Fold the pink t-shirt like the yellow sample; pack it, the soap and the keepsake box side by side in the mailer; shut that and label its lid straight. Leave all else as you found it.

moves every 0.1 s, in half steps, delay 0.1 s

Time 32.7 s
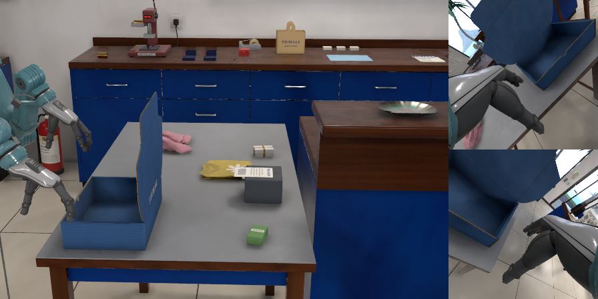C519 R394651560500600500598500480096t515488623i521606624m504606625e310640554 L384642653500600500402500520096t515512623i521394624m504394625e332646698

hold
Le512496514
Le528490532
Le530486536
Le535482540
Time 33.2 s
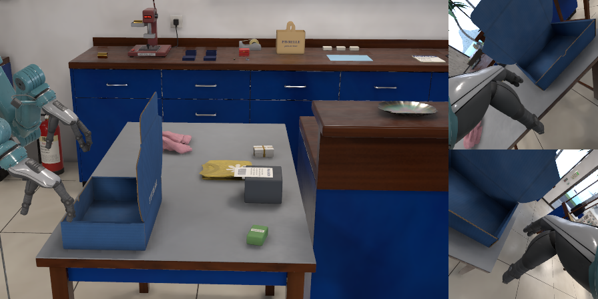C519 R394651560500600500598500480096t515488623i521606624m504606625e310640554 L384642653500600500402500520096t515512623i521394624m504394625e336645703

Le549472553
Le553466557
Le549462550
Le546460545
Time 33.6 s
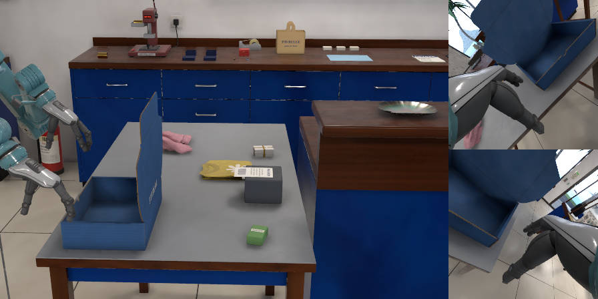C519 R394651560500600500598500480096t515488623i521606624m504606625e310640554 L384642653500600500402500520096t515512623i521394624m504394625e347638714

Le544456541
Le542454538
Le543452535
Le541450532
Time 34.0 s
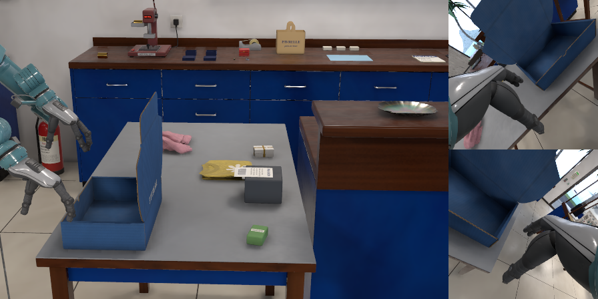C519 R394651560500600500598500480096t515488623i521606624m504606625e310640554 L384642653500600500402500520096t515512623i521394624m504394625e356628722

Le539448528
Le536444526
Le534442522
Le532442519
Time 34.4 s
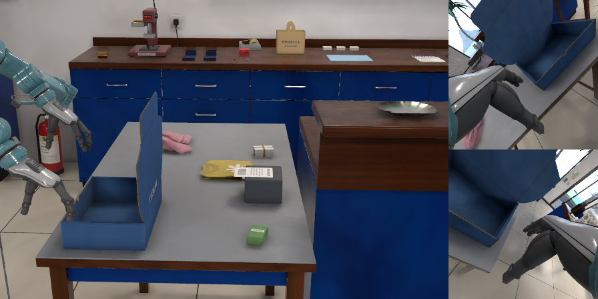C519 R394651560500600500598500480096t515488623i521606624m504606625e310640554 L384642653500600500402500520096t515512623i521394624m504394625e364617728

Le531442514
Le530440513
L501498502e527440510
R497490502 L504492507e516454512
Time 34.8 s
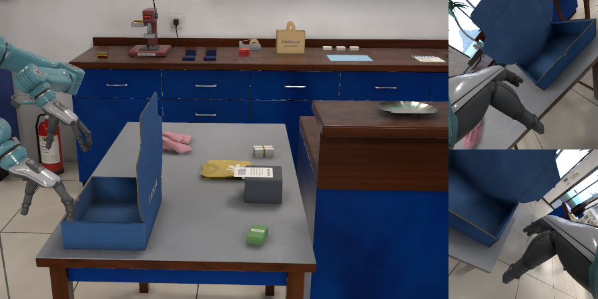C519 R394651560500600500598500480096t515488623i521606624m504606625e310640554 L384642653500600500402500520096t515512623i521394624m504394625e370604730

R492480502 L510484513e504472516
R486468503 L515474522e497478523
R482456505 L519466529e493474532
R478442506 L525454539
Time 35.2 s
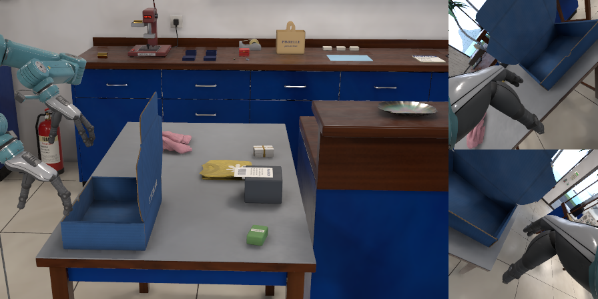C519 R391644561500600500598500480096t515488623i521606624m504606625e311639554 L386637657500600500402500520096t515512623i521394624m504394625e370598735

R472432507 L530446545
R470426508 L533442550
R471424510e538474485 L533442550
R473422509e530442428 L533442550
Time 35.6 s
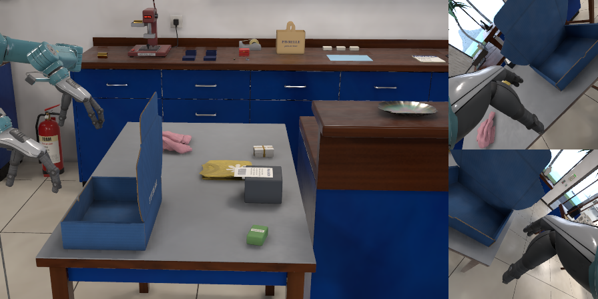C519 R385629563500600500598500480096t515488623i521606624m504606625e317635552 L393625668500600500402500520096t515512623i521394624m504394625e366590745

R471424510e515408381 L533442550
R471434505e508400389 L528448544
R475446505e506414423 L524456537
R482458505e506436450 L520468530
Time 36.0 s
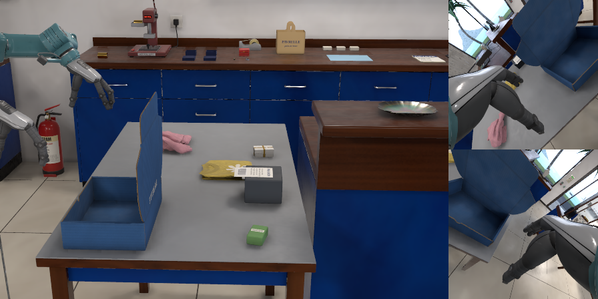C519 R380615564500600499598500480096t515488623i521606624m504606625e320617531 L399614677500600500402500520096t515512623i521394624m504394625e361584752

R489468504e503454468 L515476522
R494482501e502474483 L507486512
L502494503
hold
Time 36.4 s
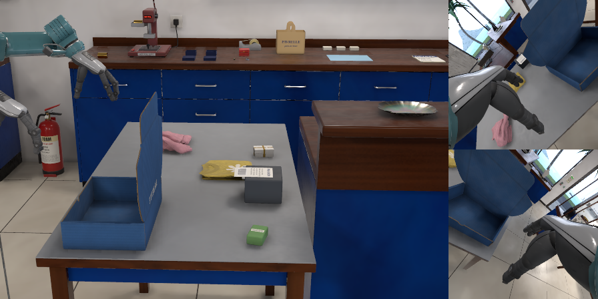C519 R378610565500600500598500480096t515488623i521606624m504606625e320610527 L401610680500600500402500520096t515512623i521394624m504394625e360582754

hold
hold
B500503501
B501510502
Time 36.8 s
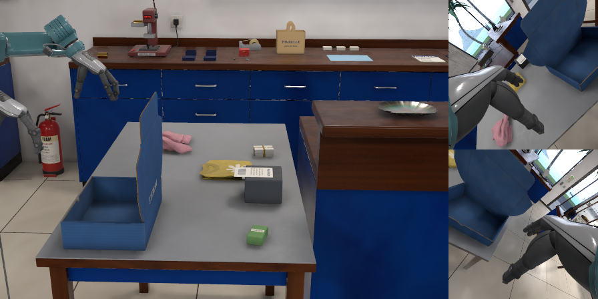C519 R378611565500600500598500480096t515488623i521606624m504606625e321610527 L401610680500600500402500520096t515512623i521394624m504394625e360582754

B502519503
B504527504
R500500504 B505535506
B505542507
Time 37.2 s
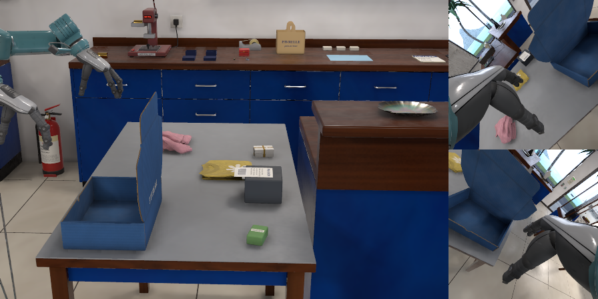C519 R383611577500600500598500482096t515488623i521606624m504606625e326610538 L404610692500600500402500519096t515512623i521394624m504394625e362582766

B505549508
B506554509
B507559511
B507563511
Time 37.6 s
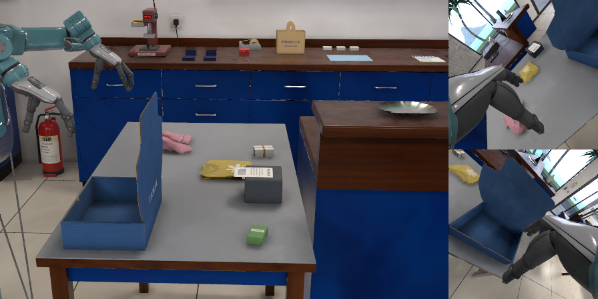C519 R392611603500600500599500485096t515488623i521606624m504606625e336611562 L410610719500600500401500516096t515512623i521394624m504394625e366582791

B507566511
B507567512
B508568512
B508568512
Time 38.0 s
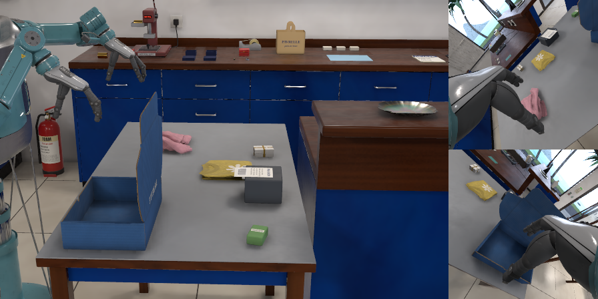C519 R402611635500600500599500488096t515488623i521606624m504606625e348610593 L416610752500600500401500512096t515512623i521394624m504394625e369582823

B508568511
B507565511
B507562511
B506557510
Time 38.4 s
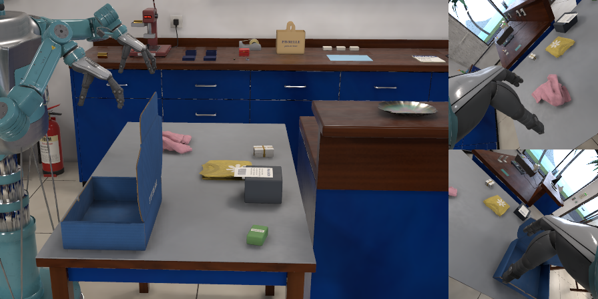C519 R411611668500600500600500492096t515488623i521606624m504606625e358610623 L421610785500600500400500509096t515512623i521394624m504394625e372582854

B506552509
B505546508
B505540507
B504533505
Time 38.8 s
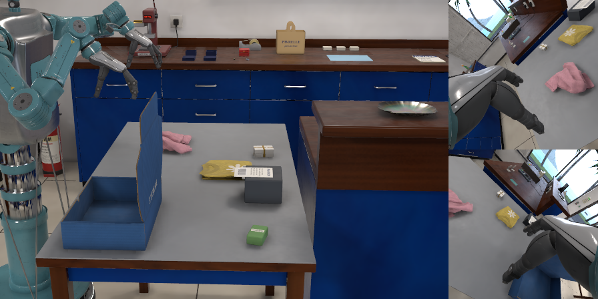C519 R417611691500600500600500494096t515488623i521606624m504606625e365610645 L424611809500600500400500506096t515512623i521394624m504394625e373582876

B503525504
B502516503
B501508502
hold
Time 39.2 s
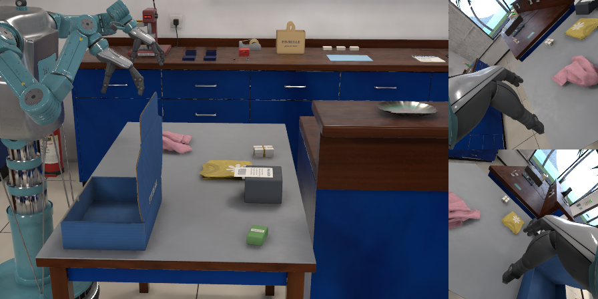C519 R419611700500600500600500495096t515488623i521606624m504606625e368610654 L425611818500600500400500505096t515512623i521394624m504394625e373582885

hold
hold
hold
R501502502 L500502500m500501500
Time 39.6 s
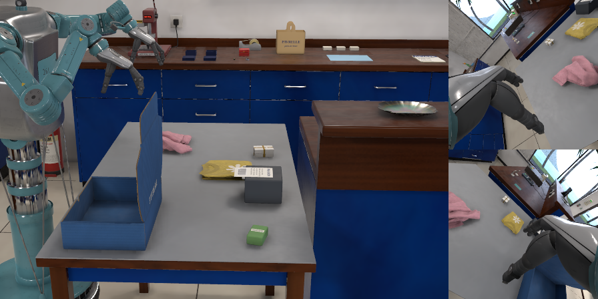C519 R419611700500600500600500495096t515488623i521606624m504606625e368610654 L425610817500600500400500505096t515512623i521394624m504394625e373582884

R502508508t500506501i500494501m500494500 L507508496t500494501i500506501m500506500
R503514517500502500500t500511501i500489501m500488500e504498502 L513516490500502500500t500489501i500511501m500512500
R505524529500504500500t500512501i500488501m500488500e507494500 L522526485500504500500t500488501i500512501m500512500
R508534539500506500500t500513500i500488500m500488500e509492504 L526534481500504500500t500487500i500512500m500512500
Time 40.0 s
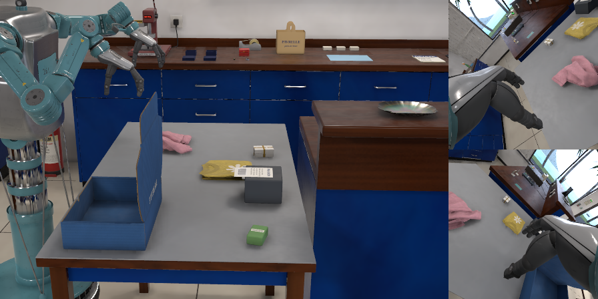C519 R419614703500600500600500494082t515498624i521595626m504596625e368610654 L427614815500600500400500507082t515502624i521405626m504405625e375584883

R512544549500508500500t500512500i500489500m500488500e516494512 L534542476500504500500t500488500i500511500m500512500
R514550557500508500500t500512500i500489500m500488500e522494518 L540550470500504500500t500488500i500511500m500512500
R514552561502508499500t500506500i500498500m500498500e526494522 L544554468500506500500t500494500i500502500m500502500
R514554561502510499500t501518498i500490499m500495499e525504532 L544554468499506498500t501482498i500510499m500505499
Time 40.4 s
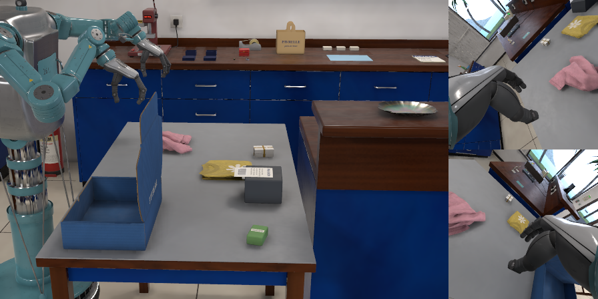C519 R422624715500600500599500488057t515511624i521583626m504583625e373609658 L435624809499600500401499510056t515488624i521417626m504417625e380589877

R513554559500510500500t500502500i500498500m500497500e523518544 L542554469499506498500t500498500i500502500m500502500
R512554562500508500500t500511499i500490499m500493499 L542554469499506498500t500490499i500509499m500507499
R512554562500508500500t499494500i500502500m500499500 L542554469500506500500t499506500i500498500m500501500
R514554561502508499500t500494500 L542554469500506500500
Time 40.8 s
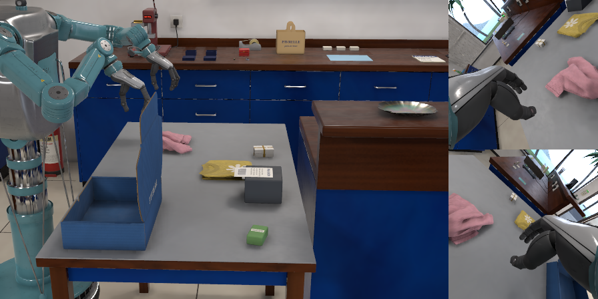C519 R425635728499600500598500481042t515520624i521576625m504579625e378614669 L444635803499600500401499514042t515480624i521424625m504422625e385595871

R513554559502508499500 L544554468499506498500
R513554559500508500500 L542554469499506498500
R514552561499508498500 L542554469501506497500
R513552559499508498500 L542554469502506499500
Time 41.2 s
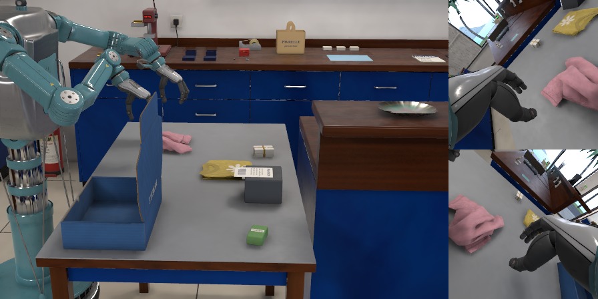C519 R428647741500600500597500475052t515513624i521580625m504580625e380619681 L454647796500600500402500519051t515486624i521420625m504420625e389600862

R509546552502508499500 L537546472500504500500
R509538543502506499500e505510541 L531538478499504498500
R507528533500504500500e505504529 L523528484
R506520522500504500500 L515520489
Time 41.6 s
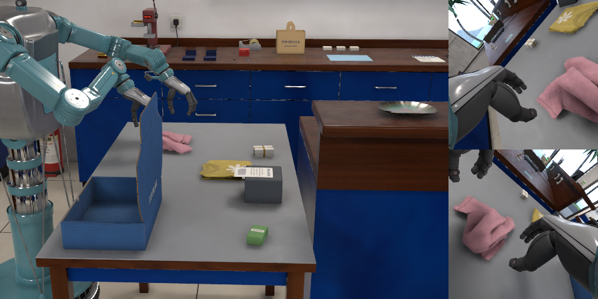C519 R430655750500600500595500470052t515513624i521580625m504580625e381622690 L460655791500600500402500522051t515486624i521420625m504420625e391604855

R502510512 L508510493
hold
R500500500 L500500500500502500500
hold
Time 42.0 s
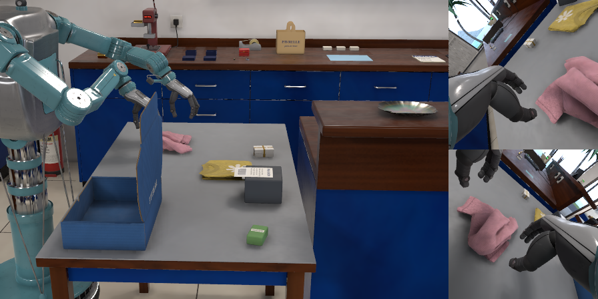C519 R430657752500600500595500469052t515513624i521580625m504580625e381622692 L461657790500600500403500522051t515486624i521420625m504420625e392604853

hold
R500504500t500504500i500497500m500498500 L501502497t500497500i500503500m500502500
R499508503t500506500i500495500m500496500 L501508497500498500500t500496500i500505500m500504500
R499514505500502500500m500496500 L500514496t500499500i500501500m500500501
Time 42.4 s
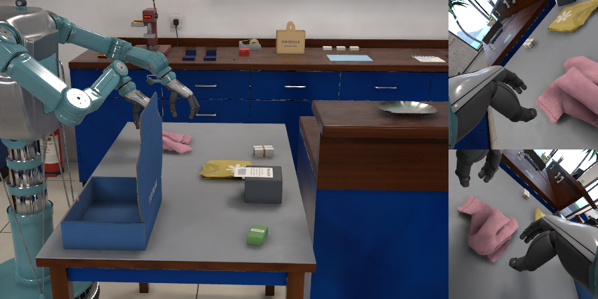C519 R430657752500600500595500469047t515516624i521577625m504578625e381623692 L461657790500600500402500522047t515484624i521423625m504422625e392605853

R500518507t500504500i500496500m500496500 L500518496500498500500t501490500i500505500m500502500
R498522508500502500500t500504500m500499500 L501522495t500499500i500502500m500502500e500504493
R499526510500502500500t501515497i500490498m500496499 L501528495500498500500t501494499i500505499m500504499e501506490
R500532512500504500500t500502500i500498500m500499500 L501532495500496500500t500503500i500499500m500502500
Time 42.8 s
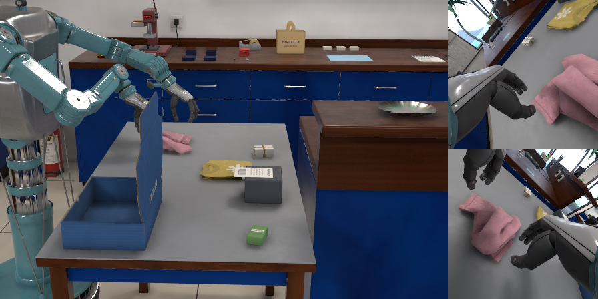C519 R430662754500600500595500468035t516524624i521571625m504575625e379624694 L462662789500600500402500521039t515479624i521426625m504424625e392606851

R500538512t500509498i500493499m500495499 L500538493
R500538512t499493502i500505501m500500501 L501538495500498500500
R499538510m500501501 L501538497
R501534509 L499534498
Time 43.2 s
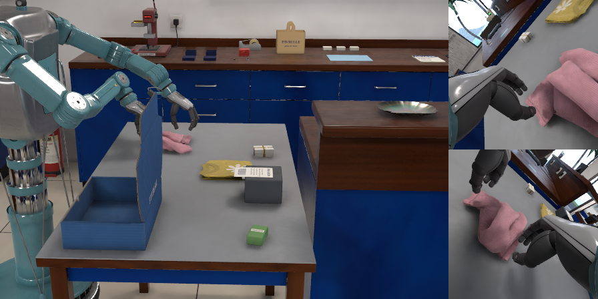C519 R430670756500600500594500466034t515523624i521572625m504573625e378627697 L462670788500600500402500519041t515481624i521425625m504425625e391610848

R501530506t500497500 L499532498
R502526503 L500524500
R502522503 L500520500
R500516504 L500516500
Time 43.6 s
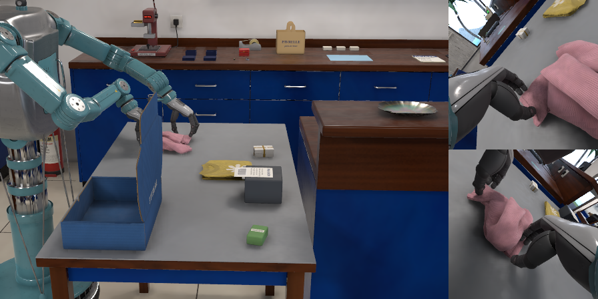C519 R430676757500600500594500466038t515521624i521573625m504574625e376628699 L462676788500600500402500519041t515482624i521425625m504425625e390612847

R499510503 L500512500
R500506500
L500502500
Lt500500501
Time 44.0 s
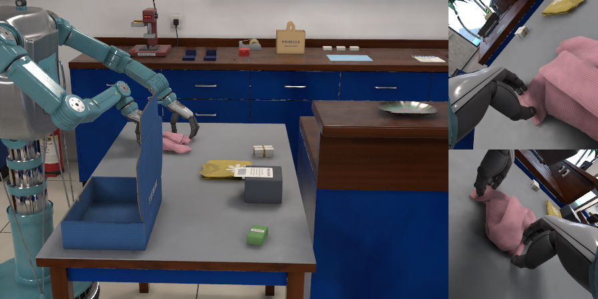C519 R430677757500600500594500466038t515520624i521574625m504574625e376629699 L462677788500600500402500519041t515481624i521425625m504425625e390613846

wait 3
R500504500 L500506500
R500506500e503496498 L500508500
hold
hold
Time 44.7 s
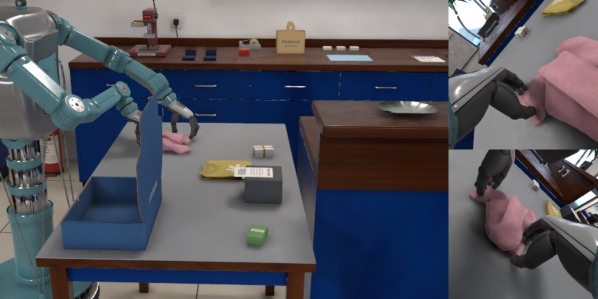C519 R430677757500600500594500466038t515520624i521574625m504574625e376628699 L462677788500600500402500519041t515481625i521425625m504425625e390613846

hold
Rt500502500i500498500m500498500 Lt500498500i500502500m500502500
Rt501509499i500495500 Lt500494499i500503500m500501500
Rt501517496i500490498m500495499 Lt501484497i500509499m500504499
Rt502522494i500486497m500493498 L501506502t502476494i500513497m500507498
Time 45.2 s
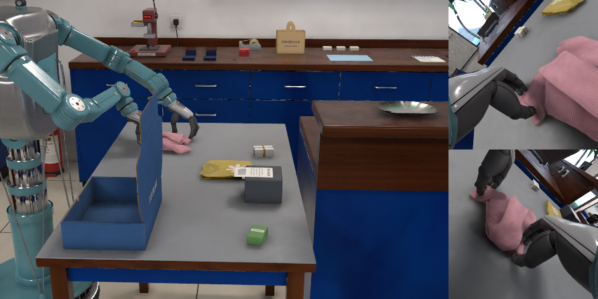C519 R430677757500600500594500466026t516529623i521569625m504571625e376628699 L462677787499600500402499519034t515477624i521429625m504427625e390613846

Rt501517495i500488497m500493498 Lt502476493i499514496m500508498
Rt501509498m500494499 L501502502t502482494i499512496m500508498
R500498500t500499501i500499500m500497500 L500498500t500495500i500504500m500504500
Rt499495503i500501501m500499501 Lt500503502i500500501
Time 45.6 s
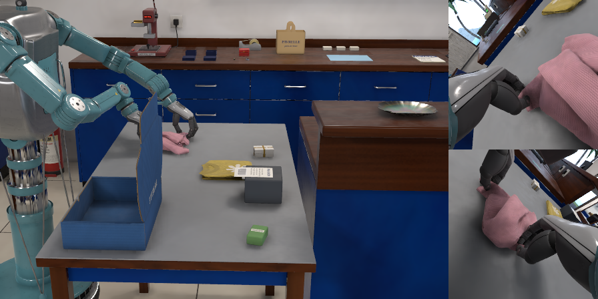C519 R430678757500600500594500466003t517543620i521559623m504563623e376628699 L462678788500600500402500519003t516456619i520440622m504436623e390613846

Rt499494503i500502502 Lt499505503m500500502
Rt499494502i500502501m500500501 L500500500t499506502i500499501
Rt499494502i500503501m500501501 Lt499507502i500498501m500499501
Rt499492502i500504501m500502501 Lt500510503i501495502m500498501
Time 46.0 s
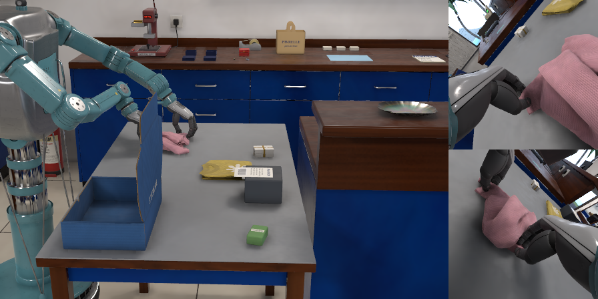C519 R430677757500600500594500466012t516536623i521561624m504564624e376628699 L462677788500600500402500519010t515462622i520439624m504436625e390613846

Rt500492502i500505501m500503501 Lt500511503i501494502m500497501
Rt500494501 Lt500510502
Ri500504501m500502501 Lt500508501m500498500
Rm500502501 Lt500506501i500499500
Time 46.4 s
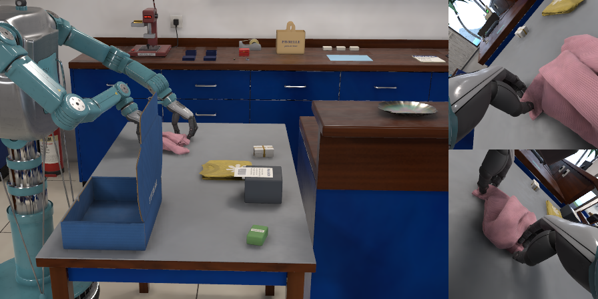C519 R430677757500600500594500466022t515528624i521565625m504566625e376628699 L462677788500600500402500519024t515473624i521433626m504433625e390613846

Rt500499500i500503501
Rt500502500i500499500m500499500 Lt500499500i500502500m500502500
Rt501507498i500497499m500498499 Lt500492499i500505499
Rt501514497i500492498m500496499 Lt501486497i499509498m500504499
Rt502518494i500489497m500494498 Lt501482495i499510497m500505498
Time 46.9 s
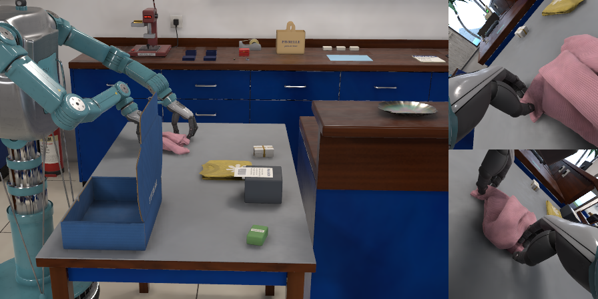C519 R430677757500600500594500466017t516532623i521564625m504565625e376628699 L462677788500600500402500519020t515471624i521437625m504435625e390613846

Rt502517494i500489496m500494498 Lt501485495i499509497m500505498
Rt502521490i499486494m500492497 Lt502485494i500510496m500506498
Rt502521490i499485494m500492497 Lt502484493i500512495m500506498
Rt503523488i499482493m500492497 Lt503476487i499518492m500508497
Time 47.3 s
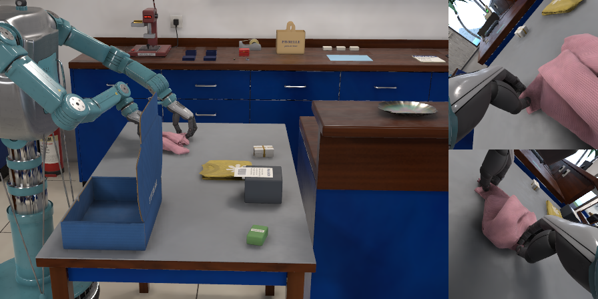C519 R430677757500600500594500466000t517544620i521558623m504559623e376628699 L462677788500600500402500519001t516458621i521443623m504441623e390613846

Rt503525487i499480492m500491497 Lt503475487i499519492m500508497
Rt503526486i499479491m501491497 Lt504474486i500520491
Rt503527485i498479490m501490496 Lt505473486i501521491m501508497
Rt504527485i501477490 Li498522490m501508497
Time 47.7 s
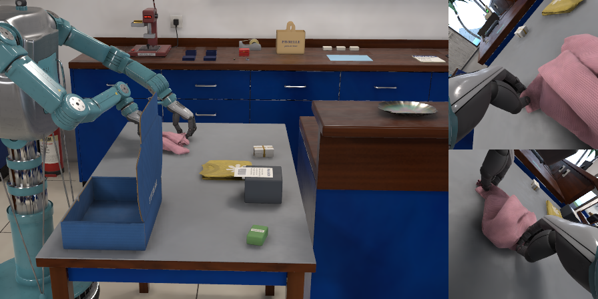C519 R430677757500600500594500466000t515545621i517558624m504554622e376628699 L462677788500600500402500519000t516456621i522443624m504444622e390613846

Lt503473485
Rt503526485i499476489m500496499 Lt503472485i496523490m500509497
Ri501475488 Li497523489
Lt504471484i497524488
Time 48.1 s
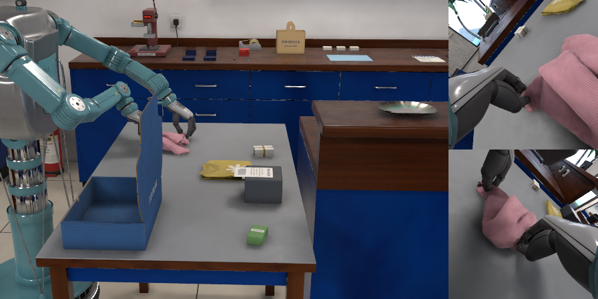C519 R430677757500600500594500466000t516548620i520559625m504548620e376628699 L462677788500600500402500519000t516456622i522443625m504445624e390613846

Rt504526485i500474488m500498499 Lt504470483i497525488m501510495
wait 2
Ri499473488
Rm500497499
R501498497 L498496501
R500492496t503527484i498473487 L499490503
R500484493 L498480504
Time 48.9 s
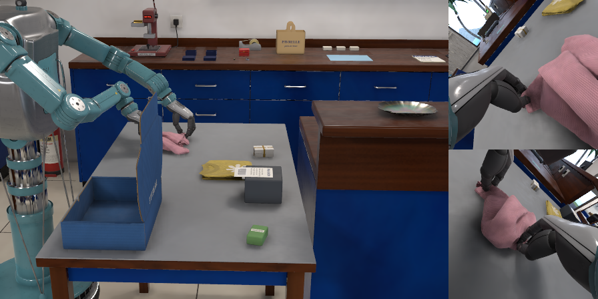C519 R430677757500600500594500466000t517548620i522558626m504546620e376628698 L462676788500600500402500519000t516457622i521444625m504446623e390613847

R501476490 L496474505
R501470486m501498499 L495468507
R502466483i498472486 L493462508e503480521
R505460481500498500500 L490456510500498500500e502478524
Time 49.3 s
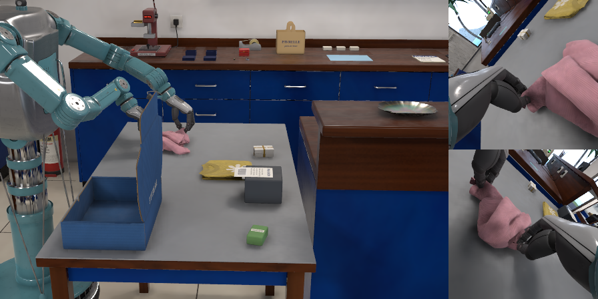C519 R431671754500600500594500466000t516549621i521559626m505546620e377627695 L460670789500600500402500519000t516457622i521444625m504446623e390610850

R507454480500494500500 L485452513500496500500e500478528
R510450481500490500500 L483450514500496500500
R511450482500490500500 L481452515500494500500
R513452483500490500500 L482452517500494500500
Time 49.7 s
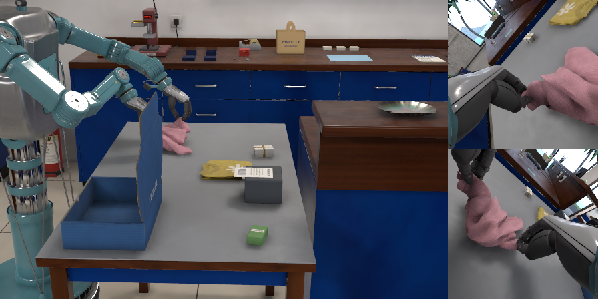C519 R432660750500600500596500472000t517549620i522558626m505546620e380623690 L457659792501600500401501516000t516457622i521444625m504446623e390606856

R512450484500488500500 L481452515500496500500
R512450484500488500500e515472478 L481452515499496503500
R513450483500490500500e515470478 L481452515499494503500
R513450483500490500500 L482452517500494500500
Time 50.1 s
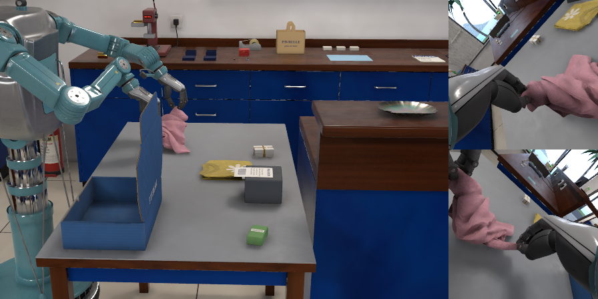C519 R435650747500600500598500480000t516549620i522558626m505546620e382618685 L453649796500600500401500512000t516457622i521444625m504446623e389602861

R512450484500490500500 L482454517500494500500
R512450484500490500500 L481452515500496500500
R511452482498488501500 L481452515501496502500
R512456484500490500500 L483458514501496502500
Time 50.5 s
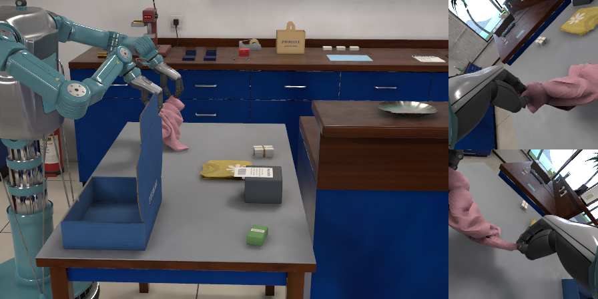C519 R438639743500600500599500488000t516549620i522558626m505546620e385613682 L449639799500600500400500509000t516457622i521444625m504446623e388598865

R511462487500492500500 L486462512500496500500
R508468491500492500500 L487470510500496500500
R507474492500494500500 L489474509
R505480493500496500500 L492480507500498500500
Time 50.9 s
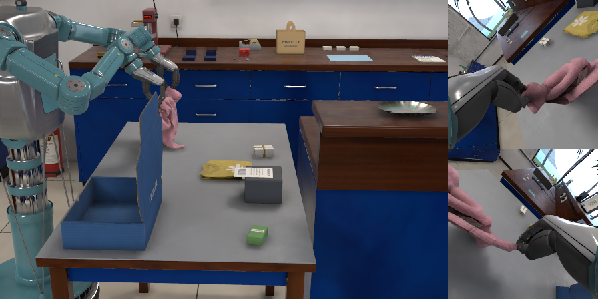C519 R439632741500600500600500494000t516549620i522558626m505546620e386609680 L446632802500600500400500506000t516457622i521444625m504446623e387595867

R503486494 L496486505
R502492496
hold
R500500500 L500500500
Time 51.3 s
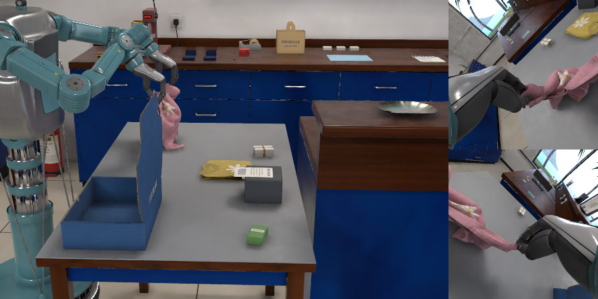C519 R440630740500600500600500495000t516549620i522558626m505546620e386608679 L446630802500600500400500505000t516457622i521444625m504446623e387595868

hold
hold
hold
hold
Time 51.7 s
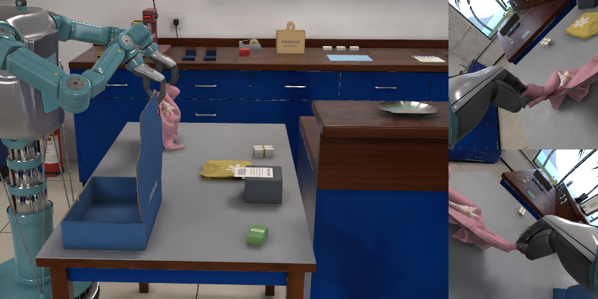C519 R440630740500600500600500494000t516549620i522558626m505546620e386608679 L446630802500600500400500505000t516457622i521444625m504446623e387595868

hold
hold
hold
hold
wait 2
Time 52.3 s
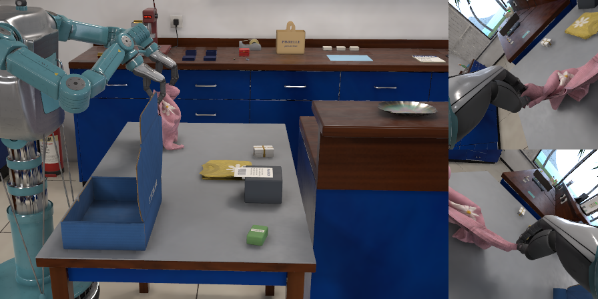C519 R440630740500600500600500494000t516549620i522558626m505546620e386608679 L446630802500600500400500505000t516457622i521444625m504446623e387595868

hold
hold
hold
R500496500 L500494500
R500486500e496494505 L500484500e498494497
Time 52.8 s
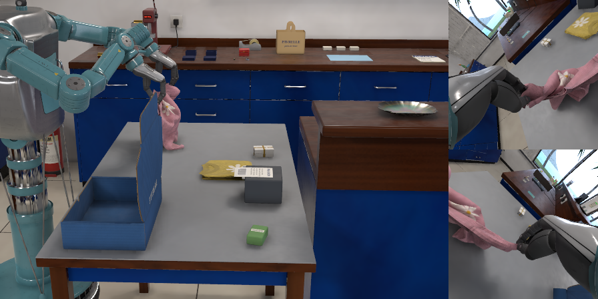C519 R440630740500600500600500494000t516549620i522558626m505546620e386608679 L446630802500600500400500505000t516457622i521444625m504446623e387594868

R498472501e490486510 L500472500e493490492
R498462501e486476512 L498464501e491482492
R498454501e488470511 L497456499e492476491
R500448500e491466512 L500448500e494472490
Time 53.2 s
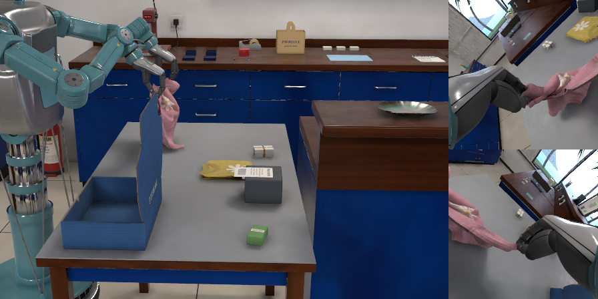C519 R440622740500600500600500495000t516549620i522558626m505546620e384603682 L445622802500600500400500505000t516457622i521444625m504446623e385591866

R502448499e491466512 L500448500e494470490
R500456500e489464509 L500456500e493468492
R498460501e490464506 L500458500e493466492
R500458500e490464506 L500458500e493466492
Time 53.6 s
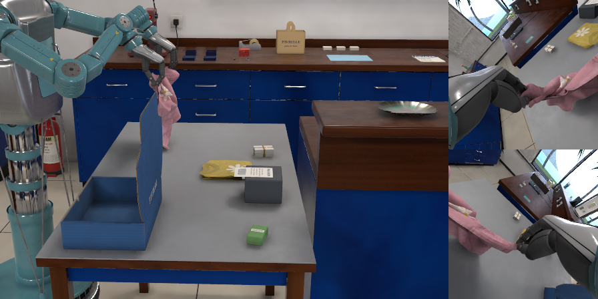C519 R440612740500600500600500494000t516549620i522558626m505546620e382596684 L445612802500600500400500505000t516457622i521444625m504446623e384584864

R502456499e491462508 L500456500e493466492
R500456500e492462507 L500458500e494464494
R500460500e491464505 L500460500e494466494
R500460500e492464507 L500458500e494466494
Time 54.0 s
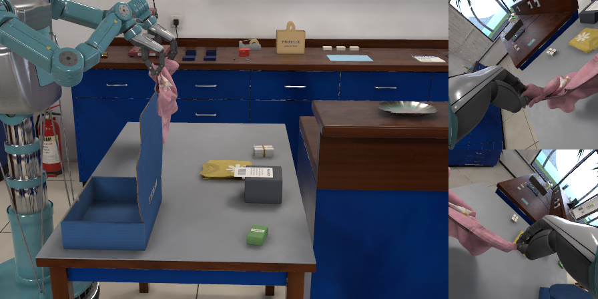C519 R440603740500600500600500495000t516549620i522558626m505546620e381588686 L445603802500600500400500505000t516457622i521444625m504446623e383576863

R500458500e492464507 L500458500e494466494
R500458500e492464507 L500458500e496466493
R500460500e492464507 L500460500e496466493
R500460500e492464507 L500462500e494466494
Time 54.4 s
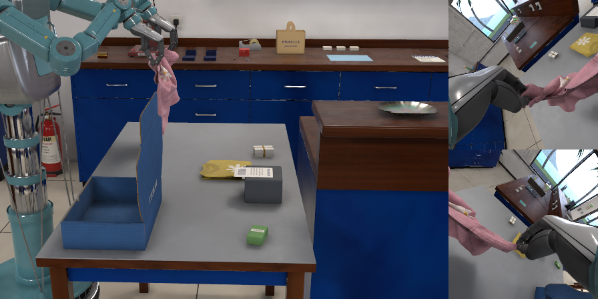C519 R440594740500600500600500494000t516549620i522558626m505546620e379580687 L445594802500600500400500505000t516457622i521444625m504446623e382569861

R500458500e492464507 L500458500e496466493
R500460500e493464508 L500458500e495468491
R500458500e493464508 L500458500e497468490
R500460500e492466509 L500462500e495470491
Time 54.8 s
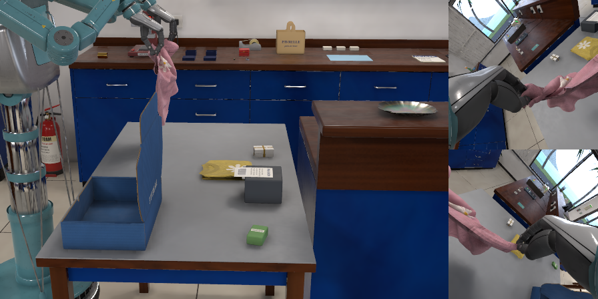C519 R440585740500600500600500494000t516549620i522558626m505546620e378572689 L445585802500600500400500505000t516457622i521444625m504446623e381562860

R500468500e490470510 L500468500e492474491
R501480502e490482510 L500480500e494484490
R500490500e492496509 L500490500e497498490
Re497504506
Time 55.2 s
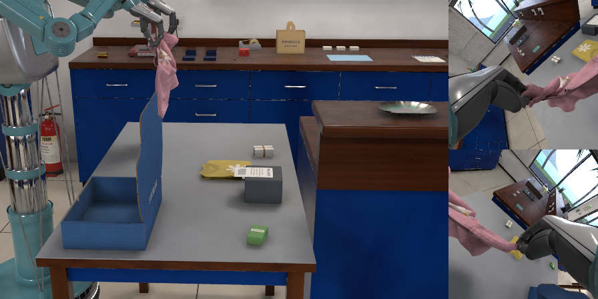C519 R440581740500600500600500495000t516549620i522558626m505546620e376568691 L445581802500600500400500505000t516457622i521444625m504446623e379559858

hold
hold
hold
L500498500
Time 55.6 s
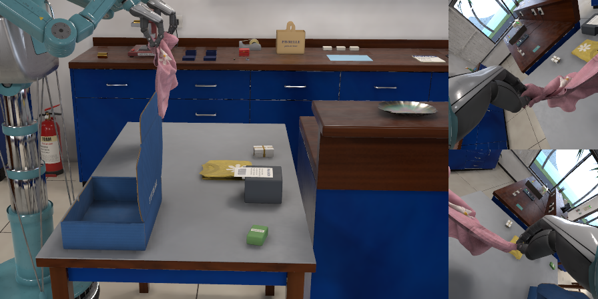C519 R440580740500600500600500494000t516549620i522558626m505546620e376568691 L445581802500600500400500505000t516457622i521444625m504446623e379559858

hold
hold
hold
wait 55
R492502502 L492502502
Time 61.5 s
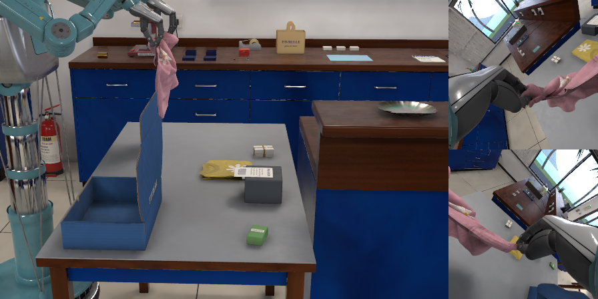C519 R440580740500600500600500494000t516549620i522558626m505546620e376568691 L445581802500600500400500505000t516457622i521444625m504446623e379559858

R484506504e498500488 L481504504
R473508506500498500500e498498480 L472508507
R466510508e493504483 L463510507
R454514512 L452512509
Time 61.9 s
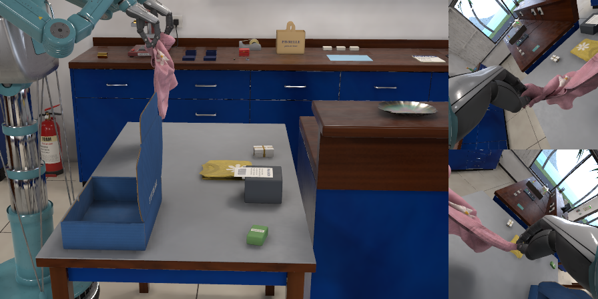C519 R435582741500600500600500495000t516549620i522558626m505546620e375569689 L440582803501600500400501505000t516457622i521444625m504446623e376561861

R445518513 L445516513
R443518514 L441518513
R443518514 L440516511
R448518514 L442516512
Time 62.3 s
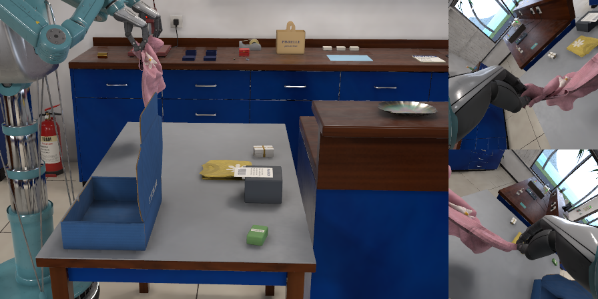C519 R423586744500600500600500495000t516549620i522558626m505546620e371574688 L428585806501600500400501505000t516457622i521444625m504446623e370564867

R454520512 L448518514501498502500
R469526511 L462522510
R487530510 L477526508
R509536508 L500534507
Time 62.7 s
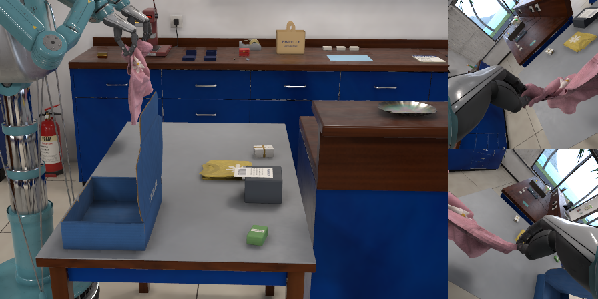C519 R416591747500600500600500495000t516549620i522558626m505546620e367578688 L419590808500600500400500504000t516457622i521444625m504446623e364565872

R526540506 L520538507
R537542504 L535542505
R541542504 L541544504
R542544506 L543546503
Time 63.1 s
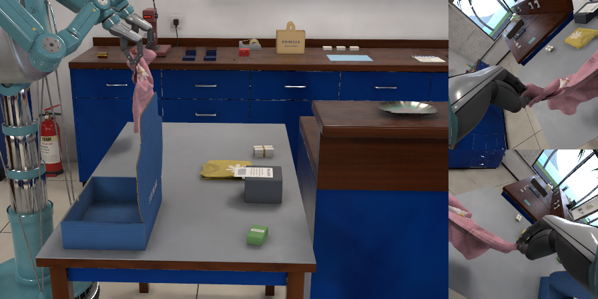C519 R423600748500600500600500495000t516549620i522558626m505546620e366579689 L425599809500600500400500504000t516457622i521444625m504446623e362567871

R542544506 L544546505
R541544504 L545544506
R543542503e507496508 L542544506
R544542505e508494509 L541544504
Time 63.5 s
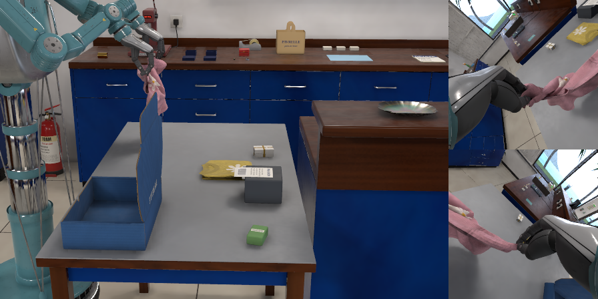C519 R432609749500600500600500495000t516549620i522558626m505546620e367579691 L435608811499600500400499504000t516457622i521444625m504446623e364570867

R542542506 L543546503
R541544504 L544544505
R541542504 L542544506
R537536504 L537538504
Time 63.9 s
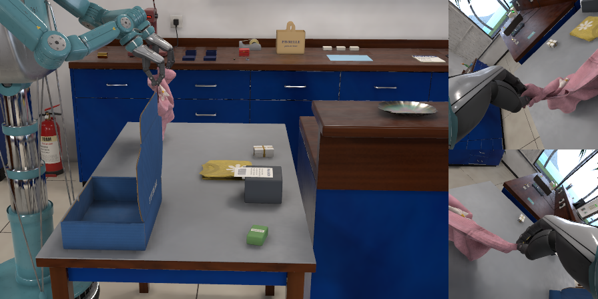C519 R441618750499600500600500495000t516549620i522558626m505546620e369578696 L444618811499600500400499504000t516457622i521444625m504446623e366572863

R530530504 L532532503
R522524501 L524522502
R514516501 L517516502
R507508500
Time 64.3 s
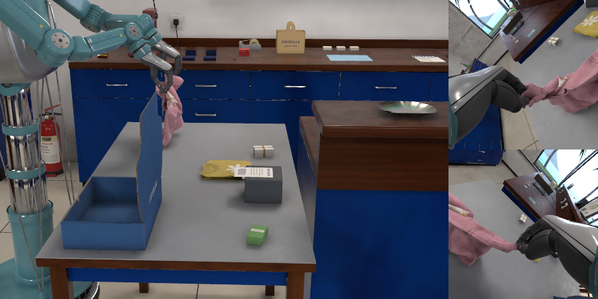C519 R446623750500600500600500495000t516549620i522558626m505546620e370577699 L449623812500600500400500504000t516457622i521444625m504446623e368573859

R503502501
hold
hold
hold
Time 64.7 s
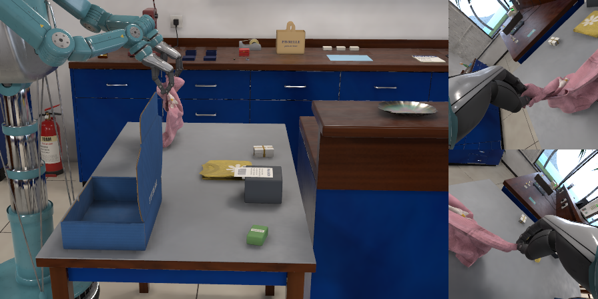C519 R447624750500600500600500495000t516549620i522558626m505546620e370577699 L450624812500600500400500504000t516457622i521444625m504446623e368573859

hold
hold
hold
Re504506495 Le506500506
R500498500e506512494 Le507506508
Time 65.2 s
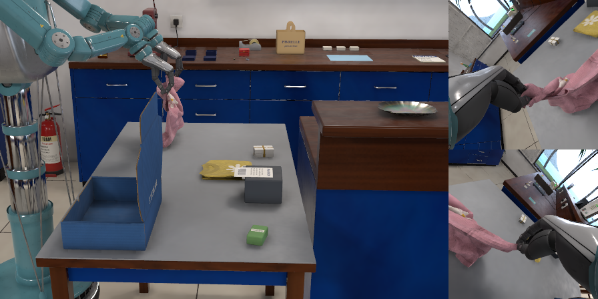C519 R447624750500600500600500495000t516549620i522558626m505546620e370577699 L450624812500600500400500504000t516457622i521444625m504446623e368573859

Re506516494 L502498499e506512506
Re506516494 L502496499e505514504
Re506520494 Le506518506
Re507524496 Le506520506
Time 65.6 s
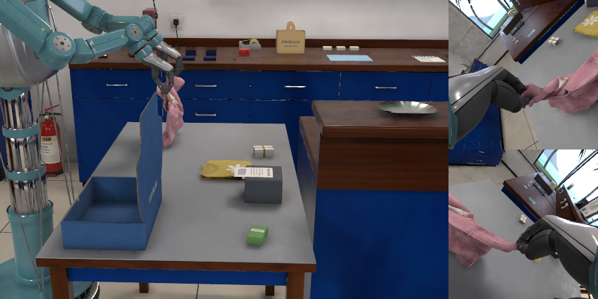C519 R447624750500600500600500495000t516549620i522558626m505546620e371581698 L450624812500600500400500504000t516457622i521444625m504446623e369576861

Re509526495 Le507522508
Re511528496 Le508524507
Re511530496 Le508526507
Re511530496 Le510528506
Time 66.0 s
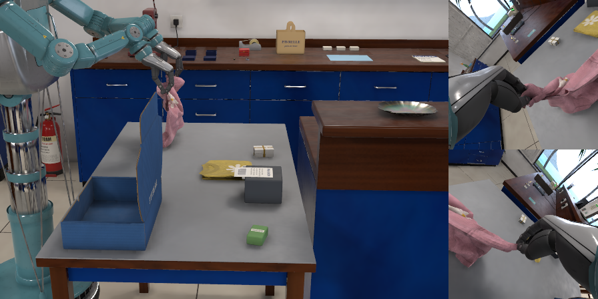C519 R447624750500600500600500495000t516549620i522558626m505546620e373587697 L450624812500600500400500504000t516457622i521444625m504446623e371581862

Re514530497 L500498500e511528507
R500498500e514532497 Le513528506
Re515532498 Le513530506
Re515532498 Le514530504
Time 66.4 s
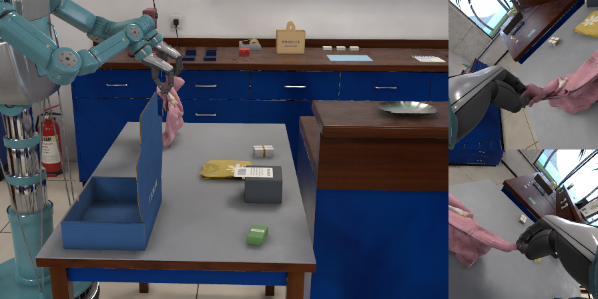C519 R446624750500600500600500495000t516549620i522558626m505546620e376594696 L450623812500600500400500504000t516457622i521444625m504446623e373588864

Re516532500 Le514530504
Re516530500 Le514528504
Re516528500 Le514528504
Re517528502 Le515528503
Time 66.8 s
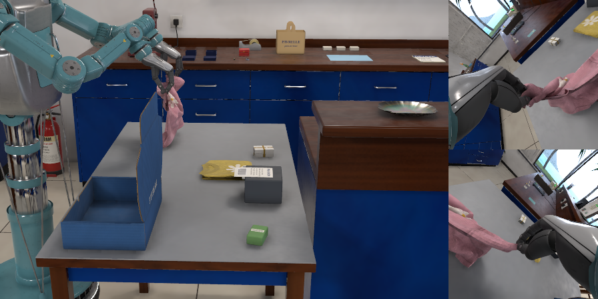C519 R447623750500600500600500495000t516549620i522558626m505546620e380600696 L450623812500600500400500504000t516457622i521444625m504446623e376594864

Re517530502 Le515528503
Re517528502 Le517528502
Re518526503 Le517528502
Re518528503 Le517526502
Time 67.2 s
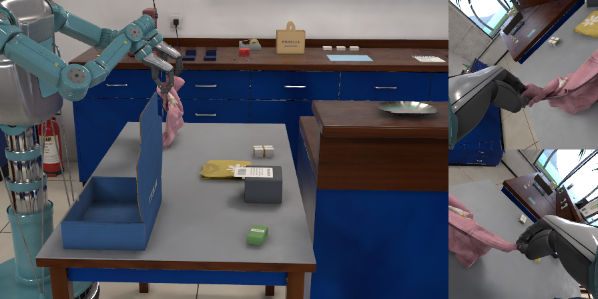C519 R447623750500600500600500495000t516549620i522558626m505546620e384606697 L450623812500600500400500504000t516457622i521444625m504446623e379600865

R500502500e520528502 Le517526502
Re520526502 Le518526499
Re515520503 Le515522498
Re514516504 L500502500e512518500
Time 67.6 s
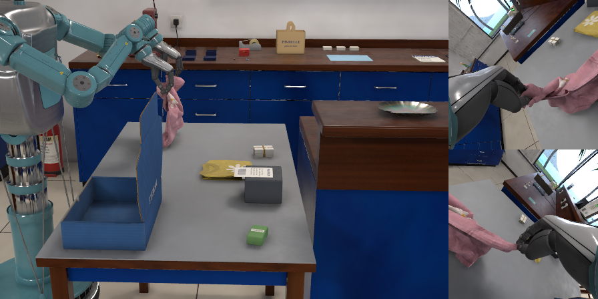C519 R447624750500600500600500495000t516549620i522558626m505546620e387611698 L450623812500600500400500504000t516457622i521444625m504446623e383605865

Re511512503 Le509514499
Re508512502 Le509512499
hold
R500504500
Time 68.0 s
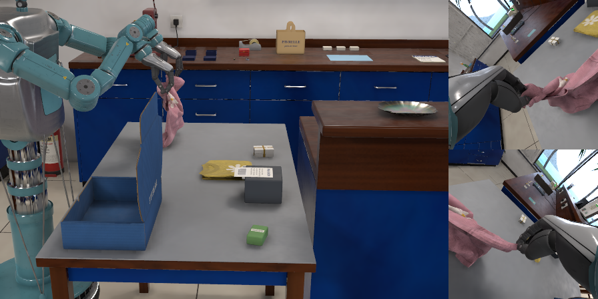C519 R447624750500600500600500495000t516549620i522558626m505546620e389613698 L450624812500600500400500504000t516457622i521444625m504446623e385607865

R500502500e502504499 Le502504499
hold
hold
hold
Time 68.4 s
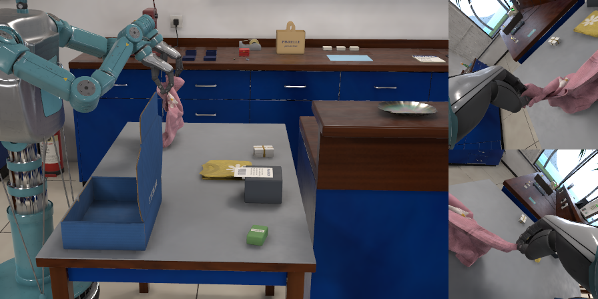C519 R447624750500600500600500495000t516549620i522558626m505546620e390614698 L450624812500600500400500504000t516457622i521444625m504446623e385608865

L499502498
hold
hold
hold
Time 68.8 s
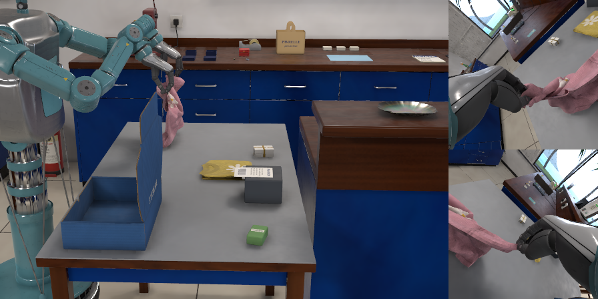C519 R447624750500600500600500495000t516549620i522558626m505546620e390614698 L450624812500600500400500504000t516457622i521444625m504446623e385608865

R504506500 L504506500
R509514499e501496490 L509514499
R516524500e503492482 L516524500
R520530498e504488479 L521530500
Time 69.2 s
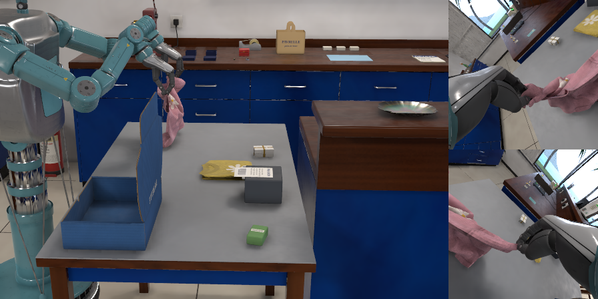C519 R448626750500600500600500495000t516549620i522558626m505546620e390613697 L451626812500600500400500505000t516457622i521444625m504446623e385609864

R526538497e502492483 L525538499
R530544496e499500491 L530546499
R531548498e497508499 L531550498
R532548500e496510505 L533550497
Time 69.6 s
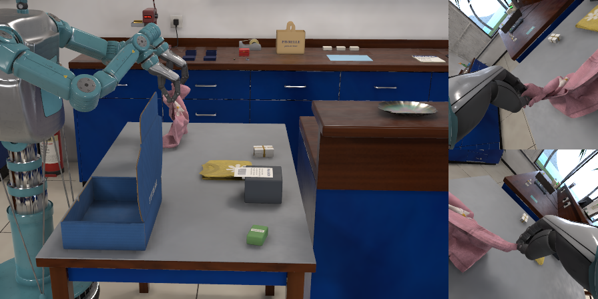C519 R454634750500600500600500495000t516549620i522558626m505546620e390612695 L457634812500600500400500505000t516457622i521444625m504446623e385612862

R531548498 L531548498
R531548498 L531548498500502500500
R531548498 L531548498
R531548498 L531548498
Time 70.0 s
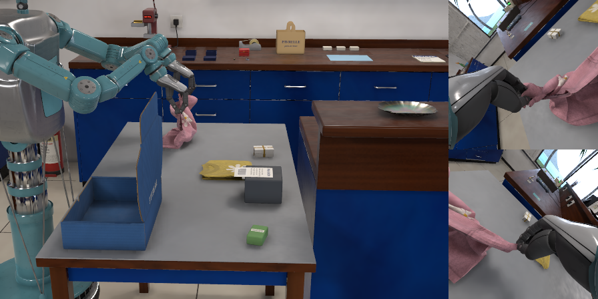C519 R460644749500600500600500495000t516549620i522558626m505546620e389614697 L463644811499600500400499505000t516457622i521444625m504446623e386615858

R531548498 L531548498
R531548498 L531548498
R531548498 L531548498
R531548498 L531548498
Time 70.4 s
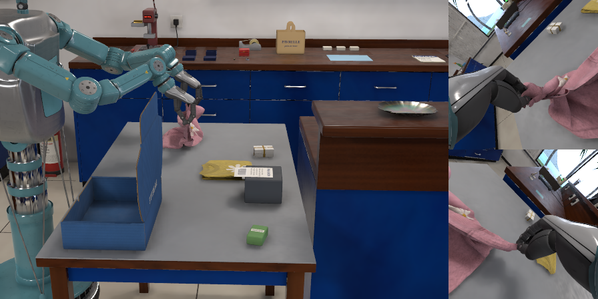C519 R467655749500600500600500495000t516549620i522558626m505546620e389615701 L470655811499600500400499505000t516457622i521444625m504446623e387617853

R529550497 L530548499499500498500
R525550499 L525550499
R521552500 L521552500
R519552501e504488528 L518552499
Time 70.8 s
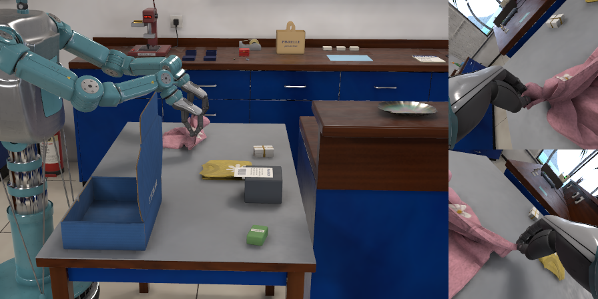C519 R473665749500600500600500495000t516549620i522558626m505546620e389615707 L476665810500600500400500505000t516457622i521444625m504446623e388619847

R516546500e505484525 L514548497
R512536498e506484522 L511540498
R507530500e502490520 L509530499
R507520500e503492517 L507520500
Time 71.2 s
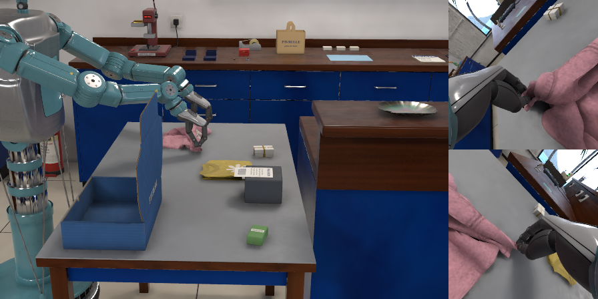C519 R476674749500600500600500495000t516550620i522558626m505546620e390611712 L479675810500600500400500505000t516457622i521444625m504446623e389620843

Re502496511 L503510501
hold
L500500500
R499502498
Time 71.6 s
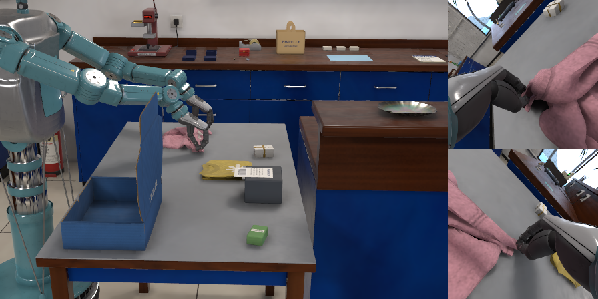C519 R476676749500600500600500495000t516550620i522558626m505546620e391611714 L479677810500600500400500505000t516457622i521444625m504446623e389620842

hold
hold
hold
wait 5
R501500502i497473487
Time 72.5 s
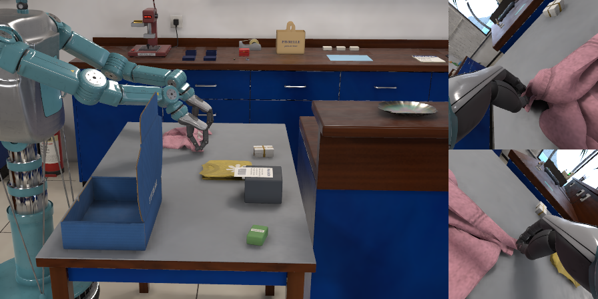C519 R476676749500600500600500495000t516550620i522558626m505546620e391611713 L480677810500600500400500505000t516457622i521444625m504446623e389620842

R501498502t503521488i497476489m500499500 L500498500t503474487i498521490m501507497
Rt501503498i498490495m499508503 Lt501493497i499507497m500499500
R500496500t499479504i498507499m499515504e503492494 L500496500t499515502i499489500m500486501
Rt499470505i498515500m499520504e505490493 Lt498522502i499484500m500483501
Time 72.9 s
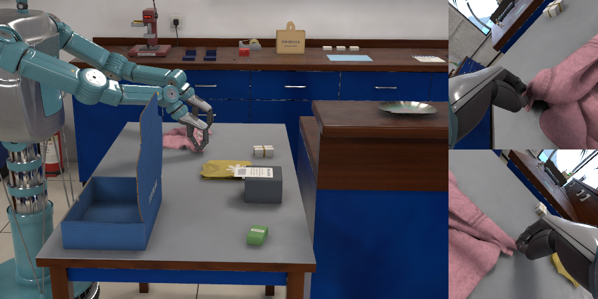C519 R476676749500600500600500495000t516548620i522560625m504551621e391610713 L479676810500600500400500505002t516459622i522442625m504441624e389620842

R502496499t499467504i499516500m500518504 L500496500t499525502i499482500m500483501
Rt500484501i500509501m500513502 Lt500513501i500491500m500493501
R500498500t500496500i500502500 Lt500504500i500498500
R498496501t500502500m500504500e505492493 L500498500t500499500m500501500
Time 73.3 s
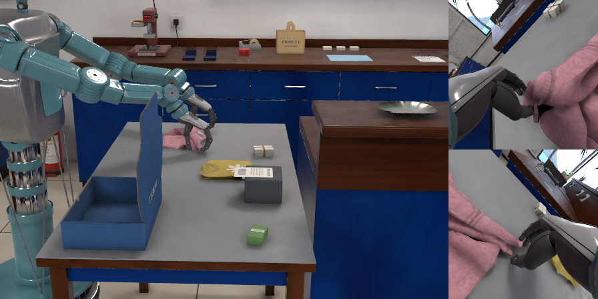C519 R477675749500600500600500495039t515519625i521574626m504571625e391609713 L479676810500600500400500505039t515480624i521426625m504427625e389620842

R499496498 L500494500
R500486496 L499486503
R498478497 L499476505
R496462493 L498462508
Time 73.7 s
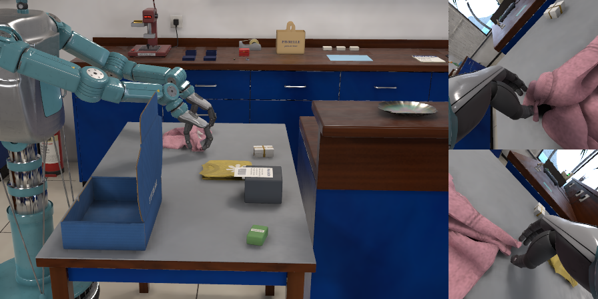C519 R476673748500600500600500495037t515521624i521573625m504572625e392608709 L479673811500600500400500505037t515479624i521427625m504427625e389619844

R492450491t500499500i500501500m500502500 L494450510t500501500i500499500m500499500
R485440486 L485442513
R472438488 L474440515e491486544
R455446489e499490434 L456446516
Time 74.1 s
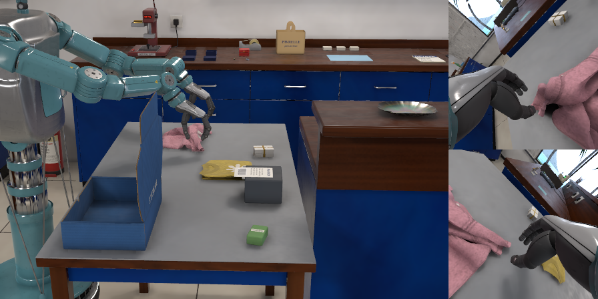C519 R473661746500600500600500495039t515520624i521574625m504574625e393606698 L476661813500600500400500505038t515480624i521426625m504426625e388617851

R439456491e494492434 L440454516
R432460493 L431460516
R428462495 L431462516
R428462495 L430464515
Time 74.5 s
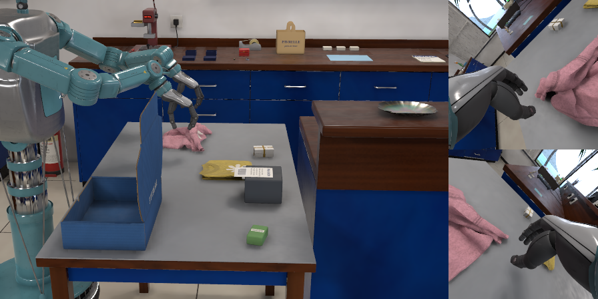C519 R459652744501600500600499495039t515520624i521574625m504574625e391605685 L463652817501600500400501505039t515480624i521426625m504426625e381616863

R429462492 L430462515
R429462492 L428462516
R428464495 L431462516
R428464495e494490473 L431464516
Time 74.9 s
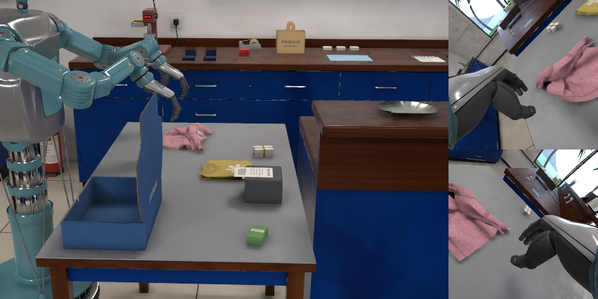C519 R444643743501600500600499495039t515520624i521574625m504574625e389605677 L448644820501600500400501505039t515480624i521426625m504426625e374615872

R428464495e495488475 L431462516
R428462495e495490480 L428462516
R431462496e497492486 L431462516
R440468495e498492489 L441468513
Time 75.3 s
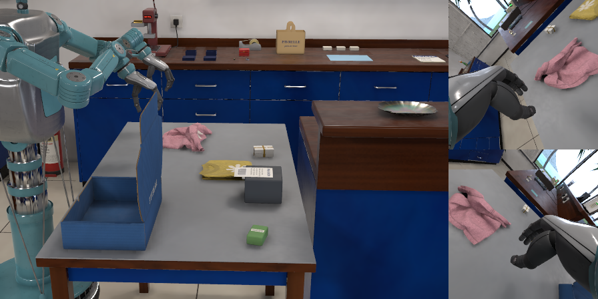C519 R429635742501600500600499495039t515520624i521574625m504574625e388603673 L433636824501600500400501505039t515480624i521426625m504426625e366610881

R450474497e500492493 L451474512
R462480499e502488496 L463480507
R474486499e502486496 L475484505
R486494499e502490496 L488492502
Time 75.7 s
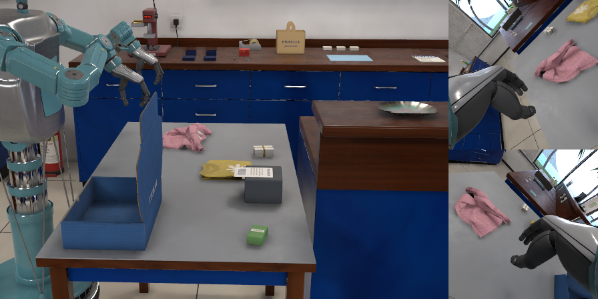C519 R420631741501600500600499495039t515520624i521574625m504574625e388601671 L425631825500600500400500505039t515480624i521426625m504426625e362606885

hold
hold
hold
R502502503t500502500i500498500m500498500 L502504499500502500500t500498500i500502500m500502500
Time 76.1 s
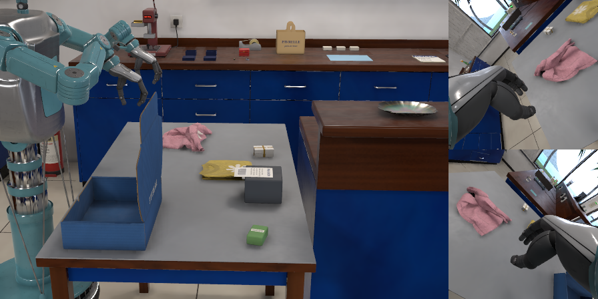C519 R420631741500600500600500495039t515520624i521574625m504574625e388600671 L424631826500600500400500505039t515480624i521426625m504426625e362606886

R504508507500502500500t500505500i500497500m500499500 L506508494500504500500t501495500
R507514512t500501500i500498500m500498500 L509512492500508500500t500499500i500501500
R511518515500502500500 L512516489500512500500t500495500i500503500m500502500
R513522518500502500500t500499500 L514522485500514500500t500501500i500500501m499500500
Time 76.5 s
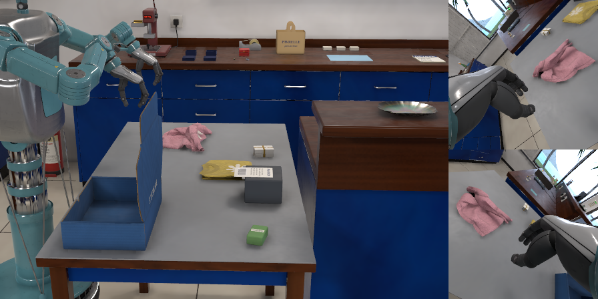C519 R421633743500600500600500494035t515522624i521572625m504572625e389602673 L426633824500600500401500511033t515477624i521428625m504428625e363607885

R515526522500504500500 L518526483500516500500m500499500
R515530526 L521530481500520500500t500503500i500499500m500499500
R519534529502504499500 L525532479500522500500
R520536530502504499500 L526534476500522500500
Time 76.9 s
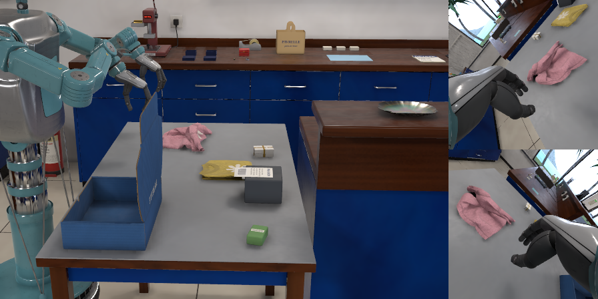C519 R425639748500600500600500492035t515522624i521572625m504572625e390605679 L430639820499600500403499525035t515478624i521428625m504428625e364610882

R520536530500506500500 L526534476499522498500
R519538529 L524534477499524498500
R517538529500504500500 L524534477500524500500
R520536530502504499500 L525534474500522500500
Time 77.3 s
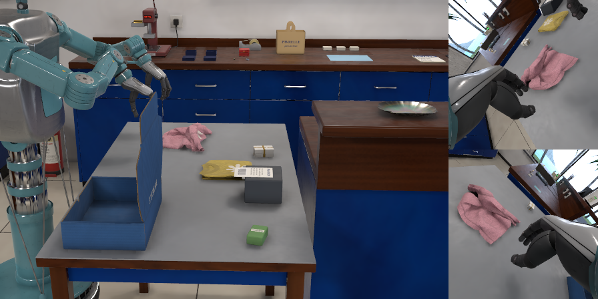C519 R429647754499600500599501488035t515522624i521572625m504572625e390608686 L435646815500600500409500541035t515478624i521428625m504428625e367614879

R520536530502504499500 L526534476500522500500
R520536530500504500500e503508533 L526534476500522500500
R520536530500504500500e504506535 L526534476499524498500
R520536530499506498500e500508537 L524534477499524498500
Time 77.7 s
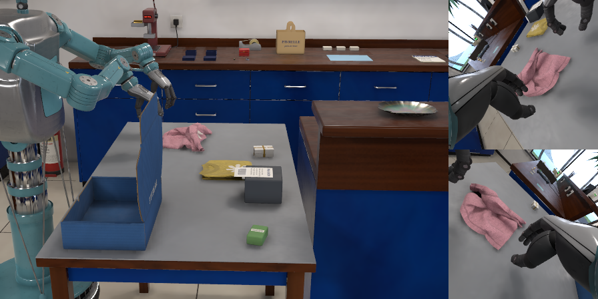C519 R433655761499600500599501485035t515522624i521572625m504572625e391610693 L441654810500600500417500556035t515478624i521428625m504428625e370617874

R519536529 L524534477500522500500
R517538525502504499500 L524534477500522500500
R515542522502504499500 L524536477500522500500
R509544516 L520542482500518500500
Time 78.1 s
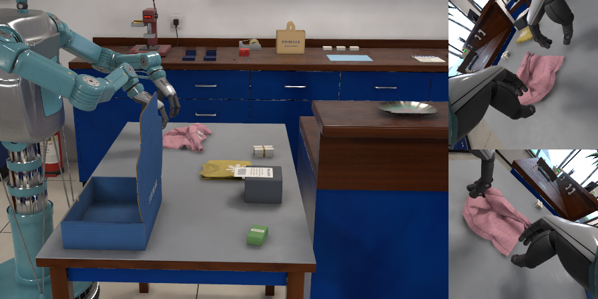C519 R437663766500600500598500482035t515522624i521572625m504572625e390613701 L446661805500600500427500569035t515479624i521428625m504428625e375619868

R506544510 L515546487500514500500
R503542505 L508548491
R502538503 L502548496
R498534501 L500542500
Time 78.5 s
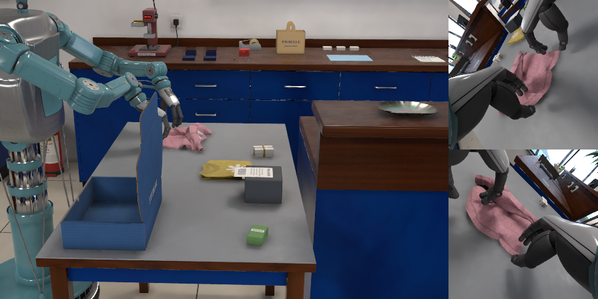C519 R437672768500600500598500481035t515522624i521572625m504572625e388617703 L448671803499600500432499573035t515479624i521428625m504428625e376622864

R500528500 L500534500499500498500
R500520500 L500526500
R499514498 L498520501
R500508500 L500510500
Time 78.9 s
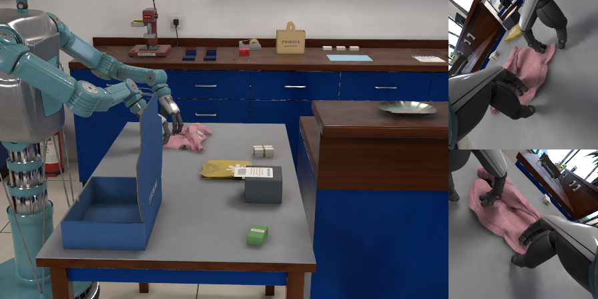C519 R437677768500600500598500481035t515522624i521572625m504572625e387619704 L448677803500600500432500573035t515479624i521428625m504428625e374624863

hold
L498506501501500502500
hold
Ri500501500
Li499499500
hold
Lm500499501
hold
Rt500503500i500499500 Lt500499500i500499500
Rt501511498i500494499m500497499 Lt501491499i500505500m500502500
Rt500503500i500498500m500499500 Lt500498500i501501500
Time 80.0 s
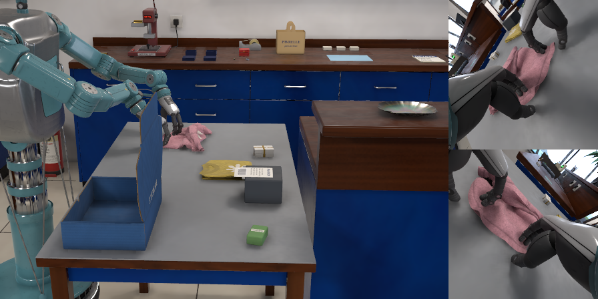C519 R437677768500600500598500481033t515523624i521571625m504572625e387619704 L448677803501600499432501573034t515478624i521429625m504429625e374624863

Rt501510498i500493499m500496500 Lt500494499i500504499m500503499
Rt499496501i500501501m500499501 Lt501485496i500510497m500506498
Lt500499500i500501500m500500501
Rt499497501i500501500 Lt500493499i500504500m500502500
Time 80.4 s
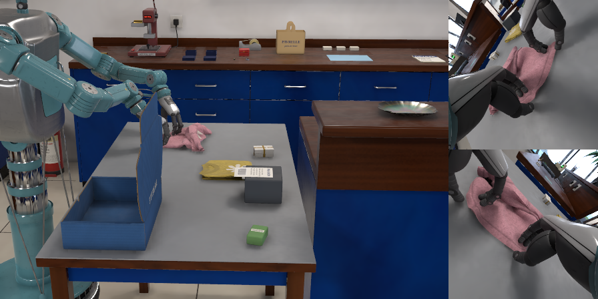C519 R437677768500600500598500481025t516529624i521567625m504569625e387619704 L448677803500600500432501573016t516466622i521436623m504433624e374624863

Rt500499500i500499500m500498500 Lt499508502i500495502m500497501
Rt500501500m500497500 Lt500497499i500501500m500501500
Lt501490497i500506498m500504499
Rt500501500m500499500 Lt502478492i500512496m500508498
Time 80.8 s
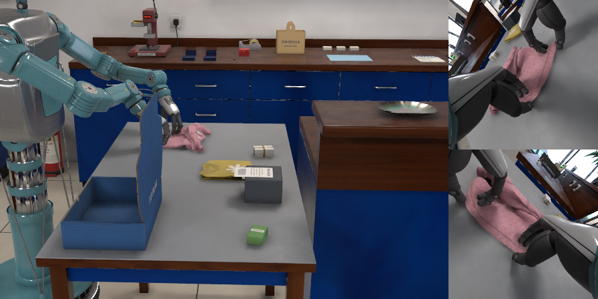C519 R437677768500600500598500481025t515527624i521567625m504567625e387619704 L448677803500600500432500573014t516465622i521437624m504434624e374624863

Rt501508498i500495499m500498499 Lt499506503i500497502m500499502
Rt500502500i500497500m500498500 Lt499508503i500495502m500498501
Rt500507499i500495499m500497500 Lt500497500i500502500m500501500
Rt501512497i500492498m500495499 Lt502486495i500508498m500505499
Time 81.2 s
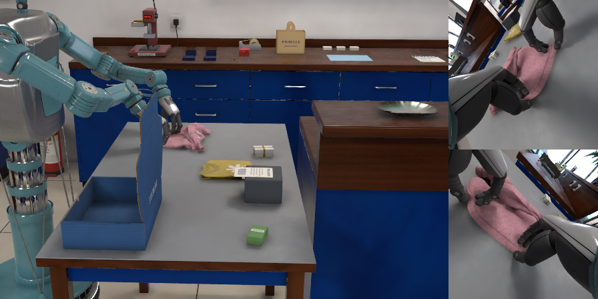C519 R437677768500600500598500481018t515531624i521563625m504565625e387619704 L448677803500600500432500573010t516463623i521439624m504437624e374624863

Rt502523492i499485495m500491497 Lt502482493i500511497m500506499
Rt503525489i499484493m500490496 Lt501489495m500505499
Rt503523488i499484493m500490496 Lt502480491i499514495m501507498
Rt503518491 Li499514494
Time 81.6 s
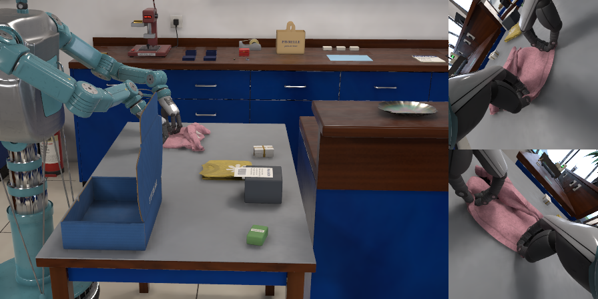C519 R437677768500600500598500481000t515548619i519555623m504554621e387619704 L448677803500600500432500573000t516456621i521443624m504440623e374624862

Rt504519489i500482492m500495498 Lt503475487i499518492m501509497
Rt505520489i501480491m501495499 Lt504473486i498520491m500511496
Rt505521489m501495499 Lt504475486i497520491
Rm501494498 Lt504476486m500510496
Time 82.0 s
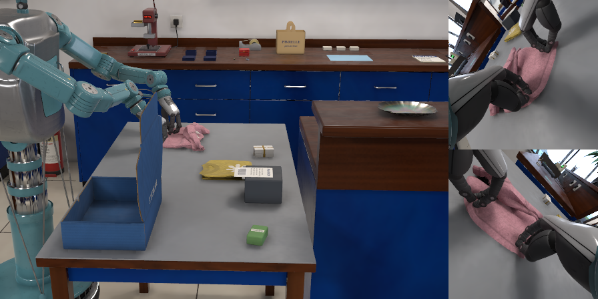C519 R437677768500600500598500481000t515551618i524552623m505552622e387619704 L448678803500600500432500573000t515452620i526446623m504444623e374624862

Rt504520489i496482492m500493498 Lt505476486
Rt500490506i497502502m499501503 L501502502t507476486i499521490
Rt500491506i498501502m499501503
Rt501493505i500497501m500499502
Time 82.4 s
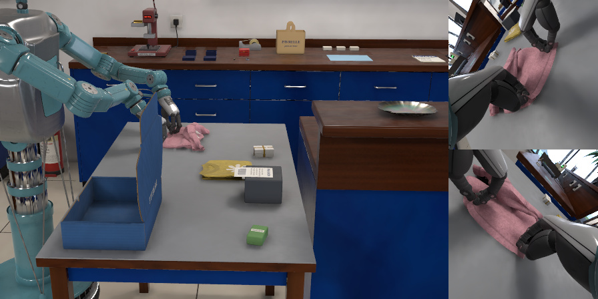C519 R437677768500600500598500481000t515548622i521556625m504552624e387619704 L448677803500600500432500573000t513451620i522446624m504443624e374624863

Rt501497503i500495500m500497501 Lm501511495
Rt500499502i500493499m500496501 Lt507475485
Rt500500501i500492498m500496500
Rt502510495i498487495m501495497
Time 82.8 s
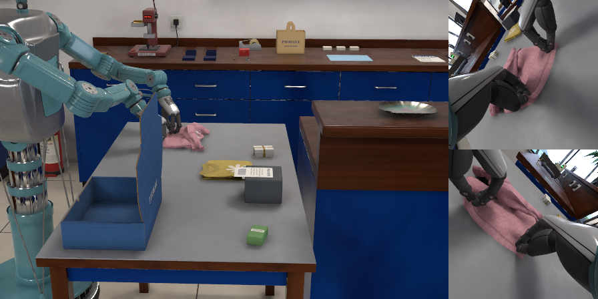C519 R437677768500600500598500481000t515547624i522554627m504549626e387619704 L448677803500600500432500573000t513451620i523446624m504443624e374624862

Rt504526487i497478490m501490494
Rt506536478i496471484m501486491
Rt506535480m502487492
Rt507533480
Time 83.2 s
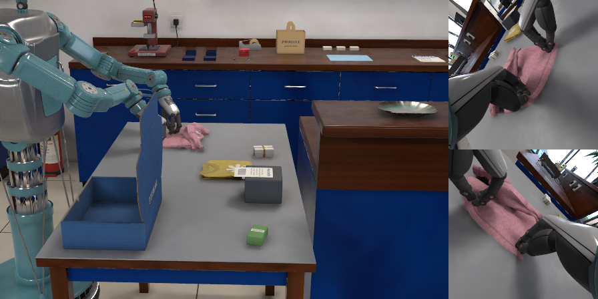C519 R437677768500600500598500481000t513550623i522550625m503548625e387619704 L448677803500600500432500573000t513451620i523446624m504443624e374624863

hold
hold
Ri496474486
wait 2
Ri496475486
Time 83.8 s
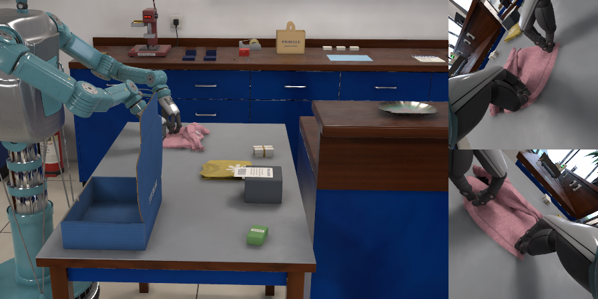C519 R437677768500600500598500481000t513551622i522549625m503548625e387619704 L448677803500600500432500573000t513451620i523446624m504443624e374624863

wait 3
R500494500498500497500t507530482i496477487m502488493e505494497
R500488500499500494500t505520490i497484492m502492495e507492496
R502486499t503498499i499502499m500504499
R506488499t501482501i500513500m500514500
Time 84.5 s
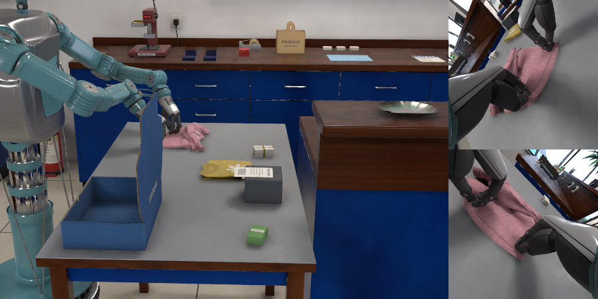C519 R437676768503600500598497482000t514550623i522549625m504549625e387618704 L448677803500600500432500573000t513451620i523446624m504443624e375624863

R507490500t501476502i500516501m500518501
R508494502t501474503i499517500m500515501
R510498501t500484501i499512500m500512500
R509502499
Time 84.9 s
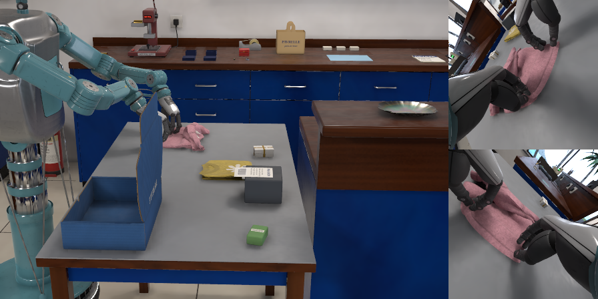C519 R439674768503600500598497482025t515527624i522568626m504566625e388617704 L448677803500600500432500573000t513451620i523446624m504443624e375624863

R506504499
R503506501
R501508502
R500510500
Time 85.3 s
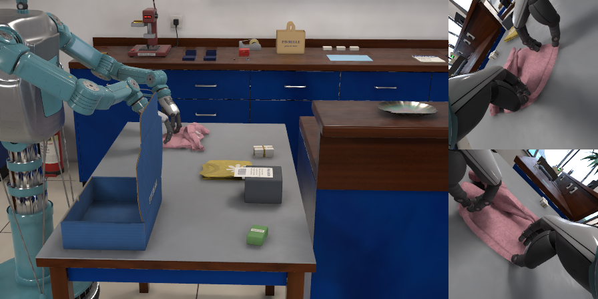C519 R440675768503600500598497481035t515522624i521572625m504572625e388617705 L448677803500600500432500573000t513451620i523446624m504443624e375624863

R500510500
R500510500
R501508502
R500508500
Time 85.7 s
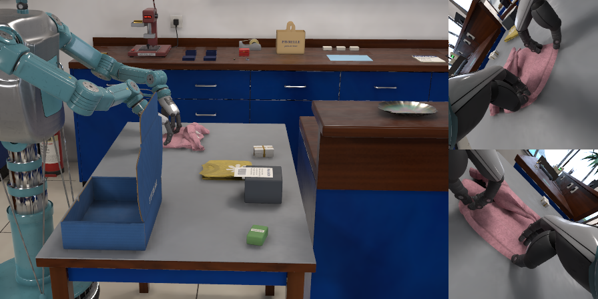C519 R440677768503600500598497481035t515522624i521572625m504572625e387618705 L448677803500600500432500573000t513451620i523446624m504443624e375624863

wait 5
Rt501499500
hold
hold
hold
Rt500498501
Rm501501501
hold
hold
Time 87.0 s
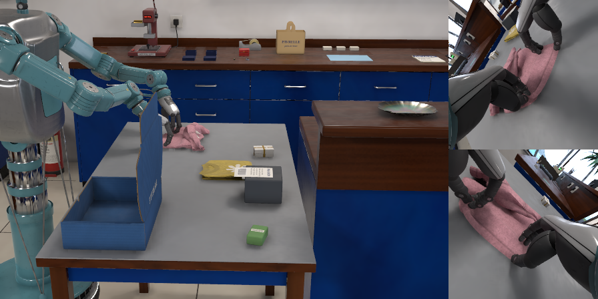C519 R440677768503600500598497481035t515522624i521572625m504572625e387618705 L448677803500600500432500573000t513451620i523446624m504443624e375624863

Rt500498500
Rm499500500
Rm499500499
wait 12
Rt500498500
hold
hold
hold
hold
Rt500499500
hold
hold
hold
hold
hold
hold
hold
hold
hold
hold
hold
Rt500500501
R501502502499500498500
hold
R500504500499500494500
Rt501502500i500499500
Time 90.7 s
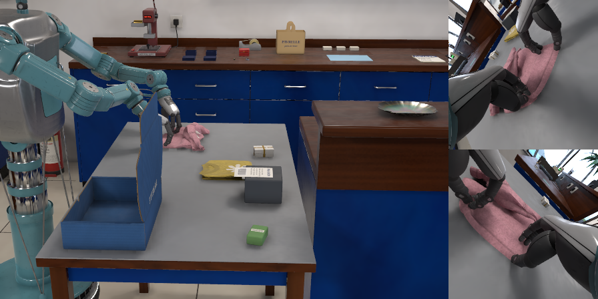C519 R440677768504600499598496481036t515521625i521572625m504572625e387619705 L448677803500600500432500573000t513451620i523446624m504443624e375624863

Rt501504499i500498500
R500506500t501511498i500494499m500498500
Rt502517496i499490498m500496499
Rt502518495i499490497m501494499
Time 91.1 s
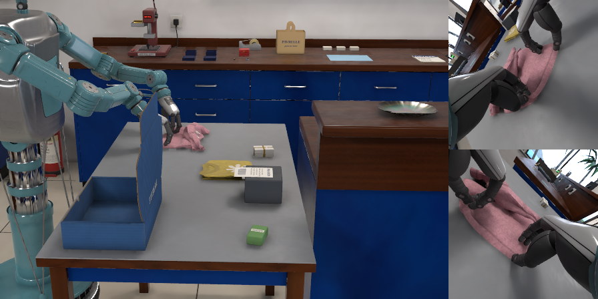C519 R440677768505600499598495481027t515528624i521568625m504571625e387619705 L448677803500600500432500573000t513451620i523446624m504443624e375624863

R500502500t502523492i499485496m501491498
R496500500i500488496m500492498
Rt502516493i500488496m500492498
R496500500t502514494m500494499
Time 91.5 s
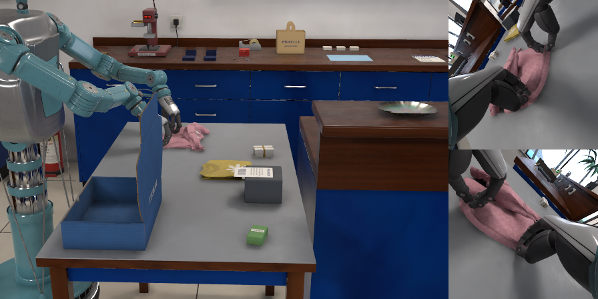C519 R439678768506600499598494482000t517545619i521558623m504562623e387619705 L448677803500600500432500573000t513451620i523446624m504443624e375624863

R497500502t502515493i499486495m500495499
R497502502t502515493i499485494m500496499
R497502502t502517492i499483494m500495499
R496500500t503518491i500482493
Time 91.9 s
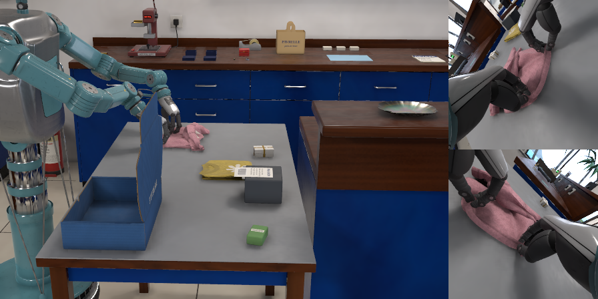C519 R439678768506600499598494481000t516547619i520559624m504557622e387619705 L448677803500600500432500573000t513451620i523446624m504443624e375624863

R494500501t503523488i500478491m500493498
Rt504523487i499477490m500493497
R496502500t504523487i500476489m501492497
R496502500t505523487
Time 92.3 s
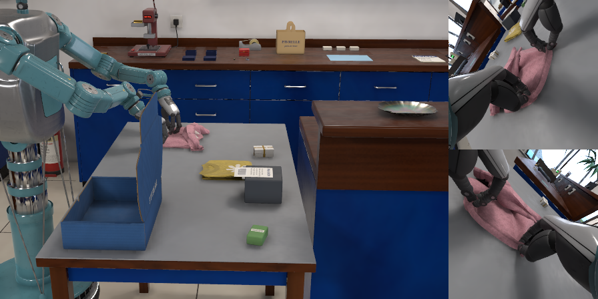C519 R438677769506600499598494482000t516549619i521559625m504556623e386620705 L448677803500600500432500573000t513451620i523446624m504443624e375624863

R496502500t504523487i498475488
Rm500491496
R498502501t504523487i499474488
Rt504524486
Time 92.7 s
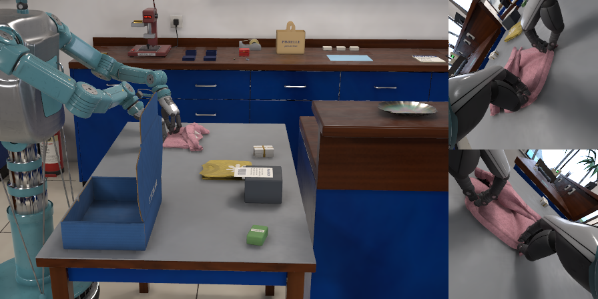C519 R437677769506600499598494481000t516549619i523558625m504556623e386620704 L448677803500600500432500573000t513451620i523446624m504443624e375624863

hold
Rm501491496
Rt505524486
hold
Ri498474487
Rm501490495
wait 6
R502496499 L500498500500498500500
R505488497 L503494501500494500500
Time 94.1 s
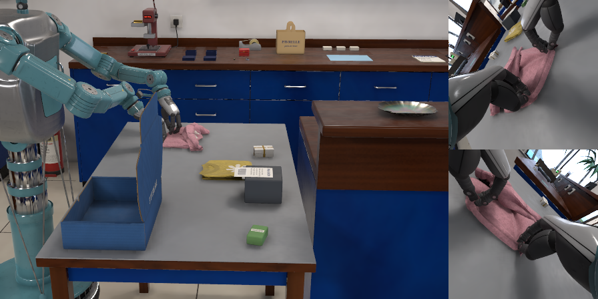C519 R437677769506600499598494481000t516551619i522558625m504556624e386620704 L448677803500600500432500573000t513451620i523446624m504443624e374624863

R508480498501496502500 L504486500500492500500e503492505
R510472497501494502500 L503480498500490500500
R511464496501494502500 L503474498500486500500
R514458497499494503500e515472489 L503472498500482500500
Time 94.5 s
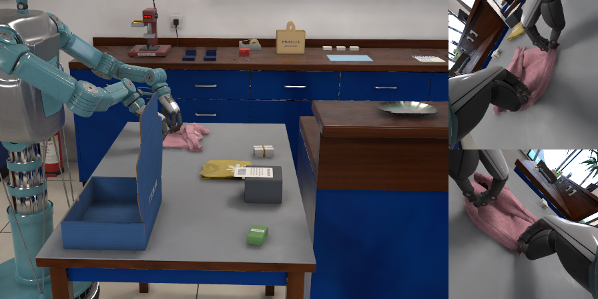C519 R438673768505600499599495484000t516551619i522558625m504556624e388617702 L449674803500600500427500568000t513451620i523446624m504443624e375623863

R518452495500492504500e518466487 L506466499500478500500
R519446494500492504500 L506462499500478500500
R519442494500490504500 L505460497500476500500
R519442494500490504500 L505458497500476500500
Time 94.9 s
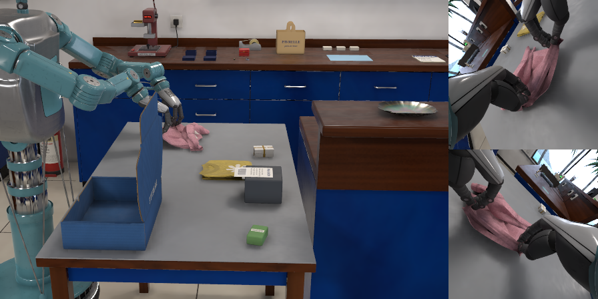C519 R442662767502600500599498490000t515551619i522557625m504556624e391610700 L450667802500600500417500556000t513451620i523446624m504443624e376622863

R521444493501492502500 L505458497500476500500
R522444494 L508460498500476500500
R523444496500498496500 L508460498500476500500
R524446498499498494500 L508458498500478500500
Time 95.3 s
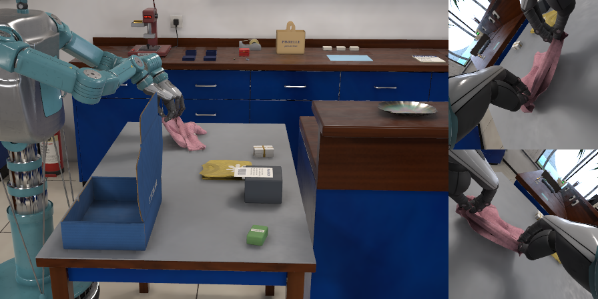C519 R446650766501600500600499495000t515551619i522557625m504556624e394605698 L451658802500600500409500541000t513451620i523446624m504443624e378621862

R524446498500500493500e511468498 L511452498501482497500m501511495
R526446497499500491500m501489495e512466500 L515448498499486494500
R526446497499500491500t505524486e510470501 L521442497498490492500
R526448497500500493500e508472502 L524440498499492491500
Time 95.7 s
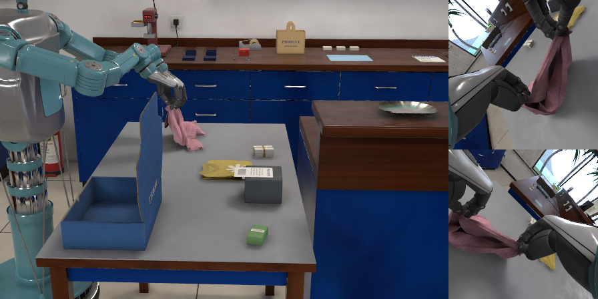C519 R452638765507600500600493495000t515550620i522557625m504556624e396598698 L454648801503600499404503529000t513451620i523446624m505443624e381619860

R526446497500500493500 L526436497499494491500
R526446497499500491500 L524436498499494491500t506475485
R524446498499500491500i497474487 L524438498499494491500
R526446497499500491500 L525438499498492489500
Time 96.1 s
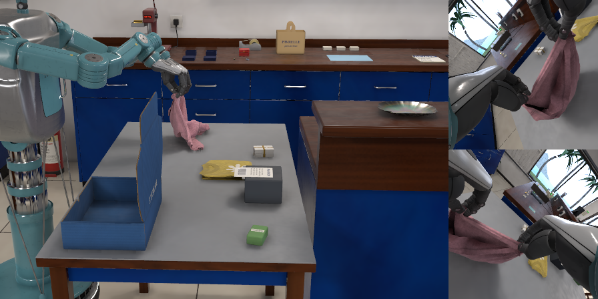C519 R457627764513599500599487495000t515551620i522557625m504556624e397592699 L459634801509600499403509524000t513451620i523446624m505443624e386614858

R526448497499500491500 L526438497497492490500
R525446499499500491500 L524438498498494492500
R525446499499500491500 L524438498499494491500
R524446498500500493500t505525485 L524438498498494489500
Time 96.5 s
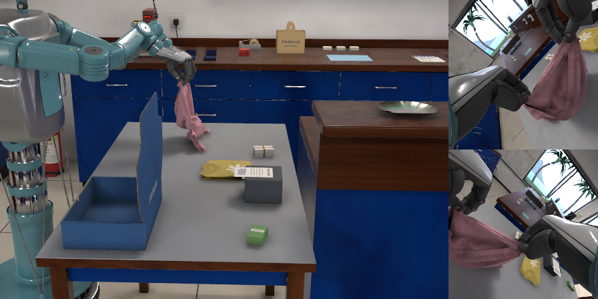C519 R463615764519598499598481495000t515550620i522557625m504556625e398587700 L465621800516599498403516519000t513451620i523446624m505443624e391609855

R526446497500500493500e504466507 L526438497498494489500
R526446497499500491500m500488494e503464505 L526436497498492489500i497520490
R526446497498500492500 L524436498499492491500
R524446498499500491500 L524438498498494492500
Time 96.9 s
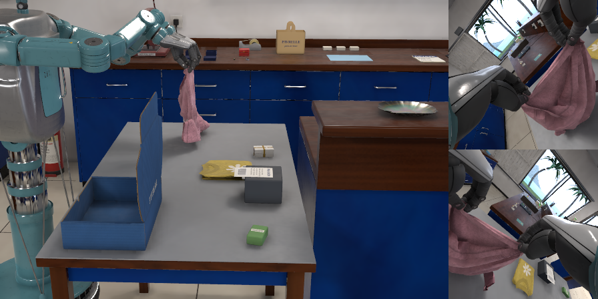C519 R469604763524597499597475495000t515551620i522557626m503556624e399580702 L470608800523597498404523514000t512451620i521446624m505443624e395603851

R524446498499500491500 L525438499497494490500m500512494e518462487
R526448497499500491500 L524438498498492489500t508474485
R523452496500500493500 L521444497499492491500
R520460498499502494500 L519452496499494494500i500520489
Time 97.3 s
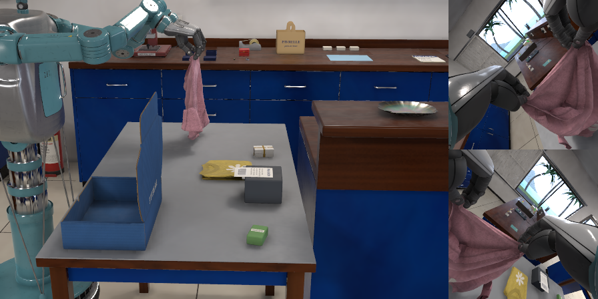C519 R474592763530595500595470496000t514551620i522557626m502556624e399574704 L476595800529596498405530509000t510449619i520448624m503440626e399596848

R516468500497502495500 L517458497499494494500m502516493
R513474502497502495500 L514464497
R510480501497502495500 L510472497501496497500m501516492
R507488500 L505480497
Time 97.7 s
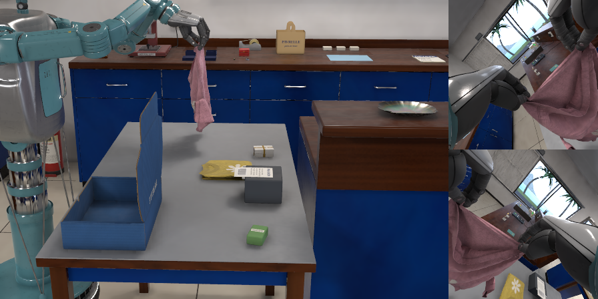C519 R478585762532595501595468496000t514551620i522557626m502555624e399571706 L479586799534594497406534507000t511449619i520448623m505440627e400592846

R505496501495504496500 L503490498500496500500
R501502502
L499498498501496502500
hold
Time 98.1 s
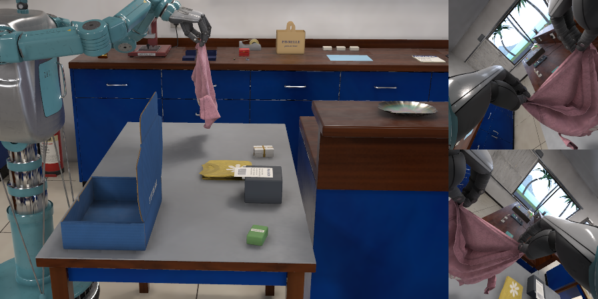C519 R478584762533594501594467496000t514551620i522557626m502555624e399570706 L480585799535594497407535506000t510449619i520448623m503440626e400591845

hold
hold
hold
hold
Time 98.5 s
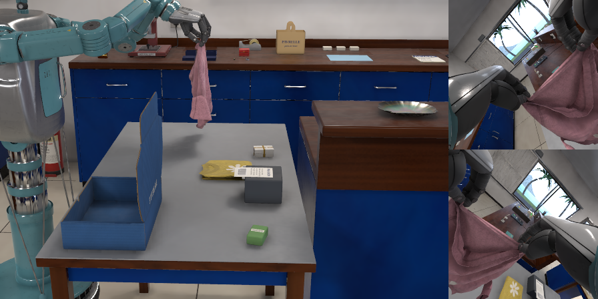C519 R478584762533594501594467496000t514551620i522557626m502555624e399570706 L480585799535593497407536506000t510449619i520448623m503440626e400591845

hold
hold
hold
hold
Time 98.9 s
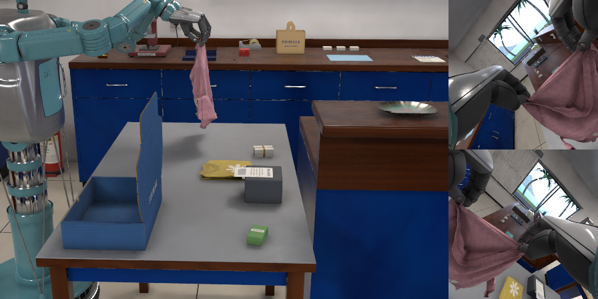C519 R478584762533594501594467496000t514551620i522557626m502555624e399570706 L480585799535593497407536506000t510449619i520448623m503440626e400591845

hold
hold
hold
hold
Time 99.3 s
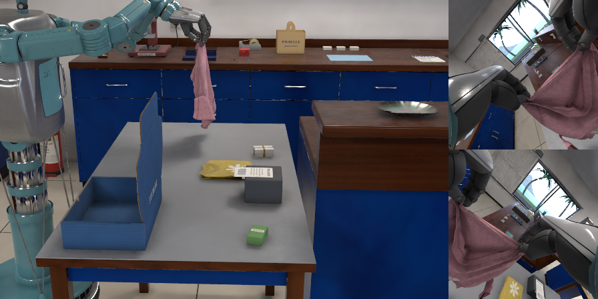C519 R478584762533594501594467496000t514551620i522557626m502556624e399570706 L480585799535593497407536506000t510449619i520448623m503440626e400591845

hold
hold
hold
hold
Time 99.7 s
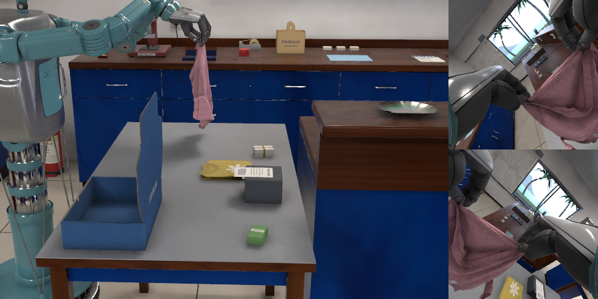C519 R478584762533594501594467496000t514551620i522557626m502555624e399570706 L480585799535593497407536506000t510449619i520448623m503440626e400591845

hold
hold
hold
hold
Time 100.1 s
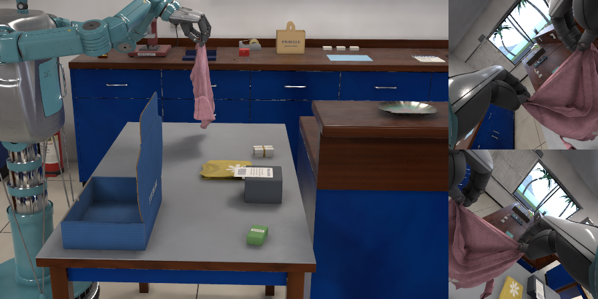C519 R478584762533594501594467496000t514551620i522557626m502556624e399570706 L480585799535593497407536506000t510449619i520448623m503440626e400591845

hold
hold
hold
hold
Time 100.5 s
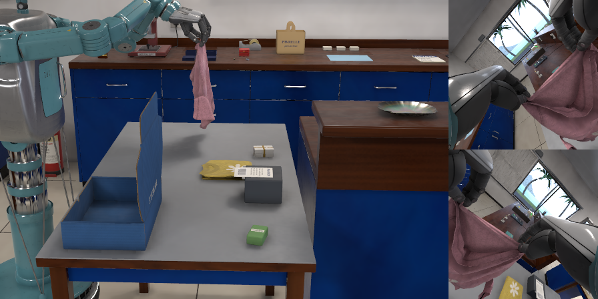C519 R478584762533594501594467496000t514551620i522557626m502555624e399570706 L480585799535593497407536506000t510449619i520448623m503440626e400591845

hold
hold
hold
hold
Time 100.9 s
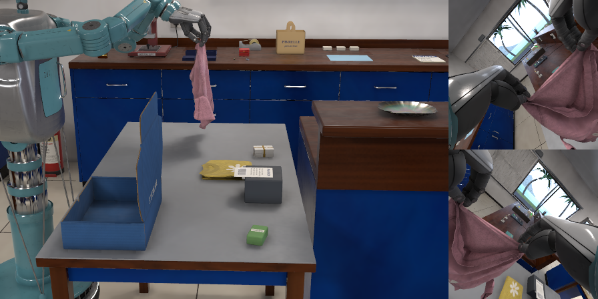C519 R478584762533594501594467496000t514551620i522557626m502555624e399570706 L480585799535593497407536506000t510449619i520448623m503440626e400591845

hold
hold
hold
hold
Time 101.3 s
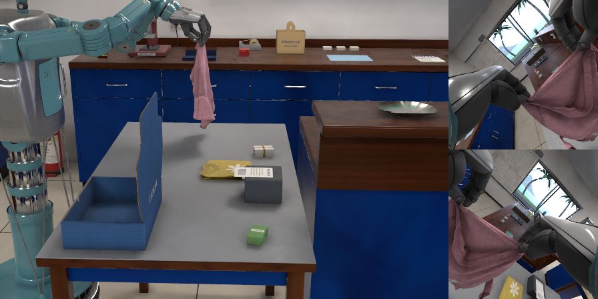C519 R478584762533594501594467496000t514551620i522557626m502555624e399570706 L480585799535593497407536506000t510449619i520448623m503440626e400591845

hold
hold
hold
hold
hold
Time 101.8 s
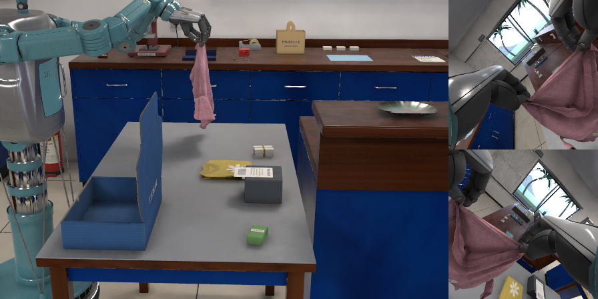C519 R478584762533594501594467496000t514551620i522558626m502555624e399570706 L480585799535593497407536506000t510449619i520448623m503440626e400591845

hold
R503510501 L500506496
R504518500 L503514494
R507528496 L507522492
R508534493496504500500 L507528489502496503500
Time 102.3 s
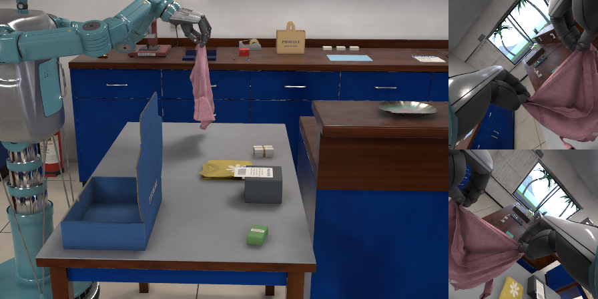C519 R479585762533594501594467496000t514551620i522558626m502555624e399572705 L481586799535594497407535506000t510449619i520448623m503440626e400593845

R511542491 L509538488501496506500
R513550490496504500500 L513546486
R514560488 L514552485
R514564488496504500500e500526496 L513558483501496506500
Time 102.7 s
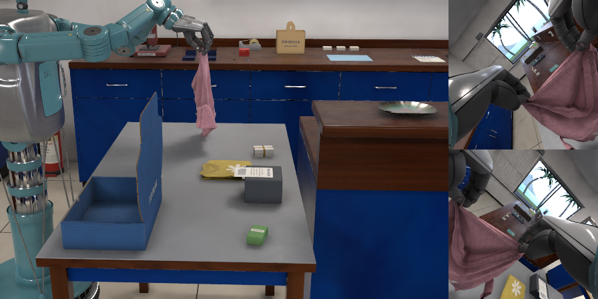C519 R481594759532595501595468496000t514551620i522558626m502555624e399577704 L483595797534594497406534506000t510449619i520448623m503440626e400597843

R507564489497504502500e500524496 L507560484502496508500
R498566492496504505500e499526494 L497560486502496511500
R485564495496504505500 L484560488502496511500
R473564497495502507500 L474558492502496512500
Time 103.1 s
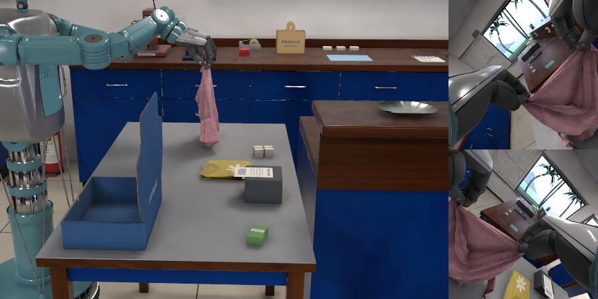C519 R482606757528596501596472496000t514551620i522557626m502555624e399582701 L484607794530595497405530506000t510449619i520448623m503440626e399602842

R467562498496504509500 L467556496502496512500
R463560500496504509500 L464554498502496512500e489520509
R460556502495504507500 L460554498502498512500
R455554503494504506500 L455552498502498512500
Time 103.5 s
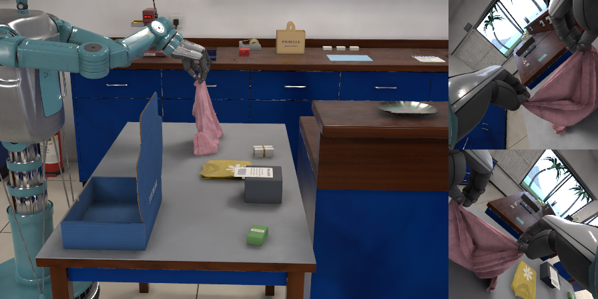C519 R475618756521598502598479496000t514551620i522557626m502555624e398589697 L477619793524597498403524506000t510449619i520448623m503440626e395608845

R451552503496502505500 L452548497502496511500
R449550504496502505500 L451544498502496508500
R447550505496504505500 L450544501502496508500
R447548505495504503500 L447546500503496510500
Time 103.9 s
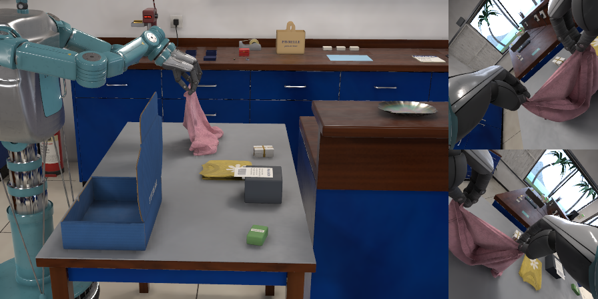C519 R465627756517599502598483496000t514551620i522557626m502555624e396595693 L467628793520598498402520507000t510449619i520448623m503440626e390615849

R446548503495502503500e492522491 L447544500503496510500
R446548503496502505500e493520492 L447544500503496510500
R446550503496504505500 L448544502
R447548505496504505500 L449546499502496508500
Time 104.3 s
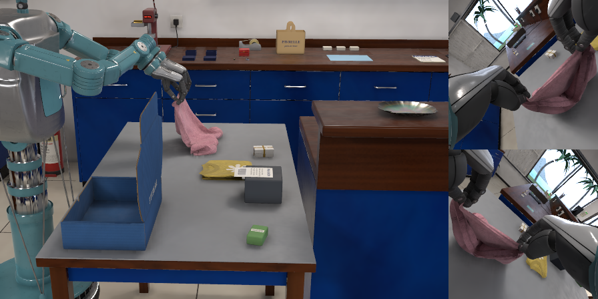C519 R455637757513599502599487496000t514551620i522557626m502555624e394600689 L457637794516599498401516507000t510449619i520448623m503440626e384620853

R448548502 L449544499503496510500
R446548503495502503500 L447544500503496510500
R447548505494502506500 L447544500503496510500
R447548505 L448544502503496510500e479514512
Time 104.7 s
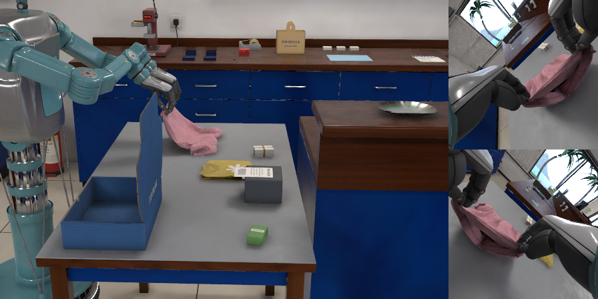C519 R444646757510599502599490496000t514551620i522557626m502555624e391606687 L446647794512599498401512507000t510449619i520448623m503440626e378625857

R446548503495504503500 L447544500503496510500
R446548503496504505500e490522503 L447544500502496508500
R445548504496502505500 L447544500502496508500
R446548503495502503500 L447544500503496510500
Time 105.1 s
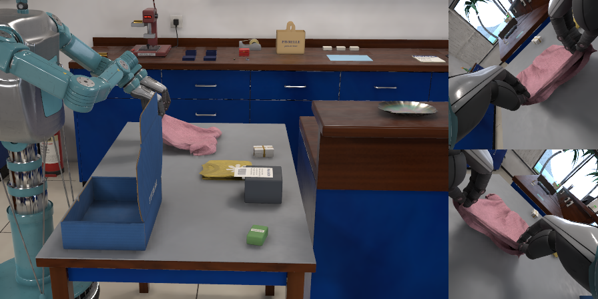C519 R434655758506600503600494496000t514551620i522557626m502555624e389611686 L435656795508600498401508507000t510449619i520448623m503440626e372628860

R446548503493502504500 L447544500
R446548503493502504500 L450544501503498510500
R446548503495504503500 L449544499
R446548503495504503500 L450544501505496509500
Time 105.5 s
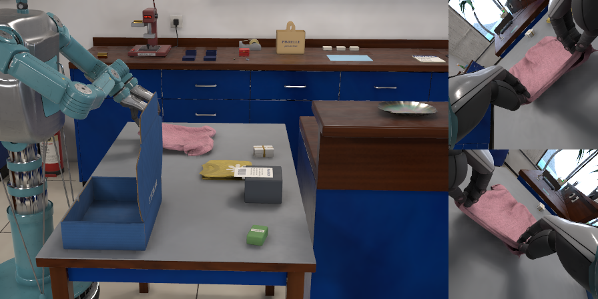C519 R423664758502600502600498496000t514551620i522558626m502555624e385618685 L425665795504600498400505507000t510449619i520448623m503440626e365632863

R451542503495502503500e487522510 L452540500
R456538504e490518510 L456534500502496508500
R463532503e491518512 L463530500
R469528502 L470526501
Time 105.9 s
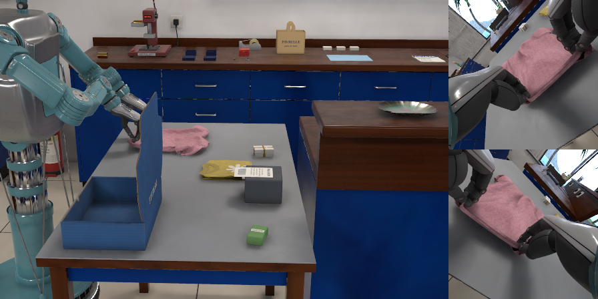C519 R414672759499600503600501496000t514551620i522558626m502555624e382622685 L415673796502600498400502507000t510449619i520448623m503440626e359634865

R476522502 L478520501
R482516501 L484512500
R489510502 L490506499
hold
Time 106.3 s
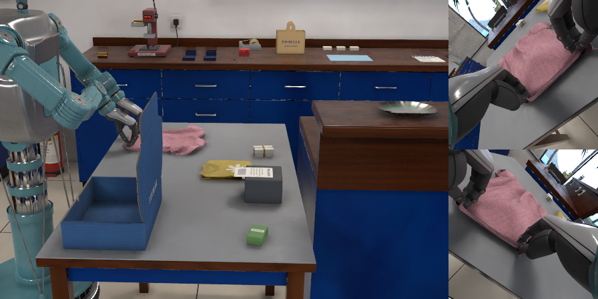C519 R410675759499600502600501496000t514551620i522558626m502555624e381624685 L412676796501600499400501507000t510449619i520448623m503440626e356634866

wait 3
R496504500 Lt509478488i499518491m502515493
L498498497t507489495i500510495m502511495
Lt505511503i500495500m501500498
L499496498t504527505i500482502m500490499
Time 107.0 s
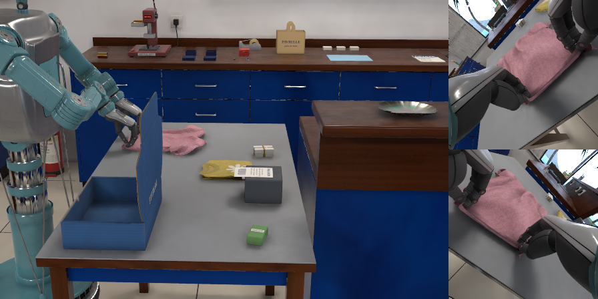C519 R410675759499600503600501496000t514551620i522558626m502555624e381624685 L411676796501600499400501507000t511449619i522448623m504440627e356635866

L499496498t505534505i499477502m500486499
L499494498t504526503i499482501m500488500
Lt501510500i500494500m500495500
L498494497t499500500
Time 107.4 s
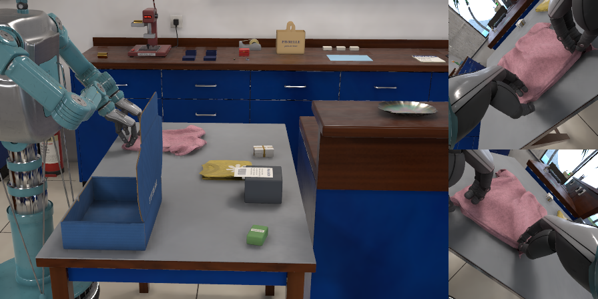C519 R410675759499600503600501496000t514551620i522558626m502555624e381624685 L411676796501600499400502507040t516481625i521426625m504427625e356634866

Li500502500m500501500
L499494498
L498486501t500499500i500501500
L497478506
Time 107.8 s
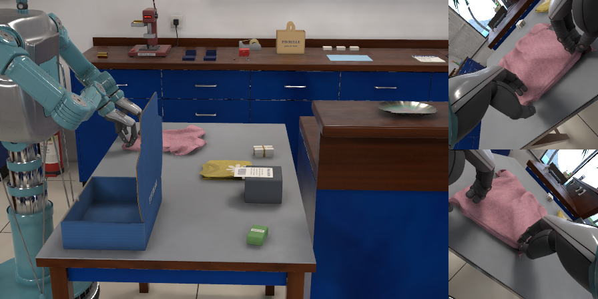C519 R410675759499600503600501496000t514551620i522558626m502555624e381624685 L411675796501600499400501507037t515479624i521427625m504427625e357634866

L497466511
L498460520e515480514
R498500501497502499500 L497454532501504502500
Ri497473486 L499450542501512502500
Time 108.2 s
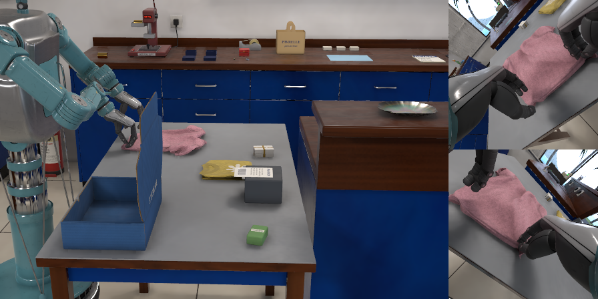C519 R409676759500600500600500495000t514551620i522558626m502555624e381624686 L411667799500600499400500506037t515479624i521428625m504428625e359630870

L499450551501516502500
L501454557500518500500
L503456561500518500500
L503458558500518500500
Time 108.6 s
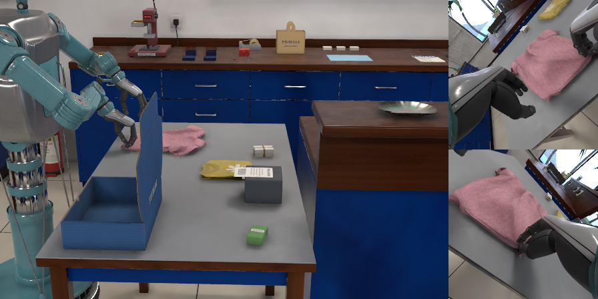C519 R409676759500600500600500495000t515551620i523557626m503555624e381624687 L411657810500600500402500518037t515479624i521428625m504428625e355617883

L503462549500516500500
L502470543500514500500
L501478534500510500500
L501484522500506500500
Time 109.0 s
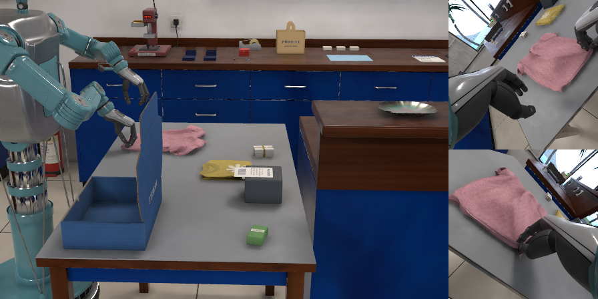C519 R409676759500600500600500495000t515551620i523557626m503555624e381624687 L411650820500600500404500529037t515479624i521428625m504428625e350603892

L500492512
R502502499501500502500
hold
R500500500
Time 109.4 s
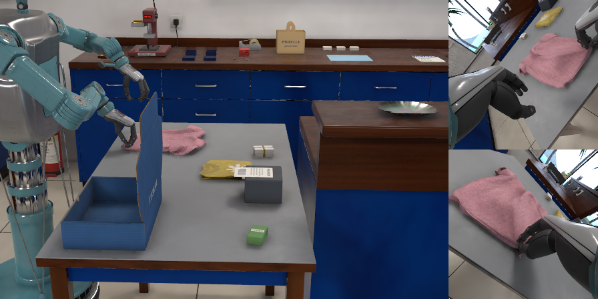C519 R410676759500600500600500495000t515551620i523557626m503555624e381624686 L411648823500600500405500531037t515479624i521428625m504428625e349601893

hold
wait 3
R500498500t504519489i496477489m502491496
R500496500t502501499i497491496m502500499
R500496500t500478504i498508499m501512501
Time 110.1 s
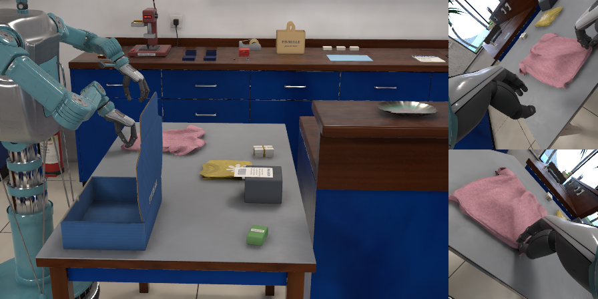C519 R409675759500600500600500495000t515551620i523557626m503555624e381624686 L411648823500600500405500531037t515479624i521428625m504428625e349601893

R500496500t500469505i498516500m501517501
R500496500t501467504i498516500m501517501
R500496500t500484501i500509500m500508500
R499496498t500496500m500502500 L503500501
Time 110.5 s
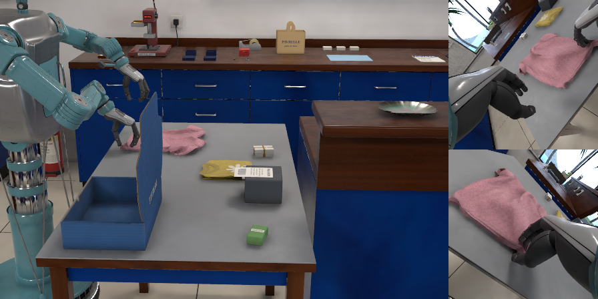C519 R409675759500600500600500495040t515519625i521573625m504574625e381624686 L411648823500600500405500531037t515479624i521428625m504428625e349601893

R501486497t500502500i500499500 L511498498
R501474495 L519496496500498500500
R505460488 L531494494500496500500
R510452485e514474485 L541494491500494500500
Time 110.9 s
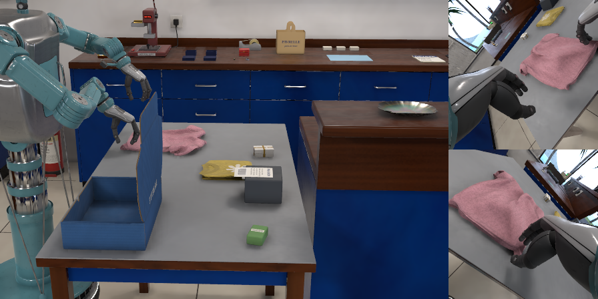C519 R410669758500600501600500495037t515521625i521573625m504573625e382622685 L415647822500600500404500529037t515479624i521428625m504428625e352604891

R526448481 L553490488500494500500
R544448477 L564488487500492500500
R562456471 L568488486500490500500
R574462472 L567490485500490500500
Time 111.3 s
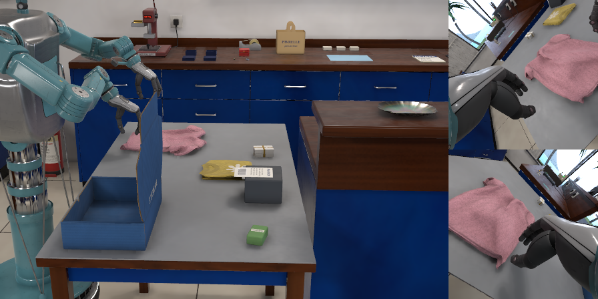C519 R418659753500600500600500495037t515521625i521573625m504573625e385615681 L428645819500600500403500524037t515479624i521428625m504428625e362611884

R576464472 L565490486500492500500
R576466472e514462485 L566488487502492499500
R576466472 L566486487501492497500
R576464472 L566488487499490498500
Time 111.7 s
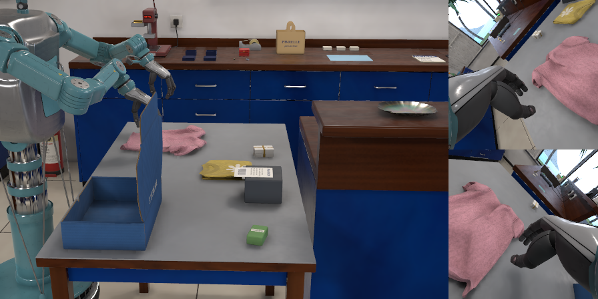C519 R434652747499600500600501495037t515521625i521573625m504573625e388608678 L442643816500600500402500518037t515479624i521428625m504428625e372614875

R576464472 L566488487500490500500
R576466472 L567488485500492500500
R576466472 L567488485501492497500e543488459
R575466473 L565488486501492497500
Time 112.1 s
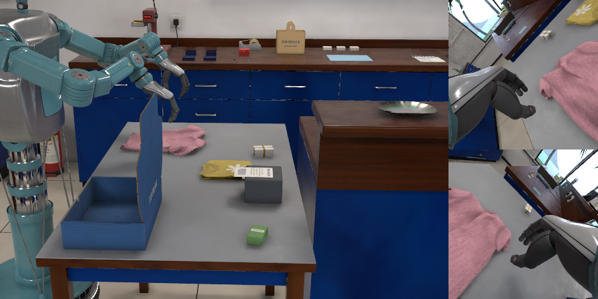C519 R451644741499600500600501495037t515521625i521573625m504573625e390602678 L456640813499600500401499511037t515479624i521428625m504428625e382613865

R565470477 L557490490500492500500
R554476481 L548492491500492500500
R540480486 L535494494
R529486490 L525494495
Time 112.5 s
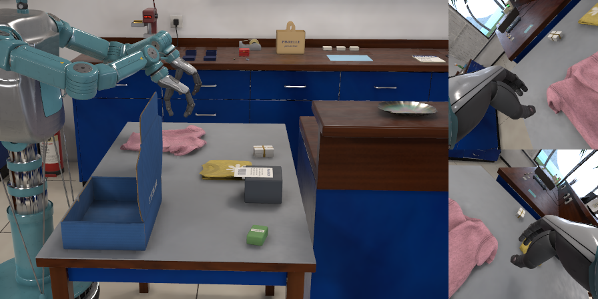C519 R463639737499600500600501495037t515521625i521573625m504573625e393598680 L467639811499600500400499506037t515479624i521428625m504428625e388610858

R516492496 L512498498499498498500
Re502492499
hold
hold
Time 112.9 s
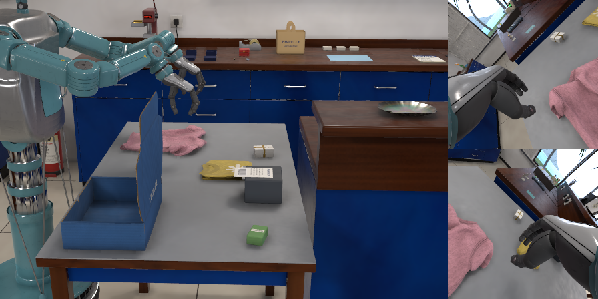C519 R465638736500600500600500495037t515521625i521573625m504573625e393596681 L468638811500600500400500505037t515479624i521428625m504428625e389610857

hold
B503509500
B508523499
B511535499
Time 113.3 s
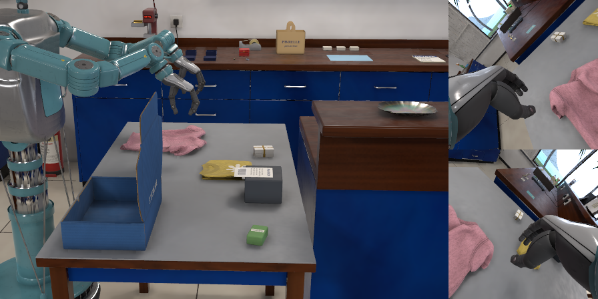C519 R466638739500600501600500495037t515521625i521573625m504573625e395596685 L470638814500600500400500506037t515479624i521428625m504428625e391610861

B512539500
B510532500
B506517499
hold
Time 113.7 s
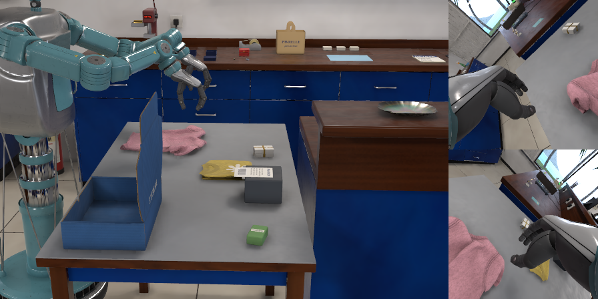C519 R471638754499600500600501495037t515521625i521573625m504573625e400596698 L475639829500600499400500506037t515479624i521428625m504428625e396610874

hold
hold
hold
hold
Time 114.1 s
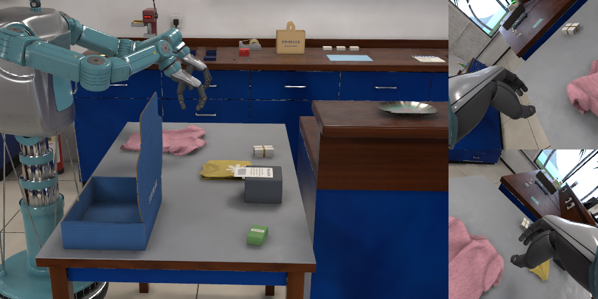C519 R471638753500600500600500495037t515521625i521573625m504573625e399596697 L475638827500600500400500506037t515479624i521428625m504428625e396610873

hold
R500504500t500501500i500499500m500499500 L500504493t500499500m500501500
R503510501500502500500t500503500i500498500 L501508490500502500500t500497500i500501500
R504518502500504500500t500509498i500494499m500497499 L503514482t501491498i500505499m500503499
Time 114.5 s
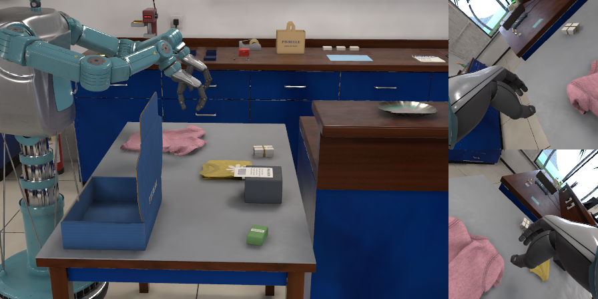C519 R471639753500600500600500494035t516522625i521572625m504572625e399597698 L475639826500600500400500506035t515478624i521428625m504428625e396610873

R504522502500504500500t500503500i500498500m500499500 L503518477501502502500t500498500i500501500m500501500
R504528502501504502500t500498500i500501500 L504524470501504502500t500502500
R505532501501506502500 L507528464
R508540502498508501500 L507534457500504500500
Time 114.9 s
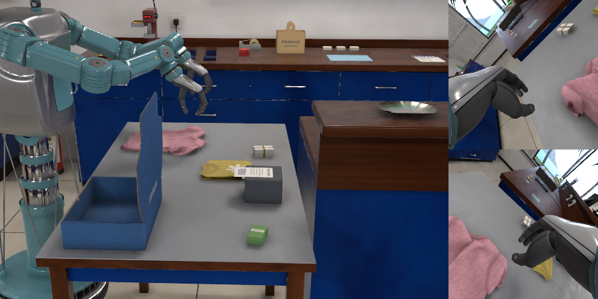C519 R472644753499600501600501490033t515523624i521570625m504571625e399599700 L476644820499600500400499508033t515477624i521429625m504429625e398612868

R507544505498508501500 L507538452500506500500
R509544504501510502500 L508540449498508501500
R509546504501510502500 L506540450499506503500
R508546502500508500500 L506540450501506502500
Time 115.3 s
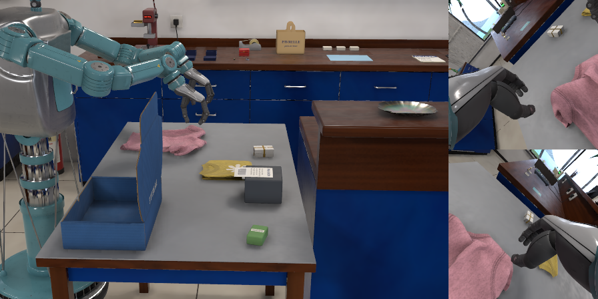C519 R474654754497600501599503484034t515522624i521571625m504571625e399603705 L477652810498600500401498513033t515478624i521429625m504429625e399615860

R506546503500508500500 L508540449500506500500
R506546503501508502500 L509540451500506500500
R505546504501506502500 L508540454501506502500
R503546501498504501500 L506544462
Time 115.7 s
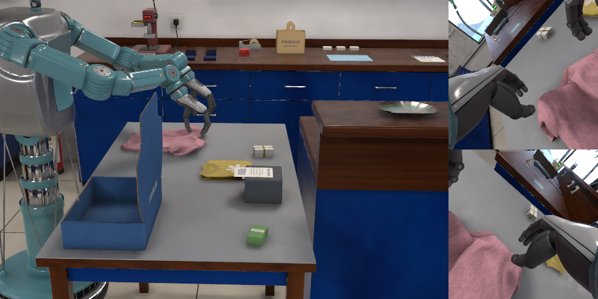C519 R475664755496600501598504478034t515522624i521571625m504571625e399607710 L479661799497600501402497517033t515478624i521429625m504429625e401616850

R503546501e498512517 L504548470500504500500
R503542501e497510515 L500550484
R501536502e495512512 L501548495
R498530501e496512509 L502540499
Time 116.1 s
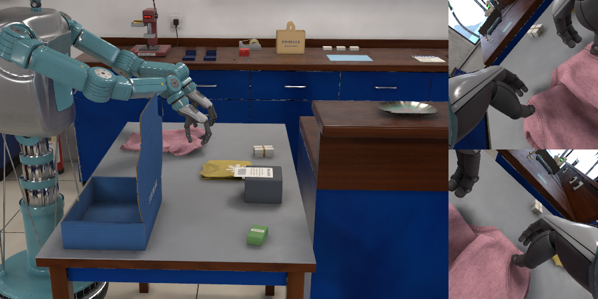C519 R476673755496600500597504478034t515522624i521571625m504571625e398610714 L480671795496600501402496519033t515478624i521429625m504429625e400618845

R500526500e495510507 L500534500
R502518499e497506506 L500526500
R500514500e498504504 L500520500
Re498502501
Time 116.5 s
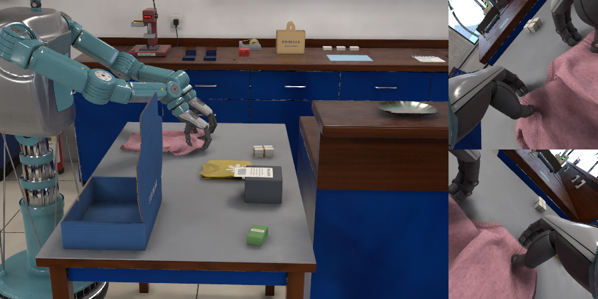C519 R476677755496600501597504478034t515522624i521571625m504571625e397611715 L480677795496600501402496519033t515478624i521429625m504429625e399620843

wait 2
L500500500
Rt500503500i500498500m500497500 Lt500497500i500503500m500502500
Rt500506499i500497499m500498499 Lt500495500
R500502500t499500500i501500500m500499500 Lt500501500i500499500m500501500
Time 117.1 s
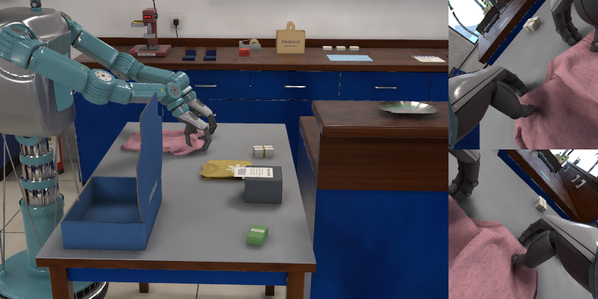C519 R476677755496600501597504478030t516525624i521569625m504569625e397611715 L480677795497600501402497519029t515475624i521431625m504431625e399620843

Rt500503500i500498500m500499500 Lt500497500i500502500m500502500
Rt501510498i500494499m500497499 Lt501487497i500509498m500505499
Rt501518495i499488497m500494498 Lt500501500i500499500m501500500
Rt502523492i499485495m500491497 L500502500t500495499i500503499m500503499
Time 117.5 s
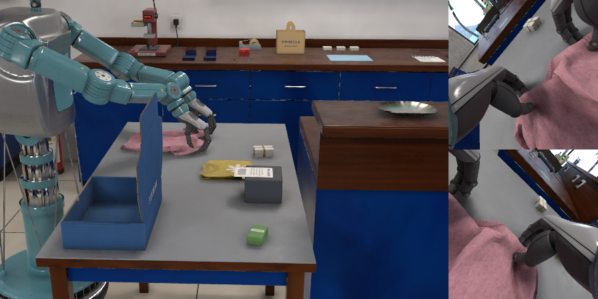C519 R476677755496600501597504478015t516534622i521563624m504566624e397612715 L480677795497600501402497519019t516469623i521436624m504434625e399620843

Rt502518493i500488496m500492498 Lt501490498i500507499m500505499
Rt502515493i500489496m500492498 Lt502478493i499515496m500509498
Rt502514495i500489497 Lt503471487i499519493m500511496
Rt502519492i499485495m500494499 Lt503476488i499517493m500510496
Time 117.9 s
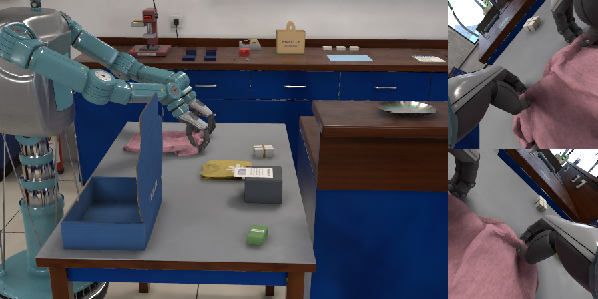C519 R476678755496600501597504478000t517543620i521558623m504557622e397612715 L480677795497600501402497519002t516458620i521442623m504441623e399620843

Rm500495499 Lt503479490i499516494
Rt502520490i499483493m500494499 Lt503476488i499518492m501508497
Rt502519491i500483494 Lt503475487i500520491m501508497
Rt503524488i499480492m501493498 Lt504474486i501521491m501509497
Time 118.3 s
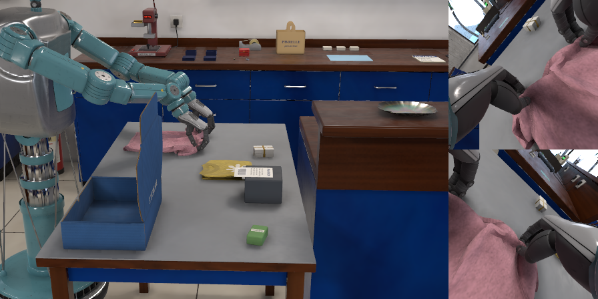C519 R476678755496600501597504478000t517543621i521557624m504555622e397612715 L480677795497600501402497519000t515458621i517441623m504443623e399620843

Rt503525487i499479491m501493497 Lt504473486m500509497
Rt503527486i499477490m501492497 Li499522490m500510496
Rt504528485i503477489 Lt501471485i493520491m500512495
Ri502476488m500491496 Li492521490
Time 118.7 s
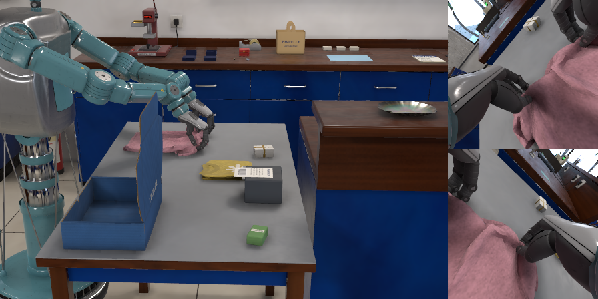C519 R476677755496600501597504478000t518544621i521557625m505552622e397612715 L480677795497600501402497519000t517457621i523442624m504445623e399620843

Rt502529484i498475488 Li497524489
Rm500493497 Lt504471484
Li499526488m501510495
Rm501493497
Rt502529483i497474487
hold
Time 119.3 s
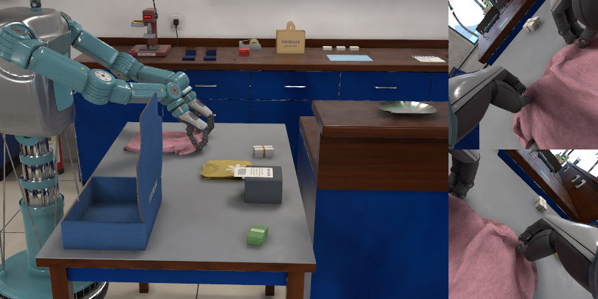C519 R476677755496600501597504478000t519544622i523557625m505550622e397612715 L480677795497600501402497519000t517457622i520441625m503446623e399620843

R500500500 L500498500t503470483m501510495
R497492499502498499500i498474487 L498492501500498500500
R496484498 L495484503
R494474497499496498500t502530483 L492474502499496498500
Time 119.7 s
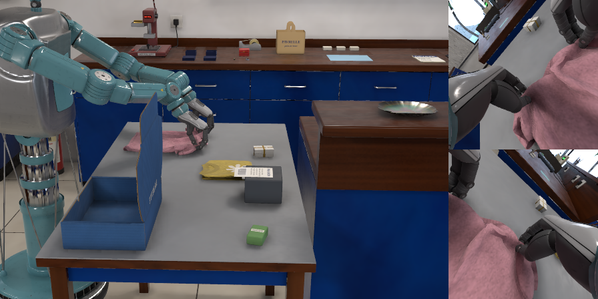C519 R475676755497600501598503479000t518544622i521557625m505550623e397611713 L479676795497600500402497518000t517457622i521441625m503447623e399620844

R494464497499492498500 L490466503499494498500
R491456496499490498500 L487456505501492497500
R489448493499490498500m499492496 L484448504502492499500e502490524
R487438494501488497500 L482440505500490500500e505486525
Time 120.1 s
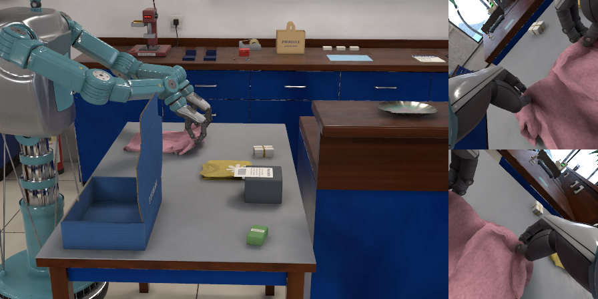C519 R474668754498600500599502484000t518545622i522557625m505551623e397609706 L477668796498600500401498514000t517457622i521441625m503447623e399620849

R484432493502486499500i497473487 L482434505499488498500
R482432492499486498500t502530483 L478432506501490497500
R478432494499490498500 L475432505501492497500
R471434498500494496500t502531482i497472486m501494497e499472466 L471436505500494496500
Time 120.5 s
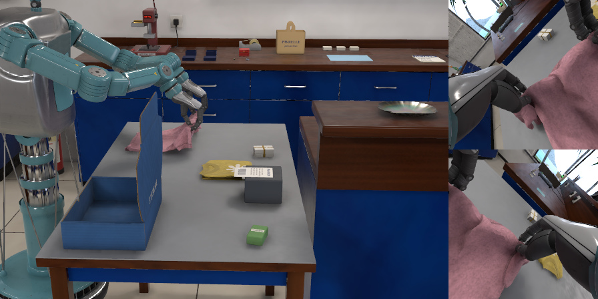C519 R470654752500600500600500494000t518545622i522557626m503548622e397604697 L473654797500600500400500507000t517457622i521441625m503447623e399617853

R465438499500498496500 L465438504500498496500
R462440499500500496500 L461440504500500496500
R462440499500500496500m502494497 L461438504500500496500
R463440500500500496500 L463440503500500496500
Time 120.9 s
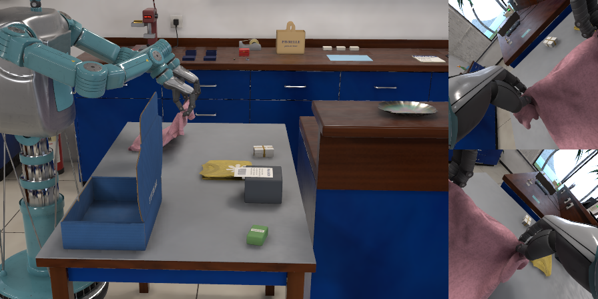C519 R463641752504600500600496495000t518545622i521558626m503548622e396599691 L465641798504600500400504505000t517457622i521441625m503447623e399616858

R463440500500500496500 L463440503500500496500
R461440500500500496500 L463440503500500496500
R461440500500500496500m500493496e500472484 L463438503500500496500e509478511
R461438500500500496500e502468487 L462438501500500496500
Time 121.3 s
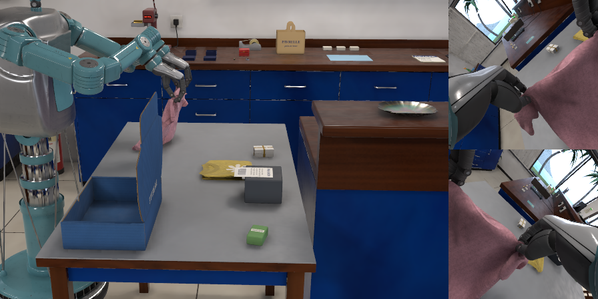C519 R455628752508600500600492495000t518545622i521558626m505549623e396595687 L457628799508600499400508505000t517457622i521441625m503447623e400613860

R462440499500500496500 L460440502500500496500i499526487
R462440501500500496500 L461440504502500496500
R463440500 L463438503501500495500e513470499
R461440500498500497500 L463440503500500496500e515456510
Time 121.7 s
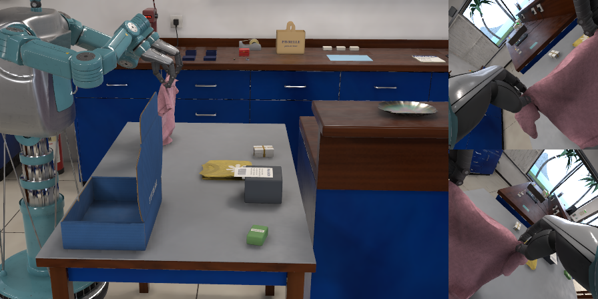C519 R447615752512599500599488495000t518545622i521558626m503548622e396589685 L449615800512599499401512505000t517457622i521441625m503447623e402608861

R462442499500500496500 L463442503500500496500e516444516
R467448498500500496500 L467446503e516442516
R472454500500500496500e502460496 L471454503501500497500e512448514
R478462501e500450496 L476462502e510454513
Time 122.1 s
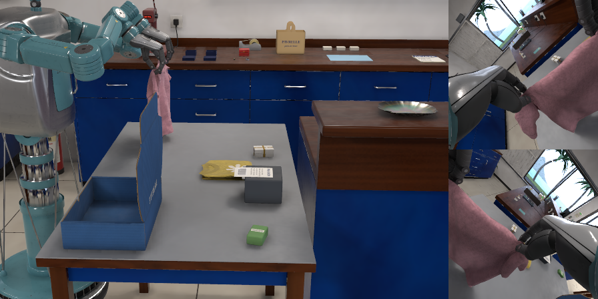C519 R439603752516599500599484495000t518545622i521558626m503548622e396582684 L442603800516599499401516505000t517457622i521441625m503447623e405597864

R479470500499500498500e499452494 L480468502499500498500e506458510
R484476500e497464495 L485476502499500498500e503468510
R490484499e498476497 L491484501e501478506
Re499488498 Le501488502
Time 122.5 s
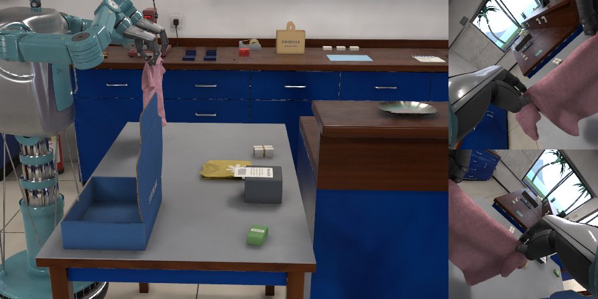C519 R436597752517599499598483495000t518545622i521558626m503548622e396574683 L438597801517598499402517505000t517457622i521441625m503447623e406590866

hold
L500500500
hold
hold
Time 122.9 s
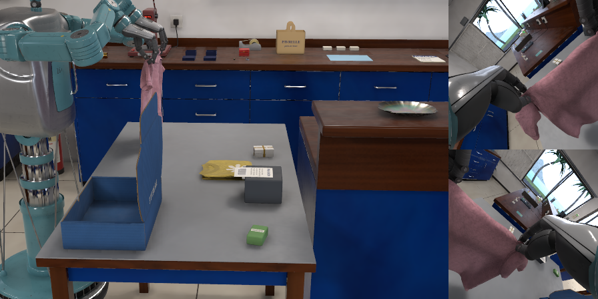C519 R435597752517599499598483495000t518545622i521558626m503548622e395574683 L438596800517599499402517505000t517457622i521441625m503447623e406589866

R500500500
hold
hold
hold
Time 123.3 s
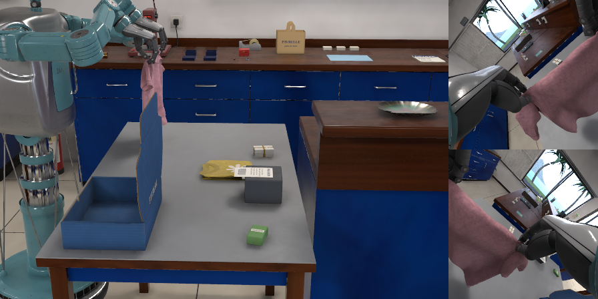C519 R435597752517599499598483495000t518545622i521558626m503548622e395574683 L438596800517599499402517505000t517457622i521441625m503447623e406589866

hold
hold
hold
hold
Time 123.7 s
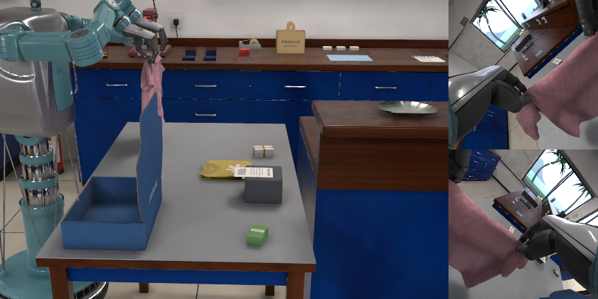C519 R435597752517599499598483495000t518545622i521558626m503548622e395574683 L438596800517599499402517505000t517457622i521441625m503447623e406589866

hold
hold
hold
hold
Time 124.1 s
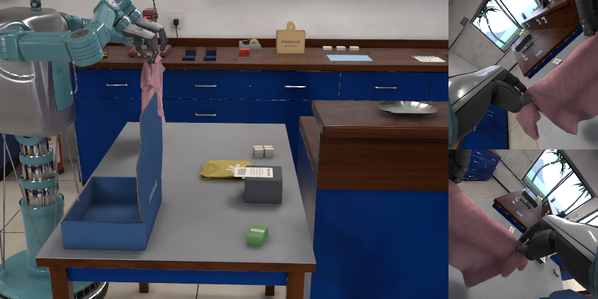C519 R435597752517599499598483495000t518545622i521558626m503548622e396574683 L438596800517599499402517505000t517457622i521441625m503447623e406589866

hold
hold
hold
hold
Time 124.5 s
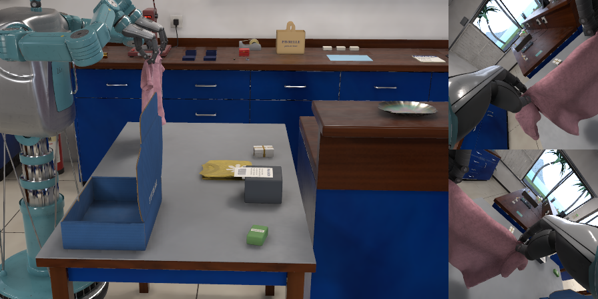C519 R435597752517599499598483495000t518545622i521558626m503548622e396574683 L438596800517599499402517505000t517457622i521441625m503447623e406589866

hold
hold
R496506500 L497506502
R491512501e497492495 L494514501e496496509
R488520500e495486491 L488522500e495488515
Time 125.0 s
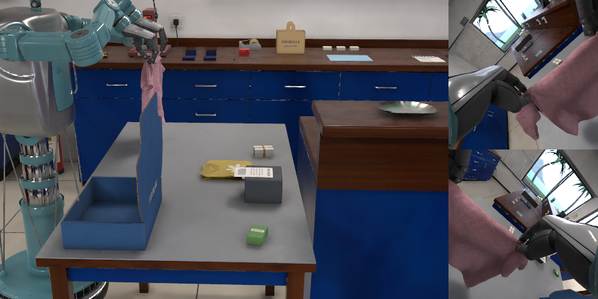C519 R435598752517599499598483495000t518545622i521558626m503548622e395574683 L437597801517599499402517505000t517457622i521441625m503447623e406589867

R485526502e496496493 L487526501e493486520
R480534502e498512497 L482534501e492492523
R478542501e498520497 L479542500e492494523
R482548501 L477550500e491492521
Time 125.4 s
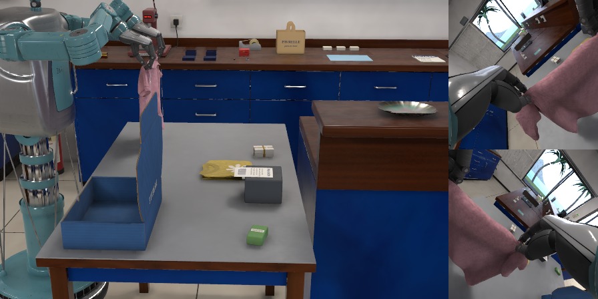C519 R431604752517599499598483495000t518545622i521558626m503548622e395575681 L434604801517598499402517505000t517457622i521441625m503447623e405587871

R489550502 L478554501e491492521
R504550500499500498500 L485556502e492504514
R522550499 L498554501499498498500e493520508
R536548498501500497500 L515552498e492526507
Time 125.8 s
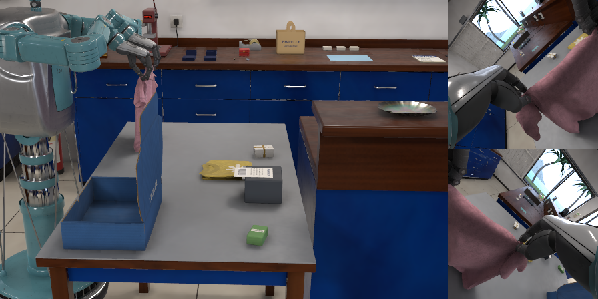C519 R431614753518598499598482495000t518545622i521558626m503548622e394581681 L430615801517598499402517505000t517457622i521441625m503447623e403588874

R545546497500500496500 L531550498501500497500
R547544498500500496500 L541546499
R550542499 L546546499500500496500
R551540496501500497500 L547542498
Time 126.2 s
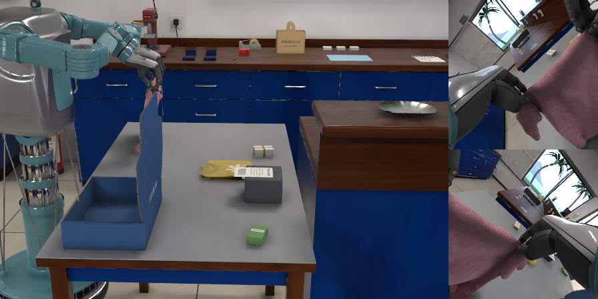C519 R440624752520598499598480495000t518545622i521558626m503548622e394586681 L437626800519598499402519505000t517457622i521441625m503447623e401594875

R551540496501500495500 L549542497500500496500
R552538498500500493500 L552538498500500496500
R554536497 L552538498499500494500
R554534497500500496500 L554536497499500494500
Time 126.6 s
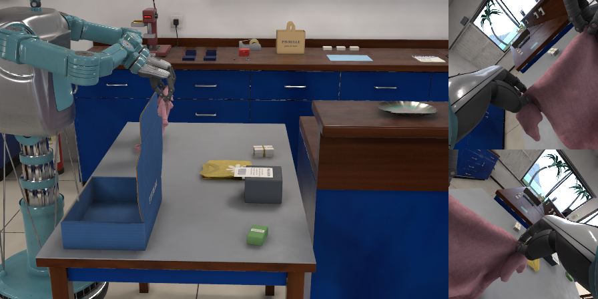C519 R451632751523597499597477495000t518546622i521558626m503548622e394591683 L448634800522598499403522505000t517457622i521441625m503447623e401598874

R554536497500500493500 L554534497499500494500
R554536497 L554534497499500494500
R554538497500500496500 L555536499500500496500
R554536497500500496500 L555536499500500496500
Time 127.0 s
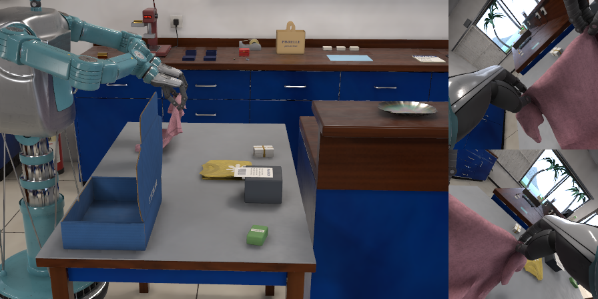C519 R463640751526597499597474495000t518546622i521558626m503548622e395595687 L459642799526597499403526505000t517457622i521441625m503447623e401601871

R552536498501500495500 L554534497499500494500
R554536497500500493500 L554536497499500494500
R554536497 L554534497499500494500
R554536497500500496500e511512531 L554534497499500494500
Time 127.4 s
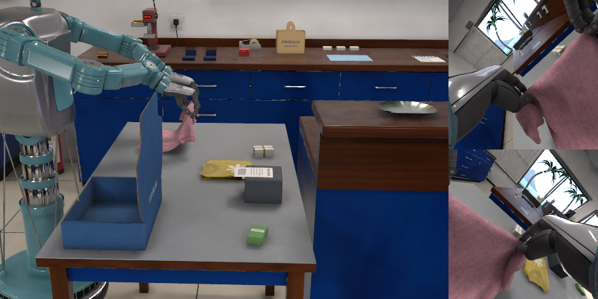C519 R474648750529596499596471495000t518546622i521558626m503548622e396599692 L471649799529596499404529505000t517457622i521441625m503447623e402605866

R552534498500500493500e510510533 L554534497500500496500
R547532498 L549532497500500496500
R542528497500500496500 L542526497500500496500
R535524496 L533522497500500496500
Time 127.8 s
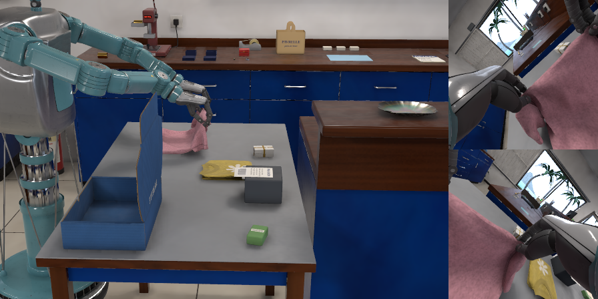C519 R485655750532595499595468495000t518546622i521558626m503548622e398602699 L482657798532595499405532505000t517457621i521441625m503447623e403607860

R529518497501500497500 L530516499500500496500
R521514500501500497500 L522514499e505500485
R514510501 L515510498499500498500e505498488
R507506500
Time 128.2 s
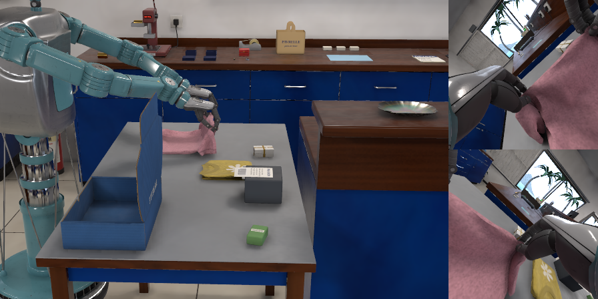C519 R491659749533594499594467495000t518546622i521558626m503548622e399604704 L488660798534594499406534505000t517457621i521441625m503447623e404608856

L503500501
hold
L500500500
hold
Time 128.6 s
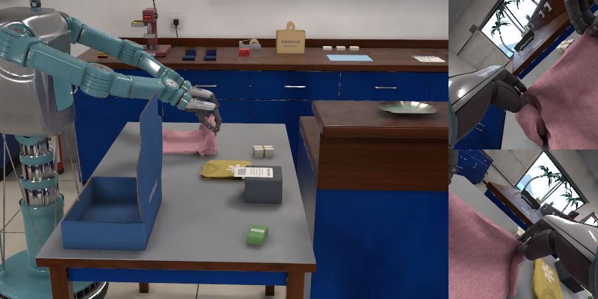C519 R491659750534594499594466495000t518546622i521558626m503548622e399604704 L488660798534594498406534505000t517457621i521441625m503447623e404608856

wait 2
R500506500499500498500 L500506500499500498500
R500512500 L498512501
R498520501501500497500 L496518500501500497500
R496524500500500496500 L493522500500500496500
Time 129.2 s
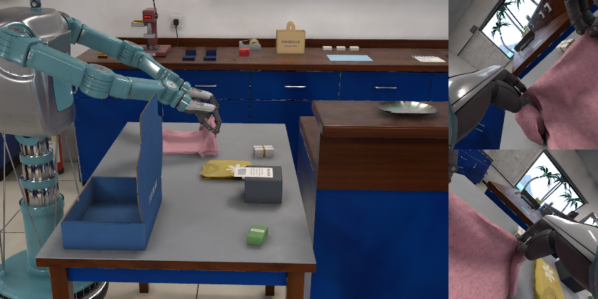C519 R491662749535594498594465495000t518546622i521558626m503548622e398605705 L488663798535594498407535505000t517457621i521441625m503447623e403609856

R489528502500500496500 L487526501500500496500
R482530501500500496500 L480524502500500496500
R475524501 L471520503
R466518501e491510480 L464514502
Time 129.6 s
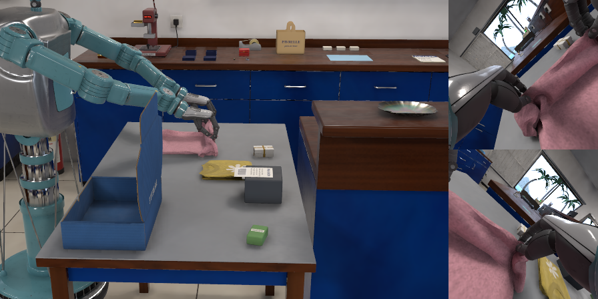C519 R488667750537593498593463495000t518546622i521558626m503548622e396610703 L484667798538593498408538505000t517457621i521441625m503447623e401613857

R462512501e491506475 L462512501
R460514502e489508476 L462512501
R459514501 L463514503i499527487
R460514502 L463514503
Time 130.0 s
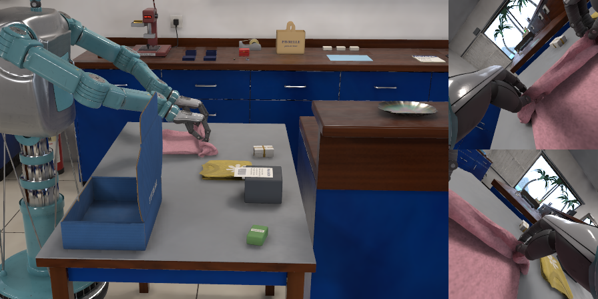C519 R479670750538593498593462495000t518546622i521558626m503548622e394611698 L476670798538593498408538505000t517457621i521441625m503447623e398616861

R462518501499500503500 L464518502499500503500m502510495e492506514
R466520501500500504500 L467518503500500504500
R470518501500500504500 L472518500500500504500
R475516501 L478516501500500504500
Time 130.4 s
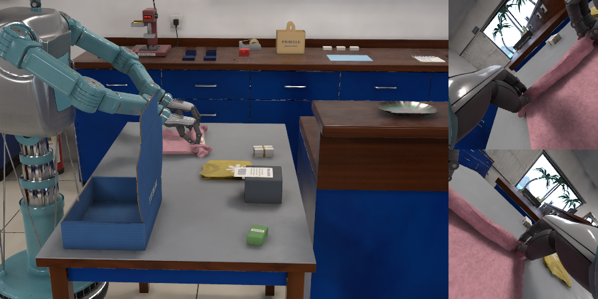C519 R472674750536593498593464495000t518546622i521558626m503548622e391614695 L469674799536593498407536505000t517457622i521441625m504447623e396618864

R482514501499500503500 L482512501
R488510500 L488508502501500502500
R494506501501500502500 L494506501
R497502499
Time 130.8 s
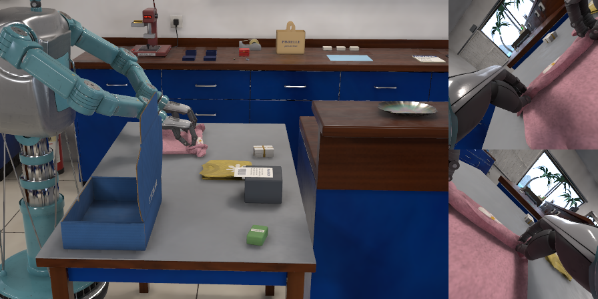C519 R469676751534594498594466495000t518546622i521558626m503548622e390615695 L466676799535594498406535505000t517457622i521441625m504447623e395619865

hold
hold
L500498500t503471484
R500498500t501522489i498477490m501497498 Lt502479490i499521491m501506497
Rt499501498i499493496m501507501 L500496500t499499499i500505497m501495500
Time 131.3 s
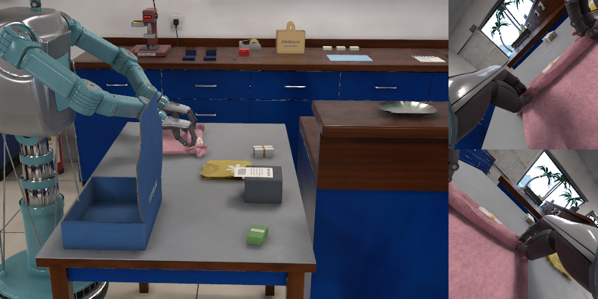C519 R469676751534594499594466495000t518546622i521558626m503548622e390615695 L466676799534594498406535505000t517457622i520441625m504447623e395619865

R500498500t497482502i499509499m500519503 Lt498519503i502490500m500483502
R500498500t496473502i498517499m500526503 L500496500t498525503i504484500m500482502
R502496499t497471502i499520500m501522502 Lt498525502i502482500m500481501
Rt499486501i500511500m501510500 L500496500t500511500i500492500m500492500
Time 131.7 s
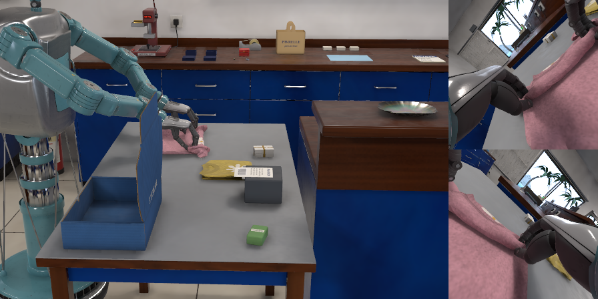C519 R469675751534594498594466495028t515527624i521569625m504570625e390615694 L466675799534594498406535505030t515475624i521429625m504430625e395618865

R500498500i500502500m500502500 Lt500503500i500499500m500498500
R498498501 L500498500
R498496501m500499500 L500496500t500499500
R500488500499500503500m500499500 L500488500499500503500
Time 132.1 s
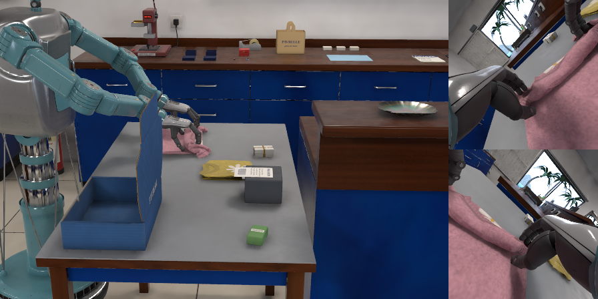C519 R469675750534594498594466495041t515518624i521575625m504575625e391614694 L466674799534594498406535505041t515482624i521425625m504426625e395618865

R499476498501500506500t501500500 L497478502501500506500
R495462496501500509500t500501500e510468485 L495466503501500509500
R490454494500500512500t500503500i500498500m500498500 L494458506500500512500
R484444493500500516500t500505500 L489446509502500515500
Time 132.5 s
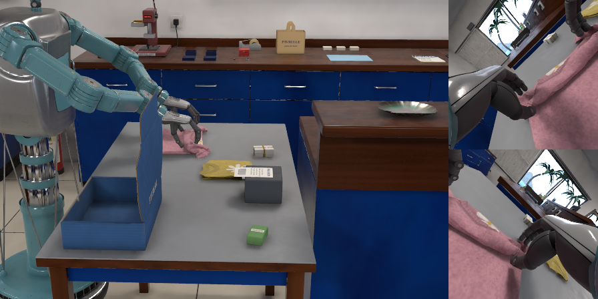C519 R468669750530596499595470495041t515518624i521574625m504574625e392609691 L465669799530595498405530505040t515481624i522426625m504426625e397614867

R474440492501500518500t501515498i500492499m500495499 L481442511501500518500t500498500i500502500m500502500e514460520
R459448489502500515500t500503500i500499500m500499500 L468448512502500515500t500496500m500501500e508464526
R443462489500500512500t500498500 L455460514500500512500t501487498i499508499m500504499e498474529
R433472488499500510500 L444468516501500509500t500498500i500501500m500501500
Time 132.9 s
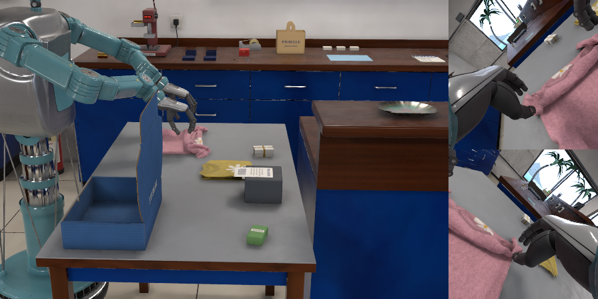C519 R461658748519598499598481495029t515527624i521570625m504571625e392603685 L459658802519598499402519505036t515478624i521428625m504427625e398607873

R430474487501500509500 L438472517502500511500t500502500
R430476487502500511500t500498500e485482465 L437476518502500511500
R430474487500500512500 L437476518502500511500
R429474488499500510500 L437474518502498511500
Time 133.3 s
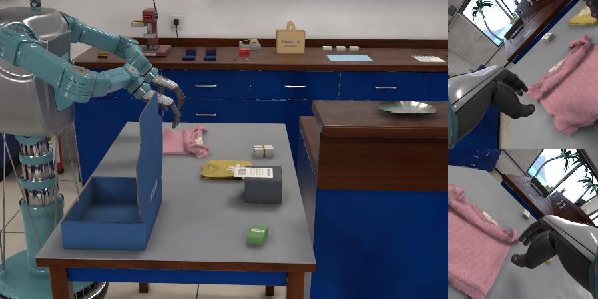C519 R445652745512599500599488495035t515522624i521572625m504572625e388599677 L446652805513599499401513505034t515477624i521428625m504428625e395605879

R429476488501500509500 L437474518501498509500
R429476488502500511500 L438474517499500510500e491482524
R431476489500500512500 L438476517500500512500
R439478491501500509500 L446478515502500511500
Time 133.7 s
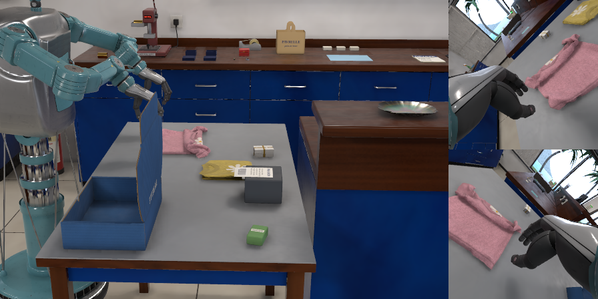C519 R430647743505600500600495495035t515521624i521572625m504572625e384598672 L432647809506600499400506505035t515478624i521428625m504428625e393602884

R448482490500500507500e490488487 L454484512502500508500
R461488492500500507500e495486491 L467488510501500506500
R474492494 L478490506
R487496498 L488494502
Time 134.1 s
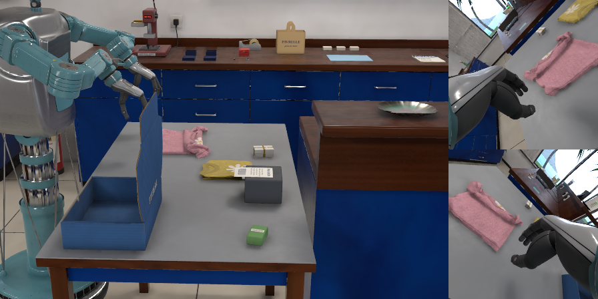C519 R420643741501600500600499495035t515521624i521572625m504572625e382595669 L423643812501600500400501505035t515478624i521428625m504428625e391601887

R496498500
hold
hold
R504506502 L505506497
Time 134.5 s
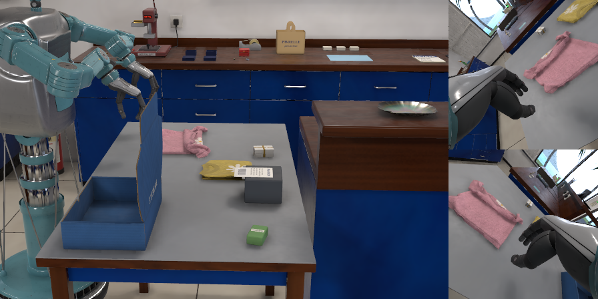C519 R418643741500600500600500495035t515521624i521572625m504572625e382595669 L422643812500600500400500505035t515478624i521428625m504428625e391601887

R508510502 L508510493
R512516505 L511516491
R513520506499500498500 L515520487
R516526507 L519524485499500498500
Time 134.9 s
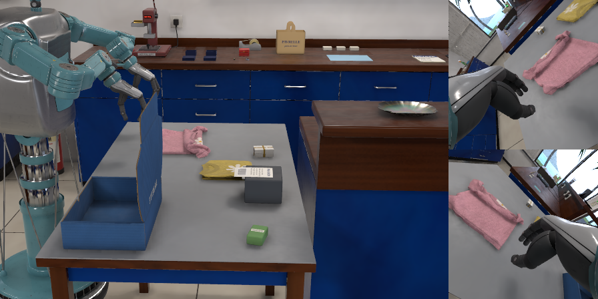C519 R421646742500600500600500495035t515521624i521572625m504572625e383597670 L424646810500600500400500505035t515478624i521428625m504428625e392603885

R521530509501500497500 L524530482
R525538511501500497500 L527536478500500496500
R528542512501500497500 L529540474
R530542513500500496500 L531542473
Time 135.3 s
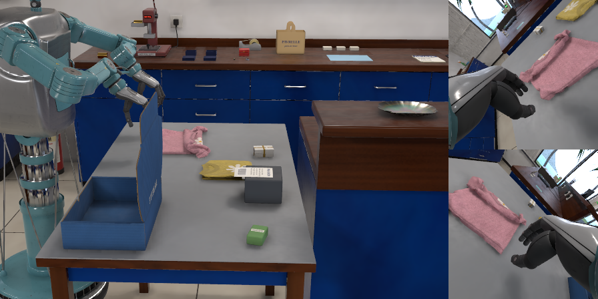C519 R426654744502600500600498495035t515521624i521572625m504572625e384601673 L430653806502600500400502505035t515478624i521428625m504428625e394607880

R530544513 L533542474500500496500e511514471
R528544512501500497500 L532542475
R525544511501500497500e505516518 L530542476
R520546507e504516516 L523546480499500498500
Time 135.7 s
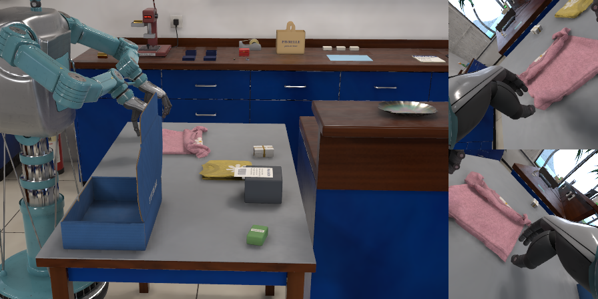C519 R432663746504600500600496495035t515521624i521572625m504572625e385605677 L437662800504600500400504505035t515478624i521428625m504428625e396610874

R513548506501500497500e501520513 L517548486
R506546503 L509546492499500498500
R504540502 L504542495
R501534502 L502536499
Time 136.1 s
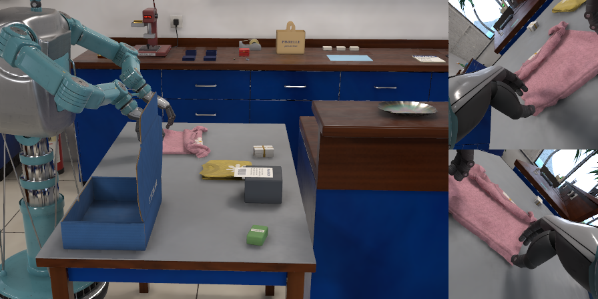C519 R434673747505600500600495495035t515521624i521572625m504572625e385610680 L439672798505600500400505505035t515478624i521428625m504428625e395615870

R500528500 L500532500
R500522500 L498524501
R499514498 L498516501
R500508500 L500508500
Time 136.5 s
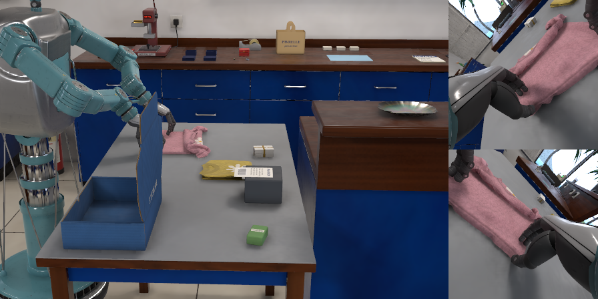C519 R434677747505600500600495495035t515521624i521572625m504572625e384612681 L439677798505600500400505505035t515478624i521428625m504428625e394617870

R500504500
hold
Lt500501501
Rt500502500i500498500m500498500 Lt500499500i500502500m500502500
Rt501506500i500497500 Lt501494500i500503500
Rt502519496i500489498m500494498 Lt502482496i499511498m500506499
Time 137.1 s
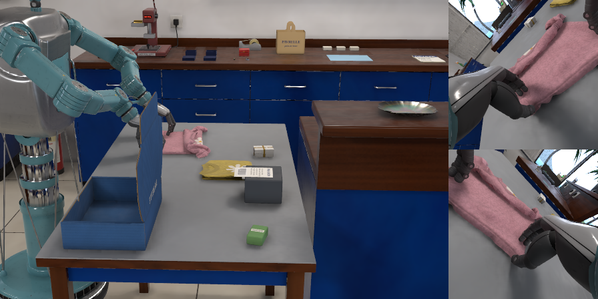C519 R434677747505600500600495495034t515522624i521571625m504571625e384612681 L439677798505600500400505505033t515478624i521429625m504429625e394617870

R499504498t503530491i500482495m500490497 L500504500t503471491i499518495m500510497
Rt503528489i500482494m500489496 Lt502474490i499518494m500511496
R496500500t501515494i499489496m500492498 L497500499t501486495i500510497m500508498
Rt501508498i499492498m500496500 L496500500t500493498i500507499m500504500
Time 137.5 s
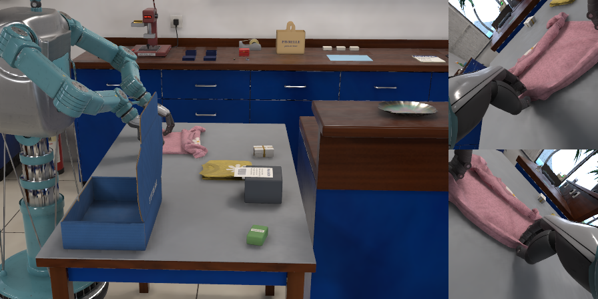C519 R434678747505600500600495495001t517544619i521559622m504561622e384612681 L439678798505600500400505505002t517457619i521441622m504439622e394617870

R496500500t500507498 L494500501m500503500
R496502500t501510496i500489497m500495499 Lt500489496i499510497m500505499
R494502501t501511496m500494499 L496500500t500490497
Rt501514494i500486495m500493498 L496500500t501487495i500512496m500506499
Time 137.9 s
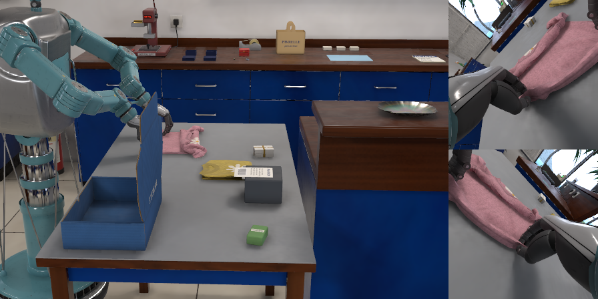C519 R433678747505600500600495495000t517543620i521559624m504559623e384613680 L438678798505600500400505505001t517458620i520441624m504441623e393618870

R495502499t502518492i499484494m501492498 L494502501t501482492i500516494m501508498
R495502499t502522489i499481492m501491496 L496502500t502478489i499519492m501509496
R495502499t503525487i499479491m501490496 L496502500t502474486i499521490m501510495
R496502500t503526486i499478490m500490495 L496502500t503473485i500522490m500511495
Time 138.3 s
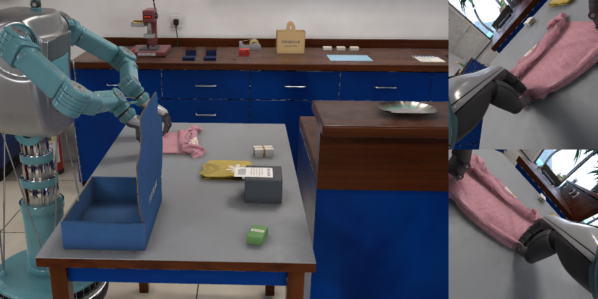C519 R432678747505600500600495495000t517544621i521558624m505557624e383613680 L437678798505600500400505505000t516457621i519442624m505442624e393618870

R496502500t503526486i499477490m500489496 L494502501
R496502500t504527485m500489495 Lt505473485i504523490
R496502500i499476489 L496502500t505472485m501511495
R496502500t502528485m500488495 L496502500
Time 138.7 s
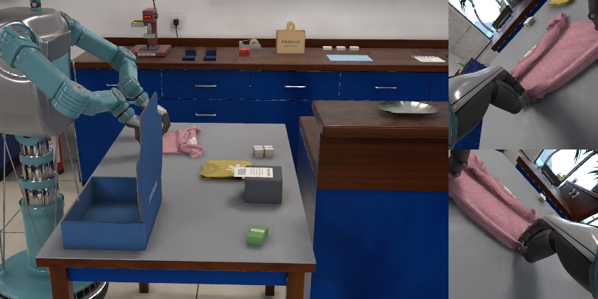C519 R431678747505600500600495495000t518543621i523558625m504556624e383613680 L436678798505600500400505505000t516457621i517442624m504443624e393618871

Li502524489
Lt504471484m501512495
Rt504529484i501475488 L500502500
Rm502489494
Li501525488
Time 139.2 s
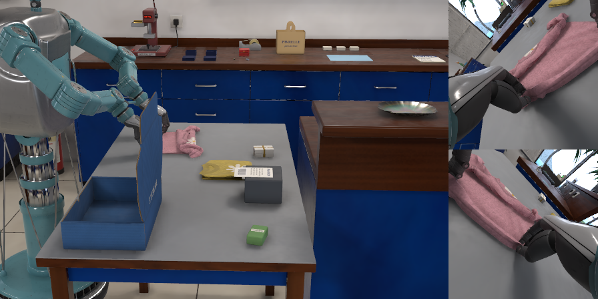C519 R430678748505600500600495495000t516544621i520558625m503555624e383613680 L436677798505600500400505505000t517457621i519442625m505444625e393618871

Ri500474488 L500500500
R504496500m501488494 L503494501
R508488502 L507488500m499512494
R514476501t503530483e513482502 L513476502t503470483e509482504
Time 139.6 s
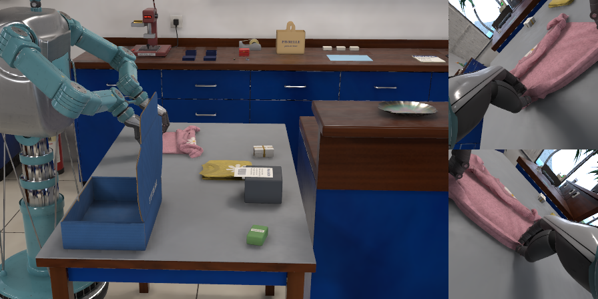C519 R431677748505600500600495495000t517543622i520558625m504555624e383613680 L436676798505600500400505505000t518457622i521442625m505444625e393618871

R518466503 L516466504e512476505
R523458503 L519456505501500497500e513474506
R527452503499500498500 L521450504
R532442503 L526440506
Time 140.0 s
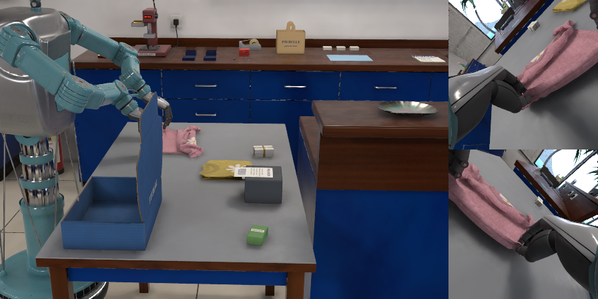C519 R436668748506600500600494495000t517543622i521558625m504555624e386608680 L440668799506600500400506505000t518457622i521442625m504444624e395613872

R535436505i499474487 L532432507
R537432504 L532430507
R537432504e520462507 L533430504499500498500
R539432503501500497500e518462508 L535432505m501512494
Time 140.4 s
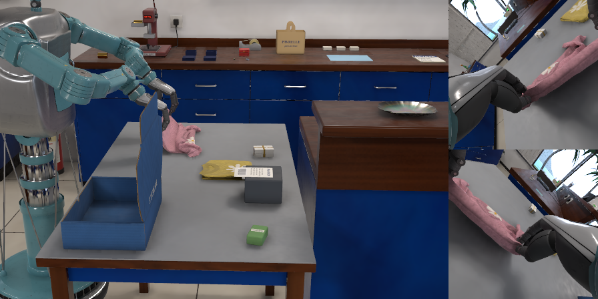C519 R443654749506600500600494495000t517543622i521558625m504555624e390601681 L447653800507600500400507505000t518457622i521442625m503444624e398606873

R541434504500500496500e517464509 L540434505501500497500
R545436502500500496500e518464511 L543436503500500496500i499525488
R547438501500500496500 L544438500499500494500
R547440501500500496500 L547442501500500496500t503469483e516466491
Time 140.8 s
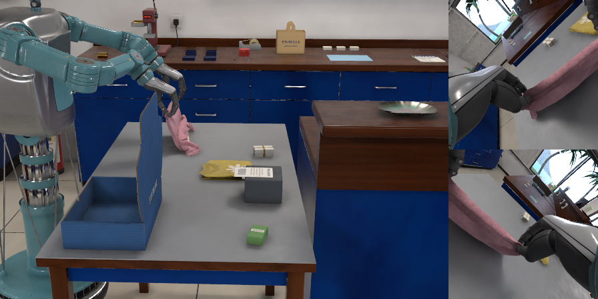C519 R453641749509600500599491495000t517543622i521558625m504555624e394593683 L456640801510600499401510505000t517457622i520442625m503445624e402599872

R548440500500500493500 L548440500500500496500e515462489
R548440500500500493500 L547440501500500493500i499526488
R547440501499500494500 L547440501500500493500
R547440501500500496500 L547440501499500494500i499526487m502512494
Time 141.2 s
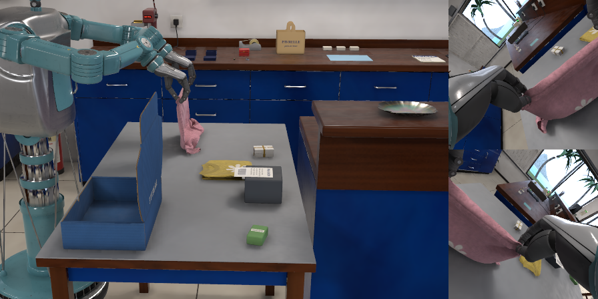C519 R463628750513599499599487495000t517543622i521558625m504555624e397587686 L466627801514599500401514505000t517457622i521442626m503445625e404592869

R548440500500500496500 L547440501499500494500t503468482
R548438500500500493500 L547440501
R548438500500500493500 L547440501500500496500
R548440500499500494500 L547440501500500493500
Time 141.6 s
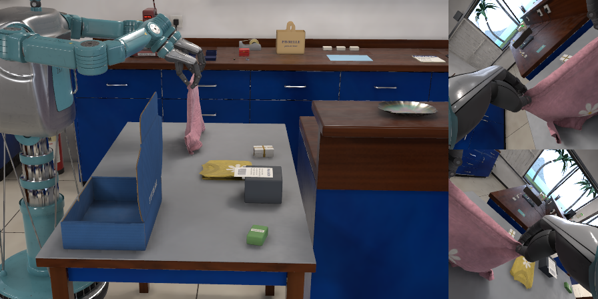C519 R473615750517599500598483495000t517543622i521558625m504555624e399581691 L476614801517599499402517505000t518457622i521442626m505444625e407586865

R548440500499500494500 L547440501500500493500m500513493
R547440501499500494500e510464529 L548440500499500494500e511462475
R547440501500500493500m501488494 L548440500499500494500i498526487
R548440500 L548440503500500493500
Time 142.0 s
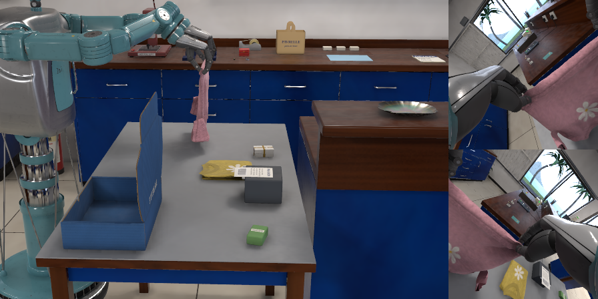C519 R484602750521598499598479495000t517543622i521558625m504555625e402574697 L487601802521598499402521505000t518457622i521442626m503445625e409578860

R548440500500500496500 L545442502
R542446501499500494500 L542446501500500496500i497526487
R537452500 L538454501499500494500
R532460500500500496500 L531462501m502512494
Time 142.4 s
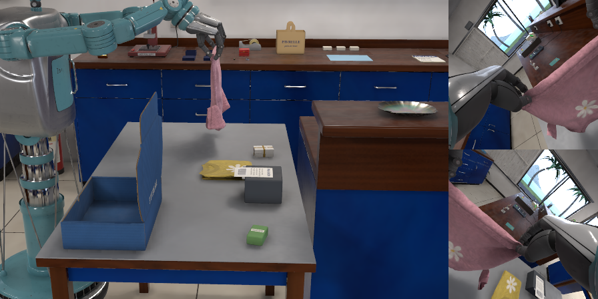C519 R493590750523597499597477495000t517543622i521558625m505555625e403568706 L496590802524597499403524505000t518457622i522442626m503446625e411572853

R526468501500502496500 L525468499500500496500
R519476501 L518476499
R513484499501500497500 L512482500
R507490500 L507490500
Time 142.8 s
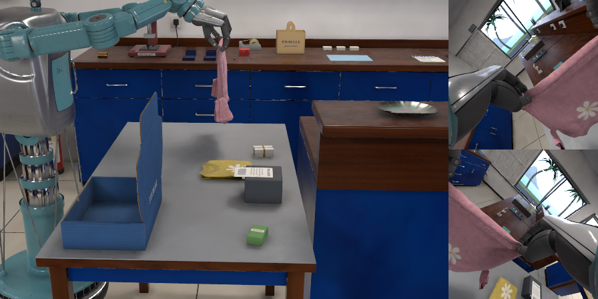C519 R497585750525597499597475495000t517543622i521558625m505555625e404565711 L500584802526597498403526505000t518457622i522442626m503445625e411568848

hold
R500500500
hold
hold
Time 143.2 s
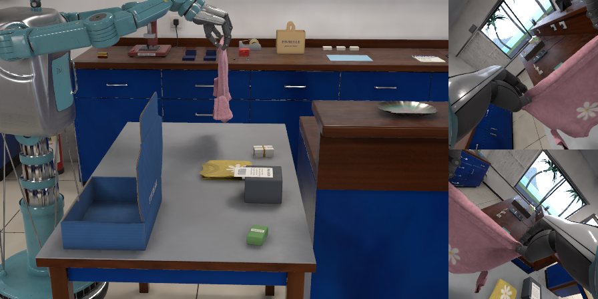C519 R498584750526597499596474495000t517543622i521558625m505555625e404565711 L500584802526597499404526505000t518457622i522442626m503445625e411568848

hold
hold
hold
hold
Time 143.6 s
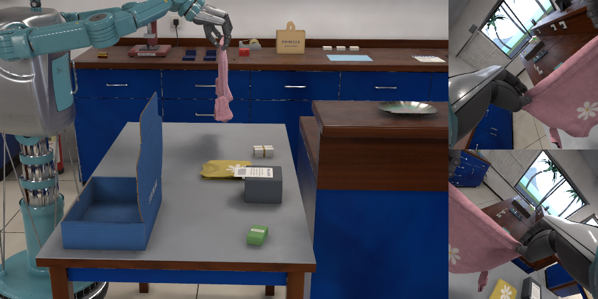C519 R498585750526597499596474495000t517543622i521558625m505555625e404565711 L500584802526597499404526505000t518457622i522442626m503445625e411568848

hold
hold
hold
hold
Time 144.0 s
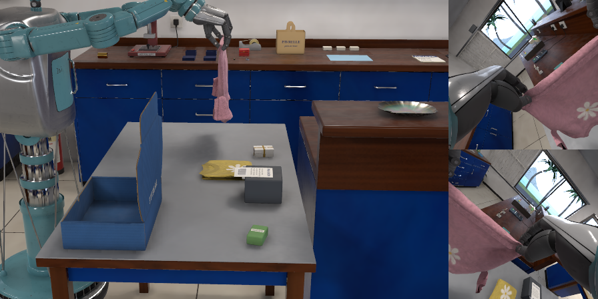C519 R498585750526597499596474495000t517543622i521558625m505555625e404565711 L500584802526597499404526505000t518457622i522442626m503445625e411568848

hold
hold
hold
hold
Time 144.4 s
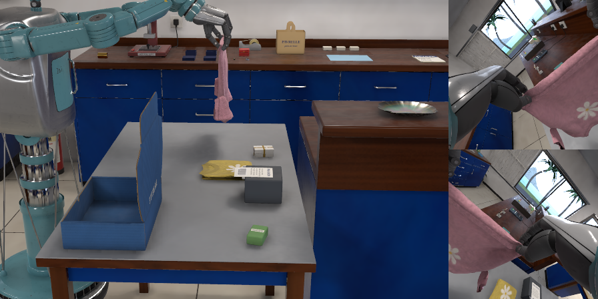C519 R498585750526597499596474495000t517543622i521558625m505555625e404565711 L500584802526597499404526505000t518457622i522442626m503445625e411568848

hold
hold
hold
hold
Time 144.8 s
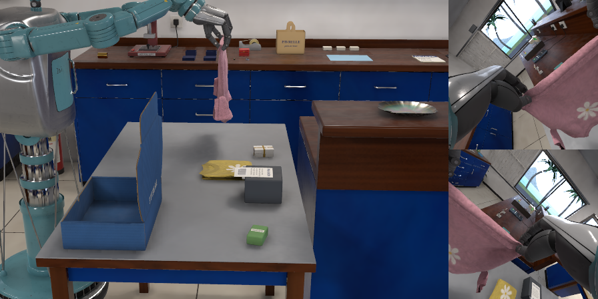C519 R498585750526597499596474495000t517543622i521558625m505555625e404565711 L500584802526597499404526505000t518457622i522442626m503445625e411568848

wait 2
R505506501499500498500 L504506500501500497500
R511512503499500494500 L510512501499500494500
R518520503499500491500 L518520503499500491500
R524526505500500488500 L525526507500500488500
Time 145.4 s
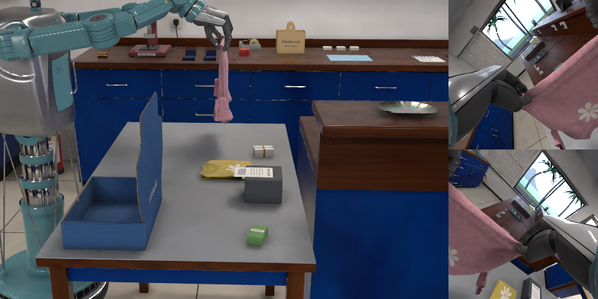C519 R499586750528596498596472495000t517543622i521558625m505555625e404567712 L502586802529596498404529505000t518457622i522442626m503445625e411570848

R529536506500500484500 L531534505500500484500
R535540505498500480500 L536540507499500482500
R538544506498500480500 L536544507498500480500
R536544507501500481500 L533544506498500480500
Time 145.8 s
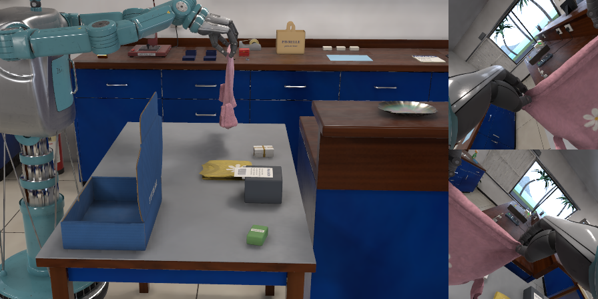C519 R506593751539592498592460495000t517544622i521558625m505555625e405573714 L509593803539592498408539504000t518457622i522442626m503445625e411577849

R523544508500500484500e500528504 L525544507500500484500
R510544506500500488500e501524497 L512544505500500488500e497524511
R495544503501500497500e497522486 L493546504501500497500
R480548502500500504500 L479546503500500504500
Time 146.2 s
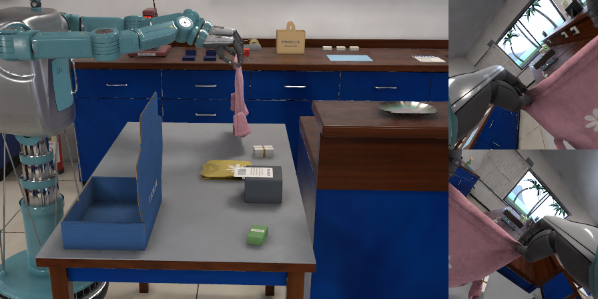C519 R511603753548588498588452495000t517544621i521558625m505555625e405579714 L513602804548588498413548504000t518457622i522442626m503445625e411583851

R470546501501500509500 L471548503501500509500
R466546501500500512500 L467546503499500510500
R462542501500500512500 L463542500500500512500
R460542502500500512500 L460540502501500513500
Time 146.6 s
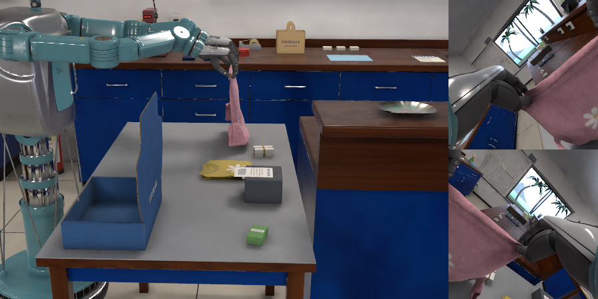C519 R504613753542591498590458495000t517544621i521558625m505555625e404583708 L507612805543590498410543504000t518457622i522442626m503445625e409588857

R460538502501500513500 L457538502501500513500
R457536502501500513500 L458536503501500513500
R455530503501500513500e491506473 L455532503501500513500
R453524502501500513500e492504474 L453526502501500513500
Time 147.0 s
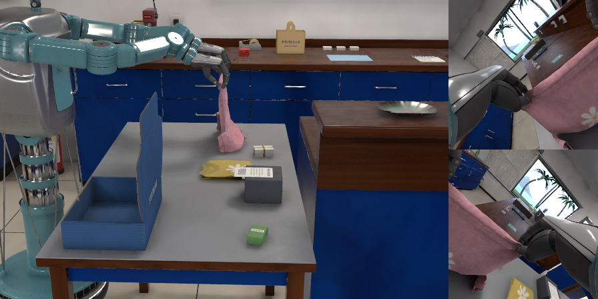C519 R495621753534594498594466495000t517544622i521558625m505555625e403586703 L498620806534594498406534504000t518457622i522442626m503445625e407591862

R448518502502500511500e494502473 L448518502502500511500
R445512504501500509500 L446512503501502509500
R444508502501500509500 L445508504501500509500e491498528
R444506502502500511500 L444504502501500509500e492494526
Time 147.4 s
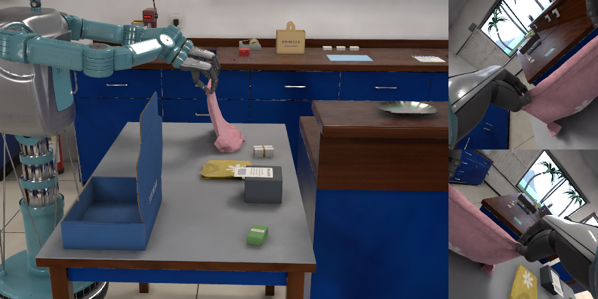C519 R484624754528596499596472495000t517544622i521558625m505555625e401587697 L486624806528596498404528505000t518457622i522442626m503445625e405592868

R444506502500500512500 L443504501502500511500
R446504503499500510500 L445506504500500512500
R451504503501500509500 L451504503501500509500
R460504502501500506500 L460504502500500507500
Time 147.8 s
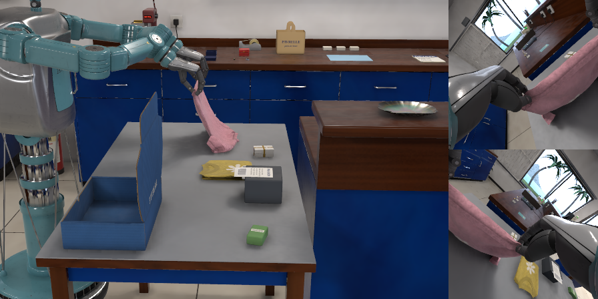C519 R472626755521598499598479495000t517544622i521558625m505555625e399587692 L474625807521598499402521505000t518457622i522442626m503445625e403592872

R470502501500500504500 L470502501
R480502502500500504500 L479502500500500504500
R489500502
R496500500499500503500 L497500499
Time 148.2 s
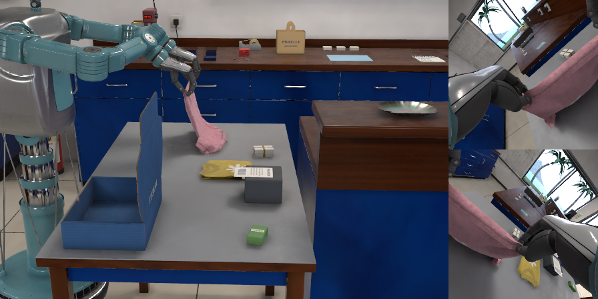C519 R466626755518598499598482495000t517544622i521558625m505555625e399588691 L468626807518598499402518505000t518457622i522442626m503445625e402593874

L500500500
hold
hold
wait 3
R494506501 L493506500
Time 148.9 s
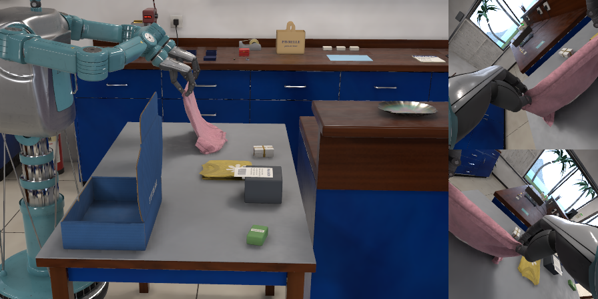C519 R465626755517599499598483495000t517544622i521558625m505555625e399588691 L468626807518598499402518505000t518457622i522442626m503445625e402593874

R487512501 L487512501
R479520500 L479518500501500502500
R475524501501500502500e495506491 L475524501
R466532501500500504500 L467532503499500503500
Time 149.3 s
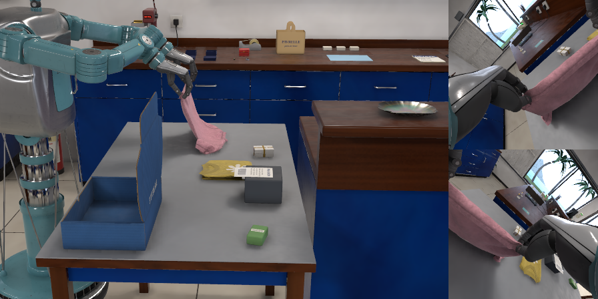C519 R461630755517599500598483495000t517544622i521558625m505555625e398589690 L464629807517599499402517505000t518457622i522442626m503445625e401595875

R460536502 L461538504500500504500
R458540503499500503500 L457540502500500504500e487514514
R457540502499500503500 L457540502e487514514
R457540502500500504500 L457538502499500503500
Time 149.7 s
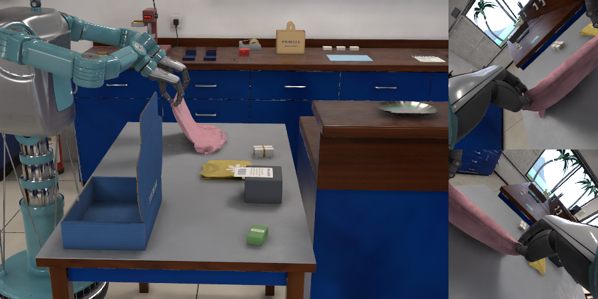C519 R453638756515599499599485495000t517544622i521558625m505555625e396593688 L455638808515599499401515505000t518457622i522442626m503445625e398598879

R457540502 L457540502500500504500
R459540501500500504500 L458540503500500504500
R460540502 L458540503
R458540503500500504500 L459542501500500504500
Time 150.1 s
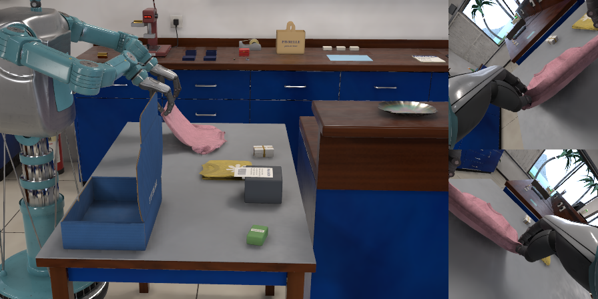C519 R444646756512599500599488495000t517544622i521558625m505555625e394599686 L446646808513599499401513505000t518457622i522443626m503445625e395603881

R460542502e492518498 L460542502
R460544502499500503500 L462542501500500504500
R460542502500500504500 L460544502
R460542502 L460544502500500504500
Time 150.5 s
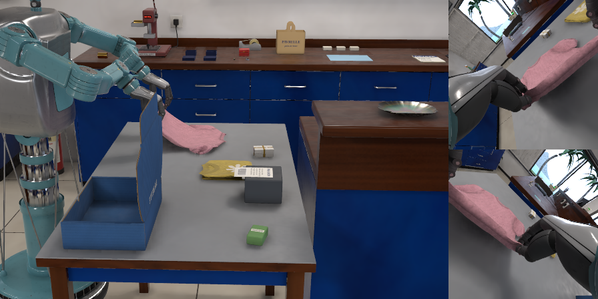C519 R435655757510600500599490495000t517543622i521558625m505555625e392603686 L438655808510599499401510505000t518457622i522443626m503445625e392608882

R462542501500500504500 L462542501e487516505
R462544501 L462542501502500503500e489516504
R462544501499500503500 L462542501e487518505
R460542502500500504500 L460544502500500504500
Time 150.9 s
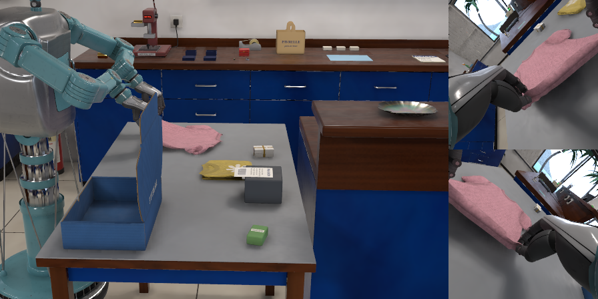C519 R427665757508600500600492495000t517543622i521558625m505555625e389609686 L429664809508600500400508505000t518457622i522443626m503445625e389612883

R460540502 L460542502
R458540503 L460540502499500503500
R458538503501500502500e489522504 L458536503499500503500
R460530502e492516502 L460530502
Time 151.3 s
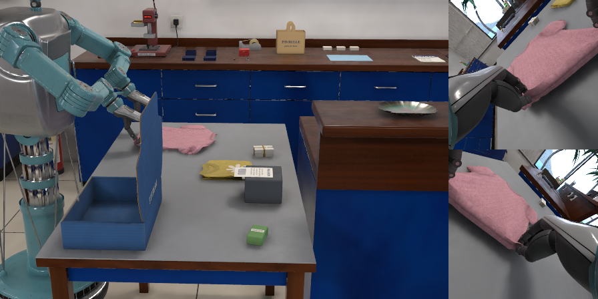C519 R418673758506600500600494495000t517543622i521558625m505555625e386615686 L421673809506600499400506505000t518457622i522443626m503445625e385616884

R464520502 L464522502
R472514500 L472514500
R479510500 L479508500
L488504500
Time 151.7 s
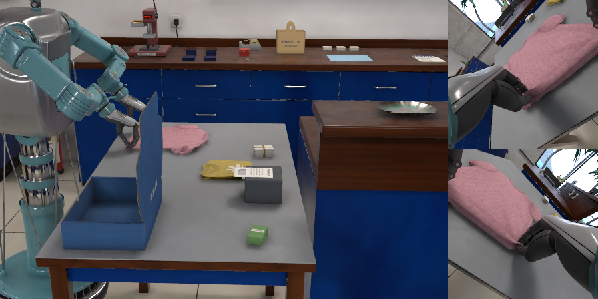C519 R411676758505600500600495495000t517543622i521558625m505555625e384617686 L414676810506600499400506505000t518457622i522443626m503445625e382619884

hold
R500500500
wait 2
R500504500 L500504500
R500508500 L500508500t502468482
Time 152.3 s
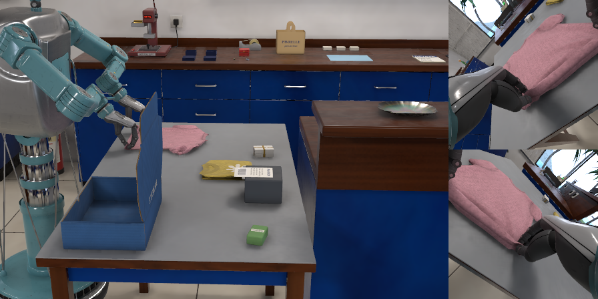C519 R411677758505600500600495495000t517543622i521558625m505555625e384618686 L414677810505600499400505505000t518457622i522443626m503445625e382619884

Rt502522489i499480491m500491495 L500508500t501476489i498521491m501509496
R500504500t500505499i500492497m499499499 Lt498493498i499508497m501502499
R498502501t499491503i502501500m499505501 L498502501t497508501i499498499m501495500
R496502500t499490503i503502500 L497502502t496507502i499500500m500497500
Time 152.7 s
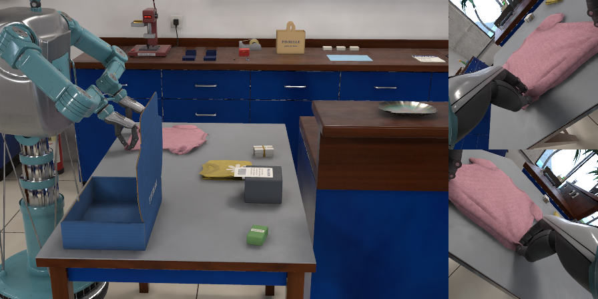C519 R411677758505600500600495495001t517542623i520558625m504557625e384618686 L414677810505600499400506505001t518459623i521442625m504443625e382620884

R494502501t498486502i502506500m500508500 L496502500t497513502i499494500m500492500
R494502501t499492501i501504500m500503500 L494502501t498509501i500496500m500495500
R493502500t499488500i501508500m500506500 L494502501t499513500i499491499m500491500
R493502500t500492500i500504500m500502500 L494502501t499508500i500497500m500498500
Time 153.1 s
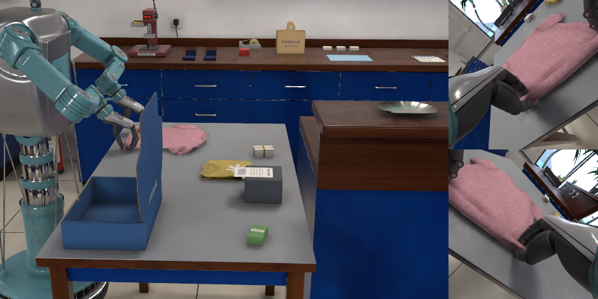C519 R410677758505600500600495495018t515530624i522564625m504563625e384618686 L413677810505600499400506505018t515470624i521437625m504436625e381620884

R493502500t500487500i500506500m500506500 L493502500t499512500i500494500m500495500
R493502500t500491500i499502500m500503500 L493502500t500509500i500497500
R493502500t500488500i499505500m500506500 L493502500t500512499i500494500m500494500
R493502500 L493502500t501508500i500496500m500496500
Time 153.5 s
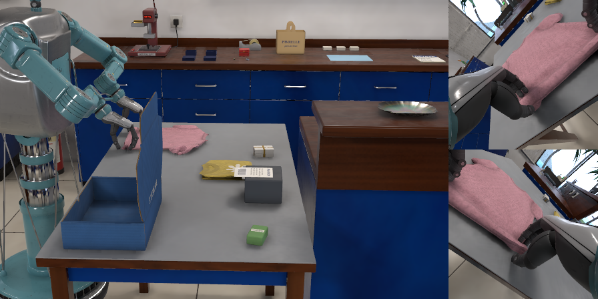C519 R408677758505600500600495495034t515520624i521569625m504569625e383619686 L411677810505600499400505505034t514480624i521431625m504431625e381620884

R494502501t500490500i500506500m500506500 L492502502t501510500i500494500m500494500
R494502501 L494502501
R493502500m500503500 L493504500t501505500e502498499
R493502500t500497500 L493504500t501502500
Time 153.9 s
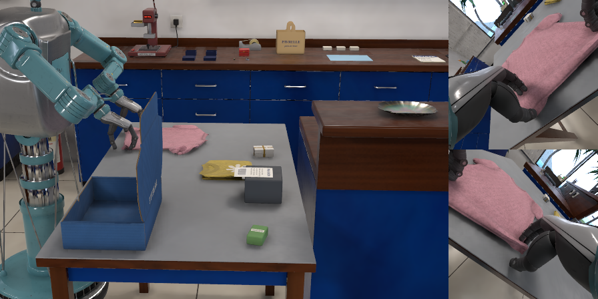C519 R407677758505600500600495495047t515513624i521575625m504575625e383619686 L410677810505600499400505505046t514487623i521425625m504425625e381620885

Rt500499500 Lt501495501i500503500m500502500
R496502500t500501501 L496502500t501486499i500507499m500504499
R497492499t500502501 L498492501t502479497i500512498m500506498
R500482500t500502501 L501482502t502481497i500510498m500506499
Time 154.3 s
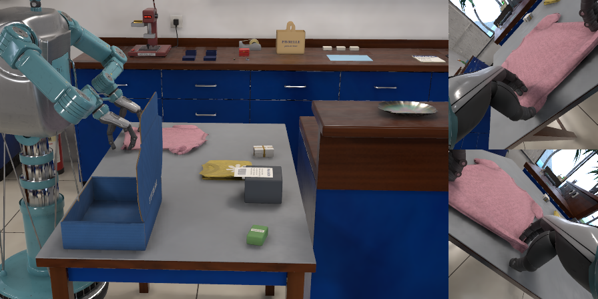C519 R406677758505600500600495495046t515514624i521575625m504575625e383619686 L409677810505600500400505505029t515474623i521432624m504429624e381620885

R502466499t500504500e512484500 L501466502t501493499i500505499
R502454496t500504500e514478497 L501454502t500501501i500501501m500503501
R508444493e514472492 L508444507t499516503i500488502m500492501
R515436489498500501500 L516438512m500492501
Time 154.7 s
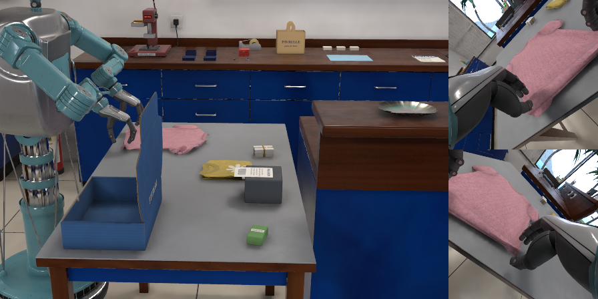C519 R407668757505600500600495495042t515518625i521575625m504575625e385615685 L410668811505600499400505505023t516471623i521434624m504431625e382617886

R522436483499500503500 L524436514501500502500
R528438477 L529438518502500503500
R532440475499500503500 L533438521e514452520
R532440475499500503500 L535438521499500503500
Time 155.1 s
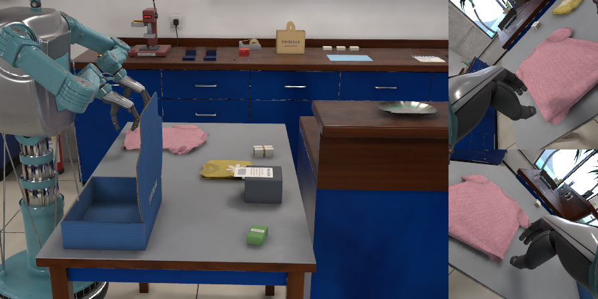C519 R412654753504600500600496495042t515518625i521575625m504575625e387607681 L415654814504600500400504505041t515482624i521425625m504425625e385608889

R533438477e504452475 L535440521499500503500
R533440477501500502500e502452476 L534440522
R532440475500500504500 L534440522501500502500
R532442475 L535442521500500504500
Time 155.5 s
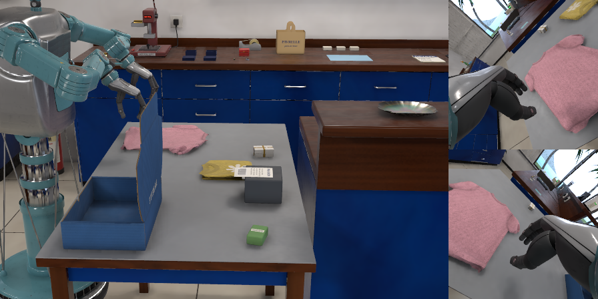C519 R419642748501600500600499495042t515518625i521575625m504575625e387598675 L423641819502600500400502505041t515482624i521425625m504425625e386599893

R529448479 L531448517
R524456482501500502500 L525456516
R517466486 L517468513
R511476491 L512478509501500502500
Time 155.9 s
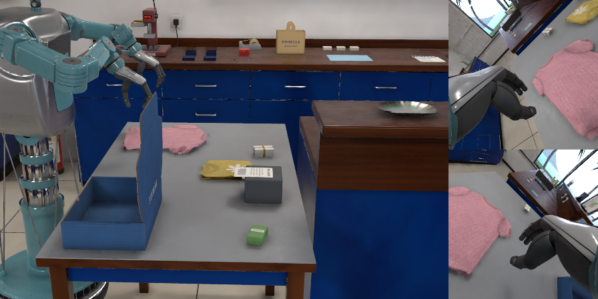C519 R424632744500600501600500495042t515518625i521575625m504575625e386592672 L428632822501600500400501505041t515482624i521425625m504425625e386594895

R507490496 L506488503
hold
hold
hold
B501500500
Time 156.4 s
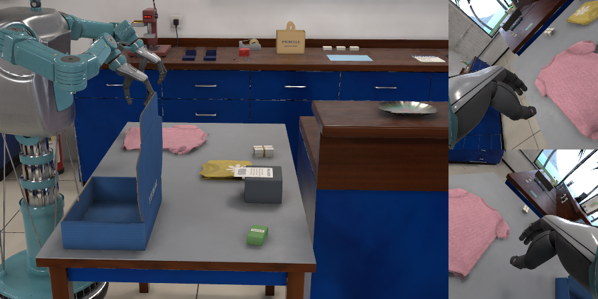C519 R425631743500600501600500495042t515518625i521575625m504575625e386591672 L429630823500600500400500505041t515482624i521425625m504425625e386593895

B508505500
R500500500 B519514500
B527520500
B526519500
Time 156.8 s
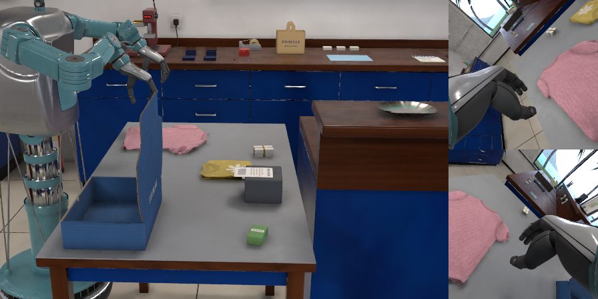C519 R432631748500600501600500495042t515518625i521575625m504575625e394591677 L436630827500600500400500505041t515482624i521425625m504425625e394593900

B516512500
L495496496
hold
hold
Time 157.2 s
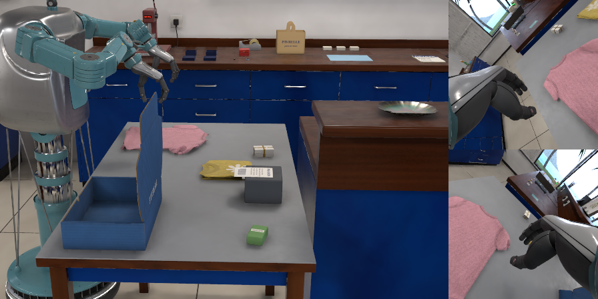C519 R436630750500600501600500495042t515518625i521575625m504575625e398591680 L440630830500600500400500505041t515482624i521425625m504425625e398593902

hold
hold
hold
hold
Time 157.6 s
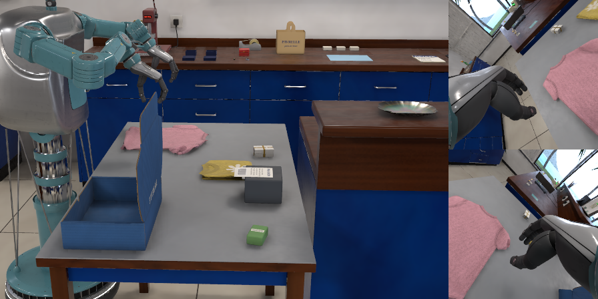C519 R436631750500600501600500495042t515518625i521575625m504575625e398591679 L440630830500600500400500505041t515482624i521425625m504425625e398593902

hold
Rm500499500 Lt500499500
R499502505500496500500t500505500i500496500m500495500 L502502499500504500500t500494500i500504500m500504500
R495504512500492500500 L503504498500506500500
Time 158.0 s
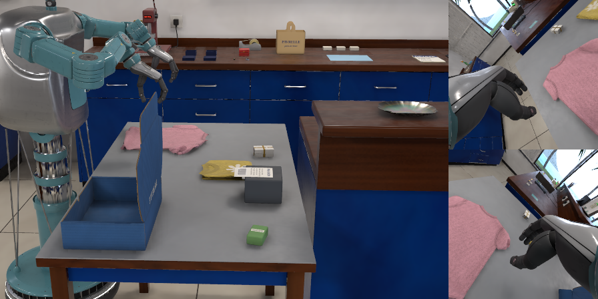C519 R436631751500600501600500496040t515519625i521574625m504574625e398591680 L441630830500600500400500506039t515480624i521426625m504426625e398593902

R492508518500488500500t500505500i500496500m500495500 L506508499500510500500i500504500m500505500
R491510524500484500500t500501500i500501500m500499500 L510510497499514498500t500496499m500501500
R489512529500480500500t500510498i500494499m500497499 L512514498499518498500t501487497i500508498m500504499
R488516535500476500500t500502500i500498500m500499500 L514516497499522498500t500498500i500501500m500501500
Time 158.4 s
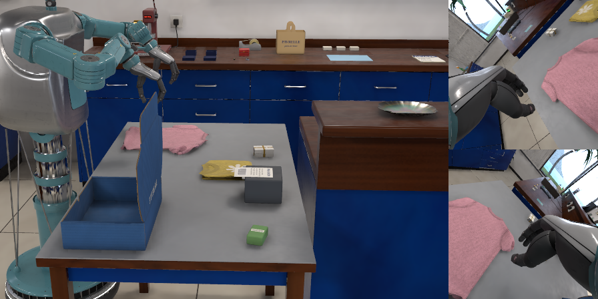C519 R434633756500600500600500507030t515525624i521570625m504569625e399593681 L443633830501600500401501516026t516472623i521432625m504430625e396594904

R484518541500470500500t500506499i500496500m500497500 L518518495499526498500t500493498i500505499m500504499
R483520547500468500500t501514496i500492498m500494498 L519520494499530498500t499507502i500497502m500499501
R482520549500466500500t500498500i500500501m500501500 L519520494497532499500i500497501
R480522550500466500500i500503501m500502501 L519522494497530499500
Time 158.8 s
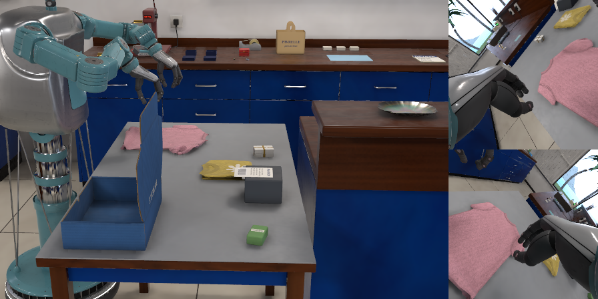C519 R431637765500600500595500530015t516535622i521564624m504565624e401595684 L446637828501600499407502536026t515473624i521432626m504431625e394594905

R480520550500466500500 L519522494499530498500
R482520549500466500500e511506519 L518522492499530498500t500501500
R482520549500466500500e513504518 L518520492499532498500
R482520549502466499500e512506521 L519520494497532499500
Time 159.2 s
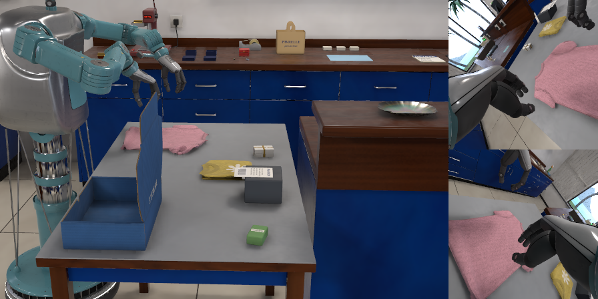C519 R427641776500600500585500553027t515526624i521568626m504568626e403597689 L450641826502600498417503556030t515476625i521430625m504431625e394595905

R482522549501466502500 L521520493497530499500
R482520549501464502500 L521520493499530498500
R482520549500466500500 L519522494499530498500
R482520549502466499500 L519522494499532498500
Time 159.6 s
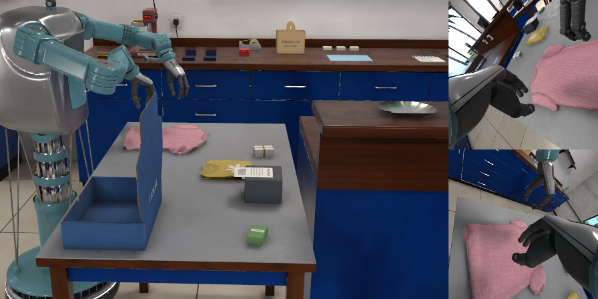C519 R423645786500600500569500572028t515526624i521568626m504568626e406599695 L455646825502600496432504573030t515476625i521430625m504431625e395596903

R480522550500466500500 L519522494499532498500
R479520549500466500500 L519520494499530498500
R482520549500466500500 L518520492499530498500
R482522549500466500500 L518522492499532498500e519506477
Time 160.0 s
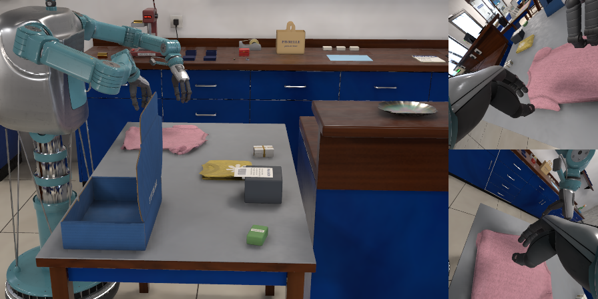C519 R419650797500600500548500588028t515526624i521568626m504568626e409601703 L459650823502600495450505587030t515476625i521430625m504431625e399598900

R482520549503466501500 L519522494499532498500
R482520549503466501500 L520522495499530498500
R481522548500466500500 L518524495499530498500
R483524547500466500500 L518528495499532498500
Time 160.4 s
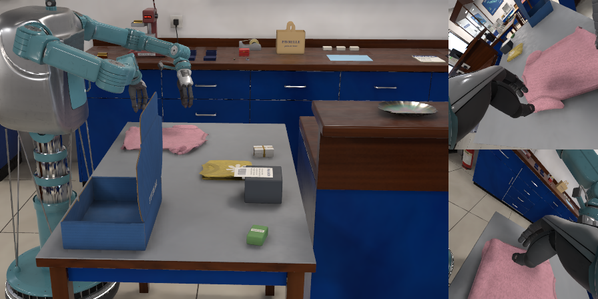C519 R415654808500600500525500597028t515526624i521568626m504568626e411601711 L463655822501600494471506596030t515476625i521430625m504431625e403601894

R490532538500470500500e509498541 L511532496499530498500
R495536528500474500500e506502535 L505536497499524498500
R498538520497478499500 L502536499500520500500
R497534515497480499500 L500534500502518499500
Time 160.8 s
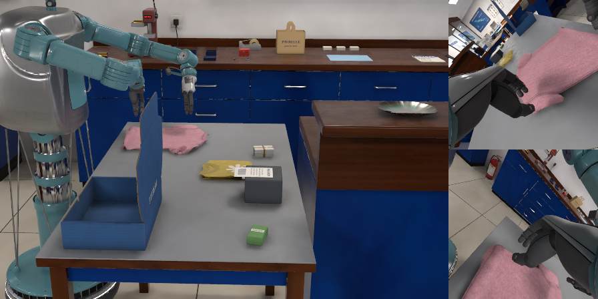C519 R414662814500600499505501600028t515526624i521568626m504568626e412602719 L464662821500600493490507599030t515476625i521430625m504431625e406605887

R500526512500486500500 L500526500502512499500
R501520506500490500500 L500518500500508500500
R500512504
L500504500500502500500
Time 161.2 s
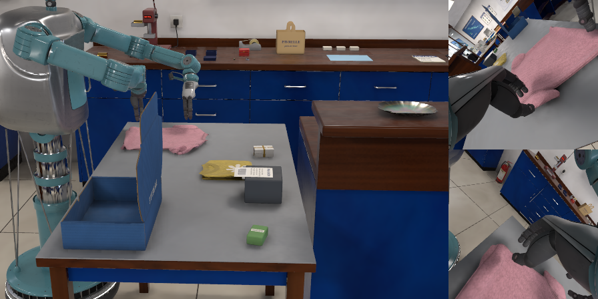C519 R414666816500600499497501600028t515526624i521568626m504568626e412604722 L464666821500600493497507600030t515476625i521430625m504431625e407607884

hold
L500500500
L500500500
R500506500 L500506500
R500516500 L500516500
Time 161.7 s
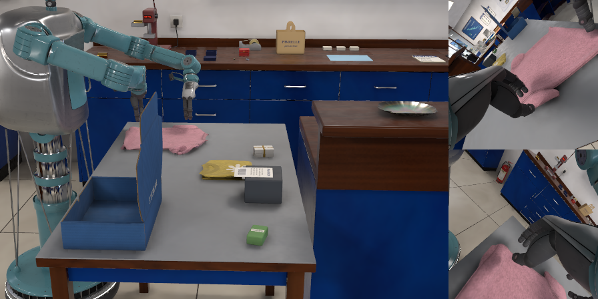C519 R414667816500600499497501600028t515526624i521568626m504568626e412604722 L464667821500600493497507600030t515476625i521430625m504431625e407608884

R500526500 L500526500
R500532500 L502532499
R500534500 L501534497
R500534500 L499534498
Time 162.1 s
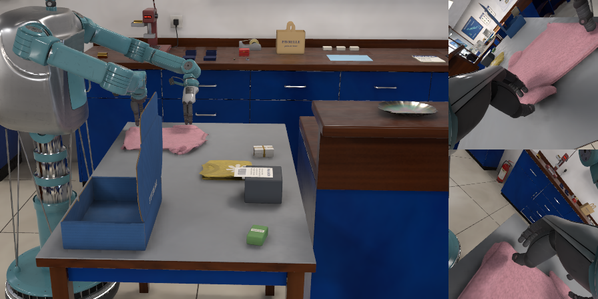C519 R414673816500600499497501600028t515526624i521568626m504568626e411607723 L464673821500600493497507600030t515476625i521430625m504431625e407611882

R500528500 L500528500
R500520500 L500520500
R500510500 L500510500
hold
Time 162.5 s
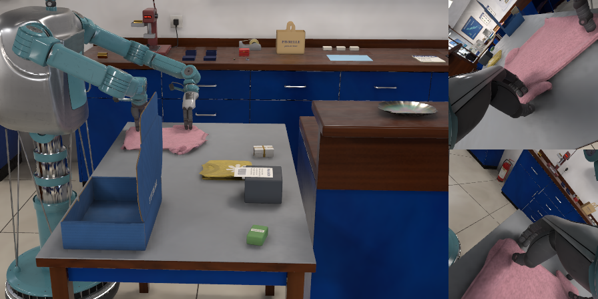C519 R414677816500600499497501600028t515526624i521568626m504568626e410610724 L464677821500600493497507600030t515476624i521431625m504431625e407612880

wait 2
Rt500502501i500497500m500498500 Lt500498500i500503500m500502500
Rt500505499i500496499m500497499 Lt500494499i500503499m500502499
R500502500t500502500i500498500m500498500 L499506498t501486497i500508498m500504499
Lt502480494i500512497m500506498
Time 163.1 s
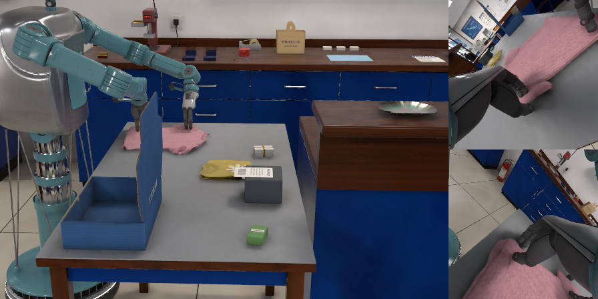C519 R414677816500600498497502600022t515529624i521565625m504566625e410610724 L464677821500600493497507600021t515470624i521434625m504433625e407613880

Rt500501500i500498500m500498500 L500504500t502482494i500512497m500506498
R501502497t500502500 L500502500t502478490i499516494m500509497
R501502495t501511497i500493498m500496498 L501502497t502481491i499515494m500509497
R501502495t500503500i500497500m500497500 L500502496t503479490i499517493m500508498
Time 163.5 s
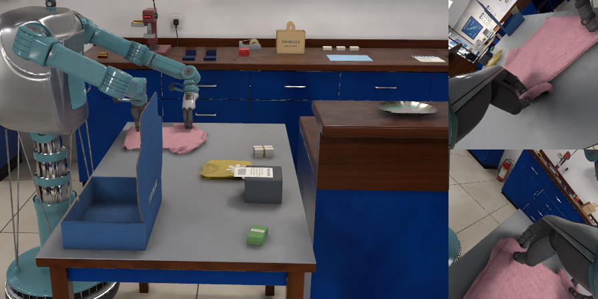C519 R414677815500600498497502600016t515531623i521562625m504563625e410610723 L464678820500600493497507600000t516457620i520441623m504442622e407613880

R500502496t501507498i500495499m500497499 L501502495t503478489i500518493m501506498
R500500496t502519493i499487495m500493497 L501502495t503477488i500520492m501507498
R501500495t504532485i499478490m501488495 L500502496t503476487i500521491e503494498
R501500495 L499502494t503475487i500522491m500508498
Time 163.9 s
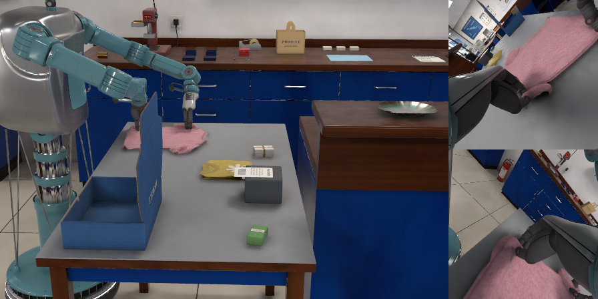C519 R414678814500600499497501600000t516541621i520556623m504556622e409610722 L465677819500600493497507600000t515456620i518441624m505444622e407612879

R500500496t503526486i499481491m500492497 L500504496t504474486m500508497
R500500496t503527485i499479490m500492497 L499504494t504473486i501523490
R500500496t503528485m500492497 L500504496i499524489m500508496
R500500496i496481491m501492497 L500504496t503472485m500508496
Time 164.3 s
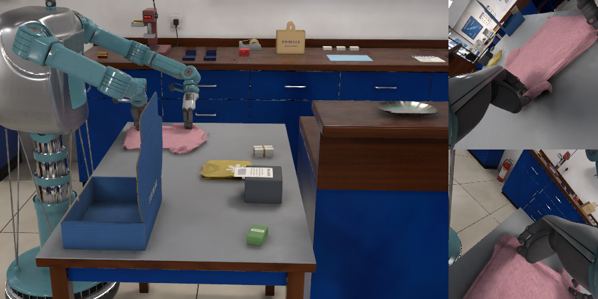C519 R414677813500600499497501600000t514544620i523554623m504554622e409610721 L465677818500600493497507600000t517456621i520441625m504446623e408612879

Rt505527486m501491497 L500504496m501509496
Ri497479490 Lt504472484i500525488
R502500499t506528485m500490496
Ri498478489m500489495 Lt504471484
Rt506529484
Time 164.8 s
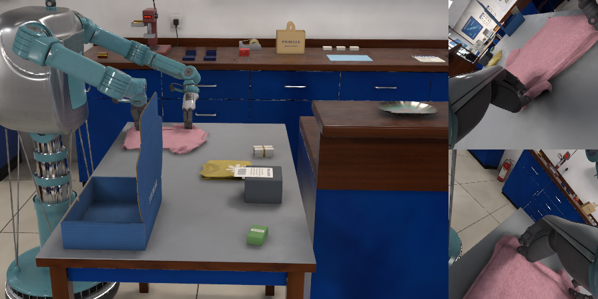C519 R414677813500600499497501600000t514544622i522553624m505554624e409610721 L465677817500600493497508600000t518456621i522441625m505446623e408612878

Ri497478489
Rm500489495
Lm499510495
Rt506530483i497478488m500488494
hold
Li498526488
Ri497477488 Lm502508496
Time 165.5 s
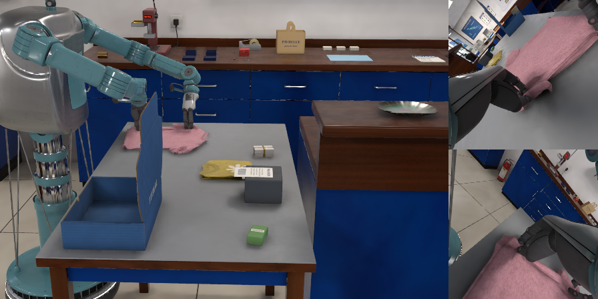C519 R414677813500600499497501600000t514544622i522553624m504553624e409610721 L465677817500600493497507600000t518456622i521441625m503448623e408612878

hold
R500498500 L500500500503500501500t503470483
R501492497503500501500t506531483 L500496500
R500486496 L501488497504500500500
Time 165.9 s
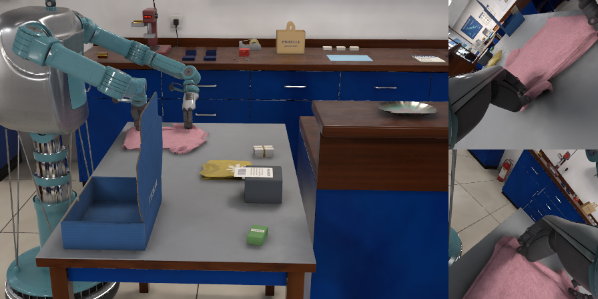C519 R414677813500600499497501600000t514543622i522553624m504553624e409609720 L465677817500600493497507600000t518456622i521442625m505448623e408612878

R500480496505500501500 L500480496506500499500
R500474496507500500500m501488494 L499472494507500500500
R501472490509500499500 L500468493507500500500
R502474487510500501500t506531482m500487494 L503468489509500499500
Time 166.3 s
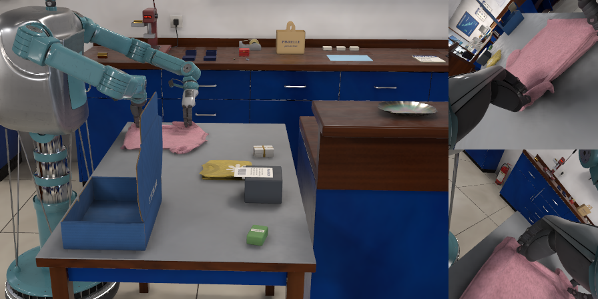C519 R414672812500600504497496600000t514544622i522553625m506554624e409608716 L465671816500600498497502600000t518456622i521442625m505448623e409608879

R501476486512500500500 L500472484510500501500
R501480486512500500500i497477488 L500476479512500500500
R500484484512500500500e495492468 L500480477512500500500
R499486482512500500500 L500482477513500502500
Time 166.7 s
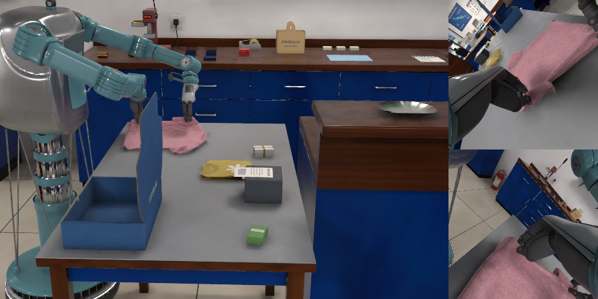C519 R414667809500599512497488599000t513544622i521553625m503553624e408607709 L465666813500600506497494600000t518456622i521442625m505448623e412605877

R501490481512500500500t507532482i498476487 L500484477513500502500
R501494481512498500500 L502488476513500499500
R501498481510500501500 L501492474513500499500i498527487
R500500479510500501500i498476487m502487494 L500498472512500500500
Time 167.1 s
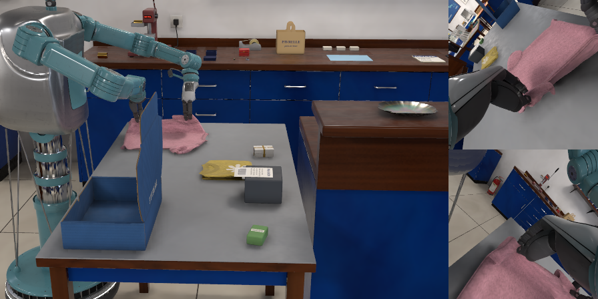C519 R414666805500598520497480598000t513544622i521553625m503553625e406607703 L465664808499599516497484599000t518456622i521442625m505448623e415601871

R500504479513500502500 L502502471512500500500m500509495
R500506479513500502500m500487493 L501506469513500502500e516486459
R500506479512500500500 L501504469513500499500t502469482
R501504481509500499500 L501504474511500498500
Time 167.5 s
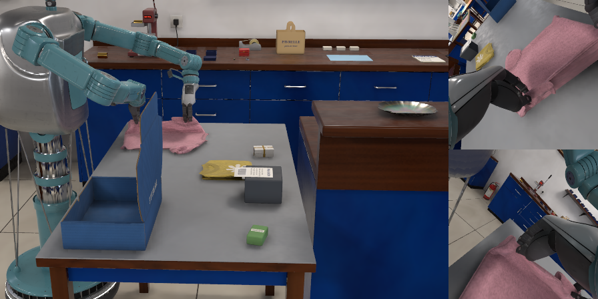C519 R414666801499596529497471596000t514543622i522552625m508553625e403609697 L465664802499597525497475597000t518456622i522442625m504448623e418599863

R503502485509500499500 L501504478509500499500
R501502490507500500500 L500502484507500500500
R500502493505500501500 L500502488505500501500
hold
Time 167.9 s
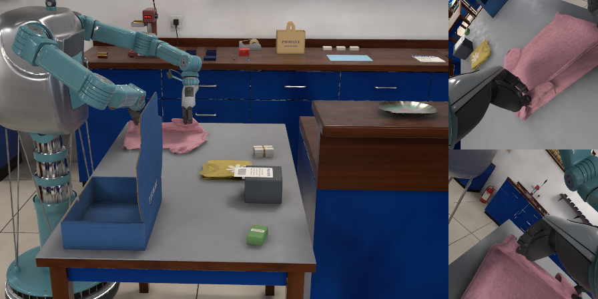C519 R414667799499594534497466594000t514543622i522552625m507553625e400610693 L465665799499595530497470595000t518456622i522442625m504448623e420598857

R501500497 L501502497502500499500
L500500500
hold
hold
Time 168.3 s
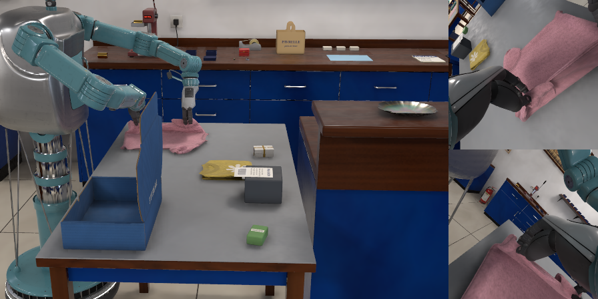C519 R414667798499594534497466594000t514543622i522552625m507553625e400611693 L465665798499595531497469595000t518456622i522442625m504448623e420598857

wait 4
R500502500502500499500 L501502497
R499504498 L500504496503500501500
R499506494504500500500 L500508493505500501500
R500508493507500500500 L499508491507500500500
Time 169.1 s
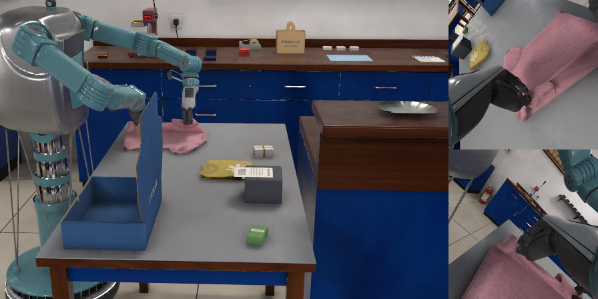C519 R414667798499594535497465594000t514543622i522552625m507553625e399612692 L465665798499595532497468595000t518456622i522442625m504448623e420599855

R501510490507500500500 L500510488507500500500
R501510490509500499500 L499512487509500499500
R500512488510500501500 L499516487509500499500
R498514489510500501500 L501516486509500499500
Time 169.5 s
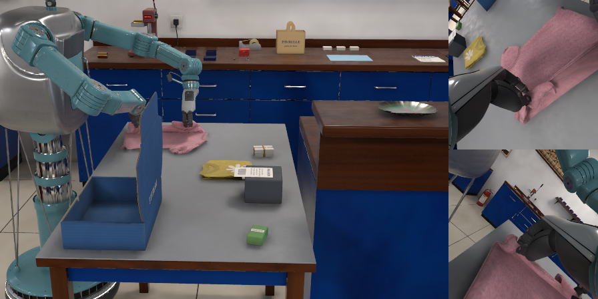C519 R415669796499591541497459591000t514543623i522552625m507553625e394616690 L465668796499593538497462593000t518456622i522442625m504448623e420599849

R499516491509500499500 L502518487510500501500
R501518490509500499500 L500520488510500501500
R501518490507500500500 L498520489509502499500
R500516493507500500500 L500516493506502499500
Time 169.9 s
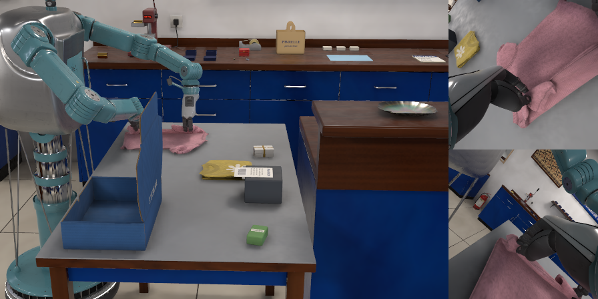C519 R415672794499588547497453588000t514543623i522552625m507553625e388623689 L465672793498590544497456590000t518457622i522442625m504448623e419600841

R500514496505500501500 L501512495504500500500
R499510498504500500500 L501510497504500500500
R499506498
L500502500
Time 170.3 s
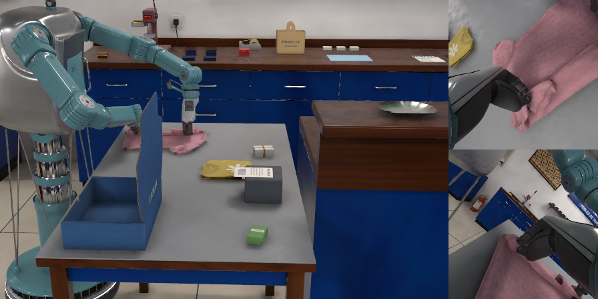C519 R414675794499587550497450586000t514543623i522552625m507553625e385626689 L465674792499588547498453588000t518457622i522442625m504448623e419601838

R500500500
hold
hold
R500504500 L499502498
R500506500 L500506500t502469483m501508496
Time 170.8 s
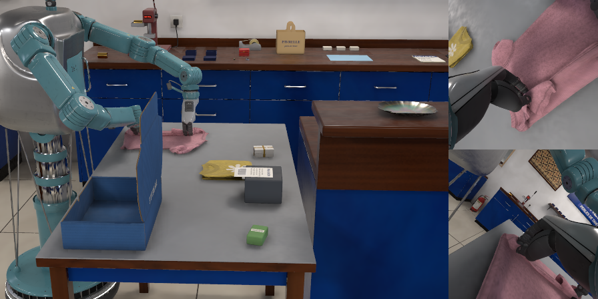C519 R414675794499587550497450587000t514543623i522552625m507553625e385626689 L465674792499588547498453588000t518457622i522442625m504448623e419601838

R501504497t504523488i498484492m497491495 L501504497t501478489i497519491m501504497
R501502495t502508498i499495498m497497498 L500502496t498494498i498508497m500498500
R499502491t502490501i500509500m498509500 L499500494t498513502i500495500m499488502
R499502491t503484502i501514500m500513500 L500500493t497519502i503491500m500484502
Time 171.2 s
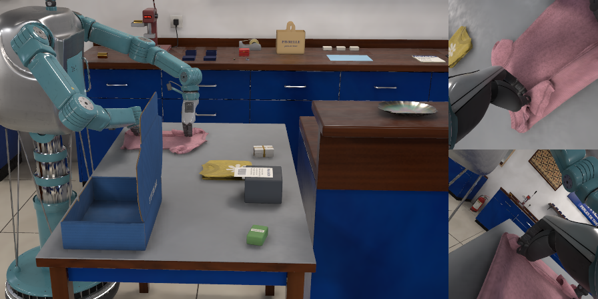C519 R415676793499587550497450587000t513543623i521553625m504554625e384626689 L465675792499588547498453588000t517457622i519441625m504446623e418601836

R500500488t503482501i500514500m500514500 L500500493t497520502i502489500m500486502
R501500486t500490501i500508501m500506501 L500500493t499510501i501494500m500494501
R500502484t500492501i500501500m500501500e498492489 L501500495t500502500m500499500
R501502481t499493501 L500500493t501498500m500501500
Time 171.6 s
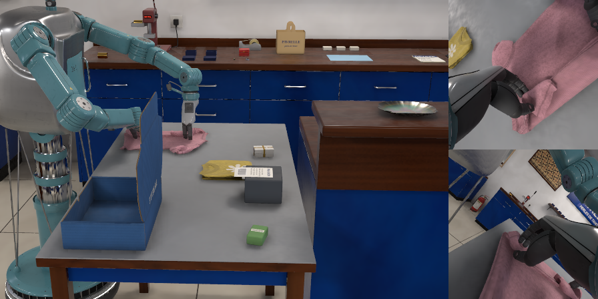C519 R415676790499586550497450586022t516531623i521568625m504567625e384625687 L465675790499588547498453588029t514476624i522432625m504432625e418601834

R501498481m500499500 L499498491
R499496482t499493501i500499500 L499496491
R499488487496500500500t500502500i500499500m500499500 L501488495496498500500
R500476493491502501500t501511498i500494499m500497499 L502478499493498500500
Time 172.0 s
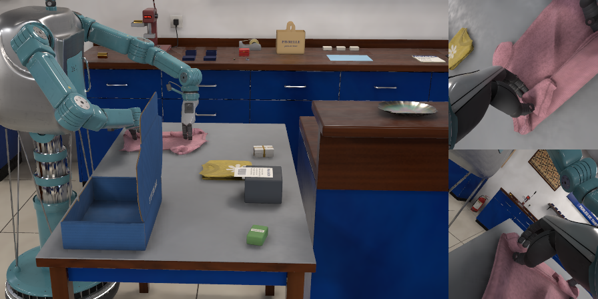C519 R415675787499587550497450587025t515526624i521566625m504566625e383623684 L465674788499588547498453588026t515474624i522432625m504433625e418601834

R501462495488504500500t502519495i500490497m500495498 L501466502488496500500
R501452490487504501500t501516495m500495498 L499456503486496499500t500501500m500499500
R504448484482508501500t500505498i500498499m500499499 L497450506483492498500
R508448474480514502500t499489503i500508502m500505501 L494452510480488498500e508482574
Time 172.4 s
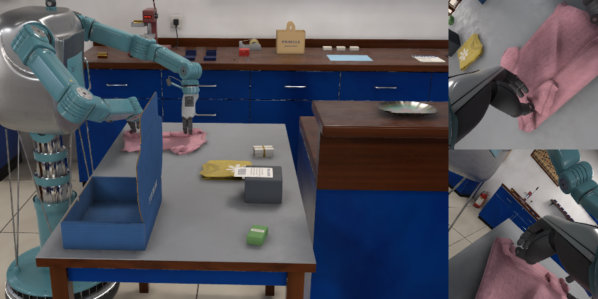C519 R415667784500591542500458591000t517543620i521557622m504561623e389612680 L465667788498592539495461592027t515474624i522432625m504432625e420598844

R512454468481518504500t499481505i500512503m500508502e520426475 L488458516482484497500
R515464462483522507500t499484504i500510502m500507502e507440475 L483464519485482497500
R517470458485524506500 L481470520486480496500
R517472458485524506500 L482470522486480496500
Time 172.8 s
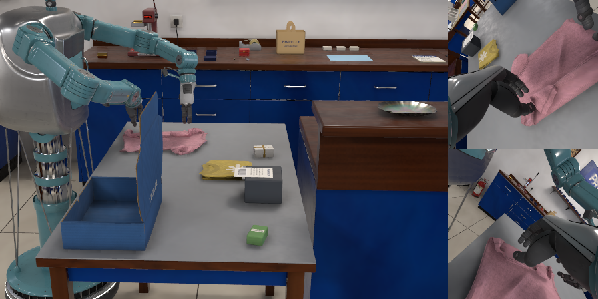C519 R418658777502596529514471595027t515526624i521568625m504569625e391599674 L463658791497596526483473595028t515475624i522432625m504432625e420596860

R518470460484524504500 L481470523486480496500
R518470460484524504500 L482472524485480495500
R517470458485524506500 L482472522485480495500
R517472458485524506500 L482472522485480497500
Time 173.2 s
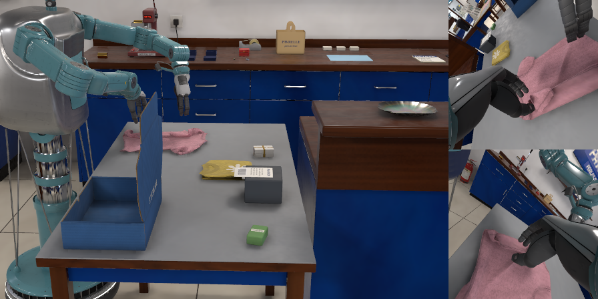C519 R422652767503598518531482593030t515524624i521569625m504569626e387594670 L459652796498599516468484593028t515475624i522432625m504432625e417594874

R517472458484524504500 L482472522485480497500
R518472460484522504500 L482472522486480496500
R515474466486520503500 L483476519489482497500
R514480471489518504500 L486480515492486498500
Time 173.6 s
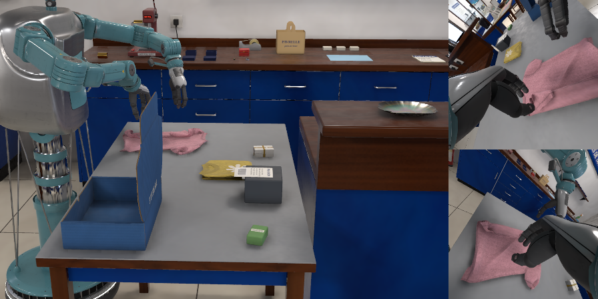C519 R425646758502600506547494588030t515524624i521569625m504569626e386589668 L455646800499600505454495589028t515475624i522432625m504432625e412594884

R509486476490512503500 L491484512492490498500
R506490483494508501500 L493488508495492499500
R502494492
R502498499498502501500
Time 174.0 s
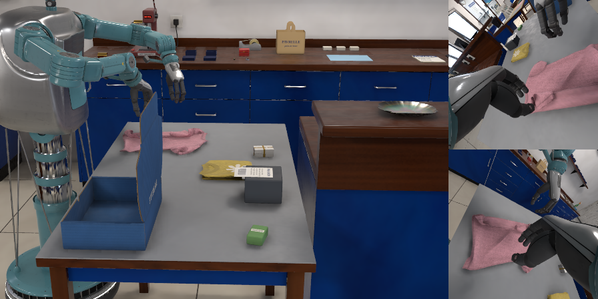C519 R427643754500600501554499584030t515524624i521569625m504569626e385587667 L453643802500600500447500585028t515475624i522432625m504432625e410594888

hold
hold
R506502499500496500500 L494502494500502500500
R514502497502494499500 L488504486
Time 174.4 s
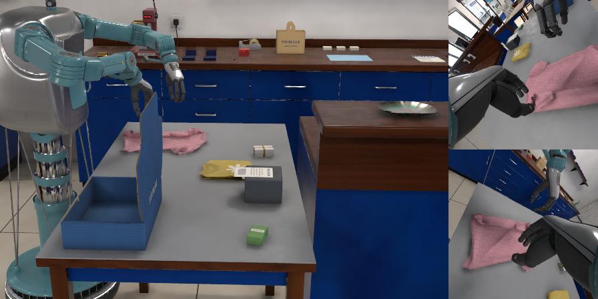C519 R427643754500600500555500584030t515524624i521569625m504569626e386587667 L453643802500600500447500585028t515475624i522432625m504432625e410594888

R522504494502492499500 L482506476500504500500
R528506493502488499500 L477508467500508500500
R538508490502484499500e511494507 L470510460500510500500e510502478
R547508489502482499500 L463512452500510500500
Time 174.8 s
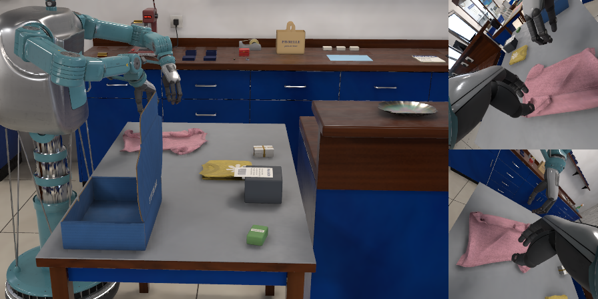C519 R432644752500600501548499588030t515524624i521569625m504569626e387587668 L449644796500600500451500587028t515475624i522432625m504432625e412595884

R553510488502480499500 L457512444500512500500
R559512487504478500500 L450516437500514500500
R563512485503476498500 L449516435500514500500
R563512485503474498500 L450516432500514500500
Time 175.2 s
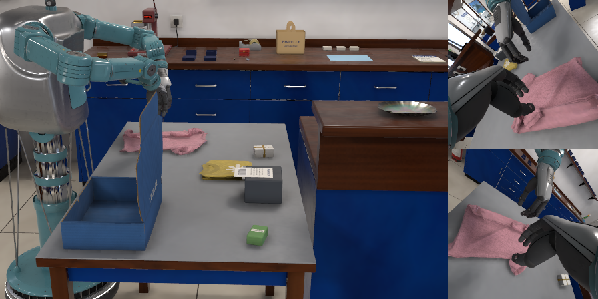C519 R444646750500600504534497594030t515524624i521569625m504569626e392589673 L439647784500600500459500591028t515475624i522432625m504432625e415598876

R563512485502474499500 L450516432498514501500
R563512485502476499500 L448516433498514501500
R563512485502476496500 L449516435500514500500e513512442
R558516485502476496500 L451516434500514500500
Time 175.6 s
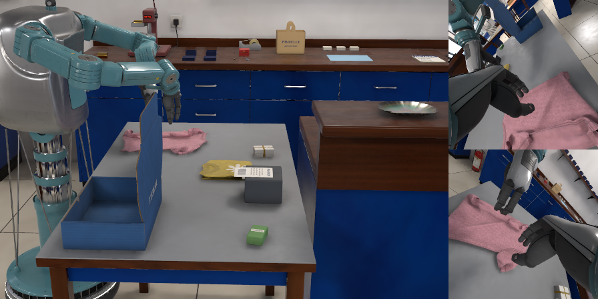C519 R457648747500600506517494598030t515524624i521569625m504569626e399593682 L428651770500600500469500595028t515475624i522432625m504432625e417602864

R546530488502480499500 L453520435500514500500
R533542493502484499500 L456526440500514500500
R516548496499486498500 L469536451500514500500
R505550497499490498500e510516529 L484542461500512500500
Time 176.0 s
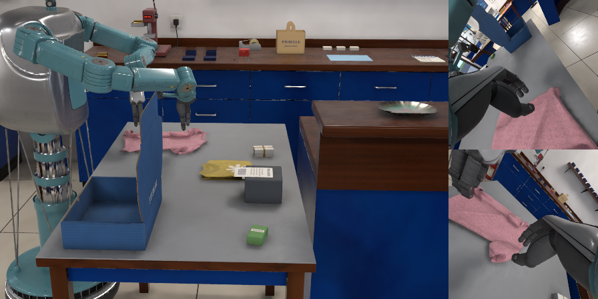C519 R466655745499600508502492600030t515524624i521569625m504569626e405598692 L419656756500600501479499598028t515475624i522432625m504432625e418606851

R502546499499494498500e507514521 L493544472500510500500
R500540500499494498500 L497540479502508499500
R501530502 L500532484502506499500
R500520500500498500500 L500522488500504500500
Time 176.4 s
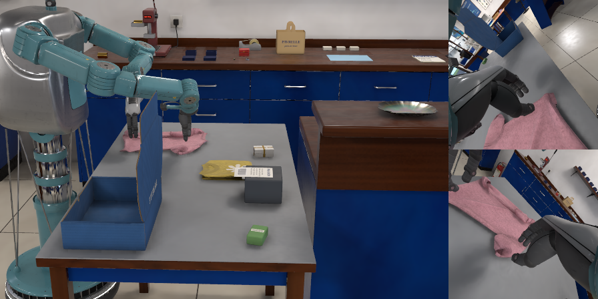C519 R466664745500600507496493600030t515524624i521569625m504569626e406601696 L417664751500600502486498599028t515475624i522432625m504432625e416609845

R500510500
hold
L500500500
hold
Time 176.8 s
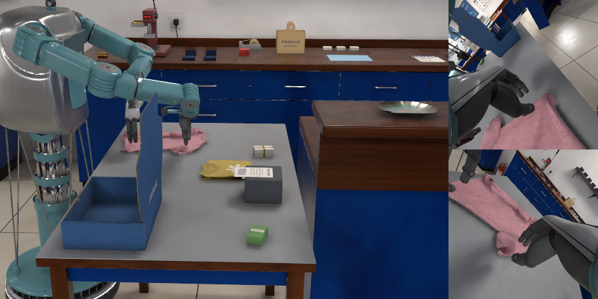C519 R466666745500600507496493600030t515524624i521569625m504569626e406602697 L417666750500600502487498599028t515475624i522432625m504432625e416610845

L500502500
R500508500 L500508500
R500516500 L500516500
R500526500 L500524500
R500532500 L500530500
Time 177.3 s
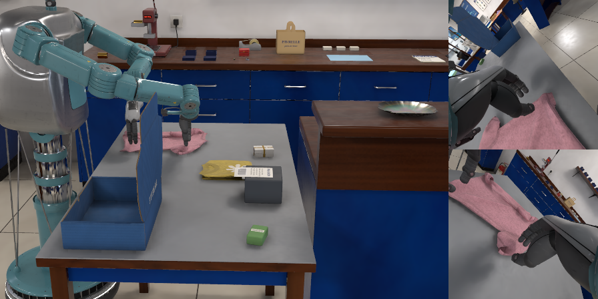C519 R466668745500600507496493600030t515524624i521569625m504569626e406604699 L417669750500600502487498599028t515475624i522432625m504432625e415611845

R499536503 L500534500
R499534503 L500534500
R498528501 L500528500
R500520500 L500520500
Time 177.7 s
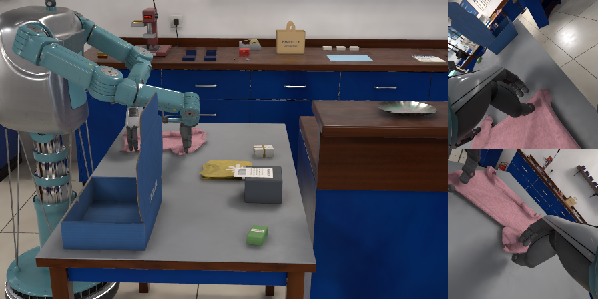C519 R466676745500600508496492600030t515524624i521569625m504569626e406607703 L417676750500600502487498599028t515475624i522432625m504432625e413615844

R502510499 L500510500500502500500
L500504500
hold
hold
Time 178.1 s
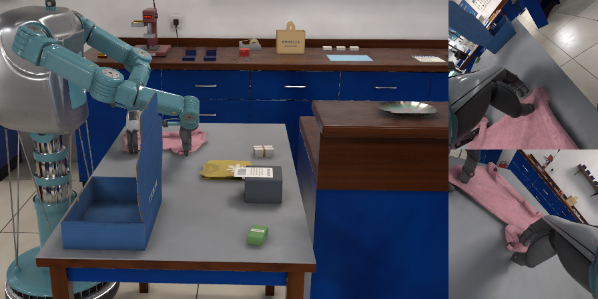C519 R466677745500600507496493600030t516524624i521569625m504569626e406607704 L417677750500600502488498599028t515475624i522432625m504432625e413615844

Rt500502500m500499500 Lt500497500i499501500m500501500
R498504501t500508498i500497499m500497499 L501504502t501490498i499506499m500504499
Rt501515496i500492498m500495498 Lt501497500i500501500m500501500
Rt501521494i500487497m500493498 Lt501489498i500506499m500504499
R501502502t502522492i499486496m500492497 Lt502482495i500511497m500506498
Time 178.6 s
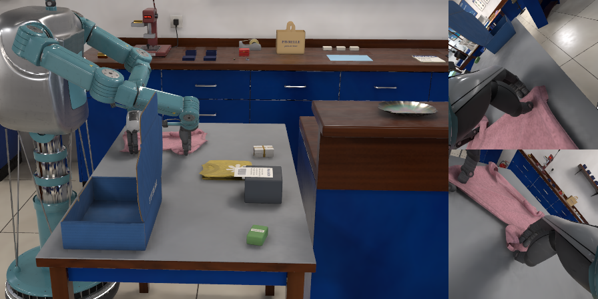C519 R466678745500600507496493600010t516538621i521561623m504564624e406608704 L417677750500600502488498599019t515469624i521436625m504434625e413615844

R502500503t503526488i499482493m500489496 L499502503t503472488i499518493m500511496
R500500504i499484494m500491497 L499502505t504472486i499519492m500512496
R500498504 L499500505t503480490i499515494
R500500504t503521489i500481493m501494499 L500500504t503477488i499517493m501507498
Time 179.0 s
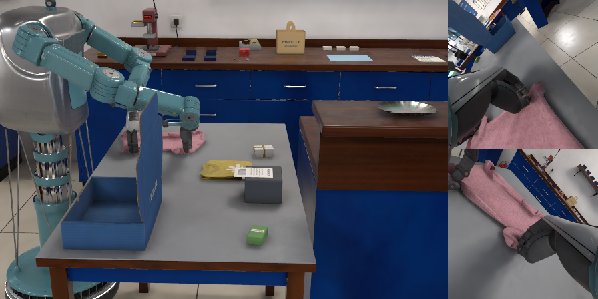C519 R466678746500600507496493600000t516546619i520558623m504556622e406608704 L417678751500600502488498599000t516456620i520443623m504444622e413615845

R500500504 L500500504t503476487i499519492m501507497
R499500505t503523488i499480491m501493498 L500500504t504475486i500520491m501507497
R499500505i496481491m500492497 L499500505t505474486i502521491m500508497
R500502504t503522488m500491497 L499500505i501522490
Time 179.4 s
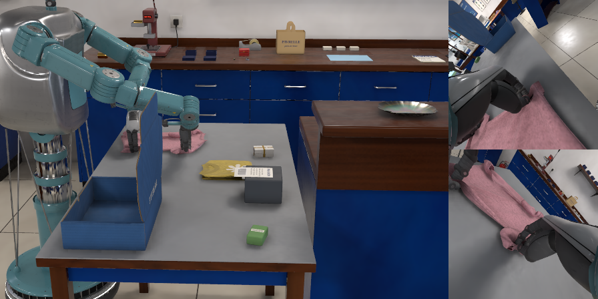C519 R466677747500600507496493600000t517549619i527554623m505556623e406608704 L417678751500600502488498599000t518454620i524443624m505446622e413615846

R500502504t503522488i493483492m500490496 L500500504t502475486m500507497
R500502504i493481491 L500500504t502474486i496522490m501507498
R500500504t505523487i497480490m501489495 L500500504i498523489m501507497
Ri500477489m501489495 Li498524489
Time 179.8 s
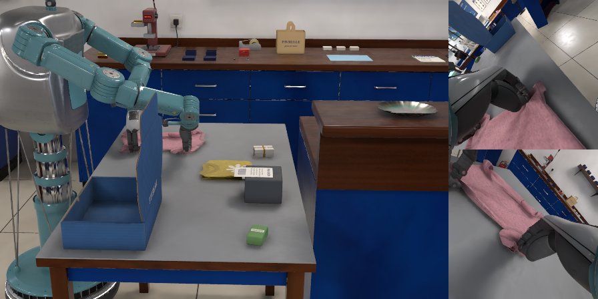C519 R466678748500600507496493600000t514549619i522555624m504556624e407608705 L417678752500600502488498599000t517453621i521443625m505448622e413615847

Lm500508496
Lt503474484i498525488
Rt506524486m502488495 Lt503473484m500509496
hold
hold
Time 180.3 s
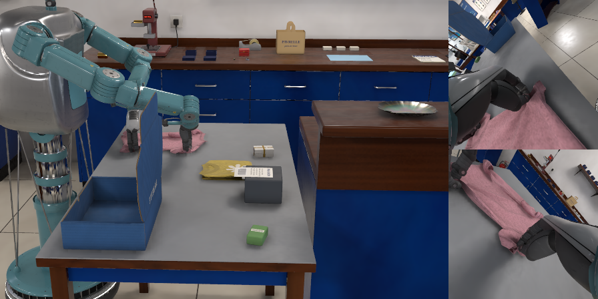C519 R466677748500600507496493600000t514549620i520555624m504556624e407608705 L417678753500600502488498599000t517453621i522443625m504448623e413615847

R500502500i499478489 Li498525488
hold
hold
Rt505525485 Li498525487m501508496
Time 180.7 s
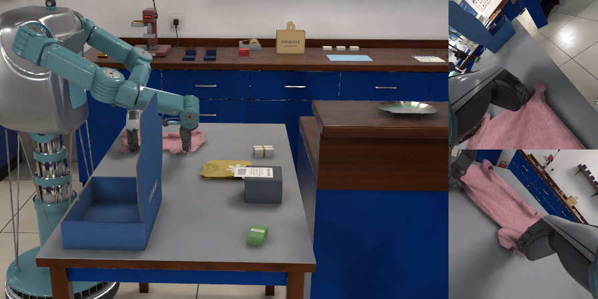C519 R466678748500600507496493600000t515549620i522554624m505555625e407608705 L417677753500600502488498599000t516453621i521444625m504449623e413615847

Rm500487493 Lt504472484
R499496503498500501500 L501498502e504494502
R499488503497500499500 L499492503497500499500m501509496e504492507
R499478503496500500500 L499484503495500499500i497526487
R499470505493500500500 L499478505493500500500
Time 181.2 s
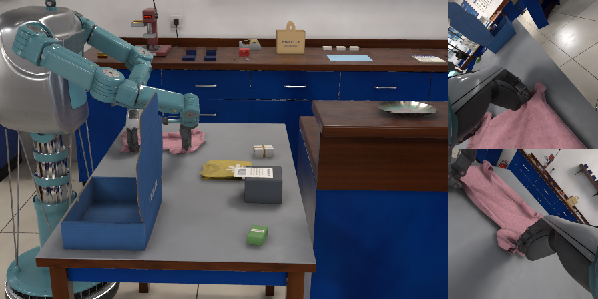C519 R466675748500600505496495600000t515549620i522554624m504555625e406606703 L417676753500600500488500599000t517453621i522444625m504449623e414614848

R499464510493500500500 L501474509491500501500t503472483m501509495
R498460513493500500500e506468483 L500472512488500500500
R498460520490500499500 L498476513487500498500
R495464528488500500500 L497480515487500498500
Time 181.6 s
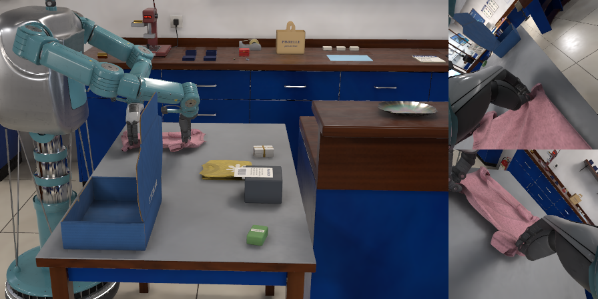C519 R466667751500600499496501600000t515549620i522554624m504555625e408600700 L417670755501600492488508599000t517452621i522444625m504449624e414614854

R496466533487500501500 L498484517487500498500
R496468537487500501500 L497486518488500500500
R495474540488500500500 L497490518488500500500
R495478540487500498500 L497494518487500498500
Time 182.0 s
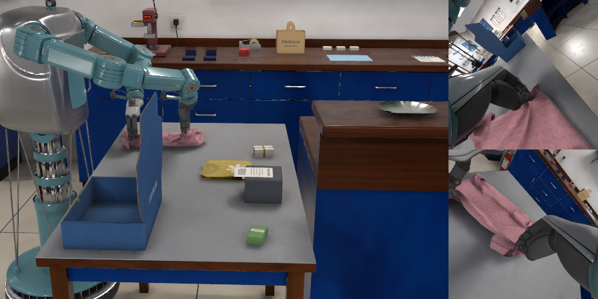C519 R465661758500599490496510599000t515549620i522554624m504555625e410595703 L416667758502599483488517598000t517452621i522444625m504450624e412615862

R495488540487500498500t505525485 L497500518487500498500
R495496544488500500500 L499502519487500498500
R495504547488500500500 L499504519487500498500
R495506547488500500500 L498504520487500498500
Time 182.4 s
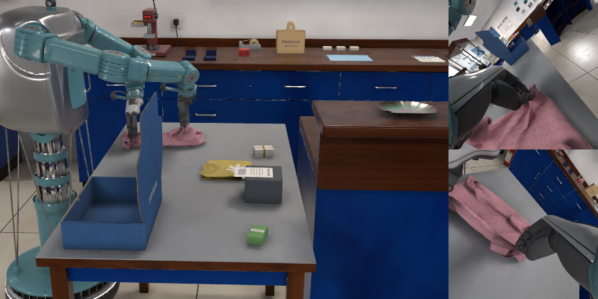C519 R463659767501598481496519598000t515549620i522554624m504555625e413593710 L416667762504596474488526596000t517452621i522444625m504450624e409617869

R493506541488500500500 L496504516488500500500
R496506533490500499500 L499502514491500501500
R496506525493500500500 L499502510493500500500
R498504517496500500500 L499502505
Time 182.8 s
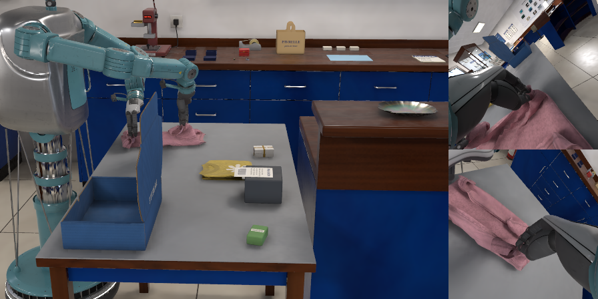C519 R462661774501596474496526596000t515549620i523554624m504555625e415592717 L415668765504594467488533594000t517452621i522444625m504450624e406618874

R499502510 L500502504497500499500
hold
hold
hold
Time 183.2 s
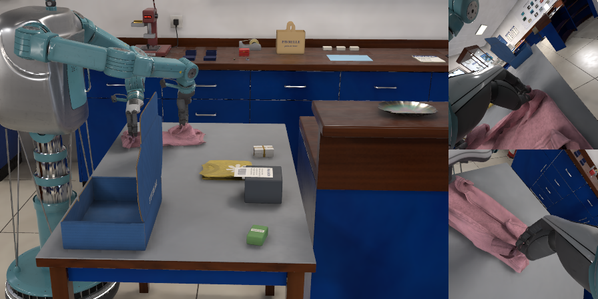C519 R462661775501596473496527596000t515549620i523554624m504555625e415592719 L415668765504594466488534593000t517452621i522443626m504450623e405619875

hold
hold
Lt503472483
hold
hold
hold
hold
hold
Li497527486
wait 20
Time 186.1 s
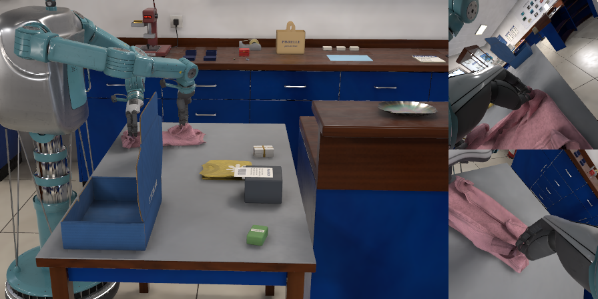C519 R462661775501596473496527596000t515549620i523554624m504555625e415592719 L415668765504594466488534593000t517452621i522443626m505450623e405619875

hold
hold
hold
hold
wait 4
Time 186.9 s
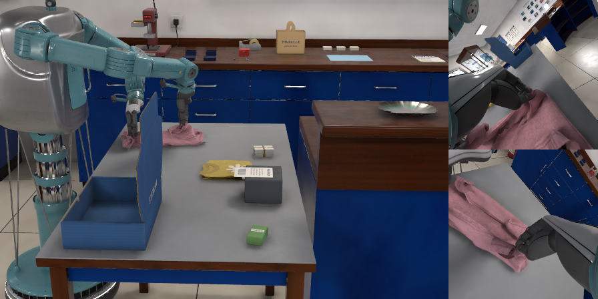C519 R462661775501596473496527596000t515549620i523554624m504555625e415592719 L415668765504594466488534593000t518451621i522443626m505451623e405619875

hold
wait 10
R500502504497500499500 L500502500
R500506507 L498502501497500499500
R498508513496500500500e500496516 L499504503496500500500
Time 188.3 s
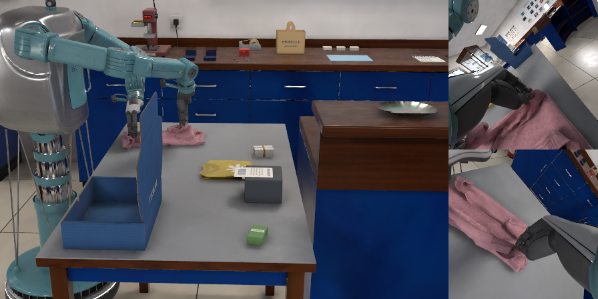C519 R462661776501596472496528596000t515549620i523554624m504555625e415593720 L415668765504594466488534593000t519451621i522442626m505452622e405619875

R498512513495500499500e503496521 L499506503493500500500
R499516519493500500500 L498510504493500500500
R499520522493500500500 L499510505492500498500
R497520523493500500500 L500512507492500498500
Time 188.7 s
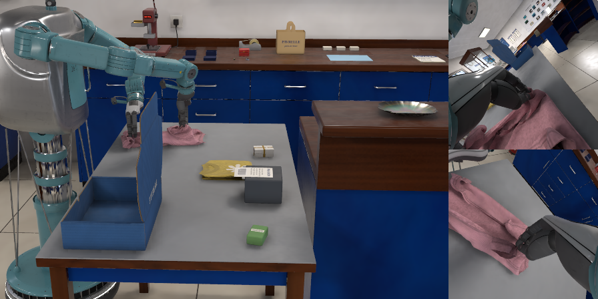C519 R462664779501595468496532595000t515549620i523554624m504555625e415593726 L415669765505592461488539591000t519451621i522442626m505452622e403620877

R497520523492500498500 L499512505490500499500
R498522520492500498500 L499514505490500499500
R497524518493500500500 L497514506490500499500
R499522514494500501500 L497516506493500500500
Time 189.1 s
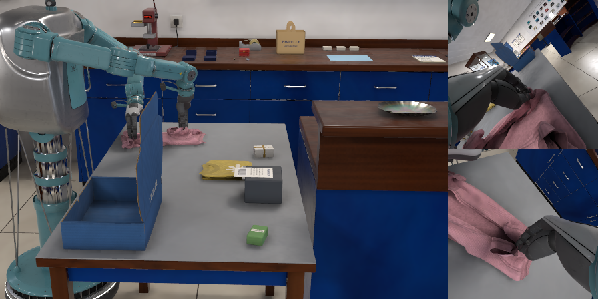C519 R461668783502593463496537593000t515549620i523554624m504555625e414595734 L415672767506589455489545588000t519451621i522442626m505452622e401622879

R499520510496498500500i497479489e493520527 L499514505493500500500
R500516507497498499500e493518516 L500512504
R500512504497500499500e495514512 L499510503497500499500
hold
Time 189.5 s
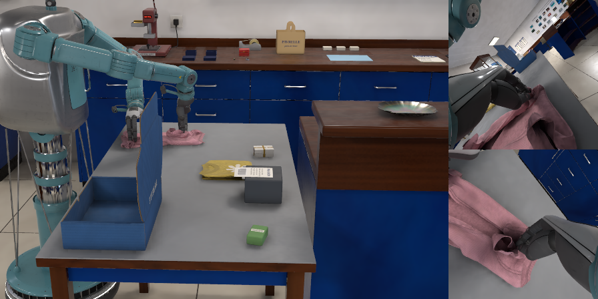C519 R461672785502592460496540592000t514550620i521554624m504555625e413599738 L414675767506587451489549586000t519451621i522442626m505452622e400623879

hold
hold
R500500500
hold
hold
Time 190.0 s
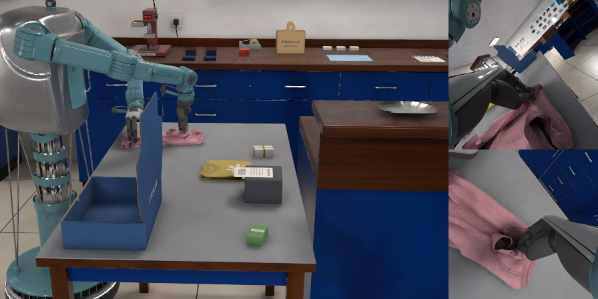C519 R461673785502591459496541591000t514550620i521554624m504555625e413599739 L414675768506587451489550586000t519451621i522442626m505452622e400623879

R501502497 L501502497
R502504492
R501508490 L501502497
R499508491t506525486i498478489 L501502497
R500504496t505519490i498482491m501490495 Lt501479488i497524489m500503498
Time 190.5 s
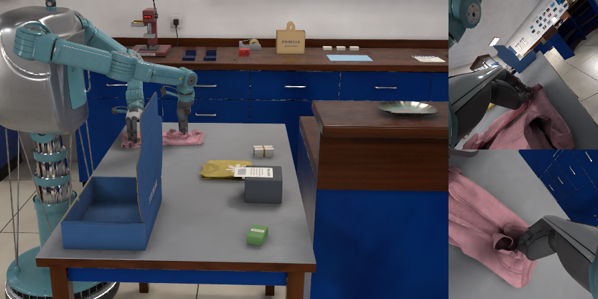C519 R461674784502591460496540591000t514550620i521554624m504555625e413600737 L414675767506587451489550586000t519451621i522442626m505452622e400623879

R500500500t503506498i499491497m500495498 L499498503t498492496i498515494m500499500
R500496504t501486503i499505500m500505500 L500496504t496512503i499500499m499488503
R499494505t500476504i499513501m500512500 L500494504t496522503i499491499m500481503
R500494504t501473503i498516500m500514499 L499494503t496526503i499490499m500479503
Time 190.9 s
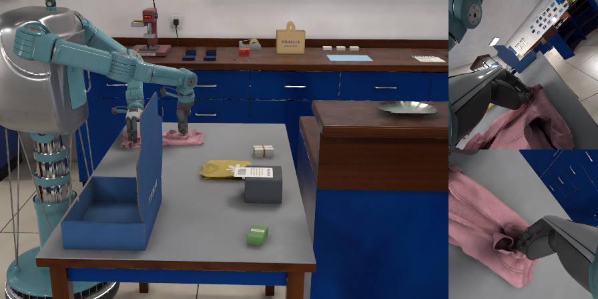C519 R461674784502591460496541591000t514543622i522557625m504558625e413599738 L414675767506587451489550586000t518456622i522441626m504447624e400623879

R499496503t500484502i499511500m500509500 L499496503i499491500m500488501
R499494503t500496500i499503500m500502500 L499494503t500505500i500497500m500497500
R499492503 L499492503i500501500m500502500
R501484502502502499500 L499486503501498502500t500499501i501500500m500501500
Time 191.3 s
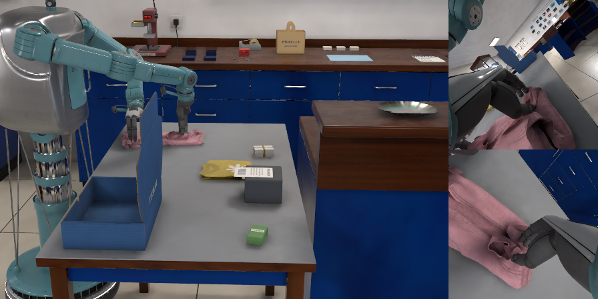C519 R461672785502591459496541591030t515524624i521569625m504569625e413599738 L414674768506587451489550586028t515475624i521432625m504431625e400622880

R501476502506504499500t500501500 L500478504504496502500t500494500i500502500m500501500
R500464500512506500500 L500466507510494501500t501488498i500506499m500502499
R500452500514508501500t500498500i500502500m500503500 L499454510513492502500t500501500i500499500m500499500
R500444496516514500500i500503500 L502446515515488503500t500508500i500494500m500496500
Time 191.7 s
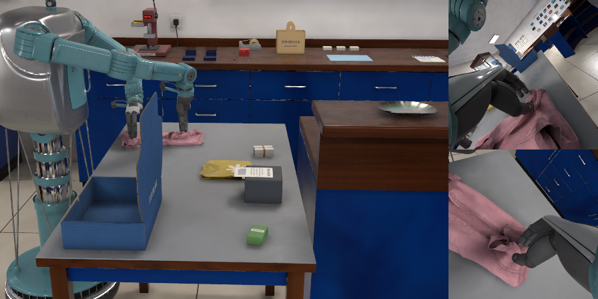C519 R461666785501594465499535594028t515525624i521568625m504568625e415596731 L414668769507589455486545588018t516467623i521436625m504433625e398622883

R497446490515520498500 L506444522516482504500
R495458482512524498500 L511454528515478505500
R492470474510526497500e497480435 L519470533511476507500
R492480470508528498500e494480437 L525480536508474507500
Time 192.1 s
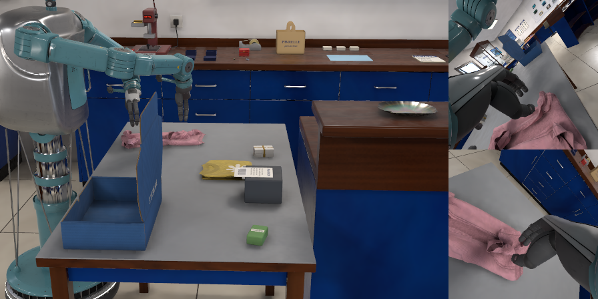C519 R460656783498597474514526596033t515523624i521571625m504571625e415592717 L416658775509594466472535590033t515477624i521429625m504429625e396622885

R491484468507528496500 L525482536508472507500
R489484469507530496500 L525480536507472508500
R488484468507530496500 L525480536507474508500
R491482468505528497500 L525482536508474507500
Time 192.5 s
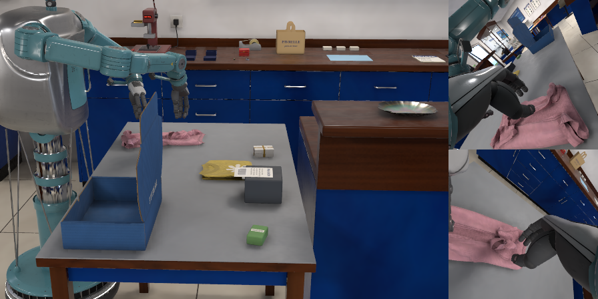C519 R458653777496598480535520592033t515523624i521571625m504571625e412589704 L422654783510596473453528584033t515477624i521429625m504429625e395621889

R492482470505528497500 L525482536508474507500
R491484468507530496500 L526482538508472507500
R489484469507530496500 L525482536508472507500e507484508
R489484469507528496500 L525482536508474507500
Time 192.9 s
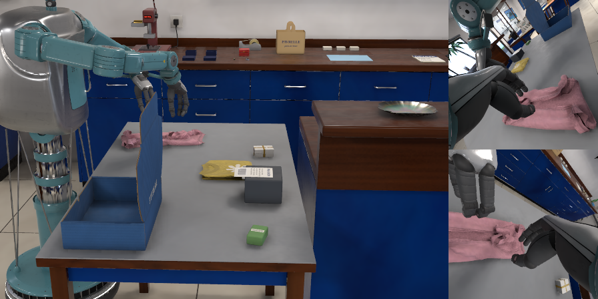C519 R456649770495599486554515583033t515523624i521571625m504571625e409587695 L427650791509598481436520574033t515477624i521429625m504429625e395618890

R491484468507528496500 L525480536508474507500
R491484468505530497500 L525482536508474507500
R491482468505530497500 L525482536508474507500
R491482468507528496500 L526482538508472507500
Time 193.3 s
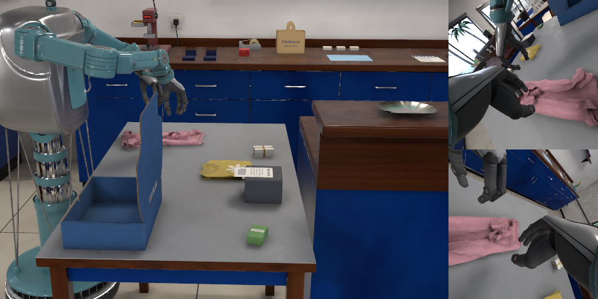C519 R454646764496600491571509570033t515523624i521571625m504571625e404585687 L432646799507599488422513561033t515477624i521429625m504429625e397615891

R489484469507528496500 L526482538508472507500
R489484469505530497500 L528482537508474507500
R489484469505530497500e480492472 L525482536508474507500
R491486473504526495500 L523482533507476505500
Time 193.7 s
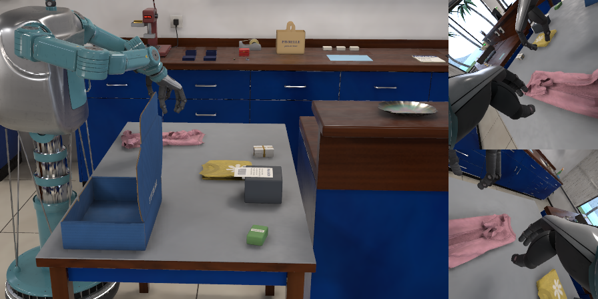C519 R452642757498600497585504553033t515523624i521571625m504571625e399585680 L438642808504600495411505545033t515477624i521429625m504429625e399612891

R493488476504522495500 L520486528507478505500
R495490482503516498500 L517490522505484504500
R497492486502512499500 L512492516504490502500
R498496492502508499500 L506496510503494501500
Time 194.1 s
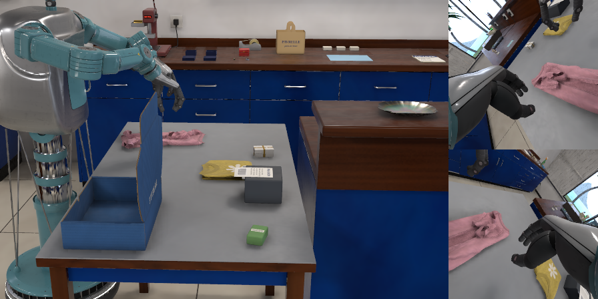C519 R450639753500600500591500541033t515523624i521571625m504571625e396585677 L442639813500600499405501532033t515477624i521429625m504429625e401610891

hold
hold
R503500501 L497502490m500499500
R505500501498498501500 L492504482500498500500
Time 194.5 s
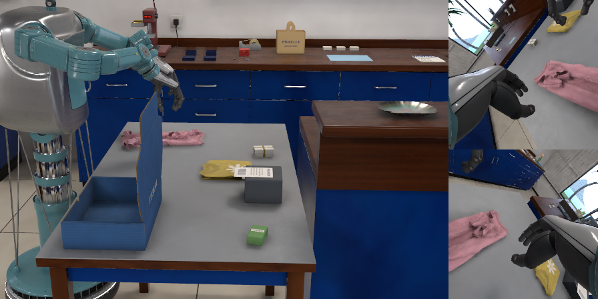C519 R450639752500600501592500538033t515523624i521571625m504571625e396585676 L442639814500600500405500531033t515477624i521429625m504429625e401610890

R510500501 L486508471
R514500501500496500500 L482510464500498500500
R519500501 L476512454500498500500
R522500501500496500500 L471516445500496500500e521516449
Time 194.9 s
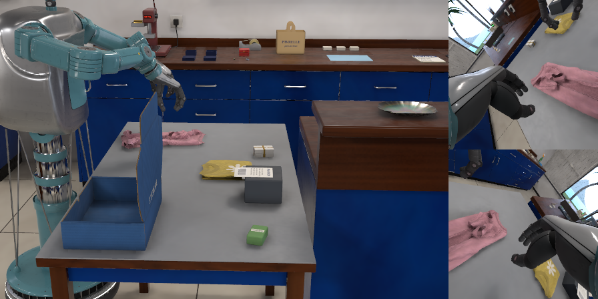C519 R453639752500600500592500540033t515523624i521571625m504571625e397585677 L439641808500600500404500529034t515477624i521429625m504428625e404614883

R524500502500494500500 L467518434500496500500
R527500503500494500500 L465518428500496500500
R529500502500494500500 L462520422500494500500
R529500502500494500500 L461520423
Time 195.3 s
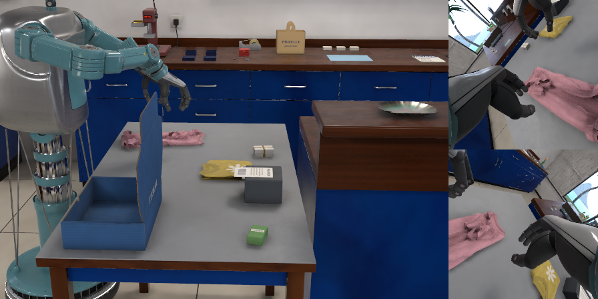C519 R458639753500600500590500543033t515523624i521571625m504571625e399584680 L432645793500600500403500526034t515477624i521429625m504428625e408619868

R531500501502494499500 L461520423500496500500
R529500502502494499500 L461520423500496500500
R529500502500494500500 L461520423500494500500e496514417
R529500502 L461520423498494501500e493510419
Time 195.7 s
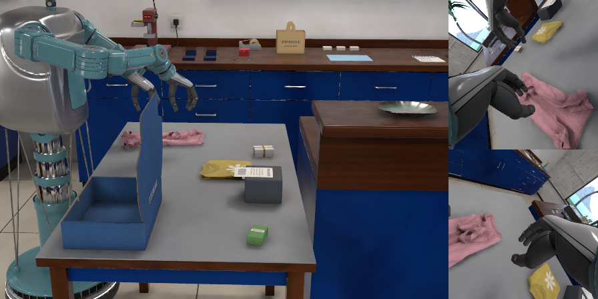C519 R464639753500600501588500547033t515523624i521571625m504571625e401585682 L423649777500600501403500523034t515477624i521429625m504428625e408623850

R530500504500494500500 L463522424498496501500
R529500502500494500500 L464526429500496500500e490502427
R527500503499494498500 L473530444e498490448
R524500502 L483538466e503490473
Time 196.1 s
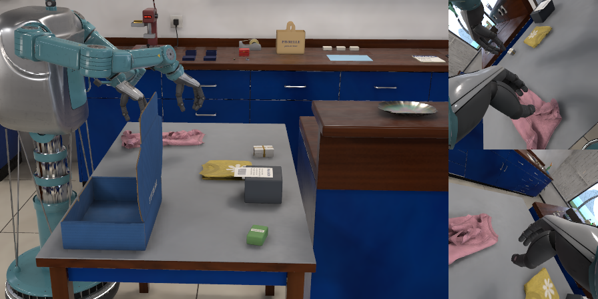C519 R470639754499600500586501551033t515523624i521571625m504571625e404584686 L416654761500600501402500519034t515477624i521429625m504428625e406623835

R518500503500496500500 L491542484e498500492
R514500501 L497542495e494510501
R512500500502498499500 L499534498e494510506
R507500500 L500526500
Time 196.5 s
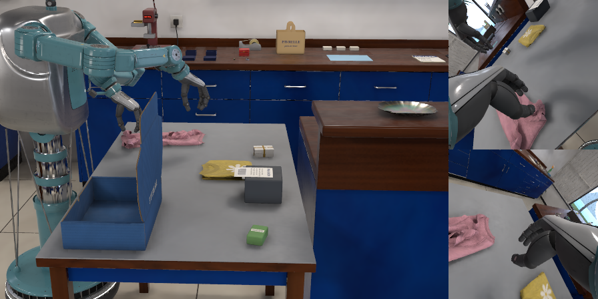C519 R474639754500600500585500553033t515523624i521571625m504571625e405585688 L414663758500600501402500519034t515477624i521429625m504428625e406624834

R504500500 L500514500
hold
L501500502
hold
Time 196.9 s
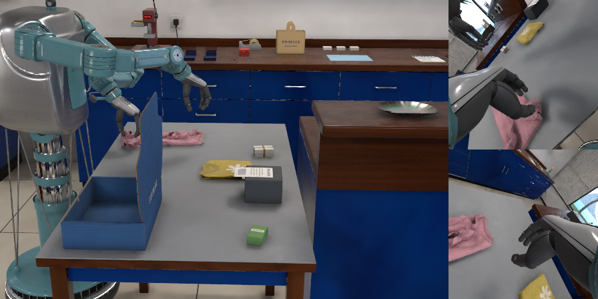C519 R475639754500600501585500553033t515523624i521571625m504571625e405585688 L414665758500600500402500519034t515477624i521429625m504428625e405625834

L500500500
L500506500500498500500
L500514500
L500522500
L500528500
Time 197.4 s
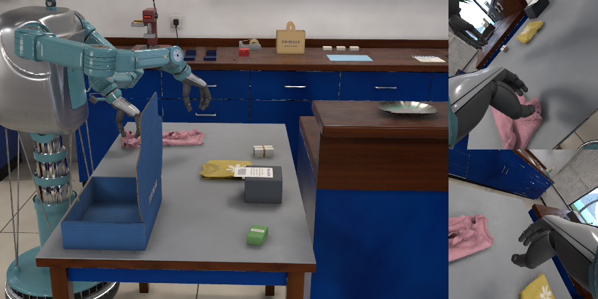C519 R475639754500600501585500553033t515523624i521571625m504571625e405585688 L414667758500600500402500518034t515477624i521429625m504428625e404626835

L500532500
L500530500
L500524500
L500518500
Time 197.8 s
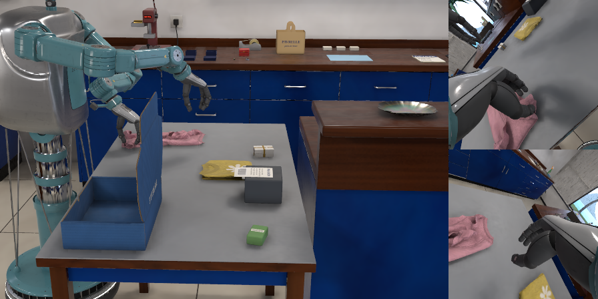C519 R475639754500600501585500553033t515523624i521571625m504571625e405585688 L414673758500600500402500518034t515477624i521429625m504428625e403628835

L500510500
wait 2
Lt500499500i500502500m500502500
Lt500498500i500501500m500501500
Lt501485497i499509498m500505499
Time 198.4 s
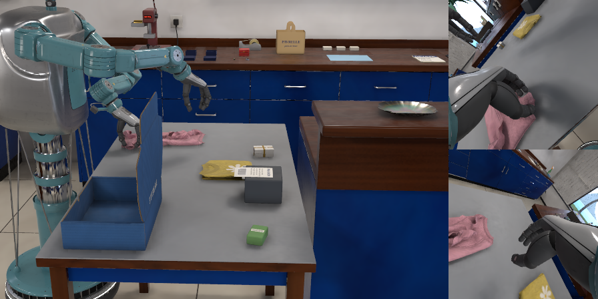C519 R475639754500600501585500553033t515523624i521571625m504571625e405585688 L414675758500600500402500518032t515477624i521430625m504429625e402629835

Lt500497500i500503500m500503500
Lt501491498i500506499m500504499
Lt502481494i500513497m500508498
Lt503470488i499520493m500512496
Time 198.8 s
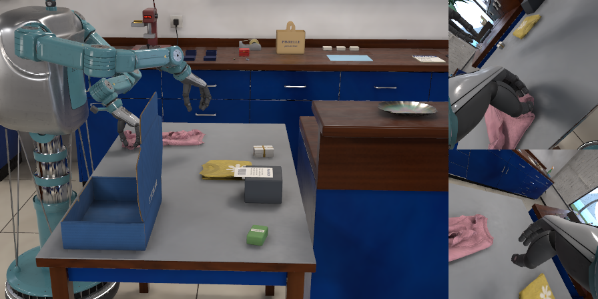C519 R475639754500600501585500553033t515523624i521571625m504571625e405585688 L414675758500600500402500518011t516463621i521439623m504435624e402629835

Lt503474487i499519492m500511496
Lt502478489i499517493m500509497
Lt503478489i499519492
Lt503477488i499520491m500505499
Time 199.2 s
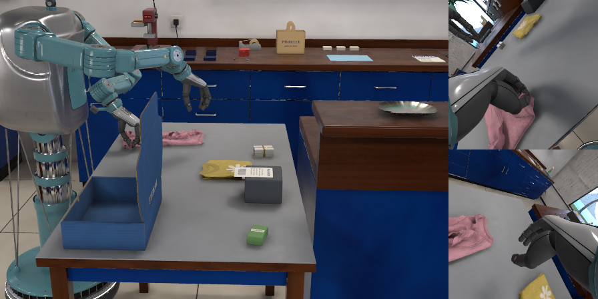C519 R475639754500600501585500553033t515523624i521571625m504571625e405585688 L414675758500600500402500518000t516456620i520441623m504445621e402629835

Lt504476488i500522491m501506499
Lt505476487
Lt505475487i501524490m501507498
Lt504474486i499525489m500508497
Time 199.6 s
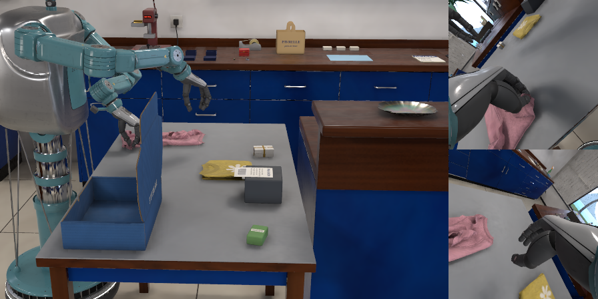C519 R475639754500600501585500553033t515523624i521571625m504571625e405585688 L414675758500600500402500518000t517455620i522442625m505446622e402629835

hold
Lt503474485i497525488m500509496
Lt504473485
hold
Li498526488
Lm500509496
L498496501500504500500t504472484i498526487
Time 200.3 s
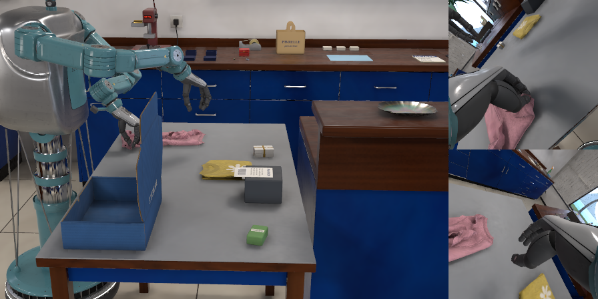C519 R475639754500600501585500553033t515523624i521571625m504571625e405585688 L414675758500600500402500518000t516455621i522443626m504447623e402629835

L497492502500508500500i497526487m501510496
L496486505500510500500t504471484
L494484506500512500500
L494482506500516500500e515484519
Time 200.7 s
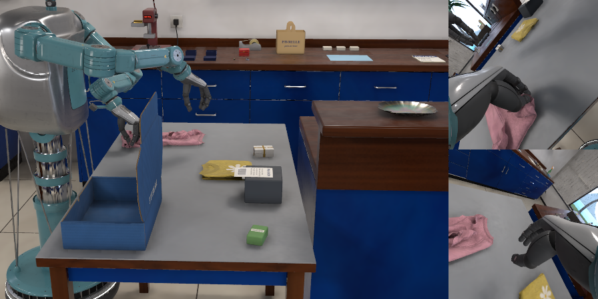C519 R475639754500600501585500553033t515523624i521571625m504571625e405585688 L413673759500600500403500525000t516455621i523443626m505448624e404627837

L493484508499520498500i496527487m500510495
L492490509499522498500
L492496509499522498500t504471483i496527486
L493498508499522498500t504470483i497528486m501510495
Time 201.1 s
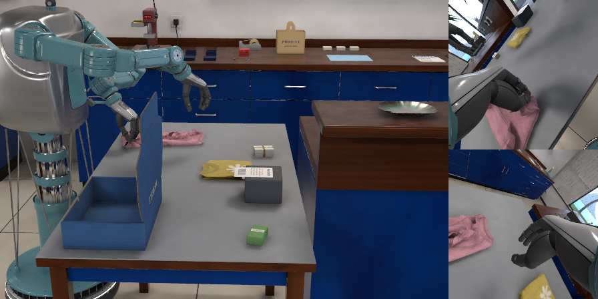C519 R475639754500600501585500553033t515523624i521571625m504571625e405585688 L411670761501600499408501540000t516455621i522443626m504448624e406625842

L493500508497520499500
L492500509497520499500
L492498509499522498500
L493498508499522498500m500511494
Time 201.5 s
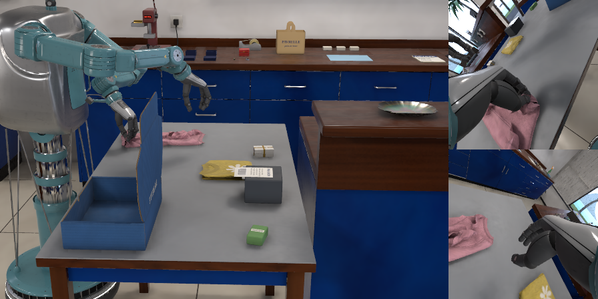C519 R475639754500600501585500553033t515523624i521571625m504571625e405585688 L410670763502600498415503553000t516455622i521443626m505448624e408623848

L493498508499520498500
L492500509497520499500e509486525
L492500509497522499500
L492498509498522497500
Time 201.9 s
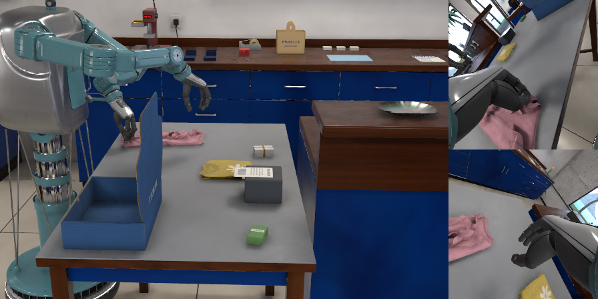C519 R475639754500600501585500553033t515523624i521571625m504571625e405585688 L408670764503600496425505566000t515455622i521443626m503448624e409621854

L492498509498520497500
L493498508499520498500
L493500508499522498500
L492500509497522499500
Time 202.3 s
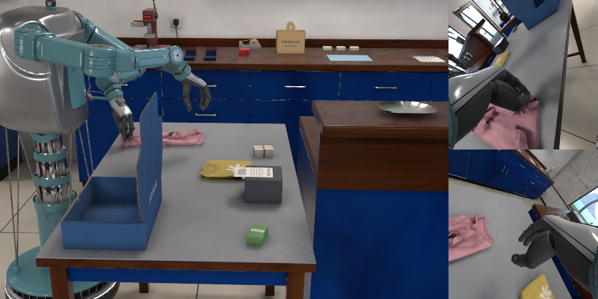C519 R475639754500600501585500553033t515523624i521571625m504571625e405585688 L407669766505600494436507577000t515455622i521442626m503448624e410618858

L493502511497520499500
L494502510496520498500
L494504510496522498500i498529485e505482525
L494506510496522498500e505482525
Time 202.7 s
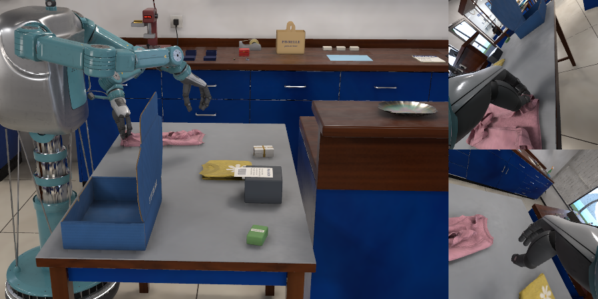C519 R475639754500600501585500553033t515523624i521571625m504571625e405585688 L405670768505599491449510585000t516455622i521442626m503448624e411616864

L496506509496520500500e504484523
L496508509496520500500
L496506509495520499500
L495506512496522498500
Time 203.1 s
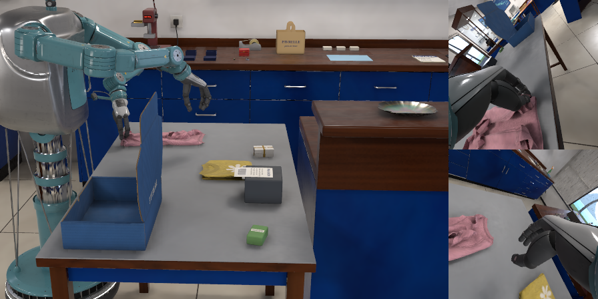C519 R475639754500600501585500553033t515523624i521571625m504571625e405585688 L404671770505599487462514592000t516454622i522443626m503448624e411613869

L495506512496522498500
L496506509497518499500
L497506506497514499500
L499504505497510499500
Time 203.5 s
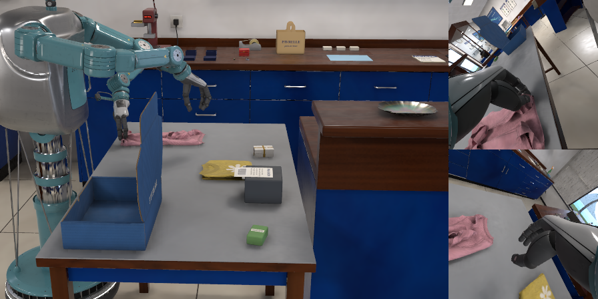C519 R475639754500600501585500553033t515523624i521571625m504571625e405585688 L403672772504599484475516596000t516454622i522443626m503448624e412610872

L498502504498508501500
hold
L500500500500502500500
hold
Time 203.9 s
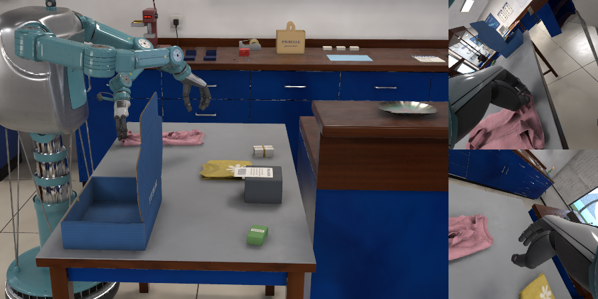C519 R475639754500600501585500553033t515523624i521571625m504571625e405585688 L403673772503599483479517596000t516454622i522443626m503448624e412609872

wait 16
L501504495
L503506489
L505508485
L505508485
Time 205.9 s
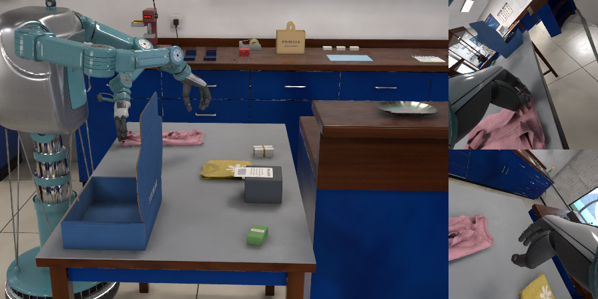C519 R475639754500600501585500553033t515523624i521571625m504571625e405585688 L403674771503599483479517596000t516454622i522443626m503448624e412609870

L504510486
L501510490i497528486
Lt503480490i498521490m501506497
Lt500499499i499507496m501496500
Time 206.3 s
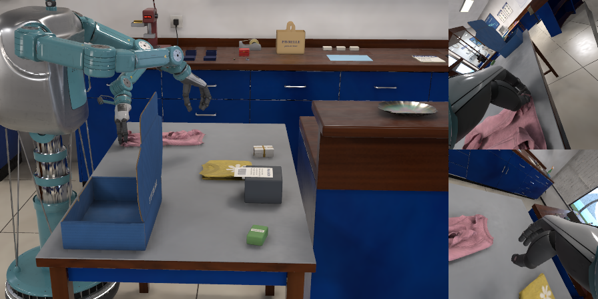C519 R475639754500600501585500553033t515523624i521571625m504571625e405585688 L404675768503599483479517596000t516454622i522443626m503448624e412611868

Lt500513502i501497499m501490501
Lt501516503i503496499m501490501
Lt500516503i501495500m500492501
Lt500507502i500497501m500497501
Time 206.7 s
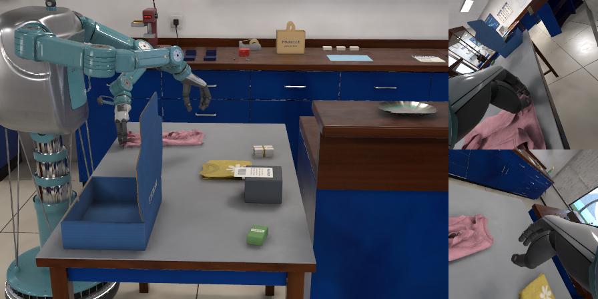C519 R475639754500600501585500553033t515523624i521571625m504571625e405585688 L404675768503599483479517596012t515466624i521439625m504439625e412611868

Lt500501500
Lt500502500i500498500m500498500
L502498499t500503500i500497500m500497500
L502496499
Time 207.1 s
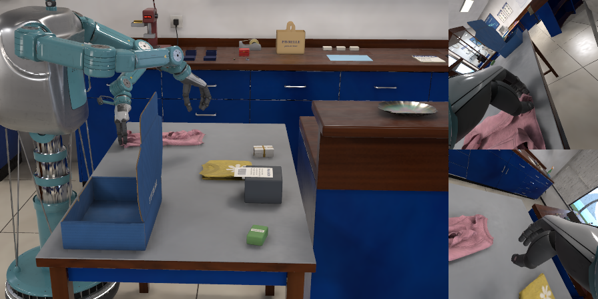C519 R475639754500600501585500553033t515523624i521571625m504571625e405585688 L404675769503599483479517596020t515471624i521436626m504435625e412611868

L500494500i500498500
L500494500
L500490500
L500486500
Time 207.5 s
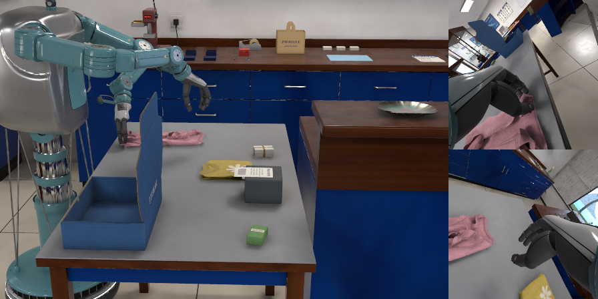C519 R475639754500600501585500553033t515523624i521571625m504571625e405585688 L404674768503599483479517596024t515473625i521434626m504434625e413610868

L503480501
L504472502503498501500e512472498
L508462507504498500500
L513454511505496501500t500502500i500498500m500498500
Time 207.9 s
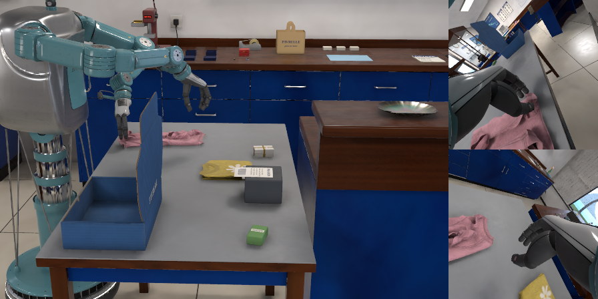C519 R475639754500600501585500553033t515523624i521571625m504571625e405585688 L405668769503599485478516596024t515473625i521434626m504434625e415605868

L526448525505488501500t500504500i500496500m500496500
L534448538506478503500
L540452549506472503500t500502500
L543456551506470503500
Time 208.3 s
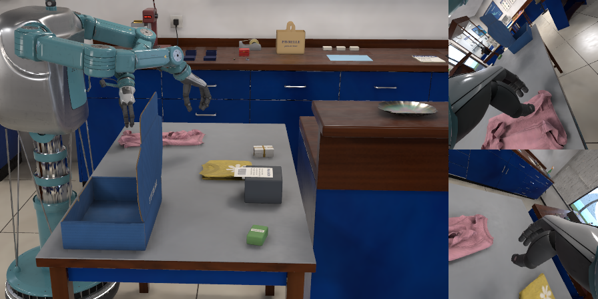C519 R475639754500600501585500553033t515523624i521571625m504571625e405585688 L412657777503599489465511593031t515476625i521430626m504430625e416596875

L544458553505470501500e492460539
L541460552505470501500t500501500i500499500m500499500
L537466548505470501500
L530474545504470502500
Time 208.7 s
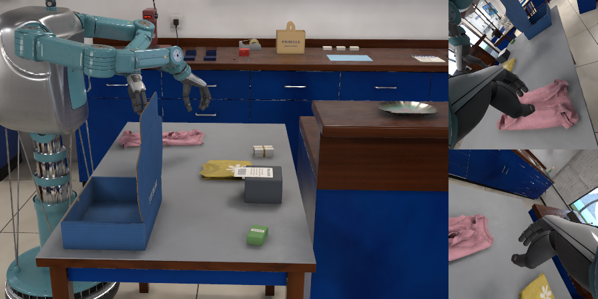C519 R475639754500600501585500553033t515523624i521571625m504571625e405585688 L420649788504600494445507583032t515477625i521429626m504429625e414589883

L528478541504470502500
L525480539502470503500
L524482537502472503500
L522484538504472502500
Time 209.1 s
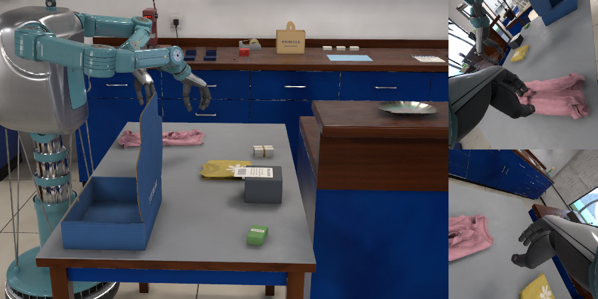C519 R475639754500600501585500553033t515523624i521571625m504571625e405585688 L426645796502600496428504569033t515477625i521429626m504429626e411587888

L522482538504470502500
L525482539503470501500
L525482539503470501500e492482514
L522482538502470503500
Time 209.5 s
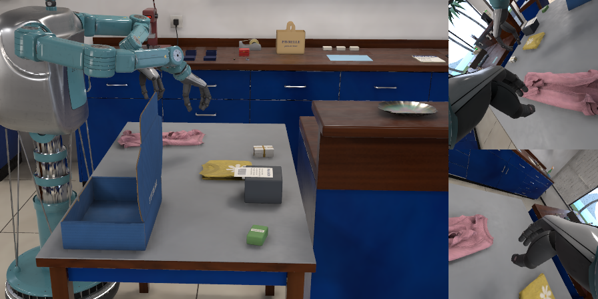C519 R475639754500600501585500553033t515523624i521571625m504571625e405585688 L431641805502600499415502552033t515477625i521429626m504429626e409584892

L519484533502474503500
L518488527503480501500
L514490520503484501500
L511494515501488502500
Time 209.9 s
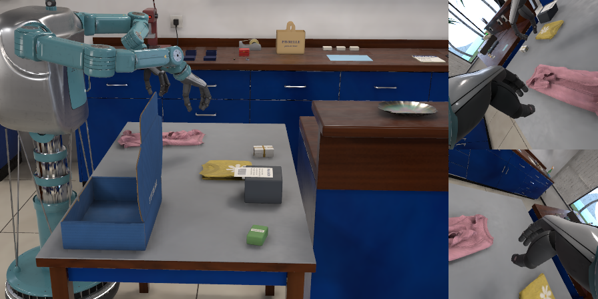C519 R475639754500600501585500553033t515523624i521571625m504571625e405585688 L434638811500600500407500538033t515477625i521429626m504429626e408582894

L505496509
hold
L500500500
hold
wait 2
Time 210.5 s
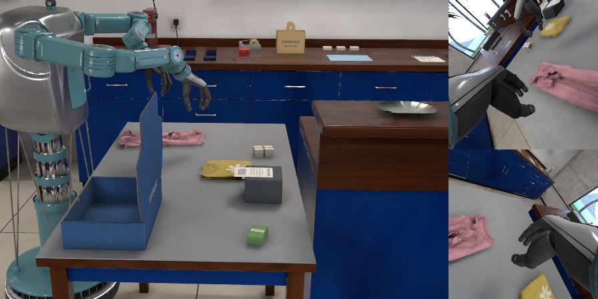C519 R475639754500600501585500553033t515523624i521571625m504571625e405585688 L435638812499600500406499535033t515477625i521429626m504429626e407582894

B497496504
B490486515
B482473529
B476463539
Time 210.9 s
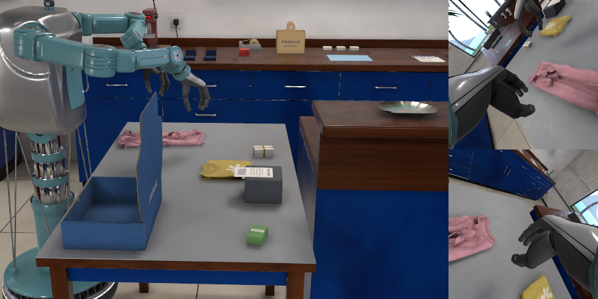C519 R473639756500600500582500557033t515523624i521571625m504571625e405585686 L430638811499600500405499531033t515477625i521429626m504429626e398582892

R498498497 B474460542
B476464538
B483475527
B493489512
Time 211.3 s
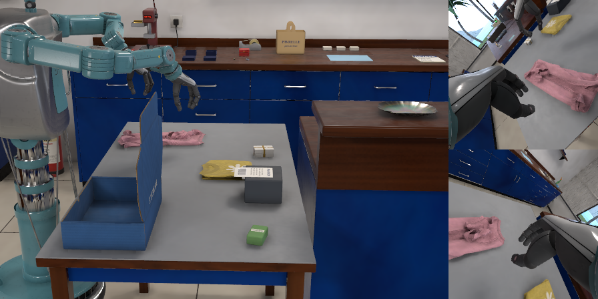C519 R464639756500600501575499566033t515523624i521571625m504571625e406585680 L415637806500600500402500520033t515477625i521429626m504429626e375582884

hold
hold
hold
hold
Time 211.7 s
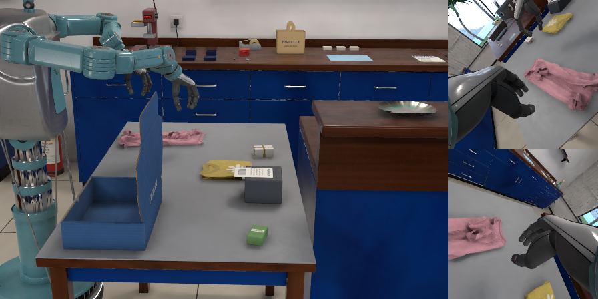C519 R465639757500600501575500566033t515523624i521571625m504571625e406585680 L416638807499600500402499520033t515477625i521429626m504429626e375582884

hold
hold
R491502501502502499500t500499500i500501500m500501500 L499504498t500502500i500499500m500499500
R480502498504504500500 L495506496499500498500
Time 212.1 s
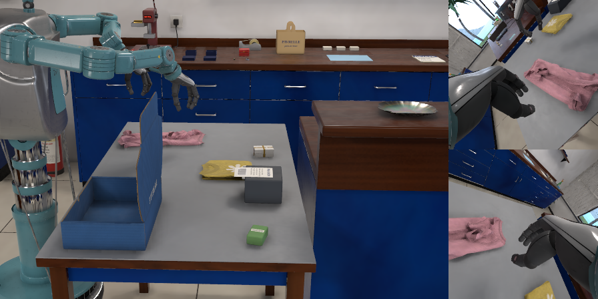C519 R464639757500600501575499566033t515523624i521571625m504571625e406585679 L416638807499600500402500520033t515477625i521429626m504429626e375582884

R469504495504506500500 L492510493497502499500t500501500
R462506494507508500500 L491512492497502499500
R449508495509512499500 L487516489496500498500
R439508494512514500500 L485520486495500499500
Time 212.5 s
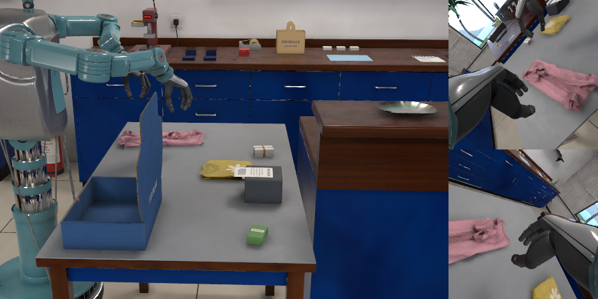C519 R456640756501600506579496561035t515522624i521572625m504572625e402587673 L414641805501600498402501521035t515478624i521428626m504428626e375584883

R426510492513516499500 L481524483494502497500
R419514491514516501500 L481524483494504497500
R417518497513514499500e470524464 L480526481494502497500
R419522503509510499500e477524476 L479528480494502497500
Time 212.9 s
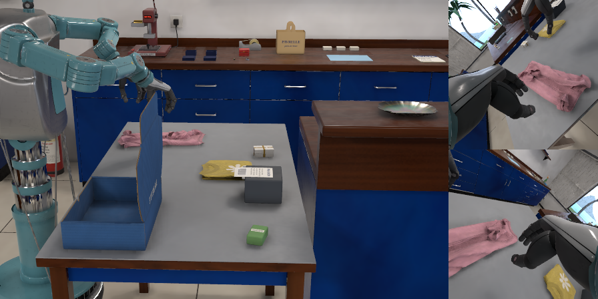C519 R439643755503599516585489551035t515522624i521572625m504572625e396592664 L410646801503600493403504522035t515478624i521428626m504428626e375589883

R419528512505506501500e485528490 L480528481494502497500
R422532517 L480526481494502497500
R423536519 L478528482494502497500
R425536518 L478528482494502497500
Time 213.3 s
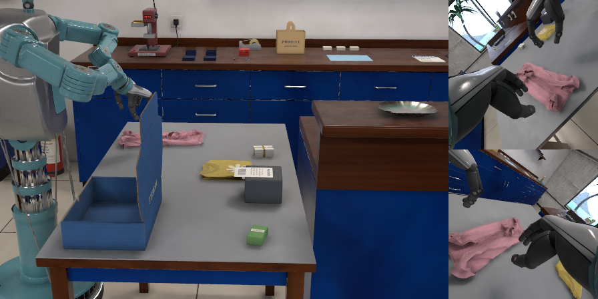C519 R423649758503598518587488548035t515522624i521572625m504572625e393599664 L405652797505599489403507523035t515478624i521428626m504428626e374596881

R431532516 L482524485494502497500
R439528514 L485522486496502498500
R450524513 L486518487496502498500
R459520509e499520514 L490514490496502498500
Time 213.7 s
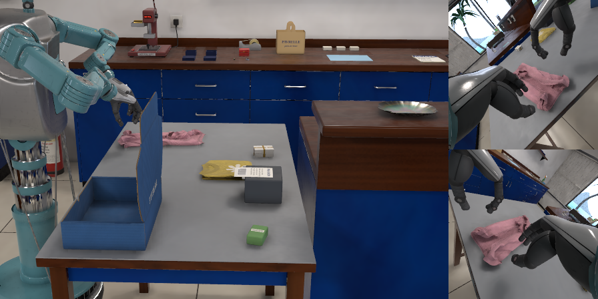C519 R410655761503598518587488548035t515522624i521572625m504572625e392607666 L402656794507599485404510524035t515478624i521428626m504428626e374601880

R470514508 L493510492
R480510505 L495508496497500499500
R489506502
L498502501
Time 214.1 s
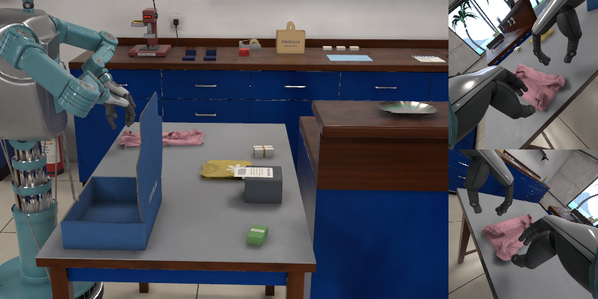C519 R405658762503598518587489548035t515522624i521572625m504572625e392609668 L401658792508598483404512525035t515478624i521428626m504428626e373603880

hold
hold
R499506503t500502500i500498500m500498500 L501504497t500497500i500503500m500503500e507496496
R499512505499500498500t500503500m500499500 L501510495t501493499i500505499m500502499
R498518508t501514497i500491498m500496499 L502516492501500497500t500498500i500503500m500502500
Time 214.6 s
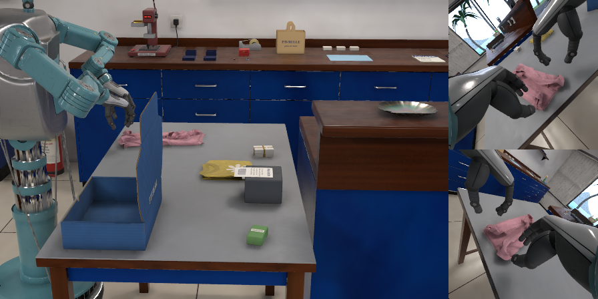C519 R404659762503598518587489548033t515523624i521571625m504571625e392610669 L401659792507598483404512525032t515477624i521430626m504430626e374603879

R499522510501500497500t500501500i500499500m500499500 L501522490
R498528513501500497500t501510498i500493499m500496499 L502528487501500497500
R498534513501500497500t500494502i500503501m500500501 L504534486501500497500
R497536511501500497500 L502536487501500497500
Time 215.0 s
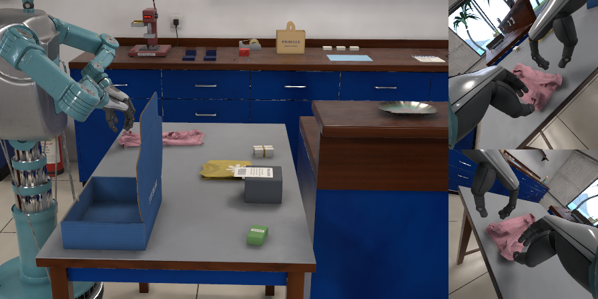C519 R404664765505598518587487548020t516532623i521565624m504568624e391615671 L401663790509598484404513525029t515475624i521432626m504431626e374608876

R498536508501500497500 L501536490
R500536507e494514510 L500536493
R500536504e495512507 L501536495
R501532502e493512504 L501534497
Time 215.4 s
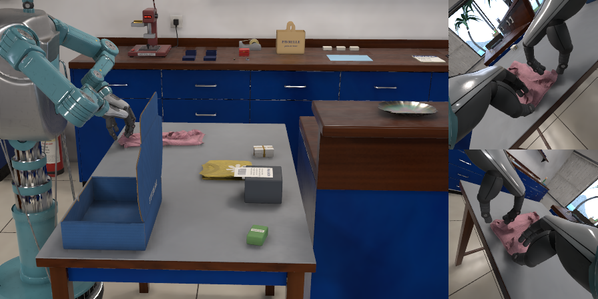C519 R404671766506598518586486548029t515525625i521569625m504569625e389618673 L402671788510598484404514525029t515475624i521432626m504431626e373612874

R498528501e492512502 L499528498
R500520500e495506503 L499520498
R499514498 L502514499499500498500
R500508500
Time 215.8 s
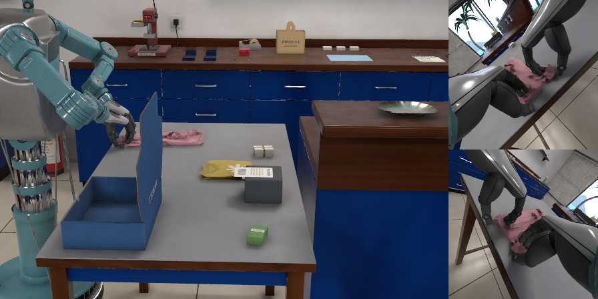C519 R404677766506598518586486548029t515525625i521569625m504569625e388620673 L402677787511598484404514525029t515475624i521432626m504431625e372614873

Li500499500
L500506500
Rt500499500
Rt500502500i500498500m500498500 Lt500497500i500502500m500502500
Rt500505499m500498499 Lt501495499i500504499
Rt501513497i500493498m500496498 Lt501486497i499509498m500505499
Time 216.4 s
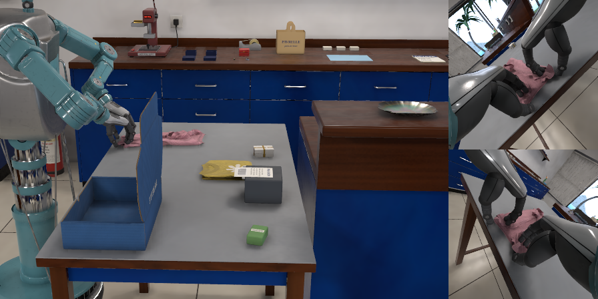C519 R404677766506598518586486548027t515526624i521568625m504568625e388620673 L402677787511598483404515524026t515473624i521434625m504432625e372615873

Rt502521494i500488497m500493498 Lt502480494i499513496m500507498
R502502499t502521493i500486496m500493498 L500504500i499511497m500507498
R503500501t503523489i499484494m500491497 L500504500t502481492i500513495m500509497
Rt502520490i499485494m500491497 L502502499t502483492i500513495m500508497
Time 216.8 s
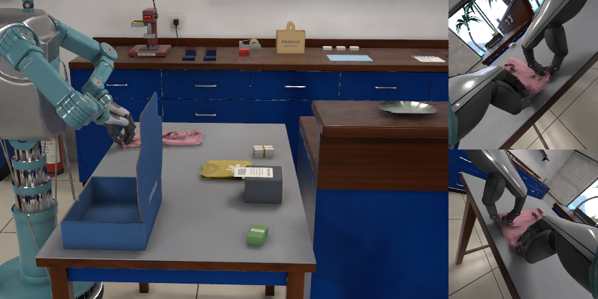C519 R404677766506598518586486548000t516545619i521559623m504560622e388620673 L402677787511598483404515525001t517457620i521444623m504439623e372615873

R504500502t502513495i499489496m500495499 L504502500t502481491i499514494m500508498
R504500502t501507498i500492498m500500501 L504502500t502480490i499517493m501506499
R505500501t501504499i500493498 L504502500t504480490i499518492m501506499
R505502501i500492498m500499501 L504502500t504480490i498519492m500506498
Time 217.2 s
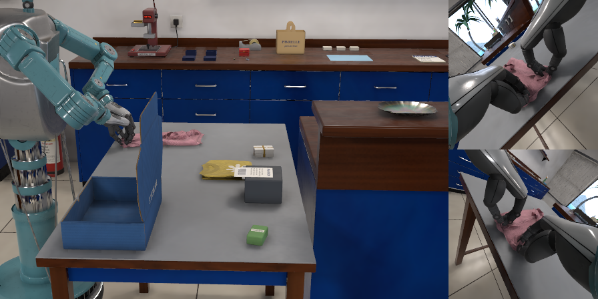C519 R405677767506598518586486548000t516545620i521559624m504557622e388620674 L403677787511598483404515525000t516452618i525447622m505445622e372615873

R505502504t501505499i500492498 L504502500t504480490m500507498
R504502502t501506498 L504502500t503479489m500507498
R504502502t501511496i499489496m500497499 L504502500t503478488i495518491m501508497
R504502502t501515494i499486495m500496499 L504502500i495519491
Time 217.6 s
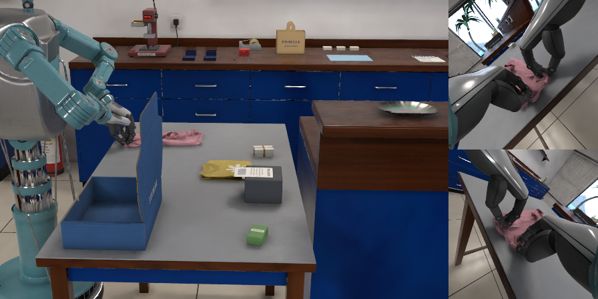C519 R406677767506598519586485548000t516545621i521559624m504556623e389620674 L404677787511598483404515525000t515450619i523447623m504447622e373614872

R504502502t502518491i499483493m501495498 L504504500t504478487i496521490m500508497
Rt503522489i499480492m501493497 L504504500i498522489m500509497
R503502501t503525486i499478490m501492496
Rt504527485i500476489m500491496 Lt506478487i498521489
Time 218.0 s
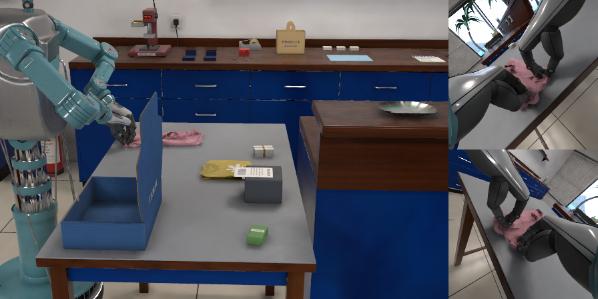C519 R406677768506598519586485548000t516545621i520559625m505555623e389620675 L404677787511598483404515525000t514450619i522448624m504447623e373614872

Lm501509496
Rt504527484m500491496
Rt505528484i501475488 Lt506477487i498522488
Lm500510495
hold
Rm501491496 Lm500511494
Li498523488
hold
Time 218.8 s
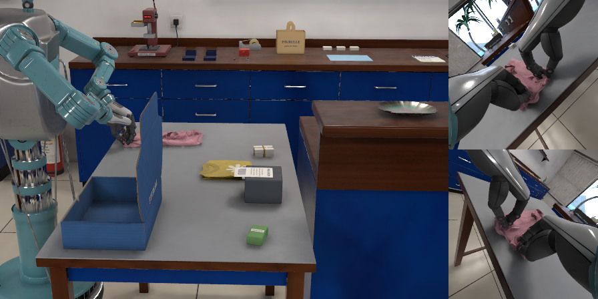C519 R406677768506598519586485548000t516546621i520559625m504554623e389620675 L405677786511598483404515525000t513449619i521447625m503448624e373614872

L499506503501500502500
Lt506477487
Lm502510495
Li498524487
Lt506477486m502511495
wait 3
Lm501512493
hold
hold
Lt506477486m500513493
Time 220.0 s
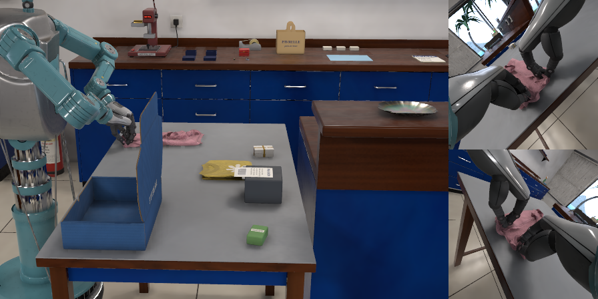C519 R406677768506598519586485548000t516546621i520559625m504554623e389620675 L405677787511598484404515525000t514448619i522447625m505446625e373614872

hold
R500500500 L500504500e506496499
R502494499 L501498502
R504488500 L504490502
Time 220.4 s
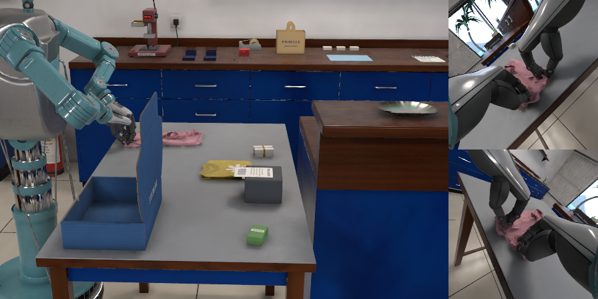C519 R406677768506598518586486548000t516546621i520559625m504554623e389620675 L405676786511598484404515525000t513448619i521447625m503448624e374613872

R505480501t503522489i500478491m500493497 L505482504
R505474501t502516493i500483494m500495498 L505476501
R507472500t501509497i500487496m500497499 L507474500
R505476501t501510496 L504476500
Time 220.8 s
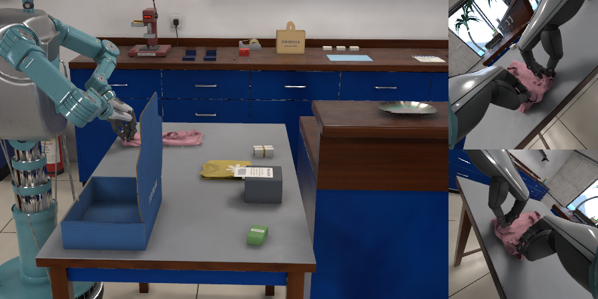C519 R408672768506598518586486548000t516545622i520559626m504554624e390618674 L406672787511598484404514525000t513448619i521448625m502448624e375611873

R503484501t501511496i500487495 L504482500
R503488501e508490502 L503488501
hold
hold
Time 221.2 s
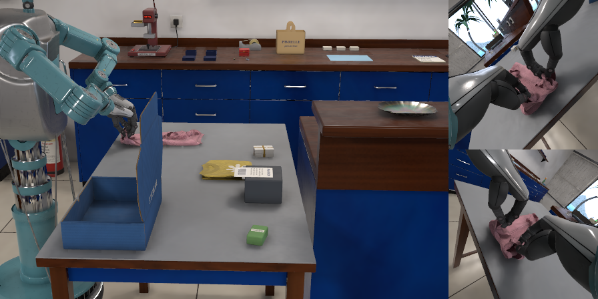C519 R408669768506598518586486548000t516545622i521559626m504554624e392616674 L406669787511598484404514525000t513448619i521448625m502448624e375610873

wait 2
R500504500 L500504500
R497508499 L498508501
R496512500 L497512499
R495516499 L496514500
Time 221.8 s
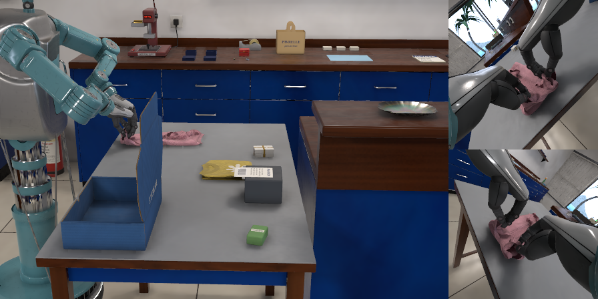C519 R408670768506598518586486548000t516545622i521559626m504554624e391617674 L406670787511598484404514525000t513448619i521448625m502448624e375610873

R495518499 L496516500e499504498
R496516498 L497518502
R497512499 L498514501
R497510499 L496510500
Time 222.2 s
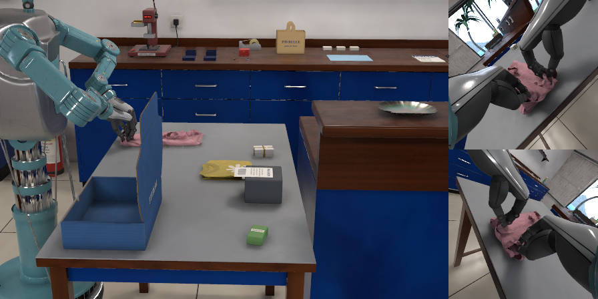C519 R407673768506598518586486548000t516545622i521559626m504554624e390618674 L406673787511598484404514525000t513448619i521448625m502448624e374612873

hold
L500502500
R500500500
hold
B499500500
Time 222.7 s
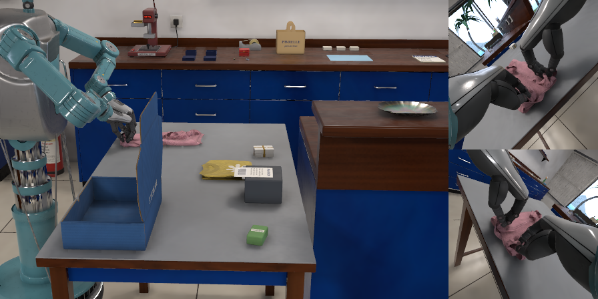C519 R407674768506598518586486548000t516545622i521559626m504554624e390619674 L405674787511598484404514525000t513448619i521448625m502448624e374612873

B490500500
B476500500
B466500500
B466500500
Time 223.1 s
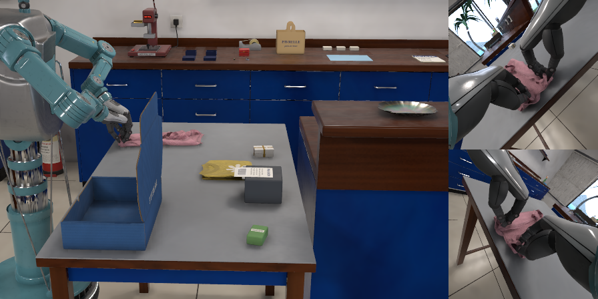C519 R398674767506598518586486548000t516545622i521559626m504554624e381619673 L396674786510598484404514525000t513448619i521448625m502448624e366612872

B477500501
hold
hold
hold
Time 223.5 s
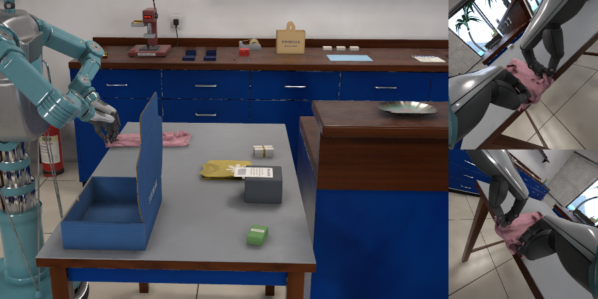C519 R392675766506598518586486548000t516545622i521559626m504554624e375619673 L391675786511598484404514525000t513448619i521448625m502448624e359612871

hold
hold
hold
hold
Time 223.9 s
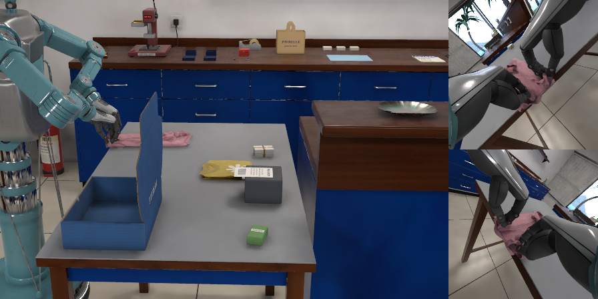C519 R392674766506598518586486548000t516545622i521559626m504554624e375619673 L391674786511598484404514525000t513448619i521448625m502448624e360612871

R492500498 L496500500
R485500495 L491500501
R483500494 L491500501
R484500496 L491500501
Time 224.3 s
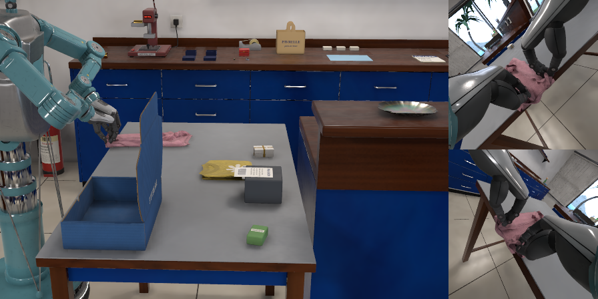C519 R390674765506598518586486548000t516545622i521559626m504554624e374619672 L389674786511598484404515525000t513448619i521448625m502448624e359612872

Rt500505498i500490497m501499500 Lt505486492i498516492m502506496
Rt499495501i500498499m500504501 Lt503505501i499502498m501497499
Rt499487502i500502499m500507501 Lt501518505i499492501m501491501
Rt499487502i500504500m500508501 Lt500521505i497489501m501490501
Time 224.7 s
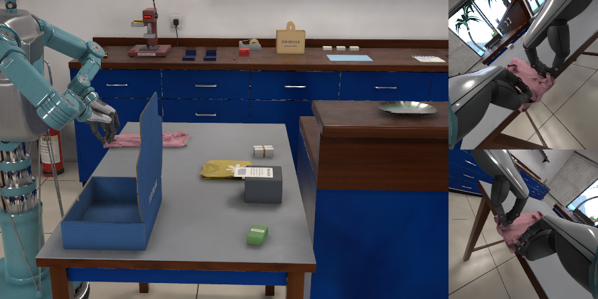C519 R389674765506598518586486548003t516540623i521558625m504558625e374620672 L389674786511598484404514525000t515451620i523445625m503444624e359613872

Rt499490501m500505500 Lt501523505i497490500m501491501
Rt500496500m500502500 Lt500510501i498495500m500497500
Rt500499500 Lt500502500i499499500
Rt500498500i500502500m500502500 Lt500501500i501498500m500498500
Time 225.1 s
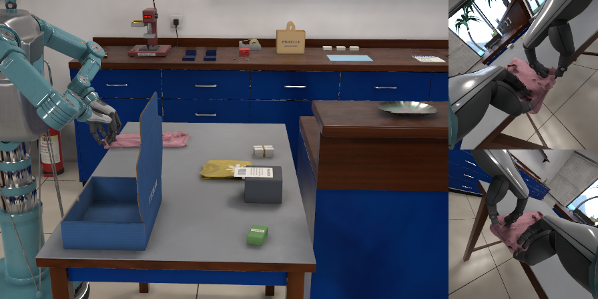C519 R389674765506598518586486548017t515531624i521563626m504563625e374620672 L389674786511598484404514525019t515471624i521437625m504437625e359613872

R498498501t500493500i500507500m500507500 L500498500t500505500i501494500m500493500
R498496501t500498500i500503500m500503500 L500496500t500502500i500497500m500497500
R500496500t500494500i500506500m500506500 L500494500t500506500i500493500m500493500
R500496500t500498500i500502500m500502500 Lt500503500i500498500m500498500
R500496500t500492500i500507500m500507500 L500496500t500508500i500493500m500493500
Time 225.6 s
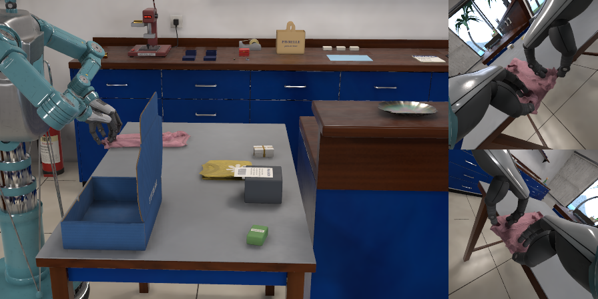C519 R389674765506598518586486548028t515525624i521569626m504569625e374620672 L389674786511598484404514525030t515476624i521430625m504430625e359612872

R500494500t500488500i500511500m500511500 L500496500t500511500i500489500m500489500
R500496500500500493500t500487500i500512500m500512500 L499496498501500495500t500512500i500488500m500488500
R499498498500500488500 L497496499503500489500t500508500
R497498499m500504500 Li500497500m500497500
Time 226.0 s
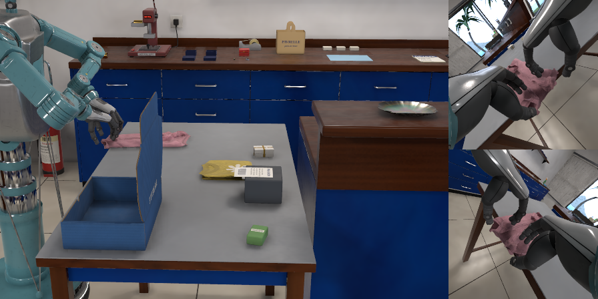C519 R389673765509598519586483548052t515513624i522580626m504581625e373620672 L389673786513598484405517525054t515487624i521419625m504419625e359613871

R498496501501500497500 L500498500500500496500
hold
R500498500 L500498500
R499500498501500497500 L498498501501500497500
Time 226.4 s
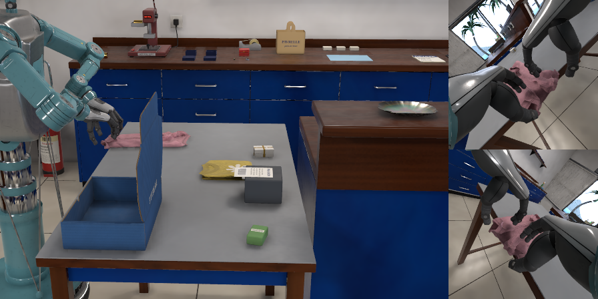C519 R388672765511598519585481548057t515511624i522582626m504583625e373621672 L389672786516597485405520525057t515489624i521417625m504417625e358614872

R499500498502500492500 L498500501500500493500
R497502499501500486500 L496502500502500487500
R495504499502500483500 L495502499502500483500
R495504499503500477500e487516501 L493504500503500477500e492520493
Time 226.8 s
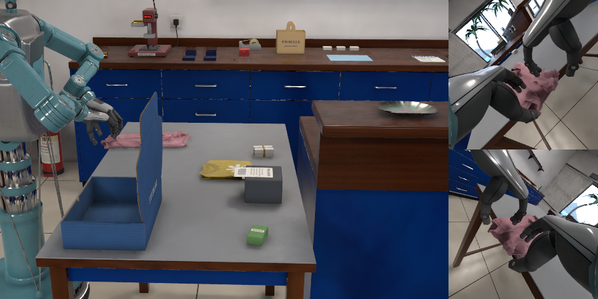C519 R388672765518596520584474548057t515511624i522582626m504583625e371623671 L388672786523596486407526525057t515489624i521417625m504417625e357616871

R495504499503500473500t500503500i500498500m500498500 L493506500504500475500t500497500i500503500m500503500
R495506499505500472500t500506500i499497500 L495506499505500472500t500494500i500504500m500502500
R495510499505500472500t500502500i500498500 L496510500504500470500t500498500i500502500
R498516501505502472500m500499500 L497516499504500470500m500501500
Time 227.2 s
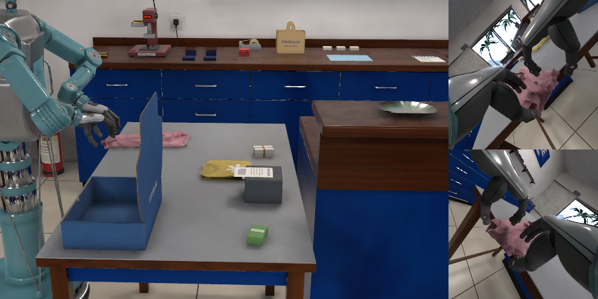C519 R388673765536591523577457547052t515514624i521580626m504581625e366627671 L388673786541591488413542526051t515486624i521420625m504419625e354622869

R501520502503500473500 L502520499503500473500
R503520501502500476500e487516510 L503520498503500477500e495518482
R501516502502500480500e492512509 L503516498502500480500
R501512502503500485500 L502512499503500485500
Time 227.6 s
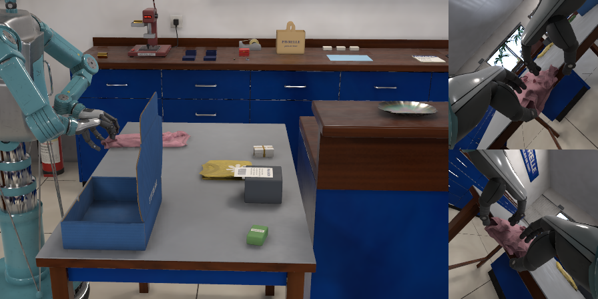C519 R389677765553582524568443546052t515513624i521580626m504581625e363631673 L389677786557582490423557527052t515487624i521420625m504420625e352626865

R500508500501500490500 L500510500501500490500
R500504500501500495500 L500504500501500495500
hold
hold
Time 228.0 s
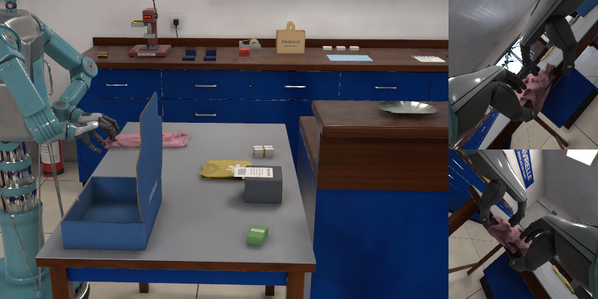C519 R389678765558578525564438545052t515513624i521580626m504581625e362632674 L389678786562578491427562528052t515487624i521420625m504420625e351628864

hold
R499506503 L501500506
R500512504 L502500512
R502512508 L504500516
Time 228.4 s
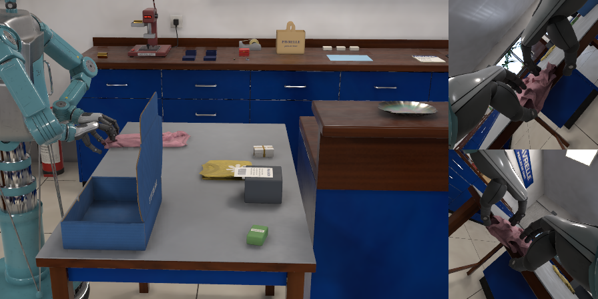C519 R389679766558578525564438545052t515513624i521580626m504581625e362633675 L389678787562578491426562528052t515487624i521420625m504420625e351627866

R505510509t500503500i500497500m500497500 L503500514t500497500i500503500m500503500
R506506506t500504500m500499500 L505500509t500496500m500501500
R505504504t501515498i499490498m500496499 L505500504t501485498i500509499m500505499
R503502501t500503500i500496500m500496500 Lt500497500i500504500m500504500
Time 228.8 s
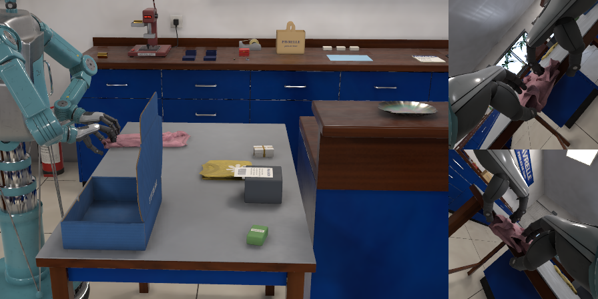C519 R390681767558578525564438545043t515519624i521576625m504579625e362634676 L390678789562578491427562528043t515481624i521424625m504422625e351626867

R502502499t500503500i500495500m500493500 L503500501t500497500i500504500m500507500
R498502497t500501501i500496501m500494501 Lt499499501i500503501m500504501
Rt500505500i500495500m500494500 L502500499t500495500i500506500m500506500
R498500497t500508500i500494500m500495500 Lt500497500m500505500
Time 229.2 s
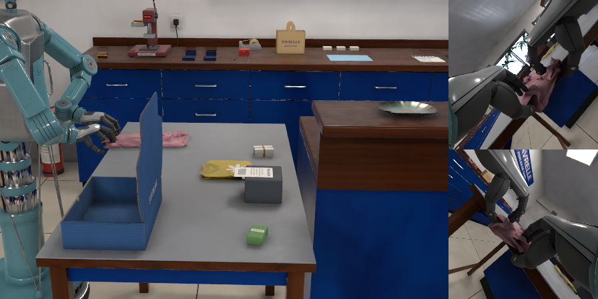C519 R390681767558578525564438545033t515524624i521572626m504571625e362634676 L391678789562578491427562528032t515477624i521430625m504429625e351626867

R500498496t500505500i500490499m500493500 Lt500494500i500507500m500507500
R501494497t500508500i500493499m500490500 Lt500491500i500504500
R501494497t500503501i500493500m500494500 L500498500t500496500i500504500m500505500
R502492499t500503500i500495500m500494500 Lt500496500i500505500m500505500
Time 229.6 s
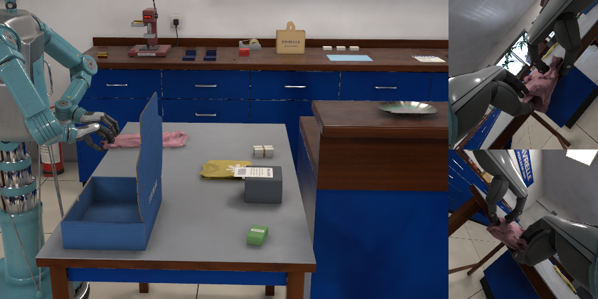C519 R390680766558578525564438545017t516531624i521564625m504563626e362633675 L391678789562578491427562528018t515469624i521436625m504436625e351626867

R502490499t500504500i500495500m500494500 Lt500496500m500505500
R502492499t500505500i500493500m500494500 L500498500i500505500m500505500
R503494501i500494500m500494500 Lt500496500i500505500m500505500
Rt499505500i500493500m500493500 Lt500496500i500505500m500505500
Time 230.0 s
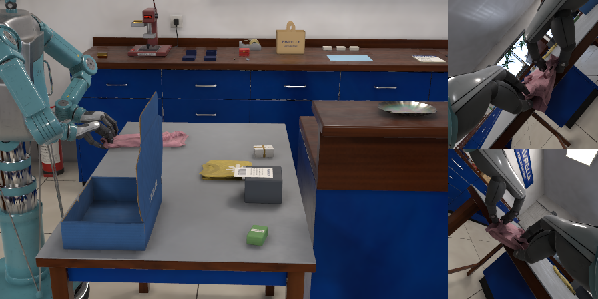C519 R390678766558578525564438545007t516535625i521557626m504557626e362633675 L391677789562578491427562528009t516466624i521442626m504442626e351626867

R500498500t499506499i500493499m500493499 Lt500495500i500506500m500506500
Rt500507500i500492499m500492499 Lt499495500i500506500m500506500
Rt500503499i499492498 Lt499495500i500506500m500506500
R500500500t501514495i498489496m501493496 Lt500494499i500507498m500506499
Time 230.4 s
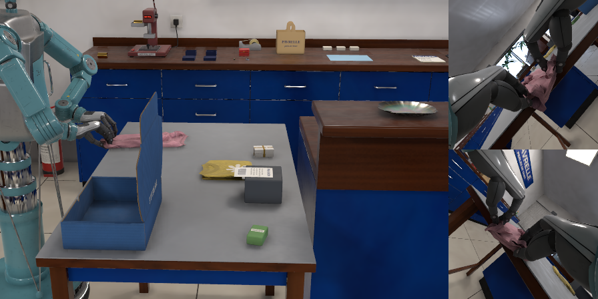C519 R390678766558578525564438545003t516534626i522554627m503552627e362633675 L391677789562578491427562528001t515463625i521447626m504448626e351626867

Rt502531487i497479491m501488493 Lt500492499
Rt505544478i497472486m502484491 Lt501480493i498512495m501507496
Rt505545477i497471485m502484491 Lt503465484i497520490m501511493
Ri496471484 Lt506455475i496527485m501514492
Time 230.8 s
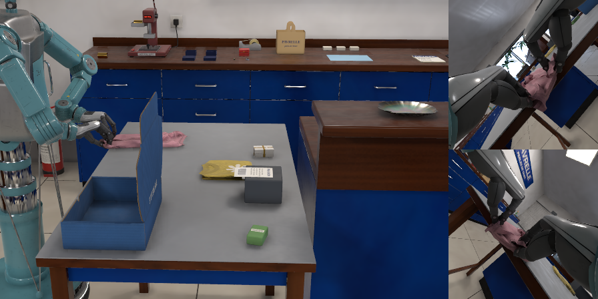C519 R390678766558578525564438545001t515535626i521551626m503551626e362633675 L391677789562578491427562528000t515463626i521450625m504452625e351626867

Rt506544476
Rm501483490
Rt505544476
hold
hold
Lt507459477
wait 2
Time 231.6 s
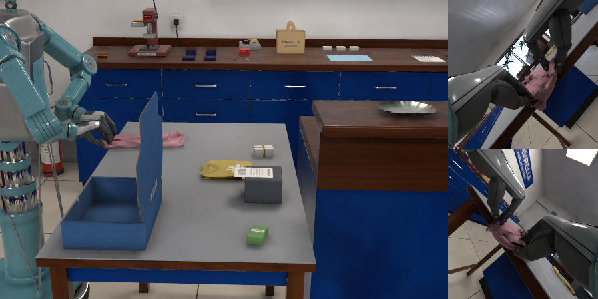C519 R390678766558578525564438545001t516536626i522552626m505551627e362633674 L391677789562578491426562528000t512458624i522451625m505452626e351626867

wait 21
R502498499498500501500 L502498499
R503494501499500503500 L503494501499500503500
R503488501499500505500e512490498 L503488501499500505500
R504484500500500507500 L504486500500500507500
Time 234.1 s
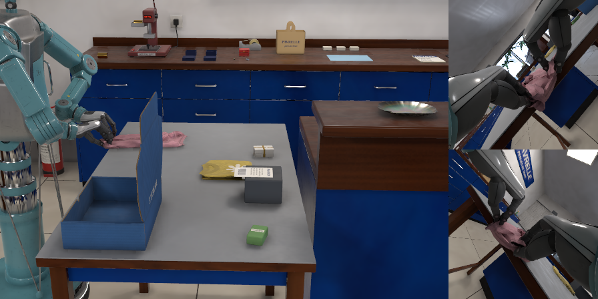C519 R390677766557579525565439545001t516536626i522552626m505551627e363632674 L391677789561579491426561527000t512458624i522452625m505451626e351625868

R507480500499500510500 L506482499499500510500
R507478500499500510500 L506478499499500510500
R507476500499500510500 L504476500497500511500e515478510
R506476499498500513500 L504476500498502513500m501515491e515476510
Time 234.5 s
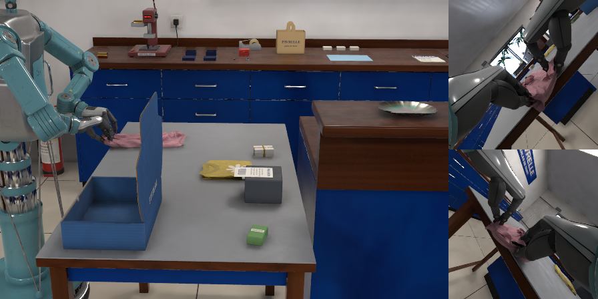C519 R391673766551583524569444546001t516536626i522552626m505551627e366629673 L392673789555583490422556527000t512458624i522451625m505451626e353622870

R506480499499500510500 L504480500499500510500e509480508
R504482500500500507500 L504484500500500507500e506486506
R503488501499500505500 L503488501500500507500
R503492501499500505500 L503492501t508460478
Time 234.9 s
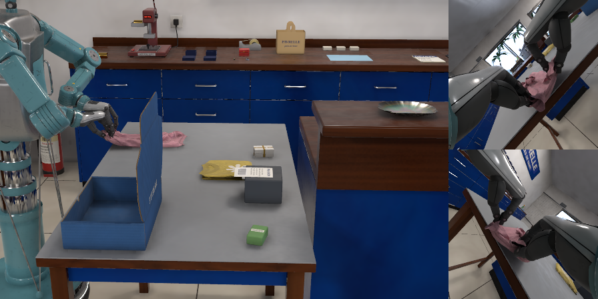C519 R392669766545586523573449546001t516536626i522551626m505551627e368626672 L392669789550586489418551527000t512458624i522452625m503451626e355618871

R503494501
hold
L499498498i495527485
hold
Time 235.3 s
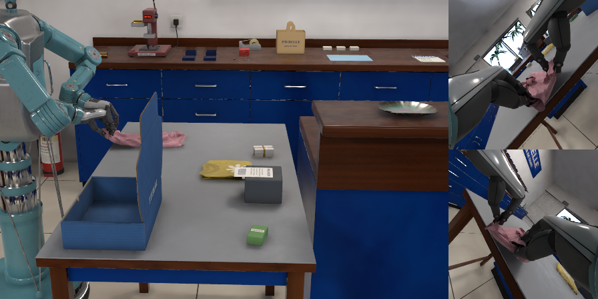C519 R393668766544587523573451547001t516536626i522551626m505551627e368626672 L393668789548587489417549527000t512457624i522451625m503451626e355618871

L500500500
hold
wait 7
R504494500499500503500 L504494500499500503500
R512486500500500504500 L510486501499500505500
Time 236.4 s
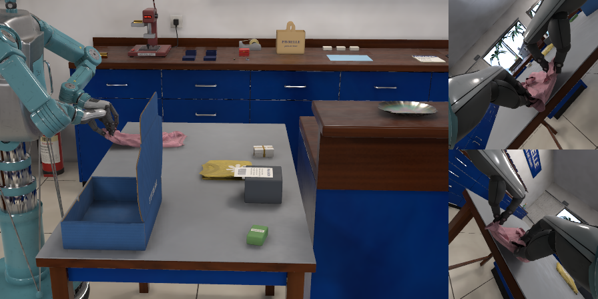C519 R393668766543587523574451547001t516536626i522551626m505551627e369626672 L392668789548587489417549527000t512457624i522452625m503451626e355618872

R519478501500500507500 L518476503500500507500
R524470502499500510500 L525470504499500510500
R532462503498500513500e532464500 L530464504498500513500
R539456503497500515500 L535458505499500514500
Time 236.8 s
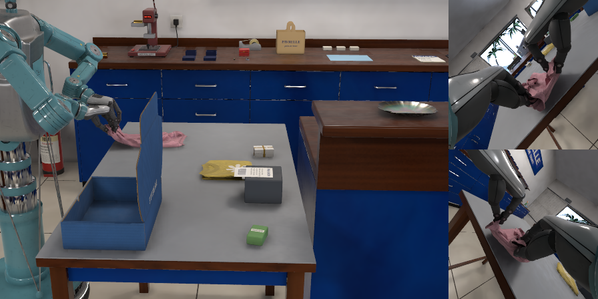C519 R397663766538590523576456547001t516536626i522551626m505551627e373620672 L396663789543590488414544526000t512457624i522452625m503451626e358612874

R543456503497500515500 L538456506498500517500e524446509
R545458502497500515500 L540458505498500517500
R549464502498500517500 L544464505498500517500
R553470504498500517500 L551470505497500518500
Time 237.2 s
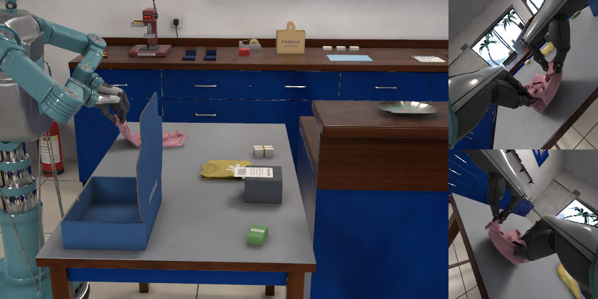C519 R405654767528594521581466548001t516535626i522551626m505551627e380611672 L404654790532594487410534526000t512457624i522452625m503451626e362601875

R558474504498500520500 L555474508497500518500
R556478505498500520500e527454510 L554478506497500518500e519454496
R550482503497500515500 L549480504497500515500
R543484503498500513500 L541484504498500513500
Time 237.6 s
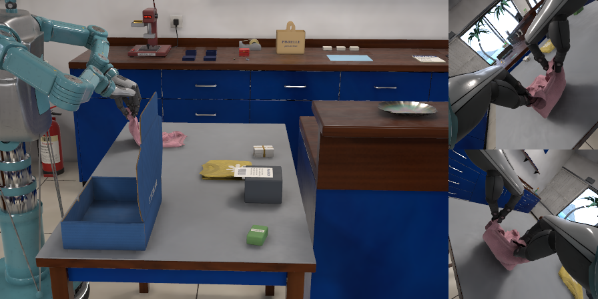C519 R417649768514597519585478548001t516535626i522551626m505551626e385602673 L415649791519597485406523525000t511457624i522452625m503451626e366592875

R532488503499500510500 L530488504499500510500
R522492501500500507500 L520492502500500507500
R512496500 L510496501
hold
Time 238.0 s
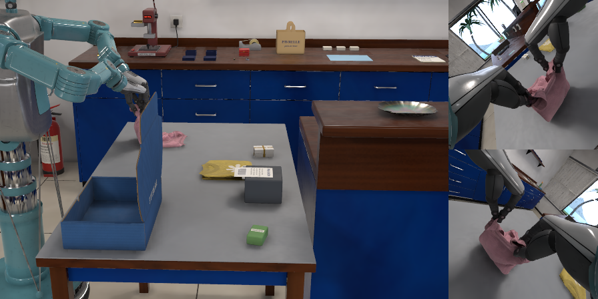C519 R423647768508598518586484549001t516535626i522551626m505551626e387599674 L421647792513598484405516525000t511457624i522452625m503451627e367589874

L500500500
hold
R500500500 Lt510467480
Li497518489
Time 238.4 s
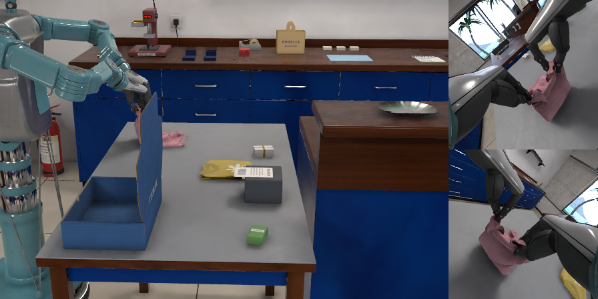C519 R423647768508598518586484549001t516535626i522551626m505551626e387599674 L421647792513598484405516525000t510450622i520461621m502448627e367589874

hold
hold
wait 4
R507502500501500502500 L507502500499500503500
R514502501499500503500 L514504501
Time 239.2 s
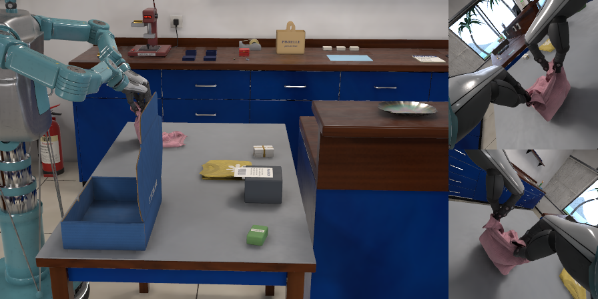C519 R423647768508598519586484549001t515535626i522551626m505551626e387599675 L421647792512598484404516525000t510450622i520461621m502448628e367589874

R525504499500500504500 L525504499500500504500
R532506500499500505500 L532506500499500505500
R541508499500500507500 L542508501500500507500
R547510501500500507500 L547510501500500507500
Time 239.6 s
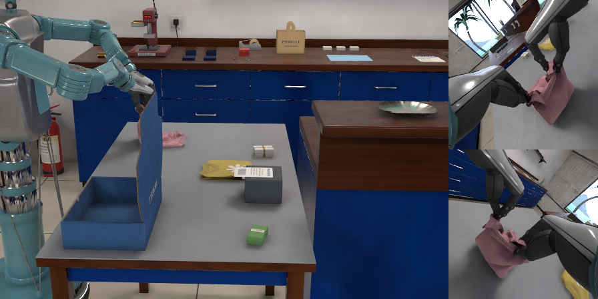C519 R430648768504598518587488549001t515535626i522551626m505550626e388598677 L428648792508598483404512525000t510450622i520461621m502448628e369588871

R548512500500500507500e514488520 L549512502498500508500e519488473
R548516500499500510500 L548516500498500508500
R546520499499500510500 L547520501499500510500
R543526498499500510500 L544524500499500510500
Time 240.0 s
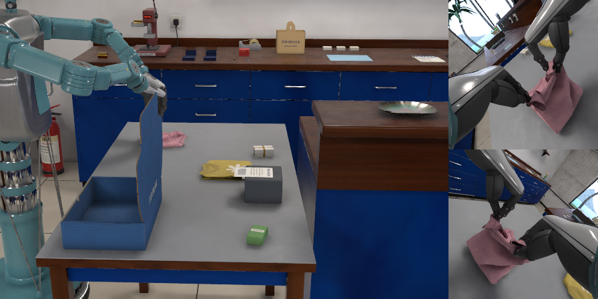C519 R439652768497598517587494549001t515535626i522551626m505550626e390597681 L438652792501598482403506525000t510450622i520461621m502448627e373587865

R541528499498502508500 L542526501500500507500
R539530500498502508500 L539532500500500507500
R537534500499500510500 L537534500499500510500
R534538499501500509500 L535536501499500510500
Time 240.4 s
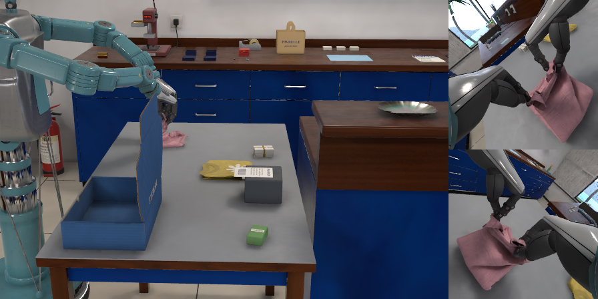C519 R448658768490598516587501548001t515535626i522551626m505550626e392598688 L446658792494598482403499525000t510450622i520461621m502448627e377590858

R530540499500500507500 L532538500500500507500
R525540499 L528542500500498504500
R519536501499500503500 L521538500499498503500
R514534501499500503500 L516534500499500503500
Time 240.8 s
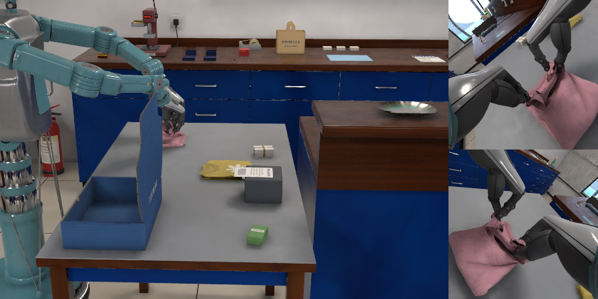C519 R453666768486598516587505549001t515535626i522551626m505550626e393602695 L452666792490598481403495525000t510450622i520461621m502448627e379595850

R510526501499500503500 L512524500
R507518500 L507518500
R504508500 L505510501500500500500
hold
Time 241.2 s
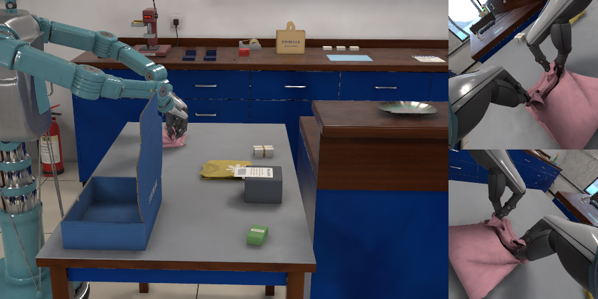C519 R454670768484598516587506549001t515535626i522551626m505550626e392604698 L453670792489598481403494525000t510450622i520462621m502448627e379598847

R500500500
hold
hold
R502504499 L504504502
R506510499i496473485 L505508504t510469481i498515490m503517490
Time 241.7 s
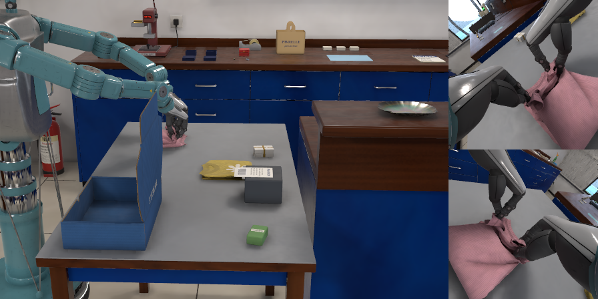C519 R455671768484598516587506549001t515535626i522551626m505550626e392604698 L454671792489598481403494525000t510450622i520462621m502448627e379598846

R508510502t504535484i497481491m500490494 L506510503t508479489i499507496m502512493
R509508504t501520493i499492496m499496497 L509508504t506494497i500497501m502508495
R510506501t500502498i499509501m499507499 L510506501t505512502i502484504m501497498
R512504500t499506498i499502499m500502499 L512504500t506509503i501485505m502501498
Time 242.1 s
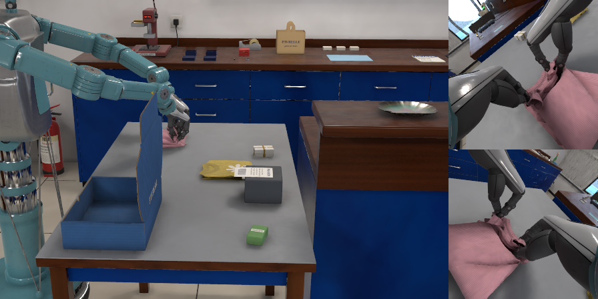C519 R457672769484598516587506549003t516536625i522554626m504553626e392605701 L456672793489598481403494525000t510450621i520461620m503446627e379600844

R513502502t499500499i499506499m500507500 L513502502t507517504i502476506m501497499
R513500502t499493499i499510498m500512499 L514500504t508526504i502472506m500492499
R513498502t499487499i498515498m500517499 L513498502t509535503i502463505m500491498
R513496502i499511500m500509500 L512496500t510541504i501461506m500491499
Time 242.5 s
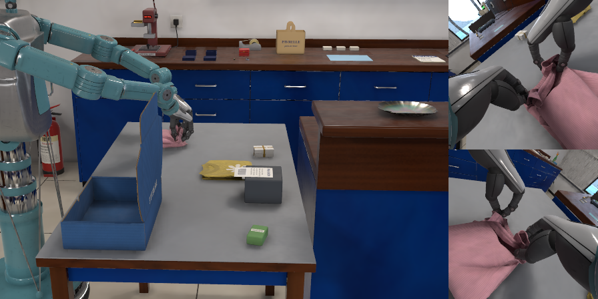C519 R459672769484598516587506549020t515531624i521565624m504566625e392605704 L458673793489598481403494525011t514465623i521441623m503438625e380601841

R510490501t500495501i500503501 L510490501t503518501i500482502m501494500
R507486500m500498500 L509484499t498497501i499502501
R504480500t501507500i501500500m500499500 L504478500t496490501i500509501m501499500
R499474498501500497500t501501500i501499500m500499500e506480483 L499474503501500497500i500508500e504476519
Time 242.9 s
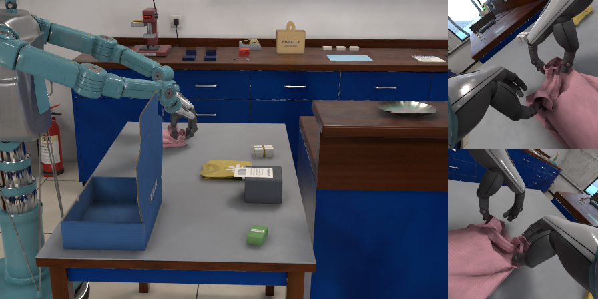C519 R461670769484598516587506549027t515527625i521569625m504568625e393604705 L460669793489598481403494525034t516478625i521428626m504432625e380600840

R496462498501500495500 L496462505501500495500
R493452495500500493500t500495500i500501500m500502500 L491450505500500493500t500502500i500498500m500496500
R483446491501500490500t500490500i500507500m500508500 L479444503501500490500t500509500i500491500m500490500
R471444489501500490500t500487500i500512500m500512500 L464444502500500488500t500511500i500489500m500489500
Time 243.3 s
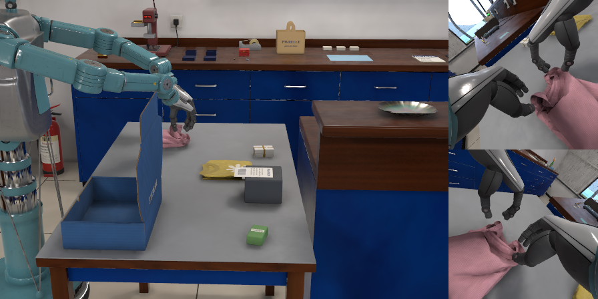C519 R459660768490598516587501549033t515523625i521571625m504571625e394598697 L458660794494598482403499525035t515478625i521428626m504428625e380592849

R453452486502500487500 L445454501502500487500m500492500
R439462482502500487500 L431464500503500489500
R431468480502500487500 L423470498501500490500
R427470482503500489500 L422470496500500488500e470488556
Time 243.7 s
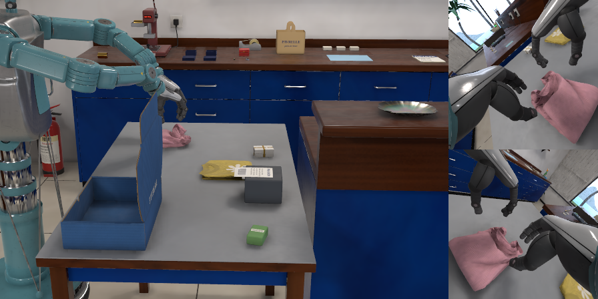C519 R448651764500599517587492548052t515513625i521580625m504580625e391595681 L445651794503599484403507525051t515486625i521420625m504420625e375586863

R427470482503500489500 L422472496500500488500e471492549
R430472482501498490500 L423472498500500488500e472496544
R438476485501498490500e481492458 L433474499501500490500
R449480488500500493500e484494468 L446478499502502492500
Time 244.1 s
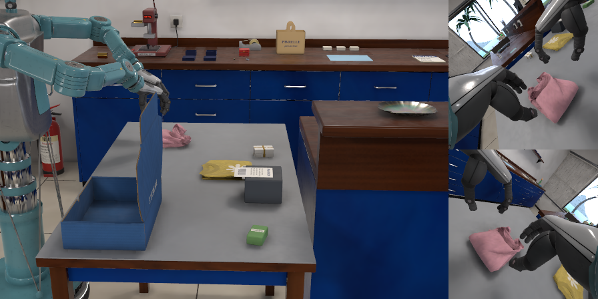C519 R434645761508598519586484548052t515513625i521580625m504580625e386595670 L430645794513598484404516524051t515486625i521420625m504420625e369585873

R462484490499500494500 L460484498501502495500
R473490493500500496500 L469492499501500497500
R485496497 L484496500
L496498500500500500500
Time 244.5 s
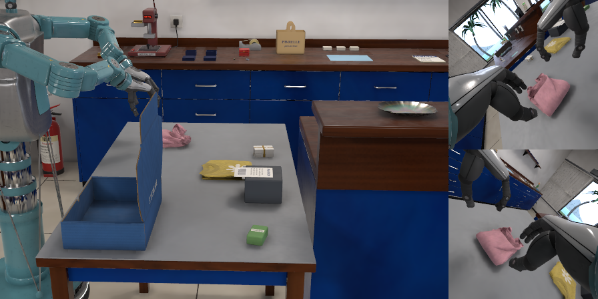C519 R428643759512597519586480548052t515513625i521580625m504580625e383595667 L423643794516598485405519525051t515486625i521420625m504420625e367585875

L500500500
hold
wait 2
R503504501t500507500i500494500m500495500 L503506498500498500500t500493500i500506500m500505500
R506508503501498502500i500489500m500489500 L507510496500496500500t500488500i500511500m500511500
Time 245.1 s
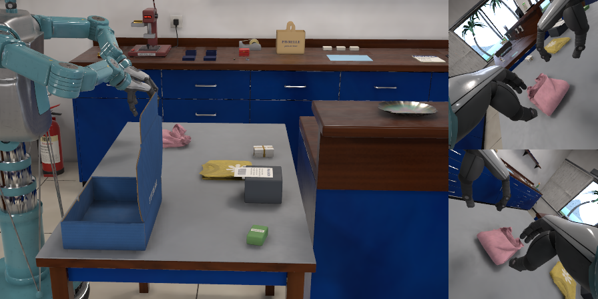C519 R428643759512598519586481548050t515515625i521579625m504579625e384595667 L423643794516598485405519524049t515485625i521421625m504421625e367585875

R512514505502498503500t500506500i500490500 L510514494500494500500t500487500i500512500m500512500
R516518507502498503500t500505500i500495500m500495500 L514518492500492500500t500488500i500513500m500512500
R518524511500498504500t500504500i500498500m500498500 L517524490500490500500m500508500
R520528511501498506500t500504500 L519528489500488500500t501491497i499507498m500503499
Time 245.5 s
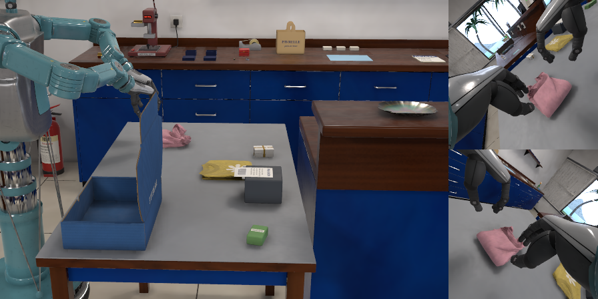C519 R431647761508598520585483549033t515522625i521570625m504570625e384596669 L426647792516598486404519519019t515470625i521437626m504435625e369589872

R525532511504498507500t500506498i500495499m500497499 L523532487498486501500t500499500i500503500m500502500
R529536514504498507500t500502500i500499500m500499500 L525536483498484501500t500497499i500502500m500501500
R531538514502496508500 L528538484500482500500t501485495i500510497m500506498
R530538515502496508500i500502501 L528540484500482500500t499500500i500501500m500502500e517526458
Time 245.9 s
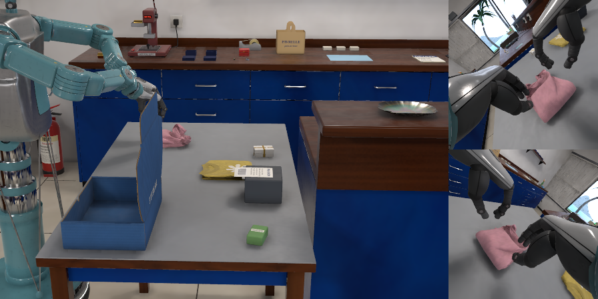C519 R436654764502598522585487551028t515525624i521568625m504568625e386599674 L431654789517598487402518508008t516463623i521442624m504438625e372595864

R529538514504498507500 L526540485500482500500t500497499i500503499m500501499e516524459
R526540513504498507500 L525540488499484498500t501489496i499508497m500504499e510526462
R522542510 L523542492498488501500t500503501i500499501m500499501
R517544509 L519542494499496503500t501495499i500503499m500502500
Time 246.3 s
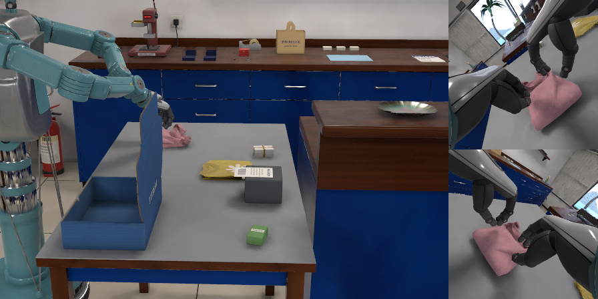C519 R442663766497597524585489552029t515525625i521569626m504569625e388601680 L437663787518598488402518496000t516458621i520446624m504442624e375600856

R511544507500500500500 L516542496t499508503i501494502m500499501
R510536506 L512538498499500503500m500500501
R506532503e503508514 L509530499
R505526501e502506512 L508524498
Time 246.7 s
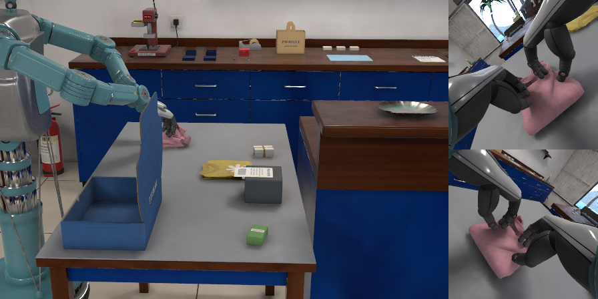C519 R444671768497597524585490552029t515525625i521569626m504568625e389605684 L440671786516598488401516496009t515464624i521441625m504441625e375604853

R505518501 L506520499
R503514501 L504514500501500502500
Lt500502500
R500504500
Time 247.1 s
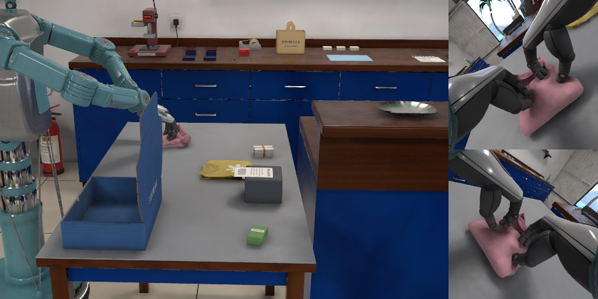C519 R444674768497597524585489552029t515525625i521569626m504568625e389606685 L440674786515598488401515496009t515465624i521441625m504441625e375606851

hold
Lt501502501
Lm500499500
hold
Rt499500499 Lt500502501
Lt500504501i500498500m500498500
R500502500 L500504500500500496500t500506500i499497500m500496500
R500504500 L500506500500500493500t500505500m500497500
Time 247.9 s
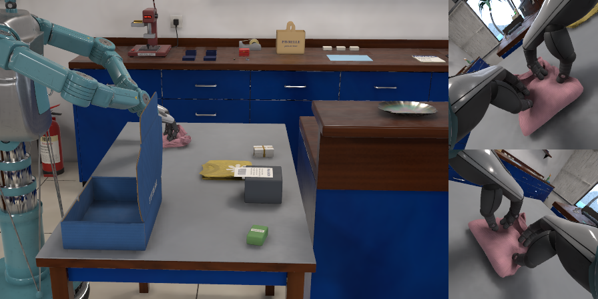C519 R444674768497597524585489552029t515525624i521569626m504568625e388606685 L441674786517598488401516496012t515467625i521439625m504439625e375606851

R500506500 L500508500t500509500i500495500m500495500
L503506501500500500500t500507500i500496500m500498500
R502506499t500499501m500501500 L505504501499500503500t500512500i500492500m500495500
R503506501 L507504500t500510501i500494500
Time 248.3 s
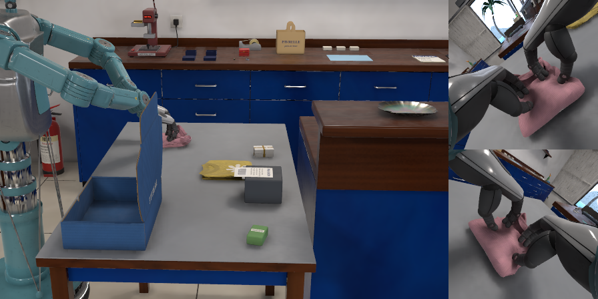C519 R444675768497597524585489552029t515525624i521569626m504568625e388606686 L441674786518598488402518496021t516471623i521434625m504435625e375606851

R501506502 L507504500499500503500t499514501i500491500m500492501
L507504500499500503500m500494501
L505506501500500504500t499514500i500491500m500494500
Rm500501501 L505506501500500504500t500512500i500495500m500496500
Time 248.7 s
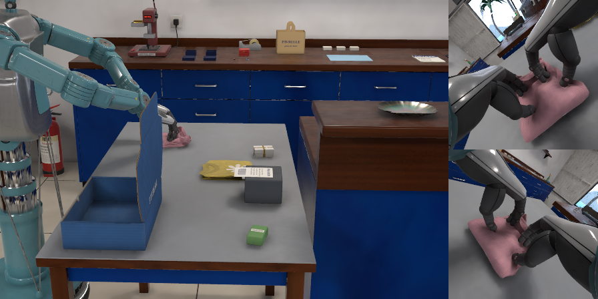C519 R444675768497597524585489552029t515525624i521569626m504569625e388607686 L443674786516598488401516496038t515480624i521425625m504428625e375606850

R500504500 L505504501499500503500t500514500m500494500
L505504501499500503500t500512500m500495500e505492497
L507504500499500503500t499512500i500498500m500495500
L507506500499500503500t499511500i500497500m500496500
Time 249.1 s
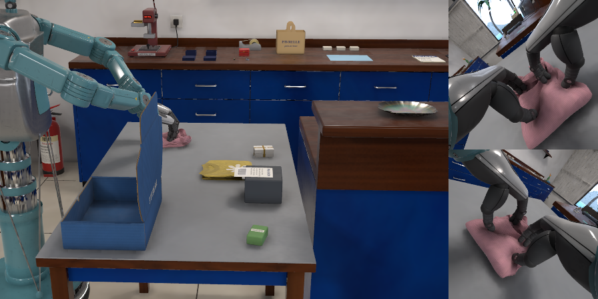C519 R444675768497597524585490552029t515525624i521569626m504569625e388607686 L444674786514598487401513496053t516490624i521422625m504422625e376604849

L505506501500500504500t499509500i500496500m500496500
Rt499500500 L505506501t499509500i500495500m500496500
L505504501i500496500m500496500
L506504503499500503500t499508500i500495500m500495500
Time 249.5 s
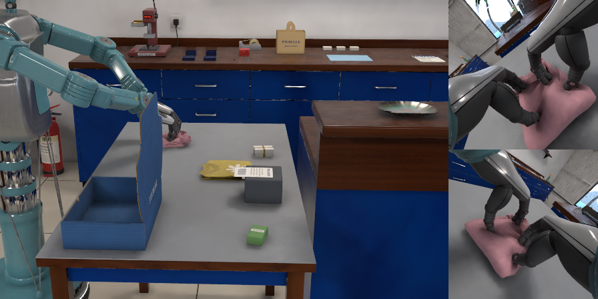C519 R444675768497597524585489552029t515525624i521569626m504569625e388607686 L445674786512598487401511496064t515496624i521417625m504417625e377604849

L506506503i500496500m500496500
L507506500499500503500t499506499i500496500m500496500
Rt499499500m500502500 L507504500t498506499i500496500m500496500
L508504502501500502500i500496500m500496500
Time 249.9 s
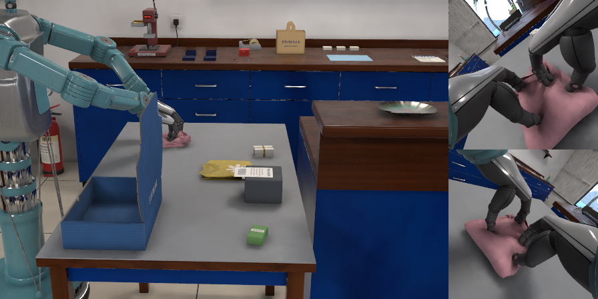C519 R444675768497597524585489552029t515525624i521569626m504569625e388607686 L447674786510599487400509496074t515501624i521412625m504412625e377603848

L506504503501500502500t499506499i500495500m500495500
L506504503499500503500t499504500i500497500m500497500
L508504502499500503500t498506499i500495500m500495500
L508504502t498503500i500498500m500497500
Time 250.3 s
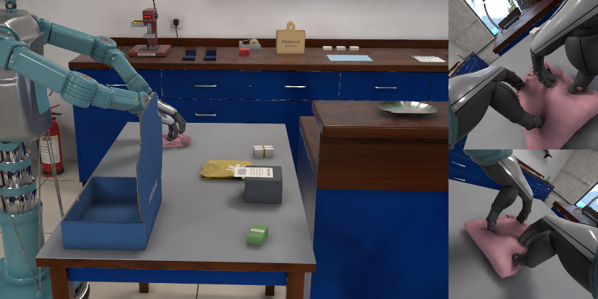C519 R444675768497597524585489552030t515525624i521569626m504570625e388607686 L448675787507599486400507496083t516505624i521407625m504408625e378603847

Rm500500501 L508502502501500502500t498506499i500494500m500493500
L505502501t498502500i500498500m500497500
L506502503t498505499i500494500m500494500
Rm500501500 L508504502
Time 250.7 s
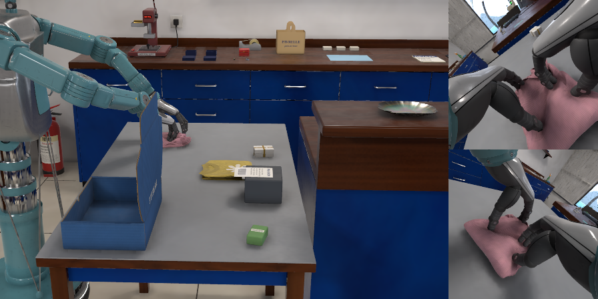C519 R444675768497597524585489552029t515525624i521569626m504569626e388607686 L449675787506599487400506496093t515510623i521402625m504402625e378603846

L508502502
L507502500t499500500
Rt500499501 Lt499498500
Lt499497501
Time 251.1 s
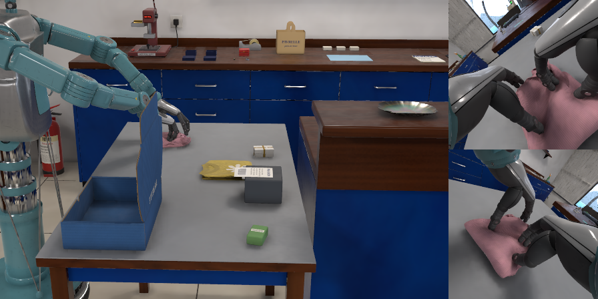C519 R444675768497597524585489552029t515525625i521569626m504569625e388607686 L451675787506599487400506496096t514512623i521399625m504399625e378603845

Lt500496501
Lt500496501
Rt500499500 Lt500493502i500503500m500502500
R500500500t500493500i500506500m500507500 L501494502t500492502i500503501
R499492498t500491499m500509500 L501486502t501476503i500513502m500507500
R499480498t500491499m500508500 L501474502501500497500t501461500i499523502m500512500
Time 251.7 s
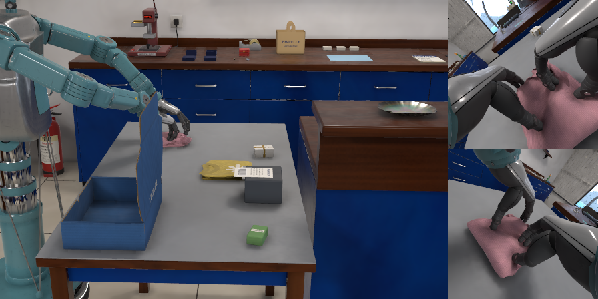C519 R444675768497597524585490552035t515523625i521572626m504573625e389606685 L451674787506599487400506496089t515505625i521401626m504401625e378602845

R499470498t500493499m500503500 L498464501t502458496i499527500m500514500
R497460499m500499500 L492458502501500497500t502468492i500521497m500513499e502474520
R495456499t500499501i500503500m500499500 L485456502500502496500t499519499i501492498m500503500e501472525
R487458494500500496500t500495501i500508500m500506500 L471462503500508493500
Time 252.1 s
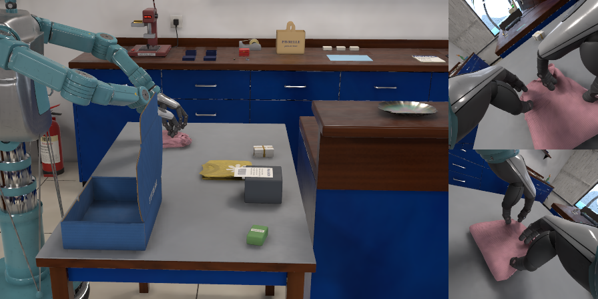C519 R444668768497597524585489552046t515515624i521575626m504577625e389603682 L450666788508599487400508496022t517461621i520431626m504417625e378597850

R483470494499500494500t500493501i500510500m500509500 L468476500502510492500
R489486497 L481490499501506495500
Rt500497500 L496498500t500503500
hold
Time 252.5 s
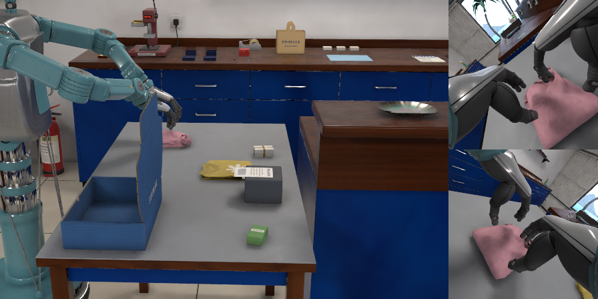C519 R441663767500597524584487552062t515508625i521585626m504585625e388602680 L445662788513598488401513501062t515491624i521415625m504414625e377596854

hold
R497500499499500498500m500499500 L496500500501502497500t500498500i500501500m500501500
R495500499500500496500t500502500i500499500 L493500500t500496500i500502500
R490500499501502495500t501514499i499492500m500495500 L488500500500504496500t501489500i500506500m500503500
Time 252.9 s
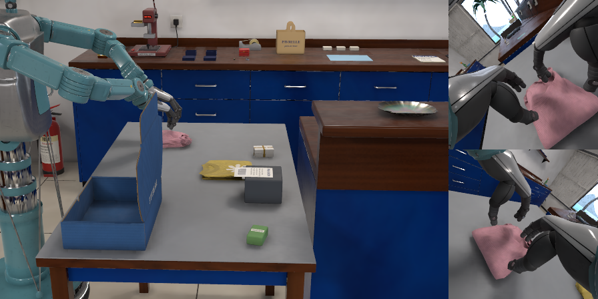C519 R441663767501597523584487552062t515508625i521585626m504585625e388602679 L445662788513598488401514502061t515491624i521415625m504415625e377596855

R490500499500502493500t500500499i500501500m500499500 L486500499501506495500t500497500i500501500m500501500
R486500499499502491500t501512498i500491499m500494499 L481500499502506492500t500502500m500501500
R483498498500502488500t500495500i500502500m500501500 L477502500503508489500i500499500
R479500496499502487500m500501500 L472502500502510487500
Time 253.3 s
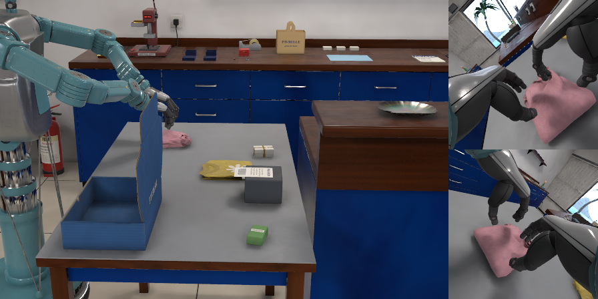C519 R439663766507597523584482551048t516517624i521579625m504581625e385606677 L441661788518598488402519506055t515487624i521417625m504416625e375598858

R477498497500502484500i500504500 L469500499502510487500
R476500498500502484500 L469500499504510486500
R476500498500504484500 L468502500504512486500
R476500498500504484500 L468502500504512486500e486506520
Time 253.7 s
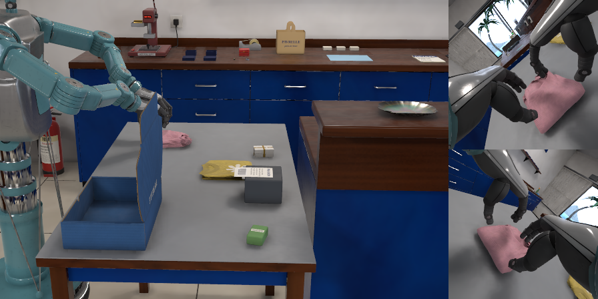C519 R434662766518596523582472550057t515511624i521582626m504583625e381611674 L435662788527596489405528514057t515489624i521417625m504416625e372601862

R477500500499502482500 L469502499502512487500e487506517
R478504499499502482500 L472504500504510486500e487512517
R483510498500502484500 L472508500504510486500e486516515
R488518500499502487500 L479516500502508487500
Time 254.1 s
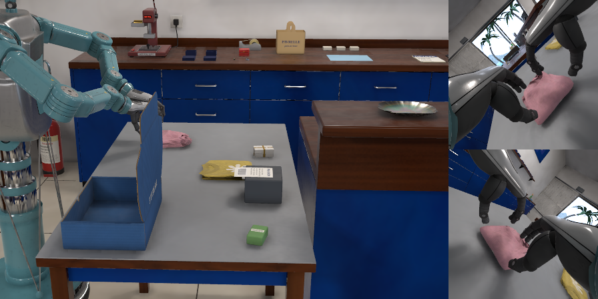C519 R430663765531592522579462548057t515511624i521583625m504583625e377617672 L429662788535593488410537522057t515489624i521417625m504416625e369603866

R493524500500502488500 L487524498502506487500
R497530502501500490500e487522505 L494532497501504490500
R499532503502500492500e488518507 L499534498501502490500
R501530502501500495500 L503534501500500493500
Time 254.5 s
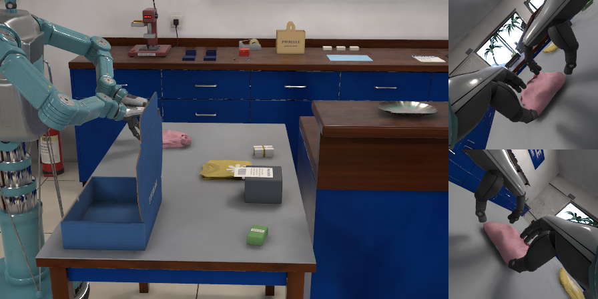C519 R429668765539589522576455547057t515511624i521583625m504583625e374621673 L427667787542590488414544526057t515489624i521417625m504416625e366609865

R503526501500500496500 L504528500501500495500
R503520501500500496500 L503520498500500496500
R503514501 L502514499
R500508500 L500508500501500497500
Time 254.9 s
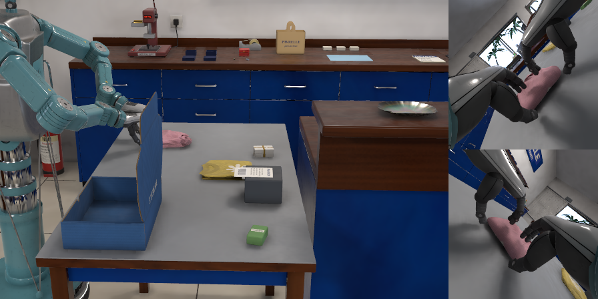C519 R430673766542588523575453547057t515511624i521583625m504583625e372624675 L428672787546588488416548526057t515489624i521417625m504416625e365612864

hold
hold
hold
Rt500503500i500499500m500499500 Lt500498500i500501500
R500500500t500511500i500494500m500497500 Lt500491500i500505500m500503500
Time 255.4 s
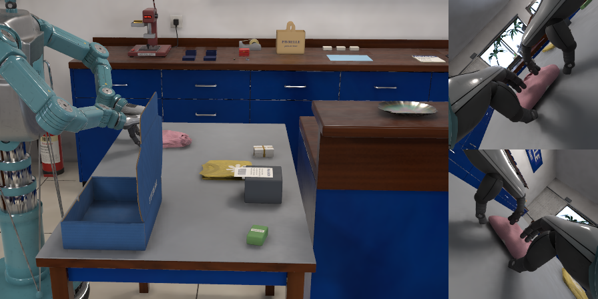C519 R430673766542588523575453547056t515511624i521582625m504583625e372624675 L428673787547588489417548527057t515489624i521417625m504416625e365613864

Rt500503500i500499500m500499500 Lt500498500i500502500m500502500
Rt500510499i500494500m500496500 Lt500494500i500504500m500503500
Rt500499500i500498500m500498500 Lt501486498i500510499m500506499
R500502500t500503500i500497500 L503502501t500499500i500502500m500504500
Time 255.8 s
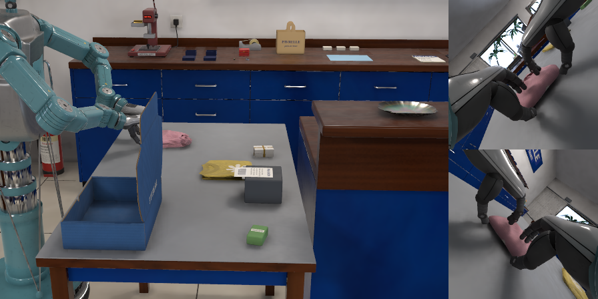C519 R430673766542588523575453547043t516520624i521577626m504579625e372624675 L428673787547588489417548527043t515480624i521424625m504421625e365613864

Rt500511498i500492498m500495499 Lt500493499i500506499m500504500
R503502501t499500500i500497500m500495500 L502504499t499504501i500499501m500501501
R503502501t500500501i500497500 Lt500500501i500503500m500505500
R503504501t500497501m500496501 L500504500t500500501i500501500m500501500
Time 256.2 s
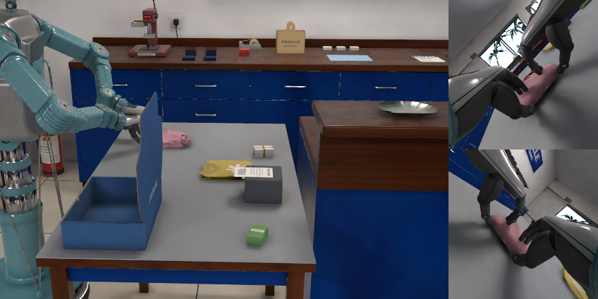C519 R430674766542588523575453547037t515522624i521573625m504574625e372625675 L428674787547588489417548527038t515478624i521427626m504425625e365613863

Rt501509498i500495499m500498499 L501502502t501487498i500509499m500504499
R502502499t500502500i500499500m500498500 L503502501t500498500i500502500m500502500
R502502499t500503500i500496500m500495500 L503502501t500497500i500504500m500505500
R502504499t499501501m500496501 L503504501
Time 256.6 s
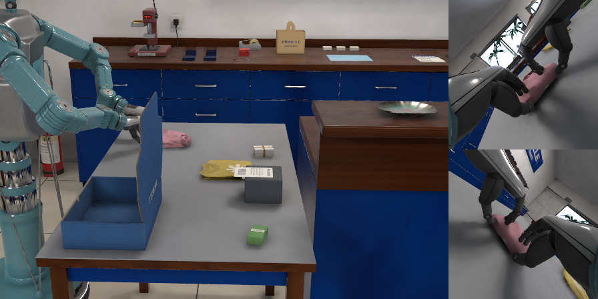C519 R431674766542588523575453547030t515526624i521570625m504571625e372625675 L429674787547588488417548527028t515473624i521432625m504429625e365613863

Rt500503500i500496500m500495500 Lt500497500i500504500m500505500
R503504501t500504500i500497500m500495500 L503504501t500497500i500504500m500505500
Rt500504500i500496500m500495500 Lt500496500i500504500m500505500
Rm500495500 Lt500496500i500504500m500505500
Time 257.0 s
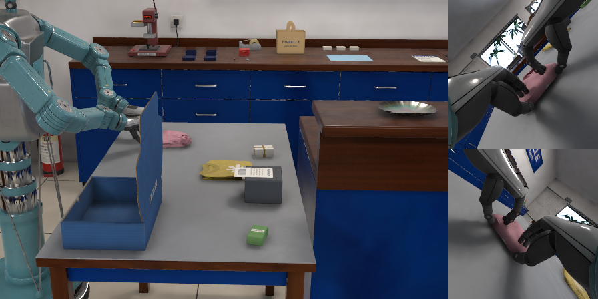C519 R431675766542588523575453547021t515530624i521565625m504565626e371625676 L429675788547588489417548527019t516470624i521436625m504435625e365614863

R500502500t500504500i500496500m500495500 L500502500t500496500i500504500m500505500
R502504499t500504500i500496500m500494500 L503504501t500496500i500505500m500505500
R503504501t500504500i500496500m500494499 L503504501t499496500i500505500m500505500
R503504501t500505500i500496500m500494499 L503504501t499495500i500506500m500505500
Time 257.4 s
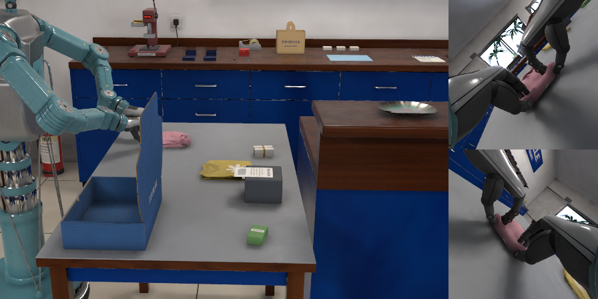C519 R431675766542588523575453547013t516533625i521561625m504560626e371625676 L430675788547588488417548527011t516466625i521441626m504440625e365614863

Rt499505500i500495500m500494499 Lt500495500i500506500m500505500
R502504499t499506500i500495500m500494500 L501504502t500494500i500507500m500506500
Rt499507500i500494500m500494500 L501504502t500494499i500508499m500506499
R502504499t500508499i500494500m500493499 L503504501t499492499i500509498m500507499
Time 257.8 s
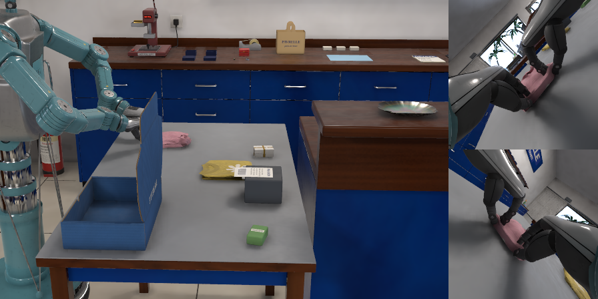C519 R432676766542588523574452547007t515535626i521557626m504556627e371625676 L430676788547588488417548527003t516464625i522445627m504445627e365614863

Rt500504498i500492499m500497498 Lt499495499i499505498m500507499
R502504499500500500500i500491498 Lt499496499m500508499
Rt500513496i499492497m500494497 Lt500484495i498511496m501506497
Rt502528490i498484493m501489495 Lt503468487i498520491m501511493
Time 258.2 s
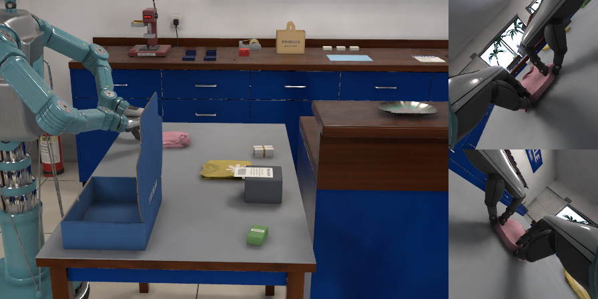C519 R432676766542588523574452547005t516534625i522553626m504555626e371626676 L430676787547587488417548527001t515465626i521449626m503448627e365614862

Rt504541480i497476487m501484492 Lt505456477i497528485m502515490
Rt505544477i497472485m501483492 Lt505455476i497529484
hold
Rm500484491
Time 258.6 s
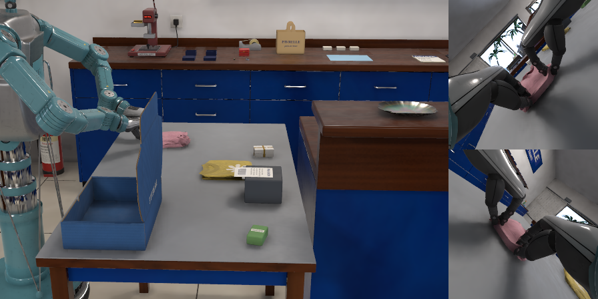C519 R432676766542588523574452547001t516537625i522553626m507554627e371626676 L430676787547587488417548527000t516462626i521449626m503450625e365614862

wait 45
R500504500
R500500500 L501500502499500503500
R502494499499500503500 L501494502500500504500e508486502
R502486499499500505500 L504484502500500504500e512480505
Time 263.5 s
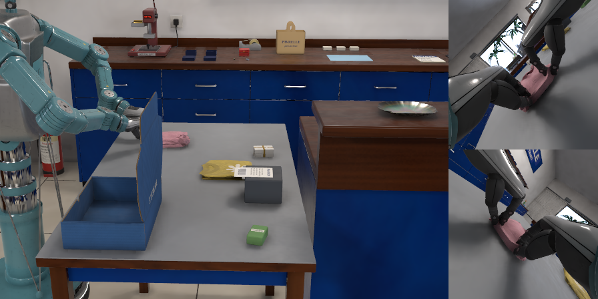C519 R432675766542588523574452547001t517538625i522553626m508554626e372625676 L430675787546588488416548527000t516462626i521449626m503450625e365613863

R504478500500500507500 L503476501499500505500
R504468500500500507500 L503470501498500508500
R504462500498500508500 L503464501499500510500
R504456500497500511500 L504456500500500512500
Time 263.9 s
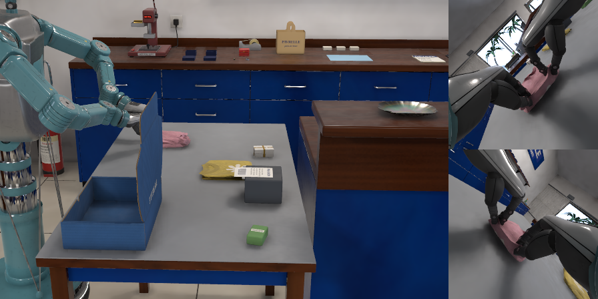C519 R432670766537590523577456547001t517538625i522553626m508554626e375621675 L430670788542590487414544526000t516462626i521449626m503451625e367608865

R504452500498500513500e527456494 L503452501500500512500
R502450499499500514500e527452494 L501450502499500514500
R499450498498500517500e525452495 L498448501498500517500
R497450499497500518500e524456498 L497448499497500518500
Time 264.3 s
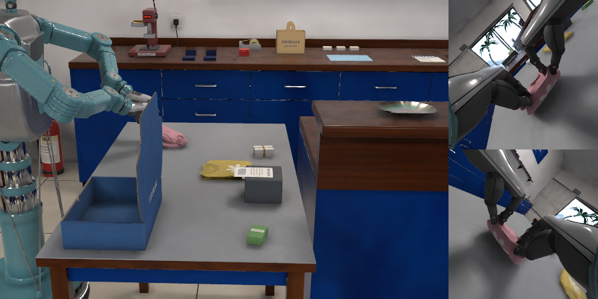C519 R432660766528593521581465547001t517538625i522553626m508554626e381611674 L430660788533594487410535526000t516462626i521449626m503451625e370598867

R497450499498500517500e522456499 L497450499498500517500
R496450500498500517500 L496450500498500517500
R496448500498500517500 L496450500498500517500e507446505
R496448500497500518500 L496450500498500517500e506446503
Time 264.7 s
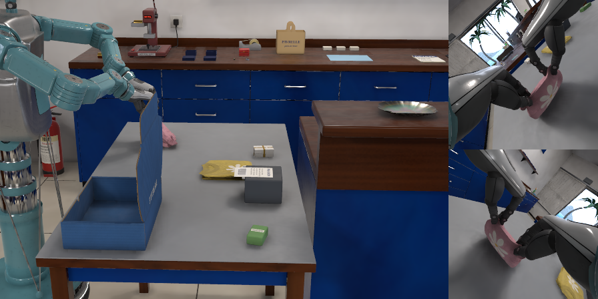C519 R431650766516597520584476548001t517538625i522553626m508554626e385602673 L429649788521597485406524526000t516462626i521449626m503451625e372588868

R496452498497500518500 L496452500498500517500e505448501
R496456500497500515500 L495454499498500517500
R497460499498500513500 L495460499497500515500
R497466499500500512500 L497468499498500513500
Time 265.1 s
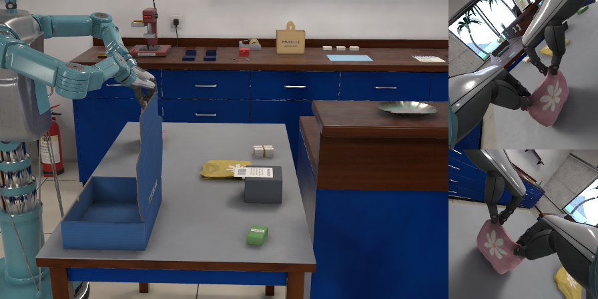C519 R430640766505598518587487548001t517538625i522553626m508554626e388595674 L427640787509598484404513525000t516462626i521449626m503451625e373578868

R497474499499500510500 L498474501499500510500
R500480500500500507500 L500480500500500507500
R500486500499500505500 L500486500
L500492500
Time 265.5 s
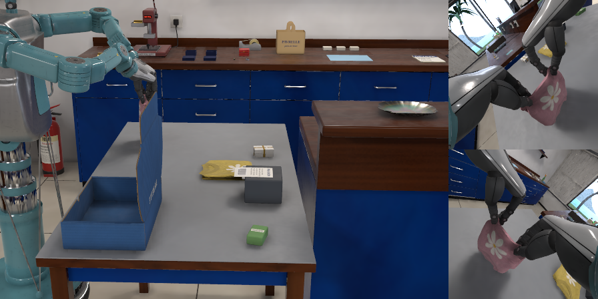C519 R429635766498598517587493548001t517538625i522553626m508553626e389592674 L427635787503598483403507525000t516462626i521449626m503451625e372575868

R500498500
L500500500
hold
hold
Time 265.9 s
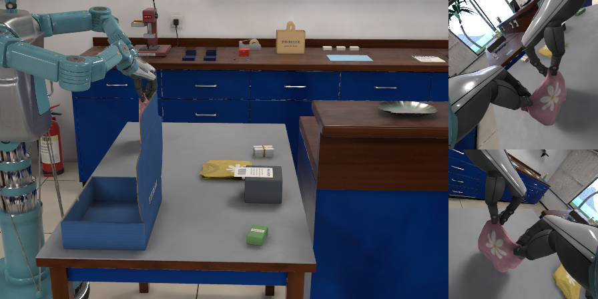C519 R429634766498599517587494548001t517538625i522553626m508553626e389592675 L427634787503598483403507525000t516462626i521449626m503451625e372575868

R499500498
hold
hold
hold
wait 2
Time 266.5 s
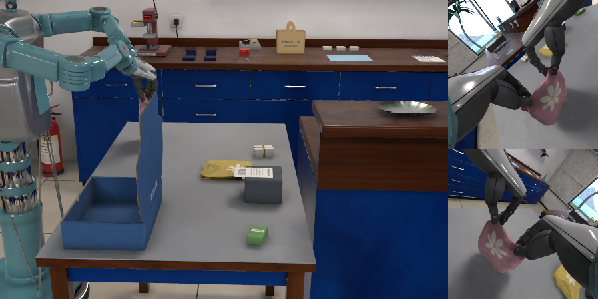C519 R429634765498599517587494548001t517538625i522553626m508553626e389592674 L427634787503598483403507525000t516462626i521449626m503451625e372575868

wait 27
R500500500
hold
hold
hold
hold
hold
hold
hold
hold
hold
hold
R502506499 L501506502
R504514500 L504514502
R507524500 L505524501
R510530501 L509532499
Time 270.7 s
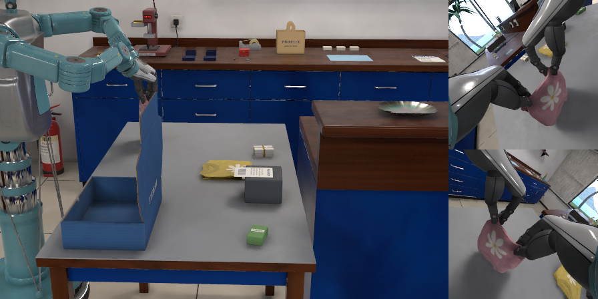C519 R430637766498599517587494548001t517538625i522553626m508553626e389593675 L427637787503598483403507525000t516462626i521449626m503451625e373576868

R513538502 L513538502
R517544502 L518542503e506518490
R523544503501500502500 L523544503499500503500
R527542503500500504500 L528542505499500505500
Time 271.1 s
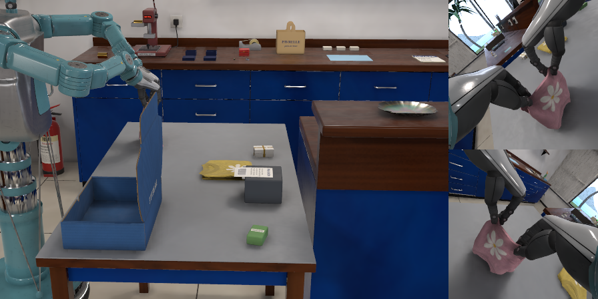C519 R433645766497598517587494548001t517538625i522553626m508553626e388597677 L431645788502598483403506525000t516462626i521449626m503451625e374581866

R534538503499500505500e507504521 L533538506499500505500
R537534504499500505500 L538534506499500505500
R540532505500500504500 L538534506500500507500
R540534505501500506500 L540534505500500507500
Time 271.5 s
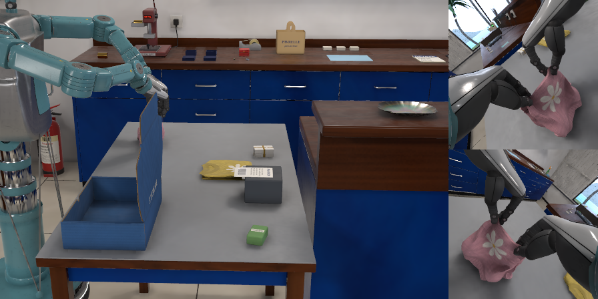C519 R441653767493598517587498548001t517538625i522553626m508554626e390599682 L438653789497598482403502525000t516462626i521449626m503451625e376584861

R540534505500500507500 L540534505499500505500
R540534505499500505500 L540534505500500504500
R538534506499500505500 L538532506500498504500
R539534503499500505500 L538534506500498507500
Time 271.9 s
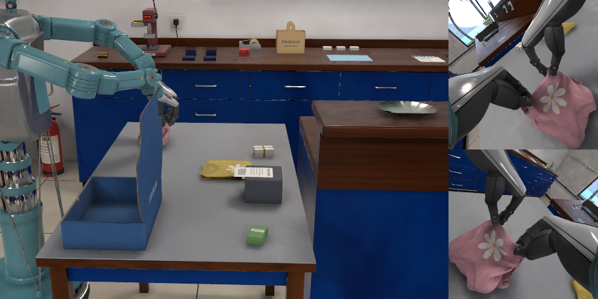C519 R449661768488598516587503549001t517538625i522553626m508553626e392601690 L447660790493598482403497525000t516462626i521449626m503452624e379588854

R539534503499500505500 L540534505500500507500
R540534505499500505500 L540536505499500505500
R540534505500500504500 L541534507500500504500
R538534506500500504500 L538534506500500504500
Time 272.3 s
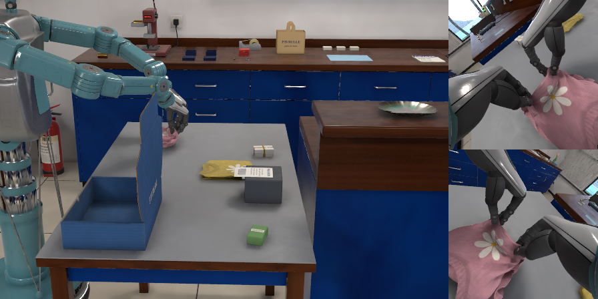C519 R457668769483597515587507549001t517538625i522553626m508553626e393604701 L455668791488597481403493525000t516462626i521449626m503452624e380595844

R534530503 L533530504
R529526502499502503500 L528526505501500502500
R522520501 L524518505
R514514501 L514514504500500500500
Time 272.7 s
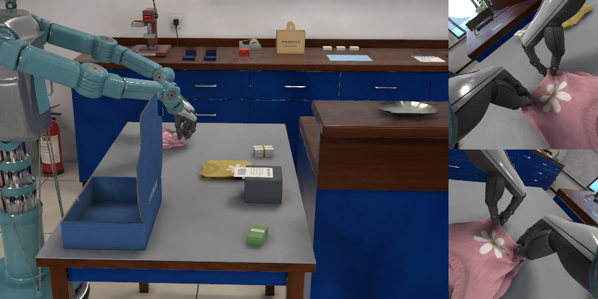C519 R463673770481597516587510548001t517538625i522553626m508553626e392605714 L461673791485597481404490525000t516462626i521449626m503452624e381601831

R508508498 L508508502500500500500
hold
R502502499
hold
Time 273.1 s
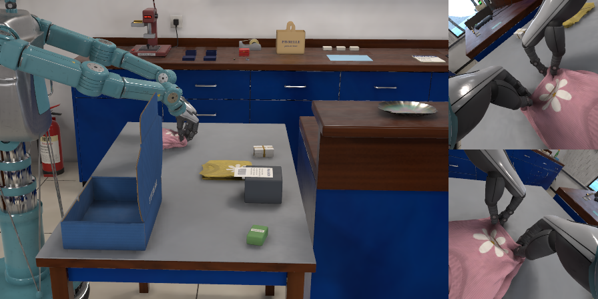C519 R464674770481597515587509548001t517538625i522553626m508553626e392605717 L461674791485597481404490525000t516462626i521449626m503452624e380602828

hold
hold
hold
R500502500
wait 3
R502502499t504541478i497474486m497485492 L501502502t505458477i496528485m502511494
R503504501t502530486i497481491m497489494 Lt503468485i498520490m502507496
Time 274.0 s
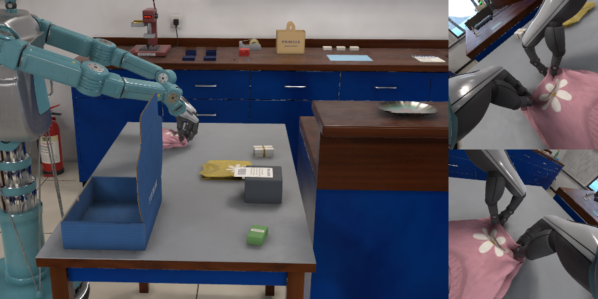C519 R464674770481597515587509548001t517538625i522553626m508553626e392605717 L462674792485597481404490525000t516462626i521449626m503452624e380602827

R505504501t500508496i499498497m498500498 L504504500499500498500t500490495i499500499m501496499
R509504499500500496500t499502499i499500499m500501499 L508504502500500496500t499496498i499500499m499497500
R512502500500500493500t498496499i498506499m499506499 L510504501501500495500t498503499i500494499m499491500
R512502500499500491500t498498499i499503499m499503499 L513502502502500492500t498502500i500498499m500495501
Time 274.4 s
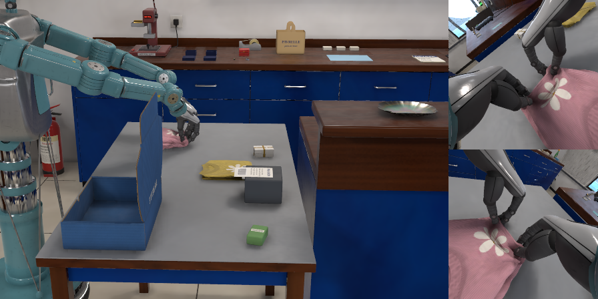C519 R465675770483597515587508548005t516537625i522556626m505556626e391605720 L463675792487597481403492525001t517462625i521445626m504447625e380603825

R513502502501500490500t498493499i499508499m499508499 L514502501501500490500t498507499i500493498m500490500
R513502502501500490500t499496499i499505499m500503500 L513500502501500490500t499505499i500497499m500497500
R514500504501500490500t499491500i500508500m500507501 L513500499501500490500t499510499i500493500m500494500
R515500503501500490500t499486500i500509501m500510501 L515500503501500490500t499515499i500490501m500491500
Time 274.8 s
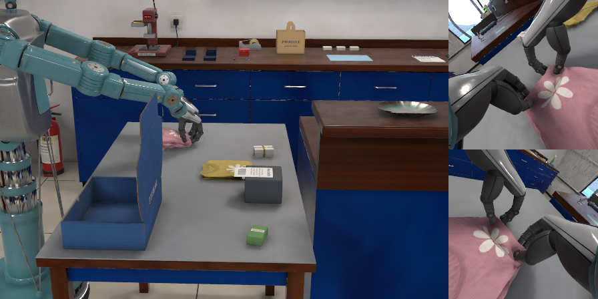C519 R468675770489598516588502548017t515531624i520564624m504562625e391606721 L466675792494598482403498525014t515468624i521439624m504438625e380604824

R515500503503500489500t499480499i501513501m500515500 L514502501500500488500t499521499i500486501m500486500
R516500500502500487500t500482499 L515500503502500487500t500520499i500488500m500487500
R517500502501500486500t500486499 L517500502502500487500t500515499m500492500
R515500503501500486500 L517498502501500486500e499504498
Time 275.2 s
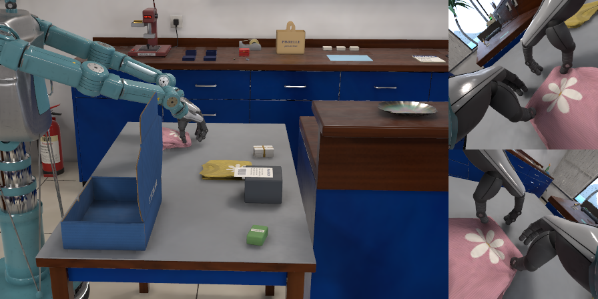C519 R472675771498598517587493548051t515511623i521577625m504577625e390606722 L469675793502599483403506525050t515489623i521425625m504424625e379605822

R514496504502500487500t499497500 L514496501502500487500t500503500e501502509
R513492502501500490500t499501500 L514492504501500490500t500499501e502500512
R509486499t499504501 L510484501500500493500t500496501e505492520
R505480497t500506501 L504478500t500495501e506484535
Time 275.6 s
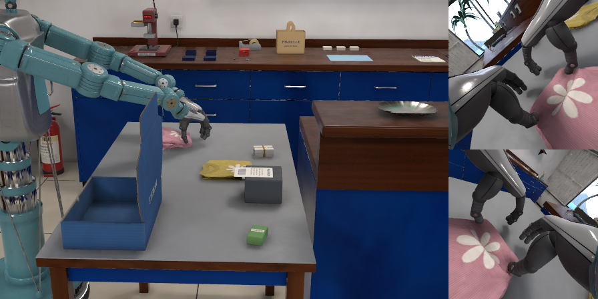C519 R475674771506598518587486548056t515507623i521578625m504578625e391607720 L473674793510598484404514525056t515494623i521423625m504422625e380604824

R502468499t500507501 L501468502t500493501
R497462499t500502501i500497500m500497500 L497462502t500497501i500502500m500503500
R491452496t500505500i500495500m500495500e515476438 L489452504t500494500i500504500m500505500
R480450493t500505500i500495500e514470428 L477450504t500495500i500504500m500505500
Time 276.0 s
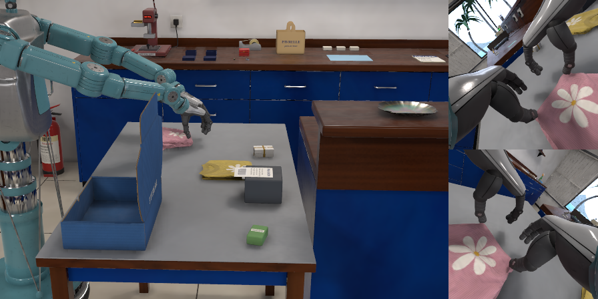C519 R475667771506598518587486548049t515512624i521576625m504576625e393604711 L473666793511598484404515525049t515488624i521424625m504424625e382597835

R465452488i500495500m500495500 L461452504t500495500i500504500m500505500
R455458486t500505500i500495500m500495500 L451458503t500495500i500504500m500505500
R456466488t500504500i500495500m500495500 L451466503t500496500i500504500m500505500
R463470491t500504500i500495500m500495500 L459472501t500496500i500504500m500505500
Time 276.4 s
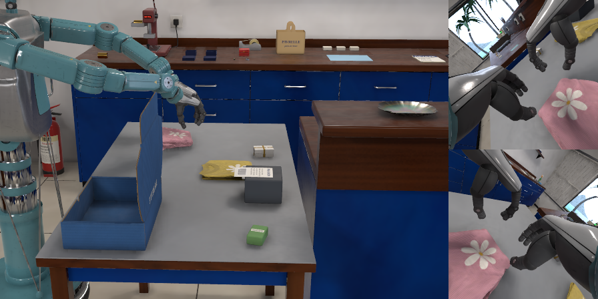C519 R468657768506598518587486548036t515518624i521570625m504570625e394599696 L465657795512598484404515525037t515481624i521429625m504430625e381586850

R471478494t500504500i500495500m500495500 L470480501t500496500i500504500m500505500
R479486496t500505500i500495500m500495500 L479486500t500496500i500504500m500505500
R490494499t500505500i500495500m500495500 L488492500t500496500i500504500m500505500
R497498499t500505500i500495500m500495500 Lt500496500i500504500m500505500
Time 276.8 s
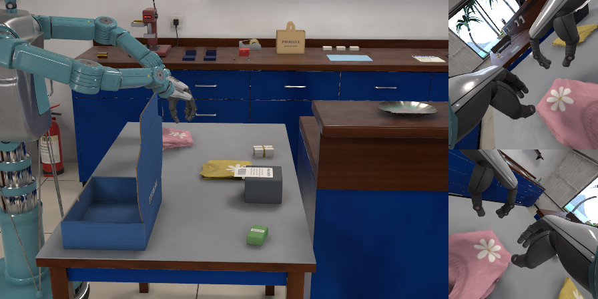C519 R462653767506598518587486548025t515523624i521563626m504564625e393598690 L459653795511598484404515525027t515477624i521434625m504436625e379584855

Rt500505500i500494500m500495500 Lt500496500i500504500m500505500
Rt500505500i500494500m500495500 Lt500496500i500504500m500505500
Rt500505500i500494500m500495500 Lt500496500i500504500m500505500
Rt500505500i500494500m500495500 Lt499496500i500504500m500505500
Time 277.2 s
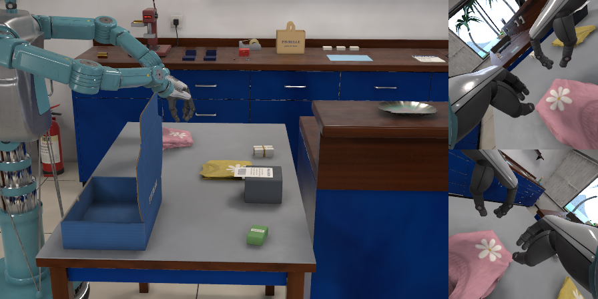C519 R462653767506598518587486548013t515529624i521556626m504558625e393598690 L458653795511598484404515525017t516472624i521439625m504443625e379584855

Rt500505500i500495500m500495500 Lt499495500i500504500m500505500
Rt500505500m500495500 Lt500495500i500505500m500505500
Rt500505500 Lt500495500i500505500
Rt500505500 Lt500495500i500505500
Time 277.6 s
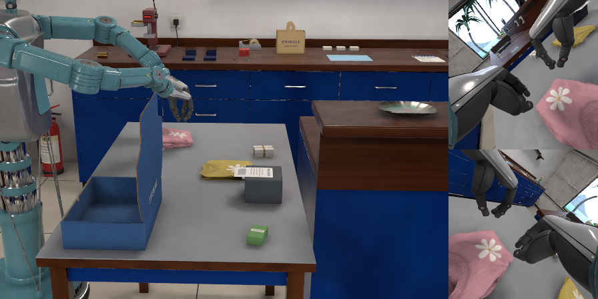C519 R462653767506598518587486548001t515535624i521551626m504552625e393598690 L459653795511598484404515525005t515467624i521444625m504449626e379584855

Rt500505500 Lt500495500i500505500
R492500498499500498500t500505500 L491502501502500499500t500495500
R485502495497500495500t500503499i500497499m500499500 L484502500503500498500t500495500
R473504490496500493500t501512495i499491496m501496498 L472504500507498496500t500495500
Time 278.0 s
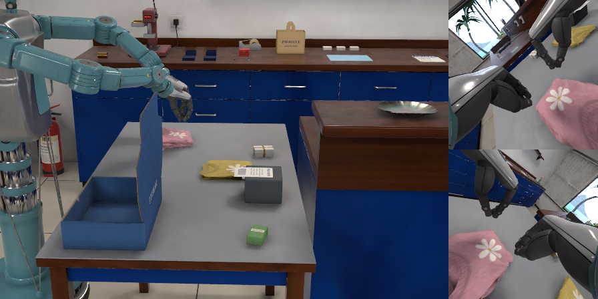C519 R461653767507598518587485548000t515540625i521551626m504550625e393598689 L457653795511598485404515525000t515461624i521449626m504450625e379584856

R465504488495502491500t502517493i498488495m501495497 L463504500508498493500t501493498i500505498m500502499
R455506482491502489500t502514495i499490496 L451506498510498490500t502483493i499512495m500505497
R446508482490502487500t501505498i500496498m500499499 L443510498512498489500t502486494i499510495e486510524
R442516483495502487500t501501499i500498499m500501500 L441516497509498488500t501492497i499507497m500502499
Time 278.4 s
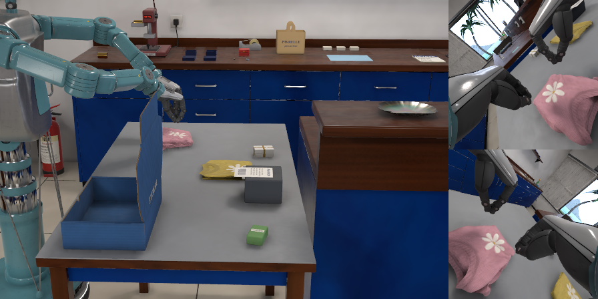C519 R453654764514598513586481548000t515543624i521550626m505548624e389601681 L449654795517598491405519525000t515457624i522450625m504452624e376586861

R444522483502502487500t500501499 L443524498503498489500t501500499i499502499m501499500
R445530485505500488500 L444530500498500489500t500500499
R449532488506500490500i500498499e470532469 L448532498498500488500
R455532489506500490500 L452532497498500488500
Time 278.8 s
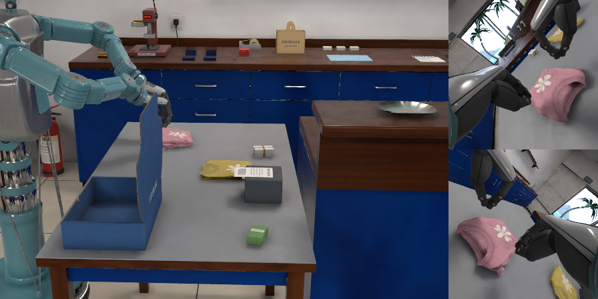C519 R442659760524596513584473547000t515541623i521551625m505550624e383608674 L437659795526596493407527524000t515459623i521449625m505451624e371594867

R461528492504500491500 L461528497497500490500
R469522495503500494500 L471520498499500494500e488522507
R479516496502500496500 L478516499500500496500e493512504
R489508497 L487510498
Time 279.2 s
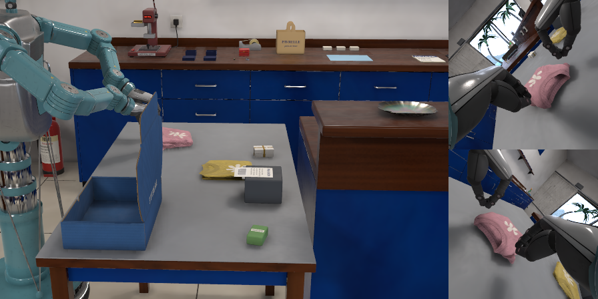C519 R434664759529594516582467546000t515541623i522551625m505550624e378613671 L430664794532594492409533524000t515459623i521450625m505451624e368600868

hold
R500500500
hold
Lt500499500i500501500
Lt505498500i501491502m499497502
Lt530484493i503464504m498477507
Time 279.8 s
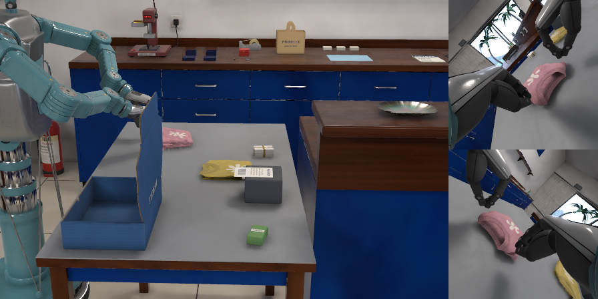C519 R433665759530594517582466546000t515541623i522551625m505550624e378613670 L429665794533594492409534524000t515460623i521449626m505451624e368600868

Lt544469481i506432491m498436504
Lt540458467i505422471m500411483
Lt516454459i502447471m502429475
Lt498465468
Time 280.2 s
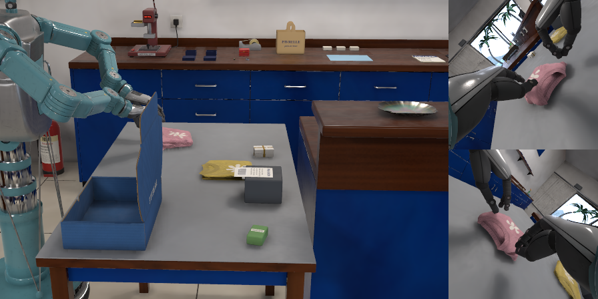C519 R433665759530594516582466546000t515541623i522551625m505550624e378613670 L429665794533594492409534524037t563424600i527372612m503373623e368600868

Lt494481481m501488490
Lt493492494i500496495m500492492
Rt500501500i500499500 Lt495497498
Rt506504500i500504501m499503502 Lt496498500i500498498
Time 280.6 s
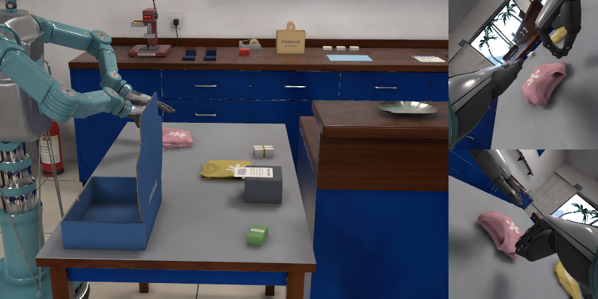C519 R433665759530594517582466546000t515541623i522551625m505550624e378613670 L429665794533594492409534524029t558397574i527358598m504349605e368600868

Rt530517494i504538503m498523507
Rt545531481i505571489m498564504
Rt540542466i504576475m500588483
Rt515545459i501553470m502570475
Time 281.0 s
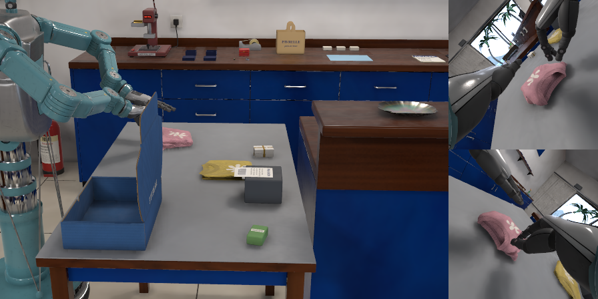C519 R433665759530594516582466546023t553562613i526605624m502594633e378613670 L429665794533594492409534524029t555396574i527357597m504347602e368600868

Rt500532468m502536478
Rt495518482
Rt494508493i500504496m500508492
Rt494504499
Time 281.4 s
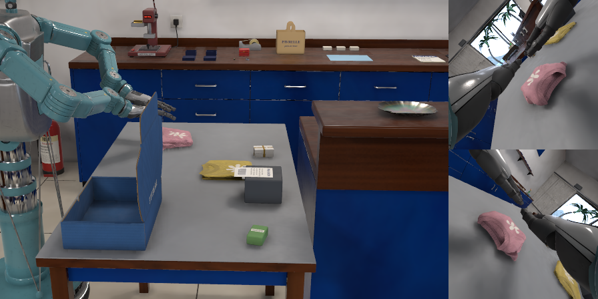C519 R433665759530594517582466546029t562601575i526642599m504647608e378613670 L429665794533594492409534524029t555396574i527357597m504347602e368600868

R500510500m500505495 L499510503
R500522500t497501500i500501498m500502498 L499522503
R500538500 L499538503
R500552500 L500550500
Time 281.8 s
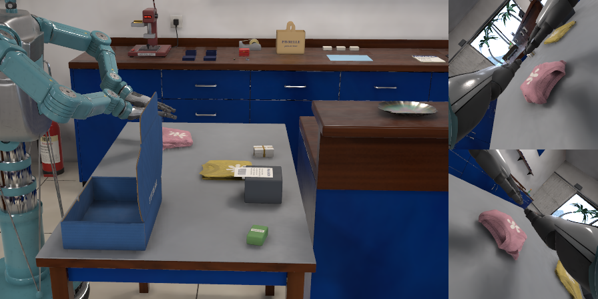C519 R433668759530594516582466546030t556604574i526643597m504654602e377616671 L429668794533594492409534524029t555396574i527357597m504347602e367603868

R500558500i500501498 L500558500
R500558500i500501498e489524513 L501560502e494532485
R500554500i501502497e491522512 L498554501e494528485
R499546498i501502497e491520512 L498546501e495524487
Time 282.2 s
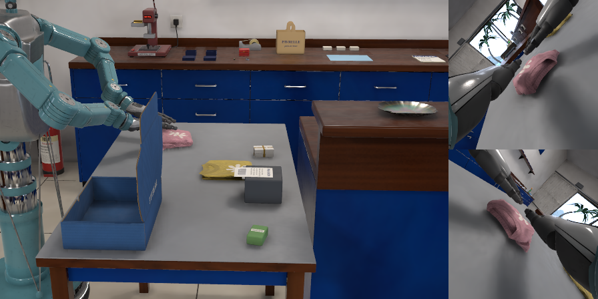C519 R433680759530594517582466546029t556604574i526641600m504654602e374621674 L429680795533594492409534524029t555396574i527357597m504347602e366610865

R497538499 L500538500
R498530501 L500528500
R500522500 L500522500
R502516499 L500516500
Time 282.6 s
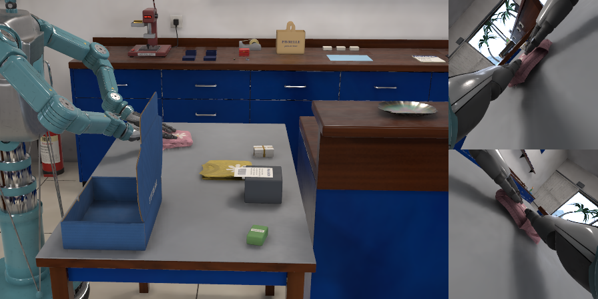C519 R433687758530594516582466546029t556604574i527641600m504654602e372625676 L429687795533594492409534524029t555396574i527357597m504347602e365614863

R500510500 L500510500
Ri500503496
Ri500504495
R500500500500500500500i500504494
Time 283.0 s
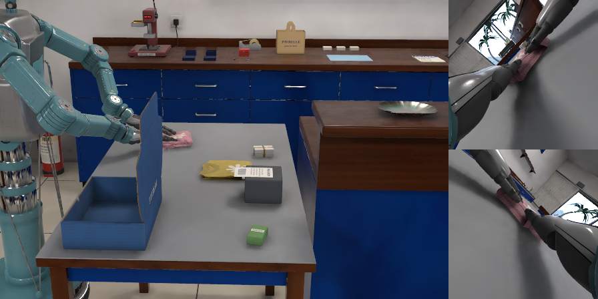C519 R433689758530594517582466546029t556604574i527641600m504654602e372625676 L429689794533594492409534524029t555396574i527357597m504346602e365615862

Ri500504494 Lm500501500
Ri500503495
Ri500502498
hold
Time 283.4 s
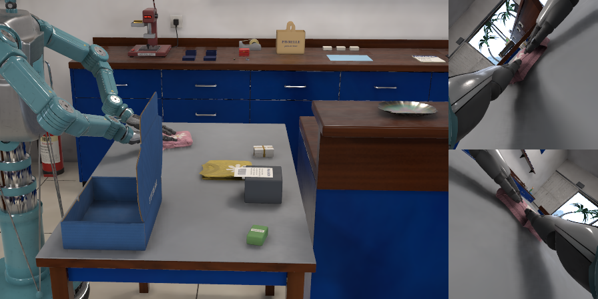C519 R433689758530594517582466546030t556604574i527643597m504654602e372625676 L429689794533594492409534524029t555396574i527357597m504347602e365615862

Ri500502498
hold
R500502500 L500502500
R500506500 L500506500
R500508500 L500508500
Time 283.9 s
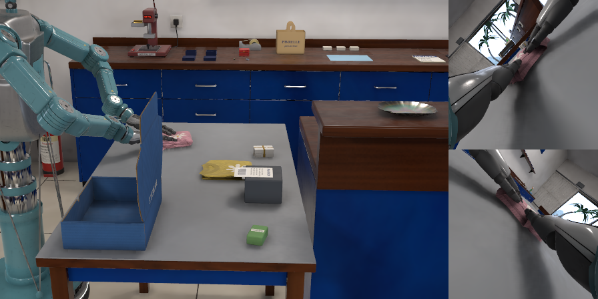C519 R433689758530594517582466546030t556604574i527644596m504654602e372626677 L429689795533594492409534524029t555396574i527357597m504347601e365615862

hold
Rm500499501
hold
R500498500 L500498500m500501502
R500490500i501501498 L500490500
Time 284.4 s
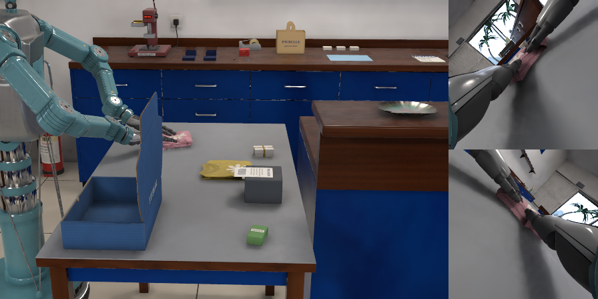C519 R433690758530594517582466546030t556604574i527644596m504654602e372626677 L429690795533594492409534524029t555396574i527356597m504346601e364615862

R502474499 L502474499
R503456501i500501498 L503456501500500500500e510470513
R508442502i500501498 L508442502e513460515
R515436503i500501498 L515436503m500499499e515456514
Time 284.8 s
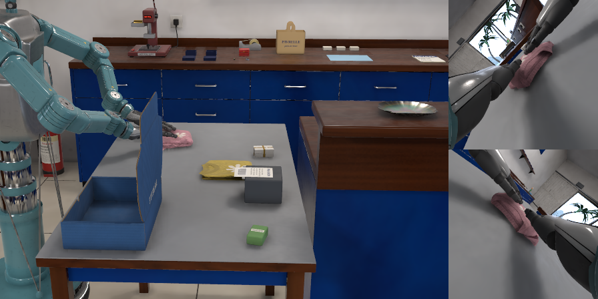C519 R434681759530594517582466546029t556604574i527643598m504653602e374622674 L429681795533594492409534524029t555396574i527357597m504347603e366610864

R524434502i500501498 L524434502e516456512
R532438503 L532438503e514458508
R527454503 L527452503e512468505
R515476503 L514476501
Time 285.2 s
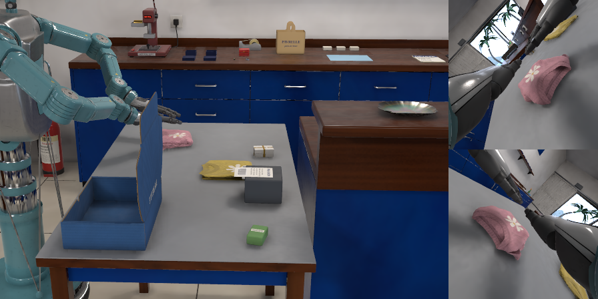C519 R439669759530594517582466546028t556604574i526641600m504653602e379615674 L435669795533594492409534524029t555396574i527357597m504346602e369602866

hold
hold
hold
R514514508 L515514494
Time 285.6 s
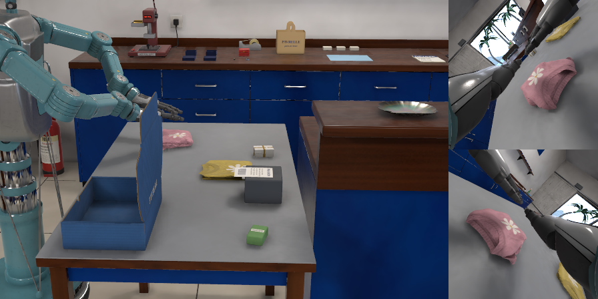C519 R440668759530594517582466546028t556604574i526641600m504653602e379614674 L435668795533594492409534524029t555396574i527357597m504346602e369601866

R527528515 L531528489
R530544513e506514531 L533542493
R525552507e501518530 L527552498
R515558503e494526526 L517558502
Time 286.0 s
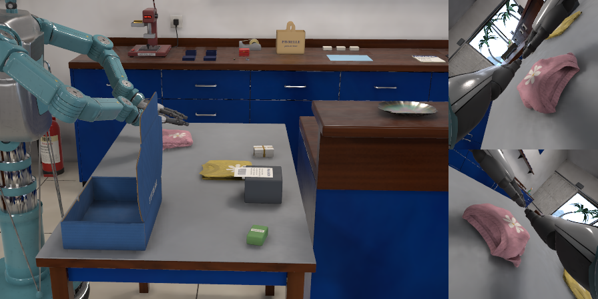C519 R446676762530594517582466546028t556604574i526641600m504653602e380617680 L441676794533594492409534524029t555396574i527357597m504346602e371606860

R510558501e491528524 L511558503
R506550499 L505550501
R503538501 L503538501
R500528500 L500528500
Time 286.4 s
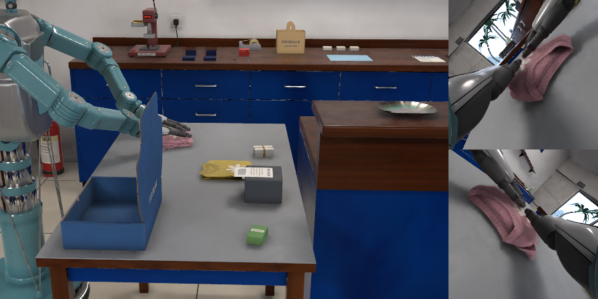C519 R447687762530594517582466546028t556604574i526641600m504653602e378622684 L443687794533594492409534524029t555396574i527357597m504346602e369613856

R500522500 L498520501
R500512500 L500512500
R500506500 L500506500
Ri500503496
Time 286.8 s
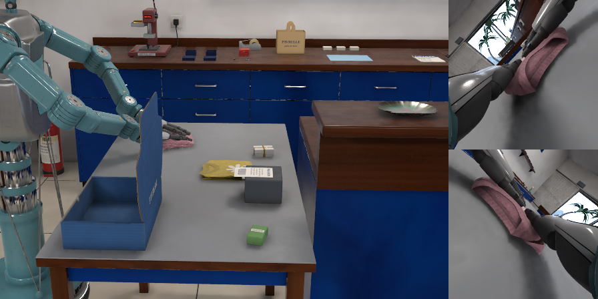C519 R447690762530594517582466546028t556604574i526641600m504653602e377624685 L443690794533594492409534524029t555396574i527356597m504346602e368615855

R500500500i500503495 L500500500
R498492501i500504494 L500492500
R500482500i501504494 L500482500t501500500
R500464500i501503495 L500464500e510472513
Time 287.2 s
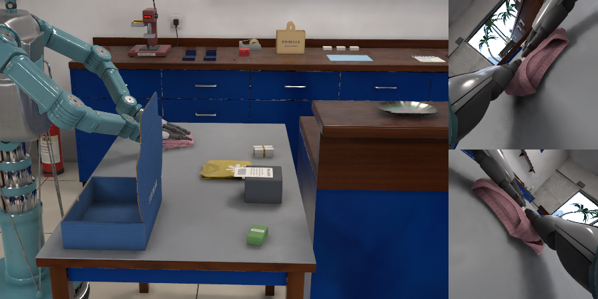C519 R447688762530594517582466546029t556604574i526643598m504653602e378623685 L443688794533594491409534524030t556396574i527356597m504346602e369614856

R502448499i500501498 L500448500e513460518
R504436500i500501498 L505436501e512454521
R507432500i500501498 L507432500t499500500e511454519
R513430502 L513430502e512452516
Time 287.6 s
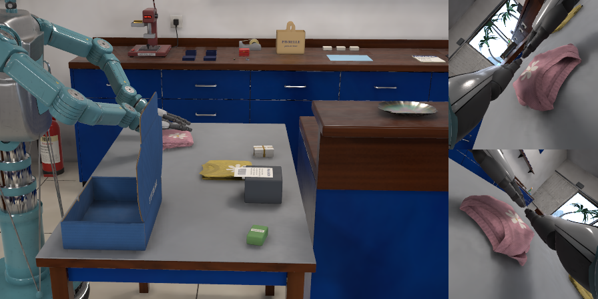C519 R448676762530594517582466546029t556604574i526642599m504653602e381617681 L444676794533594492409534524030t557396574i527357597m504346602e371605860

R514434501 L514434501t500500501e513454511
R510458501 L510458501t499499500
Lt499499500
Lt501500500
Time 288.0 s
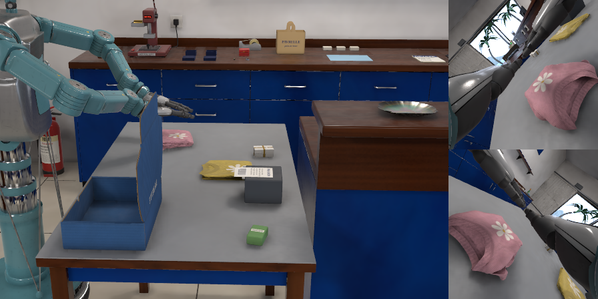C519 R450667762530594517582466546028t556604574i526641600m504653602e384611679 L446667795533594492409534524030t556396574i527357597m504346602e373599862

Lt499500500
R503496501501500502500 L504496500498500501500
R517476506502498511500 L519476501496502509500t497499500
R535454512502496520500 L536454502493504520500t500500501
R545440514502496524500 L545442502492504523500t499500500
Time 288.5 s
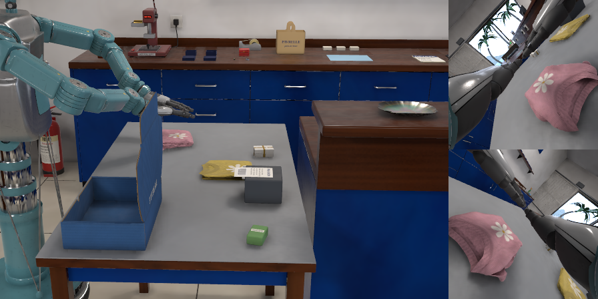C519 R452663763525595518583470546028t556604574i526641600m504653602e387605681 L448663795529595490408530524029t555396574i527357597m504346602e375593861

R542444513502496524500e537424532 L542442501492504523500t502501500
R526462508502498515500e521450520 L526462501495502515500t498499500
Re509480508 L510484501t500499500
L500500500
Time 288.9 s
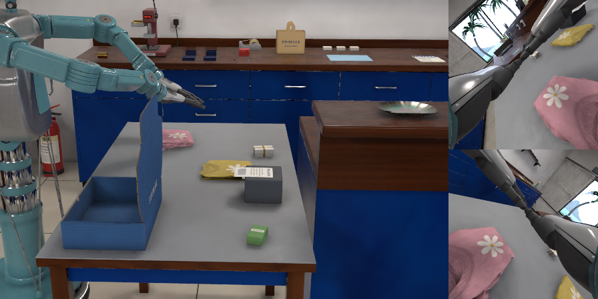C519 R458654765512597519585480548028t556604574i526641600m504653602e392595685 L455654795516598485405519525030t555396574i527357597m504346602e378582857

R500500500500500500500
hold
R500500500
hold
Lt509507504i499505506m500503503
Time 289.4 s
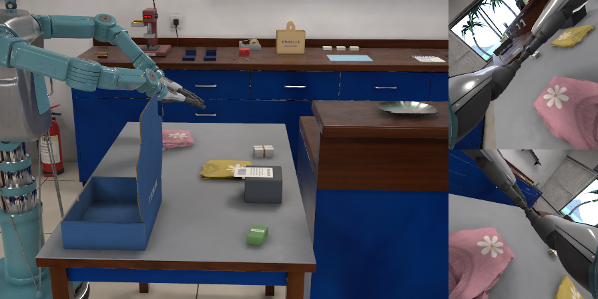C519 R458654765511598519586481548028t556604574i526641600m504653602e392595685 L455654795516598485405519525030t556396574i527357597m504346602e378582857

Lt522531520i497515515m500513512
Lt515560538i496524520m500527518
Lt482584545i496530520m500533517
Lt444586531m500527510
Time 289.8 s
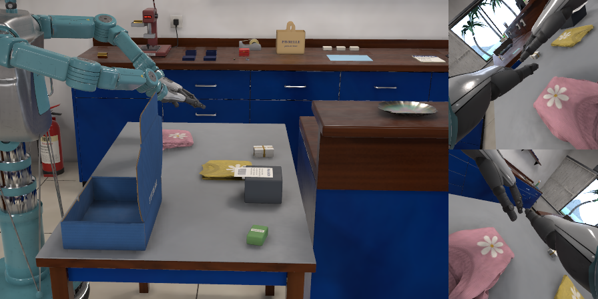C519 R458654765511598519586481548028t555604574i526641600m504653602e392595685 L455654795516598485405519525060t572452611i523380618m504373620e378582857

Lt446559512i499513506m500517505
Li499506502m500512502
Lt490512497
Lt494505498
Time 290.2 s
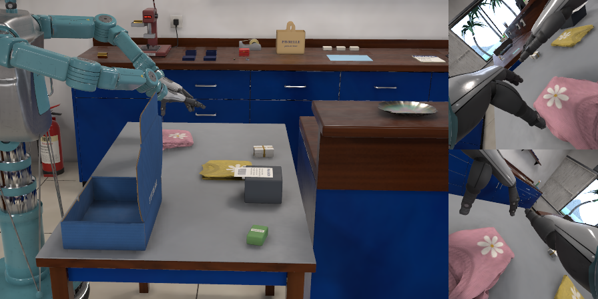C519 R458654765511598519586481548028t555604574i526641600m504653602e392595685 L455654795516598485405519525096t519510624i521394624m504393625e378582857

Ri500502497 Lt496502499
Rt506496502i500500499
Rt521477514i498491509m500492508
Rt519448533i497482515m500479516
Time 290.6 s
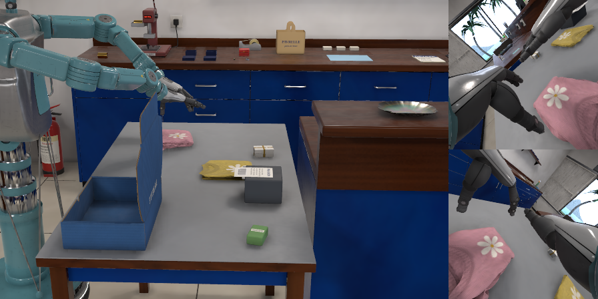C519 R458654765511598519586481548031t564598578i526638604m504651604e392595685 L455654795516598485405519525096t515512623i521394624m504394625e378582857

Rt493422545i496474518m500468518
Rt449410537i497474515m500465514
Rt446434518
Rm500486503
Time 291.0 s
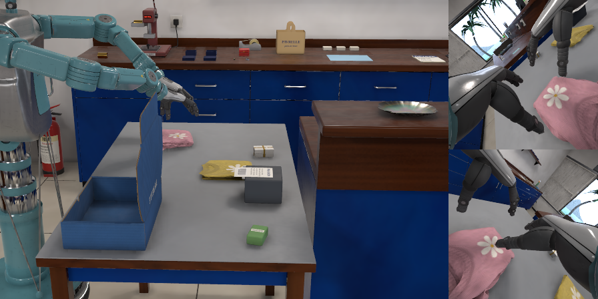C519 R458654765511598519586481548092t535504626i522608623m504612624e392595685 L455654795516598485405519525096t515512623i521394624m504394625e378582857

Rt482484497
Rt491493497
Rt494496499
hold
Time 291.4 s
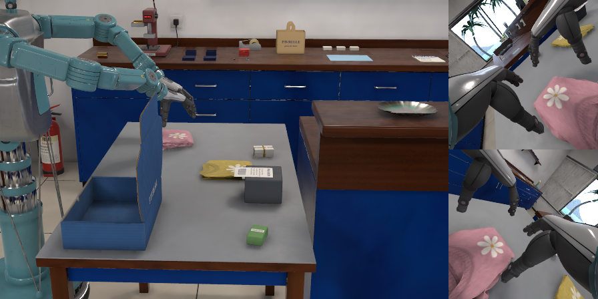C519 R458654765511598519586481548096t516488623i522606624m504606625e392595685 L455654795516598485405519525096t515512623i521394624m504394625e378582857

hold
hold
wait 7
Le496514505
Rt500503501i500499500m500499500 Lt500496501i500503501m500502500e493524508
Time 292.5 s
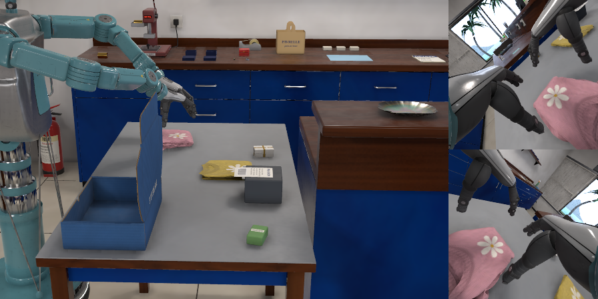C519 R458654765511598519586481548096t515487623i522606624m504606625e392595685 L455654795516598485405519525096t515512623i521394624m504394625e378583857

R501502502t500509501i499494501m500493500 L503502501t500488502i500512502m500508501
R504504502499500503500t500513501i500489501m500488500 L504506500499500503500t500483501i500516501m500513500e501516497
R508508502500500504500t500513500i500486500m500488500 L507508496t500486500i500513500m500513500
R511510503500500504500t500512500i500488500m500488500 L510512497499500505500t500489500i500511500m500512500
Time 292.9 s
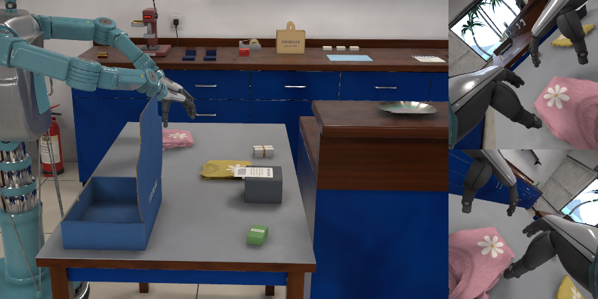C519 R459655765510598519586482548083t515499624i521596626m504597625e393595687 L455655795515598485405518525077t515498625i521409625m505404625e378587857

R512514505499500505500t500513500i500488500m500488500 L514514497500500507500t500488500i500512500m500512500
R515516505498500508500t500514500i500487500m500488500 L519516496500500507500t500485500i500512500m500512500
R517518506498500508500t500513500i500488500m500488500 L519518496500500507500t500487500i500512500m500512500
R518518508500500507500t500510500i500488500m500488500 L519518494498500508500t500491500i500505500m500512500
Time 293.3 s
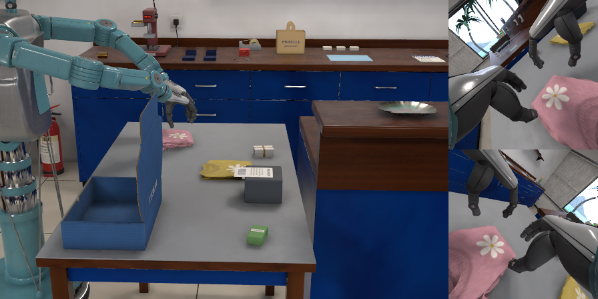C519 R462658766505598518587486548052t515514624i521580625m504582625e394595692 L458658794510598484404514525047t515483624i521423625m505419625e380587852

R517520506500500507500t500508500i500495500m500489500 L518518495498500508500t500498500i500505500m500507500
R517520506501500509500t500502500i500495500m500495500 L518518495500500507500t500498500i500504500m500505500
R516518507499500510500t500502500m500497500 L519518496500500507500t500496499i500504499m500501499
R513518506498500508500t500503499i500496499 L516518496500500507500t500501500i500501500m499500500
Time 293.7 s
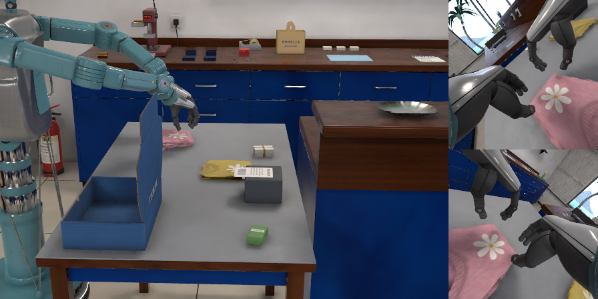C519 R465662768499598518587492548034t515522624i521571625m505571625e395597699 L462662793504598483403508525033t515477624i521430625m505429625e381590845

R512520505498500508500t500499500i500499500 L513520495499500510500t500497500i500503500m500501500
R509520504498500508500t500503500i500498500m500499500 L511520496499500510500t501487497i500509498m500505499
R509520504500500507500t501511498i500493499m500496499 L509522495500500507500t500499500i501500500m500502500
R507522505500500507500t500501500i500501500m499500500 L507522496500500507500i500497501
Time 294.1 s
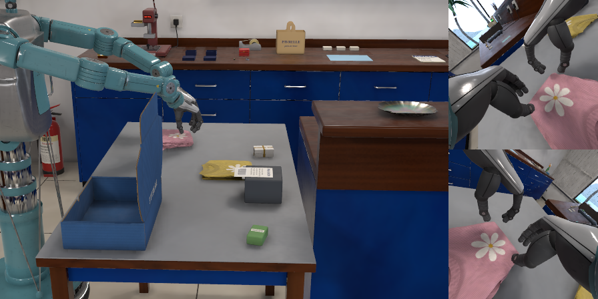C519 R467666769493598516587498549029t515525624i521568625m505569625e394600707 L464666792497598482403502525020t515469623i521436624m504432624e382596838

R505524504500500507500 L507522496500500507500
R505522504500500507500 L505524497500500507500
R504524502m500501500 L503524498
R501526502 L502524499t500501500
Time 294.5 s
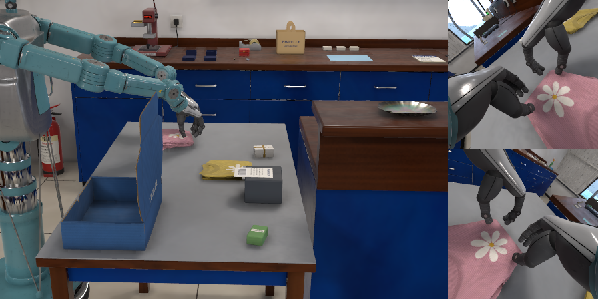C519 R468671770487598516587503549029t515525624i521569625m504569625e393603717 L465671791492598481403497525029t515475624i521431626m504431625e381601828

R502524499 L503524501
R500520500 L500522500500500500500e491514436
R498516501 L496518500e492510449
R498512501e493502525 L496512500
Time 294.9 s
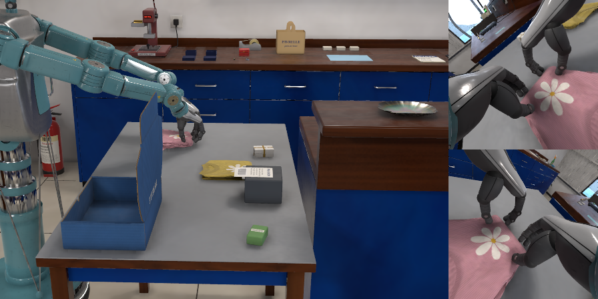C519 R468675770487598516587503549030t515525624i521569625m504570625e391605723 L465675791492598481403497525029t515475624i521431626m504431625e379604817

R499508498t500499500
hold
hold
Lt500502501
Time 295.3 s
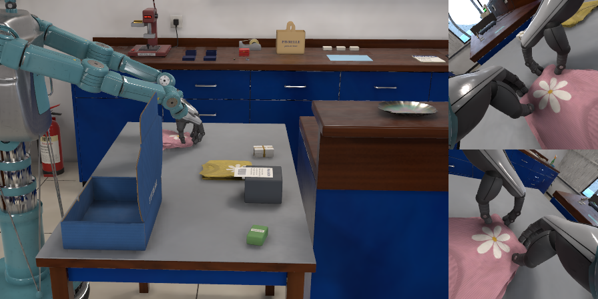C519 R468676770488598516587503549030t516525624i521569625m504570625e390604725 L465676791492598481403497525029t515475624i521431626m504431625e379604817

hold
hold
Rt499498501 Lt501503501
hold
hold
hold
Lt500503500
Rt498498500
hold
hold
Lt499502500
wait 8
Lt499501501
hold
hold
hold
R500506500 L501504502
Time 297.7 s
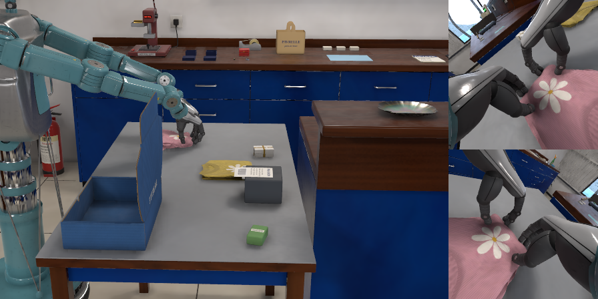C519 R468676770488598516587503549030t515524624i521569625m504570625e390604725 L465676791492598481403497525029t515476625i521431626m504431625e379604816

Rt499498500
Lt500502500
Rt499498500
Rt500499500 Lt500498499i500502499
R499506498t501510498i500494499m500497499 Lt500492499i500505499m500501500
Rt502524493i499485496m501492498 L503502501t501483496i500511498m500504499
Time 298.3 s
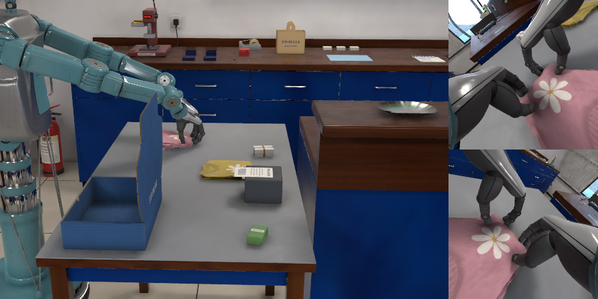C519 R468676770488598516587503549030t515524624i521569625m504570625e390604726 L465676791492598481403497525028t515475624i521432625m504431625e379604817

R499506498t504535486i499478492m501488496 L503502501t502472490i500517494m500509497e504500539
R499506498t503531486i499480492m500489496 L498504501t504465484i499522491m500513496e505496557
R498504497i500483493m500491497 L493504504i499517492e504494551
R494502494t503523489 L492502502t503478489i499518493m500507498e502494531
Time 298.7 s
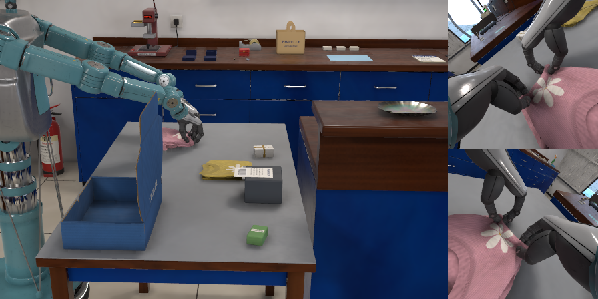C519 R467677770488598516587503549003t516542620i520559623m504561622e391605722 L464676791492598482403497525000t516456620i520442623m504440622e380603825

R494502494t503524488i499481492m500491497 L494500501t504477488i500520492m501507498e501496522
R495504496t502525487i497480492m500490497 L495502503t504476487i500521491m501508497
R495502496t502525487i497479492m500489497 L495502503t503476487i496521491m501509497
R494504494t503526486i500478491m501490496 L494502501t503475487i495521491
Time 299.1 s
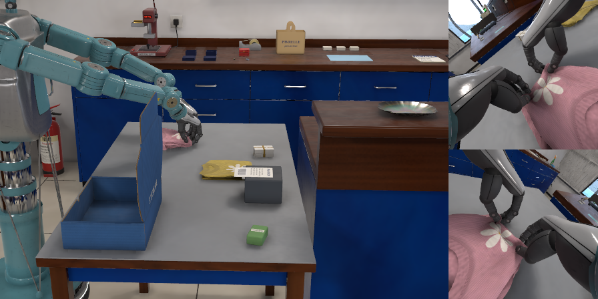C519 R466677769488598516587503549002t516542620i518560624m504559623e392606717 L463676791492598481403497525000t515454620i521442624m505442623e380602829

R494504494t504527486i503477490m501490496 L495502503i500523490
Ri504477490m501490496 L495502503t505474486i498524489m500510496
R497504495 Lt505474485m500511495
R497504495t504528485i503476489m501489495 L498502504i498525488
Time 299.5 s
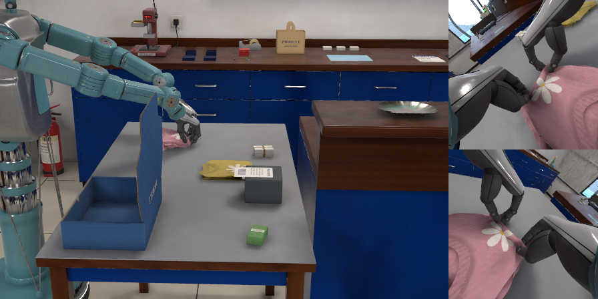C519 R465677769488598516587503549001t517542621i518560624m504558624e392606714 L462676791492598481403497525000t515454621i521442625m505442624e381602832

Lt505473484i498525488m500511495
Ri500475489
hold
Rt502529484 Li497525488
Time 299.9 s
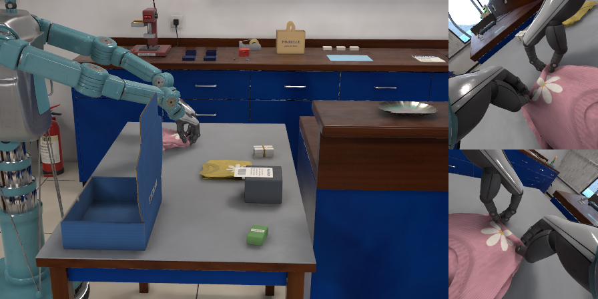C519 R465677769488598516587503549001t519542621i521559625m504557624e392606713 L462676791492598481403497525000t515454621i522443625m504443624e381602832

Rt501530484m500489495 Lt505472484
Lm501511495
R499502498 L501500502
R499496498t501531483i496475488m501488495 L498494501502500499500
R496488498 L498486501501500497500t505471483i497526487
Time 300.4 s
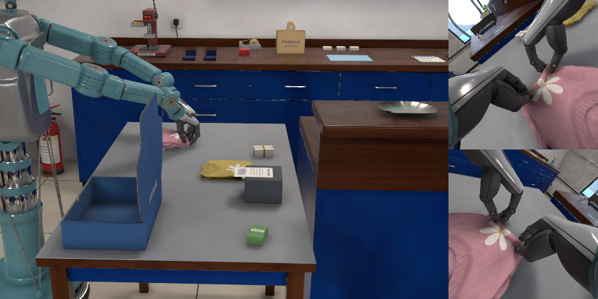C519 R465676768488598516587503549001t520542622i523559625m504557624e392605713 L462676791492598482403497525000t515454621i522443625m504444624e381601833

R495480499499500498500i496474488 L497480499
R493472500500500496500m500488494e510474465 L495472499501500497500
R490464499501500495500t501532482 L489466497500500496500
R486460499501500495500i497474487 L485460497501500495500
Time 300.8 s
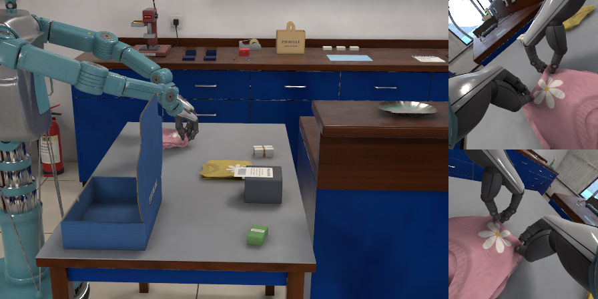C519 R464671768490598516587501549000t520542622i523559625m504555624e394601705 L461670791495598482403500525000t515455621i522443625m504444624e382595839

R481462499501500495500 L482462497501500495500
R480462498501500495500i497473487 L481462495500500493500
R480462498501500495500 L479462496499500494500
R481464499500500496500 L480464498500500496500
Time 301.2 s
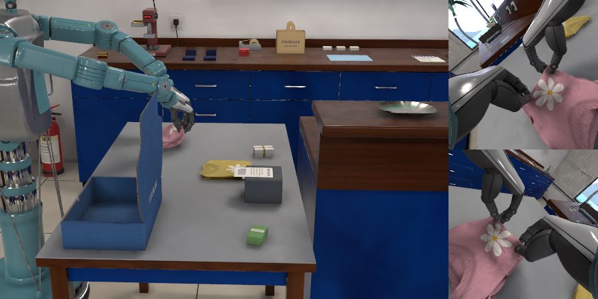C519 R460662768495598517587496549000t519542622i522559626m503555624e395595696 L457662790500598482403504525000t515455621i522444625m504444624e382586846

R484470500500500496500 L483470498501500497500e498466517
R488476500t501533482 L487476498501500497500
R490482499501500497500 L492482498501500497500
R495488499m501488494 L495490499
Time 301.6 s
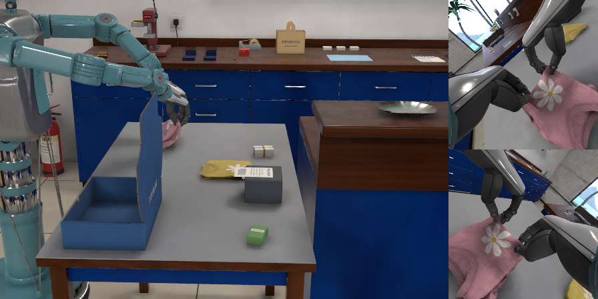C519 R457657768498598517587494548000t519542623i522559626m503555624e395592692 L454657790502599483403506525000t515455621i522444625m504444624e381580850

L497494499
Rt501533481m502488494
Ri497472486
hold
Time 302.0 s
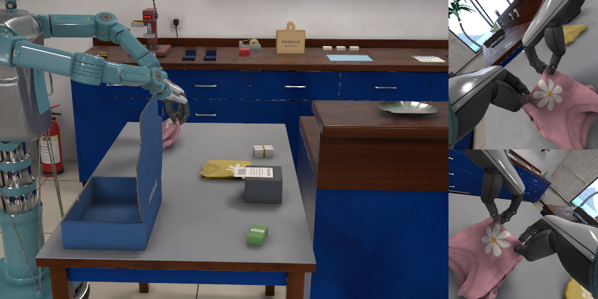C519 R457656768498599517587494548000t520542623i522559626m504555625e395592691 L454656790502599483403506525000t515455621i522444625m504444624e381580850

hold
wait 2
R493494500 L495494499
R487486498 L487486498
R480476498e499480482 L480476498
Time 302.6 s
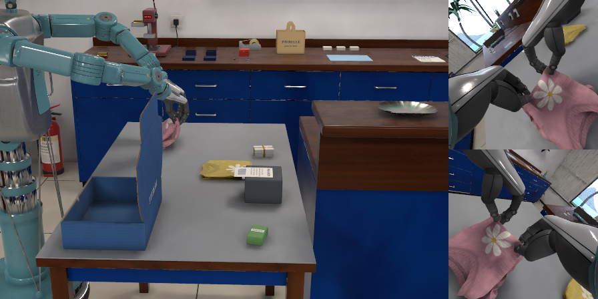C519 R456656768498599517587494548000t519542623i521559626m505555624e394591690 L453655790502599483403506525000t515455621i522444625m504444624e381579851

R475468496 L475468496
R467460496 L468460497
R462454494 L460454495
R458452494 L458450494
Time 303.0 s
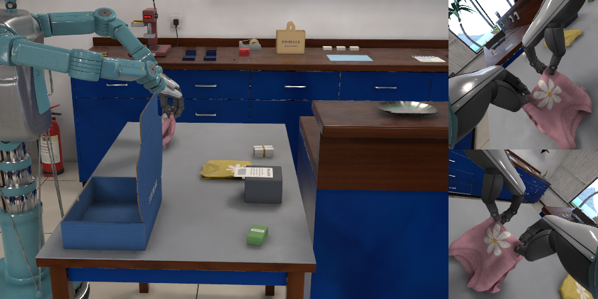C519 R450648767498598517587493548000t519542623i521559626m505555624e394586684 L447648789502599483403507525000t515455621i522444625m504444624e379573856

R459450496 L460450495
R460450495 L460450495e486460520
R462448494 L460450495
R460450495e493466479 L460450495
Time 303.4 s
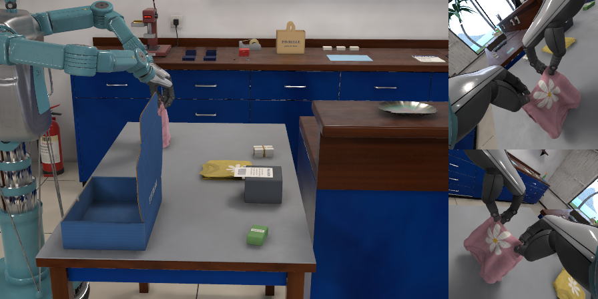C519 R441638766498599517587493548000t519542623i521559626m505555624e392581678 L438637788503599483403507525000t515455621i522444625m504444624e376566861

R460450495 L459450493
R460450495 L460450495
R462450494 L462450494
R467456496 L467456496
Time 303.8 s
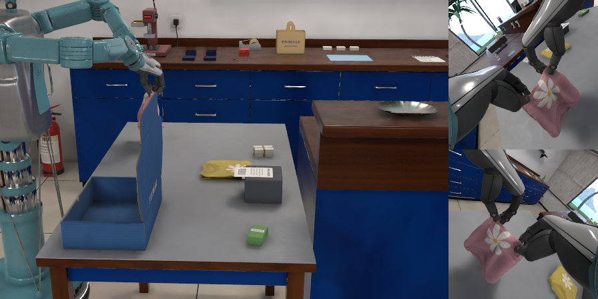C519 R433627765498598517587493548000t519542623i521559626m505555624e390575674 L430626787503599483403507525000t515455621i522444625m504444624e372559864

R473464497 L473464497
R478474499 L479474496
R485480497 L485482497e491482505
R492490498 L493490500e496488500
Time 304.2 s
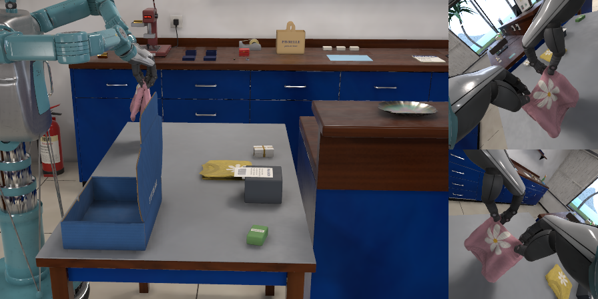C519 R428620764498599517587493548000t519542623i521559626m505555624e389572672 L424620786502599483403507525000t515455621i522444625m504444624e370555866

Le497492502
hold
hold
hold
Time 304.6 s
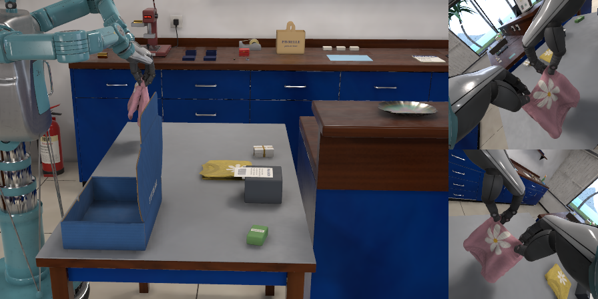C519 R427619764498599517587494548000t519542623i521559626m505555624e389571672 L424619786502599483403506525000t515455621i522444625m504444624e370554865

hold
hold
hold
hold
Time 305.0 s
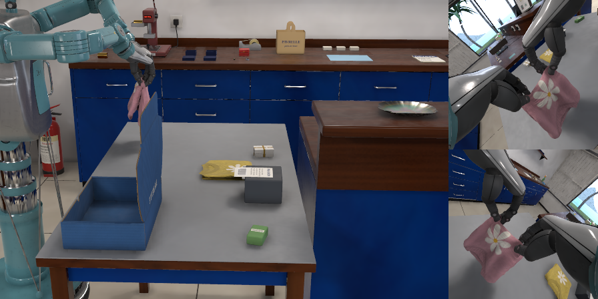C519 R427619764498599517587494549000t519542623i521559626m505555624e389571672 L424619786502599483403506525000t515455621i522444625m504444624e370554865

hold
hold
hold
hold
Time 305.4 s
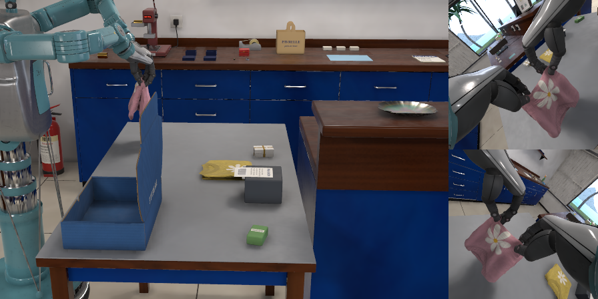C519 R427619764498599517587494549000t519542623i521559626m505555624e389571672 L424619786502599483403506525000t515455621i522444625m504444624e370554865

hold
hold
hold
hold
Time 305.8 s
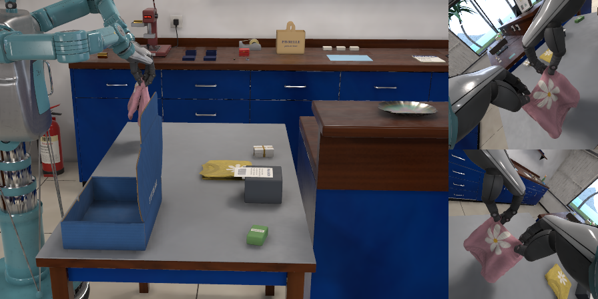C519 R427619764498599517587494549000t519542623i521559626m505555624e389571672 L424619786502599483403506525000t515455621i522444625m504444624e370554865

hold
hold
hold
hold
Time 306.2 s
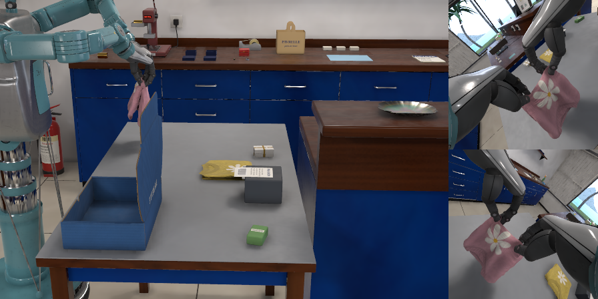C519 R427619764498599517587494549000t519542623i521559626m505555624e389571672 L424619786502599483403506525000t515455621i522444625m504444624e370554865

B500498500
B499493499
L499500498 B498485497
B498476495
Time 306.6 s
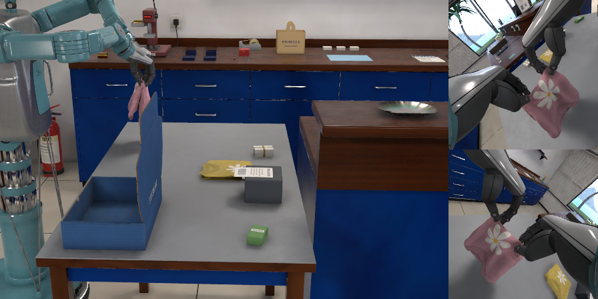C519 R427619762498599517587494548000t519542623i521559626m505555624e388571669 L424619784502598483403506525000t515455621i522444625m504444624e370554862

B497469494
B496462493
B495455492
B495449491
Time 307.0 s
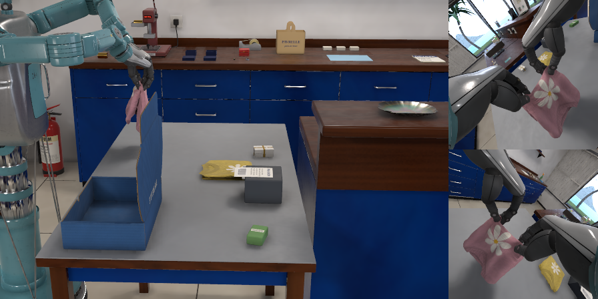C519 R427619745498599517588494547000t519542623i521559626m505555624e386571650 L424619767502599483404506527000t515455621i522444625m504444624e372554844

B494445489
B493440488
B493437488
B493434488
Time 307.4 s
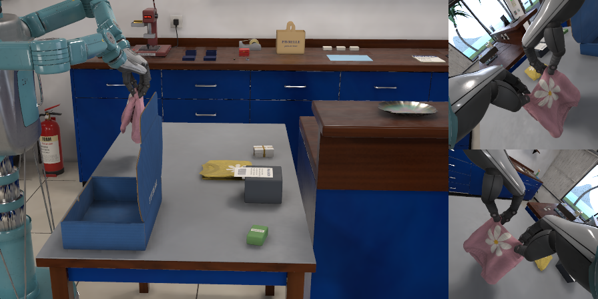C519 R426619715499599517590494544000t519542623i521559626m505555625e382571621 L424619737501599483405506530000t515455621i522444625m504444624e375554815

B493432487
B493431487
B492431487
B492432487
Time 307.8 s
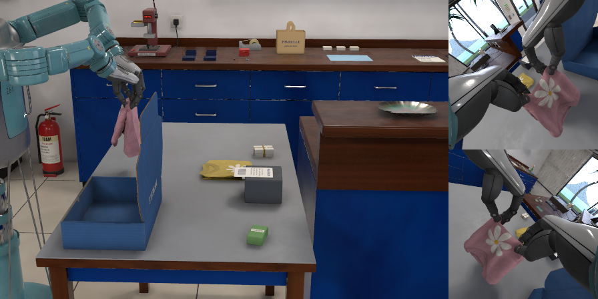C519 R424619679499598517591494540000t519542623i521559626m505555625e376571587 L423619701501599483406506534000t515455621i522444625m504444624e377554781

B493434488
B493437488
B494441489
B494445490
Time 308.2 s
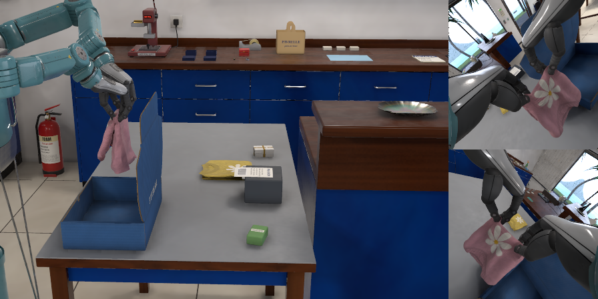C519 R420619645500598517593494536000t519542623i521559626m505555625e369571556 L420619668500599483407506537000t515455621i522444625m504444624e377554750

B495450491
B495456492
B496463493
B497470494
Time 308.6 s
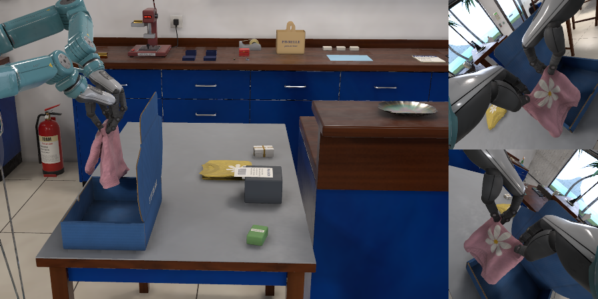C519 R417619621501598517594493534000t519542623i521559626m505555625e364571534 L417619643499599483408506540000t515455621i522444625m504444624e376554728

B498477495
B498485497
B499493499
hold
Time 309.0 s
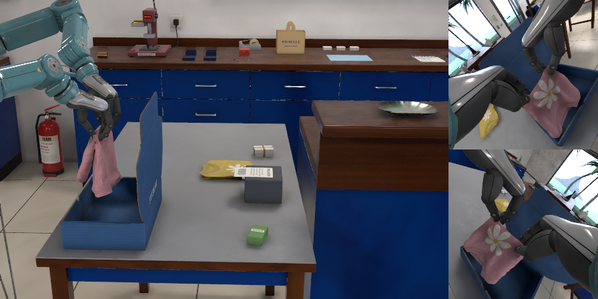C519 R415619610501598517594493533000t519542623i521559626m505555625e361571526 L415619632499599483409506541000t515455621i522444625m504444624e376554720

hold
hold
hold
hold
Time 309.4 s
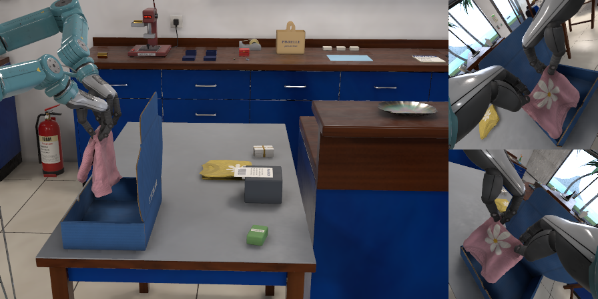C519 R415619611501599517594494533000t519542623i521559626m505555625e361571527 L416619633499599483409506541000t515455621i522444625m504444624e376554720

hold
hold
hold
hold
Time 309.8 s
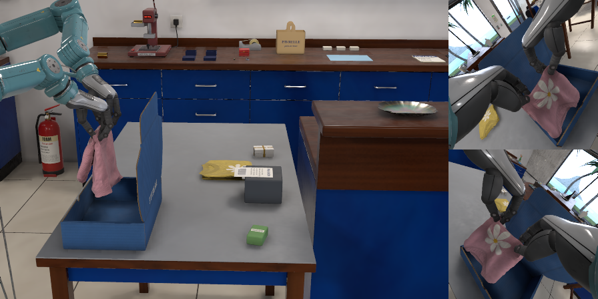C519 R415619610501599517594494533000t519542623i521559626m505555625e361571527 L415619633499599483409506541000t515455621i522444625m504444624e376554720

hold
hold
hold
hold
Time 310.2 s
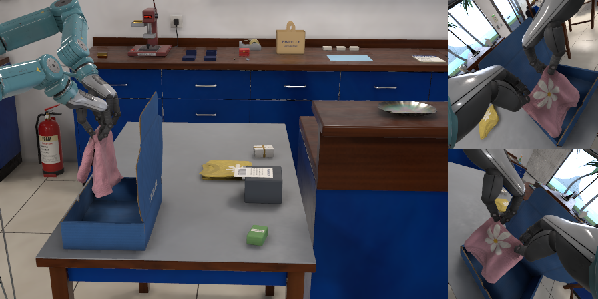C519 R415619610501599517594494533000t519542623i521559626m505555625e361571527 L415619633499599483409506541000t515455621i522444625m504444624e376554720

hold
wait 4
R493500500 L493500500
R485500497499500503500 L485500497499500503500
R476500495500500504500 L477500497500500504500
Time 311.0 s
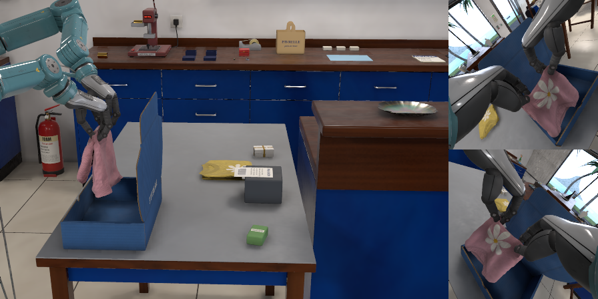C519 R413619610500599517594494533000t519542623i521559626m505555625e361571526 L414619632499598483409506541000t515455621i522444625m504444624e376554720

R470500496501500506500 L470502496501500506500
R462502494501502509500 L462504494501500509500
R455502494501502509500 L455502494501500509500
R452500493501500509500 L452502493501502509500
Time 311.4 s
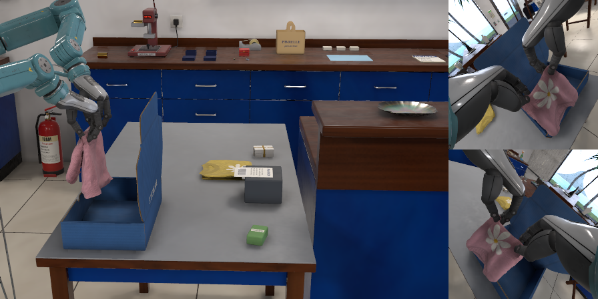C519 R405620609495598518595499532000t519542623i521559626m505555625e359571523 L406619631493598483409501541000t515455621i522444625m504444624e376554720

R452502493501500509500 L450504494501502509500e498492497
R452506497501500509500 L451508496499500510500e498492497
R453508499499500510500 L453510499501500509500
R454512501499500510500 L457512502501500509500
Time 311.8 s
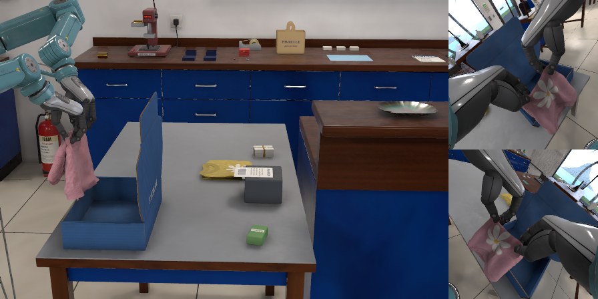C519 R395620608489598518595505532000t519542623i521559626m505555625e356571521 L396621630487598483409495541000t515455621i522444625m504444624e375553720

R459516501501500509500 L460518502501500509500
R468524500501500506500e496506498 L469526502500500507500
R478532501500500504500e499510498 L479532500500500504500
R489538502e502518499 L491540501
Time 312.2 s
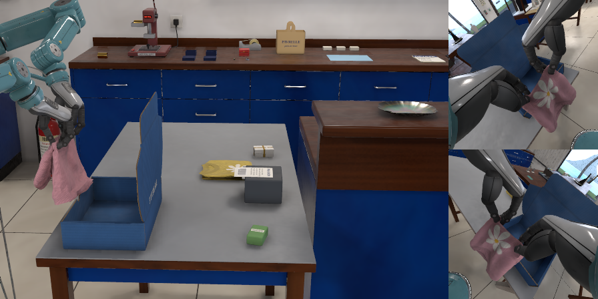C519 R388625609484597518594509532000t519542623i521559626m505555624e356573520 L389626631482597483409491541000t515455621i522444625m504444624e376555720

R500544500e503522501 L502544499
R513542499501500497500 L513540499501500497500
R522534499500500496500 L522532499501500495500
R531528498500500493500 L531528498499500491500
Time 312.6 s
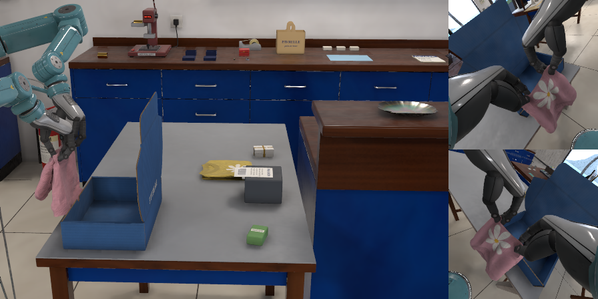C519 R390634609486597518594508532000t519542623i521559626m505555624e356578520 L391634631484597484409492541000t515455621i522444625m504444624e379561718

R538524499499500491500 L538524499498500489500
R543520498498500489500 L544520500498500489500e504516495
R545518497500500488500 L544518500498500489500e504510491
R544520496500500488500 L543520498500500488500e505512493
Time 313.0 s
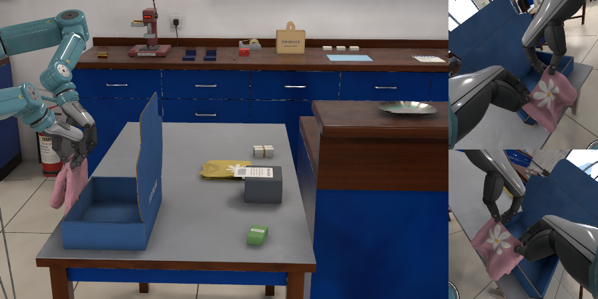C519 R399638608492598518595501533000t519542623i521559626m505555625e358581522 L400638630491598483409499541000t515455621i522444625m504444624e380564717

R544522496500500488500 L543522498500500488500e505522497
R543522498500502488500 L543522498500500488500e506526494
R541526499498502488500 L541526499498500489500e505526497
R540526498499500487500 L540526498500500488500
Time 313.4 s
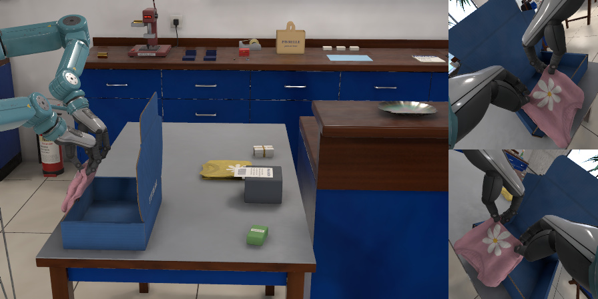C519 R408643608501599517594494532000t519542623i521559626m505555625e359585524 L409644630499599483409506541000t515455621i522444625m504444624e381569716

R540526498499500487500 L540526498499500487500
R536524498500500488500 L534524499498500489500
R530520499499500491500 L530520499499500491500
R522514499500500493500 L522514499499500491500
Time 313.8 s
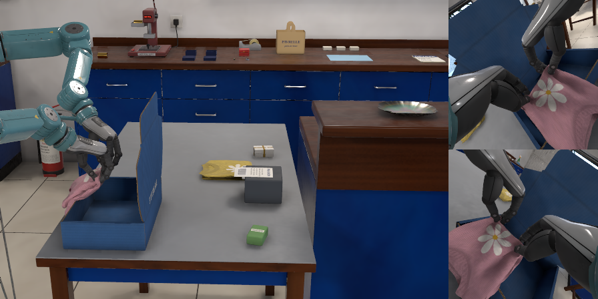C519 R416649607508598517594486533000t519542623i521559626m505555625e360589525 L417649630506598483410513541000t515455621i522444625m504444624e382575715

R515510498 L515510498
R506504499501500497500
L503502501
R500500500
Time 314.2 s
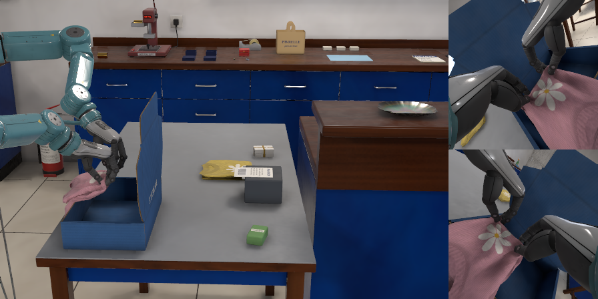C519 R418650607511598517593484533000t519542623i521559626m505555625e360590526 L419650629509598482410516542000t515455621i522444625m504444624e382576714

hold
hold
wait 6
R502500499 L500500500499500498500
R504502500499500498500 L504502500501500497500
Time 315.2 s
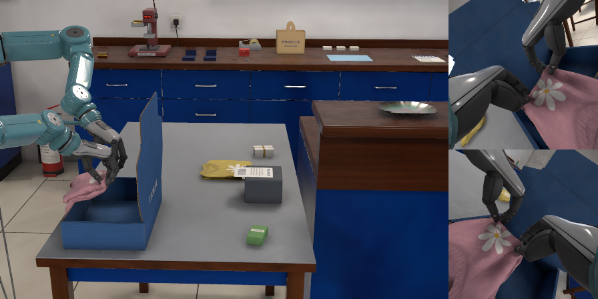C519 R418650607511598517593484532000t519542623i521559626m505555625e360590526 L419650629509598482410516541000t515454621i522444625m504444624e382577714

R509506499500500496500 L509506499501500497500
R513510499500500496500 L513510499500500496500
R518514499500500496500 L518514499500500496500
R522516499499500494500e505508509 L525516499500500493500e502512492
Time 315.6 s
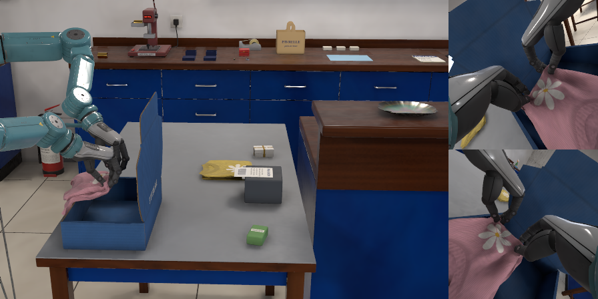C519 R421652607513598517593482533000t519542623i521559626m505555625e360592527 L422652629512598482411518541000t515454621i522444625m504444624e382579714

R529520497499502491500e504510511 L528520500499500491500e503516489
R531520498499502491500 L530522499499500491500
R528522500499500491500 L529522497499500491500
R527524498499500491500 L527522498499500491500
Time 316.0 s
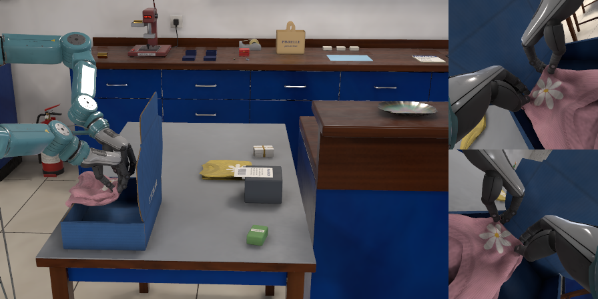C519 R427656607519597516592476532000t519542623i521559626m505555625e361595529 L428656629518597482412524541000t515454621i522444625m504444624e382583711

R526524497499500491500 L525524499499500491500m500511494
R524526498499500491500 L523526500499500491500
R522528499499500491500 L523528500499500491500
R522530499501500490500 L522528499499500491500
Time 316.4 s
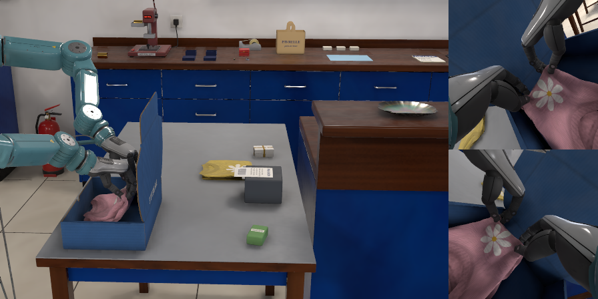C519 R433662606525595516590471533000t519542623i521559626m505555625e361600532 L434662629524595482414529541000t515454621i522444625m503444624e382589710

R520530498499500491500 L520530498499500491500m502511495
R518532499500500493500 L518532499498500492500
R515532498500500493500 L514532501499500494500
R512530500 L512530500500500496500e498522488
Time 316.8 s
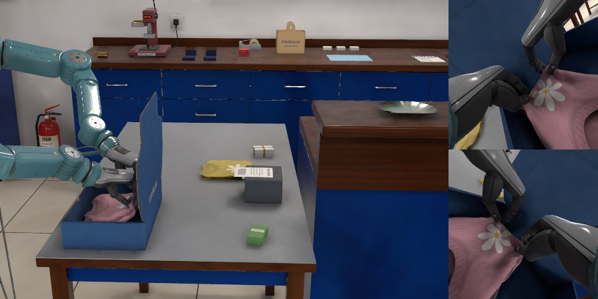C519 R437668606530594516588466533000t519542623i521559626m505555625e360606535 L438668628529594481415534541000t515454621i522444625m504444624e381596708

R509524499500500496500 L509526499500500496500
R506520499 L504520500
R502514499501502497500 L503514501501500497500
R500506500
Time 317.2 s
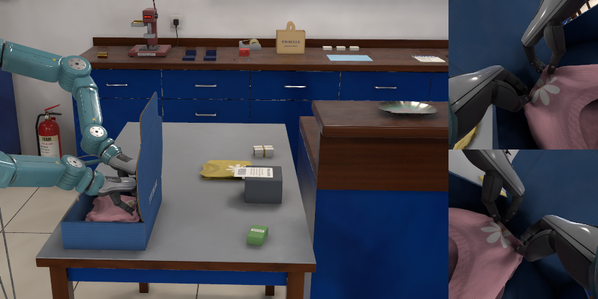C519 R438673606532593516588464532000t519542623i521559626m505555625e359610536 L439673628531593481416536541000t515454621i522444625m504444624e380600706

R500502500499500498500
hold
hold
Lt505470483
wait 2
Li497526487
Lm501512494
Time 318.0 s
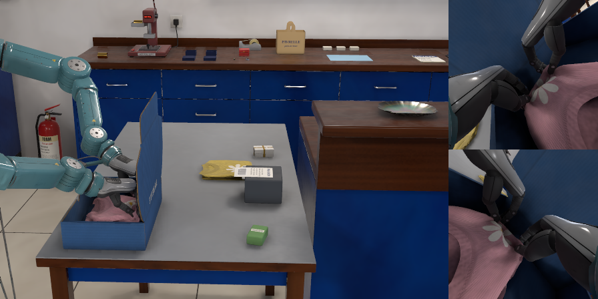C519 R438673606533593516587464533000t519542623i521559626m505555625e359611537 L439673628531593481416536541000t515454622i522444626m505444625e380600706

hold
Rt501533482
Rt500524488i498478490m500492495 L500502500t503479489i498520491m500508496
R502502499t497506497i499490496m500499498 Lt501497498i499507497m499501499
Rt495494501i497500499m500503500 L500502500t500510502i501498499m499497500
Rt494493501i494503500m500503500 Lt501512503i502497500m500496501
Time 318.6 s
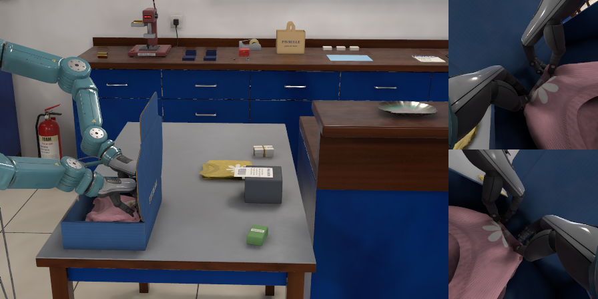C519 R438673606533593516587464532002t519540623i525557625m504557625e359611537 L439673628531593481416536541000t515456622i520443626m504444625e380600706

Rt496493502i497502500m500503501 Lt500512503i501497500
Rt497493501i498503500m500503500 Lt500510501i500496500m500497500
Rt498490500i500505500m500506500 Lt500512501i500494500m500494500
Rt499490500m500505500 Lt500511500m500495500
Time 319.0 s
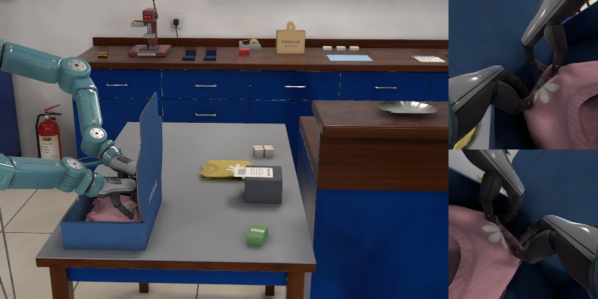C519 R438673606533593516587464532013t515533625i520561625m504561625e359611537 L439673628531593481416536541014t515468624i521439625m504439625e380600706

hold
Rt500493500i500502500m500502500 Lt500508500i500498500m500498500
R498502501t500492500i500503500m500503500 L498502501499500498500t500508500i500497500m500497500
R496502500501500497500 L498502501500500496500
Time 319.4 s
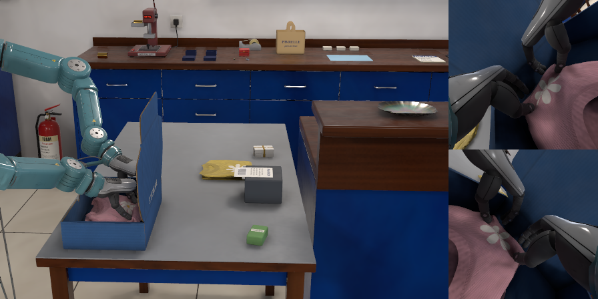C519 R438673606533593516587463532025t514526624i521565625m504566625e359611537 L439673628531593481417536541025t516475624i521435625m504435625e380600706

R497500499 L498500501t499506501
R499498498499500498500 L498498501t499504501
R500494500t500497501 L500496500
R500490500 L501492502t498502501
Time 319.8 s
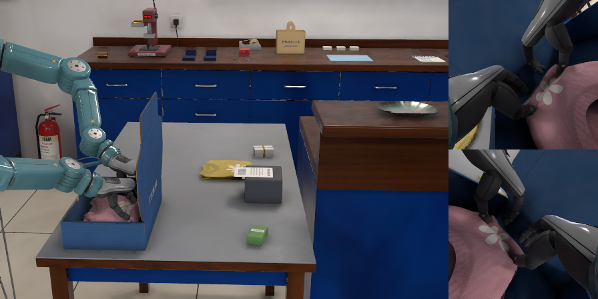C519 R438672606534593516587462533030t515522624i521567625m504568625e359611536 L439672628533593481417538541030t516478624i521432625m504432626e380601707

R502486499t500499501e507484496 L501484502t498501501
R502480499t500501501 L502478499t499499500
R503474501501500502500t500503500 L502474499499500503500t500497500
R500470500500500504500t500504500 L502470499500500504500t500496500
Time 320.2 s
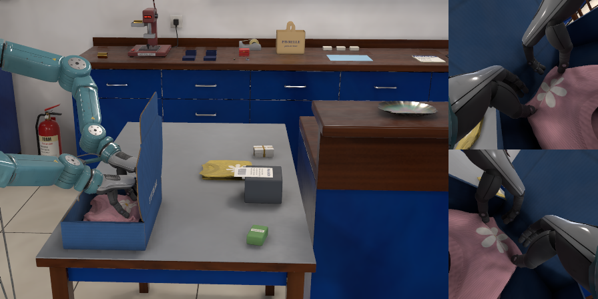C519 R438669606534593515587462533031t515522625i521567625m504568625e360608535 L439669628533593481417538541031t514478625i521432625m504432626e381598708

R498464501501500509500 L499464498501500509500t500496500e510458501
R496458500501500513500 L496460500501500513500e510448501
R496452500500500516500t500501500 L493454500500500516500e510440501
R493452500501500518500 L491452501501500518500
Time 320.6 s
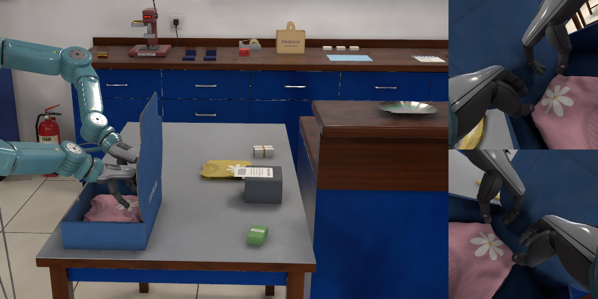C519 R437661606528595516589469532028t515525625i521567625m504568625e363598533 L438661628526595481415531541027t515475625i521432625m504432626e383588708

R489454502502500520500 L491452501501500518500
R491456501502500520500 L491456501501500518500
R491464501501500518500 L491464501501500518500
R493474500499500514500e509456504 L493474500502500515500
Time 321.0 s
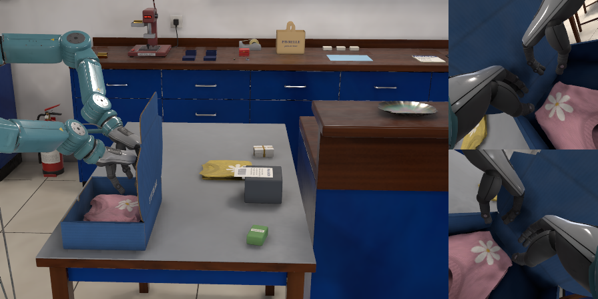C519 R435652606515597517593481532028t515525625i521567625m504568625e365588533 L436652629513597482411520541027t515474625i521432625m504432626e383576708

R496486500e507474505 L496486500501500509500
L498496501
R500500500501500502500
hold
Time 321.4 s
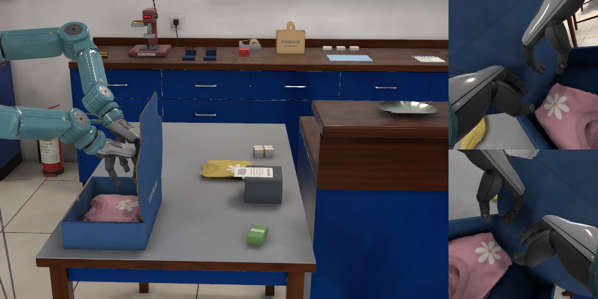C519 R434649606510598517594485532028t515525625i521567625m504568625e366584533 L435649629508598482410515541027t515474625i521432625m504432626e383573708

R500500500
R500502500 L500502500
R497514499501500497500 L498514501
R495526499500500496500 L495526503501500497500
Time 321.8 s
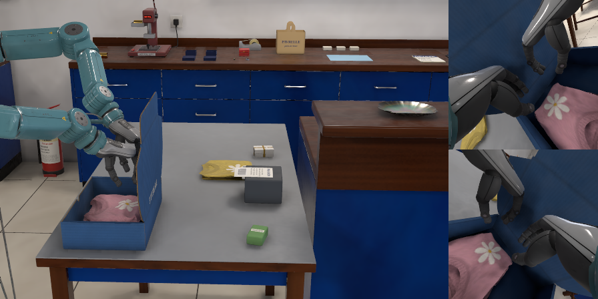C519 R434649606510598517594485532028t515525625i521567625m504568625e366585533 L435649629508598482410515541027t515474625i521432625m504432626e383574708

R492542498500500496500 L493540504500500496500e499532503
R490552499500500496500 L492552502499500494500e498542504
R491558501 L491560501
R491560501 L491562501
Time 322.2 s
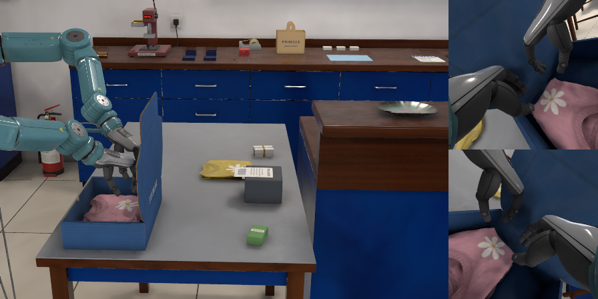C519 R432659606513598517593483532028t515525625i521567625m504568625e364593533 L433659629511598482411518541027t515474625i521432625m504432626e383582708

R494554501 L493554500501500502500
R496548500499500503500 L494548501500500504500
R496538500 L496538500
R497530499 L500530500
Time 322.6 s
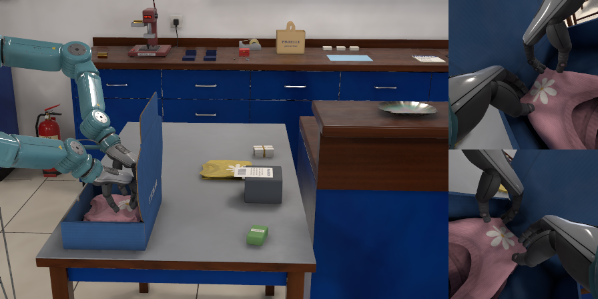C519 R431670606511598516593484532028t515525625i521567625m504568625e363599535 L432670629509598482410516541027t515474625i521432625m504432626e383590707

R502518499 L502518499
R504512500 L504510500
R509504499 L507504500
R512502500t500501499 L512502500t501500499e504494491
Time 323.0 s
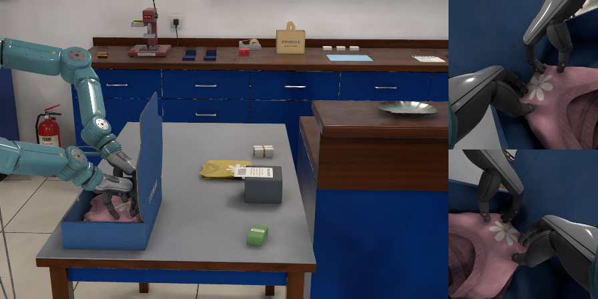C519 R431673606511598517593484532028t515525625i521567625m504568625e363601536 L433673629509598482410516541027t515474625i521432625m504432626e382592706

R513500499 L513500499
R513500499 L513500499
R513500499 L513500499501500497500
R512502500501500497500 L512502500500500496500
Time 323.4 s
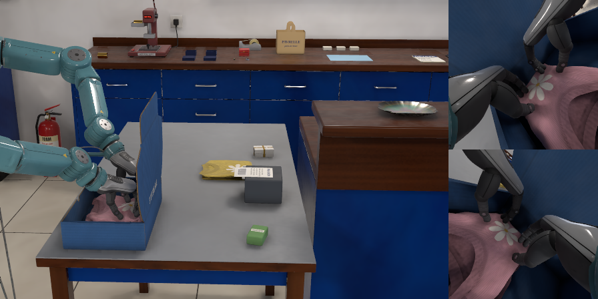C519 R434673606511598517593484532027t515526624i521567625m504568625e365601538 L435673629509598482410516541027t516475624i521432625m504432626e383591704

L509502499
R504504500 L504504500t499499500
R503506501 L502506499
R500504500
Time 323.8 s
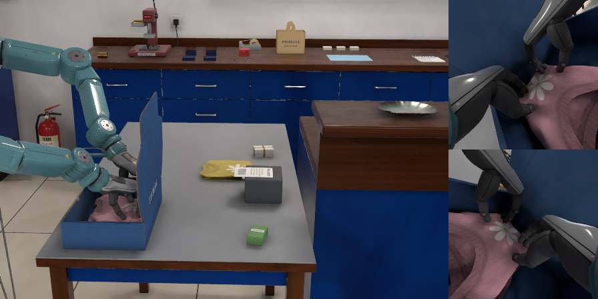C519 R436674606513598517593483532027t515526624i521567625m504568625e365602538 L437674629511598482411518541027t516474624i521432625m504432626e383593704

R499492498e503490498 L500494500
R497480499t500500501e503480494 L498482501
R492464502 L492464502501500502500
R485454502500500504500 L485452502500500504500
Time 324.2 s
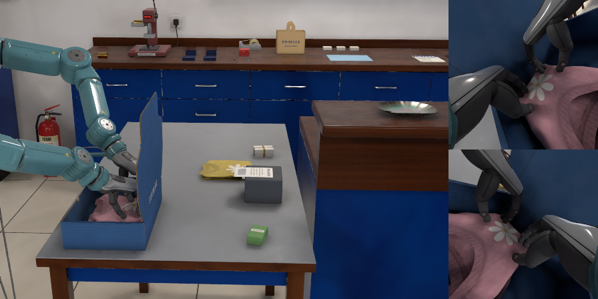C519 R435671606512598517593483532027t515526624i521567625m504568625e365598537 L436671629511598482411517541026t515474624i521432625m504432626e383589705

R470454501500500507500 L470454501500500507500
R457464502501500509500 L456466500501500509500t500501500e500462516
R448484502501500509500 L448484502501500509500e499474514
R446502503501498509500 L445502501501500509500
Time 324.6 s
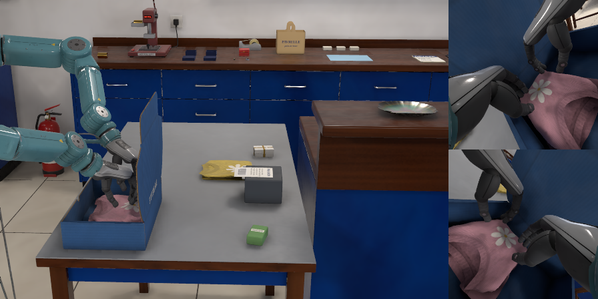C519 R428663606508598517594487532027t515526625i521567625m504568625e363593532 L429663629506598482410513541027t515474624i521432625m504432626e383582709

R455522503501498509500 L455520503501500509500
R468532500500500507500 L469532502
R480540502500500504500 L482540501500500504500
R492538502500500504500 L491540501500500504500
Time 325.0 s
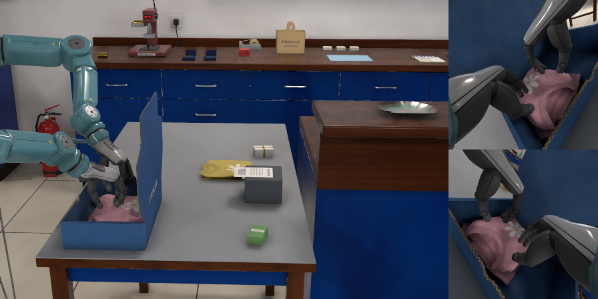C519 R419667606503599517594492532027t515526625i521567625m504568625e361597530 L420668630501598483409508541027t515475624i521432625m504432626e382586710

R498534501e503512510 L497534499
R499526498e502508508 L498526501501500502500
R500516500 L500516500
hold
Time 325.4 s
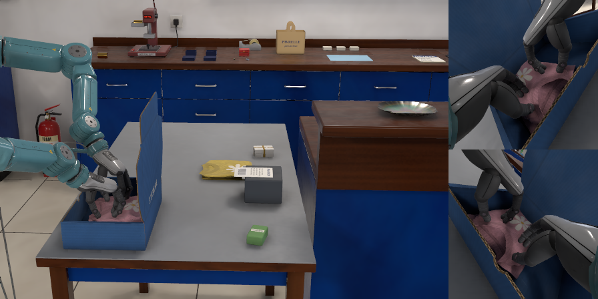C519 R418674607501599517594494532027t515526625i521567625m504568625e362599532 L420674630499599483409506541027t515474624i521432625m504433625e382590709

R500492500 L500494500
R502476499t500500499 L500478500t500500501m500499500
R504454500500500496500 L503456501500500496500e504466507
R509436499500500493500 L509436499499500491500
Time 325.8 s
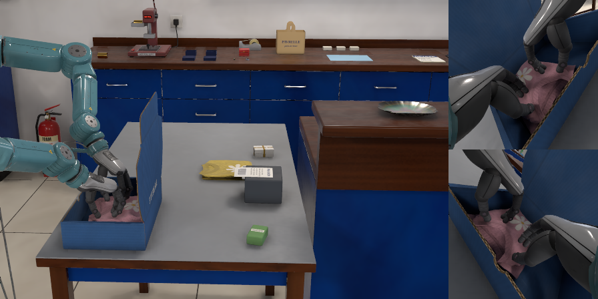C519 R418671607501599517594493532026t515526624i521567625m504568625e362597531 L420671630499599483409507541027t515475624i521432625m504432625e383586709

R520424498500500493500 L520424498
R530422499500500496500e510450497 L530422496500500496500
R538432499500500496500e512452505 L538430499500502496500
R543446498500500496500 L541444499500502496500
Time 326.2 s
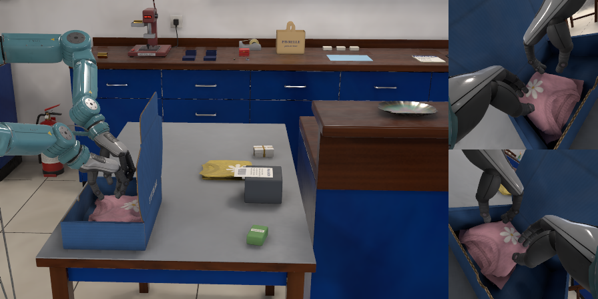C519 R423655606506598517594489532027t515526624i521567625m504568625e363588530 L424656629504598483410511541027t515474625i521432625m504432625e383576711

R536464498 L537464497
R527478498 L526480497
R516490500 L516490500
hold
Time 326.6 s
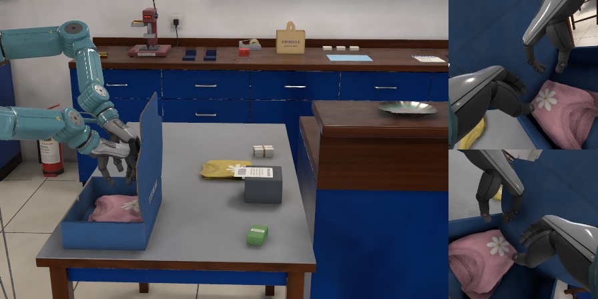C519 R430648606507598517594487532027t515526624i521567625m504568625e365584531 L431648629506598483410513542027t515474625i521432625m504432625e383571709

hold
hold
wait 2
R499502498
hold
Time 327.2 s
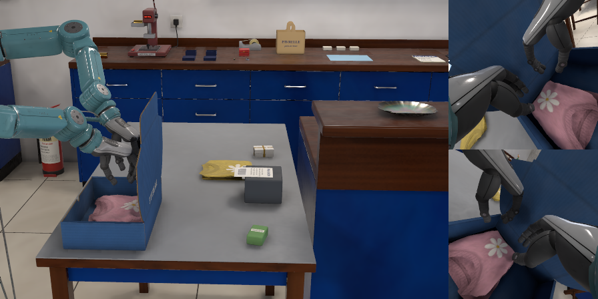C519 R431648606508598517594487532027t515526624i521567625m504568625e365584531 L432648629506598482410513542027t515474625i521432625m504432625e383571709

R500502500
hold
hold
R493490495t500496500i500503500m500503500 L495494503
R486480487499500498500t500491500i500509500m500509500 L491486508e496482509
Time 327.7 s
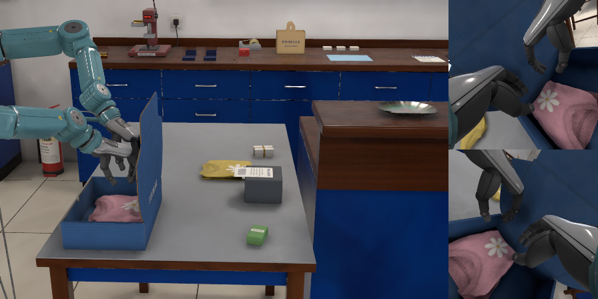C519 R430648606507598517594487532027t515526624i521568625m504568625e364584531 L432648629506598483410513542027t515474625i521432625m504432625e383571709

R481468479t500486500i500514500m500514500 L485474513499500498500
R475462473501500497500t500498500i500502500m500501500 L479468516
R466458462500500496500t500497500i500502500m500502500 L474466524501500497500
R459458452500500496500t500494500i500506500m500506500 L470468531
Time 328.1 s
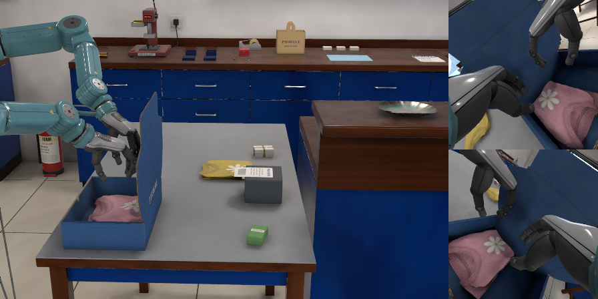C519 R426642601510598517594485532045t515517624i521577626m504576625e359580523 L428643632507598482410514542027t515474625i521432625m504432625e381567715

R454464444498502497500t500487500i500513500m500514500e449476446 L466470538502498499500
R454474439496504498500t500483500i500517500m500517500e445480448 L466474540504496500500
R453484435495504496500t500482500i500517500m500517500e439488450 L466480545505494501500
R451490431494504497500m500512500 L465486548507494500500
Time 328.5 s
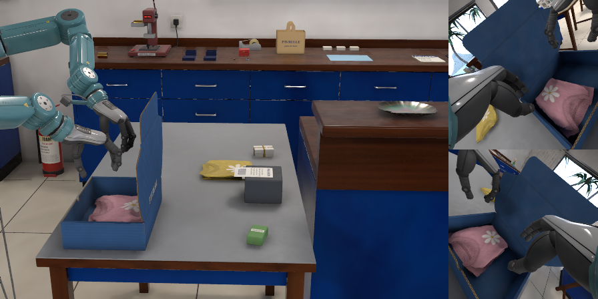C519 R416635589513598515594483531075t515502624i521592626m504592626e347577512 L421637641508598484409514540027t515474625i521432625m504432625e377562724

R450492429495504499500 L463490549507494500500
R450492429496504498500i500501500 L463492551507494500500e475480533
R450494429496504498500 L463496551508492502500e474480536
R450494429495504499500 L464494550508492502500e474490538
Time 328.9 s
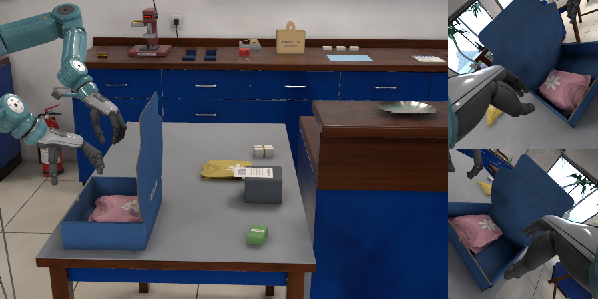C519 R406633574516598511594481528093t515493624i521601626m504601626e330577502 L413635652509599489408512536027t515474625i521432625m504432625e371559732

R451492431495504499500 L464494550507494500500e471498542
R452492433495504496500 L464494550507494500500e470514545
R458496439 L469496546505494501500
R466496448496502498500 L475496537505496501500
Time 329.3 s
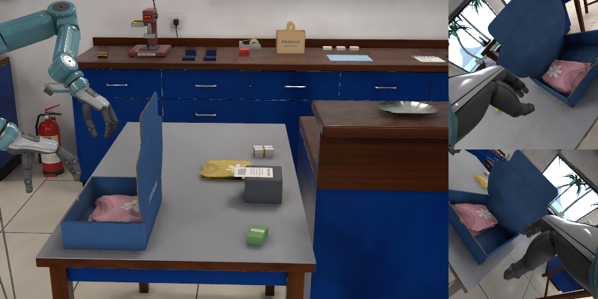C519 R396631559519598508594479526093t515493624i521601626m504601626e310578497 L406633662509599495406510532027t515474625i521432625m504432625e365561741

R474498462 L482498529
R482498473497502499500 L486498520503498501500
R492498486 L493500511
hold
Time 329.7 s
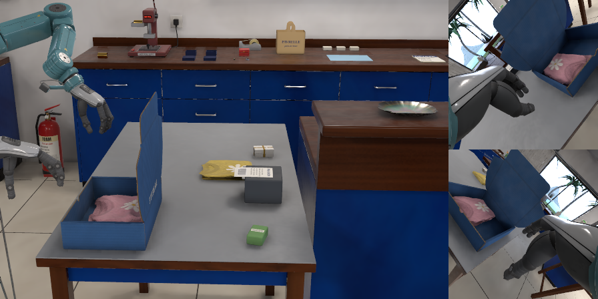C519 R391631551520598506594479526093t515493624i521601626m504601626e302579497 L402633668509600497405509531027t515474625i521432625m504432625e361561745

R500500500
hold
hold
hold
hold
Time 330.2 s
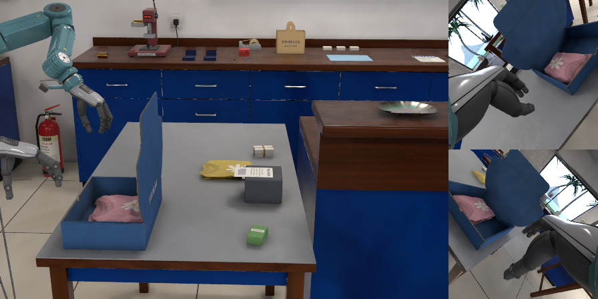C519 R391630551520598505594479526093t515493624i521601626m504601626e301579497 L402633668508600497405509531027t515474625i521432625m504432625e361561745

hold
R502498499
hold
R500500500
hold
B500499501
B501494505
B501487511
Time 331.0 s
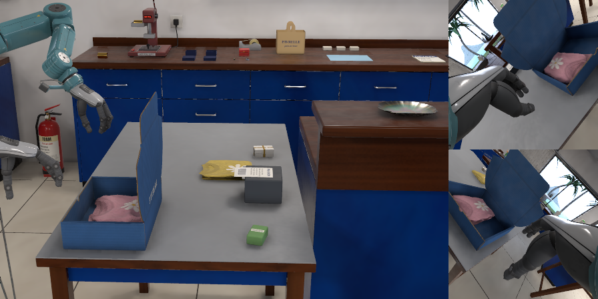C519 R391630551520598505594479526093t515493624i521601626m504601626e302579496 L402633668508600497405509531027t515474625i521432625m504432625e361561744

B502479517
B503472523
B504466528
B504460533
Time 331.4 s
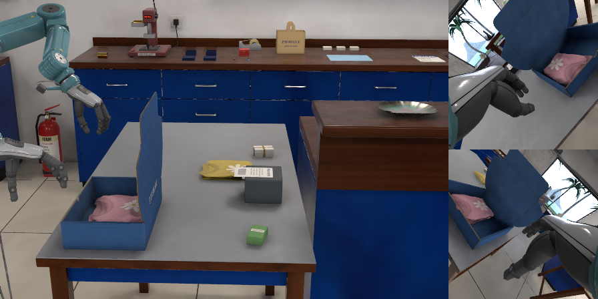C519 R396630547520598507593479531093t515493624i521601626m504601626e312579485 L400633664509600498404509525027t515474625i521432625m504432625e354561737

B505454538
B506449542
B507445546
B508441549
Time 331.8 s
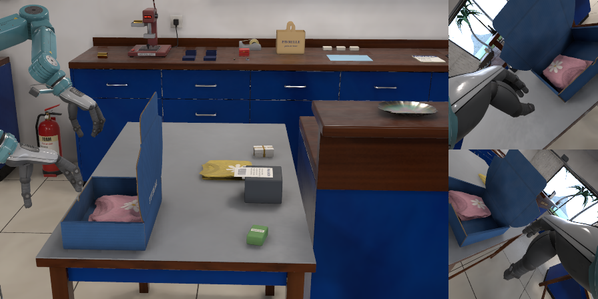C519 R407630539519598509588479542093t515493624i521601626m504601626e333579467 L397633656509600499401509513027t515474625i521432625m504432625e342561722

B508437552
B508434554
B509432556
B510431557
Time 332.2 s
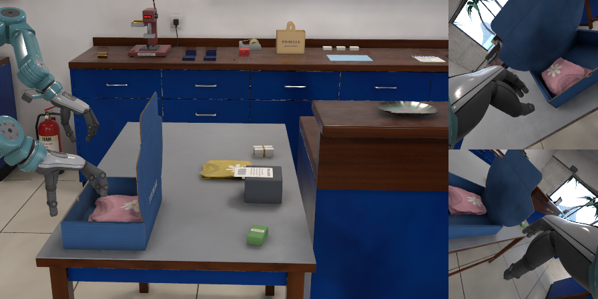C519 R424630531517598512580479556093t515493624i521601626m504601626e363579447 L395633645509600500400509497027t515474625i521432625m504432625e329561700

B510430558
B509430558
B509431558
B509432557
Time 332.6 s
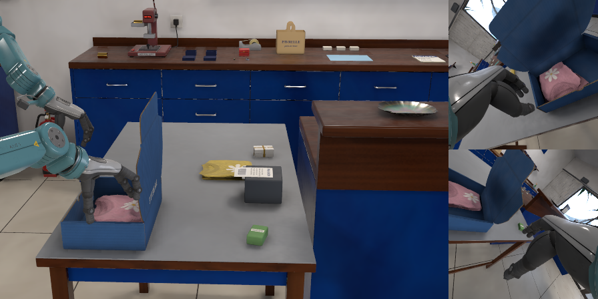C519 R444630525515598515569479570093t515493624i521601626m504601626e398579432 L395633632509600502403509479027t515474625i521432625m504432625e320561675

B509434555
B509437552
L500500500 B508440549
B507444546
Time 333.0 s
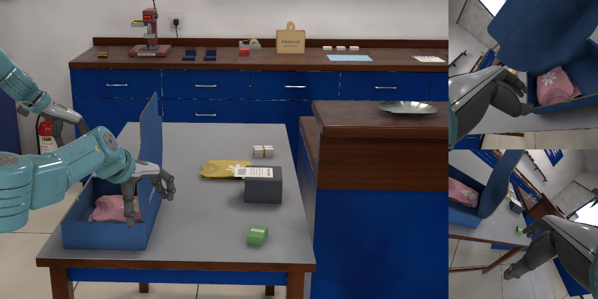C519 R463630523512598517556479580093t515493624i521601626m504601626e433579424 L397633620508600503407509463027t515474625i521432625m504432625e316561651

B506449543
B505454538
B504460533
B504466529
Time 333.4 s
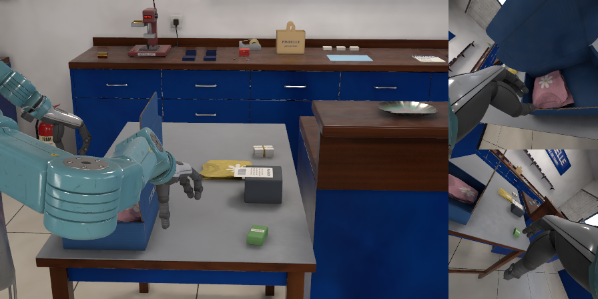C519 R477630523510598518546479587093t515493624i521601626m504601626e458579421 L399633611508600504413509452027t515474625i521432625m504432625e315561633

B503472524
B502478518
B501485512
B501493506
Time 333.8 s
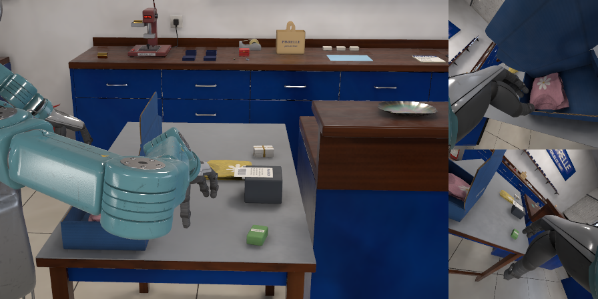C519 R485630525508598519540479589093t515493624i521601626m504601626e471579421 L401633607508600505416509446027t515474625i521432625m504432625e316561624

hold
hold
hold
hold
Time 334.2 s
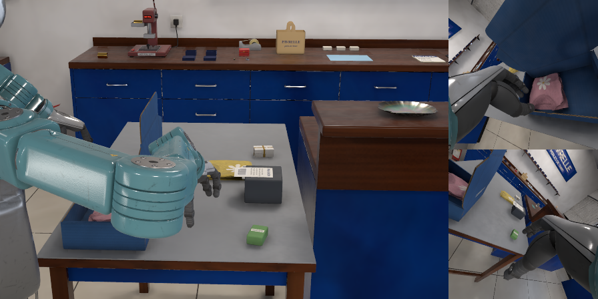C519 R485630525508598519539479590093t515493624i521601626m504601626e472579421 L401633607508600505417509445027t515474625i521432625m504432625e316561624

hold
hold
hold
R506504510t500501501i500499500m500499500
R515508522498498501500
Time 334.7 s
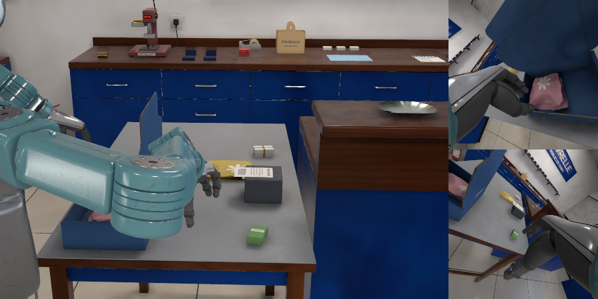C519 R485630525508598519539479590093t515493624i521601626m504601626e472579422 L401633607508600505417509445027t515474625i521432625m504432625e316561624

R523514535497498502500
R530518545497498502500
R537522557496496500500
R545526566494496501500
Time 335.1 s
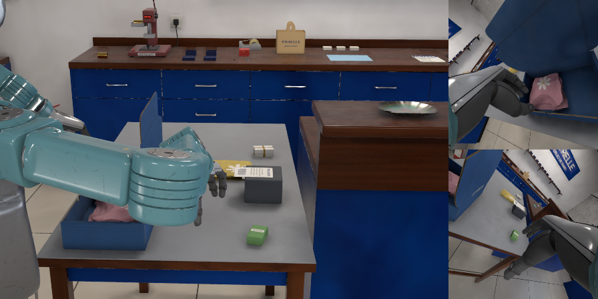C519 R491634533507598517538482591092t515494625i521600626m504600626e479578433 L401633607508600505417509445027t515474625i521432625m504432625e316561624

R548528572494496501500
R548528572494496501500
R546526573494494501500e526492589
R546528573495494503500e520492592
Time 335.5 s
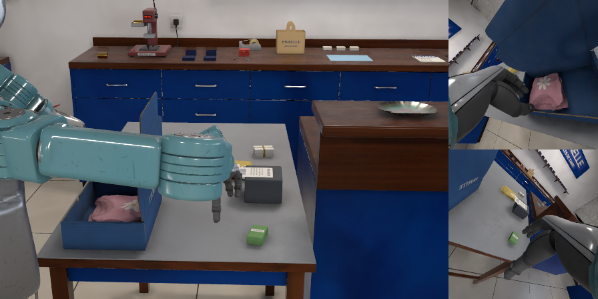C519 R500640548505599512535487593091t515494625i521600626m504600626e486577452 L401633607507600505417509445027t515474625i521432625m504432625e316561624

R548528572495496503500
R546532568496496500500
R543536567496496500500
R539544563496498500500
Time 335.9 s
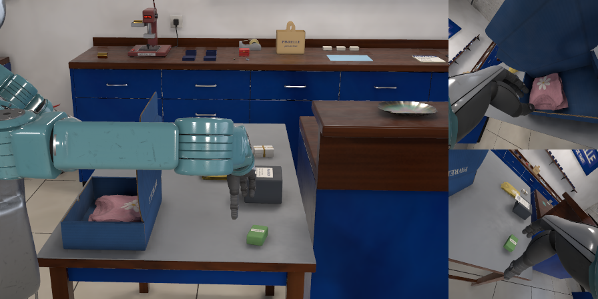C519 R510646563502600508531492595091t515494625i521600626m504600626e488578471 L401633607507600505417509445027t515474625i521432625m504432625e316561624

R535552561
R530558557
R524556546
R518550536
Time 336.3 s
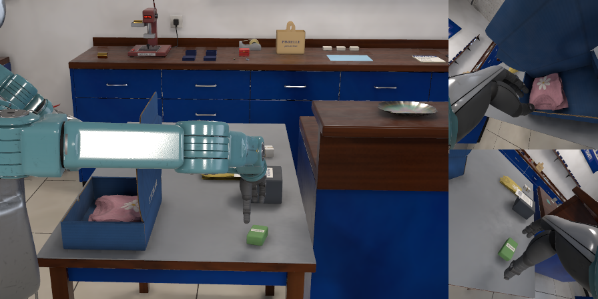C519 R517657576502600506531493595091t515494625i521600626m504600626e485588487 L401633607507600505417509445027t515474625i521432625m504432625e316561624

R514538524
R510528517
R506514510
hold
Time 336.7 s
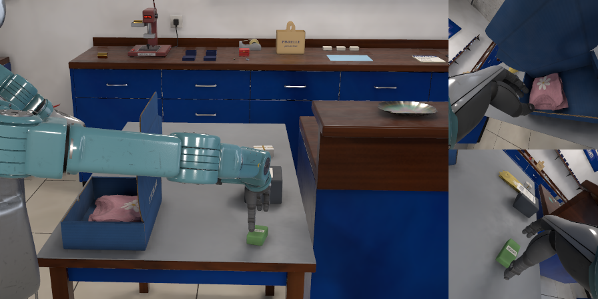C519 R519665581502600506531493595091t515494625i521600626m504600626e482594494 L401633607507600505417509445027t515474625i521432625m504432625e316561624

hold
hold
R503508501498500501500m500501500
R503516505t500503501i500498501m500499500
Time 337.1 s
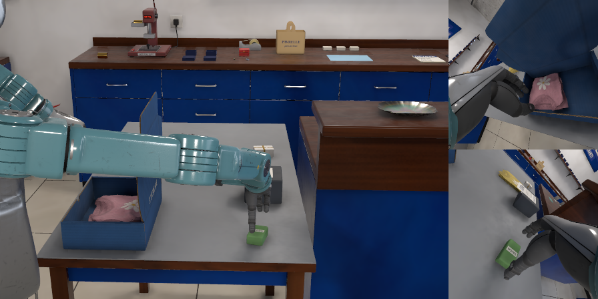C519 R519665581502600506531493595091t515494625i521600626m504600626e482594495 L401633607508600505417509445027t515474625i521432625m504432625e316561624

R502526508497500502500t500500499i500499500
R503530510496500500500t500502499i500497499m500496499
R500536504496500500500i500500499m500496500
R501536502t500502500i500501499
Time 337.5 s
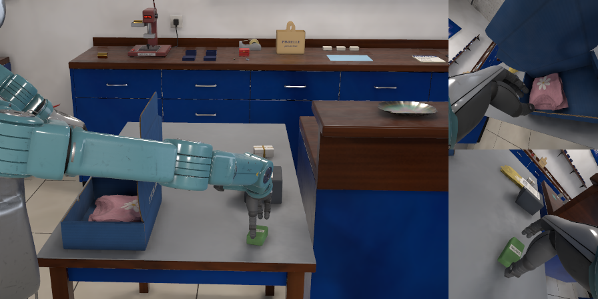C519 R520671582501600503531496595085t515497624i521597626m504597625e478599500 L401633607508600505417509445027t515474625i521432625m504432625e316561624

R500530500t500503500
R500522500t500501500i500498500
hold
hold
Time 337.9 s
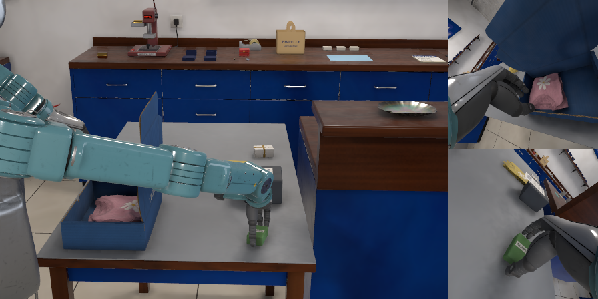C519 R520676582501600503531497595083t515498624i521596626m504596626e475602503 L401633607508600505417509445027t515474625i521432625m504432625e316561624

hold
Rt500505500i500496500m500495500
hold
Rt500505500i500496500m500495500
Rt500505500i500496500m500495500
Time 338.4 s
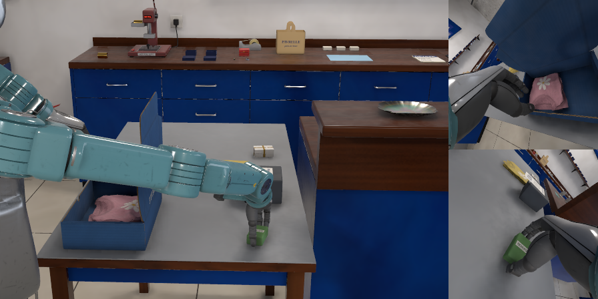C519 R520676582501600503531497595074t515503624i521592626m504591626e475602503 L401633607508600505417509445027t515474625i521432625m504432625e316561624

Rt500505500i500496500m500495500
Rt500505500i500496500m500495500
Rt500505500i500496500m500495500
Rt500499500i500496500m500499500
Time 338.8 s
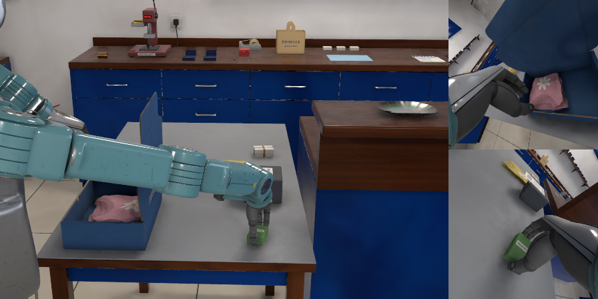C519 R520676582501600503531496595064t515507624i521587626m504586626e475602503 L401633607508600505417509445027t515474625i521432625m504432625e316561624

Rt500499500i500496500
Rt500501500i500501500
Rt500509500i500498500m500497499
Rt501516499i500494500m500495499
Rt501517499i500490500m500494499
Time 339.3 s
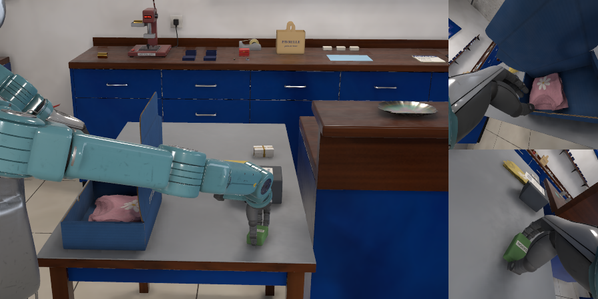C519 R520676582501600503531497595063t515508624i521586626m504586625e475602503 L401633607508600505417509445027t515474625i521432625m504432625e316561624

hold
Rt500516499i500489499m500492499
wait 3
R500488500
R500474500
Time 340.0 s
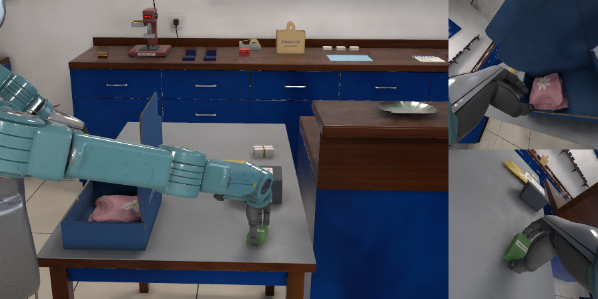C519 R520676582501600503531497595061t515509624i521584625m504585625e476602502 L401633607508600505417509445027t515474625i521432625m504432625e316561624

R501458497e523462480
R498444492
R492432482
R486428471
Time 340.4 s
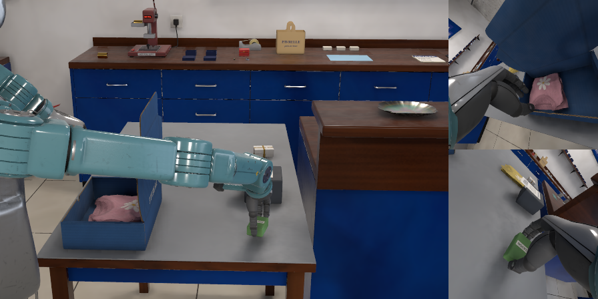C519 R519666581502600503531496595061t515509624i521584625m504585625e482592496 L401633607508600505417509445027t515474625i521432625m504432625e316561624

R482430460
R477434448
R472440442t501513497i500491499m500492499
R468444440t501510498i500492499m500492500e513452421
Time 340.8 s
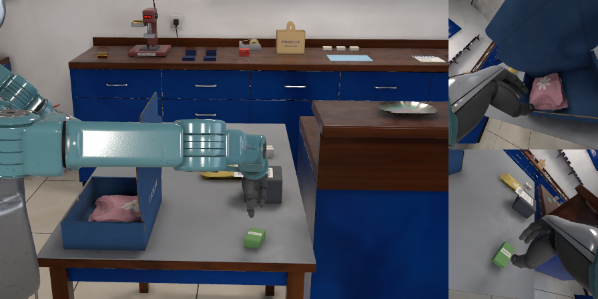C519 R515652572502600504531496595037t516524623i521575625m504578624e487580480 L401633607508600505417509445027t515474625i521432625m504432625e316561624

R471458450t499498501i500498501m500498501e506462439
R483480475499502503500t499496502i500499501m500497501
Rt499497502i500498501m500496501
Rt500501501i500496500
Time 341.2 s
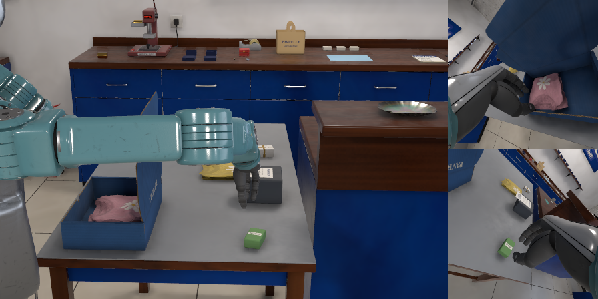C519 R511645564501600504532496595030t515526624i521570625m504572625e488575472 L401633607508600505417509445027t515474625i521432625m504432625e316561624

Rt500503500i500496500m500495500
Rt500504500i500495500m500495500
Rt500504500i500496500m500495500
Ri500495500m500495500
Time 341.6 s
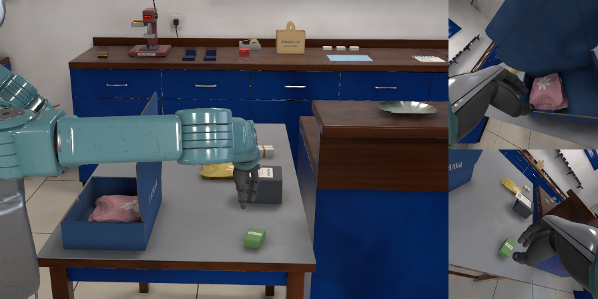C519 R511645564501600503532497595020t515529624i521564625m504565625e488576472 L401633607508600505417509445027t515474625i521432625m504432625e316561624

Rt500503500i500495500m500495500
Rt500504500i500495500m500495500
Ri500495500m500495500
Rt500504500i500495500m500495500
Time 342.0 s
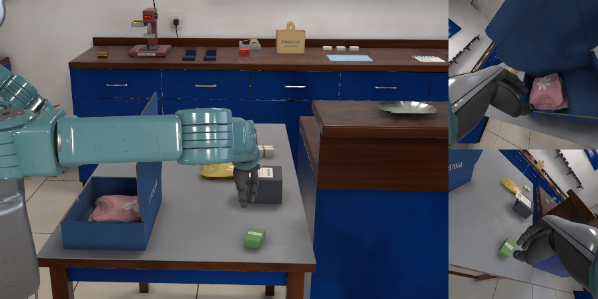C519 R511645564501600503532497595010t516534624i521558625m504559626e488576472 L401633607508600505417509445027t515474625i521432625m504432625e316561624

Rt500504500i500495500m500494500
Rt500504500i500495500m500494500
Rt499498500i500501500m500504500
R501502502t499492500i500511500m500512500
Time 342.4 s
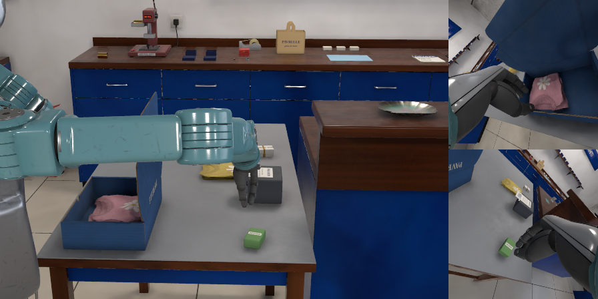C519 R511645564501600503532497595000t516538624i521553626m504552626e488576472 L401633607508600505417509445027t515474625i521432625m504432625e316561624

R503506505t500486500i500517500m500517500
R505512509t500483500i500520500m500518500
R506516510t500482500i500519500m500517500
R508520514498500501500t500482500i500518500m500517500
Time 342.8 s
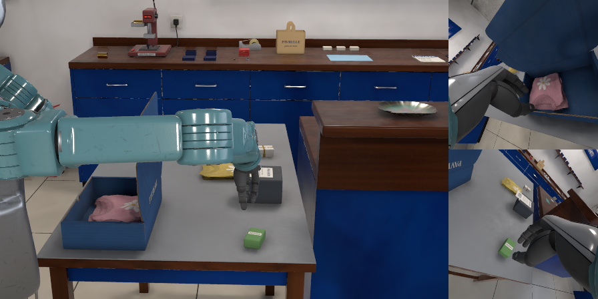C519 R511647565501600503532497595035t515522624i521572626m504572626e488577474 L401633607508600505417509445027t515474625i521432625m504432625e316561624

R507522517t500482500i500517500m500517500
R508524518497498499500t500482500i500517500m500518500
R508524518t500487500i500512500
R511524519
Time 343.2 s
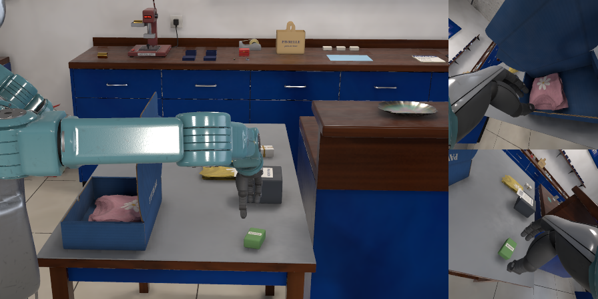C519 R513651569500600501531499595080t515499625i521595626m504595626e487580480 L401633607508600505417509445027t515474625i521432625m504432625e316561624

R510524517498500501500
R510526517
R510526517
R507526517
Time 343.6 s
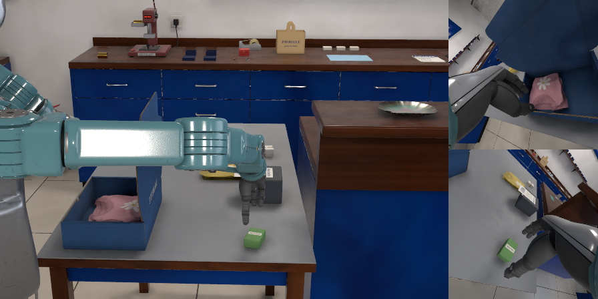C519 R515657573500600501531500595088t515495625i521598626m504598626e486585486 L401633607508600505417509445027t515474625i521432625m504432625e316561624

R506526515
R507526512
R505528513
R504530511
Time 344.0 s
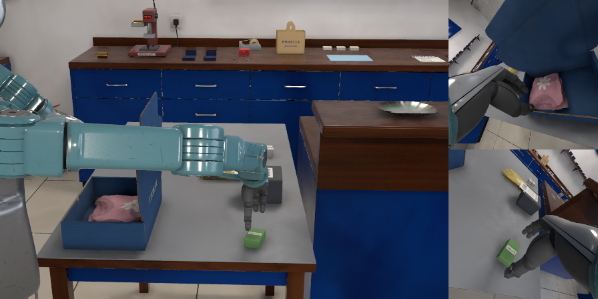C519 R517662576500600501531500595088t515495625i521598626m504598626e484589491 L401633607508600505417509445027t515474625i521432625m504432625e316561624

R504528511
R505528509
R503530505
R502530503
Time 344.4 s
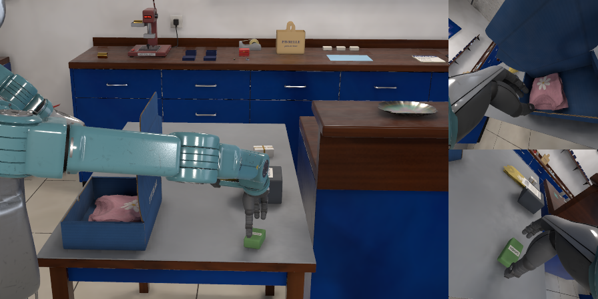C519 R517668578500600501531500595088t515495625i521598626m504598626e482594495 L401633607508600505417509445027t515474625i521432625m504432625e316561624

R501532502498500501500
R501528502
R500524500
R500518500
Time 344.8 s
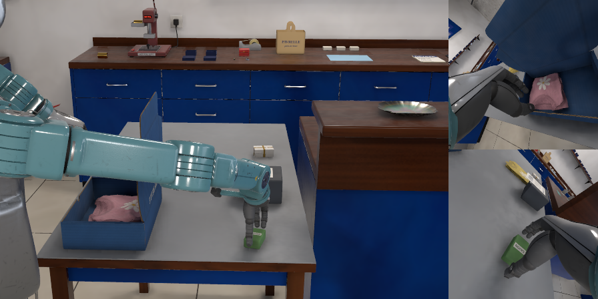C519 R518675578499600500531500595088t515495625i521598626m504598626e479599497 L401633607508600505417509445027t515474625i521432625m504432625e316561624

R500512500
R500506500
hold
hold
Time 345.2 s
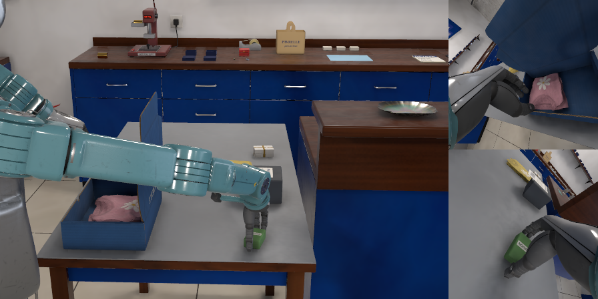C519 R517677578500600500531500595088t515495625i521598626m504598626e479600498 L401633607508600505417509445027t515474625i521432625m504432625e316561624

Rt500501500m500499500
Rt500504500i500497500m500496500
hold
Rt500504500i500497500m500496500
Rt500503500i500497500m500496500
Rt500503500m500496500
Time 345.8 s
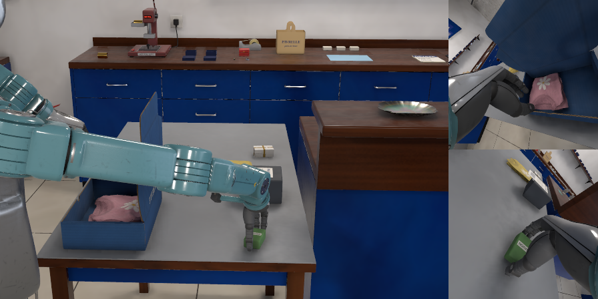C519 R517677578500600500531500595079t515500625i521595626m504594626e479600498 L401633607508600505417509445027t515474625i521432625m504432625e316561624

Rt500503500i500498500m500496500
Rt500503500i500498500m500495500
Rt500503500i500498500m500495500
Rt500503500i500498500m500495500
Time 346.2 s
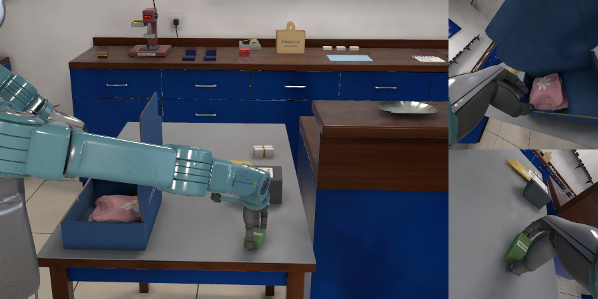C519 R517677578500600500531500595072t515503625i521592626m504588626e479600498 L401633607508600505417509445027t515474625i521432625m504432625e316561624

Rt500503500i500497500m500495500
Rt500503500m500495500
Rt500498500i500498500m500500499
Ri500497500
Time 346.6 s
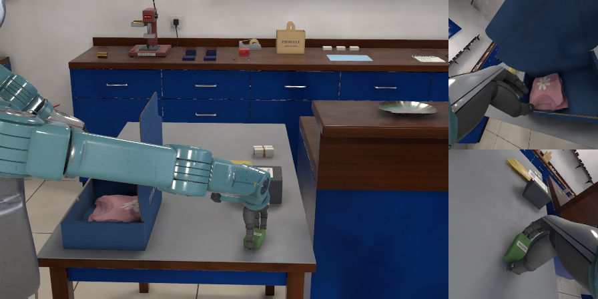C519 R517677578500600500531500595067t515505625i521588626m504584625e479600498 L401633607508600505417509445027t515474625i521432625m504432625e316561624

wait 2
Rt500499499i500497499
Rt500499500
Rt500499500i500496500
Ri500495500
Ri500495500
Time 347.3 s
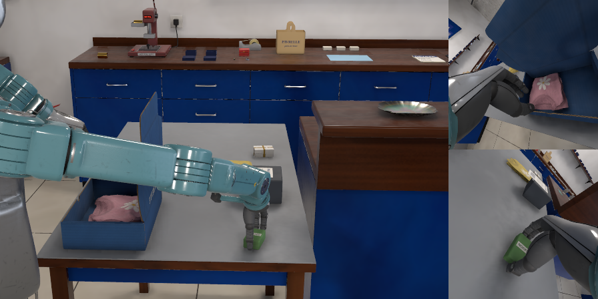C519 R517677578500600500531500595066t515503625i521583625m504585625e479600498 L401633607508600505417509445027t515474625i521432625m504432625e316561624

Rt500503500i500498500m500499500
Rt501514500i500493500m500496500
Rt501525499i500487499m500492500
Rt501527498i500483498m500492499
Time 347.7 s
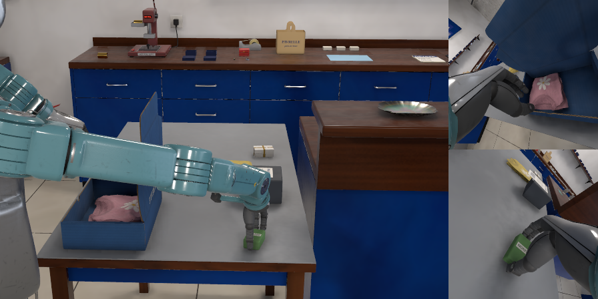C519 R517677578500600500531500595062t515505625i521581626m504583625e479600498 L401633607508600505417509445027t515474625i521432625m504432625e316561624

Ri499482497
Rt502527497i499480496m500491498
hold
Rt502528497i500481497
hold
R500498500
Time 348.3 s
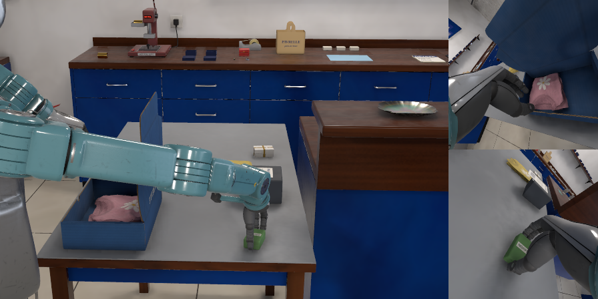C519 R517677578500600500531500595060t515506625i521580625m504581625e479600498 L401633607508600505417509445027t515474625i521432625m504432625e316561624

R500496500
R500494500
R500494500
R500492500
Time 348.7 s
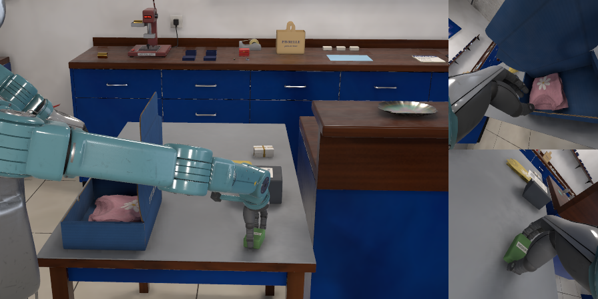C519 R517676578500600500531500595060t515506625i521580625m504581625e479599498 L401633607508600505417509445027t515474625i521432625m504432625e316561624

R500490500
R501490502e504486500
R501490502e503486501
hold
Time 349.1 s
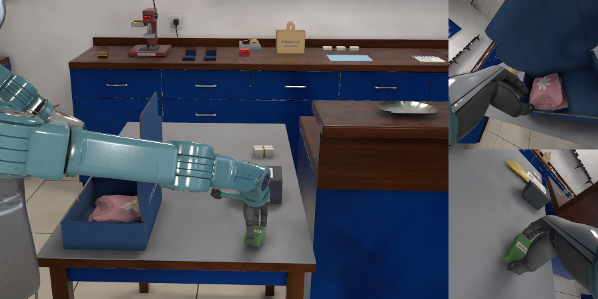C519 R518674578500600500531500595060t515506625i521580625m504581625e480597497 L401633607507600505417509445027t515474625i521432625m504432625e316561624

hold
hold
hold
R499494498
R499490498
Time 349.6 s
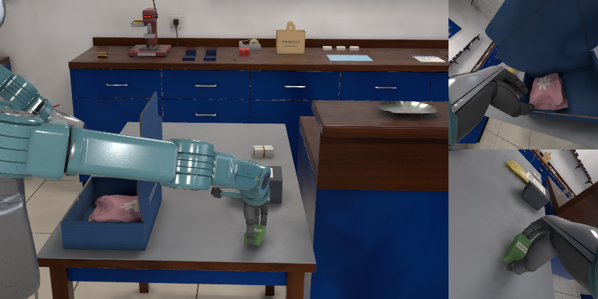C519 R517674578499600500531500595060t515506625i521580625m504581625e480597497 L401633607508600505417509445027t515474625i521432625m504432625e316561624

R499482498
R498478497
R500472496t503528497i499481497
R497468495
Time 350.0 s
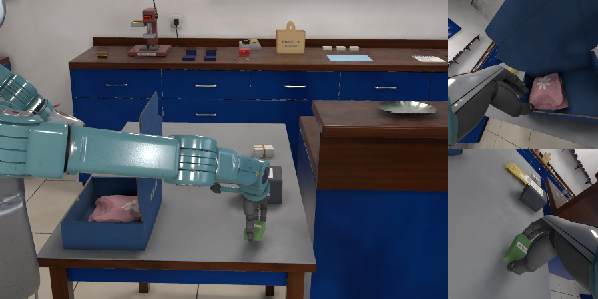C519 R517669577500600500531500595060t515506625i521580625m504581625e482593495 L401633607508600505417509445027t515474625i521432625m504432625e316561624

R494464490
R491460484
R491460480500502500500
R488462479
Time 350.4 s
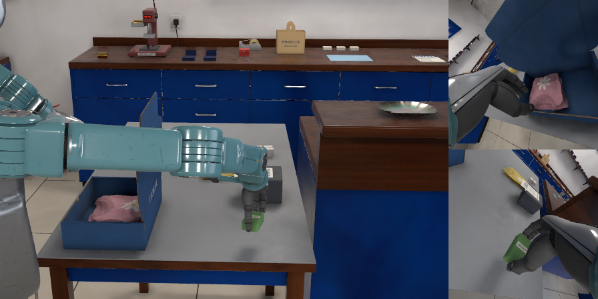C519 R516661574500600500532500595060t516506625i521581625m504581625e485587489 L401633607508600505417509445027t515474625i521432625m504432625e316561624

R487462477500504500500
R486464476500504500500e511460471
R489468476500504500500e507466468
R491472480e506476474
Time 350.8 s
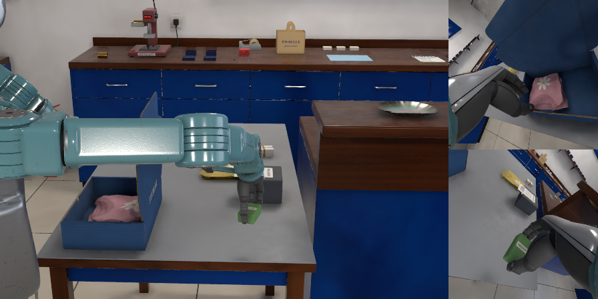C519 R513654570500600500534500594060t516506625i521581625m504581625e487579482 L401633607508600505417509445027t515474625i521432625m504432625e316561624

R490478483498502501500
R492482486
R494486490500502500500
R495488491
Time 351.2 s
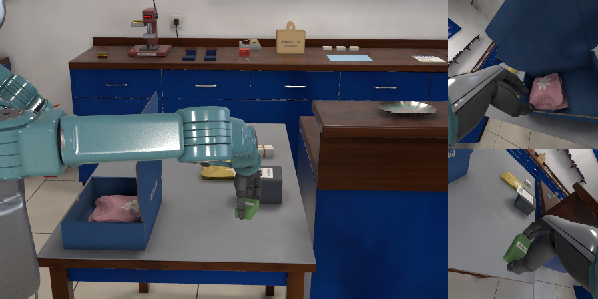C519 R511650566500600500535500594060t516506625i521581625m504581625e488577478 L401633607508600505417509445027t515474625i521432625m504432625e316561624

hold
hold
hold
hold
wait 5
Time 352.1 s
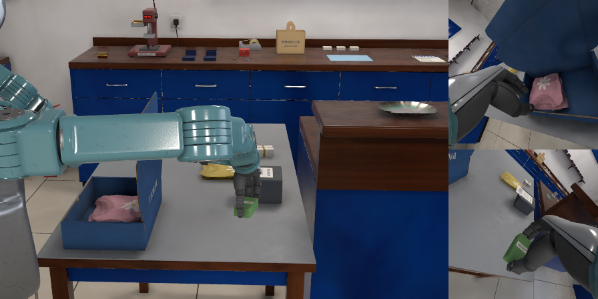C519 R511649566500600500536500593060t515506625i521580625m504581625e488576477 L401633607508600505417509445027t515474625i521432625m504432625e316561624

hold
Rt501528497
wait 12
R497500495
R493498488500502500500
R488498479
R484498472500502500500
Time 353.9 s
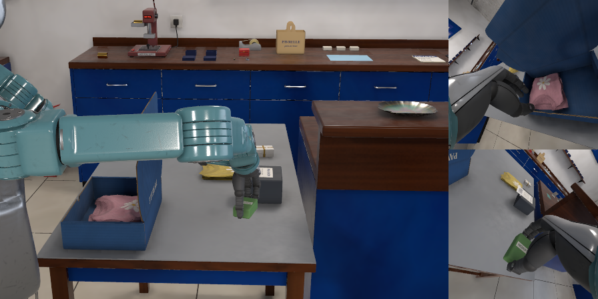C519 R510649564500600500536500593060t515506625i521581625m504581625e488576474 L401633607508600505417509445027t515474625i521432625m504432625e316561624

R479498464500504500500
R476498458500506500500
R470496452500506500500
R466496445498506501500
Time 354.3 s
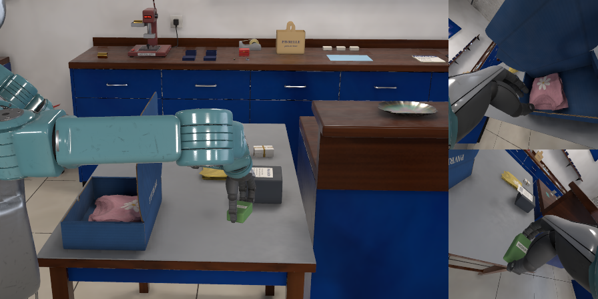C519 R506648556500600500539500592060t515506625i521580625m504581625e488575465 L401633607508600505417509445027t515474625i521432625m504432625e316561624

R466496441498506501500
R466498441500506500500e491498440
R467498443501506502500
R467496443499506503500
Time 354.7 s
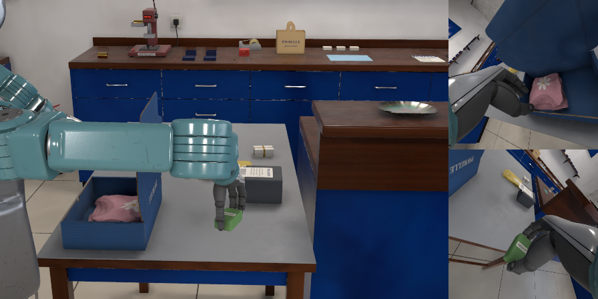C519 R498648544501600500543499590060t515506625i521580625m504581625e486575452 L401633607508600505417509445027t515474625i521432625m504432625e316561624

R467496443498506501500
R465496444500504500500
R468498449500504500500
R474498455498504501500
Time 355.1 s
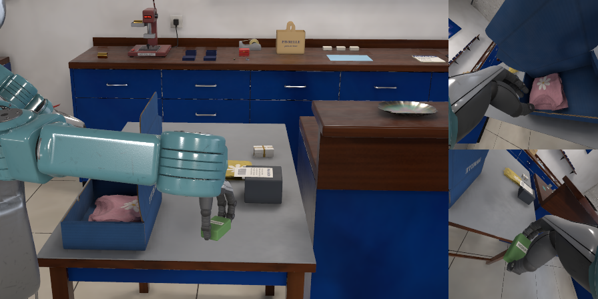C519 R491647532500600501547499588060t515506625i521580625m504581625e482577439 L401633607508600505417509445027t515474625i521432625m504432625e316561624

R479498464498504501500
R482498469500504500500
R486498476
R491500484500502500500
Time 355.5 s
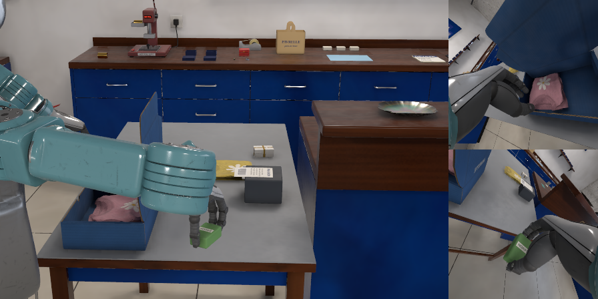C519 R487647524500600500550500587060t515506625i521580625m504581625e479578432 L401633607508600505417509445027t515474625i521432625m504432625e316561624

R496500493
R499500498498500501500
hold
Rt500528497
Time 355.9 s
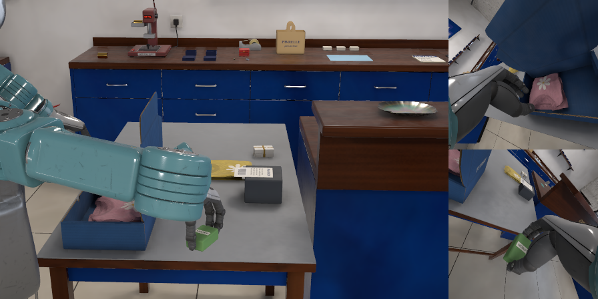C519 R486647523500600500550500587060t515506625i521580625m504581625e478578431 L401633607508600505417509445027t515474625i521432625m504432625e316561624

hold
B500504497
B499510492
B499517486
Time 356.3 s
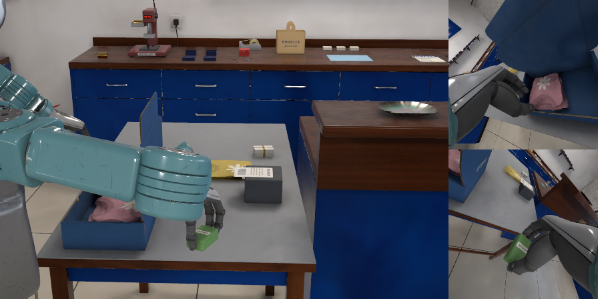C519 R486647523500600500550500586060t514506625i521580625m504581625e476578431 L401633607507600505416509446027t515474625i521432625m504432625e316561625

B499524481
B498531475
B498538470
B498544466
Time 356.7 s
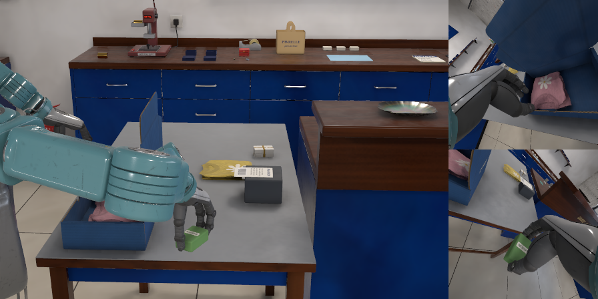C519 R478647522500600500556500583060t514506625i521580625m504581625e461578431 L399633612508600504413509452027t515474625i521432625m504432625e315561637

B498549461
Rt503528497 B499553457
B499558454
R500500500 B498562451
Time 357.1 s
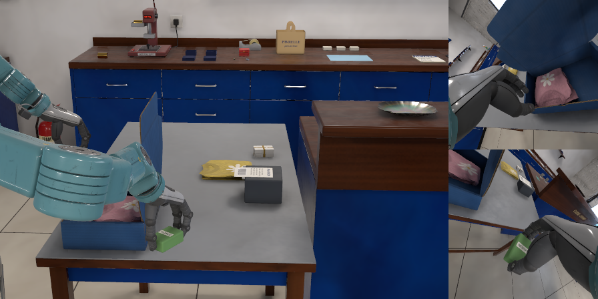C519 R463646522500600500566500575060t514506625i521580625m504581625e434578434 L396633621508600503408509463027t515474625i521432625m504432625e316561657

B498565448
B499567446
B499569444
B499571443
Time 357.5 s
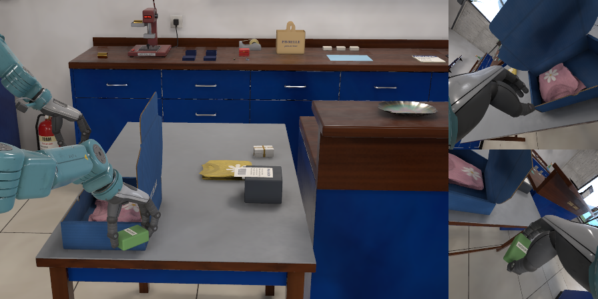C519 R444646524500600500577500564060t515506625i521580625m504581625e400578443 L394633633509600502403509478027t515474625i521432625m504432625e321561682

B498571443
B498570444
B499569445
B499568446
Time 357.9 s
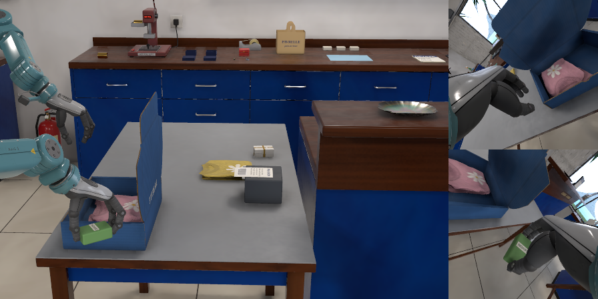C519 R424646531500600500587500549060t515506625i521580625m504581625e367578458 L394633646509600500400509496027t515474625i521432625m504432625e331561707

B498565448
B498562451
B498558454
B499553457
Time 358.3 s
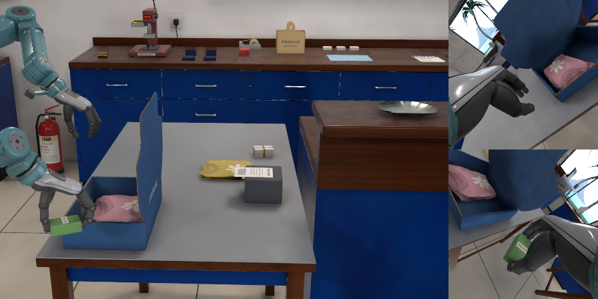C519 R407646540500600500594500535060t515506625i521580625m504581625e340578476 L396633659509600499401509511027t515474625i521432625m504432625e342561728

B499548461
B498543465
B498538470
B498531475
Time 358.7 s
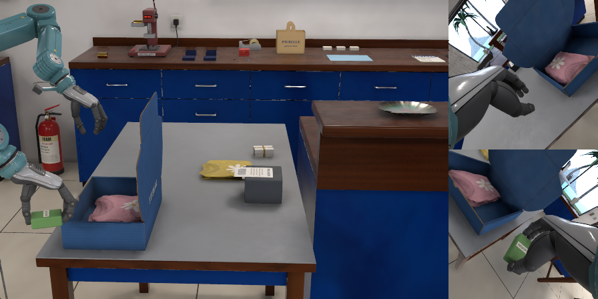C519 R396646547500600500597500524060t515506625i521580625m504581625e323578491 L399633667509600498403509523027t515474625i521432625m504432625e353561741

B499524480
B499517486
B499511492
hold
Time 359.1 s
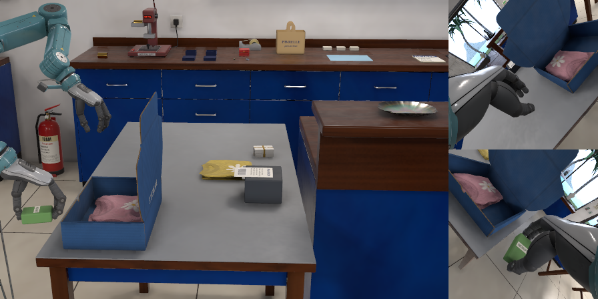C519 R392647552500600500598500518060t515506625i521580625m504581625e316578498 L401633671508600497404509528027t515474625i521432625m504432625e358561747

hold
hold
hold
hold
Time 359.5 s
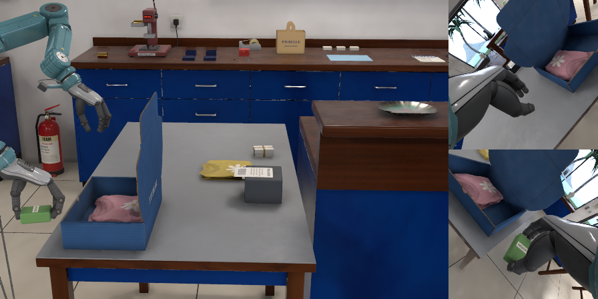C519 R391647552500600500598500518060t515506625i521580625m504581625e317578498 L400633671509600497404509528027t515474625i521432625m504432625e358561747

hold
hold
hold
R503500505
R509500511500502500500
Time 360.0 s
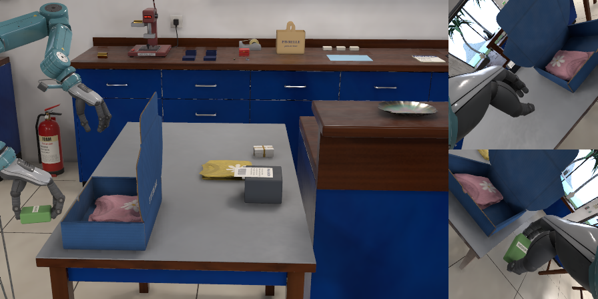C519 R391647552500600500598500518060t515506625i521580625m504581625e317578498 L400633671509600497404509528027t515474625i521432625m504432625e358561747

R514500517500504500500
R519500521500506500500
R523502528500506500500
R529502534500508500500
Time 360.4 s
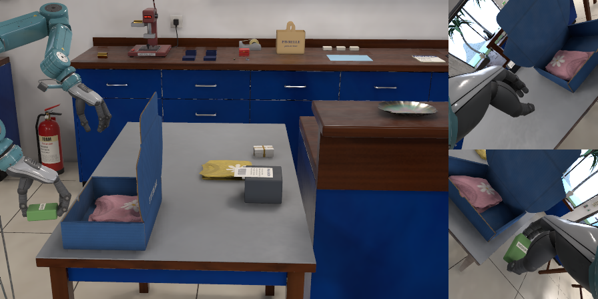C519 R395647557499600500599500514060t515506625i521580625m504581625e324578500 L400633671509600497404509528027t515474625i521432625m504432625e358561747

R535502540500508500500
R538502545500510500500
R540502549499510498500
R540502549499510498500
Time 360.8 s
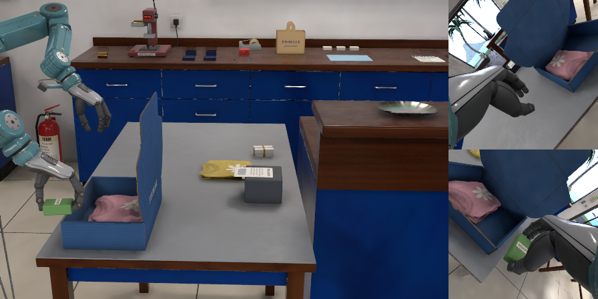C519 R403647566500600500600500508060t515506625i521580625m504581625e338578506 L400633671509600497404509528027t515474625i521432625m504432625e358561747

R540502549500510500500e564498539
R539504547502512499500e562496543
R538506545502512499500
R534510543500510500500
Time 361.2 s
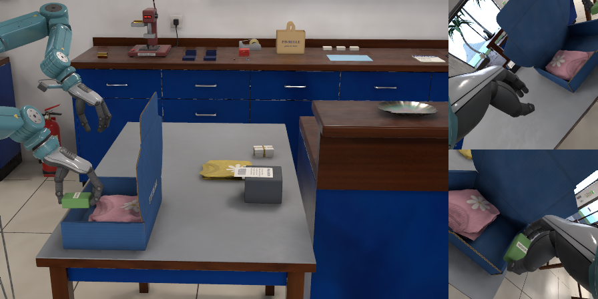C519 R411648576500600500600500499060t515506625i521580625m504581625e352578515 L400633671509600497404509528027t515474625i521432625m504432625e358561747

R531518538500508500500
R526528529
R519542521499502498500
R513550515
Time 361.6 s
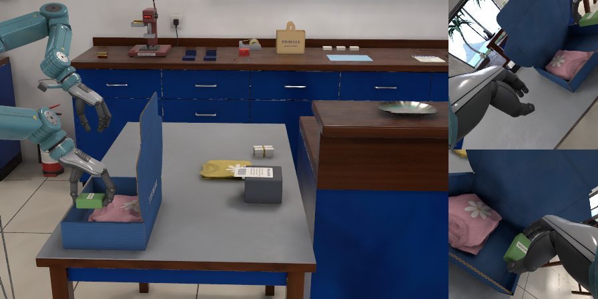C519 R417654583500600500600500495060t515506625i521580625m504581625e359581523 L400633671509600497404509528027t515474625i521432625m504432625e358561747

R508556509
R505558504e509528516
R501554502e505526513
R500548500e503524510
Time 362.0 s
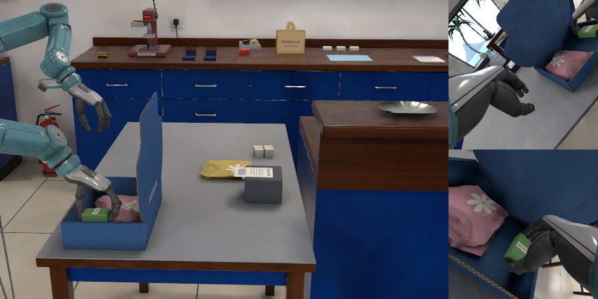C519 R418666584500600500600500495060t515506625i521580625m504581625e361588526 L400633671509600497404509528027t515474625i521432625m504432625e358561747

R500540500
R500534500
R500524500
R500518500
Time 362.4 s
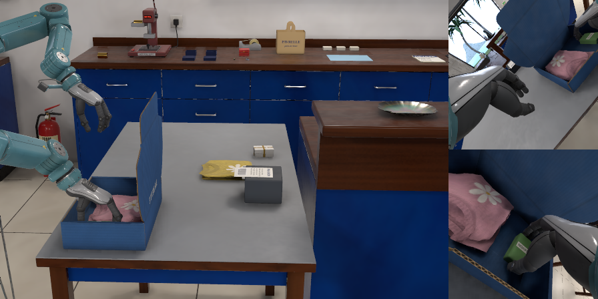C519 R418674584500600500600500495060t515506625i521580625m504581625e362592528 L400633671509600497404509528027t515474625i521432625m504432625e358561747

R500512500
R500508500
R500504500
R500502500
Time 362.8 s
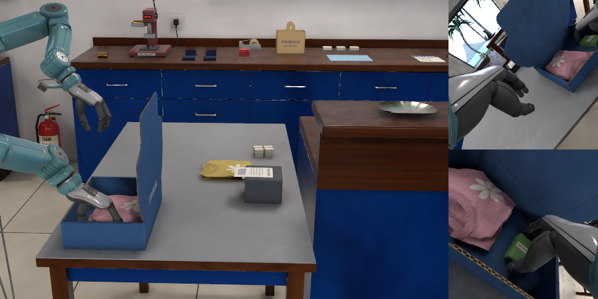C519 R418676584500600500600500495060t515506625i521580625m504581625e362593528 L400633671509600497404509528027t515474625i521432625m504432625e358561747

Rt503528497i499481497m501492499
hold
R500500500
hold
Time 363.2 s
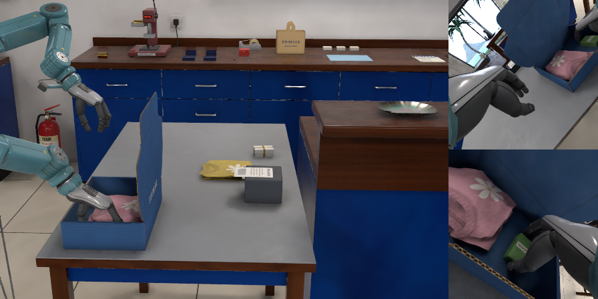C519 R418676584500600500600500495060t516506625i521580625m505581625e362594528 L400633671509600497404509528027t515474625i521432625m504432625e358561747

hold
R497500499
R495498499
R491498496
R489500497
R492502498
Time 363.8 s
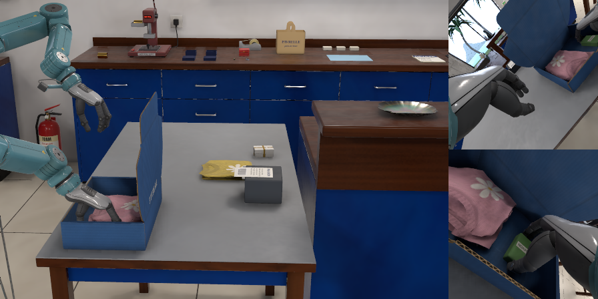C519 R417676583500600500600500495060t516506625i521580625m505581625e361594527 L400633671509600497404509528027t515474625i521432625m504432625e358561747

hold
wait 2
Rt501514499i500490499m500496499
Rt500499500i500499500m500499500
Ri500501500m500501500
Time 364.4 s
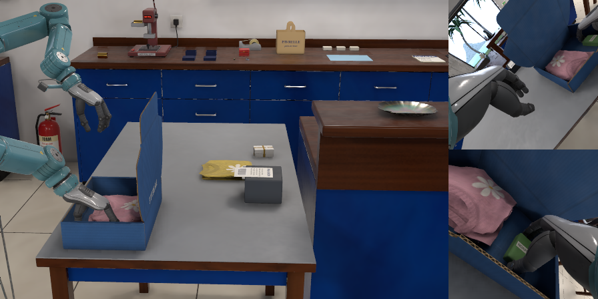C519 R416676583500600500600500495061t516505624i521581625m505581625e361594527 L400633671509600497404509528027t515474625i521432625m504432625e358561747

Rt500499500i500502500m500502500
Rt500499500i500503500m500503500
Rt500498500i500503500m500503500
Rt500496500i500508500m500508500
Rt499498500
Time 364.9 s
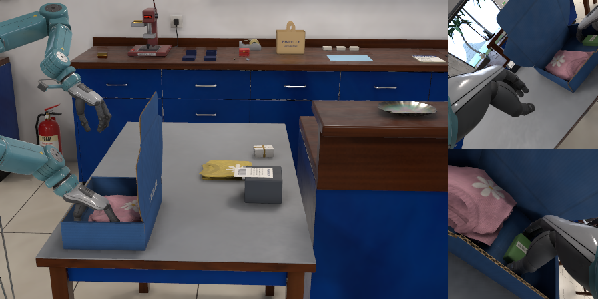C519 R416676583500600500600500495068t516501624i521585625m505585625e361594527 L400633671509600497404509528027t515474625i521432625m504432625e358561747

Rt499501500
Rt499503500
Rt500502500i500502500m500502500
R497500499
R496494500
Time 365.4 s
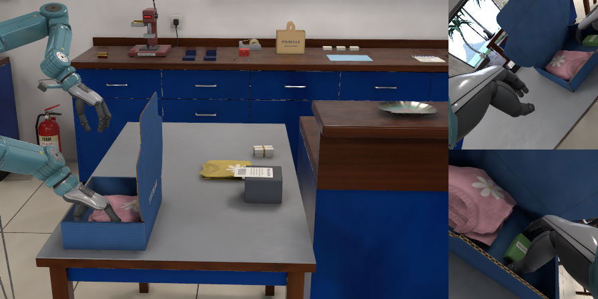C519 R416676583500600500600500495075t515502624i521592625m505592625e360594527 L400633671509600497404509528027t515474625i521432625m504432625e358561747

R497488499
R500478500
R501470502
R503472501e502478496
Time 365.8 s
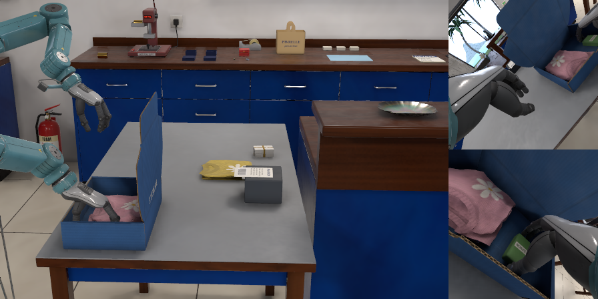C519 R416673583500600500600500495076t515502624i521592625m505592625e360592526 L400633671509600497404509528027t515474625i521432625m504432625e358561747

R500486500
R500496500
hold
hold
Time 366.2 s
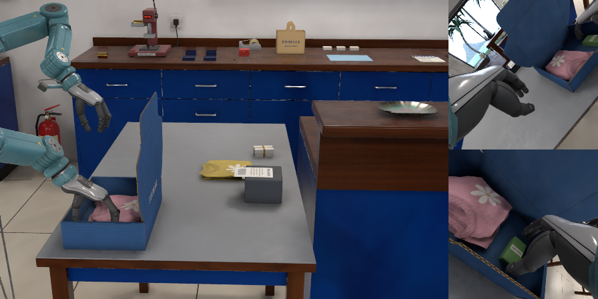C519 R416670583500600500600500495076t515502624i521592625m505592625e360590525 L400633671509600497404509528027t515474625i521432625m504432625e358561747

R500490500 L502500512500498500500t500505499i500495500m500496500
R500478500 L504500528500494500500t500510499i500489500m500490500
R501466502 L506500543500490500500t500515500i500485500m500485500e469520534
R501456502 L510500557500488500500t500517500i500483500m500483500e458528540
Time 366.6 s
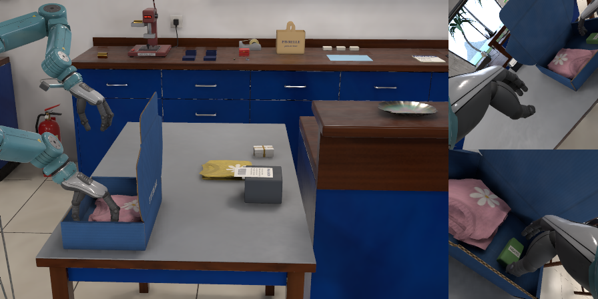C519 R416666583500600500600500495076t515502624i521592625m505592625e360588525 L401633676509600498403509525046t515483624i521422625m504422625e354563751

R502442499 L514500573500486500500t500518500i500483500m500483500e446522542
R501434497 L515500583500484500500t500518500i500483500m500483500e439522542
R493436495 L516500588500482500500t500513500i500489500m500488500e436530541
R485440490500498500500 L517500590500480500500i500494500
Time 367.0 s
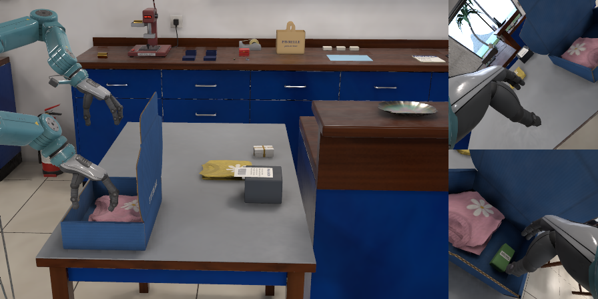C519 R416653583501600500600499495076t515502624i521592625m505592625e359581522 L404633693509600498401509513090t515506625i521401626m504401626e342569760

R471450482502490499500 L518500591502480499500
R459462473501484497500 L517500590502482499500
R449470467500482496500 L514500589500482500500
R446472466500482496500 L516500588500482500500
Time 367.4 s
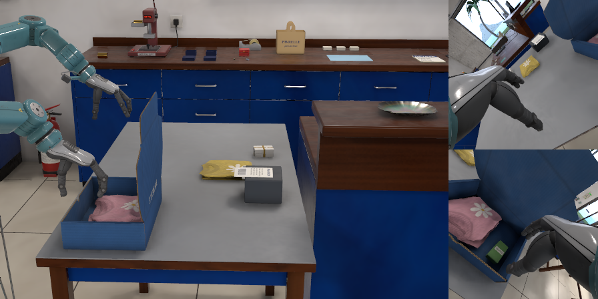C519 R408644578503600500600497505076t515502624i521592625m505592625e349577513 L408633712509600500400509500093t515507624i522399626m504399626e330573765

R451478471501484497500 L514500577501484502500
R460482475499488498500 L512500565501486502500
R468488481499492498500 L509500548502490499500
R478492485500494500500 L506500534502492499500
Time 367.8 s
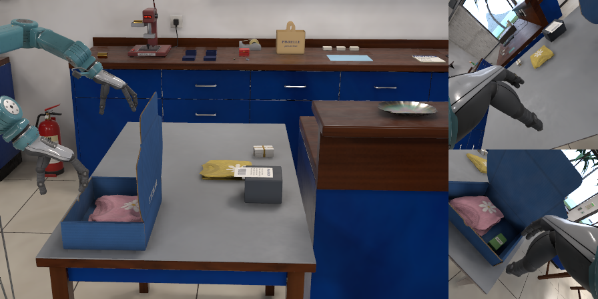C519 R399640572505600501599495514076t515502624i521592625m505592625e337576506 L411633726509600501401509490093t515507624i521399626m504399626e324576767

R489494493500496500500 L504500519
R496498498
hold
hold
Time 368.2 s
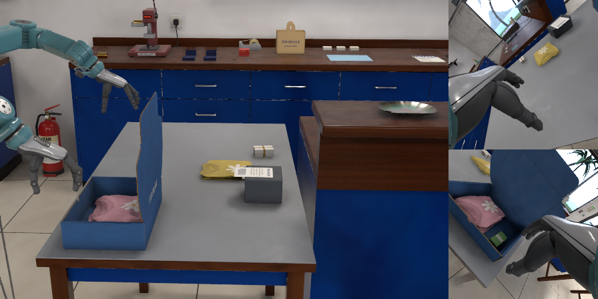C519 R397639571505600501599495516076t515502624i521592625m505592625e335576504 L411633729509600501401509488093t515507624i521399626m504399626e323576767

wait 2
B500502498
B500509490
B501520479
B502531468
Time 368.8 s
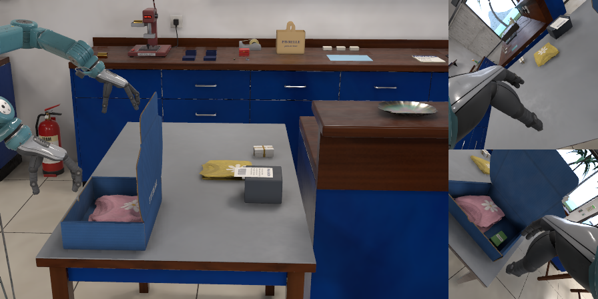C519 R396639571505600501599495514076t515502624i521592625m505592625e331576507 L413633728509600501401509490093t515507624i521399626m504399626e328576770

B503540458
B504547449
B505554442
B505560437
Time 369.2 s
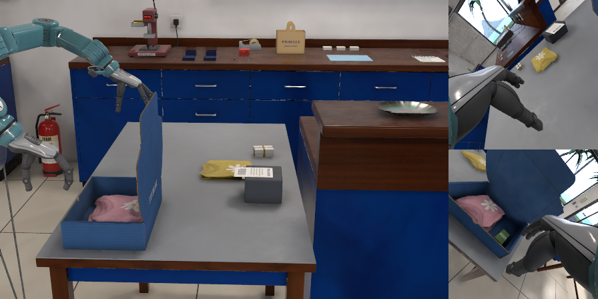C519 R389639576505600500600495500076t515502624i521592625m505592625e315576523 L428633729509600500400509504093t515507624i521399626m504399626e351576783

B506563433
B506565431
B507566430
B507564431
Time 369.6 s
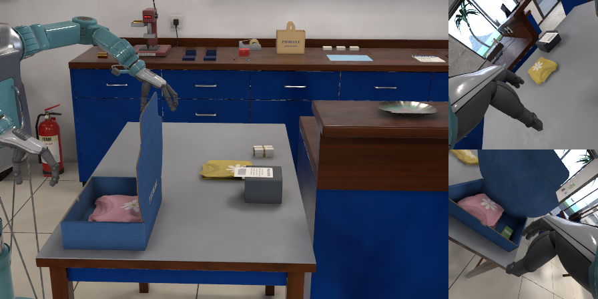C519 R380639585505600499598494479076t515502624i521592625m505592625e296576548 L449633727508600498403509524093t515507624i521399626m504399626e386576795

B506561434
B505557439
B504551446
B503543454
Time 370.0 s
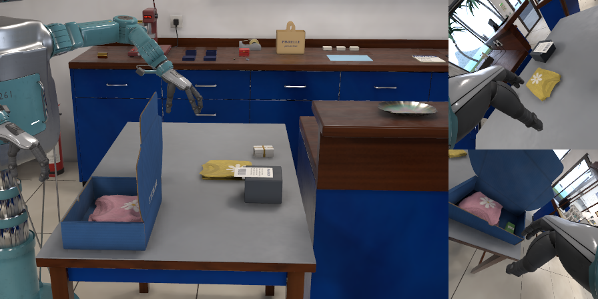C519 R373639595505600498592494460076t515502624i521592625m505592625e284576574 L469633720508600497410509543093t515507624i521399626m504399626e419576800

B503534463
B502525473
B501515483
R499500498 B500506494
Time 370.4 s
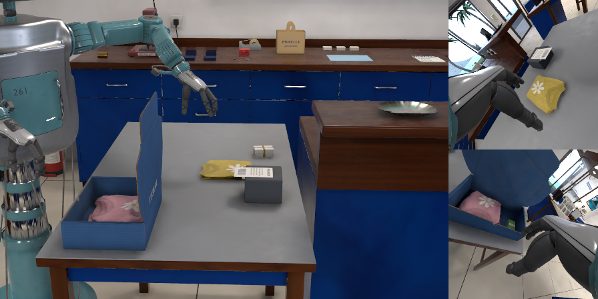C519 R371639600505600497587495451076t515502624i521592625m505592625e280576587 L479633715507600496415509552093t515507624i521399626m504399626e435576799

hold
hold
hold
hold
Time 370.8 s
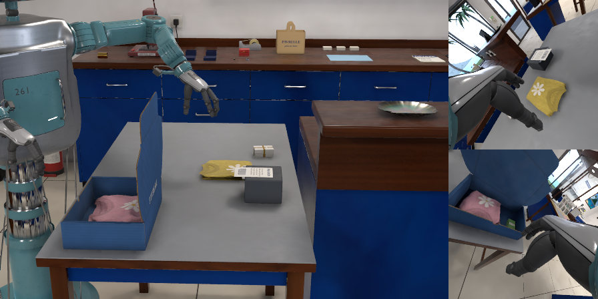C519 R370639600505600497587495451076t515502624i521592625m505592625e280576587 L479633714508600496415509552093t515507624i521399626m504399626e435576799

L510504506500496500500t500501500i500499500m500498500
L521508513500492500500
L537514520501486502500
L548520528501480502500
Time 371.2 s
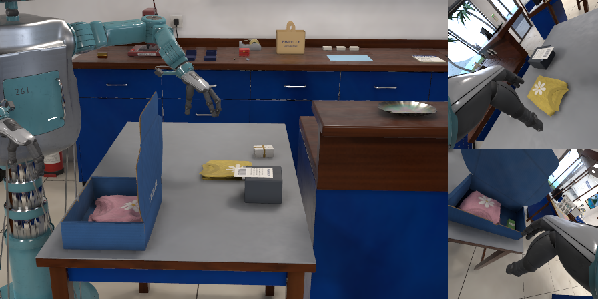C519 R371639600505600497587495451076t515502624i521592625m505592625e280576587 L482634716508600496413509549095t515508624i522399626m504398626e435576799

L562526536501476502500
L571530543501472502500
L576530544499470503500
L576530544499470503500
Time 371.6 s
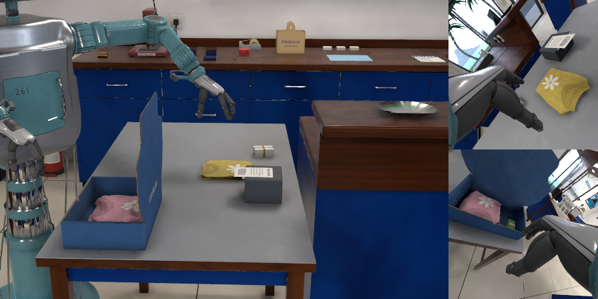C519 R371639600505600497587495451076t515502624i521592625m505592625e280576587 L496640724506600498405506532095t515508624i521399626m504398626e437576796

L576530544501470502500
L576532544501470502500e522494466
L575534542501468502500
L576534540501470502500
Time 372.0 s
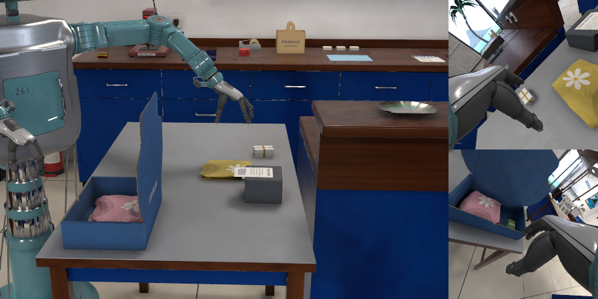C519 R371639600505600497587495451076t515502624i521592625m505592625e280576587 L512646733504600499401504510095t515508624i521399626m504398626e442576789

L573542534502478499500
L570546529502486499500
L560548523
L547544514
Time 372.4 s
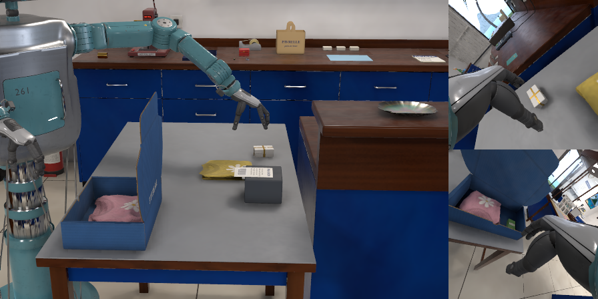C519 R371639600505600497587495451076t515502624i521592625m505592625e280576587 L527655740503600500400503496095t515508624i521399626m504398626e447579777

L535536510
L525524507
L514512504
hold
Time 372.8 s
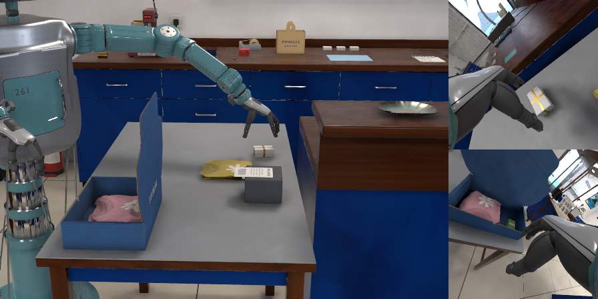C519 R371639600505600497587495451076t515502624i521592625m505592625e280576587 L534662742503600500400503496095t515508624i521399626m504398626e449584771

hold
hold
L502506499t501499500i500498499
L504510495499498503500t501494502i500501500m500501500
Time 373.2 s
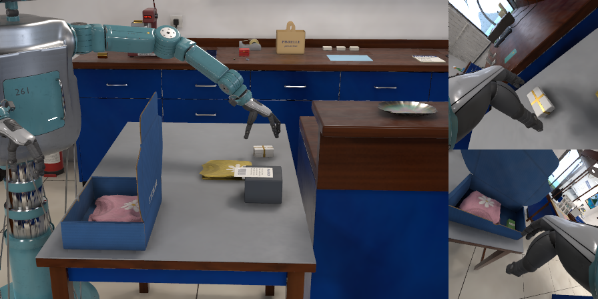C519 R371639600505600497587495451076t515502624i521592625m505592625e280576587 L534663742503600500400504496094t515508624i521399626m504398626e449584771

L509514492t500499500i500499500
L511518491499498503500t500497501
L509526492500498504500t500490501i500502500m500503500
L509530492t500501499i500499499m500502499
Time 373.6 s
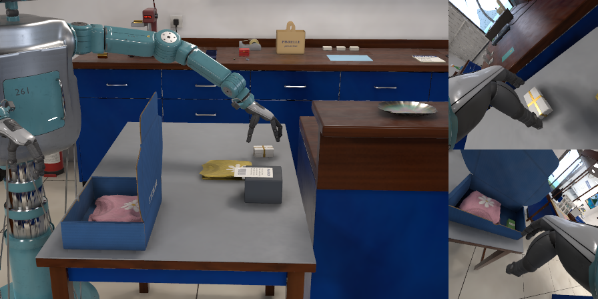C519 R371639600505600497587495451076t515502624i521592625m505592625e280576587 L536667741501600500400501494087t515503626i521402627m504399626e450588764

L506534494t500495501i500501500m500502500
L503534498t500507499i500493498m500499500
L502530499i500495498m500499500
L500526500i500495498
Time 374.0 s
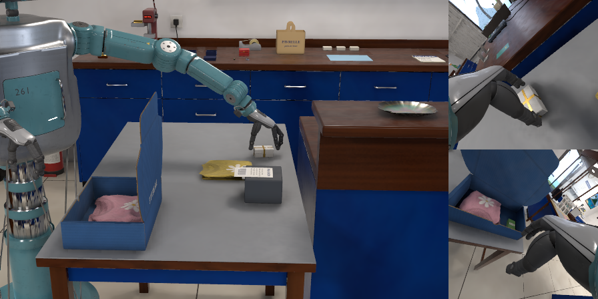C519 R371639600505600497587495451076t515502624i521592625m505592625e280576587 L537674740500600500400500494088t515505625i521403627m504400625e450595758

L500520500
L500514500
L500508500
hold
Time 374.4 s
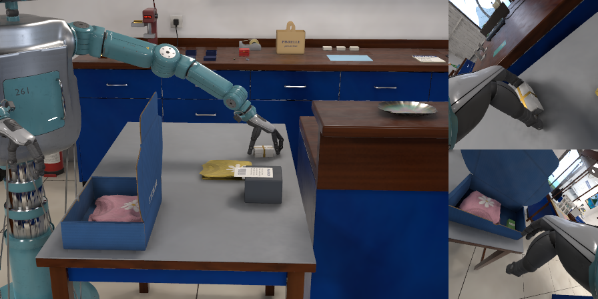C519 R371639600505600497587495451076t515502624i521592625m505592625e280576587 L537677740500600500400500494089t515506625i521404627m504400625e449598756

L500500500
hold
Lt500499499i500494498m500503500
Lt500497499i500497498m500505500
Lt500496499i500497498m500505500
Lt500495500m500505500
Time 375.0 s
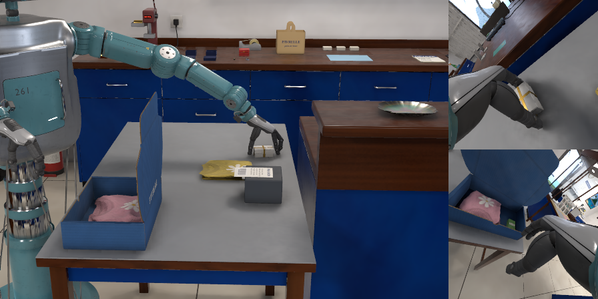C519 R371639600505600497587495451076t515502624i521592625m505592625e280576587 L537677740500600500400500494085t515504624i521404627m504403625e449598756

Lt500493500i500496498m500505500
Lt500493500m500505500
Lt500494500i500491497m500505500
Lt500494500m500505500
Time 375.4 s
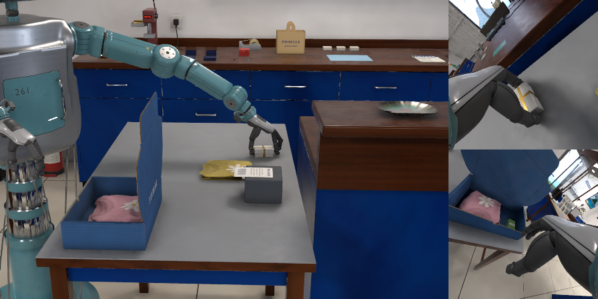C519 R371639600505600497587495451076t515502624i521592625m505592625e280576587 L537677740500600500400500494074t515496624i521405627m504409625e449598756

Lt500494500m500505500
Lt500499500m500501500
Lt500494500i500499500m500502500
Lt500487500i500504501m500504500
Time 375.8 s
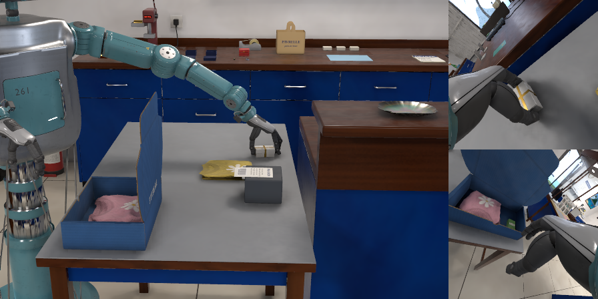C519 R371639600505600497587495451076t515502624i521592625m505592625e280576587 L537677740500600500400500494072t516494624i521400626m504412625e449598756

Lt500482499i500508502m500506499
Lm500508499
Lt500485499i500507501m500511499
hold
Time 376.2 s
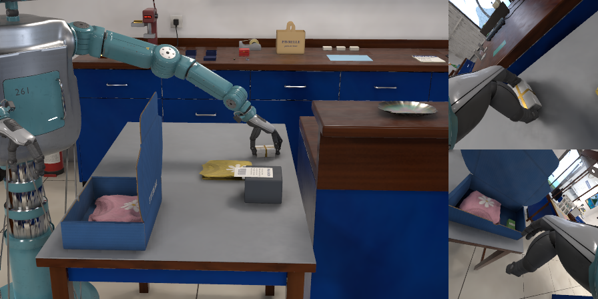C519 R371639600505600497587495451076t515502624i521592625m505592625e280576587 L537677740500600500400500494066t516489624i521406627m504412625e449598756

Li500505501
Lt500484498i500502500
L500498500
L500496500
L500494500
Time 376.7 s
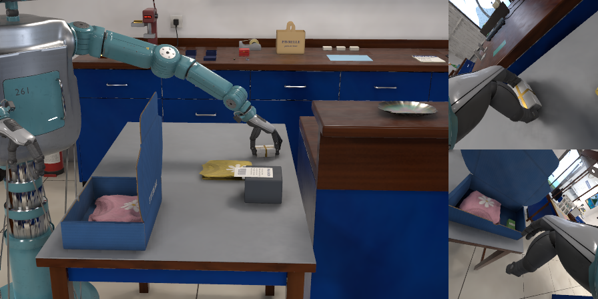C519 R371639600505600497587495451076t515502624i521592625m505592625e280576587 L537677740500600500400500494065t516489624i520406627m504411625e449598756

L500492500
L501492502
L501492502
L500490500t499486499m501511499
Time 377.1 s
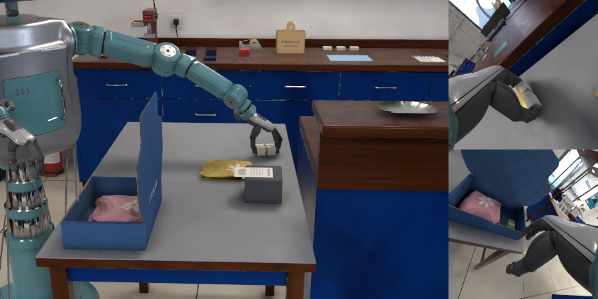C519 R371639600505600497587495451076t515502624i521592625m505592625e280576587 L537675740500600500400500494064t516488624i520406627m504411625e449596757

L500492500
L500496500
hold
hold
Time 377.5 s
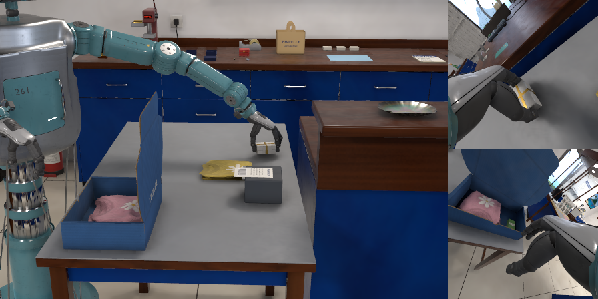C519 R371639600505600497587495451076t515502624i521592625m505592625e280576587 L537674740500600500400500494065t516489624i520407627m504411625e449595758

L500492500
L498486501
L498478501
L497470499
L492466498
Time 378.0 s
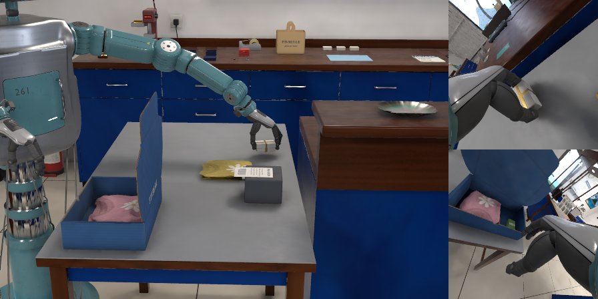C519 R371639600505600497587495451076t515502624i521592625m505592625e280576587 L537671740500600500400500494065t516489624i520407627m504411625e450591762

L485464497
L476460495498506501500
L468458493498512501500
L459460493501514502500
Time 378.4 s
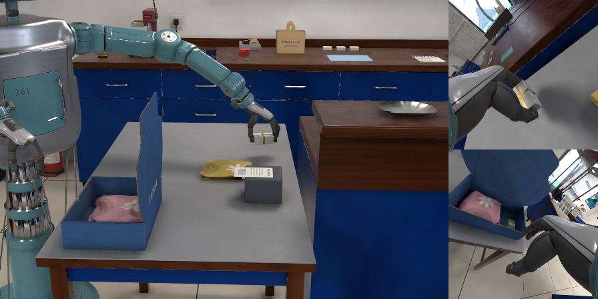C519 R371639600505600497587495451076t515502624i521592625m505592625e280576587 L533662739500600500400500497065t516489624i520407627m504411625e449584771

L456464491501514502500t498485499e485464550
L453466490500516500500
L450468489500516500500
L447472489498514501500
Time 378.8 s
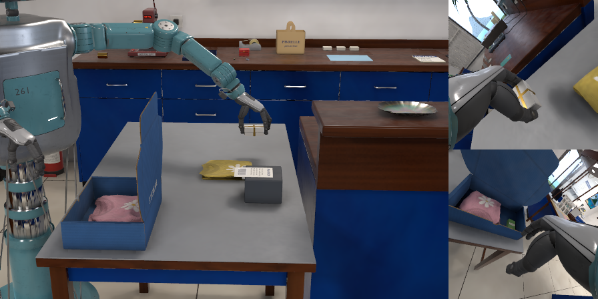C519 R371639600505600497587495451076t515502624i521592625m505592625e280576587 L523655737501600500400500508065t515489625i520407627m504411625e445578783

L448472486499514503500
L451476482501516502500
L450480478500518500500
L449484476500520500500
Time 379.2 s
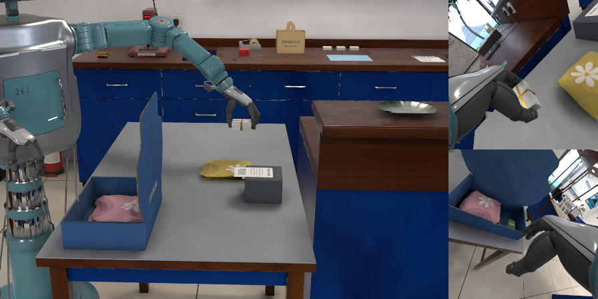C519 R371639600505600497587495451076t515502624i521592625m505592625e280576587 L513649734500600500402500519065t515489625i520407627m504411625e441577791

L450488473500522500500
L450492469499522503500
L451494466499520503500
L451494466500520500500
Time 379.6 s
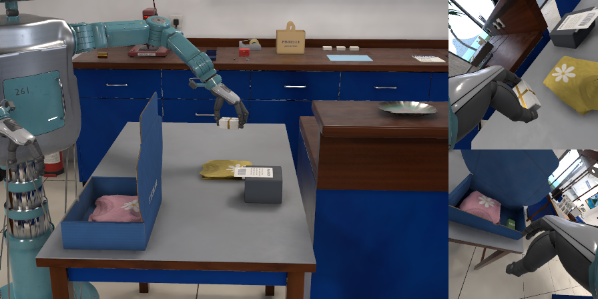C519 R371639600505600497587495451076t515502624i521592625m505592625e280576587 L502647728500600500406500534065t515489625i520407627m504411625e439577794

L452496468500522500500
L456498472500520500500t500485498
L462498474499516503500
L468498477499514503500
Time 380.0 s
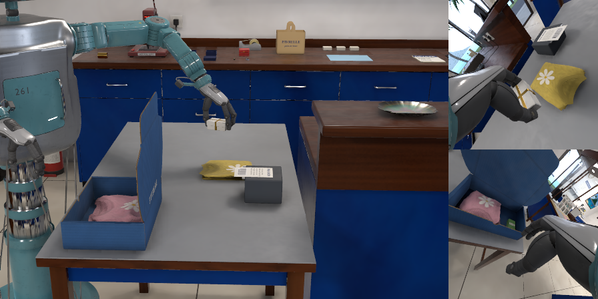C519 R371639600505600497587495451076t515502624i521592625m505592625e280576587 L492646722500600500412500547065t515488625i520407627m504411625e438577796

L473496481500512500500
L480498486500508500500
L486498492500506500500
hold
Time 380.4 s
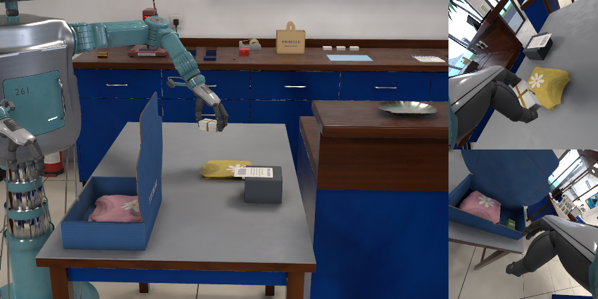C519 R371639600505600497587495451076t515502624i521592625m505592625e280576587 L487645718500600500416500554065t515488624i520407627m504411625e438577796

hold
L500500500
hold
B500499501
B501495505
Lt501485499 B502487512
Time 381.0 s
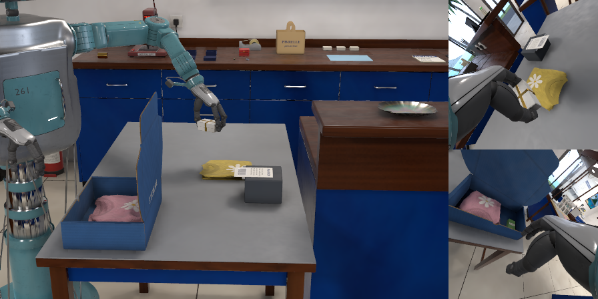C519 R371639600504600497587495451076t515502624i521592625m505592625e280576586 L486645718500600500416500554065t515488624i520407627m504411625e437577796

B503477520
B505468529
B507460537
B508452543
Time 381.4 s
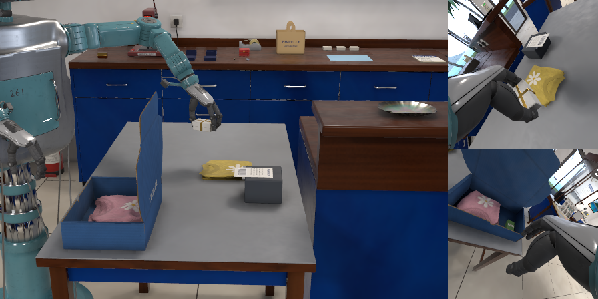C519 R373639594505600497590495457076t515502624i521592625m505592625e285576571 L480645720500600500412500548065t516488625i520407627m504411625e423577794

B509446549
B511442554
B512438558
B512435560
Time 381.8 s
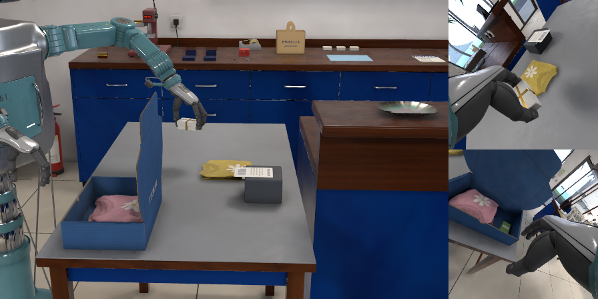C519 R379639581505600498596495472076t515502624i521592625m505592625e296576544 L465645722500600500406500534064t516488625i520407627m504411625e396577785

B513434561
B513434561
B512436560
B512438557
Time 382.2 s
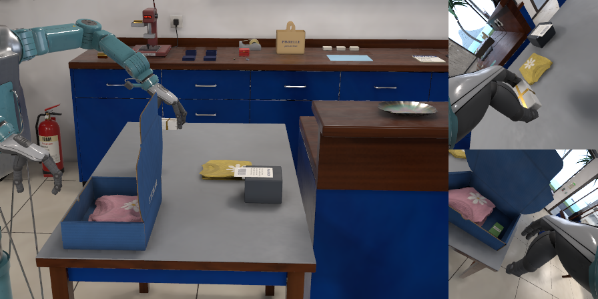C519 R390639567505600499599495490076t515502624i521592625m505592625e315576515 L448645721500600500401500516064t516488625i520407627m504411625e368577771

B511442553
B509447549
B508454543
B507461536
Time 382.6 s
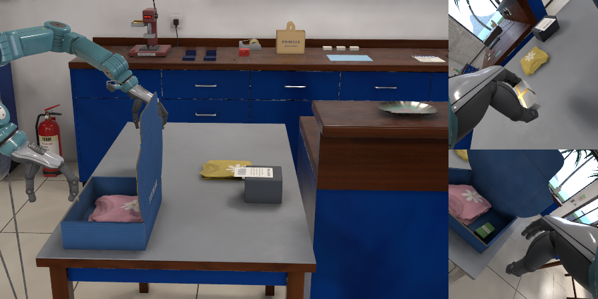C519 R401639557505600500600495507076t515502624i521592625m505592625e334576494 L433645718500600500400500500064t516488625i520407627m504411625e347577756

B505470529
B503478521
B502487512
hold
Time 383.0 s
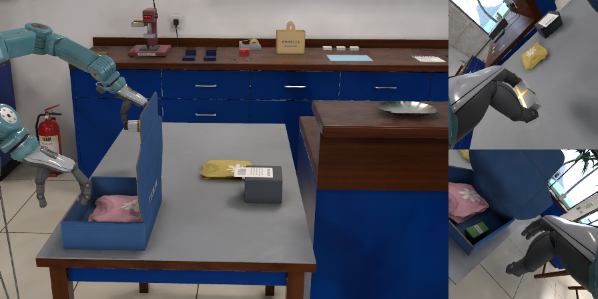C519 R407639552505600501599495515076t515502624i521592625m505592625e344576486 L426645716500600500400500492064t516488625i520407627m504411625e339577748

hold
hold
hold
hold
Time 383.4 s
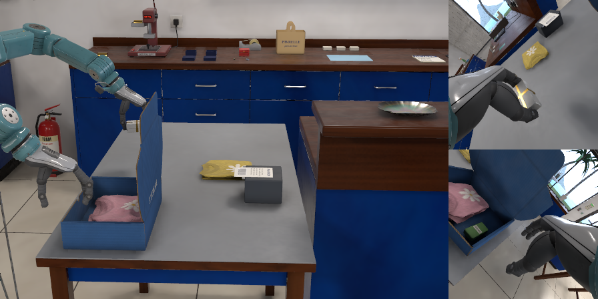C519 R407639553505600500599495515076t515502624i521592625m505592625e344576486 L426645717500600500400500491064t516488625i520407627m504411625e339577748

hold
Lt499486498i501502501
hold
hold
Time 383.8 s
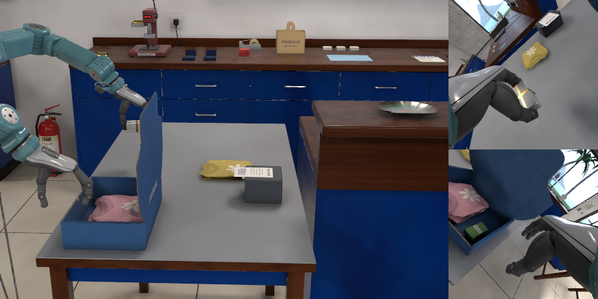C519 R407639553505600501599495515076t515502624i521592625m505592625e344576486 L426645716500600500400500491065t516489625i521405627m504411626e339577748

Rt500501500i500499500m499499500 L499500491
R502498499t500503500 L499500482
R501498497t500508500i500495500m500497500 L499500470500502500500
R501498495t500501500i500499500m500499500 L499500462
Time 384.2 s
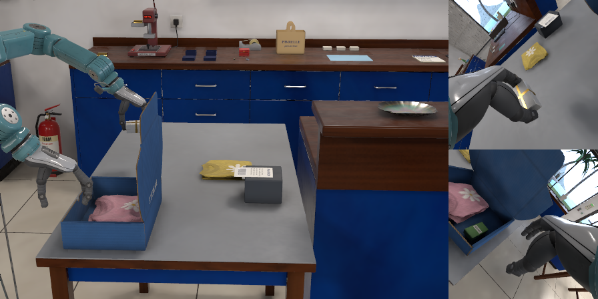C519 R407639552505600501599495515073t515503624i521591625m504592625e344576486 L426645714500600500400500491066t515489624i521405627m504412626e341577747

R501498495500502500500t500498500 L497500451500502500500
R501496495 L497500442500502500500
R503496494500502500500 L498500432500502500500
R503494494 L497500423500504500500
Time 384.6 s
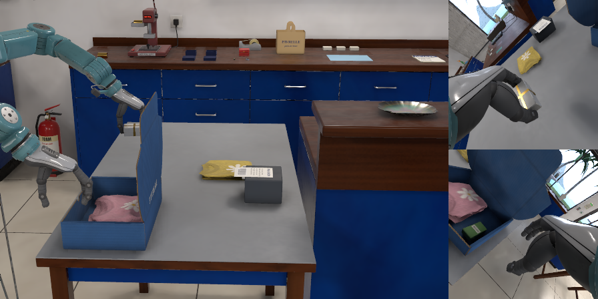C519 R407638551505600500599495514072t515503624i521590625m504590625e343576486 L425645703500600500400500493066t515489624i521405627m504412626e347577745

R503494494500502500500 L497500419
R502496492 L497498419500504500500e555494471
R502496492501502497500 L497498419e557488467
R502496492 L495500420500504500500
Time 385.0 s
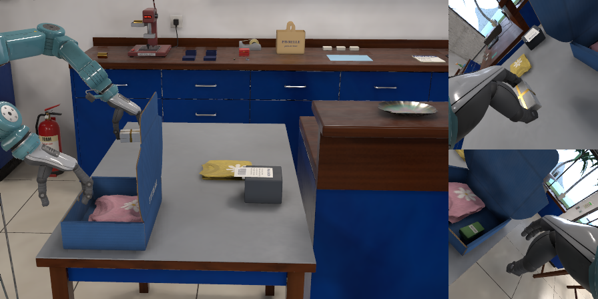C519 R408637550506600500599494513072t515503624i521590625m504590625e342576485 L424645686500600500400500496066t515489624i521405627m504412626e358576740

R502494492500502500500 L495500420
R505494493500502500500 L497500419498504501500t501485499i499504501m500510499
R505494493500502500500 L497500419
R502496492500502500500 L497500419500504500500
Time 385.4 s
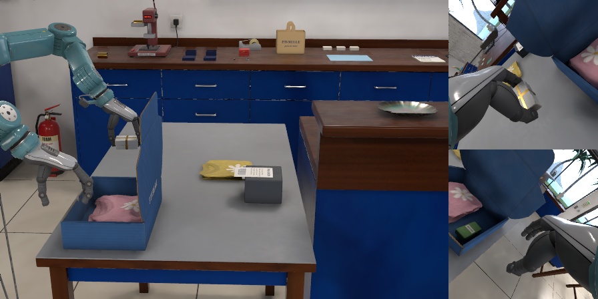C519 R409636548506600501599494511072t515503624i521590625m504590625e341575485 L424645669500600500400500498066t515489624i521404627m504412626e370576731

R502494492 L497500419e553498444
R503494494499502498500 L497500419500504500500e552496438
R503494494 L498500420e548500438
R502496492502502499500 L500500419499504498500e544502436
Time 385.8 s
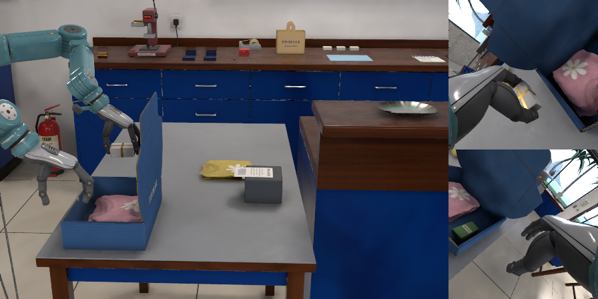C519 R409635546507600500599493510072t515503624i521590625m504590625e340575485 L423645651500600500400500501066t516490624i521404627m504412626e381576718

R502494492502502499500 L503502420
R502494492500502500500 L505504421500502500500
R503496494500502500500 L507506420500502500500
R503496494500502500500 L512504420500504500500
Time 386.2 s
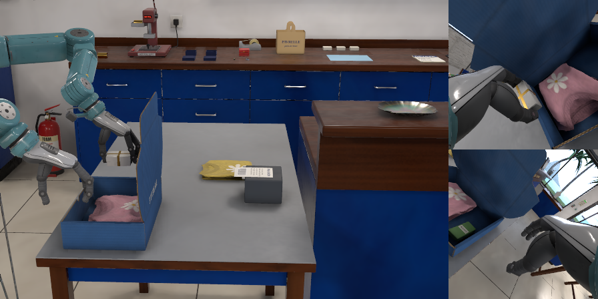C519 R410634545507600501599493508072t515503624i521590625m504590625e339575484 L424646634500600500400500502066t516490624i521404627m504412626e388578703

R502496492500502500500 L512504420e523506424
R502494492499502498500 L512504420e519504425
R502496492 L510506421499504498500e515508425
R502496492500502500500 L511508422e511510427
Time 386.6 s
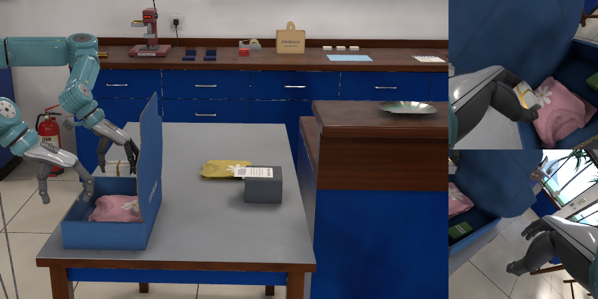C519 R411633543508600500599492507072t515503624i521590625m504590625e338575484 L426647617500600500400500504066t516490624i521404627m504412626e393579687

R505494493 L513506421
R505494493500502500500 L511508422498502501500
R502494492502502499500 L511516431500504500500
R500494493502502499500 L509528444499504498500
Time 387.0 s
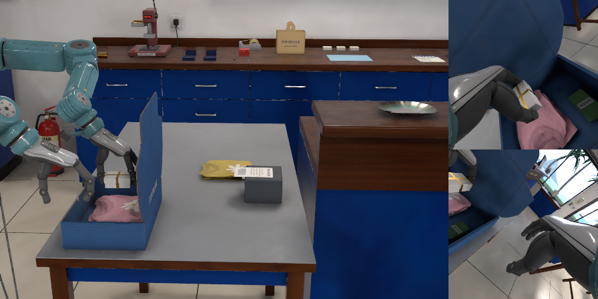C519 R411632542508600500600492506072t515503624i521590625m504590625e337575483 L428649601499600500400499506066t516490624i521404627m504412626e393583671

R501496495499502498500 L509534460499502498500
R504496495 L507538473
R502496496500502500500 L507540484e494518478
R502496496 L505540493
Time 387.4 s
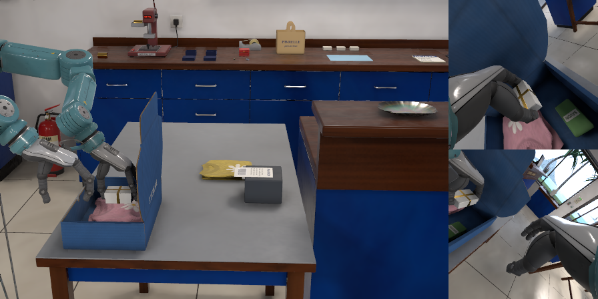C519 R412631540509600500600491504072t515503624i521590625m504590625e336575483 L430657593500600500400500508066t516490624i521404627m504412626e392588664

L503530498
R501500497 L503522501
L503512501
L500504500
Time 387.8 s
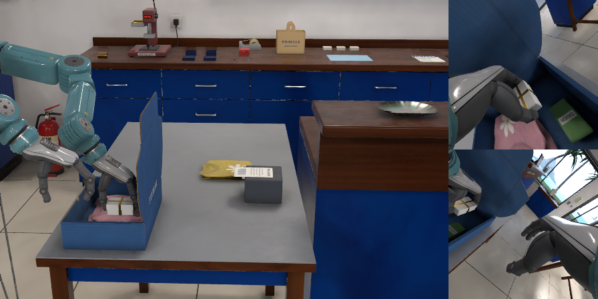C519 R412630540509600500600491504072t515503624i521590625m504590625e336575483 L431663592500600500400500507066t516490624i521404627m504412626e391591663

R500500500
hold
L500500500
L500504500
L502508499e497514499
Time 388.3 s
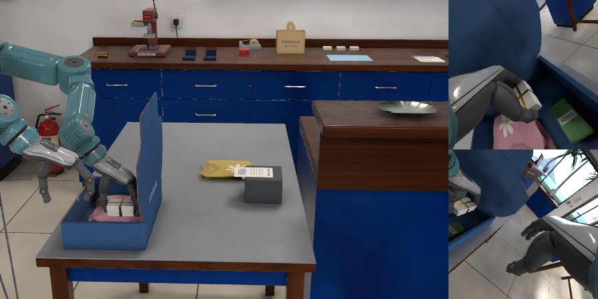C519 R412630540509600500600491504072t515503624i521590625m504590625e336575483 L431663592500600500400500508066t516490624i521404627m504412626e391591663

L503514498e495522499
L504518500e495526499
L503524498e492532498
L505526497e489538497
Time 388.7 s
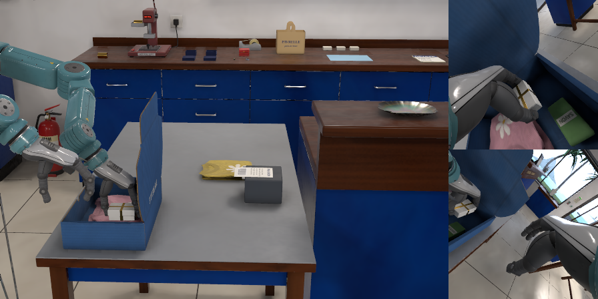C519 R412631540508600500600492504072t515503624i521590625m504590625e336575483 L432667592500600500400500508066t516490624i521404627m504412626e390597662

L503528498e487540498
L502530499e486540499
L500526500e487534498
L500520500e490526499
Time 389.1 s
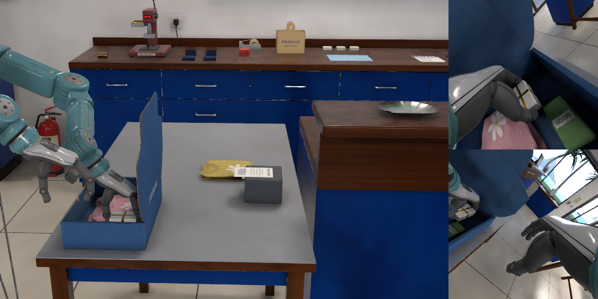C519 R412630540509600500600491504072t515503624i521590625m504590625e336575483 L432673592500600500400500508066t516490624i521404627m504412626e387605662

L500516500e493520500
L500512500e493516500
L500508500e493514500
L500506500e493514500
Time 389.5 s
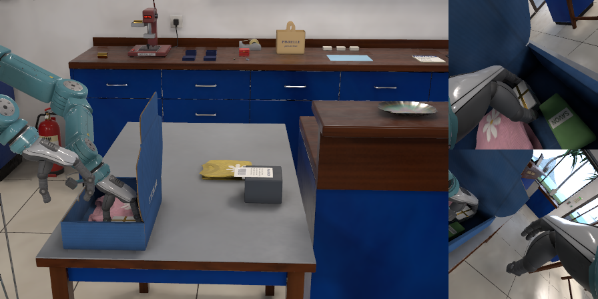C519 R412630540509600500600491504072t515503624i521590625m504590625e336575483 L432675592500600500400500508066t516490624i521404627m504412626e386608662

Lt499484499i499504501m501509499e494514501
L501502502
hold
hold
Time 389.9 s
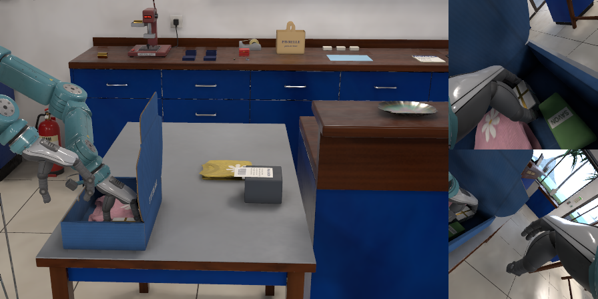C519 R412630540509600500600491504072t515503624i521590625m504590625e336575483 L432676592500600500400500508066t515490625i520404627m504412626e385610662

hold
Lt500492500i500502501m500505500
Lt500501500i500501500m500501500
Li500499500m500499500
Lt500501500i500498500m500498500
Lt500501500i500498500m500498500
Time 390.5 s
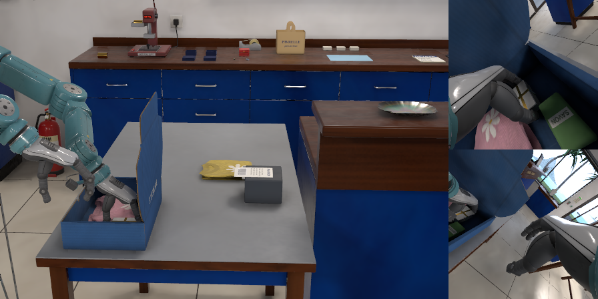C519 R412630540509600500600491504072t515503624i521590625m504590625e336575483 L432676592500600500400500508070t516492625i520403627m504410626e385610662

Lt500501500
Lt500501500m500499500
L499496498
L499492498t500502500i500499500m500498500
L500488500t500507500i500496499m500497500
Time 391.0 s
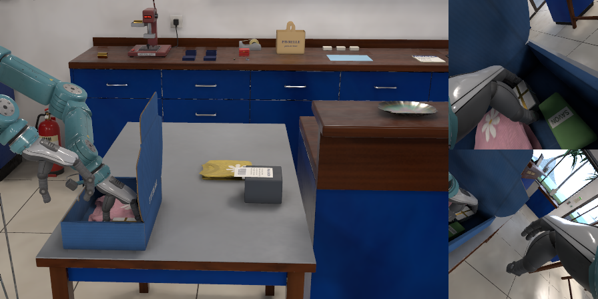C519 R412630540509600500600491504072t515503624i521590625m504590625e336575483 L432676592500600500400500508072t515493625i520402627m504409626e385610662

L500482500i500498500
L500476500i501498500
L500470500
L498464501i500501500
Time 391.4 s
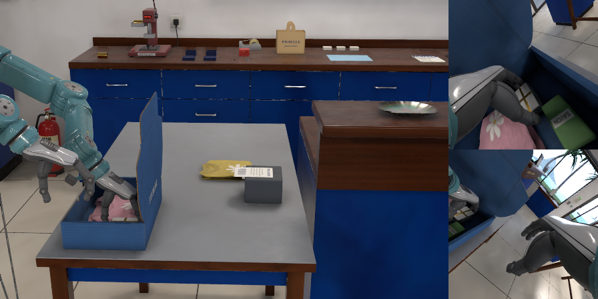C519 R412630540509600500600491504072t515503624i521590625m504590625e336575483 L432672592500600500400500508081t515499625i521399626m504406626e386608663

L496462500
L492464502i500501499
L494472501i501497498
L497486502i501500498
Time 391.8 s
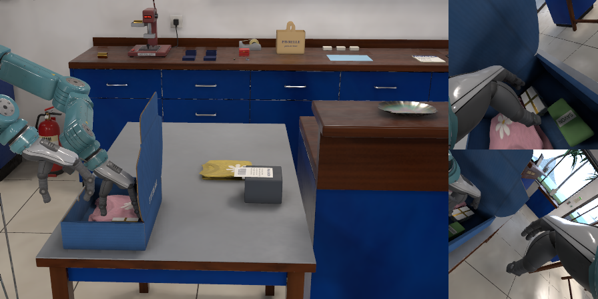C519 R412630540509600500600491504072t515503624i521590625m504590625e336575483 L431664592500600500400500508079t515500625i521406627m504406626e388605665

Li500498498
L500500500i500499498
Li500501499
R503500501t500494500i500506500m500506500 L500498500500502500500
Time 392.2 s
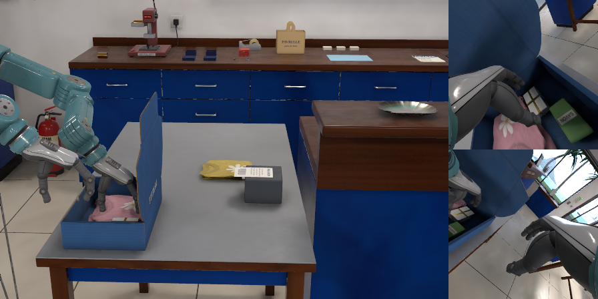C519 R412630540509600500600491504072t515503624i521590625m504590625e336575483 L431663592500600500400500508079t515500625i521404625m504406626e388605665

R510498501502498499500t500489500i500510500m500511500 L498494501499504498500
R519498501503494501500i500509500 L498488501497508495500
R525498499504492500500 L497484502496510493500
R533496502504488500500 L498478504495514491500
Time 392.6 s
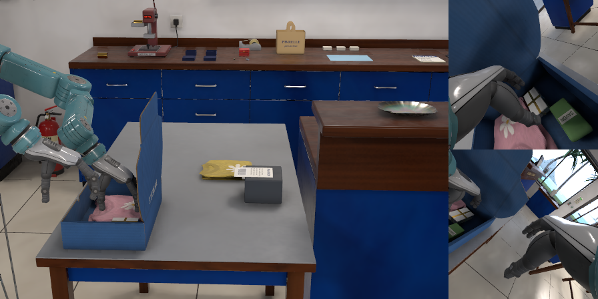C519 R415630540508600502599492506093t515493624i521601625m504601625e337574484 L431661592503600498401503512078t515500625i521407625m504406626e388605668

R542496501506486499500 L496472505494516490500
R547494501507486500500 L494468506491518489500
R548496500507486500500 L494468506491520489500
R548494500507484500500e528490512 L496468505493520488500
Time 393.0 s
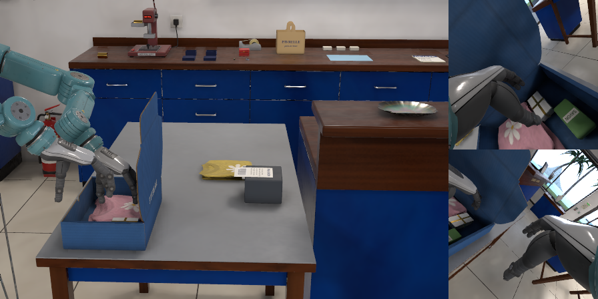C519 R424629540508599507598491516094t515492624i521601626m504601625e342574485 L430655593510599492403511523078t515500625i521407625m504406626e389603676

R548494500506484499500e529492514 L496470505493520488500
R548494503508486498500e530492515 L496470505493520488500
R546496504509486499500 L496466505491520489500
R541496507506488499500 L498460504493516488500
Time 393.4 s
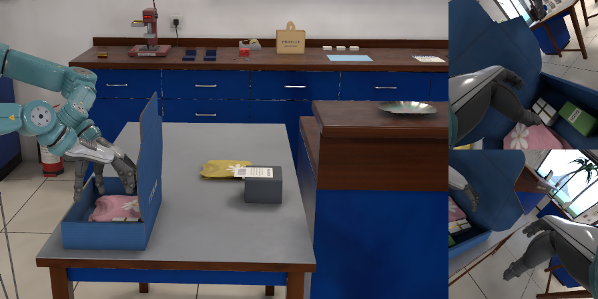C519 R434628541507599514596490526094t515492624i521601626m504601625e348572489 L429648594517597485409521536078t515500625i521407625m504406626e389601684

R534498515504490500500 L505452504496510484500
R524498526502492499500 L509442504499504482500e508474514
R512500537 L509436504499500482500e509470508
R505500541500500500500 L513442502499500482500e506474503
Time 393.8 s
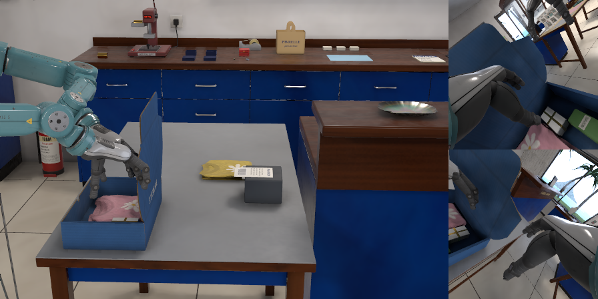C519 R440628545506598517594489532094t515492624i521601626m504601625e354572492 L431637594528594481415533541078t515500625i521407625m504406626e390596687

R503498537 L516454500498500485500
R503500529 L519470501499500491500
R500502521 L522486501
R498500513 L519496501
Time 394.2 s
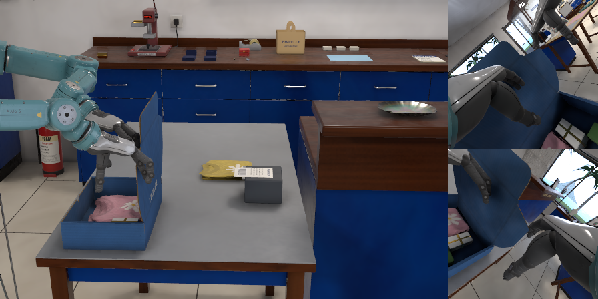C519 R441627552506598517594489532094t515492624i521601626m504601625e357572494 L434628595536591481418541541078t515500625i521407625m504406626e391593688

R495500507
R490500503 L502500499m500500499
R487500501
R484500500
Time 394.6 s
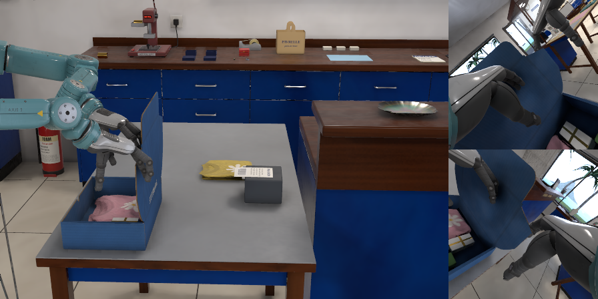C519 R440627553506598517594489532094t515492624i521602625m504601625e356572494 L436628595536591481418541541077t515500625i521407625m504408625e391593688

R481500499 Lm500498500
R479500500i501499500 Lm499497500
R479500503 Lm499497500
R480500505
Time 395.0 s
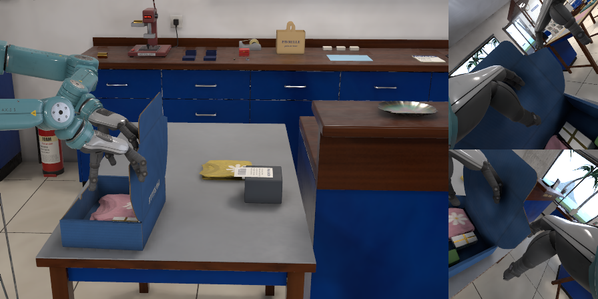C519 R436627553506598517594489532094t515492624i521602625m504601625e354572492 L436628594536591481419541541077t515500625i521407625m504408625e391593688

R480500505 Lm499496500
R481500506
R485500506
R488500507
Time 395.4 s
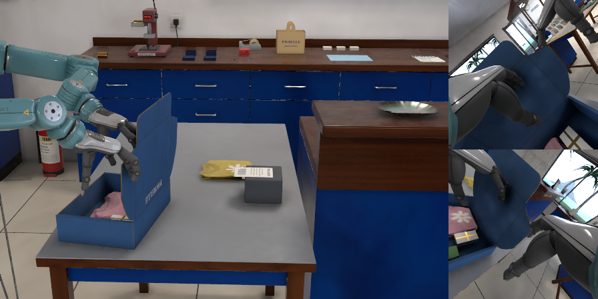C519 R432627555506598517594489532094t515492624i521601625m504601625e352572491 L436628594536591481418541541078t515500625i521407625m504407625e391593688

R491500505i501499501 Lm500496500
hold
R497500502i501498501
Re501490502
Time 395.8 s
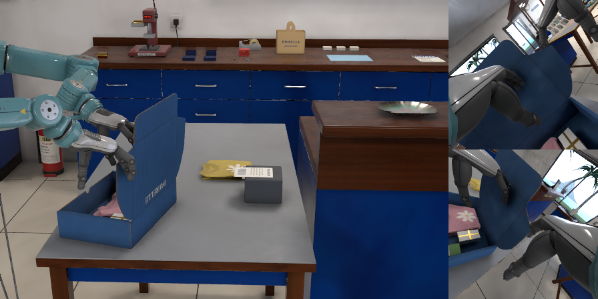C519 R430627555506598517594489532095t515492624i522602625m504601625e351572490 L436628595536591481418541541078t515500625i521407625m504406626e391593688

Ri500497500
hold
hold
Ri500501500 Lm500498499
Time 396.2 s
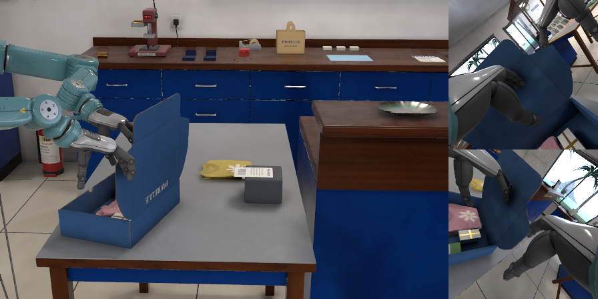C519 R430627555506598517594489532093t515492624i521599626m504601625e351571491 L436628595536591481418541541079t515500625i521407625m504405626e391593688

Ri500501500
Ri500501500 Lm500499499
R501500497 L497500502t500498500i500504500m500503500
R497500486i500501500 L488500507t500492500i500505500m500505501
R493500472 L478500515t500492500i500505500m500506501
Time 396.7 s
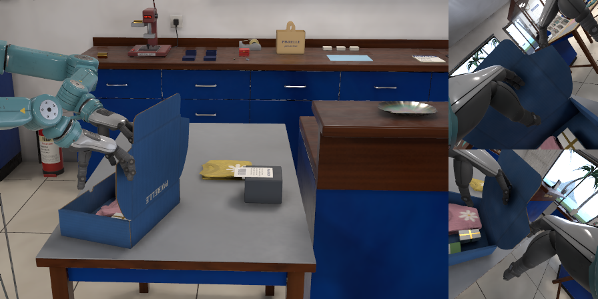C519 R430627555506598517594489532094t515492624i521601625m504601625e351571490 L436628595536591481418541541076t516498625i521409625m504407625e391593688

R488500459 L466500522t500497499i500505500m500505500
R484500452500496500500t500503500i500496500m500496500 L462500531502502499500t500497500i500504500m500505500
R477500456500488500500t500509500i500490500m500490500 L465498543504510500500t500499500i500502500m500501500e490490552
R472500463500480500500t500511500i500489500m500488500 L475498553505516501500t500489500i500507500m500504500e485480566
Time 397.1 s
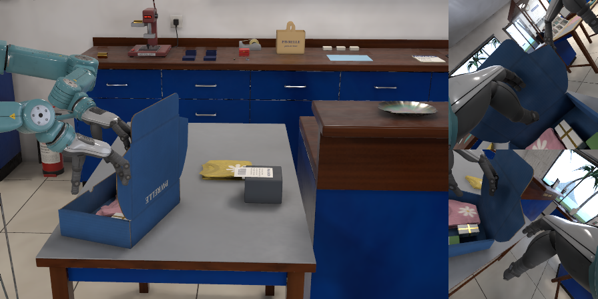C519 R427628546506598517593489534089t515494625i521598626m504599625e343573486 L429628600536591481419541543063t516492624i521415625m504413625e389593696

R470500471500472500500t500510499i500490499m500488500 L486496561507522500500t499500500i500501500m500501500e478474577
R469498478500470500500t500509500i500496500m500495500 L494496561509526499500t499501500m500502500e471470579
R474498487499470498500t500505500i500496500m500496500 L498496561510528501500
R482498492497470495500t500506500i500496500 L498494561510528501500
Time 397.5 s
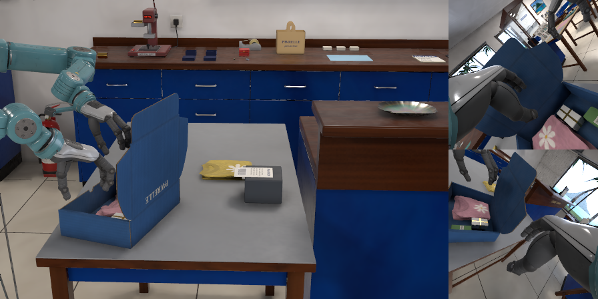C519 R421627541503598518585488552065t515507624i521587625m504587625e337574484 L426627613533592480428538558059t515490625i521416625m504415625e383587712

R490500499495470491500t500499500i500499500m500499500 L499496563510528501500t500501500
R497498502494470490500t500504500i500497500m500498500 L499496563509528499500
R499496505494472490500t500499500i500499500m500499500 L499496563509528499500
R500496504494472490500i500499500 L498496561510528501500
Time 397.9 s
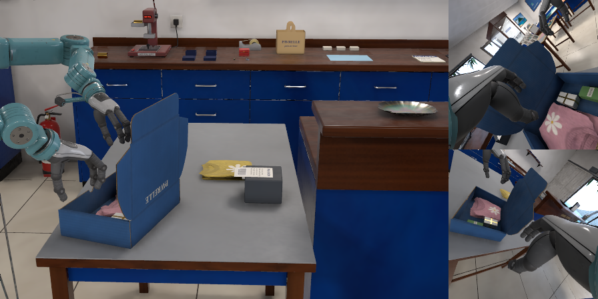C519 R419627540505599515571486569059t515510624i521584625m504585625e337575484 L425626626529594480442534574060t515491625i521416625m504416625e375580725

R500498504494472490500i500501500 L498496561510528501500e467442535
R499498503494472490500 L498496561510528501500e469442527
R499496503496472489500 L500496560511528498500
R499496505496472489500 L501496557510528497500
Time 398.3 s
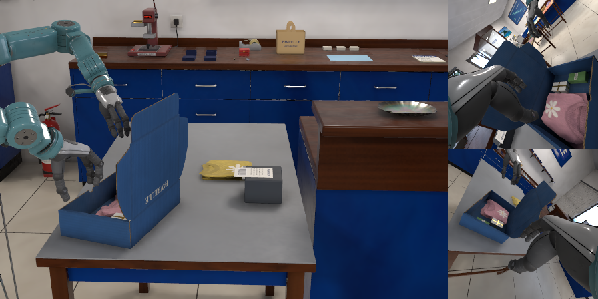C519 R419626541510599513554484583060t515509624i521584625m504584625e339576484 L425626639525595481458528586060t515491625i521416625m504416625e368569731

R499498505494472490500 L500498556510528497500
R500498504494472490500 L500498553510528497500
R499498503494472490500 L500498553509528495500
R498498504494472490500 L499498554509528495500
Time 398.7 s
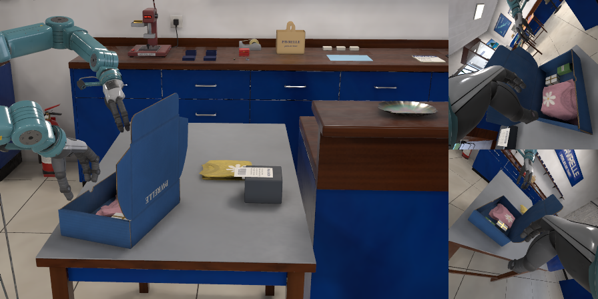C519 R419625542516598512534483592060t515509624i521584625m504584625e341577485 L425625651524595483477523594060t515491625i521416625m504416625e363572736

R499496503496472489500e509494504 L499498554509528495500
R499498503494472490500 L501498555509530495500
R499496503494472490500 L501498555509530495500
R500498504494472490500 L500498553509526495500e497496502
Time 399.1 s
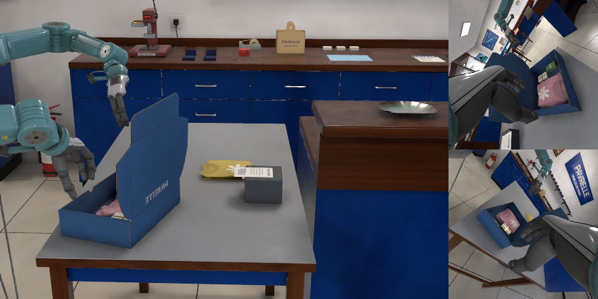C519 R419625543521597512513485598060t515509624i521584625m504584625e344576486 L425624663525595483498518598060t515491625i521416625m504416625e360575738

R499498503495476491500 L501498546509522495500
R499498503496482493500 L500498537508518498500
R499500503497486495500 L500500528506514499500
R501500502498490497500 L501500518503510498500
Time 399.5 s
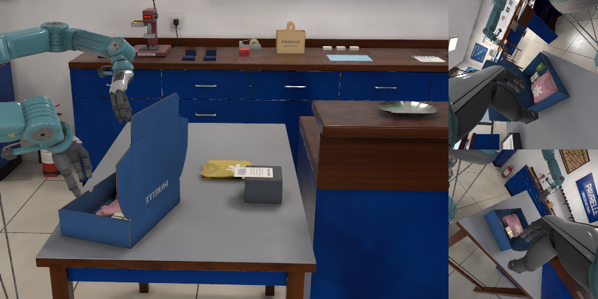C519 R419624543525596512496488599060t515509624i521584625m504584625e346576487 L425624672525596484513513598060t515491625i521416625m504416625e359574739

R500498500
hold
L500500500
hold
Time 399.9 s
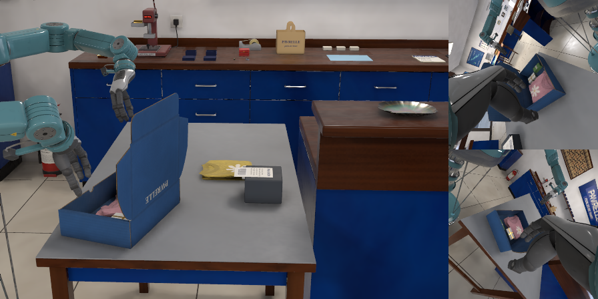C519 R419624544526596512493489599060t515509624i521584625m504584625e346576487 L425624673525596485517511598060t515491625i521416625m504416625e359574739

B500502498
B502510490
B504524476
B507538461
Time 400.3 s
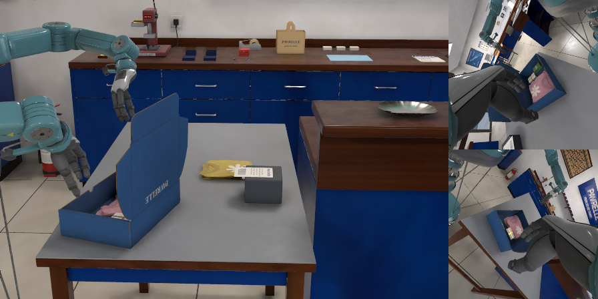C519 R417624543526596512497489599060t515509624i521584625m504584625e343576491 L428624673525596484520511597060t515491625i521416625m504416625e365574741

B510548450
B511554443
R502502499 B512557441
B511555443
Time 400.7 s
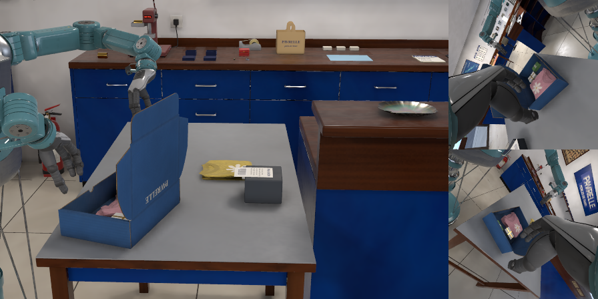C519 R410624548528596507513489599060t515509624i521584625m504584625e328576508 L443624674521596480536511593060t515491625i521416625m504416625e391574751

B510548450
B507537460
B505524474
B502510489
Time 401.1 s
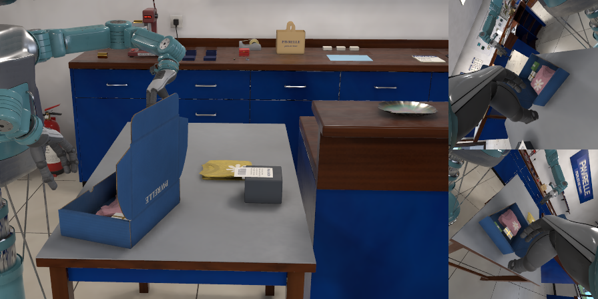C519 R406624553529596503526489596060t515509624i521584625m504584625e319576523 L454624674519596477547512587060t515491625i521416625m504416625e412574756

hold
hold
hold
hold
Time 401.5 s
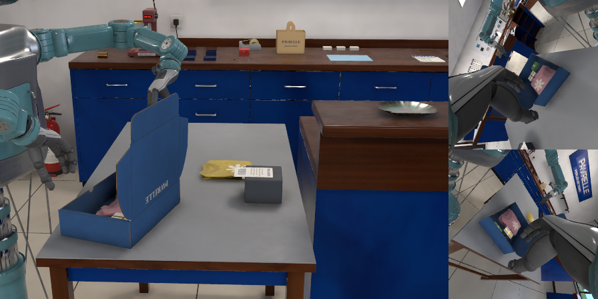C519 R405624552529596503526489596060t515509624i521584625m504584625e318576523 L454624673519596477547511587060t515491625i521416625m504416625e412574756

hold
hold
hold
R504500500500498500500 L504500500500502500500
R510500497497494499500 L510500497502506499500
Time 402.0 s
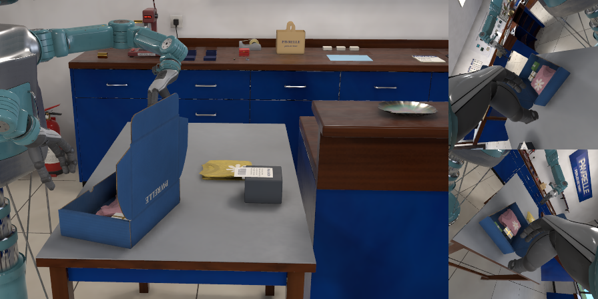C519 R406624552529596503525489596060t515509624i521584625m504584625e319576523 L454624673519596477548511587060t515491625i521416625m504416625e413575756

R516502496497490499500 L515502494502510496500
R521502493497488499500 L519502494502512496500
R526502492496484500500 L524502493502516496500
R530502492493480500500 L528502493502518496500
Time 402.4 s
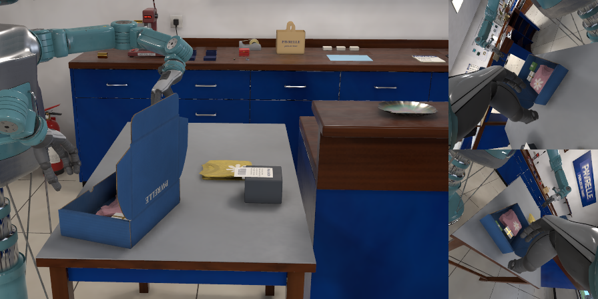C519 R410624551529596504516491598060t515509624i521584625m504584625e325576524 L458624672519596477556509583060t515491625i521416625m504416625e416575751

R532502491493480500500 L532502491504520495500
R532502491495480499500 L532502491504520495500
R532502491495480499500 L531502489504520495500
R532502491493480500500 L529502490504518495500
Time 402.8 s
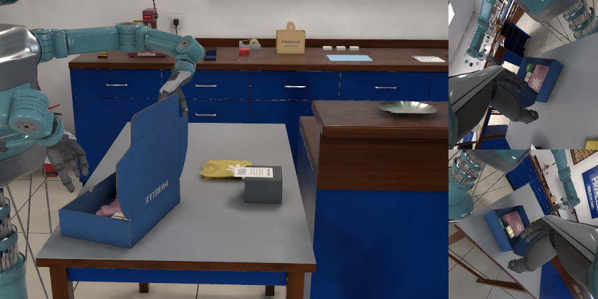C519 R416625549529596504501495600060t515509624i521584625m504584625e336577527 L464625670518596477568505574060t515491625i521416625m504416625e421575742

R532502491493480500500 L530502492506518494500
R532502491493480500500 L530502492506520494500
R533504490495480499500 L532504491503520494500
R533502490494480497500 L531504489503520494500
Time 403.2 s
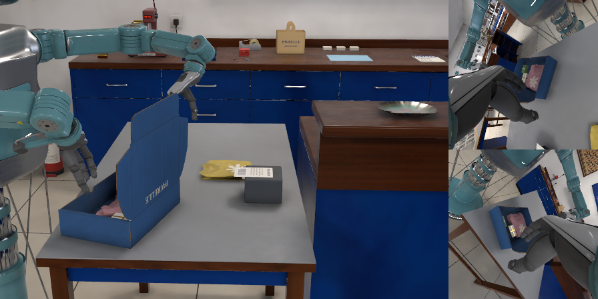C519 R423625547529596504486500599060t515509624i521584625m504584625e348577533 L471625668519596477578500563060t515491625i521416625m504416625e425576731

R532502495492482498500 L526502485504518495500
R533502504493484500500 L519502477504516495500
R533502521496488500500 L510502465502510496500
R533500537 L499500454e505492460
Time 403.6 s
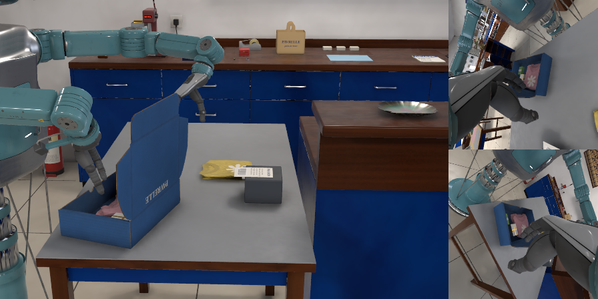C519 R430626548529596504474504597060t515509624i521584625m504584625e359577542 L475626663519595477584496554060t515491625i521416625m504416625e428576718

R530500548 L490500446
R527500551e518492520 L485498442
R525500555 L483500443
R525498555 L483500445
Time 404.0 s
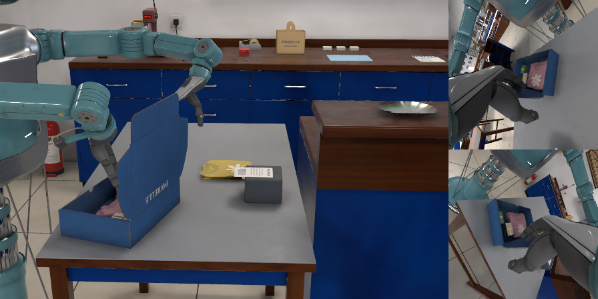C519 R436626559529596503474505596060t515509624i521584625m504584625e364576546 L472626651519596477584496554060t515491625i521416625m504416625e428575712

R521500548 L482500453
R516500539 L484500461
R511500531 L488500470
R507500521502502499500 L490500478
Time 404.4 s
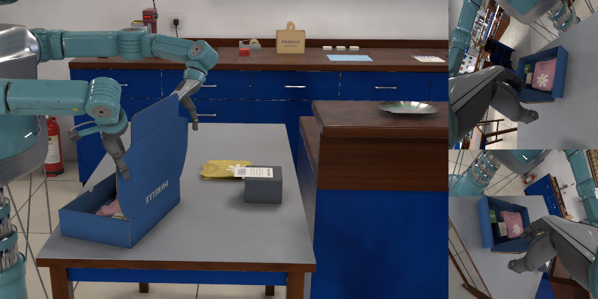C519 R440626567529596503474505596060t515509624i521584625m504584625e366576549 L469626643519596478584496554060t515491625i521416625m504416625e428575708

R505500513503506501500 L495500487499494503500
R501498506504512500500 L499498494498488504500
R499498503504516500500 L499498498496484505500
R501498502504516500500 L497498499496484505500
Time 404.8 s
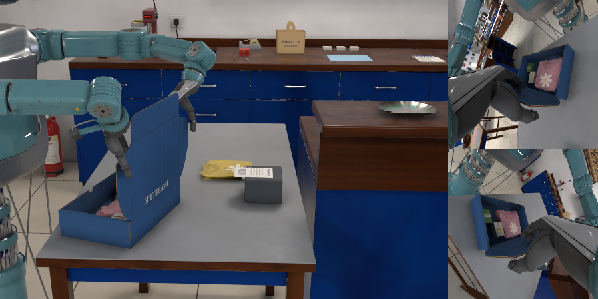C519 R440626569529596503482502598060t515509624i521584625m504584625e365577547 L468626641519596477580498560060t515491625i521416625m504416625e428576709

R499498503505516501500 L498498501498482504500e499492526
R496498500507518500500e480496477 L497498502498482504500
R494498501507518500500 L495496503496482505500
R494496501505520501500 L495496503495482503500
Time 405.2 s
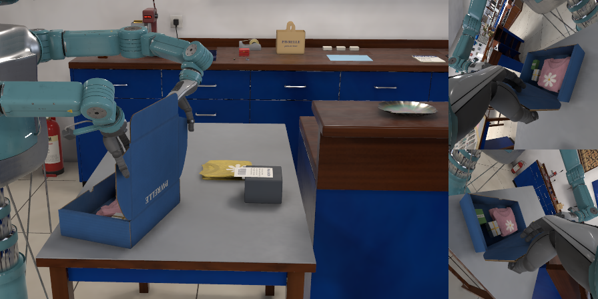C519 R440625570529596504494498600061t515509624i521584625m504585625e361576543 L467625641519596478572502570060t515491625i521416625m504415625e428575715

R495496503505520501500 L494496501495480503500
R493496504507522500500 L494496501496478505500
R493496504509524499500 L494496501494476506500
R493498504506524499500 L491496501494476506500t502500500
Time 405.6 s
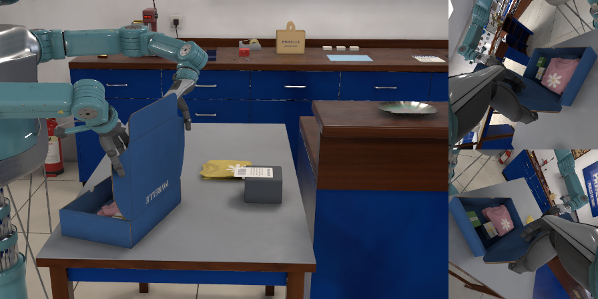C519 R438625570529596504510493599061t514509624i521584625m505585625e356576539 L466624641519596478560507580061t514491625i521416625m505415626e427575722

R494498506506522499500t502501500 L491498501494478506500
R496496505507522500500 L493498500496478505500
R496496505507524500500 L493498500496476505500
R497496506507524500500t503500500m498500500e477490483 L492496498494476506500t503499499m498500499e490488527
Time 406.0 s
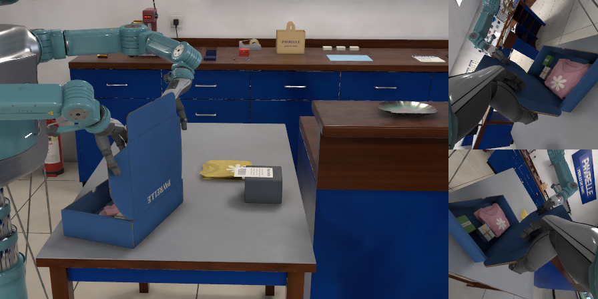C519 R437624572529596503525489596060t513509624i521584625m505584625e351576535 L464624641519596478546511588060t514491624i521416625m505416625e426574728

R495496507509524499500m498500500 L492496498494478506500
R495496507509522499500t504500500 L492496498496478505500t504500500
R497498506506520499500m498500500 L494498497495480503500
R500498507504518500500m498501500 L494498497495484503500
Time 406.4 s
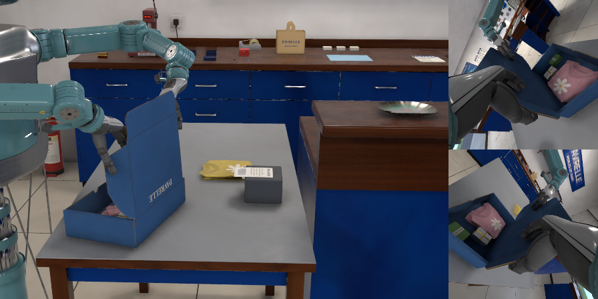C519 R436623573529596504540484590060t514509624i521584625m505583625e347575533 L463623641519596478532515593060t515491624i521416625m504417624e425572732

R499498505 L496498498497490502500m499498501
R499498503502504499500t504501501m498502500 Lm499498501
L499500498t504499501
hold
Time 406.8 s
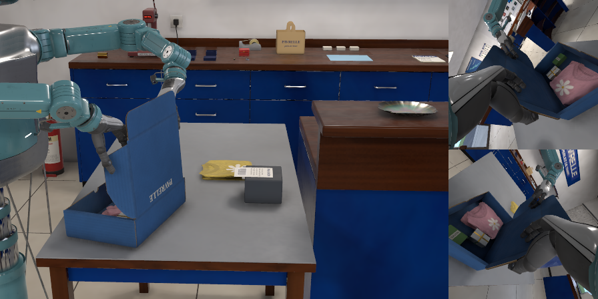C519 R436623574529596504543483589060t515509625i521584625m504583625e346574532 L462623640519596477528517594060t515492624i521416625m504417625e425572733

Rm499503500 Lm499498500
Lt503498500
L500500500500498500500t502498500m499497500
R501500502502504499500 L499500498498494501500
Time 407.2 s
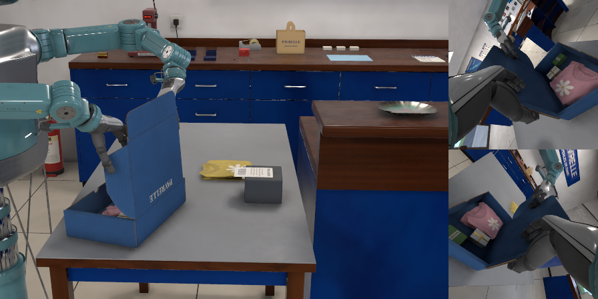C519 R436623574529596504543483589060t516509625i521584625m504584625e346574532 L462623641519596477528517594060t516491625i521416625m504416625e425572733

R500498504503510501500t502501500 L495498496498490501500
R498498508503516501500m500503500 L493498495498486504500m500498500
R499498510504516500500 L493498495498484504500t501498500
R500498512504516500500 L493498492498484504500
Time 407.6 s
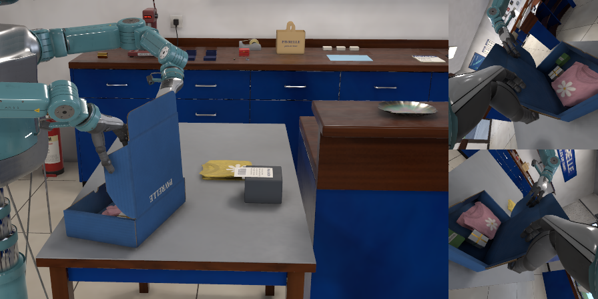C519 R436623575529596504550481584061t515509625i521584625m504584625e344573531 L461623640519596478520519596061t516491625i521416625m504415625e424571734

R500498512505516501500t502502499 L492498491497486502500
R500498512504514500500t502501499i500499500m499501500e497484499 L492498491497486502500
R500498512504512500500t501505500i500496500m500498500e501482502 L493498492498488504500
R502498511503510501500t501510500i500494500m500497500 L493498492498490504500t502497500m500499501
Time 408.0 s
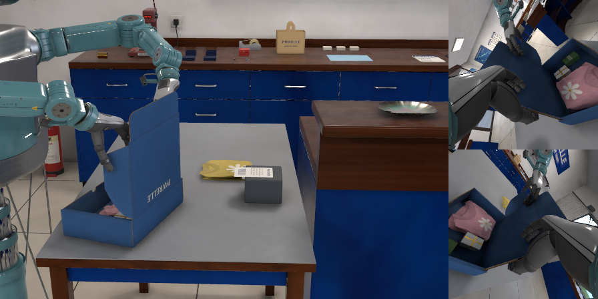C519 R436623577529596504558479578061t514507624i521583625m504584625e343570531 L460623638519596477510521597062t515492624i521416625m504415625e424568735

R502498511503508501500t501507501i500497500 L493500492498490501500
R502500511503508501500t501504500m499500500 L494500490498492501500t502496500
R502498511503508501500t501502500i500502500m500501500 L494498490499494503500
R502498512t501501500i500503500 L494498490499494503500t502495500m500500499
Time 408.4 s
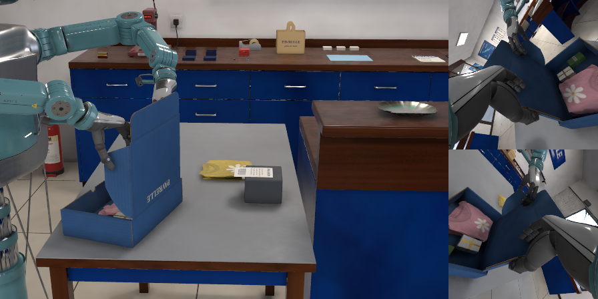C519 R436623579529596504563478574058t513508624i521580625m504582625e344568531 L459623636519596477504522597063t515493624i521416625m504414626e424566734

R502500512500504500500m500502500 L494500490m500501499
R502500512500504500500t502502500 L494500490500496500500t502494500
R504498511t502502500i500501500 L496498489e501484490
R503498510500502500500 L495498491e501484490
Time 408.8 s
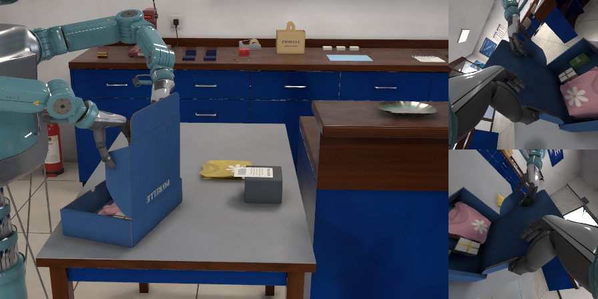C519 R437623581529596504565477573062t513506624i521582625m504583625e345567532 L457623635519596478501522598062t515492624i521416625m504415625e424564732

R501500506 Lt501494500e500494493
Rt502505500
Rt502506500i500499500
hold
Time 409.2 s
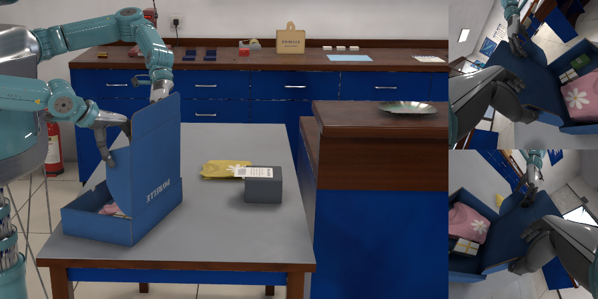C519 R437623582529596503565477572062t513506624i521583625m504583625e345566532 L457622634519596478501522598061t515491624i521416625m504415625e424563732

hold
R500500507t502504500 L502500499t501497500i500501500m500502500
R500500512500502500500t502509500i500497500m500498500 L502500499500502500500t500494500i500504500
R502500515500504500500t503520499i500490499m500495499 L500500496498500501500t501483498i500510499m500505499
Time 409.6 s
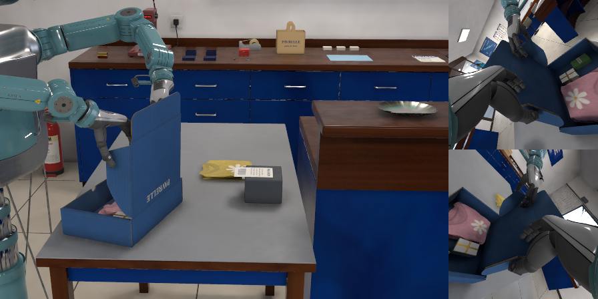C519 R437623583529596503566477572060t513507624i521581625m504583625e345566533 L457623634519596478502522598059t515491624i521417625m504416625e424564732

R503500514500504500500t503525498i500487499m500493499 L499500494t501475497i500514499m500507499
R505500513501504502500t503528496i499486498m500492499 L497500490500498500500t502469493i499517497m500509498
R506502510t501496501i500505501m500499501 L496500489500498500500t500504501i500496501m500502501
R507500512m500502501 L496500489t500514502
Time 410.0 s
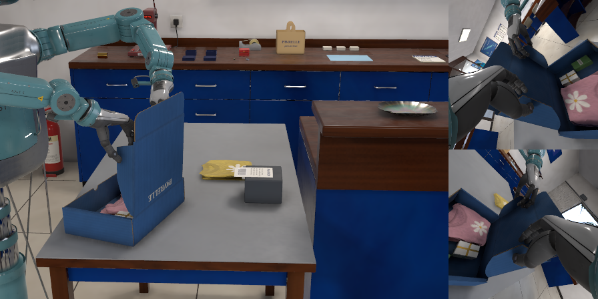C519 R438623585529596503568477570030t515527623i520569624m504576624e347564534 L457623632518596478500523597027t515470622i520432624m504424624e424563731

R505500513t500487501i501507501m500501501 L497502490t500518503i501492502m500499502
R506502510499498498500t501494500i500502500 L499502491501502497500t500509501
R507504508499496498500t501499500i500499500m500498500 L499502491501504497500t501500500i500501500
R507504508498494501500t501502500 L499502491502506499500t500491499i500503499m500501499
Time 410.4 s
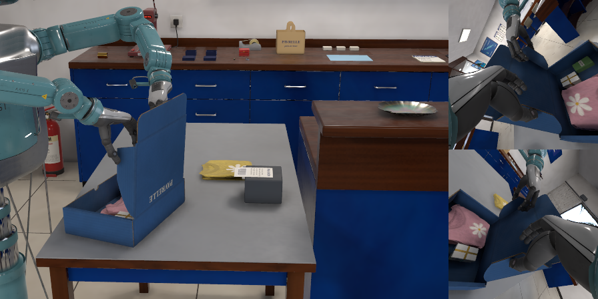C519 R439623587529596503567477571050t514511625i521576626m504577625e349564535 L456623631519596478502523597051t515489625i521424626m504423626e425563729

R507502508498492501500t501501500i500498500m500498500 L499502491500506500500t501483498i500507499m500503499
R506502506497494499500t501512499i500494499m500498499 L499502491500508500500t502473495i499513497m500506498
R505502504499494498500t502525496i500486497m500494498 L499500491501506497500t503467491i499517495m500509497
Rt503537490i499480494m500490497 L500500496501504497500t500505501i500494501m500499501
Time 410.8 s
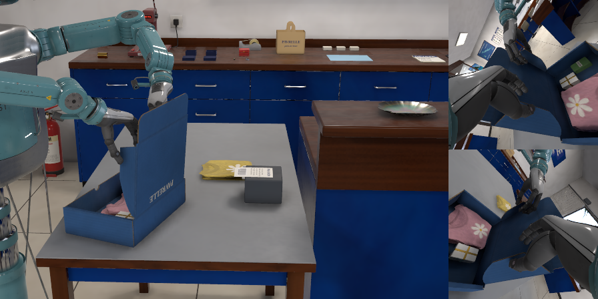C519 R440623589529596503563478575037t515519624i521569624m504573624e350566536 L456623629519596477507522597017t517465621i520437623m504429623e425565728

R501500502t500500501i500506501m500502501 Lt498517504
Rt499485503m500505502 Lt498520504
Rt499481504 L500500500
hold
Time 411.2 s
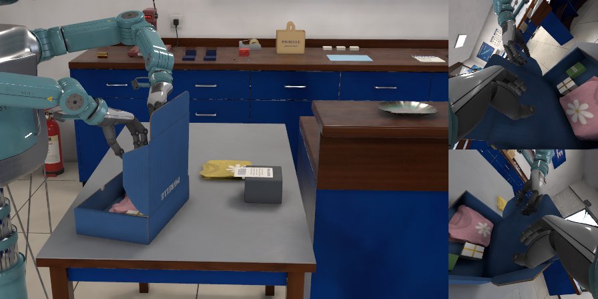C519 R440623589529596503562478575039t515520624i521574625m504574625e351566536 L456623629519595477508522597040t515481624i521425625m504426626e425565728

Rt500498500
hold
hold
R491500501t500498500i500502500m500503500 L496500509t500502500i500498500m500497500
R482500501 L489498518
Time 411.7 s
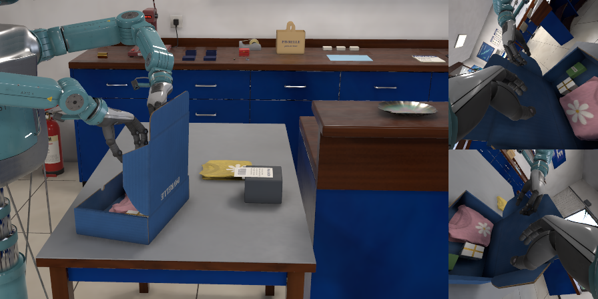C519 R440623589529596503563478575042t515518624i521575625m504575625e350566536 L456623629519596477508522597041t515481624i521425625m504425626e425565728

R470498501i500502500e484482493 L484498528i500498500
R462496501 L480498537
R454496501 L475498549
R451498498 L469498555
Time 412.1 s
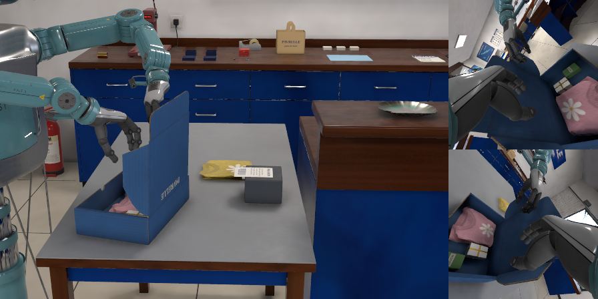C519 R433623589530595503563478575046t515517624i521577625m504577625e345562533 L452623635519595477508522597045t515483624i521423625m504423626e422564736

R457498493503504505500e476494491 L468498557e473492557
R469498486507506508500e470498485 L472498555501500502500e471496554
R481498479510510510500 L482498549500496507500e474500547
R489502472513512511500 L493500541498490513500e480508537
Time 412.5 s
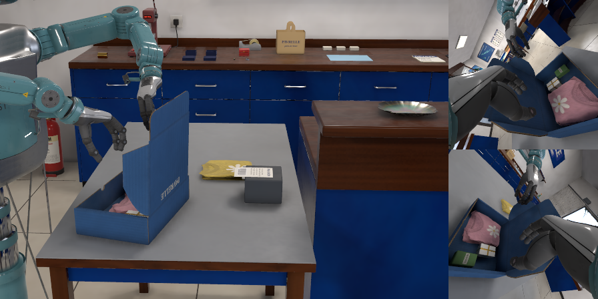C519 R425622587527596506566478572046t515517624i521577625m504577625e338562530 L446622647519596477507522597045t515483624i521423625m504423626e417563748

R495502471513512511500 L503500533498486517500
R495502471513512511500 L508502530499486519500
R493500472512512514500 L512500530499486519500
R493500472512512514500 L513502527497486518500
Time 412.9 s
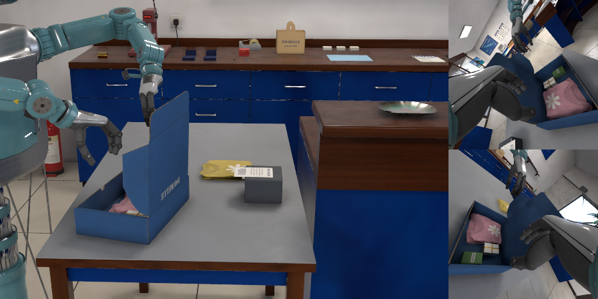C519 R423623581519597513574477563046t515517624i521577625m504577625e334565528 L447622654509597477495523597045t515483624i521423625m504423626e414566753

R493502472513512511500 L513502527497484518500
R495502471513512511500 L511502528498484517500
R495502471513512511500 L511500528498486517500
R495500471513512511500 L513500527497486518500
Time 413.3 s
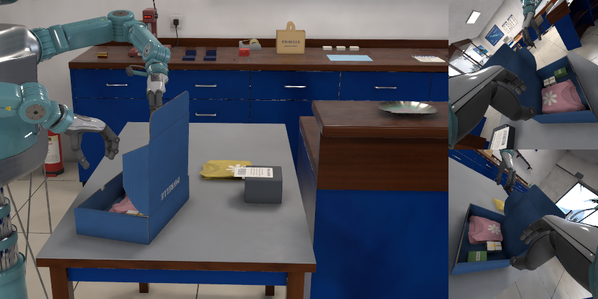C519 R421623575512597521581478555046t515517624i521577625m504577625e331568526 L449623660499597476481524595045t515483624i521423625m504423626e412568756

R493502472513512511500 L512502530497484518500
R493502472511512512500 L512502530498484517500
R493502472511512512500 L511502528498486517500
R495500471513512511500 L513502527497486518500
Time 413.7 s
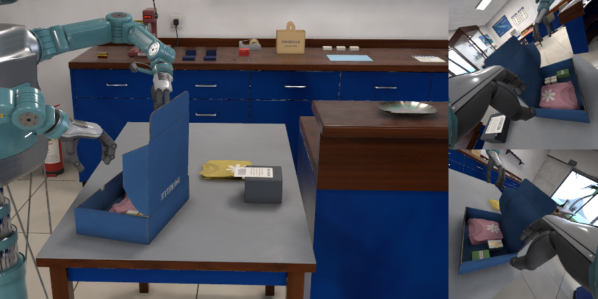C519 R420623570506595529587480545046t515517624i521577625m504577625e328570525 L451623666489596473468522592045t515483624i521423625m504423626e409570759

R495502471514510513500 L512502530497484518500
R497502471513512511500 L511502528498484520500
R505504476511512512500 L514502524499486519500
R516504479511512512500 L518502520498486517500e502496499
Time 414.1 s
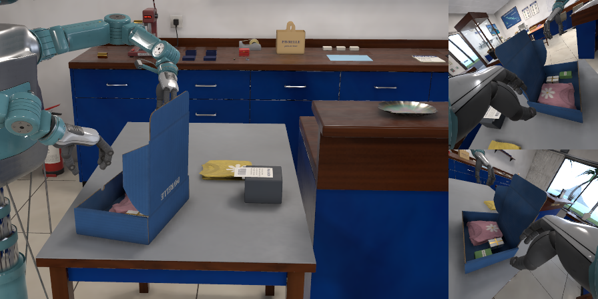C519 R419623564502592538592484535046t515517624i521577625m504577625e328572525 L453623672479593469455519587045t515483624i521423625m504423626e408571761

R529504483513512511500e530500508 L527504507498486517500
R534506487513512511500 L530504496497486515500
R524504493 L519504494497490511500
L508502498
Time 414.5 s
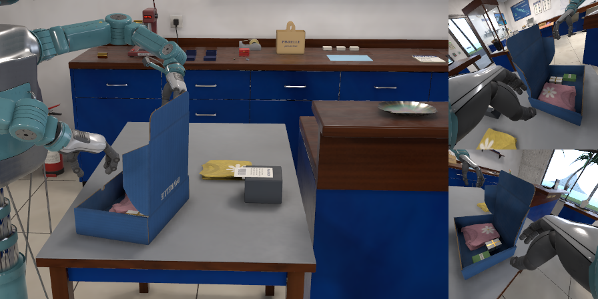C519 R424624561497589546596489527046t515517624i521577625m504577625e333572526 L458624673472589465444514582045t515483624i521423625m504423626e410571759

R500498500500500500500 L500500500500500500500
R500500500
hold
hold
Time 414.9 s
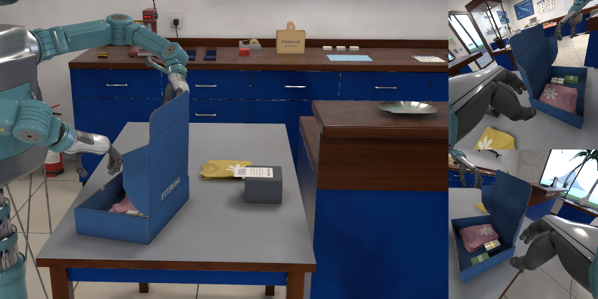C519 R425624561497588547596489526046t515517624i521577625m504577625e334572527 L459624673471589465444514581045t515483624i521423625m504423626e410571759

hold
R517502497505504504500 L517502493500494507500
R536504491510510510500 L535504485499488514500
R546506488513512511500 L545508481497486518500
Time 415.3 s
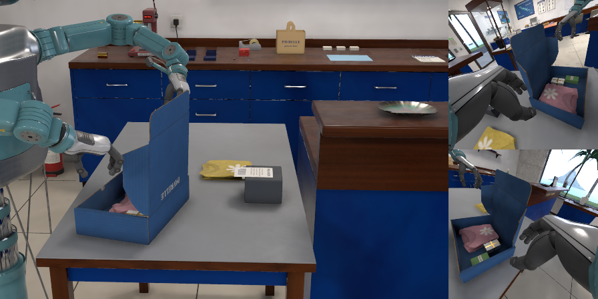C519 R427624561496587549597490524046t515517624i521577625m504577625e337573528 L461624672469588464441512580045t515483624i521423625m504423626e412571756

R544508489513512511500 L543508482497484518500
R542506490513512511500e542526522 L541506483498484517500
R542506490511512512500e543532524 L540504482498484517500e522516462
R544508489511514512500e544530528 L540508482497484518500e522524466
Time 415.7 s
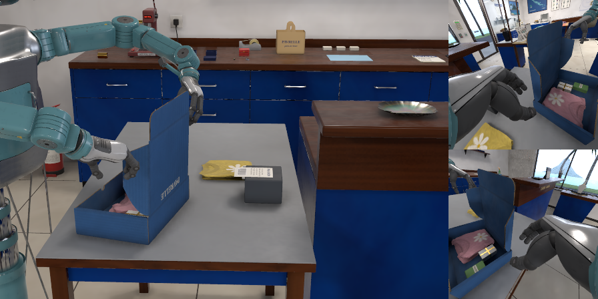C519 R436625559494582558599497515046t515517624i521577625m504577625e347578533 L470625668462583459431505573045t515483624i521423625m504423626e418573748

R543508491511514512500e546526531 L540508482497486518500e520526463
R537504504510510510500 L535506477497486515500e519524464
R531504517508508507500 L524506470498488513500e517518465
R526502533 L508504458500492507500e512512472
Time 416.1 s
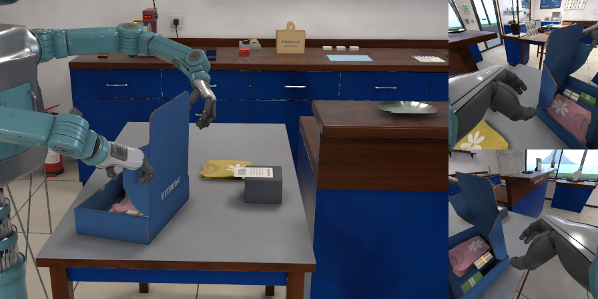C519 R445627558492576565600504507046t515517624i521577625m504577625e356582539 L477626663457577453424497565045t515483624i521423625m504423626e422578740

R523500544 L493500448499496503500
R517500546 L486500448
R513500539 L488498454
R509500532 L490500467
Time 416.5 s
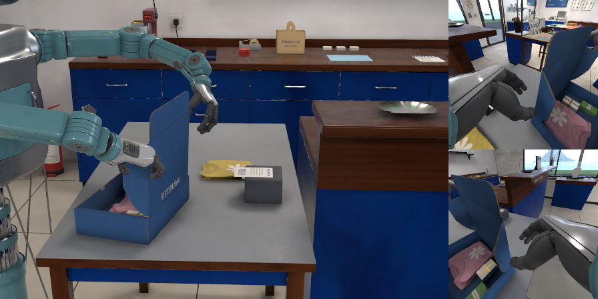C519 R449627567493575565600505506046t515517624i521577625m504577625e358582541 L476627653456575451423495563045t515483624i521423625m504423626e424578736

R507500524 L491500475
R503500514 L494500485
R501500509 L495500491
R496500509 L493500495
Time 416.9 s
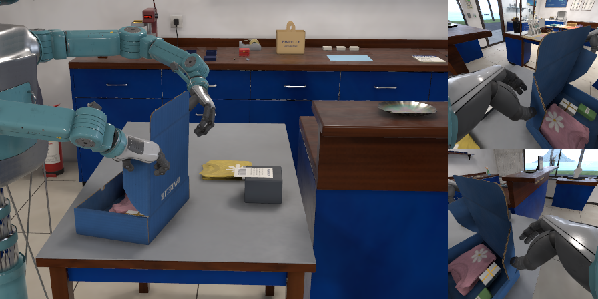C519 R450627571493575565600505505046t515516624i521577625m504577625e359582541 L474627648456575451422496563045t515483624i521423625m504423626e424578734

R494500510 L491500496
R495500512 L492500493t501501500
R496498514t501500500 L493500492
R498498513 L493500492
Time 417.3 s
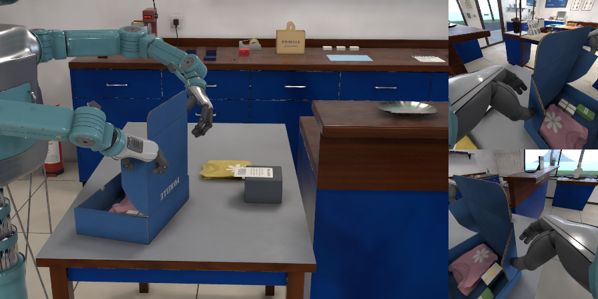C519 R449627574493575565600505506046t514516624i521577625m504577625e358581540 L473627647456575451422496563046t514484624i521423625m504423626e424578735

R497500511 L492498493
R498500513 L492498491t502500501
R500498512t502500500 L492500491
R501498513 L494500490
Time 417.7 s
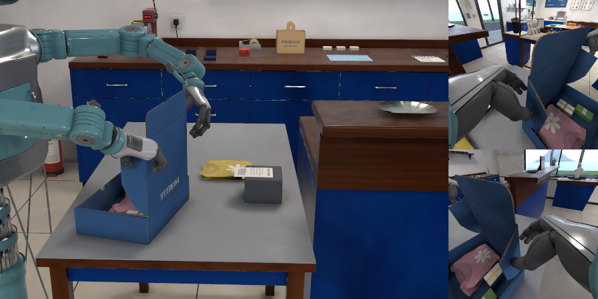C519 R449627576493575565600505506046t514516624i521577625m504577625e357581540 L471626645456575451423496563047t514484624i521423625m504423626e424577735

R501500513 L495500491t502499500
R501500513 L494500490
R502500512t503501501e506492503 L495500491
L499500494
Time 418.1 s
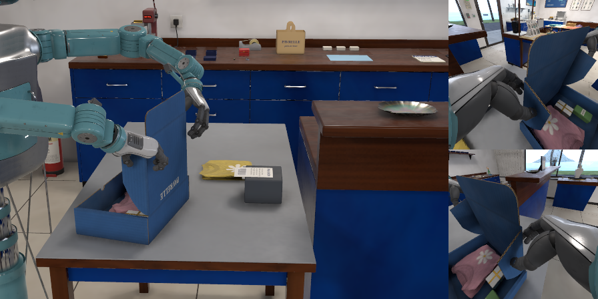C519 R449627579493575565600505506047t514516624i521577625m504577625e358580540 L470626643456575451423496563047t515484625i521423625m504423626e424577734

R500500504
Rt503502500 L499500498
Lt502498500
hold
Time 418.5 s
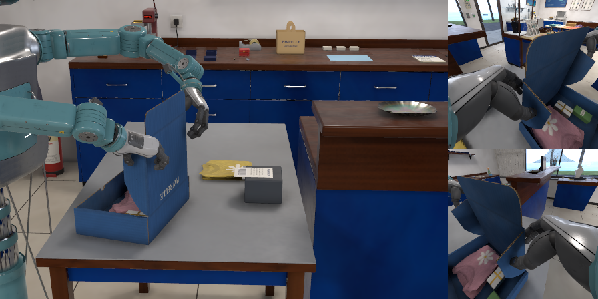C519 R449627579493575565600505506046t515516625i521577625m504577625e358580540 L470626643456575451423496563047t515485625i521423625m504423626e424577734

hold
R498500501499500498500 L498500501t502498499
R497500502498500497500 L496500500498500497500
R490500503498500492500t502501499 L490500503498500492500
R485502506498500488500 L484500504498500488500
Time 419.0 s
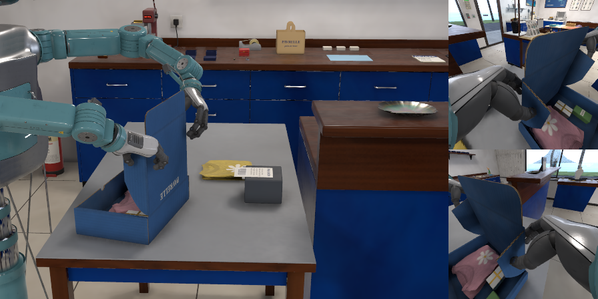C519 R449627580494576565600503506045t515517625i521577625m504577625e356580539 L469627643457576451423497563046t515483624i521423625m504423626e424577736

R479504507497500486500 L478502506496500484500e490490527
R477504508495502482500t502499500 L474504508495500482500
R473504509494502481500 L473504509494500481500t502499501
R471506510493500479500 L471506510493500479500
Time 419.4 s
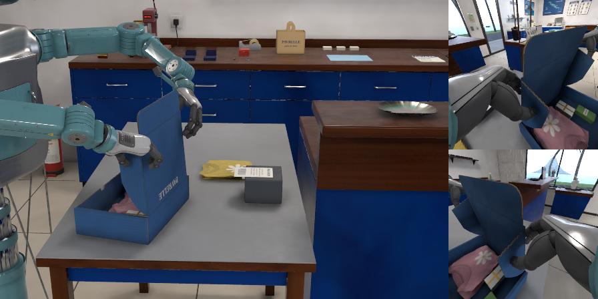C519 R445627581504578562599491505045t516517624i521577625m504577625e349580534 L465627644466579448423509563045t515483624i521423625m504423626e421576742

R471508510493500479500 L471508510493500479500t502500501
R471508510494500478500 L470508508493500479500
R469510511494500478500t501499501 L470510508493500479500t501501500
R469514511493500479500 L470512508493500479500
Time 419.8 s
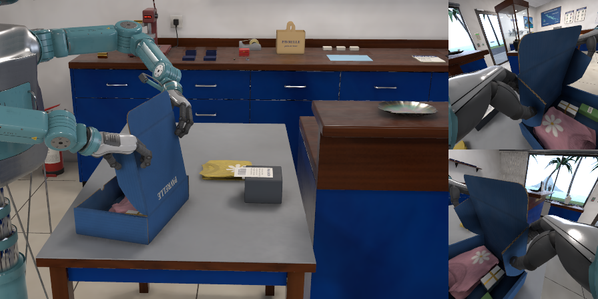C519 R439629583516580558597476506046t516517624i521578625m504577625e341580530 L459629646479580444426524562045t516483625i521423625m504423626e417575749

R472514511492500477500t500500501 L472514507492500477500
R474514510493500476500 L473514509492500477500e497466502
R473516509494498478500 L473516509493500479500t500501500e499482498
R473518509493498479500t500501500i500498500 L474518508494500478500e497500506
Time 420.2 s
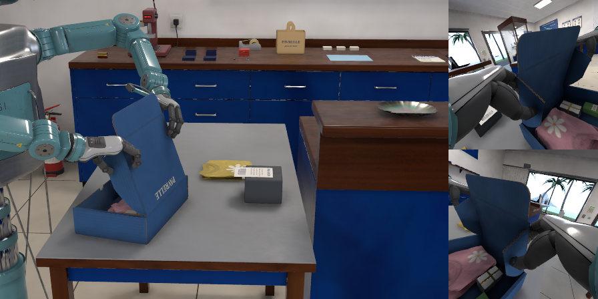C519 R434631585530579553591460508047t516516625i521578625m504577625e336581527 L454631648492579439431540560046t516484625i521422625m504423626e416569750

R477518508494500481500 L476518507495500480500e494516513
R482516508495500482500 L481516506495500482500t500499500
R483516507496500484500t500501499i500497500 L482514505496500484500i500501500
R485514506497500486500 L486514503495500487500t500499500e497522506
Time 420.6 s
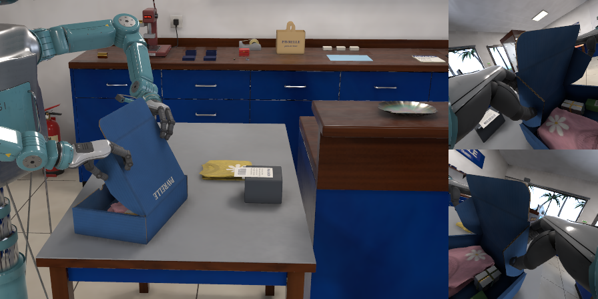C519 R429635586541576550585448510047t515516625i521578625m504577625e333581526 L450635649504577436437552558047t516484624i521422625m504423626e415573752

R493508504498500492500 L492508502498500492500e498518504
Ri500497500 Lt500499500i500502500
Rt501502500i501496499
R500502500 Lt500499500
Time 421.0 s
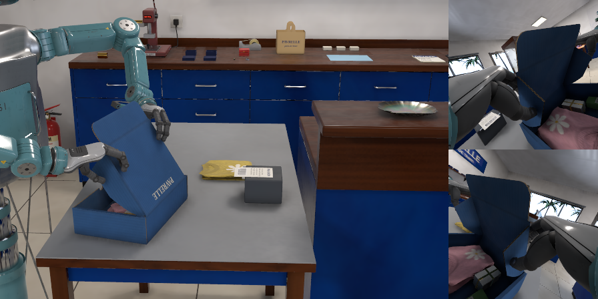C519 R428636586545575549582444511047t515515624i521578625m504577625e332582526 L448636650508575435440556557047t515484624i521422625m504423626e415574753

hold
Rt501503500i500497500
L500502500499500498500t500498500
R495504503497500495500 L496506500497500495500
R489510504496500489500 L490510503497500490500e495520507
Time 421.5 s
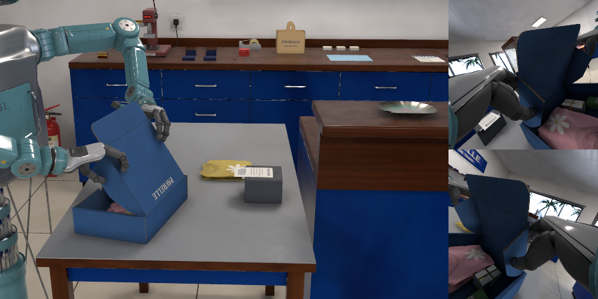C519 R428636586546575548581443512047t515516624i522578625m504577625e332582526 L448636650509575434441557557046t515484624i521423625m504423626e415575753

R485516506496500484500i499496500 L484514504497500486500e493526508
R483518507495500482500 L482516505495500482500e494530506
R481520506494500481500 L481518504493500479500e494534506
R481524506493500479500 L481522504493500479500i501502500e491542508
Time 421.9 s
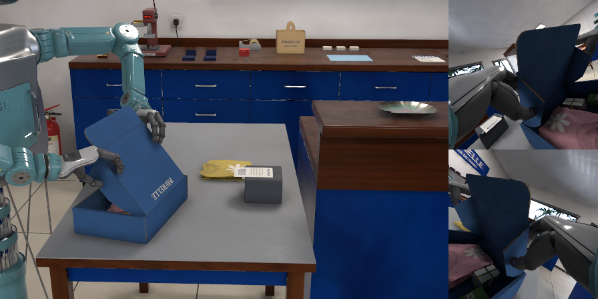C519 R424639587555570545574434514046t515516624i521578626m504577625e330586526 L445639651518571431449566555046t514484624i521423625m504423626e413581755

R482526505494500478500 L480524505493500479500e491542505
R483526507494500478500 L482526505492500477500t501499500e492540502
R485528506493500479500 L484526504493502476500e495538496
R485528506492500477500 L484526504494502478500e495536496
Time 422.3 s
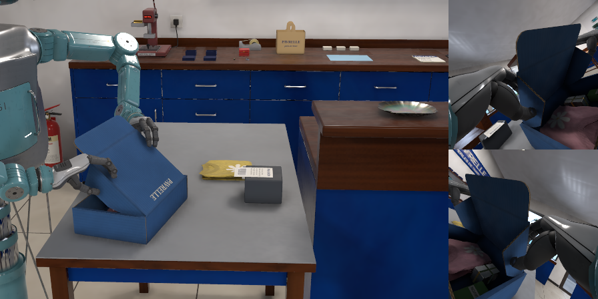C519 R421644589566563542562424518046t515516624i521577626m504577625e330592527 L442644652529563428461577551046t515484625i522423626m504423626e412590755

R487526505493500479500 L486526503494500481500i499501500e498534492
R490524503495500482500 L488522502494500481500t502498500e498532492
R492520502496500484500t501502501 L489518502494500485500
R492518502496500489500i501497499 L494516501496500489500t502498499i500501499
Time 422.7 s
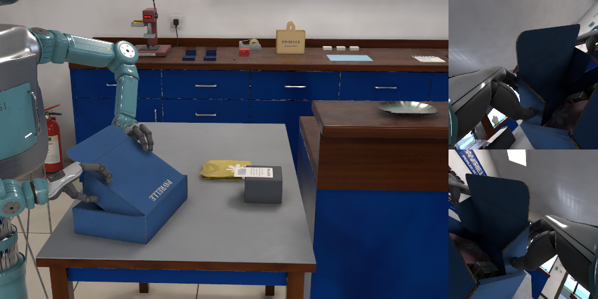C519 R419649589574555539551416521046t515516624i521577626m504577625e331598528 L439649653537555425472583547046t515484625i521423626m504423626e411596754

R497510502493498492500 L497510502501502490500
R499506498489494497500t502502500 L499506503508506491500
R501500497482490501500 L502500503514508492500t501499500
R500500496480490505500i500497500 L502498503518510492500i500501500
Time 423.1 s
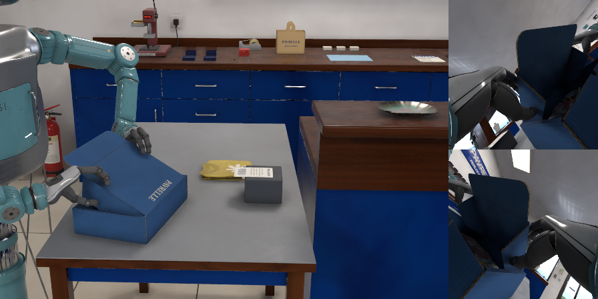C519 R419650589574556538547417530046t516517625i522577625m504577625e331597528 L439650653538556426479583552045t516483624i521423625m504423626e411596754

R500498496477488504500 L502498503522512490500
R500500496476488502500t500501499 L502498503524512489500i500501501
R498502497473488502500t499499499i499497500 L502500503523512487500t500501501i500500501
R498504497475488501500 L501502502520512486500t499501501
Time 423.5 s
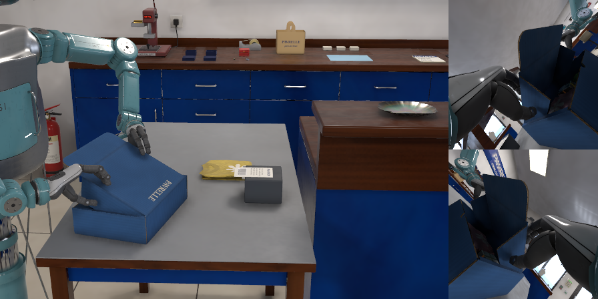C519 R418650588570563533545425548045t516518624i521577625m504577625e331592527 L440650654537564433491574566045t516483624i521423626m504423626e410591756

R499502498484492500500 L501502502513508490500t499501500
Ri500496500
hold
hold
R499506498487496498500 L498504501508504491500i500500499
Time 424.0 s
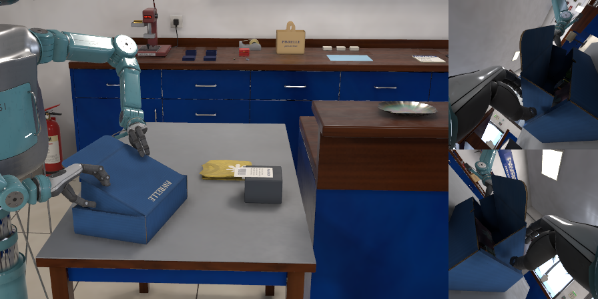C519 R418650588569566531544429555046t516517624i521577626m504577625e331591527 L440650654537566435497571570046t515484624i521423626m504423626e410590757

R496510498476492495500e492500498 L497508502517508481500
R495512499473490493500 L497512502518510478500
R493516500473492490500 L495516503517508477500
R496518500473494490500 L495518503514506476500
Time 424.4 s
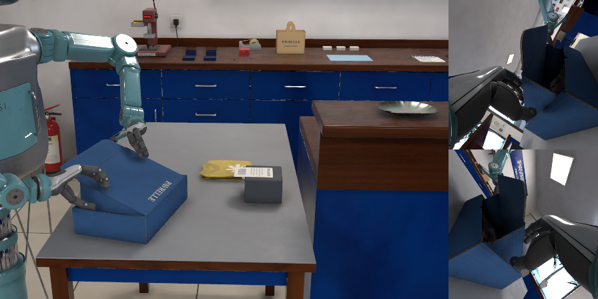C519 R417652587570567524538436568046t516517624i521577626m504577625e330591526 L439652655543568440509563577046t515484624i521422625m504423626e410589757

R494520501475494489500i501497499 L495518503512506477500
R494520501479496487500 L496518500510504478500i500501501
R496520500480498486500 L496520500509502479500
R496520500485498486500 L494518501505502481500
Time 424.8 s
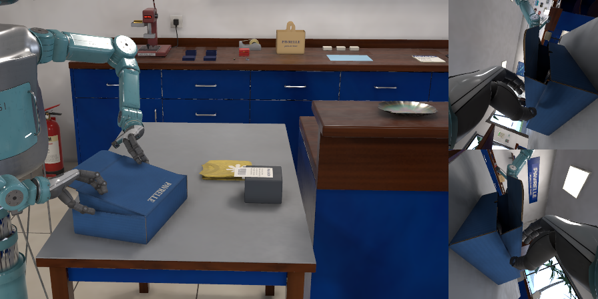C519 R416656587575564515530446579046t516517624i521577625m504577625e328594527 L439656656552564444522553582046t515484624i521423625m504423626e410592757

R496518500489498488500 L497516502502502483500
R498516501494500490500 L498514501499500487500
R498514501497500490500i500498500 L497514499498500489500
R498514501497500490500 L497512499497500490500
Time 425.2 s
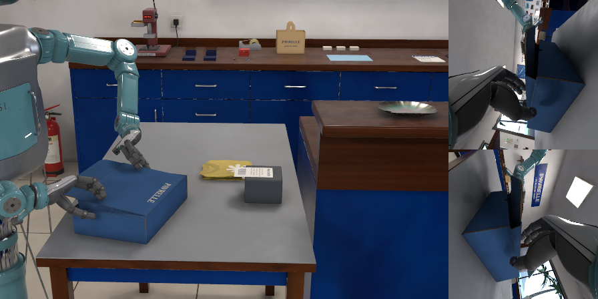C519 R416660587581558512525449583045t516517624i521576625m504577625e328598528 L438659656559559444528550582046t515484624i521423626m504423626e410594756

R498512501496500493500 L500512500498500492500
R500508500498500497500
Ri500499500 L500502500499500498500
hold
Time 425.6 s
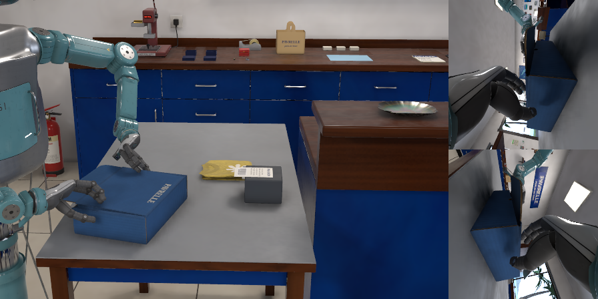C519 R416661587583554511522450583045t516517624i521576625m504577625e328599528 L438661656562555444531549581046t515484624i521423626m504423626e410596755

hold
hold
R502496499500500504500 L500496500500500504500
R502490499502500508500 L502490499502500508500
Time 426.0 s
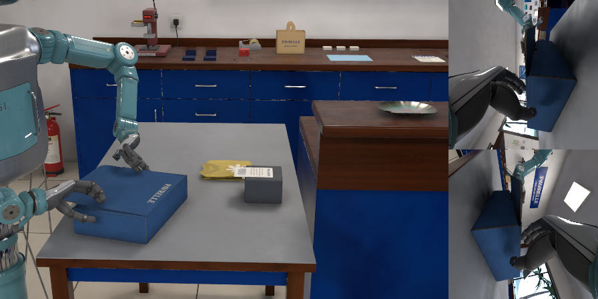C519 R416661587582555511523450583045t516517624i521576625m504577625e328599528 L438661656561555443530550581046t515484624i521423626m504423626e410596755

R503482498504500511500 L504482500505500513500
R504478500504500516500i500500501 L504478500505500518500
R504472500506500519500 L503472498506500519500
R505470497507500521500e508462493 L506472499507500521500
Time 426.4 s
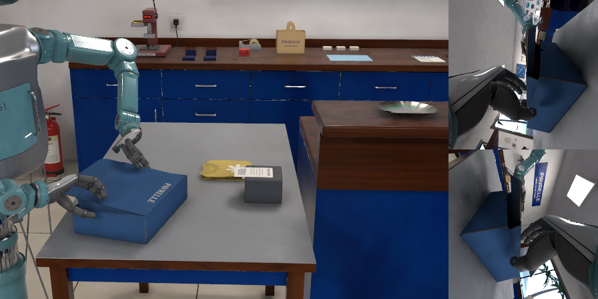C519 R416657587576564513528450582045t516517624i521577626m504577625e328594527 L438656656554564446525550583046t515484624i521423626m504423626e410592757

R506472499507500521500e511460496 L508472498506500519500
R508476498505500518500i500500499 L508476498505500518500
R504486500502500511500 L503486498502500512500
R502496499500500504500
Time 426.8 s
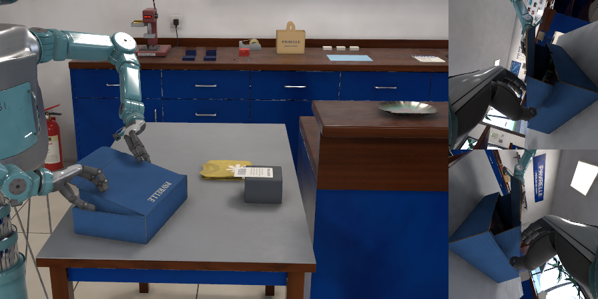C519 R417652587568572515535450580045t516517624i521577625m504577625e330587526 L439652655546573448518549585046t515484624i521423626m504423626e410587758

Ri500501500 L500500500500500500500
hold
hold
hold
Re493510500
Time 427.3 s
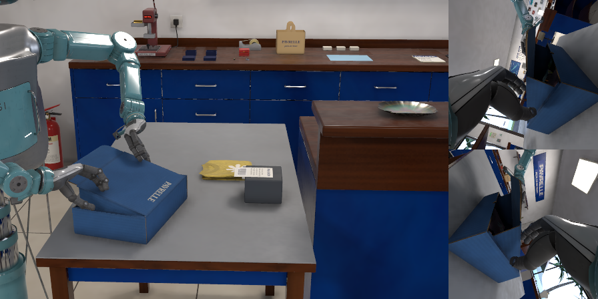C519 R417652587567572515535451580046t516517624i521577625m504577625e330587526 L439652655545573448518549585046t515484624i521423626m504423626e410587758

Re486520499
Re483524498
Rt500497500i500502500m500502500e484522500
R500496500501502502500t500492500i500508500m500508500
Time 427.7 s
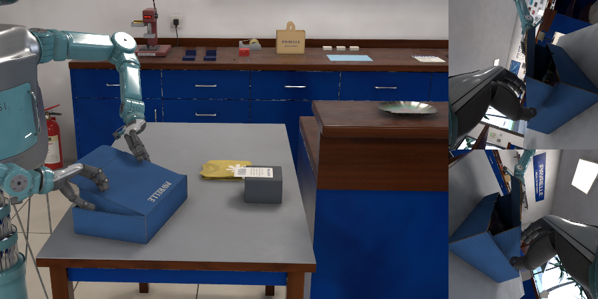C519 R417652587567572515535451580047t516516624i521578625m504578625e327592526 L439652655545573448518549585046t515484624i521423626m504423626e410588758

R500490500502504503500t500489500i500511500m500511500
R500486500502508503500 L500502500
R500480500503510505500
R499474498504512507500
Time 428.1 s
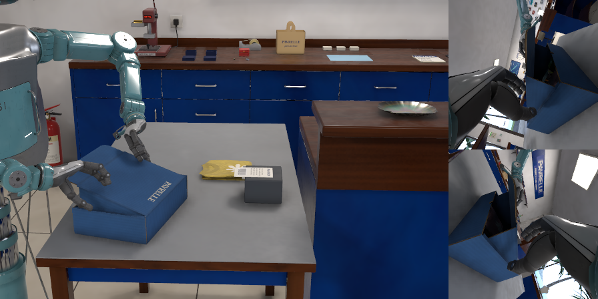C519 R417650587566574513540450577068t515506624i521588625m504588625e323595526 L439652655546573448518549585046t515484624i521423626m504423626e410587758

R498470501505512509500e455560510
R498470497505514509500
R501466495505516509500
R501464495505516509500
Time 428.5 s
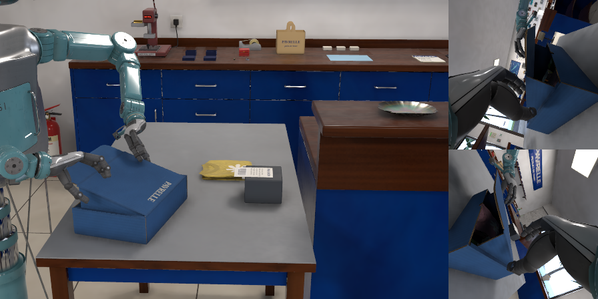C519 R417643586561578510551451571068t516505624i521589625m504589625e315606528 L439652655545573448518549585046t515484624i521423626m504423626e410588758

R502464496503516510500
R502466499504518511500
R502470503506518510500
R500476512505516509500
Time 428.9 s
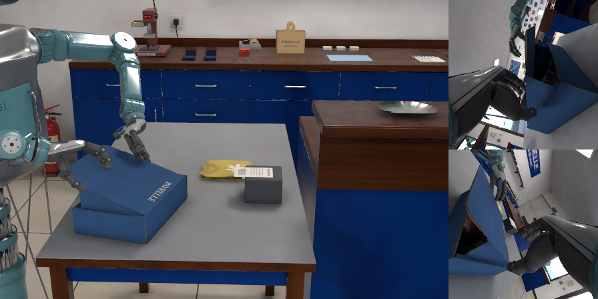C519 R417637586556583505563453562068t516505624i521589625m504589625e314610530 L439652655546573448518549585046t515484624i521423626m504423626e410588758

R498484520505516509500
R499490526506516510500
R498494529506516510500
R497496532503516510500
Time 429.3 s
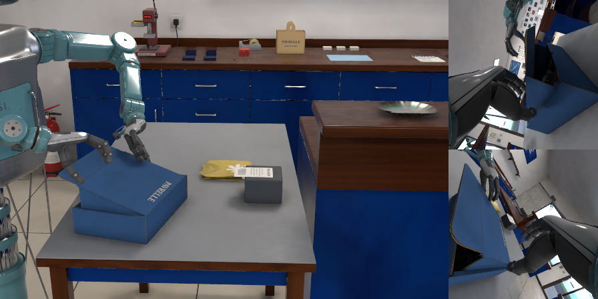C519 R416634591550586502573456552068t516505624i521589625m504589625e318615533 L439652655546573448518549585046t515484624i521423626m504423626e410588758

R497496532503516510500
R497496532505516509500
R497496532506516510500
R498496533504516511500
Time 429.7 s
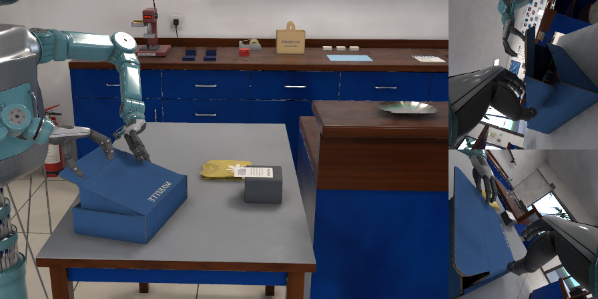C519 R415634597544590500582460541068t516505624i521589625m504589625e324622539 L439652655546573448518549585046t515484624i521423626m504423626e410588758

R498494533503516510500
R498496533503516510500
R497496532506516510500
R497496532506516510500
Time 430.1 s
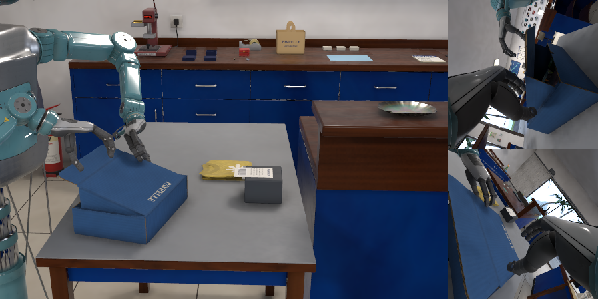C519 R415633604537593498589466529068t516505624i521589625m504589625e333626546 L439652655546573448518549585046t515484624i521423626m504423626e410588758

R497496532504516511500
R497496532504516511500
R497496532504514511500
R500498523504510507500
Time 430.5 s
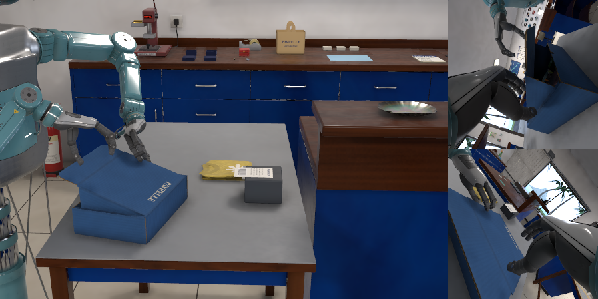C519 R414632611529596497594472518068t516505624i521589625m504589625e342629554 L439652655546573448518549585046t515484624i521423626m504423626e410588758

R500500512502506503500
hold
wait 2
R501500502
R500498512502506503500
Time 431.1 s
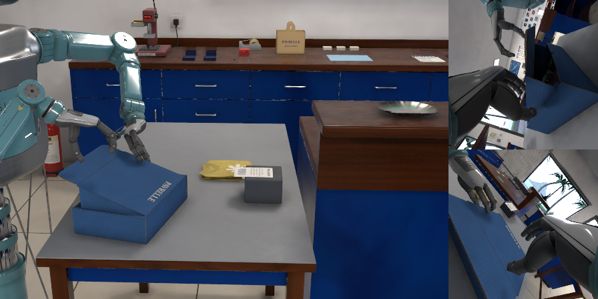C519 R414632612527596498595474515068t516505624i521589625m504589625e344630557 L439652655546573448518549585046t515484624i521423626m504423626e410588758

R498496524504512507500
R497496532504516511500
R498496533504516511500
R497498532504516511500
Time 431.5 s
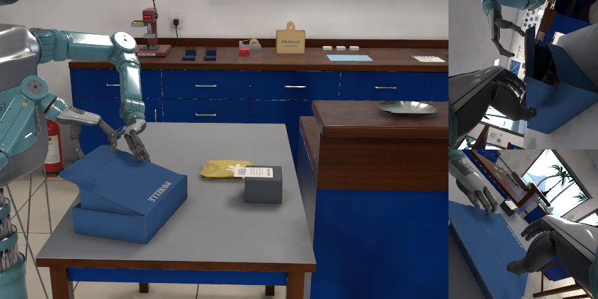C519 R413631617521598498598479506068t516505624i521589625m504589625e351630565 L439652655546573448518549585046t515484624i521423626m504423626e410588758

R499500531505516509500e532490532
R502508531504512507500e531484517
R504518530503508505500e526482508
R503526526502506503500e514486501
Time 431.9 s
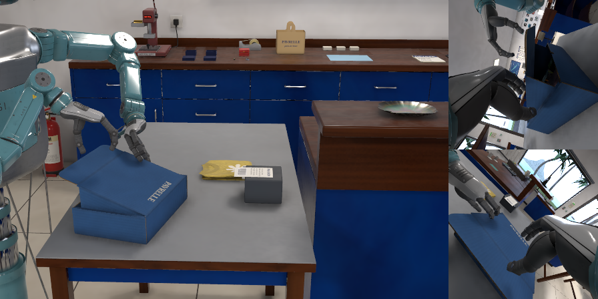C519 R413633624515599499599485495068t516505624i521589625m504589625e357628569 L439652655545573448518549585046t515484624i521423626m504423626e410588758

R505528520501502502500e504494502
R504526516e498504504
R502520512
R501514506
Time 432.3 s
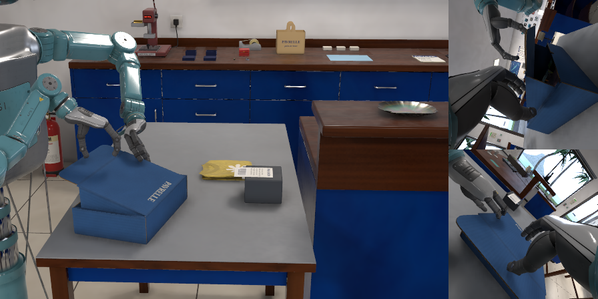C519 R414638628514599499599486494068t516505624i521589625m504589625e357628570 L439652655546573448518549585046t515484624i521423626m504423626e410588758

R499512503501500497500 Li500500499
R494514501500500496500
R492518502500500496500
R492526502499500494500t500499501 Li500499500
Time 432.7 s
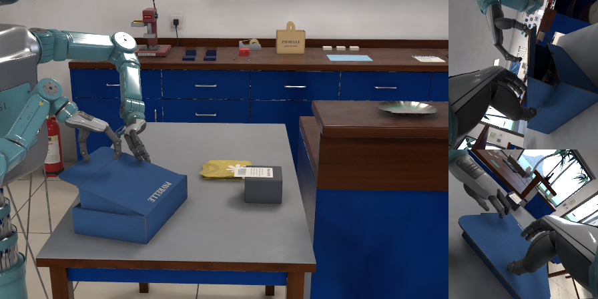C519 R413641629516599499599484494068t515506624i521589625m504589625e355630570 L439652655545573448518549585046t515484624i521423625m504423626e410588758

R491530501499500494500e471522498
R489530502500500493500
R490530503500500493500t499499500
R492532502499500491500
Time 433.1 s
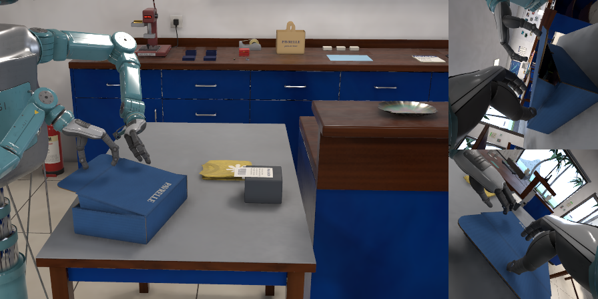C519 R411647629520598499598480494068t515506625i521589625m504589625e349634569 L439652655546573448518549585046t515484624i521423625m504423626e410587758

R494532501499500491500
R494528501499500494500
R496522500500500496500t500498499
R498516501500500496500
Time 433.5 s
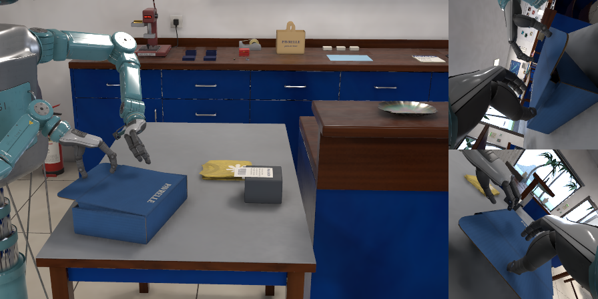C519 R410653629525597498597475494069t515505625i521589625m504589625e345636568 L439652655545573448518549585046t515484624i521423625m504423626e410587758

R498514501500500496500
hold
hold
hold
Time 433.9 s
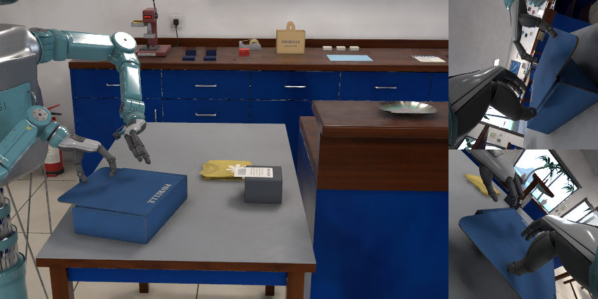C519 R410655630528596498596472494070t515504624i521589625m504589625e343637568 L439652655546573448518549585046t515484624i521423625m504423626e410587758

hold
Le491516508
Le482528513
Rt500500501 Le480530514
Le481528511
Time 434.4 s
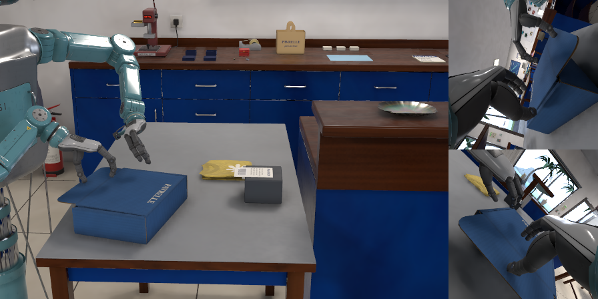C519 R410655630528596498596472494070t515504624i521589625m504589625e344637568 L439652655545573448518549585046t515484624i521423625m504423626e407592760

Le483528510
Rt500501500 Le483524510
hold
Le489518504
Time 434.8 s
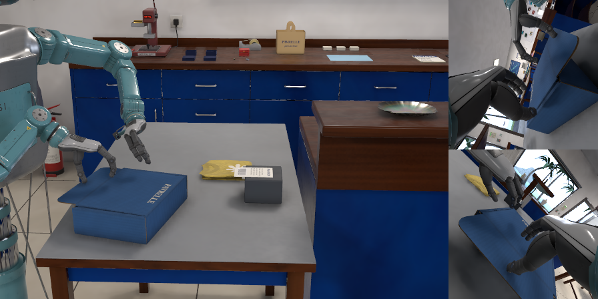C519 R410655630527596499596473494069t515505625i521589625m504589625e344637568 L439652656545573449518549585046t515484624i521423625m504423626e404596762

hold
Le489516504
hold
hold
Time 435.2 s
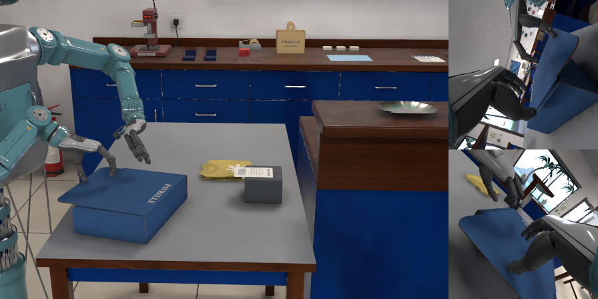C519 R410655630528596498596472494069t515505625i521589625m504589625e344637568 L439652655545573448518549585046t515484624i521423625m504423626e402599763

Le494510501
hold
Rt500499500 L502500499t500496500i500504500m500505499
L505496497501498502500t500495500
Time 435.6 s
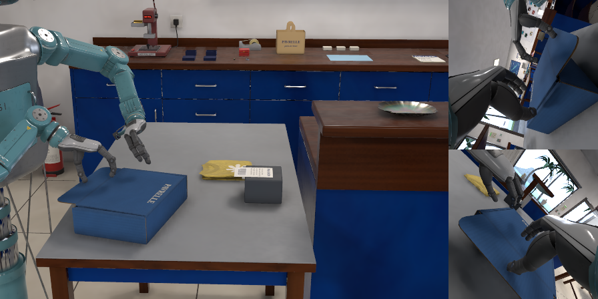C519 R410655630527596498596472494068t515505625i521589625m504589625e344637568 L439652655545573448518549585046t515484624i521423625m504423626e401601763

L508494498502494503500i500504500m500505500
Rt500499499 L511492496502492508500t500496500i500504500m500504500
L515490494503490510500t500497500i500504500m500504500
L521488493504486511500t500497500i500504500m500505500e505506493
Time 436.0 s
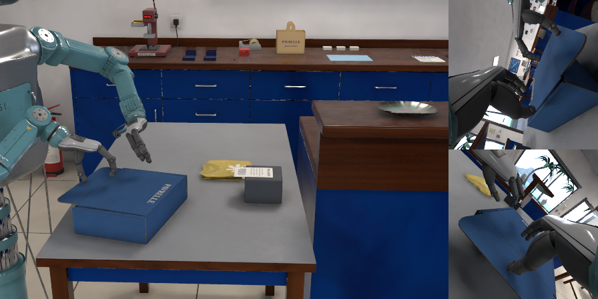C519 R410655630528596498596472494069t515505624i521589625m504589625e344637568 L441651655545575451513548587034t515478624i521428625m504429625e401602762

L523486492502484512500t500496500i500504500m500504500e507506492
Rt500500501 L525482491502484512500t500496500i500504500m500504500e507506489
L523484492503484514500t500496500i500504500m500504500e509506488
L523484492503484514500t500496500i500504500m500504500
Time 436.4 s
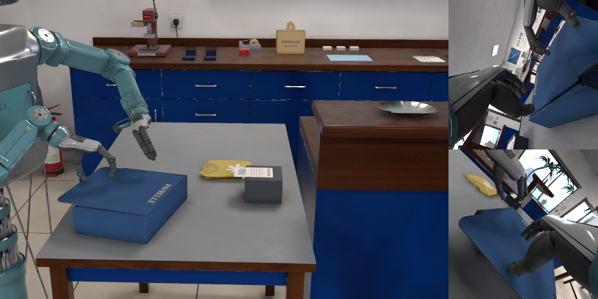C519 R410655630528596498596472494069t515504624i521589625m504589625e344637568 L446648653543580458498547588025t515474624i521433625m504434625e403603760

L525484491505484513500t500496500i500504500m500504500
L525484491505484513500t500496500i500504500m500504500
L524486489503484514500t500496500i500504500m500504500
L523488484503484514500t500496500i500504500m500504500
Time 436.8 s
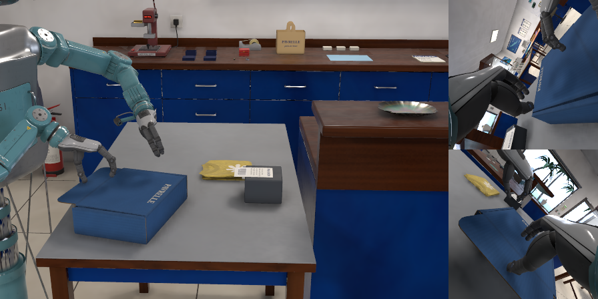C519 R410655630528596498596472494069t515505625i521589625m504589625e344637568 L451645652538586466483543589016t516469624i521438625m504439625e406603756

L524492477505484513500t499496500i500504500m500505500
L525496463504484511500t499496500i500504500m500505500
L524502454502484512500t500496500i500504500m500505500
L526506448503484514500t500495500i500505500m500505500
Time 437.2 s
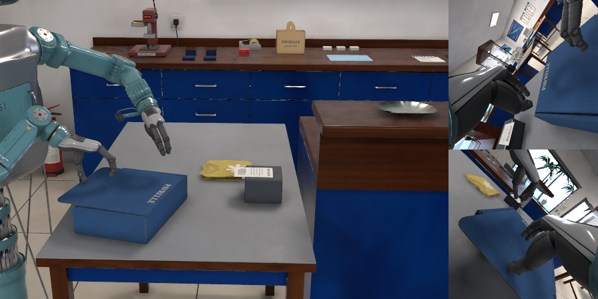C519 R410655630528596498596472494069t515505625i521589625m504589625e344637568 L456644646533590473469538587005t515465624i521443625m504445625e411607747

Rt500500499 L525506447505484513500t500495500i500505500
L524508445505484513500t500495500i500505500
L524506445504484511500i500502500
L525506447502484512500t501487495i499509496m500504498
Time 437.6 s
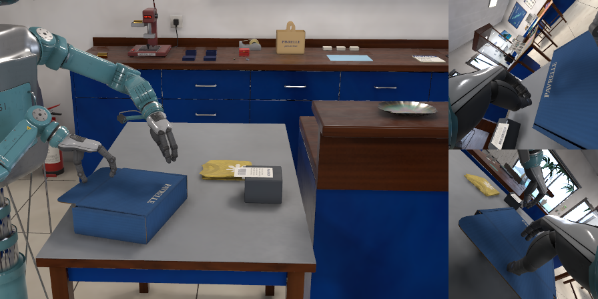C519 R410655630528596498596472494069t515505624i521589625m504589625e344637568 L461646634526594479455531584000t515460625i521448626m504449625e416611732

L525506447502484512500t503474488i498518492m501509496
L525508447505484513500t503477489i499516493m501508496
L524506445505484513500t502486494i499511495m500504498
Rt500500501 L524506445502484512500t501495498i501505498m499500500
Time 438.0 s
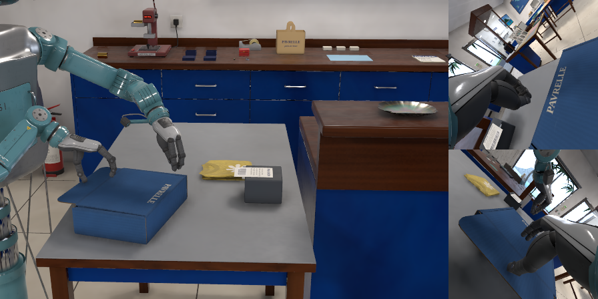C519 R410655630528596498596472494069t515505624i521589625m504589625e344637568 L466647623519597485443523579000t514456623i518449625m505452624e420612716

L523508448502484512500t501500499i503502499m499499500
L522512450504484511500i500501499
L516520456503486510500
L507536468i500501500
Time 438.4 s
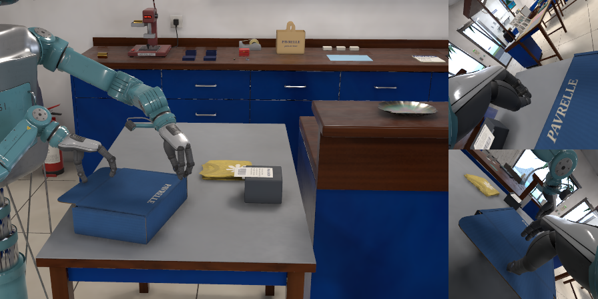C519 R410655630528596498596472494069t515505625i521589625m504589625e344637568 L470650612511599489432515572000t515458623i522449625m504451625e420610701

L499548478501498502500
L496556484
Rt500500499 L495554487
L492550491
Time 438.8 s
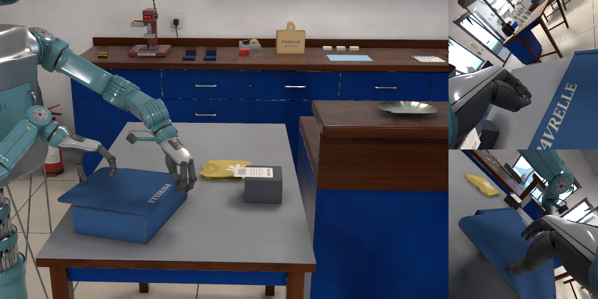C519 R410655630527596498596472494069t515505625i521589625m504589625e344637568 L470660608509599490431513571000t515458623i522448626m504451624e417614695

L490538494i499502499
L487524498
L488514500
L494506501e501498506
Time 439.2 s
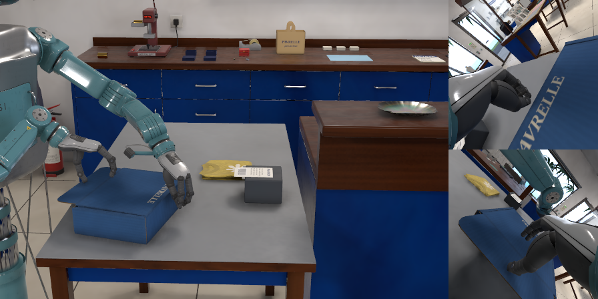C519 R410655630528596498596472494069t515505624i521589625m504589625e344637568 L468667607509599490431514571000t515458623i521448625m504451624e415617694

hold
hold
Rt500500501
hold
R500502500
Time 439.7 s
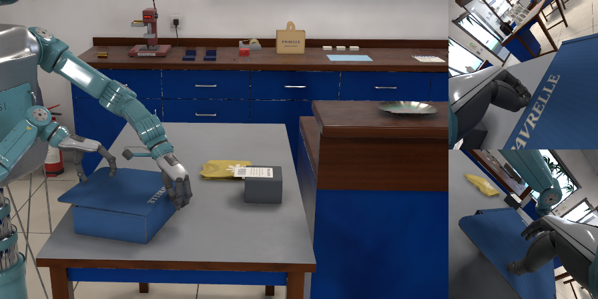C519 R410655630528596498596472494068t515505624i521589625m504589625e344637568 L467667607509599490431514571000t515458623i521448625m504451624e416616695

R500504500499500498500t500499500
R497506499500500496500
R497508499499500494500
R497508499500500493500
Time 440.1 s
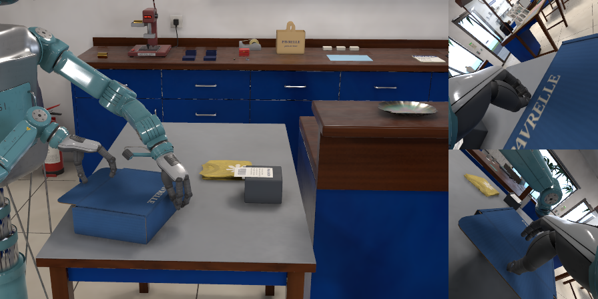C519 R410655630529596498595471494068t515505625i521589625m504589625e342637567 L467667607509599490431514571000t515458623i521448625m504451624e416616695

R498510501500500493500 Lt501498500
R498510501500500493500t499499500
R498512501498500492500
R497512499498500492500
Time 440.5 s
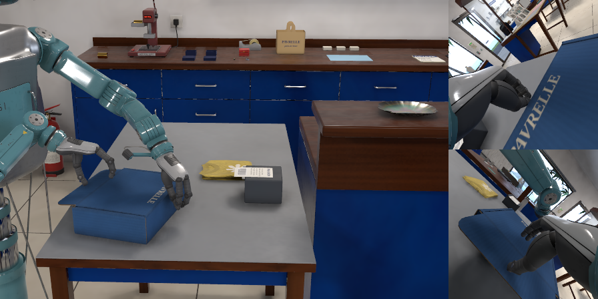C519 R410657630534594498594466494068t515505625i521589625m504589625e340638567 L467667607509599490431514571000t515458623i521448625m504451624e416616695

R499512498499500491500
R501512497499500491500t500498499 Li500503499
R501512497498500492500
R499510498498500492500t500498500
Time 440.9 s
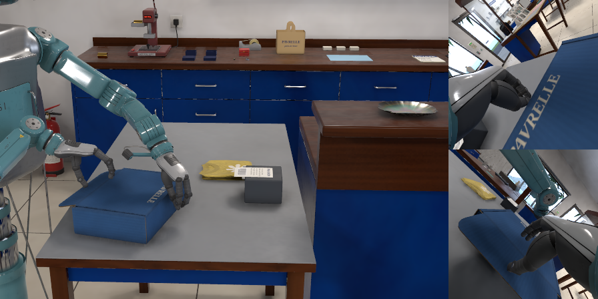C519 R409658630539592498592461494069t515505624i521589625m504589625e338639566 L467667607509599490431514571000t515458623i521448625m504451625e416616695

R501510497499500491500
R501510497499500491500 L500500500
R501512497499500491500
R502512499499500491500t500498500
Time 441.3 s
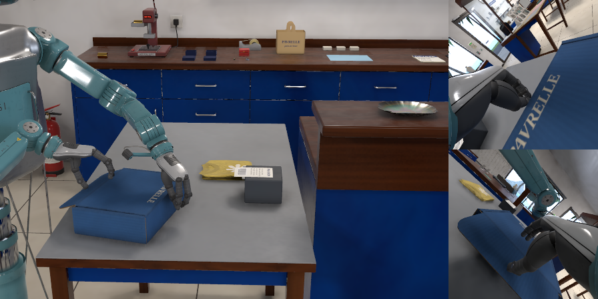C519 R409658629544590497589456494069t515505624i521589625m504589625e336640566 L467667607510599490431514571000t515458623i522449625m504451625e416616695

R502512499499500491500
R501510497499500491500
R501510497499500491500e494498494
R502510496498500492500t501498500
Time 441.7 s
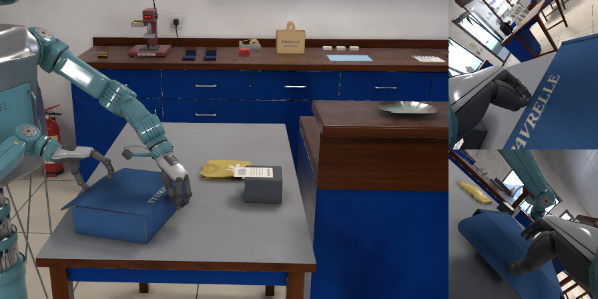C519 R409659630549587497587451494068t514505624i521589625m504589625e335640565 L467667607509599490431514571000t515458623i522449625m504451625e416616695

R502510496498500492500
R503510498499500491500
R503510498499500491500t501498500
R503510498499500491500
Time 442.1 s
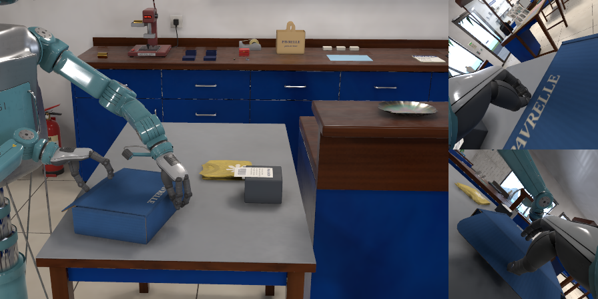C519 R410659629553584497584446495069t515505624i521589625m504589625e334640565 L467667607509599490431514571000t515458623i522449625m504451625e416616695

R503512498499500491500 Lt500498499
R505512497499500491500
R505510497499500491500
R507510496498500489500
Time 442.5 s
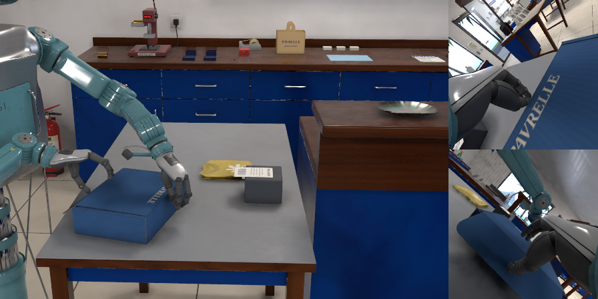C519 R410660629558582497581442495070t515504624i521589625m504589625e332640564 L467667607510599490431514571000t515458623i522449625m504451625e416616695

R507510496498500489500
R507510496499500491500t502499501
R507508496500500493500
R507508496
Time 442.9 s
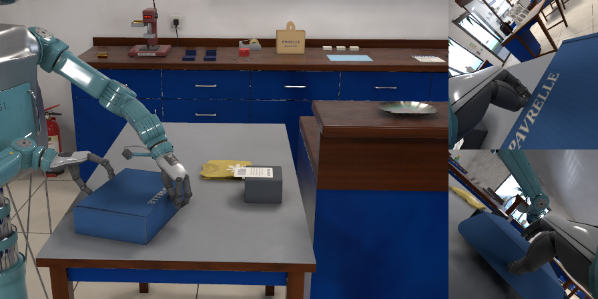C519 R411660629562578496578438495069t515504625i521589625m504589625e331641564 L467667607509599490431514571000t514458623i522449625m504451625e416616695

R507508496500500496500t501499500 Li500502500
hold
hold
Rt500501500
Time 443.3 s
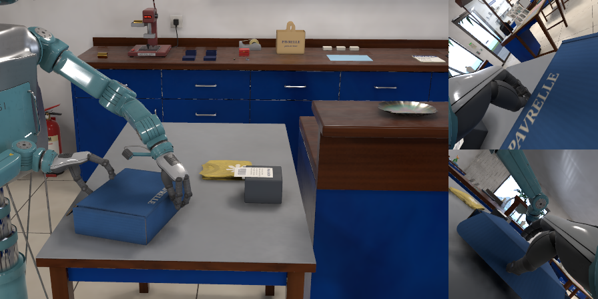C519 R411660629563577497577436495070t516504625i521589625m504589625e331641564 L467667607509599490431514571000t514458623i522449626m504450625e416616695

Li499502499
R505508497
R505510497 Lt501498500
R507510496
R510506497t500501500
R511502496
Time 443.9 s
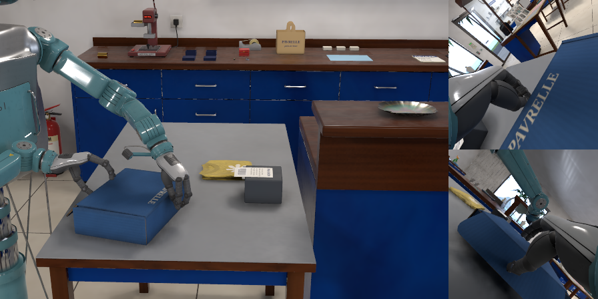C519 R411661629563577497577437495069t515504625i521589625m504589625e331641564 L467667607509599490431514571000t514458623i521448626m504450625e416616695

R511500496 Li500503499
R512496493t500502500
R513496495499502498500t499504500
R515494494498502501500
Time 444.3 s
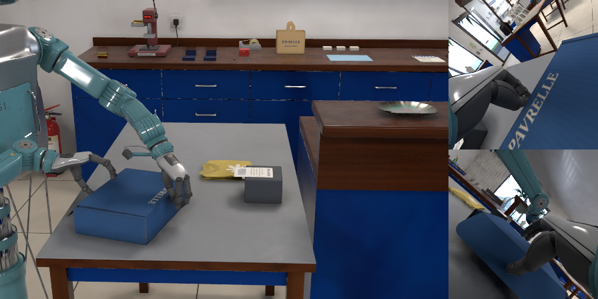C519 R413660628563578497577437495074t517500624i521589625m504589625e332640564 L467667607509599490431514571000t514457623i522448626m504450625e416616695

R515492494499500503500t498508500
R513492495
R509498495500500500500t498509500
Rt498509500
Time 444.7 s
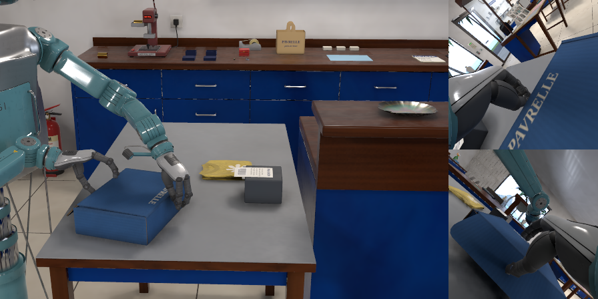C519 R414659628561579497579439495072t516501624i521589625m504589625e334640564 L467667607509599490431513571000t514457623i522448626m504450625e416616695

R505500497t498509500
Lt501500499i500502499
Rt498508501
hold
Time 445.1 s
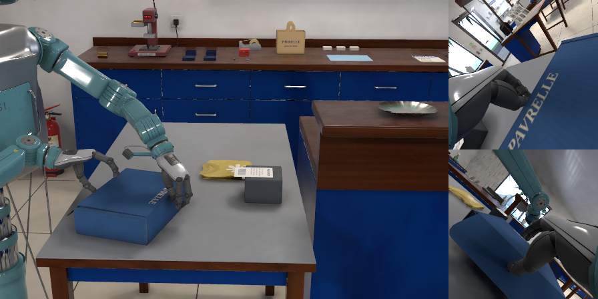C519 R414658628561579497579439495069t515505624i521589625m504589625e334640564 L467667607509599490431514571000t514456623i522448626m504450625e416616695

hold
hold
hold
hold
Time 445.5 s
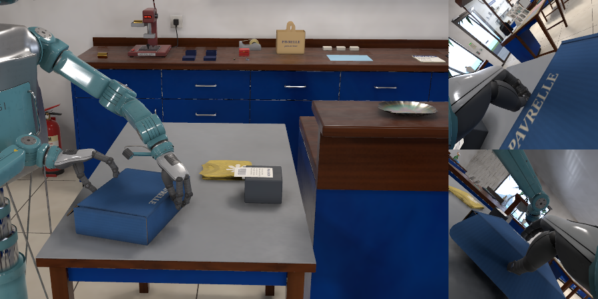C519 R414658628561580497579439495068t515505624i521589625m504589625e334640564 L467667607509599490431513571000t514456622i522448626m504450625e416616695

hold
Rt499506500
hold
hold
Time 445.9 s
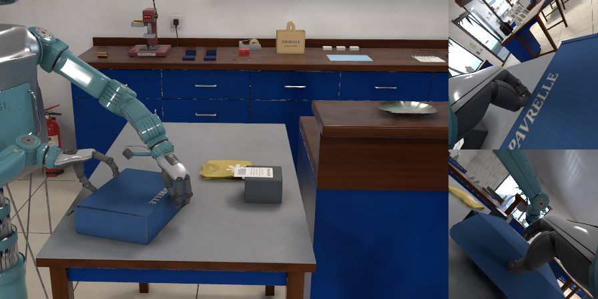C519 R414658628561580497579439495068t515505624i521589625m504589625e334640564 L467667607509599490431513571000t514456622i522448626m504450625e416616695

hold
Rt499505500
hold
hold
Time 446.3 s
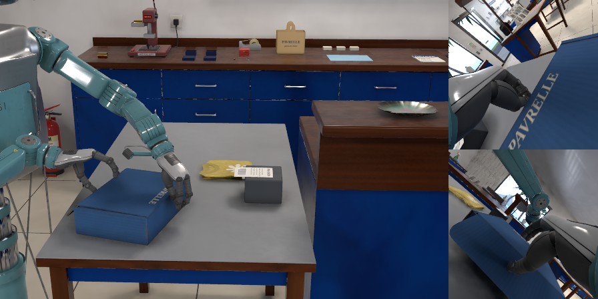C519 R414658628561579497579439495068t515505624i521589625m504589625e334640564 L467667607509599490431513571000t514456622i522448626m504450625e416616695

hold
Li499503499
hold
hold
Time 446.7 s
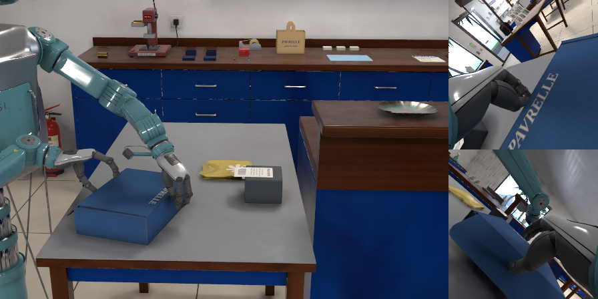C519 R414658628561579497579439495068t515505624i521589625m504589625e334640564 L467667607509599490431513571000t514456622i522448626m504450625e416616695

Rt499505500
hold
hold
Rt499504500
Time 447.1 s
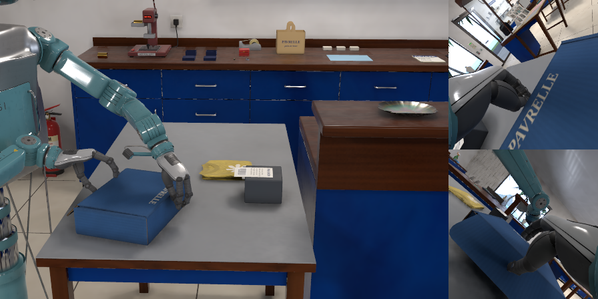C519 R414658628561579497579439495069t515505624i521589625m504589625e334640564 L467667607509599490431513571000t514456622i521448626m504450625e416616695

hold
hold
hold
Rt499504501
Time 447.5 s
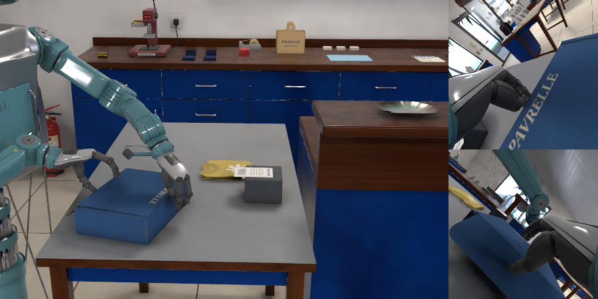C519 R414658628561579497579439495069t515505624i521589625m504589625e334640564 L467667607509599490431513571000t514456622i521448626m504450625e416616695

hold
hold
hold
hold
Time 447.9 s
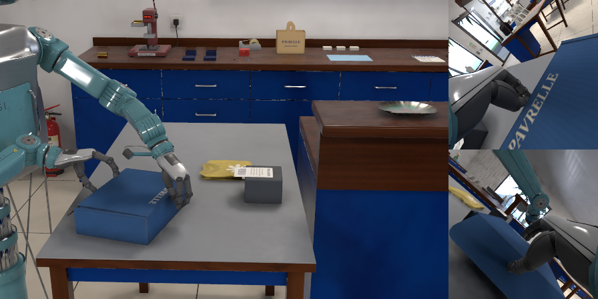C519 R414658628561579497579439495069t515505625i521589625m504589625e334640564 L467667607509599490431513571000t514456622i521448626m504450625e416616695

hold
Rt500504500
Li500502499
Rt500504499
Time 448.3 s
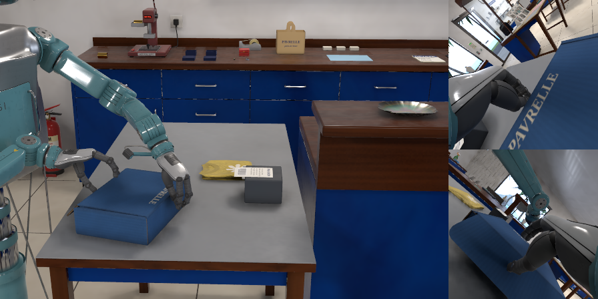C519 R414658628561579497579439495069t515505625i521589625m504589625e334640564 L467667607509599490431513571000t514456622i522447626m504450625e416616695

hold
R499504498
R492506502
R490510503e497502499
R490512503t500501501
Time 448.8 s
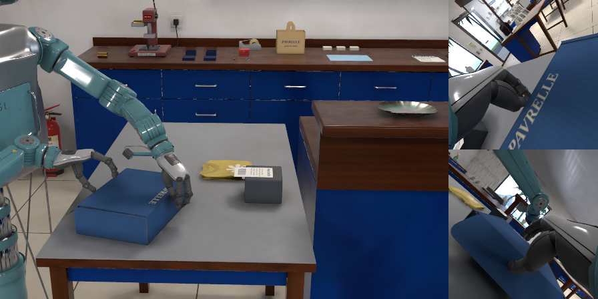C519 R413659628561579497579439495064t514510624i521589625m504589625e333640564 L467667607509599490431513571000t514456622i522447625m504450625e416616695

R489516502t501498501
R489518502t501496501
R494518501t501494500
R502514499t501493500
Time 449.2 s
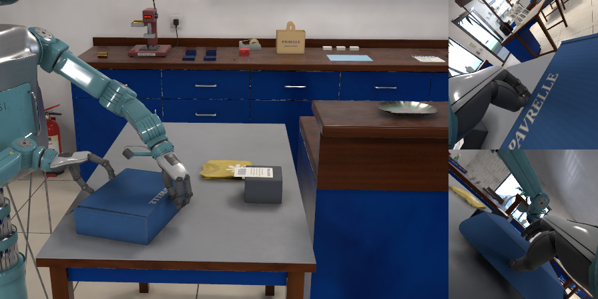C519 R411661629561579496579439495064t515510625i521589625m504589625e331641564 L467667607509599490431513571000t514456622i522447625m504450625e416616695

R507512496499500498500t501493500
R510510494500500496500t500494500
R512508493499500494500t500495500
R513506495499500494500
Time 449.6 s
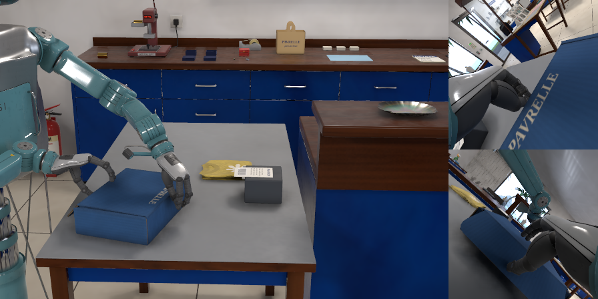C519 R412662628563578497578437495071t516503625i521589625m504589625e331641564 L467667607509599490431513571000t514456622i522447625m504450625e416616695

R513506495499500494500
R514506492499500494500t499500500
R514504492t499502500
R514504492t499504500
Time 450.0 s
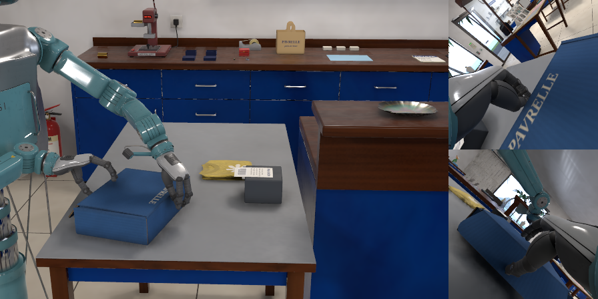C519 R413662628564577497577436495075t517499624i521589625m504589625e332641564 L467667607509599490431513571000t514456622i522447625m504450625e416616695

R512504493t498506500
R512502493t497508500
Rt497509500
Rt497510500
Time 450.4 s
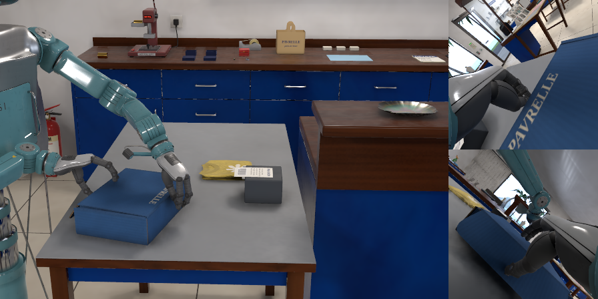C519 R414662628564577497577436495075t517499624i521589625m504589625e332641564 L468667607509599490431513571000t514456622i522447626m504450625e416616695

Rt496512500
Rt496512500
Rt497512500
hold
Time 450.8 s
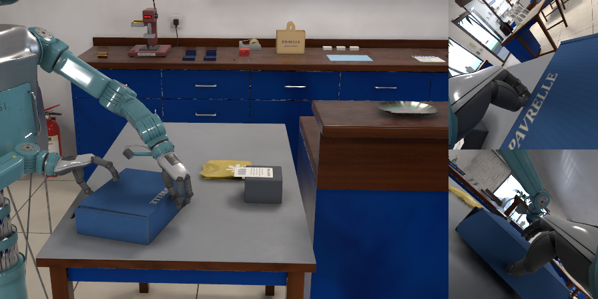C519 R414662628564577497577436495072t515502624i521589625m504589625e332641564 L468667607509599490431513571000t514456622i522447626m504450625e416616695

Rt498512501
R505500497
R501500497t498512501
R497500499t498512500
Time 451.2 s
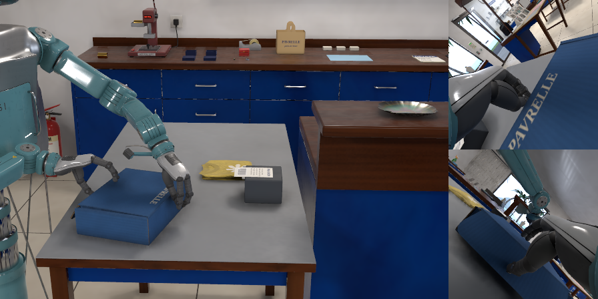C519 R414662628564577496576436495069t515505625i521589625m504589625e332641564 L468667607509599490431513571000t514456622i522447626m504450625e416616695

R499498498t498511500
R502494499499500498500
R503492498t499507500
R506490499500500500500t499505500
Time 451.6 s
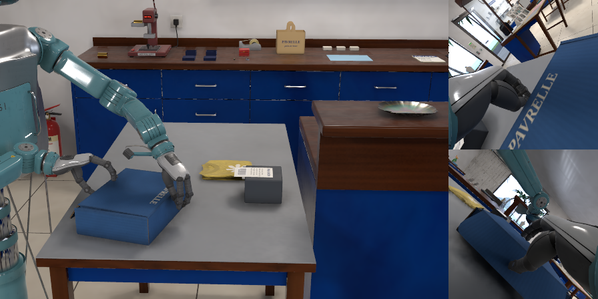C519 R413661628564577496577436495065t514509625i521589625m504589625e331641564 L468667607509599490431513571000t514456622i522447626m504450625e416616695

R506488499499500503500t500504500
R506486499500500504500t500503500e514492497
R505484497500502504500t500502500 Li500503500
R505482497500500507500
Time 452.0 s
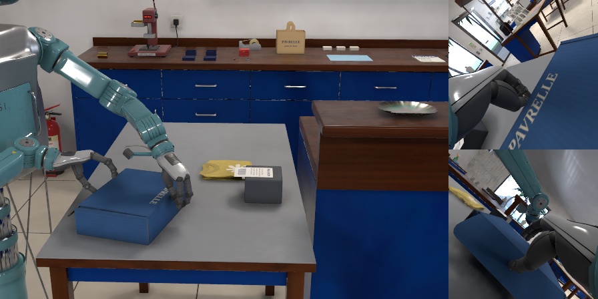C519 R413658628561579496579439495065t514509625i521589625m504589625e333640564 L468667607509599490431513571000t514456622i522447626m504450625e416616695

R506480499501500509500t501501500 Li499503499
R506478499501500509500t501500500
R504476500501500509500t501499500 Li499503499
R504478500500500507500t501497500
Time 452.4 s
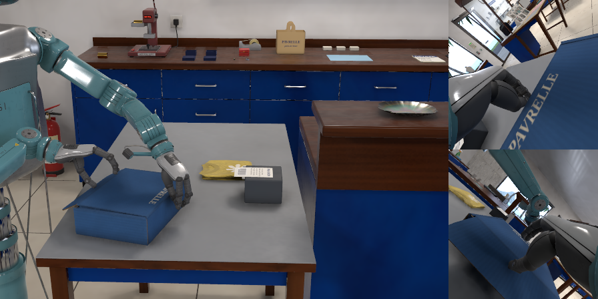C519 R414654628556583497583444495065t515509625i521589625m504589625e336639564 L467667607509599490431513571000t514457622i521448626m504450625e416616695

R503480501501500506500t500496500 Li500503499
R503484501500500504500
R500490500 Lt501499500
hold
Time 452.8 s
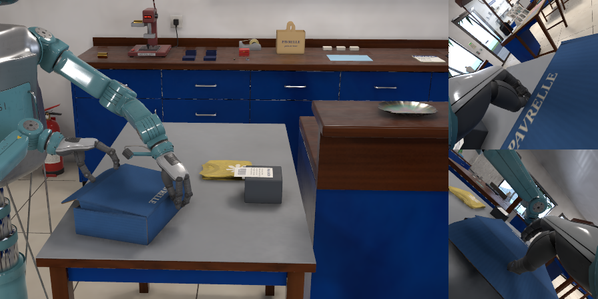C519 R414651628553585497585447495068t515506625i521589625m504589625e339638564 L467667607509599490431513571000t514457623i522448626m504450625e416616695

Rt500499500
hold
hold
hold
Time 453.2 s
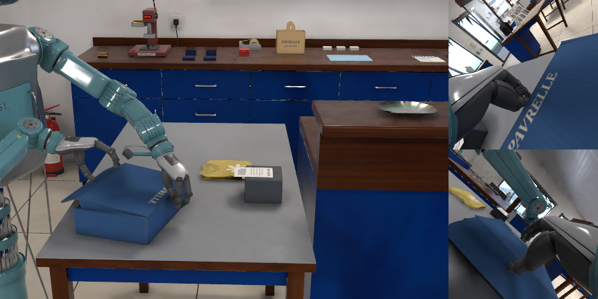C519 R414651628553585497585447494068t515505625i521589625m504589625e339638564 L467667607509599490431513571000t514457623i522448626m504450625e416616695

R501502497
hold
Rt500499499
Li500502499
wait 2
R500500500500498500500
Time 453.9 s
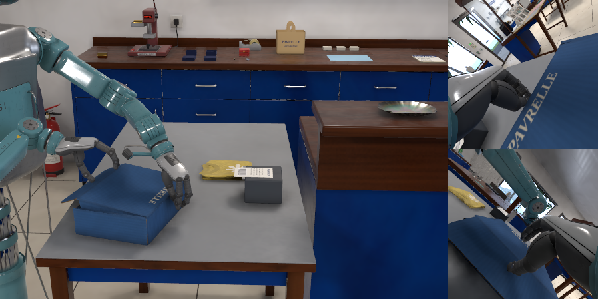C519 R414651627553585497585447494069t515505624i521589625m504589625e338638564 L467667607509599490431513571000t514457623i522448626m504450625e416616695

R500498500500496500500
R499496503500494500500
R499496503500492500500t500500501
R498494504500490500500
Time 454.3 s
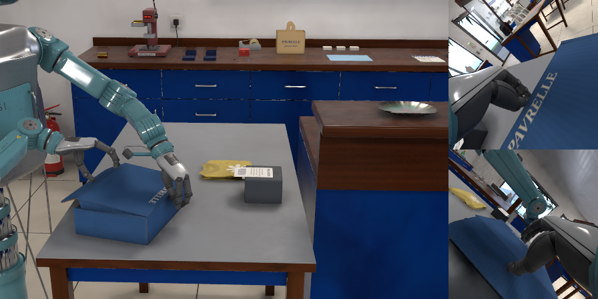C519 R414650628553585498585447497069t515505624i521589625m504589625e338637563 L467667607509599490431513571000t514457623i522448626m504450625e416616695

R498494504500488500500
R498494504501488502500e505484481
R498494504501488502500
R498494504500488500500
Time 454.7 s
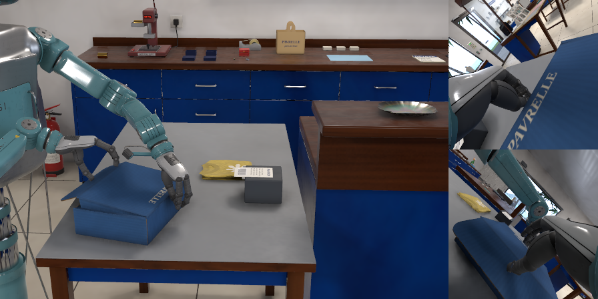C519 R414649629552585503585448504069t515505625i521589625m504589625e339634559 L467667607509599490431513571000t514457623i522448626m504450625e416616695

R497494502500486500500
R498492504500486500500
R498494504501488502500
R498494504501488502500
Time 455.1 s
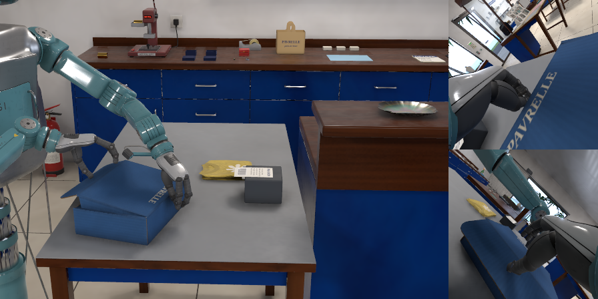C519 R413648629552585508584448512069t515505625i521589625m504589625e339632555 L467667607509599490431513571000t514457623i522448626m504450625e416616695

R498492504500486500500
R496492505498486501500
R490494506499488503500
R486494508499488503500
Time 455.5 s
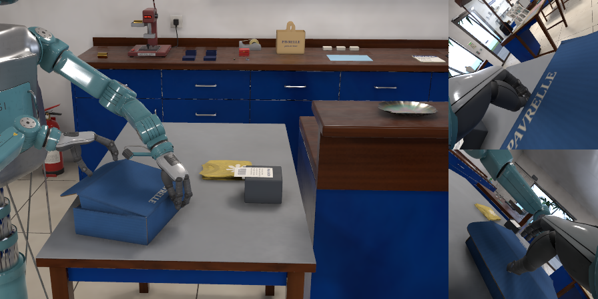C519 R412646631550586512583449521069t515505625i521589625m504589625e339629552 L467667607509599490431513571000t514457623i522448626m504450625e416616695

R482494508499488503500
R480492509499488503500
R478492510499488503500
R478492510499486503500
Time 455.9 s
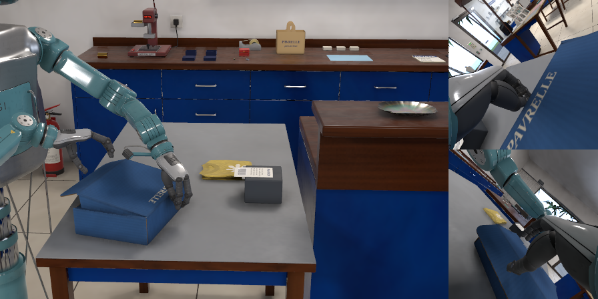C519 R408645633547587516582450528069t515505625i521589625m504589625e339627550 L467667607509599490431513571000t514457623i522448626m504450625e416616695

R480492509499486503500
R484494509499490503500e507484489
R486496508499492503500e509488492
R491496505e504492495
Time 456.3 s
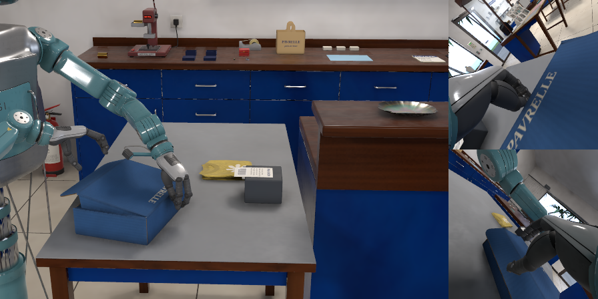C519 R404643635544588519580452535069t515505625i521589625m504589625e340624548 L467667607509599490431513571000t514457623i522448626m504450625e416616695

Re501498497
R500500500500498500500
hold
hold
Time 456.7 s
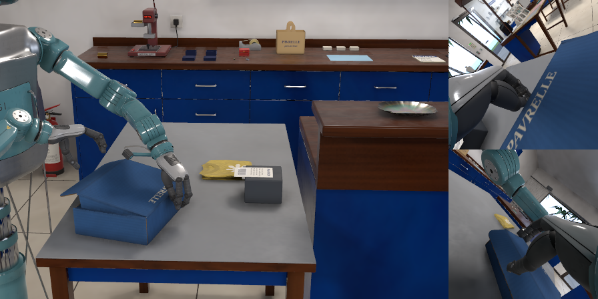C519 R403643635543588520580452537069t515505625i521589625m504589625e340623547 L467667607509599490431513571000t514457623i522448626m504450625e416616695

hold
R501500502t500495500i500505500m500506500
R502504503502500499500t500489500i500511500m500511500
R502508503502500496500t500486499i500514500m500514500
R502512503501498495500
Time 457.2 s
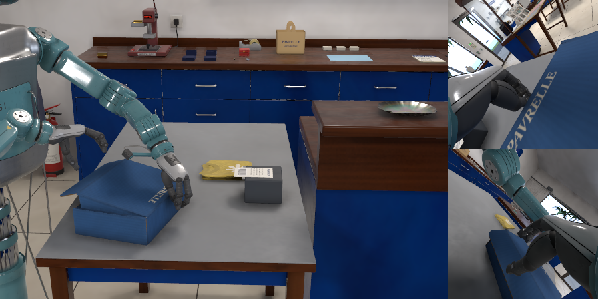C519 R404644636544587521579452537086t515496625i521597626m504597625e339624548 L467667607509599490431513571000t514457623i522448626m504450625e416616695

R504516502501498495500t500496499
R505520501502500496500
R504522500502500496500
R505522497502500496500
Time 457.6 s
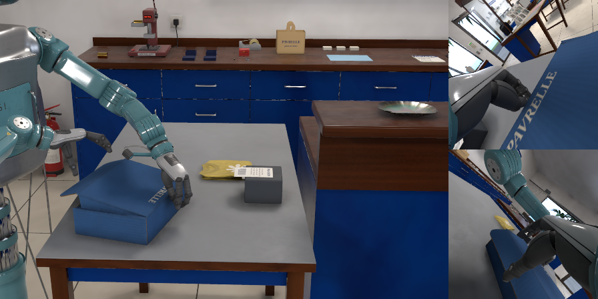C519 R405647636546586522577449537096t515490624i521604625m504604625e336627548 L467667607509599490431513571000t514457623i522448626m504450625e416616695

R505518497502500496500 Li499503499
R508512498502500496500
R508506498
R507502496501500497500
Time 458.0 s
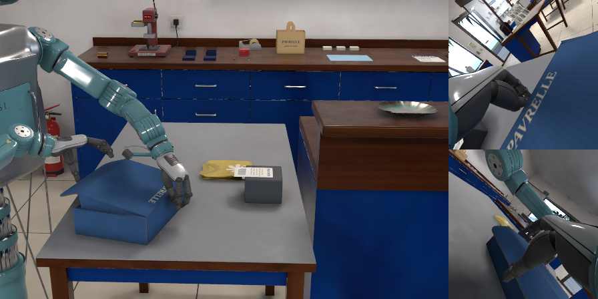C519 R406651636549584524576446536096t515490624i521604625m504604625e334628548 L467667607509599490431513571000t514457623i521448626m504450625e416616695

R505500497
hold
hold
hold
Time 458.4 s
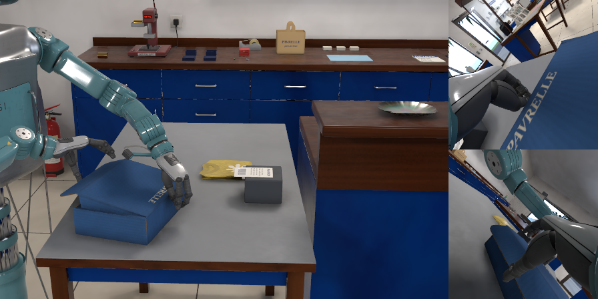C519 R407651635550583524575445536096t515490624i521604625m504604625e334628548 L467667607509599490431513571000t514457623i521448626m504450625e416616695

R502500499
R503500498
R505500497501500497500 Li500502499
R509500495502500496500
R510500494501500495500
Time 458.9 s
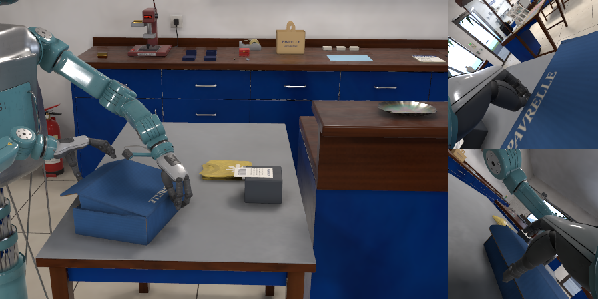C519 R408651635551583525575444536096t516489623i521604625m504604625e333628548 L467667607509599490431514571000t514457623i522448626m504450625e416616695

R515500494501500495500
R517498493501500495500t497503501
R516498491501500495500
R517500490501500495500t496505501
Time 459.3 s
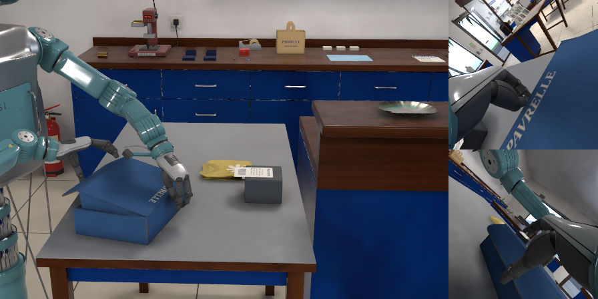C519 R410650634553581526573441535096t518486623i521604625m504604625e333628548 L467667607509599490431513571000t514456623i522448626m504450625e416616695

R518500492501500495500t495507502
R518498492t494508502
R517498493501500497500t493509502
R514500492t493509502 Lt501501500
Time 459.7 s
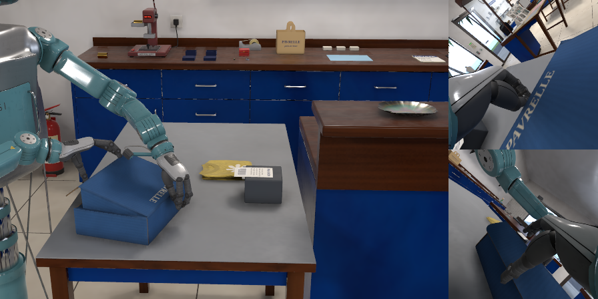C519 R413650633555579527572439534096t517488623i521604625m504604625e333628548 L467667607509599490431513571000t514456622i522447626m504450625e416616695

R510500494500500496500t493508502
hold
hold
Rt495506501
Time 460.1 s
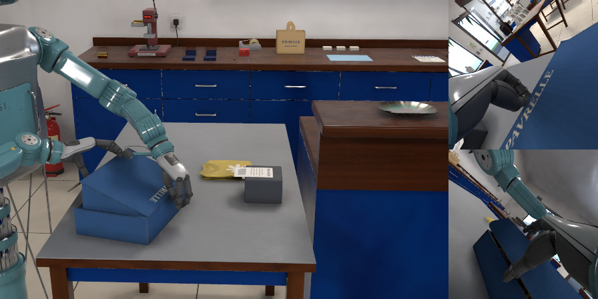C519 R414650632556579527571438533096t515490624i521604625m504604625e332628548 L468667607509599490431513571000t514456622i522447626m504450625e416616695

hold
hold
R508500498
R510502497
R511502496t497503501
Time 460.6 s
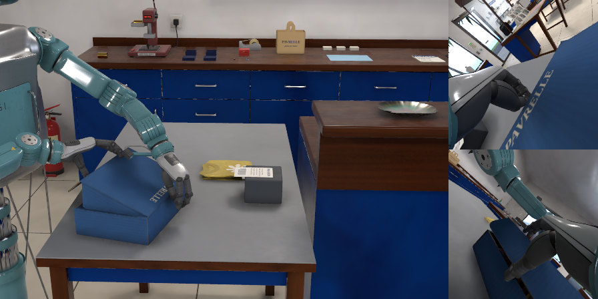C519 R414650632556579527571438533096t514492624i521604625m504604625e333628548 L468667607509599490431513571000t514456622i522447626m504450625e416616695

R514500497
R516500496501498497500
R518502495t497505501
R518502495e511494498
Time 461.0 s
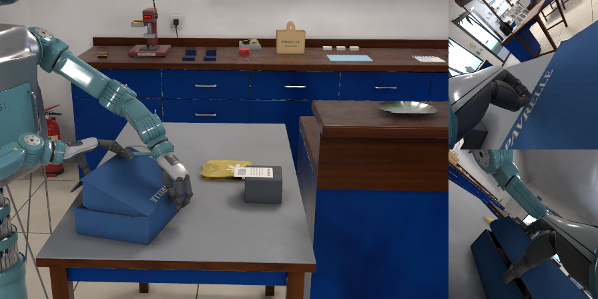C519 R416650631556578527571438533096t514489623i521604625m504604625e333628548 L468667607509599490431513571000t514456622i522448626m504450625e416616695

R520500495e513492499
R520500495t498506502e512494500
R519502496e510494501
R518502495
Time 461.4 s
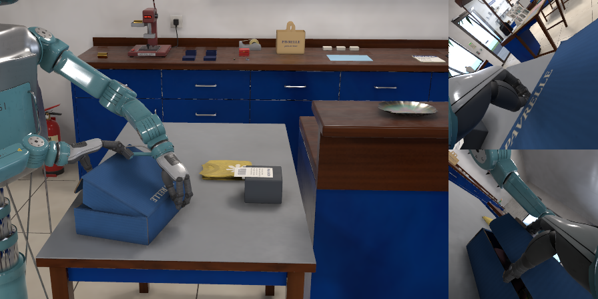C519 R420650631556578527570437533096t514489623i521605624m504604625e336627548 L468667607509599490431513571000t514456622i522448626m504450625e416616695

R518502495i500498501
R516500496498500501500
R514500497t498505501
R511502498i500497501
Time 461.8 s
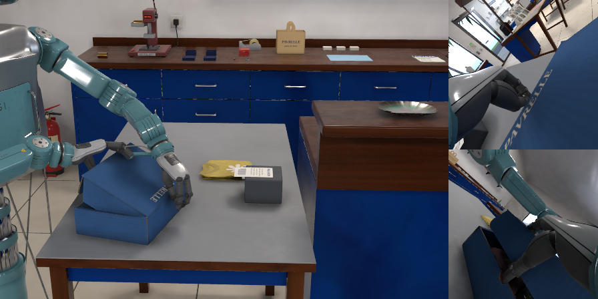C519 R422650630556578527571438534096t515491624i521605625m504604625e337626548 L468667607509599490431513571000t514456622i522448626m504450625e416616695

R508502498t498503501
hold
hold
Rt499504501
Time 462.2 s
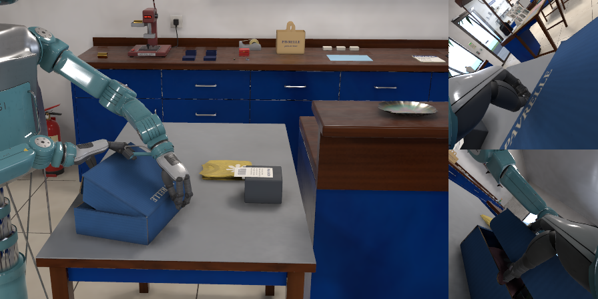C519 R423651630556578527571438534096t515490624i521604625m504604625e338626548 L468667607509599490431513571000t514456622i522448626m504450625e416616695

hold
hold
R504500500498500501500
R504502500499500503500
R504502500498500504500
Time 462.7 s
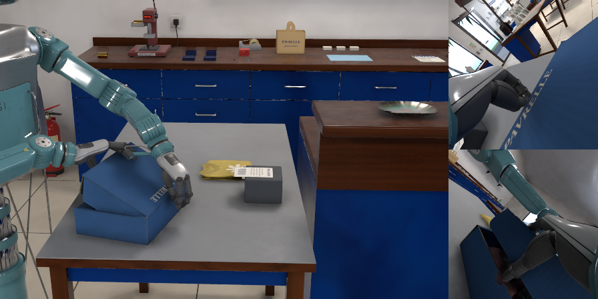C519 R424651629555579527571439534096t515490624i521603625m504604625e338625548 L468667607509599490431513571000t514456622i522448626m504450625e416616695

R505504501497500506500
R506504503495500507500
R506506503495500507500
R505506501496498509500
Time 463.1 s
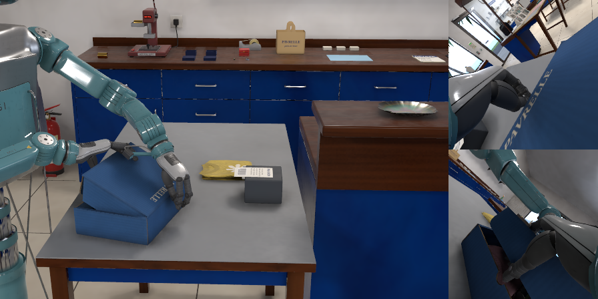C519 R424651630552582525574442535096t516489624i521605624m504604625e341624548 L467667607509599490431513571000t514457622i522448626m504450625e416616695

R505508501494498510500
R505508501494500510500i501495502 Lt501500501
R506508503494500510500t497505501
R506510503493500511500i501493502 Li499503499
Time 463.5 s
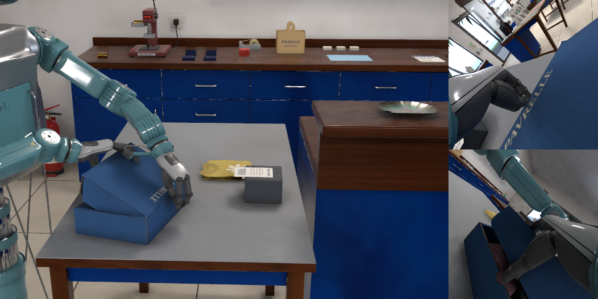C519 R425652630548585523577447536096t516488623i520607624m504604625e344621548 L467667607509599490431513571000t514457623i522448626m504450625e416616695

R505510501494498513500i501492503
R505510501494498513500t496507501i501491503
R505510501494498513500 Li500503499
R505508501493500511500t495507501i501491503
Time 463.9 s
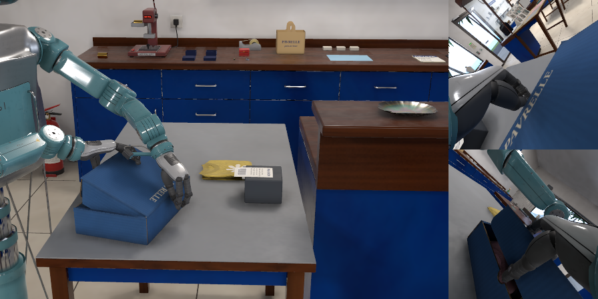C519 R425653631542588521580453538096t516490623i521605625m504604625e348618548 L467667607509599490431513571000t514457623i521448626m504450625e416616695

R505508501493500511500i501492502
R504508500493500511500i501494502
R503506501493498508500t496506501
R502506499495498507500t496506501i500497501
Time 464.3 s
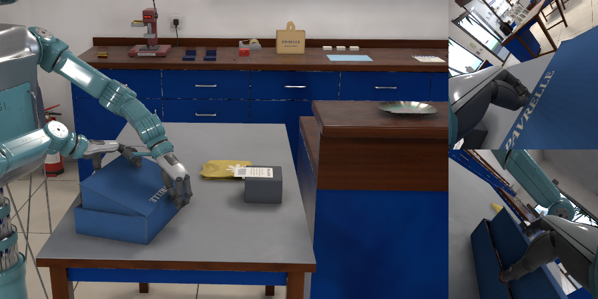C519 R425654631536591518583460539096t516491624i522600626m504604625e351616549 L467667607509599490431513571000t514457623i522448626m504450625e416616695

Rt496506501i500498501
Rt496506501i500499500
Rt496505500
Rt496504500i499501500
hold
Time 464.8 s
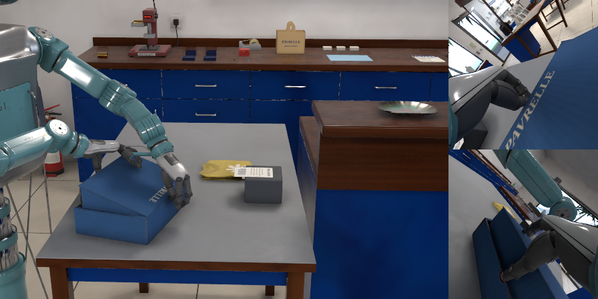C519 R425654631535592517583461540095t515492623i521600626m504604625e352615549 L467667607509599490431513571000t514457623i522448626m504450625e416616695

R503504498i499503499
R504504500497502502500
R504504500498502504500i500502499
R503504501498504504500i500503499
R503504501496504505500
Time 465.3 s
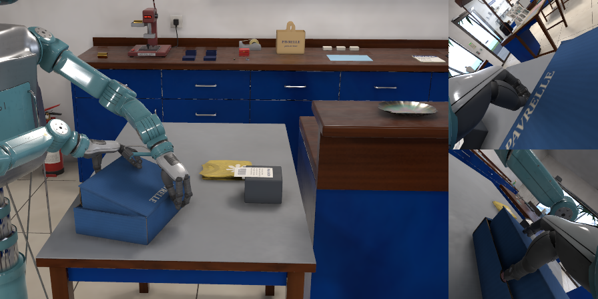C519 R425655631534593516584463539096t515492623i521601626m504604625e352616550 L467667607509599490431513571000t514457623i522448626m504450625e416616695

R501506502497506506500
R502508503496508509500i501502499e518492511
R502508503496508509500
R504508502495508507500t498503500i501501500
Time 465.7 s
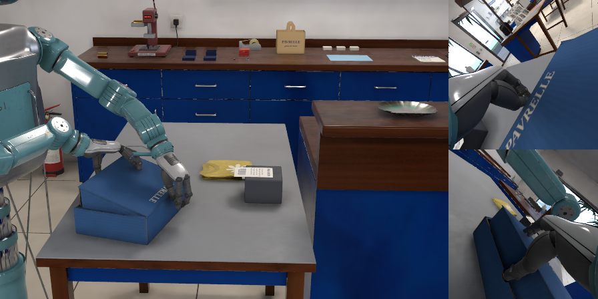C519 R425655632530594513588467535096t514492623i521604625m504604625e355615552 L467667607509599490431513571000t514457623i522448626m504450625e416616695

R502510503496508509500
R502510503496510509500
R502510503498510508500t499502500
R502512503498510508500i500499500
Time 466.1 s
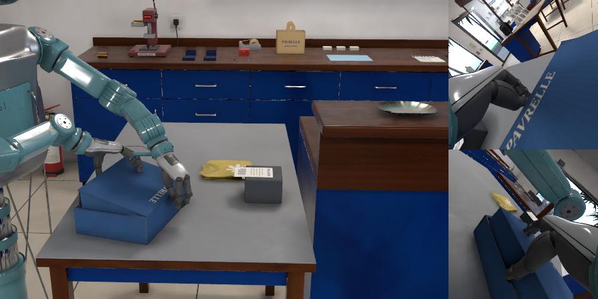C519 R425657632526596509591472530096t513494623i522605624m504604625e357616555 L467667607509599490431513571000t514457623i522448626m504450625e416616695

R502514503496510509500t500501500
R503516505496510509500t501501500i500499500m500499500
R502520503497508506500i499500500
R504522502499506505500t503501500
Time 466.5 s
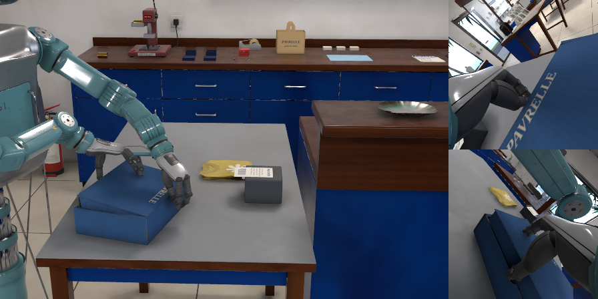C519 R425658633522597506594477524095t512493623i522602625m504604625e359617558 L467667607509599490431513571000t514457623i522448626m504450625e416616695

R504522500499506505500t503501500
R504518500499504505500i499502499
R503514498
Ri500503499m500500501
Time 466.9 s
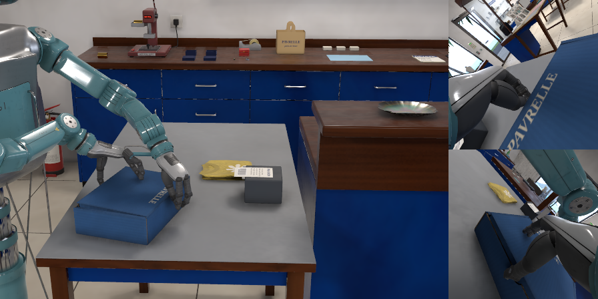C519 R425661634520598505595479521094t516493623i521601626m504603625e359618560 L467667607509599490431513571000t514457623i522448626m504450625e416616695

hold
Ri500504498
hold
Ri500501499m499501500
hold
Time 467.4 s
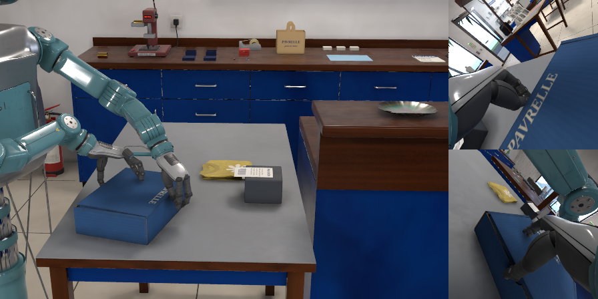C519 R425661633521598505595479521095t517493623i521601626m504604625e359618560 L467667607509599490431513571000t514457623i522448626m504450625e416616695

Rt498502500
Ri501503499
Ri501504499
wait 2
Rm499499501
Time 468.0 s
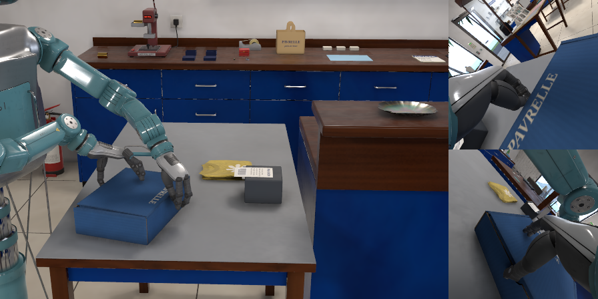C519 R425661633520598505595479521096t516493623i522605624m504605625e359618560 L467667607509599490431513571000t514457623i522448626m504450625e416616695

Rt497501500i500499500
hold
Rt497502501
Rm500499501
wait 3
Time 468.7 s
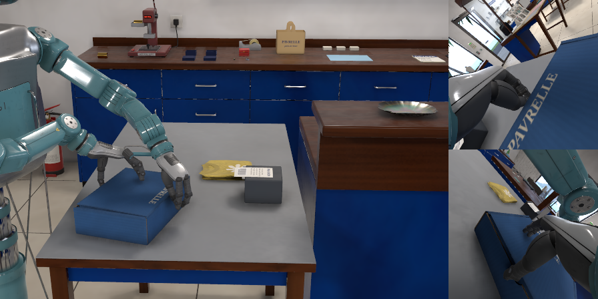C519 R425661633521598505595479521096t515492623i522604625m504604625e359618560 L467667607509599490431513571000t514457623i522448626m504450625e416616695

hold
hold
Rm500498500
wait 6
Rm500498501
hold
hold
hold
hold
Lt501500499
hold
R501510497m500497501
R501512497t498503500
R501514497
R501514497
Rt498503501 Li500502499
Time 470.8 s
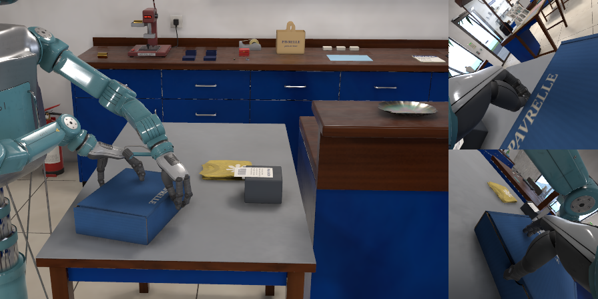C519 R425661633521598505595479521096t516493623i522604625m504604625e359618560 L467667607509599490431513571000t514456622i522448626m504450625e416616695

hold
Rm499497501
hold
Rt498503500
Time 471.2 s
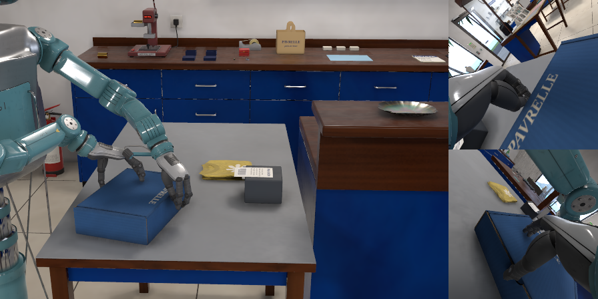C519 R425662633521598505595479521096t515492623i522604625m504604625e359618560 L467667607509599490431513571000t514456622i522447625m504450625e416616695

hold
hold
R501510497
hold
hold
hold
Rt498503501
Rt498504501
hold
Rt498503500
hold
Rm500497501
Rt498503501
Rt498504501
hold
Rt498504501
Rt498503500
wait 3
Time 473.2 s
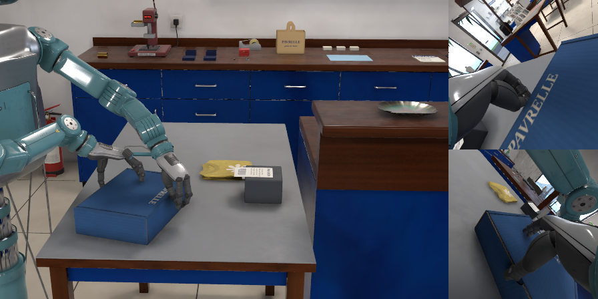C519 R425662633521598505595478521096t516492623i522604625m504604625e359618560 L467667607509599490431513571000t514456622i522447625m504450625e416616695

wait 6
Li499503500
hold
Rm499497500 Li499503499
hold
hold
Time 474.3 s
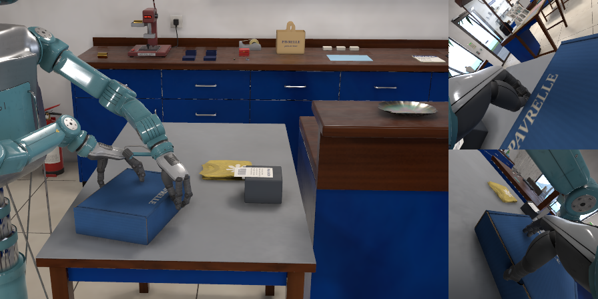C519 R426662633521598505595478521096t515492623i522604625m504604625e359618560 L467667607509599490431513571000t514456622i521448626m504450625e416616695

Li500503499
hold
Rm499496501
hold
Rm499496502
hold
hold
Rm500497501
hold
hold
hold
hold
hold
hold
hold
Li500502499
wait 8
Rm499497500
hold
Li499503499
hold
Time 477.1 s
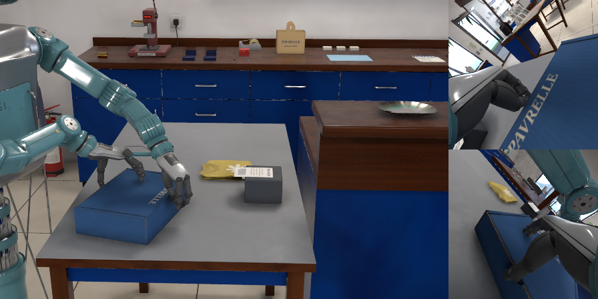C519 R425662634521598505595479521096t515492623i522604625m504604625e359618560 L467667607509599490431513571000t514456622i521448626m504450625e416616695

hold
hold
Rm499497501
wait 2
R502504496
R502500496
R501500495m500497501
R499502494499498503500m500497501 L498502501499498498500
R495502491 L496502500499496498500i500502499
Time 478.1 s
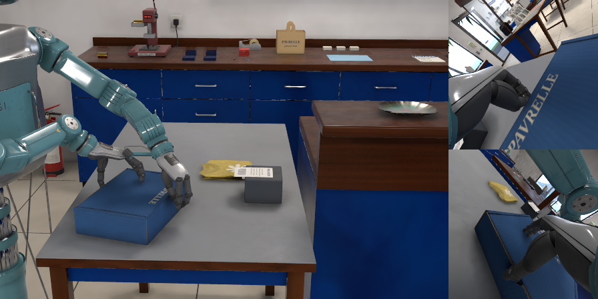C519 R426662633520598505595479522096t516492623i522604625m504604625e359618559 L467667607509599490431513571000t514456622i521448626m504450625e416616695

R491502489499496503500 L493502500500496500500
R489502485499494503500 L492502498500494500500
R487502485498494501500t497503500 L492502498500492500500
R487502485498494501500t496503500 L489502497500492500500
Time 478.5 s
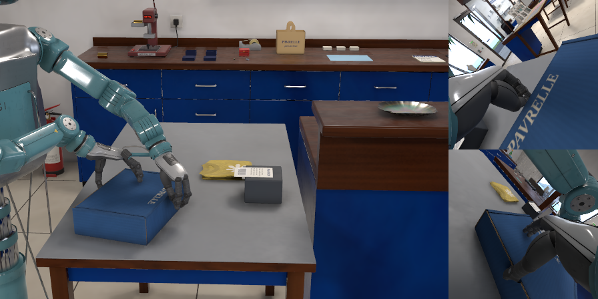C519 R424662631519598506595480525096t516492623i522604625m504603626e357617556 L466667606510599490428514568000t514456622i522447625m504450625e415617695

R487504485498492501500m500498501 L489502497499494498500
R487504485500492500500 L489502497499494498500
R486504483501492502500 L489502497500492500500
R486504483499492503500 L489502497500492500500
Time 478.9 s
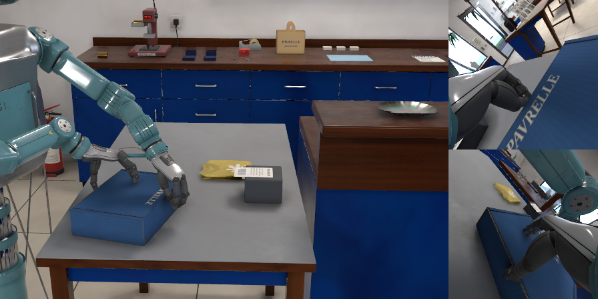C519 R421662629520598507593479529096t516493623i522604625m504604626e354616552 L465667606510599491425514565000t514456622i522447625m504449625e414618694

R486504483498492501500e493486479 L489502497500492500500
R486504483498492501500m499498500 L489502497500492500500
R486502483499494503500t495502500 L489502497500494500500
R486502483499494503500 L489502497499494498500
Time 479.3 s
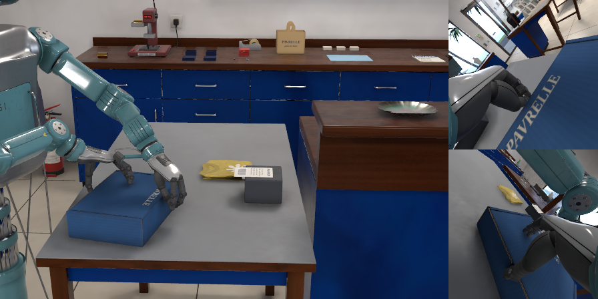C519 R417662626519598507592480534096t516493623i522604625m504604626e352614548 L463667606511599492421513560000t514456622i522447625m504450625e414619693

R487504485498492501500 L489502497499492498500
R487504485498492501500m500498499 L489502497500492500500
R487504485498492501500 L488502495500492500500
R488502484500492500500 L489502497500492500500
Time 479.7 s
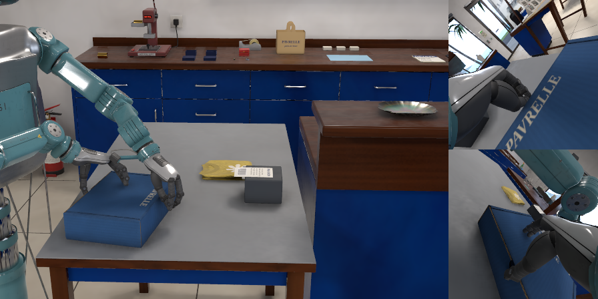C519 R414662623518598508590480539096t515493623i522604625m503604625e349613545 L461667605511599492419514556000t514456622i522447625m504449625e413620692

R487502485500492500500t497502500m501498500 L487502498500494500500
R489502485498494501500 L489502497500494500500
R490502487498494501500m501499501 L491502496
R494502490 L492502498499496498500
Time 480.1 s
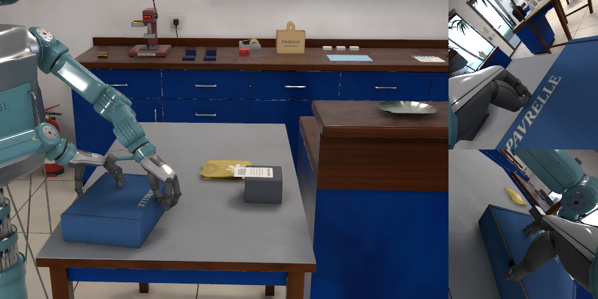C519 R412662621518598509588480543095t515493623i522604625m504603625e346611542 L459667605511599493416513553000t514456622i522447625m504450625e412621692

R496502493t497502500
L495502499500498500500
Rt498502500
R501502497501498502500
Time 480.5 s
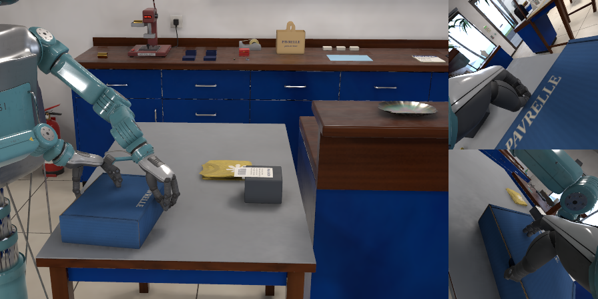C519 R411662620518598509588480544095t515493623i522604625m505603625e345611541 L458667605512599493415514551000t514456622i522447625m504449625e411621692

Rm499499501 Lt501501501
R501502497498498501500
hold
Li500503499
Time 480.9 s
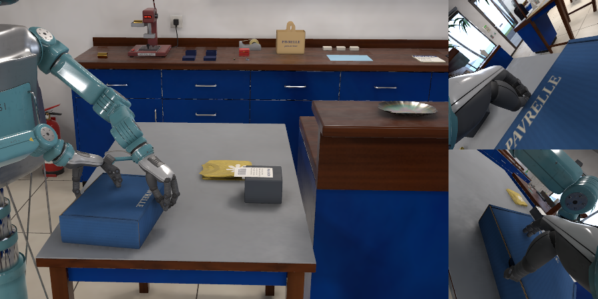C519 R411662620518598509587480544095t516494623i522604625m504603626e345610541 L458667605512599493415513551000t514456623i522447625m504449625e411621692

hold
hold
hold
hold
Rm500500499
Li499503499
hold
hold
hold
Rm500500501
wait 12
Lt501501500
hold
hold
hold
hold
hold
hold
Rt497502501
hold
Rm499500500
Rt497502500
hold
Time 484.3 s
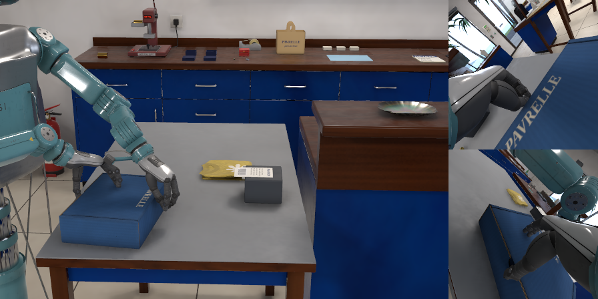C519 R411662620518598509587480545096t515493623i522604625m504604625e345610541 L458667605512599493415513551000t514456623i522448625m504449625e411621692

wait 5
Rm500500499
Li500502499
hold
Rm501500500
Rm501500501
hold
R499502498 L499500498
R499506498 L503494498
R499510498 L506486499t501502500i499502500
R500510496m500499501 L513474502498498497500t500510502i500493502m500492502
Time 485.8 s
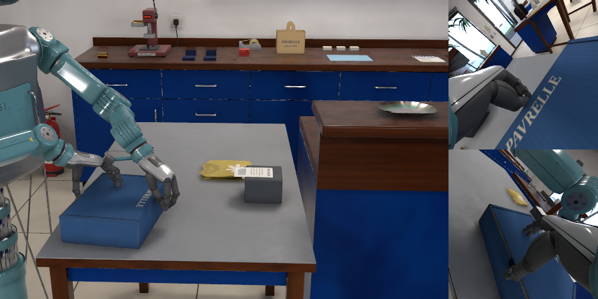C519 R411662620518598509587480544096t515493623i522604625m504605625e345611541 L458666604511599493415513551000t514457623i522448625m504450625e412621691

R497508490499496503500 L518468508t500524502i501481502m500479502
R494506485499492503500 L524460514497498495500t500531501i500473500m500469500
R494506481499492503500m499496501 L526454517495496491500t500524500i499480499m500477499
R492506482499492503500t498501500m499495501 L525450520494496490500i499485498m500486498
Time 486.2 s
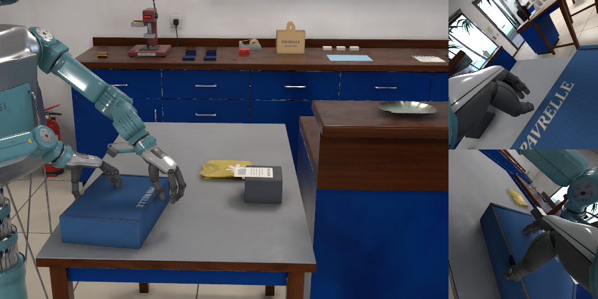C519 R410662618518598510586479547096t515494623i522604625m505607625e343609539 L463659607515599491415517550042t514483625i522426627m504425626e414619694

R491506480499492503500t499501500m499494501 L524452521494496490500m500495499e515484526
R491504480499492503500m499493501 L525456523495496491500
R491504480499492503500m500492500 L524460526494494490500t501500500i500499500
R491506484499494503500 L524468530495492487500
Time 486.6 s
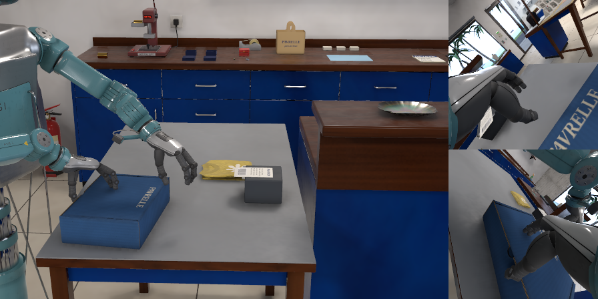C519 R409662614517598511583479552096t514494623i522604625m504606625e341606536 L468649611522597488415526546059t514491624i521416625m504417625e417616700

R493504488499496503500t501498501m500493501 L526476533494492485500
R494496494t501496501 L525482536494490485500
R496484498499498503500t501508501i500494501m500493501 L527486540495490482500
R500472500500496500500t501514501i500488501m500491500 L527488540495490482500
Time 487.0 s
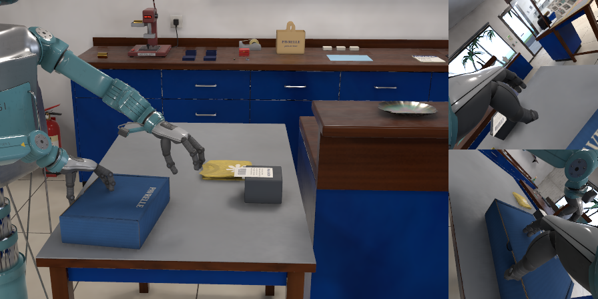C519 R407661612517598512581480555095t515492624i522604625m504600626e340603534 L474643618534593485416537539059t515490624i521416625m504417625e416618706

R509464499501490497500t500512500i500486501m500489500e512462493 L525488539495490482500
R518458499502484496500t500496500i500488500m500489500 L526490541496490484500
R525456495502478496500i500489500m500488500 L527490540493490483500
R527456487504476495500i500490500m500490500 L527490540493490483500
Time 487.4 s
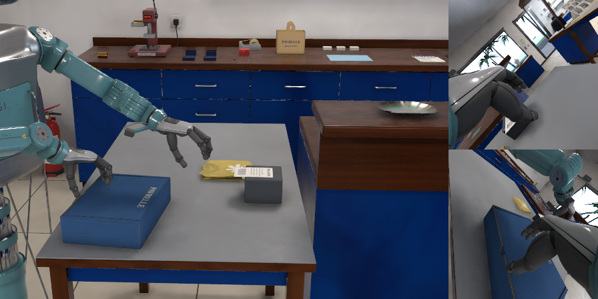C519 R410654612517597514576478561073t515500625i521587626m504588626e343594532 L480641627546587484418548531059t515490624i521416625m504417625e415620713

R525458479504478495500t500514500i499498500m500500499 L525490539496490484500e497504527
R520464466503482498500t500501500i500499500m500498500 L522488534496490484500e499502522
R517472458503484498500t500504499i500498500m500497500e500442496 L521490529495492487500
R518474455502486496500t500504499e482482489 L518494527496494489500
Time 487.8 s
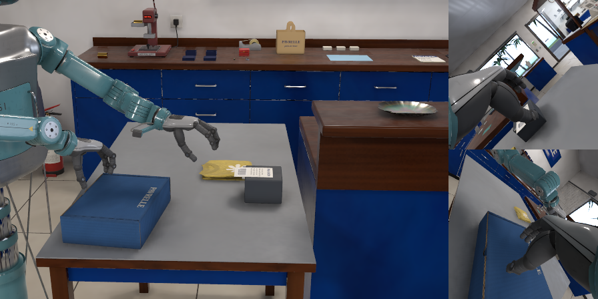C519 R415645607518597519565474572064t515503625i521582626m504582625e344579531 L485638634557581484423559523059t515490624i521416625m504417625e414620718

R515476457503486498500t500508500e474516487 L518494527496494489500
R510478462503488498500t500511500e475526489 L517494525496494489500
R506482471503490498500t500511500i500492499m500496499e483522494 L514494520498494492500
R503490482502492499500t500498500i500499500m500500499e492514498 L510498513499496494500
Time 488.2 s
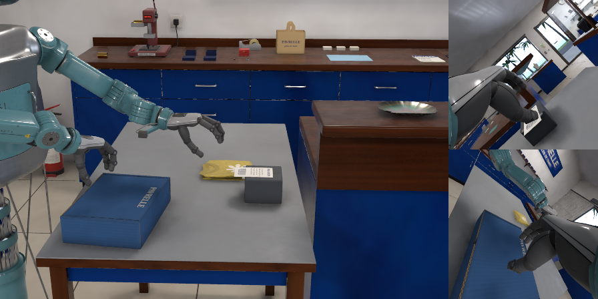C519 R418640598518596523558471576052t515512625i521579626m504579625e339583529 L489637640564575484427566518059t515490624i521416625m504417625e413621721

R504496491t500500499i500502500m500501500
R501500497t500501499i500504500 L501500502
Rt500503500
hold
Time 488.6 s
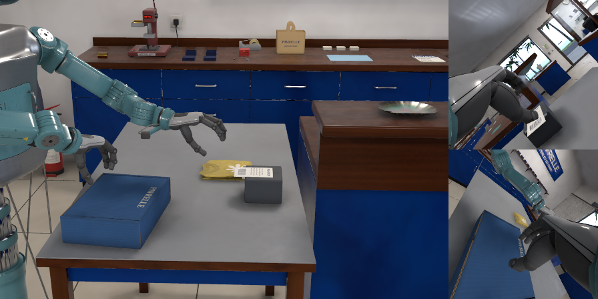C519 R418639596518595524556470578050t515514624i521579625m504579625e339583529 L490636641565574485428567517059t515490624i521416625m504417625e413621721

hold
L504502502
L506504506499500498500
L510508510497502495500
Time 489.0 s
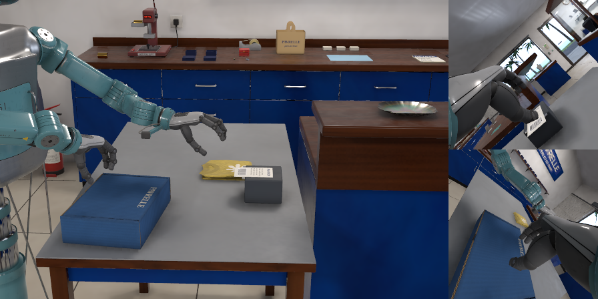C519 R418639596518595524556470578049t515515625i521579625m504579625e339583529 L491636642566574485428567517059t515490624i521416625m504417625e413621721

L512510514498502492500
L516512516497504490500
L520514519496504489500
L523516524497504486500
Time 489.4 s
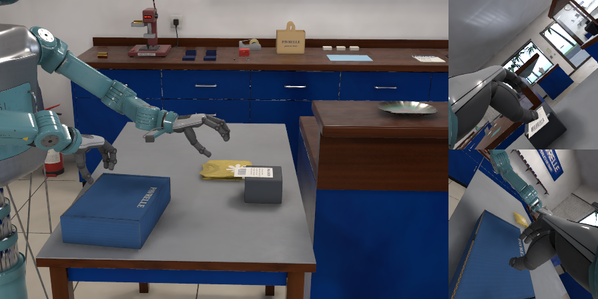C519 R418639596518595524556470578049t515515625i521579625m504579625e339583529 L494639645570569481433573517059t515490624i521416625m504417625e411623724

L526518525496504484500
L527520526496504484500
L528520525496506484500
L527520526496506484500
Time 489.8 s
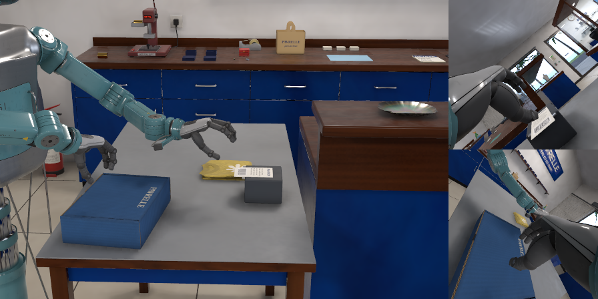C519 R418639596518595524556470578049t515515625i521579625m504579625e339583529 L500642650577560477443580517059t515490624i521416625m504417625e409625726

L526522525496504484500
L523530519498502488500
L521538513497502490500
L519544510498500492500
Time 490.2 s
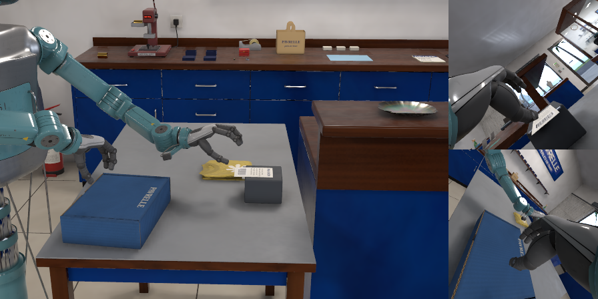C519 R418639596518595524556470578049t515515625i521579625m504579625e339583529 L506648654581552474451586516059t515490624i521416625m504417625e407628723

L516546504498500492500t500497500i500503500m500503500
L514540501t500495500i500508500m500505500
L512536500t500492500m500507500
L512532500t500488500i500510500m500511500
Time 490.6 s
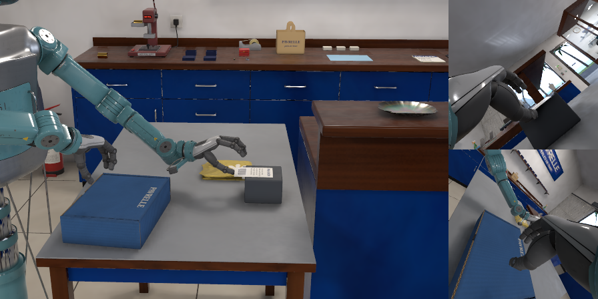C519 R418639596518595524556470578049t515515625i521579625m504579625e339583529 L509657655583548473454587515049t515486624i521423625m504421625e408628716

L511526498t500489500i500505500m500511500
L506520499t500495500i500505500m500505500
L504514500t500497500i500505500m500503500
Lt500498499i500503499
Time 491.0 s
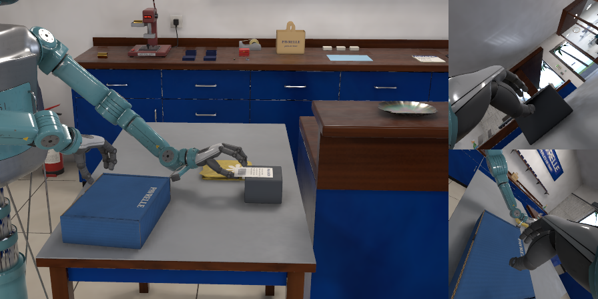C519 R418639596518595524556470578049t515515625i521579625m504579625e339583529 L510662655583548473454588515031t515477625i521430626m504431625e409628711

Lt501487497i499509498m500505499
Lt500498500i500502500m500501500
Lt501491498i500507499m500503499
Lt499503501i500499501m500501500
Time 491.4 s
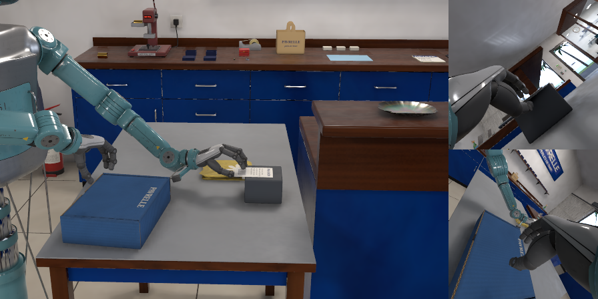C519 R418639596518595524556470578049t515515625i521579625m504579625e339583529 L511662655583548473454587515020t516470623i521436625m504434625e409628711

L500502500t500500501i500502501m500504501
L502502499t499501502i500502501
Lt500498501i500504500m500504500
Lt500496500i500506500m500506500
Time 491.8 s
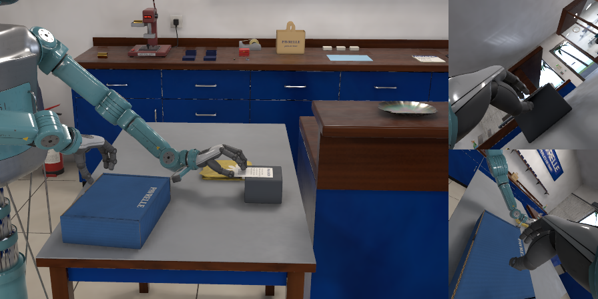C519 R418639596518595524556470578049t515515625i521579625m504579625e339583529 L511662655583549473454587515016t515469625i521439625m504438625e409627710

Lt500494500i500505500
Li500505500m500505500
Lt500495500i500506500m500506500
Lt500495500i500506500m500506500
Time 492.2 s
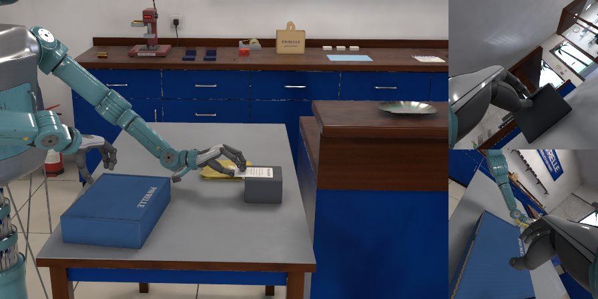C519 R418639596518595524556470578049t515515625i521579625m504579625e339583529 L511662655583549473454587515004t515463625i521445626m504444626e409628710

Lt500495500i500501500m500503500
Lt500494498i500505498m501502498
Lt501485494i499512495m501505497
L500504500t502478490i498518492m501509495
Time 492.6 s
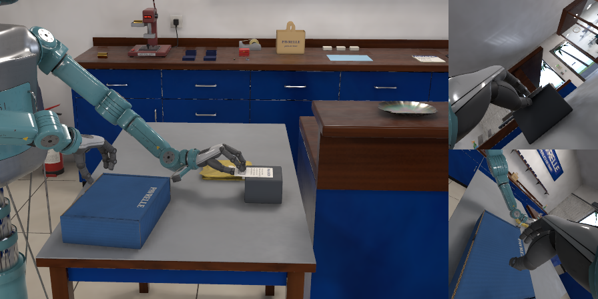C519 R418639596518595524556470578049t515515625i521579625m504579625e339583529 L511661655583548473454588515000t516459624i521446626m504446625e409627710

Lt502479490i498519491m500510495
Lt503479490i500521491m500510495
hold
hold
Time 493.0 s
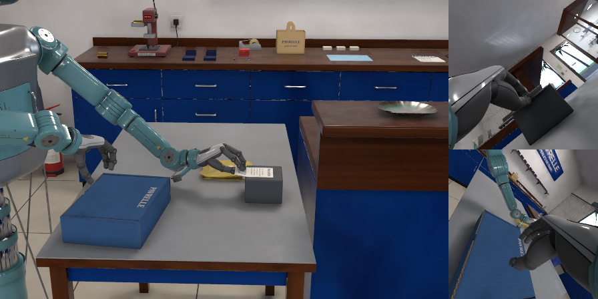C519 R418639596518595524556470578049t515515625i521579625m504579625e339583529 L511661655584548473454588514000t516458623i520447626m503447625e409627710

hold
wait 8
L497506499t501479491
L497504499
L498500501
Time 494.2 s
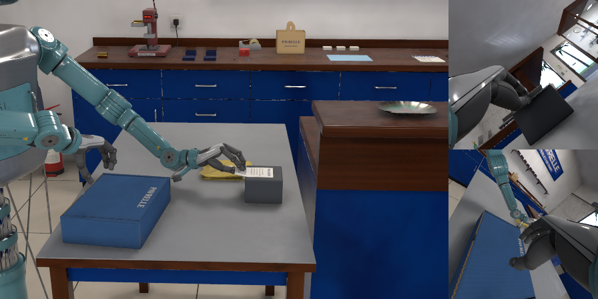C519 R418639596518595524556470578049t515515625i521579625m504579625e339583529 L511661655584548473454588514000t515458624i520447626m503448625e409627710

L498496501
L497492499
L497490499
L497486499t501478490m501506497
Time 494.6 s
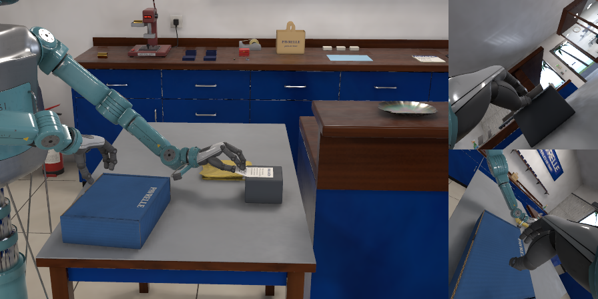C519 R418639596518595524556470578049t515515625i521579625m504579625e339583529 L511659655583548473454587515000t515458624i520449625m504449624e409627712

L500486500
L503488501
L503490501
L500492500t501482492i500515492
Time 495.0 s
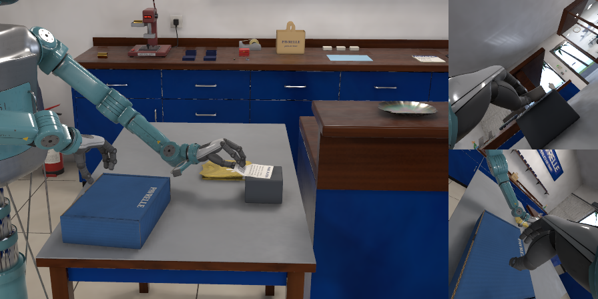C519 R418639596518595524556470578049t515515625i521579625m504579625e339583529 L511657655583549473454587515000t515458624i520449625m504449624e409627714

L500494500t501487494i500512494m500504498
Li501513494
hold
Li500512495
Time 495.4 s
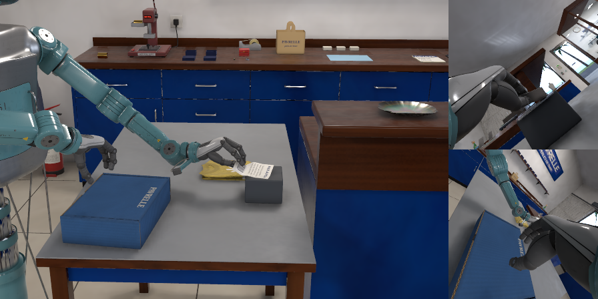C519 R418639596518595524556470578049t515515625i521579625m504579625e339583529 L511656655583549473454587515000t515458623i521450625m503449624e409627714

hold
hold
L500496500
L500490500
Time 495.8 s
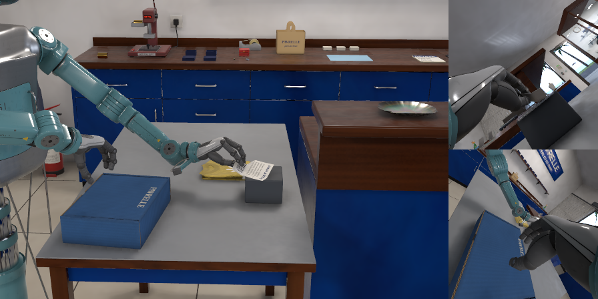C519 R418639596518595524556470578049t515515625i521579625m504579625e339583529 L511656655583549473454587515000t514457623i523451625m504450624e409627715

L500486500
L500482500
L502476499
L502472499
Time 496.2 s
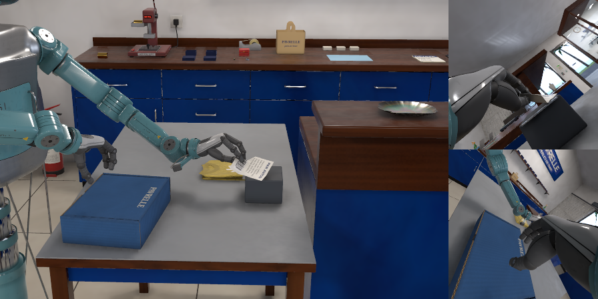C519 R418639596518595524556470578049t515515625i521579625m504579625e339583529 L511652655583549473454587515000t514457623i523451625m504450624e409627717

L500468500e505490518
L498470501
L496470500t503488496
L492472502
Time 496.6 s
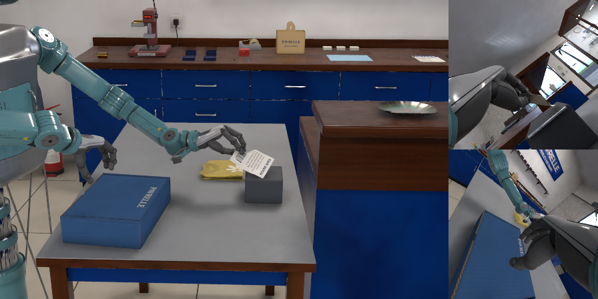C519 R418639596518595524556470578049t515515625i521579625m504579625e339583529 L511645655583549473454587515000t514457623i523451625m504450624e410625720

L489472502
L487474501
L484474500t503488495i497512494
L481474499
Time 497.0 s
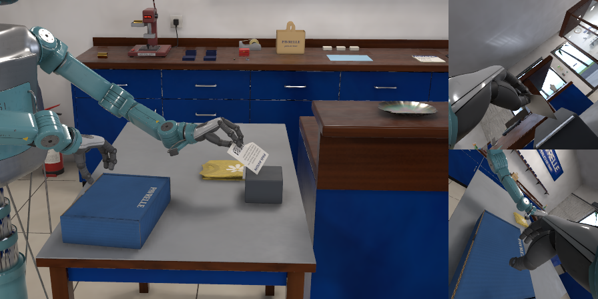C519 R418639596518595524556470578049t515515625i521579625m504579625e339583529 L508640655583549473454587515000t515456623i524451625m504450624e409625724

L484478500t504487494i496512494m501504498
L487482501
L491486501t504487495
L494490501t505486495i497512494
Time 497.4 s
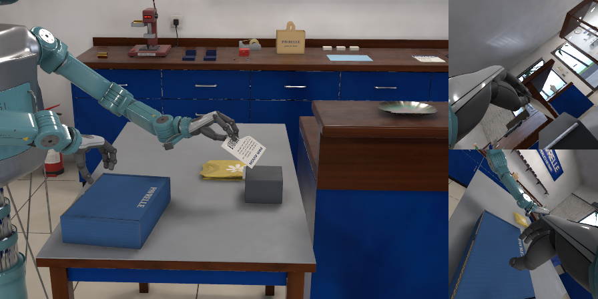C519 R418639596518595524556470578049t515515625i521579625m504579625e339583529 L505635655583549473454587515000t514456622i522451624m504450624e408625728

Li497513494m500505498
Lt507485494
Lm501506497
Lt505488495i494510495m501505498
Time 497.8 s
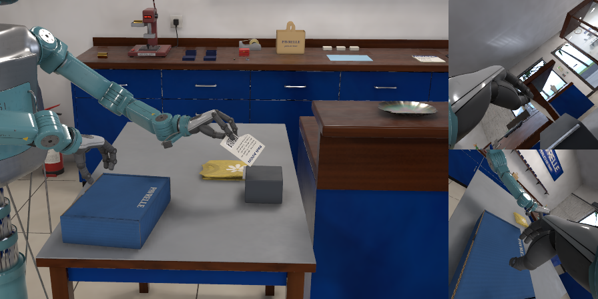C519 R418639596518595524556470578049t515515625i521579625m504579625e339583529 L505635655583549473454587515000t515455623i526454624m504450624e408625728

Lt505491497i494509496m501504499
L492498498t505494498i494508497m500503499
L483498494t505495499i495507497m500501499
L473496490500502500500t502494498i498504498m500502499
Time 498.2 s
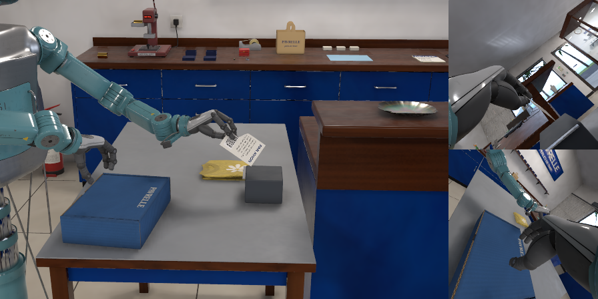C519 R418639596518595524556470578049t515515625i521579625m504579625e339583529 L503635654583548473454587515000t513456623i521452625m504450625e408625729

L465496488t503495498i499503498
L455496482500502500500t503495499
L447494480500502500500t503496499i499503499e491506512
L444492479500502500500t503497499
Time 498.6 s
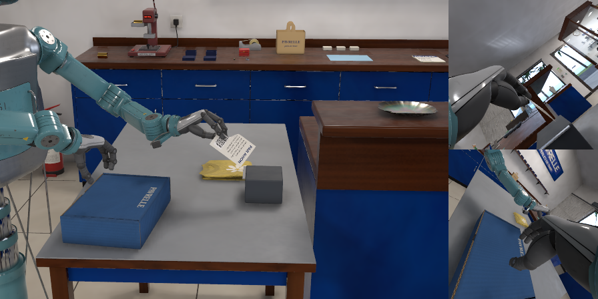C519 R418639596518595524556470578049t515515625i521579625m504579625e339583529 L494633651583548472454587516000t512455623i521451625m504449625e406627731

L444494479500502500500
L443492477500504500500m501502499
L443492477i500503499
L444494479500502500500
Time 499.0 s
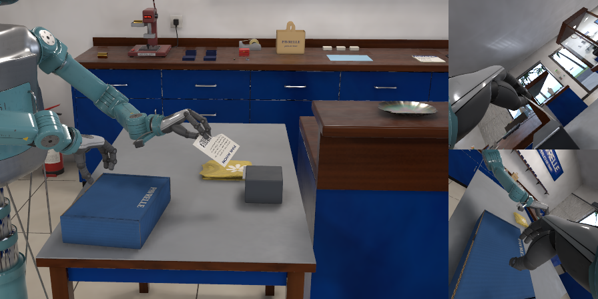C519 R418639596518595524556470578049t515515625i521579625m504579625e339583529 L482632646582549470454587517000t512456623i521451625m504449625e403629733

L444494479500502500500
L451494479500502500500e493506500
L461496483500502500500
L471496489
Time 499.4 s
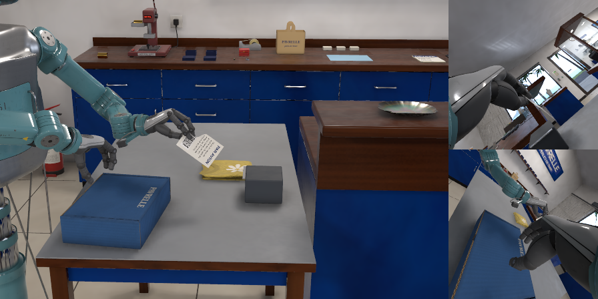C519 R418639596518595524556470578049t515515625i521579625m504579625e339583529 L472630642582549469455587517000t513456623i521451625m504449625e401631732

L477498492
hold
hold
hold
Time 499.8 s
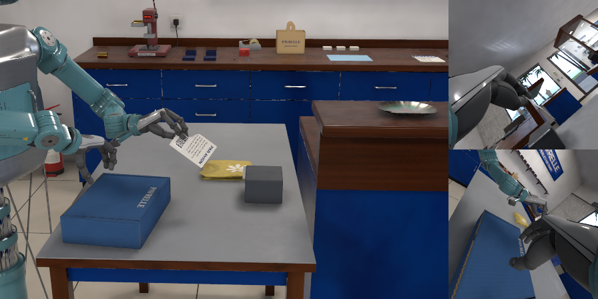C519 R418639596518595524556470578049t515515625i521579625m504579625e339583529 L469630641582549469455587517000t513456623i521451625m504449625e400632732

B500497502
B499490508
B499479516
B498468523
B498458530
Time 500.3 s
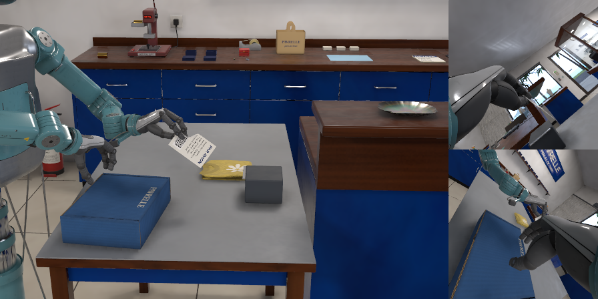C519 R418639595517596524553471579049t515515625i521579625m504579625e341583522 L467630641583549472454587516000t513456623i521451625m504449625e393632728

L498500497 B498451537
B498444542
B497439546
B498436548
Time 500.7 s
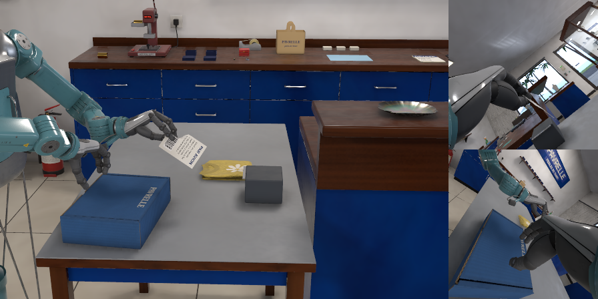C519 R416639586514596526543470585049t515515625i521579625m504579625e349583504 L459630638585549481452587510000t513456623i521451625m504449625e375632714

B498435549
B498435548
B498438547
B498442544
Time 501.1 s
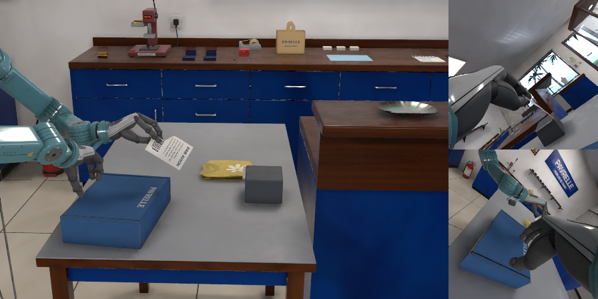C519 R415639574510595528530470591049t515515625i521579625m504579625e361583484 L450630632587549495452587503000t513456623i521451625m504449625e355632696

B498448539
B498456533
B498465526
B499475519
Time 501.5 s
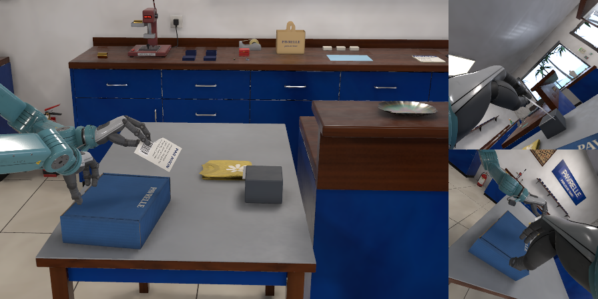C519 R415639565506595529520470593049t515515625i521579625m504579625e371583471 L443630627587549505452587497000t513456623i521451625m504449625e343632681

B499485512
hold
hold
hold
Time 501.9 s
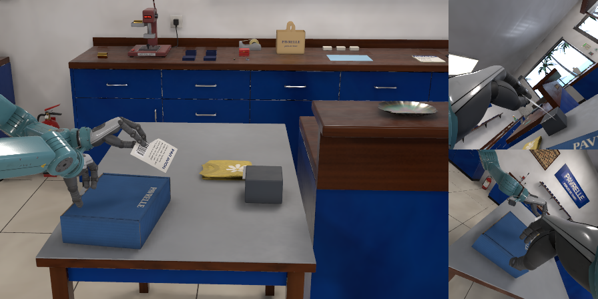C519 R416639563506595529517470594049t515515625i521579625m504579625e373583469 L442630626587549507452587496000t513456623i521451625m504449625e341632678

hold
hold
hold
hold
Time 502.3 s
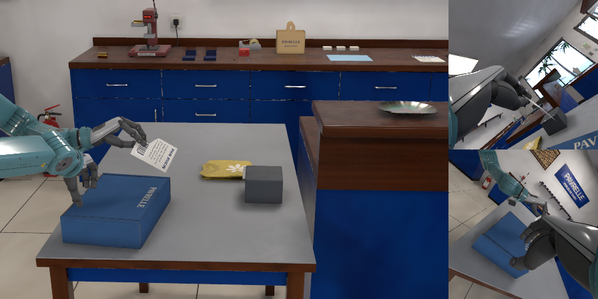C519 R416639564506595529517470594049t515515625i521579625m504579625e373583469 L442630626587549507452587496000t513456623i521451625m504449625e341632678

R502500503t500504500i500496500m500496500 L497502499497500499500
R504500507498502501500t500505499i500497500m500498500 L494502497493498500500
R507502512496502500500t501518497i500489499m500494499 L488504495487496498500
R509502516496502500500t500501500i500499500m500499500 L485506495485496497500
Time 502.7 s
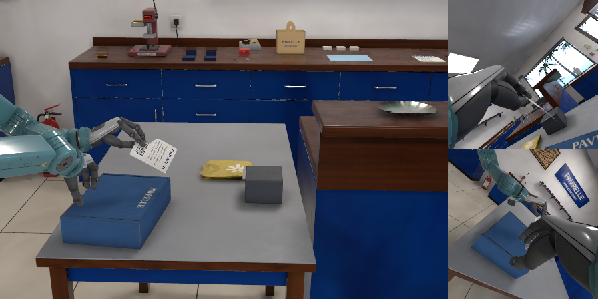C519 R416640564505596528518471594042t515519624i521576625m504576625e375583470 L441630625587548506452587492000t513456623i521451625m504449625e340633677

R512500521494504501500t500512498i500491499m500494499 L483508494480494498500
R513500523494504501500t499494501i500503500m500500501 L480508493476494498500
R514500524494504501500 L477508492475492496500
R512502525492504502500 L476510491475492496500
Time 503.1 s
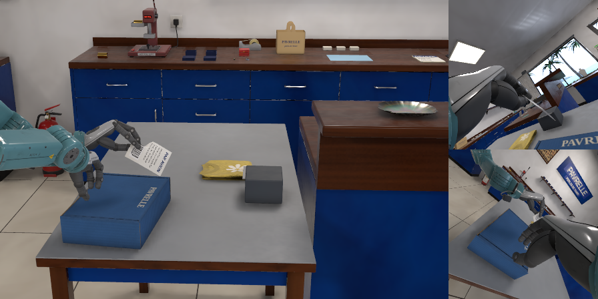C519 R419640569505597524520475595032t515525624i521571625m504573625e379580475 L437632624588548502454586477000t513456623i521451625m504449625e336637673

R514502524492506502500m500501500 L476510491475492496500
R515502526492506502500 L477510492476494498500
R514502524494504501500 L476510491476494498500e487514485
R514502524494504501500 L477508492475492496500
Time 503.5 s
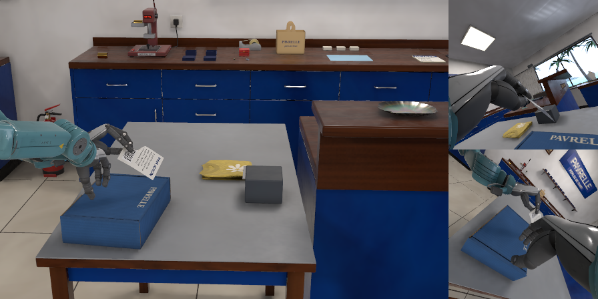C519 R422640574504598518524481595039t515520624i521574625m504574626e383577482 L432634622589546498458581459000t513456623i521451625m504449625e333641669

R514502524492504502500e516478537 L476510491475492496500
R513500527492504502500e516482537 L476510491475494496500
R513500527494504501500e515484538 L477510492476494498500
R514504524494506501500e513490534 L479510491476492498500
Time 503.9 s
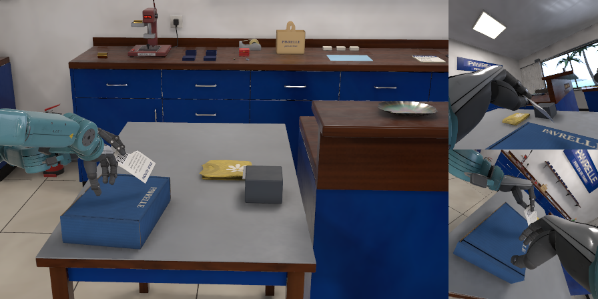C519 R424641579503599513527487595039t515520624i521574625m504574626e387574490 L427636620590543494462573443000t513456623i521451625m504449625e329645665

R514500524494506501500e513488539 L479508491475492496500
R514504524492504502500 L476512491475494496500
R515502526492504502500 L476508491475494496500
R514502524494504501500 L476510491476494498500
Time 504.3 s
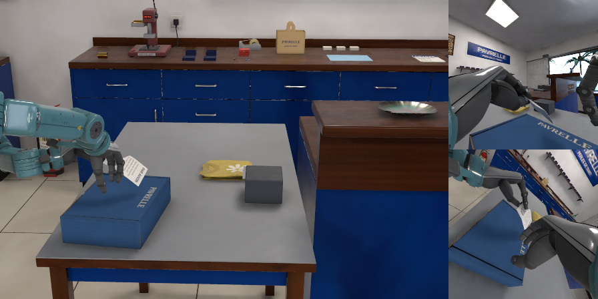C519 R427641584502600508530492595039t515520624i521574625m504574626e389572498 L422638618592539492467561428000t513456623i521451625m504449625e324647660

R514502524494504501500 L478510490476492498500
R514502524492504502500 L478510490476492498500
R513502523494504501500 L480510493479494496500
R510500517496504500500 L484506496482496497500
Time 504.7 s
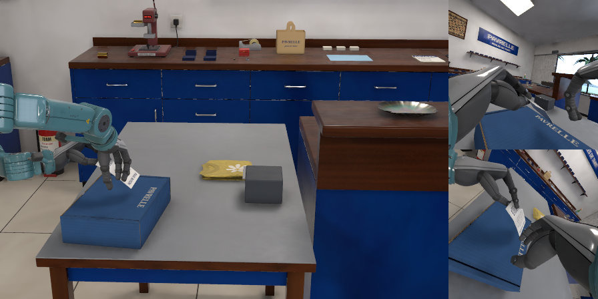C519 R430642589500600502533498594039t515520624i521574625m504574626e391572506 L417640616593536490472548417000t513456623i521451625m504449625e320649655

R507500512496502500500 L488506495486496499500
R505500509 L491504496490498499500
hold
R501502502500502500500
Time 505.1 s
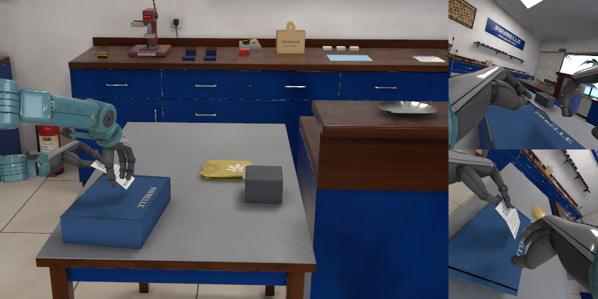C519 R431642591500600500534500594039t515520624i521574625m504574626e391572509 L415641615594533488475540412000t513456623i521451625m504449625e318650653

hold
hold
R502500503 L502502499
R505502509 L502504499
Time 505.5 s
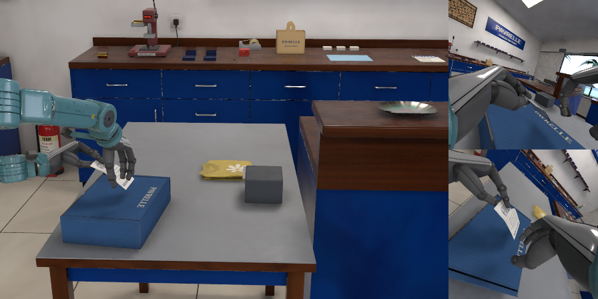C519 R432642592500600500535500594039t515520624i521574625m504574626e391572509 L415641615594533488475541412000t513456623i521451625m504449625e318650653

R505506513500498500500 L502506499501500497500
R505508518 L503506498500500496500
R508508523 L505510497500500496500
R510508526500498500500 L505512497500500496500
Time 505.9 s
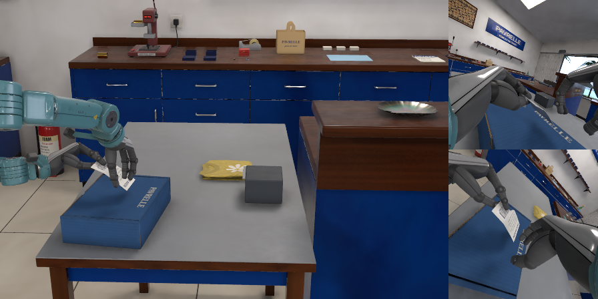C519 R433643595500600500535500594039t515520624i521574625m504574626e391574513 L416642615594531488476541412000t513456623i521451625m504449625e319650653

R512512532 L505514497500500496500
R514514536500498500500 L506516494500502493500
R515514538500498500500 L506516494500502493500
R514516536500498500500 L505516497500500493500e510498501
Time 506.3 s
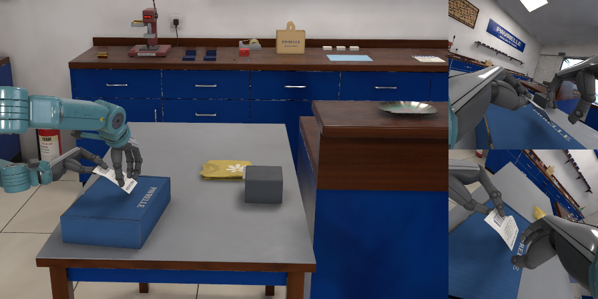C519 R436646602500600500533500594039t515520624i521574625m504574626e391579522 L417645614595527488477542412000t513456623i521451625m504449625e319650652

R511518531 L505514497
R507520524 L503514498
R505520518 L502512499
R503518514 L502510499
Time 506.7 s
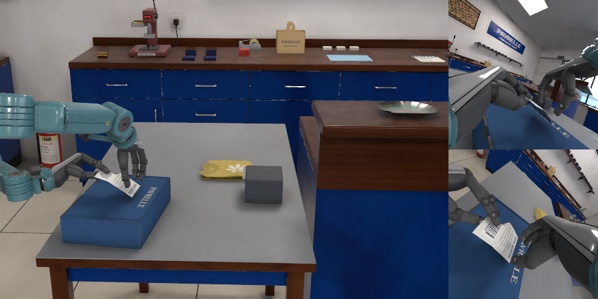C519 R438650608499600500532500595039t515520624i521574625m504574626e390584530 L418648613596525488478543412000t513456623i521451625m504449625e320650652

R502514511 L502508499
R501510506 L500506500
R502506503
R499502503500498500500
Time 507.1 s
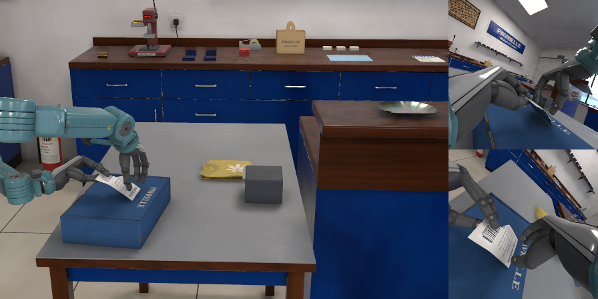C519 R438652609500600500533500595039t515520624i521574625m504574626e390586532 L418649613596525488478543412000t513456623i521451625m504449625e320650652

R500500500
hold
hold
R500506500 L501502502
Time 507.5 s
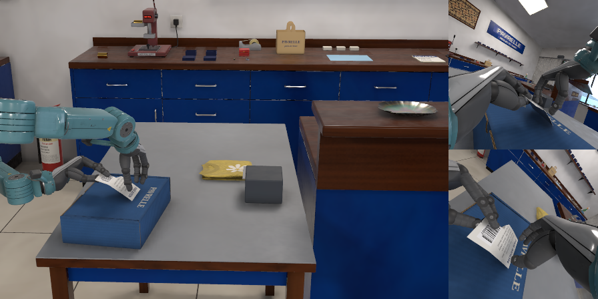C519 R438652610500600500532500595039t515520624i521574625m504574626e390586532 L418649613596525488478543412000t513456623i521451625m504449625e320650652

R500512500 L501504502498502501500
R501514502 L501504502
R501512502e496518500 L499504503497502499500
R498510501e496518498
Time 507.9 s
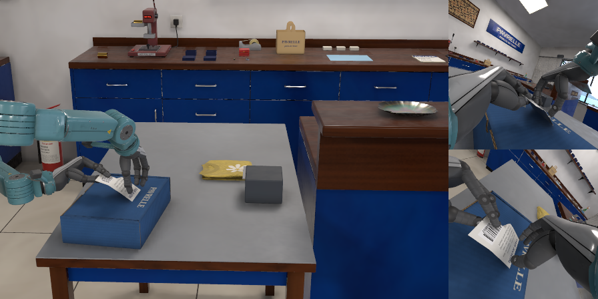C519 R438655610500600500532500595039t515520624i521574625m504574626e389589533 L418650613596525487477542412000t513456623i521451625m504449625e320650653

R499510498e498514497
R500510500e497512499 L500502500
R502512499e496516500 L500504500
R500512500e497514502 L500504500
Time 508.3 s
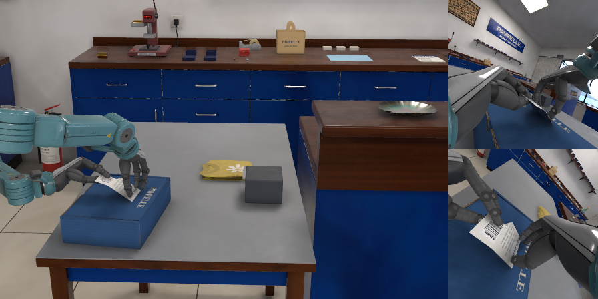C519 R438657610499600500532500595039t515520624i521574625m504574626e389592533 L418651614596525486477542412000t513456623i521451625m504449625e320650653

R500512500e495514503 L500504500
R500512500e495514503 L500504500
R500510500e496512500
hold
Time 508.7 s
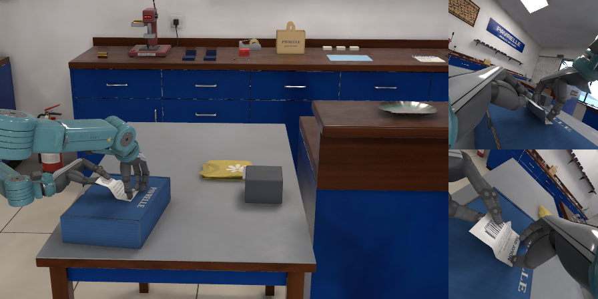C519 R438658610500600500532500595039t515520624i521574625m504574626e388594533 L418652614596525486477542412000t513457623i521451625m504449625e320650653

hold
Ri500500501
hold
Lm500502499
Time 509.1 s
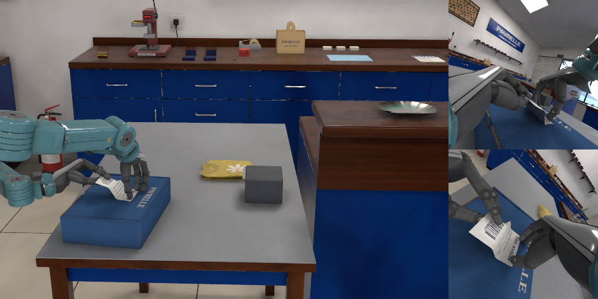C519 R438658610500600500532500595039t515519624i521574625m504574626e388594533 L418652614596525486477542412000t513456623i521451625m504449625e320650653

Lt503505501i500494501m500494500
Lt502520502i502476503m499479502
Lt503528501i501474501m500476501
Lt503530500i499477499m500477499
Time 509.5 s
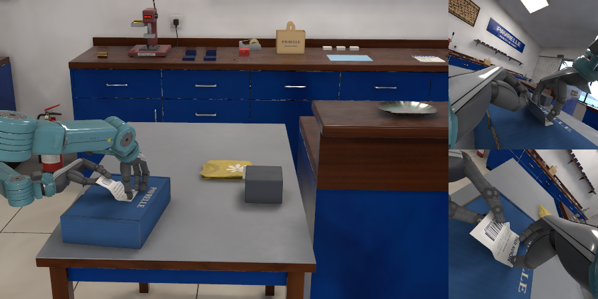C519 R438659610500600500532500595039t515519624i521572625m504574626e388595533 L418651614596525487477542412012t513464624i522438627m504436627e320650653

Rt501501500 Lt502527499i498486498
Ri500503500 Lt502518498i499492499
hold
hold
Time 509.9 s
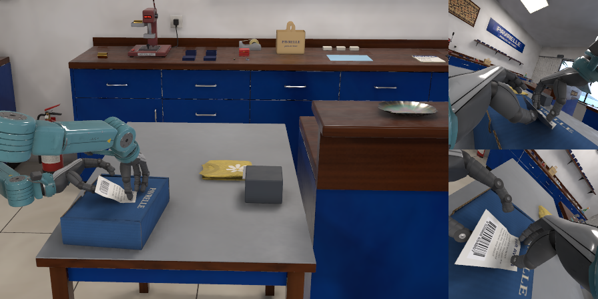C519 R438659610500600500532500595039t516520624i521574625m504574625e388595533 L418652614596525487477542412060t515494623i521419625m504419625e320650653

R501506497t499500500 Lt502501500
Ri500499500 L499498503t501498501
Lt500496501
L501498502t500495501
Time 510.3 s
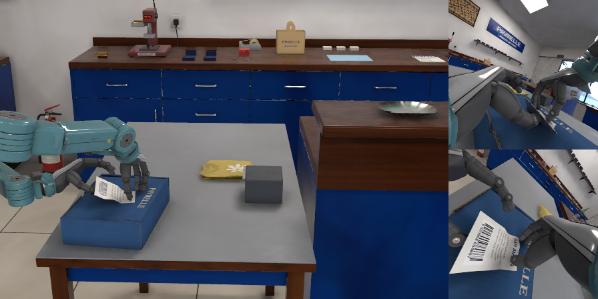C519 R438659610500600500532500595039t516520624i521574625m504574625e388595533 L418651614596525487477542412063t516496623i521418625m504418625e320650653

L501498502t500495501
Lt499495500
Rt498500500m500499500 L501498502t499496500
L501498502t500496500
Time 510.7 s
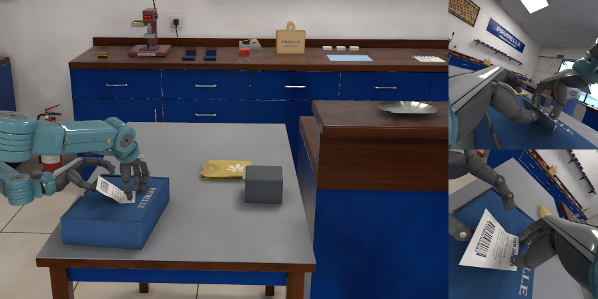C519 R438659610500600500532500595039t516520624i521574625m504574625e388595533 L418651614596525486477542412057t515490624i521418625m504418625e320650653

L502498503
Rt498499500 L500498504
Lt500497500
L501498502t500497500
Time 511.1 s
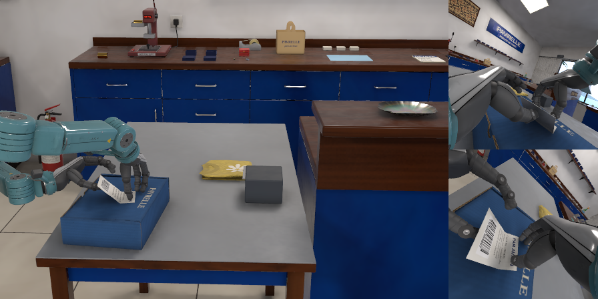C519 R438659610500600500532500595039t515520624i521574625m504574625e388595533 L418650615596525487477542412055t515489624i521418625m504418625e320650654

hold
L499498503
hold
hold
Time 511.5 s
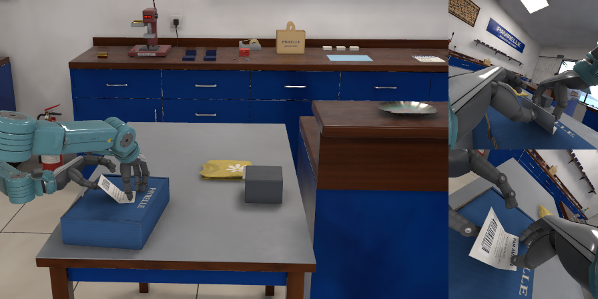C519 R438659610500600500532500595039t515520624i521574625m504574625e388595533 L418650615596525486477542412055t515488624i521418625m504418625e320650654

L500500500t500500501
Lt500502500
hold
hold
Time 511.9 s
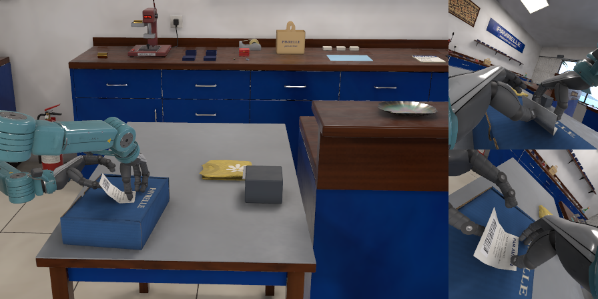C519 R438659610500600500532500595039t515520624i521574625m504574625e388595533 L418650615596525486477542412054t515488625i521418625m504418625e320650654

Rm499499501
hold
Rt498499501 L503500501498502501500
L504500502498504501500
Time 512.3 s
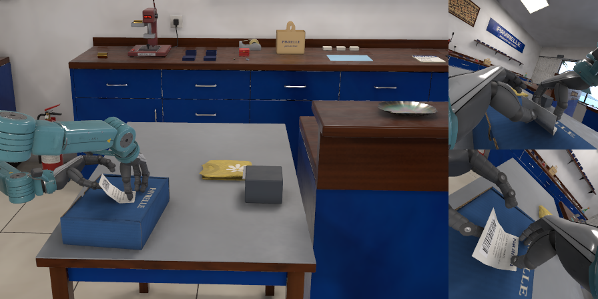C519 R438659610500600500532500595039t514520624i521574625m504573626e388595533 L418650615596525486476541412055t515488624i521418625m504418625e320650654

L503500505500506500500
Rt500499500m500501500 L504500507502508499500
L504500507501510502500
L506500506500510500500
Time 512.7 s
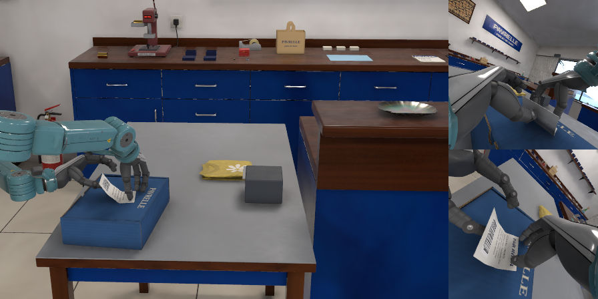C519 R438659610500600500532500595039t514520625i521574625m504574626e388595533 L419650616595525480471541414055t515488624i521418625m504418625e320649658

Rm501500500 L507500508500510500500
L507502508500510500500
L506502506500508500500
L503500505500506500500
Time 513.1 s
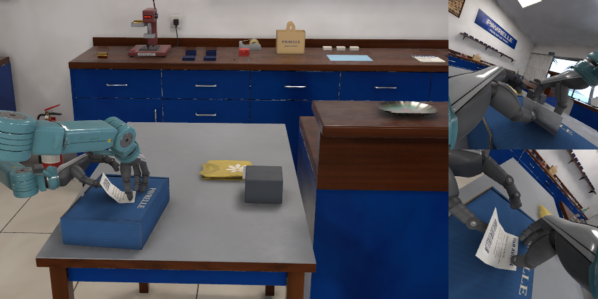C519 R438659610500600500532500595039t515520625i521574625m504574625e388595533 L420650617593525474465541416055t515488624i521418625m504418625e320647662

Rm500501500 L502500503500506500500
hold
Rt500498500 L503500501
Rt500498499
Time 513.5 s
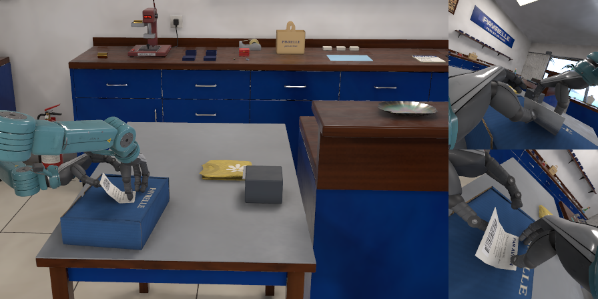C519 R438659610500600500532500595039t515520625i521574625m504574625e388595534 L420650618593525472463541417055t515488624i521418625m504418625e319647664

hold
hold
Rt500499500 L500500500503500501500
Rt500501501 L499498498507502500500
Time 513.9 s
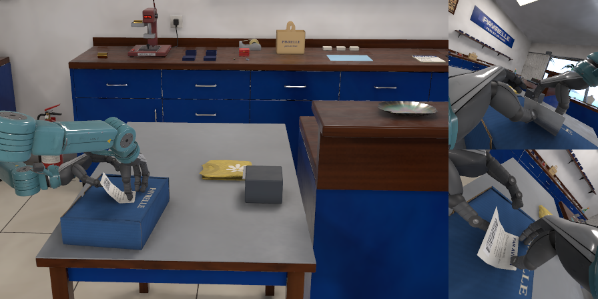C519 R438659610500600500532500595040t515519624i521574625m504574625e388595533 L420650618593525472463542417055t515488624i521418625m504418625e320647664

Rm499500500 L499496498513502502500
L499496498517502502500
L499496498522502501500
L501494497524502502500
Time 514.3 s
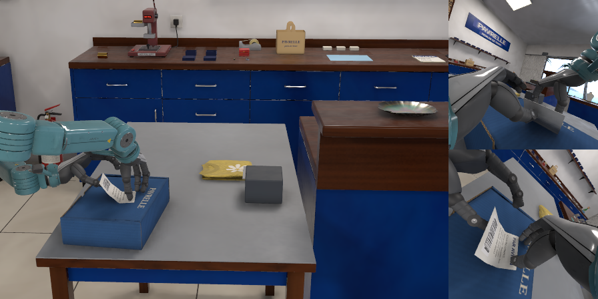C519 R438659610500600500532500595039t515520625i521574625m503574625e388595533 L420649617592529474462551423055t515488624i521418625m504418625e320646666

Rm501500500 L500494496525502504500e510492513
Rt500501500 L500494496525502504500
L500494496527502503500
L500494496527504503500
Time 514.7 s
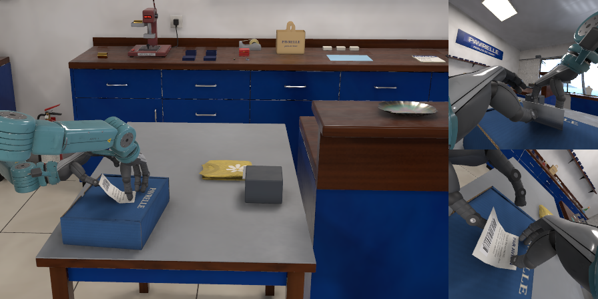C519 R438659610500600500532501595039t515520625i521574625m504574625e388595534 L420648617591536479459564435055t515488624i521418625m504418625e322645668

L500496496527504503500
L499496494524502502500t500497500i500502500m500502500
L499496494524502502500t500493500i500504500
L498498492525502504500t500498500i500502500
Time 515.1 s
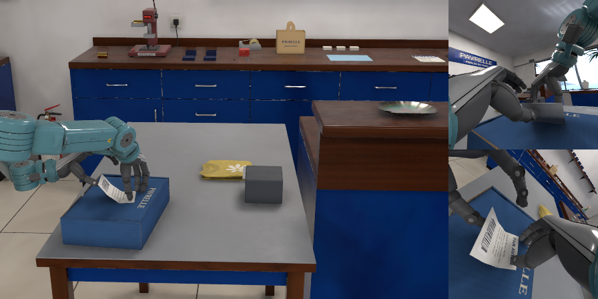C519 R438659610500600500532501595039t515520625i521574625m504574625e388595534 L419647616590541484457574449051t515486624i521420625m504420625e322644669

Rm499500501 L496502493527502503500t500496500i500503500m500502500
L495504491527504503500t501486498i500510499m500506499
L498502492525504504500t500496500i500504500m500504500
Rt501501499 L498502492524502502500t500496500i500503500e509494508
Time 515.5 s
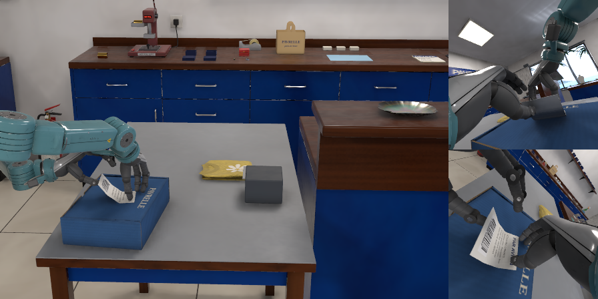C519 R438659610500600500532500595039t515519625i521574625m504573625e388595534 L418648614588546491454582465035t516476624i521428625m504424625e323643670

L496504493526502501500t501487497i500510498m500506499
L497504495527502503500t500498500i500504500m500504500
L496504493525504504500m500504501
Rt500499501 L496504493525504504500t499502501i500499501m500500501
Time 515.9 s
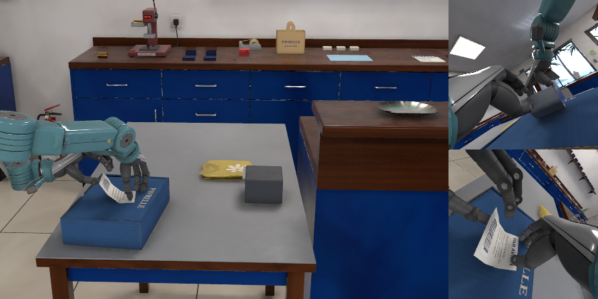C519 R438659610500600500532500595038t516521624i521574625m504573625e388595533 L417648613587549499452586482028t516473623i521432625m504429625e325642672

L497506495523502503500t501486497i500509498m500504499
Rm500502501 L496506498517502502500t500498501i500504500m500505500
Rt499499500m501502500 L496506498513502502500t500500501
L496506498510500501500m500504500
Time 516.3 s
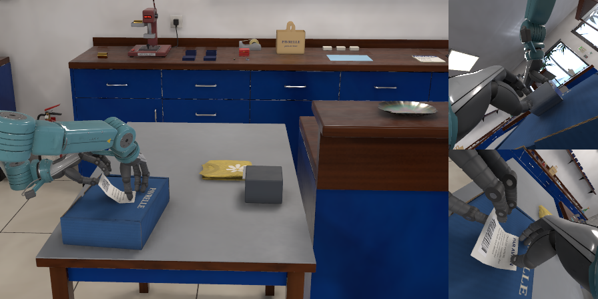C519 R438659610500600500532500595038t516521624i521574625m504573625e388595533 L416649612587550504450587495019t516469624i521436625m504433625e325642672

Rt499498500 Lt500497499i500502499m500501499
Rm500502501 Lt500501500i500501500m500502500
Li500500501
Li500499501
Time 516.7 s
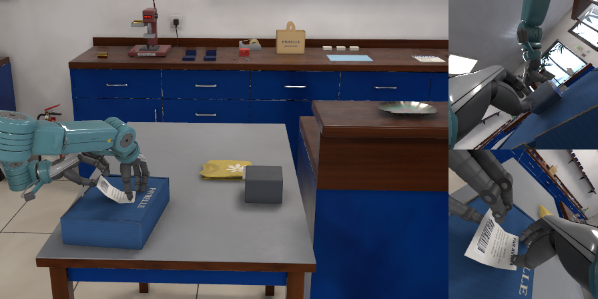C519 R438659610500600500532500595038t516521624i521574625m504574625e388595533 L416650612587550505450587497019t515470624i521436625m504435625e325642672

hold
Rt499497501 Lt500498500i500504500m500503500
L500502500t500496500i500506500m500505500
L500506500i500506500m500505500
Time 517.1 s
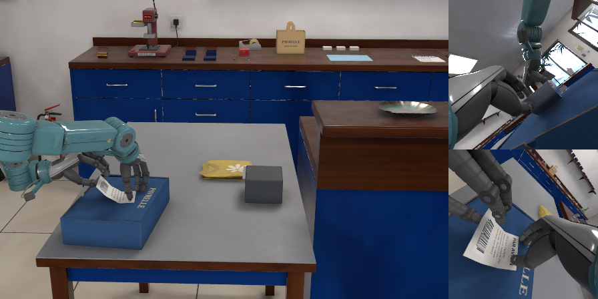C519 R438659610500600500532500595038t516521625i521574625m504574625e388595533 L416650612587550505450587496015t515469624i521439626m504438625e325642672

Rt498497500 L500508500t500496500i500506500m500505500
L497506499t500497500i500506500m500505500
Rt498496500 L497504499t500497500i500507499m500505500
L497504499t500496500m500505500
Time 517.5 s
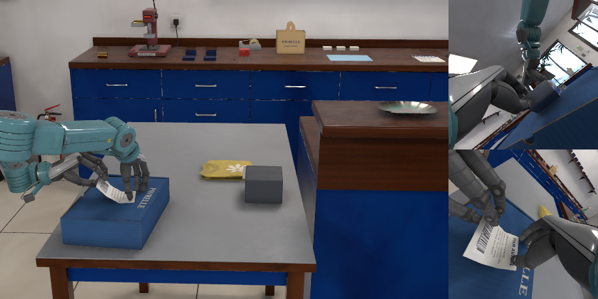C519 R438659610500600500532500595039t515519625i521574625m504574625e388595534 L416651612587550505450587496004t516465624i521447626m504445625e324642672

Rm499502500 L498506501i500503500m500505500
Rt499498500 Lt500496500
Lt499496500i500501500
Lt499499500i500504499
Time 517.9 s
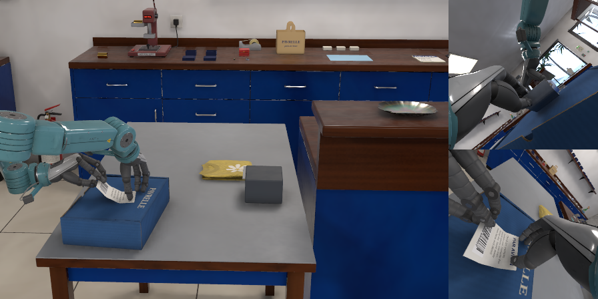C519 R438659610500600500532500595040t515519624i521574625m504575625e388595534 L415652612587550505450587497000t516462625i521448626m504448626e324642672

Lt500495498i499506498m500503498
Rt500498500m500501501 L503502501t501491497i499507498m500504498
Lt501489496m500504498
Rm501500501 Li499506497
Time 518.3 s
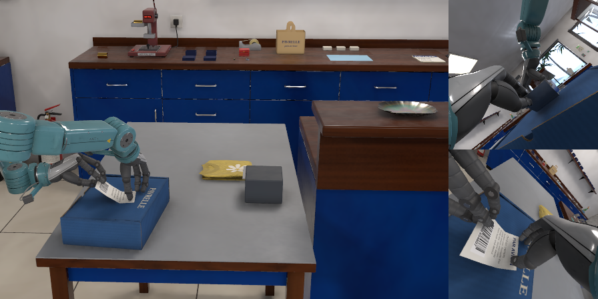C519 R438659610500600500532500595041t515519624i521574625m504575625e388595534 L415652612586550505450587496000t516462624i521451625m504449625e324642672

Rt500499500 Lt501489496i499507497m500504498
hold
hold
Rt500501500
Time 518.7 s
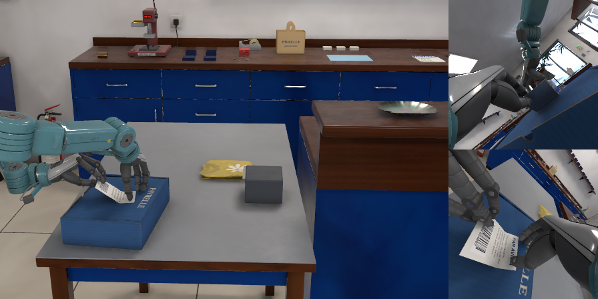C519 R438659610500600500532500595041t515518624i521574625m504574625e388595533 L415652612587550505450587496000t516461624i521450625m504450625e324642672

hold
Re504482502
Re506468506
Rt500501500e503468510
Rt500502500e502472511
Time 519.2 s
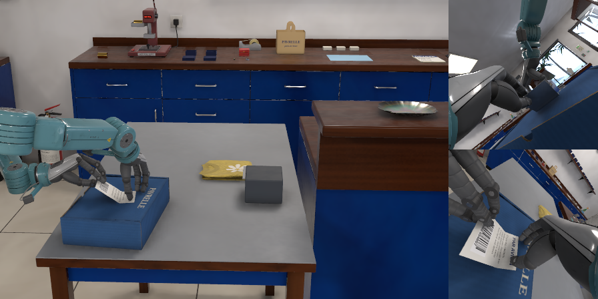C519 R438659610500600500532500595041t515519624i521574625m504574625e389590534 L415652612586550505450587496000t516461624i521450625m504450625e324642672

Re501472513
Re499474514
Re497476515
Rm500499500e496478516
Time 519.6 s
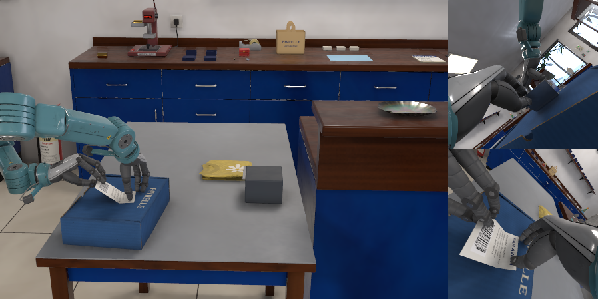C519 R438659610500600500532500595040t515519624i521574625m504574626e389584537 L415652612587550505450587496000t516461624i521450625m504450625e324643672

Re496482516
R500504500t500502500m499499500
R500500500
R503496498500500500500
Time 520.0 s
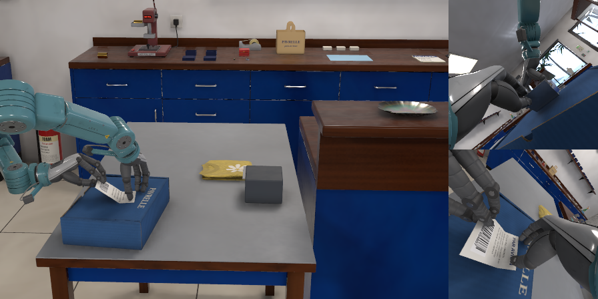C519 R438659610500600500532500595039t515520624i521574625m504574625e388581539 L415652612587550505450587496000t516461624i521450625m504450625e324642672

R505492497t500501500
R508490498500496500500t500499500
R512494498500492500500m501500500
R514498497500492500500
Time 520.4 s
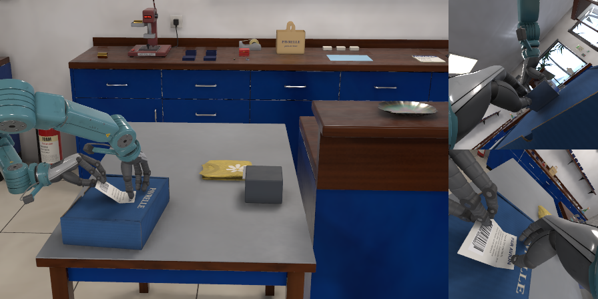C519 R440657609500600500530500595038t515521624i521574625m503574625e388582539 L415652612586550505450587496000t516461624i521450625m504450625e324642672

R514500497500492500500
R515500498500490500500
R516502496500490500500 Lt500490497
R513504495500492500500
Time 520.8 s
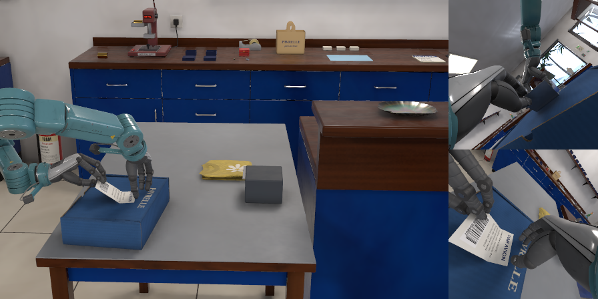C519 R443657609500600500523500597039t515520624i521574625m504574626e386588544 L415652612586550505450587496000t516461624i521450625m504450625e324642672

R507508496500494500500
R500510500500496500500e478528534
R498508501e490512515
R501508497e499500498
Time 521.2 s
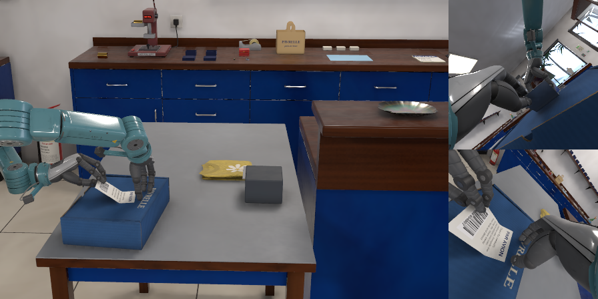C519 R444659608500600501519499598039t515520624i521574625m504574626e382594550 L415652612586550505450587496000t515461624i521450625m504450625e324642672

L500500500
R502506496 L500498500
L500494500
Rt499499500m499500500 L500492500
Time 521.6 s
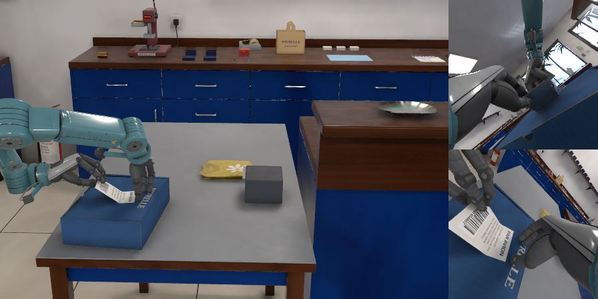C519 R444659608500600501519499598038t516521624i521574625m505574625e382594550 L415652612586550505450587496000t515461624i521450625m504450625e324643672

L500492500
L502492499
Rt499498500 L502490499
L500492500
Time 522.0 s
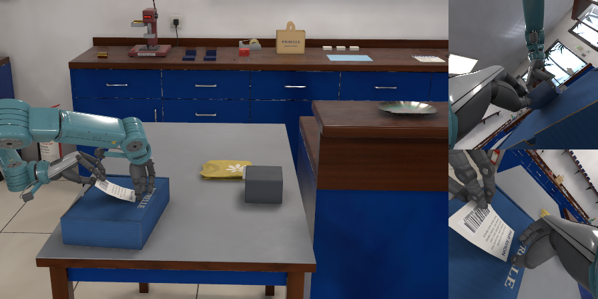C519 R444659608500600501519499598038t516521624i521574625m504574625e382594550 L415650612586550505450587496000t515461624i521450625m504450625e324642672

Rt498498500 L501494502
L501494502
L502494499
hold
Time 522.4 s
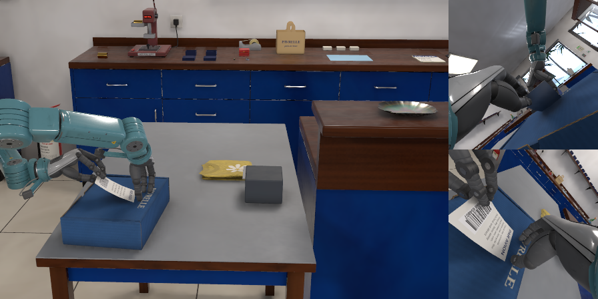C519 R444659608500600501519499598039t515520624i521574625m504574625e382594550 L415648612586550505450587496000t515461624i521450625m504450625e324642673

Rt498498501
hold
hold
Rt498497500
R502504499e505492493 L501500502500502500500
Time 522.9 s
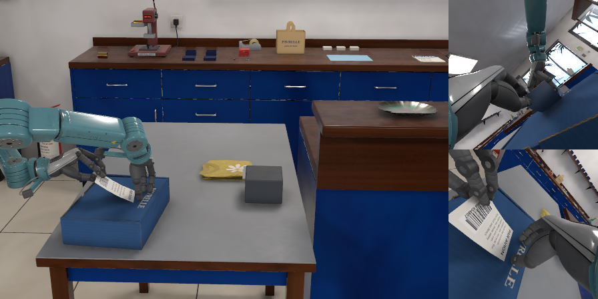C519 R444659608500600500519500598038t515521625i521574625m504574625e382594550 L415648612587550505450587496000t515461624i521450625m504450625e324642672

R502502499e510484485 Le505490509
R501498497500502500500m501500500e510484485 L502498503500504500500t500489496i500507498m501503499
R502494499t499498500e505488493 L503496505500508500500
R499490503500502500500t501500500e507486492 L502496508500510500500
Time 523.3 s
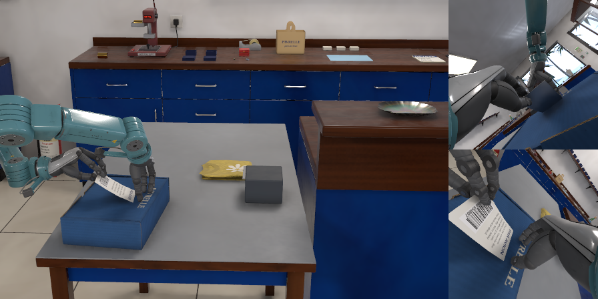C519 R444658608500600500520500598041t514518625i521574625m504574625e384591548 L416648613587550502450587498000t515461624i521450625m504449625e325640675

R498488504t501501500e510476481 L502494512500510500500
R497484502500504500500t501502500 L504494511500512500500
R495484499 L506498510500512500500
R495484499500502500500 L508500509500512500500
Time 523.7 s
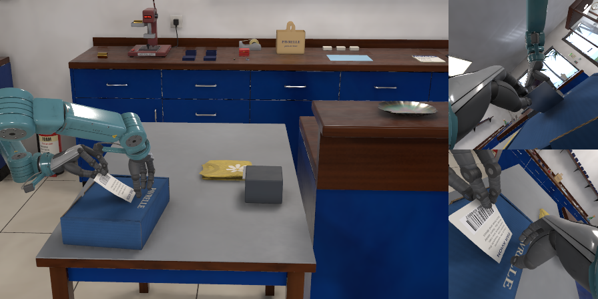C519 R443655608500600500522500598040t515519625i521574625m505574625e387585544 L416647615587550495450587502000t515461624i522450625m504449626e325637681

R491486501500504500500 L508502509500512500500
R489488502 L506504510500512500500
R488490502500504500500e507480480 L506506510500512500500
R488492502500504500500e507486480 L502510508501510502500
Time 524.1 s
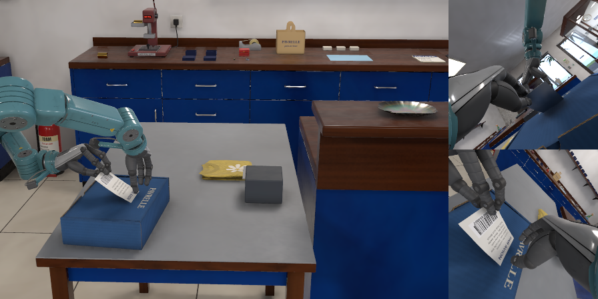C519 R441653608500600500525500597039t515520625i521574625m505574625e388579540 L418647617586550488451587507000t515461624i522450625m504449626e325633685

R487496501 L499520505502504503500
R485500502500502500500 L494528501502502508500
R485502502 L491530501502500511500
R485506502 L494528501502500511500
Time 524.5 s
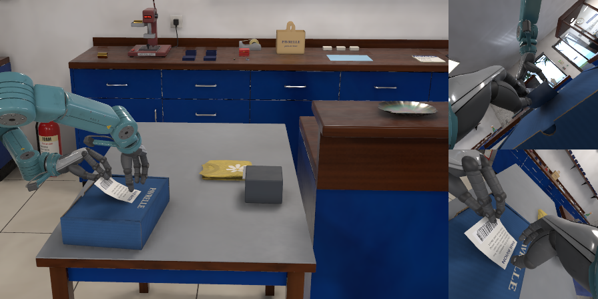C519 R438652609500600500526500596039t515520625i521574625m505574625e389576537 L417653617583554486447584509000t515461624i522450625m504449626e324633686

R488506502e502504487 L497524502502500511500
R491504501 L498518501501500509500
R493504500 L500512500501500506500
L500506500500500504500
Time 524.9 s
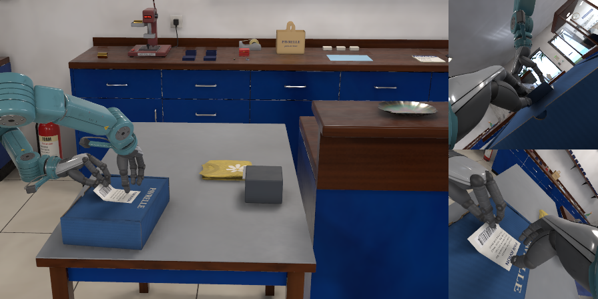C519 R436653609500600500526500596039t515520625i521574625m505574625e390577535 L416657617579559487442581510000t515461624i522450625m504449626e324633686

L500502500
R498500501
hold
hold
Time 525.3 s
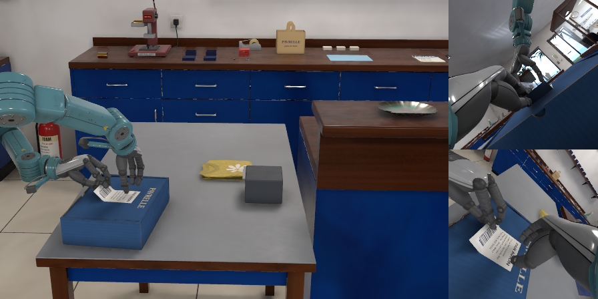C519 R436653609500600500526500596039t515520625i521574625m505574625e390576535 L416657617579560487441580510000t515461624i522450625m504449626e324633686

hold
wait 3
L499498498500498500500
hold
L499496498500496500500t501489496i499506498m500504498
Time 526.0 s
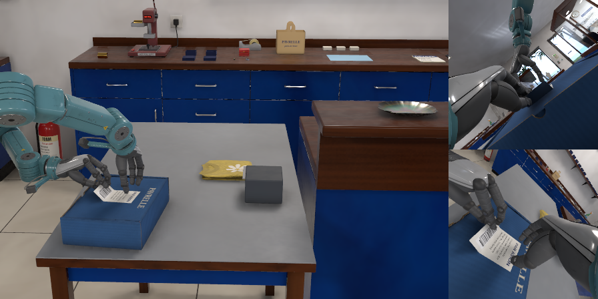C519 R436653609500600500526500596039t515520625i521574625m505574625e390576535 L416657617579560487441580509000t515461624i522450625m504449626e324633686

L499496498
L498498497500496500500
L498500497500496500500
L498502497500496500500
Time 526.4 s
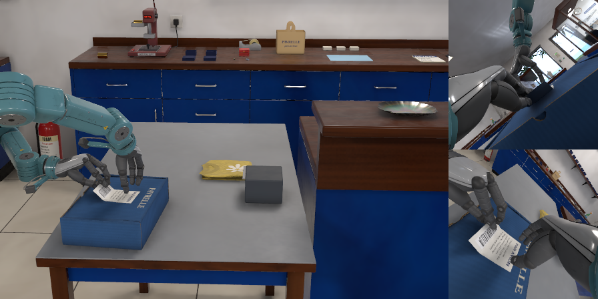C519 R436653609500600500526500596039t515520625i521574625m505574625e390576535 L416656617579560490440580507000t515461624i521450625m504449626e324634685

L499504498
hold
L500502500
hold
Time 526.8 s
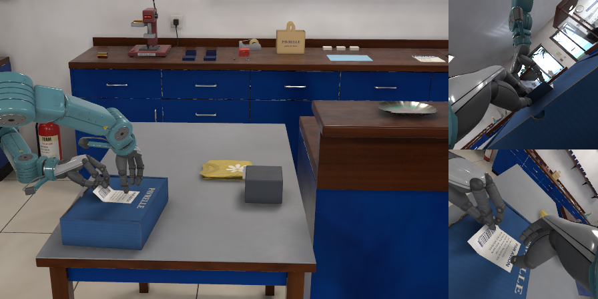C519 R436653609500600500526500596039t515520625i521574625m505574625e390576535 L416657617579560490440580507000t515461624i521450625m504449626e324634684

hold
hold
R497500495
R494500485e505498476
R491500473e508498461
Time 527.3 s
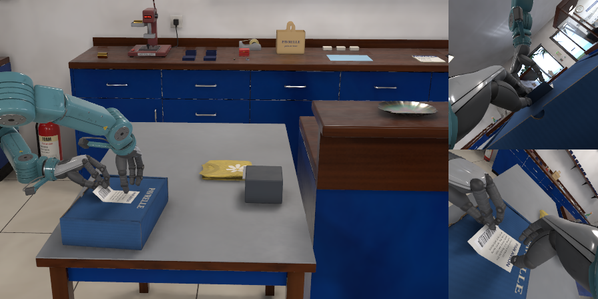C519 R435654608500600500526500597039t515520625i521574625m505574625e390576533 L416657617579560490440580507000t515461624i521450625m504449626e324634684

R488502463e509496451
R486504455e508494445
R485504449501498502500e505496437
R483502445e502500432
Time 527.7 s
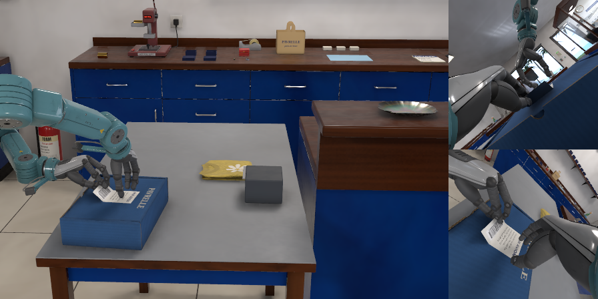C519 R432654600500600500526500597039t515520625i521574625m505574625e391575522 L416657617579560490440580507000t515461624i521450625m504449626e324634684

R483506445500498500500e500502436
R486514455e498504453
R490522467e499506475
R494526481e499510487
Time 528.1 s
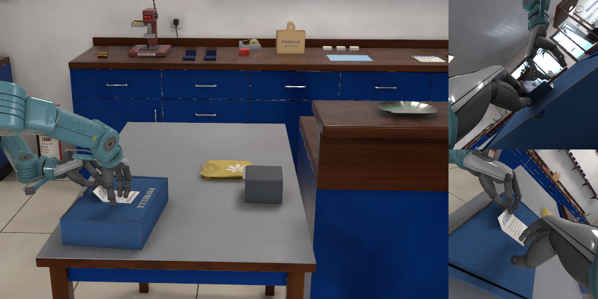C519 R429656590500600500525500597039t515520625i521574625m505574625e391576512 L416657617579560490440580507000t515461624i521450625m504449626e324634684

R498522492
R498514497
L502496499501500497500
Rm499500500 L502494499500500496500
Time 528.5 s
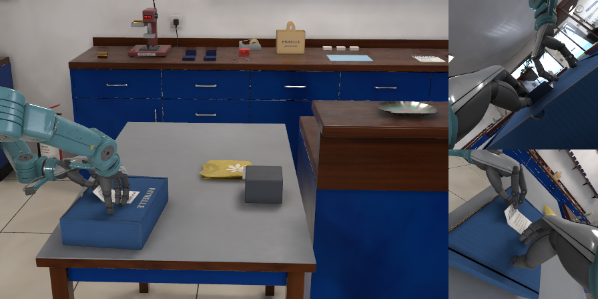C519 R429659588500600500525500597039t515520624i521574625m505574625e391577511 L416657617580560490441580507000t515461624i521450625m504449626e324635684

L502492499500500496500t502489496m500505498
L502488499499502494500
L503484498499502491500
L506484499499502491500
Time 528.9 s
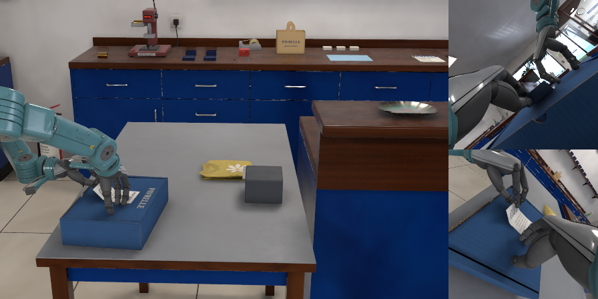C519 R429659588500600500525500597039t515520624i521574625m504574625e391577511 L416654617582556490444583507000t515461624i521451625m504450626e324635684

L506484499499502494500
L506482499499502494500
L506480499499502494500e509492504
L504478500500502496500
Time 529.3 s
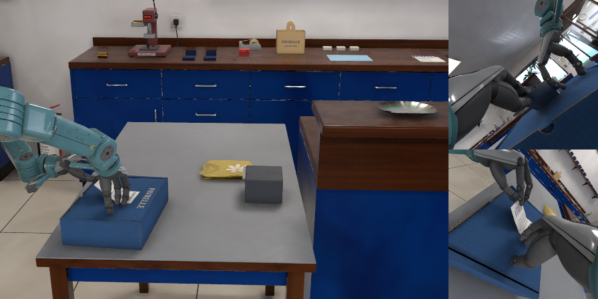C519 R429659588500600500525500597039t515520624i521574625m504574625e391577511 L418651616585552488449585507000t516461624i521451625m504450626e325634684

Rm501501501 L503478501500502496500
L501478502
L501480502
L499484503
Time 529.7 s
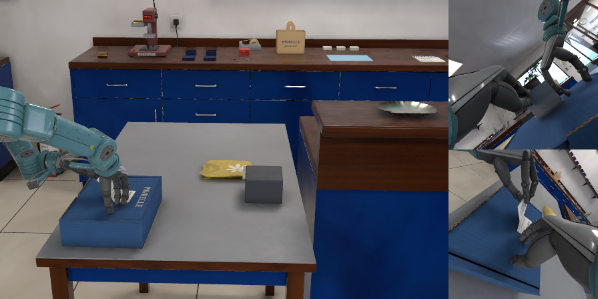C519 R428659588500600500525500597039t516520624i521574625m505574625e391577511 L418647616585550487450586508000t516462624i521451625m504450625e326633685

L499486503
hold
Rm499500501
hold
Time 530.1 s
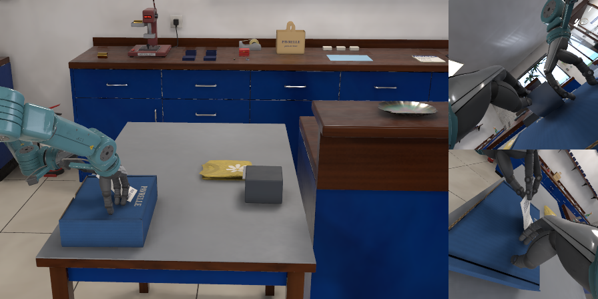C519 R428659588501600501525499597039t515520624i521574625m505574625e391577511 L418645616586550487451587508000t516461624i521451625m504451625e326632686

Rt500499500m499500500
Rm499500500
hold
L502498499
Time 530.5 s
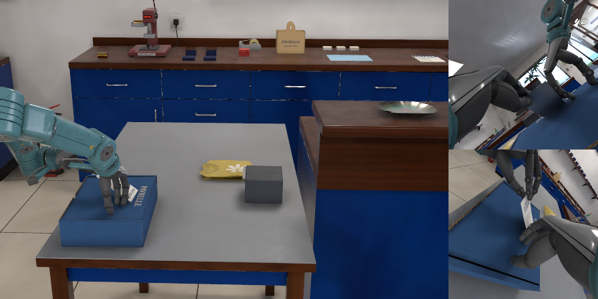C519 R428659588500600501525499597039t515520624i521574625m504574625e391577511 L418645616586550487451587508000t516461624i521451625m504451625e326632686

L502496499
L499492498
L497492499500498500500
L497496499500496500500
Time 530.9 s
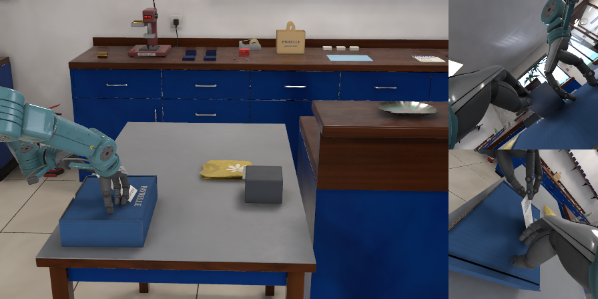C519 R428659588500600501525499597039t515520624i521574625m504574625e391577511 L418644616586550487451587507000t516461624i521451625m504451625e326632686

L496498500500494500500
L495498499498494501500
L495500499498494501500
L495500499500494500500
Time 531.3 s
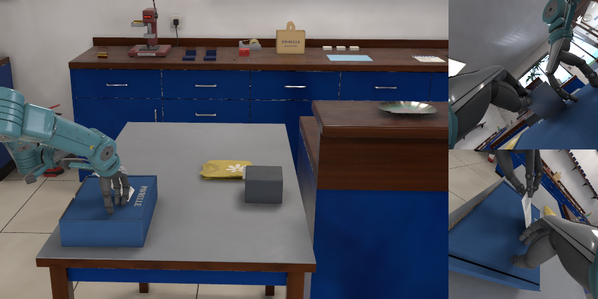C519 R428659588500600500525499597039t515520624i521574625m504574625e391577511 L417643616586550490450587505000t516461624i521451625m504451625e325634684

L493500500500494500500
Rm500499501 L495500499500496500500
L496502498500496500500
Rt499498500 L497502499500496500500
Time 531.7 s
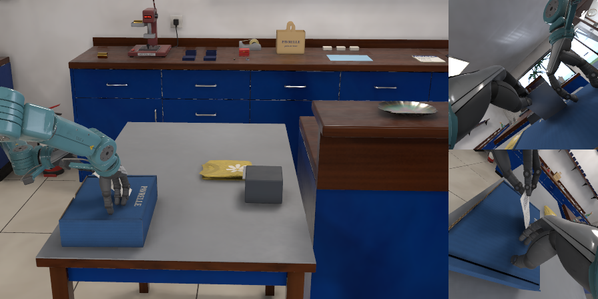C519 R428659588500600501525499597039t515520624i521574625m504574625e391577511 L415643616586550493450587503000t516461624i521451625m504451625e324635683

Rt500499500
Rt500501500 L500500500t500488496i499505498
Rt500501500
L500500500
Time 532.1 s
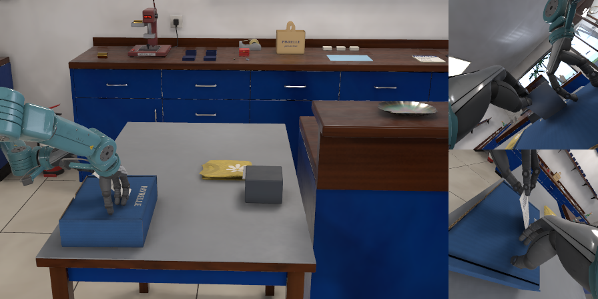C519 R428659588501600501525499597039t515519624i521574625m504574626e391577511 L415643616586550495450587502000t516462624i521451625m504451625e324635683

Rm500501500
hold
L500502500
L497504499
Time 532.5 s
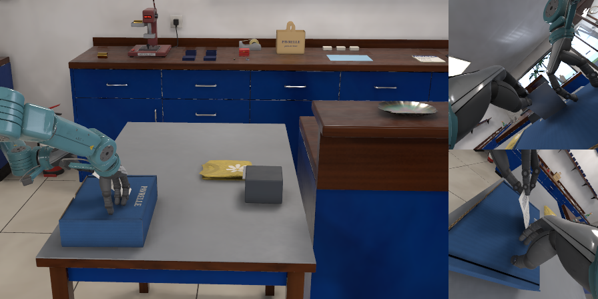C519 R428659588500600501525499597039t515520624i521574625m504574625e391577511 L415643616586550495450587502000t516462624i521451625m504451625e324635683

L493508500499500503500
Rm500499500 L491510501
L488514500500500504500
L488516500500500504500
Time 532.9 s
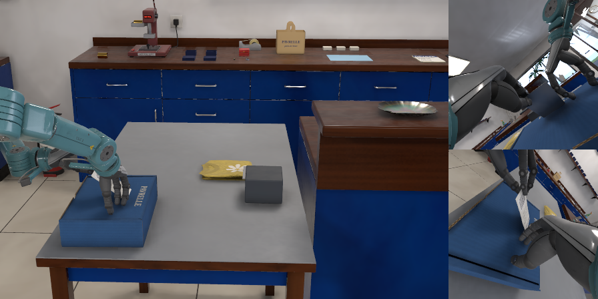C519 R428659588500600501525499597039t515520624i521574625m504574625e391577511 L413645616586551494449586502000t516462624i521451625m504451625e323636683

Rt500499500 L488516500500500504500
L491518501500500504500
L491518501500500504500
L493520500501500506500
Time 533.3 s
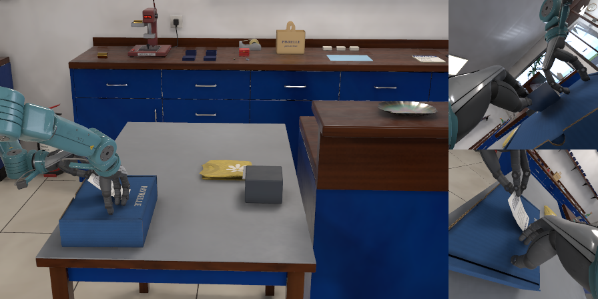C519 R428659588500600500525499597039t515520624i521574625m504574625e391577511 L411649616584554495446584502000t516462624i521451625m504451625e321636683

L493520500501500506500e501498502
L495520499500500504500
Ri499500500 L498520501500500504500
L497522499499500505500
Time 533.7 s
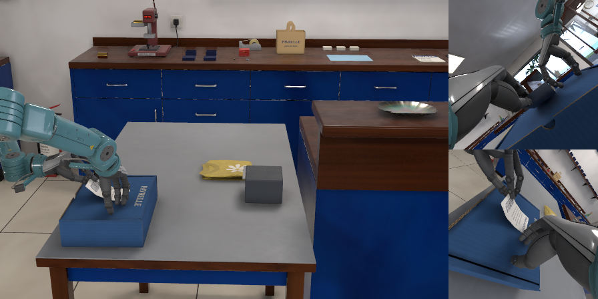C519 R428659588500600500525499597039t515520624i521574625m504574625e391577511 L409653616582557495443582503000t516462624i521451625m504451625e321636683

L498518501499500505500
L500516500
L502512499501500502500
L502508499501500502500
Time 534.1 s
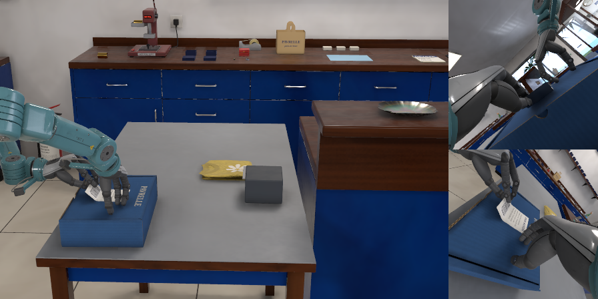C519 R428659588500600501525499597039t515520624i521574625m504574625e391577511 L409657616580559495441581502000t515462624i521451625m504451625e320636683

Ri501500500
hold
hold
R501498502
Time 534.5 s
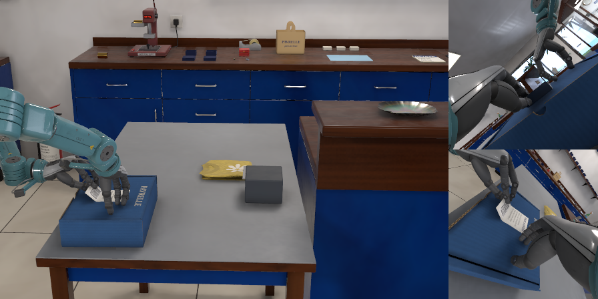C519 R429659588500600500525499597039t515520624i521574625m504574625e391577511 L409657616580560495440580502000t515462624i521451625m504451625e320636683

R502490503
R501482513500498500500
R500482523500496500500 L500502500
R500488537500492500500e502516524
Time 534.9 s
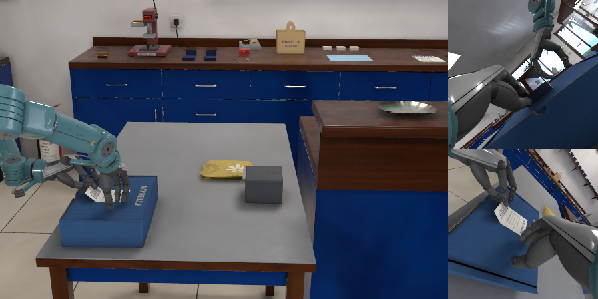C519 R429656591500600500524500597039t515519624i521574625m504573625e391576513 L409657616580560495440580502000t515462624i521451625m504451625e320636683

R500494548500490500500m500501500e501528534
R499498554500488500500e500526544
R499498554500488500500
R499500554500488500500
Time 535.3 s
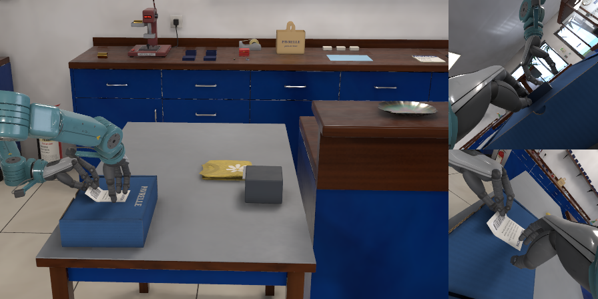C519 R428655601500600500516500599040t515519624i521574625m504574625e391581521 L409657616580560495440580502000t515462624i521451625m504451625e320637683

R500502553500488500500
R499512542500492500500 Li500504499m501504497
R500520528
R501524513
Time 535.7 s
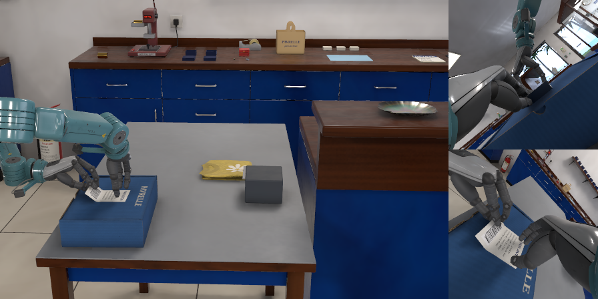C519 R428657610500600500510500600040t515519624i521574625m504574625e390587531 L409657616580560495440580502000t515461624i521450625m504450625e320637683

R501520506
R501512502
Rt500501500
R499506498
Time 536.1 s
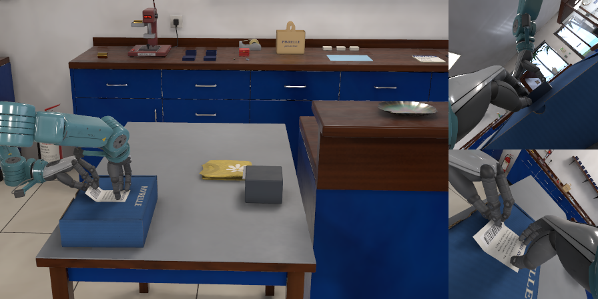C519 R428659611500600500510500600040t515519624i522573625m504573625e389588532 L409657616580560495440580502000t516461624i522450625m504450625e320637683

R499500498t500502500i499501500
R497496499m500501501
R493490500i500501500
R486490499
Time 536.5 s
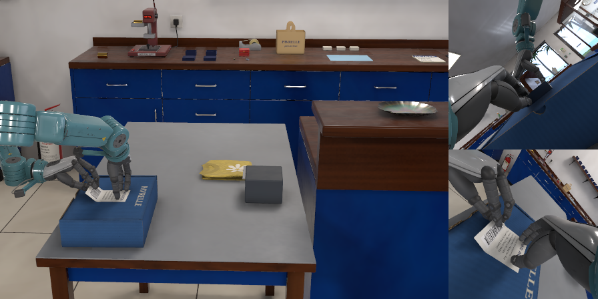C519 R428658611500600500510500600039t515520624i521574625m504574626e390587531 L409657616580560495440580502000t516461624i522450626m504450625e320637683

R479494500t500499500
R477500500
R477502500
R482508501
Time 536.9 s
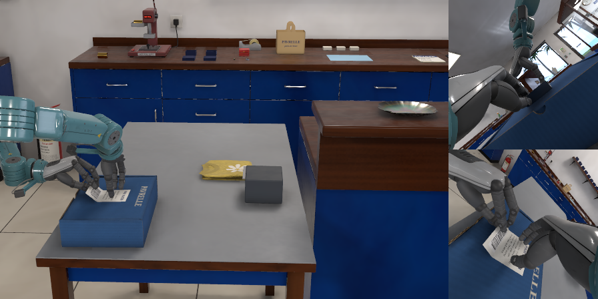C519 R423658611500600500510500600040t515520624i521574625m504575626e390584529 L409657616580560495440580502000t516461624i522450626m504450625e320637683

R488512500
R496514500
R497512499
R499510498
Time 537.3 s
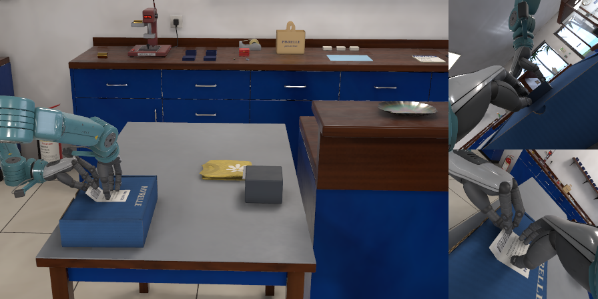C519 R422659612500600500510500599040t515519624i521574625m504574625e390585528 L409657616580560495440580502000t516461624i522450626m504450625e320637683

Rt500501500
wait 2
L502498499t500494498i499503499m500502499
L503496498t501500500i500501500m500501500
L504496500t500501500i500499500m500499500
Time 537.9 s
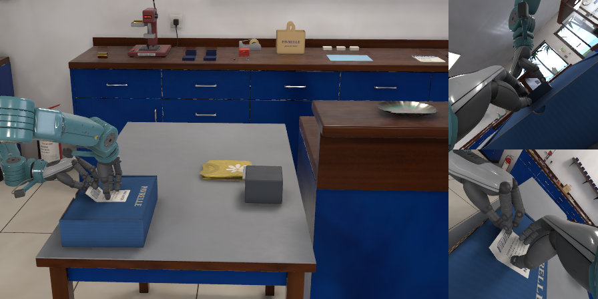C519 R422659612500600500510500599040t515519624i521574625m504574625e390585528 L409657616580560495440580502000t515461624i521450626m504450625e320637683

L504496500t500502500i500498500m500498500
L504496500t500502500i500495501m500497500
L504496500t500502500i500494501m500497500
Rt500501500 Lt500507500i500490500m500491500
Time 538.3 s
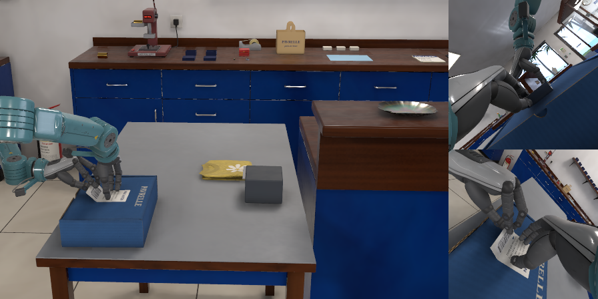C519 R422659612500600500510500599040t515519624i521574625m504574625e390585528 L410656616580560495440580502000t515464624i521451625m504447625e321636683

Lt500508500
L498500501t500508499i500491499
Rt500502500 L496500500t501505500
L491500501
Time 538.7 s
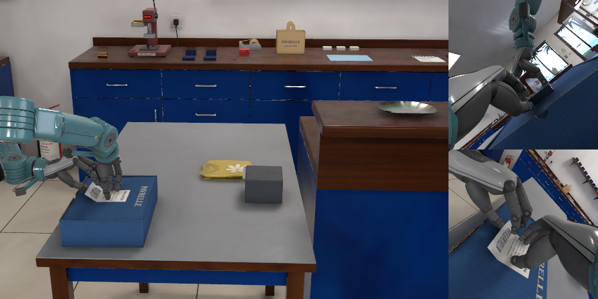C519 R422659612500600500510500599040t515519624i521574625m504574625e390585528 L410656616580560495440580502018t515473624i521441625m504439625e321636683

L487500501
L484500500
L482498501t500499500
Rt498501500 L479500500t499499500
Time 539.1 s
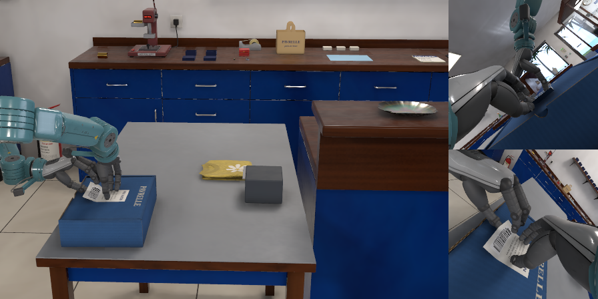C519 R421659612500600500510500600039t516520624i521574625m504574625e390585528 L408656616580560495441580502020t516473624i521439625m504439625e319636683

L479500500
Rm499501501 L479498500t499498499
Rt497500500 L479496500
Rt497499500 L481496499t499498499
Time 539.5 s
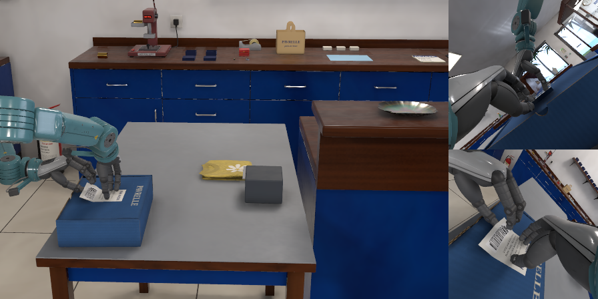C519 R421659612500600500510500600037t517521624i521574625m504573625e390585528 L404656616580560495440580502018t515472624i521439625m504439625e317636684

L484496500
Rt497499500m500502501 L488498500t499498500
Rt497498500
Rm500503501 L496498500
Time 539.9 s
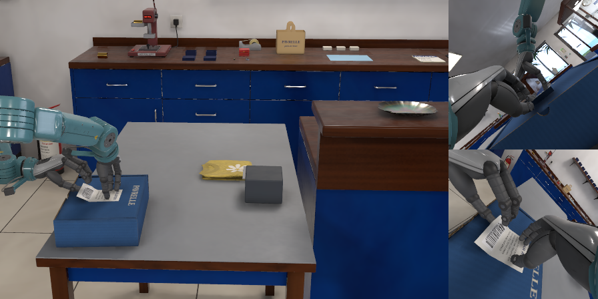C519 R421659612500600500510500600037t516521624i521574625m504573625e390585528 L402656616580560495440580502018t515471624i521439625m504439625e316636684

Rt497498500
Lt500498500
Rm500503501 Lt501497500
Ri500499500 L503502501
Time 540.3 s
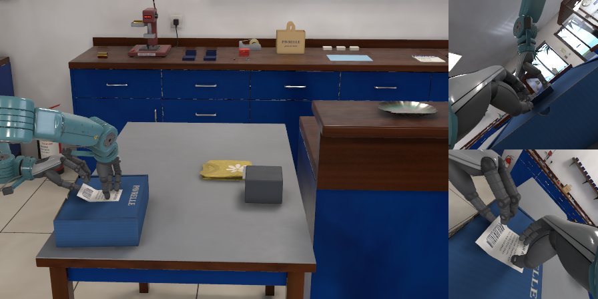C519 R421659612500600500510500599038t515521624i521574625m504573625e390585528 L402655616580560495440580502016t515469624i521439625m504439625e316636685

Rt497498500m500504501
hold
Rt498497501 L503500501
hold
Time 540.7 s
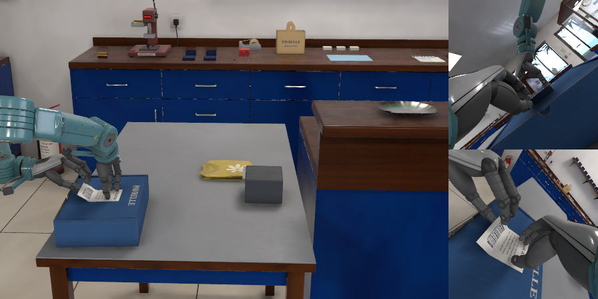C519 R421659612500600500510500599038t514520624i521574625m504573625e390585528 L402656616580560495440580502014t515467624i521439625m504439625e316636685

hold
L500500500
L497500499
Rm499503501 L493502500
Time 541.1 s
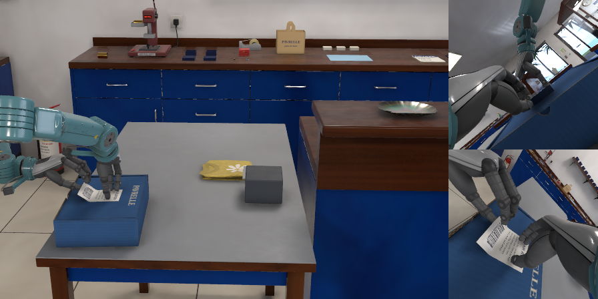C519 R421659612500600500510500599038t515521625i521573625m504574625e390585529 L402655616580560495440580502014t515467624i521439625m504439625e316636685

Rt498496500 L493502500e500496504
L493500500
Rt499496500 L494500501
Rm500502502 L493502500
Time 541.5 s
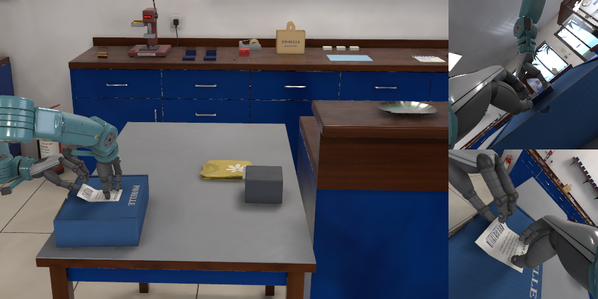C519 R421659612500600500510500599039t514520625i521573625m504574625e390585529 L400655616580560495440580502014t515467624i521439625m504439625e315635685

L496502500
hold
hold
Rt500498500m500502501 L494500497500498500500
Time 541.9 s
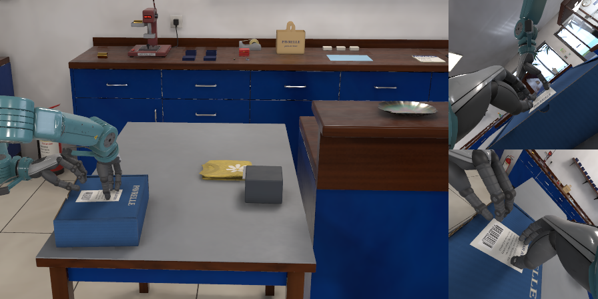C519 R421659612500600501510499600040t514518625i521573625m504574626e390585528 L399655616580560495440580502014t515467624i521439625m504439625e315635685

Rt500499500 L485502495500496500500
L477502492501496502500
L472502491501494502500
Rt500499500m500502501 L464504486502492499500
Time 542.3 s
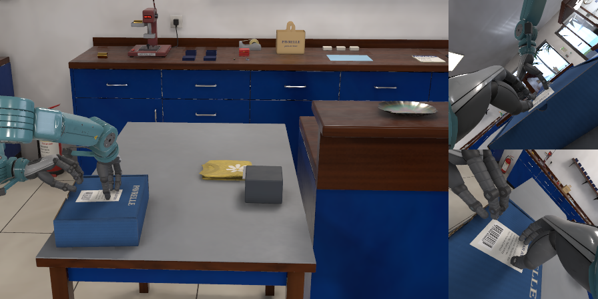C519 R421659612500600501510499600040t514518624i521573625m504574625e390585528 L395656615580560497440580501014t515467624i521439625m504439625e312637683

Rt501500500 L461508483502492499500
L462518482
L468528484
Rt501500500 L480538486e494510485
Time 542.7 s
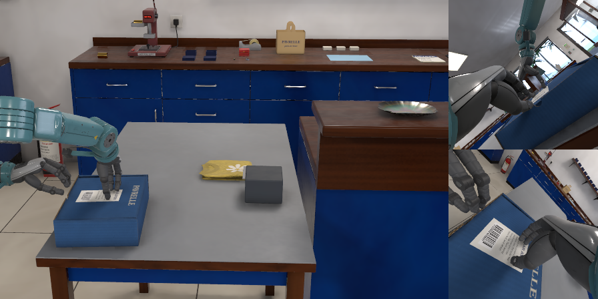C519 R421659612500600501510499600040t515519624i521573625m504574625e390585528 L387658612580560501440580499014t515467624i521439625m504439625e307640679

Rt501501500 L492544491e501510486
L503540494e504508486
L507532496e505506488
Rm500501501 L511522498
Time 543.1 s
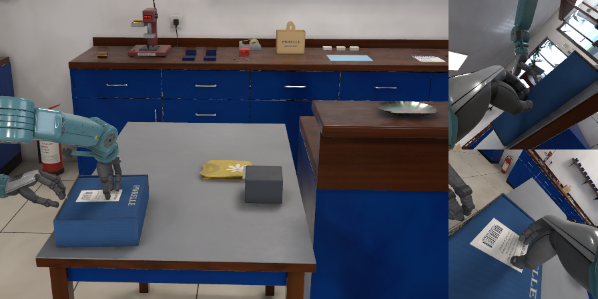C519 R421659612500600501510499600040t515519624i521573625m504574625e390585528 L386667610580560501440580499014t515467624i521439625m504439625e307642677

Rt501501500 L511514498
R496512498 L507506500
R492512498498498501500t501502500
R486512499
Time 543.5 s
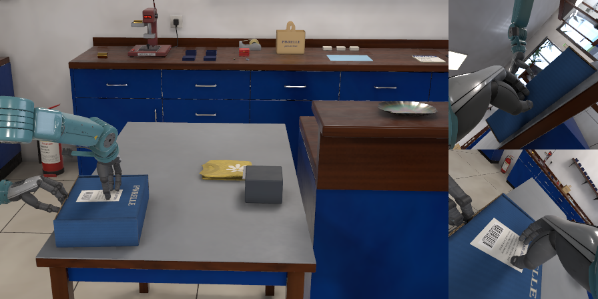C519 R421659612501600501510499600040t515519624i521573625m504575625e390585528 L387669610580560501440580499013t515467624i521439625m504440625e308642676

R480512498499496503500t502501500 Lm500498501
R476512498
R473512497498496501500 L505502501
R469512499497496502500 Lm500497501
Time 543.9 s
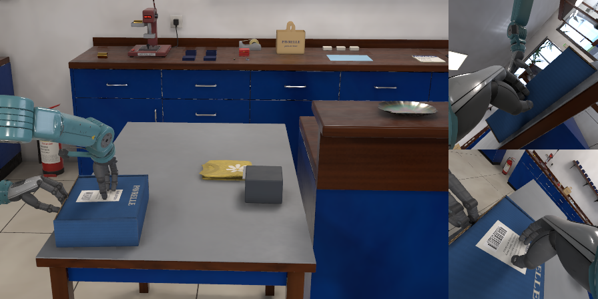C519 R418659611501600501508499600038t514521624i521573625m504574625e391583527 L387669610580560501440580499013t515467624i521439625m504440625e308642676

R469512499498496504500m500501500
R469512499499496503500
R471510498
R471510498t502499501
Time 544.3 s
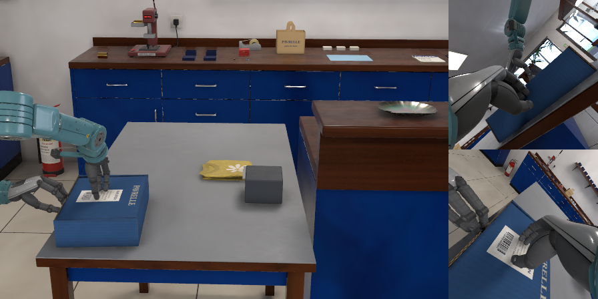C519 R412659612501600501506499600038t514521624i521573625m504574625e391581526 L387669610580560501440580499013t515467624i521439625m504440625e308642676

R471510498 Lm500497501
R471512498t503498501i500501500m501500501
R471512498e500496496 Lm500496502
R473512497e501502497
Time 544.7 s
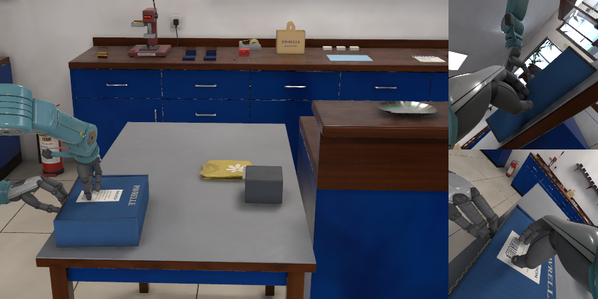C519 R407659612501600500505500600039t514520625i521574625m504574625e391578526 L387669610580560501440580499013t515467624i521439625m504440625e308642676

R477512497t504499500e501506497
R483512498t504499500e500508496
R487512498t504499500e501512497
Rm500501500e501510497
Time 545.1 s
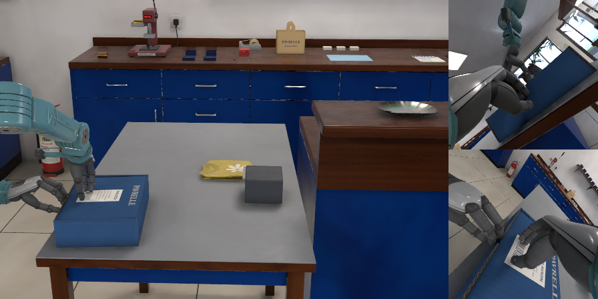C519 R403659612501600501505499600039t515520625i521574625m505573625e391578525 L387669610580560501440580499013t515467624i521439625m504439626e308642676

Rt503499500
hold
R496510498
hold
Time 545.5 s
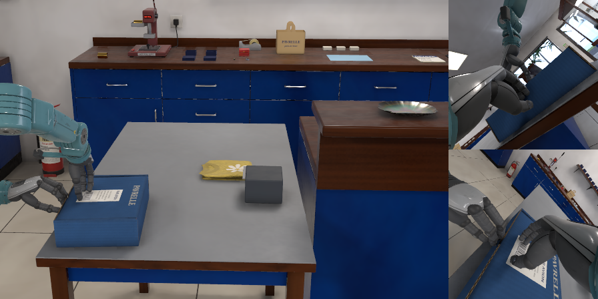C519 R403659611500600500505499600040t516519624i521574625m504574625e391579525 L387669610580560501440580499014t515467624i521439625m504439626e308642676

Lm500496501
R499510494t501500500m499501501
R498510488
R500510479
R501510474e501512474
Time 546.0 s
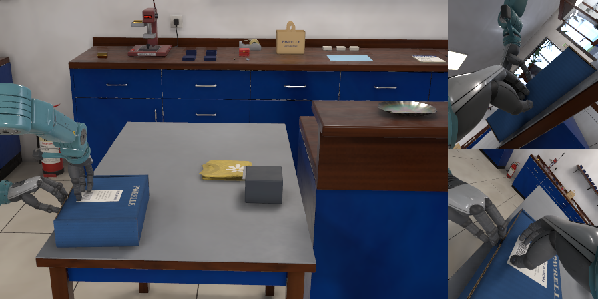C519 R402659610500600501505499600041t517519624i521574625m503576626e392578523 L387669610580560501440580499014t515467624i521439625m504439626e308642676

R505510469t499503500i500498500m501498500e501518469 Lm499496500
R511510471t499508499i500495499m501496499e500518472 Lm499497500
R521510476t499512498i500492499m501494499e499518482
R529508486t498497500i500502500m500497500
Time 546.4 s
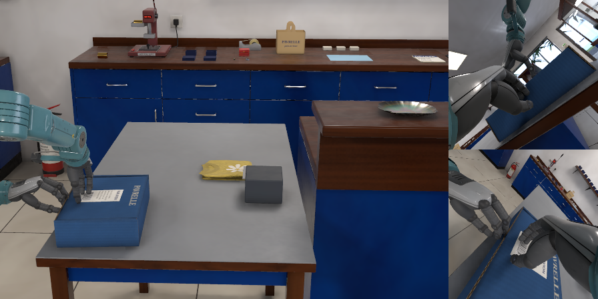C519 R404660605500600501505499600033t517525624i521571625m504575625e392581517 L387669610580560501440580499014t515467624i521439625m504438625e308642676

R534506492t497492501 Lm500498501
R537506497t498491501i500506501
R538508499t499494501i500504501m499502501 Lm500499501
R540508498t499496501
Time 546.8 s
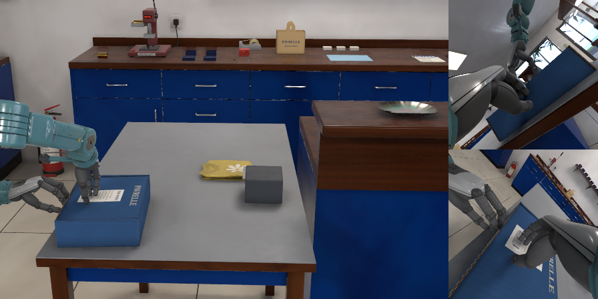C519 R410659604500600501505499600037t516520624i521573625m504572625e391585517 L387669610580560501440580499015t515467624i521439625m504437626e308642676

R540508498 Lm500500501
R540508498t498498500i499501500m500502501 Lm500501500
R538508499
R540508498t497500500m500502501
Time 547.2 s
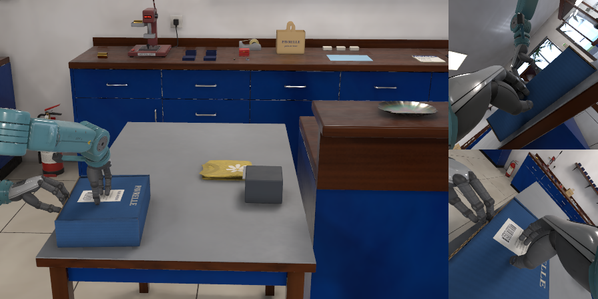C519 R418659604500600501505499600042t516517625i521575626m504573625e391589519 L387669610580560501440580499014t515467624i521439625m504437626e308642676

R536508498t498501500 Lm501501499
R530508499i500499500
R524510498t498502500m500503501
R517508497
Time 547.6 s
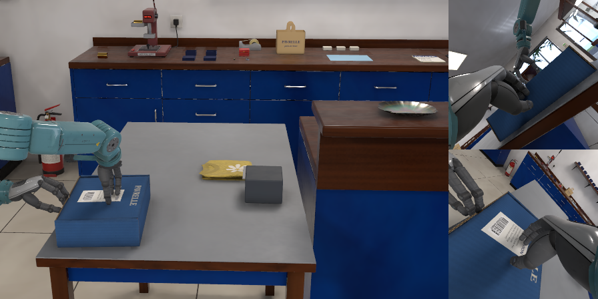C519 R424659605500600501505499600041t515518625i521575625m504573625e390591522 L387669610580560501440580499014t515467624i521439625m505438625e308642676

R511496496i500499500 Lm499500500
R509480495t498498499i500502500m499506501
R502460487504504500500t500492500i500508500m499510501e507468473
R494446478509508499500t501486500i500514500m500512500
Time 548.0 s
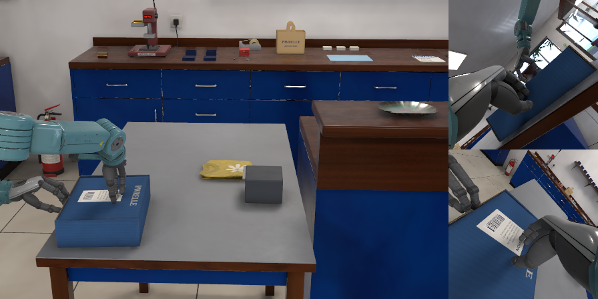C519 R426656604500600501506499600044t514518624i521575625m504578626e391588520 L387669610580560501440580499014t515467624i521439625m504439625e308642676

R489444469513510499500
R486448467515512498500t501493500m501505499
R486458471513510499500
R488468479511508498500t501498500i500502500m500502500
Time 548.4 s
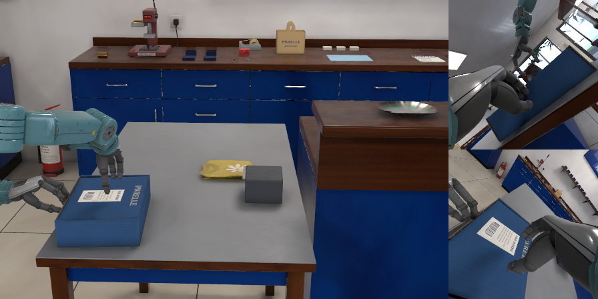C519 R424645598502599510513490599068t515506625i521588625m504589626e391581506 L387669610580560501440580499014t515467624i521439625m504439625e308642676

R491480484506506499500t500493500i500508500m500507500 L503502501
R492486486504506500500t500487500i500513500m500512500 L504500500
R490488483504508500500t500487499i500510500m500513499 L509500499
R487484477504510500500i500507499e492466470 L512500498
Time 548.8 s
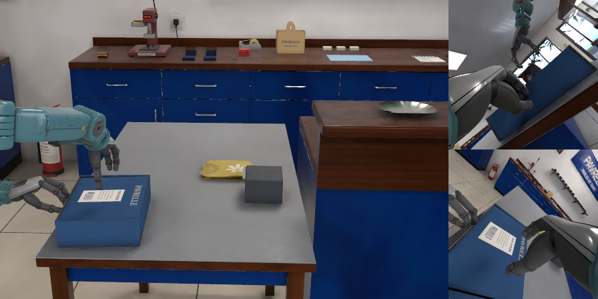C519 R422641595503599515518485597089t515495625i521600626m504598626e390578500 L388669610580560501440580499013t515467624i521439625m504439625e309642676

R483478471506514499500e488454463 L515500498
R478474466508516498500 L517500497m501499501
R476472463508518498500 L520500498
R475472464506518499500 L520500498
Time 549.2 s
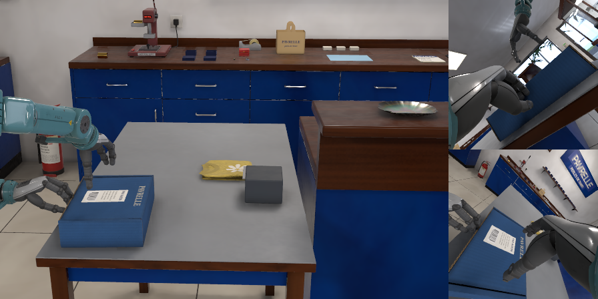C519 R418636588507598519528480594096t515490624i521604625m504604625e386567491 L391669609580560501440580499014t515467624i521439625m504439625e310643675

R478474469506514499500 L515500498
R482480473506512499500 L512500498
R486486480504510500500 L511500498
R492490486503508501500 L509500499
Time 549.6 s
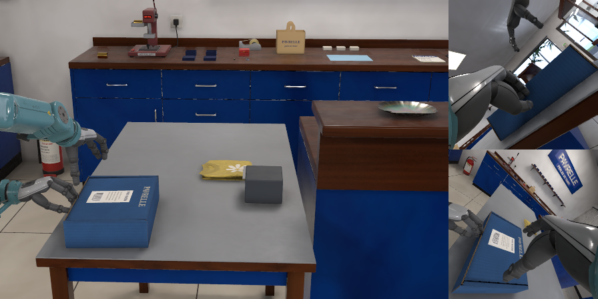C519 R414631582510597523537475589096t515490624i521604625m504604625e382567482 L394669609580560501440580499014t515467624i521439625m505439626e312643674

R496494493
hold
Lm499499500
hold
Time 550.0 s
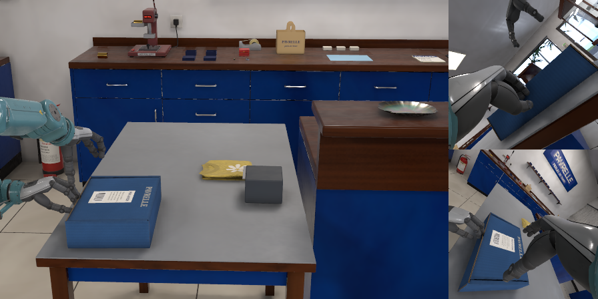C519 R413629581510597524539474588096t515490624i521604625m504604625e382568481 L395669609580560501440580499014t515467624i521439625m504439625e312643674

hold
hold
hold
L498500501
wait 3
R499500498t500498499i500502499m500502500 L493494500
R498498497 L487486501
R497496495 L484476504
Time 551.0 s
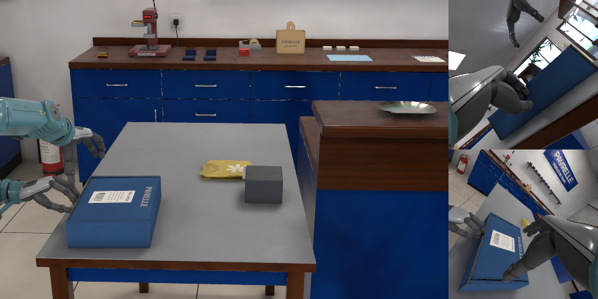C519 R413629580510597524539474588096t515489623i521604624m504605625e381568481 L394668609580560501440580499014t515467624i521439625m504438625e311643675

R495496491 L487468510
R494494490t500499500 L493456516
R493494488 L498448520e503484526
R493492488 L501444522e507480528
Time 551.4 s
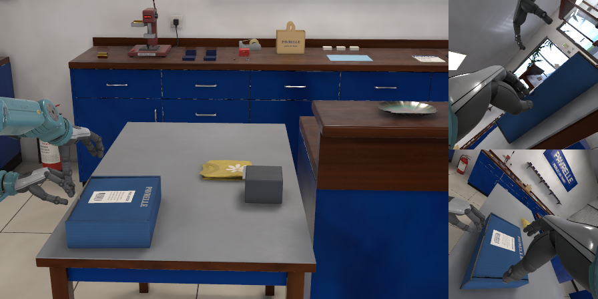C519 R412628579510597524539474588096t515488623i521606624m504606625e380567478 L391660611580560501440580499014t515467624i521439625m504438625e310640679

R492492486 L503442526t500503500i500497500m500497500
R492492486 L504444528t500509500i500491500m500492500
R490494487 L507448528500498500500t500514500i500486500m500487500
R491494489 L513454534501498502500t500517500i500483500m500484500
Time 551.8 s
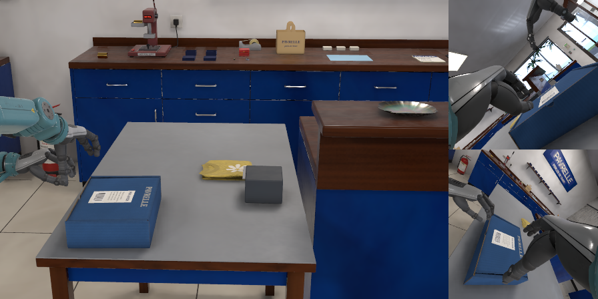C519 R410627576510597524539474588096t515488623i521606624m504606625e378566476 L392648617580560501440580499025t515473624i521433625m504433625e311635685

R493494488 L517460541500498504500t500518500i500483500m500483500
R493492488 L520464546500498504500t500518500i500483500m500483500
R492492486 L522466550499496503500t500518500i500483500m501482500
R492494486e489488488 L524468551499496503500t500517500i500484500m501482500e516456539
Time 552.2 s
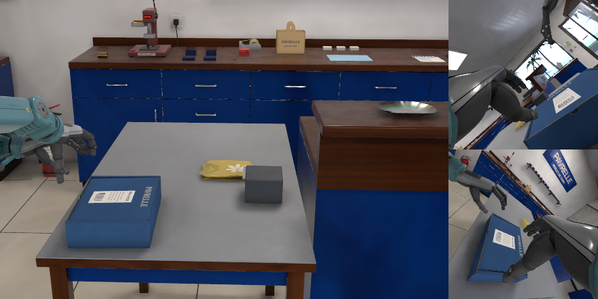C519 R409625573510597524539474588096t515488623i521606624m504606625e376565473 L396640626578563502437578499069t515495625i521411626m504411626e313628693

R492494486 L523470549500496504500t500515498i500489499m500485499
R493492488 L522470550500498504500i500493498
R493494488 L523472552500498504500t500504499i500497499
R492494486 L522476554500496504500m500499500
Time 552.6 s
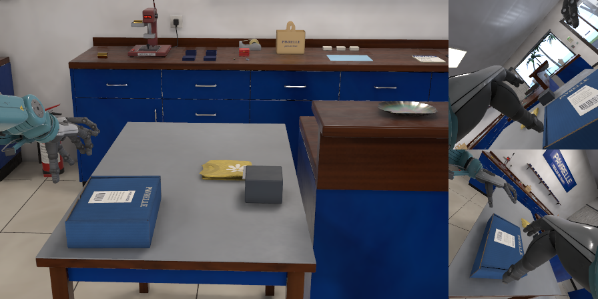C519 R407624570510597524539474588096t515488623i521606624m504606625e374563470 L400634637576565503435576497096t515512623i521399626m504394625e315617701

R492494486 L523480556500496504500
R492492486 L521484557500498504500
R493492488 L521488557500498504500
R493492488 L521488557500496504500
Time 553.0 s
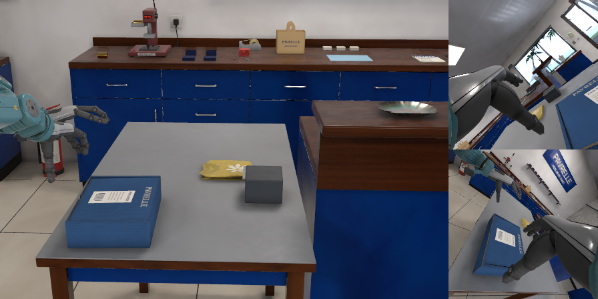C519 R405622567510597524539474588096t515488623i521606624m504606625e371562468 L405630649573568505432574496096t515512623i521395624m504393625e313605708

R493494488 L520488555500496504500
R493494488 L517488550499498503500
R495494491 L515490542499498503500
R496496493 L511494531
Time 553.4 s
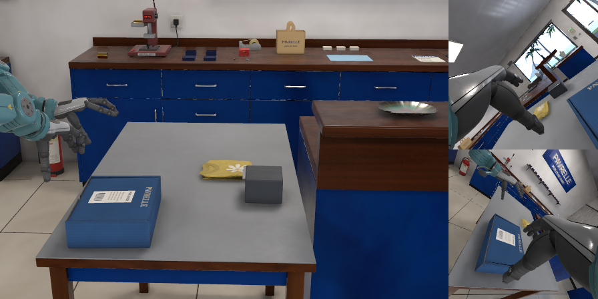C519 R404621565511597524539474588096t515488623i521606624m504606625e369562465 L409628660571570506431572494096t515512623i521394624m504393625e312594711

R497498495 L508496523
L504498511501500502500
hold
hold
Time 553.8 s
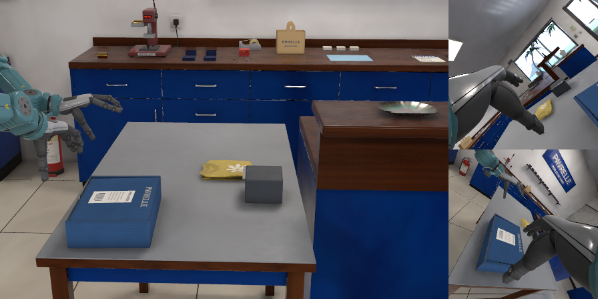C519 R403620564510597524539474588096t515488623i521606624m504606625e368562465 L410627664570571507430571494096t515512623i521394624m504393625e311592712

L500500500
hold
hold
hold
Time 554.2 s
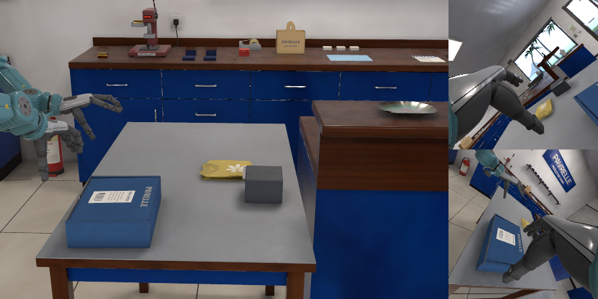C519 R403620564510597524539474588096t515488623i521606624m504606625e368562465 L410627664570571507430571494096t515512623i521394624m504393625e311592712

hold
hold
hold
hold
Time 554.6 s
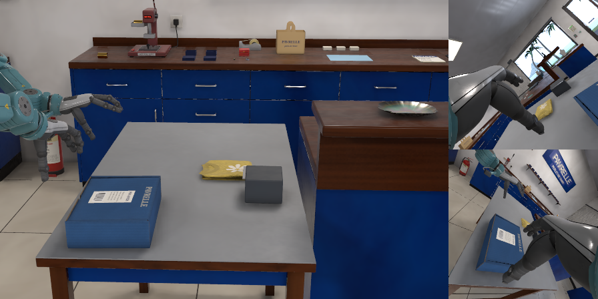C519 R403620564510597524539474588096t515488623i521606624m504606625e368562465 L410627664570571507430571494096t515512623i521394624m504393625e311592712

hold
hold
hold
hold
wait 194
done
